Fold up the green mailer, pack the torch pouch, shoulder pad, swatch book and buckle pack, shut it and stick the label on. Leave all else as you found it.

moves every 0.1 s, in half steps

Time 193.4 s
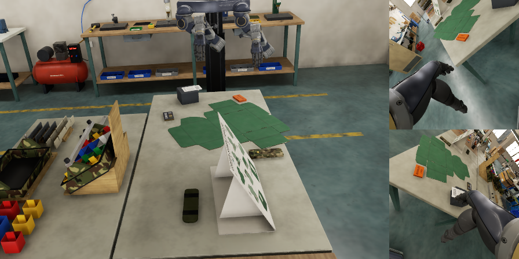C527 R500664834500600500493500400096t515488623i521606624m504606625r487607622l472604602e528665908 L587687853500600500507500600096t515512623i521394624m504394625r487393622l472396602e621687927

R497498503 L499498502
R499498502
R497492497496502499500
R494482492493502499500e495502490
R491472489488504498500e489502482
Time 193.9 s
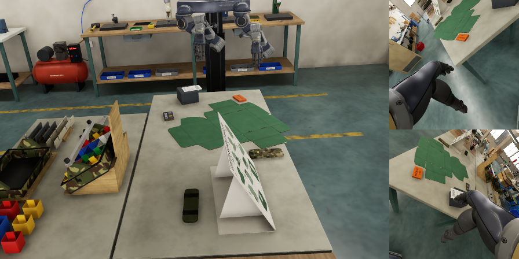C527 R500663833500600498492498400096t515488623i521606624m504606625r487607622l472604602e528665907 L587687853500600500507500600096t515512623i521394624m504394625r487393622l472396602e621687927

R487462484484506497500e486504480
R484452479480508496500e482502474
R483442477477508496500e478502468
R481432476474510496500e473502464
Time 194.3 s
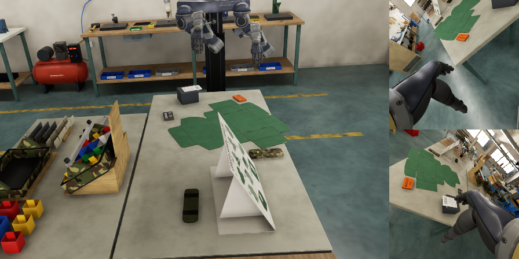C527 R497652828502599483487484402096t515488623i521606624m504606625r487607622l472604602e524665902 L587687853500600500507500600096t515512623i521394624m504394625r487393622l472396602e621687927

R481422476470510495500e468502460
R483416477467508496500e463504458
R484412481466508497500e455504457
R488410487464506499500e451504456
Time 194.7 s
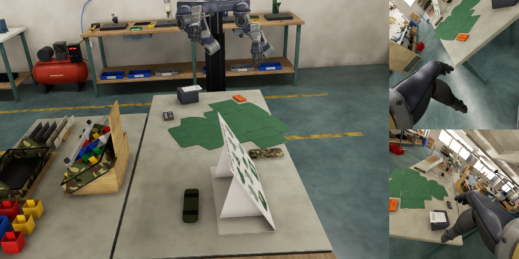C527 R494633821502592460479461410096t515488623i521606624m504606625r487607622l472604602e516665892 L587687853500600500507500600096t515512623i521394624m504394625r487393622l472396602e621687927

R491410492463504500500e445506456
R498412496463502500500e440504457
R507418501465498501500e433504459
R513430506468496504500e427504462
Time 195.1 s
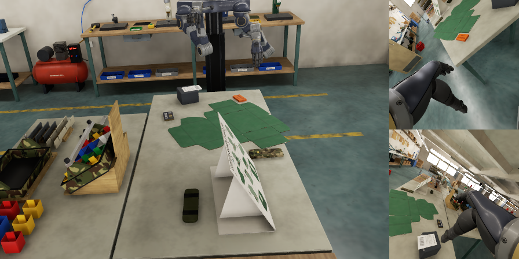C527 R494613819500577436479438425096t515488623i521606624m504606625r487607622l472604602e502666883 L587687853500600500507500600096t515512623i521394624m504394625r487393622l472396602e621687927

R519442508471494507500e425504465
R526456509472492508500e418502470
R532472509478490510500e419502475
R536490507484488510500e419500481
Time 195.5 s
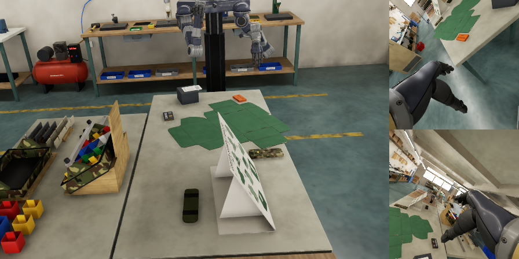C527 R500603820499563422488423438096t515488623i521606624m504606625r487607622l472604602e485666876 L587687853500600500507500600096t515512623i521394624m504394625r487393622l472396602e621687927

R537508506488488511500e415498486
R534526503495486512500e411496490
R527540499502486510500e407492495
R511552496509488508500e403484499
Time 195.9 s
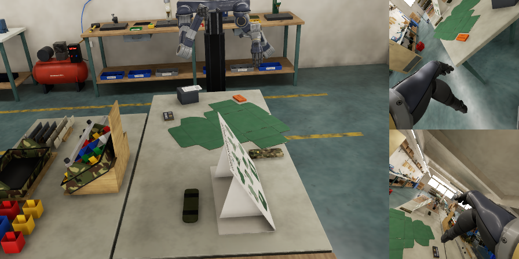C527 R508608819501560420500420440096t515488623i521606624m504606625r487607622l472604602e466665873 L587687853500600500507500600096t515512623i521394624m504394625r487393622l472396602e621687927

R491558492516490506500e402478504
R477560491521494503500e407474507
R467562493523498501500e410468513
R460564495526502501500e416472518
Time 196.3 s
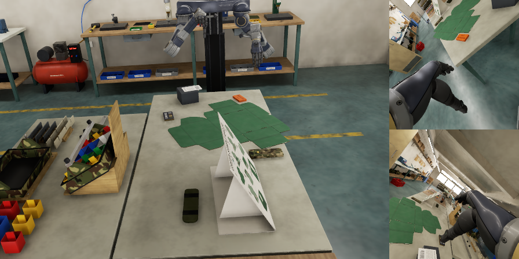C527 R504622817502570429505429430096t515488623i521606624m504606625r487607622l472604602e445659875 L587687853500600500507500600096t515512623i521394624m504394625r487393622l472396602e621687927

R456566496526504501500e428474523
R455564501526506501500e434476525
R454560505524508499500e441476526
R455556506523510498500e451476524
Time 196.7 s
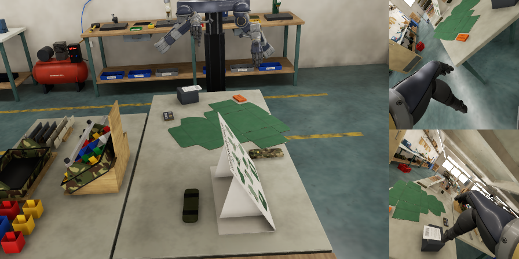C527 R494637818499583444502444417096t515488623i521606624m504606625r487607622l472604602e430654881 L587687853500600500507500600096t515512623i521394624m504394625r487393622l472396602e621687928

R458550509520508498500e458482525
R464540509517508499500e466486521
R471530509514506499500e476488516
R479522509511506499500e484490510
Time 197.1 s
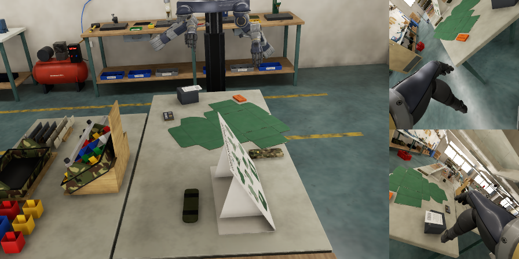C527 R486647820497589455496455411096t515488623i521606624m504606625r487607622l472604602e422651886 L587687853500600500507500600096t515512623i521394624m504394625r487393622l472396602e621687927

R488512505e489494507
hold
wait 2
R500500503
R497500503t500502501i500498501m500498500r500498500l500498501 L499500502
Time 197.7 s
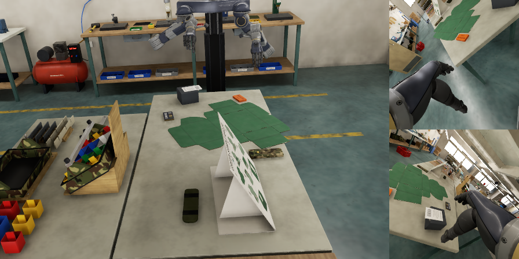C527 R484649820497590458494457410096t515488623i521606624m504606625r487607622l472604602e420650887 L587687853500600500507500600096t515512623i521394624m504394625r487393622l472396602e621687927

R476514513508496499500t500505502i500497501 L479500487494500500500
R450532525516494500500t500501500i500499500l500499500 L453500468489500501500
R433542532517492499500t500504501i500498501r500496500l500498501 L439498461484502500500
R430544533518490500500t500512503i500494502m500497501r500494500l500497502e458530574 L437498460484502500500
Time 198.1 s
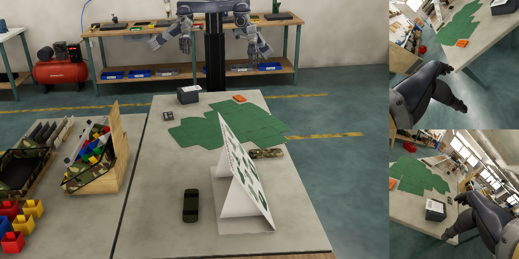C527 R477654824498593465497464407096t515490624i521603625m504605625r488605622l472602603e414655896 L581687848500600495507505600096t515512623i521394624m504394625r487393622l472396602e619688922

R432544531518492500500t500505501i500495501m500495500r500495500l500499501e465524572 L438500458483502501500
R436544532518492500500t500502500i500495500r500495500l500498501e470524572 L441500458483502501500
R436544532520490501500i500500499m500496499l500497501e476522569 L441500458485500503500
R433544532520490501500t500500499i500501498m500495500r500495500e481518565 L441500458485500503500
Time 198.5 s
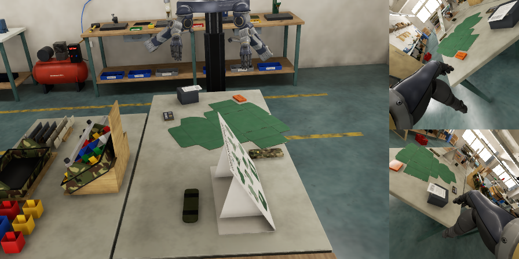C527 R461666832500598480505480402085t515497625i521594628m504599625r488597622l472599605e407660912 L565687837499598482508518598096t515512623i521394624m504394625r487393622l472396602e615689913

R433544532520492501500t500502499i500499498m500495500l500496502e487518562 L441500458483502501500
R433544532520492501500t500503499i500497498m500495500r500495500l500495503e490514558 L441500458483502501500
R436544532520492501500t500504500i500499499m500495500e491508550 L443500459483500501500
R437542531517492501500t500502500m500499500l501498501 L444500460485500503500
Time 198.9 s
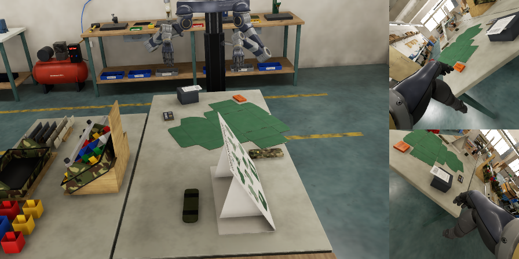C527 R446676840501600495511495401078t515500624i521593625m504593625r488592622l472594608e405664926 L552687827498595470509530595096t515512623i521394624m504394625r487393622l472396602e610689905

R459528520512494502500t500513501i500494501m500496500r500499500l501499500 L462500473489502501500
R487510510t500503500i500498500m500499500
Rt500512500i500494500m500496500
Rt500496499i500501499m500499500
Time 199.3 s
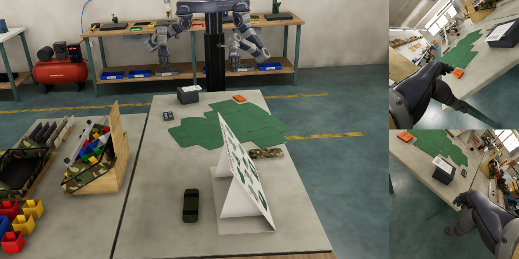C527 R440680842500600500514500401068t515507625i521590626m504591625r488591622l473592608e405665930 L547687823497594466509534593096t515512623i521394624m504394625r487393622l472396602e608689902

Rt500496500 L502498501
Rm500501500
Ri500501500
hold
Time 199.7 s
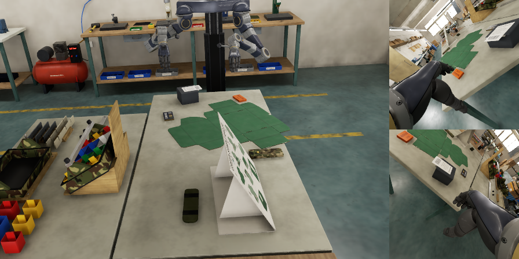C527 R440680842500600500514500401072t515503625i521590625m504590625r488591622l473592608e405665929 L547687823497594466509534593096t515512623i521394624m504394625r487393622l472396602e608688902

hold
R500496503
B500501499
B501505497
B502509495
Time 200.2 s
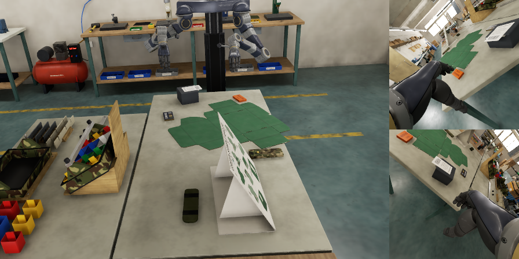C527 R440680843500600500514500401072t515503625i521590625m504590625r488591622l473592608e405665930 L547687823497594466510534593096t515512623i521394624m504394625r487393622l472396602e609688901

B504512492
B505516490
B505520488
B506524485
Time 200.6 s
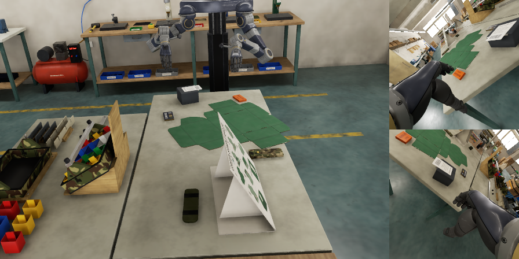C527 R444680842500600500511500401072t515503625i521590625m504590625r488591622l473592608e411665931 L550687819496594466513534593096t515512623i521394624m504394625r487393622l472396602e614688896

R505498504 B508527482
B509531481
B509534479
B510537476
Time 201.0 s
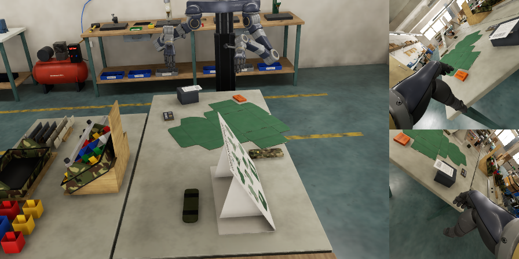C527 R451680843500600500505500400072t515503625i521590625m504590625r488591622l473592608e423665933 L555687813494594466518534592096t515512623i521394624m504394625r487393622l472396602e623688886

B512541474
R502498501 B513544473
B513547471
B514549469
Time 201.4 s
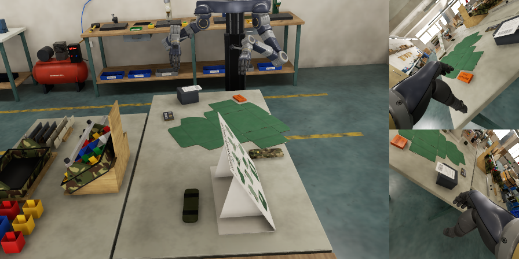C527 R459680842500600500497500400072t515503625i521590625m504590625r488591622l473592608e441665934 L561687805491594467525534591096t515512623i521394624m504394625r487393622l472396602e636688871

B515552467
B516555465
B517557463
B517559462
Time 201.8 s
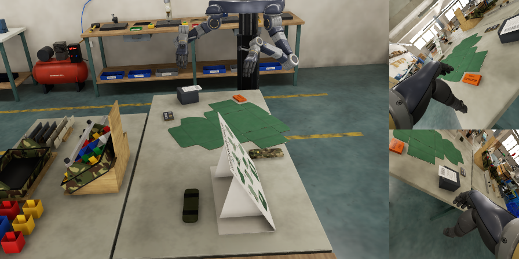C527 R470680841500600500487500401072t515503625i521590625m504590625r488591622l473592608e462665934 L568687794488594468534534587096t515512623i521394624m504394625r487393622l472396602e650688850

B518561461
B519563460
B519565459
B519567458
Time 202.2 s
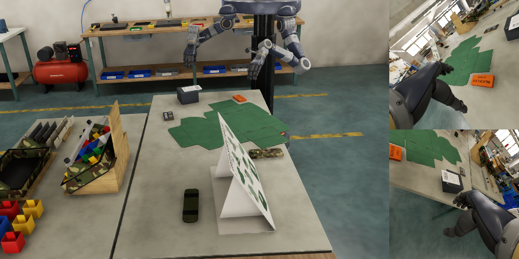C527 R483680838500600500475500403072t515503625i521590625m504590625r488591622l473592608e487665931 L574687779484594469545534583096t515512623i521394624m504394625r487393622l472396602e663688825

B520568457
B521568457
B521569456
B521570455
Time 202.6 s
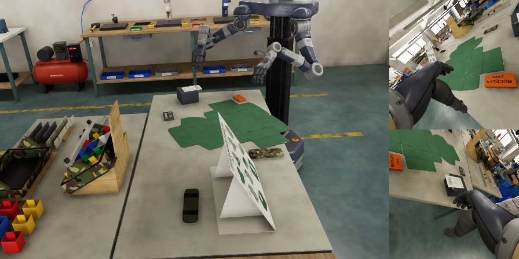C527 R498680832500600500462500407072t515503625i521590625m504590625r488591622l473592608e514665924 L580687762480594472555534576096t515512623i521394624m504394625r487393622l472396602e673688795

B522571455
B522572455
B521572455
B521571455
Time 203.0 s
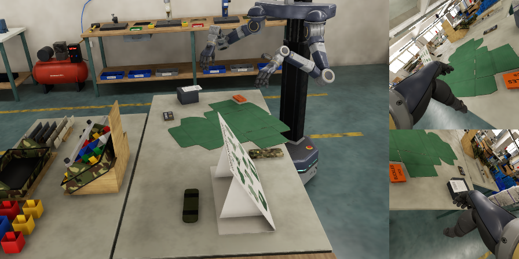C527 R513680823500600500448500415072t515503625i521590625m504590625r488591622l473592608e540665913 L583687741476594475566534566096t515512623i521394624m504394625r487393622l472396602e680688763

B522570455
B522570455
B521570455
B520569456
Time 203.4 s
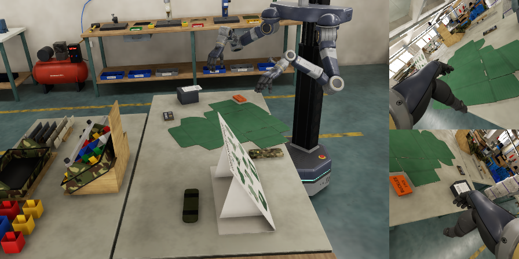C527 R525680814500600500437500423072t515503625i521590625m504590625r488591622l473592608e564665899 L582687722473594479575534556096t515512623i521394624m504394625r487393622l472396602e682688731

B520568457
B520566458
B519565459
B519563460
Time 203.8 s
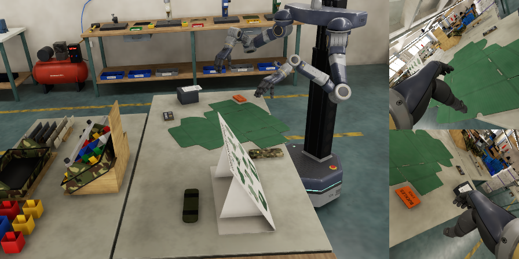C527 R535680803500600500427500432072t515503625i521590625m504590625r488591622l473592608e585665882 L580687705470594483582534546096t515512623i521394624m504394625r487393622l472396602e680688700

B518561461
B517559462
B517557464
B516555466
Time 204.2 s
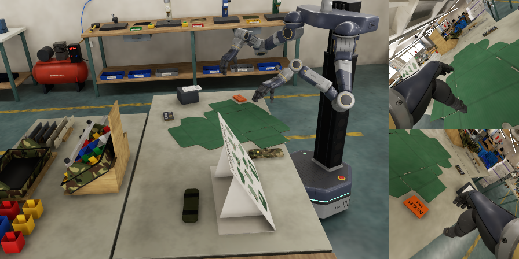C527 R542680794500600500420500440072t515503625i521590625m504590625r488591622l473592608e602665866 L577687691469594486586534537096t515512623i521394624m504394625r487393622l472396602e675688673

B515552467
B514550468
B514547470
B513544472
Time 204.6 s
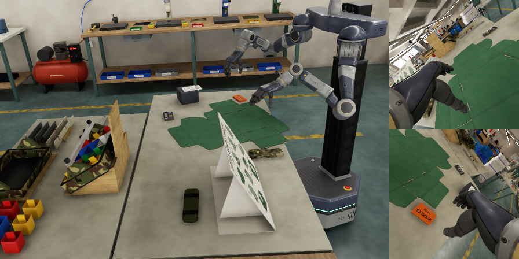C527 R548680784500600500415500448072t515503625i521590625m504590625r488591622l473592608e615665850 L572687679467594489589534528096t515512623i521394624m504394625r487393622l472396602e668688651

B511541475
L502500501 B510537477
B510534478
B509531480
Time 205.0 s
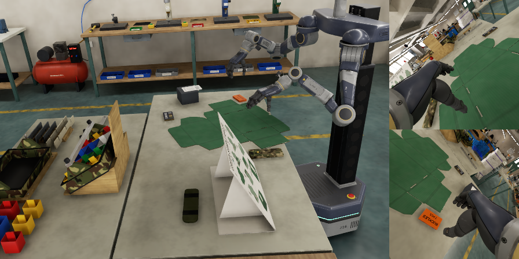C527 R552680775500600500411500455072t515503625i521590625m504590625r488591622l473592608e623665837 L567687668466594492592534521096t515512623i521394624m504394625r487393622l472396602e661689635

B507527483
B506524485
B505520487
B504516490
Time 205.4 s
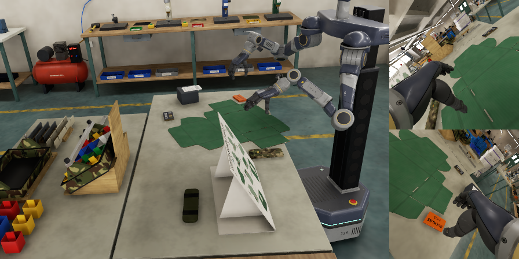C527 R554680771500600500408500460072t515503625i521590625m504590625r488591622l473592608e628665829 L564687663466594494592534516096t515512623i521394624m504394625r487393622l472396602e657689625

B504513492
B503509494
B501505497
hold
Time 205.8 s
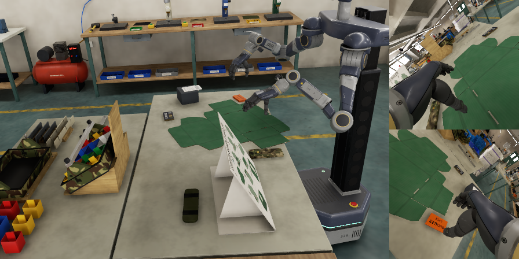C527 R554680768500600500408500461072t515503625i521590625m504590625r488591622l473592608e630665825 L562687660466594494593534515096t515512623i521394624m504394625r487393622l472396602e655689622

hold
hold
hold
hold
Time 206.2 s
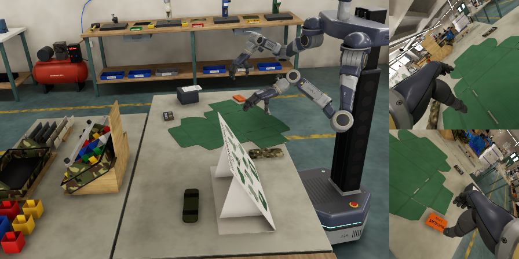C527 R555680769500600500408500461072t515503625i521590625m504590625r488591622l473592608e630665825 L563687661466594494593534515096t515512623i521394624m504394625r487393622l472396602e655689622

hold
hold
hold
R503502500 L503502500
R501512498e498514499 L501514498e500514500
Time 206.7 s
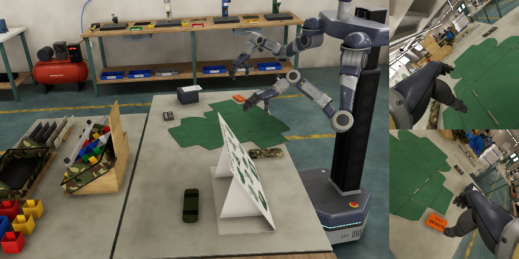C527 R555680769500600500408500461072t515503625i521590625m504590625r488591622l473592608e630665825 L563687661466594494593534515096t515512623i521394624m504394625r487393622l472396602e655689622

R501526498e497528500 L501526498e498528499
R501530498e497532500 L503532500e496532499
R503522500e497524500 L503522500e496524499
R503508500
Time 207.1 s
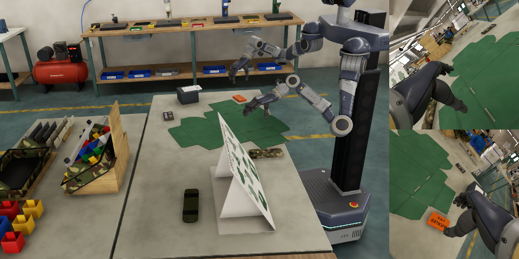C527 R554686769500600500408500461072t515503625i521590625m504590625r488591622l473592608e630671825 L563693661466594494593534515096t515512623i521394624m504394625r487393622l472396602e655695622

hold
hold
hold
hold
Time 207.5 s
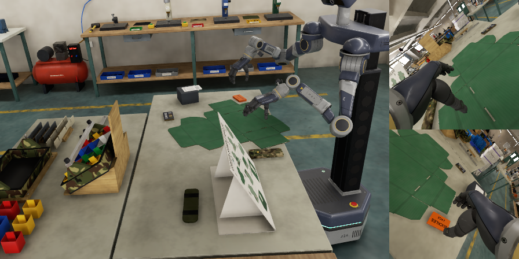C527 R555686769500600500408500461072t515503625i521590625m504590625r488591622l473592608e630671825 L563693661466594494593534515096t515512623i521394624m504394625r487393622l472396602e655695622

R503500500 L503500497
R506498500 L505498497
hold
R504498498
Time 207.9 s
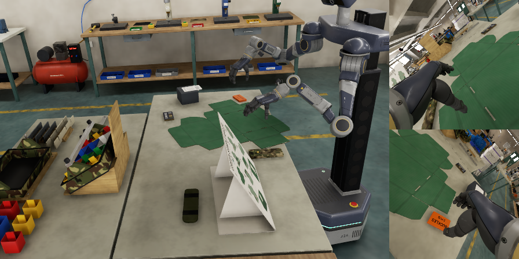C527 R555686769500600500408500461072t515503625i521590625m504590625r488591622l473592608e630671825 L563693660466594494593534515096t515512623i521394624m504394625r487393622l472396602e655695622

L501500498
R501500498
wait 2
L504498498
hold
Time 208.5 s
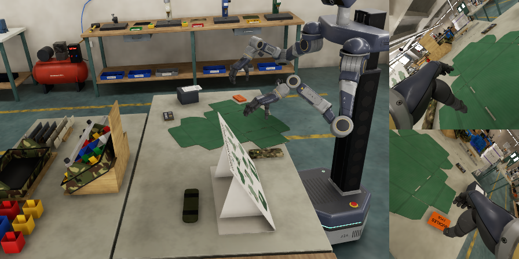C527 R555686769500600500408500461072t515503625i521590625m504590625r488591622l473592608e630671825 L563693660466594494593534515096t515512623i521394624m504394625r487393622l472396602e655695622

hold
hold
R502528504
R502560510
R503570508
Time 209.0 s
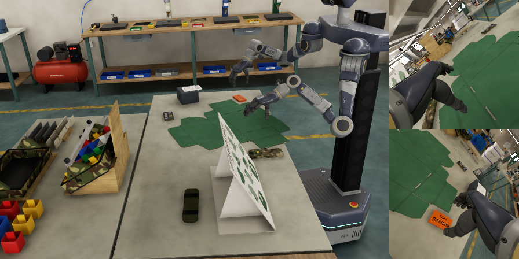C527 R555691769500600500408500461072t515503625i521590625m504590625r488591622l473592608e633676824 L563693660466594494593534515096t515512623i521394624m504394625r487393622l472396602e655695622

R502568507500498500500e534534487 L503498500
R502568504e533530486
R502566504e530532483
R502552501e523526485
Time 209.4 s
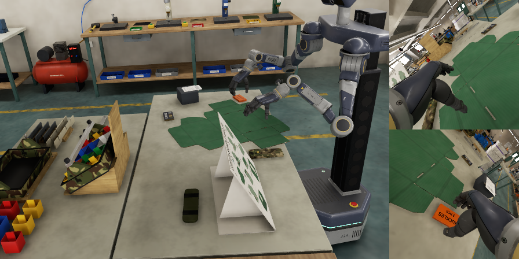C527 R555708771501600500408501461072t515503625i521590625m504590625r488591622l473592608e641683821 L563693660466594494593534515096t515512623i521394624m504394625r487393622l472396602e655695622

R503536500e515516489
R503516500e507508495
R503504500e501502498
hold
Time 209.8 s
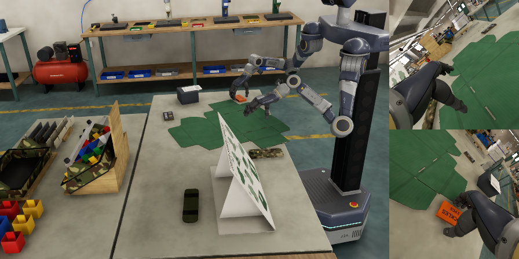C527 R555713771501600500408500461072t515503625i521590625m504590625r488591622l473592608e643685819 L563693660466594494593534515096t515512623i521394624m504394625r487393622l472396602e655695622

Rt500503500i500495500m500496500r500496500l500492501
Rt500504500i500494500m500495500r500495500l500491501
Ri500494500m500495500r500495500l500492501
Rt500504500i500494500m500495500r500495500l500494500
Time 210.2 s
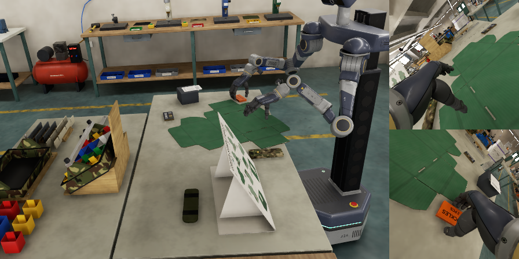C527 R555713771500600500408500461064t515506625i521585625m504586625r488587622l473584609e643685819 L563693660466594494593534515096t515512623i521394624m504394625r487393622l472396602e655695622

Rt500504500i500494500m500495500r500495500l500494500
Ri500495500m500495500r500495500l500494500
Rt500504500i500495500m500495500r500495500l500494500
Rt500504500i500495500m500495500r500495500l500494500
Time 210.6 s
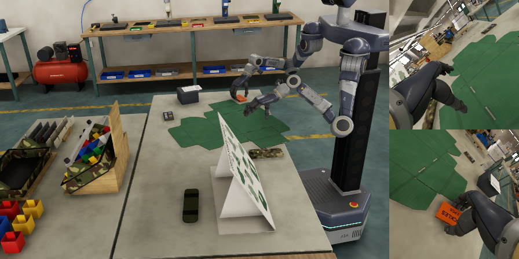C527 R555713771500600500408500461054t515510625i521579625m504580625r488581622l473577609e643685819 L563693660466594494593534515096t515512623i521394624m504394625r487393622l472396602e655695622

Rt500504500i500495500m500495500r500495500l500494500
Rt500504500i500495500m500495500r500495500l500495500
Rt500500499i501500500m500495500r500495500l500495500
Rt500501500m499500500r500494500l500498500
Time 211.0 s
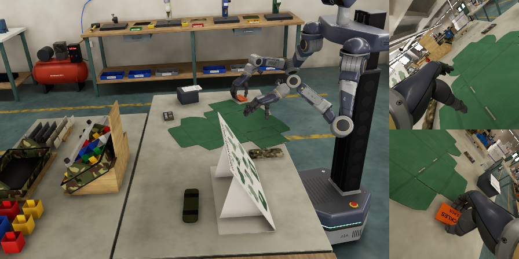C527 R555713771500600500408500461047t515512625i521575625m504575625r488575622l473570609e643685819 L563693660466594494593534515096t515512623i521394624m504394625r487393622l472396602e655695622

Rt500509499i500496499m500499499l500502500
Rt501519498i499492499m500498499
Rt501524496i499489498m500495498r500497499
Rt501522496m500494499r500496499
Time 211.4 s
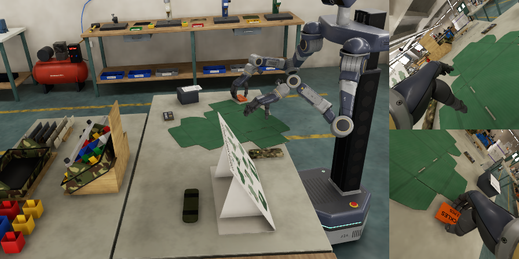C527 R555713771500600500408500461045t516515624i521575625m504575625r488573622l473571609e643685819 L563693660466594494593534515096t515512623i521394624m504394625r487393622l472396602e655695622

Rt500522496i500486498m500492499l500499500
hold
hold
R492464503
R479432509
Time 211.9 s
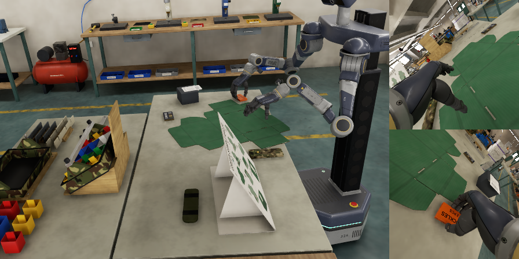C527 R555712771501600500408501461044t515515624i521574626m504574626r488570621l473571609e641684820 L563693660466594494593534515096t515512623i521394624m504394625r487393622l472396602e655695622

R457436516
R438458523e443458512
R426478529e445462506
R420490532e447468497
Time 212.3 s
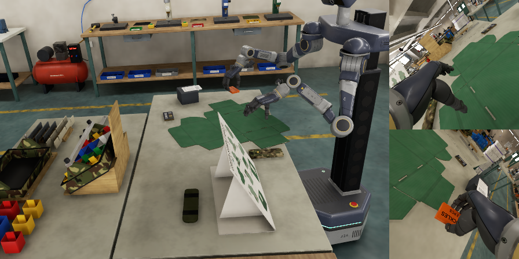C527 R544700775501600500408501461044t515515624i521574626m504574626r488570621l473570609e629675823 L563693660466594494593534515096t515512623i521394624m504394625r487393622l472396602e655695622

R419494531e447472491
R422496530e448472487
R422502530e449474483
R426512529e453480478
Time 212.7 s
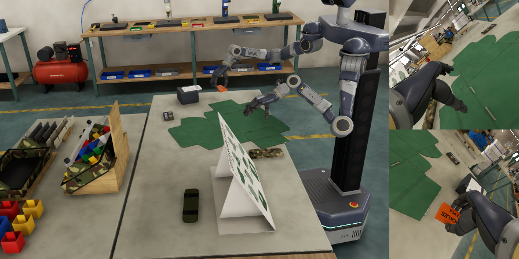C527 R525700782501600500408501460044t515515624i521574626m504574626r488570621l473570609e617668820 L563693660466594494593534515096t515512623i521394624m504394625r487393622l472396602e655695622

R444538523e467498477
R463560516e483512477
R484556507
R497538503t500517497i500490498m500494498r500499500
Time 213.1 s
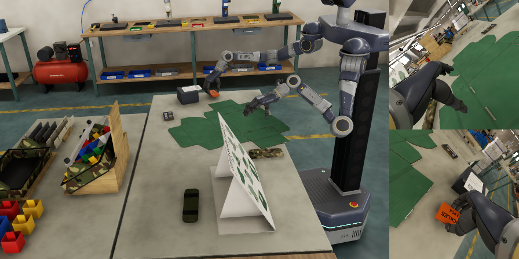C527 R514710787501600500408501461044t515515624i521574626m504574626r488570621l473570609e611669815 L563693660466594494593534515096t515512623i521394624m504394625r487393622l472396602e655695622

R503518500t500506499i500497499m500498499
Rt500499500i500501500m500501500r500501500l500501500
Rt500498500i500503500m500503500r500503500l500503500
Rt500496500i500504500m500504500r500504500l500504500
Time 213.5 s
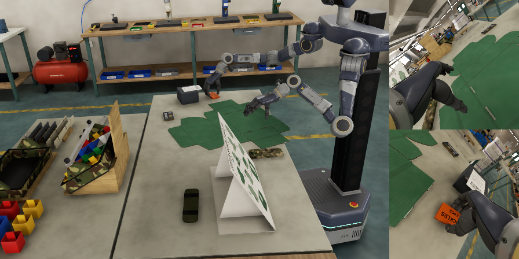C527 R514713787500600500408500461046t515514624i521575626m504575626r487571621l473571609e612670815 L563693660466594494593534515096t515512623i521394624m504394625r487393622l472396602e656695622

Rt500496500i500504500m500505500r500505500l500505500
Rt500491500i500510500m500510500r500513500l501514501
Rt500495500r500513500
Rl501508500
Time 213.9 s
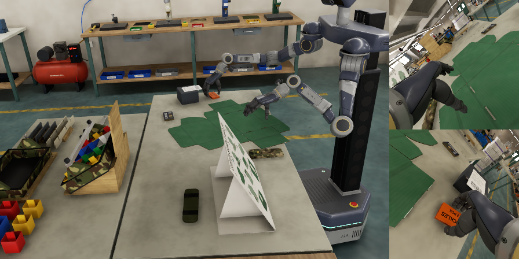C527 R514713787501600500408501461063t515506624i522584626m503585626r487583621l473586610e612670815 L563693660466594494593534515096t515512623i521394624m504394625r487393622l472396602e655695622

Rt500501500l500503499
R501492498
R501456498
R501414498
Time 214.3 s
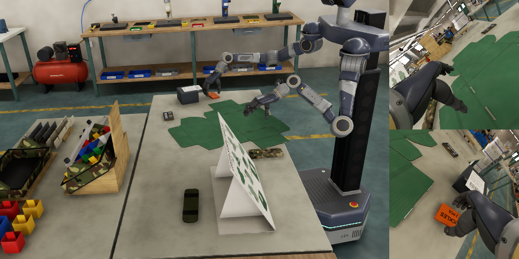C527 R513709787500600500408500461064t515507624i522586626m503586626r487587621l473588609e611669815 L563693660466594494593534515096t515512623i521394624m504394625r487393622l472396602e655695622

R503396500e486452517
R504404498e486452514
R503442500500500500500e489468507
R501480498e493488499
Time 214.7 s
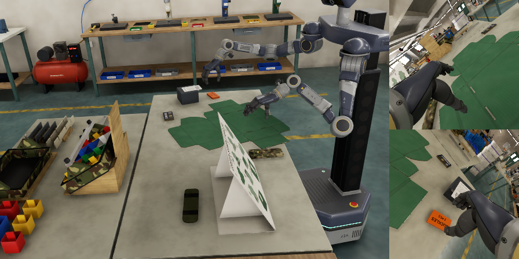C527 R514691787500600500408500461064t515507624i522586626m503586626r487587621l473589609e609660818 L563693660466594494593534515096t515512623i521394624m504394625r487393622l472396602e655695622

hold
hold
Rt505502501i500503500
Rt529517500i501519497m500510501r500504500l499501500
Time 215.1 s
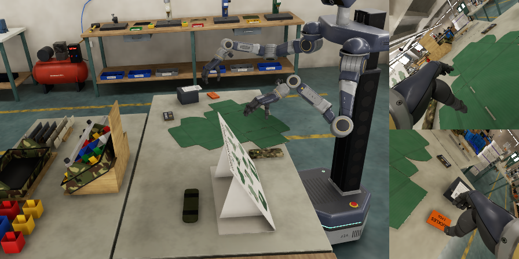C527 R514691787500600500408500461064t516507624i522587626m503586626r487587621l473589609e609660818 L563693660466594494593534515096t515512623i521394624m504394625r487393622l472396602e655695622

Rt551542487i502535489m500533498r499518499l497507498
Rt551565469i504546478m501555486r497540491l492519490
Rt522574455i504535479m501550481r496547482l490527483
Rt491561459m501530483r496538479l491525480
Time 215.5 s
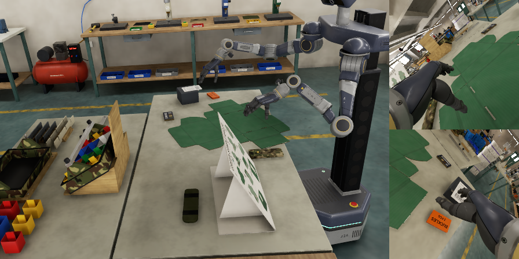C527 R514691787500600500408500461052t575568598i525633607m504638616r485624614l466605602e609660818 L563693660466594494593534515096t515512623i521394624m504394625r487393622l472396602e655695622

Rt483535476i501508493m500511491r498519485
Rt489512492i501502498m500501498l497508491
Rt496497506i501493506m500475515r500492506l499502497
Rt493488514i502485513m500420513r503446521l502479513
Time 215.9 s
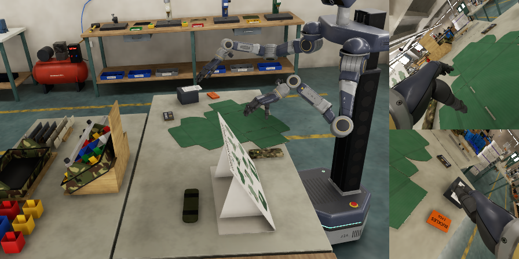C527 R514691787500600500408500461024t559601577i527638603m504643611r483641601l461619590e609660818 L563693660466594494593534515096t515512623i521394624m504394625r487393622l472396602e655695622

Rt484482517i503480515m501396475r506403497l511436510
Rt477482513i502478513m501422441r507408456l516419478
Rt481487508i501485508r502447442l513443451
Rt489493502i499490504r500488459l508479458
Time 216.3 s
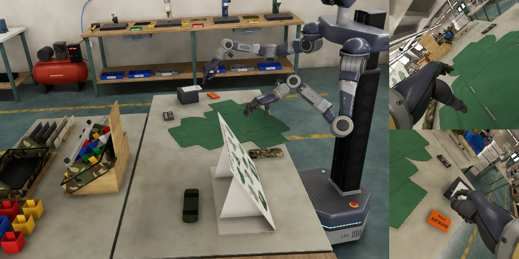C527 R514691787500600500408500461000t536582594i529614619m505540571r489537574l475537576e609660818 L563693660466594494593534515096t515512623i521394624m504394625r487393622l472396602e655695622

Rt497498499m500500493r501500486l503499482
Rt499498500r501501494l501501495
R503498484499494502500t500499500r501500498l500500498 L503504500
R502498460497482503500r500501498l501500498 L503512503
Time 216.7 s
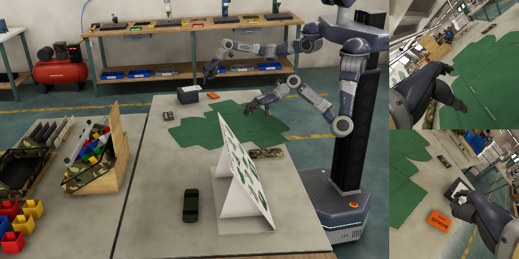C527 R514691787500600500408500460000t533579594i528610621m505540564r490537559l478537557e609660818 L563693660466594494593534515096t515512623i521394624m504394625r487393622l472396602e656695622

R502502442498474506500l500500498 L502516504
R501508438498472506500 L502518504
R501520440496472505500 L500520503
R501538446497474503500l500501500 L500518503
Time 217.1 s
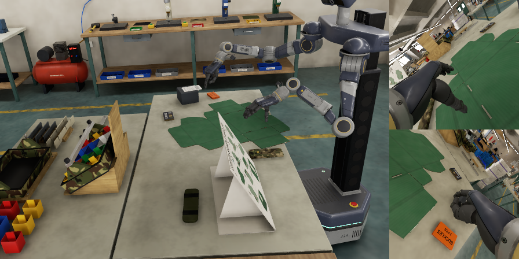C527 R513693773496600497419495441000t533578595i528610621m505540564r490538558l478537554e606663814 L563698661466594494593534515096t515512623i521394624m504394625r487393622l472396602e658697624

R502550452497478503500 L503518503
R501556459497482503500e497524479 L503518503
R503560463497484503500e497524479 L502518504
R501562464497484503500e497526476 L502518504
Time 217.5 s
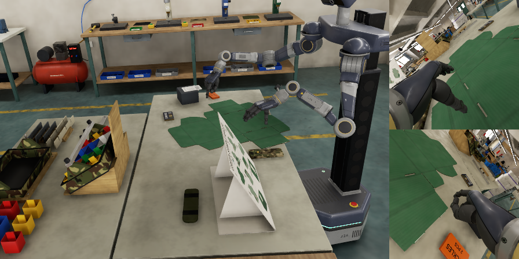C527 R513706763495600495429493430000t533578595i528610621m505540564r490538558l478538555e605669809 L563702662466594494593534515096t515512623i521394624m504394625r487393622l472396602e661699626

R502550473497488503500 L503518503
R505532488 L502520501
R506520500 L502520501
R506518502 L503522500e513502503
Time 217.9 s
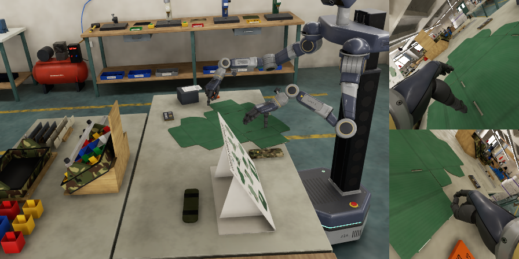C527 R513714760494600493433491426000t533578595i528610621m505540564r490538558l478538555e605673806 L563706663466594494593534515096t515512623i521394624m504394625r487393622l472396602e663701628

R515514507 L503518500
R533506517500504500500
R544500522500510500500
R549498526500512500500
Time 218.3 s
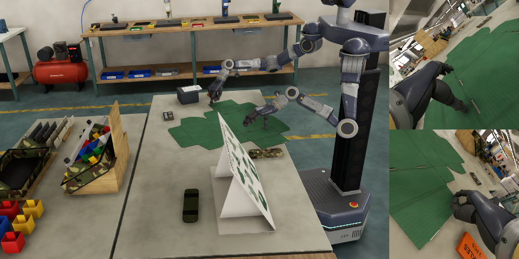C527 R519717763494600493431491429000t533578595i528610621m505540564r490538558l478538555e612677809 L563709663466594494593534515096t515512623i521394624m504394625r487393622l472396602e665701628

R547498525500512500500
R549498523500512500500e547516522
R548498520501514498500
R548498520501514498500
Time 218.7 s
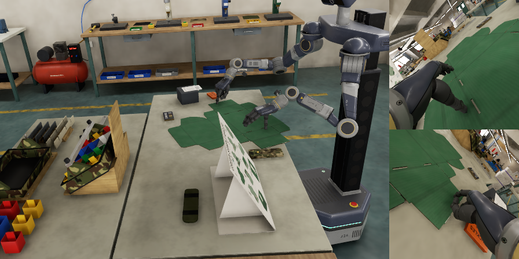C527 R529716768493600494424491436000t533578595i528610621m505540564r490538558l478538555e623681814 L563709663466594494593534515096t515512623i521394624m504394625r487393622l472396602e665701628

R550500519500512500500
R550500519500512500500
R551498517500512500500
R552498516500512500500e550518503
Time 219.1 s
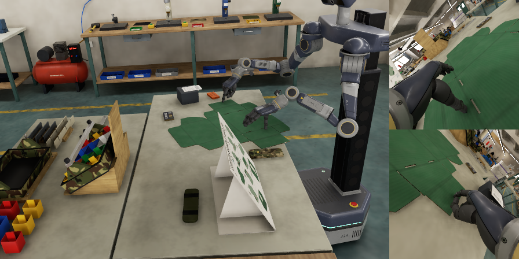C527 R540716773492600495418491444000t533578595i528610621m505540564r490538558l478538555e636687815 L563709663466594494593534515096t515512623i521394624m504394625r487393622l472396602e665701628

R551498514501514498500
R552500513500514497500
R553500511498512499500
R552498510500512500500
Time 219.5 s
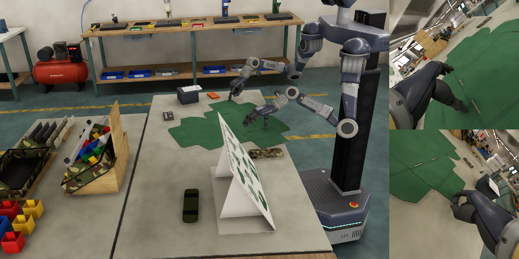C527 R552717776492600495412491453000t533578595i528610621m505540564r490538558l478538555e648692813 L563709663466594494593534515096t515512623i521394624m504394625r487393622l472396602e665701628

R538490508501510498500 L501492498
R512476502 L501478498
R494466500 L501468498
R490464499 L503466500501500498500
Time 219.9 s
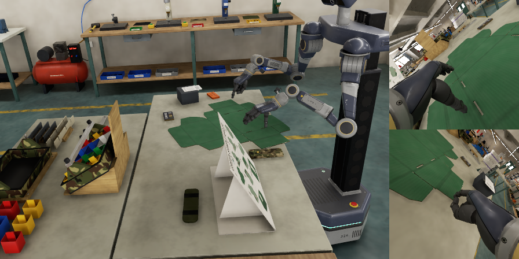C527 R555712777492600496410492457000t533578595i528610621m505540564r490538558l478538555e650693813 L563705663466594494593534515096t515512623i521394624m504394625r487393622l472396602e662700626

R486474498497494503500 L509470508
R479488497491482508500 L522478521500502500500
R473498501485476511500 L528482529500504500500
R472500502484476513500e490492505 L531484534500506500500
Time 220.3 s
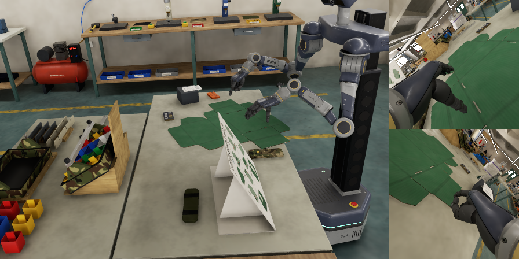C527 R550709776489599489416485448000t533578595i528610621m505540564r490538558l478538555e646690815 L567700667467594495593534513096t515512623i521394624m504394625r487393622l472396602e659699627

R472502499486474514500 L531486534e496500505
R472502499487474512500 L530488533500504500500e493502505
R472500499487474512500 L530488533500506500500e494504508
R472500499486474514500 L530488533500506500500e495504509
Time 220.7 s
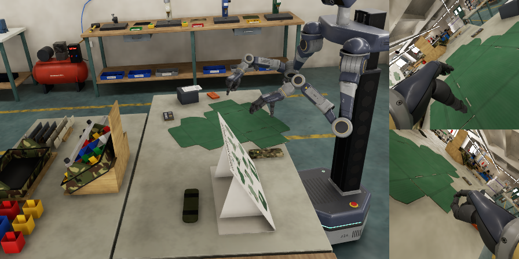C527 R544709776484596478428473436000t533578595i528610621m505540564r490538558l478538555e642689815 L572697673466594496593534510096t515512623i521394624m504394625r487393622l472396602e659700628

R472502499486476514500 L531492534500504500500e497504510
R472502499487476512500 L532498533500504500500e498506512
R472502499485474511500 L533502536500506500500
R470502498485474511500 L531504534
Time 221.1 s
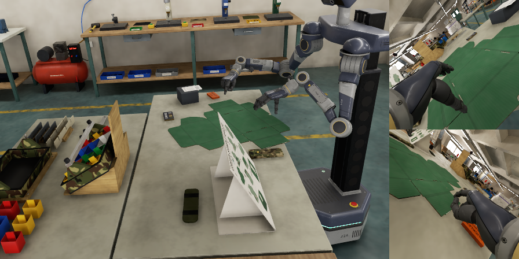C527 R536710776480590462447457427000t533578595i528610621m505540564r490538558l478538555e633687814 L580696682466594497594534506096t515512623i521394624m504394625r487393622l472396602e659701631

R470502498487474512500 L531506532500504500500
R471502497487474512500 L532508533501506498500
R470500498486474514500 L532506533501506498500
R470502498487474512500 L531506534500506500500
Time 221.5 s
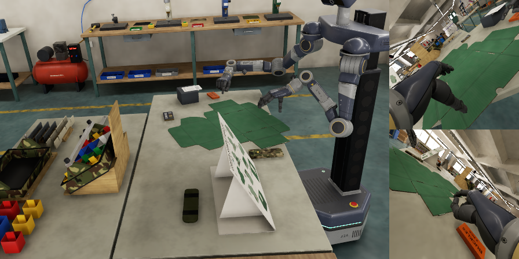C527 R530710775481584450465446423000t533578595i528610621m505540564r490538558l478538555e619682811 L585697689466594499594534503096t515512623i521394624m504394625r487393622l472396602e660703635

R477502499489482509500 L523506525
R491498498 L512504510
hold
R503498500502500501500
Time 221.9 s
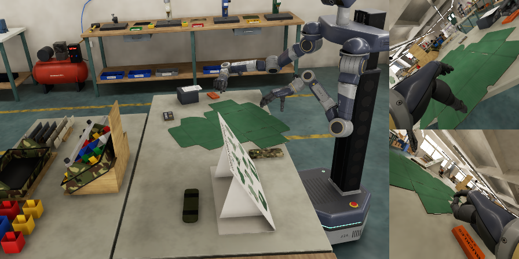C527 R526710775482580442476440424000t533578595i528610621m505540564r490538558l478538555e611677809 L589698693466594499594534501096t515512623i521394624m504394625r487393622l472396602e661704636

R503500500
hold
hold
R498494493507506495500 L491500464e510486464
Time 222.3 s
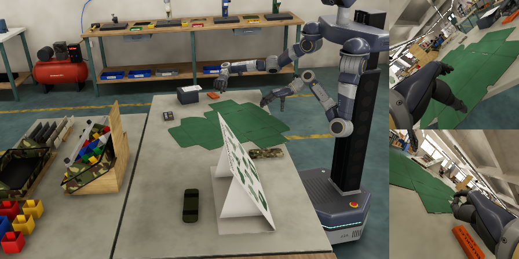C527 R526710775482580443477440424000t533578595i528610621m505540564r490538558l478538555e611677808 L589698693466594499594534502096t515512623i521394624m504394625r487393622l472396602e661704636

R493490486514512493500 L482500429
R491488482515514492500 L479500414500502500500
R490488484516514490500 L479498414
R490488487516514490500 L478498415
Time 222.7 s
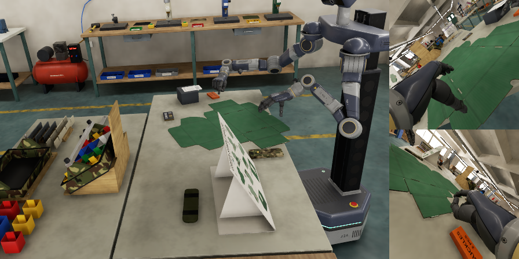C527 R524709772483587454465451420000t533578595i528610621m505540564r490538558l478538555e614678810 L584699677466594500594534500096t515512623i521394624m504394625r487393622l472396602e668698622

R490488487516514493500e504490514 L478500418
R489490485516514493500 L478500418
R490492484515514492500 L478498418502502501500
R489494482515514492500 L478498418e532460456
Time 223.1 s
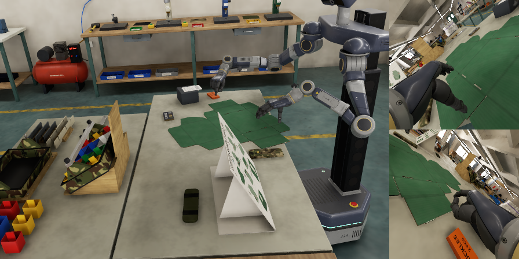C527 R521707770485593466454463419000t533578595i528610621m505540564r490538558l478538555e614676813 L579699659466594500594534500096t515512623i521394624m504394625r487393622l472396602e676691611

R489496482515512492500 L476500417e525458461
R487500481515512492500 L478506418e523462467
R484504481518514491500 L479510419e522464471
R481510479518514491500 L478514421
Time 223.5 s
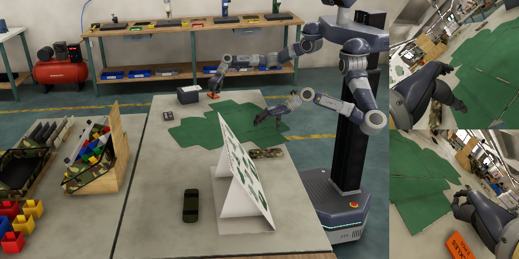C527 R518708767488597477445475421000t533578595i528610621m505540564r490538558l478538555e611672813 L574700643466594501594534500096t515512623i521394624m504394625r487393622l472396602e682682603

R478516473515514492500 L478518421499502502500
R476524472515514492500 L478522421
R477526475516512493500 L479522427
R489524485510508498500 L488522456
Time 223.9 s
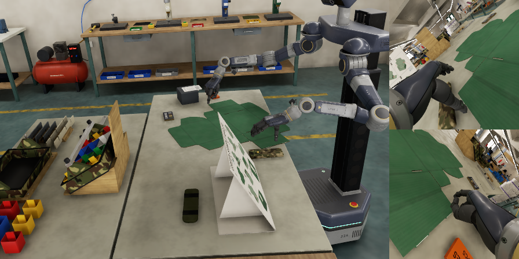C527 R512713761494600492434490425000t533578595i528610621m505540564r490538558l478538555e604668809 L568705623466594501594534498096t515512623i521394624m504394625r487393622l472396602e684674599

R501520496503504500500 L498524490
R507518504 L503526505500500500500
R510518506 L502524507
R524510512500502500500e521508515 L496514507
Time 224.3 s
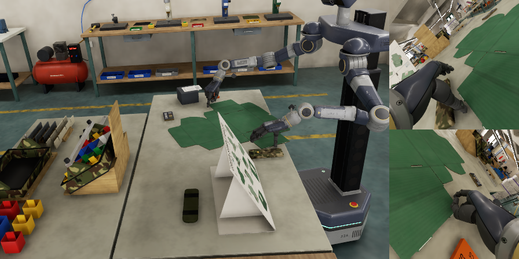C527 R513718761494600494433491426000t533578595i528610621m505540564r490538558l478538555e605670808 L567710622466594501594534498096t515512623i521394624m504394625r487393622l472396602e685676600

R538502520500506500500i500499501e535508530 L491504513500502500500
R547502525500510500500e545514533 L487504515500508500500
R548502527500512500500e549516532 L482504511502512501500
R546502526500512500500e549516529 L481504507502514501500t503496502
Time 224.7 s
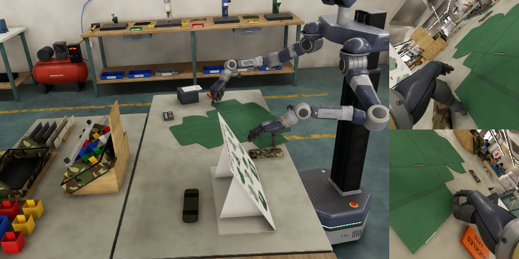C527 R522718766493600494428491431000t533578595i528612620m505540564r490538558l478538555e615673815 L564711624467594503594533493096t513516622i521394624m504394625r487393622l472396602e681674598

R549502523501512498500i501496502 L479502506500514503500t503495502
R550500522501512498500 L479502506500514503500t503493502
R548500520500514497500i501495502 L479504509500514503500t502493502
R548502520500514497500i500496501 L481504510500514503500t502493503e469462484
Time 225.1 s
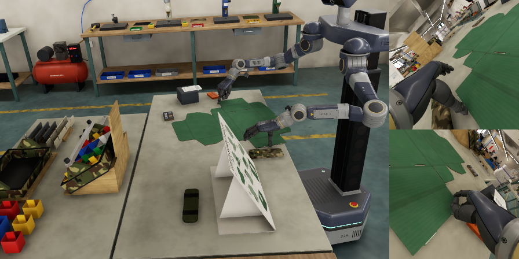C527 R532718771492600494421490439000t533578595i529611621m505540564r490538558l478538555e627677820 L560711626467594506593533483096t516516622i521394624m504394625r487393622l472396602e675666593

R550502519501512498500 L481504510500514503500t502492503e469460484
R551502517501512498500i500496501 L479504509500514503500t501492503e469470490
R552500516501512498500i500495502 L481504510500514503500e471478494
R552502516501512498500 L481504510500514503500t500493502
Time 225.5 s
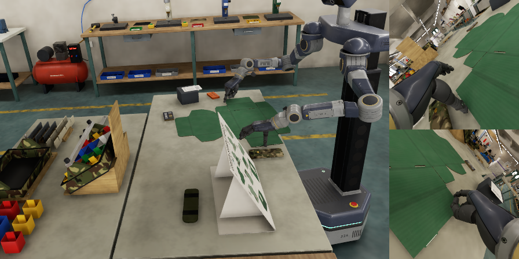C527 R543718774492600495416490447000t533578595i529610621m505540564r490538558l478538555e639681822 L556711628468594509590533473096t516513623i521394624m504394625r487393622l472396602e668658591

R551502514501512498500e550510503 L481504510502514501500
R551502512500512497500 L481504513502514501500t499493502
R546498510500512497500 L484502513500514503500e482516509
R526486506 L491488508e490502502
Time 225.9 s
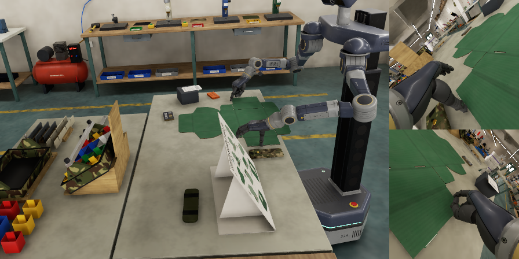C527 R554718777491600495411490456000t533578595i529609622m505540564r490538558l478538555e651684822 L552711630470594513587533464096t516510624i521394624m504394625r487393622l472396602e663658591

R503474503 L497472500500504503500t499496501e500492497
R492464501i500500499 L501462496t499503499e504486495
R489466501500498500500i500503499 L506462500t499505499e505482494
R484480500496490505500 L518472526502494501500t500505499e502458488
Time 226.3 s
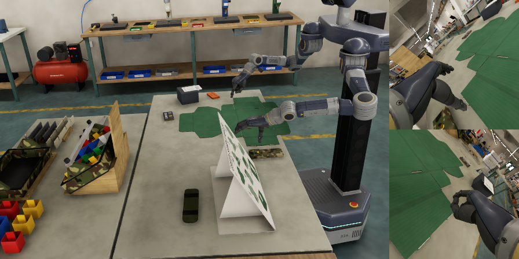C527 R553711777492600496411491456000t533578595i529607622m505540564r490538558l478538555e648681824 L551704629469594513586534463096t515509624i521394624m504394625r487393622l472396602e663655590

R477494499489482509500 L531480553500490500500t500503499e506452487
R473500501487478512500 L541484569500488500500e511492496
R473500501487476512500 L543486570500488500500e519546508
R473502501487476510500 L538486569500488500500
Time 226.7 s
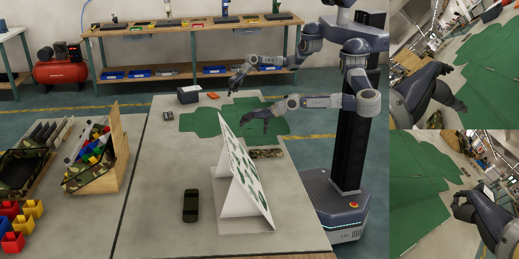C527 R547711777486598486420480443000t533578595i529610622m505540564r490538558l478538555e646681823 L559700643468594511589534470096t515512623i521394624m504394625r487393622l472396602e666654590

R473502501485476511500 L539486568500486500500
R472502499486474514500 L541488572500486500500
R470502501486474514500 L543492573500486500500
R470502501487474512500 L543498573500486500500
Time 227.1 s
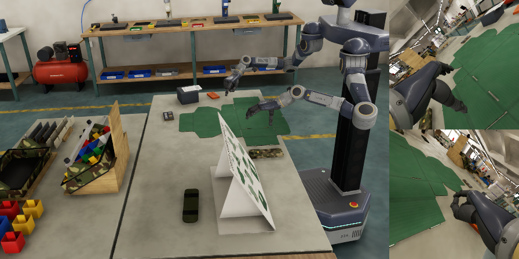C527 R540711776482594472434467432000t533578595i529610622m505540564r490538558l478538555e640683821 L568698658467594508592534480096t515512623i521394624m504394625r487393622l472396602e667672597

R472502499487474512500 L543504573500486500500
R472502499487474512500 L543504573500488500500e470554545
R472502499487474512500 L543504573500488500500e464548548
R470502498487474512500 L543504573498486499500e458550556
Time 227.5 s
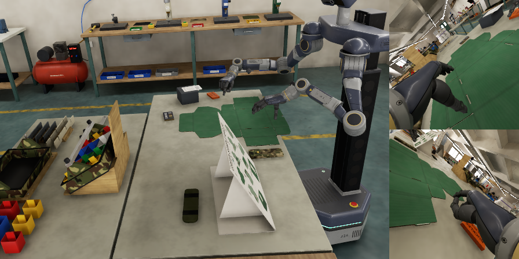C527 R533712776480589458453454425000t533578595i529610622m505540564r490538558l478538555e629682817 L577699675466594505593534490096t515512623i521394624m504394625r487393622l472396602e661685607

R470502498487476512500 L543506573498486499500
R470502501487476512500 L543506573499486502500
R470502501485474511500 L543506573499488502500
R479500497489480509500 L534504553498492499500
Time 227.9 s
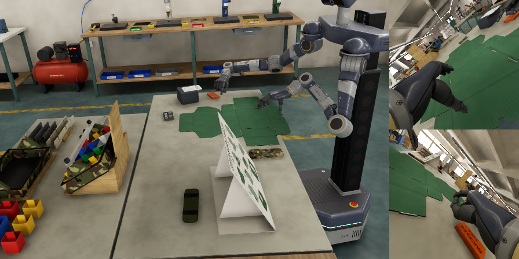C527 R526712776482581445473442423000t533578595i529610622m505540564r490538558l478538555e613676811 L586700691465594500594535500096t515512623i521394624m504394625r487393622l472396602e652695623

L516502521
R501498498 L504500501500498500500
R503498500500502500500
hold
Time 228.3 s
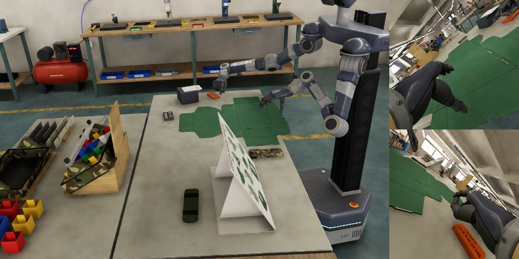C527 R525712775482580442476440424000t533578595i529610622m505540564r490538558l478538555e610675809 L588700694466594499594534502096t515512623i521394624m504394625r487393622l472396602e651697627

hold
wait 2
L501498498
hold
L501500498
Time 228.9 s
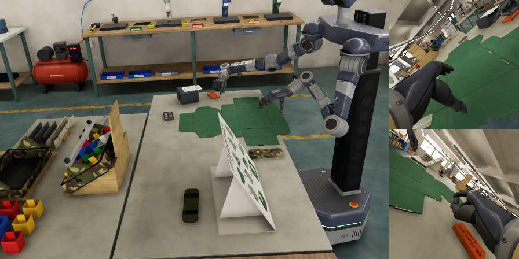C527 R525712775482580442476440424000t533578595i529610622m505540564r490538558l478538555e610675809 L588700694466594499594534502096t515512623i521394624m504394625r487393622l472396602e651697627

hold
hold
R501504496500498500500 L503514500500500503500
R498512493500496500500 L503530500e516494482
R495514490 L503538500502500504500e515492479
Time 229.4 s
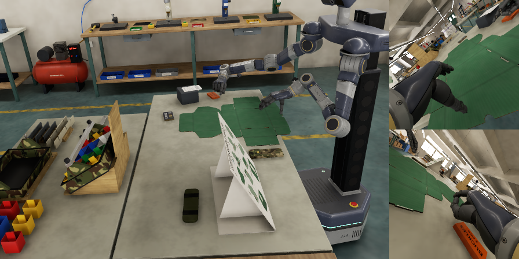C527 R525714775483580442477440424000t533578595i529610622m505540564r490538558l478538555e608674808 L588704694465594499594535502096t515512623i521394624m504394625r487393622l472396602e652696625

R497512492502498501500 L504536498500500506500
R500506494 L504530498499500507500
R503500497 L504522501501500508500
L503522500499498510500
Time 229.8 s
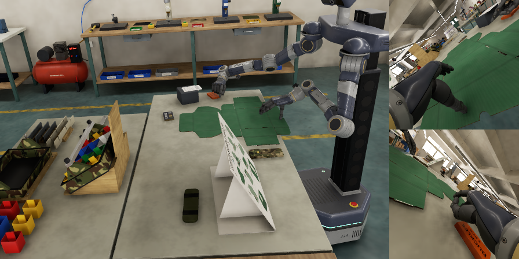C527 R524715774483580442478440423000t533578595i529610622m505540564r490538558l478538555e606673806 L588710694460592499592540502096t514513623i521394624m504394625r487393622l472396602e655695621

L503526500499500510500
L501528498500500513500
R501500493 L500526497500500516500
R502500467497498500500 L501520498499500510500t502500500
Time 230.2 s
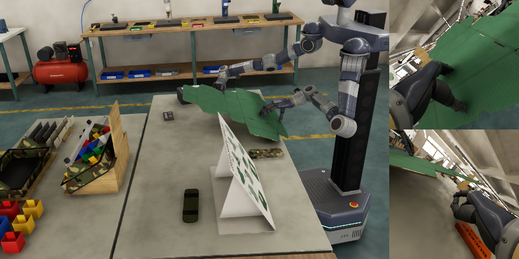C527 R524716773483580442478440423000t533578595i529610622m505540564r490538558l478538555e606673806 L588713694451587499587549502096t514511623i521394624m504393625r487393622l472396602e656693619

R501502438496496502500 Lt502501500
R498502425496494502500e500516484 L496514499
R500502423497494500500e499512483 Lm500503501
R501502425497494500500e498514480 Lt503503499
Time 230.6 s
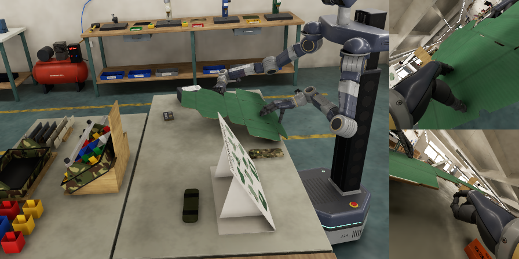C527 R524716758485578440481438424000t533578595i529610622m505540564r490538558l478538555e606677803 L588714694451587499587549502096t514511623i521394624m504393625r487393622l472396602e656693619

R501500425496494502500e495514478
R501500425497494500500e492510475 Lt503503499
R502498430497494500500e491508477 L496510499500500500500
R502500457e495504485 L496498502499504489500t503503499
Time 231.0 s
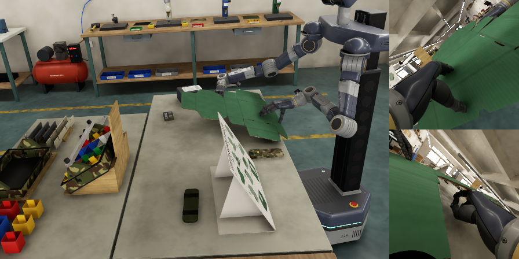C527 R524716742488577437485436425000t533578595i529610622m505540564r490538558l478538555e604679797 L588714694451587499587549502096t514512623i521394624m504393625r487393622l472396602e656693619

R502500486 L496486505498506477500
R501498498 L498476509499508473500t503502499
L501468511499510473500t502500500
L502468513499512473500t499499501m500499500
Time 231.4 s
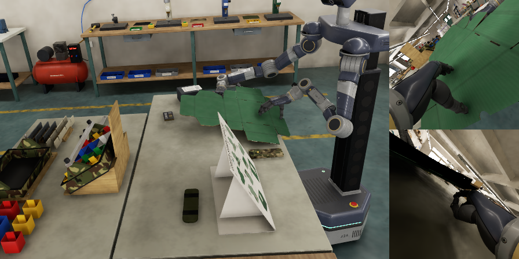C527 R524717740488577437486436425000t533578595i529610622m505540564r490538558l478538555e604680797 L588710695470595500595530496096t517514622i521394624m504395626r487393622l472396602e653696624

L503474515499512473500t499498501
L502486523498512472500t498498501
L504496529496514473500
Ri500501499 L504498532496514473500
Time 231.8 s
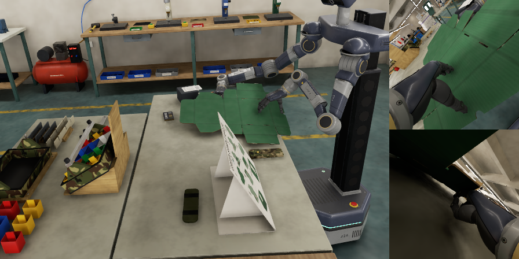C527 R524717740488577437486436425000t533578595i529610622m505540564r490538558l478538555e605680797 L589707701491600501599509486096t515512623i521394624m504394626r487393622l472396602e642695631

L505498531496514473500
L505500531496514473500
Ri499500500 L504502529497512476500m501500499
R502500501503498500500 L503512521497508485500
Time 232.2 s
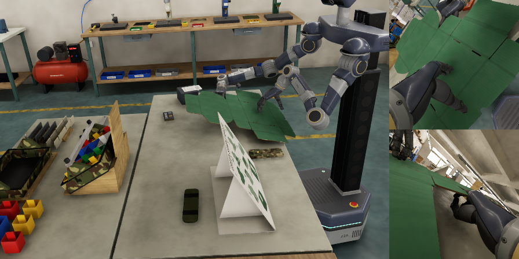C527 R524717740488576437486436425000t533578595i529610621m505540564r490538558l478538555e605680797 L590707707512599497596488476096t515512623i521394624m504394626r487393622l472396602e631690637

R503502503 L503526508
R504502501503498500500 L503532503
R506502500503496500500i501501500 L503534500m500499501e516510493
R504500501503496500500t500500499 L504538501
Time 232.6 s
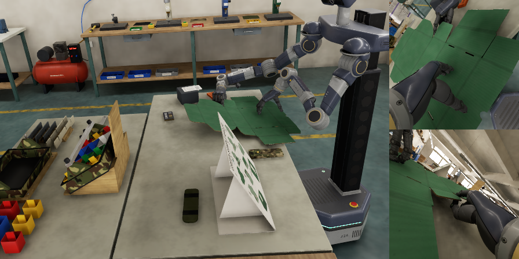C527 R524718741490578439487438423000t533577596i527606622m505540564r490538558l478538555e603679797 L590711709512599497596488475096t515512623i521394624m504395624r487393622l472396602e633692637

R503500503t500501498i502504499 L504542501
R502498501500498500500 L504536501
Rt500502497i501506498 L507534501m501497503
Ri500502499
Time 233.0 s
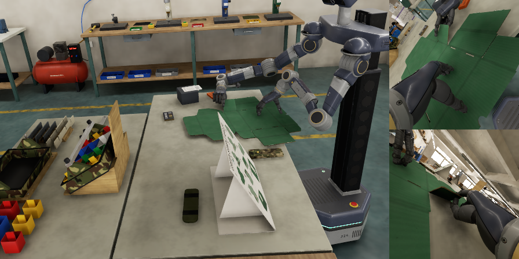C527 R525718741491579439488438422000t533577596i529610622m505540564r490538558l478538555e602678796 L590713709508600498596492475096t515512623i521394624m503397623r487393622l472396602e635693636

Ri500500499
Ri500499500 Lm502495504
Rt500502498 Lm502494504
Lm502493504
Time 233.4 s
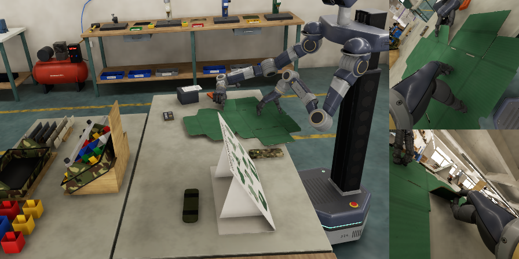C527 R525718741491579439488438422000t533578595i529610621m505540564r490538558l478538555e602678796 L590713709506600498597493475096t515512623i521394624m503398624r487393622l472396602e635693636

R497500500 Lm502491503
Lm503490502
Lm503489502
R499500502 Lm503489501
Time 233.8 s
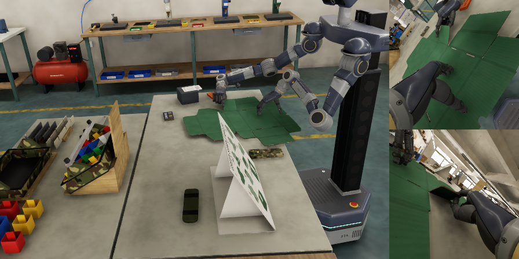C527 R525718741491579439488438422000t533578594i529610621m505540564r490538558l478538555e602678796 L590713709506600498597494475096t515512623i521394624m503397626r487393622l472396602e635693636

Lm503488501
R497500513500502500500 Lm503488500
R497500534501508498500t499501499 Lm503487500
R497498550503510500500 Lm503486499
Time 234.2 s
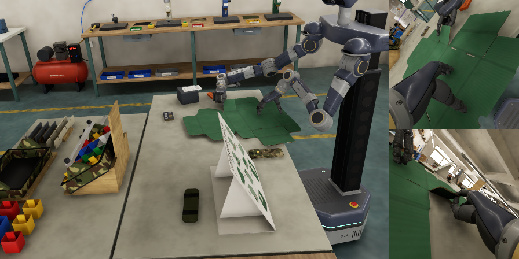C527 R524718743490579440487439422000t533579594i529610621m505540564r490538558l478538555e603678798 L590713709506600498597494475096t515512623i521394624m504397626r487393622l472396602e635693636

R497498556503510500500
R499498554504510498500 Lm503485499
R500498552505512497500t501499500 Lm503485498
R500498552508512497500t501499501 Lm503485498
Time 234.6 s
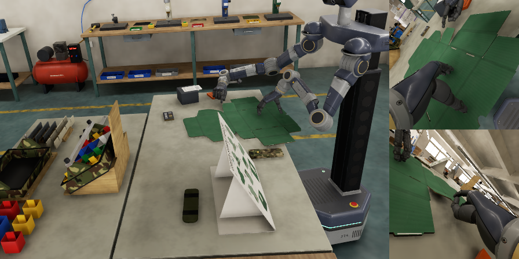C527 R524717757485581444479442422000t532579593i529610621m505540564r490538558l478538555e608679803 L590713709506600498597494476096t515512623i521394624m504396626r487393622l472396602e635693636

R500498552508510497500e521492531 Lm503484498
R500498540507508498500 L504530495498498487500
L503520487498488499500
R497502503 L503510479499480507500m503485498
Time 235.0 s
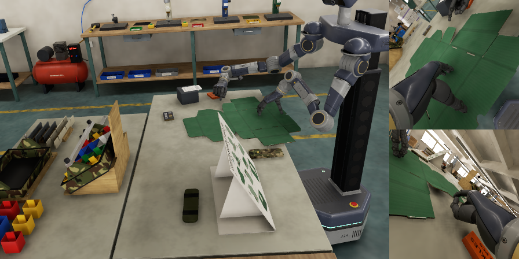C527 R525717765483584448473446421000t533578594i529610621m505540564r490538558l478538555e612678808 L591714708503600498598497480096t515512623i521394624m507385625r487393622l472396602e638695636

L504498474501478514500m500493498
L506484474503478518500m499500500
R507494498 L509478477503480521500m497509502e521506491
L507478477502480523500m497511502e518504491
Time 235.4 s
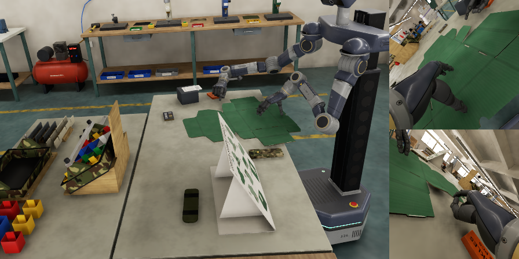C527 R524717765483584448473446420000t533578594i529610621m505540564r490538558l478538555e612678808 L590712704491600500599509494096t515512623i521394624m507380624r487393622l472396602e644698635

L504480477501478524500m498511501e520506496
L506490481501480524500m499507500e524506494
L509506487499486523500e524504487
L511516491498492524500
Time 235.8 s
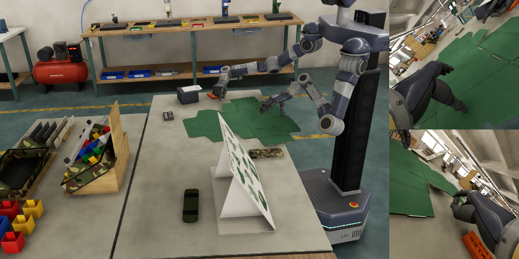C527 R524717765483584448473446420000t533578594i529610621m505540564r490538558l478538555e612678808 L591709699471596497595529510096t515512623i521394624m504393625r487393622l472396602e649699633

L509520492496492523500
L508522494496494520500
L505524497497496519500t499500500
L503526497497498516500
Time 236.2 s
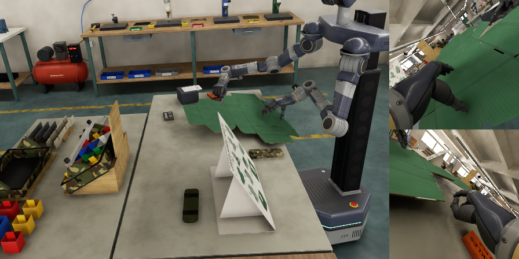C527 R524717765483584448473446420000t533578594i529610621m505540564r490538558l478538555e612678808 L592713698456589494588545513096t516512623i521394624m504394625r487393622l472396602e650698629

L501526496497500513500
L503520497498500512500
Lt499501500
hold
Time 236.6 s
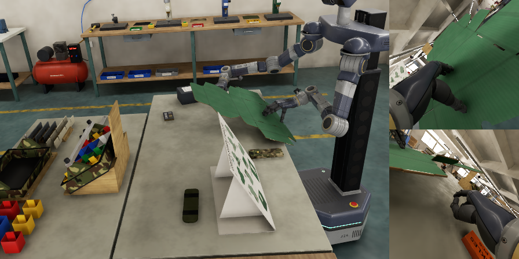C527 R525717765483584448473446420000t533578594i529610621m505540564r490538558l478538555e612678808 L592715698449586493585552513096t514512623i521394624m504393625r487393622l472396602e650697628

L495510496
Lt501501500
Lm500501501
Lt502500500
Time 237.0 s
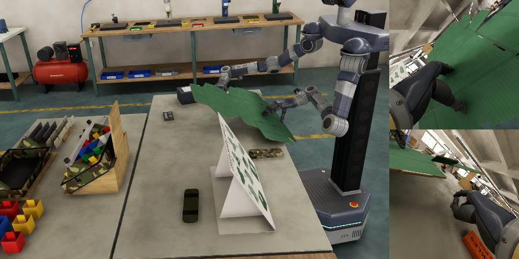C527 R524717765483584448473446420000t533578594i529610621m505540564r490538558l478538555e612678808 L592715698449586493585551513096t514513623i521394624m504393625r487393622l472396602e650697628

R503498497
Lm499501501
Lt502500500
hold
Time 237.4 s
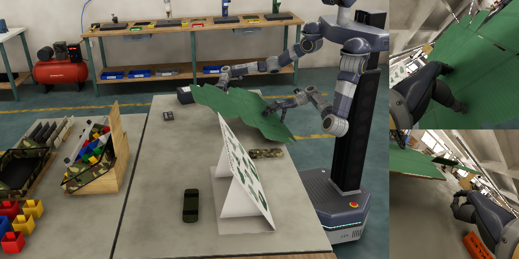C527 R525717765483584448473446420000t533578594i529610621m505540564r490538558l478538555e612678808 L592715698449586493585551513096t514513623i521394624m504393625r487393622l472396602e650697628

hold
R502496467504492498500 Lt503499500
R503494437510486498500
R504492424513484498500
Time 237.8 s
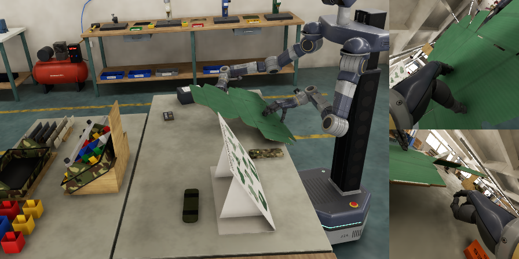C527 R525716758486586450477449417000t533578594i529610621m505540564r490538558l478538555e610677806 L592716698449586493585551513096t514513622i521394624m504393626r487393622l472396602e650697628

R506492429510484498500 Lt503498501m499501500
R507496430506488500500e482494484 Lt504497501
R510498430503492500500e489500488
R511498431500494500500e493506484 Lt504495501
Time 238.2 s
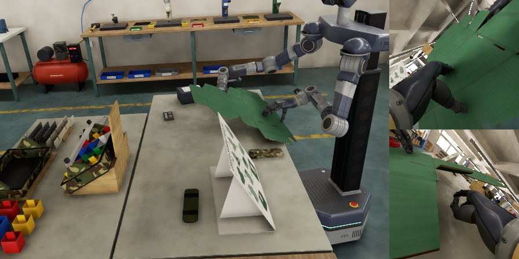C527 R526715743492588454485453413000t533578594i529610621m505540564r490538558l478538555e605676803 L592716698449586493585551513096t515512622i521394624m504393625r487393622l472396602e650697628

R512500437498494499500e493506481 L497506497500500497500
R507500458497494500500 L501494498500502487500
R502500486 L506478500502502476500m499503501
R500500500496498502500 L510468503503504471500t502498500m500501500
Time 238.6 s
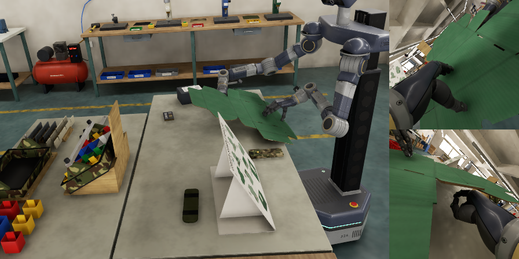C527 R527716734494588453488452413000t533578594i529610621m505540564r490538558l478538555e604677800 L593714698458591494590542512096t517509623i521394624m503394626r487393622l472396602e651698629

R502500501494498500500 L515466507503506471500
R503500500494498500500 L515466507503506471500t498503500
R501500498496498502500 L511470509503508471500t497504500m501499500
R501502498496498502500 L506484518502510473500
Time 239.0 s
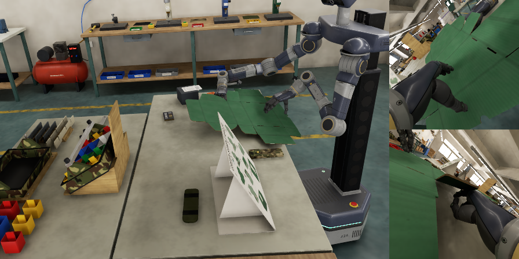C527 R527716734494586449490449415000t533578594i529610621m505540564r490538558l478538555e604678799 L596707700480598498598520508096t517511623i521394624m503394625r487393622l472396602e651702638

R501502498494498500500i499500500 L501496527502510473500
R501502498494498500500 L498498533501512472500
L497498534501512472500
R501500498497498500500 L497498534501510472500
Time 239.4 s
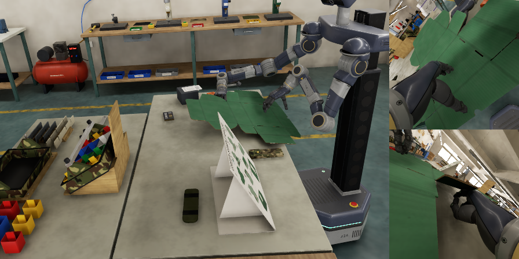C527 R527717733494584446491446416000t533578594i528610621m505540564r490538558l478538555e603678797 L597707706499600499600501500096t515512623i521394624m504394626r487393622l472396602e640699645

R501500498494498500500 L498502530501510474500
R503500497494496500500 L499512520502506486500
R503502497494496500500 L499524510501500496500
R501502498494496500500i501500500 L500532503500496500500
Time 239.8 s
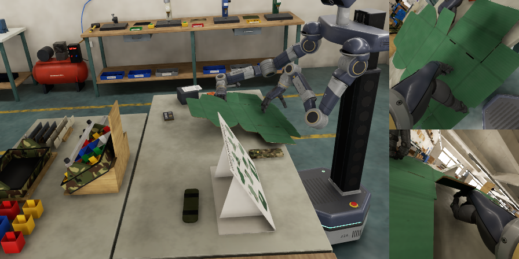C527 R527717733496582443493443418000t533578594i528610621m505540564r490538558l478538555e602678795 L596709712514599499599486495096t515512623i521394624m504394626r487393622l472396602e635697649

R501502498494496500500 L500534503e519510493
R501502498493496502500 L503542503500496497500e519510493
R500502497493496502500i501503499 L503548503
L506544502m501497502
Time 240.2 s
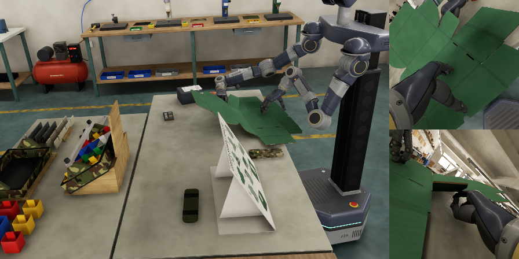C527 R527719733497579439496439421000t533578594i530606623m505540564r490538558l478538555e599677791 L595713713509600500600491498096t515512623i521394624m503397623r487393622l472396602e638698648

L507536501m501498503
Lm502497503
Ri499505498 Lm502497504
Ri498506498 Lm503497504
Lm503496504
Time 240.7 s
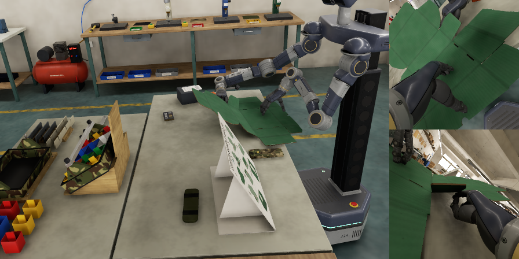C527 R527719733497579438497438421000t533578594i530606623m505540564r490538558l478538555e599677791 L595713713507600499600493498096t515512623i521394624m503397623r487393622l472396602e639699648

Lm503495504
Ri498509496 L507532501501502483500m503494504
R497492497500500497500i499510495 Lm504493504
Ri499510495 Lm504493504
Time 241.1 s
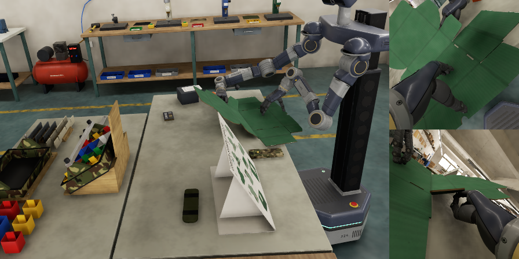C527 R527719733497579439497439421000t533578594i528608622m505540564r490538558l478538555e599677791 L595713713506600500600494499096t515512623i521394624m503395624r487393622l472396602e639699648

hold
Lm505495503
R497494500
R496494502i500507497 Lm505496501
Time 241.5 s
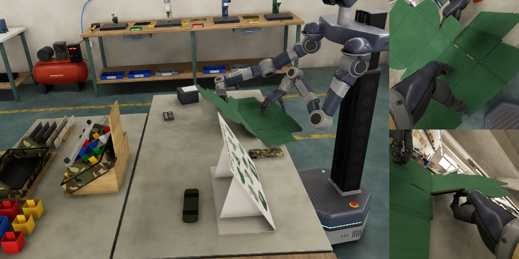C527 R527719733497579439497439421000t533578594i528610621m505540564r490538558l478538555e598676791 L595713713506600500600494499096t515512623i521394624m503392627r487393622l472396602e639699648

R497496510498504499500 L501530498500510482500m505497501
R496496520498508499500 L493524496500516482500
R494498526500510500500 L484524494500522482500m506496500
R495500527500510500500i500505498 L478524495500526482500
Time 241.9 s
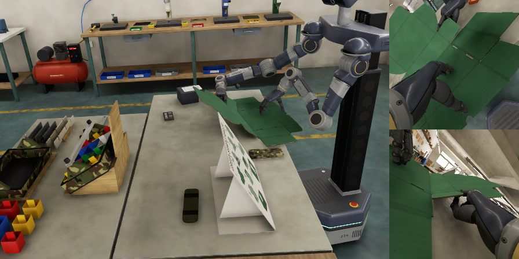C527 R526718736494579439493439421000t533578594i528612621m505540564r490538558l478538555e600677793 L593713712507600498599493490096t515512623i521394624m504398627r487393622l472396602e638698646

R495500527498512499500 L477526493500526484500
R494502526498510499500i501503499 L477526493500526487500m504486499
R496500517i501502499 L485530495m503482498
R499500507500502500500i501501499 L496536499500506487500m502476498
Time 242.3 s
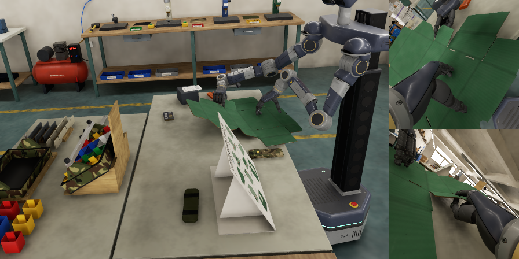C527 R525718741490579439488438422000t533578595i529615620m505540564r490538558l478538555e603679796 L588713711508600497597491475095t515512623i521394624m506410626r487393622l472396602e638697643

Ri500497501 Lm502471498
Ri500496502 Lm501467497
R498504499i500496502 Lm501465496
L501534498498502487500m501463495
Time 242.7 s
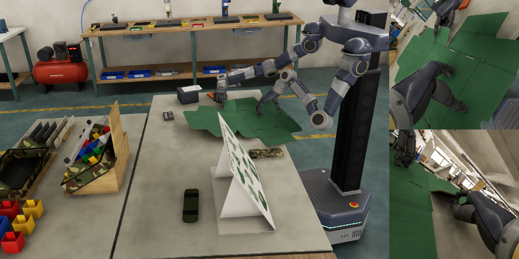C527 R525718741490579439488438422000t533578595i529612621m505540564r490538558l478538555e603679796 L588713711508600498596491475095t515512623i521394624m506409625r487393622l472396602e638697643

Lm501462494
Lm500462494
Lm500461493
Ri500498500 L496532499m500460492
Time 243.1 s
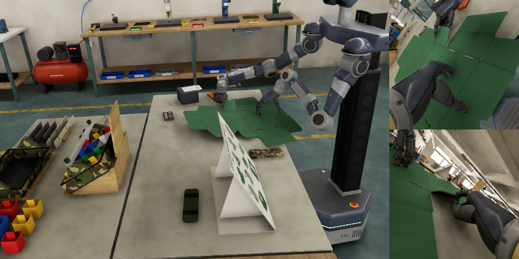C527 R525718741490579439488438422000t533578595i529611621m505540564r490538558l478538555e603679796 L589713711508600497596492474096t515512623i521394624m505407624r487393622l472396602e638697643

Lm500460491
Lm499467491
Rt499501499i500498501 Lm499492497
Ri500497501 Lm499514506
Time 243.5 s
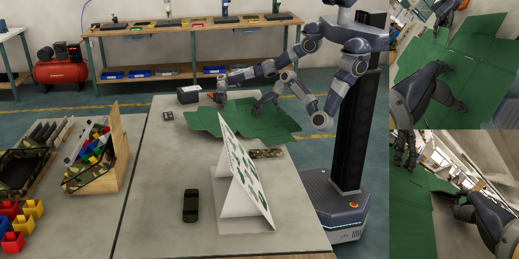C527 R525718741490579439488438422000t533578595i529610621m505540564r490538558l478538555e603679796 L588714711508600498596492474096t515512623i520395624m504367616r487393622l472396602e639698643

Lm500521508
R499500504i500498501 Li501499500m500520507
R495500527501504498500i500498501
R491496553504510498500t500501498 Lm500516504
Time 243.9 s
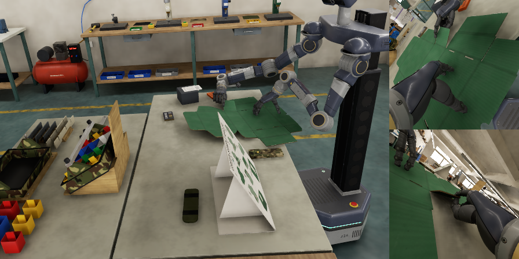C527 R525718743490579440487439422000t532578595i529611621m505540564r490538558l478538555e604679797 L587714711508600499596492473096t515512623i521396625m504380621r487393622l472396602e639698642

R497492563508514497500t501501498e523496541 Li501497499m500518505
R505490562513516498500e537500550 Li501496498m499520505
R509488560515518497500t501500500i500501500e545504549 Li501495498m499521505
R513488556517520496500t500500501e548504546 L508524497i501494498m499524506
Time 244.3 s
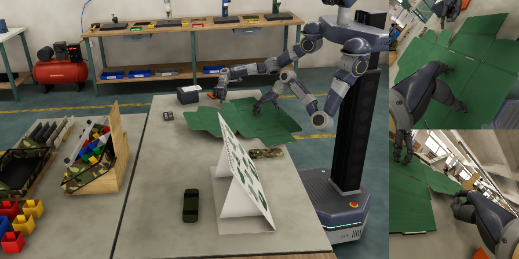C527 R525716758484584448476446419000t533578593i529608622m505540564r490538558l478538555e611679807 L587714711507600499596493473096t515512623i521398625m504383621r487393622l472396602e639698642

R520488538516522493500 L510502495m500525506
R527488521516524490500 L513480490495498488500i502492497m500527506
R529486512516526490500 L524470478498494496500i500497499m500523503e491492492
R533484510516526490500 L533470465500490506500i500501500m500504500e520504483
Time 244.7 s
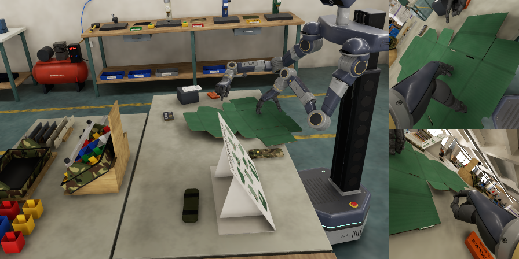C527 R529714765482591463457459420000t533578594i529610622m505540564r490538558l478538555e623680815 L589710709510599497596490475096t515512623i522392623m504409627r487393622l472396602e637697642

R533486510515524492500 L540486456501488511500i499502501m500489499e552520482
R531490510515524492500 L543498453501488514500m500484499e577532484
R529492509515524489500 L542504454501490514500m500488498e592534491
R529494509515522489500 L539504457501490514500m500494499e602530498
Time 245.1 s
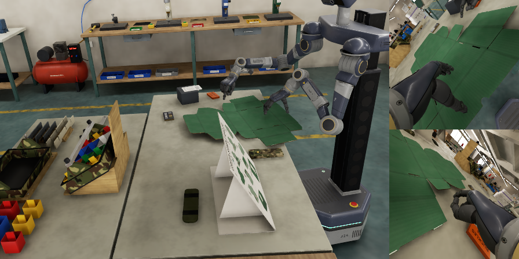C527 R536712768483596477440472425000t533578594i529610622m505540564r490538558l478538555e632678821 L598708699500600499599500484096t515512623i521394624m504396626r487393622l472396602e653703639

R528498508513520490500 L537502460501490514500e585514483
R526502506511520491500 L533500465501490514500m500499500e548488446
R525504505512520489500 L532502462502490513500e515462408
R527506505513520488500 L539506457502490513500e511442391
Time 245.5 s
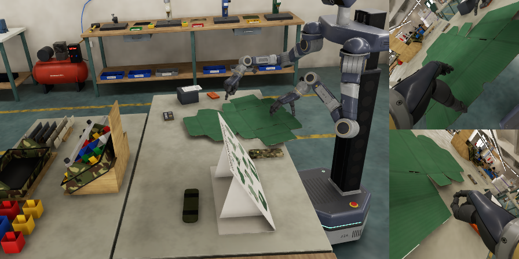C527 R541712770487598487428482433000t533578594i529610622m505540564r490538558l478538555e636675825 L603708692489599500599511491096t515512623i521394624m504394626r487393622l472396602e665701627

R529510503510520488500 L539510460502490513500e517442406
R520514504506512492500 L525518477501494511500e515458439
R512518502 L508524494501498508500e507474467
R506520500 L500526500499500507500e504480477
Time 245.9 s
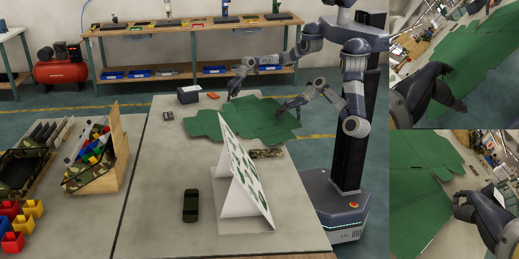C527 R546716771493600495420492440000t533578594i529610622m505540564r490538558l478538555e638674826 L609712686479598501598521497096t515512623i521394624m504394626r487393622l472396602e668691612

R507516501 L497524497499502507500e503482481
R515508505500502500500 L487512494500504503500e502488486
R522504508500504500500i500499500 L477502491500506500500
R522502514500510500500 L474500491500510500500
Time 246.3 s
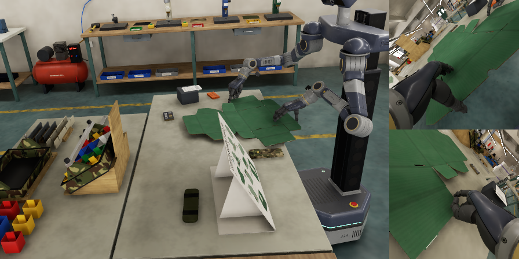C527 R549718772493600495419491441000t533578594i529612620m505540564r490538558l478538555e641676826 L606715685476597501597524494096t515512623i521394624m504394626r487393622l472396602e668688609

R520502517501514498500i500497501e526502504 L472500489500514500500
R520502517501514498500i499496501e525500505 L471500488502516501500
R520502517501514498500i499496502e527504502 L471500491502516501500
R520502517501516498500i499495502e528508498 L471498491499514502500e503484487
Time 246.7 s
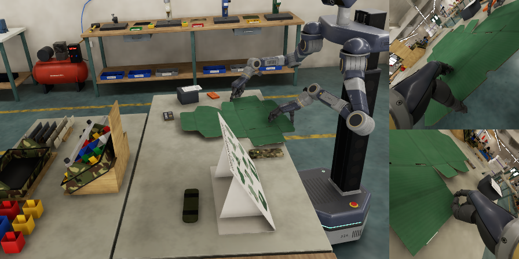C527 R553718776492600495414491451000t533578594i529612620m505540564r490538558l478538555e648677827 L599715682477597504596524483096t515512623i521394624m504394626r487393622l472396602e668682604

R517496514501514498500e523504498 L475494492499512502500e503490490
R506482508500508500500i499494502e505496504 L493480496502506504500e502490491
R496470502i499495502 L507468498502502504500e502492491
R493464499i500499500 L511464499502500504500e504494495
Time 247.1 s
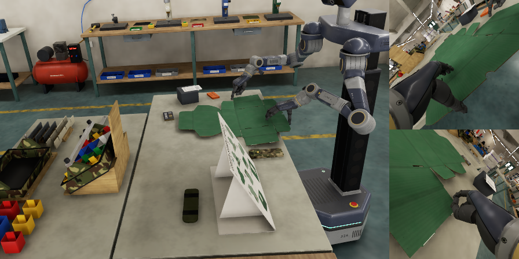C527 R554715778492600496410491457000t533578594i528607622m505540564r490538558l478538555e650677827 L596711681475597506594526478096t515512623i521394624m504394626r487393622l472396602e668680602

R490470499500496500500i500502499 L509468502502498504500
R480484499496486505500i500503499 L501480508500496506500
R472498499491476508500 L493492515500492503500
R467502501488472511500 L489496517500490503500
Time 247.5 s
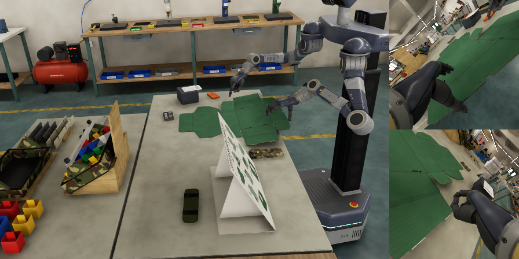C527 R550711777490599493414488450000t533578594i528609621m505540564r490538558l478538555e646674828 L596706683472596506594529480096t515512623i521394624m504394626r487393622l472396602e666683604

R467504501488470511500 L490496518500492503500
R469504500488470511500 L491494516500492503500
R469502500488472511500 L490494515500490503500
R469502500488472511500 L490496515500490503500
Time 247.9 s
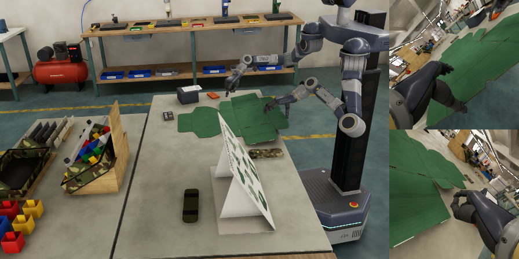C527 R542712777485597480430475433000t533578594i528610621m505540564r490538558l478538555e640677825 L593705687470595504595530488096t515512623i521394624m504394626r487393622l472396602e662689612

R467504498488472511500 L491496516500490503500
R467504498488472511500 L491496516500492503500
R469504500488472511500 L490494515500492503500
R469502500491472511500 L490494515500490503500
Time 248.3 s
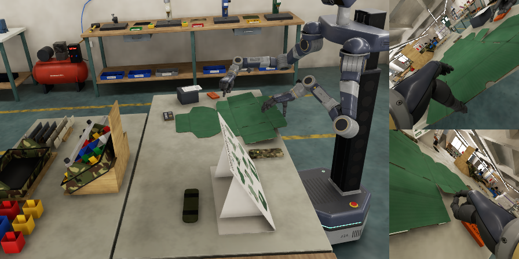C527 R534713777484593467449463422000t533578594i528610621m505540564r490538558l478538555e629678820 L591704690468595502595532495096t515512623i521394624m504394626r487393622l472396602e658695620

R469504500491470511500 L491496516500490503500
R467504498488470511500 L490496518500492503500
R471502497489476509500 L491496513500492503500
R486500498495488506500 L496498505
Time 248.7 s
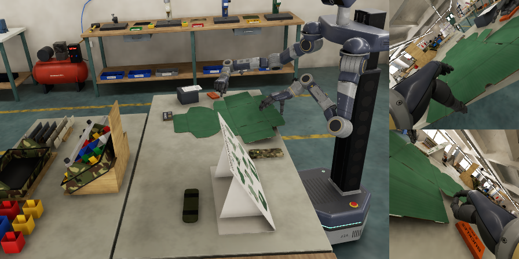C527 R527713776485588456469453417000t533578594i528610621m505540564r490538558l478538555e615674814 L588703694467594500594533501096t515513623i521394624m504394626r487393622l472396602e655699628

L502498501
hold
R503498500
hold
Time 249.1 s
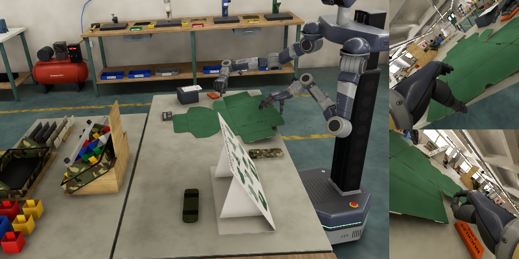C527 R526713776484588455471453417000t533578594i528610621m505540564r490538558l478538555e614674814 L588703694466594500594534502096t515512623i521394624m504394626r487393622l472396602e655699629

hold
hold
hold
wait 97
R507496501505510497500e515498516 L495468478500498500500
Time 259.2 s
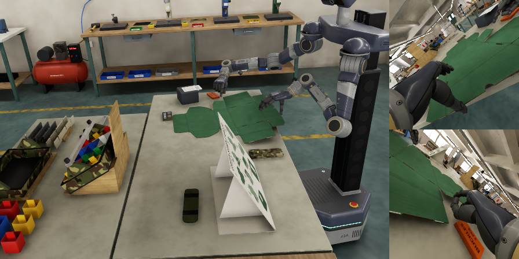C527 R526714776485588455471453417000t533578594i528610621m505540564r490538558l478538555e614674814 L588703694466594500594534502096t515512623i521394624m504394626r487393622l472396602e655699628

R510494503511518493500 L484442457
R515492505512522492500 L461456444500502500500
R513492503511524491500 L439486433500506500500
R513492503509524492500 L429500426501506498500e510472448
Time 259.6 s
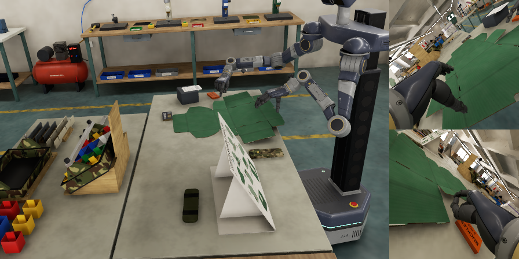C527 R528713778484592465455462419000t533578594i528610621m505540564r490538558l478538555e622675819 L579695683467594500594533500096t515512623i521394624m504394626r487393622l472396602e654696623

R513492503509522492500 L426504426501506498500e503468450
R513492503509522492500 L426502426500508500500
R512492505512522492500 L428502428500508500500
R512492505512522492500 L428502428500506500500
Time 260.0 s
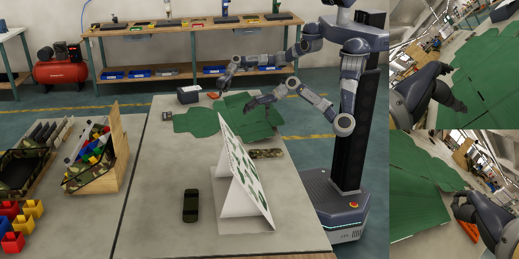C527 R531712779485596476439472426000t533578594i528610621m505540564r490538558l478538555e628674823 L562696667469595502595532495096t515512623i521394624m504394626r487393622l472396602e654688613

R512492505509522492500e514478520 L428502428500506500500e486462467
R512492505509522492500 L428504428500508500500e482458469
R512492505512522492500 L426506429500508500500e477460475
R513494503512522492500 L421516441500506500500e466466487
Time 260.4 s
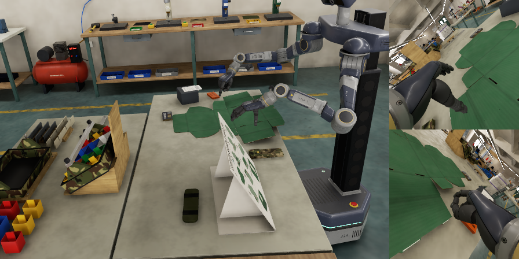C527 R533710781487598484427480434000t533578594i528610621m505540564r490538558l478538555e631668828 L548697653470595503595531490096t515512623i521394624m504394626r487393622l472396602e650679607

R512498505511522491500 L417528456e455472501
R512512505509520492500 L416540473
R512526505508516494500 L421546485
R512526502504510495500 L454542495
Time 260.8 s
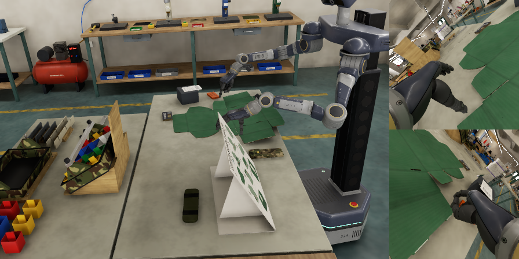C527 R536713782492600495416491446000t533578594i528610621m505540564r490538558l478538555e632665830 L527705644470595504595530488096t515512623i521394624m504394626r487393622l472396602e639675609

R508520499 L490532499499502502500
R508518499 L507528501
R510518501 L510524501
R521510500502502501500 L510516503
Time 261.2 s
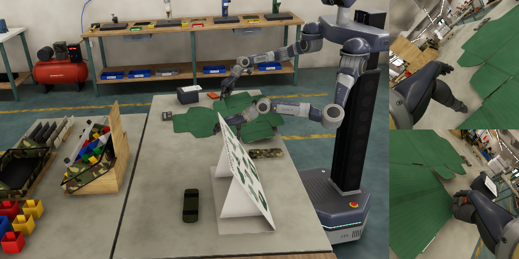C527 R537718782493600495415491448000t533578594i528610621m505540564r490538558l478538555e634668829 L526711644470595504594531487096t515512623i521394624m504394626r487393622l472396602e639677611

R535504499500504500500 L512506502
R544502495500504500500i501498501 L514506502500502500500
R545502494500506500500i501497501e535502509 L516506500500504500500
R543500492501508498500i501496502e533500507 L513506498500508500500t501503499e509494489
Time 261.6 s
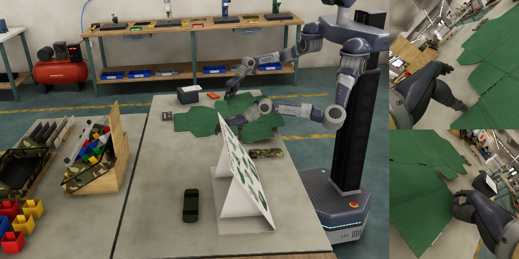C527 R545718782491600495413490452000t533578594i529613620m505540564r490538558l478538555e642669830 L528711644469595504594531486096t515509624i521394624m504394626r487393622l472396602e641678610

R543500492501506498500i501495502e531504503 L511506496500510500500t501504499e508490488
R543502492501506498500 L511506496500510500500t500505498e508492491
R541498492501506498500 L511504496500510500500t499506498e508494491
R522486495 L505490497e499490492
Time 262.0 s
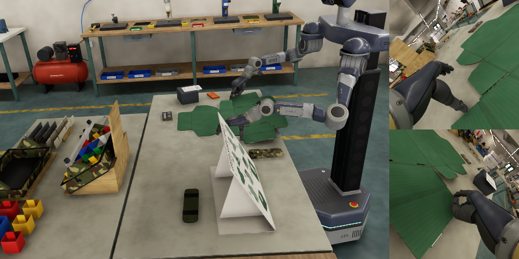C527 R554718780491600496411490456000t533578594i529611621m505540564r490538558l478538555e650671831 L530711644470595507593531479096t516512623i521394624m504394626r487393622l472396602e643675608

R501472498i500496501 L497472500t500503499
R491464498i500499500 L493460502t500499500
R488466498i499502499 L499458502t500498501
R484480500496490502500 L530452502
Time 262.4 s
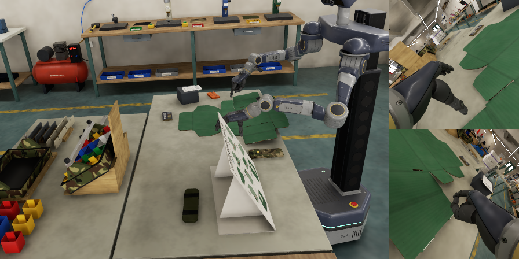C527 R553711780492600496411491456000t533578594i529608622m505540564r490538558l478538555e648668832 L529704644470595507593531478096t515514622i521394624m504394626r487393622l472396602e641672606

R477494499492480506500 L563448506
R473498501491476508500 L578456522500498500500t500499500e545506481
R473500501491476511500 L578470541500494500500e538514493
R472500499491476511500 L571486558500492500500e528528508
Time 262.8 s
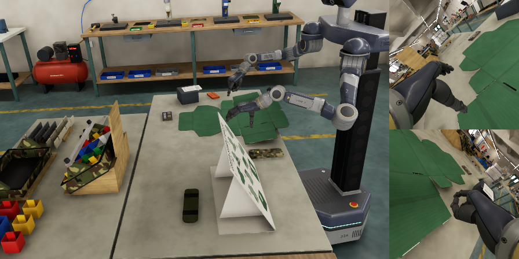C527 R547711780488599488420483443000t533578594i528610621m505540564r490538558l478538555e644669831 L544695649469595506593531480096t515512623i521394624m504394626r487393622l472396602e650674603

R473502498491476508500 L568498568502492501500e517536520
R473502498491476508500 L567502573500492500500
R473502501492476509500 L565500571500490500500
R473500501492476509500 L565500571500490500500
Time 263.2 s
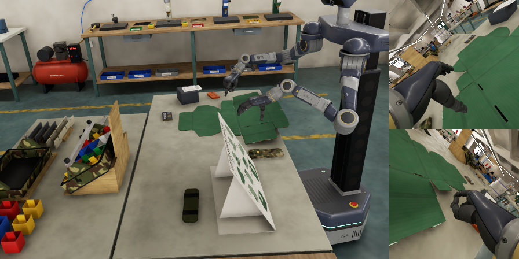C527 R540711779485597479433474430000t533578594i528610621m505540564r490538558l478538555e638673828 L558694664468595504594532487096t515512623i521394624m504394626r487393622l472396602e653683608

R473500498491476508500 L565500571500492500500
R473502498491478508500 L565500571500492500500e487528536
R473502498492478509500 L565500571500490500500e480526538
R473500498492476509500 L567500570500490500500e475526545
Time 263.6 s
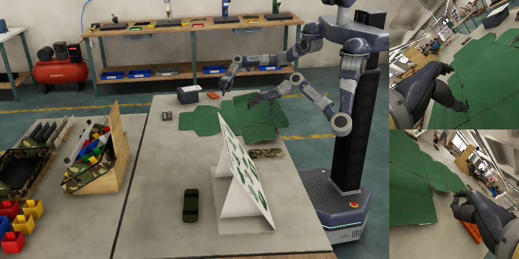C527 R534712779484594471446466423000t533578594i528610621m505540564r490538558l478538555e629674823 L571694678467594502594533493096t515512623i521394624m504394626r487393622l472396602e651690617

R472500499491476508500 L567500570500492500500e470526551
R472500499491476508500 L565500571500492500500e465522557
R474500499492478509500 L561502565500492500500e462518560
R486500498495486506500 L540502539500494500500e478510539
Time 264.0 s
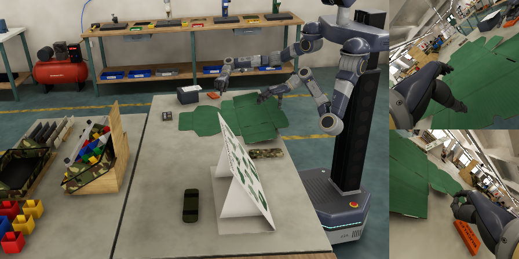C527 R527712778484590460466457417000t533578594i528610621m505540564r490538558l478538555e617672818 L586694695466594500594534501096t515512623i521394624m504394626r487393622l472396602e645695629

Le491504513
hold
hold
hold
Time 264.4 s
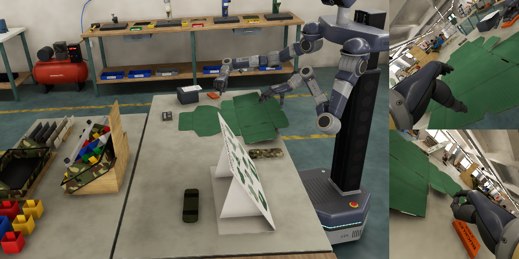C527 R526712778484590459468456416000t533578594i528610621m505540564r490538558l478538555e615672817 L588694696466594500594534502096t515512623i521394624m504394626r487393622l472396602e643696631

hold
R503498500
R503498500
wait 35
R500500500 L502516501500500503500
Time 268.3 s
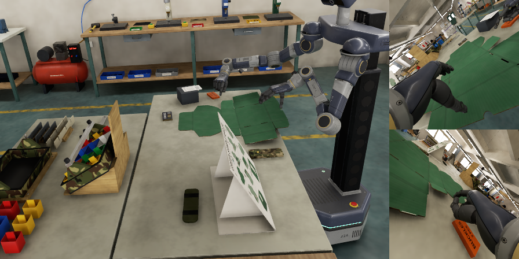C527 R526712778484590459468456416000t533578594i528610621m505540564r490538558l478538555e615672817 L588695697466594500594534502096t515512623i521394624m504394626r487393622l472396602e643696631

R500504500499498502500 L503534503
R500506500496496502500 L504540501500500503500
R497506500 L503540500500500503500
R497506500499496502500 L503540500500500503500
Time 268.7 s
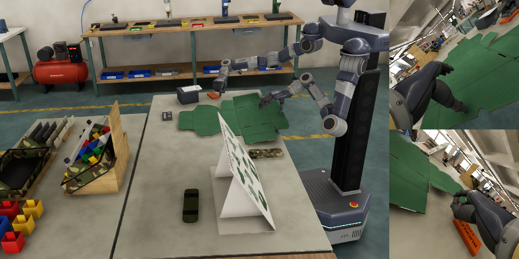C527 R526714779485589457469454417000t533578594i528610621m505540564r490538558l478538555e613672815 L588703697464593500593536502096t515512623i521394624m504394626r487393622l472396602e650697628

R499504502499496502500 L504538501499500504500
R500502500 L503530500500500506500
L503524500501500508500
L503520500501500508500
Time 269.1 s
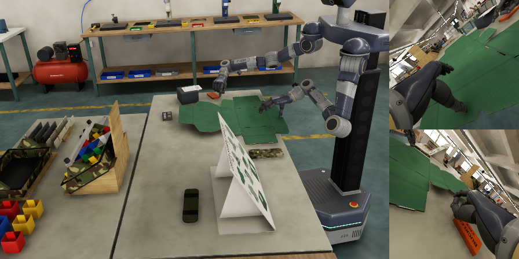C527 R525715779485588456471453416000t533578594i528610621m505540564r490538558l478538555e611671814 L588710697459591500591541502096t515512623i521394624m504394626r487393622l472396602e653696625

L504518498499500507500
L503522497498500509500
L500524497499500510500t500501500
hold
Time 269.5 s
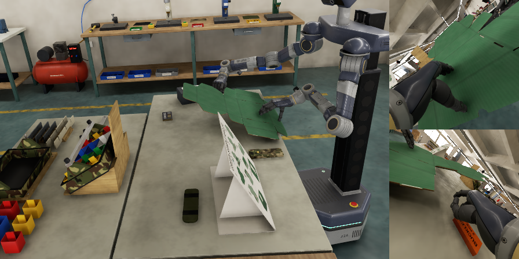C527 R525715779485588456471453416000t533578594i528610621m505540564r490538558l478538555e611671814 L588713697454589499589546502096t515511623i521394624m504393625r487393622l472396602e653695622

L501508498500500503500t500502499
hold
L498504499
hold
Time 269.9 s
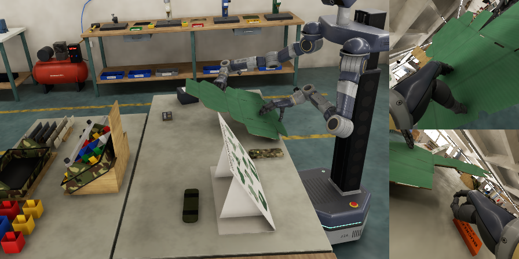C527 R525715779485588456471453416000t533578594i528610621m505540564r490538558l478538555e611671814 L588714697454589500589546502096t514513622i521394624m504393625r487393622l472396602e653695622

Lt501498501
Lt501497501
Lt502495502
Lt502495501
Lt502495501
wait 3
Lm500501500
hold
hold
R501498498 Lm500502500
Lt502497501
hold
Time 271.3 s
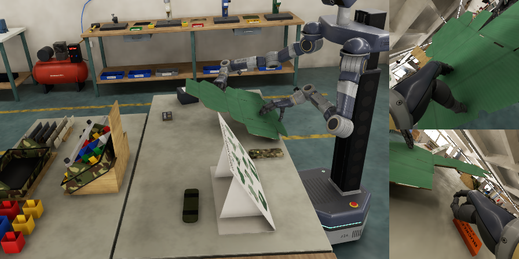C527 R525714779485588456471453416000t533578594i528610621m505540564r490538558l478538555e611671814 L588714697454589500589546501096t515512622i521394624m504394625r487393622l472396602e653695622

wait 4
Lt503496501
Lm500500501
hold
hold
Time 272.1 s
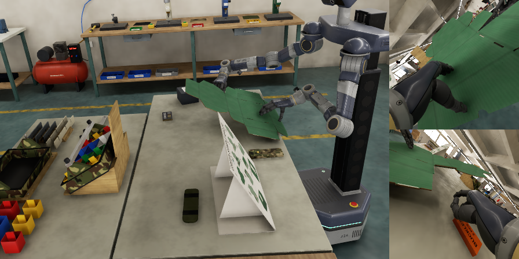C527 R525714779485588456471453416000t533578594i528610621m505540564r490538558l478538555e611671814 L589714697454589500589546501096t515511623i521394624m504394626r487393622l472396602e653695622

hold
hold
Lm501500499
hold
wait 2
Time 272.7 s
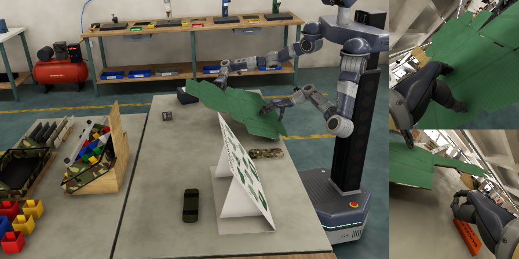C527 R525714779485588456471453416000t533578594i528610621m505540564r490538558l478538555e611671814 L589714697454589500589546501096t515511623i521394624m505394625r487393622l472396602e653695622

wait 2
Lm499500500
Lm499500501
hold
R500500484497498500500 Lt502497500
R501502453496494502500
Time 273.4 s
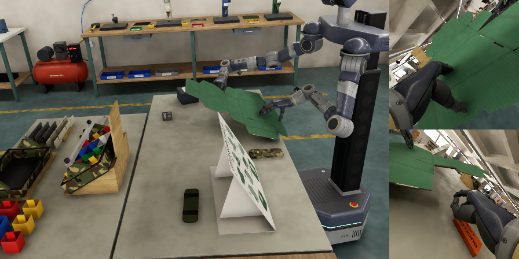C527 R525714778485588455472453417000t533578594i528610621m505540564r490538558l478538555e611671813 L589714697454589500589546501096t515511623i521394624m504393626r487393622l472396602e653695622

R502504430495492503500e495512485
R500502423493492502500 Lt503497501
R501502425494492500500 Lm500501500
R502502423496492502500
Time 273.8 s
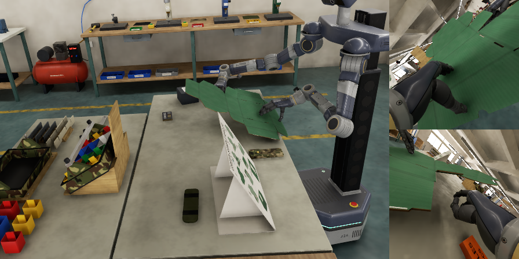C527 R525715762487586451477449417000t533578594i528610621m505540564r490538558l478538555e609674809 L588714697454589500589546501096t515512622i521394624m504394626r487393622l472396602e653695622

R502500423497492500500 Lt502496501
R501498422497494500500e484504479
R501498438499494502500 L497498500500502497500
R502500470499496502500 L496484505499506483500m500501500
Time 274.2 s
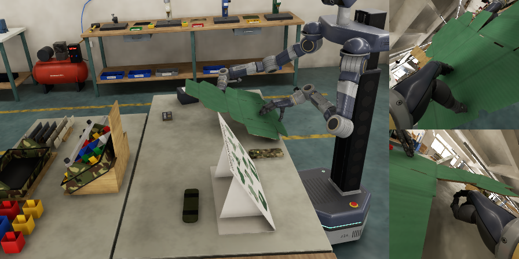C527 R525715746489585448482447417000t533578594i528610621m505540564r490538558l478538555e606676804 L588714697456590500590544500096t516511622i521394624m504394626r487393622l472396602e653695622

R501502493496498502500 L495472509499510473500
R502502501494498500500 L498470512499512467500m500499500e473506529
R503500500496498502500 L501472517499514467500t500499500m500499500
R503500500496498502500 L505480525498514469500t499502501
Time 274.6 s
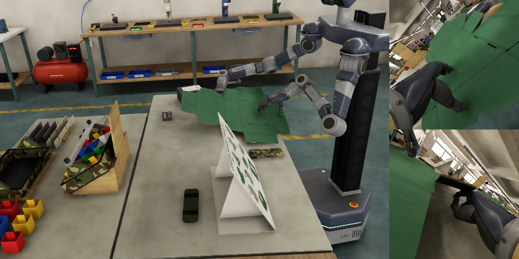C527 R525716745490584446484445418000t533578594i528609621m505540564r490538558l478538555e606676803 L588709700475597501597525493096t517509623i521394624m504394626r487393622l472396602e647696628

Ri501501500 L505490531496516471500t498504500
R503500500497498500500 L504494535495516469500
R504502498496498502500 L504496535495516469500
R504502498496500502500 L506496536495516469500
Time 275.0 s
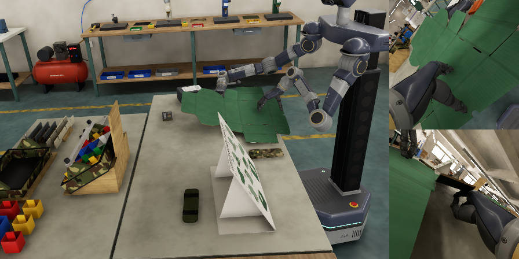C527 R525717745490582443486442419000t533578594i529610621m505540564r490538558l478538555e605677802 L590707708502600499598497480096t515512623i521394624m504393626r487393622l472396602e634692636

R504500498497500500500 L507502529497512476500
R503500500497498500500 L505516515499506489500
R501502498497498500500 L503528505
R503502497497498500500i499500500 L504534501
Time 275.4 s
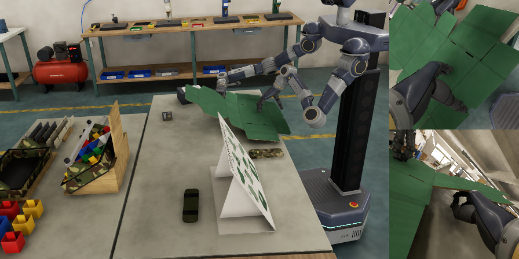C527 R525718745490581442486441421000t533578594i530610622m505540564r490538558l478538555e605677801 L591709712513599496596486474096t515512623i521394624m503393625r487393622l472396602e630691640

R503500500496498502500 L506538502m501501500
R503500500 L506542502m502502501
R500498500496500499500 L507542504e512508495
Ri498503498 L509536502m504501503e505504497
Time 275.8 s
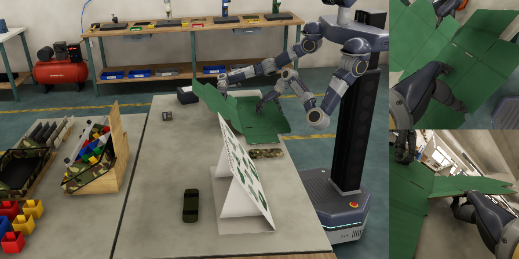C527 R526719745490579440488439421000t533578594i529606623m505540564r490538558l478538555e604677799 L590713712509600497596491475096t515513623i521394624m502393623r487393622l472396602e633693639

Lm504502504
Ri498505498 Lm505502504
Ri498507497
Ri498508497 Lm506501504
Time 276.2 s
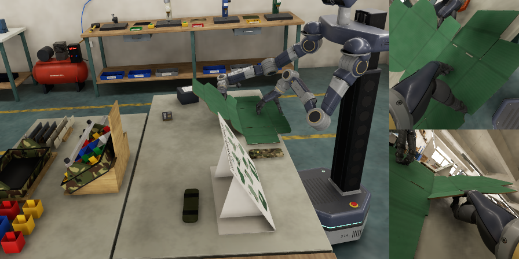C527 R526719744490579439488439422000t533578594i529604623m505540564r490538558l478538555e604677799 L590714712506600498597493475096t515512623i521394624m502394623r487393622l472396602e634693639

Ri498509497 Lm506501505
R501488498496500499500i499509496
R514484496487494500500i499510496 Lm506500504
R526482494482490500500 Lm506500504
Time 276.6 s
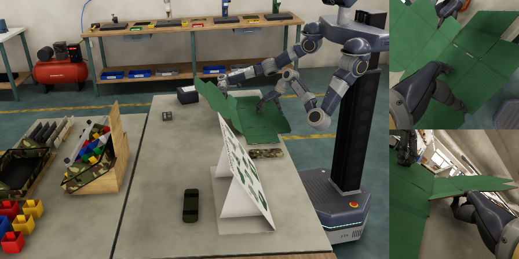C527 R528718744491576436490436424000t533578594i528609622m505540564r490538558l478538555e604678799 L590713712506600498597494476096t515512623i521394624m503394625r487393622l472396602e634693639

R531484495484486500500
R534486497487484500500 Lm506499503
R533490499493480499500
R531492500500474500500i502502499 Lm506499502
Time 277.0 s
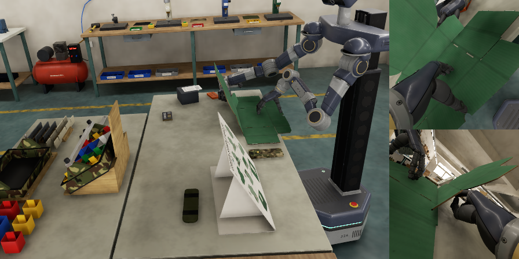C527 R534715743499570429499429430000t533578594i525614619m505540564r490538558l478538555e604679798 L590713712505600498597494476096t515512623i521394624m503395626r487393622l472396602e634693639

R527492499509472502500
R520490501517472501500 Lm507498502
R517488501521474503500i503499500
R516486500527482505500i503499500e492472522
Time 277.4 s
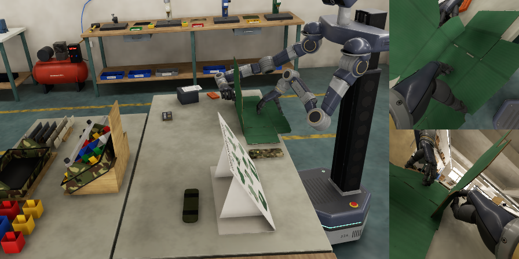C527 R539713743511577438514437424000t533578594i525614619m505540564r490538558l478538555e599673797 L590713712505600498597494476096t515512623i521394624m504395626r487393622l472396602e634693639

R520482501532494506500i504498500 Lm507498501
R523482504535502506500i505499500
R528484501536504507500 Lm506497501
R533486499533506507500i508498501
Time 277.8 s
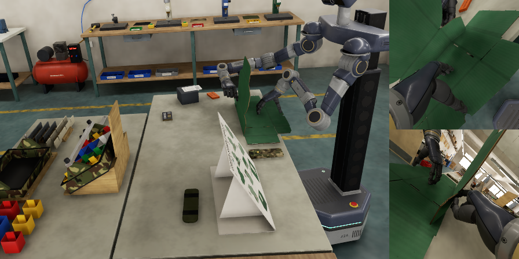C527 R542709745508591458514458410000t532577596i523613619m505540564r490538558l478538555e604670807 L590713712505600498597494476096t515512623i521394624m504395625r487393622l472396602e634693639

R539492497532512506500i509497502 Lm506496502
R546498495530514505500t502501498
R551502493529514503500t502501497i510497502e536488541 Lm506496502
R552510492527514502500t503502497i510494502e531484537 Lm506495502
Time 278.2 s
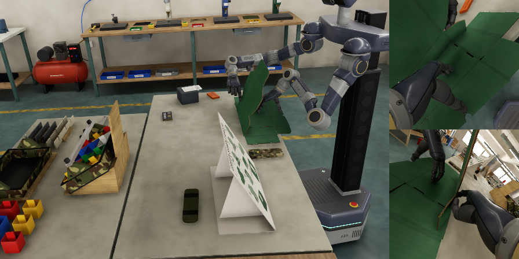C527 R549706746501597477501477403000t531577595i523615619m505540564r490538558l478538555e612668817 L590712712504600498597496476096t515512623i521394624m504395624r487393622l472396602e634693638

R552520492520512501500i511492503
R528518495509506502500i510494502 Lm504496502
R489504501497490500500t500500501i508495501
R463500500488478498500 Lm503500503
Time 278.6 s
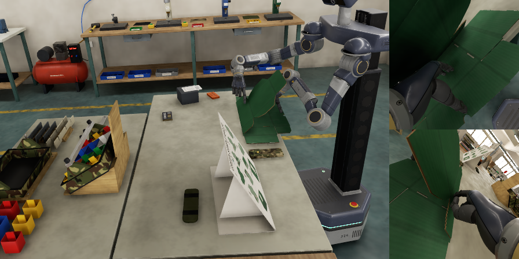C527 R554708746499599483495483402000t534579593i529611621m505540564r490538558l478538555e616668819 L591713713506600498597494475096t515512623i521394624m507390625r487393622l472396602e634693639

R452500501484474500500t499499501i506496501
R449502504479478500500i501497501 Lm502501503
R451510505473482498500i499498501 Lm501502503
R452518507471488497500i498499500
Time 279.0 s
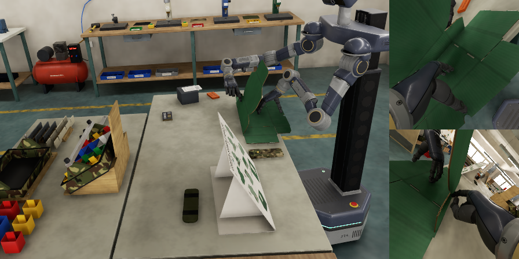C527 R543708746505594466512466407000t533578594i536607622m505540564r490538558l478538555e606669810 L591713713505600498597494475096t515512623i521394624m507391625r487393622l472396602e634693639

R453520509476500498500i498499500 Lm500503502
R457508516487508500500i498500500
R465480523504510501500i498501500e487474502 Lm500503502
R471460531516514503500i498502499e495464525
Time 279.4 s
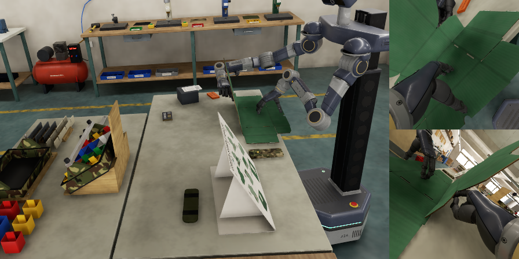C527 R534708749505590457509457410000t533578594i533607622m505540564r490538558l478538555e600667804 L590713713505600498597494474096t515512623i521394624m506392625r487393622l472396602e634693639

R473464540523518501500i497502499e502466528 Lm500503503
R474478546524520499500i497502499e504468527 Lm499504503
R481488544526520501500
R492494538528518501500i499501500
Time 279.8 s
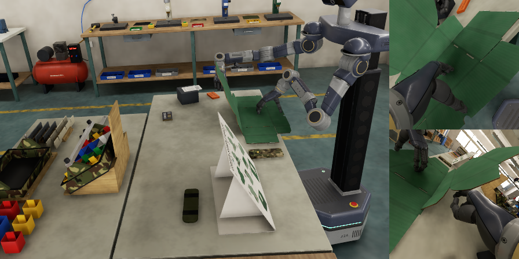C527 R529703759499596473496473404000t533578594i530609621m505540564r490538558l478538555e601660810 L590713713506600498596494474096t515512623i521394624m505392625r487393622l472396602e634693639

R505500528531516498500i499501500 Lm500505503
R514504520532516496500 Lm500505503
R520508514531514498500 Lm500506503
R527506512527512496500
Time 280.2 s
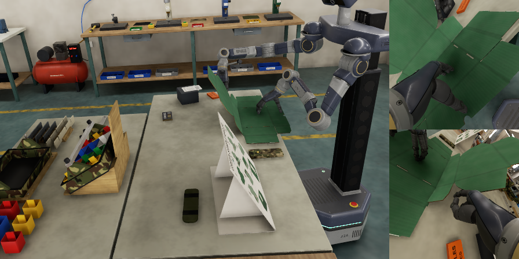C527 R531704765500600497484497401000t533578594i529610621m505540564r490538558l478538555e604656816 L590713713506600498596494474096t515512623i521394624m505392625r487393622l472396602e634693639

R536498513518510497500e524478531 Lm499506503
R545494512511508499500
R551494512507508498500 Lm499506504
R552494507504510498500 Lm499507504
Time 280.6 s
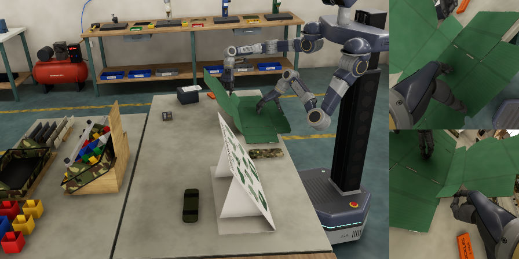C527 R541703768501600508477508403000t533578594i528610621m505540564r490538558l478538555e611653823 L590713713506600498596494474096t515512623i521394624m504392625r487393622l472396602e634693639

R550494500501514498500
R551494493501516498500i501499500e542496528
R549498486501520498500i502499501e542496525
R548500481500522500500e540500521 Lm500508504
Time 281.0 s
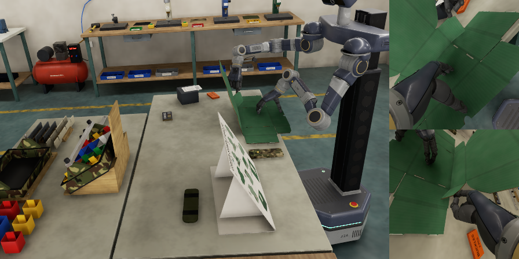C527 R552702767503600509464509407000t533578594i528609621m505540564r490538558l478538555e621652829 L590713713506600498596494474096t515512623i521394624m504392625r487393622l472396602e634693639

R546502476498522499500e537502518
R545506472498522499500i501500500e528500513
R540508468500522500500i501501499 Lm499509503
R537510466501524498500i501502499
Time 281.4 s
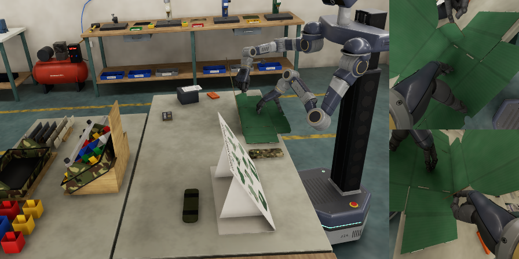C527 R562703761504600507448508415000t533578594i529609622m505540564r490538558l478538555e628653833 L590713713505600498596494474096t515512623i521394624m504392625r487393622l472396602e634693639

R534512460501526498500
R526512457499526502500
R519512453496524505500 Lm500509504
R512512452492522506500
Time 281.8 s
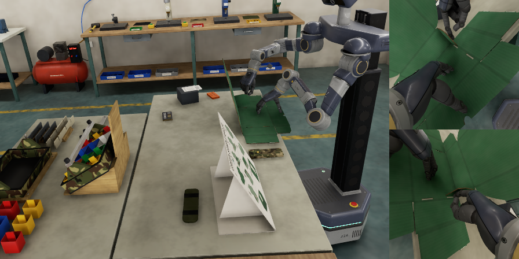C527 R567705754505600506434508425000t533578594i529610621m505540564r490538558l478538555e628654832 L590713713506600498596494474096t515512623i521394624m504392625r487393622l472396602e634693639

R503512450491520508500e489528485 Lm500510504
R495512451492516509500i500500499e483528483
R486510451492516509500e478534476
R479512453494516508500
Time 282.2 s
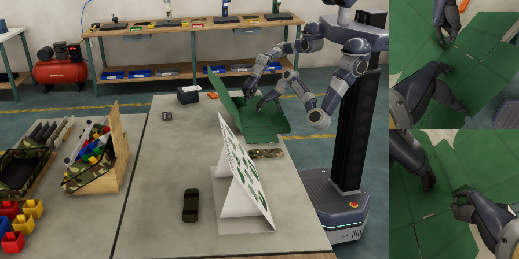C527 R567707743499600499424499435000t533578594i529609621m505540564r490538558l478538555e624661828 L590713713506600498596494474096t515512623i521394624m504392625r487393622l472396602e634693639

R474514457495516506500i500501500 Lm499511504
R478506471496512505500i500499500
R494488498501504498500
R507470519504498495500i500501500 Lm499511503
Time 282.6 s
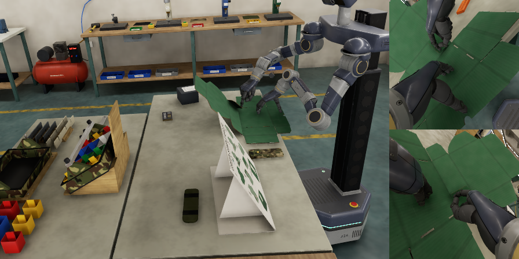C527 R563708736496600497418495443000t533578594i529608621m505540564r490538558l478538555e620665824 L590713713505600498596494474096t515512623i521394624m504393625r487393622l472396602e634693639

R506460526505496494500i500500501
R502460525506496492500 Lm499511503
R497460521506496492500i500501500e490454512 Lm499512504
R499460520506492492500
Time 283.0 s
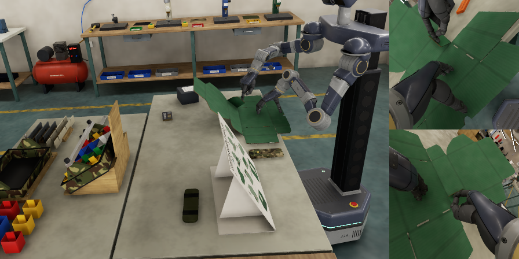C527 R564699742501600501419501441000t533578594i529608622m505540564r490538558l478538555e619657827 L590713713506600498596494474096t515512623i521394624m504393625r487393622l472396602e634693639

R510464516506482492500
R520468514506474492500
R522470514506472492500
R519476511505478494500 Lm500512504
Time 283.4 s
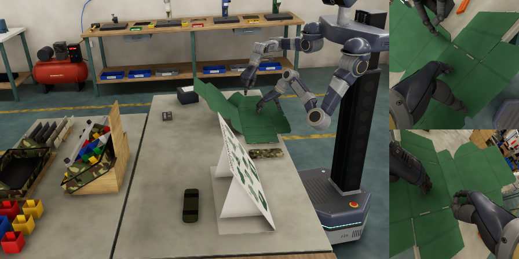C527 R568691746505600506431508428000t533578594i529610621m505540564r490538558l478538555e619649829 L590713713506600498596494473096t515512623i521394624m504393625r487393622l472396602e634693638

R509488505503488497500
hold
hold
Lm499513504
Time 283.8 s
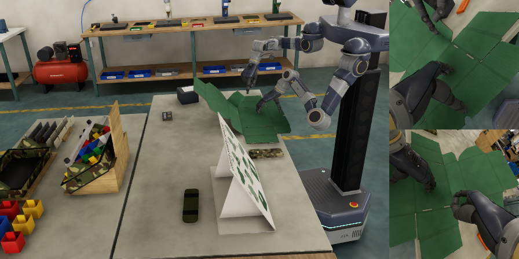C527 R569690747506600508435510425000t533578594i529610621m505540564r490538558l478538555e620648830 L590713713506600498596494474096t515512623i521394624m504393625r487393622l472396602e634693638

hold
hold
R498502499
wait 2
R498500499
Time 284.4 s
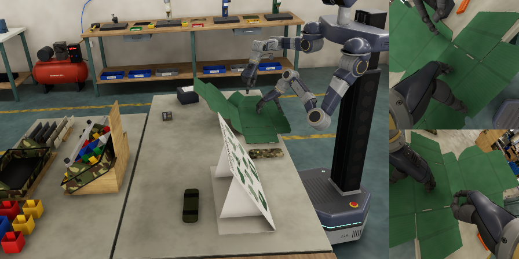C527 R569690747506599508435510425000t533578594i529610621m505540564r490538558l478538555e620649829 L590713713505600498596494474096t515512623i521394624m504393625r487393622l472396602e634693638

R498494499e497488500 L510526495e500496506
R500478497e497474500 L510512495e500482506
R501462498e498462499 L510492495e499466504
R503452500e498456499 L510470495m499514503e493456505
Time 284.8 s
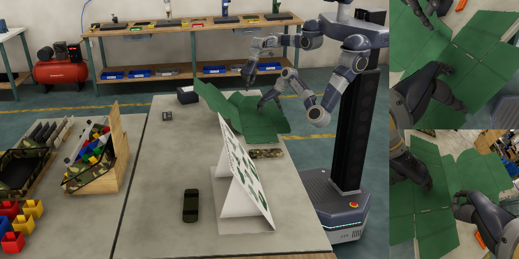C527 R568684747507599508435510425000t533578594i529610621m505540564r490538558l478538555e619643830 L591711713511599497596489474096t515512623i521394624m503403629r487393622l472396602e634689639

R504450498e498456499 L505456497m500507500e492454503
R504454498e497458497 L504456498m501493498e495456503
R504460498e498460499 L501460498m501489497e499458502
R503462500e498462499 L501460498m501489497e500458500
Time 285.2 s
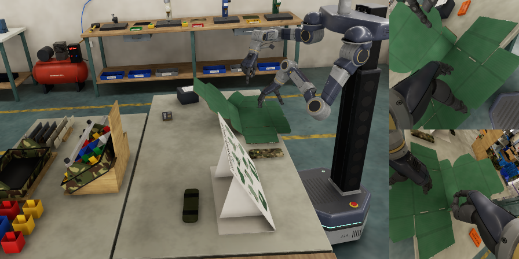C527 R568674747506599508435510425000t533578594i529610621m505540564r490538558l478538555e619634830 L591701713513599496596486474096t515513623i521394624m504397627r487393622l472396602e633680639

R501464498e498462499 L501464498m500494498e503460500
R501474498e498468499 L501474498e507464498
hold
R503498500
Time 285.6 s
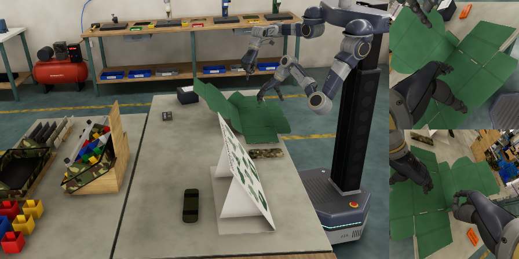C527 R568670746507599508435510425000t533578594i529610621m505540564r490538558l478538555e620627830 L591697713513599496596486474096t515512623i521394624m504394625r487393622l472396602e634673639

hold
hold
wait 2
Li499500500m500509500r500502500
Li497500500m500530494r500525500l501510505
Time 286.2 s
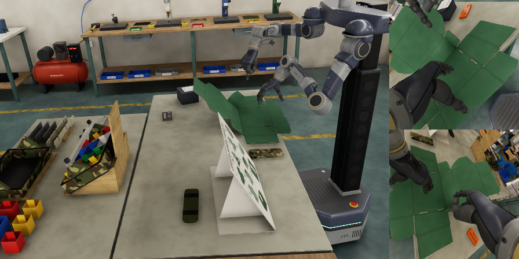C527 R568670747507599508435510425000t533578594i529610621m505540564r490538558l478538555e620628830 L591697713513599496596486474096t515512623i521394624m504395625r488394622l472396602e634673639

Li495500500m501553474r501555484l504540505
Li495500500m502552453r502560459l507562484
Lm502531457r502540446l506553458
Lm501510474l503525457
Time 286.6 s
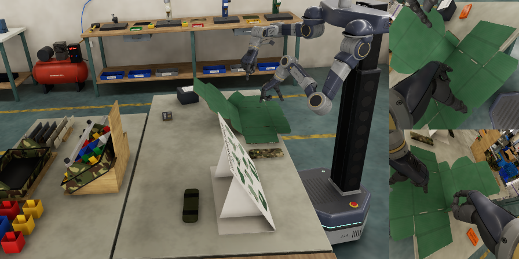C527 R568670747507599508435510425000t533578594i529610621m505540564r490538558l478538555e620628830 L591697713513599496596486474073t515512623i515395624m506455583r489458584l478457589e634673639

Ll501504472
Ll500500492
Lr500500499l501500498
Ll500500498
Rt500494508i498500500 Ll500499497
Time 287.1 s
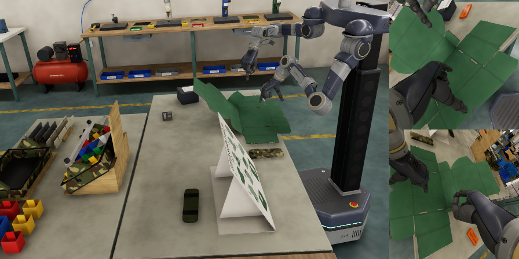C527 R568670747507599508435510425000t533578594i529610621m505540564r490538558l478538555e620628830 L591697713513599496596486474072t515512623i515394624m506456575r490460567l479461562e634673639

Rt497473523i493498501m501501503r500500502 Ll500500498
Rt490436532i491497502m501501505r500501504l501500502 Ll500500499
Rt487425522i491496502m501503508r500502506l501501503
Rt486440508i492497502m500502506
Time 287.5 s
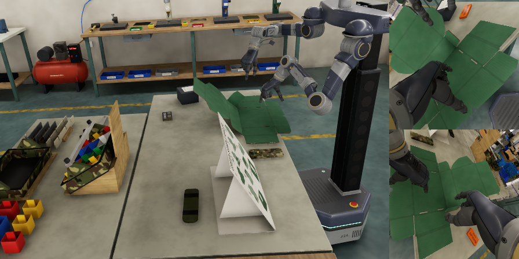C527 R568670747507599508435510425020t528539624i521608623m506541568r490538561l478538556e620628830 L591697713513599496596486474072t515512623i515394624m506456575r490460567l478461560e634673639

Rt490464497m500502505r500501503l501500502
Rt494483496m500501503r500500502l500500502
Rr500500502
hold
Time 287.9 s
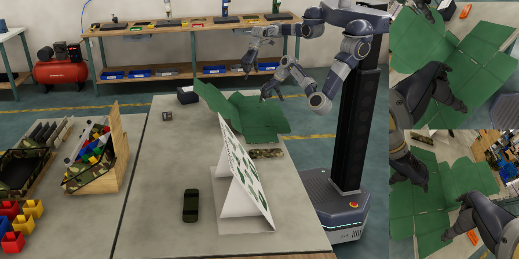C527 R568670747507599508435510425069t515490624i515604624m506543574r490540565l479538559e620628830 L591697713513599496596486474072t515512623i515394624m506456575r490460567l478461560e634673639

hold
hold
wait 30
R500508482500490500500t500503501i500499500 L512502489503508505500t500498501i500502501
R496520465497480500500t500506501i500496501 L522504480507516511500t500496501i500503501
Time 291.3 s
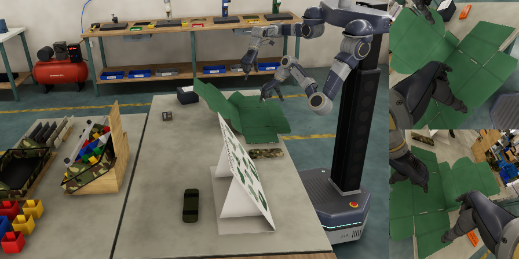C527 R568671745506600508437510423070t515488623i515603625m506543574r490540566l478538559e618628829 L592697712512599497595488472072t515512623i515395624m506456575r490460567l478461560e636674638

R494524458496476502500t500510503i500495502r500501499l501501500 L525504474510520513500
R495522456496474502500t500506501i500499500r500501500 L525504474510520513500t500496501i500504501
R495522459496474502500t500505501i499500500 L525504477508518512500t500495502i500506502m500500499r500500499l501500499
R494522461496476502500t500509501i500493501m500500497r500500498l500500498 L524504478507518514500t500497501i500504501e563500457
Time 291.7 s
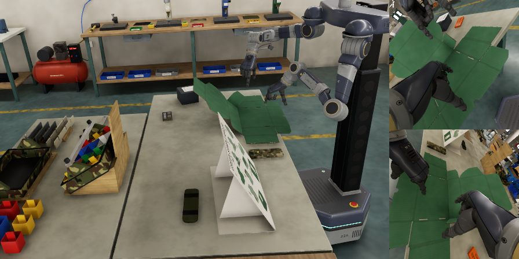C527 R566676736504600506454507412059t515497625i515598626m506543574r490541566l479539559e613633824 L597698707502600503591499458064t515507624i515400625m506456575r490460566l478461560e651678630

R494522461496476502500t500502499i500497499m500501500r500499500l500500501 L522504477508520515500t500495501i500507501
R494524461496476502500i500499499m500500501l500500501 L522504477510520513500t500487502i500515502m500500497r500499498l500500498
R494524461496476502500t500499499i500501499m500500502r500500501e474512472 L524504475508518512500t500498499i500497498m500500501r500499500l500500501
R494522461497474503500t500503500i500496500 L524506475508518512500m500500501r500500501l500500501
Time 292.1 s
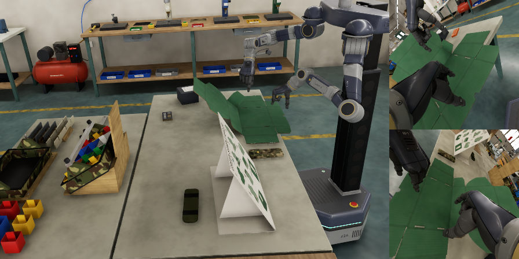C527 R564682727503600503471504404054t515500624i515595625m506543574r490540566l479539560e607637818 L601699703492599509583512445047t515497626i515415628m506456573r490460565l478461559e664674617

R494522461497474503500t500505499 L524506475508520512500t500504498i500488497
R494528461496476502500t500504498i500494496 L525506477508520512500t500499499i500497497
R494540464496478502500t500504495 L524506478509518511500t500494501i500497500m500500499r500500499l500500499
R496550468496482502500t500504493i500496492 L522508477509518511500t500484501i500509501m500500497r500500497l501500497
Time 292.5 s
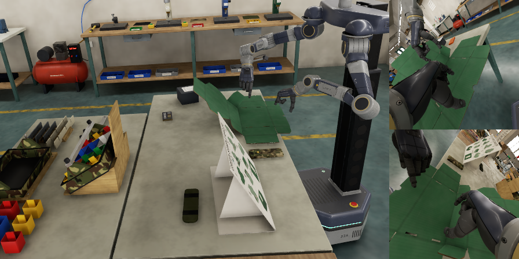C527 R562689719501600502489502401045t515505623i515587623m506543575r490540566l479539560e602641810 L606701698485597518572523435053t515499624i515407627m506456574r490460566l478461560e672662604

R498560477497488500500t500503494i500496493e495530475 L521514478510518513500t500497499i500500499m500501500r500499500l501500500
R501568490499494502500t500504492i500496492e505528485 L520522480510518513500t500500497i500504498m500500501r500500501
R501570496t500506491i500496492 L514540486508514512500t500503494
R501570496t500504497i500499500 L506558492509508511500t500499493i500504491
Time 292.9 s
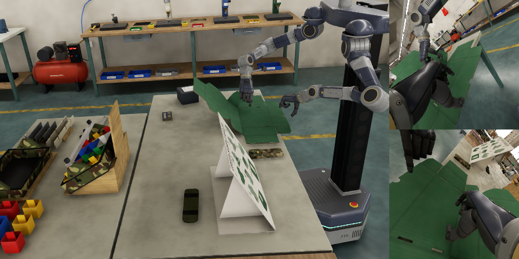C527 R562703715500600500495500400036t515511613i515582613m506543575r490540566l479539560e602648806 L609706694478594526560534428045t515494622i515411626m506456574r490460566l479461560e676651596

R501570496t500507498i501494499m500500498r500500499l500500498 L500566500509504508500t500497494
R501566496t500502499i500498499m500500499r499500500l500499500 L496562505506502505500t500498495i500504492
R503546497t500505498i501494496m500500498r500500499l500500499e505516488 L488538508505500504500t500493497i500504501m500500499r500500499l500500499
R503524500t501508498i501492497m500500497r500500497l500500497 L481512510t498500499i500500498m500501500r500499500l500499500
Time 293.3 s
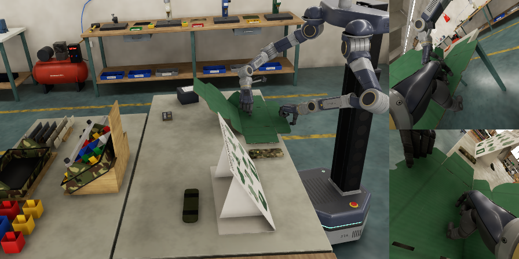C527 R562716714500600500495500400029t515516611i516578612m506543573r490540565l479539559e604654802 L608718694475592531558540429040t516491616i515416617m506456574r490460566l479461560e676656599

R502514501t501511498i502489497l501500497 L478500510t497501500m500500501r500500501l500499500
R503518503t501510498i501491497m500500497r500500497l501501497 L477498509500500500500t500503500m500500501r500500501l500500501
R502522501t501505496i501497496m500500497r500500497l501501498 L477498509502500501500
R502526501t501500498i500503498m500500497l501501498 L478496507t501499500i499501500l500501500
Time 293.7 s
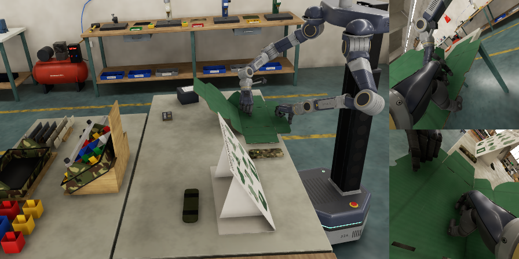C527 R562719714500600500495500400016t515524606i517567606m506544569r490540562l479540555e604655802 L603719696474591532557541429041t516492615i515416616m506456575r490460567l479461560e671657600

Rt501497500i499506500m500500497r500500497l500500498 L482480506t499498499
Rt501496502i499506502m500500497r500501497l500500498 L489466504t498497500i500501500
Rt501495503i499507503r500501498l500501498 L487460502500498500500t498494500i501504500m500500499r500500499l501500499
Rt501495503m500501500r500502500l500501500 L485458503498494499500t498490499i501508499m500500497r500500497l501500498
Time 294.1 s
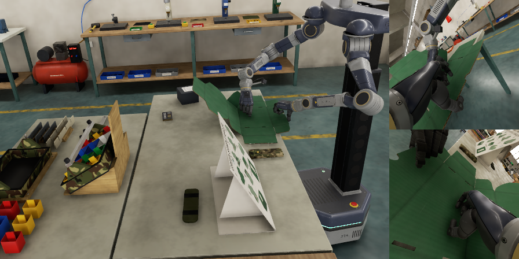C527 R561719714499600500495500400019t515523604i517570605m506544566r490541558l479540553e604655802 L601713697474591532558541430041t518492616i515417616m506456575r490460566l479461560e670656600

Rm500500502r500501502l500500502 L480458502495490496500t498483498i501514498l501500497
Rt502495502i499505502m500500503r500500503l500499503 L475462502494488495500t498482497i501512497m500500497r500500497
Rm500500504r500499503 L467468501492486494500t500477496i502515496m500500497r500500497l501500497
Rt502495502m500500503r500499503l500499502 L462474502492486494500t500480496m500500497r500500497
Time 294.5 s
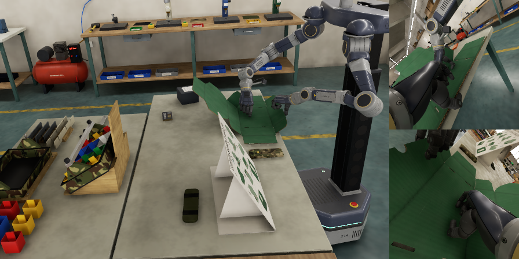C527 R561719714499600500495500400021t514522605i517573605m506544569r491541561l479540555e604655801 L596706696475593525567536435023t517482614i517433613m506456571r490460563l479461556e671660602

Ri499504502m500500503l500500502 L459478502494488492500t498502497i499491497m500500504r500500502l500500502
L459480502494488492500t499505493i499488496m500501504r500500502l500500502
Rm500500502r499500501 L457484501492486494500t497510492i498486496m500500504l500500502
Rl501500501 L459488496494486495500t496504491i500495497r500500502l500500502
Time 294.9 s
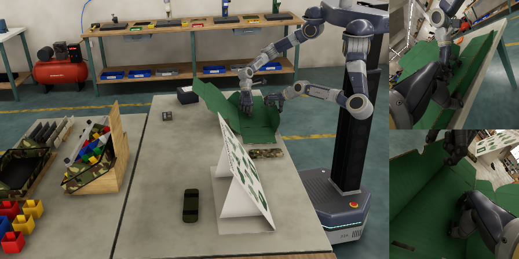C527 R561719714499600500495500400021t514522605i517574605m506544572r490540563l478540557e604655801 L588703696478596518575529440028t519484608i516425608m506457574r490460564l479461557e664665607

Rr500500501 L460494495495486496500t496502493i500498499
Rr500500501 L458498493497484497500t497500498i500501500
L458504493498482499500t498497499i500504499m500500499r500499500
Rm500500501r500500501 L458508493499482502500t499494499i501507498m500500497r500499498l500499498
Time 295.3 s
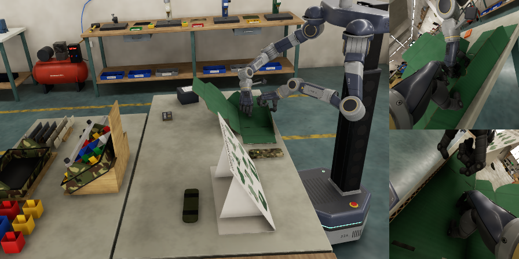C527 R561719714499600500495500400021t514523605i517574605m506544572r490540564l479540558e604655801 L579702695479597514582526449028t517483607i516425607m506457574r490460566l479461559e660669613

L461514493500482503500t499489498i501511497r500500497l501500497
Rl500499501 L465520494502482504500t499491499i501507499m500500497r500500497l501500497
L468526494502482507500t499494499i500503500m500500497r500500497l501500498
L474524494502484507500t500501501i499494503m500500503r500500502l500500503
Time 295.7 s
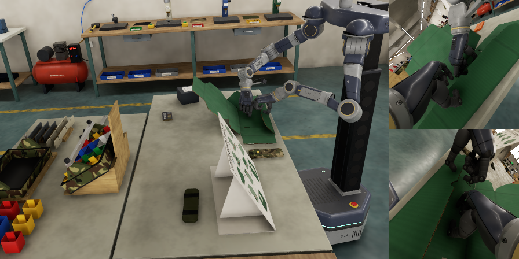C527 R561719714499600500495500400021t514523605i517574605m506544573r490540565l479539559e604655801 L572706694474596512588528461016t517476605i518434605m506457570r490460562l479461556e661676621

L494506498500496503500r500499503
L516490500497510497500t498503502i499494502
L527484502495518496500t497504502r500500502
L533484504498520496500t497505502i499496500m500500501
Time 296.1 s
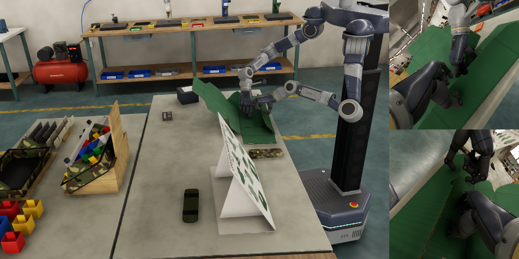C527 R561719714499600500495500400021t514523605i517574605m506544573r490540565l479539559e604655801 L573705694474596512587528459022t517479606i517427608m506457574r490459565l479461559e661674618

L537486506498520496500t497505501
L540488505498518499500t497505501i499496500
L540492505502516501500t497505500
L541498504505512504500t499505502i500497502
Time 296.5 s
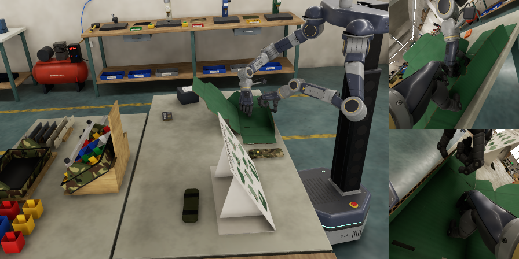C527 R561719714499600500495500400021t514523605i517574605m506544573r490540565l479539559e604655801 L582702695477596515580527446031t514486608i516423608m506457574r491460566l479461560e662668611

L544500504506508508500t499506504i499496504
L541500504507504511500t500504504
L524498502t501500502
Lt502497500
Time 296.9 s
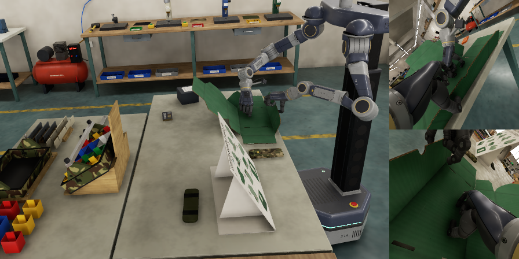C527 R561719714499600500495500400021t514523605i517574605m506544573r490540565l479539559e604655801 L590702695472594520576534445038t513491612i515419612m506457574r491460566l479461560e673668610

hold
L500502503
hold
L502494501t500502504i500496507
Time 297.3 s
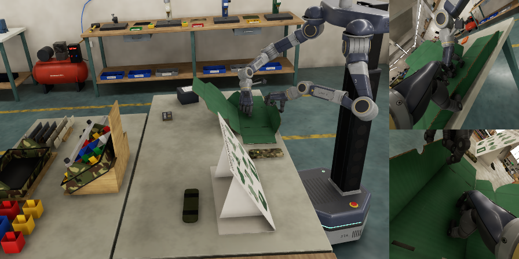C527 R561719714499600500495500400021t514523605i517574605m506544573r490540565l479539559e604655801 L590702695472594520576534445036t515488611i515419612m506457574r491460566l479461560e672668610

L500462500t500504507
L497430495t500503505
L486430473497502495500t500505508i500494508
L475448452492504491500t500504506i500497504
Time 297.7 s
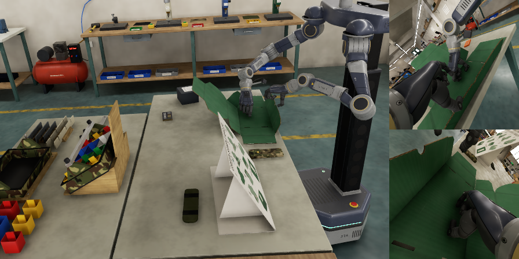C527 R561719714499600500495500400021t514523605i517574605m506544573r490540565l479539559e604655801 L589690692474595519576532444043t515492618i515413621m506457574r491460566l479461560e667663605

L467472437491508489500t500507506i500495505
L462492428490508487500t500503503
L460498424490506487500t502507502i500492502
L461500422489506488500t502502500i500498500
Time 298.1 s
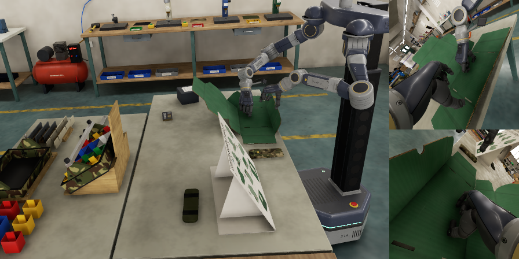C527 R561719714499600500495500400021t514522605i517574605m506544573r490540565l479539559e604655801 L582687679483598513576522439051t515498624i515408626m506457574r491460566l479461560e659643594

L461502422488508487500t499509500i500492500
L459500425489508485500
L457500427490506487500t498509499i500491499
L455502430490506487500t500503499i501497500
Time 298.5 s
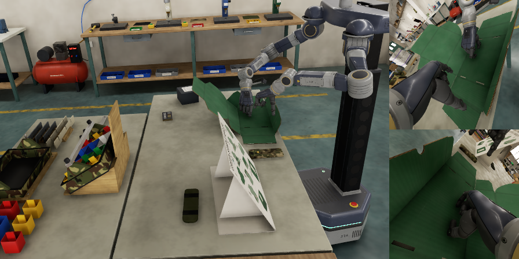C527 R561719714499600500495500400021t514522605i517574605m506544573r490540565l479539559e604655801 L572687659494600505574507433066t515508624i515398625m506457574r491460566l479461560e654631592

L443506444492506491500t500504499i500496499
L427510462494504495500
L418512480495502496500e434500528
L416514491e428502536
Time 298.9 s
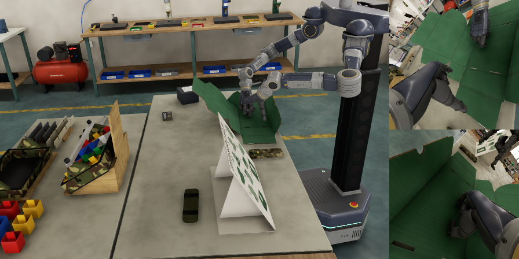C527 R561719714499600500495500400021t514522605i517574605m506544573r490540565l479539559e604655802 L557689649500600500571500430071t515512623i515396624m506457574r491460566l479461560e643631596

L415514496e431508541
L418520498e434512546
L433540501e447522547
L455562504e464532543
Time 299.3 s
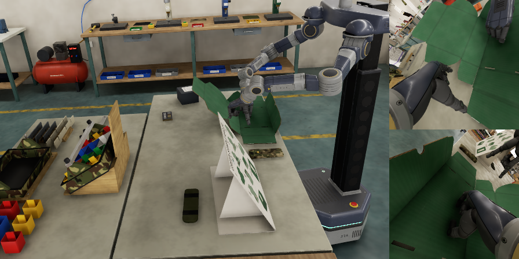C527 R561719714499600500495500400021t514522605i517574605m506544573r490540565l479539559e604655802 L540695649501600500571500430071t515512623i515396624m506457574r491460566l479461560e629634606

L480578504e484540531
L503578505e500542518
L521536500e518522494
L534490494e528496474
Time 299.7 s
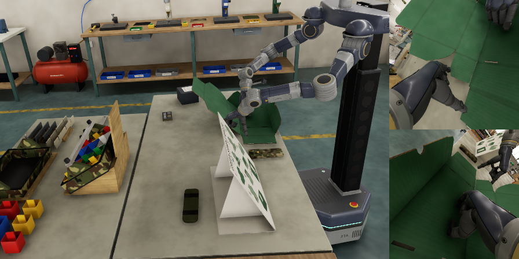C527 R561719714499600500495500400021t514522605i517574605m506544573r490540565l479539559e604655802 L539708649500600500572500430071t515512623i514395624m506457574r491460566l479461560e628641609

L544474498i502500500
L549472505
L548476512i503501501
L545480518
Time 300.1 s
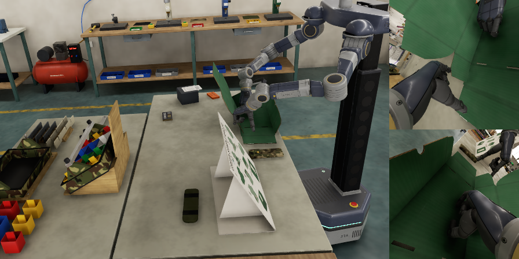C527 R561719714499600500495500400021t514522605i517574605m506544573r490540565l479539559e604655802 L548702650499600500572500430070t515512623i514397624m506457574r491460566l479461560e636638602

L543484526502502501500e528490479
L541490532505500504500i502498499e526494482
L537498540505500504500
L531504544505502504500i501498499
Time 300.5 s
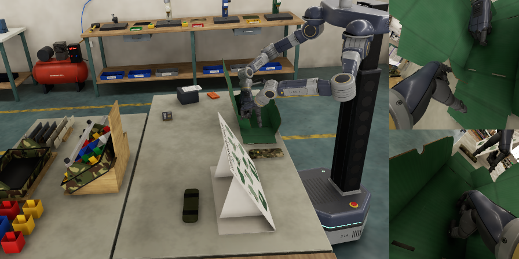C527 R561719714499600500495500400021t514522605i517574605m506544573r490540565l479539559e604655802 L557700656497600502572504431070t515512623i516397625m506457574r491460566l479461560e642637598

L525508548505500504500
L521512547503496503500i500494498
L514516549503490503500
L507518551503484503500i501493498
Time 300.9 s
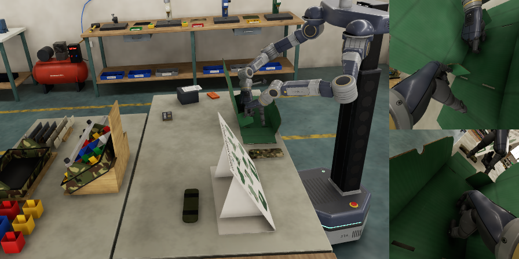C527 R561719714499600500495500400021t514522605i517573605m506544573r490540565l479539559e604655802 L561702666494600505574508434071t515512623i515395624m506457574r491460566l479461560e643640599

L503520549503480503500e484514515
L498522548502478504500e487528521
L494524547502476504500e490548531
L492520540503476503500
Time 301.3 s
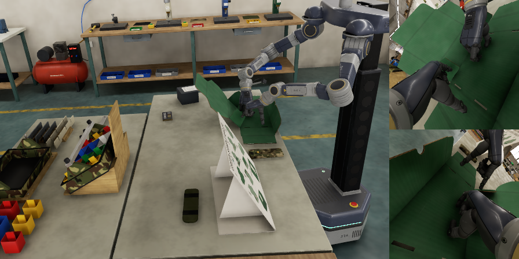C527 R561719714499600500495500400021t514522605i517574605m506544573r490540565l479539559e604655801 L561706675491599506583511445072t515512623i516393623m506457574r491460566l479461560e640646603

L501498508500486500500
L508474475497496497500i500499499
L505466454495504493500
L500468450497510492500
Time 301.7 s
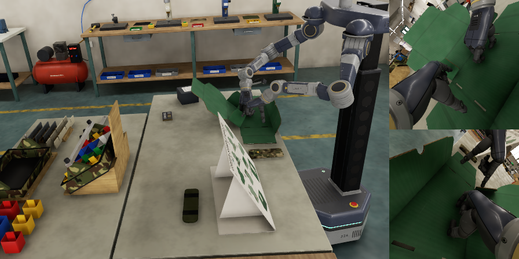C527 R561719714499600500495500400021t514522605i517574605m506544573r490540565l479539559e604655801 L561704675491600505587510452072t515512623i516394624m506457574r491460566l479461560e642645602

L492476448495514493500i500498499
L489476448495516493500i500498499
L502458452494518492500
L522440456492520491500
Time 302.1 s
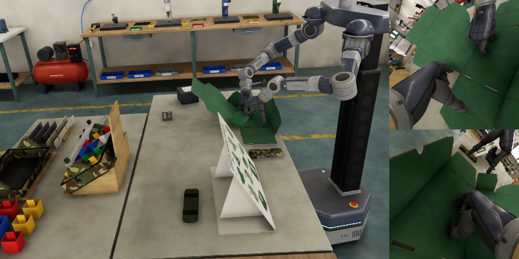C527 R561719714499600500495500400021t514522605i517574605m506544573r490540565l479539559e604655802 L561697662498600501581502441070t515512623i516398625m506457574r491460566l479461560e642634597

L539440460492522491500e522452477
L554452464491524489500e525456480
L569468472489522488500e531466482
L574484481489518488500e534478484
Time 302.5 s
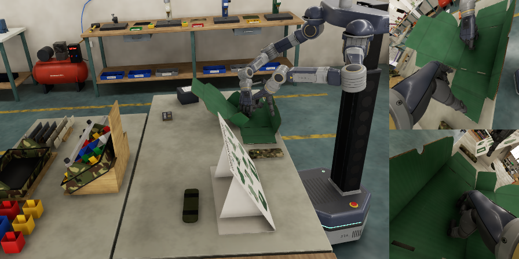C527 R561719714499600500495500400021t514522605i517574605m506544573r490540565l479539559e604655802 L573686653505600493569492428070t515512623i516398625m506457574r491460566l479461560e649625592

L547494491494512492500e521486491
Le504496498
L502502501
hold
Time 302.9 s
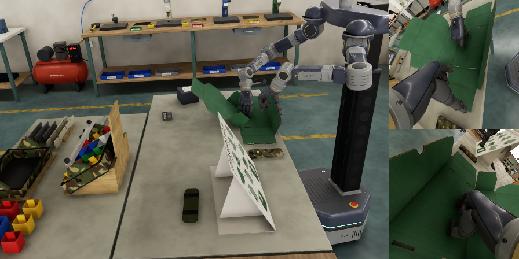C527 R561719714499600500495500400021t514522605i517574605m506544573r490540565l479539559e604655802 L579685652508599490565488425070t515512623i516398625m506457574r491460566l479461560e652623591

L504500501498500499500
L535498493494508495500
L570496486489516491500
L584502485488522490500e539478488
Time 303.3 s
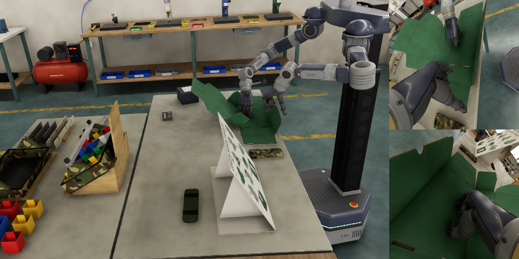C527 R561719714499600500495500400021t514522605i517574605m506544573r490540565l479539559e604655802 L587685650510598486560482422070t515512623i516398625m506457574r491460566l479461560e656622589

L584510485487522491500e540478490
L581520485487522491500e542490491
L574532487489522491500e538496493
L551554496492516494500
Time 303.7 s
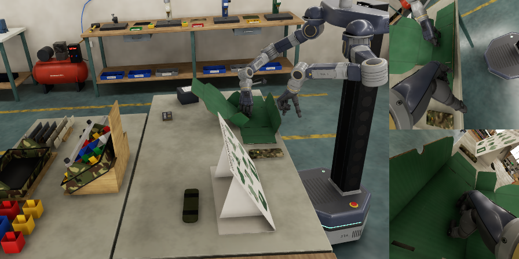C527 R561719714499600500495500400021t514522605i517574605m506544573r490540565l479539559e604655802 L605689646513596475544471415070t515512623i516398625m506457574r491460566l479461560e666619587

L522574505
L498582512504502501500
L485574511509500505500
L470536501507494504500e493526505
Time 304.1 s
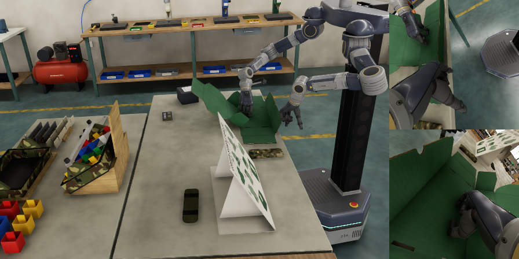C527 R561719714499600500495500400021t514522605i517574605m506544573r490540565l479539559e604655802 L606706647512596476542473413070t515512623i516398625m506457574r491460566l479461560e666629589

L457494489503488503500
L450474491503484503500
L452474504505478504500
L458478519506470505500i499495498
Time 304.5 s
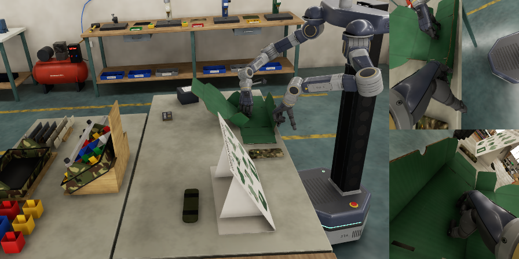C527 R561719714499600500495500400021t514522605i517574605m506544573r490540565l479539559e604655802 L596703646513597481553477418069t515512623i516399625m506457574r491460566l479461560e662629589

L463484534508466506500i499494498
L471490543508466506500i499493498e480504504
L480494548506466508500i499492497
L489498553506468508500
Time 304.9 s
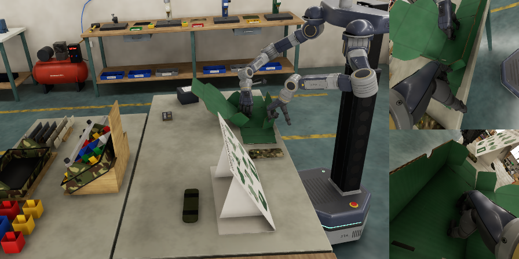C527 R561719714499600500495500400021t514522605i517574605m506544573r490540565l479539559e604655801 L590701654512599489573484434071t515512623i515396624m506457574r491460566l479461560e658631591

L495502559506470508500
L505504559506474508500
L512506557505478507500i501497499
L516510555503480505500
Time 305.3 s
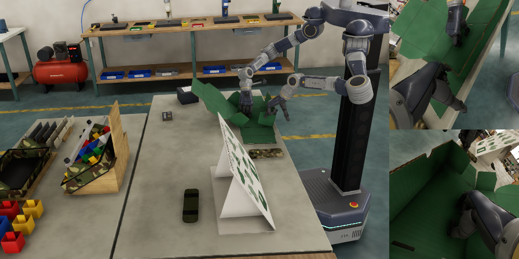C527 R561719714499600500495500400021t514522605i517574605m506544573r490540565l479539559e604655801 L590701667508600496586491449073t515512623i514392623m506457574r491460566l479461560e656640594

L521514555502484504500i501499500
L529516549502488504500i501500500
L530516539502492504500i501501501
L507506511500500503500i501501501
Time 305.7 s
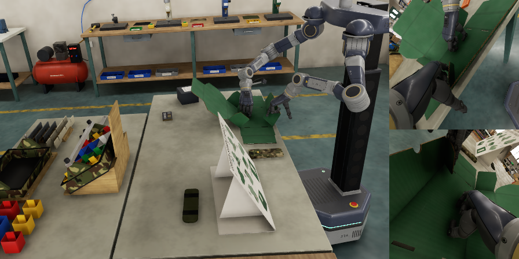C527 R561719714499600500495500400021t514522605i517574605m506544573r490540565l479539559e604655801 L596704677505600498591495458073t515512623i515391622m506457574r491460566l479461560e656651599

L482494484498506499500i501502501
L473486467498510496500i501502501e487452478
L479480463500514497500i501502501e495444475
L486476464500514500500e504448477
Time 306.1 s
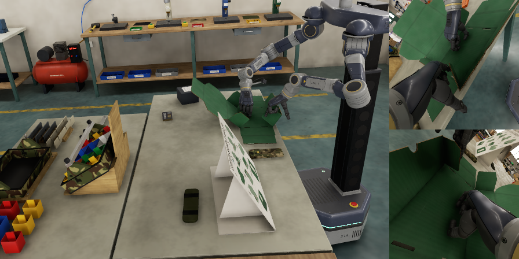C527 R561719714499600500495500400021t514522605i517574605m506544573r490540565l479539559e604655801 L591702672506600497587493452072t515512623i516393623m506457574r491460566l479461560e655643595

L493472465500512500500i500502501
L500470466498512499500i499501500
L499468473500512500500t500496501i499504501
L482468503502520501500i499505501
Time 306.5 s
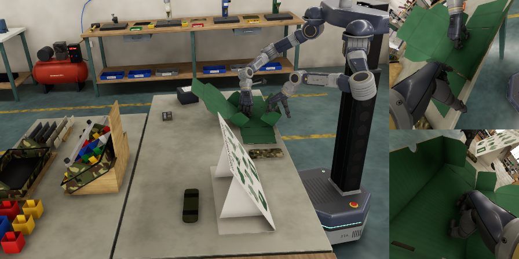C527 R561719714499600500495500400021t514522605i517574605m506544573r490540565l479539559e604655802 L591695664505600496583493444070t515511623i515396624m506457574r491460566l479461560e658633591

L462468536502528501500t500492501i500509501
L449474554503530503500t500494501
L448484555503532503500t500491500i500509499
L449494554503532503500t500490497i500511491e434502531
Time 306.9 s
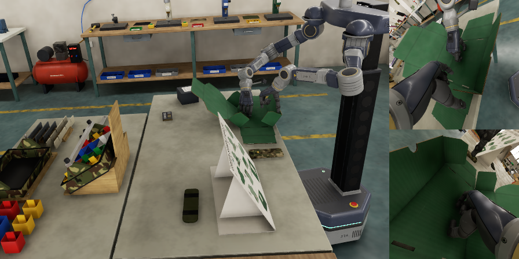C527 R561719714499600500495500400021t514522605i517574605m506544573r490540565l479539559e604655802 L581690674503600497568496426056t515503625i515406625m506457574r491460566l479461560e644630595

L450504552505530504500t500490493i500508493e439508535
L453522549505530504500t500489487i501510484
L457542545503526503500t501490485i500504493
L471564528503518503500t500495491i500504493
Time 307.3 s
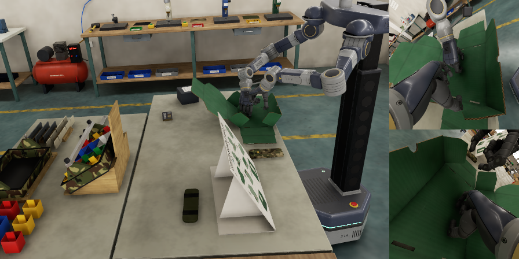C527 R561719714499600500495500400021t514522605i517574605m506544573r490540565l479539559e604655802 L570695685501600499550499413034t516488613i516420611m506457574r491460566l479461560e631634604

L487582512t500498497i499500500e493546523
L497590503t500495500i501505499m500500499r499500499l500500499e503544518
L502586501499500502500t501498498i501502498m500499500r499500500l500499500e504544520
L503564500t500495500i501505499m500500499r500500499l500500499e505536515
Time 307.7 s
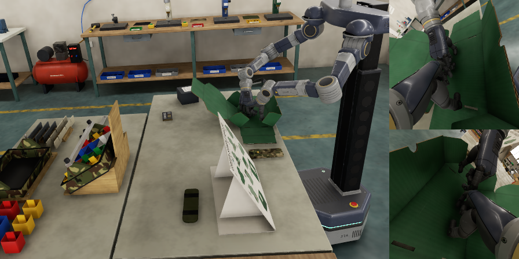C527 R561719714499600500495500400021t514522605i517574605m506544573r490540565l479539559e604655802 L568713686501600500546500411028t516483609i516424610m506456574r490460565l479461559e631644609

L500542500t500490498i501510496m500500497r500500497l500500498e505524510
L500536503t500501499i500497499m500501500r500500501l500500501e501518511
L500536506m500500501l500500501e494512513
L499526507t500507500i498489500r500500502
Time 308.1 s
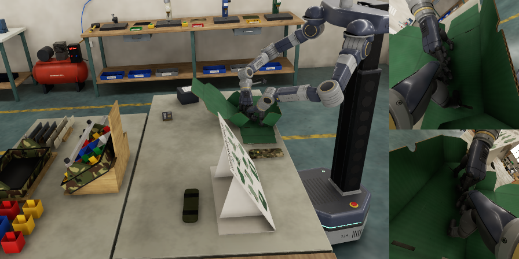C527 R561719714499600501494501400019t515524605i517572606m506544573r490540565l479539559e604655801 L568719685499600501547502412020t515478606i517430607m506457573r490460566l478461559e633648610

L500526506t500507501i499489500
Lt501507501i499489500
Lt501508501i498488500
R508516499 Lt502509502i499488501
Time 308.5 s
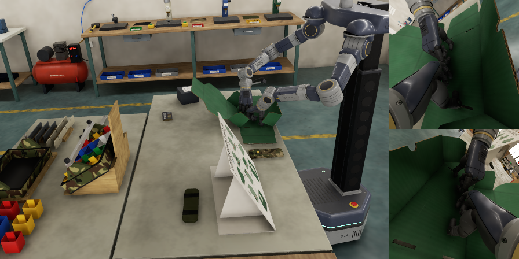C527 R561719715499600499493499400017t515525605i517571606m506544573r490540565l479539559e605656802 L568719686499600500547501412023t515479605i517427606m506456574r490460566l478461560e632648610

R508482499t500491502i499506502 Lt502510502i498487501
R507444498501498498500m500500501r500500501e487470515 Lt502511502
R505412494500500500500t499493504i498509504l500500501 Li498490501
R503404500t500498500i499505500 Lt502508501
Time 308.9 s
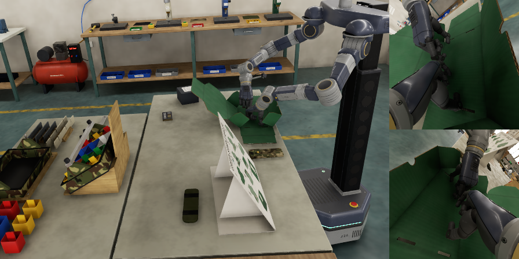C527 R562708715500600499493499400029t515516608i516577609m506544574r490540566l479539559e603651805 L567719687499600500547500412034t516484607i515416607m506456574r490460566l478461560e631647610

R503406505503502500500t499494506i499506506 Li500499501
R507414514503506500500t500496505i500505506e492454522 Lt501500500i501506500
R524436534506510500500t500494509i500505509e512460539 Lt500496500i501510500m500500498r500500498l501500498
R544460553507516498500t500497505i500502505e534474553 Lt501493499i502512499m500500497r500500497
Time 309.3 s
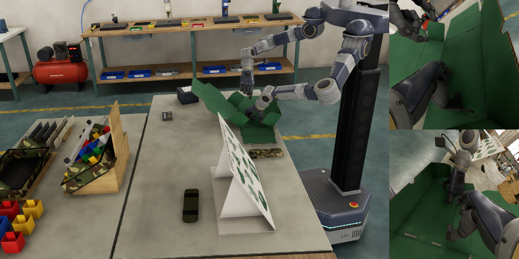C527 R564690719500600502489502401039t515510614i515585616m506544574r490540566l479539560e603642811 L568719687500600499547499412031t516484607i516419607m506456574r490460566l479461559e631647611

R552478565508520497500t500495508i500504507e547480559 Li501509499m500500497l501500497
R554488569510520495500t500497504i500503504e554482557 Lt500497500i500504500m500500497r500500497
R554490569510520495500t500495506i500504506e560484553 Li500500501m500500497r500500497l501500497
R554492569511522496500t500498503i500502503e565484553 Lt500501501m500500497
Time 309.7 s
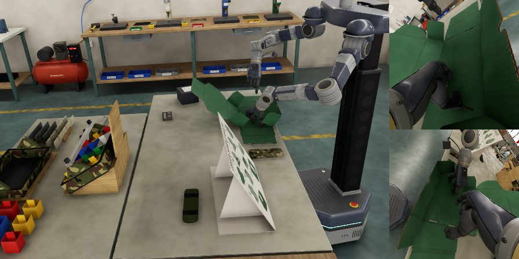C527 R577686734503600508473509404046t515505622i515589623m506544574r490540566l479539560e615638824 L568719686500600499547499412024t516480606i517427606m506456570r490460562l479461556e631647610

R554492569511522496500t499495502i500504502e569482548 Li499498502m500500497r500499498l500499498
R555492568510520495500t500498501i500502501e573484541 Lt500502501m500500499r500499500l500499500
R561496565511518496500t501493500i500506500e577480539 Li499497502m500500501r500499501l500500501
R567500557512516495500t500498500i500502500 Lm500500503r500500502l500500502
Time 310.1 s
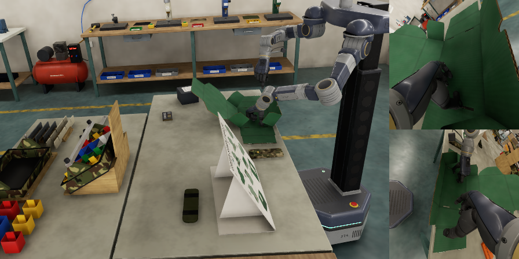C527 R590685750507599515458517411053t515501624i515594625m506544574r490540566l479539560e632634834 L568719686500600499547499412024t516481606i517427606m506456568r490459561l479460555e631647610

R572506545514512493500t500491500i500508500 Lt500502501m500500503r500500502
R575514538514508493500t499496500i500503500 Lm500500503r500500502l500500502
R576526531512508492500t500491499i500509499
R567538526512506492500t500497500i500503500 Lr500500502
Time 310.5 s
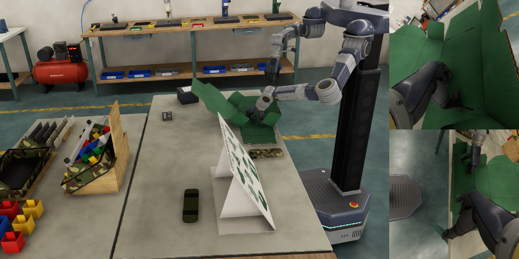C527 R607688759513596523452527416064t515493624i515600625m506544574r490540566l479539560e647632838 L568719686500600499547499412024t516481606i517427606m506456571r490459563l479460557e631647610

R541558511507504495500t500495499i500505499 Lm500500501l500500501
R514580499
R495590493496500502500 Lm500500501
R485580493492500503500e502518494
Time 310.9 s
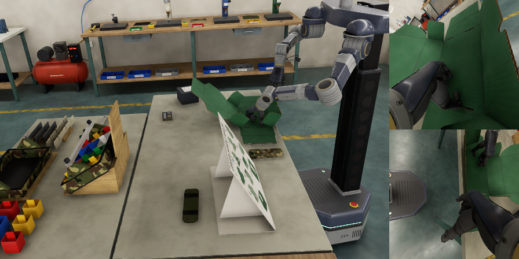C527 R612704760515596525451529418071t515489623i515605624m506544574r490540566l479539560e654638836 L568719686500600499547499412025t516481606i517427606m506456572r490459565l478460558e631647610

R473534504493504505500e485480505
R461488514496510505500e487468510
R456468512496518502500 Lt500502501
R455468501495524503500
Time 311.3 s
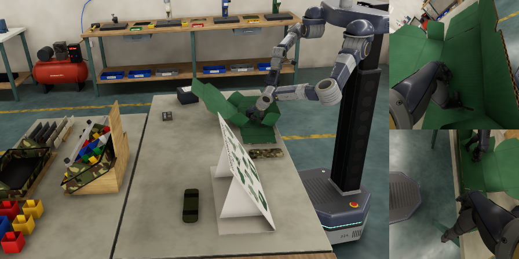C527 R605705761514597520444524421071t515488623i515605624m506544574r490540566l479539560e651634837 L568719686500600499547499412025t516481606i517427606m506456573r490459565l478460558e631647610

R459472486493530505500
R464478472493534505500i500501500
R470484461494534508500
R476490454495534509500
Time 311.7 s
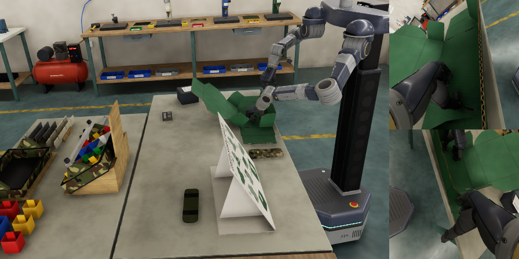C527 R598700756514598512426518436070t515488623i515603625m506544574r490540566l479539560e649642834 L568719686500600499547499412025t516481606i517427606m506456573r490459565l478460558e631647610

R484494447495532509500i500504499
R491500443494530508500i501505498
R498506441495526506500i501506498
R504510443496522507500
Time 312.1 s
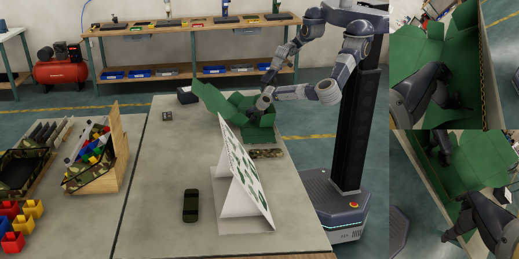C527 R595700744510599505412511454071t515488623i515605624m506544574r490540566l479539560e643658825 L568719686500600499547499412025t516481606i517427606m506456573r490459565l478460558e631647610

R511512444498518506500i501504499
R515516445499514504500
R522522450499510504500i501500500
R522522461499506504500
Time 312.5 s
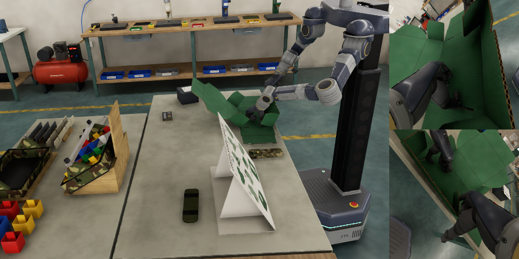C527 R599703732506600502407506465072t515488623i515608623m506544574r490540566l479539560e640669814 L568719686500600499547499412025t516481606i517427606m506456573r490459565l478460558e631647610

R502504494500498503500
R481484528501490498500i501500500
R477474549501486496500
R486470551500484497500
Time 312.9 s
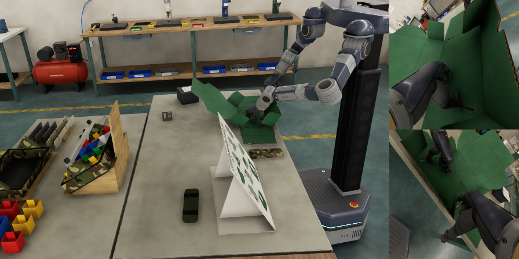C527 R597701736506600503408507460071t515488623i516605624m506544574r490540566l479539560e640665819 L568719686500600499547499412025t516481606i517427606m506456573r490459565l478460558e631647610

R500464550501484498500
R508466546501482498500t500501500i499499500
R494484537497480500500i499500500
R476502532496476502500t500503501i499499500
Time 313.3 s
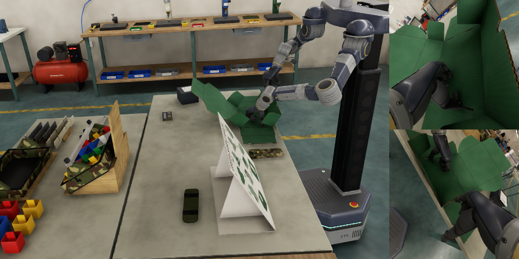C527 R597694745506600503415507448068t515489623i515601625m506544574r490540566l479539560e647652829 L568719686500600499547499412025t516481606i517427606m506456573r490459565l478460558e631647610

R467510530496474502500t500502501
R464510530496476502500t500504501i500499500
R466512531497476503500
R466512531496476505500t500503500i500497500
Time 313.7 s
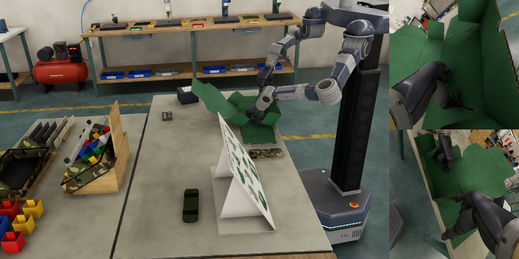C527 R590696752503600502427504432064t515493624i515601625m506544574r490540566l479539560e648640835 L568719686500600499547499412025t516481606i517427606m506456573r490459565l478460558e631647610

R466510531495476503500t500504501i500493502l500500499
R466510531496476502500t500503500i500496500l501500500
R467512530496474502500t500507501i500493501m500500499r500500499l500500499
R467512530496474505500t500501499i500500499m500500501r500499500l501500500
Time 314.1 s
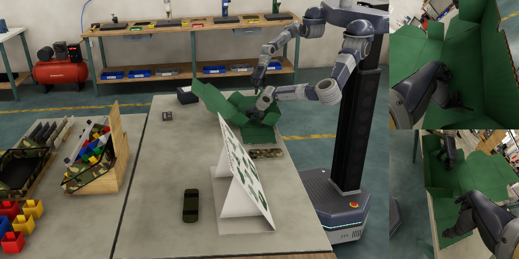C527 R582699759501600499441500420056t515498625i515595626m506544574r490540566l479539560e646630838 L568719686500600499547499412025t516481606i517427606m506456573r490459565l478460558e631647610

R466510531496476505500t500504501i500497501m500499500r500500499
R466512531496476502500t500511501i500489501m500500497r500500498l500501498
R467516532496474502500t500501500i500499500m500500499r500500501l500500501e491524492
R470518532497476503500t500508500i500492500m500500499r500500499l500500499e489524491
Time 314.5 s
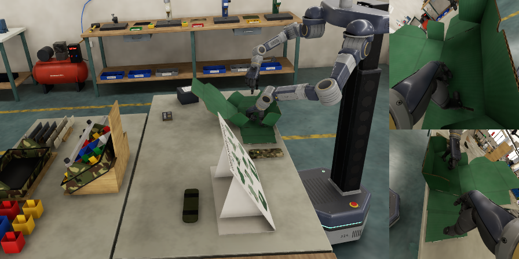C527 R576701765499600496454496411046t515504626i515588627m506543573r490540565l479539558e644633837 L568719686500600499547499412025t516481606i517427606m506456573r490459565l478460558e631647610

R482512518497484503500t501516499i501484499m500500498r500501498l500500498e492516494
R493506505t500498499i500502499m500500501r500500501l500500501
Ri500509499m500500502
Rr500500502l500500502
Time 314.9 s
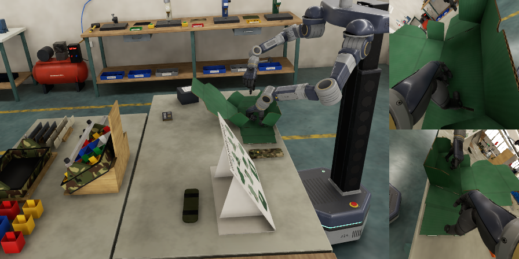C527 R573703769498600494463494407037t515511625i515582626m506543572r490540565l479539558e643635836 L568719686500600499547499412025t516481606i517427606m506456573r490459565l478460558e631647610

R499504502t500496499i500501496
R492522519500492500500t500504493i500496495
R484542537499486502500t500508490i500492489
R491554542499490502500t501512484i501490485
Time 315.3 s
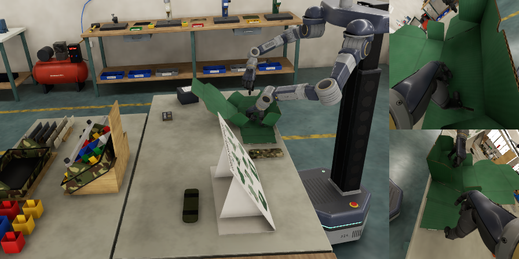C527 R571708773498600494468494405041t515508619i515585620m506543574r490540566l478539560e643639835 L568719686500600499547499412025t516481606i517427606m506456573r490459565l478460558e631647611

R497560537t501509492i500495495
R500552521t500508499i501492496m500500498r500500498l501500499e502524491
R500540503t500501497i500500498m500501500r500500501l501500500e495516493
R500526494t500504497i501494496m500500499r500500499l500500499
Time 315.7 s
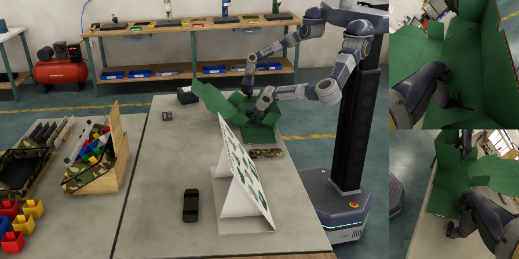C527 R571718778497600494470493405026t515518611i516575611m506544573r490540565l479539559e644645833 L568719686499600499547499412025t516481606i517426606m506456573r490459565l478460558e631647610

R499520492t501510497i501491497m500500497r500500497l500500498
R499514489t502516495i502486493r500500497
R500512487t501496499i500504499m500500502r500500502l500500501
R499508486t500490500i498511500r500500502
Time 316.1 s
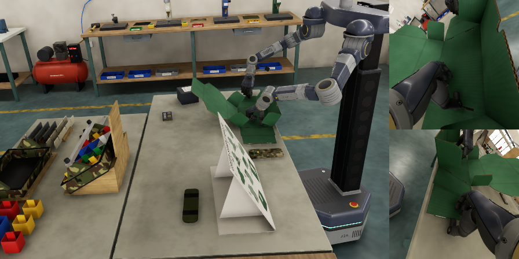C527 R571719777497600494469494405015t515525605i518566605m506543571r490540563l479539558e644645832 L568719686499600499547499412025t516481606i517426606m506456573r490459565l478460558e631647610

R500506479t501488501i498512503r500500502
R500506482t502492501i499504501r500500501
R501508483t503494501
R501510483t504496500
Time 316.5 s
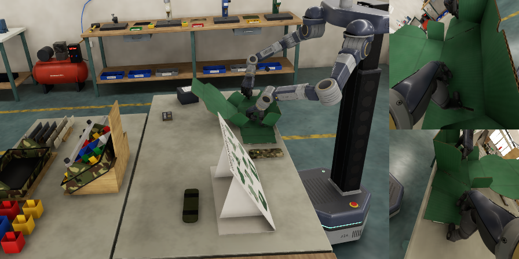C527 R570718774497600495470494405032t514514607i516578607m506544574r490540566l478539559e642645832 L568719686499600499547499412025t516481606i517426606m506456573r490459565l478460558e631647610

R503510484t504498499
R503508487t505500499
R503506487t505502498
R503500487t506502498
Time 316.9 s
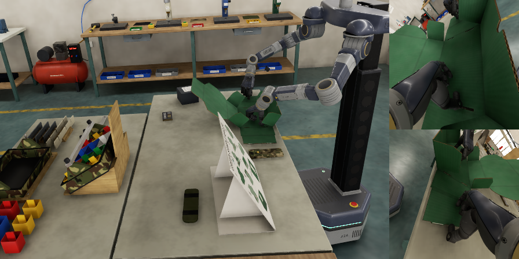C527 R570718773497600495470495405033t514512608i516578607m506544574r490540566l478539559e642645832 L568719686500600499547499412025t516481606i517426606m506456573r490459565l478460558e631647610

R503494487t506503498
R503486487t506504498e500492503
R503476484496500499500t505505497e500486506
R503470481493500499500t504505497
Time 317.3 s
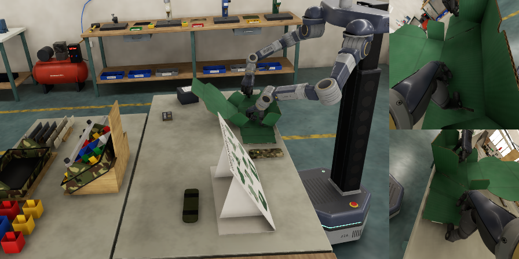C527 R570715773497600494470493405032t517513608i516578607m506544574r490540566l478539559e642643833 L568719686500600499547499412025t516482606i517426606m506456573r490459565l478460558e631647610

R503468479489500501500t504506497
R504470474487502502500t503505496
R503472469487502502500t503505496
R501472464489500501500t502505496
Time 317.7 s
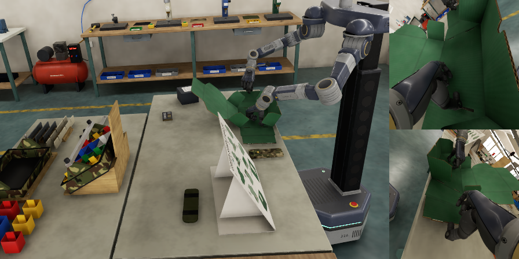C527 R570708772495599487470486406030t517516607i516578607m506544574r490540566l478539559e645644833 L568719686499600499547499412026t515482606i517426606m506456573r490459565l478460558e631647610

R502476460489500501500t502505497
R502482457489500501500
R502486454489500501500
R502490454490500502500t501502498e498508496
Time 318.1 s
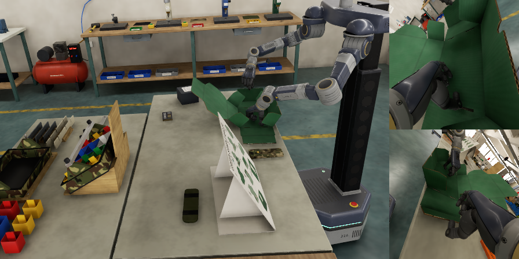C527 R570702767493598480471479407025t517520605i516578607m506544574r490540566l478539559e646644833 L568719686499600499547499412026t515482606i517426606m506456573r490459565l478460558e631647610

R500496460492500501500t501500499
R500516487496500499500t501498500
R501534514501500498500t500496501
R501548524507500498500t500494501
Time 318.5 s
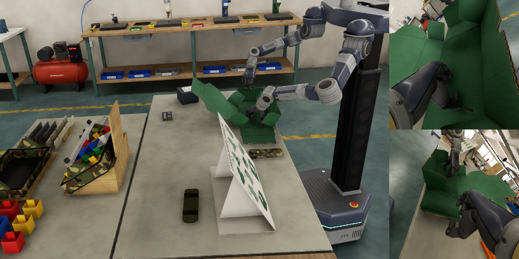C527 R570702767493598480471479407024t517522604i516578607m506544574r490540566l478539559e646644833 L568719686499600499547500412026t515481606i517426606m506456573r490459565l478460558e631647610

R500552521508500497500t500494502
R501552514510500495500t500495501
R501550511510500495500e491504498
R501546514508500497500e491502498
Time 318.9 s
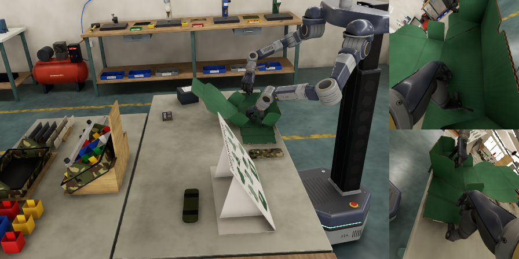C527 R571713773497599488471488405031t516515607i516578607m506544575r490540566l478539559e645645833 L568719686500600499547499412026t515481606i517426606m506456573r490459565l478460558e631647610

R501542514508500497500t501500500
R499528504t500505499i501496499m500500499r500500499
R499512492499502502500t500510499i501491498m500500497r500500497l501500497
R502500488493502502500t500514497i502487497
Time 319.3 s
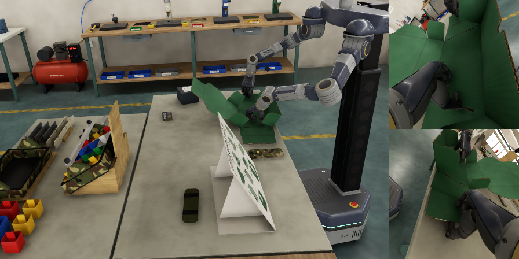C527 R571718774497599489470489405024t516519607i517573606m506544573r490540564l479539558e644646832 L568719686500600499547499412026t515481606i517426606m506456573r490459565l478460558e631647610

R502494488489500504500t501516496i502486496m500500497r500500497
R500486494486500504500t502514496i502488497m500500497r500500497l501500498
R500480500483500504500t501510497i501492498m500500497l500500498
R501482498482500506500t501508498i501493500m500500497r500500497l500500498
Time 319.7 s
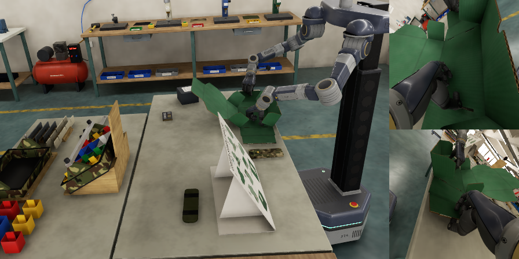C527 R571714772493597478471477407002t517534603i519560603m506544569r491540561l479539555e649650831 L568719686500600499547499412026t515481606i517426606m506456573r490459565l478460558e631647610

R501484496482500506500t501507498i501493500m500500497r500500497l500500498
R501486496483500504500t501508497i501492499m500500497l500501498
R501486496485500505500t502508497i501492498m500500497r499501497l500501498
R501484493486500504500t502506498i501493499m500500497l500501498
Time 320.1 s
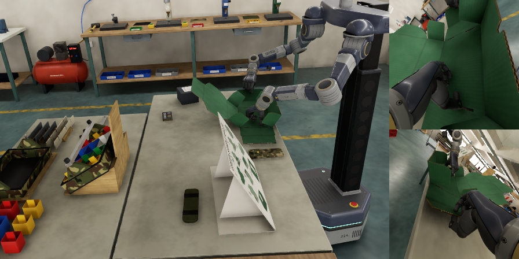C527 R572711771489594467472465411000t517537604i519558605m506544566r490540558l479540553e653655828 L568719686500600499547499412026t515481606i517426606m506456573r490459565l478460558e631647610

R499482492489500504500t501504499i500495500e507502498
R501482490490500502500t501502499i500498500m500501498r500501499l500501499
R501482490490500502500t501501499i500499500l500501499
R501482490490500502500t501500500i500501500r500502499
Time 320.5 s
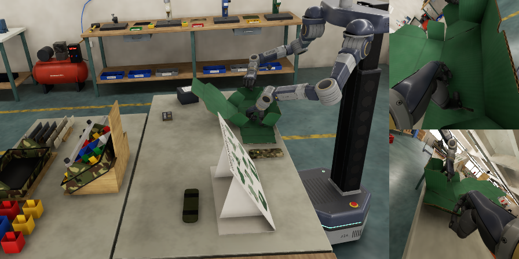C527 R572706769487590459473457414000t517536605i519555605m506545563r490541556l478541551e655656827 L568719686500600499547499412026t515481606i517426606m506456573r490459565l478460558e631647610

R501482490490500502500t501504499i500498500m500500502r500501501l500500501
R500492497t501509497i501494498
R500502506t502514493i502489495
Rt502514492i502490494m500499500r500501500l501500500
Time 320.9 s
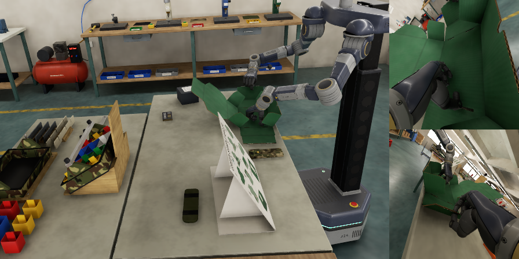C527 R572705768486588456473453416000t517538606i519555606m506545564r490542557l478541552e656657827 L568719686500600499547499412026t515481606i517426606m506456573r490459565l478460558e631647610

R500502503t502514492i502488493m500500499r500501499
Ri502487493l500500499
hold
Rt503514491m500500499r500500499
R498496499
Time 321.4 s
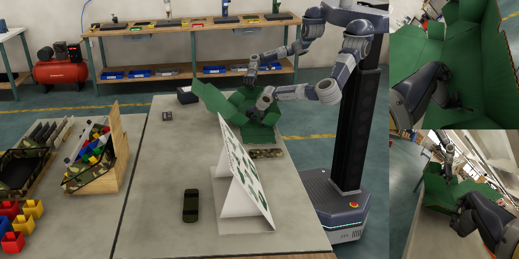C527 R572705768486588455473453416000t517539606i519554607m506545563r490543556l478541551e656657827 L568719686500600499547499412026t515481606i517426606m506456573r490459565l478460558e631647610

R497472485507500498500
R498446469511500496500e488460527
R498440462518500494500
R497446458524500494500
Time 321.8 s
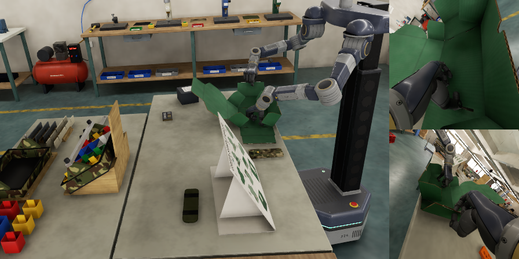C527 R572694762489593465473463411000t517539606i519554607m506545563r490543556l478541551e653650831 L568719686500600499547499412026t515481606i517426606m506456573r490459565l478460558e631647610

R496452455528502492500
R496456452529502491500
R497462451530500489500e413404513
R497472451530500489500t503516490i503486490e406402499
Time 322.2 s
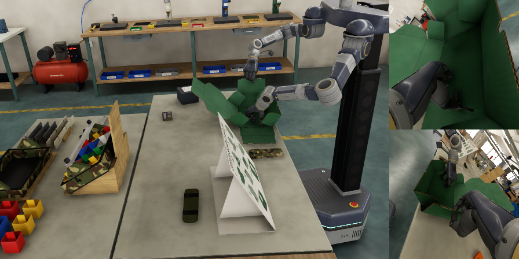C527 R572686753496599487471487405000t517539606i519554608m506545562r490543556l478541551e637632836 L568719686500600499547499412026t515481606i517426606m506456573r490459565l478460558e631647610

R497478448529502491500e403408481
R497478445529502491500e399414464
R497484439525500492500e404430452
R497488432518500494500e413446445
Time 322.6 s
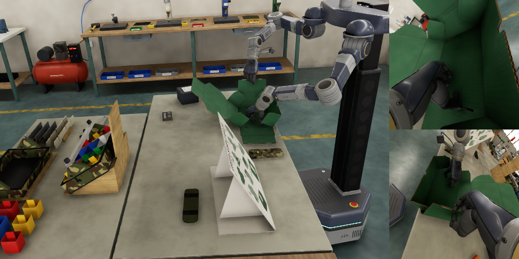C527 R571683741502600507471508405000t516539607i519553608m506545562r490543556l478541551e616614829 L568719686500600499547499412026t515481606i517426606m506456573r490459565l478460558e631647610

R497494426514502496500
R498498435508502497500
R500500494497502500500
R503498555486500504500e565526556
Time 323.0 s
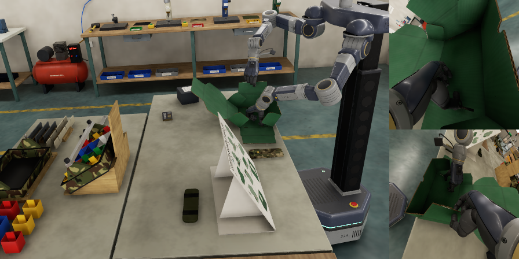C527 R571682733504599512470512405000t516539607i519553608m506545562r490543556l478541551e605609821 L568719686500600499547500412025t516481606i517426606m506456573r490459565l478460558e631647611

R502502581479500506500e595540573
R502508575475502508500e603562561
R502512559472502508500e602574547
R501514548469500508500e596580529
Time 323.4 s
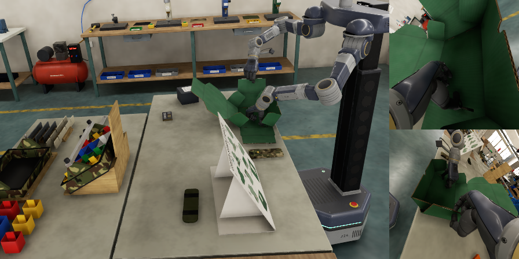C527 R572684749497600490470490405000t516539607i519553608m506545562r490543556l478541551e627622834 L568719686499600499547500412026t516481606i517426606m506456573r490459565l478460558e631647610

R501514545469500508500
R499518541472500508500t504513492i502489493
R497508519484500507500t501504498i500496498
R494494495495500503500t500499500i500501500
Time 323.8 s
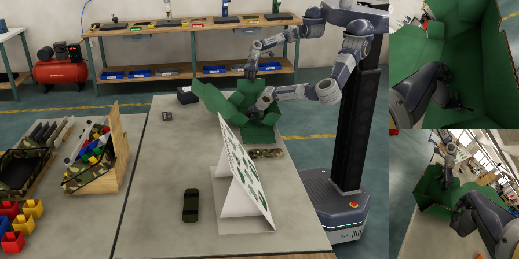C527 R572687754491596474471472408000t516539607i519553608m506545562r490543556l478541551e643638835 L568719686499600499547499412026t516481606i517426606m506456573r490459565l478460558e631647610

R492476494t500498500i500502500
R495458503497500500500t500500499i501500500e502482507
R498452509t500499500i500501500e506480508
R499456510497500500500t500494500i499506500m500500501r500500501l500500501e508484506
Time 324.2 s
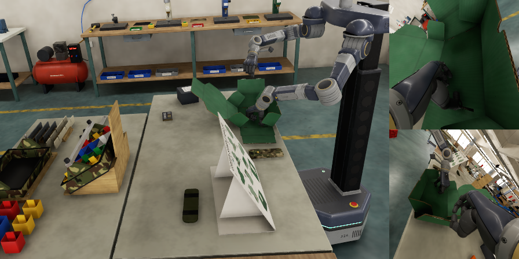C527 R571679755491596472472471409000t516538607i520554608m506545562r490543556l478541551e643635836 L568719686500600499547499412026t516481606i517426606m506456573r490459565l478460558e631647610

R499474504497500500500t501487501i498515500m500499505r500499502e505490504
R499492502t501488500m500499506r500498506l501498505
Rt501492501m500500506r500499504l501499503
Rt500497499m500500506l501498504
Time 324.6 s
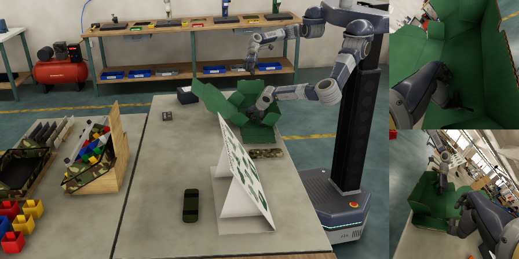C527 R571675756491595471472469409016t517525608i518569608m506544569r490541561l478540555e644634837 L568719686500600499547500412026t516481606i517426606m506456573r490459565l478460558e631647610

R498502499t500499499i499501500m500500505r500500502l500500502
Rt501497503i499504506m500499508r500499503
Rt501489513i499515515m499503523r500497516l501498506
Rt502477517i501528516m498525543r498507540l501499527
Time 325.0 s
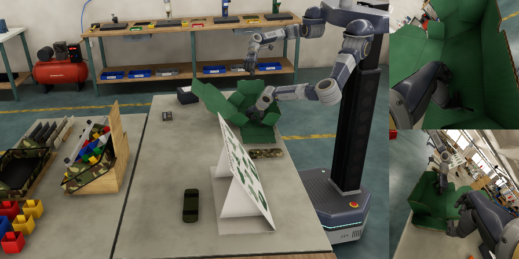C527 R571675756491595471472469409028t518518615i516579620m506543587r491538571l479538560e644634837 L568719686500600499547500412026t516481606i517426606m506456573r490459565l478460558e631647610

Rt501470512i503531509m498548545r495542556l498522548
Rt500474504i505520502m499558530r497561544l491557542
Rt497485499m500541510r498553520l492565519
Ri502502500m500521501r501532501l495544498
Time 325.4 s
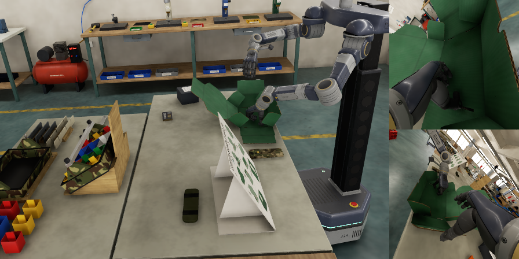C527 R571675756491595471472469409096t517489623i521605625m504602626r487597623l471595607e644634837 L568719686500600499547500412026t516481606i517426606m506456573r490459565l478460558e631647610

Rr501514498l500518494
Rl501505497
hold
hold
hold
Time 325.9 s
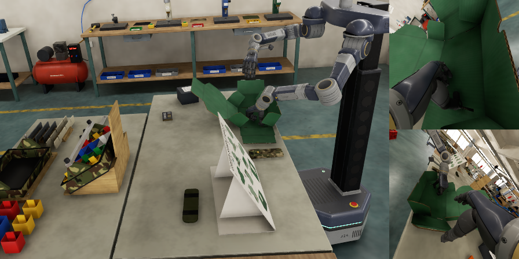C527 R571675756491595471472469409096t515488623i521604625m504606626r488606622l472604602e644634837 L568719686500600499547500412026t516481606i517426606m506456573r490459565l478460558e631647610

hold
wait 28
R476502479511510493500t500511502i500495501m500492500r500492500l500494503
R453504460522520490500t500515502i500491501m500488500r500488500l500491505
R445506450525522490500t500516501i500490500m500489499r500489500e399414483
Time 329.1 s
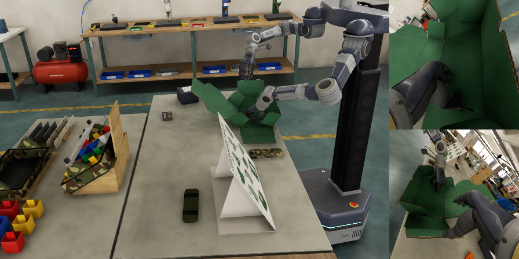C527 R564676751494598482462481410082t515499625i521595627m504597626r488597622l472598606e635627836 L568719686500600499547500412026t516481606i517426606m506456573r490459565l478460558e631647610

R444506452525524490500t500512500m500489500r500489500e395408469
R434510460523524491500t500511500i500498498m500489500r500489500l501491503e397418452
R425518468521524491500t500514500i500494499m500488500r500489500l501489503e406444444
R415528488512520495500t500513500i500489500m500488500r500489500l500490502e429482450
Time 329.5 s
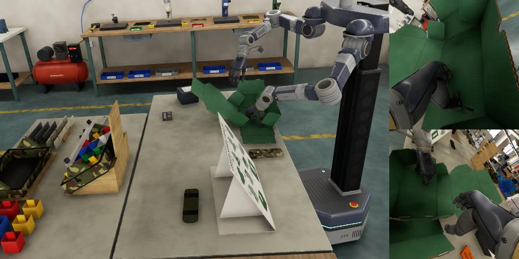C527 R550679744500600499446499416057t515514625i521589626m504584625r488584622l473587609e612610826 L568719686500600499547499412025t516481606i516425606m506456573r490459565l478460558e631647611

R417544511507516498500t500510500i500489500m500488500r500488500l500487500
R448560521503512500500t500501500i500489500m500489500r500489500l500489500
R482566518500508500500t500501500i500489500m500494500r500495500l500491500
R511552509499504502500t500502500i500495500m500497500r500497500e508520506
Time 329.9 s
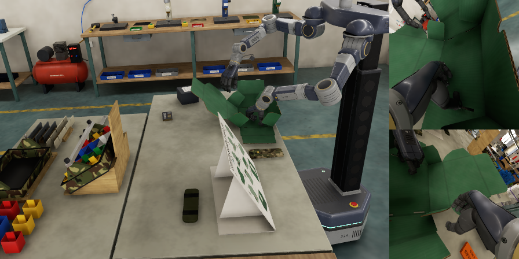C527 R541692747501600500439501421038t515520625i521574626m504572626r488573622l473575609e606616821 L568719686500600499547499412025t516481606i517426606m506456573r490459565l478460558e631647610

R529530503t500499500
R538514498t500506499i500497499m500497499
R539506497t500508498i500494499m500495499r500494500l500494500
R538502493i500495499m500498499r500500499l500500499
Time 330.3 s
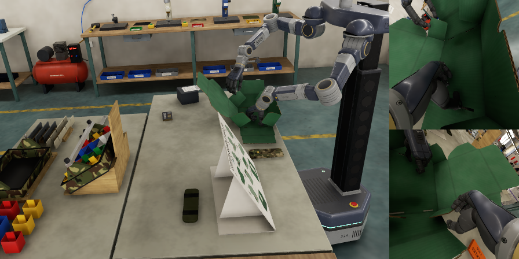C527 R548694747500600500439500421031t515524624i521572625m504570625r488571622l472573610e609615824 L568719686499600499547500412025t516481606i516425606m506456573r490459565l478460558e631647610

R537502487t500498500i500499500m500502500r500501500l500501500
R538504483m500504501r500503500e500476500
R537506484i500501501m500505502
R537512484m500506503
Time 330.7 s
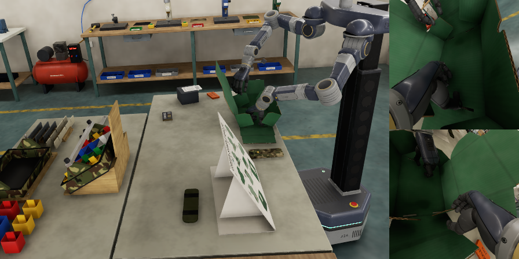C527 R557694744499600500439499421032t515523624i521573626m504568624r488572622l472574610e610611824 L568719686499600499547500412025t516481606i516425606m506456573r490459565l478460558e631647610

R536518486i500499500
R533524489m500507503
R529528493i500497500m500508503 L506518500
R517524499i500496499m500510503 L506484500
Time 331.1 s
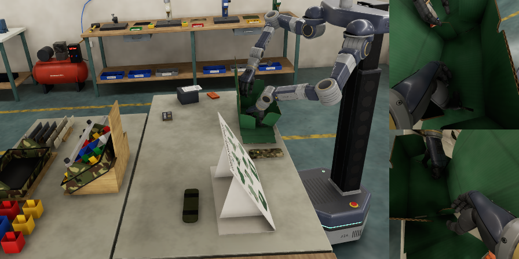C527 R563697741498600499439498421033t515522624i522575626m504567624r488572622l473573610e610612825 L568719686500600499547499411026t515481606i516425607m506456573r490459565l478460558e631647611

R504518501i500495499m500511503 L504442501
Ri499494499m501512504 L500410500i500498500m500500502r500500501l500500501e498456477
Rm501513505l499501499 L503404497502498501500t500503502i500497502e495448478
Ri499494499m501515505 L507420495502486501500e504454477
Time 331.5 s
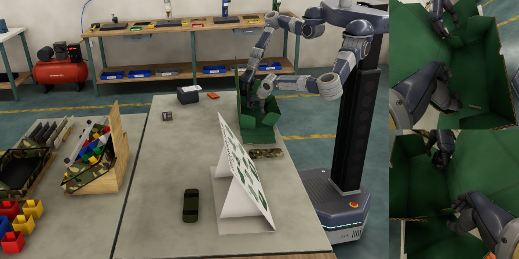C527 R563697741498600499439498421033t515522624i521574626m504567623r488572622l473573609e611612826 L569701686499600500548500412030t516484608i516422609m506456574r490459565l478460559e631639606

Rl499502499 L510442495502476501500t499503502i499497503l501501501e511464478
Ri499492498m500516505 L509462492502470501500t499503503i499497503e514474480
Rm500517505 L512474492502468501500t499504505i499496506e514480483
Ri499491498m500518505 L513482490502466501500t500504505e517492486
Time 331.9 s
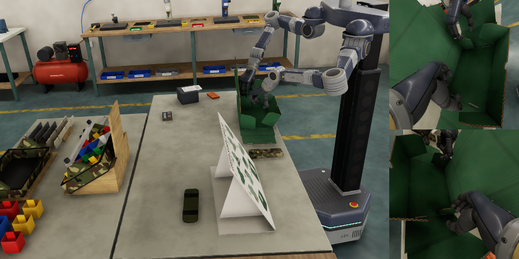C527 R563697741498600498439498421033t515522624i521574626m504567624r488572622l473574609e611612826 L571692684498600501567502426037t515488612i515417614m506456575r490459566l479461560e634633602

Rm501519506 L511486491503466503500t500503504i500497505e516500490
Ri499490499m501520506l498501501 L511488491503466503500t500503505i500497504
Ri499490498 L512490492500468503500i500497504
Ri499489498m501521505 L512490492500468503500t500504506i500497505
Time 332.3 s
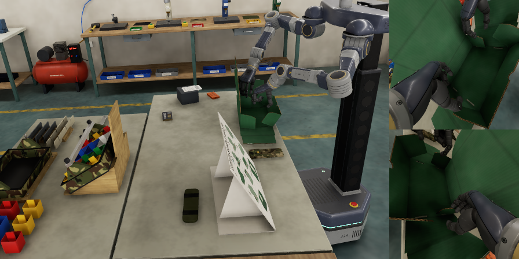C527 R563697741498600498438498421033t515522624i521574626m504567624r488572622l472575609e611612826 L574690682495600501584505445043t515492618i515413620m506456575r490459566l479461560e638634600

Ri499488498m501522505 L511492491502466501500t500502503i500498504
Rm501523505 L511492491502466501500t500504505i500498505
Ri499488498m501524505 L511492493500468503500i500498503
Ri499487497 L511492493502468504500t500504503i501497502e501520508
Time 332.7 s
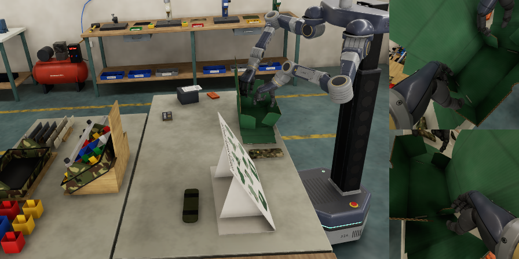C527 R563697741498600499438498421033t515522624i521574626m504567624r488572622l472575609e611612826 L575688681493600501594507466048t515496623i515410625m506456575r490459566l479461560e640641601

Rm501525505l500499500 L512490492503466503500t502502502i500498501
Ri499486497m501526505 L511490491502466501500t502505501i500496501
Rm501527505 L511492491500468503500t500503500i500498500
Ri498485497m501528505 L511492491500468503500t499505500i500496500
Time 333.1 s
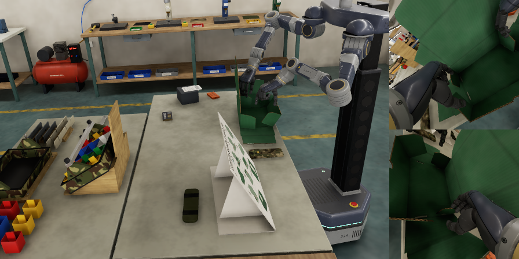C527 R563697741498600499438498421033t515522624i522574626m504567625r488572622l472574609e611612826 L578685678490600500599510494055t516501625i515406626m506456575r490459566l479461560e640645603

Ri498485496m501529504 L511492493502470501500
Rl499500499 L507496495500482500500
Ri499484496m501530504 L501500498500494500500
Rm501531504
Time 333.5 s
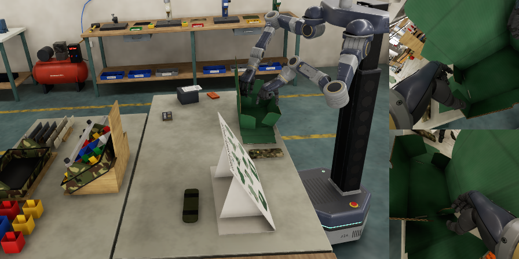C527 R563697741498600498438498421033t515522624i521574626m504568625r488572622l473573609e611612826 L579684678490599500599510506060t515504625i515403626m506456575r490459566l479461560e638648606

Ri499483496
Rm501532504
Ri499482496
Rm501533503
Ri499481495 L498502499
Ri498481495m501534503l499501501
Ri498480495m501534503
Rm501535503l499501501
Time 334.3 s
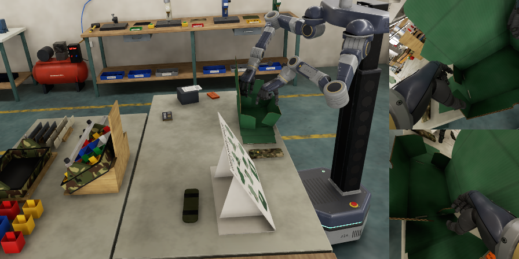C527 R564697741498600498438498421033t515522624i521574626m504568625r488572622l472574609e611612826 L579685678490599500599510505060t515504625i515403626m506456575r490459566l479461560e638648606

Ri499479495
Rm501536502
Lt500501499i500498499
Ri499478494 Lt500509498i502489496m499496512r499499504l500500501
Rl500500499 Lt500520492i504479490m498473534r498493527l500500515
Ri499477494 Lt501527486i505473484m498435538r496458548l496480540
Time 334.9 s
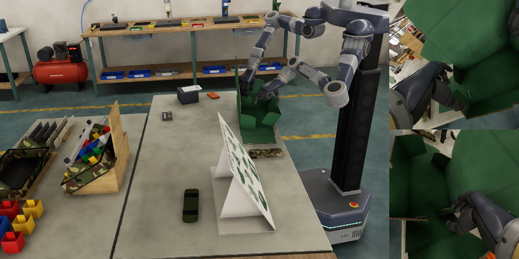C527 R564697741498600498438498421033t515522624i521574626m504568624r488572622l472574610e611612826 L579685678490599500599510505076t515513623i517393622m505452589r489459573l479462563e638648606

Lt501523484i504481488m499421521r497419537l492438539
Lt498514488i503487490m500442502r499417511l489417510
Ri498476493m502536503 Lt499506494m500474494l492437489
Lm500489495l498469480
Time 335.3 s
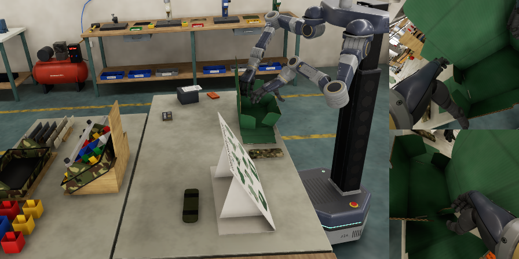C527 R564697741498600498438497422033t515522624i522574626m504568624r488572622l473573609e611612826 L579685678490599500599510505096t514536607i521372608m504376611r487374608l469385594e638648606

Ri498475493 Lm500494497r500495497l501490490
L503510497499500504500
Rl499501501 L509526492498500512500e522510493
Ri499474492 L515538492498500514500t500499500i500500501m500500501r500501500e536516489
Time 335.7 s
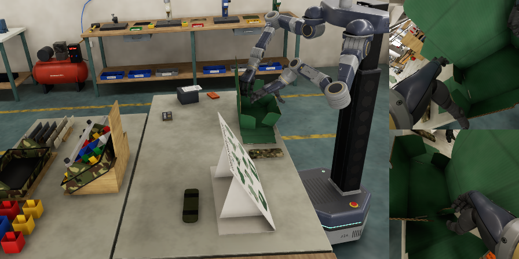C527 R564697741498600498438497422033t515522624i521574626m504568624r488572622l473573609e611612826 L579686677487599499599513505096t515536607i521371607m504370608r487369605l469375584e640649605

L516540490500500516500e542520491
Ri498473492 L516540490499500517500t500498501i500501501m500501500r500501501e543520492
L515540492499500517500t500500501m500501500e542520494
L513540490500500516500t500500501l500501501e539516494
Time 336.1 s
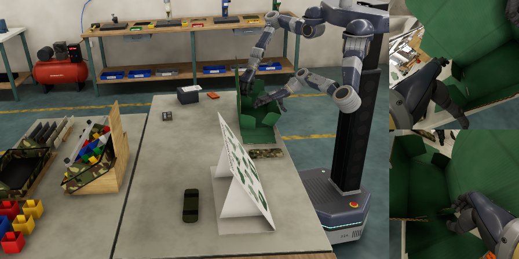C527 R563697741498600498438497422033t515522624i520572625m504568624r488572622l472574610e611612826 L583696675473596498596527505096t515535607i521371608m504371609r487370605l469375584e650654603

Ri499474492l499500499 L513542490500498516500e538518496
Ri500474492 L505530494500500513500
L488508498
L474496499m500500501
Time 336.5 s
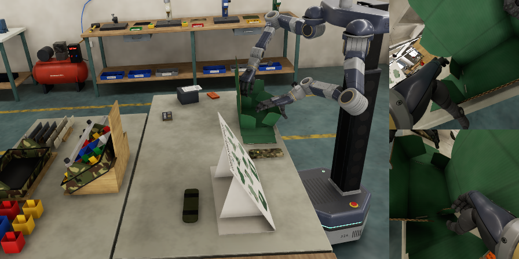C527 R564696741498600498438498422032t515522624i521572625m504569625r488572622l473573609e611612826 L583701674464593498593536505096t515535608i521372608m504371609r487370606l470376585e655656603

L470492501500500500500
L470492501t500499500
Rl499502500 L472494499
L474500499500500494500
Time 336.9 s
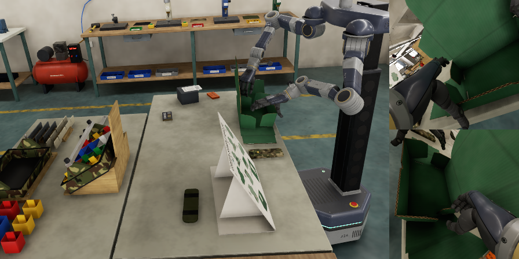C527 R563696741498600498438497422032t515522624i521571625m504569625r488572622l473573609e611612826 L577700674465593498593535505096t515536607i521372608m504371610r487370606l470376585e651656604

L483510499501500483500
L490516499502498476500e470484501
L494516500502500476500
L497518500502500473500t500498501
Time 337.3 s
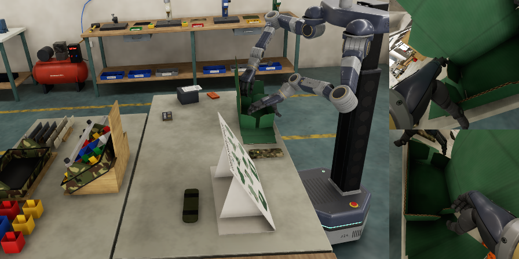C527 R563696741498600498438497422032t515522624i521571625m504569625r488572622l472574609e611612826 L575702675480598499598520505096t515536607i521372608m504371610r487370606l470376585e645653605

L498518499502500473500
Rl500500501 L498516499503500479500m500502501
L499518502502500486500r500505504l501503504
Lt500497503i500502501
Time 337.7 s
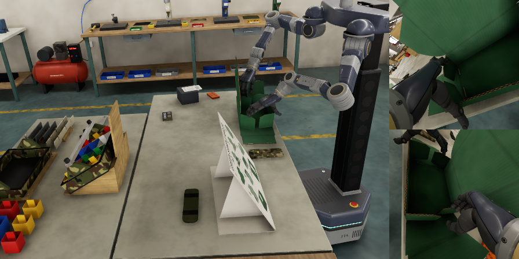C527 R563696741498600498438497422033t515522624i521572625m504569625r488572622l473575610e611612826 L576703674490600500599510506096t515534607i521372608m501366604r487371606l470377585e642651605

Rl499499500
Ri499473493l499500500
R502498501 L498518499i500501501m503506505r500501501
R499460504l499500500e501452498
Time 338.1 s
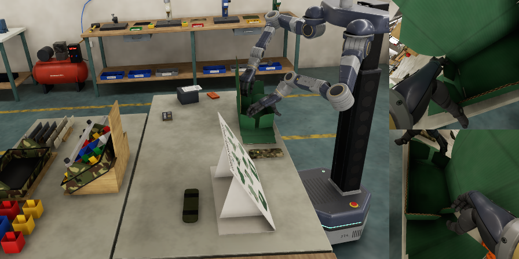C527 R564696742499600499438499422035t515522624i522573626m504572627r488572622l472574610e611611826 L575703675490599500599510506096t514533609i521374609m501366604r487375609l471379589e642652605

R501432514501490498500t500497500i497475492m502534499r500503500l500502499e520444507 Lt501497501l501501501
R518428534500478500500l500503499e555470531 Lt502497502i500501501m503508506r500502501
R532442558500470500500t500495501i497478492m502532498r500505500l500505500
R538456569499468502500i500508501m500495499 Lt500499501
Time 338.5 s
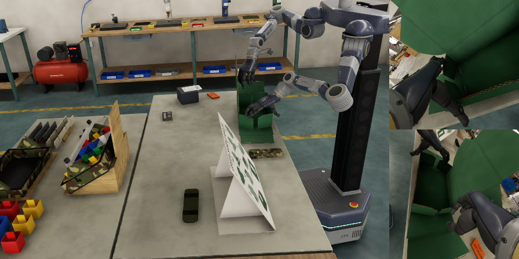C527 R567682749500600500449499414043t515520624i519551619m506604626r488575622l472577609e622605832 L575703674490600500599510506096t515531610i521374610m504362602r487376610l471380590e642652605

R540466571496466502500t500495501i501522506m498481500r500505500l500505500 Lt500501500i500499500
R538470569497466500500t500496500i501523506m498479500 Lt500501499m500511508r501501501l500501501
R528478553497474500500i501517503m499486499 Lt500501499
R513490524 Lt500501499
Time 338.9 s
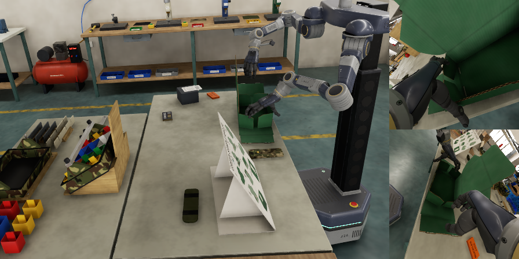C527 R574676763499600497468497405049t515515625i520573625m504585626r488579622l472582609e640613838 L575703675491600500599509505096t515532610i521373610m504361602r487376610l471381590e642651605

R502498504501496498500e502498501
Re491492498
R500500500m500499500
hold
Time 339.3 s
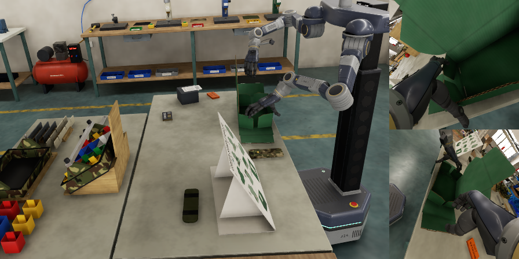C527 R575675764499600497471497404051t515514625i521579626m504580626r488580622l472582609e640613838 L575703675490600500599510506096t515533609i521373610m505361602r487376611l471381591e642651605

hold
R497510531497494500500t500499500i500501500m500501500r500501500l500501500
R494520563496488502500t500498500i500502500m500502500r500502500l500502500e526538504
R493524576494486500500r500502500e526532504
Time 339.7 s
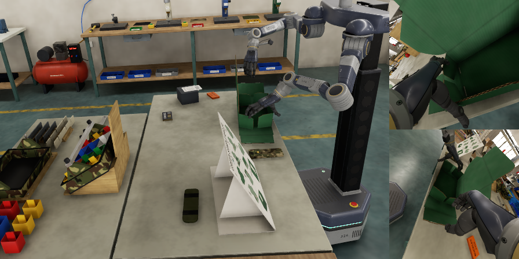C527 R574678771499600495476495403052t515513625i521580626m504580626r488581622l472583609e643617839 L575703675490600500599510506096t515533609i521373610m505361602r487376611l471381591e642651605

R493524576494486500500t500497500i500503500m500503500r500503500l500502500
R492526574496486502500t500498500
R493530570496486502500t500498500m500502500r500502500l500502500
R494546553494490500500e497532495
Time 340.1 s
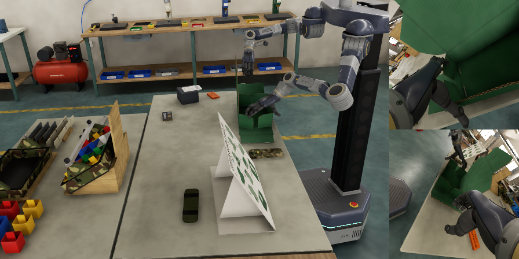C527 R573684788498600490486490401057t515511625i521583626m504583626r488583622l472585609e646625839 L575703675490600500599510506096t515533609i521373610m505361602r487376611l471381591e642651605

R496562536492492501500t500498500i500502500m500501500r500501500e491536492
R499572517492496501500m500501500r500501500l500501500e493546489
R500572500492500501500m500501500r500501500e498550487
R500546479487500502500e498544487
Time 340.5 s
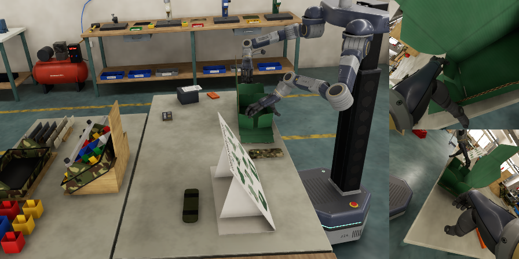C527 R572697793499599484490484402060t515509625i521584626m504584625r487584622l472587609e645635836 L575703675490600500599510506096t515533609i521373610m505361602r487376611l471381591e642651605

R498516462483500501500m500501500r500501500e499534489
R499500457480500502500e501528490
R500494460477500502500t500498500i500501500m500502500r500502500l500501500
R499488467473500504500 Lm499511508
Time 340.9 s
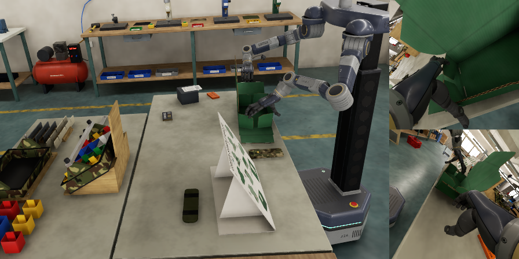C527 R572700784497595468490468406061t515509625i521585626m504585625r487585622l472587609e645642834 L575703675490600500599510506096t515533609i521373610m505361602r487376611l471381591e642651605

R499482470469500505500t500498500i500502500m500503500r500502500l501500501
R499480467468500504500m500503500l501500500
R498482462469500502500t500498500i500502500m500503500r500502500l500501500e499532483 Li500500499
R498486456472500502500m500503500l500502499e496530483
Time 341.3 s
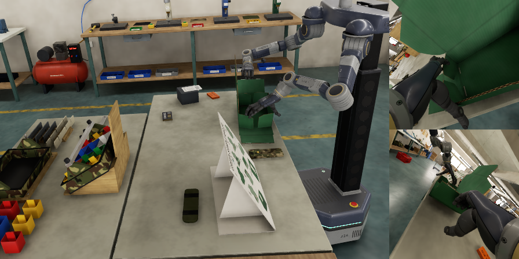C527 R571696777495586449491449415064t515507625i521586626m504587625r487587622l473588609e646650830 L575703675490600500599510505096t515534609i521373610m504361602r487376611l471381591e642651605

R499488455472500502500t500498500i500502500r500502500l499503499e498534480
R498494456472500502500m500501500r500501500e498536477
R497502458475500502500t500498500i500502500r500502500l500502500e495540472
R497512461472500502500r500501500e494552461
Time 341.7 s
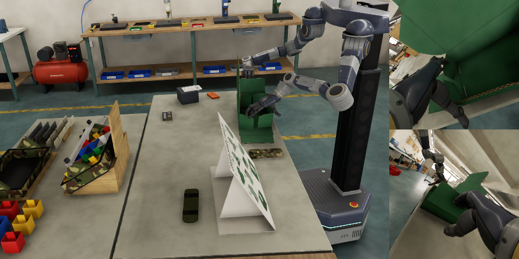C527 R570694766493571430493430429068t515505625i521589626m504589625r487589622l472591608e645658825 L575703675490600500599510506096t515534609i521373609m504362603r487377611l471381591e642651605

R497522463469500502500t500499500i500503500e493558449
R498526462473500504500t500505500i500500499m500499500e491550453
R499526457479500503500t501511500i500496500m500497500r500498500l500498501e491542455
R498522456483500501500t501519499i500491500m500495499
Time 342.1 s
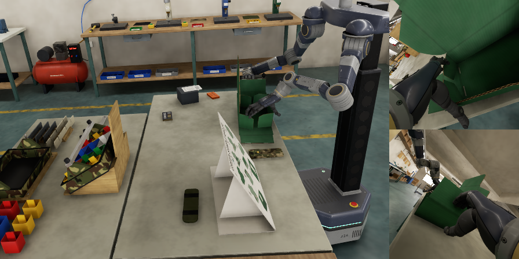C527 R570699757491555417495416446065t515509625i521589625m504588625r487590622l473591608e643669815 L575703675490600500599510506096t515534609i521373609m505362603r487377611l471381591e642651605

R498516453489500501500t501520498i500489500m500493499r500497500l500497501
R499500452497500500500t500494500i500499500m500499500
R498486453506500500500i500504500l500499500e510516482
R497484458517500499500t499485501
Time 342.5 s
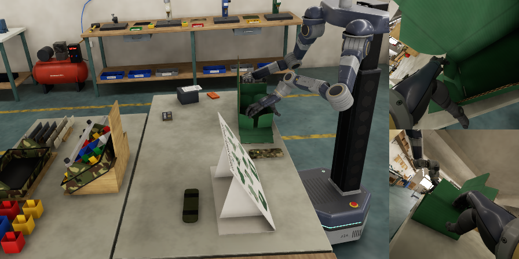C527 R569699747492552415495414449054t516514625i521582626m504585625r487587622l473588609e643674809 L575703675490600500599510506096t515533609i521373609m504362603r487377611l471381591e642651605

R497486461525502498500i500505499r500499500l500499500
R500490460532500496500t500497499i500506499m500502500r500501500l500501500
R500494463532500496500t500498500i500502500
R501498477520500498500m500504501r500501500
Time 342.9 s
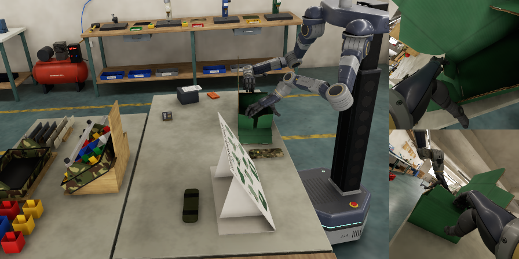C527 R568697739493569428493427432064t515508624i521588625m504586624r487587622l473589609e643671813 L575703675490600500599510506096t515533609i521373609m504361603r488377611l471381591e642651605

R501500493508500499500i500498500
hold
Ri500499500
R501502496503500500500t500499500i500499501r500499500l500499500
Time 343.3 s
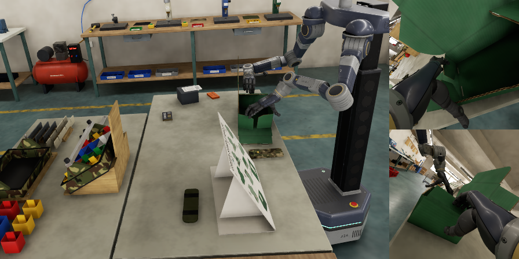C527 R568697739493571430493430429065t515507625i521587625m504588625r487587622l473589609e643670813 L575703675490600500599510506096t515533609i521373609m504361603r488377611l471381591e642651605

R505502485511502499500t500505500i500496500m500499500
R506502474523504498500t501511500i500493500m500497500r500498500l500498500
R507504470527506496500t501518499i500490500m500494500e491476523
R507506470527506496500t500512499i500494500m500496500r500495500l499495500
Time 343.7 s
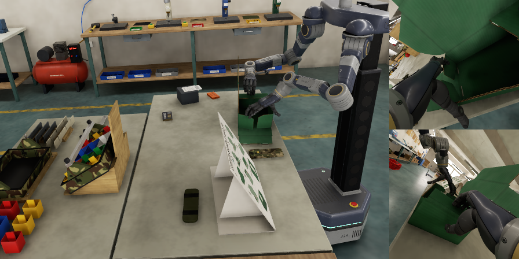C527 R569697736492578438490438423056t516513625i521582625m504586625r487586622l473587609e642667816 L575703675490600500599510506096t515533609i521373609m504361603r488377611l471381591e642651605

R507508480526506501500t499495500i500502500m500497500r500497500l499498500
R506512487525506505500t499493500i501503500m500497500r500496500l500497500
R503516490525504508500t500493500l500499500
R502514494522504508500t500499500m500501500r500496500l500496500
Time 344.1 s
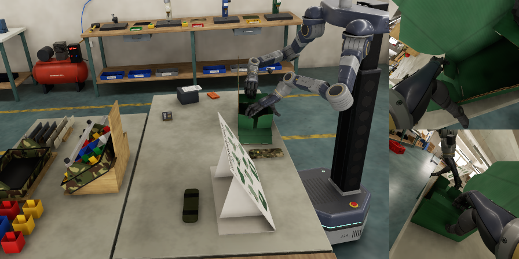C527 R570700732488589456487455412053t515513624i521582625m504582625r487582622l473583609e640663820 L575703675490600500599510506096t515533609i521373609m504361603r488377611l471381591e642651605

R503512497519506508500t501507499i500496500m500499500r500495500l500495500e491476516
R504512501515506510500t501509499e497478516
R505512504512504510500e501486511
R502510504512504510500t500505500i500496500m500498500r500498500l500498500
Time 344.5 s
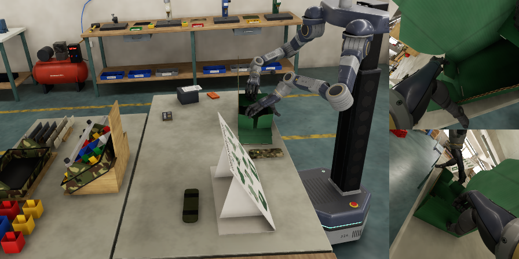C527 R570703733480593468486465407045t516520624i521580625m504581625r487577622l473579609e639658824 L575703675490600500599509506096t515533609i521373609m504361603r488377611l471381591e642651605

R502510504513504509500t500504500i500495500m500497500r500497500l500497500
R503512503513504509500
R503512503515504510500t500503500i500495500m500497500r500497500l500497500 L506512500
R503512503517502511500t500503500i500495500m500497500r500497500l500497500 L506510500
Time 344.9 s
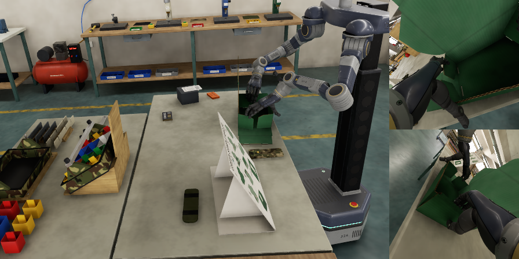C527 R570705734473594478486474405038t516524624i521576625m504578625r487574622l473576609e638655826 L575703675491600500599509506096t515533609i521373609m504361603r488377611l471381591e642651605

R503512503519502511500t500503500r500497500 L506508500t500501499i500499500m500510507r500498499l500498498
R503512503519502511500t500504500i500494500m500497500r500497500l500497500 L506506500r500494495l499495494
R503512503518502510500t500505499i500493499m500497500r500498500 L506506500
R505516504518504510500t500506499i500492499m500497500l500497500 L506504500t500501499i500499499m500510506
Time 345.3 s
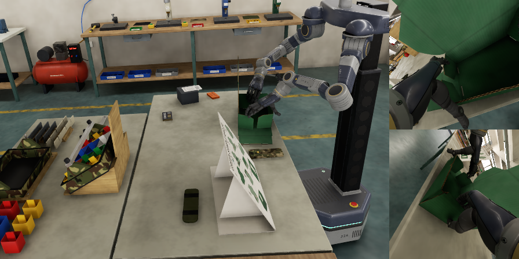C527 R570707735464593491486485402031t516528623i521575625m504575625r487571622l473572609e636653826 L575703675492600500600508506096t515534608i521372609m504361603r488372607l471379588e641651605

R503518505514504514500t500507499i500492499m500496500r500498499 L506502500m500511506l499497497
R500518506509502518500t500506499i500492499r500498499 L506498500m499513507
R499518504507502519500t501507498i500490499m500496499l500498500 L504496501m499514508
R499518504507502519500t501508498i500490499m500496499l500497500 L504496501m499514508
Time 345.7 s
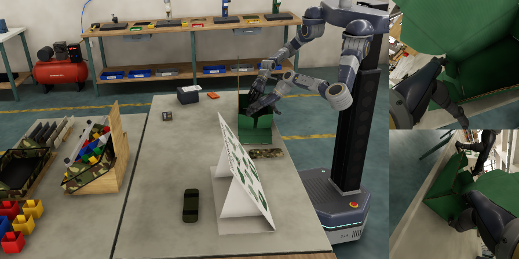C527 R570709735454589497486489402025t515532623i521572625m504572625r487570621l473570609e642658824 L575702674493600500600507506096t515534608i521372608m504367606r488371606l470376585e641650605

R499516504507504514500t501509497i500490498m500496499 L503498500
R499514504505506510500t502510497i499490498 L503502500m500510505e493492499
R497514503506506508500t502511497m500497500r500499500l500499500
R497514503506506508500t503511497i499491498
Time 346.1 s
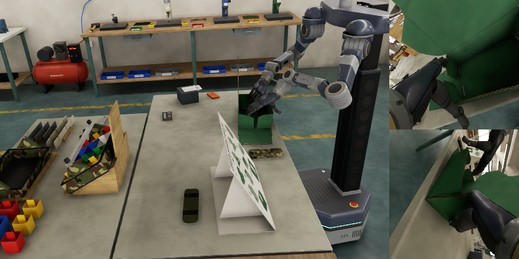C527 R570710735444583502484492402019t514534622i521568625m504569624r487569621l473568609e649664821 L575700675493600500600507506096t515534608i521372608m504374610r488371606l470376585e640649605

R497514503505506507500t503512496i500491498m500497499
R499514502505506507500t504514496i500490498m500496499r500499500l500499500 Lm499505503
R499522502506504505500e516514485
R497528500506502502500e502506491 Lm499504502
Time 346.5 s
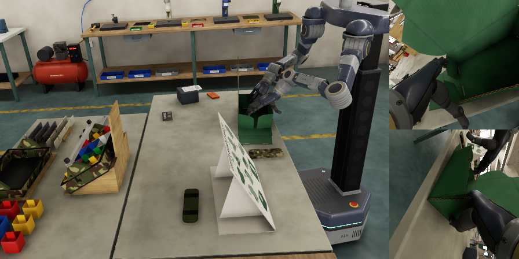C527 R570711735439579507481493402015t514535622i521565624m504566624r487568621l473567609e654668817 L575700675493600500600507506096t515534608i521372608m504374611r488371606l470376585e640649605

R497532500508500499500t503515495i500491498m500497499r500499500l500498500e492506494 Lm500503502
R499536502510500498500e488508492
R496540502513500498500t504515495r500499500e493512489 Lm501502502
R496544502513500500500r500499500e499516483
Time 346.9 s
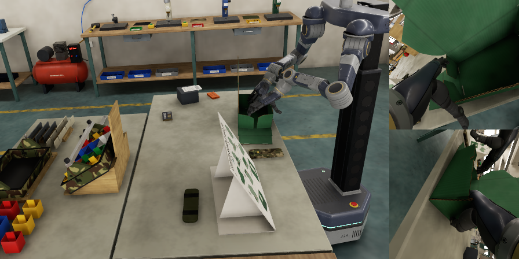C527 R570712735441580511480498402012t511535622i521561624m504564623r487567621l473565609e650668817 L576700675493600500600507506096t515534608i521372608m503373611r488371606l470376585e640649605

R496542502509500502500e507514485 Lm501502501
Rr500499500 Lm501501501
Rt507517495i500496499m500498500l499498500
Rr500499500
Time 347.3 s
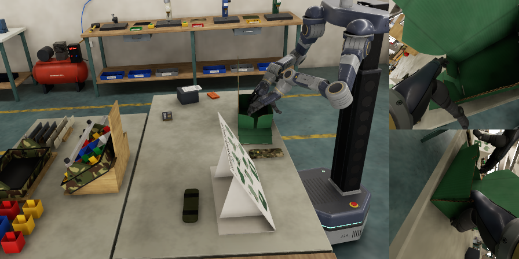C527 R571712735443581513480501402011t510535622i521558623m504563623r487566621l473565609e649669816 L576700675493600500600507506096t515534608i521372608m504373611r488371606l470376585e640649605

Rt507520493i500495499m500498500r500498500 Lm500500501
R493530505501498508500t508521492i500494498m500498500
R493524505498498509500t508523491i500493498m500497500r500498500l500499500 Lm501500500
R493520505497500510500t508523491r500498500 Lm501500500
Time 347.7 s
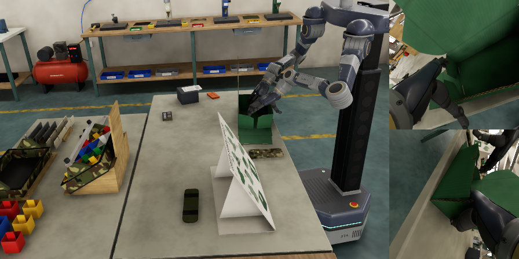C527 R571712735443581512480501402007t510536622i521556623m504560623r487564621l472563609e649668816 L576701674493600500600507506096t515534608i521372608m503372610r488371606l470376585e640649605

R495514503494498510500l500499500
R495510503492498509500r500498500 Lm501500500
R495508503
R496514502499496507500r500498500
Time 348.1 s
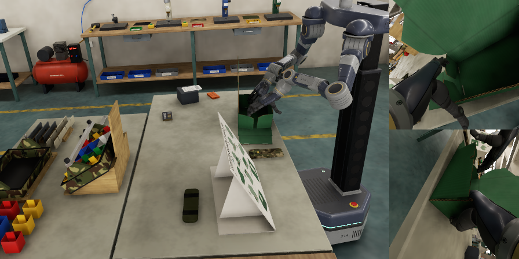C527 R570712735442580511478498402006t512536622i521556623m504559623r487562621l472562609e651669816 L575701674494600500600506506096t515534608i521372608m504371609r488371606l470376585e640649605

R496522502502496507500
R496530502505496504500r500498500 Lm501501501
R496536502506494502500
R496536502505494504500r500498500
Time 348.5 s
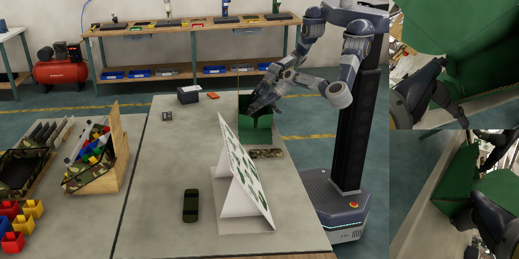C527 R571712735442580514478501402005t511537622i521555623m504559623r487560621l472562609e650669815 L576701674494600500600506506096t515534608i521372608m504371609r488371606l470376585e640649605

hold
Rr500498500
hold
Rt507520493i499496499 Lm500501502
R493540502t506516494i499498499m500501500
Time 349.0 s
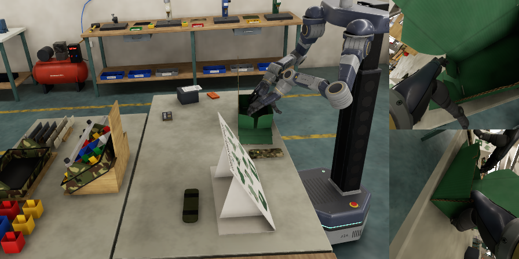C527 R571712735443581514479502402005t510536622i521555623m504559623r487558621l472562609e649669816 L576701675494600500600506506096t515534608i521372608m504371609r488371606l470376585e640649605

R493546502t506514496i500499500m500502501
R495548503t506512497i500501500
Rt506512497m500502501 Lm500502501
Rt507511497i500502500
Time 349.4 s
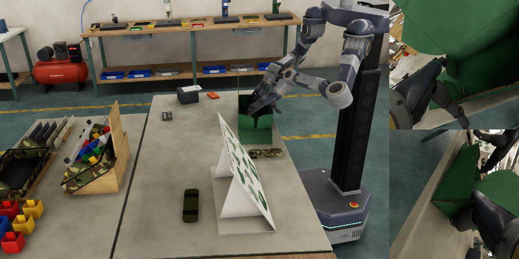C527 R571713735444582513480501402009t509534623i521556623m504561624r487558621l472562609e648669816 L576701675494600500600506506096t515534608i521372608m504371610r488371606l470376585e640649605

hold
Rt507511497m500501500r500501500
Rt507514496i500499500 Lm501502501
R491538508t508525491i500494498m500497499r500499500
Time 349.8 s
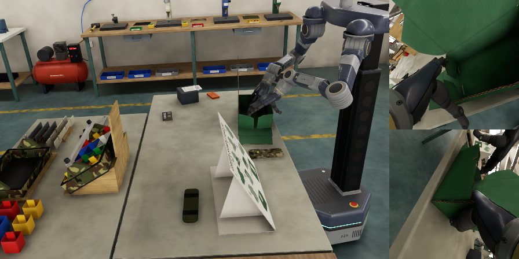C527 R571713735444582512481501402011t510533623i521557623m504562624r487559621l472562609e648668816 L576701675494600500600506506096t515534608i521372608m504371610r488371606l470376585e640649605

R491534508501500511500t509530487i500491497m501495498r500497499
R492530506498500512500t508528488i500493497m501496498
R492526506497498510500t506520493i499495498m500499499r500499500
R492522506t502506499i499499500m499502501r501500500
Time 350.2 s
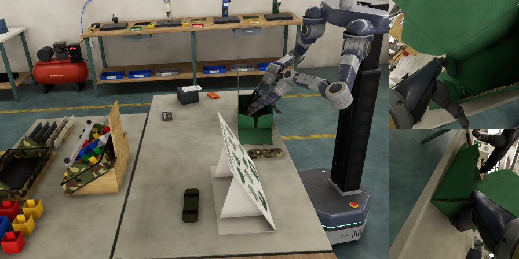C527 R571713735444582512480500402007t510534623i521555623m505558622r487558621l472562609e648668817 L576701674494600500600506506096t515534608i521372608m504371609r488371606l470376585e640649605

R492518506497496510500t500499500i500501500r500501500
R492514506494496510500t500498500i500502500m500504501r500502500l500502500
R492508506494496508500t500502500i501500500m500501501r499500500l500499500 Lm500502501
R494486510490490499500t500502499i500501500m500502500r500501500l500501500
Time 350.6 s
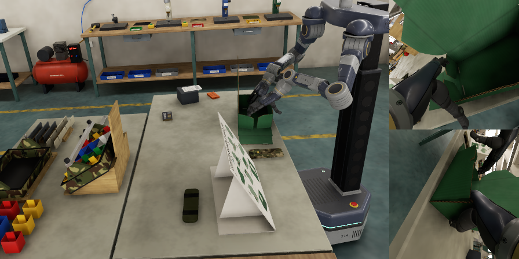C527 R570713734443582509481497402014t510530624i521557623m504561624r487559621l472563609e648666818 L576701674494600500600506506096t515534608i521372608m504371609r488371606l470376585e640649605

R495460512486484488500t500499499i500504500m500504500r500504500l500504500e439414559
R495430506487488481500t502491499i500513501m500509500r500510500l500510500
R496414499492494475500t504494500i500510501m500504501r500507500l500507500
R498412493496496471500t504491501i500515501m500508501r500511500l500509500
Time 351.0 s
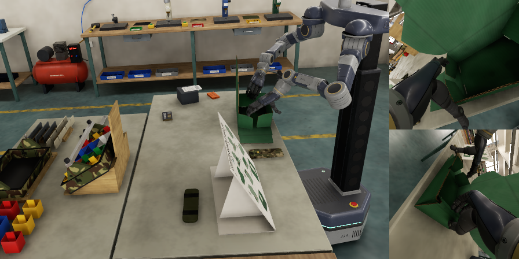C527 R569700736455589498488492401029t512524623i521568624m504568624r487567621l472570609e633647829 L575701675494600500600506506096t515534608i521372608m504370609r488371606l470376585e640649605

R496420489499496470500t503495501i500510501m500505501
R498452490500498482500t503495501i500504501r500505500 Lm500503502
R501486496t501499500i500498500
R503500500i500496500
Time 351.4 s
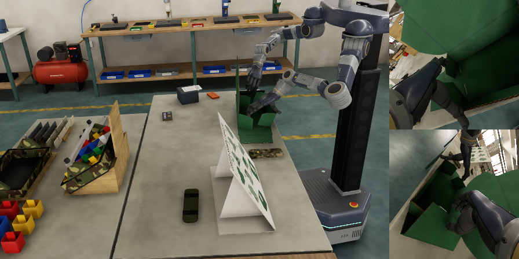C527 R569689734469595497489493401039t516519624i521575625m504573625r487574621l472575609e623636829 L575701675494600500600506506096t515535608i521372608m504370609r488371606l470376585e640649605

hold
Lm500504503
Rt500501500
R503500500m500501500
R504500498
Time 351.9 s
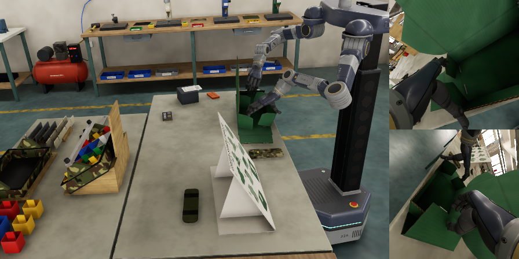C527 R569689734468595497489493401038t515520624i521573625m504573625r487574621l472575609e624637829 L575701675494600500600506506096t515535607i521372608m504370610r488371606l470376585e640649605

Lm500504502
R503500500
L503504500500500497500m500505502
hold
R501492498t500498500i500501500m500501500r500502500l500502500 L503506500
R501478498 L503512500
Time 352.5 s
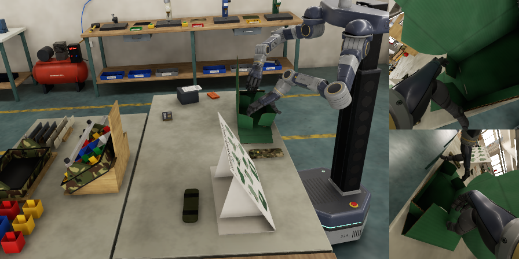C527 R570688734468595497488493401038t515520624i521573625m504574625r487574621l472576609e624636829 L575701675494600500600506506096t515535607i521372608m504371609r488371606l470376585e640649605

R503468500t500497500i500503500m500503500r500503500l500503500 L504518498
R503466500 L504524498m500505503
R501472511500502494500t500498500i500502500l500502500 L501524498
R503482534499506489500i500501500 Lm500507505
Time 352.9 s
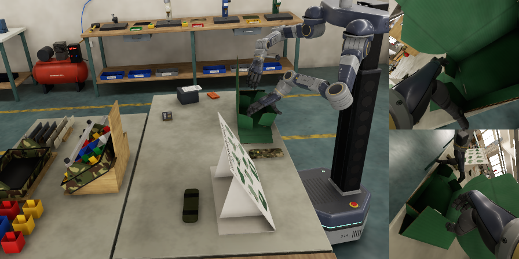C527 R570681735470595497488493401044t515518624i521576625m504577625r487577621l472579609e623633830 L576702675492600500600508506096t515536606i521372608m503368607r488371606l470376585e641650605

R504488551499508486500i500501500m500501500r500501500l500501500 Lt501498502m500508506
R506490555499510483500t500499500e540484521 Lm501509507
R506490555499510483500t500498500i500502500m500501500r500502500l500501500e538482520 Lt501497503
R504490554499510483500i500501500 Lm502510507
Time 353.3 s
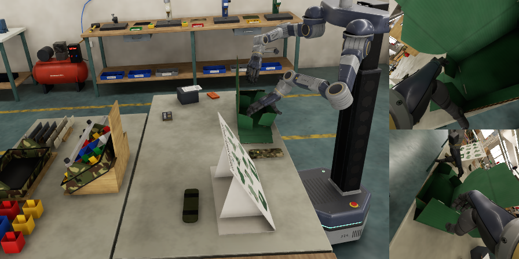C527 R572679747481598498480494402046t515516624i521577625m504577625r487578621l473580609e632630835 L576702675492600500600508506096t515536606i521372608m502368607r488371606l470376585e641650605

R506490552499510483500i500501500m500501500l500502500 Lt501497503m503511507
R507490553499510483500i500501500l500501500
R507490553499510483500t500499500m500502500r500501500l500501500 Lt501496503m503512507
R504490554499510483500i500501500l500501500 L501522498m502512507
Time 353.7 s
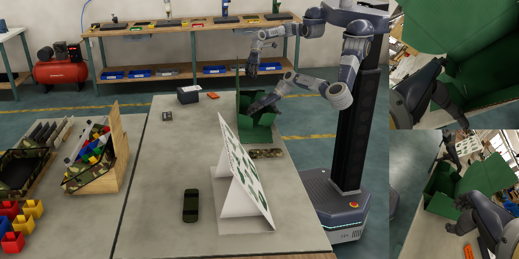C527 R575676759493600497472495404048t515515624i521578625m504579625r487579621l473581609e640629837 L575702675492600500599508506096t515536607i521372608m504369608r488371606l470376585e641650605

R502492541500506487500e515484505 Lt501496503
R501496517501502493500 Lm501512507
Lt502495504m501512508
hold
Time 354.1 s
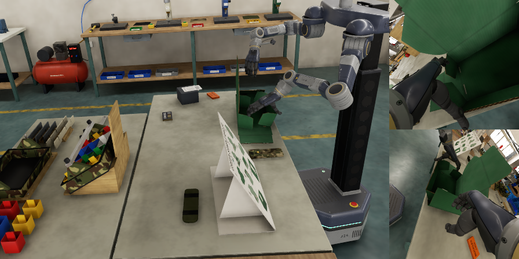C527 R576675765499600497469496405049t515515624i521579625m504580625r487579621l473582609e643627838 L575702675491600500599509506096t515536607i521372608m504370609r488371606l470376585e641650605

Lm501513507
Lm501513507
hold
R496502499 Lt502494504m501513507
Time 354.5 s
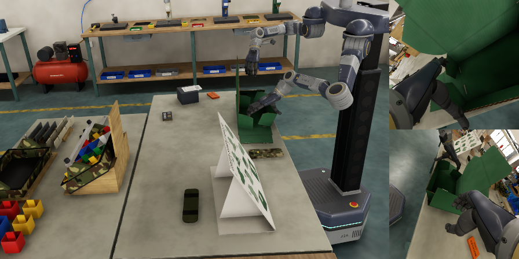C527 R576675765499600497469497405049t515515624i521579625m504580625r487579621l473582609e643627838 L575701675491600500599509505096t515536607i521372608m504370609r488371606l470376585e641650605

R493502499
R496500499 Lt502494505
hold
Lt502493505m500514507
R497502497497500500500t500498500i500502500m500501500r500502500l500502500
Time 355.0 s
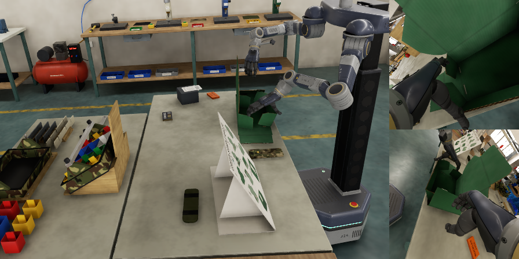C527 R575675765499600497469497405049t515515624i521579625m504580625r487579621l473582609e642627838 L575701675491600500599509505096t515536607i521372608m505370609r488371606l470376585e641650605

R493514496485498503500 L498524499
R490524497472494505500t500497500i500503500m500503500r500503500l500503500 L497524500499496492500
R490530497468492507500 L496524502501494490500
R487530497465492507500t500496500i500503500m500504500r500503500l500503500 L496524502502496491500t502492505
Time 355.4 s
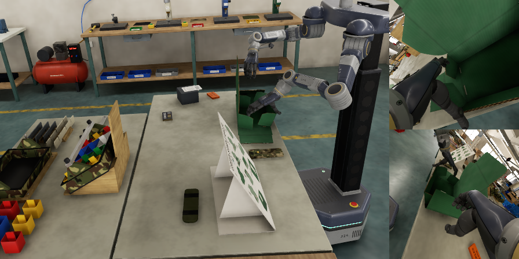C527 R574679764496598479473479406055t515512624i521582625m504582625r487582621l473585609e647639835 L575701675491600499599509507096t514536607i521372608m504372610r488371606l470376585e640650606

R487530497465492507500t500497500 L496526502502496491500
R487530497465492507500t500496500i500504500m500503500r500503500l500502500e512562471 L496526502502494491500m501511506
R487532497466494506500r500503500l500501500 L495526503t505493506
R485534495466494506500t500497500i500504500m500503500r500504500l500502499 L495528503501496493500t506493506m501509506
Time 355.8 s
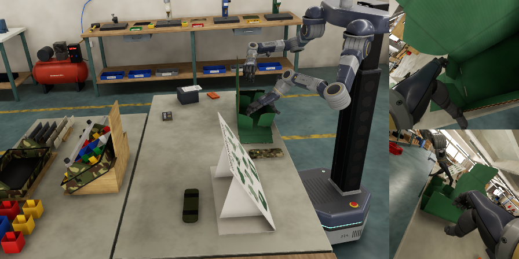C527 R571686762492588453480453414062t515508624i521585625m504585625r487585621l472588609e650654828 L574701675492600499599508510096t512535607i521372608m503374610r488371606l470376585e639651607

R485532495466492506500 L493528505501494493500t507493505
R485532495468492507500t500497500i500503500m500503500r501503500l500503499 L495528506t508493505m502507505
R485534495468492507500l500501500 L495528506502496491500t509493505m503506505
R485534495466492506500t500496500i500503500m501503500r500503500l500501500e469530468 L494530508502496491500t510493505m503505504
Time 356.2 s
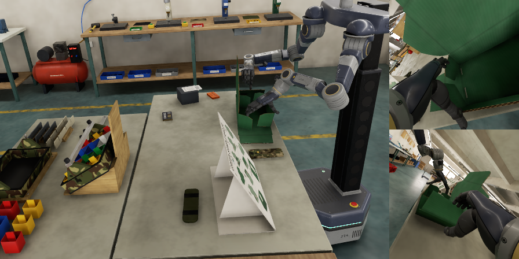C527 R569692760491573432488431428068t515505624i521589625m503588625r488589621l472591608e647665820 L573701675492600499599508512096t511535608i521372608m502375611r488371606l470376585e638651608

R485534495466492506500l500501500e461524469 L495530509501496493500t511493505
R485534495469492505500m500502500l500502499e459520468 L497530510501496493500m504504504
R490522497480496504500 Lt512493505m504504504
Rl500501500 Lt508493504m503506504
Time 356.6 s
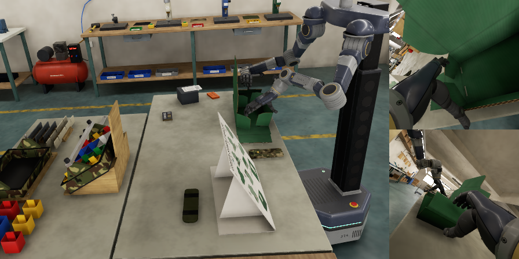C527 R567697759492555417495417445073t515503624i521591625m504591625r487591621l473590609e640669813 L571701676492600498599508515096t517535608i521372608m504371610r488371606l470376585e636652610

L502526501502498494500
R498500499501500498500
Lt505493504
R496502499t500502500i500499500m500499500r500499500l500499500
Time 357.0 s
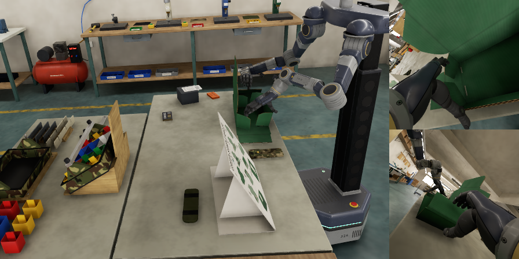C527 R567697759492555417495417445073t515503624i521591625m504591625r487591621l472593608e640669813 L572701676493600499599507515096t518535608i521372608m505370609r488371606l470376585e636652610

R489508488497498500500t500501500 L498526506501494496500t504493504m501508505
R482514474494498500500r500498500l500498501 L498526509501490496500t503493505
R479516469493496499500t500506500i500497500m500498500 L497526510501490496500
R479514469493496499500t500504500i500496500m500497500r500496500l500497501 L497524510501488496500m500509505
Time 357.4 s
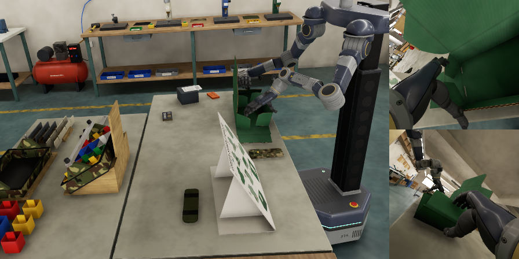C527 R564699754494552415496415448070t515504624i521589625m504590625r487590621l473591608e635670811 L571701677493600499598507520096t513534608i521372608m505370609r488371606l470376585e635653611

R487502463t500508500i500496500 L497524513501488496500t508493504
R495488456504500501500t501518499i499490500m500494500e504502498 L499524510500488494500
R499484457516502500500t500499500i500499500m500498500e511496512 L499524510501488496500m500510505
R498488462525502498500i500502500m500501500r500501500 L499522510501486496500t508494504
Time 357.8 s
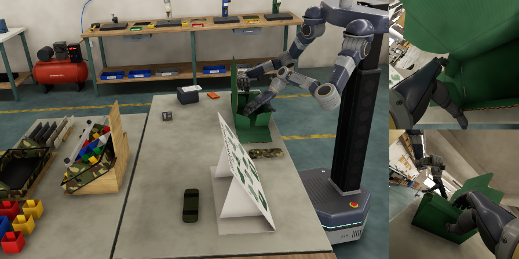C527 R562698747495554416497416447053t515515624i521582625m504585625r487586621l473589609e634670810 L570701679494600498596507526096t513534608i521372608m505370609r488371606l470376585e632655615

R499490465531500498500t500489500m500502500 L499522510500486497500t510494504m499510505
R499494467531500498500t500493500 L499524510500486497500t510495503
R498496480518500500500 Lt510496503m498510505
Lt511496502m498510505
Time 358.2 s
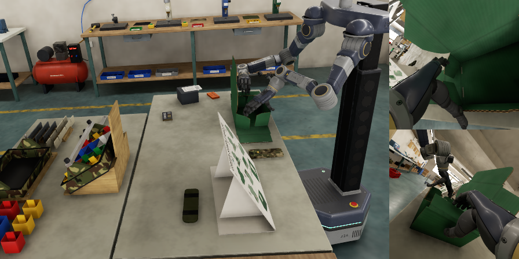C527 R562697740495571430495430429069t514502624i521586625m504587625r487587621l473589609e634667814 L570701680494600498594506533096t513534608i521372608m506370609r488371606l470376585e630656618

R500500497500500500500t501502500 Lt511496502
Rt501503500 Lt511497502m497510505
R500502497500500500500i500499500r500496500l500497500 Lt511497502
R494502492510500501500t501509501i500496500m500498500r500494500l500494500 Lt511497502m497511505
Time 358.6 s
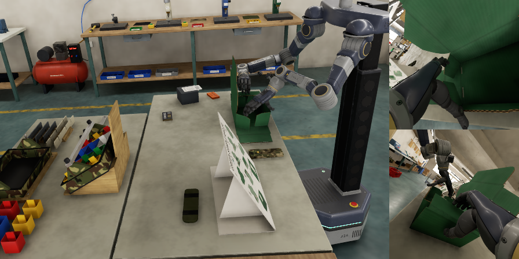C527 R562697740495572431495431428069t515502624i521586625m504587625r487586621l473587609e634667814 L570701680494600498594506533096t515535607i521372608m505370609r488371606l470376585e630656618

R489502485520498498500t501516501i500493500m500496500e473474516 Lm497511505
R486502483525496498500t501523500i500490500m500495500 Lt509497501
R487502481527496499500t501519499i500493500
R493504484524500502500t501512499m500496500r500498500l500498500 Lt507497501
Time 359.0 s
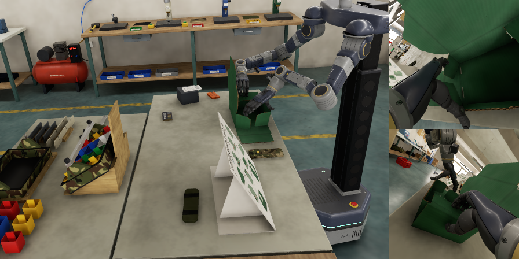C527 R559699737497584447496446416049t515515625i521577625m504582625r487582621l473583609e627661817 L569701680494600498594506533096t518536606i521372608m502371609r488371606l470376585e630656618

R501508490522504508500t501505499i500497500m500495500r500492500l500493500
R502512491521506510500 Lt505498501
R502514491521506510500 Lt504498501
R504516495518506510500t500505500i500497500m500497500r500495500l500496500e502484513 Lm500510505
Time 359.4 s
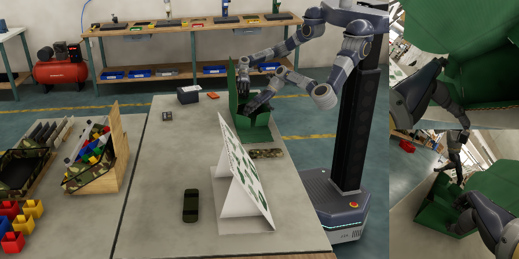C527 R559700737490591459496458409044t515517624i521575625m504577625r487574621l473576609e627657820 L570701680494600498594507533096t518536606i521372608m503371609r488371606l470376585e630656618

R503516500515504510500t500505500i500496500m500496500l500496500 Lt503498501m500510506
R503514503512504510500t500505500r500496500 Lt502498501
R502514504511504512500t501505499i500495499m500496499r500496500l500496500 Lm501510506
R502516504511504512500i500495499r500499500 Lt502498501
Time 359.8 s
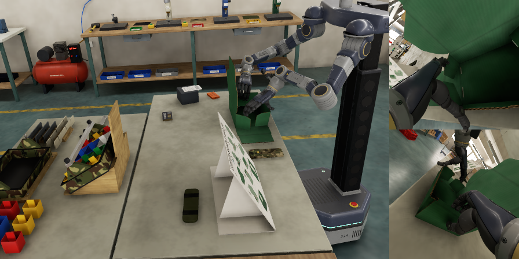C527 R559702737481593468496467406038t515521624i521574625m504574625r487571622l473572609e628655822 L570701680494600498594507534096t517536606i521372608m503371609r488371606l470376585e630656618

R502520507512504510500 L504522501t501499501
R502522507517504511500m500497500r501498500 L503520500501500498500
R501524508519504511500i500494500 L501520498501504498500
R501530508519504511500t501503500i500495500r500499500 L500516497501504498500t500498501e504496493
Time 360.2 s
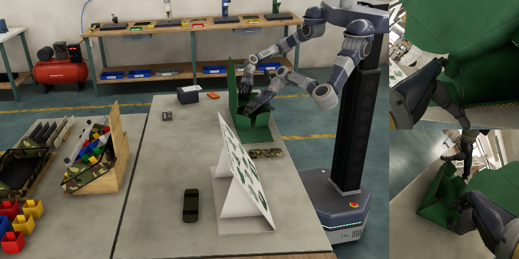C527 R560703737470593478496475403038t515522623i520575625m503575625r488571622l473570609e629653824 L570701680492600498594508532096t518537605i521372608m504371610r488371606l470376585e631656618

R501534511522502511500r500498499e488474511 L497514495498504499500
R498538514525502511500 L495512493498504499500t498497501
R498542514525504511500 L495510493501506498500t497496502
R497546516521504513500r500499500 L494510492501506498500m500507503
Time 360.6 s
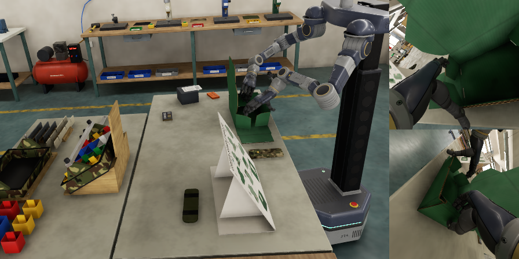C527 R560703737461591487496484401040t515523624i520578625m503578625r487570621l473570609e628647826 L570701680490599497595510528096t517537605i521372608m504374611r488371606l470376585e631655616

R494548516515504516500 L494508492500506500500t497496502
R493550518514504514500 L491506492498506499500t497496502m500506502
R490552521514504514500 L491504492498504499500m500504502
R490552521515504510500 L491504492500502500500t497497502m500502501
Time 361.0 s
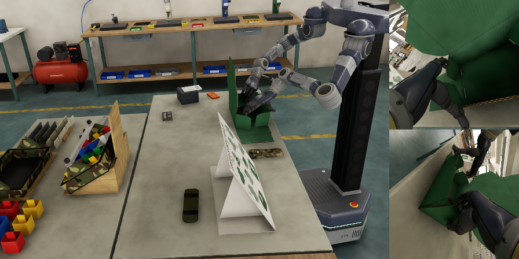C527 R560705737446584490496485401043t515522624i519581625m502578625r487570621l473570609e632649827 L570701679489599497596512524096t515536606i521372608m504377613r488371606l470376585e632654614

R489550522516506506500 Lm499500500
R489550522516508503500 Lm499499499
R488552524516508503500 Lt497497501m499497499
R488552524517508501500 Lm500497499
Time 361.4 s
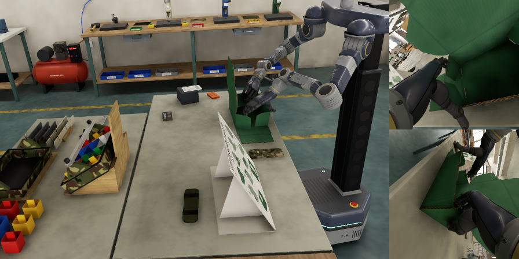C527 R560705736439579492494486401044t514521624i518582625m502579625r487570621l473570609e637654826 L570701678489599498596512524096t514536605i521372608m504374611r488371606l470376585e633654614

R486552525517510501500 Lm500497499
R485560524517508499500 Lm500498499
R485568524520506496500 Lt499498501
R485570524524504494500 Lm500499499
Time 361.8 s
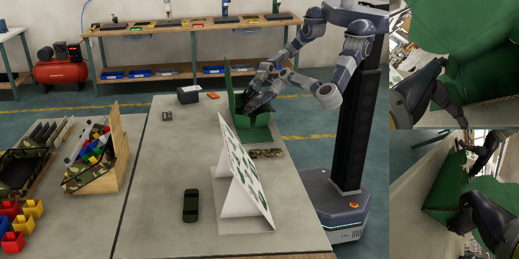C527 R560706736435576495493487401047t513519624i517583625m502580625r487570621l473570609e641659824 L570701678489599498596512524096t513535606i521372608m504371610r488371606l470376585e633654614

R485572527525504492500
R485576527528506489500 Lt500499501
R492506501498500499500 L492504501
R490504502497500500500
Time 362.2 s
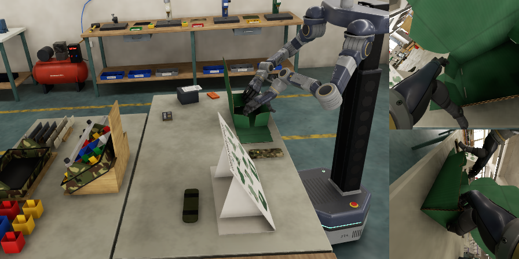C527 R560706736435576492495485401046t515517624i519581625m503576626r487570621l473570609e640658824 L569701678489599497596512524096t513536606i521372608m504369608r488371606l470376585e633654614

R490512502 Lm500502501
Rt500511499m501497500r500499500 Lt501499501m501503502
Rt500513498i501489499 Lt502499500
R502512504 L503502500t502499500m501503502
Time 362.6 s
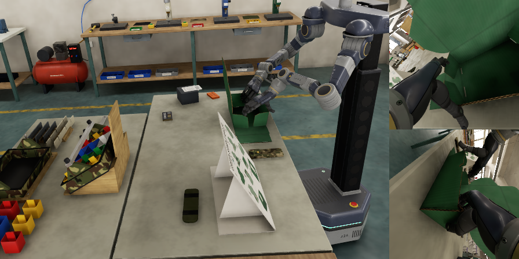C527 R559706735435575494494487401045t515517624i520580626m503575626r487569621l473570609e640659824 L569701678489599497596512524096t514535607i521372608m504371609r488371606l470376585e633654614

R502510504 Lt501500501
R500508506t500514498i501488499r500499500 Lt501501500m500503501
R499506504t500516498i501487499 Lt502501500
R500504503 Lt501500500
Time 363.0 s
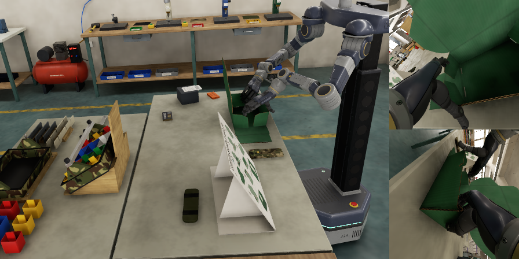C527 R559705736435576494494487401045t515517624i520580626m504576626r487568621l473570609e641659824 L569701678488599497596512524096t515535607i521372608m504372609r488371606l470376585e633654614

Rt500518497i501486498m500495499r500498500 L501502498501502498500
L497500495501512498500
Rt500520496i501484498 L492502488500522497500m501501501
L494506492501516496500m501499501
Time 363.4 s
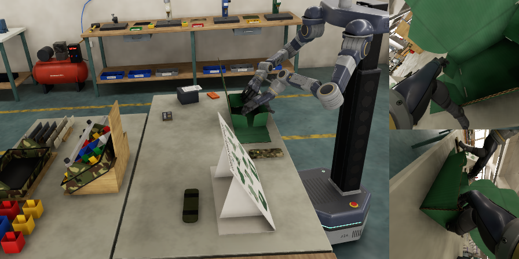C527 R559705735435576495494488401044t516518625i520580626m503575626r487566621l473570609e641659823 L568702677490599498598510514096t516535607i521372608m504373610r488371606l470376585e634652611

Rt501522495i500483498m501494499 L497510497501504496500m500498500
L499512504500498497500t499499501
Rt500524494i500482497m501494498 L499514504500496497500
L500512503501496498500t500498502m499499499
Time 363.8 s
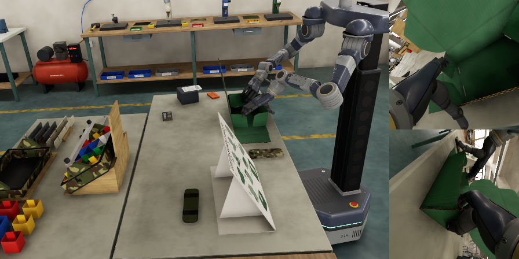C527 R559705736435576495494488401044t516519624i519580626m504575626r487566621l473570609e641659823 L568703678493600499599507515096t513536606i521372608m505372610r487370605l470376585e634652612

Lt502498502
R500504503 Lt503498502
hold
Lt504498502r501502501
L500498503499496507500
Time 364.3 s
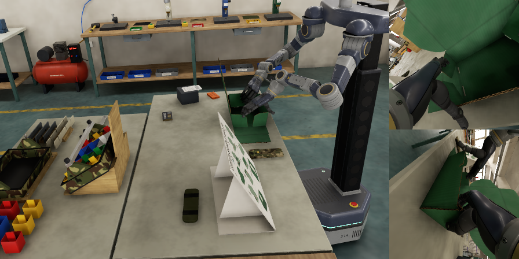C527 R559705736435576495494488401044t516519624i519580626m504575626r487566621l473570609e641659823 L568703678493600499598507516096t513536607i521372608m505371609r487370605l470376585e634652612

L500488506497492513500t504498502m498500500e496504507
L502486501496496520500t504497502e504504501
L503490497496502526500e516504490
L504494495497502519500m501500500r500499500e514504493
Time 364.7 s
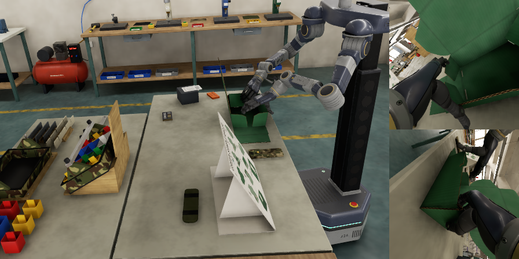C527 R559706736435576495493488401043t516519624i519580626m504575626r487566621l473570609e641659823 L567700678478598497596522516096t517534608i521372608m503371609r488371606l470376585e635653611

hold
hold
L500502500t499499500
L500500500t498500500
L500492500502498491500
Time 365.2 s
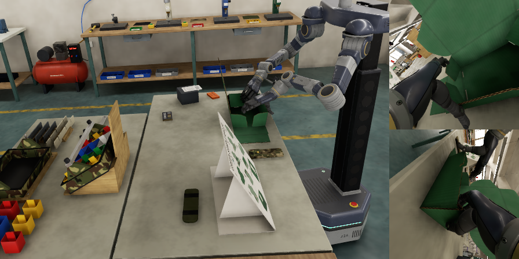C527 R559706736435576495493488401043t516519624i519580626m504575626r487566621l473570609e641659823 L567700678478597497596522517096t517534608i521372608m504371609r488370606l470376585e636654611

L499486502503496481500t498500501
L499482504504496477500t499500500
L500482503505496475500t499501499
L500486494503510484500t500501499
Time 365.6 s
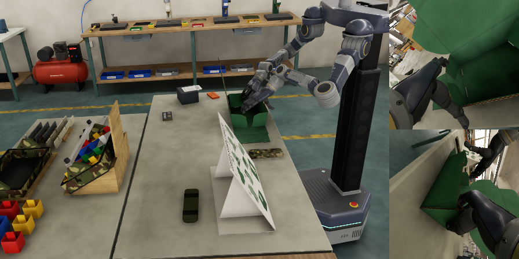C527 R559706736435576495493488401043t516519624i519580626m504575626r487566621l473570609e641659823 L567697678495600499598505519096t515534608i521372608m504371609r488370606l470376585e631651613

L496494480501526493500
L495498472500534497500e528470458
L495500472501536498500e527466460
L495500475501536498500
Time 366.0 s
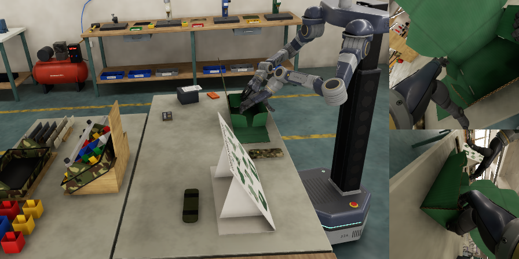C527 R559706736435576495493488401043t516519624i519580626m504575626r487566621l473570609e641659823 L566697673498600500600502493096t515535608i521372608m504371609r488370606l470376585e636645605

L492500475501536498500
L494500474500534497500
L495500475500532497500
L497502485500522497500
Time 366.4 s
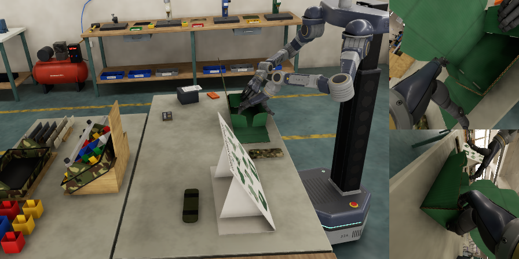C527 R559706736435576495493488401043t516519624i519580626m504575626r487566621l473570609e641659823 L564697668500600500595500468096t515535608i521372608m504371609r488370606l470376585e640638599

L500504494500508494500e490482499
R502504501 L500504500498500496500
R501504498t500519496i501485498m500495500 L502502501
Rt500507499i500494500m500498500
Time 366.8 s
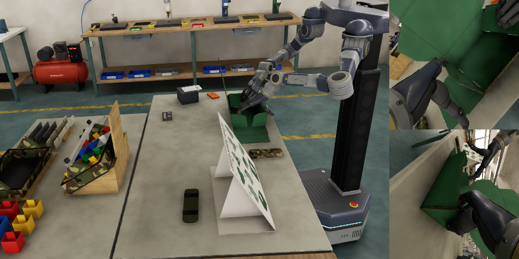C527 R559706736435576495493488401044t516519624i519580626m504575626r487566621l473570609e641660823 L564697667502600500594498467096t515535608i521372608m504371609r488370606l470376585e639636599

R501502496t500499500i500501500m500501500r500501500l500501500
Rt500498500i500502500m500503500r500502500l500502500 L508504499500500497500
Rt500498500i500503500m500504500r500504500l500504500 L516508500
L518512500
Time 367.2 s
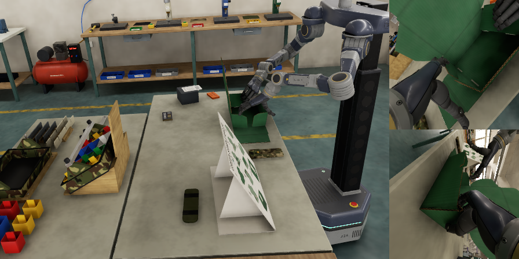C527 R559706735435576495494489401051t515515624i519583626m504578626r487569621l473573609e641660823 L566698668502600500594498467096t515535608i521372608m504369608r488370606l470376585e640636599

Ri500502500m500502500 L518514500m500502502
L513518500m500503503
L506520500
Ri501500500 L503520500m500503503
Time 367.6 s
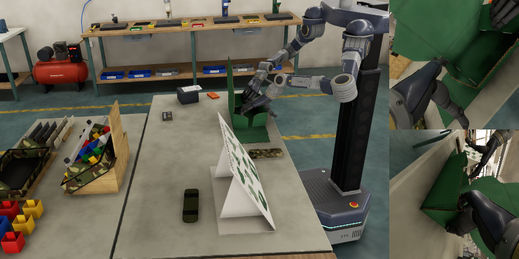C527 R559706735435576496494489401052t515514624i519585626m504579626r487570621l473574609e640660823 L568700668500600500594500467096t515535608i521372608m504370608r488370606l470376585e642638599

L501518498
Rt500505500i502501500m500498500r500507500l499506500 L501516498498500493500m500504504
Rt500509499i502498500m500497499
Lm501505505
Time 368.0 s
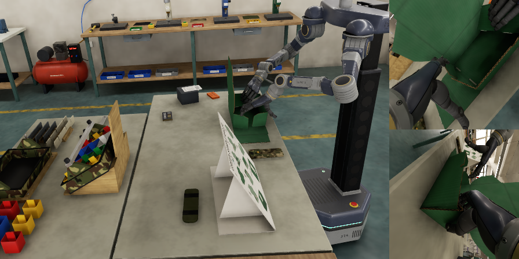C527 R559706735435576496493489401049t515517624i521585626m504578625r487576621l472579609e640660823 L568700668498600500594502467096t515535608i521372608m503369608r488370606l470376585e643640598

Rt501509499i500496500m500497499r500501500l500501500 Lm501506505
Rl500499500
Rt501505500i500498500m500499500 Lm500507505
Rt501504500i500499500 Lm500507506
Rt501503500
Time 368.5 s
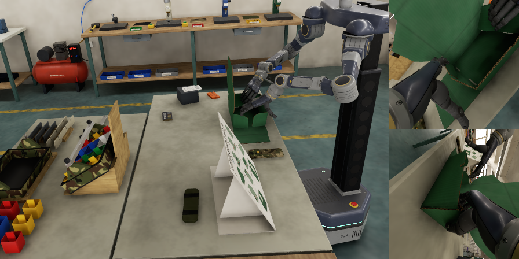C527 R559706735435576496493489401048t515517624i520584626m504577625r487577621l472579609e641660823 L568700668498600501594502467096t515535608i521372608m504369608r488370606l470376585e643640599

Rt501503500i500500499 Lm500508506
Rt501502500m501500501
Ri500501500m501501500
Rt500502500 Lm501509505
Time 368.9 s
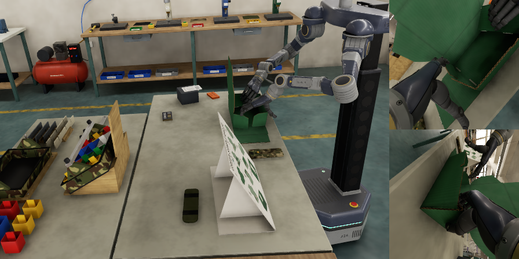C527 R559706735435576496494489401050t516516625i520585625m504578625r487577621l472579609e641660823 L568700668498600501594502467096t515535608i521372608m504369609r488370606l470376585e643640598

hold
Lm501509506
Rt500503500i501499500m500499500
Rt500505499i501498500m500498500 L506514500496494489500m500509506
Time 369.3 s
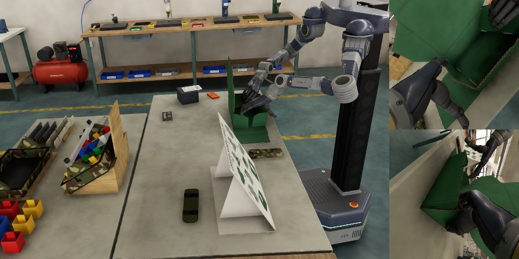C527 R559706735435576496494489401050t515516625i521586626m504578625r487577621l472579609e641660823 L567700668498600501594502467096t515535608i521372608m504370609r488370606l470376585e643640598

L505516510498482487500
L507516519499470489500m500510506
Rt501503500m499500500 L506516524498466490500
Ri499500500 L503516524498464490500m500511506e463522534
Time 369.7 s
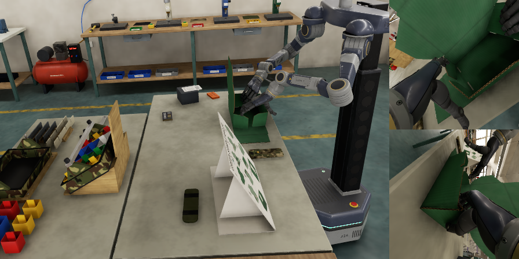C527 R559706735435576496493489401049t515517624i521585626m504577625r487577621l472579609e641660823 L568700672498600501599502485096t515535608i521372608m504370609r488370606l470376585e640645602

Rt501502500 L503516524499464492500e460520537
Rt500502500 L503518524499466492500e461522540
L501520524500466494500e464526543
Ri501500500 L500522521498466496500e467524545
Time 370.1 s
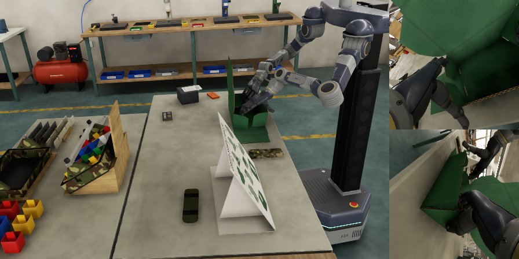C527 R559706735435576496493489401050t515516624i520585626m503577625r487577621l472579609e641660823 L567700678495600500599505514096t515535608i521372608m504370609r488370606l470376585e634650610

L500522518498470496500m499511505
L498520514500476494500
L498518514502480491500
L499516510503482490500
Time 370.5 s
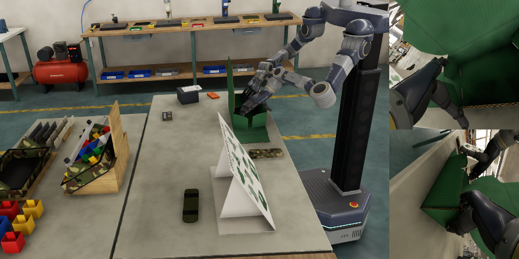C527 R559706735435576496493489401050t515516624i521585626m503577625r487577621l472579609e641660822 L566701681492600498595508531096t514536607i521372608m504370608r488370606l470376585e629654618

L503516505m500512506
L504516501502496491500t501499501
Lm499513507
Lt502498501m499513507
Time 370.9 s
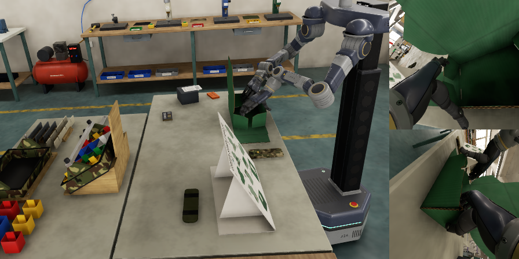C527 R559706735435576496493489401050t515516624i521585626m503577625r487577621l472579609e641660822 L565701682492600497594508533096t514536607i521372608m504370608r488370606l470376585e627654620

R498502499501500498500t500504500i500498500m501499500 L504516498503498490500
R492504501501498493500t501511499i499495500m501498500
R485504503501498490500t501518497i499491500m500496499
R482502503501498490500t502523494i499489499m500494498 Lt502499501m499514508
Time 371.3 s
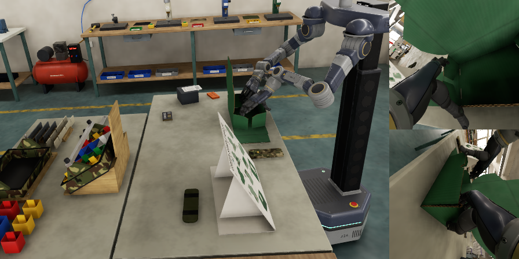C527 R557707736439579496494490401040t516523624i520580626m504575625r487577621l472579609e636657824 L565701682492600497594508534096t515535607i521372608m503370608r488370606l470376585e627654620

R485502503501498490500t502519495m500494498
R490502502499496489500t502518495i500491498m500491498r500495500l500495500 L506516500m500514508
R496500502499496486500i500492499m500491499 Lm501515508
R499502502500496484500t500514497m500492499r500495500l500495500
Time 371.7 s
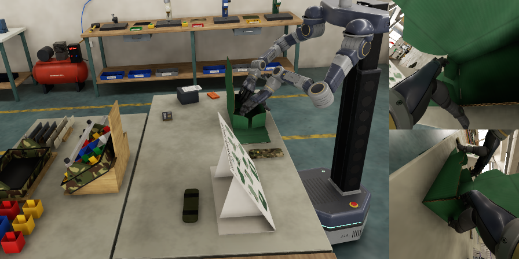C527 R555707738448585495495491401021t517533622i520570624m504568624r487572621l472574609e628649826 L565701682492600497594509534096t516534608i521372608m503370609r488370606l470376585e627654620

R500502503500496484500i500495499m500493499r500496500l500496500e471468504
R499502504500496484500t500512497i500496499m500494499r500496500l500496500 Lm502515507
R497504503500496484500i500496500m500493499r500496500l500496500 Lm502516507
R499504504500496484500t501510498m500493499r500496500l500496500
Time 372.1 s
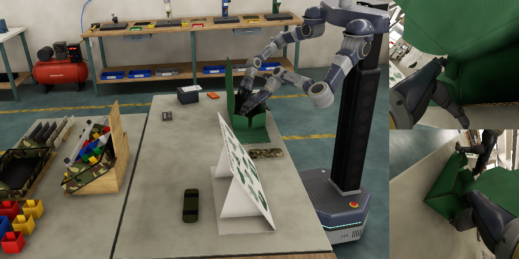C527 R555708740458591493497491400010t516539621i520565624m504564624r487568621l472570609e623644826 L565701682492600497594509534096t516534608i521372608m505371609r488370606l470376585e627654620

R500504503500496487500i500497500m501493499 L504516498503502490500t500501500
Rt501508498i500497499m501492498r500497500l500497500 L504512495502506494500
Rt501506499r500497500l500497500 L504510493501508496500
R501504498501500498500t501504499i500499500m500496499r500497500l500497500 L502506491501508496500t499500500m499513506
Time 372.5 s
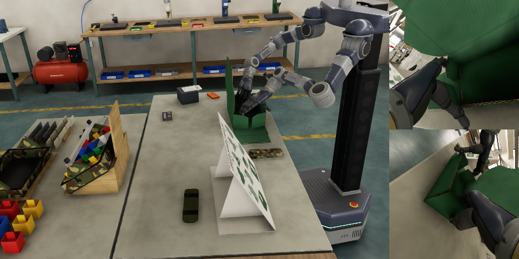C527 R555708740462592493498491400007t516540622i520562623m504562624r487565622l472566609e622644825 L565701681490599496595511529096t516535608i521372608m505375611r488370606l470376585e628654619

Rt500501500i501502501m500497500 L504506493501506496500m499511505
Rt500498501i501504501m500498500r500499500 L504506495501504496500m498509504
Rt500496501i501505501m500499500 Lm499507503
Rt500497501i500504501m500498500l500499500 Lm499505503
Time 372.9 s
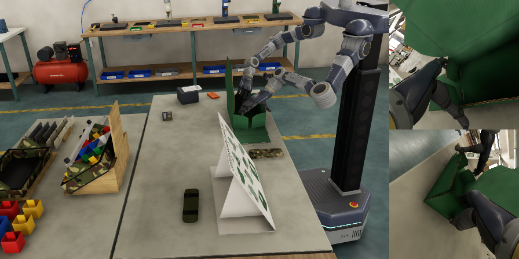C527 R555708739463592493498492400013t515537623i521567624m504562625r487564622l472565609e622644825 L565701680489599496596512527096t515535608i521372608m504377613r488370606l470376585e629653617

Rt500497501i500503501m500499500l500498500 Lm499504502
R502502501500500500500t500499501 Lm500503502
Rt500493501i500497500m500503500r500502500l500503500 Lm500502501
Ri500496500l500504500 Lm500501501
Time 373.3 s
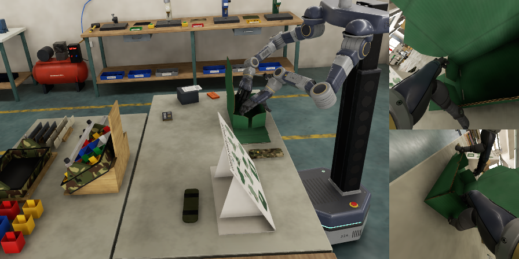C527 R555709739463592493498492400018t515532624i521567625m504564625r487565622l472565609e622644825 L565701680490599496596511527096t515535608i521372608m503376612r488370606l470376585e629653617

Rm500503500l500504500 Lm500501500
R502500501 Lm501500500
Rl501500500 Lm501500500
Rr501499499l500499500 L503500500502500501500m501499500
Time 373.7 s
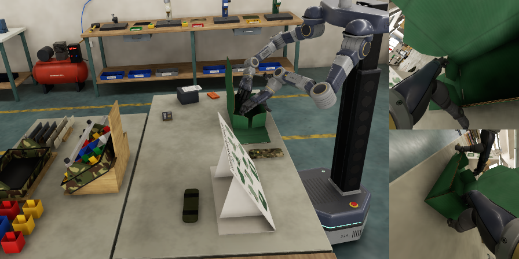C527 R555709740463593493498492400022t515529624i521565625m504566625r487566622l473568609e622644825 L565701680490599496596511527096t515535608i521372608m503374611r488370606l470376585e629653617

L503496500500500506500
Rm500499500 Lt500500499m501498499e497494497
Lm500498499
Lm500498499
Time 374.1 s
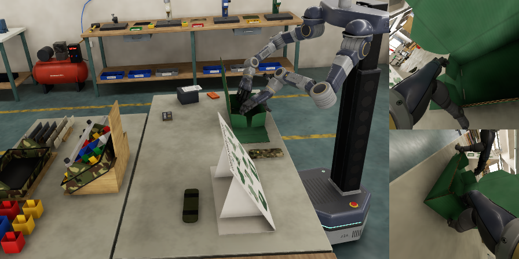C527 R555709740463593493498492400022t515529624i521565625m504566625r488566621l472567609e622644825 L565701680488599496595513527096t515536607i521372608m504372610r488370606l470376585e629653617

Rm500499500 Lt500499501
Ri500499500r499500501
hold
Ri500498500m500498500
L504498498
hold
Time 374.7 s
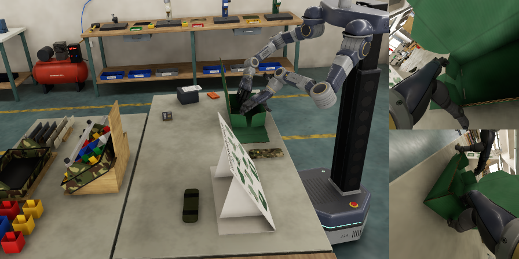C527 R555709740463593493498492400020t515529624i521564625m504565625r487566622l472567609e622644825 L565700680488599496595513527096t515535608i521372608m504371610r488370606l470376585e629653616

L503500500
hold
Rr500499500
R502502501500500506500t500501500e500498500
R500508503501500514500t499500500r500498500l500499500e507500504
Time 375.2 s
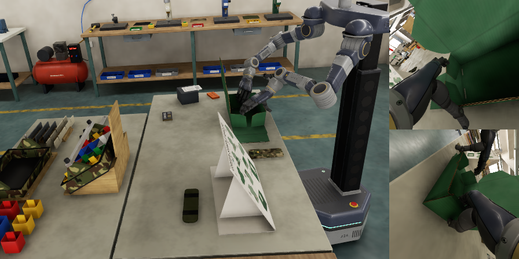C527 R555709740461592493498492400020t515529624i521564625m504564625r487565622l472567609e622644826 L565701680488599496595513527096t515535608i521372608m504371610r488370606l470376585e629653616

R499510504502500520500t500503499i500498499m500498499r500494500l500493500e515508505
R499510504503500521500t501509498i500495499m500497499
R500508503503500518500t502516495i500492497m500495498
R502506501502502513500t502520493i499490497m500495498r501495498
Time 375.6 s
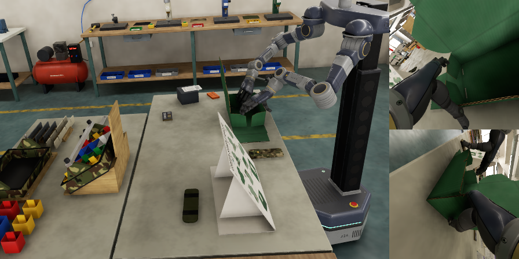C527 R554711741448585495500493400012t515534623i521560624m504562624r487561622l472561609e626645827 L565701680488599496595513527096t515535608i521372608m504371610r488370606l470376585e629653616

R503506500501506508500t502517494r501494498
R504504498501506508500t501512496m500497499r501494498l501497499
R504506498502504510500
R504508498502506510500t502513496i500494499m500497500e519526493
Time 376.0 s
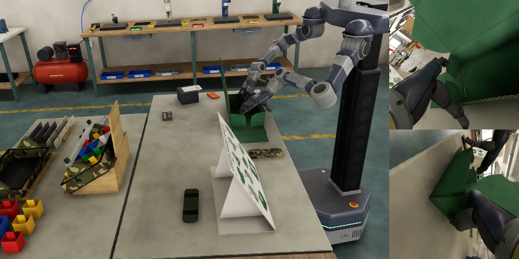C527 R554711741443582498496494400005t515537622i520557623m504559623r488559622l472560609e629648826 L565701680488599496595513527096t515535608i521372608m504371610r488370606l470376585e629653616

R504512498502504510500t502514495m500497499e521530491
R504522498503502508500t502515495m500496499e519532487
R503528500508500506500e514532486
R502534501509500505500t503517494i500494498r500496499l500499500
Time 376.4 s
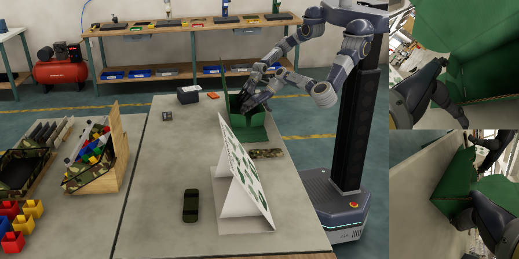C527 R554712741440580501494497400005t514536622i520555624m504558624r488558622l472559609e631652825 L566700680488599496595513527096t515535608i521372608m504371610r488370606l470376585e629653617

R502538501510500503500
R502542501510500503500
R499542502507498504500 L497500500
R499540502505498504500
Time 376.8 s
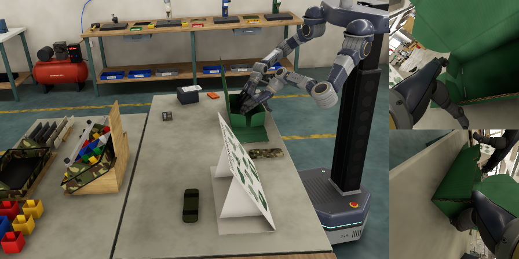C527 R555713741441580506493503400005t512536623i521555624m504557623r487557622l472559609e631655823 L566700680488599496595513527096t515535608i521372608m504371610r488370606l470376585e629653617

R499538504r501497499
hold
hold
R499542504t505515495i500496499m500499500
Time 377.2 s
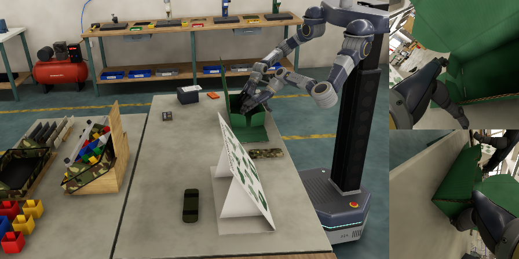C527 R555713741441581506493503400005t511536623i521555623m504557623r488557622l472559609e631655823 L566700680488599496595513527096t515535608i521372608m504371610r488370606l470376585e629653617

R499548504t505513496i500497499r500498499
R499552504t505512496i500498499m500500501
Rt505511497i500499499
R496502502500500500500r500499500
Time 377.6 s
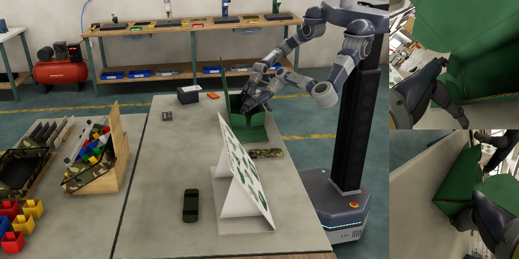C527 R555713740443582506493503400006t510534623i521554623m504557624r488556621l472559609e630655822 L566700680487599496595513527096t515535608i521372608m504371610r488370606l470376585e629653617

hold
Rt505510497m500500499
Rt504510497
Rt503510497m500499499r500497499
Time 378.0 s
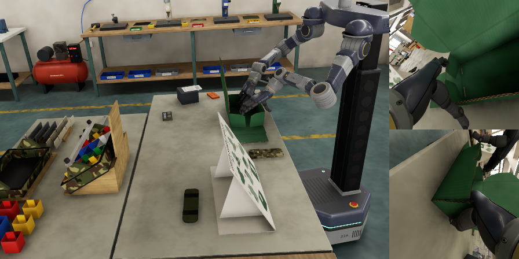C527 R554713740444582507493504400006t512535623i521556623m504558624r488557622l472559609e630655823 L565701680488599496595513527096t515535608i521372608m504371610r488370606l470376585e629653616

Rt503511497
R503502500t503512496i500496499m500498499
R503500500t501507498i500498499m500499499r500498499
R503498497t500501500i500499500m501500500r501500500
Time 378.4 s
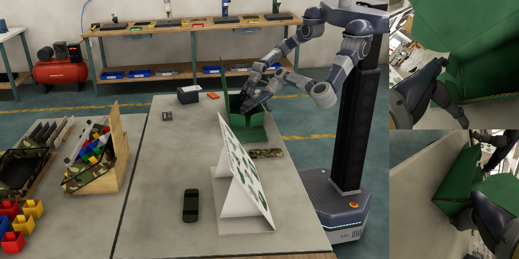C527 R554713740443582507493504400006t512536623i521556624m504557624r487557622l472559609e630655823 L565700680488599496595513527096t515535608i521372608m504371610r488370606l470376585e629653616

R503498497t500499500i500501500m500501500r500501500l500501500
R503496497t500498500i500503500m500503500r500503500l500503500
Rt500497499i500504500m499505500r500504500l500504500
Rt501495500i500506501m500507501r500507500l500508500
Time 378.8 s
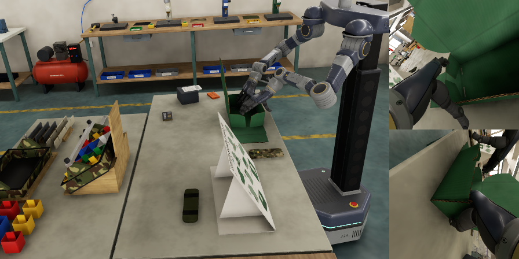C527 R554712740443582506493503400011t512532623i521558624m504560624r488560622l472561609e630655822 L565700680488599496595513527096t515535608i521372608m504371610r488370606l470376585e629653616

Rt502493500i500507501m500507501r500509500l500509500
Rt503492501i500507501m500505501
Rt503493501i500505501m500503501l500504500
Rt503495501
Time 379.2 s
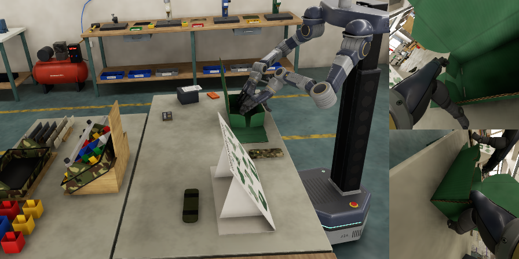C527 R554712740442581506493503400027t515524624i521566625m504567625r488569622l472570609e630656822 L565700680488599496595513527096t515535608i521372608m504371610r488370606l470376585e629653616

Ri500502500m500501500
R504498501t501499501i500501500
Rt500501501
Rt499503500
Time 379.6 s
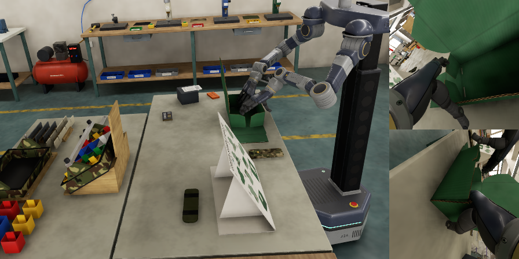C527 R554712740442581506493503400031t516522625i521568625m504568625r488569622l472571609e631656823 L565701680488599496595513527096t515535608i521372608m504371610r488370606l470376585e629653616

hold
Rt499503499
R503498500t499501500i500501500m500501500r500501500l500501500
R506490502492492501500
R506478505484484497500t500498500i500502500m500502500r500502500l500502500e481438531
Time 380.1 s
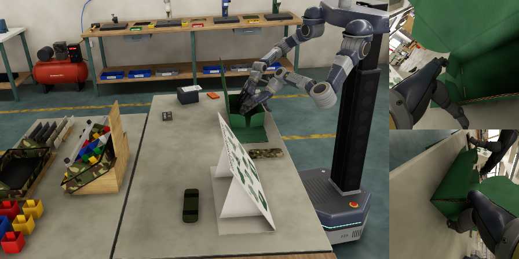C527 R555711740442582501497499400029t515525625i521569625m504569625r488570622l472571609e630653824 L565701680488599496595513527096t515535608i521372608m504371610r488370606l470376585e629653616

R503464508484486491500m500502500
R499454504486490488500t500497500i500503500m500503500r500503500l500503500
R498442499493494481500m500503500l500503500e472454508
R500434494498496475500t500497500i500503500m500503500r500503500l500503500e459446502
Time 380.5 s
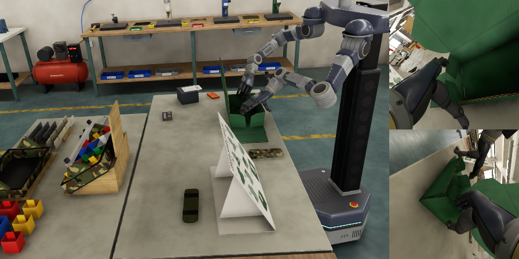C527 R555700741453588490503491400035t515522625i521572625m504572625r488573622l472574609e625640829 L565701680488599496595513527096t515535608i521372608m504371610r488370606l470376585e629653616

R499430492502498473500e454446495
R498436490504498474500e457456489
R498458493503498484500
R501484498502500494500
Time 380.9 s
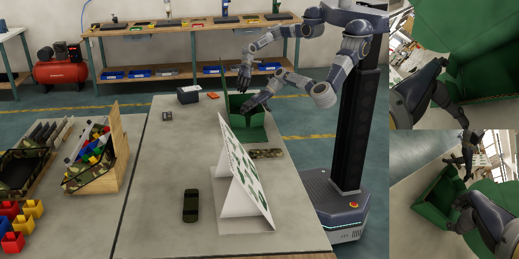C527 R555689739467594492504492400038t515520624i521573625m504574625r488574622l472576609e618631828 L565701680488599496595513527096t515535608i521372608m504371610r488370606l470376585e629653616

hold
R503500500
L503498500
R502498491500502497500 L501480498
R504494483501504493500 L501458498t500498503i500503503m500504503r500504503l501502503
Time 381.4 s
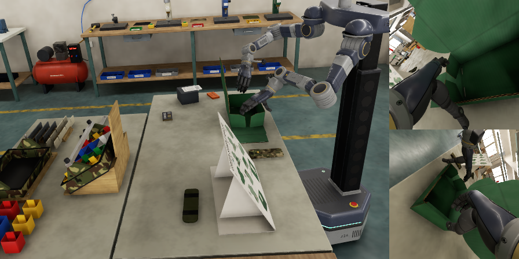C527 R555689739468594492503492400038t515520624i521573625m504574625r488574622l472576609e617630827 L565699680488599496595513527096t515535608i521372608m504371610r488370606l470376585e629652616

R504492480502506488500 L503450500t500496504i500505504m500505504r500505504l501504504
R504492480502506488500t500499500i500501500m500501500l500501500 L504450498500502500500t500496504i500505504m500505504r500506505l501504505
R504494483501504493500 L508460488500514500500t500496503i500505504m500505504r500505504l501504504e506476474
R503494487501502496500t500498500i500502500m500502500r500502500l500502500 L515474476500526500500t500497502i500504504m500505504r500506504l501504503e530472452
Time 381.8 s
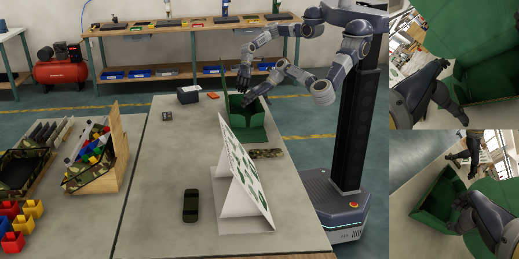C527 R555688735474596494499493400039t515520624i521574625m504574625r488574622l472576609e612627825 L565689680488599497596513525096t515531612i521376612m504376614r488376610l471381590e628648614

R503494487501502496500m500501500 L520480470501532498500i500504504m500505504l501503503
R503496490501504496500t500498500m500501500l500502500 L520480470501534498500t500498502i500505504m500505504r500505504l500503503
R503498490501504496500m500501500 L520480470500534497500t500497502i500505503l500503503
R503496490501502496500t500498500i500502500m500502500r500502500l500502500 L520480470500532497500t500495503i500506504m500505503r500505503l500505504
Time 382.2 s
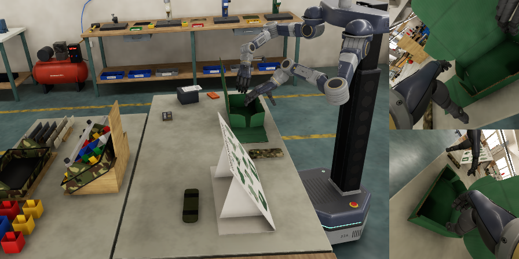C527 R556687732478597495496494400042t515518624i521575625m504576625r487576622l472578609e609626823 L570685673489599500599511497096t515527615i521382617m504383619r488382615l472385595e639642602

R502496491500502494500 L516482472501534498500e551464459
R503496490500502494500t500498500m500502500l501502500 L515484473501534498500t500496503i500505503m500504503r500504502l500504503e545456462
R505496488501502496500e483486489 L511488472500532500500t500496502e539456470
R502496488501504496500t500498500i500502500m500502500r500502500l500502500 L506492474500534500500t500496502i500504502m500503502r500503502l500503502
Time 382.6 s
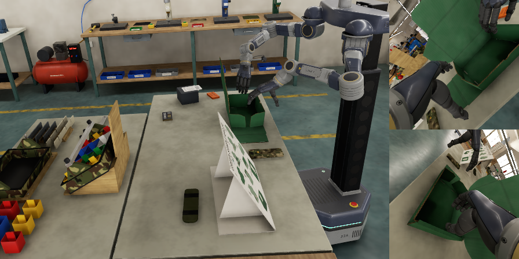C527 R556687730482598496494495400046t515516624i521577625m504578625r487578622l472580609e607624821 L573682667490599502596510475096t515523617i521387621m504387622r488386617l472390598e649634594

R501496490501504496500l500501500 L501494474501534498500t500496502
R503496490502502494500t500498500i500502500r500502500l500502500 L497498476500532497500t500497502i500503501m500503501r500503502l500502502
R502496491502502494500m500501500l500501500 L490502478498534499500t500495503
R502496491500502494500t500498500i500502500m500502500r500502500l500502500 L484506479500534500500t500496501i500503501m500502500r500503502l500502502
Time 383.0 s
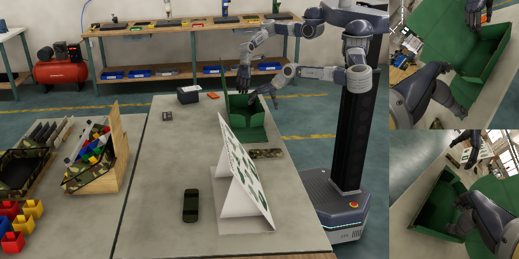C527 R557686728486599498492497400050t515514624i521579625m504579625r487580622l473582609e604622819 L572681661493600504585509448096t515518620i521392622m504390624r488390620l472392600e653625591

R503496490500504494500 L481510479500532500500t500498501i500500501m500502501
R505496491501504496500t500498500i500502500r500502500l500502500 L477512481498534499500t500497501i500499500l500502501e484512507
R504496493501502496500 L476512482498534499500t500491503i500503501m500502501e477520512
R502498491501502496500t501498500i499502500m500502500r500502500l500502500 L474514481500534500500t500497502i500503501m500502501r499502500l500501500e474528515
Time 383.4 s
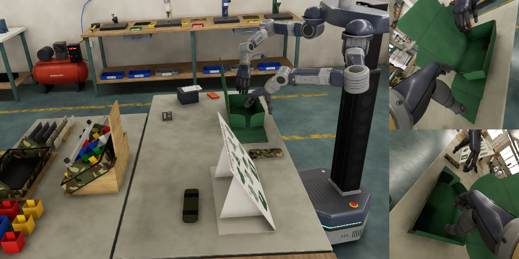C527 R557685726490600498489497401053t514512624i522581625m504581625r487582622l472584609e602621818 L566684657495600506570508429096t515512622i521394624m504392624r488392621l472397603e651627592

R503498490501502496500l500501500 L473516482500534500500t500497501i500503501
R502496491501502496500t500498500i500502500m500502500r500502500l500501500 L474516481498534499500t500504499i500498499m500502500
R502494491500504494500i500501500 L474516481497534500500t500501500m500501500
R503496490500504494500t500498500i500502500m500502500r500502500l500502500 L473516482497534500500t500500501m500502500r500501500l499498499
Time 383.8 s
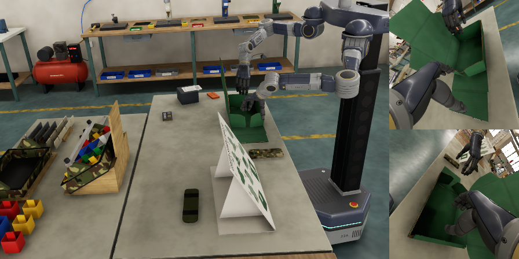C527 R557685724494600499487498401057t515511624i521583625m504583625r487584622l472586609e600620816 L560688652497600506549507413096t515512623i520399626m504395625r487394621l473399604e643633596

R503496490501502496500 L473516482498534499500
R502496491501502496500 L476514482500532500500
R502496494 L486508488499520502500
L497502497499508502500
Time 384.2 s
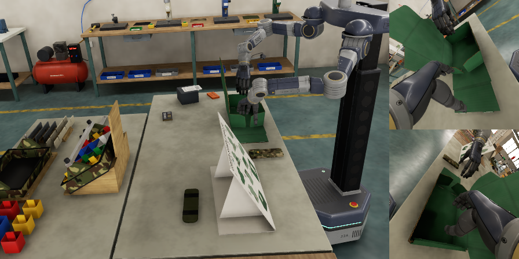C527 R557684722497600500485499401060t515509624i521584625m504584625r487585622l472587609e599620814 L555691649499600507529507404096t515510623i520400626m504396625r487395621l472398604e634635602

hold
L503498500
R502500501
hold
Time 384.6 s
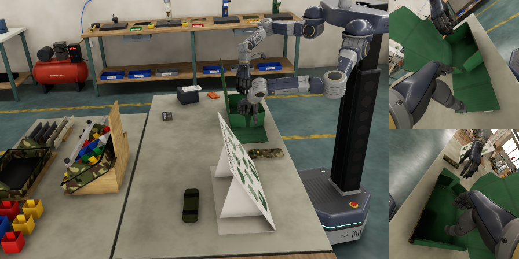C527 R558684722497600500485499401060t515509624i521584625m504584625r487585622l472587609e599620814 L555691649499600506528507404096t515510623i520400626m504396625r487395621l472398604e634635602

hold
R502500501
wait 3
Li500496499m500505500r500501501
Lt500501500i498495498m500528496r500517501l500505502
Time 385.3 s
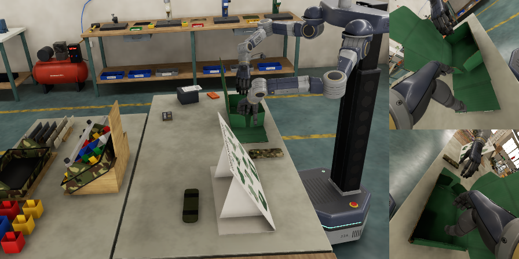C527 R557684722497600500485499401060t515509624i521584625m504584625r487585622l472587609e599620814 L555691649499600506528506404096t515510623i520399626m504397625r487395621l472398604e634635602

Lt500502500i496495498m501552476r501549488l503532505
Li495497499m502551458r502560463l507557487
Lm501531456r503544448l506556459
Li498498499m501511472r501519460l502530452
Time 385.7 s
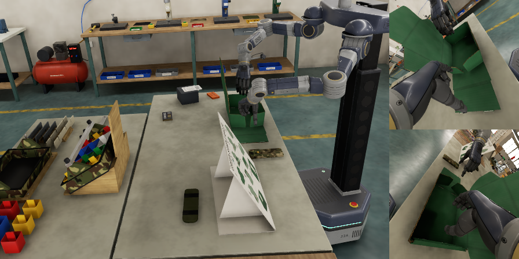C527 R557684722497600500485499401060t515509624i521584625m504584625r487585622l472587609e599620814 L555691649499600506528506404074t515512623i516396624m505451594r489452599l478445602e634635602

hold
Lm500501496r500501493l502499491
Lr501499496l500499497
Lm500500499l500500499
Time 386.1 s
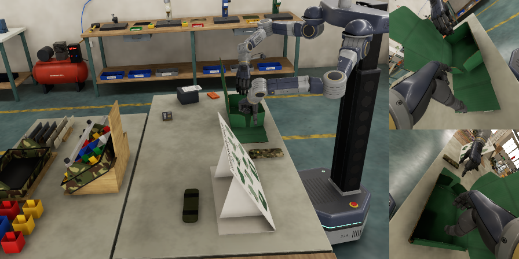C527 R557684722497600500485499401060t515509624i521584625m504584625r487585622l472587609e599620814 L555691649499600506528506404072t515512623i515395624m506456574r490460568l479462562e634635602

hold
Ll501500499
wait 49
R502504491497498500500t500498500i500502500m500502500r500502500l500501500 L503506497t500498501i500503501
R504508480492496501500t500496500i500503500m500503500r500503500l501500500 L504512493t500495502i500505502e496498502
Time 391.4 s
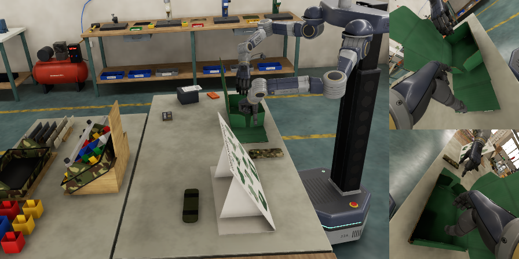C527 R557685721497600499486499401060t515509624i521585625m504585625r487585622l472588609e599621814 L555691649499600506528506404071t515512623i515395624m506456574r490460566l479461560e634636602

R504508474489496501500i500503500 L504514493
R502508476492496501500t500496500i500504500m501504500r500504500l501501500 L504512493i500506501
R502508476492496501500l500502500 L505514491t500496500i500504500
R502508476490496502500t500497500i500504500m500504500r500504500l500503499 L503514490t500496500
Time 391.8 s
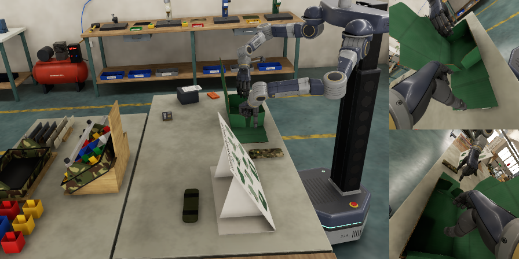C527 R558687715497600491489491401069t515505625i521589625m504589625r487590622l473589609e598626812 L555695647499600506528507404061t515506625i515405627m506456574r490460566l479461560e635636602

R501510477490496502500i500502500l500504499e496524489 L502512491t500496500i500498499
R504510477492494501500t500496500i500503500m500503500r500503500l499505498e496522489 L504512493t500496500i500501498
R504508477490494499500t500497500l500503499e498526487 L504514493t500496500i500503498
R502508476490496499500t500496500i500503500m500503500r500503500l500503499 L504514493t500496500i500492498
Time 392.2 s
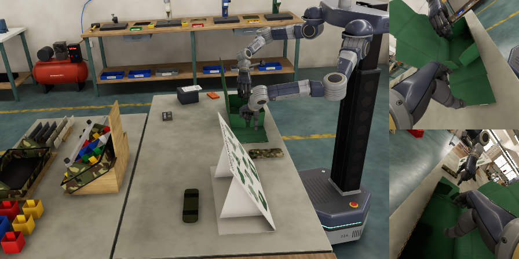C527 R558689710497599484493484402076t515501625i521592625m504592625r487593622l472594607e597632809 L555698644499600506528507404053t515500625i515409626m506456574r490460566l479461560e635638603

R502508476492496501500 L504514493t500496500
R501508477490496502500t500497500i500503500m500504500r500504500l500503499 L504512493t500496498
R501510477490496502500 L504512493500498500500t500496497
R503510479492496501500t500497500i500504500m500504500r500504500l500503499 L504514493t500496494
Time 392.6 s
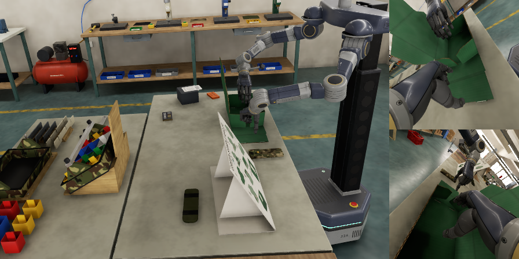C527 R557691704497597477496477403083t515498624i521596625m504596625r487597622l472597606e597638806 L556701643499600506529507404053t516495623i515398625m506456574r490460566l479461560e636640603

R504508477492496501500 L505514491t500496493
R503508471492496501500t500496500i500504500m500504500r500504500l500504498 L505514491
R502502454t500496500i500504500m500504500r500504499e482508466 L502518491t500495491
R503498437502498501500t500496500m500504500l499504498e466488450 L502522491t500496498i500504501r500500499
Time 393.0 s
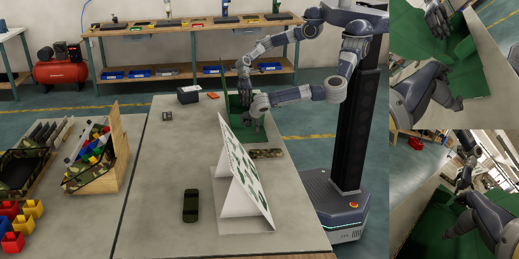C527 R558693696498596472499472404092t515493624i521601625m504600625r487601622l473600605e596642801 L556705641499600506529507405048t516490615i515398625m506456574r490460566l479461560e636642604

R504498430504498501500t500496499i500504499m500505500r500505500l499504498e463482442 L503524490t500490498i500515503m500500498r500500497l500499498
R505504433504500501500t500496499i500503499m500504500e468488442 L503526490t500497494i500506500m501500500r499500500l500499500
R503526450i500503499m500503500r500504500l500503498e482506450 L502524491t500498493i500508496m500500501r500500501
R503552471m500502500 L504522493t500501494i500504494m500500501l500500501
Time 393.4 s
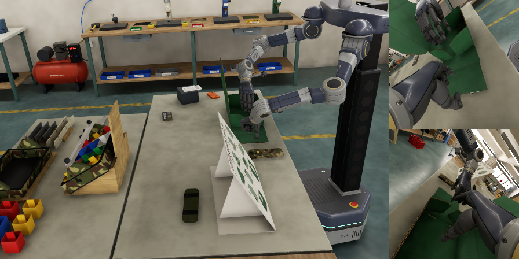C527 R558696682497597475500475403096t515489623i521605624m504605625r487606622l472603603e589640790 L556711638499600507529507405036t516484609i515409626m506456574r490460566l479461559e636644605

R503566490500500500500 L504524493t500500498i500509487
R503566500 L504522493t500499500i500511489
R502550501 L503512497t500493499i500508501m500500498r500500498l500500498
R502536501 L503504500t500500499i500499499m500500501r499500500l500501500
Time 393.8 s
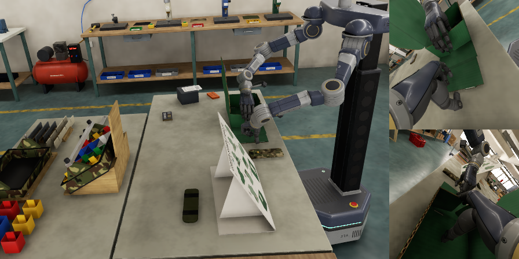C527 R558708680498597474500474403096t515488623i521606624m504606625r487607621l474604602e592649785 L557715636499600507529507404029t516482607i515421615m506456574r490460566l479461559e635646607

R500536506e505514491 Lt500499499i500499498m500500501
R502530504t500502501m500497500r500497500l498499501 L500502500t500495499i501508493m500500499r500500499l500500499
R501530508500500500500t501512503i500496501m500498500l499500500 L499516502t500502501i500499496m500500499r501500500l500499500
R501528511496500499500t501513503r500494500l499499501 L499528504t500502501i500500498m501500500
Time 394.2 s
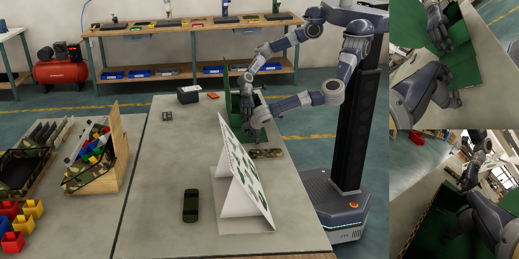C527 R558711680497597476500476403096t514487623i521606624m504605625r487606621l473602603e592649784 L557716636498600506529507405024t516479606i516425612m506456574r490460565l478461559e635647608

R500526516m500499500 L496524507t500498500i500501500m500500499r500500499l501500500
R501524514491498498500t501511503i500498501m500498500r500496500 L498516509t500502500i500499497m500500501r499500501l501500501
R502524513490498499500 L499512510i500497498
R502526513490500499500l500501500 L499510510i499494498r500500501l500500501e496496499
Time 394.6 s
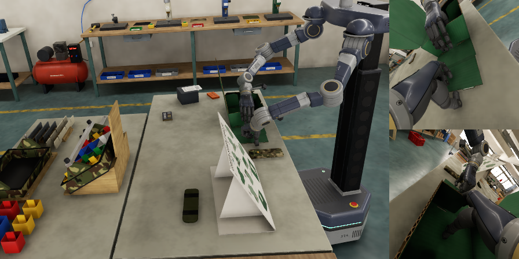C527 R558711682497597475499475403091t515496624i521602626m504603625r487600621l472602604e593650786 L556719638498600507529507405026t515481606i516425607m506456574r490460566l479461559e634648609

R502526513490498499500 L501508514t501503501
R502528513488498498500 L501506517i500499500
R502528513487498500500l500499501 L502508520t501502500i500501501
R502530513487498500500 L499508520t502501500
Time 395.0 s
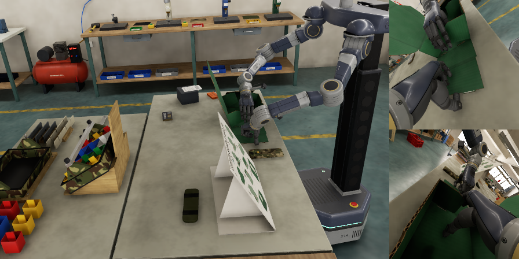C527 R558711683497596473499473404087t515499625i521601626m504603625r487600621l473601604e594652788 L556719639498600506529506405030t515484607i516421607m506456574r490460566l479461560e634647608

R502534513 L500508521
R502536513487498500500t500503500i500499500l500501500 L500508521
R502538513t500504500m500499500l500502499 L500506521t503498499
R504538511487498500500t500505500i500498500m500498500r500499500l500501500 L500504518t504497499
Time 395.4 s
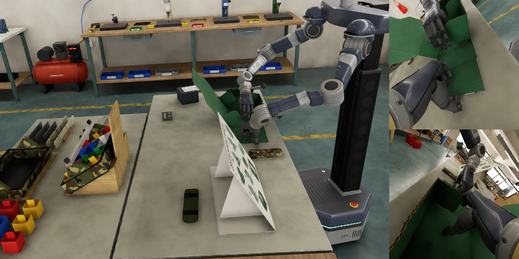C527 R558710685497595470498470405082t516504626i521600626m504603625r487600621l473601604e596653789 L556719640498600505529505405033t514487608i516423607m506456574r490460566l479461560e634647608

R505538507t500504500i500497501m500497500r500498500l500499501 L500504518t505496499
Rt499503500i500497501m500497500r500497500l499500500 Lt505495498
Rt499503500i500496501r500497500 Lt505494498
Rm500497500r500497500l499499501 Lt505493497
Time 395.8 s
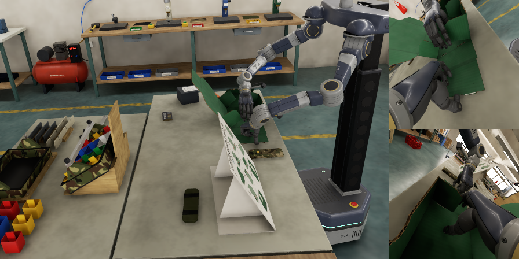C527 R558710686497595469498469405076t516507626i521597627m504600625r487597621l473600604e597654790 L556718640498600505529505404033t514487608i516423607m506456574r490460566l479461560e634647608

Rt499503500i500498500 Lt505493497
R506538502487496500500i500498499r500498500 L500500521t505493497
R506538505t499504499m500498500r500498500l500501500 L500492521t505493497
R505538507487498500500t499505499i500498499m500497500r500497500 L501484524t506493496
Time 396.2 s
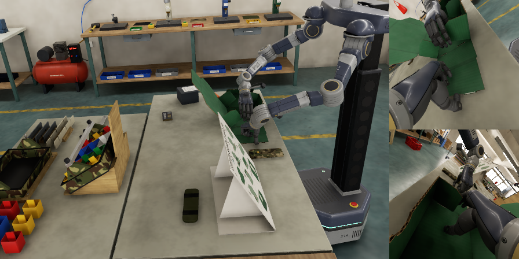C527 R558710687497595468499468405071t516509625i521593627m504597625r487595621l472600605e598655791 L556718640498600505529505404031t515486608i516423607m506456574r490460566l479461560e634647608

R506538505484498500500t499505500i500496500m500495500r500496500 L501476524
R507536504t499506500i500494500m500493500r500493500l500499501 L501472527507500501500t505492495
R509536502487498500500t498504501r500494500 L501470530513500500500t505492494
Ri500496500m500495500r500494500 L501470533514500502500
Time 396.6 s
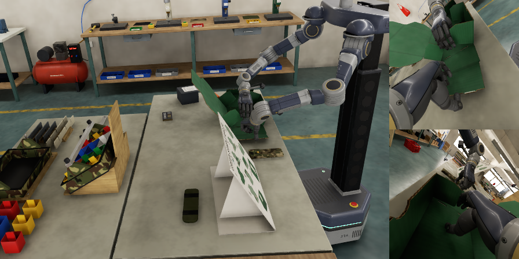C527 R557711689497593465498465407057t517517623i521588626m504590625r487588621l473600605e601658792 L556712640497600508529509405030t516484608i516423607m506456574r490460566l479461560e635646607

Rt499503501i500495500m500496500r500495500l499501500 L502472538513502503500
Rt499504501i500495500m500496500r500496500l499502499 L502478544513502500500e505500497
Rt499505500i500494499m500496499r500496500l500501500 L501482545513500500500t503496496
Rt500505500i500495499m500496499r500497500l500499501 L502488547512500502500t503497497
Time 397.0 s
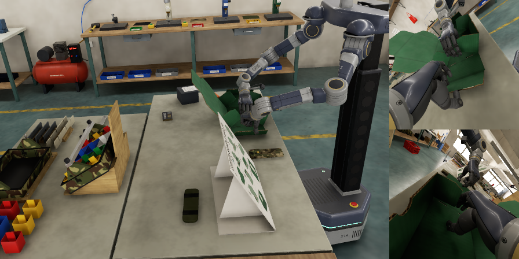C527 R558712689497593463499463407045t516524623i521582626m504585625r488583621l472600604e602659792 L556704644495599516528517406024t518479604i516423607m506456574r490460566l479461560e636644605

Rt500503500i500494499m500495499r500495500 L502492547510500501500t502500498
Rt500501501i500494499m500494500l499500500 L502496541510500501500t501503500
Rt500500501i500494499m500494500l499499501 L501500533t500506501
Rt500500502i500494500m500495501l499498501 L502516507t499507502
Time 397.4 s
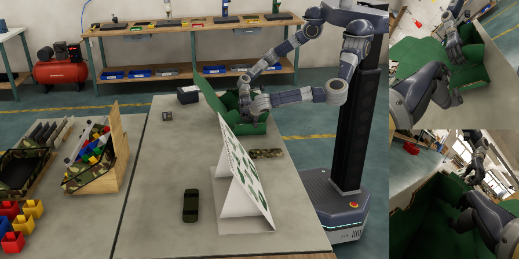C527 R558713689497592461499461408029t515533620i520575624m504579624r488578621l473600605e603661792 L556700651494598521528522407021t519476603i516423607m506456574r490460566l479461560e637645605

Rm500496500l499499501 L503534481497500500500t499508502
Rt500493503l499501500 L503548471493500496500t498508502
Rt500488503i501501500m500499500l499501500 L504556477491500495500t498508501
Rt500493503i501500500m500499500r500492500l499500500 L505554485491502498500t499506500e492506509
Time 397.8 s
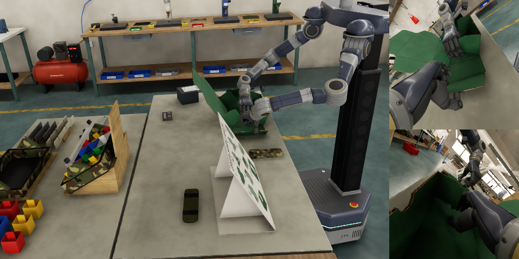C527 R558714688497592461499461408022t515536620i520572625m504575624r488578621l473600605e603661791 L556705644496598517529517406029t517483606i516423607m506456574r490460566l479461560e636646606

Rt500492503i500501500l499500500 L505550488491502498500
Rt499491503i500501500l499499500 L503546487491500498500t501501499
Rl500499500 L503542487491500498500t501500499
Rt499488504l500499501 L503528497t501495499i501504499m500500499r500500499l500500499
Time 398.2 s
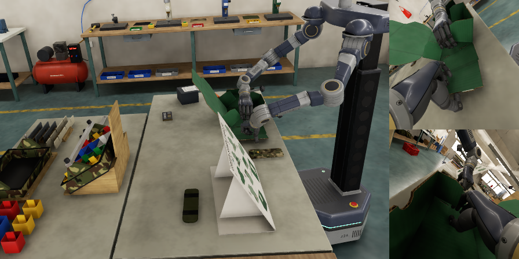C527 R558714689497592461499461408022t516537620i521573625m504574625r488570621l473597606e603661791 L556717640498600509528509405032t516486607i516423607m506456574r490460566l479461560e635647608

Rl500499501 L502512507502500501500t500490499i501508498m500500497r500500497l500500497
Rm500501501 L504500511507500504500t501486497i502512497l501500497
Ri500501501l499500500 L503494508510500503500t501483496i502515496m500500497r500500497
Rt499481504i500503501m500503501r500508500l500499500 L503486505515500505500t501486496i502512497m500500497r500500497l501499498
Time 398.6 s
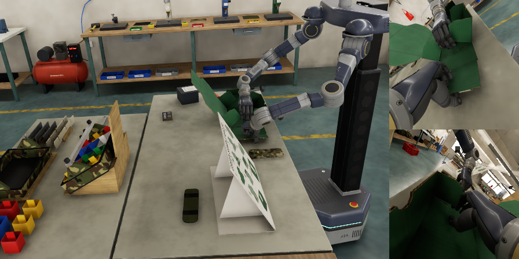C527 R558714688497592461499461408023t516537620i521574625m504575625r488570621l473595607e603661791 L557717642496599513528514405013t517473605i518434604m506456571r490460563l479461557e636649608

Rt499488504i500501500m500499500r500502500l500499500 L503480503517500504500t501490497i501509498m500500497l500500498
Rt499484504i500502500m500502500r500502500 L503480503517498504500t501492498i501507499m500500497r500500497l500500498
Rt499481504r500503500l499499501 L503482503517498504500t502493498i501507499m500500497r500500497l500500498
L502484504517500504500t502493497i501508499m500500497l500499498
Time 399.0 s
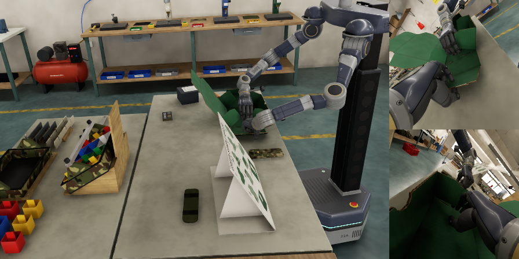C527 R558714688497592461499461408026t516536621i521577625m504577626r488574621l473591609e603661791 L557713643493596527528528408000t517464604i519442603m506456567r490460560l479460554e638651608

Rr500504500l499500500 L503484505516500506500t502493497m500500497r500499497l500499498
Rl500499500 L503482508513500506500t501494498i501506500m500500497l500499498
L503482508512500505500t501496499i501504500m500499498l500499498e503500497
Rl500498501 L503480508512500502500t501498499i500501501m500499498r499499499
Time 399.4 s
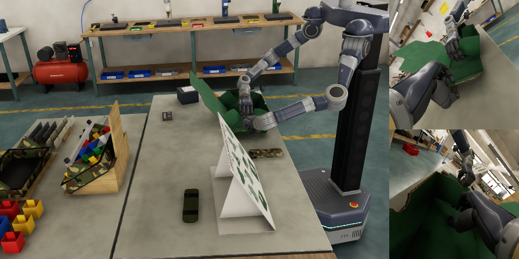C527 R558713688497592461499460408027t516535621i521577626m504577626r488577621l473590609e603661791 L557709644489592537527539412000t517464605i519445605m506456564r491459557l478459552e639653608

L502480510509500502500t501498499
L502480513510500503500t501499499m500501500r500499500
Rl500501500 L504482511510500503500t501500501i500501503m500502511r500501509l501502508
L503492503t501500501i500502503
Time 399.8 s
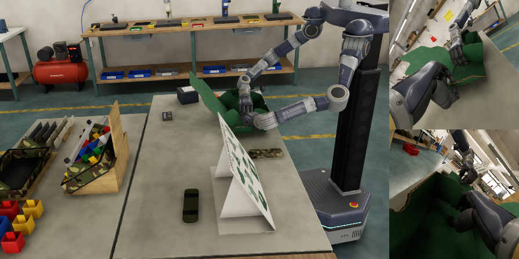C527 R558713688497592461499461408027t516535621i521577626m504577626r488577621l473589609e603661791 L557705646487589544526546415000t517465606i519445606m506456565r490459558l479459553e640654608

L504500495r500501508
Rt499490504i500497500m500497500r500492500 Lt501497499i500500499
L500502500t501492496i501504496m500499500r500500499l500500499
Lt502487493i502509494m500500497r500500497l500500497
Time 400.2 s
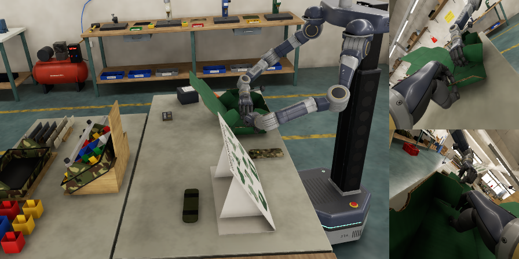C527 R558713688497592461499461408024t516536621i521575626m504575626r488572621l473590609e603661791 L558705646487589544526546415000t517464607i519447607m506457573r490460566l479461559e641654608

Lt502484490i502512492m500500497
Li502511493m500500497r500500497l501500497
Lt502484491i502512493m500500497r500500497
Ri500499500m500499500r500499500 Lm500500497l501499498
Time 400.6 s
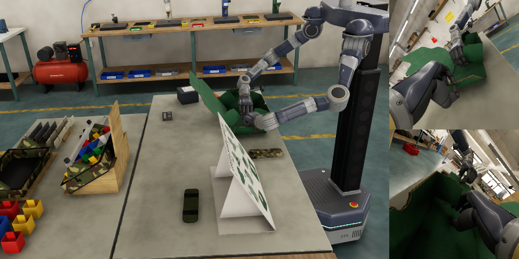C527 R558714688497592461499461408023t516537621i521574626m504575626r488570621l473590609e603661791 L558705646487589544525546415000t517463606i520448606m507456569r490460562l479461555e640654608

Li502512493m500500497r500500497l500500498
Rt499489503 Lm500500497l500500498
L499500502
Lm500500497r500499498l500499498
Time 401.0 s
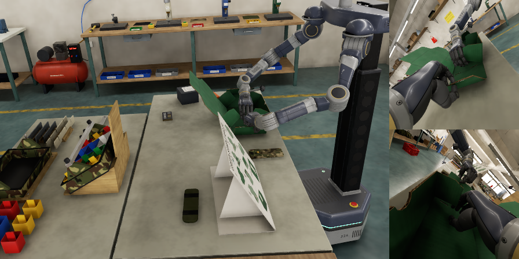C527 R558714688497592461499461408022t516537621i521574626m504574626r488569621l473590609e603661791 L558705646487589544525546415000t517463606i519448607m507456566r490460559l479460553e640654608

hold
hold
L498472514494500498500m500499499r499499498l500499499
L497444531488500495500
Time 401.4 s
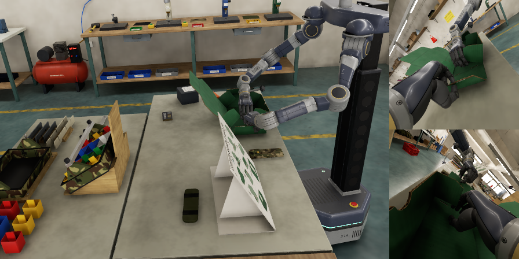C527 R558714688497592461499461408022t516537621i521574626m504574626r488569621l473590609e603661791 L558704646487589544526546415000t517463606i519448607m507456564r490459558l479459552e641653608

L498438540481498494500e502464473
L498444546477498493500t503485491r500498499e491452474
L497450547474498491500
L497456550471500491500
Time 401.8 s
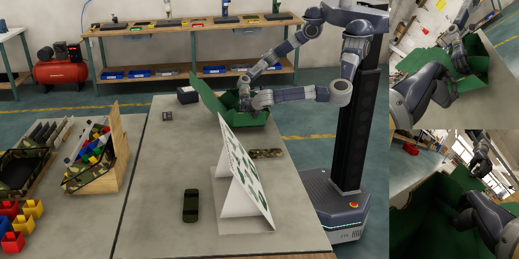C527 R558714688497592461499461408022t516537621i521574626m504574626r488569621l473590609e603661791 L557691656492596527528528408000t516463607i519448607m507455563r490457556l478459551e640644602

L497466550469500490500
L497474550469500490500
L498478551469500490500e449436517
L497482553471498491500e444436526
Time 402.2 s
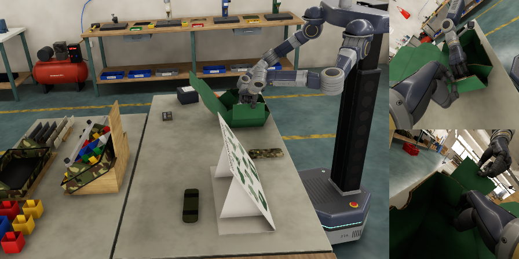C527 R558714688497592461499461408021t516537621i521574626m504574626r488569621l473590609e603661791 L557685665499600506528506404000t516463607i519448607m507455563r490457556l478459551e630630604

L498486561477498493500e449452532
L497492568484500494500e449466541
L497496574488500495500
L497498566491498498500
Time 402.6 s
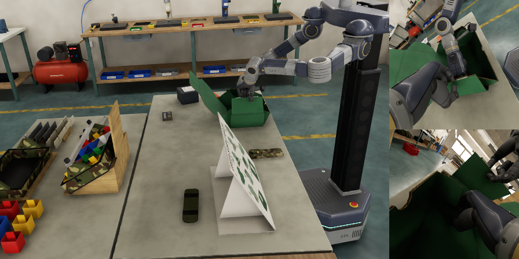C527 R558714688497592461499461408021t516537621i521574626m504574626r488569621l473590609e603661791 L557683680504599489528488405000t516463607i519448608m507455563r490457556l478459551e619622612

L499500504502498501500i503513490
L502500436515500505500e541524458
L503504410523500507500e559536446
L503510416528498508500
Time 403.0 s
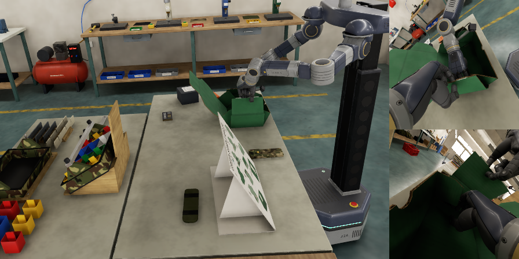C527 R558714688497592461499461408021t515537621i521574626m504574626r488569621l473590609e603661791 L557683674502600496529496404000t516463607i519448607m507455563r490457556l478459551e624625607

L503516432529498509500
L503520444533500510500
L502522449535500511500
L501520453533500510500t503489493i502510493
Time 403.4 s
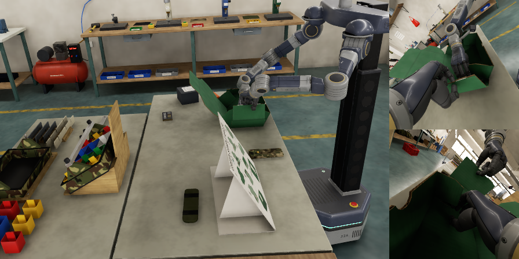C527 R558714688497592461499461408021t515537621i521574626m504574626r488569621l473590609e603661791 L557686661494598520528521406000t517463607i519448607m507455563r490457556l478459551e637639602

R503512500502498501500t500486504i500501500m500501500r500502500l499501500 L498512475525500508500t501496498i501504498e523536504
R503508497t500484504r500505500l500493501 L495500496515498505500t500501500i500499500
R503502497503498500500t499477504i500506500m500506500r500511500l500491501 L494478500t500502500i500497500
R503496497t499481503i500501500m500501500r500505500l500491500 L495458496t500501500i500499500
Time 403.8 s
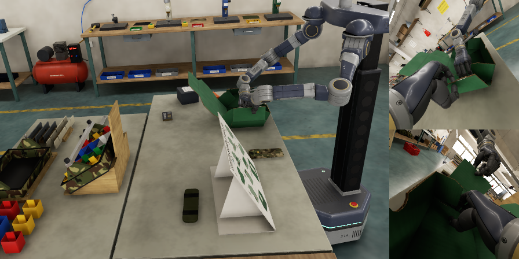C527 R558713688498592462500462408026t516534622i521575626m504575626r488574621l473584610e602660791 L556686659491594532528534410000t517464607i520447607m507455563r490457556l478459551e640644602

R503484497503500500500t499472503i500506500m500506500r500509500l500501499 L501448493t500502500i500498500
R503474500t499476502i500501500m500500499r500501500l500499499e485478505 L504452493497500500500t500504500i499495500m500500501r500501501l500500501
R503468500502500501500t500474500i500506500m500506500r500506500l500505500 L503478479485500495500t500512500i498486500m500501505r500502504l500500503
R503462500t500490499i500502500m500502500r500502500l500501500 L501506462471500491500t500506501i499494501m500502507r500501503l500501503e480452493
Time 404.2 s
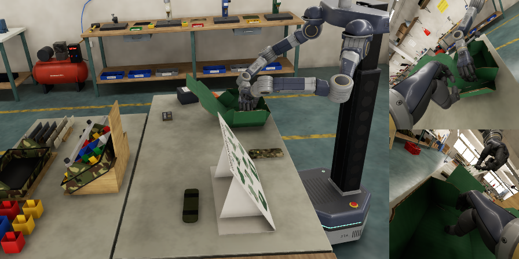C527 R558708687498593463500463407057t515507625i521580626m504579625r488580621l473582609e599656792 L556677655492596528528529409006t517469607i519441607m507456564r490458557l478459552e639638600

R502448507t500502500i500502500m500503500r500503500l500503500 L501518456467502490500t500508501i498490500m500502508r500501506l501502506e477450496
R500438521t500505500i500497500m500498500r500498500l500497500 L499518457469500490500t498510500i498487500m500500506l500501503
R501452543497500500500t500503501i500499500m500499500 L501510474480500493500t498510500l500500503
R501474561t500507500i500496499m500497499r500495500l500495500e525496542 Lt499507500i499491500m500499502r500500502l500500502
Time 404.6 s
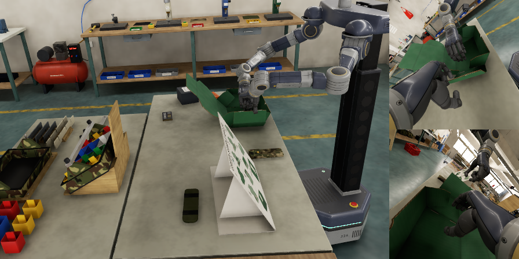C527 R558698692497593463500463407058t515507624i521580626m504580625r488581621l473582609e599651799 L556681646499600507529507405025t515481607i516426608m507457573r490459563l478460557e636630600

R500496571503502500500t500504500i500496500m500497500r500497500l500498500e525494542 Lt501503500r500500502
R500514568508504499500t500511500i500495500m500495500r500496500l500496500e520490535 L503500503r500500502
R501526551518506497500t500505500i500496500m500497500 Ll501500501
R500534534527508496500t500503500m500498500r500497500 Lr500501501
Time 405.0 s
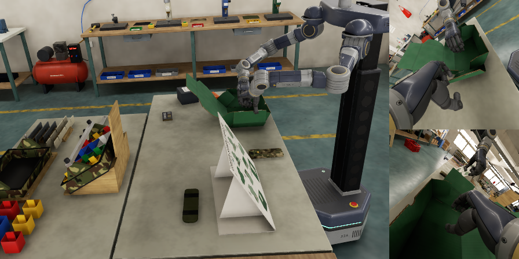C527 R558700706497595469496469405045t515515625i521575625m504576625r488576621l473578609e603648807 L556681646499600506529506405029t516484607i516423608m507456574r490459565l478460559e635629600

R501536524530510499500t500504500m500498500l500499500 Lr500501501l500501501
R500536521530510499500t500507499i500497500r500498500l500498500
R502534523530510499500t500503500i500499500m500498500
R500534521528510498500t500506499i500497500m500498500e467456480
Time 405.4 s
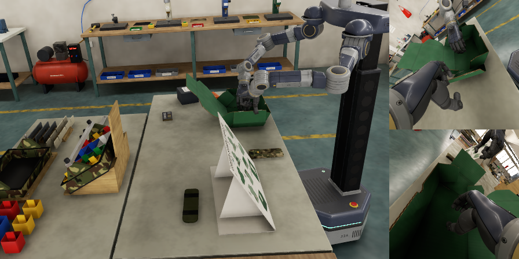C527 R557708712497600492489492401038t515520624i521573625m504574625r488574622l473576609e598639806 L556681646499600506529506405029t516484607i516423608m507456574r490460566l478461560e636629600

R501532514517506499500t501514497i500493499m500495499e479478482
R500530506t500500501i500501500m500500501
R502528501t500496501m500501500
R503526500
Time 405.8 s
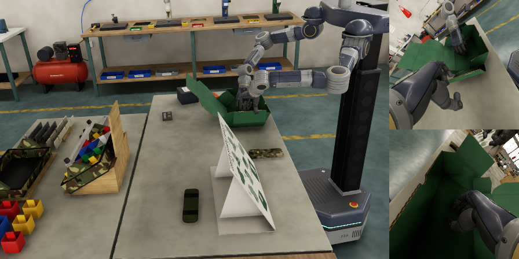C527 R557714713498600499486499401030t516527623i521571625m504572625r488574622l473576609e595637804 L556681646499600506529506405029t516484607i516423608m507456574r490460566l478461560e636629600

R505526504t499493501m500501500
R503526505t499492501
Rt499491502
R503526505t499490502i501502501
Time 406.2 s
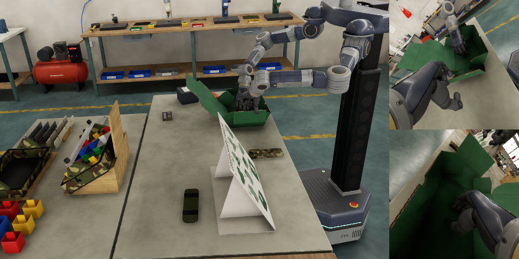C527 R557714713497600499485499401032t516525623i521571625m504573625r488574622l473576609e595638803 L556681646499600506529506405029t516484607i516423608m507456574r490460566l478461560e635629600

Rt499490502
Rt498489502i501503501
Rt498488502i500504501
Rt498487502i500505501 L499498504
Rm499501500
Rt497486502i500506501
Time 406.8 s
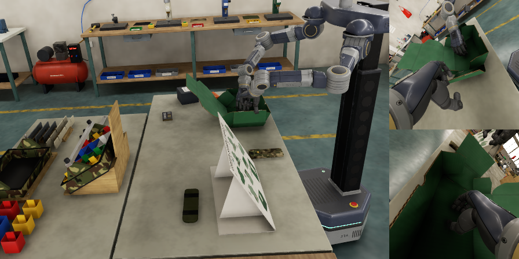C527 R557714713497600499485499401032t516524623i521571625m504573625r488574622l473576609e595638803 L556681646499600506529506405029t516484607i516423608m507456574r490460566l478461560e635629600

Rt497485502
Rt497484502i500507501
Rt497484502m501500500 Lt500500501i500499502m500500501
Rt497483502i500506501 L499500502t501504508i500493510m499499512r500501505l501500501
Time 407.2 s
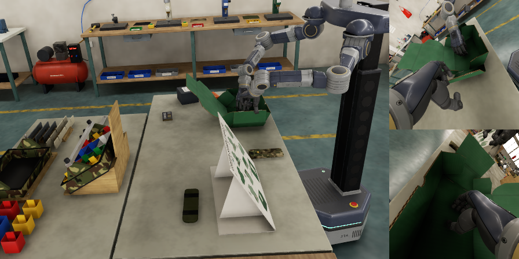C527 R557714713498600499485499401035t515523624i521573625m504574625r488574622l473576609e595638803 L556681646499600506529506405030t516484607i516422608m507456574r490460566l478461560e635629600

Lt501514515i501483516m498490532r499498527l502502514
Rt497483501 Lt498523515i503477514m497461547r496472551l499490538
Rt497483501 Lt498523508i504483507m498441538r497441549l494458547
Rt497482500i501501500 Lt499514502i504493502m499448519r498441529l491438530
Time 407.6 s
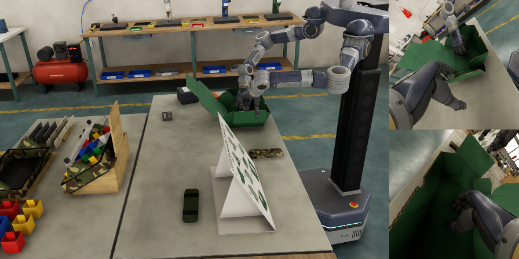C527 R557714712498600500485499401037t515522625i521576626m504574625r488574622l473576609e595637803 L556681646499600506529506405089t515508624i519397625m503412625r487423622l475440607e635629600

Lt500506499i503496499m501475503r500458506l494450508
Lt500503499m501490499r501484498l499475495
Rt497482500i501500500 Lm500496500r500492498l500488494
Rt498491501
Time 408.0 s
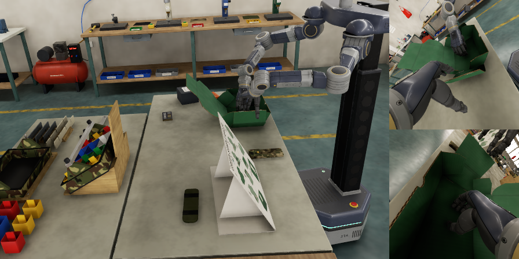C527 R557714712497600499485499401038t515521624i521575626m504574625r488574622l473576609e595638803 L556681646499600506529507405096t515512623i521396625m504394625r487395622l472400604e635629600

Rt500502500i500496500m500498500 Li500498499
Rt500509499i499493499m500497499 Lr500499500
Rt500513498i499490499m500496499
hold
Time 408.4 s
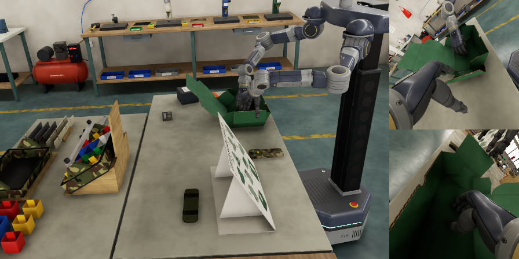C527 R557714713497600498485498401033t515525623i521577626m504570624r488574622l473576609e595638803 L556681646499600506529506404096t515512623i521399626m504394625r487393621l472398603e635629600

Rt500508499i500490499
Rt500505499i500491499m500501500
Rt500502500i500493499
Rt500501500i500494499
Rt499500501i500495500m500502501
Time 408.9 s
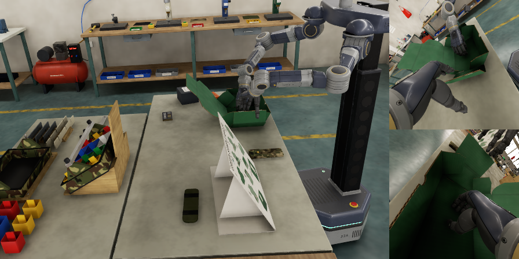C527 R557714713498600498485498401032t516525623i521575625m504571624r488574622l473576609e596638803 L556681646499600506529506405096t515512623i521399626m504394625r487393621l472397603e635629600

Rt499499501i500496500
Rt499498501i500497500
hold
Rt499497501
Ri500498500
hold
Rt499497501
Rm500501500
hold
hold
hold
hold
hold
Rt499496501
hold
hold
hold
Rt499497501
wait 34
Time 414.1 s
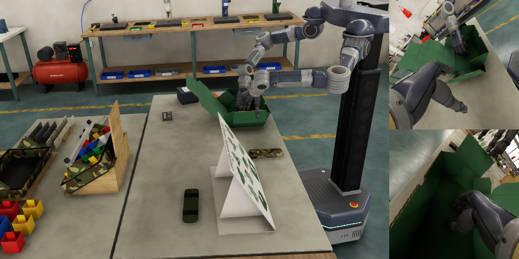C527 R557714713497600499485498401034t516525623i521574625m504573625r488574622l473576609e595638803 L556681646499600506529506405096t515512623i521398625m504394625r487393621l472397603e635629600

hold
hold
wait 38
L490470518498496499500t500489502i500504501m500506500r500506500l500504502
L479446537496490499500t500485502i500508501m500512500r500512500l500508504
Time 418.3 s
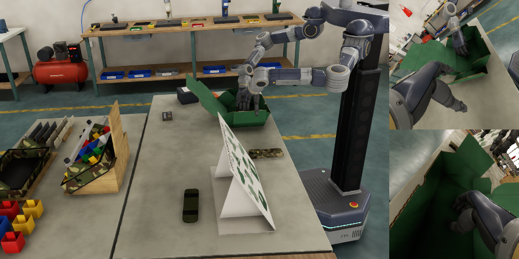C527 R557714713497600499485499401034t516524623i521574625m504573625r488574622l473576609e595638803 L555676648499600506531506405094t515507624i521400626m504397625r487396622l472400605e634628600

L469458558496486499500t500484501i500510500m500512500r500512500l500510505
L460484571496482499500t500488500m500512500r500512500l500512504e461474524
L454498576494480498500t500489500m500512500r500512500l500512502e453472534
L450504571494478498500t499486500i500506499m500512500r500512500l500512501
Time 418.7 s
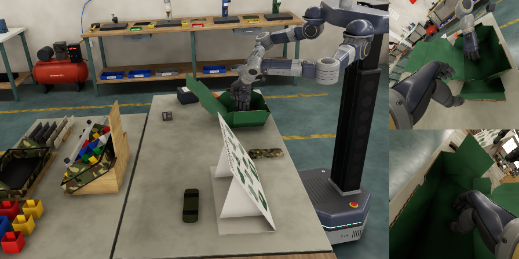C527 R557714713498600499485498401034t516525623i521574625m504573625r488574622l473576609e595638803 L546673663500600501544501410065t515491625i521409626m504413625r487412622l472416610e626622606

L441516554497480497500i500510500m500512500r500512500l500509500
L432530534498482499500t500493500i500511500m500512500r500512500l500503500
L429542516499484502500t500498500i500511500m500505500r500505500l500504500
L434550504499486502500t500498500i500511500m500505500r500505500l500504500
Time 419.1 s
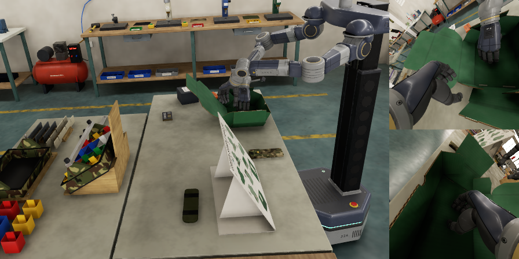C527 R557714713498600499485498401034t516525623i521574625m504573625r488574622l473576609e595638803 L531680670501600500556499417044t515482625i521422626m504425626r487424622l472423610e615623617

L462562499500490500500t500497500i500505500m500504500r500504500e479524537
L493568499499492502500t500496500i500505500
L517554499t500497499i500503499m500501499l500501500
L531532500t501490498i500508499m500503499
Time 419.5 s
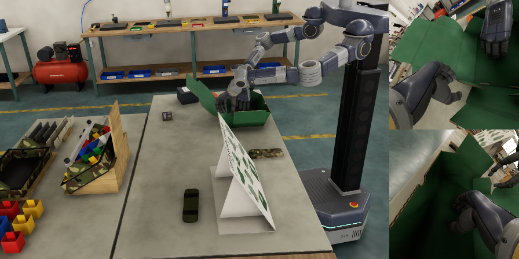C527 R557714713498600499485498401034t516525623i521574625m504573625r488574622l473576609e595638803 L531692670501600499560499420035t515478624i521429625m504428625r487428622l472426610e614629621

L539518504t500499500i500501500m500501500
L540510508
L542508512501500498500i500497500m500499501
L541510514i500498500m500498501e519498477
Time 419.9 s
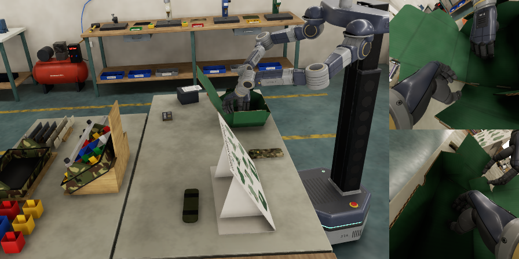C527 R557714713497600499485498401034t516525623i521575625m504573625r488574622l473576609e595638803 L539693672500600500560500420032t515477624i521428625m504431624r487428622l472426610e619630614

L539516512t500501500m501497501e517496480
L539522512m501496502
L538528511m501494502
R505520507503498500500 L533530507i500501500m500493503
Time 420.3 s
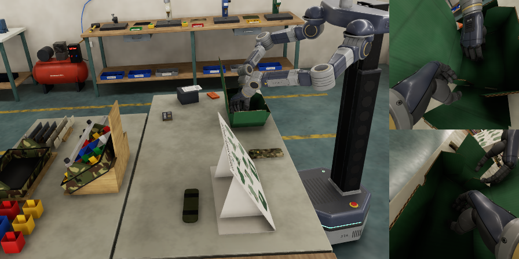C527 R557714713497600499485498401034t516525623i521575625m504573625r488574622l473576609e595638803 L547696674499600501560501420033t515478624i521427626m505433623r487428622l472426610e623630610

R505484507e498482506 L521526503i500502500m500491504
R503440505e496454517 Lm500491504
R499402502t500497500e494440519 Lm499490505l500500499
R502398501500502500500t500497500i500502500m500502500r500501500l500502500e496438517 Li499503500m499488505
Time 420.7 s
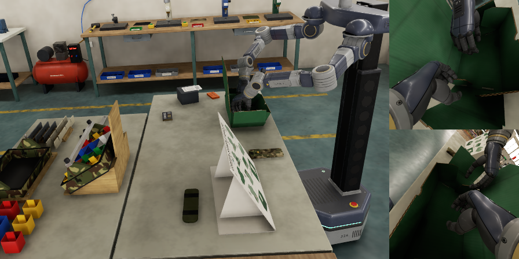C527 R557699714497600500486499401037t515521624i521573625m504573625r488574622l473576609e594630806 L549696674499600501560502420033t515478624i521427626m505433623r487428622l473427609e625630608

R505416507499514502500t500497500e503442521 Li499503499
R505440512499526502500t500496500i500504500m500503500r500503500l500503500e507442522 Lm499487505l499498500
R506462518499532502500t500497500 Li500504499m499486505
R506480518499534502500t500496500i500503500m500503500r500504500l500503500 Lm499485505
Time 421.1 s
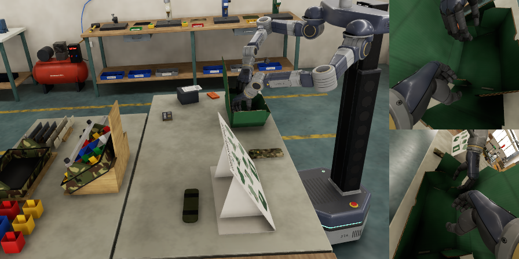C527 R558687717495600500466498406044t515517624i521577625m504576625r488577621l473579609e596617811 L549696674499600501560502420033t515478624i521428625m504432624r487428622l473427609e625630608

R506488518497536500500i500502500 Lm499484506
R507494519497536500500t500496500i500503500m500504500r500504500l500504500 Ll499498500
R507496519499536502500 Lm499483505l498498500
R506496518499536502500t500497500i500504500m500503500r500503500l500503500e509500511
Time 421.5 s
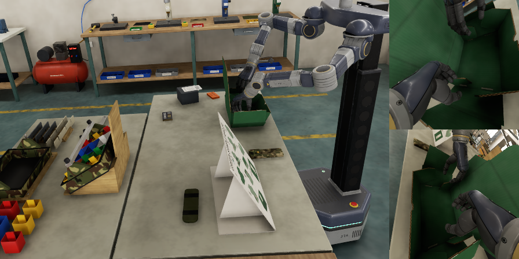C527 R560686721494600500442496418051t515513624i521580625m504580625r488581621l473583609e598611814 L549696675499600502560502420034t515478624i521427625m504430625r487428622l473426609e625630608

R506498518499536502500t500498500m500502500r500502500l500502500e511516515 Lm499484504
R506498518499536502500t500497500i500504500m500503500r500503500l500503500e510526513 Li500505499m499484504
R506498518499536502500t500497500m500503500r500503500e512532510
R506498518499536502500t500496500i500503500m500503500r500504500l500503500e509534511 Li500506499m499484504
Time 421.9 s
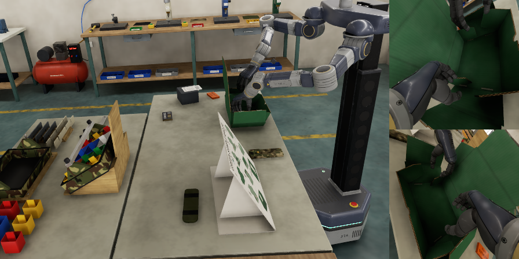C527 R561685725493600500424495435057t514511624i521583625m504583625r488583621l473586609e601616817 L549696675499600502560502420034t515478624i521427625m504430625r487428622l472426609e625631608

R504498517497536503500m500503500e506534502 Lm499483504
R504498517499536502500t501497500i500503500m500503500r500503500l500503500e501528498
R507498516499536502500t501497500i500503500m500503500r500503500e498526496 Li500507500l499500500
R506498518499536502500t500496500i500504500m500503500r500503500l500503499e497524492
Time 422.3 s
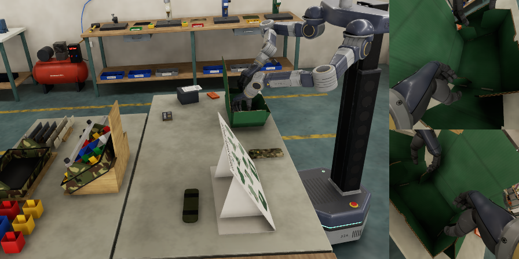C527 R563684729491600500408492462065t515507624i521587625m504587625r488588622l473589609e602623817 L549696675499600502560502420035t515478624i521427626m504430625r487428622l472426609e625630608

R506498518499536502500m500503500r500503500e495522490 Li499508499m498482504
R506498518500534503500t500497500i500503500m500504500r500503500l499504499e492520488
R507498516500534503500t500497500i500503500r500503500l499504499e489518485 Lm498483503l499499501
R507498516499536502500t500496500i500504500m500504500r500504500l499504498e489520482 Li499509498m498482503
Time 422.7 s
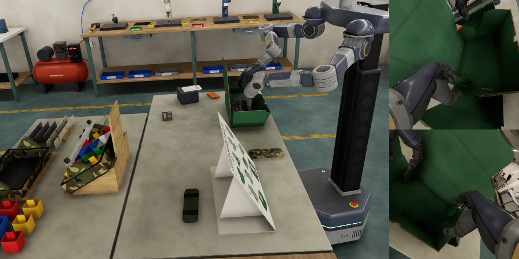C527 R564683733489599502402490484072t515504624i521590625m504591625r488591622l472592608e601627815 L549696675499600502560502420035t515478624i521427626m504429626r487428622l472426609e625631608

R506498518499536502500l500503499e489518482
R504498517499532502500
R502500510500520500500 Li500509498
Li500510498m499481503
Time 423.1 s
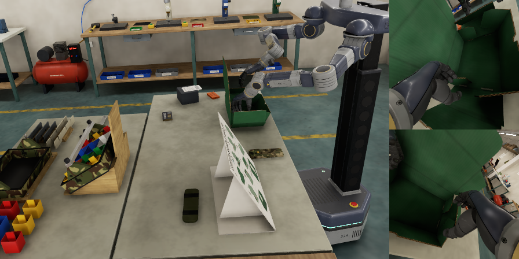C527 R565683736489599503401489508077t515501624i521593625m504593625r488594622l472595607e599631812 L549696675499600502560502420034t515478624i521427625m504430625r487428622l472425610e625631608

Ll500500499
R500500500
Li499510498m499480503l500500499
Rt500495499i500506498m500503499
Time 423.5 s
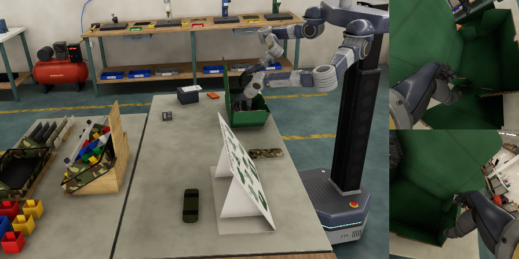C527 R565683736489599503401489507077t515501624i521593625m504593625r488594622l472595607e599631811 L549696675499600502560502420034t515478624i521428625m504430625r487428622l473427609e625630608

Rt499483497i500519494m500513497r500507498l500503499
Rt499473490i500528487m500524491r500520494l499510495 Li499511498m498479503
Rt501472486i500526486m500531485r500526490l498519488
Rt499479486i500517489m500522488r500526488l497525481
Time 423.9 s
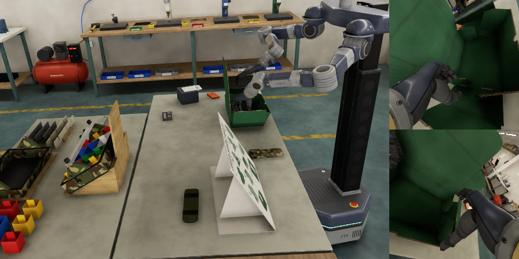C527 R565683736489599503401489507096t515471614i521622612m504621614r488616614l471608600e599631811 L549696675499600502560502420034t515478624i521428625m504430625r487428622l473426609e625630608

Rt500489490i500511493m500513492l499518484 Lm499479504l499499500
Rt500495495m500506496r500510493 Lm499478504
Ri500503498r500506495l500504495
R501504498t501500500i500500499m500501500r500503497 Li499512498l498499500
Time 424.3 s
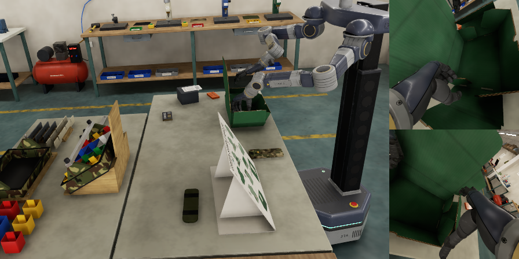C527 R565683736489599503401489507096t515464607i521630607m504630608r487630605l471620589e599631811 L549696675499600502560502420034t515478624i521428625m504430625r487428622l473426609e625630608

R512518486500500506500i500499500r500501499
R525532474501500508500i500498501m500499500r500499501l499504495 Lm499477504
R529540469501500511500i500499501m500499500l499503496
R526544472501500514500l499503496e484532457
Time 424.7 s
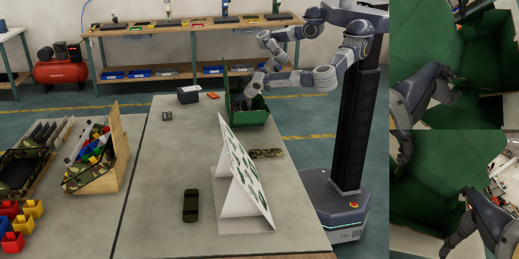C527 R569689732483599504402483507096t515464607i521628608m504629609r487629606l471621588e596636806 L549696675499600502560502420034t515478624i521428626m504430625r487428622l472426609e625630608

R519550477501502517500l499503497e485530459 Li500513498m500477504
R510552485502502520500
R493548489 Lm500477504
R477540493 Li499514497
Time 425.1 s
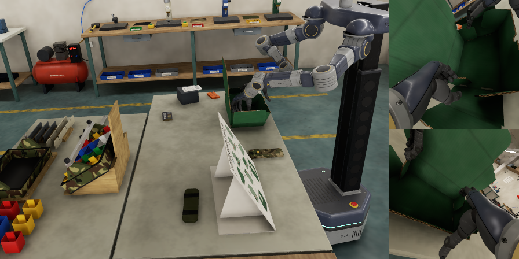C527 R570700728472596505404471508096t515464607i521628608m504629609r488629606l470624585e594643798 L549696675499600502560502420035t515478624i522427626m504429625r487428622l472426609e625630608

R471520504498498493500
R471502512499498486500
R475494520499500486500t500501500 Lm499477504
R482494524499500489500e507476529 Li499515497
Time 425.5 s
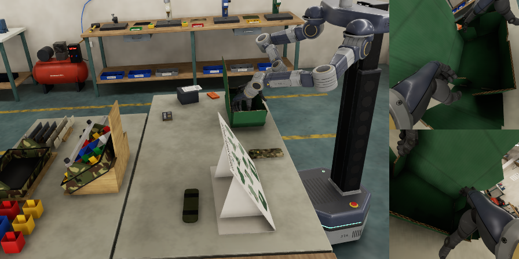C527 R565701730480598504402480507096t515464607i521628608m504629609r488629606l470624585e596640802 L549696675499600502560502420034t515478624i522427626m504429625r487428622l472426609e625630608

R488496529499500492500e508474531
R493498530500500494500 Li498515496l499499501
R494498532500500494500t499501501 Lm498476503
R494498529
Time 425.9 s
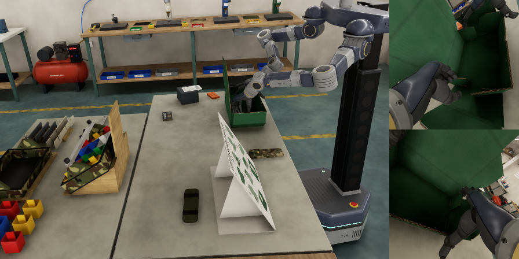C527 R564701736485599504402484507096t516464607i521628608m504629609r488629606l470624585e598636809 L549696675499600502560502420034t515478624i521428626m504430625r487428622l472425610e625630608

R496498517500500497500 Li499515496
Rt499501501 Lm499475504l500499500
hold
Lm499474504l500500499
Rt500501501
hold
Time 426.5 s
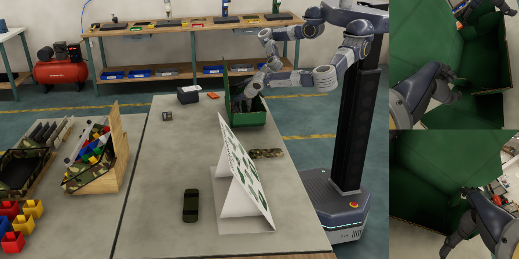C527 R563700738486599504401485507096t515465608i521628608m504629609r488629606l470624585e600635811 L549696675499600502560502420034t515478624i521429625m504430625r487428622l473427609e625630608

Lm499473504
R497502500
Ll498499500
Li499515496
Lm499472504
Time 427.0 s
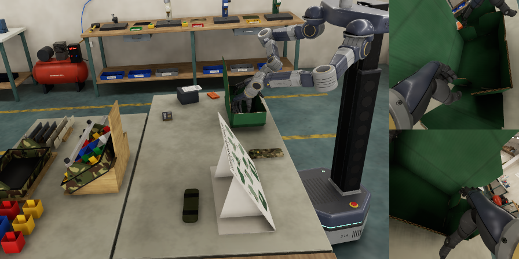C527 R563701738486599504401486507096t515465608i521628608m504629609r488629606l470624585e600635811 L549696675499600502560502420034t515478624i521428625m504430625r487428622l473426609e625630608

Rt501500500
R497504500 Lm500472504
R494512500500500497500
R494520500499500492500
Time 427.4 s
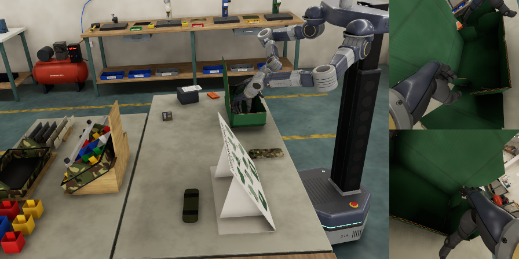C527 R563702738488599504401487507096t515464607i521628608m504629609r488629606l470624585e600635811 L549696675499600502560502420034t515478624i521428626m504430625r487428622l472426609e625630608

R494522500499502486500
R497520500499500486500 Lm500472503l499499500
Rt501502501m500498504
R496520502m501497505 Li499517495
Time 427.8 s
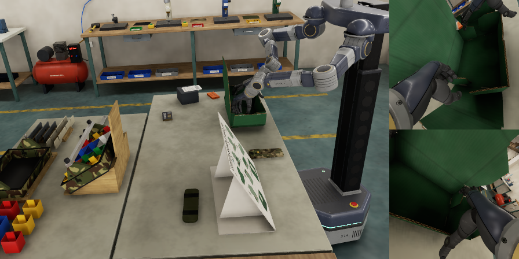C527 R563702738490599503401490507096t515465607i521628608m503632605r488629606l470624585e600635811 L549696674499600502561502420035t515478624i521427626m504428625r487428622l472426609e625630608

Rm501496506
Rm502495507 Li499518495
Rm502494507 L499498502
L495458506
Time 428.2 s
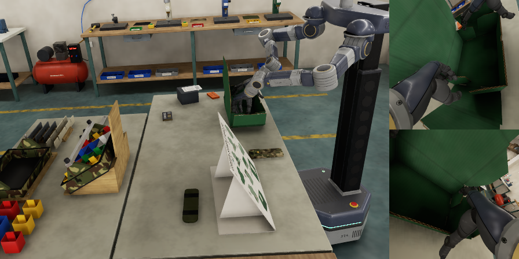C527 R562703738489599504401489507096t515465608i521628608m503635606r488629606l470624585e600636811 L549694674500600501560501420037t515478624i520439623m504412628r487428622l472425609e625630608

Rm502492507 L497430497496508502500t500502500i499508498m500478501r500498500l500498500e497454492
Rm503489508e497494497 L513426479494514510500i500488503m500509499l501499500
Rm503487508 L528442461491520516500t501497499i501486504m500492497r500491500l501492500
Rm503485509 L537464450492522519500t501486497i501494502m500497498
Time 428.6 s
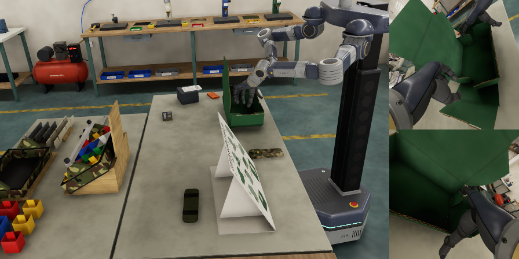C527 R561703738489599504401489508096t516466608i521628608m504636606r488629606l470624585e599635810 L552680669490599496550502414045t515477624i521431625m504403627r487423622l472421609e629622603

Rt499500500m503483509 L538480446492524522500t500505500i501490501m500498498r500497500l500497500
Rm503482509 L538486446492524522500m500509499
Rm503481510 L538486446490524521500t500514501i500490500m500520499r501500500l500501500e565508466
Rm502480510 L538486446490524521500i500495500r500499500l500499500e567508470
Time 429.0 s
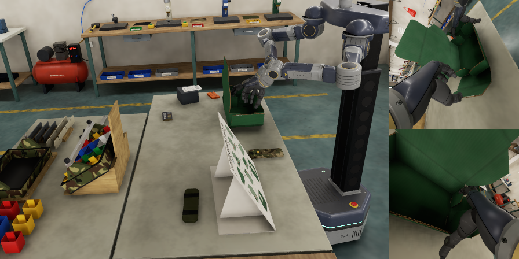C527 R561703738489599504401489508096t515465607i521628608m504635606r488629606l470624585e599635810 L559677658474596494536503407051t515482624i521423625m504410625r487421622l473419609e643624594

Rm502479510 L531488458494518516500t500504500e554512480
Rm502477510 L516496482498508506500m500503500
Rt500500501m502476510
Rm502475510 L497500503
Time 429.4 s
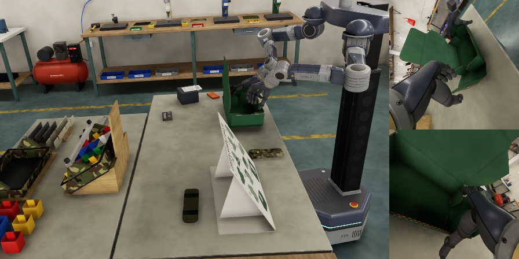C527 R561703738489599504401488508096t515465608i521628608m504634607r488629606l470624585e599635810 L563675652467594493528503404050t515486624i521421625m504420625r487420622l473418609e651625591

Rm502475510 L499500502500500500500
Rm502474510
Rm502474510
Rm502473511
Rt499500500m502473511 L503500497t500502500i500497500m500498500r500498500l500498500
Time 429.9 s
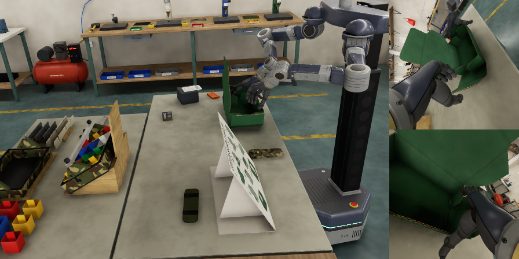C527 R561702738488599504401488508096t515465608i521628608m504632607r488629606l470624585e599635810 L563675652467594494527503404050t515486624i521421625m504420625r487420622l473418609e651625591

Rt499500499m502473510 L505506470502490504500
R513520500499500486500m502473510 L508516441504478511500t500504500i500496500m500496500r500496500l500496500
R513520500 L510530435507476514500e572536490
Rt500501500m501473510 L510544445510480513500t500503500i500498500m500497500r500497500l500497500e561546499
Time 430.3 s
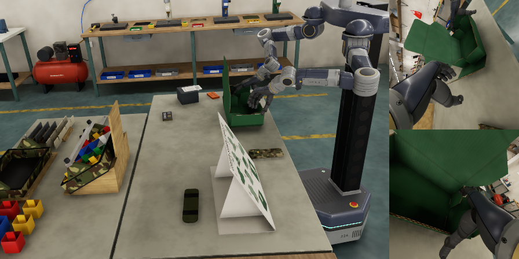C527 R561702738488599504401488508096t514464607i521628608m505630608r488629606l470624585e599635810 L564679641462592492539508408057t515489624i521417625m504417625r487417622l473414609e661630590

L504560467511488509500l500499500e543560511
L502568491510496506500i500499500l500499500e526568519
L501550517516500509500i500499500r500499500e519566524
Rt501500501m500475509 L500528534522500511500t500502500i500498500m500499500r500498500l500499500
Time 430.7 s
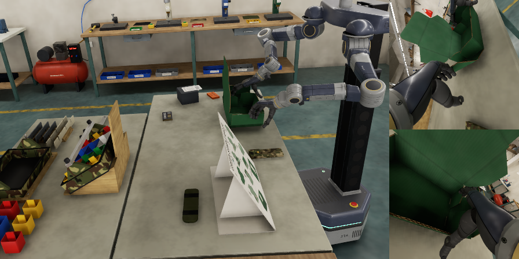C527 R561702738488599504401488508096t514465607i521628608m505628609r488629606l470624585e599635810 L565692639456590500543521412060t515490624i521416625m504416625r487415622l473413609e669644593

L500512534524500512500
Rm500476509 L501506527527500512500i500497500m500498500r500498500l500499500
L502504520528500513500l500499500
L499504520528500513500t500502500i500498500m500498500r500498500l500498500
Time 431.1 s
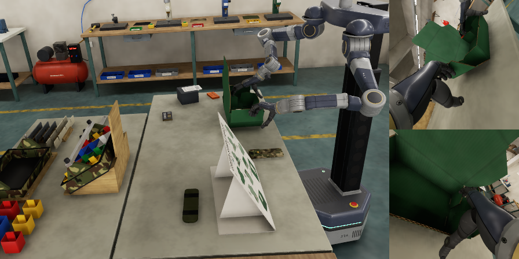C527 R561702738488599504401487508096t515464607i521628608m504628609r488629606l470624585e599635810 L564693645448584515540539417063t515492624i521414625m504414625r487413622l473411609e675659602

L499502523530500515500l500499500e515556547
Rm501477510 L499502526530500515500t500502500i500499500m500498500r500498500l500499500
Rt501501501 L499502528528498513500i500499500
Rm501478510 L498506533528500513500t500503500i500497500m500497500r500497500l500497499
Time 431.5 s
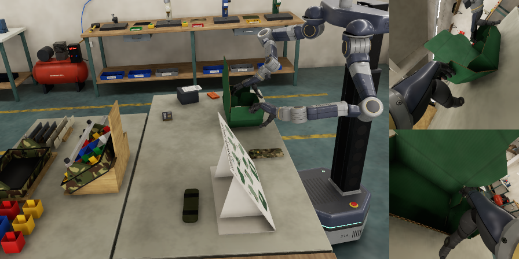C527 R561702738488599504401487508096t515464607i521628608m504628610r488629606l470624585e599635810 L564693651439571534534563431067t515494624i521413625m504412625r487411622l473410609e678671613

L499516536527500515500i500496500
R509524502m500478509 L497526537525500514500r500499500l500498499
Rt500501500m500478508 L498528540522500511500
Rm500479508 L496526544519502508500t500498500r500502500l500502501e492522540
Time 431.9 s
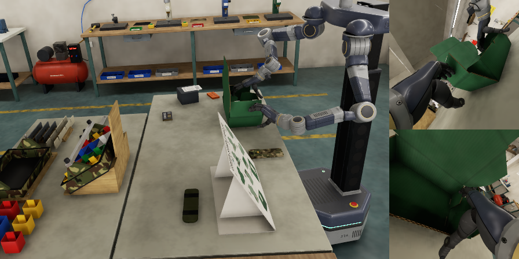C527 R561702738487599504401487508096t516465608i521628608m504628610r488629606l470624585e599635810 L563697658433558546528578443072t515496624i521409625m504410625r487409622l473408608e677681627

L495522546515500507500t500493500i500503500m500502500e491516532
L495516546510500503500t501488500i500507500m500503500r500503500l500503501
R507524498497508485500 L497500547503500500500t501481499i500511500m500506500
R506524492497514485500m501480508 L498486548494500498500t501481498i500512500m500506500
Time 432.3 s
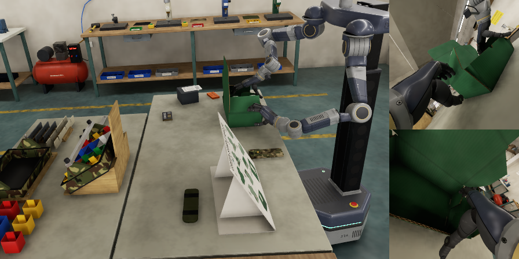C527 R561702738487599504401487508096t515465607i521628608m504628610r488629606l470624585e599636809 L562700668430550552524584452061t515488624i520412625m504412625r487412622l473411609e676684633

R505524491499516483500 L499486547484502491500t500491500i501506501m500504500
R503524490499518483500m501481508 L499490544475502486500t499507501i501499500m500501500r500501500
R505524488497518485500 L501494543470502485500t499520501i502490500m500495500r500498500l500498500e494474445
R505524491497516485500 L502498538469500487500t499518501i502491500e485464432
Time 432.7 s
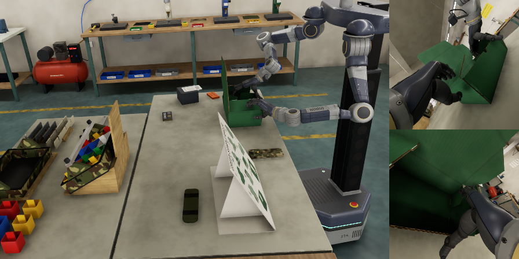C527 R560702735488599505403487522096t515465607i521628608m504628610r488629606l470624585e596639803 L563697677435562543530574440053t515483624i519416625m504416625r487413622l473410609e677681627

R504524495497510485500t501501501m501481507 L502500525479500490500t500512500i502493500e485474453
R507524498m500482507 L501500511i503497500e491490482
hold
Rt502501501 Li503501501
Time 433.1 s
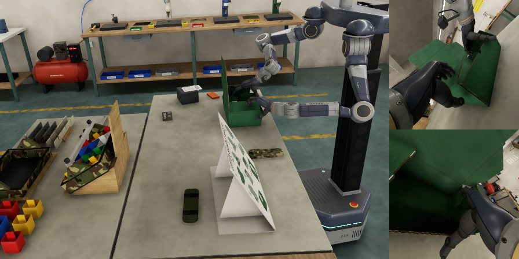C527 R560702734488599506404487526096t514465608i521628608m504628610r488629606l470624585e595640801 L563697680437568538533567434070t515495624i521408625m504412625r487411622l473411609e675678621

Rm500483508
Rt503501501 L499502502497502500500i502503501
L492502503497512495500i501504500
L486504504493522489500t500499500r500501500
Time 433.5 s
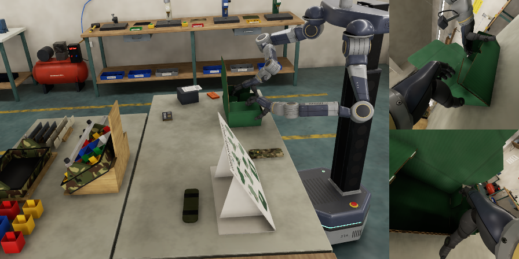C527 R560702734489599506404487526096t515465608i521628608m504628610r488629606l470624585e595640801 L562697680439569539531566432070t515495624i522410626m504412625r487411622l473411609e672677620

Rt502501500 L480504504492526488500t500495500i500501500m500501500
L479502506495528488500t500491500i499501500m500502500r500505500l499503500
Rm501483507 L479502506495528488500t500499500i499502500m500501500r500501500l499499500
Rt502501501 L480502504493526486500i500503500e427458480
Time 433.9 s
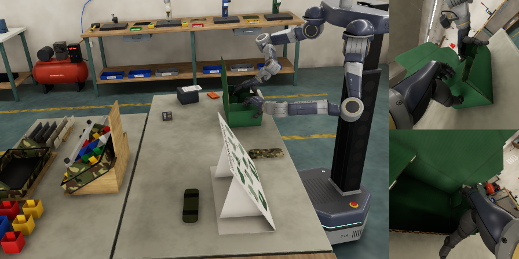C527 R560702734489599506404487526096t515465607i521628608m504629610r488629606l470624585e595640801 L560697681453575547523562425063t515489624i521411625m504413625r487413622l473414610e658670614

L479502503493526486500i500503500e428456486
L478502505493526489500i500503500l500499500e426460497
L479502506493526489500i500503500
R507522501496502486500m500484508 L479502506493524489500
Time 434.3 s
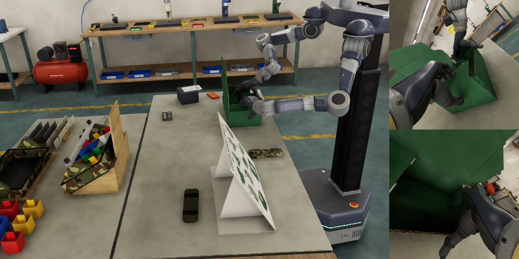C527 R560702734489599506404488526096t515465607i521628608m504629609r488629606l470624585e595640801 L556698682472581552511556418065t515493624i521413625m504413625r487412622l472411609e642661613

R504522498496508486500 L486502504495514493500i500503501
R501522493495516485500
R502522488496518486500
R501522490496516486500e494512476
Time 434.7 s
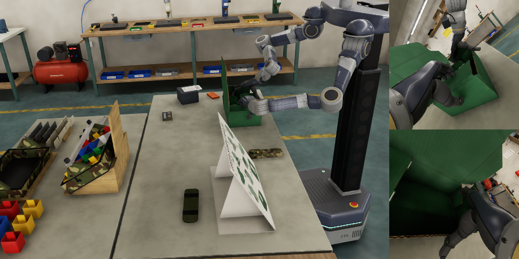C527 R559702733489599506406488533096t515465607i521628608m504629609r488629606l470624585e594642797 L555698683478582552507555417065t515493624i521414626m504413625r487412622l472411609e637658614

R502522494496510486500
hold
Rt502501501 L497502500498500499500
hold
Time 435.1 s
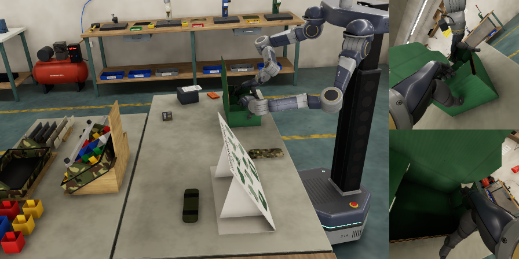C527 R559702732489599507408487538096t515465607i521628608m504629609r488629606l470624585e593642795 L555698683478582552507555417065t515493624i521414626m504413625r487412622l472411609e637658615

hold
L497508503490500499500t500497500i500499500m500504500r500503500l500503500
L498512506480500499500t500495500i500501500m500501500r500506500l500505500
L498514506476500498500t500492500i500503500m500502500
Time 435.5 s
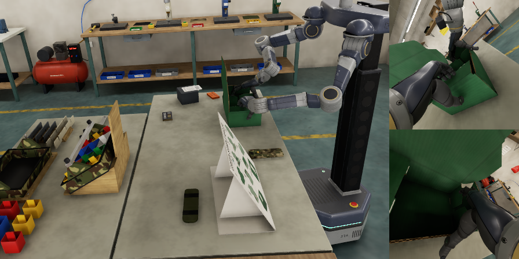C527 R559702732489599507408487538096t515465607i521628608m504629609r488629606l470624585e593642795 L555699683479586546507549413062t515491624i521413626m504415625r487415622l473414610e636656614

L498514506479500497500t500493500i500504500m500501500l500503500
L497514503482500500500t500494500i500505500m500503500r500503500l500503500
L500514500486500501500t500495500i500505500m500503500r500504500l500503500
L498512499489500504500t500495500i500505500m500504500r500504500l500503500e495486493
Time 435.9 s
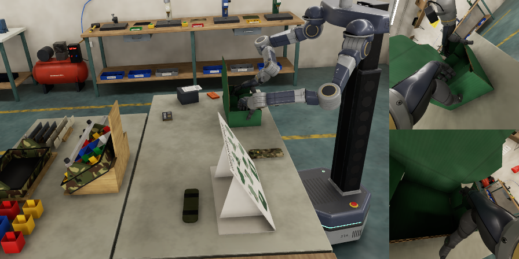C527 R559702732489599507408487538096t515465607i521628608m504629609r488629606l470624585e592642795 L555702683479592534507537407052t515484624i521417626m504417625r487420622l473419609e634653613

Rm500483509 L500512497489500504500i500505500m500504500r500504500l500503500e497486492
L500512497487500502500t501496500i500506500m500504500r500503500l500503500
L500512497486500504500t501496500i499506500m500504500r500503500l500504500
L500512497485498508500t500495499i500506500m500504500r500504500l500504500
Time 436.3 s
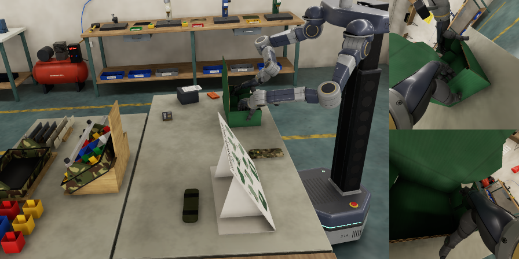C527 R559702732489599507408487538096t515465607i521628608m504630609r488629606l470624585e592642795 L555704682477593527507530405045t515480624i521420626m504421625r487424622l473422609e633650611

L501514498484498510500t500495499i500506500m500504500r500504500l500504500
L501512498482498511500t500496499i500506499m500504500r500504500l500504500
L501512498484496513500t500496499r500503500
L501514498484496513500i500505500m500503500r500503500l500503500
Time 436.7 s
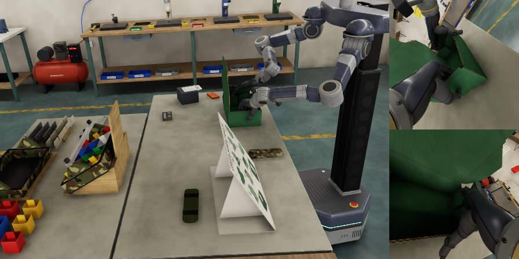C527 R559702732489599507409487538096t515465607i521628608m504630609r488629606l470624585e592642795 L555706681469594516506518402034t516475623i521426625m504426625r487428622l473427609e634648609

Rt502502501 L501512498482498511500t500497500i500504500
R503518503495500488500 Lt500497500i500504500m500502500r500502500l500502500
R502514504497498492500m499482508 Lt500495499i500505499m500503499r500502500l500502500
R500512503498496493500 L498504499t500494499i500506499m500504499r500503500l499503500
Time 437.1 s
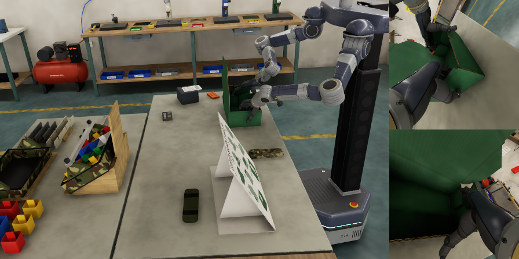C527 R559702732489599507408487538096t515465607i521628608m504629610r488629606l470624585e593642795 L555707680463593507507510401029t516472623i521427625m504428625r487431622l473429609e634646608

R499508504498496496500 Lt500493499i500507499
R500506506500498497500 Lt500493499i500507499
R499504507500498497500m500487505 Lt501491498i500508499m500504500r500503499l500501500
R499504504t499503502m500490503 Lt501490497i500509498l500501500
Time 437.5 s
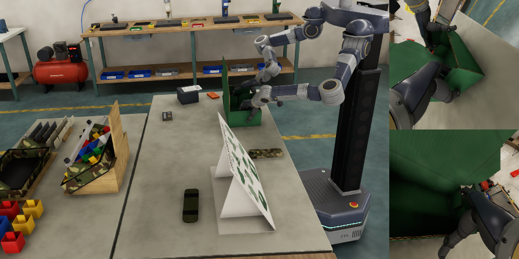C527 R558701732486599508407484534096t517464606i521628608m503622614r488629606l470624585e592641796 L555708680463593507506510401025t515469623i521429625m504430625r487432622l472432609e634646608

R499506504498500496500m501493502 Lt501489497i500510498m500505499
Rt498503502m501496501 Lt501488496l500502500
Rm501498501 Lt501487496i499510498m500505498
Rt498503502m501500500 Lt501486496i499511498
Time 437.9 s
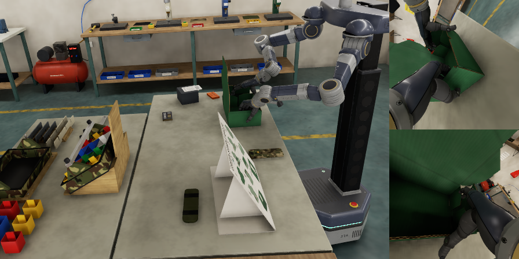C527 R558701732486599508407484534096t516465607i521628608m504621613r488629606l470624585e593641796 L555708680463593507506510401023t515468623i521430625m504431625r487433621l472433609e634646608

Rt498503502m501501500 Lt502485496m501506499r501503499
Rm500502499 Lt502484495i500512497
Rm500503499 Lt502483494i500513497m500506498l500501500
Rt500501501m500504499
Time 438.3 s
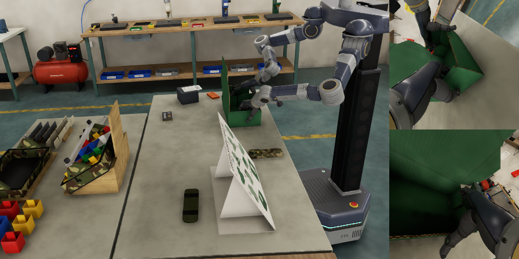C527 R558702733487599508407485534096t514466608i521628608m504624612r488629606l470624585e593641796 L554708680463593507507510401021t515468623i521431625m504432625r488434621l472434609e634646608

R502502501m501504499
Rt500499500m501503499
Rm500502499
R502498501500500503500t501499499m500502499
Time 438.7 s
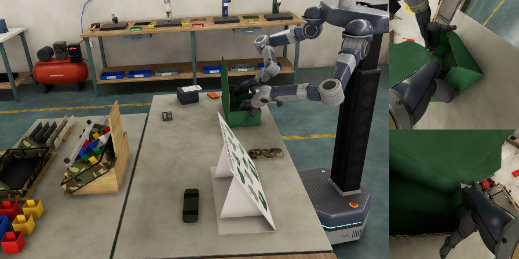C527 R558702733487599508407485534096t514466609i521628608m504628610r488629606l470624585e593641797 L554708680463593507507510401020t515467623i521432625m504432625r488434621l472435609e634646608

R503494500503502508500t501499499
R504492498503504508500
hold
R503498500
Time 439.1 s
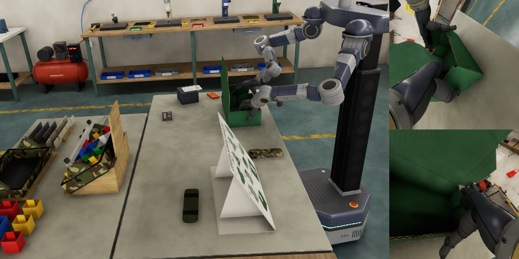C527 R558701733483598510409481536096t515465608i521628608m504629610r488629606l470624585e592642795 L554708680463593507507510401020t515467623i521432625m504432625r488434621l472435609e634646608

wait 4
R504498501
hold
hold
R502500501
hold
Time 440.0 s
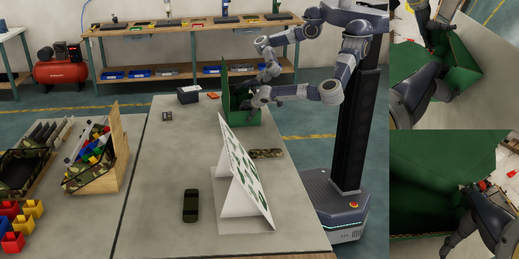C527 R559701733483598510409481536096t515465608i521628608m504629610r488629606l470624585e592642795 L554708680463593507507510401020t515467623i521432625m504432625r488434621l472435609e634646608

R500500503500498500500
R494504510498486496500
R489506517497478492500e511472543 Lt503485496
R491502513497484495500 Lt502488497i500510498m501505499r500501500
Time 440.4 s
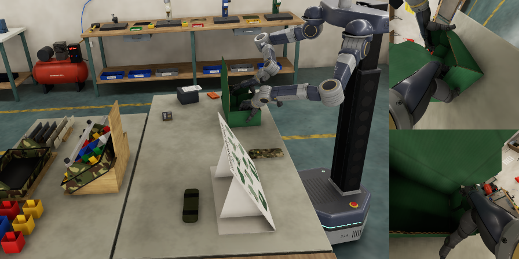C527 R557702735486599507405485526096t515465608i521628608m504629610r487629606l470624585e594639800 L554708680463593507507510401020t516467623i521432625m504432625r488434621l472435609e634646608

Lt502492498i500507498m501503499
L502500501t500497499i500502500m500501500
R503500500 Lt500500499i499500500m499500500r500500499
Lt500501500i500499500m499499500r500498500l500498500
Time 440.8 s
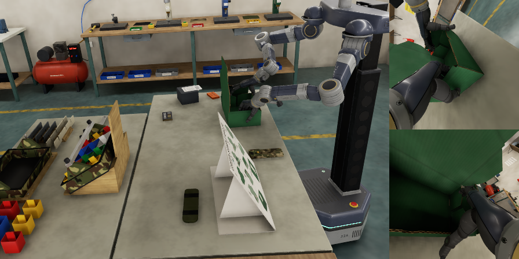C527 R557702735486599506404485525096t515465608i521628608m504629610r488629606l470624585e594638802 L554708680463593507507510401023t516469623i521430626m503432625r488434621l472435609e634646608

L502500501
L502500501t500499500
hold
Lt500498499
hold
Lt500499499i500500499m501498499r500499500l500499500
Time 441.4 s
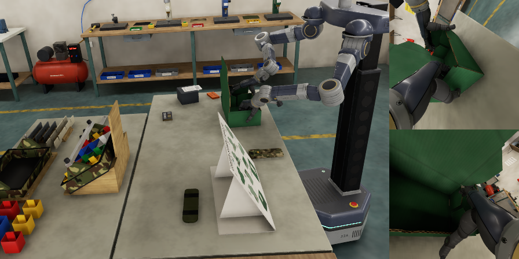C527 R557702735486599506404485525096t515465608i521628608m504629610r488629606l470624585e594638802 L554708680463593507507510401025t516470623i521429626m503431625r488432621l472433609e634646608

L502500501
L502498504t500501500i500498500m500497500r500497500l500497500
hold
Rm500499500 L502498504499500502500m499500500
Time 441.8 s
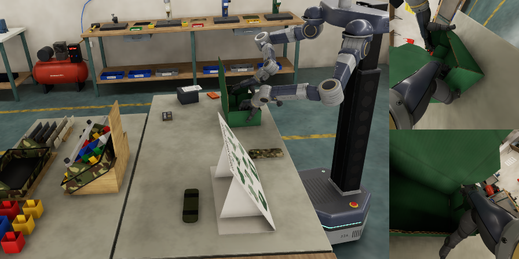C527 R557702735486599506404485525096t515465607i521628608m504630609r488629606l470624585e594638802 L554708681463593507507510401029t515472623i521427625m504428625r488430621l473431609e634646608

Lm500501500
hold
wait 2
Rm499499501
L503498500t499497499
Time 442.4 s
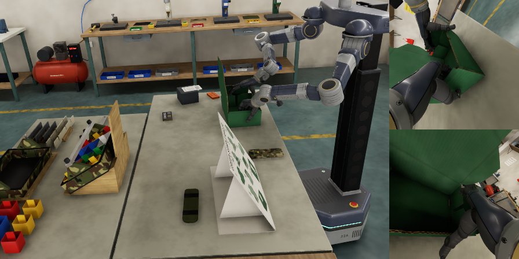C527 R557702735486599506404485525096t515465607i521628608m504630609r488629606l470624585e594638802 L554708681463592506507510401030t515473623i521426625m504429625r488429621l473430609e634646608

Rm499498501
L503500500
Lt500497499i499501499
Rm500498501 Li499502499
Lt500501501r500503500l500501500
L503502500499498504500t501493499i500507499m501502499
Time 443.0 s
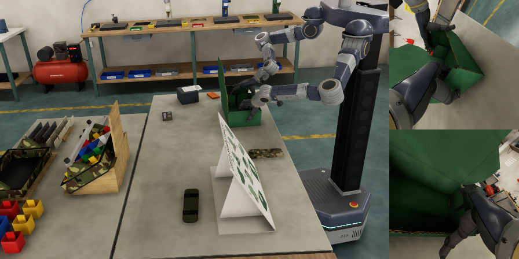C527 R557702735486599506404485525096t515465607i521628608m503629609r488629606l470624585e594638802 L555708681463592506507510401030t515472623i520426625m503428625r488430621l473430609e634646608

R501500498500502500500m501498501 L501506498498496512500t502485497i501511499m501505499e507500495
R500500497500504500500 L500508497497496513500t502481495i500511498
R500500497500506500500 L500508500497496513500t502483495i500510498m500505499r500501500l500501500
R500500497 L500510500498496514500t502484495i500511498m500505499r500503500l500502500
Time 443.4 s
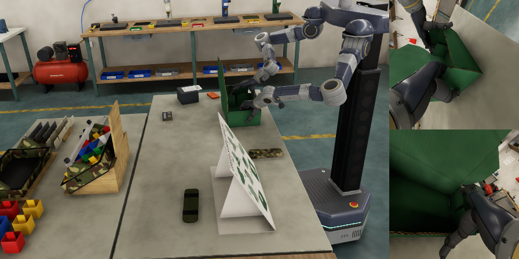C527 R557702735486599507405484527096t515465607i521628608m504628610r488629606l470624585e594638800 L554709680456589504509509401021t515467622i521430625m504431624r488432621l473431609e636646606

R498500499500504500500 L500510500498496514500i500511498m500506499
Rm500499500 L500510500495494512500l500502500
R500500500t501500500 L502512501495494509500i499510498m500506499r500503499l500502500
L500512500498496509500t504486496i499510498m500506498l500502500
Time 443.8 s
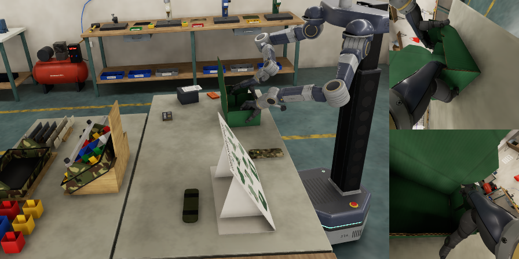C527 R556702734486599507406484529096t515465607i521628608m504628610r488629606l470624585e593639799 L554709680446584500512507401016t513465622i521434625m504433625r488434621l473433609e638646605

Rm500501500 L499514502498496509500
L500514500496494507500
L502514501496494507500t505485495m500505499l500502500e497498500
L502520501495496506500
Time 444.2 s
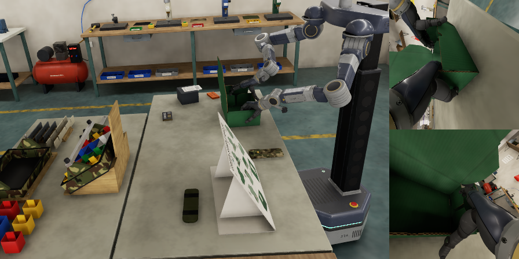C527 R556702734486599507406484529096t515465607i521628608m504629609r488629606l470624585e593639799 L554710680440580496515507401013t513464622i521436624m504435624r488435621l473435609e639646604

L500528503495498503500
Rt499500500 L502530504493500499500
L503532503490500497500t504485495i500506498
L502536504488502498500
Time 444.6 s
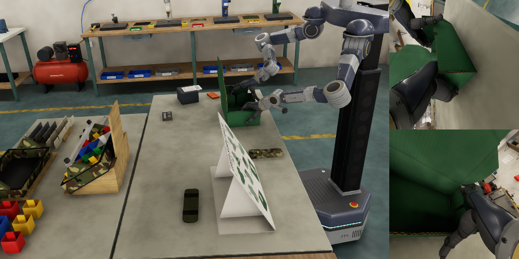C527 R557702734486599507406484529096t515465607i521628608m504629609r488629606l470624585e593639799 L554711680440580492516503401009t512463622i520440624m504438624r488436621l473436609e638648606

L502538504489502501500t505485495i500506498m500503499l500501500
L500536503i500504499
Rt501501501 Lt506485495l500502500
Lm500501500
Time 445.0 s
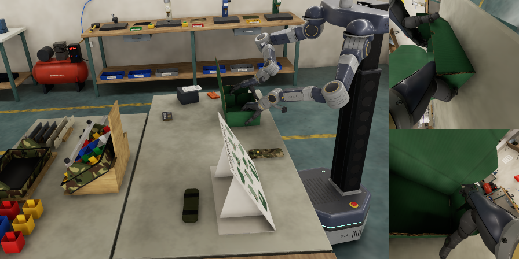C527 R557702734486599507406484529096t515464607i521628608m504629609r488629606l470624585e593639799 L554713680442580489517498401006t511463622i520443623m504440623r488436621l473437609e637649607

hold
hold
hold
R496500502
R494502500
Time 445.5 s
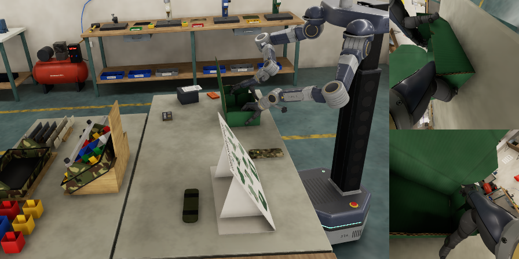C527 R556702734486599507406484529096t515465607i521628608m504629609r487629606l470624585e593639799 L554713680442580489517498401006t511463622i520443623m504441623r488436621l473438609e637649607

hold
hold
hold
L502526501500502506500t506480493i500505499m500502500r500501500
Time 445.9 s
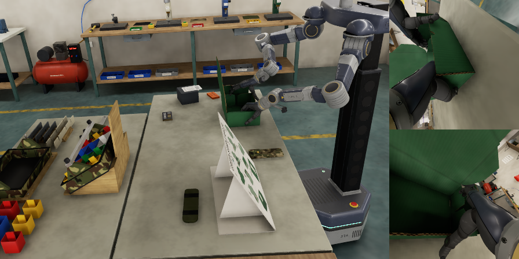C527 R556702734486599507406484529096t515464607i521628608m504629609r488629606l470624585e593639799 L554713680442580489517498401006t511463622i520443623m504441623r488436621l473438609e637649607

L502520501503502505500t507479492
R499500502 L502516501505502507500t507478491i500507498m500503499l500501500
Rt501502501 L502510501505502507500m500504499r500501500l500502500
R499500502 L502506501506502505500
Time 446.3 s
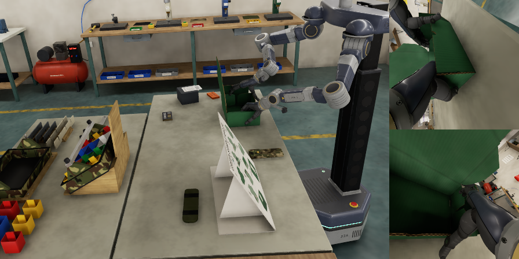C527 R556702734486599507406484529096t515464607i521628608m504629609r488629606l470624585e593639799 L554712680441580491517501401005t512462622i521444623m504441624r488437621l473439610e638649606

L502504501506504505500t506478491r500501500
L500510503502504504500r500501500l500502499
L502518504496504505500
Rt499502501 L502526504495504503500r500501500
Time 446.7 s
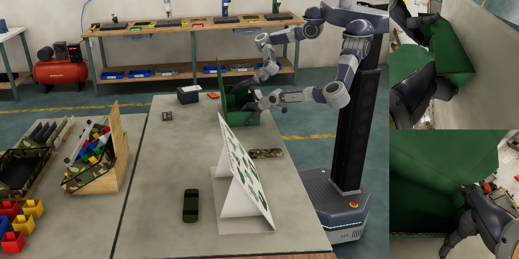C527 R556701734486599507406484529096t516465607i521628608m504629609r488629606l470624585e593639799 L554712680441580490517500401005t512462622i521444623m504441624r488438620l473440609e638649606

Rt499502501 L502532504493504502500
L503532503r500501500
hold
Lr500501500
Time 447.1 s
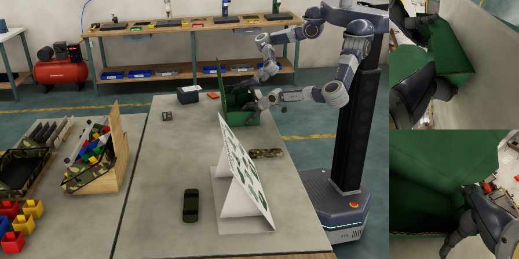C527 R556702734486599507406484529096t515466607i521628608m504629609r488629606l470624585e593639799 L554713680441580488517498401005t511462622i521444623m504442624r488439621l472440609e637649607

hold
Rt500501501 L502532501t506480492i500506498m500502499
L502536501t506484494i500504499m500501499
L503540503t506486496i500502500
Lt506488496i500501499m501500500l500500501
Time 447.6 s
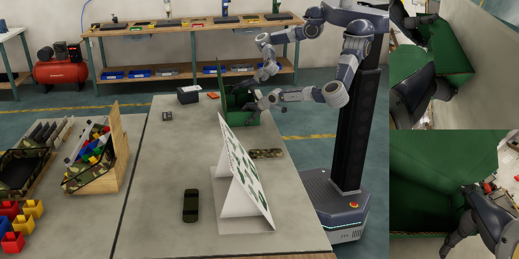C527 R556702734485599507406484529096t515466608i521628608m504629609r488629606l470624585e593639799 L554713680442580489517498401006t511463623i521444624m504442623r488440621l472440609e637649607

Lt506489497
Rt500499500 Lt506490497i499500500m500499501r500499501
Li500499501
Lt505491498
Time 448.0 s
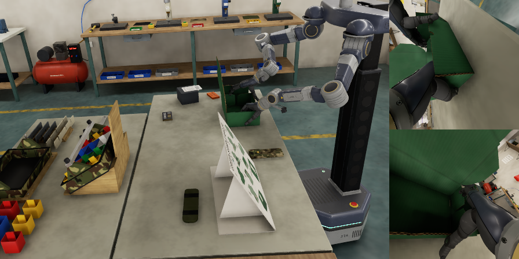C527 R556702734486599507406484529096t515465608i521628608m504629609r488629606l470624585e593639799 L554713680443581489516498401007t511464623i521443624m504441624r488439621l472440610e637648607

Lt506488497i500501500r500501500
L501528498499502507500t507480492i500506497m500503498r500503499l500500499
L501522498502504507500t507478491i500507497
L501516498503504508500t506484494i500503498m500502499r500501500l500499500
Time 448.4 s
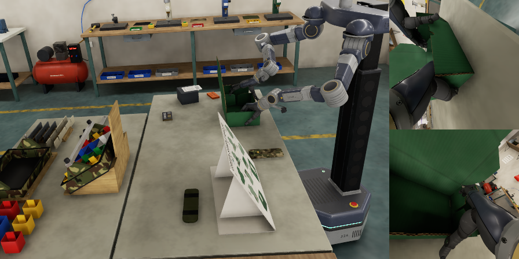C527 R556702734486599507406484529096t515465608i521628608m504629609r488629606l470624585e593639799 L554713680443581490516499401005t511463623i521444623m504442623r488441621l472440609e636647607

L501510498505504507500t505498499i500495501m500496501r500496500l500494500
L500506500506504505500t504509501i500490502m500492502r500495500l500491500
Rt500501500 L501500498506506505500m500493502r500494500l500493500
Rt500501500 L503486497510510501500t503511501i500492501m500493501r500493501l500494500
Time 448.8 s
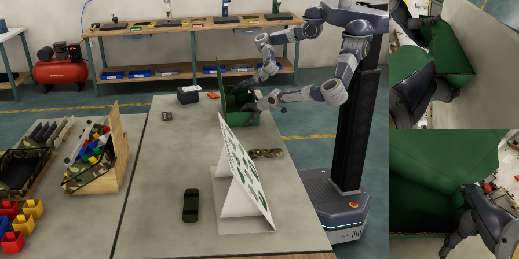C527 R556702734486599507406484529096t515465608i521628608m504629609r487629606l470624585e593639800 L554713680442581493515501401019t515470624i521436625m504435625r488436621l472432609e636646606

L503472497514514493500t501507501i500496501
L503470500511514493500t500503500r500497500
L504482501507508498500
hold
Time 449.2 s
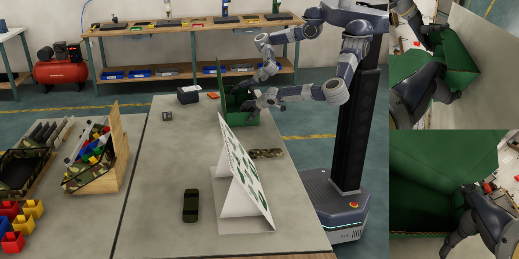C527 R556702734486599507406484529096t515465607i521628608m504629610r488629606l470624585e593639800 L554708680446584503507508401029t515475624i521432626m504432625r488431621l472429609e637644604

hold
hold
R503484500 L497474500499502492500t500502500i500497499m500498500r500498500l500497500
R503466500r500498502l501498502 L494448500501502483500t500504500i500496499m500496500r500496500l500495500
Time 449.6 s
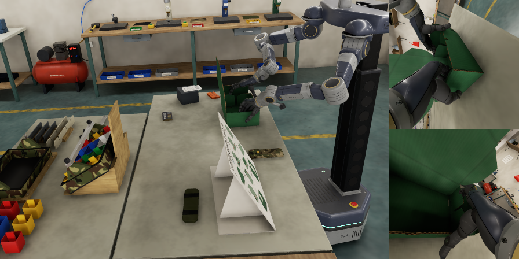C527 R556700734486599507406484529096t515465607i521628608m504629610r488629606l470624585e593639800 L554706680448585503506508401029t515475624i521431625m504431625r488431621l472429609e636643604

R502460501t500502502i500498501m500499501r500499501l500499501 L493438502501502480500i500496500l500496500
R502460501t500506504i500496502m500497501r500496503l501497503e495478503 L493440502500502479500t500503500i500497500m500497500r500497500l500497500e464454506
R502462501t500511508i499493504m500496502 L493440505499502476500e463450510
R503464503501498498500t500500501i500499502m500497503r500497503l500500501 L496444507498502475500i500499500e463456516
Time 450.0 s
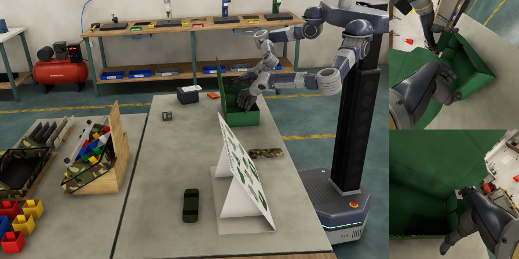C527 R556691734486599507406484529096t515472613i521623611m504626611r488625609l471621588e592634801 L552692681465594504506507400037t515479624i521427625m504427625r488426621l472424609e629633605

R505470515500486497500t500500502i500499502m500497504r500497502l500499502 L498462514498500480500e465468520
R512478529498472499500t500499500i500499502m500497504r500496503 L499484520499496486500
R516482537500466500500i500496503m500496503l501497504 L501494524499494489500
R517482538501466498500t500503501i500496503m500495503r500496503l501496504 L502494523499494489500
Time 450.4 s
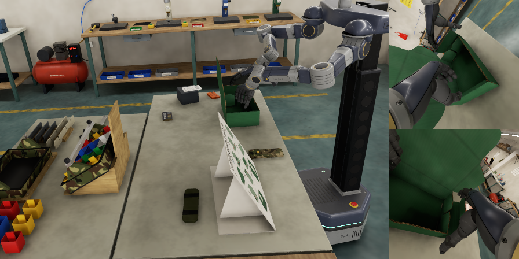C527 R558686739486599505402485512096t515471613i521622613m504623615r488622612l471620589e598628812 L552688684475597503509505401038t515479624i521427625m504427625r488426621l472424609e623627609

R516484537500466497500t500503501i500496503l501496504e555456568 L500494521501494490500
R514484536500466497500t500502501i500496503m500496503r500496503l500497503 L500494521501494490500
R516482534500466497500i500497503l500498502 L500496521499494489500
R516482534498466499500t500503502i500496503m500496503r500497503l500497503 L499496520498494490500
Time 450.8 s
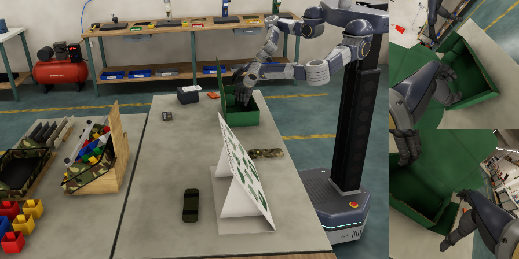C527 R561683747487599502402488486096t515474615i521618617m504618618r488618615l472615594e612618826 L552687689484599502514504401038t515479624i521427625m504427625r488426621l472424609e619625613

R514484536500466500500t500504503i500499501m499500500 L500498521498496490500
R513484534500466500500t500501501i500497501m500498501r500497502l500497502e561434531 L500500521501496490500
R508486533500466500500t500497499i500497502m500497502 L502502520501494490500
R504488529500470500500t500501501m500497502l500499501 L501506517499494489500
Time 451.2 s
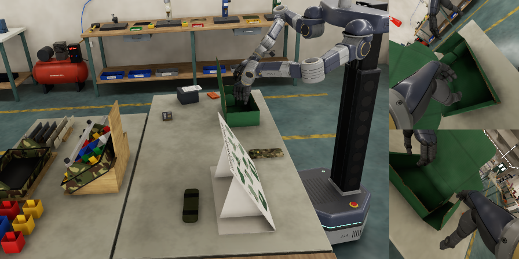C527 R563679756487599498410488458096t515475616i521614619m504615621r488615617l472611597e626605833 L552687694493600500519502402038t515479624i521427625m504427625r488426621l472424609e615624617

R501492517500482500500t500504502e523472504 L501504511
Re512514508
R503498500498498499500t500504501i500496501m500498500r500498501l500498501e511532509
R502496510500488500500t500498499i500498501m500498501l500498501e516506506 L502506504500498497500e491494511
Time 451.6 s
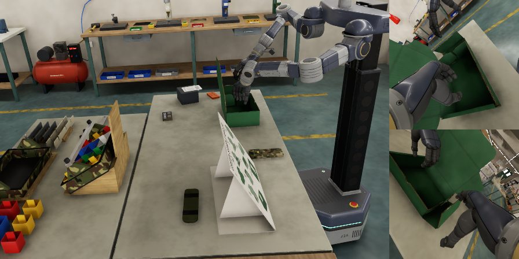C527 R563679758488599497413488452096t515481618i521611621m504613621r488614618l472610598e631604835 L552688696495600500520501402038t515479624i521427625m504427625r488426621l472424609e614624619

R500494518502476501500t500501501i500498501m500499500e514454496 L501514514501496493500e487500521
R497494519500480503500t500509503i500495502m500498501e510460495 L502510513500496494500e490506518
Rt500519505i500490503m500496501e510512506 Le494504508
Rt500500501i500502499m500500501e514546514 L501500498
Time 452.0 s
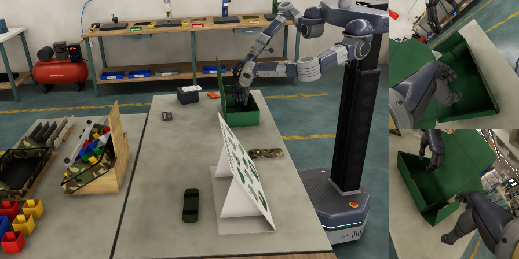C527 R562678761487599496419487442096t515488621i521606623m504611622r488613618l472609598e634600836 L552690698499600499522500402038t515479624i521427625m504427625r488426621l472424609e612624621

Rt500498500i500502499m500501500e512558510
R503498500500498500500t500492499i500506499m500501501r500499501l500499501e513552509 L503500500
R499498510502484501500t500497499e509504502 L503510503500500497500
R493496523503472503500t500499500i500500501m500498501r500497502l500498502e504470498 L500522506500498497500
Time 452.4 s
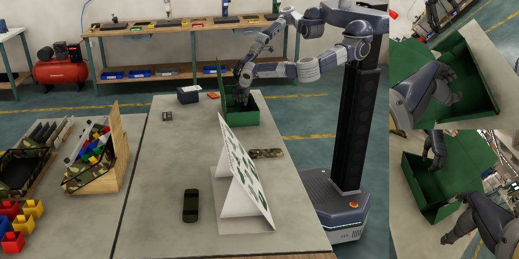C527 R562678763487599496424487436096t515484621i521611622m504611623r488612619l472609599e637607837 L552692698500600499522499402038t515479624i521427625m504427625r488426621l472424609e612625622

R485496530502468504500e509494502 L500530506500498497500
R484496528502468504500t500502501i500497501m500498501r500497501l500497502e509536505 L503530503
R484498525503466505500t500504501i500496501l500498501e509566508 L503530500
R482498524502464507500t500502501i500498501m500497501r500498501l500498501e502568501 L503530500
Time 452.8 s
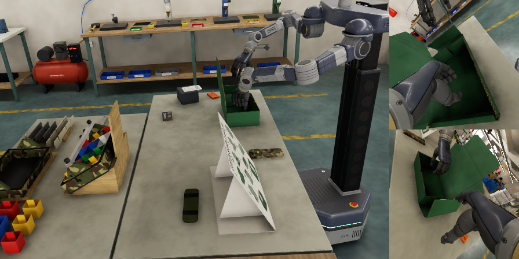C527 R558677769485599494443486419096t515487622i521606624m504609624r488608620l472606601e640613838 L552699699501600499523499403038t515479624i521427625m504427625r488426621l472424609e611628624

R482500524502466507500t500503501i500498501m500499500l500499501e493556496 L503530497
R482498524502466507500t500509502i500494502m500498500r500498501l500498501e487544494 L503528497
R482500524503466505500t500501501i500499500m500501500 L501530498
R482500524503466505500t500504501i500498501m500499501r500497500l500498501 L501530498
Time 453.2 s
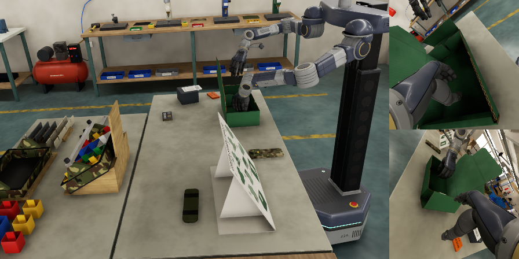C527 R553677775483598491467485407096t515491624i521603625m504608624r488607621l472603602e638623837 L552706699501600499523499403038t515479624i521427625m504427625r488426621l472424609e612632626

R481500523503466505500t500497500i500502500m500497501l500498502 L503528500
R482498521502468504500 L503528500
R491498513500482503500l500500501 L503528500
R499500504500494503500 L503526497
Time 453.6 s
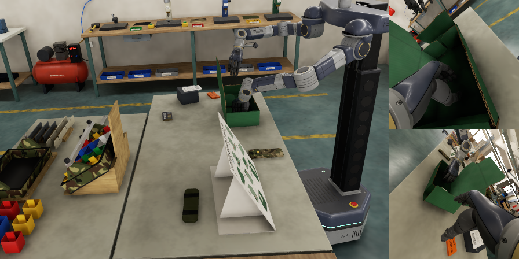C527 R550678779482598488485485402096t515490624i521603625m504604625r488604621l472601604e632628835 L552712699501600499523499403038t515479624i521427625m504427625r488426621l472424609e612637627

L503526497
Rl500501500 L504524498
Rl500499501 L504520498
Rl500499501 Lt500500501e496504507
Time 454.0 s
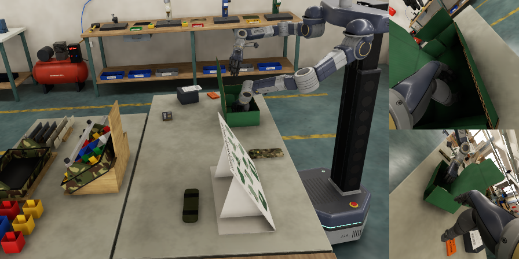C527 R550677779481597488485485402096t515490624i521602625m504604625r488604621l472602603e632628835 L552714699500600500523500403037t515480624i521428625m504428625r488426621l472424609e613639629

Rl500501500 Lt500500501
Li500498501m500498501
hold
hold
R503496497 Li499497501
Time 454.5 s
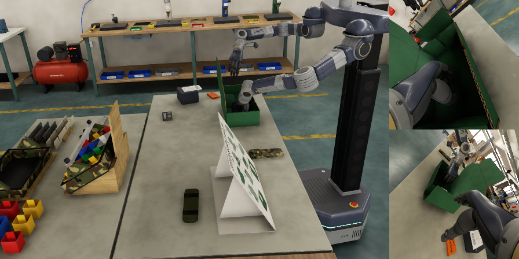C527 R550678778481597488485485402096t515489624i521602625m504604625r488604621l472602604e632628835 L552714699500600499523499403037t515480624i521428625m504428625r488426621l472424609e612638629

Lm500497501
hold
Li499496501
hold
Li500495501
hold
Rr500501500
Rt500499500i500503499m500501500
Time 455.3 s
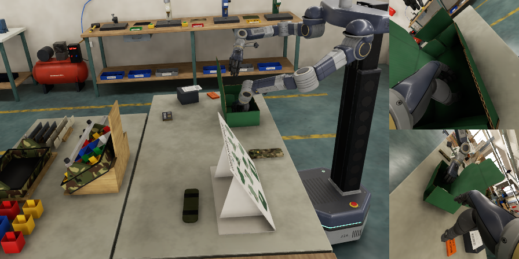C527 R550677778481597488485485402096t515489624i521602625m504604625r488605621l472602604e632628835 L552714699500600500523500403037t515480624i521428625m504427625r488426621l472424609e612638629

Rm500502500r500502500 Li500494501
Rt500499500l500502499 Lm500497501
Rt500499500
hold
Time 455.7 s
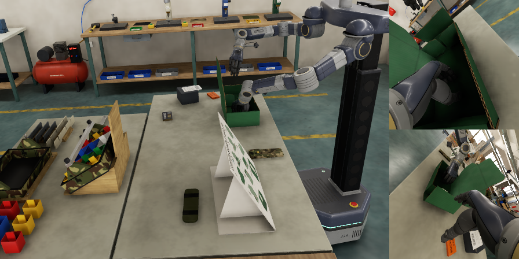C527 R550677778481597488485485402096t515488623i521605624m504606625r488606621l472603603e632628835 L552714699500600500523500403037t515479624i521428625m504427625r488426621l472424609e612638629

Li499494501
Li499493501
R500506494494500500500t500502500i500499500m500498500r500498500l500499500e501508498
R499516489480498502500e505534494
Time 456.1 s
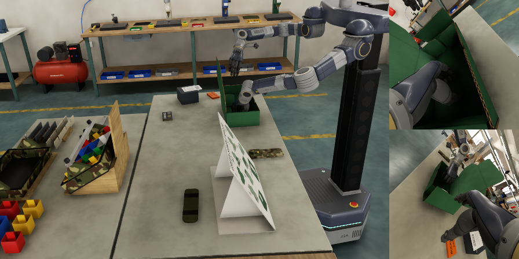C527 R550678777481597484486481403096t515489623i521603625m504605625r488605621l473603603e633628835 L552714699500600500523500403037t515479624i521428625m504426625r488426621l472424609e612638629

R498524487472496502500t500505501i500499500m500499500r500496500l500498501e503556487 Lt500501501
R496528486469496502500t500502501i501500500m500497500e504562483 Lm500498501
R497528485469494502500t500505501i500502499m500499500r500496500l500497502e500560479 Li500493501
R497528485469494502500t500509502i500501500m500498500e497556476
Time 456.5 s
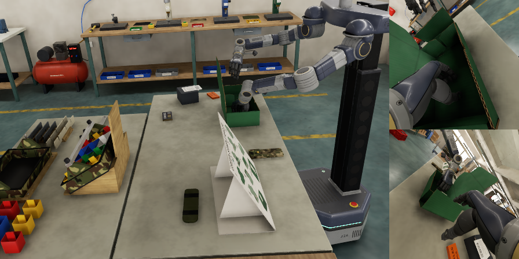C527 R550683774480591464489461408094t515492624i521599626m504603625r488602621l472601604e633641831 L552714699500600500523499403038t515479625i521427626m504426625r488426621l472424609e612638629

R497528485469496502500t500504500i500502499m500497500r500496500l500501500e496552473 Lt500502500
R499528483469496502500i500501499m500495500l500499501
R499528483469496502500t500500499i500499499m500495500r500496500l500498501
R497530485469496502500i500496500m500495500l500496502 Li500493500
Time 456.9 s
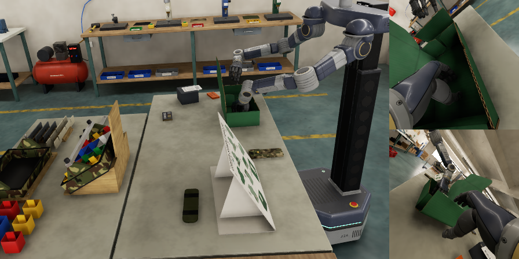C527 R549690769480577440494437422086t515497624i521599625m504598625r488597621l473599605e632653825 L552714699500600500523500403038t515479625i521427626m504426625r488426621l472424609e612638629

R496528483470494501500t500503500i500496500m500495500r500496500
R496528483470494501500i500495500m500496500l500498501 L505520497498500499500
R496530483469496502500t500504500i500496500m500495500r500496500l500498501e472542450
R496530483469496502500i500496500l500497501e467542443 Lm499498501
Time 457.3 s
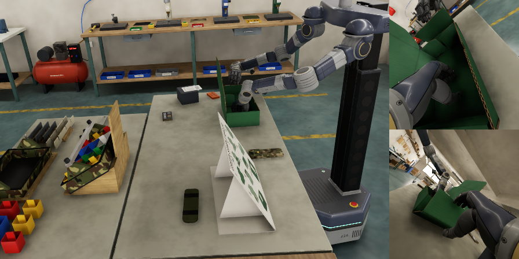C527 R548695766481560422498420439077t515501624i521593626m504592625r488593621l473596606e627662815 L552714699500600500523500403040t515480624i521424625m504427625r488426621l472424609e612638629

R499526476476496501500t500507500i500498500m500498500r499497501l500495502e471528451 Li500497501
R503520469486498501500t499502500i500498500m500498500l500498501 Li500498501
R501516464492500501500t500504500r500497500l500497501
R501514464494500500500t500511500i500495500m500496500e498520475 Li500499501
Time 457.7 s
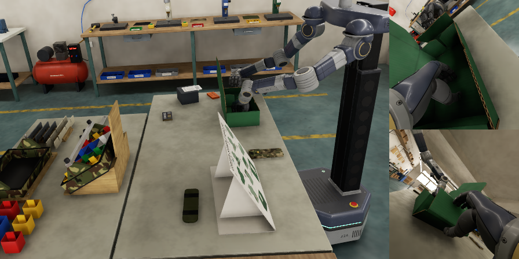C527 R548699759482550416499414449070t515505624i521591626m504590625r487590622l473592608e623667807 L552714699500600500523500403040t515480624i521424626m504426625r488426621l472424609e612638629

R503508466497500500500t500501500i500501500m500499500r500497500l500496501e504520477
R502498467t500508500i500496500m500497500e509514489 Lt499502500i501500500
R502490470t500512499i500493500m500495500r500497500l500497501e513508498 Lm500499500
R503488471503500500500t501516499i500490500m500494500
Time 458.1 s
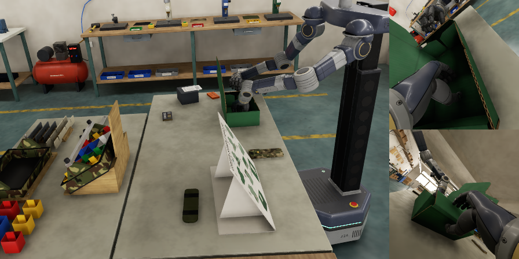C527 R549699753482550415499414450058t515513624i521586626m504587625r487587622l473589609e625670804 L552714699501600500523500403040t515480624i521424626m504426625r488426621l472424609e612638629

R502488470510500501500t500494500i500499500m500499500r500499500l500499500 Li500501500
R502490467523500498500t500487500 Lt499500500
R503490469533500499500t500484500i500505500m500503500l500501500 Lt500495500i500503500m500501500
R503490469534500500500t500490500 Lt500490498i500505499m500503499
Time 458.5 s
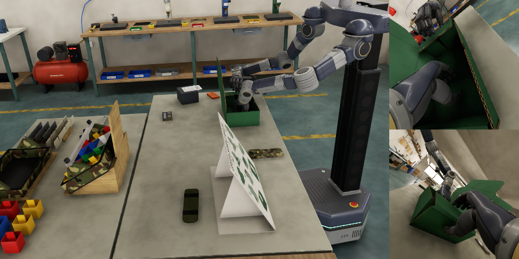C527 R549697746482565426499425434065t515505624i521586626m504586625r487587622l473589609e628670807 L552714699501600500523500403040t515480624i521425625m504427625r488426621l472424609e612638629

R502492476526500501500t500494500 Lt501487498i500507499
R503496487t500498500 Lt501488498
R501498496503500500500t500501500
Rt501503500 Lt500501500i500505500
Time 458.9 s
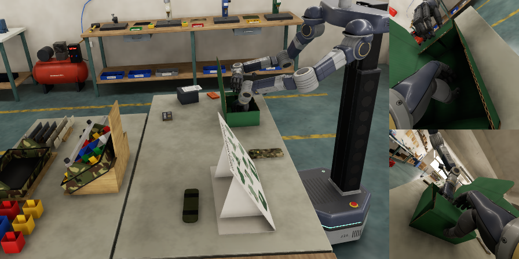C527 R549697744483571432498431428070t515501624i521586626m504586625r487587622l473589609e629669809 L551714700500600501523501403026t516469622i521427625m504429624r488426621l472424609e612639629

Rt501504500 L506518492t499504501i500503500m500499501
Rt501505500 Lt499506502
Rt500506500 Lt499507502i500502501m500498501
R503500497t500506500 Li500501501
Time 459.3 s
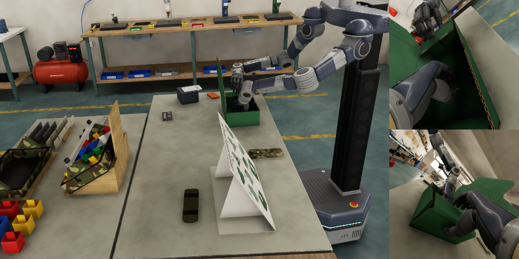C527 R549697744483571432499431428067t515504624i521586626m504586625r487587622l473589609e629669809 L551714700500600501523501403027t516470623i521427625m504429625r488426621l472424609e612639629

Rt500506501e499496504 Lt499508501
hold
Rt501505501 Lt499507501
Rt501504500
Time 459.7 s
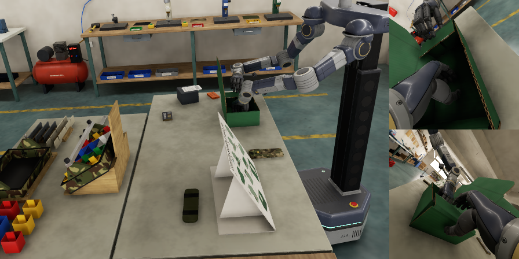C527 R549697743483571432498431428064t515507625i521586626m504586625r487587622l473589609e629669809 L551714700500600501523501403031t515473623i521427625m504428625r488426621l472424609e612639629

hold
R501498496t501500500i500499500m500499500l500499500 Lt500505501
R501500490510500501500t500503500r500495500l500495500
R501502483518500500500t500506500i500497500m500498500
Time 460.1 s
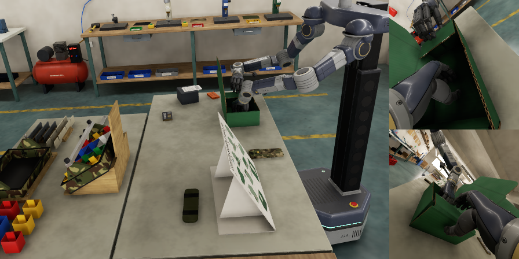C527 R549697742483575436499434424063t515508625i521585626m504586625r487584622l473585610e629669810 L551714700500600501523501403031t516474623i521427625m504428625r488426621l472424609e612639629

R501502480521500500500
R501504480523500501500t500507500i500497500m500497500r500497500l499498500
R502506486523498501500t501506500i500497500m500497500r500497500l499497500
R501510490521498500500t500506500i500497500m500497500r500496500l500497500e483478514
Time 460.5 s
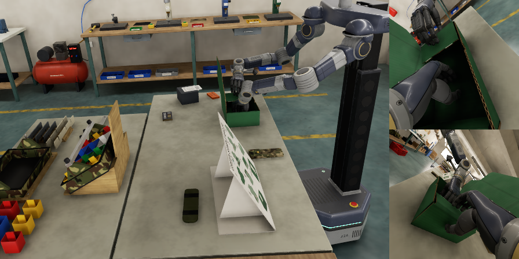C527 R550699740483584449500448414053t515514625i521582626m504583625r487580622l472581609e627665812 L551714700500600501523501403031t516474623i521427625m504428625r488426621l472424609e612639629

R501512493521498500500t500506500i500496500m500496500r500496500l500496500
R501512493521500500500t500506499i500496499r500496500l500496500
R501512496519500503500t501505499i500495499m500496499r500496500l500496500
R501510498513500506500t501505499i500495499m500496499r500496500l500496500
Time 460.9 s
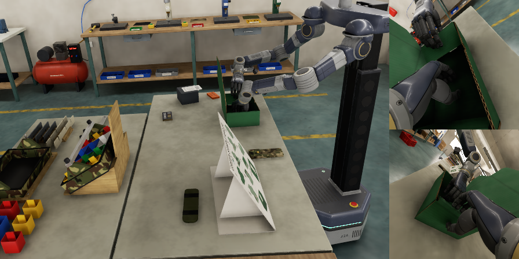C527 R549701740483590461500460408045t515518624i520578625m504579625r487576622l472577609e624661815 L551714700500600501523501403031t516474623i521427625m504428625r488426621l472424609e612639629

R502510501509502508500t501505500m500496500
R500510503509502508500i500496500r500497500l500497500
R502510501510500506500t500504500m500498500
R502510501512500508500t500504499i500496500m500497500r500497500l500497500
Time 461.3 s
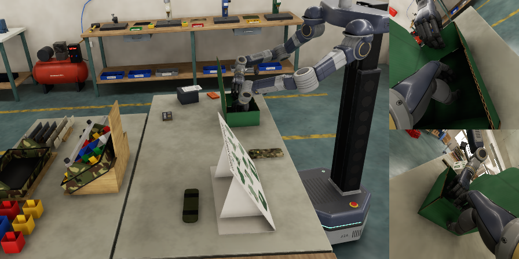C527 R549704741477592469502469405037t515522624i520574625m504575625r488572622l473574609e625661816 L551714700500600501523501403031t516474623i521427625m504428625r488426621l472424609e612639629

R502512501512502510500t500505499i500496500m500497500r500497500l500497500
R502512501515504513500t501506499i500495500m500497500e507492511
R504510501515504513500t501507499i500495500m500497500r500498500l500498500e505488512
R504510501515502513500t501507499i500495499m500496499r500498500l500498500
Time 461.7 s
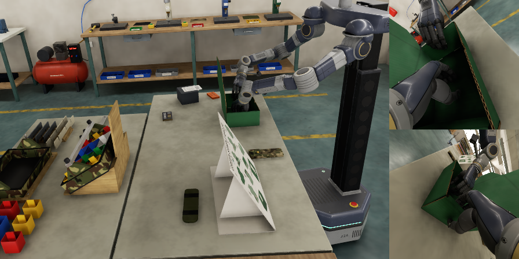C527 R549706742468592480502479402027t516528623i520570625m504571625r488569622l473571609e627659818 L551714700500600501523501403032t516474623i521427625m504428625r488426621l472424609e612639629

R502512501517502514500t500507499i500494499m500496500r500497500l500497500
R502510501517502514500t500507499i500494499m500496500r500497500l500497500
R503510500510502513500t500507499i500494500m500496500r500497500l500497500
R501508498504502514500t500508498i500494499m500496499r500497500l500497500
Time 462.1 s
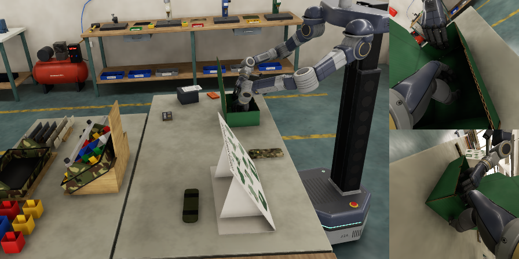C527 R549708743458590489502489401016t515534622i520565624m504566624r488565622l473567609e629658819 L551714700500600501523501403032t516474623i521427625m504428625r488426621l472424609e612639629

R500508497502502513500t501508498i500493499m500496499r500496500l500496500
R500508497501500514500t501510497i500493498m500496499r500496500l500496500
R498508496501500514500t501510497m500496500
R500508494502502513500t501511497i500495499m500497500r500498500l500498500
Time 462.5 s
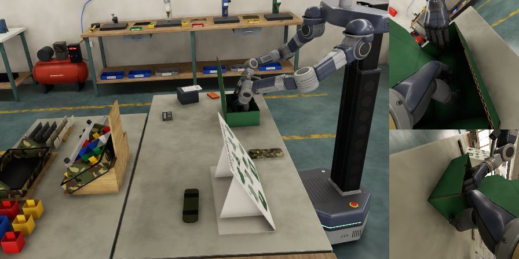C527 R549709743449586491502490400007t515538621i520559623m505562624r488562622l473563609e633661819 L552714700500600501523501403032t515474623i521427625m504428625r488426621l472424609e612639629

R500508494501502511500t501511497m500497500r500498500
R501508493499504510500t502512496i500495499m500497499r500496499l500498500
R501510493501506508500t502513496m500497499
R500512494502504507500i500495499m500497499r500495498
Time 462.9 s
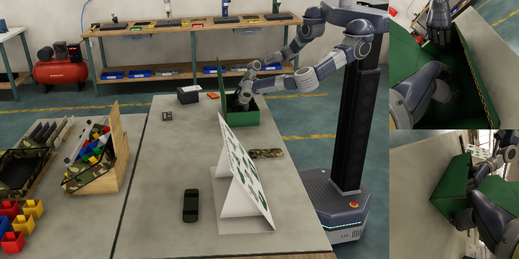C527 R549710743441581494499492400005t515538622i520557623m504560624r487561622l472563610e637663819 L552714700500600501523501403032t515474623i521427625m504428625r488426621l472424609e612639629

R500512494502504507500l501497499
R500514494501506508500e511508496
R500520494502504507500i500496499e508508497
R501528496505500504500t504514495i500497499l501498500
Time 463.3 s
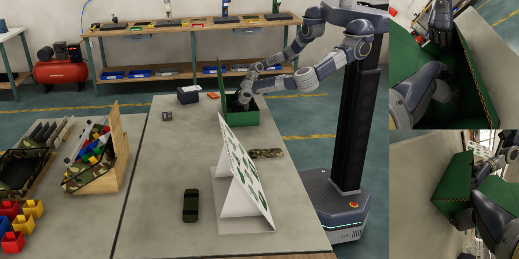C527 R549710743437578496497492400005t514538622i521557623m504559624r487561622l472562609e639664818 L552714700500600501523501403032t515474623i521427625m504428625r488426621l472424609e612639629

R500532494509500502500t503515494i500495498r501497499
R500536494510500501500
R500538494510500501500
R498542496510500501500t504514495l500498499
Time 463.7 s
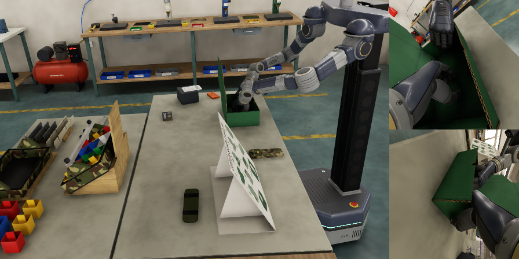C527 R549711743438578501496498400005t512538622i521556623m504559623r487560621l473561609e638665817 L552714700500600501523501403033t515474623i520426625m504427625r488426621l472424609e612639629

R498542496507498504500 L504520493
R498538496505498504500
hold
hold
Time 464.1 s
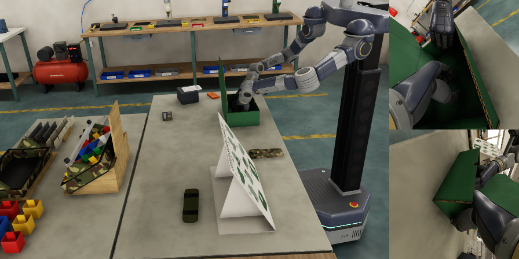C527 R549712743438578503496500400005t511537622i521556623m504559623r488559621l472560609e637665817 L552714700500600501523501403033t515474623i520426625m504427625r488426621l472424609e612639629

R498530499499498504500
R498524499496498505500t506519493i500494498m500497499r500497499
R498518499496498505500t506520492i500493498
R498514499495498506500t506522492i499492498m500495499
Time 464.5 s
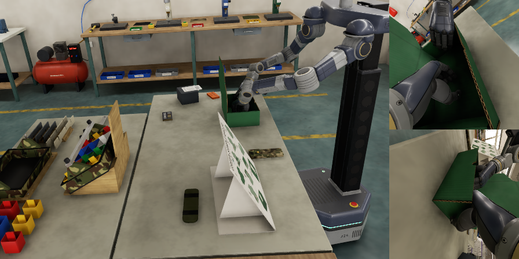C527 R549712743438579501496498400005t511537622i521556623m504558623r487559621l472560609e637665818 L552714700500600501523501403033t516474623i521426625m504427625r488426621l472424609e612639629

R498508499495498506500i499492497
R498504499493498505500
R498510499499498504500t506522491
R498518496505498504500
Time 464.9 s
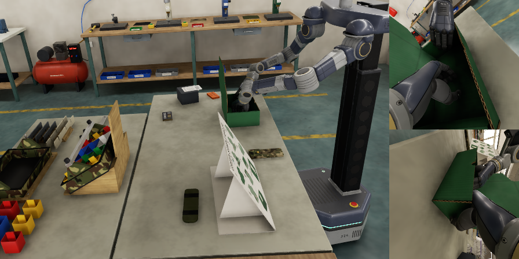C527 R549712743438578501496497400004t512537622i520556623m504558624r487559621l472560609e638665818 L552714700500600501523501403033t516474623i521426625m504427625r488426621l472424609e612639629

R498526496507498504500
R498532496507498504500i500492497
R498534499
R498532499
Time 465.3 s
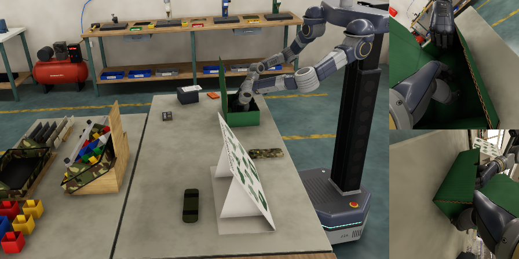C527 R549712743438578503496500400004t511538622i521556623m504558624r487559621l472560609e637665817 L552714700500600501523501403033t515475623i520426625m504427625r488426621l472424609e612639629

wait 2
R498536499t506517494i500494498m500497499
R498540499t505514495i500496499m500498499r500498500
Rt505512496i500497499m500499499
R498540499t505510497i500498500m500499500
Rt505510497
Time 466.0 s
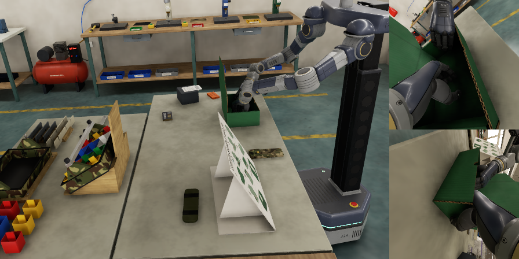C527 R549712743438578503495500400005t511536623i521556624m504558624r487559622l472560609e637665817 L552714700500600501523501403033t515475623i520426625m504427625r488426621l472424609e612639629

Rt505509497i500499499l500501500
Rt505508498i500499499m500500499
R497534500500496506500m500501500
R497530500498496506500t505507498i499500500
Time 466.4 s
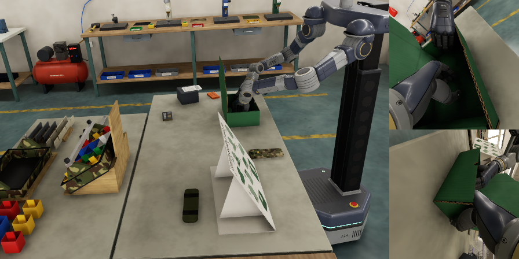C527 R549713742439579503496500400007t511535623i521556623m504558624r487558621l472561609e636665817 L552714700500600501523501403033t515475623i520426625m504427625r488426621l472424609e612639629

R497526500
R497524500498496506500t504506499
R497522500496496505500t501502500i501500500
R497518500495496506500t500499500i501501500m500501500r500501500l500501500
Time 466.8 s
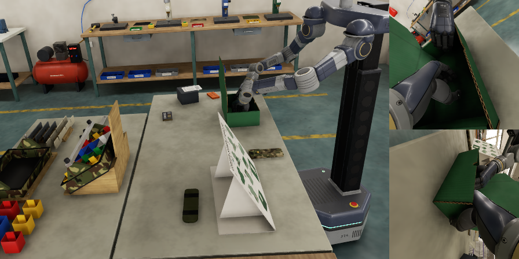C527 R549712742440580501496498400008t511534623i521556623m504558624r487558621l472561609e636664817 L552714700500600501523501403033t516475623i520426625m504427625r488426621l472424609e612639629

R496516502495496506500t500498500i501502500m500502500r500503500l500503500
R496510502495494503500t500501500i500501500m500500499r500501500l500501500
R495488506491488495500t500501500i500501500m500501500r500502500l500501500
R494460508489484485500t500498499i500504500m500504500r500504500l500503500
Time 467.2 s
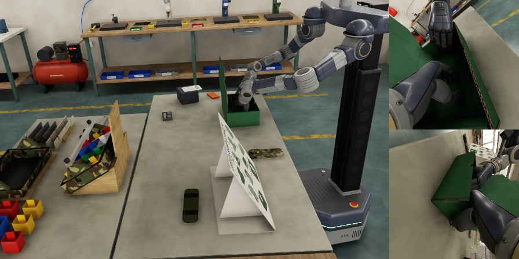C527 R549711742442581496500495400011t511532624i521557623m504559624r487559621l472562609e635662819 L552714700500600501523501403033t516475623i521426625m504427625r488426621l472424609e612639629

R496430502491486479500t502490500i500511501m500512501r500509500l500511501
R498414496495492475500t503495500i500506501m500505501r500507500l500506500e448442518
R497412492502496470500t503491501i500510502m500509501r500510500l500509500e434430512
R496422489505498470500t502496501i500506501m500504501r500506500e432436500 L506514492
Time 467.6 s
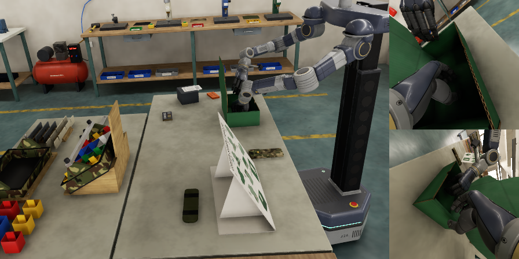C527 R549695742459591490505491401026t513525624i521566625m504568625r487568621l472571609e623649823 L552714700500600501523501403033t516475624i521427625m504428625r488426621l472424609e612639629

R498450490504498480500t501494501i500508501m500507501r500507500l500507500e456458496 L505488497
R500476497502500491500t501497500i500504500m500503500r500503500l500503500 L506456500
R503488500500500497500t501496500i500505500m500504500r500504500l500504500 L503426503t499502500i500499500m500499500
R506490500i500502500l500502500 L504420501i500499500e495454485
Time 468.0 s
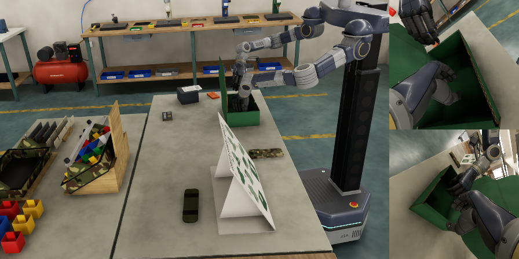C527 R548687741469595491505492400041t515519624i521575625m504575625r487576621l472578609e617643823 L552703700501600499523499403037t515479624i521427626m504427625r488426621l472424609e612633626

R503490500500500500500t500496500i500504500m500504500r500503500l500503500 L506422500500502500500e495454488
R501490498500500497500t500497500i500503500m500503500r500503500l500503500 L503424500e497458492
R500492497t500497500i500504500m500503500r500503500l500503500 L500426497e498460493
R501492498i500502500 L501432498e501466493
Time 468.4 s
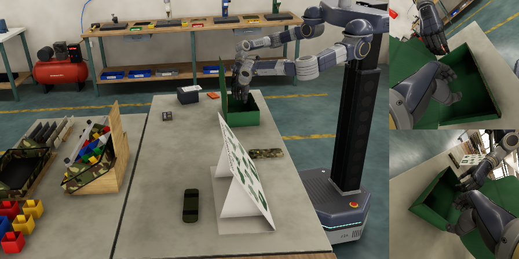C527 R548685741470595491505492400047t515516624i521578625m504578625r487579621l472581609e617642823 L552689700500600499522499402038t515479624i521427626m504427625r488426621l472424609e611623623

L503456500e500482497
R503498500 Le499496502
R501500498501500498500
hold
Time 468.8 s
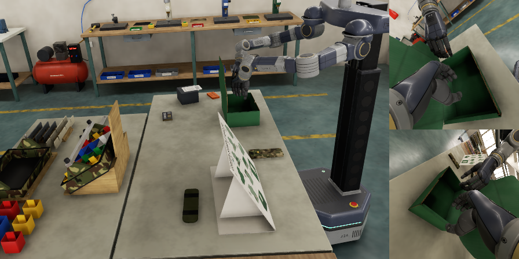C527 R548685741471595491505492400049t515515624i521579625m504579625r487580621l472582609e616642823 L552683700501600499522499402038t515479624i521427626m504427625r488426621l472424609e611620623

R501500498500500500500
R503500500
hold
R504500501 L504500498
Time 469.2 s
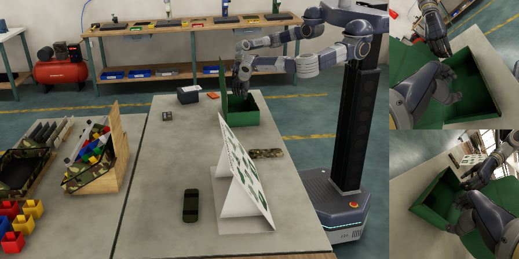C527 R548685741470595491505492400049t515515624i521579625m504579625r487580621l472582609e616642823 L552683700501600499522499402038t515479624i521427626m504427625r488426621l472424609e611620623

R504500501
hold
R503500500
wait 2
R501464517501494498500t500496500i500504500m500504500r500504500l500503500 L518492463
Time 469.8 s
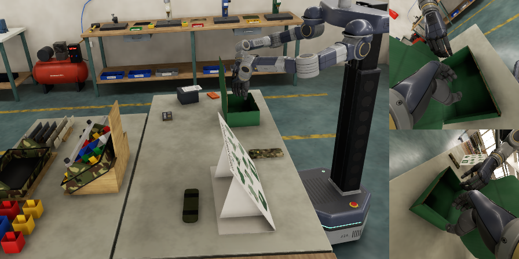C527 R549684742471595491506492400049t515515624i521579625m504579625r487580621l472582609e617642823 L552683699501600499522499402038t515479624i521427626m504426625r488426621l472424609e611620623

R501430535501490496500l500504500e492460512 L533486428e539492442
R503416542502488494500t500493500i500506500m500507500r500507500l500506500 L537482413e549488436
R503418542502488494500t500497500i500503500m500503500r500503500l500503500 L539484415e552496442
R501418543502488494500t500493500i500507500m500507500r500507500l500505499 L537484416e553500448
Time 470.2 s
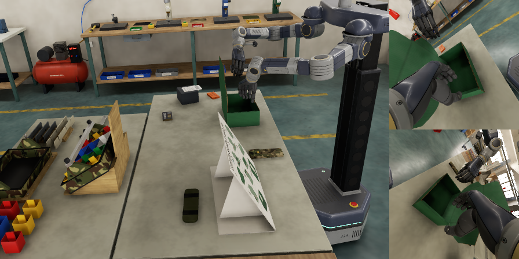C527 R549666752475596490515493401061t515509624i521585625m504585625r487586621l472588609e616632826 L560679680500600500522500402038t515479624i521427626m504426625r488426621l472424609e622619609

R501420543502488494500t500497500i500503500m500503500r500503500l500503500 L536486418e554498452
R501420543504488493500t500492500i500507500m500507500r500507500l500506498 L536486418e552494458
R502424538502488494500m500505500l500504499 L534486424e554494462
R502454523l500504499 L522490453
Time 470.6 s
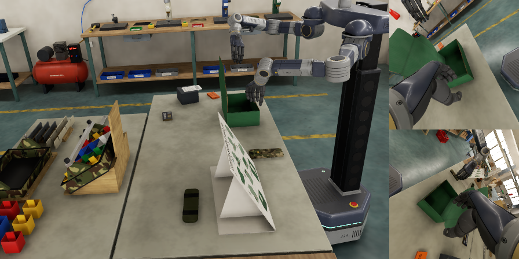C527 R549650760480597489523494403076t514501624i521592626m504592625r487593622l472594607e613622827 L567677663500600500522500403038t515479624i521427626m504426625r488426621l472424609e634618599

R502486507501498498500l500501500 L509496484
Rl500501500
R500500500l500501500
hold
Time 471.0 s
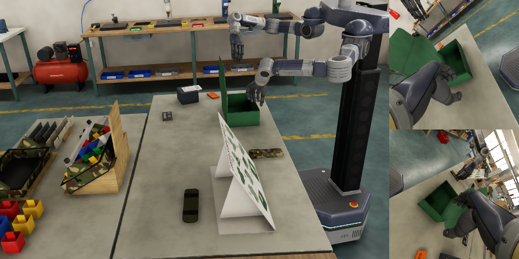C527 R549649761481598489523494403077t514500624i521593626m504593625r487593622l472594607e613621827 L567677663501600500522499402038t515479624i521427626m504426625r488426621l472424609e636618598

hold
R504496498 L503496500
R503488500e497490497 L503488500e496488502
R503476500e497476497 L502474501e499474502
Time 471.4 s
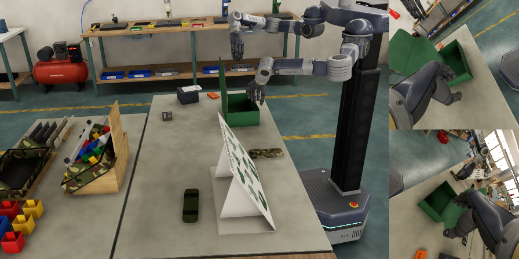C527 R549648761481598490523494403077t514500624i521593626m504593625r487593622l472595607e613620827 L567675663501600500522499402038t515479624i521427626m504426625r488426621l472424609e636616598

R503464500e497462497 L503462500e499464502
R503454500e497454497 L503454500e499458502
R503444500e496450499 L503446500e497454503
R503448500e494458498 L503450500e497458503
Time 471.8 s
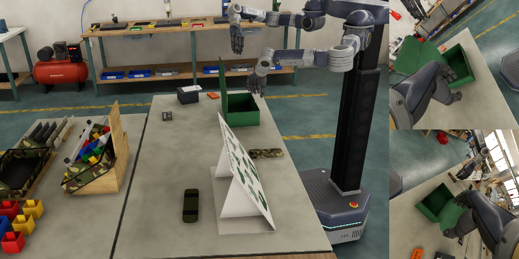C527 R549636761481598489523494403077t514500624i521593626m504593625r487593622l472595607e613610827 L567664663501600499522499402038t515479624i521427626m504426625r488426621l472424609e636607598

R503460500e495466496 L503460500e499464502
R501460498e497462497 L501460498e499462502
R501458498e497456497 L501458498e497460503
R503456500e497456497 L503456500e496458502
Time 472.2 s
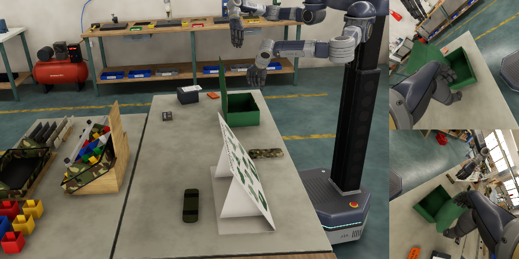C527 R549628761481598490523494403077t514500624i521593626m504593625r487593622l472595607e613601826 L567655662501600500522499402038t515479624i521427626m504426625r488426621l472424609e636598598

R503454500e497456497 L503454500e496456502
R503454500e497456497 L503454500e496456502
R503454500e497456497 L503456500e497458503
R503456500e497456497 L503456500e497458503
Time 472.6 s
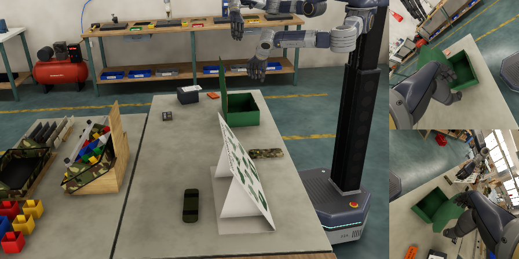C527 R549617761481598490523494403077t514500624i521593626m504593625r487593622l472595607e613592826 L567645663501600499522499402038t515479624i521427626m504426625r488426621l472424609e636588598

R503458500e498458499 L503458500e496458502
R503466500e498462499 L503464500e496464502
R503476500e498470499 L503476500e497472503
R503488500
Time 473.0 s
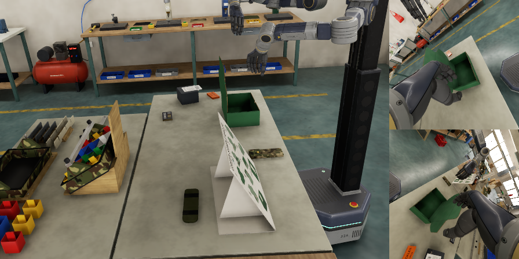C527 R549611761481598489523494403077t514500624i521593626m504593625r487593622l472595607e613583827 L567638663501600499522499402038t515479624i521427626m504426625r488426621l472424609e636580598

hold
hold
hold
L503496500
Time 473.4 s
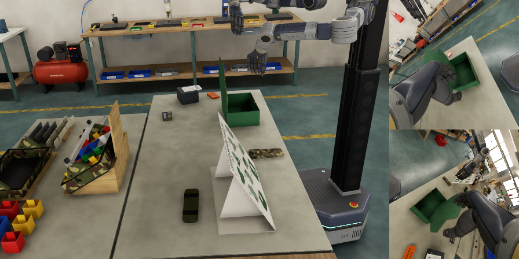C527 R549611761481598489523494403077t514500624i521593626m504593625r487593622l472595607e613583827 L567639663501600499522499402038t515479624i521427626m504426625r488426621l472424609e636579598

hold
B502501502
B506503505
B511505509
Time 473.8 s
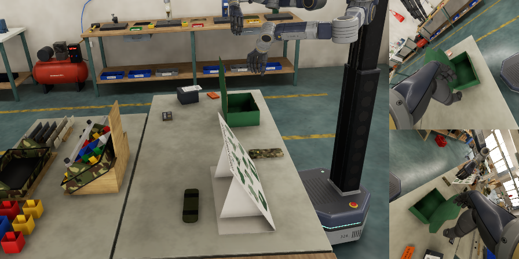C527 R547611759481598489524494403077t514500624i521593626m504593625r487593622l472595607e611583825 L567638661501600499523499403038t515479624i521427626m504426625r488426621l472424609e635579597

B515508513
B519510517
B524513520
B528515524
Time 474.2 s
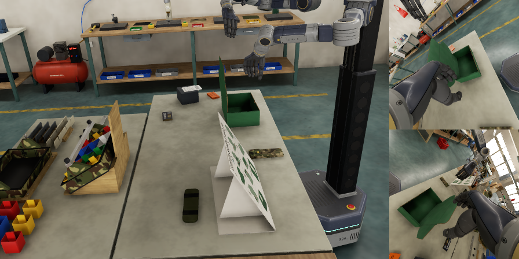C527 R538611746482598488529494404077t514500624i521593626m504593625r487593622l472595607e598583815 L562638650501600499528499404038t515479624i521427626m504426625r488426621l472424609e634579589

B531517527
B535518530
B538521533
B541523536
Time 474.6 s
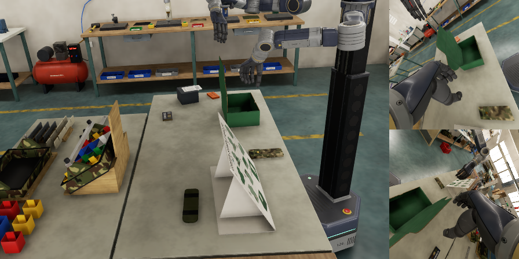C527 R523611722483598487537494407077t514500624i521593626m504593625r487593622l472595607e577583796 L556638627501600499536499407038t515479624i521427626m504426625r488426621l472424609e633579573

B544524539
B547525541
B549527543
R504498498 B551529544
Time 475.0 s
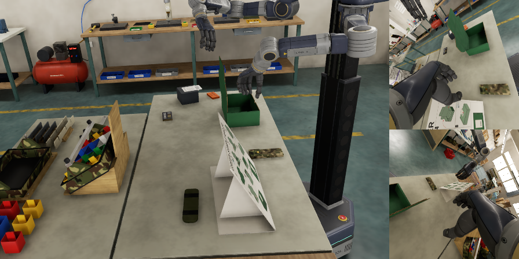C527 R504611681485598484550494414077t514500624i521593626m504593625r487593622l472595607e550583766 L550638592501600500549499413038t515479624i521427626m504426625r488426621l472424609e634579552

B552530546
B553530547
B554530548
B555531548
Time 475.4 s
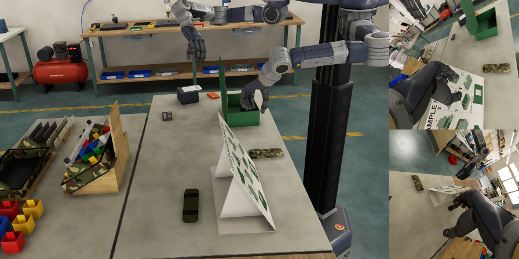C527 R492611642487598483561494421077t514500624i521593626m504593625r487593622l472595607e524583728 L549638560501600500560499420038t515479624i521427626m504426625r488426621l472424609e638579529

B555531548
B555531548
B554530548
B553530547
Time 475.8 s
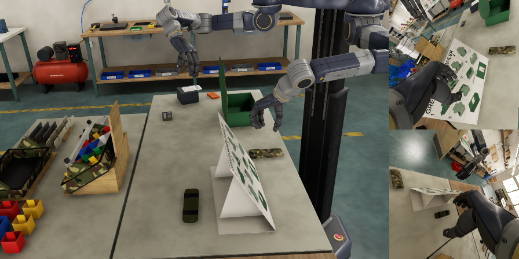C527 R484611589490598481573494432077t514500624i521593626m504593625r487593622l472595607e503583685 L554638518501600500572499431038t515479624i521427626m504426625r488426621l472424609e646579505

B552529546
B551528544
B549527542
B546525540
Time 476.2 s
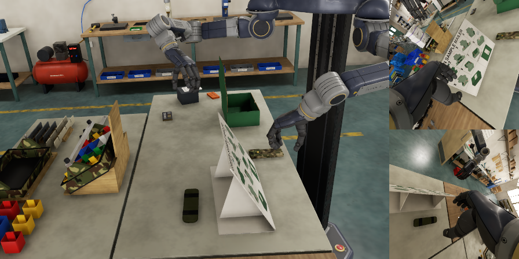C527 R484611547493598480582494443077t514500624i521593626m504593625r487593622l472595607e490583644 L563638485501600500581499442038t515479624i521427626m504426625r488426621l472424609e656579484

B543524538
B541522536
B538521533
B534519530
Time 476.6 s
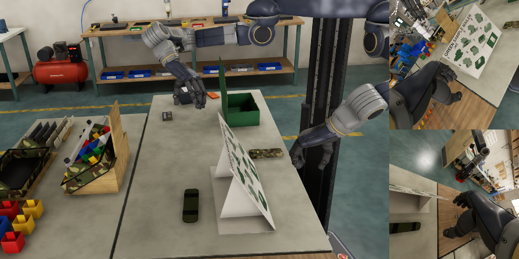C527 R488611516495598479587494451077t514500624i521593626m504593625r487593622l472595607e484583609 L572638463501600500586499450038t515479624i521427626m504426625r488426621l472424609e667579469

B530516527
B527514524
B523512520
B519510516
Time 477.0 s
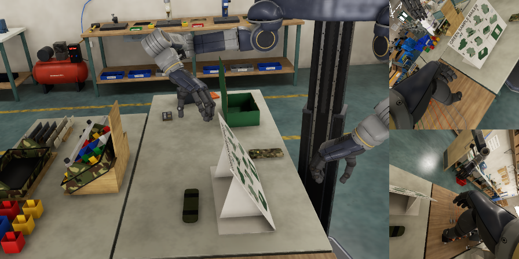C527 R493611491496598479591494458077t514500624i521593626m504593625r487593622l472595607e482583585 L582638445501600501590499457038t515479624i521427626m504426625r488426621l472424609e674579460

B514507512
B510505508
B505503504
hold
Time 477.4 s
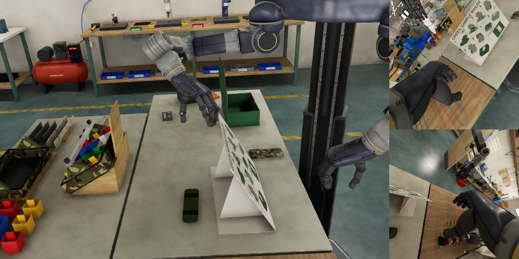C527 R495611485497598479591494460077t514500624i521593626m504593625r487593622l472595607e481583576 L585638440501600501591499459038t515479624i521427626m504426625r488426621l472424609e678579456

hold
hold
hold
hold
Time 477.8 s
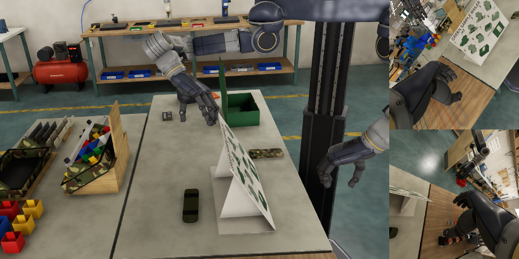C527 R495611485497598478591494460077t514500624i521593626m504593625r487593622l472595607e481583576 L584638441501600500591499459038t515479624i521427626m504426625r488426621l472424609e677579456

hold
hold
hold
hold
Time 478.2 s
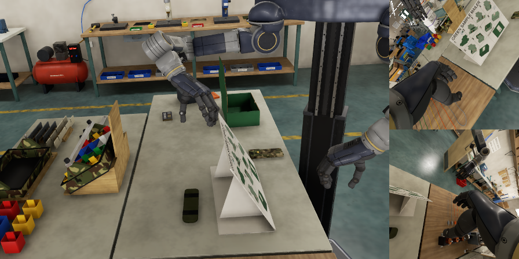C527 R495611485497598478591494460077t514500624i521593626m504593625r487593622l472595607e481583576 L584638441501600500591499459038t515479624i521427626m504426625r488426621l472424609e677579456

hold
R496536517503494500500
R490572533506490500500
R488586542507488501500e507538519
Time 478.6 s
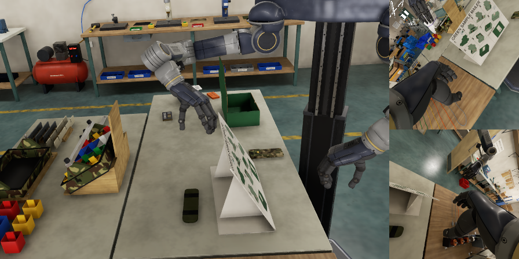C527 R493621490498598481593495464077t514500624i521593626m504593625r487593622l472595607e482588578 L584638441501600500591499459038t515479624i521427626m504426625r488426621l472424609e677579456

R488584542507488501500e507530516
R489584541508488499500e508532512
R489584541508488499500e509534511
R489582541507488501500e509532508
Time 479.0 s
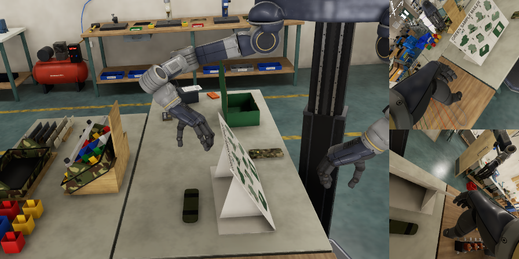C527 R491641499500599487596497473077t514500624i521593626m504593625r487593622l472595607e484595582 L584638441501600500591499459038t515479624i521427626m504426625r488426621l472424609e677579456

R489582541507488501500e510530506
R488584539507488501500e510528503
R489584541507488501500e508526499
R489582541507488501500e510526498
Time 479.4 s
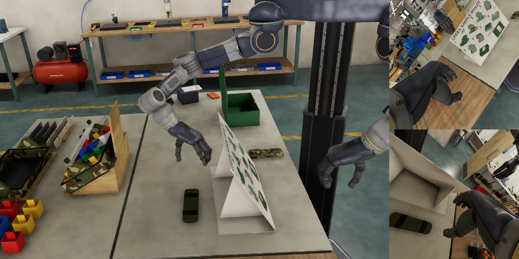C527 R488660508501600492598498482077t514500624i521593626m504593625r487593622l472595607e486602584 L584638441501600500591499459038t515479624i521427626m504426625r488426621l472424609e677579456

R489582541507488501500e510526495
R489584541507488501500e509524492
R490584539506488502500e508524488
R489582538507488504500
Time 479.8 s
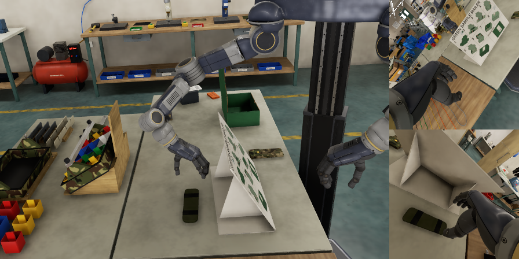C527 R485679517501600497600499491077t514500624i521593626m504593625r487593622l472595607e489607583 L584638441501600500591499459038t515479624i521427626m504426625r488426621l472424609e677579456

R490576536506488502500
R495546525504494501500
hold
R502498501
hold
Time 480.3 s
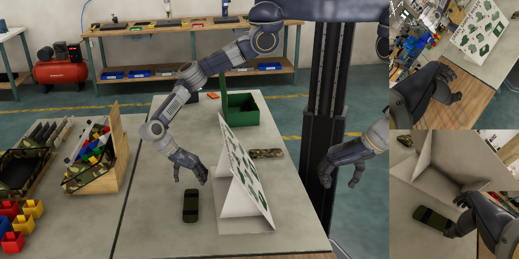C527 R484687521500600500600500495077t514500624i521593626m504593625r487593622l472595607e490611581 L584638441501600500591499459038t515479624i521427626m504426625r488426621l472424609e677579456

hold
hold
R500498500
R501498498
hold
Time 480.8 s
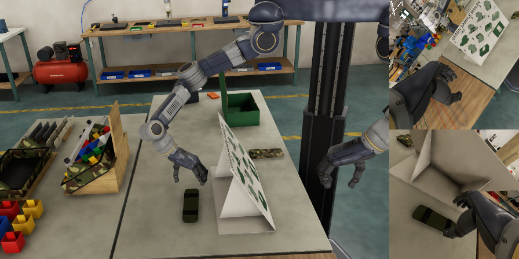C527 R483687520500600500600500495077t514500624i521593626m504593625r487593622l472595607e490611581 L584638441501600500591499459038t515479624i521427626m504426625r488426621l472424609e677579456

hold
hold
R499528504500498500500
R498560506500496500500
R499572507500496500500e511522465
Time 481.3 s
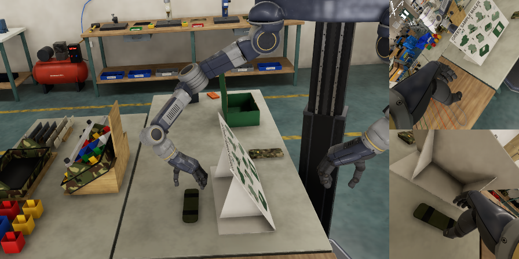C527 R483694521500600500600500497077t514500624i521593626m504593625r487593622l472595607e491614578 L584638441501600500591499459038t515479624i521427626m504426625r488426621l472424609e677579456

R499570504
R499570504
R500566503499498502500
R502552501
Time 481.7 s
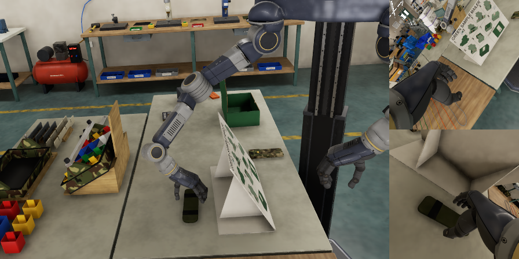C527 R482710521500600500600500498077t514500624i521593626m504593625r487593622l472595607e495619569 L584638441501600500591499459038t515479624i521427626m504426625r488426621l472424609e677579456

R502534501
R503516503
hold
hold
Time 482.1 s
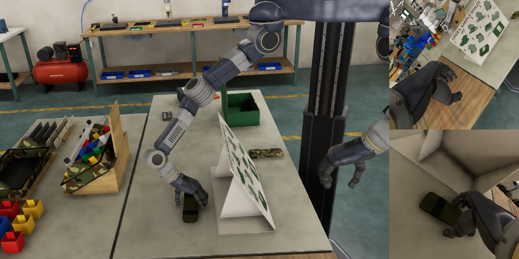C527 R483714521500600500600500498077t514500624i521593626m504593625r487593622l472595607e497621566 L584638441501600500591499459038t515479624i521427626m504426625r488426621l472424609e677579456

Rt501504500i500496500m500496500r501496500l500499501
Rt501505500m500495500r501495500l500498501
Ri500496500r500495500l500497501
Rt500505500i500495500m500495500r500495500l500495502
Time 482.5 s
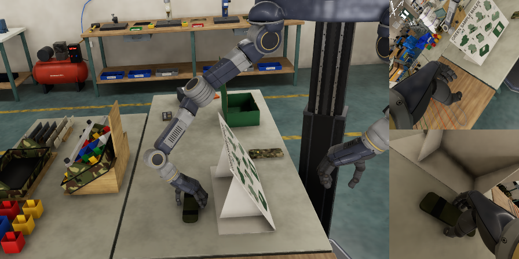C527 R483714522500600500600500498069t515505624i521589626m504589625r488589622l472593608e497621566 L584638441501600500591499459038t515479624i521427626m504426625r488426621l472424609e677579456

Rt500505500m500495500r500495500
Rt500505500i500495500m500495500r500495500l500493501
Rt500504500i500495500m500495500r500495500l500496500
Rt500504500i500495500m500495500r500495500l500497500
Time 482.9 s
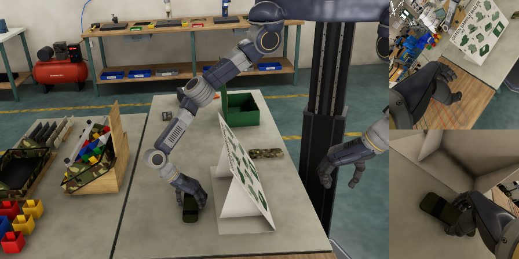C527 R483714522500600500600500498059t515510624i521583626m504584625r488583622l473585610e497621566 L584638441501600500591499459038t515479624i521427626m504426625r488426621l472424609e677579456

Rt500504500i500495500m500495500r500495500l500497500
Rt500504500i500495500m500495500r500495500l500495500
Rt500499500i500495500m500495500r499500500
Rt500503500i500499500m500499500r500499500l500495500
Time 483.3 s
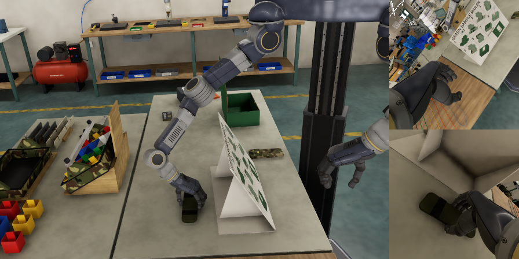C527 R483714522500600500600500498053t515511624i521580626m504580625r488579622l473581610e496621566 L584638441501600500591499459038t515479624i521427626m504426625r488426621l472424609e677579456

Rt500513499i500495499m500499499r500499500
Rt501522497i499492499m500497499r501497500
Rt501523497i499490499m500495499
Rt501523496i499487498m500493499l500498500
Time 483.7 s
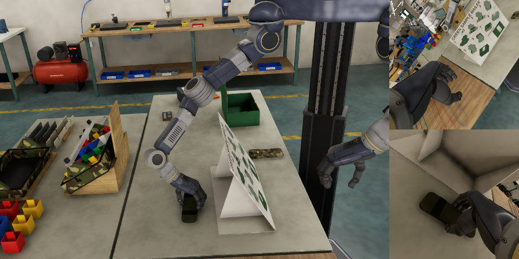C527 R483714522500600500600500498051t516514624i521580625m504580625r488579622l473578610e496621566 L584638441501600500591499459038t515479624i521427626m504426625r488426621l472424609e677579456

Ri500487498m500492499r500496499
hold
hold
R501454498500504500500 L528506501500498500500t500502500i500498500m500498500r500498500l500498500
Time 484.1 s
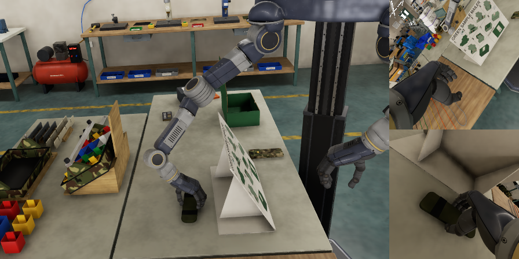C527 R483714522500600500600500498050t516514624i521579625m504579625r487579621l473576610e496621566 L584638441501600500591499459038t515479624i521427626m504426625r488426621l472424609e677579456

R503410497500508500500e471466559 L554512499t500504500i500496500m500496500r500496500l500496500
R501394498500512500500e471458562 L567514499500496500500
R505394497500518500500e480464554 L567514499t500504500i500497500m500497500r500496500l500497500
R506394492500522500500e487468549 L565514498500496500500t500503500i500498500m500498500l500498500
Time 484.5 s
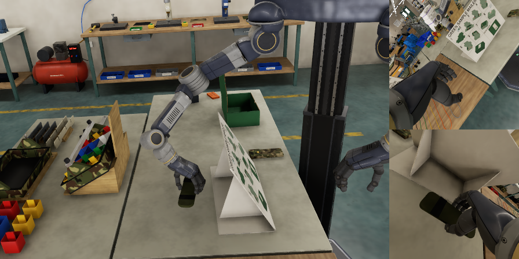C527 R483693521499600500599501489050t516514624i521579625m504579625r487579621l473576610e491613580 L597641440501600500592499461046t515483624i521423626m504423625r488422621l472420609e688581461

R505398488498526499500e489468543 L562514498t500504500i500497500m500497500r500496500l500497500
R505400488500528497500e492468538 L561514497500496500500i500497500m500497500l500497500
R503398487501530498500t499522496e493468533 L561514497t500503500i500497500m500497500r500497500l500497500
R505396488500532500500e493466533 L562514498500498500500t500503500i500497500m500497500r500497500l500497500
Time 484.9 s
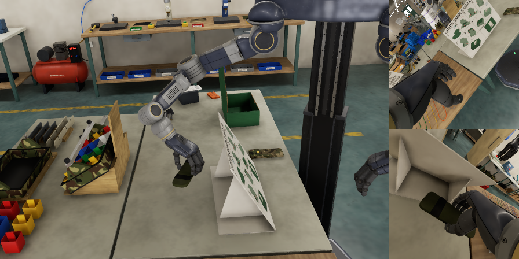C527 R483673518500600500596500471050t516514624i521579625m504579625r487579621l473576610e489606590 L609644439501600500593500463052t515486624i521420626m504420625r488419621l472417609e697583468

R505398488500532500500 L565514498500496500500t500504500i500497500m500497500r500497500l500497500
R505400488500534500500 L565514498500496500500i500497500m500497500r500497500e532504530
R506402487498534499500 L562516498500496500500t500503500i500497500m500497500r500497500l500497500
R506410487498534499500e496464520 L561514497t500503500i500497500m500497500r500497500l501500500
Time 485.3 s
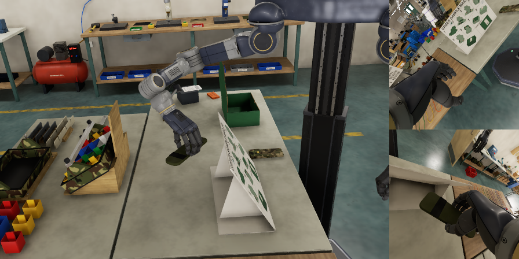C527 R484651515499600500585501448050t515513624i521579625m504579625r487579621l473576610e489599597 L623648438500600500594500465059t515490624i521416626m504416625r487415621l472414609e705585475

R505416485500536500500 L561514497500498500500t501503500i500497500m500497500r500497500l500497500
R505422485501536498500 L562514498500496500500t501504500i500496500m500497500r500497500l501499500
R506426487498536499500 L562514498m500497500r500497500
R506430487500536500500e498464514 L562514498500496500500t500504500i500496500m500496500r500497500l500497499e519504527
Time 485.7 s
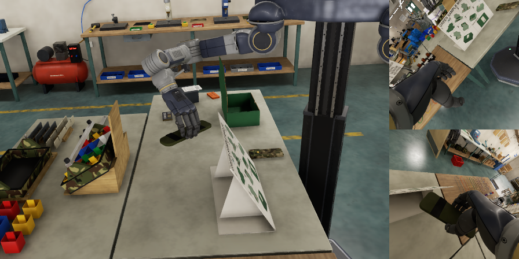C527 R485631511500600500565500424050t515513624i521579625m504579625r487579621l473576610e488592601 L638651437500600500595500468068t515494624i521412626m504412625r487411621l473411609e710587483

R506434487500536500500e495458512 L562514498r500497500l500496499e516502527
R505436485500536500500e498460509 L562514498498498499500t500504500i500497500m501496500r500497500l499495498e516502524
R505438485500536500500e499460507 L564514496498496499500t500504500i500497500r500496500l500497499e515502523
R506440487500536500500e499458510 L564514496500496500500i500497500m500497500l500496498
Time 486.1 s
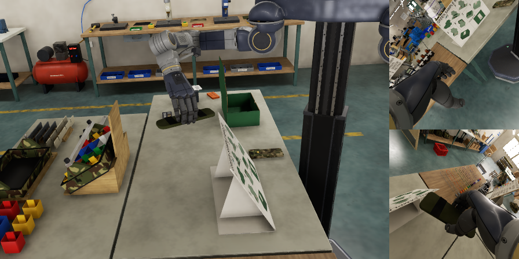C527 R486617507500600501542501409050t515513624i521579625m504579625r487579621l473576610e488582603 L652655436500600500596500471076t515498624i521408626m504408625r487408621l473408608e714588489

R505444488498534499500e499458502 L557514498m500498500
R502466494498520499500 L534508500500498500500t500501500r500499500
R501488498500506500500 L512502502
R499498502 Ll499497499
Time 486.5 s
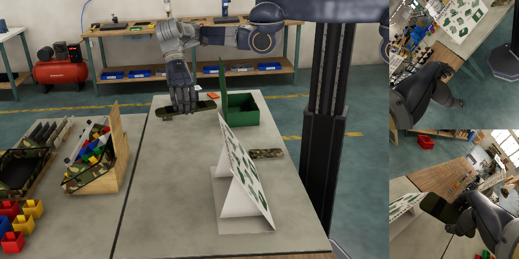C527 R487609505500600500527500404050t515513624i521579625m504579625r487579621l473576610e488577604 L660657435499600500596501472079t515500624i521406626m504406625r487406621l473407608e716589492

R497500503500500500500
hold
hold
R503500505
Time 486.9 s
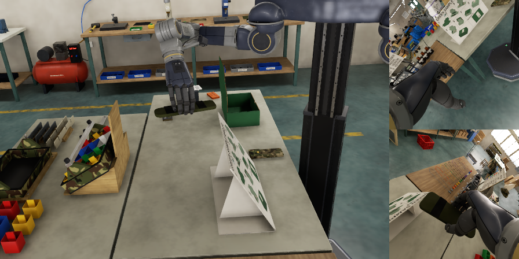C527 R486609505500600500527500404050t515513624i521579625m504579625r487579621l473576610e488577604 L659657435500600500596500472080t515501624i521406626m504406625r487405621l472405607e716589492

L500498503
hold
hold
hold
R500498503 B497498496
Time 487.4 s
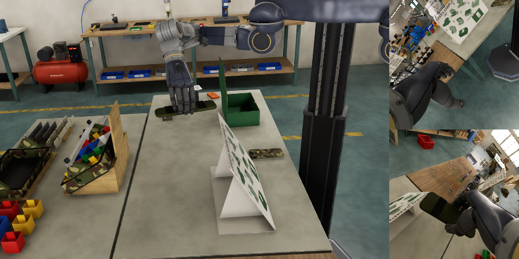C527 R487609506500600500527500404050t515513624i521579625m504579625r487579621l473576610e488577604 L659657436500600500596500472080t515501624i521406626m504406625r487405621l472404607e716589492

L502498501 B492494489
R499498507 B486490480
B480487472
Rt498522496m501493498r500497500 B474484465
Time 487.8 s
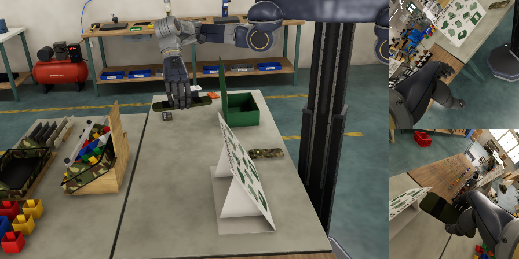C527 R483609519500600501521501402050t515513624i521579625m504579625r487579621l473576610e489577618 L651657439499600500594501467080t515501624i521406626m504406625r487405621l472404607e711589493

B469480458
B465477450
B460474444
B455472439
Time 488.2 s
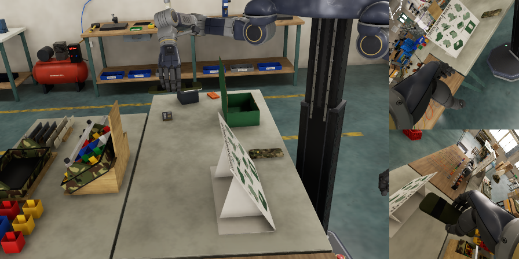C527 R475609558500600500507500400050t514513624i521579625m504579625r487579622l473576610e497577654 L630657453500600500588500453080t515501624i521406626m504406625r487405621l472404607e697589497

B452470434
Rt501522497 B449469429
B445467425
B443466423
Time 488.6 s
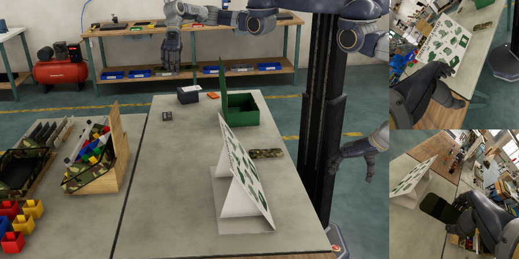C527 R475609614500600500485500401051t514513624i521579625m504579625r487579622l473576610e517577704 L604657479500600500576500435080t515501624i521406626m504406625r487405621l472404607e679589507

B442465421
B441464419
Rt502523496m500493499 B440464418
B441465419
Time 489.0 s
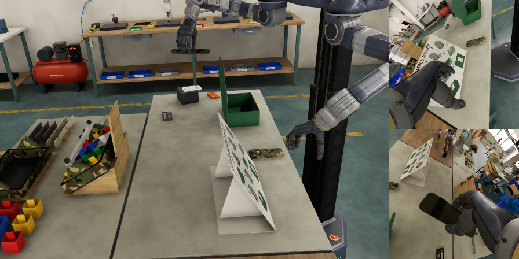C527 R490609678500600500461500408051t514513624i521579625m504579625r487579622l473576610e553577754 L581657515500600500558500418080t515501624i521406626m504406625r487405621l472404607e661589523

B442465421
B443465423
B445467425
B448469429
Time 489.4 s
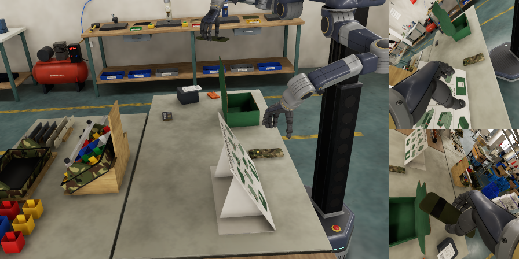C527 R519609734500600500440500420050t515513624i521579625m504579625r487579622l473576610e598577792 L569656553500600500536500407080t515501624i521406626m504406625r487405621l472404607e648589542

B452470433
B455472438
B459475444
B464477451
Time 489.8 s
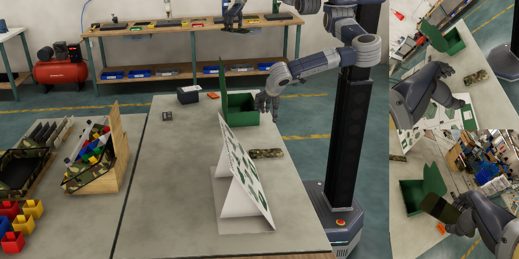C527 R552609772500600500426500433050t515513624i521579625m504579625r487579622l473576610e640577814 L565656586500600500518500402080t515501624i521406626m504406625r487405621l472404607e641589560

B470480457
B475483464
B480487472
B486490480
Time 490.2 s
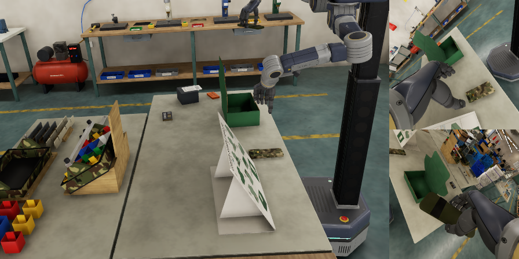C527 R574609791500600500419500442050t515513624i521579625m504579625r487579622l473576610e666577823 L567656605500600500506500400080t515501624i521406626m504406625r487405621l472404607e638589570

B492494488
hold
hold
hold
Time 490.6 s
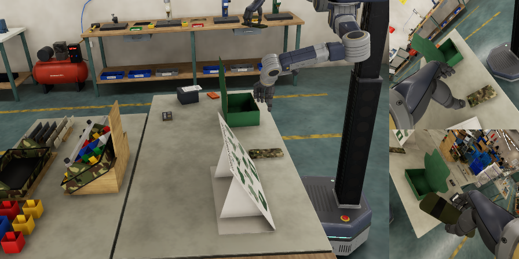C527 R578609795500600500417500444050t515513624i521579625m504579625r487579622l473576610e671577825 L567657608500600500504500400080t515501624i521406626m504406625r487405621l472404607e638589573

hold
hold
hold
hold
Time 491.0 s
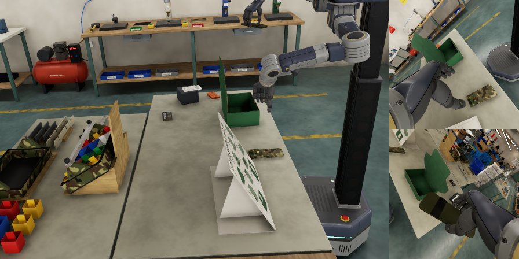C527 R578609794500600500417500444050t515513624i521579625m504579625r487579622l473576610e671577824 L566657608500600500504500400080t515501624i521406626m504406625r487405621l472404607e638589572

hold
hold
R501500498
R503508500e500508500 L503508500e500510500
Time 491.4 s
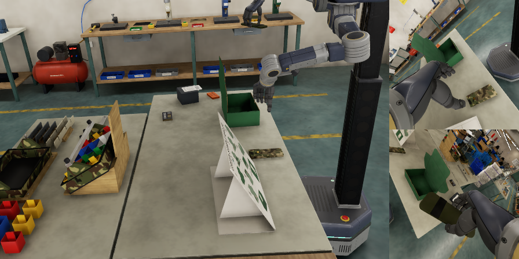C527 R578609794500600500417500444050t515513624i521579625m504579625r487579622l473576610e671577825 L566657608500600500504500400080t515501624i521406626m504406625r487405621l472404607e638589572

R504520501e500522500 L504522501e500524500
R504534501e497536500 L504534501e497536500
R503544500e497546500 L503544500e497544500
R501554498e498552499 L501554498e496552502
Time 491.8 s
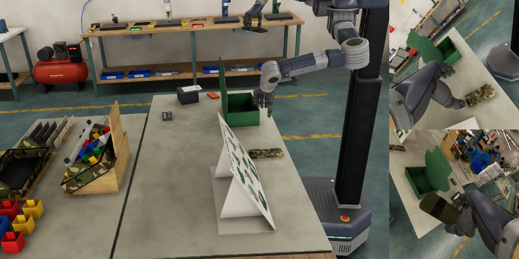C527 R578617794500600500417500444050t515513624i521579625m504579625r487579622l473576610e671584824 L567664608500600500504500400080t515501624i521406626m504406625r487405621l472404607e638596573

R501550498e500548500 L500552500e496550502
R503542500e499542502 L502542501e497544500
R503540500e497542500 L503538500e500542500
R503540500e497542500 L504540498e500542500
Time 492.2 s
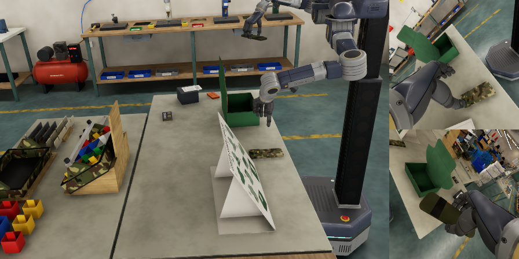C527 R578627794500600500417500444050t515513624i521579625m504579625r487579622l473576610e672595824 L567675608500600500504500400080t515501624i521406626m504406625r487405621l472404607e638607573

R503540500e497542500 L503542500e497542500
R503540500e497542500 L502542501e497542500
R502538501e497540500 L500538500e497540500
R502528501e497534500 L503528500e498534499
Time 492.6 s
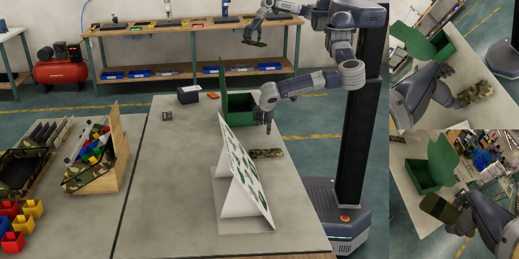C527 R578637794500600500417500444050t515513624i521579625m504579625r487579622l473576610e672604824 L567684608500600500504500400080t515501624i521406626m504406625r487405621l472404607e638616573

R503514500e497520500 L503514500e501518498
L503502500e500506500
hold
hold
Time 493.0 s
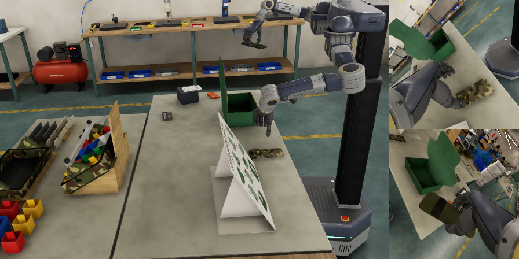C527 R578638794500600500417500444050t515513624i521579625m504579625r487579622l473576610e671606824 L567686608500600500504500400080t515501624i521406626m504406625r487405621l472404607e638618572

hold
L500506500
L503532497
L508560494500502500500
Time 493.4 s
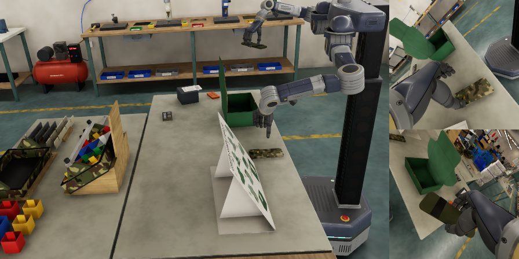C527 R578639794500600500417500444050t515513624i521579625m504579625r487579622l473576610e671606824 L567689608500600500504500400080t515501624i521406626m504406625r487405621l472404607e638620573

L509574492e492536509
L506574492e491536511
L504574495e490536512
L504572498
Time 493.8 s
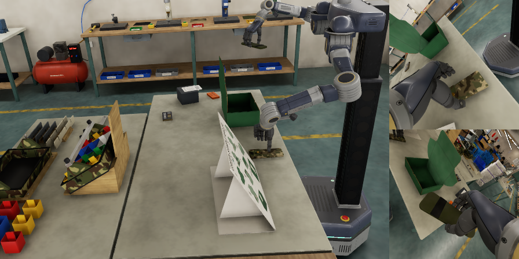C527 R578639794500600500417500444050t515513624i521579625m504579625r487579622l473576610e671607824 L568706606500600501503501400080t515501624i521406626m504406625r487405621l472404607e636629575

Rt502523496 L503556500
L503536500
L503516500
hold
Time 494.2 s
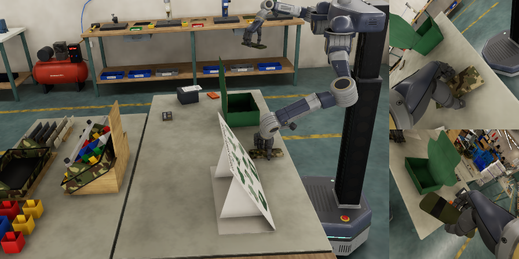C527 R578639794500600500417500444050t516513625i521579625m504579625r487579622l473576610e671607824 L568715606500600501503501400080t515501624i521406626m504406625r487405621l472404607e635634577

hold
Lt500494500i500503500m500505500r500505500l500504502
hold
Lt500494500i500503500m500505500r500505500
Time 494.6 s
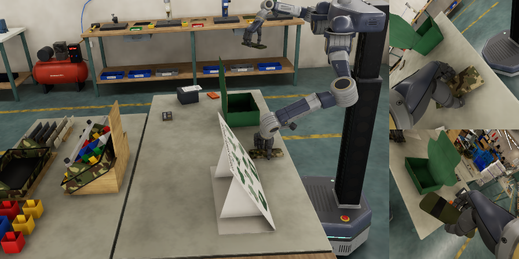C527 R578639794500600500417500444050t516513625i521579625m504579625r487579622l473576610e671607824 L568715606500600500503500400072t515496624i521409626m504410625r487410621l472408608e635634577

Lt500494500i500503500m500505500r500505500l500505501
Lt500494500i500503500m500505500r500505500l500507501
Lt500495500i500504500m500505500r500505500
Lt500495500i500503500m500505500r500505500l500505500
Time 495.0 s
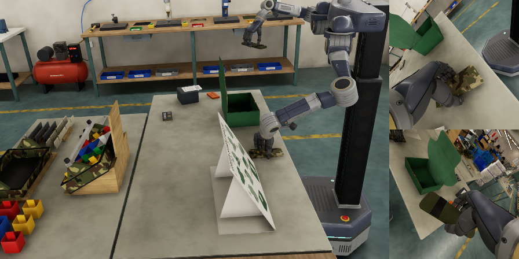C527 R578639794500600500417500444050t516513625i521579625m504579625r487579622l473576610e671607824 L568715606500600500503500400062t515490624i521413626m504415625r487415621l472415609e635634577

Lt500495500i500504500m500505500r500505500l500505500
Li500504500m500505500r500505500
Lt500501500i500504500m500505500r500501500l500505500
Li500504500m500499500r500499500l500505500
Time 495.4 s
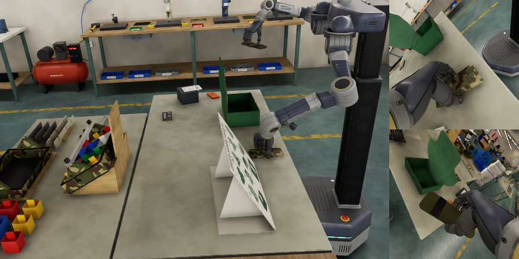C527 R578639794500600500417500444050t516513625i521579625m504579625r487579622l473576610e671607824 L568715606500600500503500400057t515489624i521417626m504419625r487419622l473421609e635634577

Li500505500m500499500
Rt500523496i500488499r500496499 Ll500505500
Lt500496500i500501500m500501500r500501500l500498500
Lt500487499i500504499m500504499
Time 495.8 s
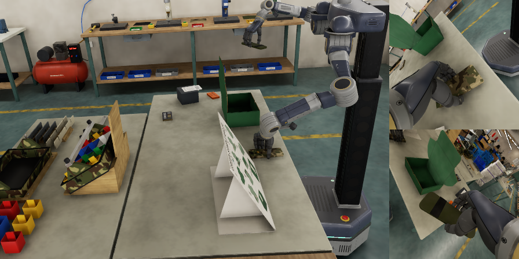C527 R578639794500600500417500444050t516513625i521579626m504579625r487578621l473576610e671607824 L568715606500600500503500400056t515489624i521419626m504418625r487418622l472424609e635634577

Lt501479498i500509499m500506499r500502500
Lt501477497i500511499m500506499r500503500
Lt501477497i499513499m500508499l500501500
hold
Lt501478496r500503500
hold
R497504497500502500500 L500478506500498500500
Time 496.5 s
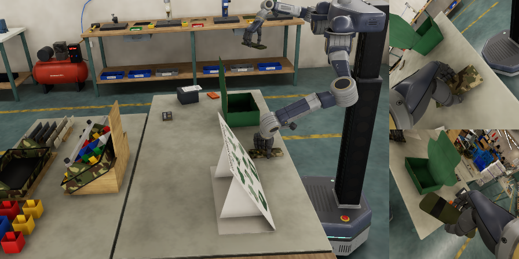C527 R578639794500600500417500444050t516513625i521579626m504579625r487578621l473576610e671607824 L568715606500600500503500400053t515487624i521419626m504419625r487419622l472423609e635634577

R488516495500506500500 L497442516500494500500e509468487
R484524494500510500500t499523496r500497500 L494420532500486500500e516456482
R483524496500512500500 L491420553500478500500e517462486
R481524494499512502500 L490432567500472500500e511472491
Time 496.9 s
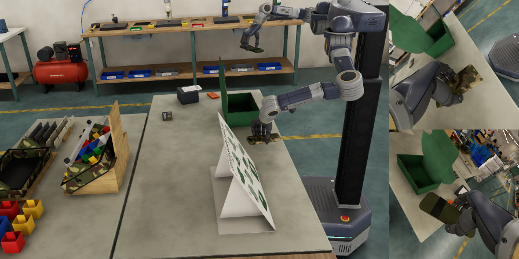C527 R574644793501600500413501450050t515513624i521579626m504579625r487579622l473576610e669607825 L566698615500600500516500401053t516486624i520419626m504419625r487419622l472423609e638626574

R481524494500510503500 L486446575500468500500e504474493
R481526494502510501500 L485458579502466501500e494474495
R481526494500512500500 L485464579502466501500e485468495
R481524492500512500500 L486466578500466500500e473464498
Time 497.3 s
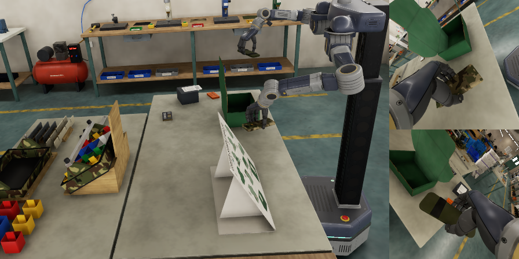C527 R569650792500600500409500458050t515513624i521579626m504579625r487579622l473576610e666609825 L562689632500600499541499409053t516486624i520419626m504419625r487419622l472423609e637619573

R482524493500510500500 L486468578500466500500e462460502
R481524494502510501500 L485470579502466501500e451448505
R481526494502510501500 L486474578502464501500
R481524494499510502500e489504501 L488478579501466498500e432458521
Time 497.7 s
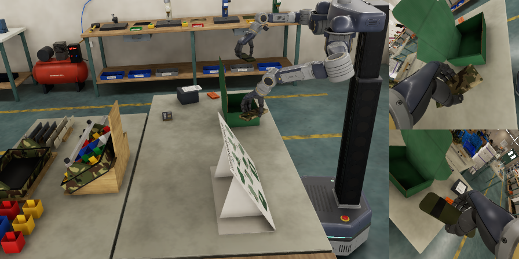C527 R564656790500600500406500465050t515513624i521579626m504579625r487579622l473576610e662609825 L559683650500600499563499422053t516486624i520419626m504419625r487419622l472423609e626608574

R481524494499512502500 L488482582501466498500
R482524493502512501500 L487486581502464501500
R482524493502510501500 L486490578502464501500e440554533
R482524493500510500500 L485496576502464501500
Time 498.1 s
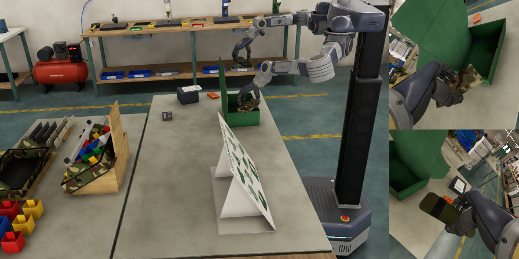C527 R560662789500600500404500473050t515513624i521579626m504579625r487579622l473576610e658610825 L556681668501600500581499441053t516486624i520419626m504419625r487419622l472423609e611610581

R482524493500510500500 L483500575502464501500
R482526493500510500500 L484504578502466501500t499478496i500513498r501503499
R481524494500512500500 L485508579500466500500e426544581
R481524494500512500500 L488510579500466500500e428532591
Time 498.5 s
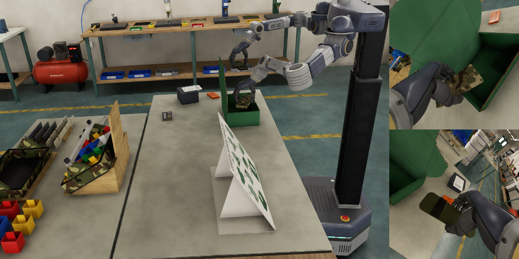C527 R555668788501600500402501482050t515513624i521579626m504579625r487579622l473576610e653612824 L552683685501600500593499464053t515487624i521419625m504419625r488419621l472423609e596623596

R481524494502510501500 L486510578499466502500e435530597
R481524492502510501500 L485512576500466500500e444528602
R481524492500512500500 L486512578500466500500e453524607
R482524493499512502500 L486510578500466500500e462518609
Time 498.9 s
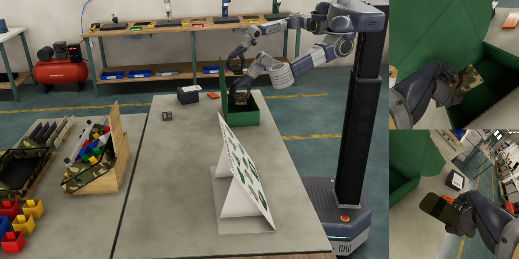C527 R550673787500600500400500490050t515513624i521579626m504579625r487579622l473576610e648614823 L548685703501600500599499490053t515487624i521419625m504419625r488419621l472423609e583629618

R482524493502510501500 L486510578502466501500e472514610
R487518494502508501500 L492508559500474503500
L499502526
L502500501500498500500
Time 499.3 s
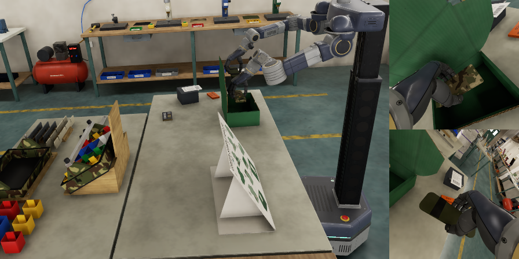C527 R547677786500600500400500495050t515513624i521579626m504579625r487579622l473576610e645616822 L546687713500600499600500505053t515487624i521419625m504419625r488419621l472423609e579631636

R504496495
L501498496
Lt501478496r500503500
hold
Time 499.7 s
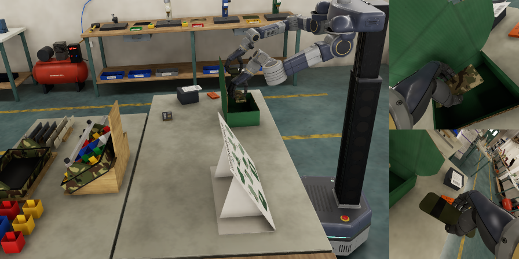C527 R548677786500600500400500495050t515513624i521579626m504579625r487579622l473576610e645616822 L546687713500600500600500505053t515487624i521419625m504419625r488419621l472423609e579631636

R500498497
L500498497
hold
hold
hold
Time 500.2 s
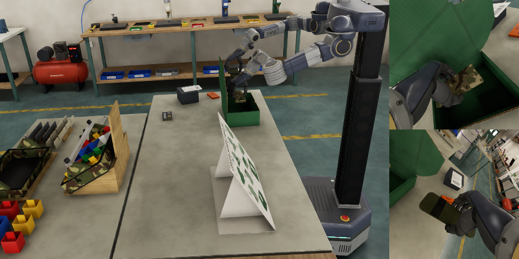C527 R547677786500600500400500495050t515513624i521579626m504579625r487579622l473576610e644616822 L546687713500600500600500505053t515487624i521419625m504419625r487419621l472423609e579631636

L500528497
L497558495
L498568493e510528503
L500568494e509524505
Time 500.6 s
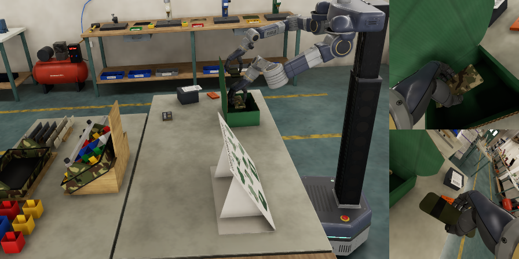C527 R547677786500600500400500495050t515513624i521579626m504579625r487579622l473576610e644616822 L545697712500600500600500505053t515487624i521419625m504419625r487419621l472423609e581635636

L503568497e512528508
L503564497e512528510
L501552498e511522509
L501536498t501483498i500509499m500505499r500502500e506516508
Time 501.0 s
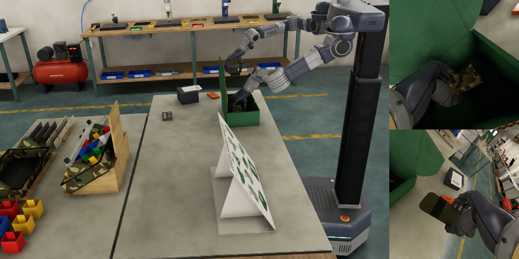C527 R547677786500600500400500495050t515513624i521579626m504579625r487579622l473576610e644616822 L545711712500600500600500505053t515487624i521419625m504419625r487419621l472423609e583641638

L503516497t500494500i500503500m500502500r500501500e503508505
L503504497t500501500i500499500m500499500r500499500l500499500
Lt500502500i500498500m500498500r500498500l500497500
Lt500503500i500497500m500496500r500496500l500496500
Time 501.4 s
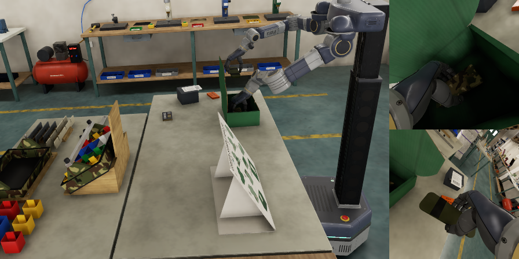C527 R547677786500600500400500495050t515513624i521579626m504579625r487579622l473576610e644616822 L545714712500600500600500505057t515489624i521418625m504418625r487418622l472422609e584642638

Lt500504500i500496500m500495500r500495500l500495500
Rt501523496 Lt500507500i500494500m500493500r500493500l500491500
Lt500505500r500495500
hold
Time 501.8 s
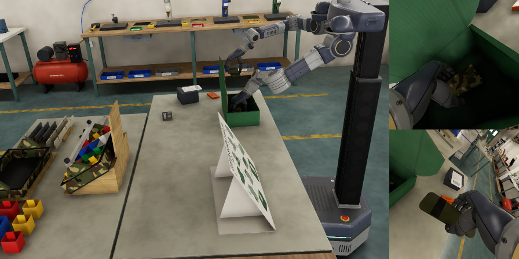C527 R547677786500600500400500495050t515513624i521579626m504579625r487579622l473576610e644616822 L545714712500600500600500505070t515496625i521411625m504411625r487411622l472411609e584642638

Ll500497499
L501494498m500501500
L501468498t500499500m500501500
L501440498
L503428497e485468490
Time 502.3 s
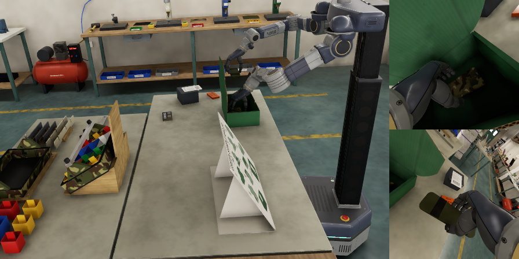C527 R547677786500600500400500495050t515513624i521579626m504579625r487579622l473576610e644616822 L545707712500600500600500505069t515495625i521411625m504411625r487411622l472409608e583640637

L503428497e484466494
L501428498e487468494
R501498498 L503434500e490472497
L501460498e493482499
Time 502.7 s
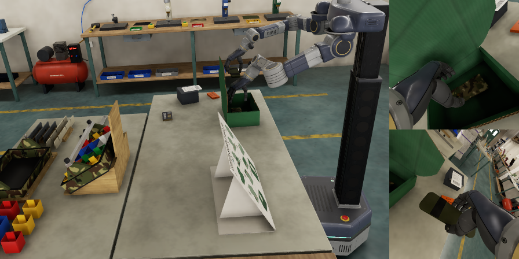C527 R547677786500600500400500495050t515513624i521579626m504579625r487579622l473576610e644616822 L545692712500600500600500505069t515495625i521411625m504411625r487411622l472409608e580633635

hold
L503498497
hold
R502498491 L503492497
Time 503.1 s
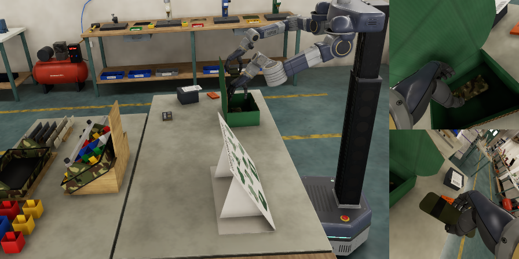C527 R547677786500600500400500495050t515513624i521579626m504579625r487579622l473576610e644616822 L545690712500600500600500505069t515495625i521411625m504411625r487411622l472409608e580632635

R501502462 L503462487
R501508428 L505434470502504501500t500501500i500499500m500499500r500499500l500499500
R500510411e455508482 L511446441500508500500e506474434
R501510409e449508480 L516472416500510500500t500502500i500498500m500498500r500498500e521482413
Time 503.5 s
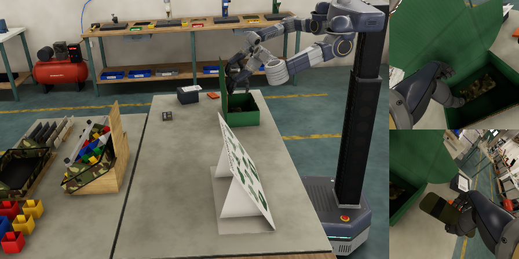C527 R547679771500600500400500495050t515513624i521579626m504579625r487579622l473576610e638618819 L547680703500600500600500501070t515496625i521410625m504411625r487410622l472408608e580628627

R500508411e448514474 L518486405500512500500i500499500e535492401
R500508413e448518472 L518488405500514500500t500502500i500499500m500498500l500499499e546492400
R502508415e446518467 L519490406500512500500i500499500r500499500e555490402
R500510413e445516463 L519492406498512499500i500498500r500499500l500498499e562488406
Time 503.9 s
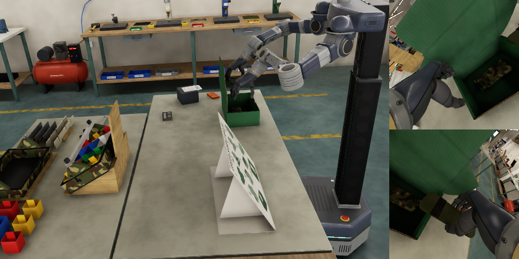C527 R546681752500600500400500495050t515513624i521579626m504579625r487579622l473576610e627621814 L550677682500600500600500492074t515498625i521409625m504409625r487409622l473410609e590626604

R500510413e443516459 L518492408498512499500t500501500m500499500r500499500e571484411
R500510413e444516455 L517490406500512500500t500502500m500499500r500498500l500495498e580480416
R500510413e445516450 L519490406500512500500i500499500m500499500e589478421
R502510415e447516445 L519490406500512500500i500499500m500498500r500498500e594474430
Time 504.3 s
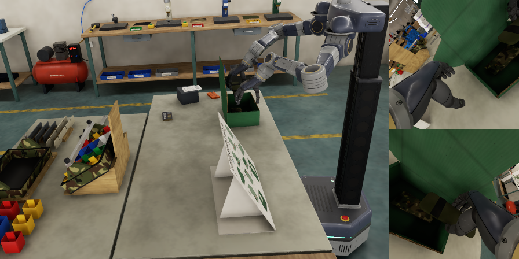C527 R546684733500600500400500495050t515513624i521579626m504579625r487579622l473576610e614625804 L554675661500600500598500482077t515499625i521408625m504408625r487407622l473408608e608622585

R500508416e450514442 L518490408500512500500t500501500i500499500e597470441
R500508416e453512439 L518490408500512500500t500501500i500498500m500498500r500499500l499496499e600466451
R500510416e455510435 L518490408500512500500
R500516423e462512436 L517490415500512500500i500499500
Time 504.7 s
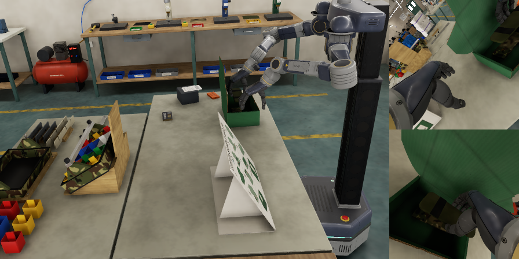C527 R545686714500600500400500495050t515513624i521579626m504579625r487579622l473576610e604628790 L558673641500600500596501473080t515500625i521406625m504406625r487406622l472405607e630614573

R502542454e482524456 L510494448
R503568487e503534481
R502582504e510540488
R500580506e512540489
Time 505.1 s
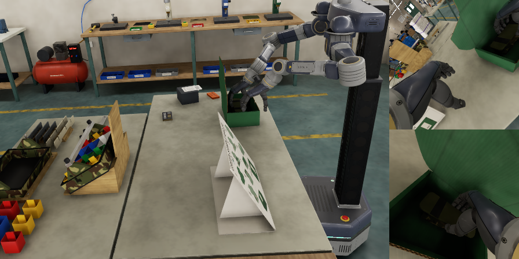C527 R545699710500600501400500495050t515513624i521579626m504579625r487579622l473576610e602634783 L558673636500600500596500471080t515500625i521406625m504406625r487406622l472404607e637611572

R503562503e509530489
R504538498t501517498i499491499m500495499r501497500
R503516500t500506500i500497500m500498500r500499500 L504498498
R502504501t500499500i500501500m500501500r500501500l500501500
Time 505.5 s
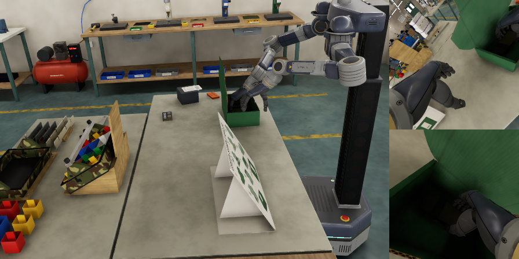C527 R545709710500600500400500495052t516512625i521579626m504579626r487579622l473576610e604639782 L558673636500600500596500471080t515500625i521406625m504406625r487406622l472404607e637611572

Rt500498500i500502500m500502500r500503500l500503500
Rt500497500i500504500m500504500r500504500l500504500
Rt500496500i500504500m500505500r500505500l500505500
Rt499494500i500507500m500507500r500507500l500510500
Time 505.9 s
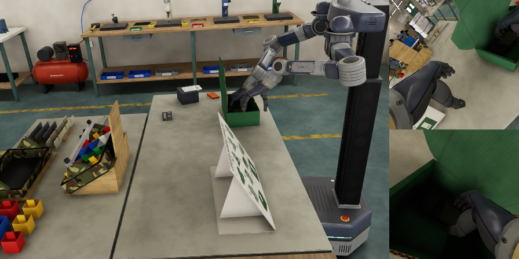C527 R545709710500600500400500495060t516508625i521584626m504584626r487584622l473581610e604639782 L558673636500600500596500471080t515500625i521406625m504406625r487406622l472404607e637611572

Rt499496500l500510500
hold
Rl500502499
hold
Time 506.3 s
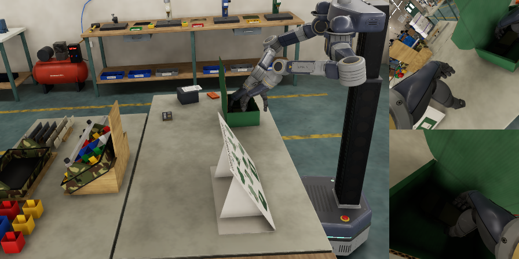C527 R545709710500600500400500495068t515505625i521588626m504588625r487588622l473588610e604639782 L558673636500600500596500471080t515500625i521406625m504406625r487406622l472404607e637611572

hold
Rt500501500
hold
R503498503 L505498504
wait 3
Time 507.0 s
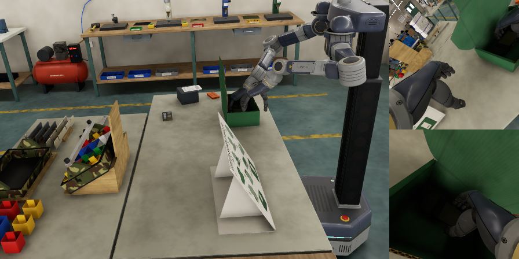C527 R545709710500600500400500495067t515506625i521588626m504588625r487588622l473586610e604639782 L558673637500600500596500471080t515500625i521406625m504406625r487406622l472404607e637611572

R503458505 L498472472500486500500
R504416511e493462523 L495446441500470500500t500499500
R509404523e497452534 L496436431500464500500i500501500m500501500l500501500
R516414537e506456542 L497436432500464500500t501500500i500501500
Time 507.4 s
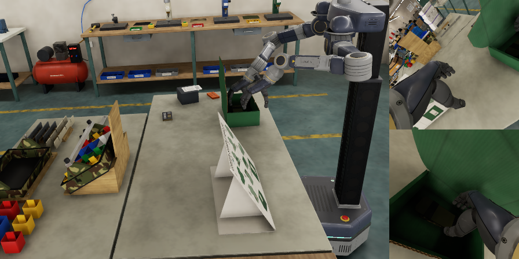C527 R546698712499600500400499495067t515506625i521588626m504588625r487588622l473586610e603632787 L557666628500600500599500486080t515500625i521406625m504406625r487406622l472404607e643606571

R520432559e523464556 L495436432498464499500t501500500
R525450576e541472569 L493436431498464499500t500499500r500501500
R528460584e553476571 L492436433500466500500t499500500l500502501
R530464586e559476569 L495436432500466500500l500500501
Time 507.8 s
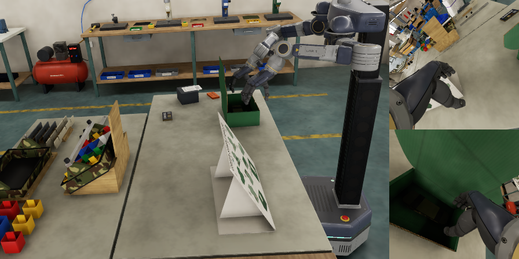C527 R551683728499600500400499495067t515506625i521588626m504588625r487588622l473586610e612626801 L555650611500600500599500516078t515499625i521406625m504406625r487406622l472405607e648597571

R532466585e565472566 L496436431500464500500i500501500m500501500l501502501
R529468580 L496440436500466500500l500500501
R518480550 L498462462498480499500t500499500
Ll499498499
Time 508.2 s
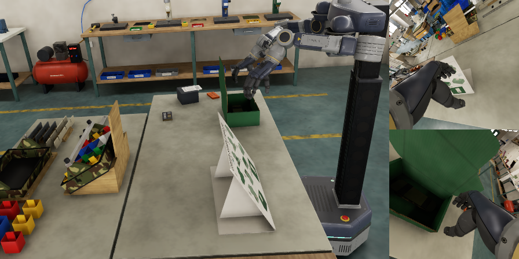C527 R557677743499600500400499495067t515506625i521588626m504588625r487588622l473586610e625621812 L554638598500600501592500538078t515500625i521407625m504407625r487407622l473407608e650591572

L498500499499500502500
Ll500501501
hold
R503496503 Ll501500500
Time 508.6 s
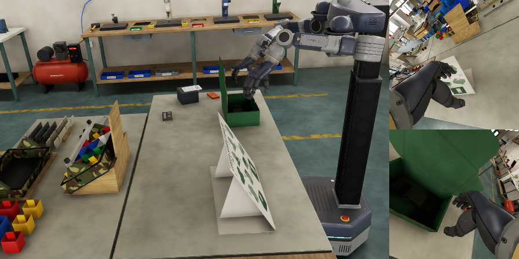C527 R556677743500600500400500495067t515506625i521588626m504588625r487588622l473586610e625621812 L554639598500600500592500538077t515499625i521407625m504407625r487407622l472407608e650591572

R503488503e500488500 L503486503l500499500e496486502
R502472501e498472499 L503470503e496468502
R503460500e498460499 L503458503e496458502
R503454500e498456499 L504454501e497458500
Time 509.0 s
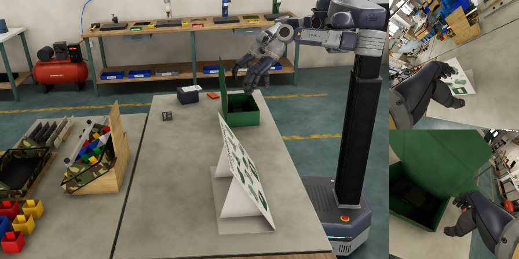C527 R557671743500600500400500495067t515506625i521588626m504588625r487588622l473586610e625615812 L554633598500600500592500538077t515499625i521407625m504407625r487407622l472407608e650585572

R502456501e500458500 L503456500e496458499
R502466501e500464500 L502468501e494464500
L502484501
hold
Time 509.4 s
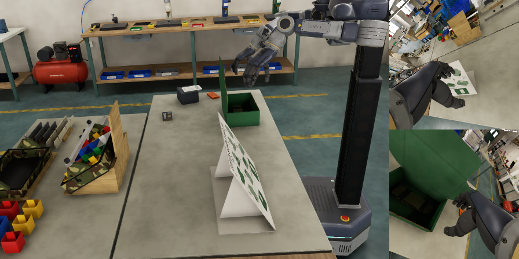C527 R557664743500600500400500495067t515506625i521588626m504588625r487588622l473586610e625608812 L554626598500600500592500538077t515499625i521407625m504407625r487407622l472407608e650578572

R502498501
hold
hold
hold
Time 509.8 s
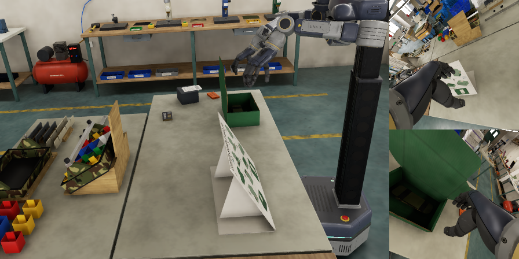C527 R557664743500600500400500495067t515506625i521588626m504588625r487588622l473586610e625608812 L554626598500600500592500538077t515499625i521407625m504407625r487407622l472407608e650578572

L503498503e493518496
Le488542492
Le484546494
hold
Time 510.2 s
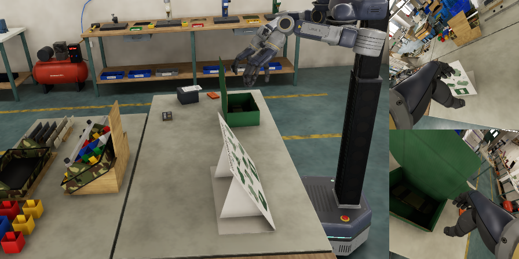C527 R556664743500600500400500495067t515506625i521588626m504588625r487588622l473586610e625608812 L554626598500600500592500538077t515499625i521407625m504407625r487407622l472407608e648585571

hold
hold
hold
B501502497
B504506490
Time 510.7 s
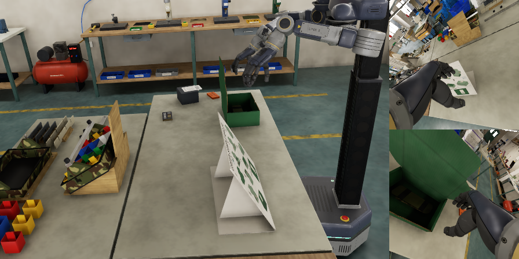C527 R557664744500600500400500495067t515506625i521588626m504588625r487588622l473586610e625608812 L553626598500600500593500538077t515499625i521407625m504407625r487407622l472407608e648585571

B507512479
B511519468
B516525457
B519529448
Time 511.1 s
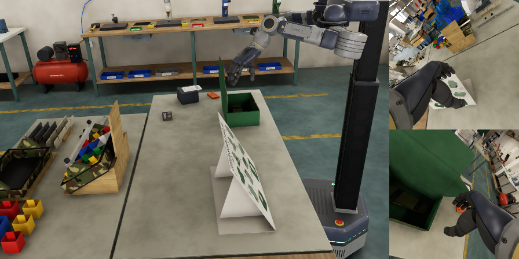C527 R556664749500600500400500506067t515506625i521588626m504588625r487588622l473586610e630608810 L536626605500600500596500527077t515499625i521407625m504407625r487407622l472407608e630585567

R500500497 B522534441
B525537434
B527540428
B528542425
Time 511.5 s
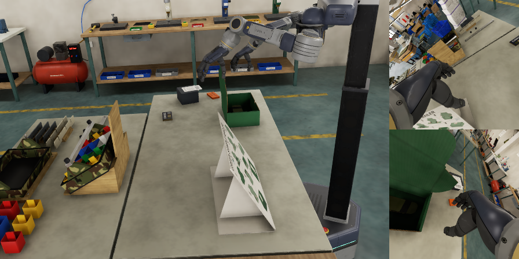C527 R555664758500600500404500527067t515506625i521588626m504588625r487588622l473586610e640608802 L506626621500600500600500507077t515499625i521407625m504407625r487407622l472407608e592585565

B529543424
B529543424
B528542425
B527540428
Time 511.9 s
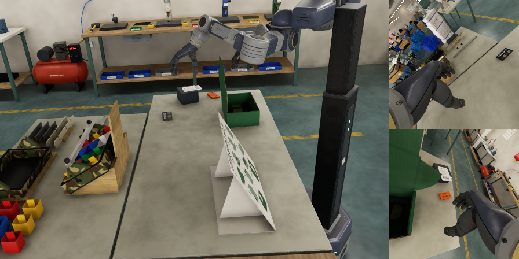C527 R557664766500600500411500546067t515506625i521588626m504588625r487588622l473586610e651608791 L480626642500600500599500486077t515499625i521407625m504407625r487407622l472407608e548585572

B526537433
B523534439
B519530447
B516525456
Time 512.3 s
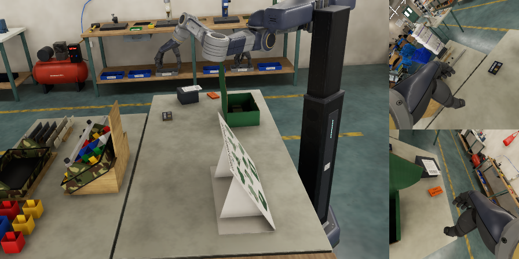C527 R560664775500600500423500564067t515506625i521588626m504588625r487588622l473586610e657608781 L460626670500600500594500466077t515499625i521407625m504407625r487407622l472407608e514585585

B512519466
B508513476
B504507487
hold
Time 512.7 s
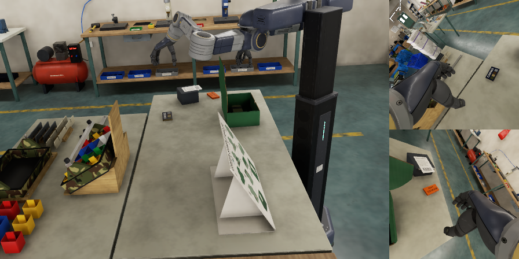C527 R562664778500600500427500568067t515506625i521588626m504588625r487588622l473586610e659608777 L455626679500600500592500460077t515499625i521407625m504407625r487407622l472407608e502585592

hold
hold
hold
hold
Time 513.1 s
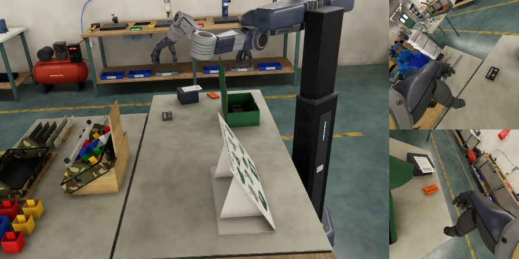C527 R562664778500600500427500568067t515506625i521588626m504588625r487588622l473586610e659608777 L456626679500600500592500460077t515499625i521407625m504407625r487407622l472407608e502585592

hold
hold
hold
L499532523500492500500
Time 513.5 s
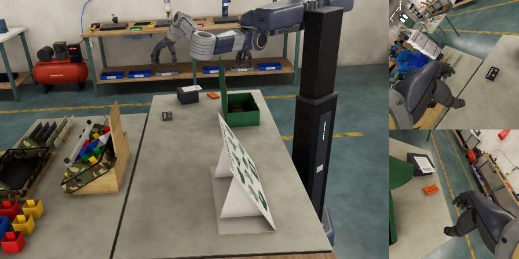C527 R562664777500600500427500568067t515506625i521588626m504588625r487588622l473586610e659608777 L455627679500600500592500461077t515499625i521407625m504407625r487407622l472407608e502586592

L492566546500484500500
L488578558500480500500
L486578556500480500500e454524566
L490578555500480500500
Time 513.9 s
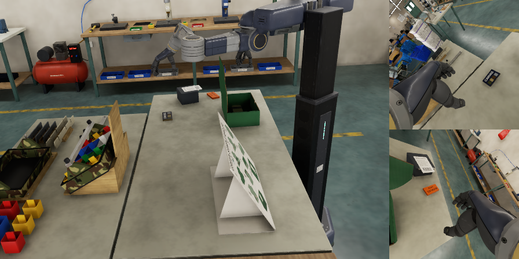C527 R562664778500600500427500568067t515506625i521588626m504588625r487588622l473586610e659608777 L452645692501600500597499475077t515499625i521407625m504407625r487407622l472407608e492591604

L491574553500480503500
L491574553500482503500
L490576552500482500500e474540577
L489578553500480500500e479542580
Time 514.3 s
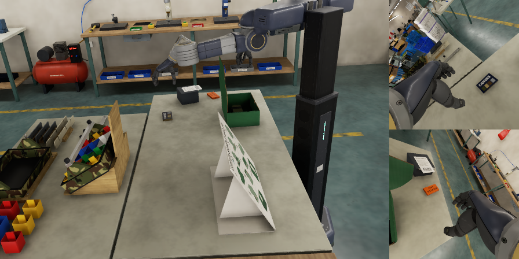C527 R562664778500600500427500568067t515506625i521588626m504588625r487588622l473586610e659608777 L449662704500600500599500490077t515499625i521407625m504407625r487407622l472407608e485600620

L490578555500480500500e485544582
L490578555500480500500e492546580
L489574553500480503500e498544582
L490576552500482503500e504544585
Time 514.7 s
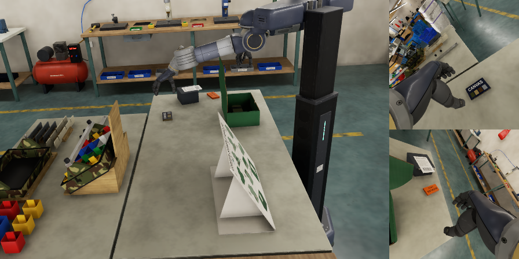C527 R562664778500600500427500568067t515506625i521588626m504588625r487588622l473586610e659608777 L447679716500600499600500505077t515499625i521407625m504407625r487407622l472407608e483610638

L491570550502482501500e510540584
L495542530
hold
hold
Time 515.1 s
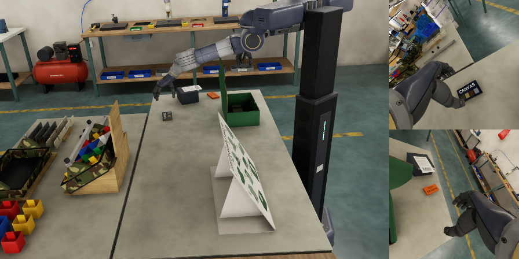C527 R562664778500600500427500568067t515506625i521588626m504588625r487588622l473586610e659608777 L445687722500600500599500511077t515499625i521407625m504407625r487407622l472407608e484615649

L501496496500500500500
hold
hold
hold
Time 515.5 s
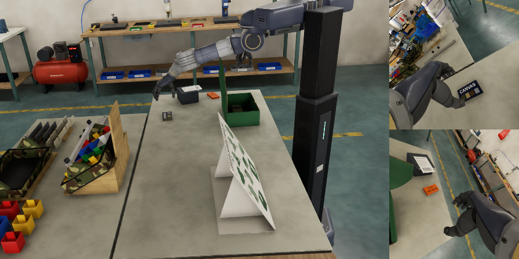C527 R562664778500600500427500568067t515506625i521588626m504588625r487588622l473586610e659608777 L445687722500600500599500511077t515499625i521407625m504407625r487407622l472407608e484615649

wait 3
L501498498
hold
hold
L500528497
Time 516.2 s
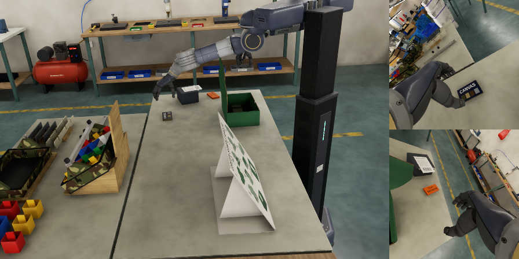C527 R562664778500600500427500568067t515506625i521588626m504588625r487588622l473586610e659608777 L445688722500600500599500511077t515499625i521407625m504407625r487407622l472407608e484615649

L500560494
L501572493
L501570493e514530517
L501570496e515528523
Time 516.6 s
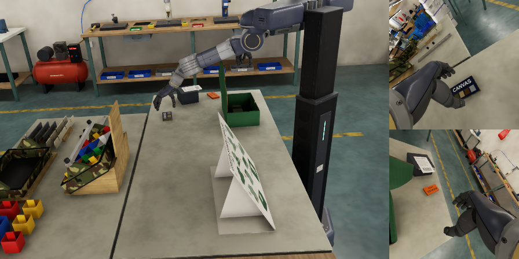C527 R562664778500600500427500568067t515506625i521588626m504588625r487588622l473586610e659608777 L445704721500600500599500511077t515499625i521407625m504407625r487407622l472407608e487622651

L500568497e516532524
L503552497e514526520
L503534497
L501516498
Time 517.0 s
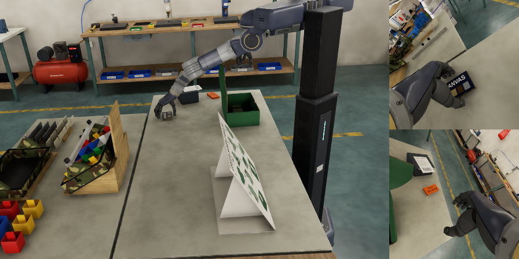C527 R562664778500600500427500568067t515506625i521588626m504588625r487588622l473586610e659608777 L445715720500600500599500511077t515499625i521407625m504407625r487407622l472407608e490627654

hold
hold
Lt500497500i500504500m500504500r500504500l500504501
Lt500496500i500505500m500505500r500505500l500505501
Lt500496500i500505500m500505500r500505500l500506501
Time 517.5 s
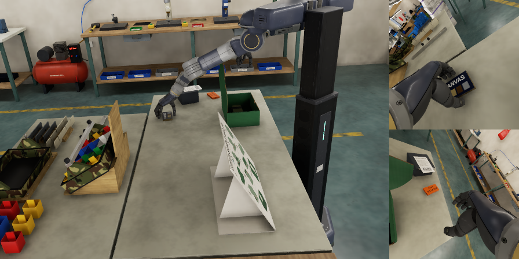C527 R562664778500600500427500568067t515506625i521588626m504588625r487588622l473586610e659608777 L445715720500600500599500511070t515496625i521411625m504411625r487410622l473414610e490628655

Lt500496500i500505500m500505500r500505500l499502500
Lt500496500i500505500m500505500r500505500l499499499
Lt500496500i500505500m500505500r500505500l499497498
Lt500496500i500505500m500505500r500505500l499496498
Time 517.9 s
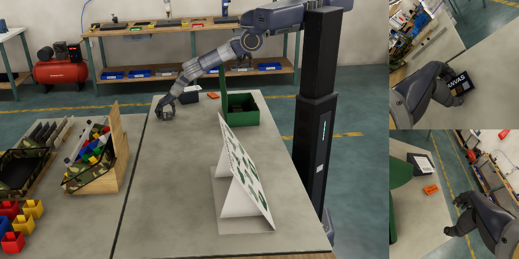C527 R562664778500600500427500568067t515506625i521588626m504588625r487588622l473586610e659608777 L445714720500600500599500511060t515492625i521417625m504417625r487416622l473418611e490628655

Lt500496500i500505500m500505500r500505500l499496498
Lt500496500i500505500m500505500r500505500l499492498
Lt500496500i500505500m500505500r500505500
Lt500501500i500505500m500505500r500505500
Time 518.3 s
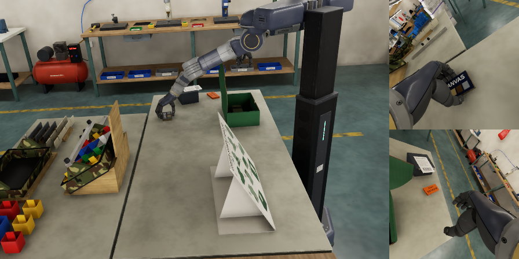C527 R562664778500600500427500568067t515506625i521588626m504588625r487588622l473586610e659608777 L445714720500600500599500511053t515489625i521422625m504422625r487422622l472411609e490628655

Lt500495500i500502500m500501500r500505500
Lt501485498i500505499m500501499r500503500
Lt501475497i500508499m500502499
Li500509499m500504499r500503499l500501500
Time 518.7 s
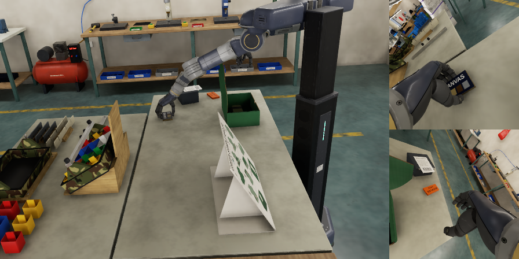C527 R562664778500600500427500568067t515506625i521588626m504588625r487588622l473586610e659608777 L445714720500600500599500511050t516487624i521422625m504422625r487423622l472410609e490628655

Lt500477496i500513498m500507499
hold
Lr501503499l500502500
hold
R502500504r500501500l499504499 L503492497
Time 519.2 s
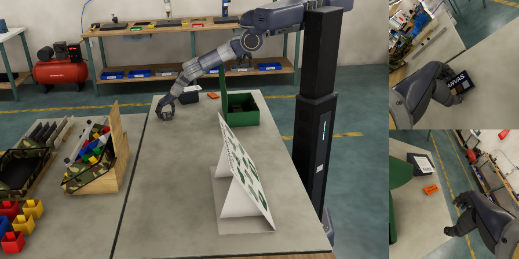C527 R562664778500600500427500568067t515506625i521588626m504588625r487588622l473586610e659608777 L445714720500600500599500511050t516487624i521422625m504422625r488423621l472413609e490628655

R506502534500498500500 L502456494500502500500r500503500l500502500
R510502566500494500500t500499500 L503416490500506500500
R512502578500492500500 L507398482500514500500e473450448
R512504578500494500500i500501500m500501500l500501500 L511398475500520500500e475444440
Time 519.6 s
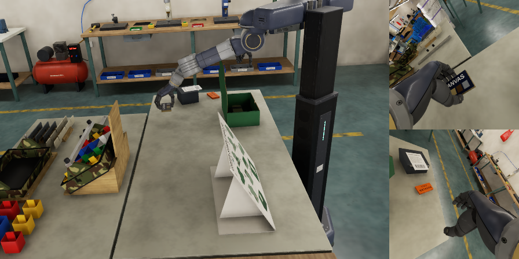C527 R564665792501600500424500565068t515505625i521588626m504588625r487589622l472590609e662607776 L445697718500600500600500504050t516487624i521422625m504422625r487422622l472415609e486621646

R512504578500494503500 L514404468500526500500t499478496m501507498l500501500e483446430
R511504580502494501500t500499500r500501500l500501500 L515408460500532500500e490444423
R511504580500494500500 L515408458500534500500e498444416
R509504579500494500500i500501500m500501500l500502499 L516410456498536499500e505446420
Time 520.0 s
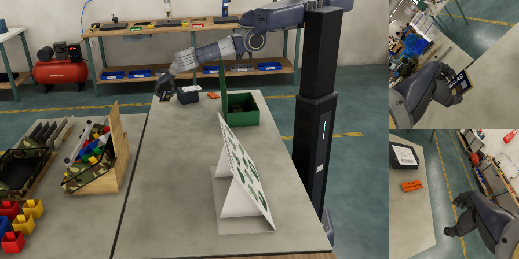C527 R566666810500600500421501561069t515505625i521589626m504589625r487590622l472591609e663605776 L448676709499600500598501480048t513486624i522422626m504424625r487425621l472416609e484609629

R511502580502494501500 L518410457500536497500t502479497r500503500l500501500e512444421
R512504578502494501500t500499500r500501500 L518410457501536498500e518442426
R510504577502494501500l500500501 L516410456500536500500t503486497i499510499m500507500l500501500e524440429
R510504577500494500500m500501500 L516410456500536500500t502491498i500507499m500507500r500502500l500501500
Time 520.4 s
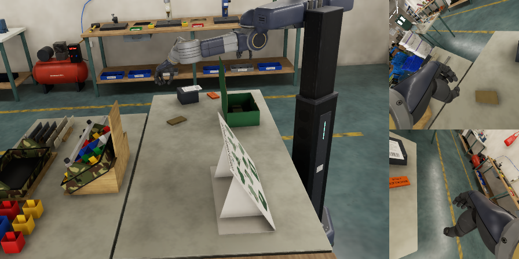C527 R568667828500600500418500558070t515504625i521590626m504590625r487590622l472592608e659607777 L452657700499600500589501454014t516463621i521437624m505431624r488428621l472417609e488596612

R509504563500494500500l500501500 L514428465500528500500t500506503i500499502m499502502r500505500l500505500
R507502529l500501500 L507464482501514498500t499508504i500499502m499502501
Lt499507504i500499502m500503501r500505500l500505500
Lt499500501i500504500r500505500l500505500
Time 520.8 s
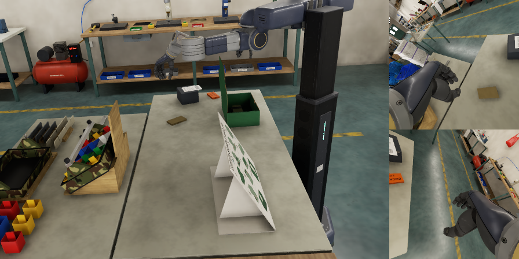C527 R568668834500600499417500556071t515504625i521590626m504590625r487590622l473592608e655608777 L453650696500600500584500446018t515469624i521438625m504435625r488434621l472422609e492591604

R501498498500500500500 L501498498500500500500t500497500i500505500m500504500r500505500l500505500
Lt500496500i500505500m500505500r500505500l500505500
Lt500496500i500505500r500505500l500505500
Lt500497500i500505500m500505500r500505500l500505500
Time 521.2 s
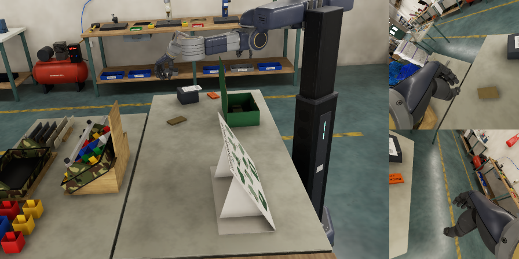C527 R568668834500600499417500556071t515504625i521590626m504590625r487590622l473591608e655608777 L453650696500600500584500446008t515465624i521444625m504441625r488440621l472429609e492591604

Lt500496500i500505500m500505500r500505500l500505500
Lt500496500i500505500m500505500r500505500l500505500
Lt500498500i500503500m500502500r500502500l500507500
L504510501500502500500t500503500i500494500m500497500r500497500l500506500
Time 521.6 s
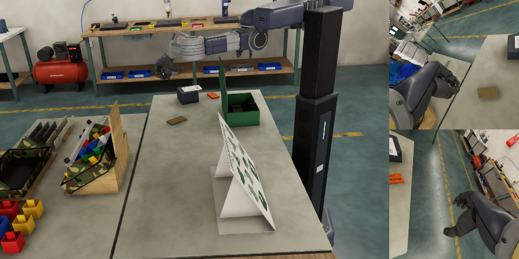C527 R568668834500600499417500556071t515504625i521590626m504590625r487590622l473591608e655608777 L453650696500600500584500446000t515462624i521448626m504445625r488445621l472436609e492591604

L507528504500506500500t500501500i500494500m500498500r500499500l500506500
L508538506500510500500t500507500i500489500m500492500r500493500l500498500
L509540508500510500500t500503500i500495500m500497500r500497500l500498500
L509540505500510500500t500508500i500492500m500492500r500491500l500492500
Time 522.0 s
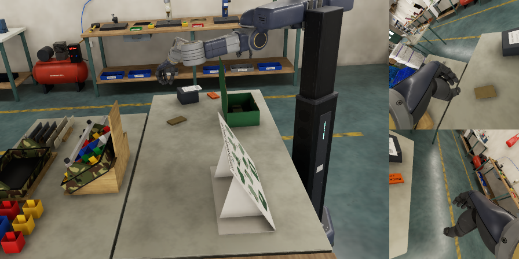C527 R568668834500600499417500556071t515504625i521590626m504590625r487590622l473591608e655608777 L454657698500600500580500441013t515467624i521439626m504439625r488439621l472437609e492596605

L509540505502510501500t500504500i500496500m500496500r500496500l500496500e499520504
L509540505502510501500t500508500i500493500m500492500r500492500l500493500
L509538508500510500500t500505500m500495500r500496500l500497500
L509538508500510500500t500508500i500493500m500493500r500493500l500493500
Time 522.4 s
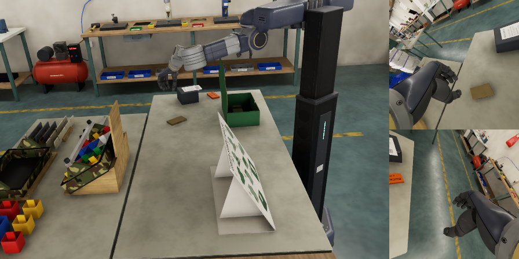C527 R568668834500600499417500556071t515504625i521590626m504590625r487590622l473591608e655608777 L456667700500600500575500434027t515474624i521432626m504432625r487432622l472430609e492600606

L509540508500510500500t500505500l500496500
L509540508500510500500t500507500i500493500m500494500r500493500l500493500
L508538506500510500500i500495500m500495500r500495500e497516510
L509538505500510500500t500507500i500493500m500493500r500493500l500493500e497514510
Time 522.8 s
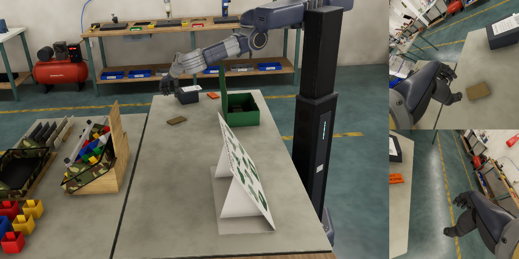C527 R568668834500600499417500556071t515504625i521590626m504590625r487590622l473591608e655608777 L458677702500600500569500428042t515481624i521424626m504425625r487424622l472422609e491605607

L510540506500510500500i500495500m500494500r500494500l501493500e498520512
L508540506502510501500t500507500i500494500m500494500r500493500l500493500e499522510
L508538506502510501500t500506500i500495500m500494500r500494500l500492500
L509538508500508500500t500507500i500494500m500494500r500494500
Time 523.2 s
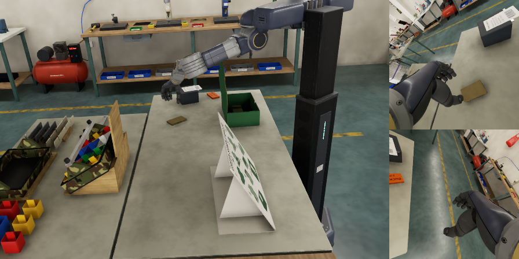C527 R568668834500600499417500556071t515504625i521590626m504590625r487590622l473591608e655608777 L459686703500600500564500423057t515489624i521417626m504417625r487416622l472412609e491610609

L509540508500508500500t500511500i500489500m500489500r500490500l500492498
L507528504500508500500
L503510500
L501500498
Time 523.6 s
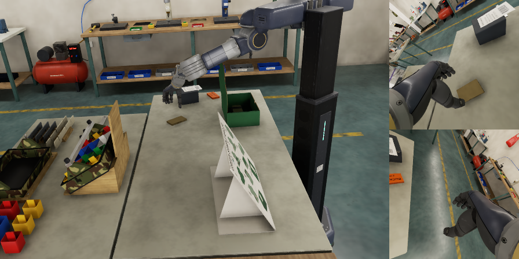C527 R568668834500600499417500556071t515504625i521590626m504590625r487590622l473591608e655608777 L460691704500600500560500420076t515498624i521408626m504408625r487407622l472406608e491612611

hold
hold
L503522500
L503562500e504536517
L500586500
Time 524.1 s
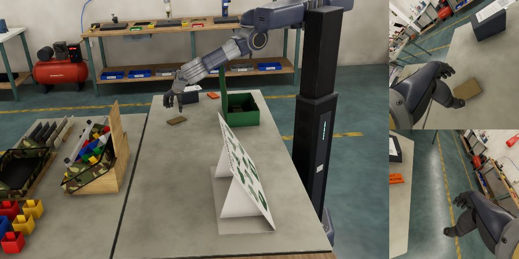C527 R569668834500600499417500556071t515504625i521590626m504590625r487590622l473591608e655608777 L460700705500600500560500420077t515499624i521407626m504407625r487407622l472406607e492616612

L500590500
L501574498
L504548498
L501522498
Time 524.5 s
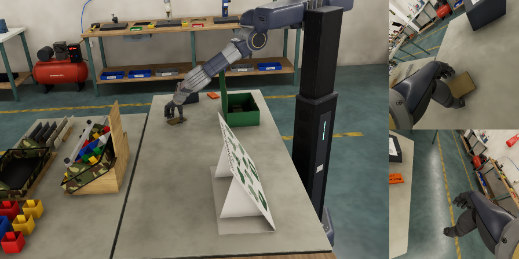C527 R568668834500600499417500556071t515504625i521590626m504590625r487590622l473591608e655608777 L460714705501600500560500420077t515499624i521407626m504407625r487407622l472406607e495626616

L501506498
hold
Lt500499500m500501500r500501500l500501500
Lt500495500i500504500m500505500r500505500l500504502
hold
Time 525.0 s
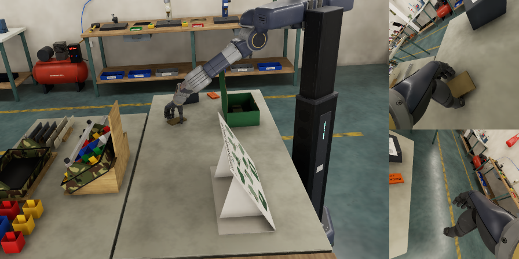C527 R568668834500600499417500556071t515504625i521590626m504590625r487590622l473591608e655608777 L460715705500600500560500420075t515498624i521408626m504408625r487408622l472408608e495627616

Lt500495500m500505500r500505500l500509501
Lt500495500i500504500m500505500r500505500l501507501
Lm500505500r500505500l500505500
Lt500496500i500504500m500505500r500505500l500504500
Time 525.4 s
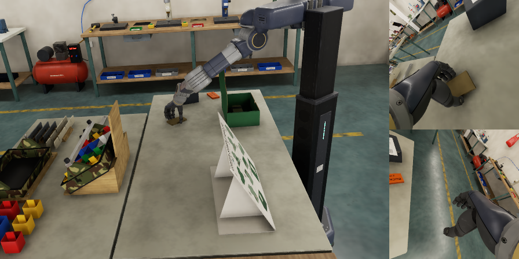C527 R568668834500600499417500556071t515504625i521590626m504590625r487590622l473591608e655608777 L460715705500600500560500420062t515491624i521414626m504416625r487416622l473416609e495627616

Lt500496500i500504500m500505500r500505500l500504500
Lt500496500i500504500m500505500r500505500l500504500
Lt500496500i500504500m500505500r500505500l500504500
Lt500496500i500504500m500505500r500505500l500504500
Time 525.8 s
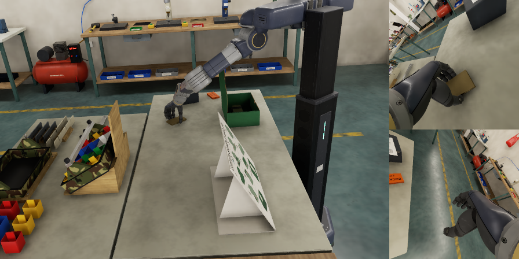C527 R568668834500600499417500556071t515504625i521590626m504590625r487590622l473591608e655608777 L460715705500600500560500420054t515488624i521418626m504421625r487421622l472422609e495627616

Lt500501500i500504500m500499500r500501500l500504500
Li500505500m500499500r500499500l500505500
Li500505500
Lt500498500i500501500m500501500r500501500l500499500
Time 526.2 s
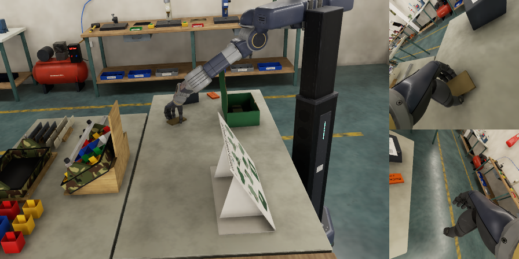C527 R568668834500600499417500556071t515504625i521590626m504590625r487590622l473591608e655608777 L460715705500600500560500420054t515490624i521422626m504420625r487421622l472427609e495627616

Lt501488499i500503499m500503499
Lt501480498i500507499m500505499r500502500
L501500498t501476496i500511498m500506499r500503499
Lt501479497i500512498r500504499
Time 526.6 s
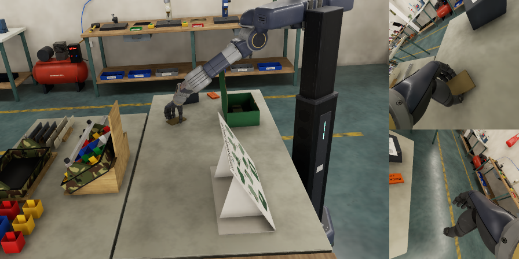C527 R568668834500600499417500556071t515504625i521590626m504590625r487590622l473591608e655608777 L460715705500600500560500420050t516486624i521421625m504421625r487422621l472424609e495627616

Lt501478496i500514498m500508499l500502500
hold
Lt500478496
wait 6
L503460497e488472492
L501420496
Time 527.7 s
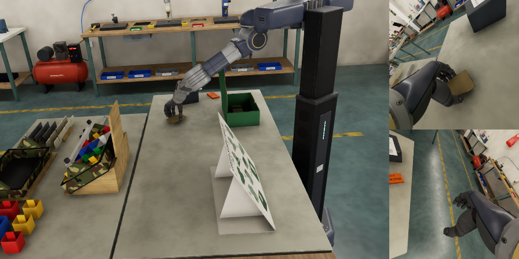C527 R568668834500600499417500556071t515504625i521590626m504590625r487590622l473591608e655608777 L460709704500600500560500420050t516487624i521422625m504422625r487422621l472426609e494625615

L498404493
L501404490
L499404489e488434480
L498406487e490432484
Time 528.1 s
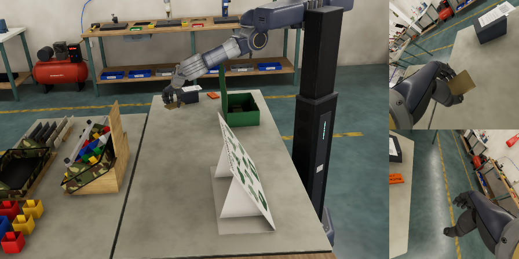C527 R568668834500600499417500556071t515504625i521590626m504590625r487590622l473591608e655608777 L459688702500600500560500420050t516487624i521422625m504422625r487422621l472426609e492612609

L497408485500498500500e496434480
L497408485e499436483
L497406485e502436486
L499406483e506440484
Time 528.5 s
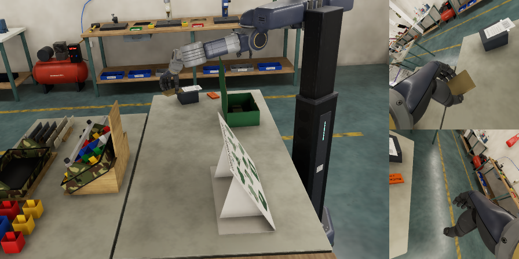C527 R568668834500600499417500556071t515504625i521590626m504590625r487590622l473591608e655608777 L458667699500600500561500421050t516487624i521422625m504422625r487422621l472426609e492597604

L499406483500498500500e510444485
L497406485e510448488
L497408485500498500500t499477496i499513498r501503500e513446488
L497414485
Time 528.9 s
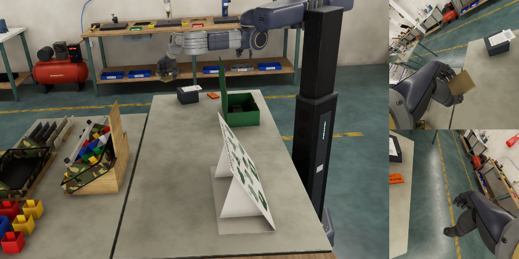C527 R568668834500600499417500556071t515504625i521590626m504590625r487590622l473591608e655608777 L457647696499600500563501422050t515487624i521422625m504422625r487422621l472426609e495584600

L501448490
L501482496
hold
hold
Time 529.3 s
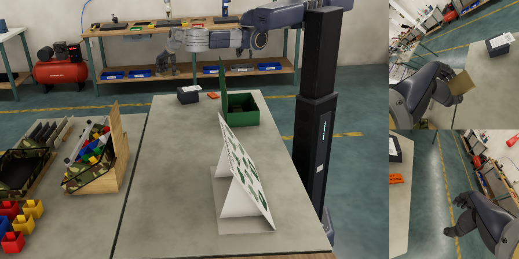C527 R568668834500600499417500556071t515504625i521590626m504590625r487590622l473591608e655608777 L457643695500600500563500422050t515487624i520422625m504422625r488422622l472426609e496581599

hold
B498497505
B496491514
B493484524
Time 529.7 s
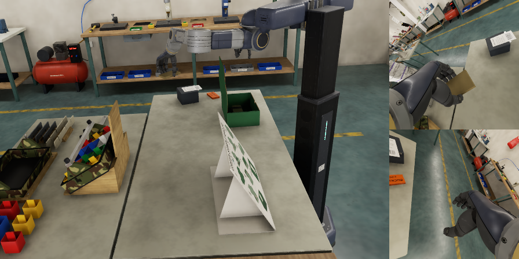C527 R565668833500600499415501553071t515504625i521590626m504590625r487590622l473591608e655608779 L458643691500600500565500424050t515487624i520422625m504422625r488422622l472426609e499581597

B490477533
B487471541
B485466550
B483461557
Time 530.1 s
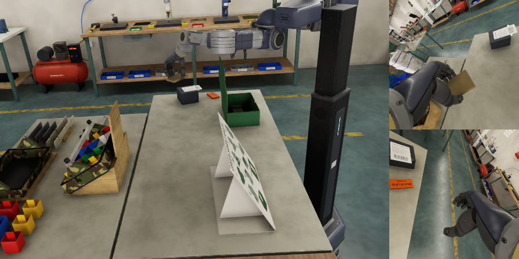C527 R558668830500600499410500543071t515504625i521590626m504590625r487590622l473591608e653608786 L468643676500600500573500432050t515487624i520422625m504422625r488422622l472426609e521581587

B482456564
B481452569
B480450573
B479448576
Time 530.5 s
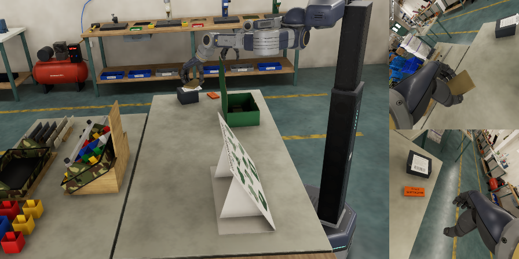C527 R543668820500600499402500520071t515504625i521590626m504590625r487590622l473591608e646608799 L492643650500600500587500451050t515487624i520422625m504422625r488422622l472426609e559581576

B479446579
L502498501 B479445579
B479446578
B479447577
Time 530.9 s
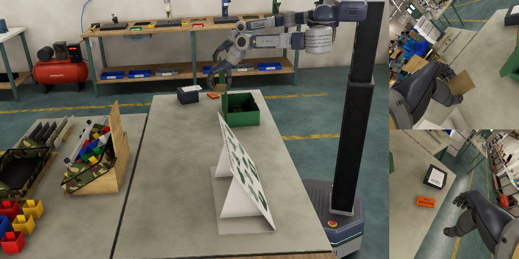C527 R531668807500600499400500496071t515504625i521590626m504590625r487590622l473591608e635608811 L522643629500600500596500474050t515487624i520422625m504422625r488422622l472426609e605582574

B479449574
B480452569
B482456564
B484461558
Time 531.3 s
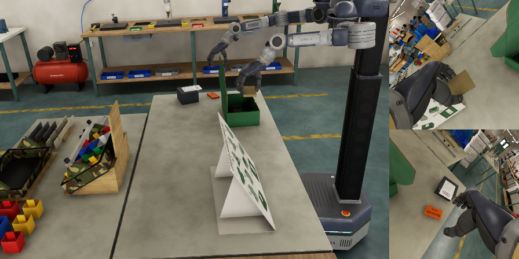C527 R523668794500600499403500475071t515504625i521590626m504590625r487590622l473591608e624608820 L552643618499600500600501494050t515487624i520422625m504422625r488422622l472426609e645582582

B486466550
B488471542
B490477534
B492484525
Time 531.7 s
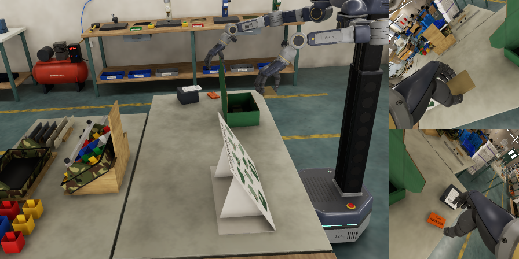C527 R519668786501600499407500464071t515504625i521590626m504590625r487590622l473591608e616609824 L569643615500600500600500507050t515487624i520422625m504422625r488422622l472426609e669582591

B495491514
R503498497 B498497505
hold
hold
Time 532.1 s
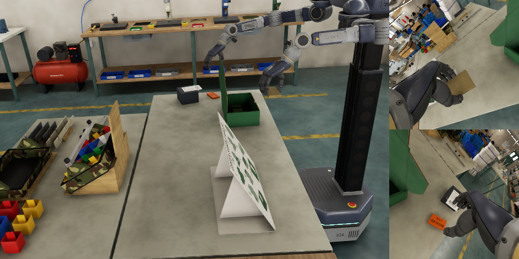C527 R519668784501600500407500462071t515504625i521590626m504590625r487590622l473591608e615609824 L572643614500600500600500508050t515487624i520422625m504422625r488422622l472426609e673582593

hold
hold
hold
R504504501 L503502503
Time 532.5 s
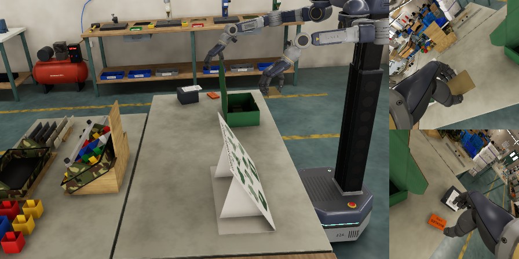C527 R519668784500600500407500462071t515504625i521590626m504590625r487590622l473591608e615609824 L572643614500600500600500508050t515487624i520422625m504422625r488422622l472426609e673581593

R503518500e497520497 L502518501e494518500
R501534498e497538497 L500534500e496538499
R500546500e495546496 L500546500e496548499
R502550501e497548495 L502550501e496548499
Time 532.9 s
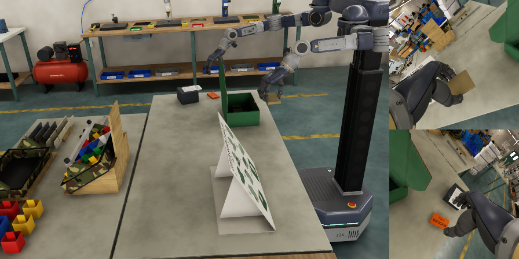C527 R519677784501600500407500462071t515504625i521590626m504590625r487590622l473591608e615615824 L572652614500600500600500508050t515487624i520422625m504422625r488422622l472426609e673588593

R504546501e498546496 L504546501e496544499
R503536500e497540497 L504536501e497538500
R502536501e497540497 L504536501e497540500
R502532501e497536497 L502530501e497538500
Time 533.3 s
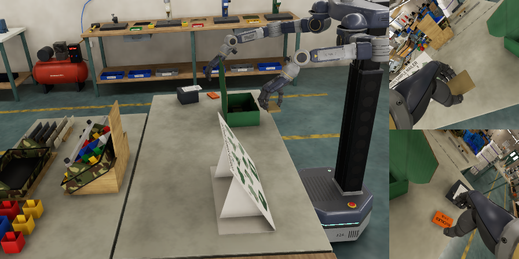C527 R519686784501600500407500462071t515504625i521590626m504590625r487590622l473591608e615625824 L572661614500600500600500508050t515487624i520422625m504422625r488422622l472426609e673598593

R503518500e497524500 L502516501e496526502
L502504501e497510500
Le494498500
hold
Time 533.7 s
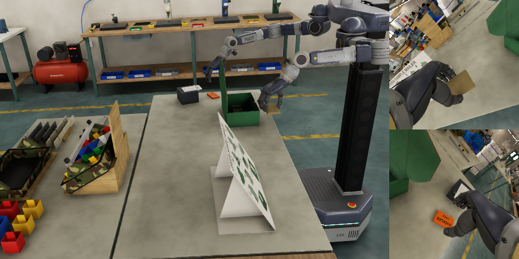C527 R519687784501600500407500462071t515504625i521590626m504590625r487590622l473591608e615627824 L572662614500600500600500508050t515487624i520422625m504422625r488422622l472426609e673601593

hold
R500504503
R492530509 Lt501478496i500513498m501508498r499503500
R484556515500498500500
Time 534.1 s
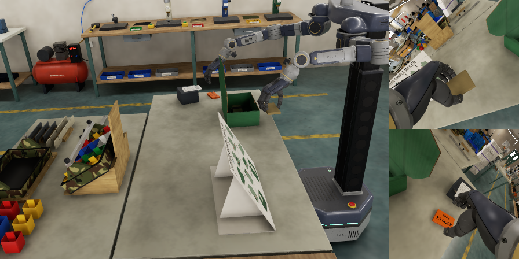C527 R518690785501600500407500462071t515504625i521590626m504590625r487590622l473591608e614629823 L572662614500600500600500508050t515487624i520422625m504422625r488422622l472426609e673600593

R483570517
R484572518500498503500
R490572512
R495568506
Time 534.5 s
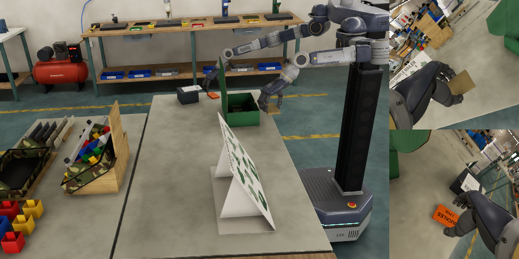C527 R514708788500600500408500461071t515504625i521590626m504590625r487590622l473591608e612639817 L572662614500600500600500508050t515487624i521422625m504422625r487422622l472426609e673601593

R500554503e491522474
R503536503
R502516501
R502504501
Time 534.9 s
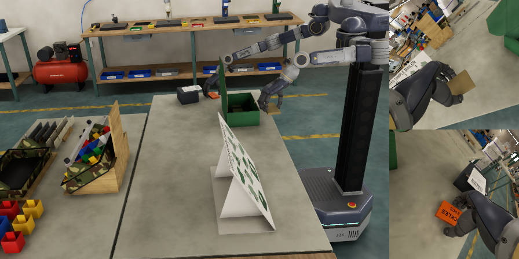C527 R514715788500600500408500461071t515504625i521590626m504590625r487590622l473591608e611642813 L572662614500600500600500508050t515487624i521422625m504422625r487422622l472426609e673600593

hold
Rt500503500i500497500m500496500r500496500l500495501
Rm500495500
Ri500497500r500495500l500496500
Rt500504500i500496500m500495500r500495500
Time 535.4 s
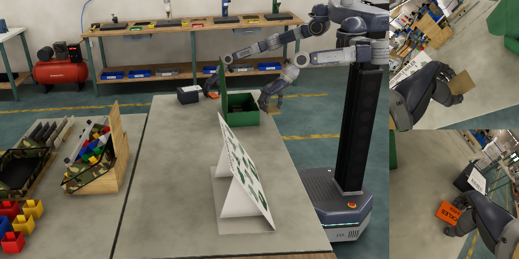C527 R514715788500600500408499461066t515505625i521587626m504587625r487587622l474583611e611642813 L572662614500600500600500508050t515487624i521422625m504422625r487422622l472426609e673600593

Rm500495500r500495500
Rt500504500i500496500m500495500r500495500l499503498
Rt500504500i500496500m500495500r500495500l499508498
Rt500504500i500496500m500495500r500495500
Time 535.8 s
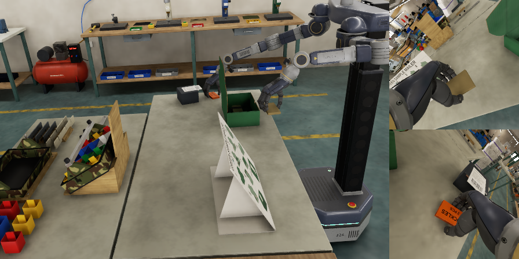C527 R514715788500600500408500461060t515507625i521583626m504582625r487581622l474583611e611642813 L572662614500600500600500508050t515487624i521422625m504422625r487422622l472426609e673600593

Rt500504500i500496500m500495500r500495500
Rt500505500i500495500m500495500r500495500
Rt500505500i500495500m500495500r500495500 Lr501504499
Rt500505500i500494500m500495500r500494500
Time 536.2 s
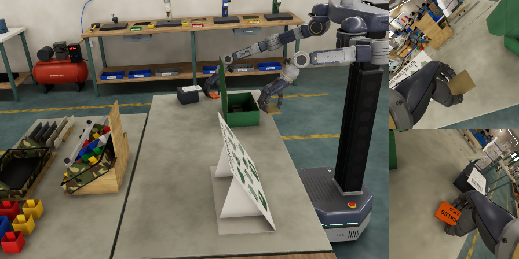C527 R514715789500600500408500461051t515510625i521577626m504576625r487575622l473591609e611642813 L572662614500600500600500508050t515487624i521422625m504422625r487422622l472426609e673600593

Rt500505500i500494500m500495500r500494500
Rt500501500i500494500m500495500r500494500
Ri500493500m500501500r500500499
Ri500493500
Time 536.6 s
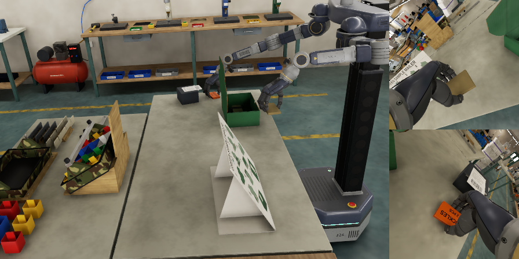C527 R514714788499600500408499461047t515510625i521573626m504572625r487570622l473591609e611642813 L572662614500600500600500508050t516487624i521422625m504422625r487423622l472426609e673600593

Ri500497499m500499500r500498499
Rt501511499i500494498m500496499r500499500
Rt501520498i499490497m500493499l500499500
Rt502525496i499487497m500494498r500498500
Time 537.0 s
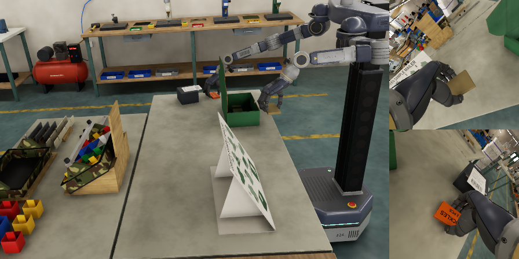C527 R514715788499600500408499461045t515511624i521572625m504571625r487571621l473590609e611643813 L572662614500600500600500508050t516487624i521422625m504422625r487423622l472426609e673600593

Rl500499500
Ri500486497m500493498r501497499l500498501
Rr501496499
hold
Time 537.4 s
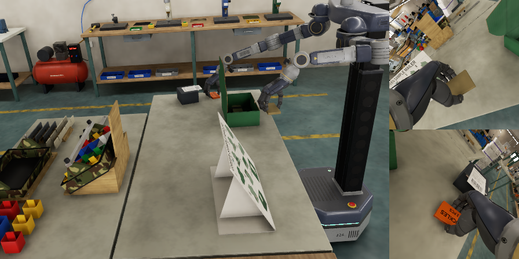C527 R514715788499600500408499461044t516512624i521572625m504571625r488570621l472589609e611642813 L572662614500600500600500508050t516487624i521422625m504422625r487423622l472426609e673600593

Rt500523496r500497500l500501500
R504498501 L499500507t499477496
R506478500 L492508538
R506456500 L482518571
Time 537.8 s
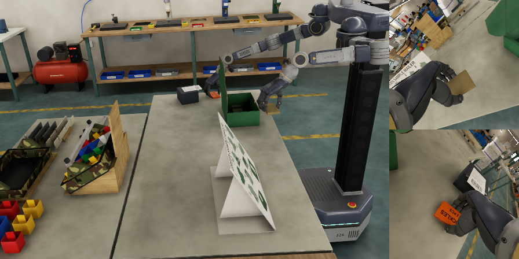C527 R514713788500600500408500461044t516512624i521572626m504571625r488570622l473588610e612642814 L571663617500600500600500508050t515487624i521422625m504422625r487423622l472426609e671601593

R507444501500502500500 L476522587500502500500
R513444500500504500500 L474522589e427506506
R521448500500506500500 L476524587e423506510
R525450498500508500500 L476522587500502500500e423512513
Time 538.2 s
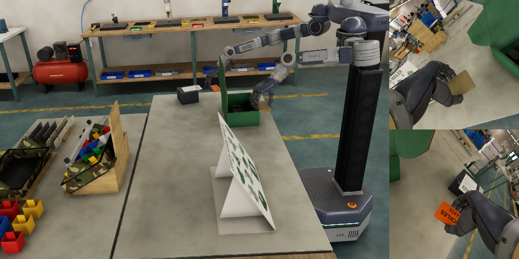C527 R517701788499600500407500463044t516512624i521572626m504571625r488570622l473588610e614636821 L565669636500600500600500507050t515487624i521422625m504422625r487423622l472426609e656602594

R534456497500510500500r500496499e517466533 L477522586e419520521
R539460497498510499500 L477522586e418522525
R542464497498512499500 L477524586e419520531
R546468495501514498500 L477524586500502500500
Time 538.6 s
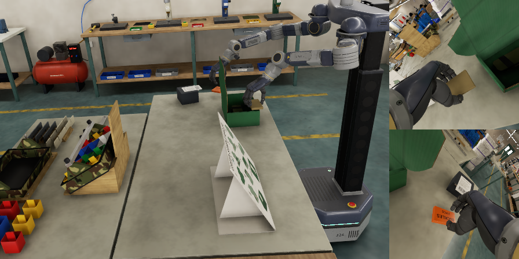C527 R523693788499600500405499470029t516522623i521565624m504568624r487568621l473588610e620629829 L560673653500600500600500507050t515487624i521422625m504422625r487423622l472426609e638606599

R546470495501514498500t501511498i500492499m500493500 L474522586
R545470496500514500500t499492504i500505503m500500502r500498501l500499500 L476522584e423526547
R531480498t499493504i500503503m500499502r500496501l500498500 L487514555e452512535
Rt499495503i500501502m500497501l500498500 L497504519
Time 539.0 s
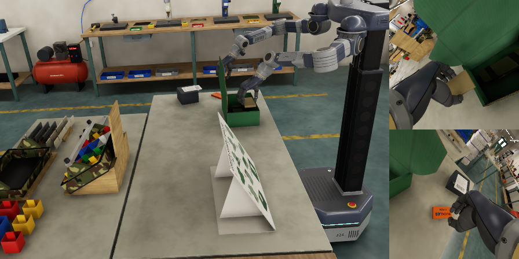C527 R533687787499600501402499480013t516532623i521559624m504562625r488565621l473586610e625624834 L554678672500600500600500505050t515487624i521422625m504422625r487423622l472426609e624610608

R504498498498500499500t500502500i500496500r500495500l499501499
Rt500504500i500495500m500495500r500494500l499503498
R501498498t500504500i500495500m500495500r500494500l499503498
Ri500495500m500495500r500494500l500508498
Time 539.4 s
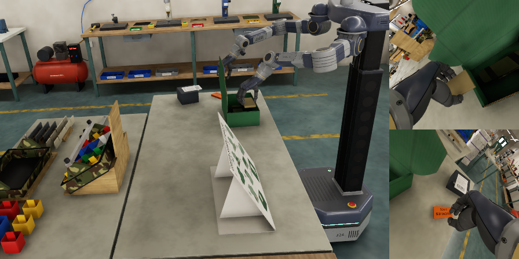C527 R533687787500600500402500480009t515532624i521556626m504558625r488558622l473582611e625624834 L554679672500600500600500506050t515487624i521422625m504422625r487423622l472426609e623611608

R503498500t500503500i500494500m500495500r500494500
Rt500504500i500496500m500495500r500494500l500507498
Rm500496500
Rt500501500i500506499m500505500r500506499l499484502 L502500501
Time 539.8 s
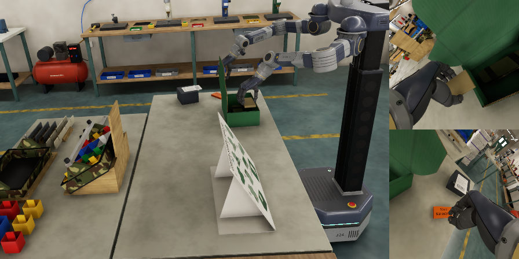C527 R533687787500600500402500480001t515536624i521551626m504552625r488552622l472590609e625624834 L554679672500600500600500506050t515487624i521422625m504422625r487423622l472426609e624611608

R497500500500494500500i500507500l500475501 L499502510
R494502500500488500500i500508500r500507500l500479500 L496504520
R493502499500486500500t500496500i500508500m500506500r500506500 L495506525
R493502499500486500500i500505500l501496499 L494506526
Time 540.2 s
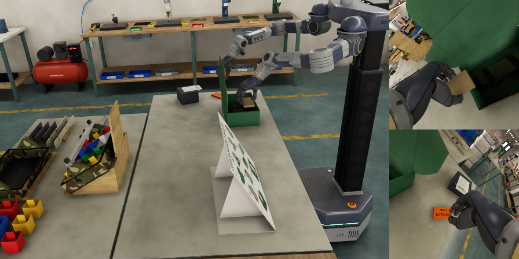C527 R532687787500600500404500473007t515536624i521558625m504558625r488559621l472566610e625625833 L553680676500600500600500506050t515487624i521422625m504422625r487423622l472426609e621612611

R493502499500486503500t500493500i500507500m500507500r500507500l501502499 L495506525
R493500499500486503500t500496500i500504500m500504500r500504500l501501499 L495504525
R493500499500486500500t500493500i500507500m500507500r500507500l500506500 L495504525
R493502499500486500500t500496500i500503500m500503500r500503500l500503500 L495506525e480502520
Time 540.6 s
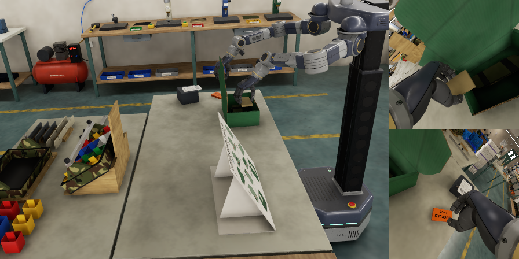C527 R530687787499600500407499464019t515530624i521564625m504564625r488565621l473567609e624627832 L552681681500600500600500506050t515487624i521422625m504422625r487423622l472426609e616614615

R493502499500488500500t500492500i500507500m500507500r500507500l500507500 L495506525500502500500e482498518
R493500499500488500500t500497500i500503500m500503500r500503500l500503500e489502491 L495506525
R494500498500486500500t500492500i500508500m500508500r500508500l500508500 L495506525
R493500499500486500500t500497500i500503500m500503500r500503500l500503500 L496506523
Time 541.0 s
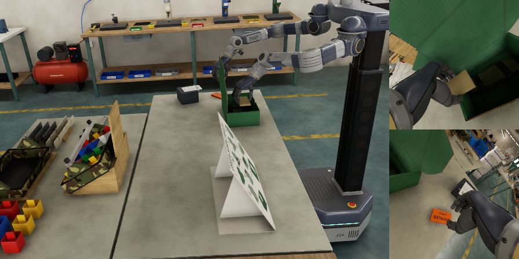C527 R528688787500600500411500455032t515523624i521570625m504570625r488571621l473573609e622628830 L550683686500600500600500505050t515487624i521422625m504422625r487423622l472426609e612614620

R493502499500486500500t500491500i500508500m500508500r500508500l500508500 L495506522t501477496
R493500499500486500500t500497500i500503500m500503500r500502500l500503500 L493504523
R493502499500488500500t500491500i500509500m500509500r500508500l500506500 L495506525
R493502499502488501500t500497500i500503500m500502500r500503500l500502500 L495506525
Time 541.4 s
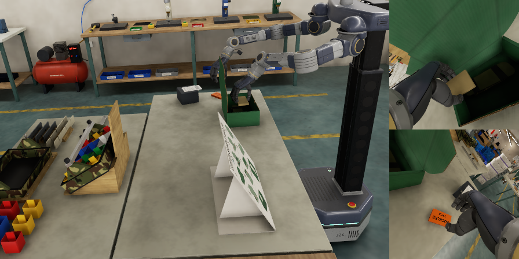C527 R526689787500600500416500446045t515517624i521577625m504577625r488578621l472580609e619630828 L548684692500600500600500505050t515487624i521422625m504422625r487423622l472426609e609616624

R494502498502486501500t500491500i500509500m500509500r500509500l500508500 L495504525
R493500499500486500500t500497500i500502500m500502500r500503500l500504500 L496504523
R493500499500486500500t500491500i500509500m500509500r500509500l500509499 L496506523502502501500
R494500498500488500500i500506500 L495506522
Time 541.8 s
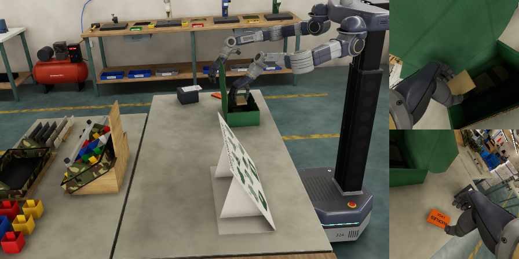C527 R523690787500600500423500436061t515509624i521585626m504585625r488586622l472587609e617632825 L547686698500600500600500504050t515487624i521422625m504422625r487423622l472426609e606618628

R497500497500492500500 L497502513
hold
hold
hold
hold
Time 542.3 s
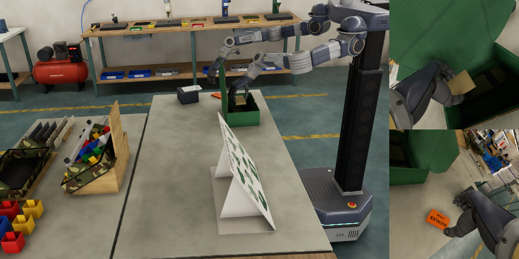C527 R523690786500600500425500433071t515504624i521590626m504590625r488591621l472592608e616632823 L546687700500600500600500504050t516487624i521422625m504422625r487423622l472426609e606619630

hold
R504498498 L503498497
hold
L503498497
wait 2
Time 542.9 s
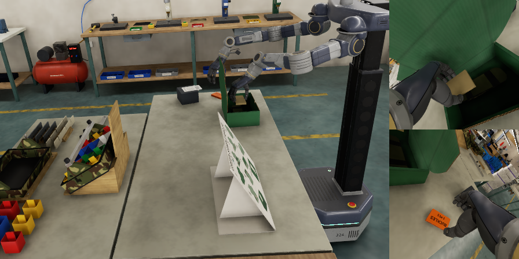C527 R523690786500600500425500433071t515504624i521590626m504590625r488591621l472592608e616632824 L546686700500600500600500504050t516487624i521422625m504422625r487423622l472426609e606618630

L504530501500498500500e495514512
L506560502e495528515
R501498498 L504570501e498538514
L504566498e501538511
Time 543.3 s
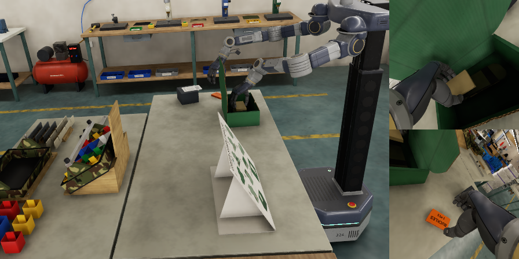C527 R523690786500600500425500433071t515504624i521590626m504590625r488591621l472592608e616632824 L546697700500600500600500505050t516487624i521422625m504422625r487423622l472426609e605623632

L504554498e500532513
L503538500t500483497i500509499m500506498r500502500
L501518498t500494500i500503500m500502500r500501500
Lt500501500i500499500m500499500r500499500l500499500
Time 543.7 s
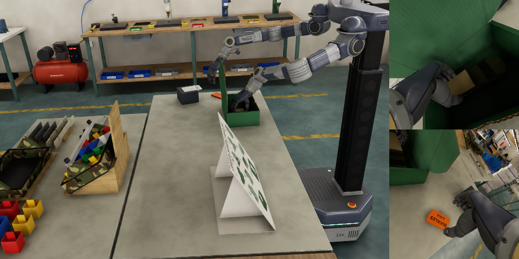C527 R523690786500600500425500433071t515504624i521590626m504590625r488591621l472592608e616632824 L547706700500600500600500505051t515487624i521422625m504422625r487422622l472426609e606629633

Lt500502500i500498500m500498500r500498500l500497500
Lt500503500i500496500m500496500r500496500l500496500
Lt500504500i500496500m500496500r500495500l500495500
Lt500506500i500493500m500493500r500492500l500487500
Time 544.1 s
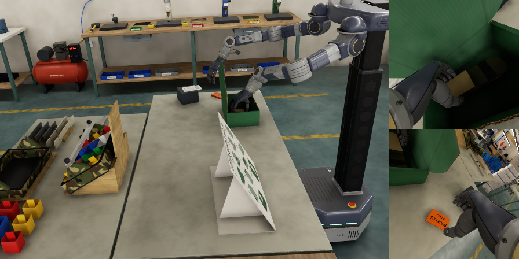C527 R523690786500600500425500433071t515504624i521590626m504590625r488591621l472592608e616632824 L546706700500600500600500505058t516491624i521418625m504418625r487419622l472422609e606629633

Lt500504500
Lt500501500m500496500
Lr500498500
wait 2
R504540498e496516489
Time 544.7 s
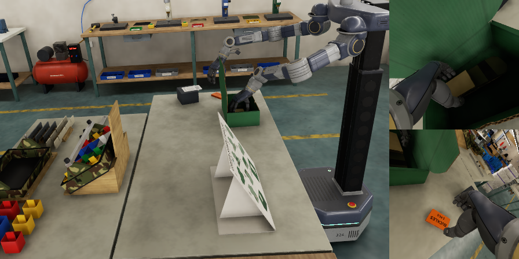C527 R523690786500600500425500433071t515504624i521590626m504590625r488591621l472592608e616632824 L546706700500600500600500505066t515494624i521413625m504413625r487412622l472411609e606629633

R506582500e497536479
R506596500e498548472
R504590498e495546469 L503500500
R504566498
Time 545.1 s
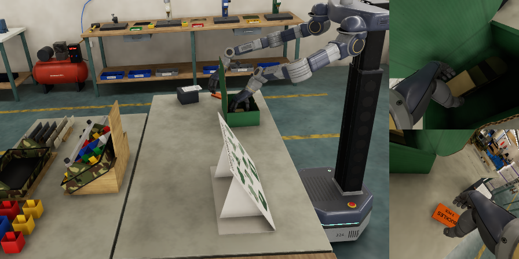C527 R523709787500600500425500433071t515504624i521590626m504590625r488591621l472592608e615641819 L547706700500600500600500505066t515494624i521413625m504413625r487412622l472411609e606629633

R504538498
R503516500
hold
hold
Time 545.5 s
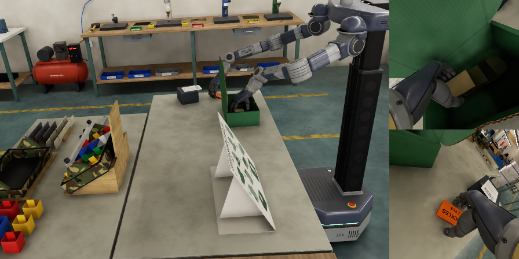C527 R523715787500600500425500433071t515504624i521590626m504590625r488591621l472592608e615644817 L547706700500600500600500505066t515494624i521413625m504413625r487412622l472411609e606629633

Rt500505500i500496500m500496500r500496500l500493501
Rm500495500r500495500l500492501
Rt500505500i500496500r500495500l500493501
Rt500505500i500495500m500495500r500495500l500495500
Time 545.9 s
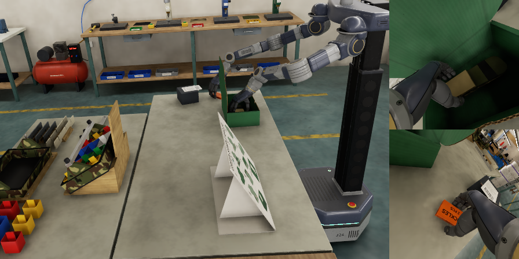C527 R523715786500600500425500433063t515508624i521586625m504587625r488586621l472584609e615644817 L547706700500600500600500505066t515494624i521413625m504413625r487412622l472411609e606629633

Rm500495500r500495500l500495500
Rt500504500i500495500m500495500r500495500
Rt500504500i500495500m500495500r500495500l500495500
Rt500504500i500495500m500495500r500495500l500495500
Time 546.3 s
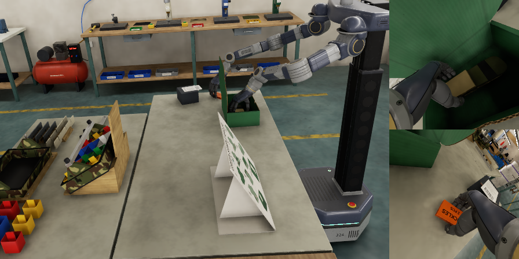C527 R523715787500600500425500433054t515512624i521580626m504581625r488580621l472578609e615644817 L547706700500600500600500505066t515494624i521413625m504413625r487412622l472411609e606629633

Rt500504500i500495500m500495500r500495500l500495500
Rt500505500i500495500m500495500r500495500l500495500
Ri500495500m500495500r500495500l500495500
Rt500499500i500495500m500495500r499500500l500495500
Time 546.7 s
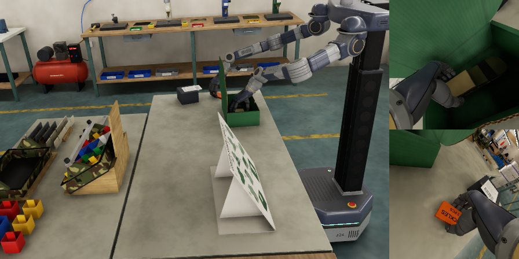C527 R523714786500600500425500433048t515514625i521577626m504576625r488575622l472572609e615644817 L547706700500600500600500505066t515494624i521413625m504413625r487412622l472411609e606629633

Rt500501500i500499500m501500500r500499500l500501500
Rt500510499i500496499m500499500r500499500
Rt501520497i500493498m500498499r501498500
Rt502524496i500489498m500495499r500497499
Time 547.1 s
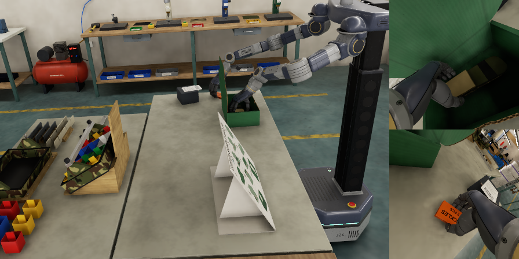C527 R523715787500600500425500433045t515516624i521576625m504576625r488575622l472573609e615644817 L547706700500600500600500505066t515494624i521413625m504413625r487412622l472411609e606629633

Rr500496499
Rt501522495i500487498m500493498l501498500
Rt501522496
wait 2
R509458489500502500500 L506458487503498500500r500501500
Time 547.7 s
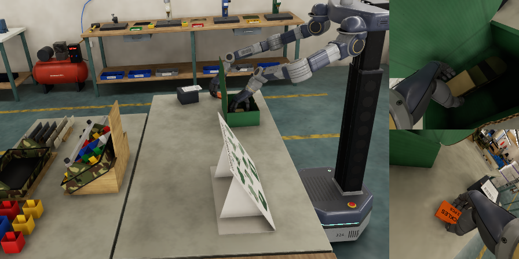C527 R523715787500600500425500433044t516516624i521576625m504575625r487575621l473571609e615644817 L547706700500600500600500505066t515494624i521413625m504413625r487412622l472411609e606629633

R520418480500506500500 L510418469507496501500r500502500l500502500e516458456
R536406467502510501500 L517414446513496503500t500494500i500503500m500502500e537454429
R549418452500514500500e522450545 L525432427520494504500t500497500m500503500r500503500e560472414
R556432443500518500500e519450537 L528450411524492502500t500496500i500502500m500501500l500501500e582488407
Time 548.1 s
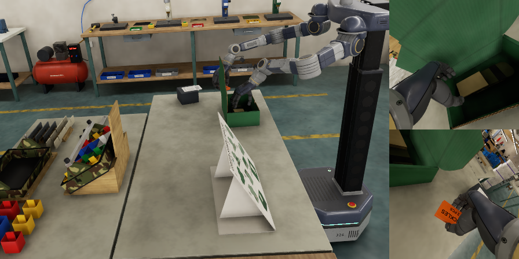C527 R529699781500600500422500438044t516516624i521576625m504575625r487575621l473571609e621634827 L549691692498600508600501508063t516491624i521414625m504414625r487414622l472413609e614621618

R560442438500518500500e515452529 L526462404527492502500t500490500i500506500m500504500r500504500l500504500e596494411
R563450433498520499500e507456519 L522472403529492503500t499499500i500501500m500501500e606502422
R562456430498522499500 L515476405530490505500t500493500i500504500m500503500r500505500l500505500e604504436
R556464422498524499500t500522496m500493499 L503476416533490504500t499500500i500503500m500503500r500503500l500502500e589498455
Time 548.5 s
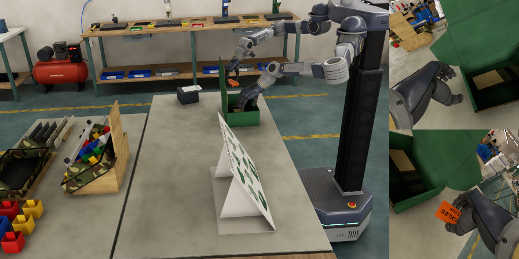C527 R543686766499600501412500452044t516516624i521576625m504575625r487575621l473571609e623624832 L554683669494595531599501516054t515486625i521418625m504417625r487418622l472417609e637620600

R544472414498526499500 L488476427535490506500t500497500i500502500m500501500r500505500l500504500e566498472
R528484406498528499500 L470476440533490507500t500490499i500506500m500503500
R513494401498530499500 L455476451533490507500t500496500m500505500r500505500l500504500
R501506401498530499500 L446476462533488507500i500505500l500503500
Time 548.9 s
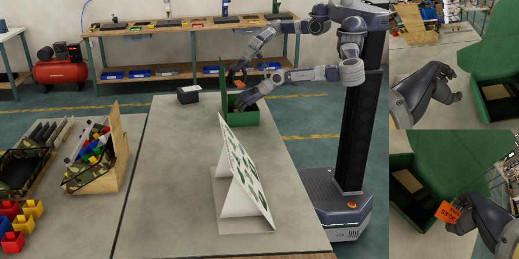C527 R550682745500600500404500471044t516516624i521575625m504575625r487575621l473571609e612624823 L547677657487583554597501523041t515478624i521424626m504421625r487423622l472421609e647622596

R489514402500530500500e430514403 L441476471533488510500t500499500i500505500m500505500r500505500l500504500
R485520403500528500500e436512393 L434476478533490510500t500499500m500505500l500504500
R480520412500526500500e451514398 L435478484530490507500t500501500i500501500m500502500
R489512448500516500500 L461488493517494504500t500494499i500503499m500501500
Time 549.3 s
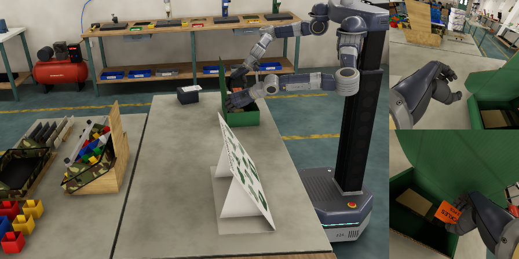C527 R546686724500600500400500492044t516516624i521575625m504575625r487575621l473571609e599628801 L532671651477566571595500531036t515478624i521428626m504427625r487428622l472426609e645633600

R500502484 L490496499506498502500t500499500i500501500m500502500
L503494505t500495499i500503499
R503498505499500502500t499523495 Lt500502500i500499500
L503498503
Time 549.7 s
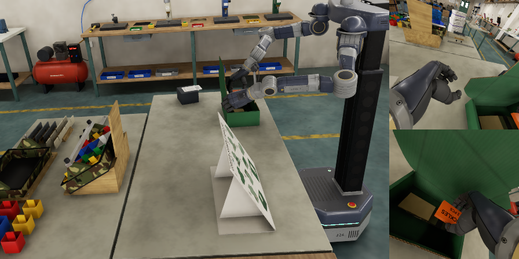C527 R546686722500600500400500495044t516516624i521575625m504575625r487575621l473571609e598628798 L531671651476564573595500532031t515475624i521431625m504428625r487428622l472426609e644634601

hold
hold
L502500504
R500498503
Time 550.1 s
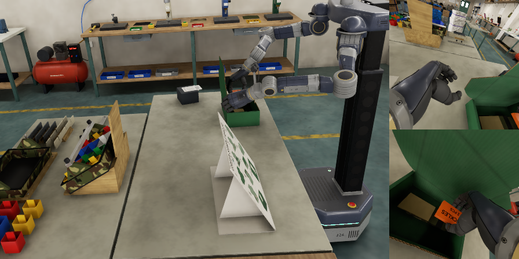C527 R545687721500600500400500495044t515516624i521575625m504575625r487575621l473571609e598628798 L531671651475564573595500532034t515477624i521429625m504428625r487428622l472426609e644634601

hold
hold
hold
R505530504
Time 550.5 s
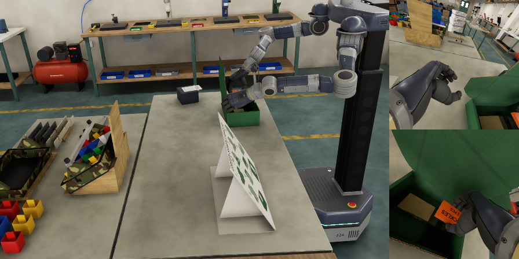C527 R545687722500600500400500495044t515516624i521575625m504575625r487575621l473571609e598628798 L531671652476564573595500532034t515477624i521429625m504428625r487428622l472426609e644635601

R507560504
R506570502e506532492
R503566503
R502554501
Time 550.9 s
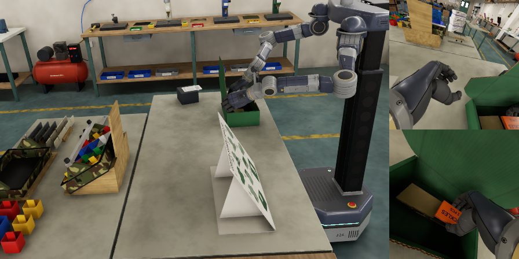C527 R546703722500600500400500495044t515516624i521575625m504575625r487575621l473571609e600635797 L531671652476564573595500532034t515477624i521429625m504428625r487428622l472426609e644635601

R502538501t500517497i499491499m500495499r501497500
R503518503t500506500i500497500m500498500r500499500
Rt500499500i500501500m500501500r500501500l500501500
Rt500498500i500502500m500502500r500502500l500503500
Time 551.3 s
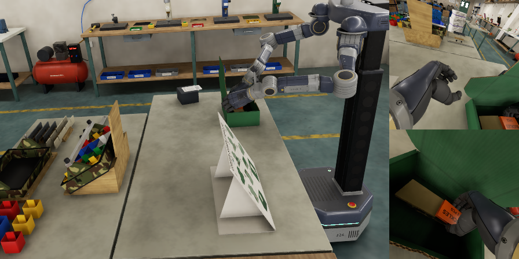C527 R546706722500600500400500495046t515515625i521576625m504576626r487575622l473571609e600638796 L531671652475564573595500532034t515477624i521429625m504428625r487428622l472426609e644635601

Rt500497500i500503500m500503500r500504500l500504500
Rt500496500i500504500m500504500r500505500l500505500
Rt500494500i500507500m500507500r500509500l501511500
Rt500496500r500507500
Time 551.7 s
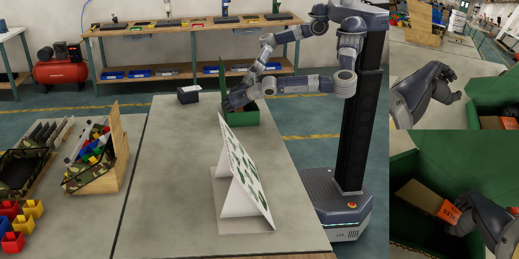C527 R546706722500600500400500495058t514509625i521583625m504582626r487583622l473581610e600638796 L531671652476564573595500532034t515477624i521429625m504428625r487428622l472426609e644635601

Rl500506500
Rl499504500
Rl499503500
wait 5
R503498503
hold
hold
hold
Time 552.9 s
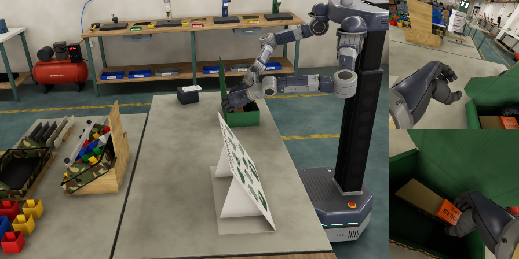C527 R546706722500600500400500495061t514508624i521585625m504584626r487585622l472587609e600638796 L531671652476564573595500532034t515477624i521429625m504428625r487428622l472426609e644635601

R502458504t501501500e493478505
R502418510499500502500t501503500i500498500m500498500r500498500l500498500e491458516
R502406520499500504500t501506500i500497500m500498499e495452527
R502412531500500506500t500503500m500496500r500497500l500498500
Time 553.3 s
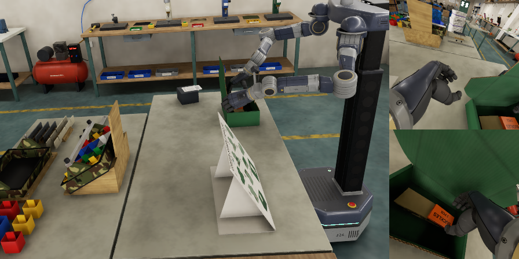C527 R546690725498600500400497495056t515512625i521583625m504583625r487584622l472585609e599631800 L531671652476564573595500532034t515477624i521429625m504428625r487428622l472426609e644635601

R502420547501500508500t500503500m500499500r500496500l500497500
R500426558498500512500t500508499i500495500m500497500r500493500l500493500
R501430564500502513500t500504500m500495500r500495500l500496500e528470560
R501430567500502513500t500504500i500495500r500495500l500497500e530464557
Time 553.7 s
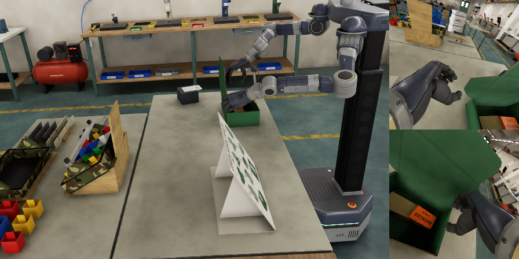C527 R546673737488599500401488495046t515517624i521578625m504578625r487578622l472579610e604624812 L531671652476564573595500532034t515477624i521429625m504428625r487428622l472426609e644635601

R501432567500500513500t500503500i500495500m500495500r500495500l500497500e536466557
R502436559500500513500i500495500m500495500e537472552
R501460535t499500500i500499500m500499500l500496500
Rt500506499i500497499m500498499
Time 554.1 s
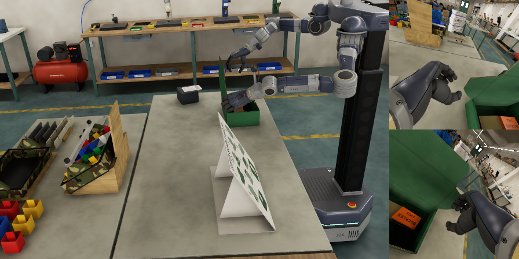C527 R545663748481598499402481496039t515519624i521574625m504574625r487573622l472576610e611618823 L531671652475564573595500532034t515477624i521429625m504428625r487428622l472426609e644635601

R502500501t500502500i500499500m500499500
R502500501t500506499i500496499m500497499
Rt501512498i500493499m500496499 B499500500
Rt500502500i500499500m500499500 B490502501
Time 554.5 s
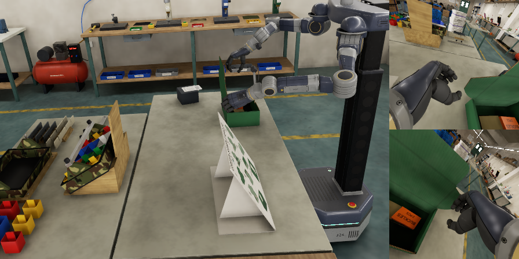C527 R545663748482598499402482496026t516529623i521568624m504571624r487573622l472575610e611618823 L531671652476564573595500532034t515477624i521429625m504428625r487428622l472426609e644635601

Rt500495501i500503501m500501501 B476504502
B464505503
B462506503
B471505502
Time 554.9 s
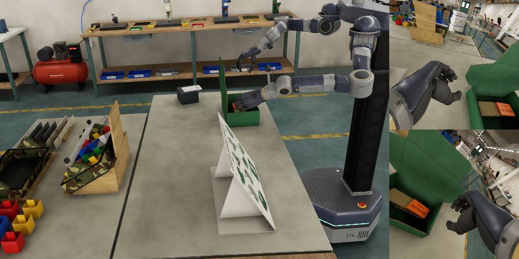C527 R562662745481598499402481495036t515521624i521572625m504572625r487573622l472575610e624618821 L548670648474564572594500533034t515477624i521429625m504428625r487428622l472426609e659634598

B487502501
hold
hold
hold
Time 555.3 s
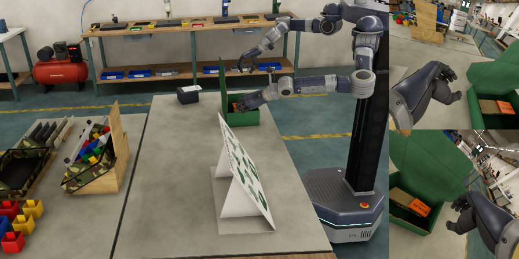C527 R560664744482598499402482495036t515521624i521573625m504572625r487573622l472575610e627618820 L547672649475564572594499533034t515477624i521429625m504428625r487428622l472426609e661635599

hold
hold
hold
hold
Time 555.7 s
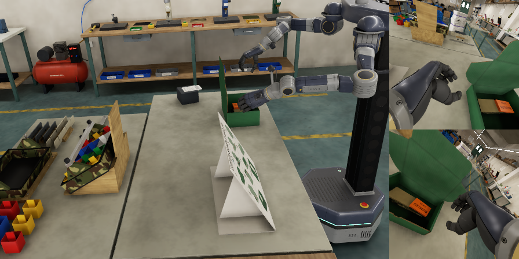C527 R562662744481598499402481495036t515521624i521573625m504572625r487573622l472575610e627618820 L549671648475564572594500533034t515477624i521429625m504428625r487428622l472426609e662634598

hold
hold
R487466491499500504500 L492498503
R472434481499500507500 L485496505
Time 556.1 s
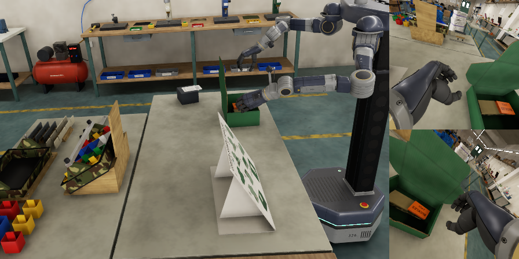C527 R559658743480598499402480495036t515521624i521573625m504572625r487573622l472575610e626617819 L546671649475564572594500533034t515477624i521429625m504428625r487428622l472426609e661635599

R464426475501500508500e475464474 L478498507
R461428475499500510500e475464471 L476500506
R458430475499500510500e478466468 L476498506
R457434474498500512500e477472465 L476496506
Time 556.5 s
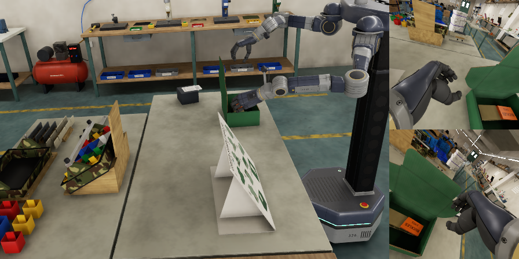C527 R549643737473596499404473495036t515521624i521573625m504572625r487573622l472575610e621609813 L541671650475564572594500533034t515477624i521429625m504428625r487428622l472426609e656635601

R452438470498500514500e477478462 L478496507
R449444467500500513500 L478498507
R445454463498500514500 L477500509500502500500
R439462461499500517500 L476498506
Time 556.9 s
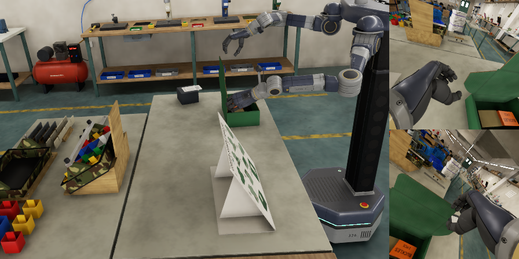C527 R536631729464593498407464495036t515521624i521573625m504572625r487573622l472575610e616605803 L535671651476564573595499532034t515477624i521429625m504428625r487428622l472426609e650635604

R436472461499500517500e477494446 L476498506
R439478464498500514500 L479498506
R464486477499500510500 L488496505499500502500
R491496495
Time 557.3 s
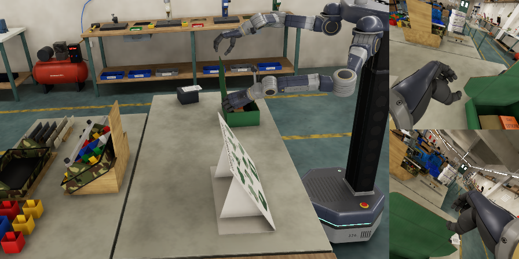C527 R525627722456590498410456495036t515521624i521573625m504572625r487573622l472575610e612604793 L531671652476564573595500532034t515477624i521429625m504428625r487428622l472426609e646636607

hold
hold
R503500503
hold
hold
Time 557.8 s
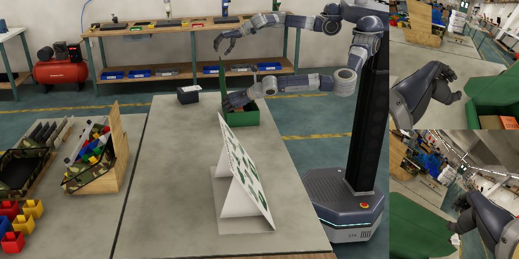C527 R525627723456590498410456495036t515521624i521573625m504572625r487573622l472575610e612604793 L531671652475564573595500532034t515477624i521429625m504428625r487428622l472426609e646636607

R503500500
hold
R503500503
hold
hold
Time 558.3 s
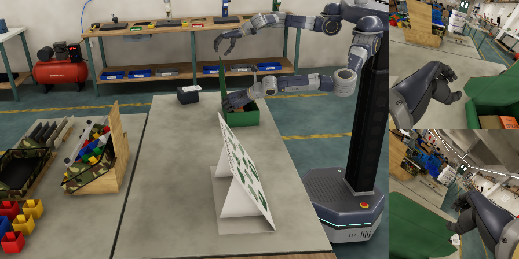C527 R525628722456590498410456495036t515521624i521573625m504572625r487573622l472575610e612604793 L531671652475564573595500532034t515477624i521429625m504428625r487428622l472426609e646636607

R502514501t500501500i500499500m500499500r500499500
R500530500t500503500i500497500m500497500r500497500l500497500
R499536502t500506499m500498499
R500536503t500503500i500497500m500497500r500497500l500498500
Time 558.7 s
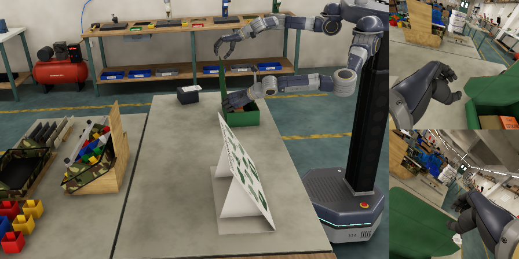C527 R525632722456590498410456495033t515523624i521571625m504571625r487571622l472573610e611607793 L531671652475564573595500532034t515477624i521429625m504428625r487428622l472426609e646636607

R502536501t500503500m500499500r500497500l500497500e498518499
R502534501t500509499i500494499m500497500e498510496
R502520501t500501500i500498500m500499500e498508496
Rt500508498i500494499m500497499
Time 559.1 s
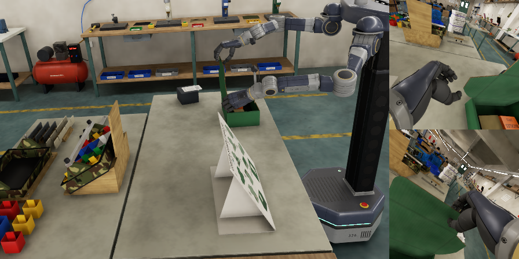C527 R524640722456590498410456495021t515530623i521566625m504568625r487568622l472570610e611610794 L531671652476564573595500532034t515477624i521429625m504428625r487428622l472426609e646636607

Rt500496501i500502500m500499500
Rt500500501i500497500m500496500r500496500l500495500
Rt500500502i500497501m500496501r500495500
Rt500503500i500497500m500496500r500495500l500494500
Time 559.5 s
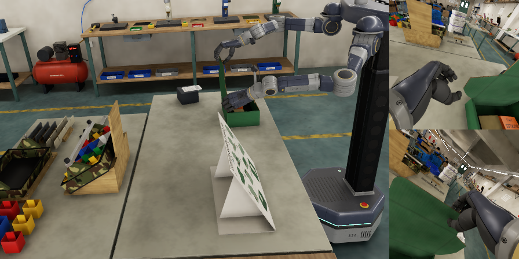C527 R524640722456590498410456495020t515529624i521564625m504564625r487565622l472566610e611610794 L531671652475564573595500532034t515477624i521429625m504428625r487428622l472426609e646636607

Rt500505500i500495500m500495500r500495500l500494500
Rt500506500i500495500m500495500r500495500l500494500
Rm500495500r500495500l500494500
Rt500505500i500495500m500495500r500495500l501494500
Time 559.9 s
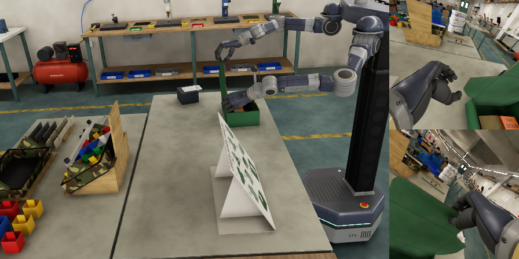C527 R524640722456590498410456495008t515535625i521558626m504559625r487559622l472560610e611610794 L531671652475564573595500532034t515477624i521429625m504428625r487428622l472426609e646636607

Rt500500499i500494500m500495500r500495500l501499499
R503500503i500494500m500495500r500495500
Ri500495500m500495500r500495500
Rt500510498i500497498m500499499r500495500
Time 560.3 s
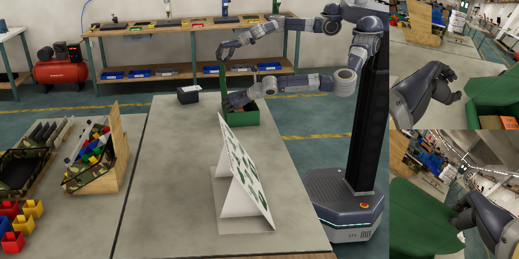C527 R525640722456590498410456495004t515534624i521553626m504553625r487553622l473559609e611610794 L531671652475564573595500532034t515477624i521429625m504428625r487428622l472426609e646636607

Rt501518495i499493496m500499498
R506500502500502503500t502525491i499490494m500498497r501496498
R523504504500502516500i499492496r501494497
R543508505499500528500t502521492i499491496m501496498r501493497l500499500
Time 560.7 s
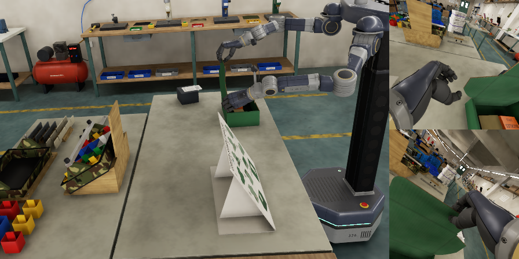C527 R526640722452587498413452496000t515538624i521552624m504553624r487553623l473560609e612612795 L531671652476564573595500532034t515477624i521429625m504428625r487428622l472426609e646636607

R553512506497500534500
R553520506496502536500r502493497e514542527 L503498503
R550526506497502534500m500495498r502492497l501498500
R547532506497502534500
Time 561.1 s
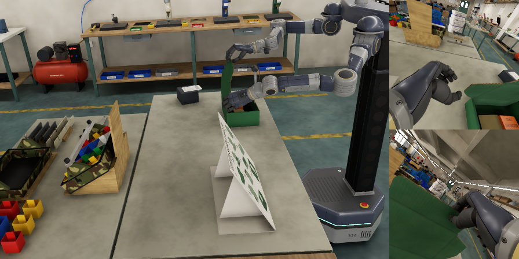C527 R537642723430571497429430496000t515539624i520552625m504553624r487553623l472560609e615620802 L531671652475564573595500532034t515477624i521429625m504428625r487428622l472426609e646636607

R541542504497500531500
R536550504498500527500t502518493r502491496l500497499
R527558505496502526500t502518493m500495498r501493497l500498499e509550492
R517566504496502526500
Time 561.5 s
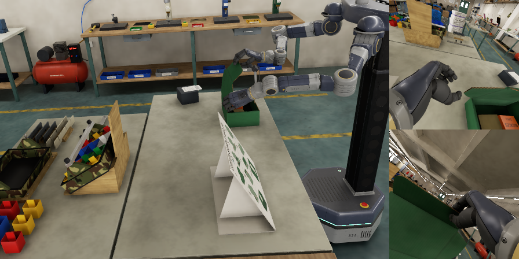C527 R546648723415553496447415497000t515541623i520553625m504554625r487553623l473558609e618630803 L532671652475564573595500532034t515477624i521429625m504428625r487428622l472426609e646636608

R507568504498502527500
R503564503498500527500
R496560502498500524500t502520491m501496498r501496498
R490554502499500517500e500530469
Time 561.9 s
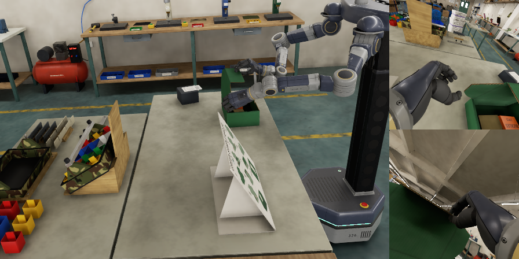C527 R546657723406534496466406498001t515539624i520554625m503555625r486553623l473558609e619641798 L531671652475564573595500532034t515477624i521429625m504428625r487428622l472426609e646636608

R489522501498500496500
R489486501499500473500
R486466501500500463500
R483456501500500463500t502518492i500487495m500492497e492454522
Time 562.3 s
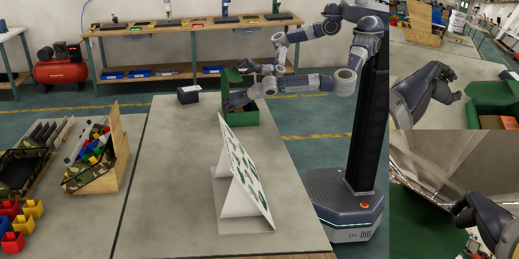C527 R544655723408540496460408498000t515541623i520555625m504556625r487554623l473558609e619638799 L531671652476564573595500532034t515477624i521429625m504428625r487428622l472426609e646636608

R480452502500500466500e489446517
R482452500500498469500t501513495i500491497m500496498r501496498
R492468501501498480500t500505498i499498499m500499499r500499500
R499486502t500499500i499502500m501502500r500501500l500501500
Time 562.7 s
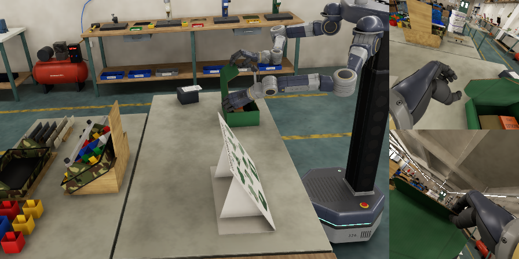C527 R540647723419559496442419497000t515540623i521554625m504554625r487554623l473558609e617628802 L531671652475564573595500532034t515477624i521429625m504428625r487428622l472426609e646636607

R502496501t500498500i499503500m501503500r500502500l500502500
Rt500497500i500504500m500504500r500504500l500504500
Rt500496500i500504500m500505500r500504500l500505500
Rt500492501i501508500m500508500r501511499l500507500
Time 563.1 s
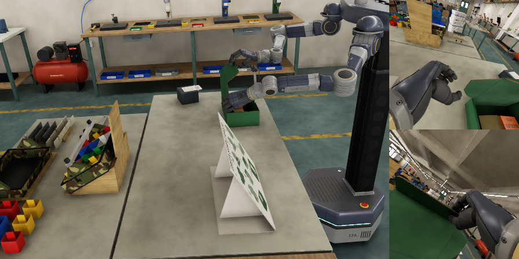C527 R540647723419559496441419497006t515537623i520558625m504559625r487558623l473562609e617628802 L531671652475564573595500532034t515477624i521429625m504428625r487428622l472426609e646636607

Rt500492501r501507499
Ri501505500r501506499l500504501
hold
R506498502t500496500i500503500m499503500r500503500l500503500
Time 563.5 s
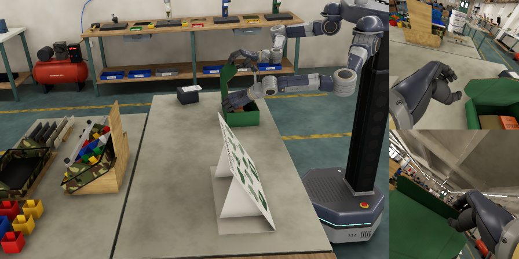C527 R540647723419559496441419497020t515530624i521565625m505565625r488565622l473567609e617628802 L531671652475564573595500532034t515477624i521429625m504428625r487428622l472426609e646636607

R519488503
R534476503t500495500i500504500m500504500r500504500l500504500
R541470504
R541474511498500499500e505490515
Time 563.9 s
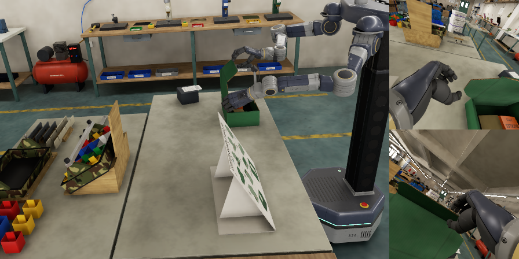C527 R546643723419559496441419497028t515525624i521569625m504569625r488569622l473571609e617627804 L531671652475564573595500532034t515477624i521429625m504428625r487428622l472426609e646636607

R525488548489498491500e527490549
R505502586480496480500e555494586
R500508605475494476500e575494598
R500508608475494476500i500501500e584490593
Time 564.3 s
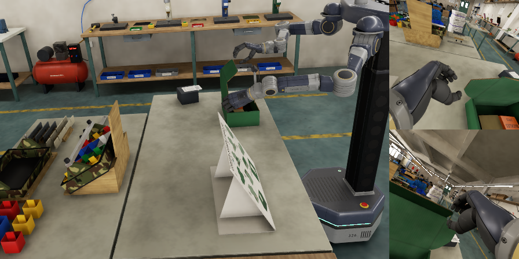C527 R549643738427567486432427505030t515524624i521569625m504570625r488570622l473572609e628625820 L531671652476564573595500532034t515477624i521429625m504428625r487428622l472426609e646636607

R498510601477494478500e584484580
R495512593475494476500e577478563
R488518579475494476500e562476545
R481524563475494476500t500499500m500501500r500501500l499501500e539468528
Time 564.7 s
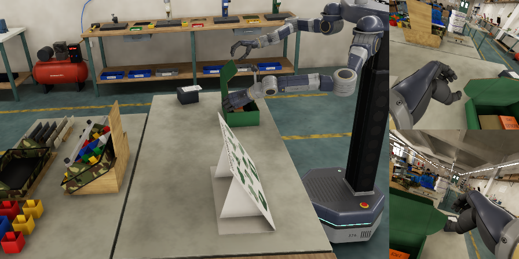C527 R548647758441575470420442514030t515524624i521570625m504570625r488570622l473572609e645621834 L531671652475564573595500532034t515477624i521429625m504428625r487428622l472426609e646636608

R473530548475494476500e515464513
R469534537475494476500e497454503
R465536525475494476500e481448492 Le496496502
R463538519475494476500i500501500l500501500
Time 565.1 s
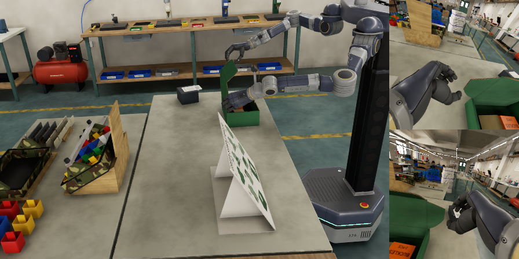C527 R542654766455577455411458519032t515523624i521570625m504570625r488571622l472573609e646611836 L531671652476564572595500532034t515477624i521429625m504428625r487428622l472426609e646636607

R463540513475494476500
R463540510477494478500
R475518508486498486500
hold
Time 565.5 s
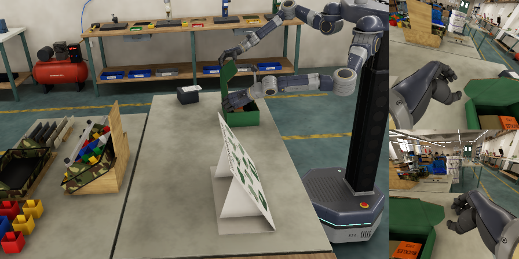C527 R534662768470573439405478520032t515523624i521571625m504570625r488571622l472574609e636596827 L531671652476564573595500532034t515477624i521429625m504428625r487428622l472426609e646635607

R506498500500500500500
hold
hold
hold
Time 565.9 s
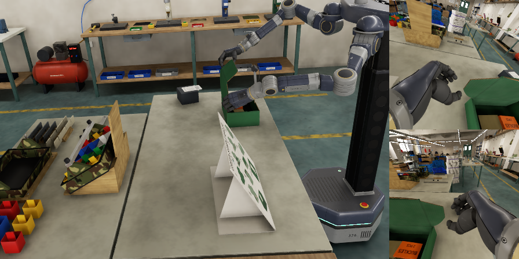C527 R534662768470573439405478521032t515523624i521571625m504570625r488571622l472574609e636596827 L531671652475564572595500532034t515477624i521429625m504428625r487428622l472426609e646635607

hold
R497506500497500497500t500499500m500501500e491512495
R480522504486498488500e474514481
R464540509477494478500e451522461
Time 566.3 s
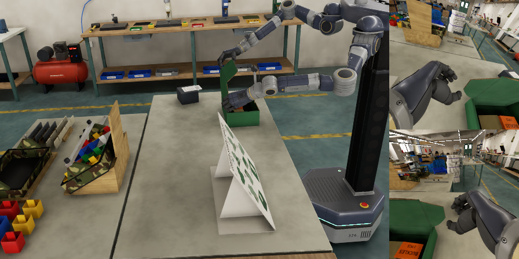C527 R532663768473571436404482521033t515523624i521571625m504571625r488571622l472574609e634597825 L531671652475564573595500532034t515477624i521429625m504428625r487428622l472426609e646635607

R457548511475494474500
R463538510478496479500
R482518506488498490500
R499502502497500497500
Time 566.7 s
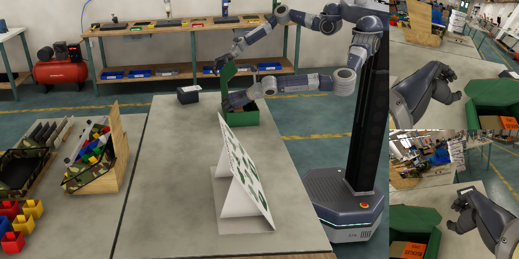C527 R525672770486564424402500518033t515523624i521571625m504571625r488571622l472574609e625603817 L531671652476564573595500532034t515477624i521429625m504428625r487428622l472426609e646635607

hold
hold
hold
hold
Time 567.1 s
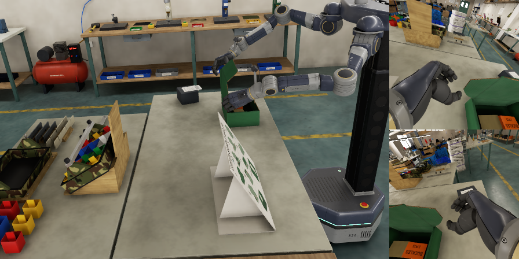C527 R525671770486564425402500518033t515523624i521571625m504571625r488571622l472574609e625602817 L531671652475564572595500532034t515477624i521429625m504428625r487428622l472426609e646635607

hold
hold
R505496478t500501500i500499500m500499500l500499500 L497498521500504500500m500501500r500501500
R504496459t501503500i500498500m499500500r500498500l500498500 L493498542500510500500t500497500i500501500r500502500l500502500
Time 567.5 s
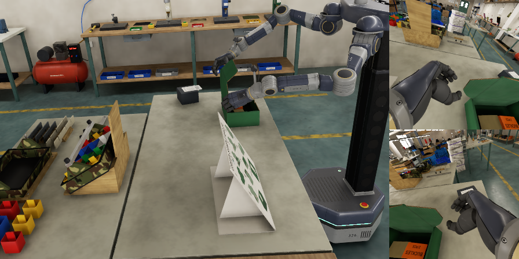C527 R525671769486564425402500518033t515523624i521571625m504571625r488571622l472574609e625602817 L531671653476564573595500532034t515477624i521429625m504428625r487428622l472426609e645635608

R502498449t500502500m500498500 L494500550t500498500i500502500m500502500
R503500450500502500500t500505499i500498499m500499500r500497500l500497500 L495500549t500496500r500503500l500503500
R505498451t500502500i500498500m500498500 L497498550t500499500m500503500e480486512
R504498456t500503500i500498500m500500501 L501496545t500497500i500501500m500501500l500502500e481484510
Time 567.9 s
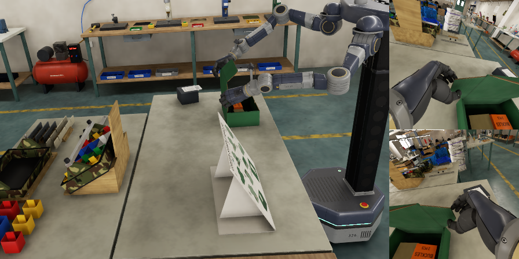C527 R525671758486564425402500519028t515526624i521569625m504570625r488569622l472571609e622601814 L529671664479564574596500528029t515474624i521431625m504430625r487431622l472429609e641634611

R503498471t501510498i500495499m500498499 L502496528t501489498i500506499m500503499e488492508
Rt500501500i500499500m500499500 L502498510t500499500i500501500m500501500e492500506
Rt501507498i500496499m500497499 Lt500493498i500504499m500503499e493502505
Rt500496501i500502501m500501501r500496500l500496500 Lt499503501i500498501m500500501r500504500l500504500
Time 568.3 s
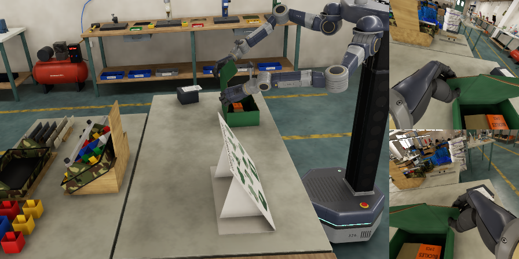C527 R525671753485564425402500519020t515531623i521565625m504568625r488568622l472570609e622601812 L529671669479564574596500528021t516469623i521434625m504433625r487432622l472430609e639633612

Rt500504500i500498500m500499500 Lt500495499i500502500m500501500r500505500l500505500
Rt499498502i500498501m500496501r500494500l500494500 Lt500501502i500502501m500504501r500505500l500505500
Rt499501501r500494500l500494500 Lt500499501i500504500r500505500l500506500
R503500500t500501501i500497500m500495500r500494500l500494500 Lt500500501i500503500m500505500r500505500l500506500
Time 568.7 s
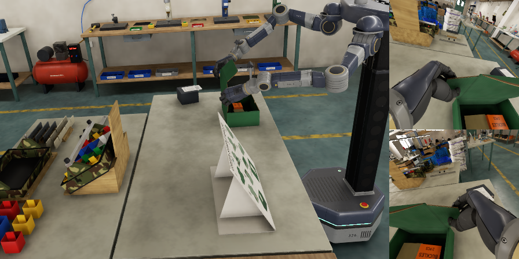C527 R525671753486564425402500519017t515532624i521563625m504565626r488562622l472564609e622601812 L529671668479564574596500528017t515468624i521436625m504437626r487438622l472436609e639633612

Rt500503500i500495500m500494500r500494500l500494500 Lt500497500i500505500m500506500r500505500l500506500
Rt500504500i500495500m500494500r500494499l500494500 Lt500496500m500506500r500505500l500506500
Rt500504500i500496500m500495500r500494499l500494500 Li500504500m500505500r500506500l500506500
Rt500504500i500495500m500494500r500499499l500495500 Lt500496500i500505500m500506500r500506500l500505500
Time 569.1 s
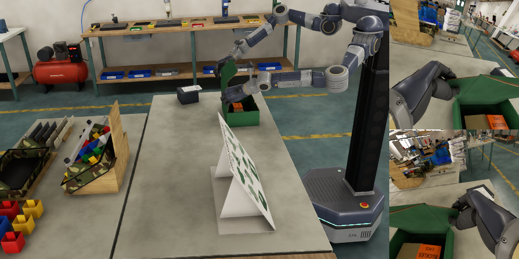C527 R525671753485564425402500519008t515535624i521558625m504558626r487556622l472556610e622601812 L529671668479564574596500528008t515465624i521441625m504443626r487443622l472444610e640633611

Rt500499500i500495500m500494500 Lt500501500m500506500r500500499
Ri500495500m500494500 Li500505500
R503498500t500502500m500499500l500497500 Li500505500
Rt501511497i500496498m500498498 Lt500497499i500503500l501502500
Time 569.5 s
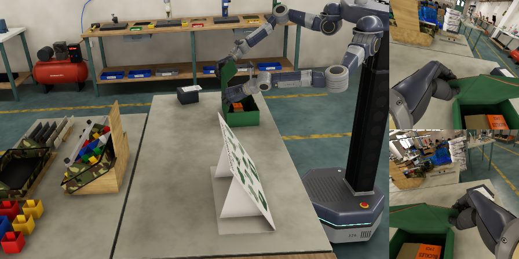C527 R525671753485564425402500519003t515535625i521553625m504553626r487556621l472553610e622601812 L529671668479564574596500528004t515466625i521446626m504448626r487444621l472447609e640633611

Rt502519493i499493496m500497497r500499500 Lt501488497i500503498m500503498l500503500
Rt502522492i499492496m500494497r500497499 Lt502481494i500506496m500505497r500501500
Rt502519492 Lt502479492i499507496m500507496r501502499
R504498501500502500500t502518493i500491496m501493496r501496498 L504498501500498500500i499508497m501509496
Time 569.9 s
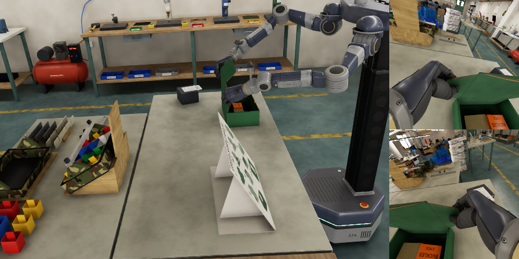C527 R525671753486564425402500519000t515540624i520552624m503554625r487556621l472551610e622601812 L529671669479564574596500528000t515461624i521448624m504447626r487444621l472450609e639633612

R510498501500510500500 L509498502500490500500m501510495l501501500
R517498499500518500500r501497499 L516498503498480499500t502483493i500509496r500501500
R521498497500522500500m500493497r500498499 L522498505500478500500e500446484
R521498497500522500500 L525502508501480498500e502472491
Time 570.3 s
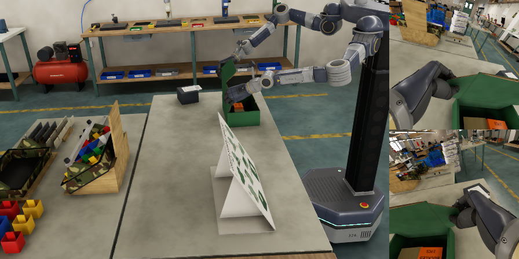C527 R527671753477564427405500530000t515540624i521552624m504554625r488556621l472551610e624601815 L531671669470565570592500539000t515461624i521449624m504447626r488444621l473450610e640624608

R521498497500522500500 L523502509501478498500e505506497
R521500494500524500500e511528518 L521502510501478498500e513538500
R522502490498526499500e512548520 L521502513503474500500e515566507
R527502484498530499500e507554514 L524502518500468500500i499508497r500503499e511576518
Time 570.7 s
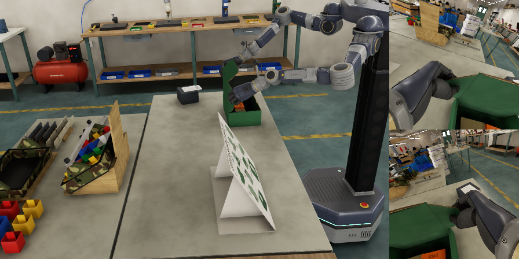C527 R530671753465565432411499545000t514540624i521552624m503554625r487558621l472551610e627606820 L534671670461565565586500551000t515461623i521449624m504447626r488444621l473450610e644631607

R530502481500534500500e500558503 L524504521500464500500e502572528
R529502478498536499500e494564492 L523504522503464500500e494560535
R526504475497536500500e488568480 L523504525503464500500e485548540
R523504473499536502500e482568466 L522506529501464498500e475538545
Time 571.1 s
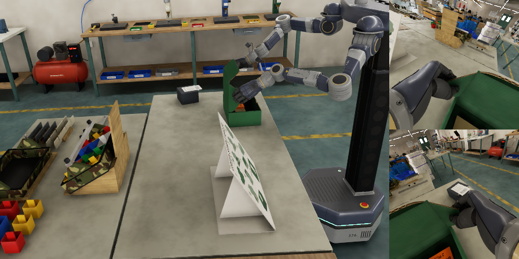C527 R536672750447564445428500570000t515540623i521552624m503554625r487556621l472551610e627619820 L539671672442564550566501575000t516461623i521448625m504448626r488446621l473451609e644644613

R522504468500536500500e478566455 L521506531501464498500e467528551
R520506467498534499500e474564444 L518508531501464498500e463522555
R519506466498534499500e474560435 L517508533501464498500e459516560
R518508463500536500500e473556427 L517510536501464498500e457512566
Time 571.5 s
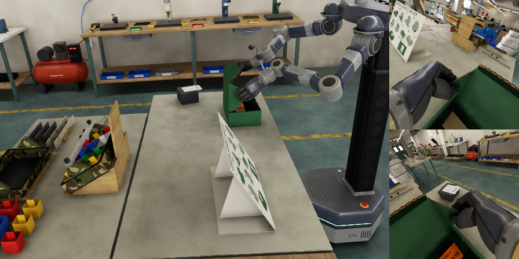C527 R540672746434564462450500587000t515540624i521553625m503553625r488554620l472551610e623633810 L542672677430564533543501590000t517461623i521447625m504449625r488446620l473451609e637648624

R519512466499528502500e482550435 L517514533501472498500t500483493i499510495m501507496
R521518473498516506500e497544461 L522518527503484503500
R521522481496508507500i499488495m501496498r500501501e507540477 L524524521503492505500
R521524484495504509500e511538483 L523526519502494507500
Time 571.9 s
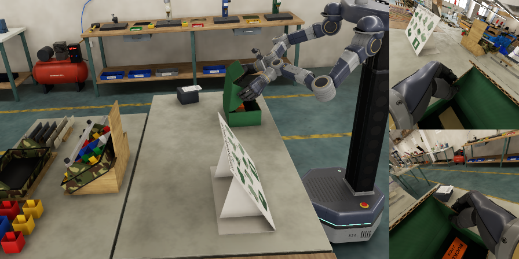C527 R543674742426562472464500593000t517540624i521554625m503552624r488554620l472551610e621642801 L546673681424561523529501596000t517461624i522446624m504449625r488446620l473451609e634651631

R519526487495502512500t500517493i498489496e516540490 L521528515503498508500t498484494i498510497m500506497
R518530491495498512500e523540498 L521534513505502510500e529536503
R518532494494496513500e527540502 L521536510505504510500i498512496m500507497e536544504
R517534496494496513500t499517493i500487494r500499500e529540503 L519538508505504510500i499513495e537542503
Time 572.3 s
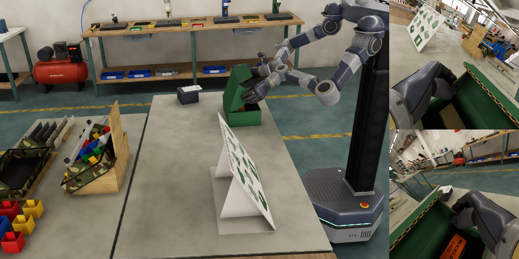C527 R548678741419552471466500594000t517540624i520554625m504552625r488555621l472551610e626650801 L550677682417551522526501596000t517461624i520446625m504449625r488446620l473451609e639658632

R515534497494496513500e530540502 L518538507505502512500e537538503
R517532496494498513500e533536502 L516538506505502512500e539536504
R515524497497498510500t498517493i498489496r500499500e528530501 L514530502505502507500e536530504
R509514502e523522501 L511522496e529522503
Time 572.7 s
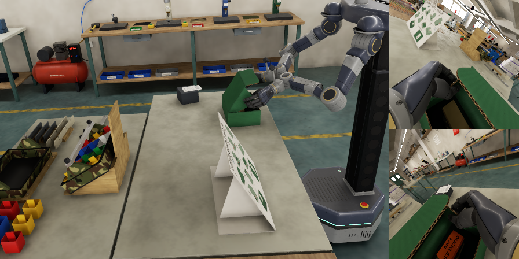C527 R551683742415542470466500594000t517540624i522554625m504552625r488554621l472551610e633658802 L554682682412541524527501596000t517461624i520446625m503449626r488446620l473451609e647665632

R504508501i498487495r500499500e514514502 L505514497t497484494m501508496e516514503
R501504498498498499500 L503510500
hold
hold
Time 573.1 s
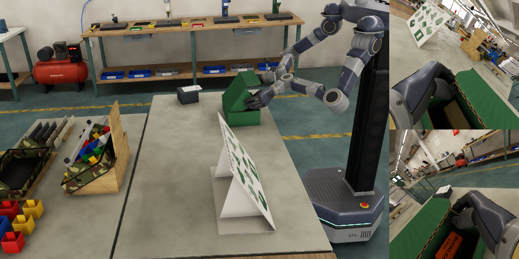C527 R552684743415542469466500594000t515540624i521553625m504553625r488553621l472551610e635660802 L554683681412541524527500596000t516462624i520447625m504449626r488446620l473451609e649667632

Rt500516494i499489496r500499500
Rt500508497i500495498m500498499
Rt500499500i501500500m500501500r500501500
Rt500499500i500502500m500502500r500502500l500502500
Rt500497500i500503500m500503500r500504500l500504500
Rt500497500i499504500m500504500r500505500l500505500
Rt500492500i500508500m500509500r500509500l500511500
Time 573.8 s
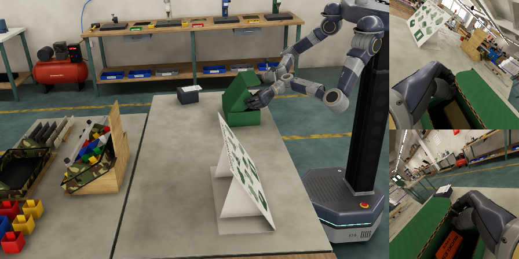C527 R552684742415542469466500594005t515537624i521557625m504556625r488556621l473554609e635660802 L554683681412541524527500596000t516462624i520447625m504449626r488446620l473451609e649667632

Ri500508500m500510500r500508501
Ri501507500m500506500r500506501l500506500
Ri500502500l500506500
Rt500498500r500502500
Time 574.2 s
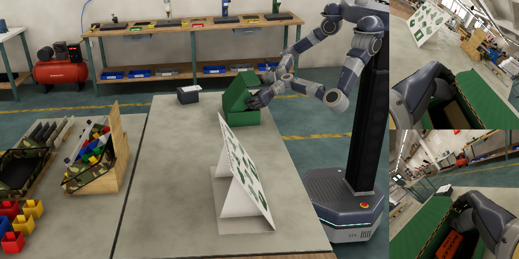C527 R552684742415542468465500594020t515530624i521565625m504565625r488564622l473564610e635660802 L554683681412541524527500596000t516462624i520448625m504449626r488446620l473451609e649667632

R516498500t500497500i500501500m500501500r500503500l500505500
R538498501i500501500r500502500e531526503
R551496502t500496500i500503500m500503500r500504500l500504500e550540500 L503508503500500497500
R553496503t500498500i500502500m500502500r500502500l500502500e551540499
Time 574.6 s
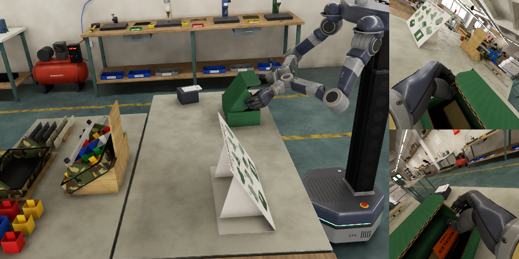C527 R558684742415543468465500594024t515527624i521566625m504566625r488567622l473569610e641665802 L554683681412541524527500596000t516462624i520448625m504449626r488446620l473451609e649667632

R537490516504494495500t500496500i500504500m500504500r500504500l500504500e552528513
R514480536510484488500t500499500i500502500m500502500r500501500l500501500e549508539
R501472548516476485500t500495500i500505500m500505500r500505500l500505500 Lt497483493m501508495
R498470551516474482500t500498500i500501500m500502500r500502500l500502500
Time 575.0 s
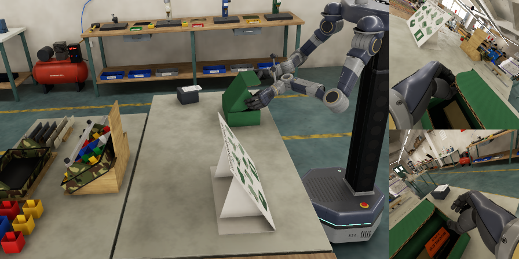C527 R563680748422551463455497589030t515524624i521570625m504570625r488570622l473572610e651666810 L554683681412541524527500596000t515462624i520448625m504449626r488446620l473451609e649667632

R498470546516474482500t500495500i500505500m500505500r500505500l500505500
R498470533516474482500t500498500i500501500m500501500r500501500l500501500
R499468520516476482500t500495500i500505500m500505500r500505500l500505500
R498466512516476482500t500498500i500501500m500501500r500501500l500501500e478436539
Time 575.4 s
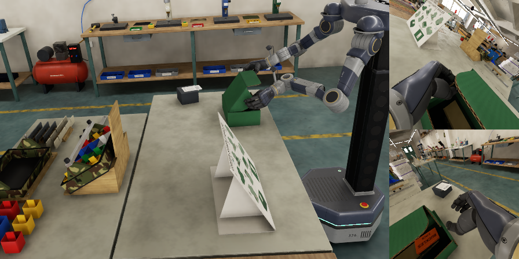C527 R563674756439566457438495579038t515520624i521574625m504574625r488574622l473576610e651655822 L554683681412541524527500596000t515461624i520448625m504449625r488446620l473451609e649667632

R498466506516476482500t500495500i500505500m500505500r500505500l500505500e473434532
R497468503516476482500t500499500i500501500m500501500r500501500l500501500e471434525
R497468497514474480500t500495500i500505500m500505500r500505500l500505500
R497466495514474480500t500499500i500501500m500501500r500501500l500501499 L502508501
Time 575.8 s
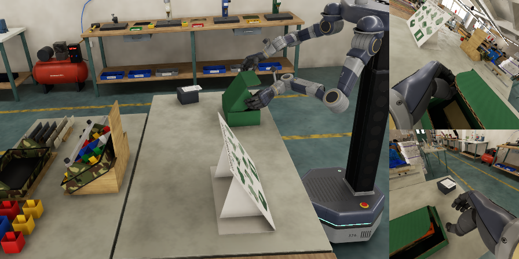C527 R563668756458579455424496565045t515517624i521577625m504577625r488578622l473580610e645641828 L554683681412541524527500596000t515462624i520448625m504449625r488446620l473451609e649667632

R497466492516476482500t500495500i500505500m500505500r500505500l500505499
R497468492516476482500t500499500i500501500m500501500r500501500l500501500
R497468492516476482500t500495500i500505500m500505500r500505500l500503500
R497468492516474482500t500499500i500501500m501500500r500500499e473438495
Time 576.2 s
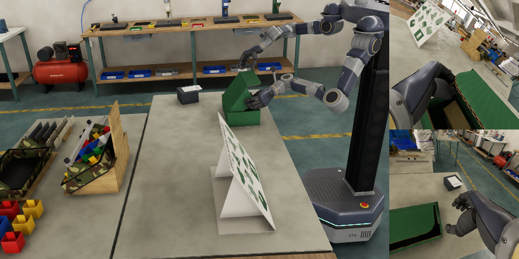C527 R563661755478588459413501549052t515513624i521581625m504581625r487581622l473583609e639628829 L554683681412541524527500596000t515462624i520448625m504449625r488446620l473451609e649667632

R496470489516474482500t500495500i500505500m500504500r500504500l500502500
R496470486516476482500t500500501i500500501m501500500r500500499l500503500
R494474479516476482500t500496500i500504500m500504500r500505500
R491480471516476482500m500503500
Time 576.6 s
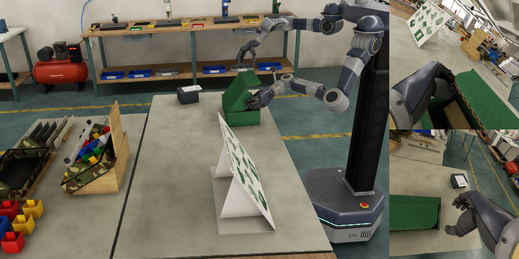C527 R562655752498595468406509532058t514510624i521584626m504583625r487584621l473587609e632616825 L554683681412541524527500596000t515462624i520448625m504449625r488446620l473451609e649667632

R488486458516474482500l500501500
R485494443514474483500e445472438
R482500432514476483500l500501500e443474425 Le500500503
R481504426516476482500l500501500e443480412 Le500504503
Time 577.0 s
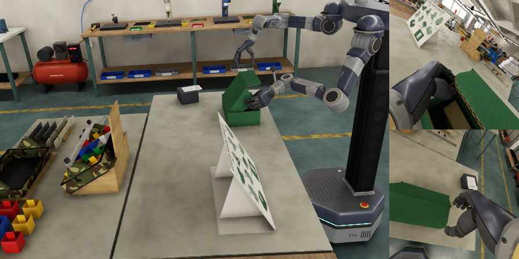C527 R559654741517596480403520515063t514508624i521586625m504586625r487587621l473588609e620610812 L554683681412541524527500596000t515462624i520448625m504449625r488446620l473451609e650667633

R480506425516476482500e448488403
R478508424516476482500e456488397 Lt497484494i500511495
R482520429514478483500
R485542437512480486500
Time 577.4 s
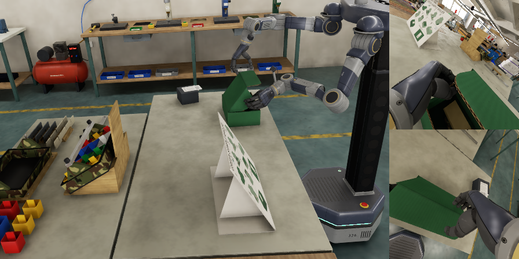C527 R555656724534594496406534500063t515508624i521587625m504586625r487587621l473589609e610608790 L554683681412541524527500596000t515462624i521448625m504449625r488446620l473451609e650668633

R492548459508486491500
R497534485r500499500
R504522501499500507500t500499500m500501500r500501500l500501500
R510514503498502514500
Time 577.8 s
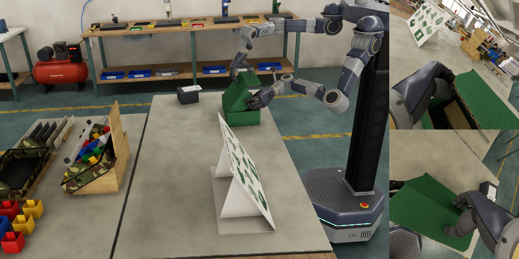C527 R554664719536593502407536496064t515507624i521587625m504586625r487587621l473589609e609611782 L554683681412541524527500596000t515462624i521448624m504449625r488446620l473451609e650668633

R510510503500500513500t501499501r500501500
hold
hold
hold
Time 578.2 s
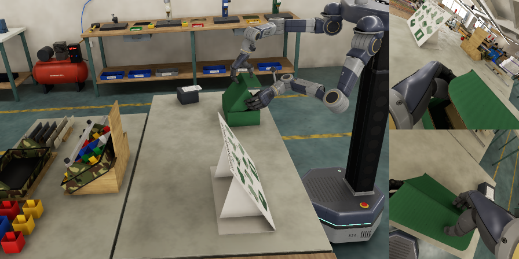C527 R555666719531595501405531496065t515507625i521587625m504587625r487588621l473590609e609612785 L554684681412542524527500596000t515462624i521448624m504449625r488446620l473451609e650668633

Li499509496m501507497
Lt499492497i499504498m501503498
Lt500501500i500499500m500499500
Lt500502500i500498500m499498500r500498500l500498500
Lt500503500i500497500m499497500r500496500l500496500
Lt500504500i500497500m500496500r500495500l500495500
Rt500500499 Lt500508500i500491500m500489500r500491501l500490500
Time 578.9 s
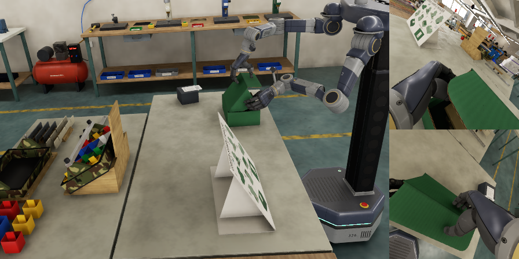C527 R555666719531595501405531496065t515506625i521587625m504587625r487588621l473590609e609612785 L554684682413542524527500596005t515466624i521445624m503446625r488443620l473447609e650668633

Lt500505500i500491501l500486500
Ll500489500
Rt499500500 Ll500493500
Lm501499500
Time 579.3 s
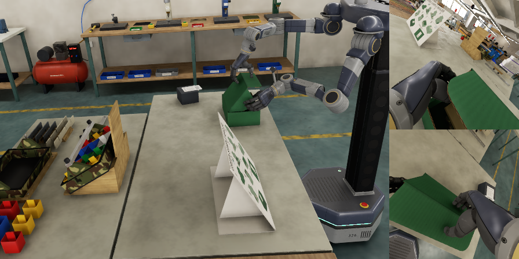C527 R555666719531595501405531496065t515506624i521587625m504587625r487588621l473590609e609612785 L554684682413542524527500596020t515471624i521436625m503436625r488436621l473434609e650668633

L516498503t500502500i500498500m501498500r500498500l500498500
L537496506t500501500i500499500m500499500r500499500e535524506
L551496504t500503500i500497500m500497500r500497500l500497500e552538513
R504498501 L554494504e558538515
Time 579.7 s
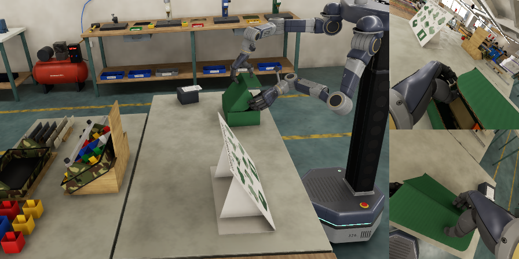C527 R555666719531595501405531496066t515506624i521587625m504587625r487588621l473590609e609612785 L561684682413542525527500596022t515472624i521435625m504435625r488434621l473432609e656672634

Rt500501500 L546498508490504499500e543524508
L534504513479512497500r500499500
Rt500501501 L527506515471516497500i500499500r500499500
L527506515467516496500
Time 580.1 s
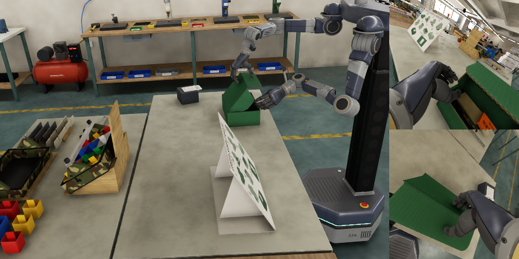C527 R555666719531595501405531496065t515506624i521587625m504587625r487588621l473590609e609612785 L569684685415547525534512593026t515474624i521433625m504433625r488432621l473430609e663675633

L527506515467516496500
L527506515470516495500t500501500m500499500l500499500
L527506515470516495500e486482480
L524506515467516496500
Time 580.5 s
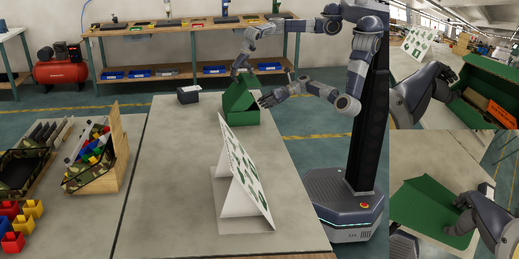C527 R555666719531595501405531496065t515507625i521587625m504587625r487588621l473590609e609612785 L574686687420555523544530584027t515474624i521432625m504432625r488432621l473430609e662672629

L520506517467516496500
Rt500501499 L517506517470516495500r500499500
L514508517470516495500
L513508516467516496500
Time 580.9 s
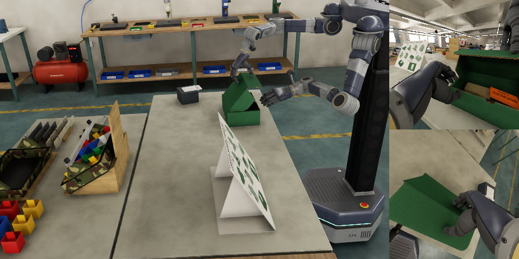C527 R555666719531595501405531496065t515507625i521587625m504587625r487588621l473590609e609612785 L578688691424563518555548568028t515474624i521432625m504432625r488431621l473429609e658669627

Rt501501500 L511508518467518496500
L509508518470518495500t500501500i500499500m500499500l500499500
L507508516470516495500e471480497
L506510518468516494500
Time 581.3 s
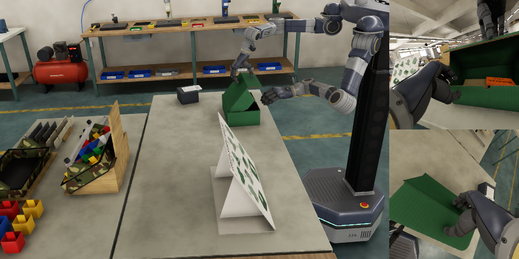C527 R555666719531595501405531496065t515507624i521587625m504587625r487588621l473590609e609612785 L581691694429569510566561544029t515475624i521431625m504431625r488431621l473429609e653665625

L504510520468516494500
L502510520469516497500r500499500
L497510519469516497500
L492510522470516495500
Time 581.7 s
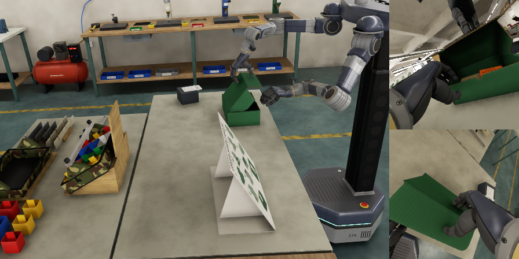C527 R555666719531595501405531496065t515507624i521587625m504587625r487588621l473590609e609612785 L581693698431573502571566523029t515475624i521431625m504431625r488430621l473429609e647662626

L468508525474514496500e463482519
L438510529484510497500e457482529
L442512524493504499500
L475518510
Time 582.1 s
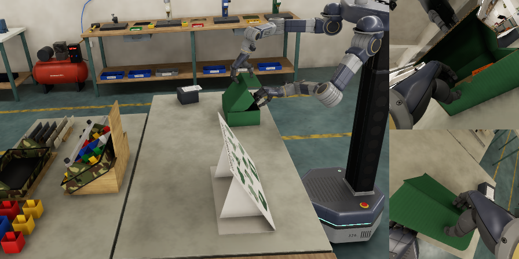C527 R555666719531595501405531496065t515507624i521587625m504587625r487588621l473590609e609612785 L571696703433574496574567505029t515475624i521431625m504431625r488430621l473429609e640659632

L499524502500500500500
L504524498
L508520499
Ri500501500 L514514502
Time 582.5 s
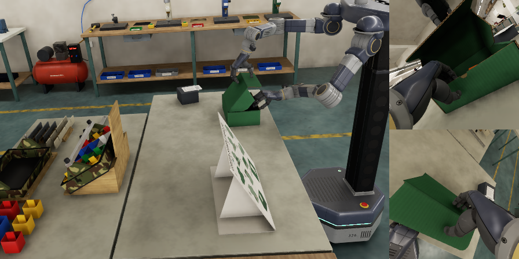C527 R555666719531595501405531496065t515507624i521587625m504587625r487588621l473590609e609612785 L570701704433575496574567505029t515475624i521431625m504431625r488430621l473429609e641661633

R503506503499500510500 L514508502
R505512504499498520500t500500501e506500526
R506516505498496527500
R505518504498498530500t499502500i500499500m500499500r500499500 L503500500
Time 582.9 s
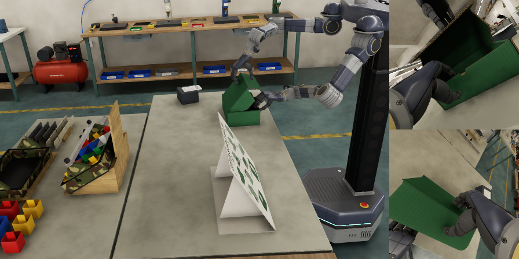C527 R555668720519598501402519494067t516505625i521587625m504587625r487588621l473590609e610612790 L572702704433574496574567505029t515475624i521431625m504431625r488430621l473428609e641661633

R503520503498500530500t499505500i500498500l500499500
R500518503498500530500t499510500i500496500m500498500r500494500l500494500
R499520502498500530500t499509500
R496520502498500533500e505514512 Ll500501499
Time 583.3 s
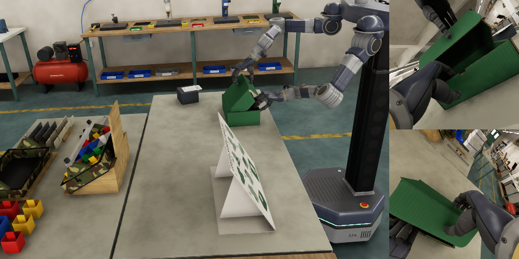C527 R554672720497600500400497494061t516508625i521584625m504585625r487583621l473584609e612615795 L572702704433574496574567505029t515475624i521431625m504431625r488430621l473427609e641661633

R495518503498500533500e505512512
R495518503498500530500 Ll499502499
R496518502498502530500
R496514502497502531500
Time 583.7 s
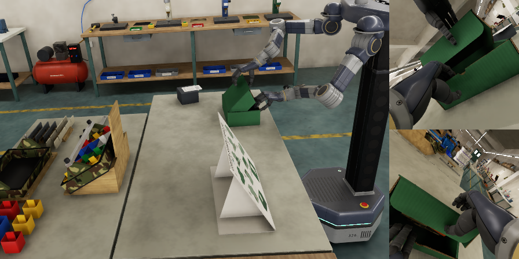C527 R552675720474597498404474494059t516510625i521583625m504585625r487582621l473584609e613619797 L572702704433575496574567505030t515475624i521431625m504431625r488430621l472428609e641661633

R499514502497500531500 Ll500502500
R500514503500500531500e504528501 Ll500503500
R499510502501500524500e503520497
R500506500500500513500t500506500i500496500m500496500r500496500l500496500e503516500 Ll500503501
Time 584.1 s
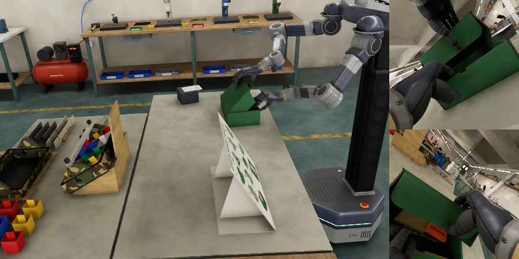C527 R552677720455589497411455494057t515512625i521583625m504585625r487582621l473584609e614624798 L572702704433575496574567505030t515475624i521431625m504431625r488430621l472428609e641661633

R499506502
R497506500500502503500t501506500i500496500r500496500
R497504500t501506500i500496500m500497500r500496500l500497500
R497506500500500503500t501506499i500496500m500497500l500497500 Ll500504500
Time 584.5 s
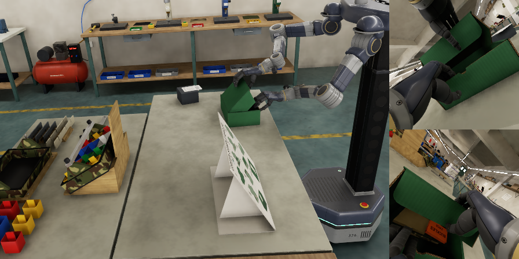C527 R551678719453588497412453494049t515516624i521579625m504581625r487578621l473580609e614626798 L572702704433574495574567505030t515475624i521431625m504431625r488430621l473427610e641661633

Rt501506499m500496500r500499500l500496500 L508486497
Rt501506499i500496499m500496499r500499500l499496500 L516464490e500488482
Ri500496500 L531462482l500502499e505486473
Ri500496500m500497500l500498500 L549476473l500498500e517490467
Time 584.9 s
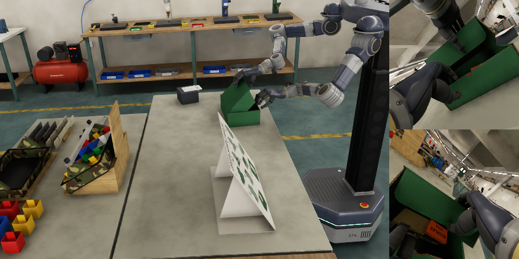C527 R551678719452588497413452494044t515518624i521577625m504578625r487577621l472575609e614626798 L576697702434575496575567505030t515475624i521431625m504430625r488430621l473431609e642659629

Rt500506500i500496500r500498500 L551486462l500497500e524490460
Rt500508499i500495499m500497500l500499500 L540490450e525480453
Rt501509499i500494499m500496499l500499500 L528490442e524472447
Rt501510498i500493499m500495499r500498500l500498500 L522490437e525466445
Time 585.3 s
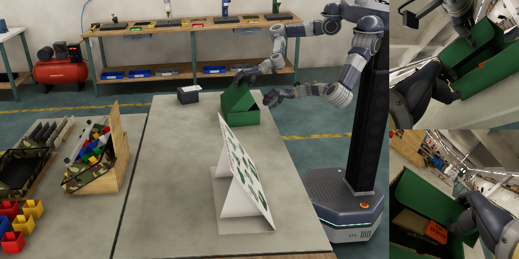C527 R551678719452588497413452494042t515520624i521576625m504577625r487576622l472574609e614626798 L584694692433574496574567505030t515475624i521431625m504431625r488430621l473428609e647655619

R502502501t501511498i500493499r500497500 L519488437e527462447
Rt501512498i500492499m500495499 L519488437e527458450
Rt501512498i500491499m500495499r500497499 L522490437e529454451
Rt501512498i499490499m500494499r500496499l500499500 L522490437
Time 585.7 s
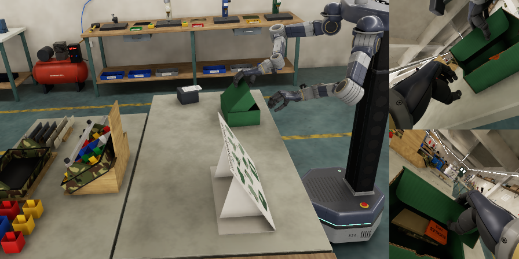C527 R551678720452587497413452494036t515524624i521574625m504575625r487575621l473572609e614626798 L589692677433574496574567505030t515475624i521431625m504431625r488430621l473428609e654646608

R503502503500500500500t501512498i499489499m500493499l500498500 L515492455
Rt501512497i499489498m500493499 L507496482
Rt501513497i500488498m500493499r500497500l500497500
Rt500514496i500488497m500493498r500499500l500497500
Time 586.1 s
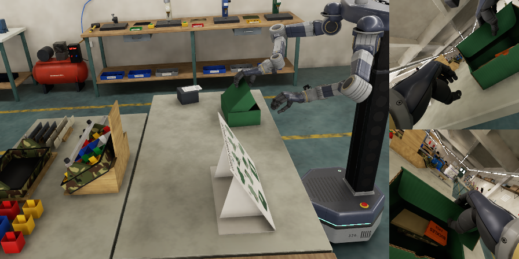C527 R551678719451587497413451494028t516528623i521571625m504572625r487572621l473571609e614626798 L590691671433575496574567505030t515475624i521431625m504431625r488430621l473428609e657641603

Rt500514496i500488497m500493498r500499500
Ri500488497m500493498r500499500l500497500
Rm500494499
Ri500490498l500498500
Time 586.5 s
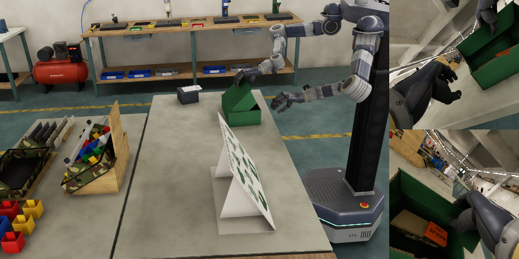C527 R551678720451587497413451494016t515535622i521566624m504567623r487570621l473567609e615626798 L590691671434575496574567505030t515475624i521431625m504431625r488430621l473428609e657642603

Rt500509498i499491498m500496500r500499500l500498500
Ri499491498m500496499 L503498500
Rt500510497i499491498m500496499l500498500
Rt500508497i500491498m500495499r500499500l500497500 L502498501
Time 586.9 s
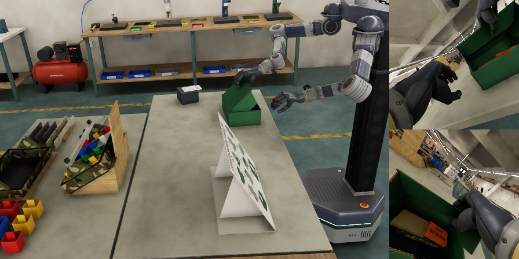C527 R551678720451587497413451494011t515537622i520563624m504564623r487569621l473565609e615626798 L590691671433575496574567505030t515475624i521431625m504431625r488430621l473428609e657641603

Rt500504499i500494499m500497500
Rt499501500i500496500r500500501
Rt499498501i500498500m500500501
Rt499497501i500499500m500501501
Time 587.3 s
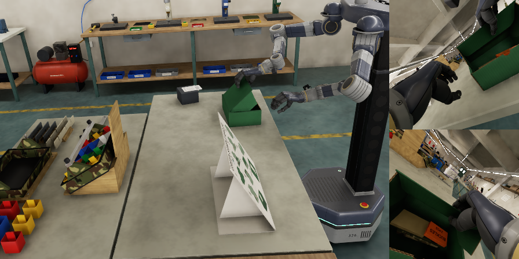C527 R551678720451587497413451494013t515535623i521562625m504563624r487569622l473562609e615626798 L590691671433575496574567505030t515475624i521431625m504431625r488430621l473428609e657641603

R502502501t499497501i501500500
Rm500501500r500499500
Rt500500499i501500500
Rt500500499m500501500
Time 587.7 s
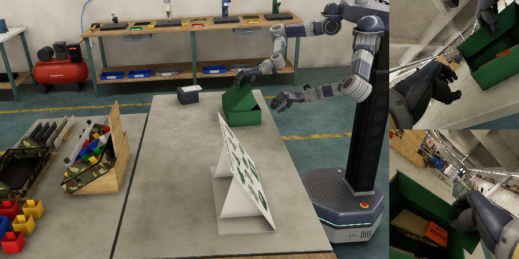C527 R551678720452587497413451494020t514529624i522564625m504565625r487568622l473562609e615626798 L590691671433575496574567505030t515475624i521431625m504431625r488430621l473428609e657641603

Ri499500500
Rt500503500
Rt501508499i499498500r500499500
Rt502513498i500495499m501498500
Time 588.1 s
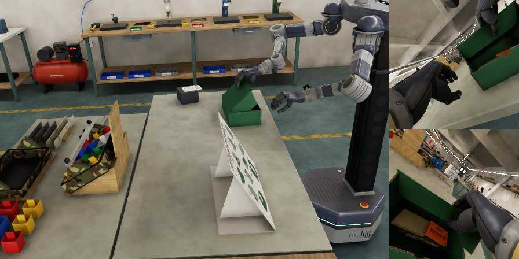C527 R551678719452588497413452494022t514528624i521565625m504566625r487568622l473562609e614626798 L590691671433575496574567505030t515475624i521431625m504431625r488430621l473428609e657641603

R502504501500502503500r500498500
R510516503498502512500t501508498m500497499
R519528503499500520500t500502499i500496499l500499500e507532498
R521534503499500523500t500498500i500497500m500498500e507534495
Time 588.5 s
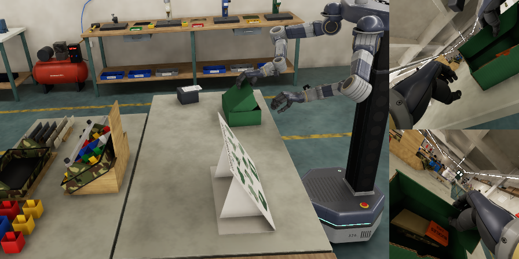C527 R553681720445583496417444495016t515533623i521564625m504565625r487566622l473562609e615630798 L590691671433575496574567505030t515475624i521431625m504431625r488430621l473428609e657642603

R519536503499500523500t500498500i500498500
R517536504497500521500m500499500
R516532503499500517500i500499500
R514520502500500500500t500502500i500499500m500500499
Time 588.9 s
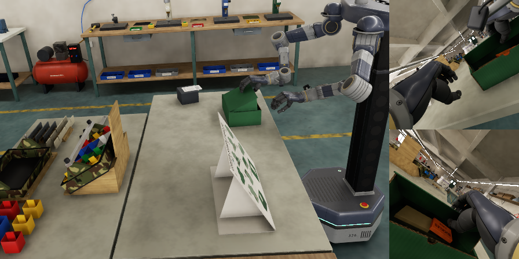C527 R556687720432573495427432495023t515528624i521565626m504566625r487566622l473561609e617638796 L590691671433575496574567505030t515475624i521431625m504431625r488430621l473428609e657642603

R512508502502500486500t500502500i500501500m500501500r500501500l500502500
R512502502501500480500t500500499i500501500m500501500r500503500l500503500
R512500502503500479500t500503499i500499499m500499499r500501500l500502500e495480506
R512500502503500479500t500502499i500498499m500499499r500502500l500502500e493476505
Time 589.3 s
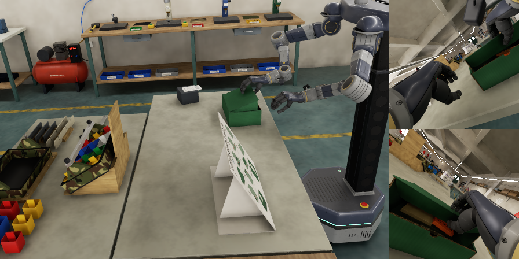C527 R559688720442581496419442495031t514524625i521570626m504571626r487569622l473564609e617636798 L590691671433575496574567505030t515475624i521431625m504431625r488430621l473428609e657642603

R512498502501500477500t500498499i500502499m500502499r500505500l500508500
R512500502501500477500t500490499i500510499m500510499r500511500l499516500
R514502502501500480500t501495499i499505499m500505499r500506500l500511500
R516506503502500486500t501488499i499511499m500511499r500511500l500512500
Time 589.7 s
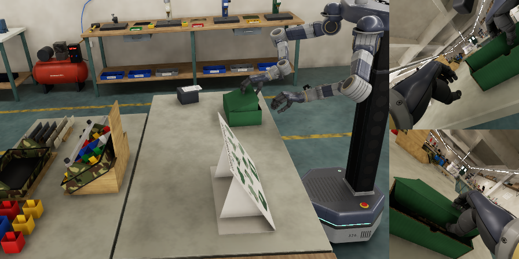C527 R562689720455589497411455494049t514515624i521579625m504580625r487577622l473577609e617632799 L590691671433575496574567505030t515475624i521431625m504431625r488430621l473428609e657642603

R517510501501500490500t501493500i499506500m500506500r500506500l500507500
R519512503501500490500t501484499i500514499m501514499r500513500l500514499
R517516504501500490500t500487500i500515499m501515499r500515499l500513498
R513520503501500493500t500491500i500513499m501513499r501515499e500502500
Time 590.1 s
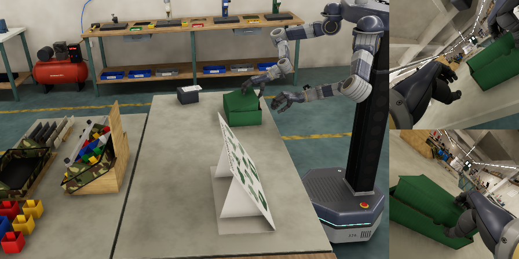C527 R565691721462592497408462494078t515501623i521594624m504595624r487591622l473592608e617633800 L590691671433575496574567505030t515475624i521431625m504431625r488430621l473428609e657642603

R509524502500500494500t500499501m500508500r501511499e500504497
R504524501i500501500m500503500
R504526501500500497500i500498501m500499501r500499500
R503526503501500496500t500501500i500496501m500497501r499494501
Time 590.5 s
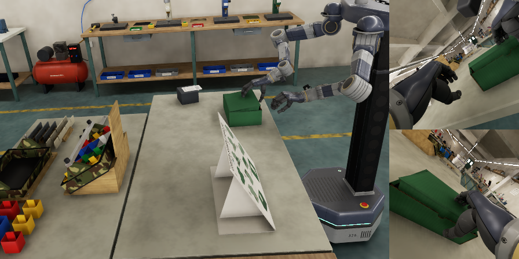C527 R567696721464593497407464494087t515500624i521601624m505603624r488601621l473594607e617635799 L590691671433575496574567505030t515475624i521431625m504431625r488430621l473428609e657642603

R502514501501500496500t500503500i500491501m499494501l499499501
R499480502500500494500m499493501r500494500
R497448500499500492500t500504500i500492501m499487501r500495500l500497501e490462505
R494434500502500491500i501494501m500494501r500495500e488452505
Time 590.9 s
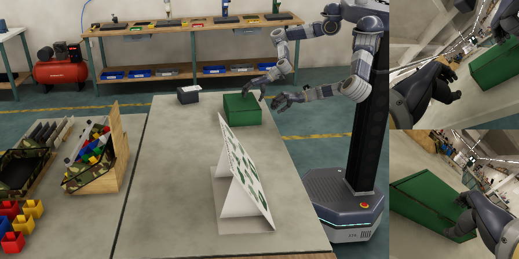C527 R567695721468595497406468493078t515502624i520593625m504597625r488594622l472593608e617632800 L590691671434575496574567505030t515475624i521431625m504431625r488430621l473428609e657642603

R496440499502500491500m500495500r500496500e490460502
R499466502t500503500m501500500
Rt500501500i499500500m500499500r500499500
Rt500504500i500499500m500499500
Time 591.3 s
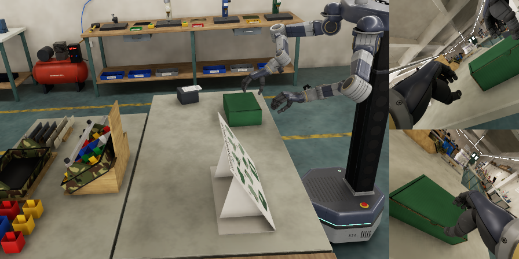C527 R566685721473596498404473493069t515506624i521589626m504591625r488589622l473591608e616626800 L590691671433575496574567505030t515475624i521431625m504431625r488430621l473428609e657642603

Rt500499500m500498500
R496498507499500504500t500504500i500496500m500495500r500495500l500495501 L500494497500506500500t500504500i500496500m500496500r500497500l500496500
R479490527497498516500m500495500 L493480489498518496500
R464484545496496526500t500505500i500491500m500495500r500495500l500493501 L487470484499530492500t500506500i500494500m500495500r500495500l500494500
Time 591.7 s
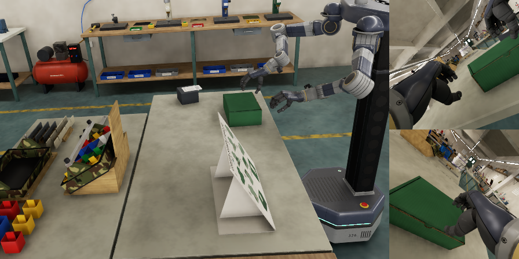C527 R562684725465594497407465493061t515509624i521585626m504586625r488585622l473586609e617627803 L589688670435576501576565498036t515479624i521428625m504427625r488427621l473425609e658636601

R459482554497496531500t500505500i500496500m500495500r500495500l500495500e526502546 L487466481499534492500t500505500i500495500m500495500r500495500l500495500e528400461
R456482555497496531500t500510500i500492500m500490500r500490500l500491500e528502545 L486464480498534490500t500505500i500495500m500495500r500495500l500495500e545414465
R457482553497496531500t500504500m500495500r500495500l500497500e530510542 L486464480498536490500t500506500i500494500m500494500r500494500l500495500e555428473
R457484553497496531500t499508500i500490500m500491500r500491500l499493500e533518539 L486464480499536492500e557444480
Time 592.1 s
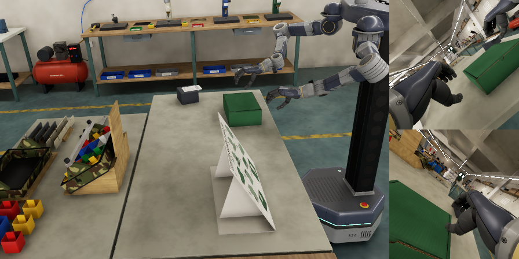C527 R552679736444583494418444491046t516516624i521577626m504578625r488577622l473579610e623628813 L586681666443581517577559476049t515485624i521421625m504421625r488421621l473418610e666617593

R457484553497496531500t499503500i500494500m500495500r500495500l500497500e534520537 L486464480499536492500t500507500i500494500m500494500r500493500l500494500e554462486
R463486547495496527500t500503500i500494500m500495500r500495500e531520529 L489470482498530490500e547486491
R482492527t500504500m500495500r500496500l500496500 L495484488497516495500e526498494
R496498507499500504500t500504500 Lr500499500
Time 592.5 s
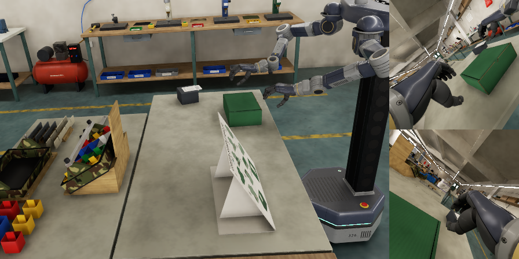C527 R545677744433573490427432490034t515521624i521570626m504571625r488571622l473574610e629631819 L584676663451584524574555462059t514490624i521416625m504416625r488415621l473413609e676611591

R500498500t500504500
Rt500504499i500497499
Rt500501500i500499500
hold
R503498503i500501500 L503500503
L503500503
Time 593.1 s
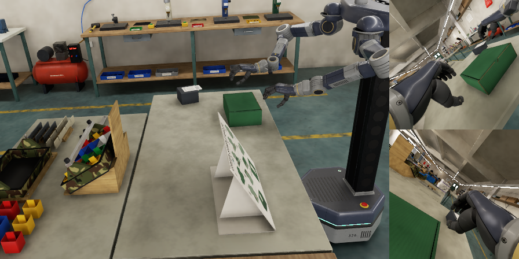C527 R545677744432573491428432490030t515524624i521569625m504569625r488570622l473572610e629631819 L584677663451584525574555462060t514491624i521416625m504416625r488415621l473413609e676611591

R504498501
hold
hold
R502498501
B501496501
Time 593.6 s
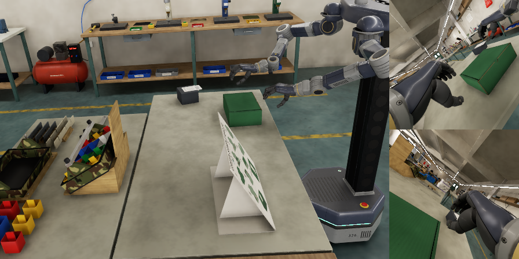C527 R545677744432573491428432490030t515524624i521569625m504569625r488570622l473572610e630631819 L584677663451584525574555462060t514491624i521416625m504416625r488415621l473413609e676611591

B505487503
L502498504 B511476506
B516466509
B519457511
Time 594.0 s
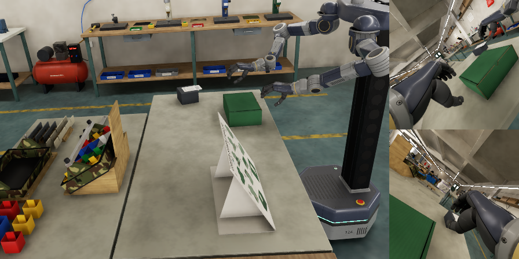C527 R540676750432573490428431489030t515524624i521569625m504569625r488570622l473572610e623631827 L580677670450583524575555463060t514491624i521416625m504416625r488415621l473413609e672611600

B522450512
L503498503500500500500 B525445513
B526443514
B526444515
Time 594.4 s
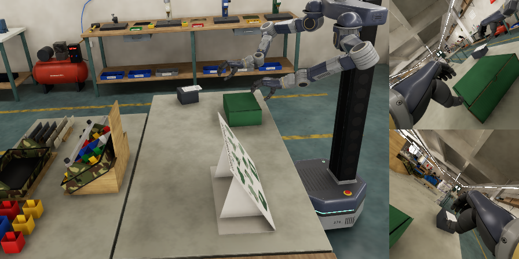C527 R527677767433573487428432486030t515524624i521569625m504569625r488570622l473572610e607631847 L570677689450584522576555466060t514491624i521416625m504416625r488415621l473413609e666611621

B524446514
B522451512
B519458511
B515466509
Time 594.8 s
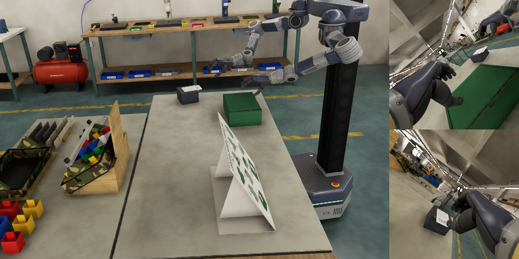C527 R515677780433573484429432484030t515524624i521569625m504569625r488570622l473572610e591631864 L561677704449584520578555469060t514491624i521416625m504416625r488415621l473413609e659611641

B511476506
B506487503
hold
hold
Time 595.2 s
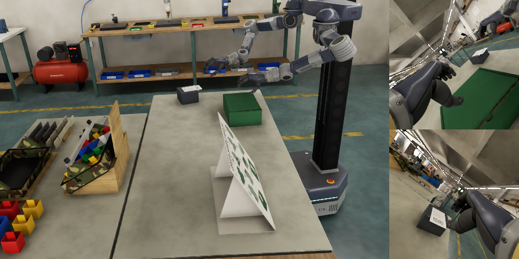C527 R509677786434573483429432483030t515524624i521569625m504569625r488570622l473572610e585631870 L557677710449584519578555470060t514491624i521416625m504416625r488415621l473413609e657612648

hold
hold
hold
hold
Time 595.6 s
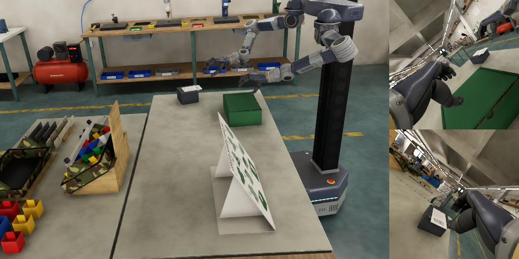C527 R510677785434573483429432482030t515524624i521569625m504569625r488570622l473572610e586631869 L557677709449584519578555470060t514491624i521416625m504416625r488415621l473413609e656612647

hold
hold
hold
hold
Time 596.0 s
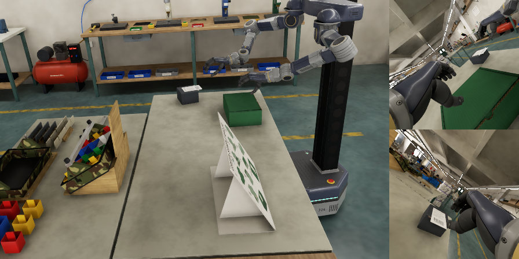C527 R510677785434573483429432483030t515524624i521569625m504569625r488570622l473572610e586631869 L557677709449584519578555470060t514491624i521416625m504416625r488415621l473413609e656612647

R500508503499500504500 L500502494498512499500
R499518504498498509500 L499506483497522495500
R499524504497498510500 L499510465495522493500
R499526504497498510500 L499510457495526493500
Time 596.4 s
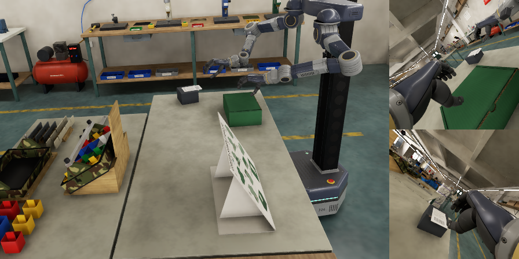C527 R509680786430569482433428483030t515524624i521569625m504569625r488570622l473572610e587636869 L557678706454586524575552460060t515491624i521416625m504416625r488415621l473413609e669634651

R499530504497498510500 L501510462495530493500
R496530505498498512500e506528490 L499512467495532493500
R496530505497498513500e503524487 L498512469495532493500
R499530504495498512500 L499510467492532494500
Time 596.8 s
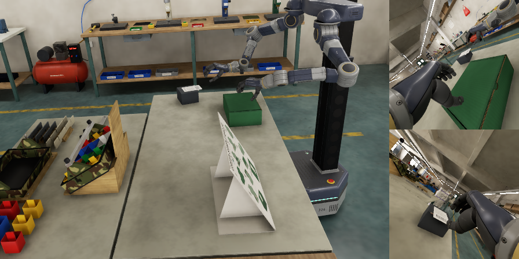C527 R508687786425562479440422483030t515524624i521569625m504569625r488570622l473572610e589643868 L556681698465589530566546441060t515491624i521416625m504416625r488415621l473413609e666645655

R499528504495500512500 L499510467492532494500
R498528506497500513500 L499510467494530495500
R498528506498498512500 L499510467494530495500
R498528506497498510500 L497510466492530494500
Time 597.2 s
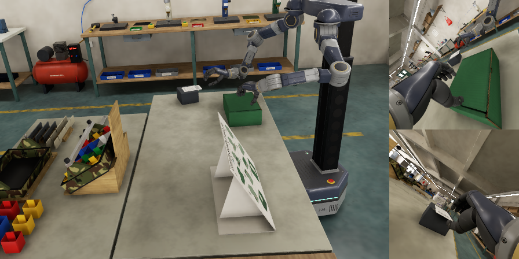C527 R507693787419555477447416485030t515524624i521569625m504569625r488570622l473572610e591648865 L556684690476591533551541424060t515491624i521416625m504416625r488415621l473413609e656642654

R497530503495498512500 L497510466492530494500
R498530506497498513500 L499510467492530494500
R499522504498498509500 L498508475494524495500
R500510503499500504500 L499502489497512497500
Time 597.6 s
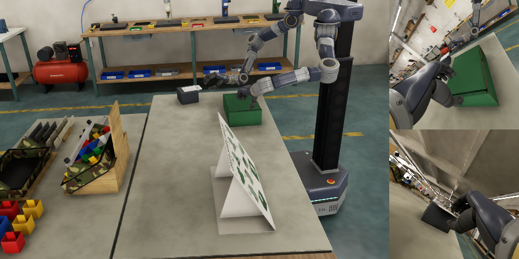C527 R506699788416548474455412486030t515524624i521569625m504569625r488570622l473572610e591653860 L556686683487594532535535413060t515491624i521416625m504416625r488415621l473413609e643637654

hold
hold
hold
R484498497t500503500i500499500m500499500r500499500l500499500 L502500501500500500500
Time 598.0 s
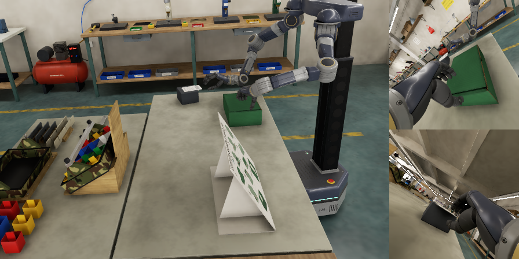C527 R506699788415547475455412486030t515524624i521569625m504569625r488570622l473572610e591653860 L556686682488594532534534413060t515491624i521416625m504416625r488415621l473413609e642637654

R468498491t501508498i500497499m500498499r500498500l500497500
R461498490t500503500i500499500m500499500r500498500
R462500489t501508498i500496499m500497499r500497500l500497500
R464498490t500498500i500501500m500501500 L503498503
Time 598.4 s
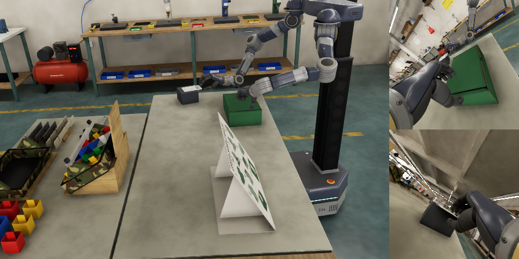C527 R498699785415547475455412486023t515529624i521567625m504568625r488567622l473569610e588653854 L555686682488594532534534413060t515491624i521416625m504416625r488415621l473413609e642637654

R465498491t500506499i500497500m500498500
R480498496t499497501i500500501
R496498499t500503500i500499500m500499500
Rt499496501i500500501m500499500
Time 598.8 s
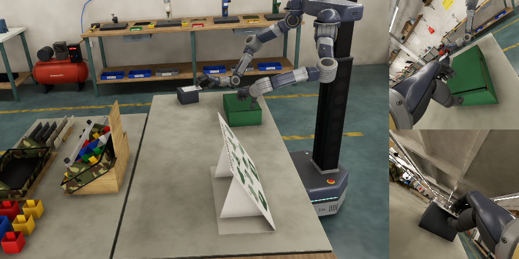C527 R492699784415547475455412486019t515531624i521565625m504566625r488566622l473568610e585653850 L556686682488594532534534413060t515491624i521416625m504416625r488415621l473413609e642637654

Rt500503500i500498500m500499500r500495500l500495500
Rt500500501m500497501r500497500l500496500
Rt500503501i500494500m500496501r500495500l500494500
Rt500503500m500495500r500495500l500494500
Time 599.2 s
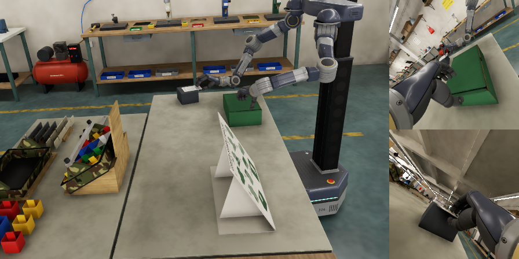C527 R493699784415547475455412486016t515532624i521563625m504564626r488562622l473564610e585653850 L556686682488594532534534413060t515491624i521416625m504416625r488415621l473413609e642637654

Rt500504500i500495500m500494500r500495500l500494500
Rt500505500i500494500m500494500r500495500l500494500
Ri500494500m500494500r500495500l500494500
Rt500504500i500494500m500494500r500495500l500495500
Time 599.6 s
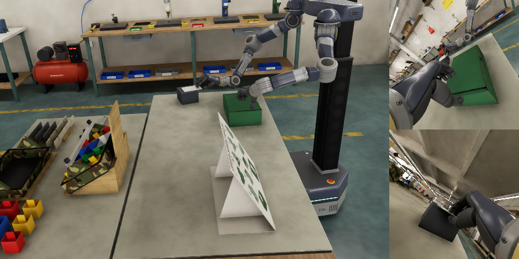C527 R493699784415547475455412486004t515537625i521556626m504557626r488555622l472555610e585653850 L556686682488594532534534413060t515491624i521416625m504416625r488415621l473413609e642637654

Rt500505500i500499499m500499499r500495500
Rt500505500
Rt500504499i500495499m500497499r500499499l500496500
Rt501511495i499490497m500494498r500497498
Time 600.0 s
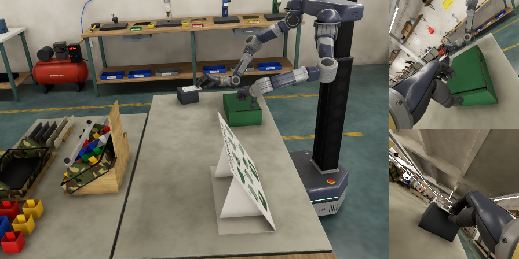C527 R493699784415547475455412486002t515539625i521556626m504556626r487554622l472552610e586653850 L556686682488594532534534413060t515491624i521416625m504416625r488415621l473413609e642637654

Rt502518492i499486495m500492497r501495498
Rt502521491i499486495m500492497r501497499
R503502503i499487495r501497499
R506498502i499487495m501492497r500496498e496492502
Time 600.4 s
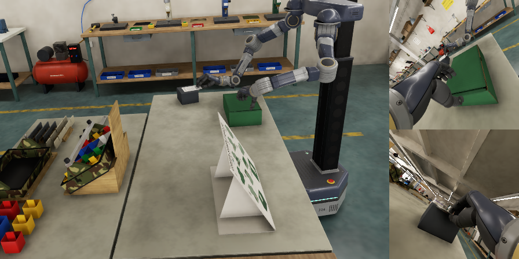C527 R493698784415546475456411486000t515541624i521554626m503554626r488552622l473550610e585652850 L556686682488594532534534413060t515491624i521416625m504416625r488415621l473413609e642637654

R509492505t502518492
R512486505
R518480507
R526460509
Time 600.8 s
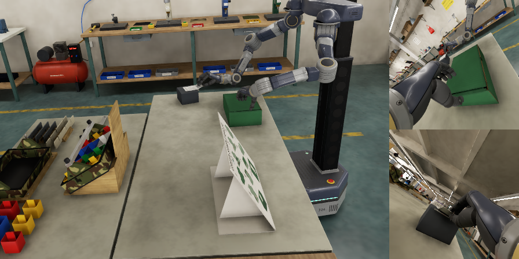C527 R494696784415547475455412486000t516543623i522553626m504553626r487551621l473550610e585650854 L555686682488594532534534413060t515491624i521416625m504416625r488415621l473413609e642637654

R526442509
R526434509t501515494i498486494r501500500
R525434511
R526436509e507470538
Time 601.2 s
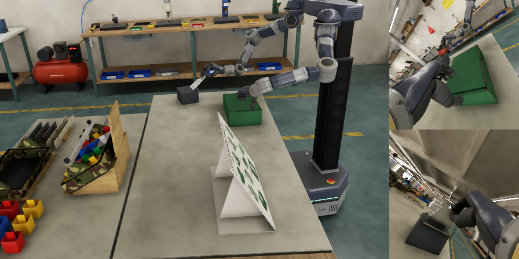C527 R501681787415547475455412486000t515543623i520553626m504553626r488549620l473550610e588646864 L556686682488594532534534413060t515491624i521416625m504416625r488415621l473413609e642637654

R526438509e504468532
R516462506
R506486502
hold
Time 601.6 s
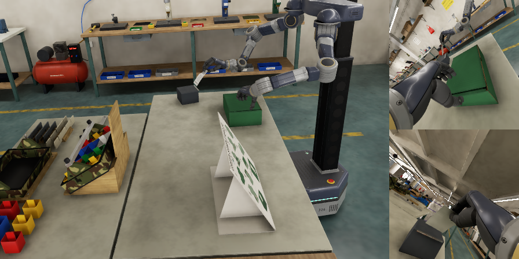C527 R503674787415547475455412486000t515543623i520553626m504553626r488549620l473550610e589641869 L556686682488594532534534413060t515491624i521416625m504416625r488415621l473413609e642637654

R502500501
hold
hold
R526498467500502500500
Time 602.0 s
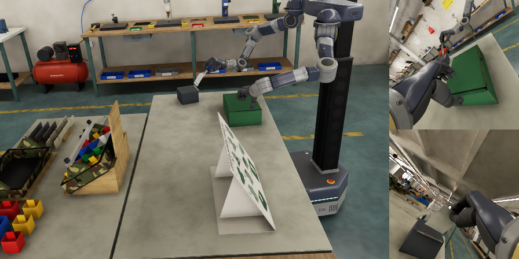C527 R504674787415547475455412486000t515543623i520553626m504553626r488549620l473550610e589641869 L556686682488594532534534413060t515491624i521416625m504416625r488415621l473413609e642637654

R550496432500506500500
R559496421500508500500e487538447
R559498421500508500500e485536440
R558496423499508502500t502514494m500493496e489538433
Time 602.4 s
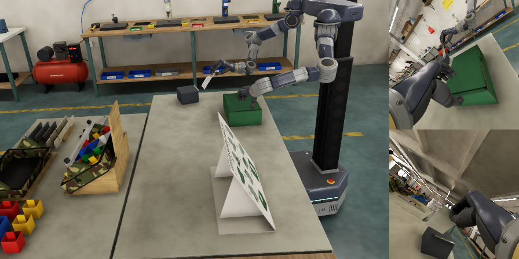C527 R515674771414547479454412489000t515543623i520553626m504553626r488549620l473550610e587649858 L556686682488594532534534413060t515491624i521416625m504416625r488415621l473413609e642637654

R558496423500508500500e491536427
R558496423500508500500e492532423
R558498423499508502500e495530417
R558498423499506502500e499526415
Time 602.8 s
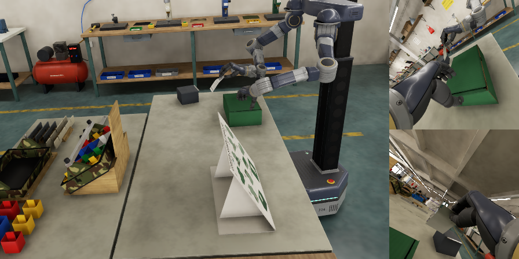C527 R529673752413547485454412492000t515543623i520553626m504553625r488549620l473550610e585657841 L556686682488594532534534413060t515491624i521416625m504416625r488415621l473413609e642637654

R558496423500506500500e503522410
R556496425500508500500e507516406
R556496425500508500500e511510404
R558496426500508500500e515504402
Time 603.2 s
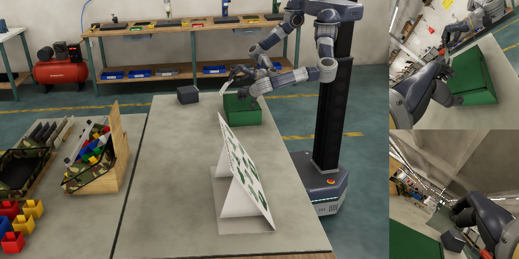C527 R541673734412547490453412495000t515543623i520553626m504553625r488549620l473550610e587660821 L556686682488594532534534413060t515491624i521416625m504416625r488415621l473413609e642637654

R559496424500506500500e519500401
R558496423499506502500e527496400
R552496429499506502500e531492405
R533496458500504500500
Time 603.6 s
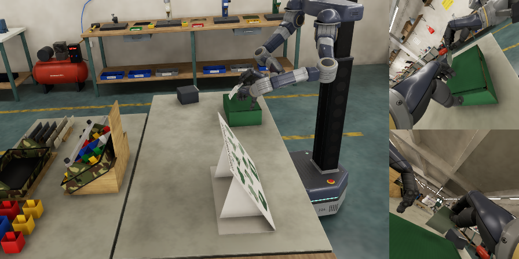C527 R552672718412547495453412497000t515543623i520553626m504553625r488549620l473550610e592660799 L556686682488594532534534413060t515491624i521416625m504416625r488415621l473413609e642637654

R513496488t502513495i500485494
hold
hold
Ri497488494
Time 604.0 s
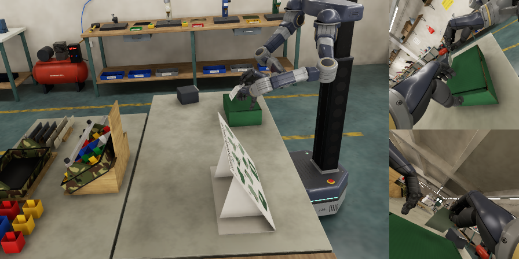C527 R552672718412547495453412497000t516542623i524551625m504553625r488549620l473550610e593659797 L556686682488594532534534413060t515491624i521416625m504416625r488415621l473413609e642637654

hold
L503498500
hold
hold
hold
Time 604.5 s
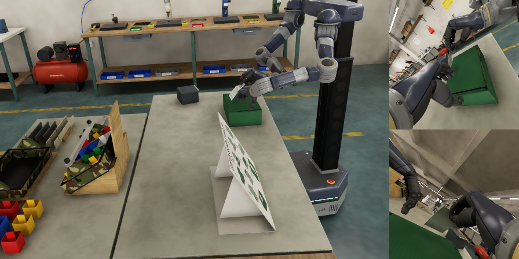C527 R553672718412547495453412497000t516542623i523552625m504553625r488549620l473550610e593659797 L556686682488594532534534413060t515491624i521416625m504416625r488415621l473413609e642637654

R500504503 L500510503
R500510503500502500500 L503524503
R500512503 L503528503
R500512503500502500500 L502526504
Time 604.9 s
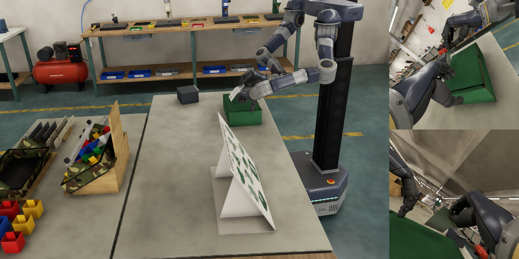C527 R552674718412547496453412498000t516542623i523552625m504553625r488549620l473550610e594660797 L556690682488594532534534413060t515491624i521416625m504416625r488415621l473413609e642639655

R500512503500502500500 L502528504
R500510503500502500500i497487494m501492495 L502528504
R500510503500502500500 L503528503
R500512503500502500500 L503526503
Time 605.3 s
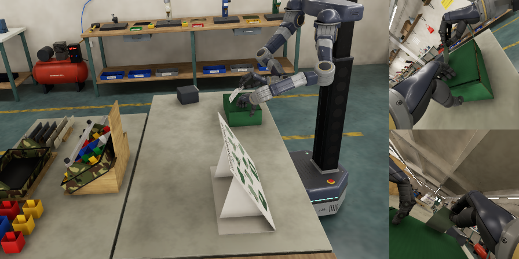C527 R552677718412547497453412498000t515542623i520552625m504552625r488549620l473550610e595660796 L556697682487594532534535413060t515491624i521416625m504415625r488415621l473413609e641642656

R503518503500502497500 L503516503
R506522502500502494500
R512522502499500489500
R516520500501500483500 Lm500502501
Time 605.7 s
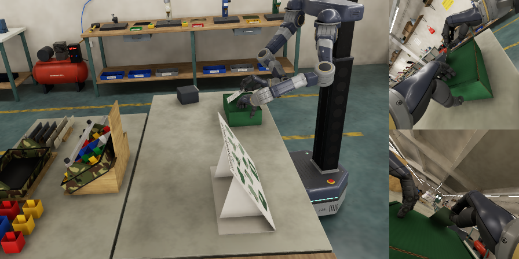C527 R553681718414551498449414499000t515542623i520552625m505552625r488549620l473550610e597662795 L556698682486593533534536413061t515491624i521416625m504414624r488415621l473413609e641643657

R517518501501500474500i500486494m500494497
R514516502500500469500 Li499500500m500503502
R507514504502500467500
R503514503500500466500
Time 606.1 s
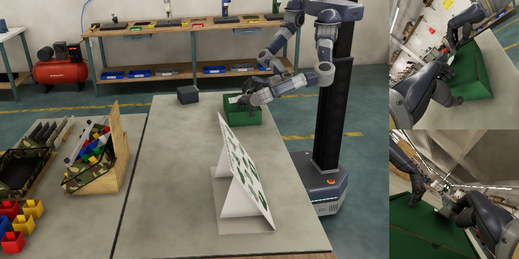C527 R557686718425566498434425498000t515542623i521552625m504552625r488549620l473550610e597663797 L556698682486593533534536413061t514491624i521416625m504414625r488415621l473413609e641643657

R502510501501500464500e490494505
R499506502501500464500e489492504 Lm500503502
R496504502501500464500
R495506503501500464500 L502512504m500504502
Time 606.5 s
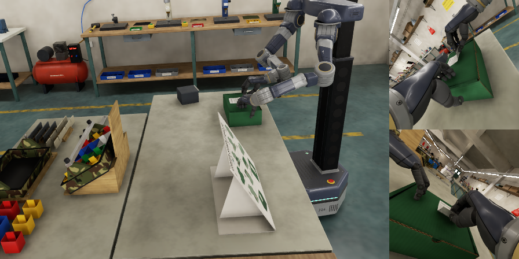C527 R557689718449586499414449498000t515542623i521552625m504552625r488549620l473550610e596662797 L556697682486593534534536413061t514491624i520416625m504415625r488415621l473413609e641643657

R493504502500500466500
R490502502500500463500
R490506502500500463500
R490508502501500464500t501510496i499489495m500495497
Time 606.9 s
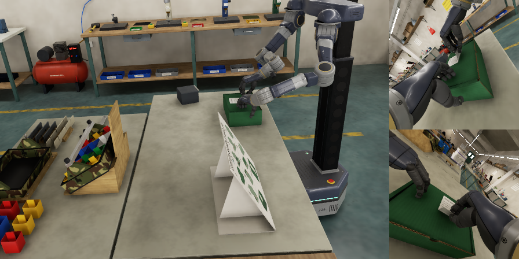C527 R556690718473596499404473498000t515542623i521552625m504553625r488550620l473550610e594660797 L556697682486593534534537413061t514491624i520416625m504415626r488415621l473413609e641643657

R496510502502500470500t500503499i500496499m500498499
R501512498502500476500t500499500i500501500m500501500r500500499l500501500
R503516497501500477500t500497500i500502500m500502500r500502500l500503500 Lm500504500
R503518497500500479500t500498500i500500499m501500500r500501500l500501500 Lm500505500
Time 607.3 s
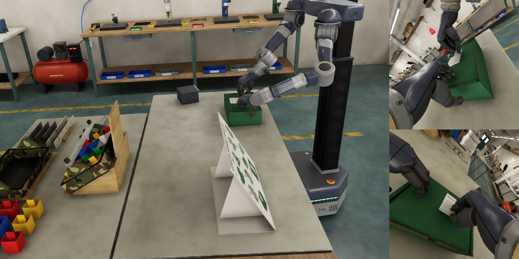C527 R555690718493600500400493498000t514543622i521555626m504555625r488551620l473550610e593658796 L556697683486593534534537413061t514491624i520416625m504415626r488415621l473413609e640643657

R501520498501500480500t501496501i500500499m500500499r500501500l500502500e494490495
R501520498503500479500t502491502i500504499m500504499r500504500l500505500
R503522497503500479500t502483503i500510500m500509500r500512501l499515500
R505522497501500480500t503483503i499507499m500507500r500508500l500511500
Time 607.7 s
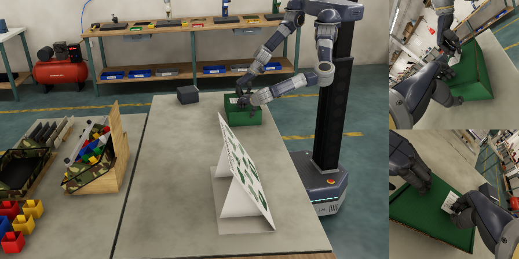C527 R556692717508600500400508498001t513543621i521560625m504560625r488557621l472557610e592655794 L556697683486593534534536413061t514491624i520416625m504415625r488415621l473413609e640643657

R517518499500500487500t504474504i499509500m500509501r500511501l500512500
R531514500t503481503i500503500m500504500r500506500
R536506504t500493500i500507501m500507500r500508501l500508500
R541510504t499501500i500504501r499505500l500506499 Lm499506501
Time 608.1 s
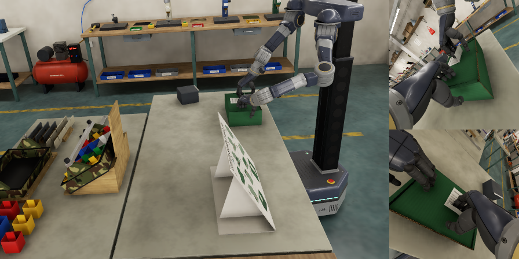C527 R560693717513599500401513498034t516521624i521570625m504570626r488568621l473569610e593657794 L556698683486593534533537413061t514491624i520416625m505415625r488415621l473413609e640643657

R540510502t499499500i500506500m500506499r499506500l500507499
R541512504t499497500i500503499m500503499r500506500l500506500
R540512505t499496500i500503499m500504499r500506500l500506500 Lm498507501
R538512501
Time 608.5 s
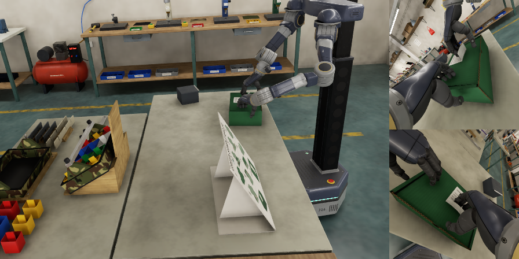C527 R567693717512599499401512498047t515519624i521583625m504580625r487576622l473577609e595659794 L556698683486593534533537413061t514491624i520416625m505414625r488415621l473413609e640643657

R520510486i500495500m500498499
R499510470t500499500i500492500m500496500 L498512499m498508501
R474510472i501490500m500495500
R452508488i501493500
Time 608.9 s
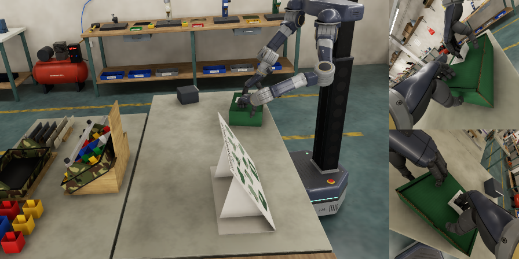C527 R567693712513599500401513498043t515517624i520575624m504577624r487577622l473579609e595656790 L556697683486593534533537413060t514491624i520416625m504416625r488415621l473413609e640643657

R440506499i501498501m500499501
R436504504i501502501m500502501 Lm499506500
R436504504i501505502m500503502
R438504505i501506502m500504502e485474495
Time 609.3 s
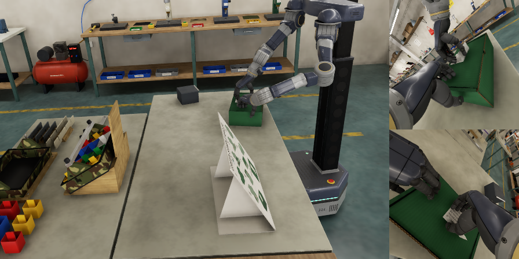C527 R554693712514599500401514497039t515517624i521570625m504573624r487577622l473579609e593652788 L556697683486593534533537413060t514491624i520416625m504416625r488415621l473413609e640643657

R447504513i500508501m500505502e485480503
R455504525i500510501
R472506542t502505500i500511501m499506502
R490506555i499509501 Lm502511499
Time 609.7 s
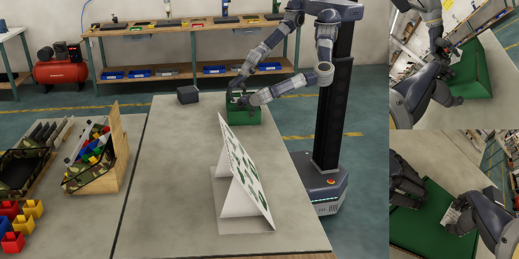C527 R546692714513599500401513497045t515513625i522573625m504575625r487577622l473579609e590650791 L555698683486593534534537413063t514491624i520416625m502411626r488415621l473413609e640643657

R515508547t498505499i499507500m499505501
R540510527t498501499 Lm502514499
R555512513
R562512508i500502500 Lm502514499
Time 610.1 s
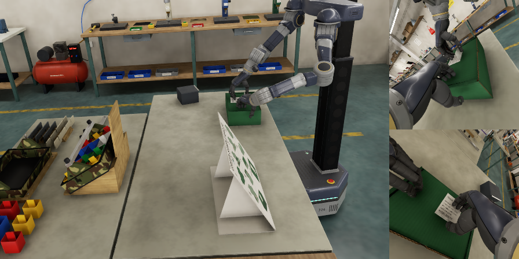C527 R552692721512599499401512497048t515518624i521582625m503581626r487577622l473579609e591656797 L555698683486593534534536413062t514491624i520416625m503412625r488415621l473413609e640643657

R564512505503500497500t500507499i500496500m501496499
R564512505t501515498i500491500m501494499 Lm502515498
R563512506t502521496i500486499m501492499e513516503
R559508505t501514497m500495499e509512502 Lm501516498
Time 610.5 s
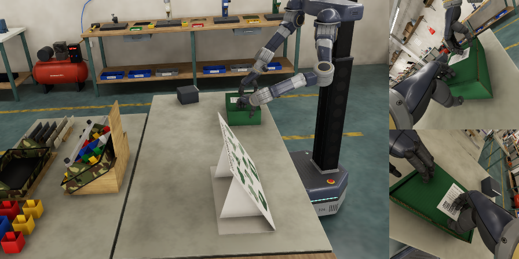C527 R565693722513599499401513497029t516531622i521576625m504575625r487577622l473579609e594661798 L555698683486593534534536413062t514491624i520416625m504413625r488415621l473413609e640643657

R537488503t499486502i500499500m500501500
R514466502i500505501 Lm501516498
R502452501m500503501
R500454503 Lm501517498
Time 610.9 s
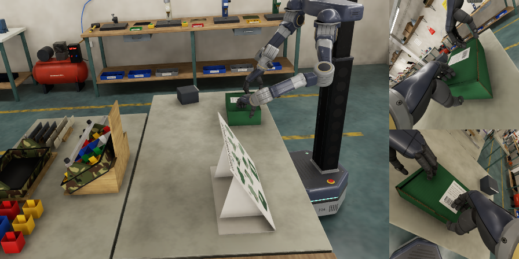C527 R570687722514599500401514498041t515519624i521576625m504576625r487577622l473579609e594659796 L555698683486593534534537413061t514491624i520416625m504414625r488415621l473413609e640643657

R502472501
hold
Lm501516499
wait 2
Lm501516498
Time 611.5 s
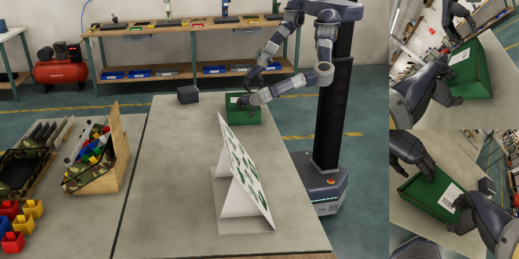C527 R570684722514599500401514497044t515517624i521577626m504576625r487577622l473579609e593658795 L555697683486593534534537413061t514491624i520416625m504415625r488415621l473413609e640643657

R499500502
hold
R499500502 Lm500516498
R500500500
hold
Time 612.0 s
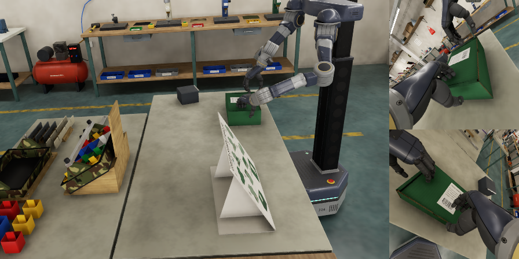C527 R570684722514599500401514498044t515517624i521577626m504576625r487577622l473579609e593658796 L555697683486593534534537413061t514491624i520416625m504415625r488415621l473413609e640643657

hold
R502476501 L505490497
R502452504t500499500i500501500m500501500l500501500 L507464495
R508434512 L509440489m500506499
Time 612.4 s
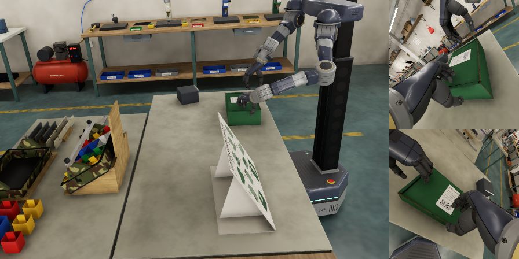C527 R570677722514599501401514498045t515517624i521577626m504577625r487577622l473579609e592656794 L556693682487594533534535413053t514491624i520416625m505430624r488415621l473413609e641641656

R519430524t500496500i500503500m500504500r500503500l500503500 L517428483m500489501
R525446532l500503500e475476510 L524444475m500486501
R527470536e445450537 L527468468m500487501
R526482540i500501500e434432549 L527480465
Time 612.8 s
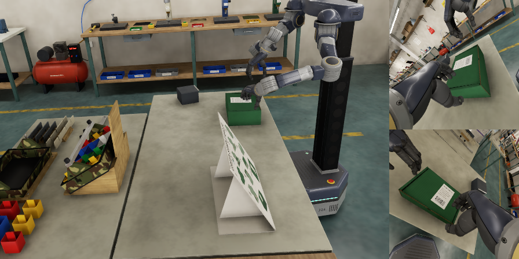C527 R575667729513599500401513497051t515514624i521579625m504580625r487580622l473582609e585649797 L561682675487594532534534413060t514491624i520416625m504416625r488415621l473413609e646635653

R529482549t500497500i500503500m500503500r500503500l500503500e440426552 L532480456t501501500i501499500r500499500l500499500
R542478559i500503500e445420555 L540478444
R548474567t500495500i500505500m500505500r500505500e453414552 L546474437m500499500
R551472570i500504500r500504500e464418548 L550470435t500501500
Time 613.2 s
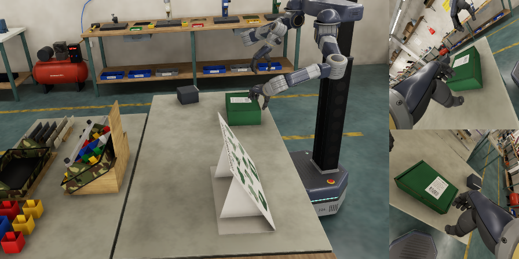C527 R584662742513599500401513497059t514510624i521584626m504584625r487584622l473585609e573632809 L570677662487594532534535413062t515491624i521415625m504415625r487414621l473412609e651632651

R540480555l500501500e479440534 L539476451
R519492527e491472516 L518490479
hold
Rl500501500
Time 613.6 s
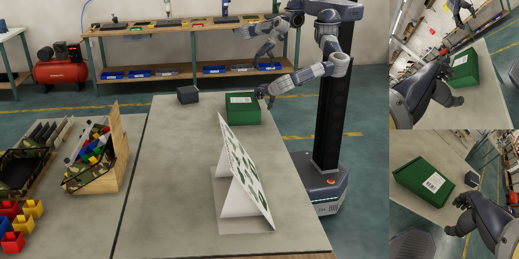C527 R587660747513599500401513498062t514508624i521585626m504585625r487586622l473586609e571624813 L573675657487594532534535413062t515492624i521415625m504415625r487414621l473412609e652630650

hold
Rl500501500
Rl500501500
R505498504 L502496504
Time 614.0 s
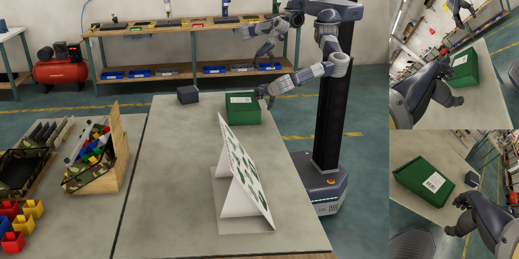C527 R587660747514599501401514498062t515508624i521585626m504585625r487586622l473588609e571624813 L573675657488594532534534413062t515492624i521415625m504415625r487414621l473412609e652630650

R505498504
L502498504
hold
hold
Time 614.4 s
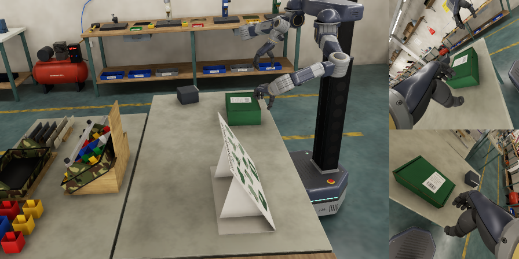C527 R588660747514599501401514498062t515508624i521585626m504585625r487586622l473588609e571624813 L573675657488594532534534413062t515492624i521415625m504415625r487414621l473412609e653630650

hold
hold
hold
hold
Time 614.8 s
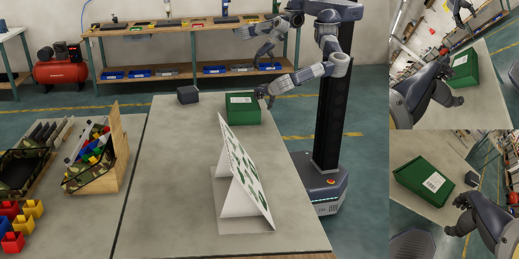C527 R588660747514599501401514498062t515508624i521585626m504585625r487586622l473588609e571624813 L573675657488594532534534413062t515492624i521415625m504415625r487414621l473412609e653630650

done
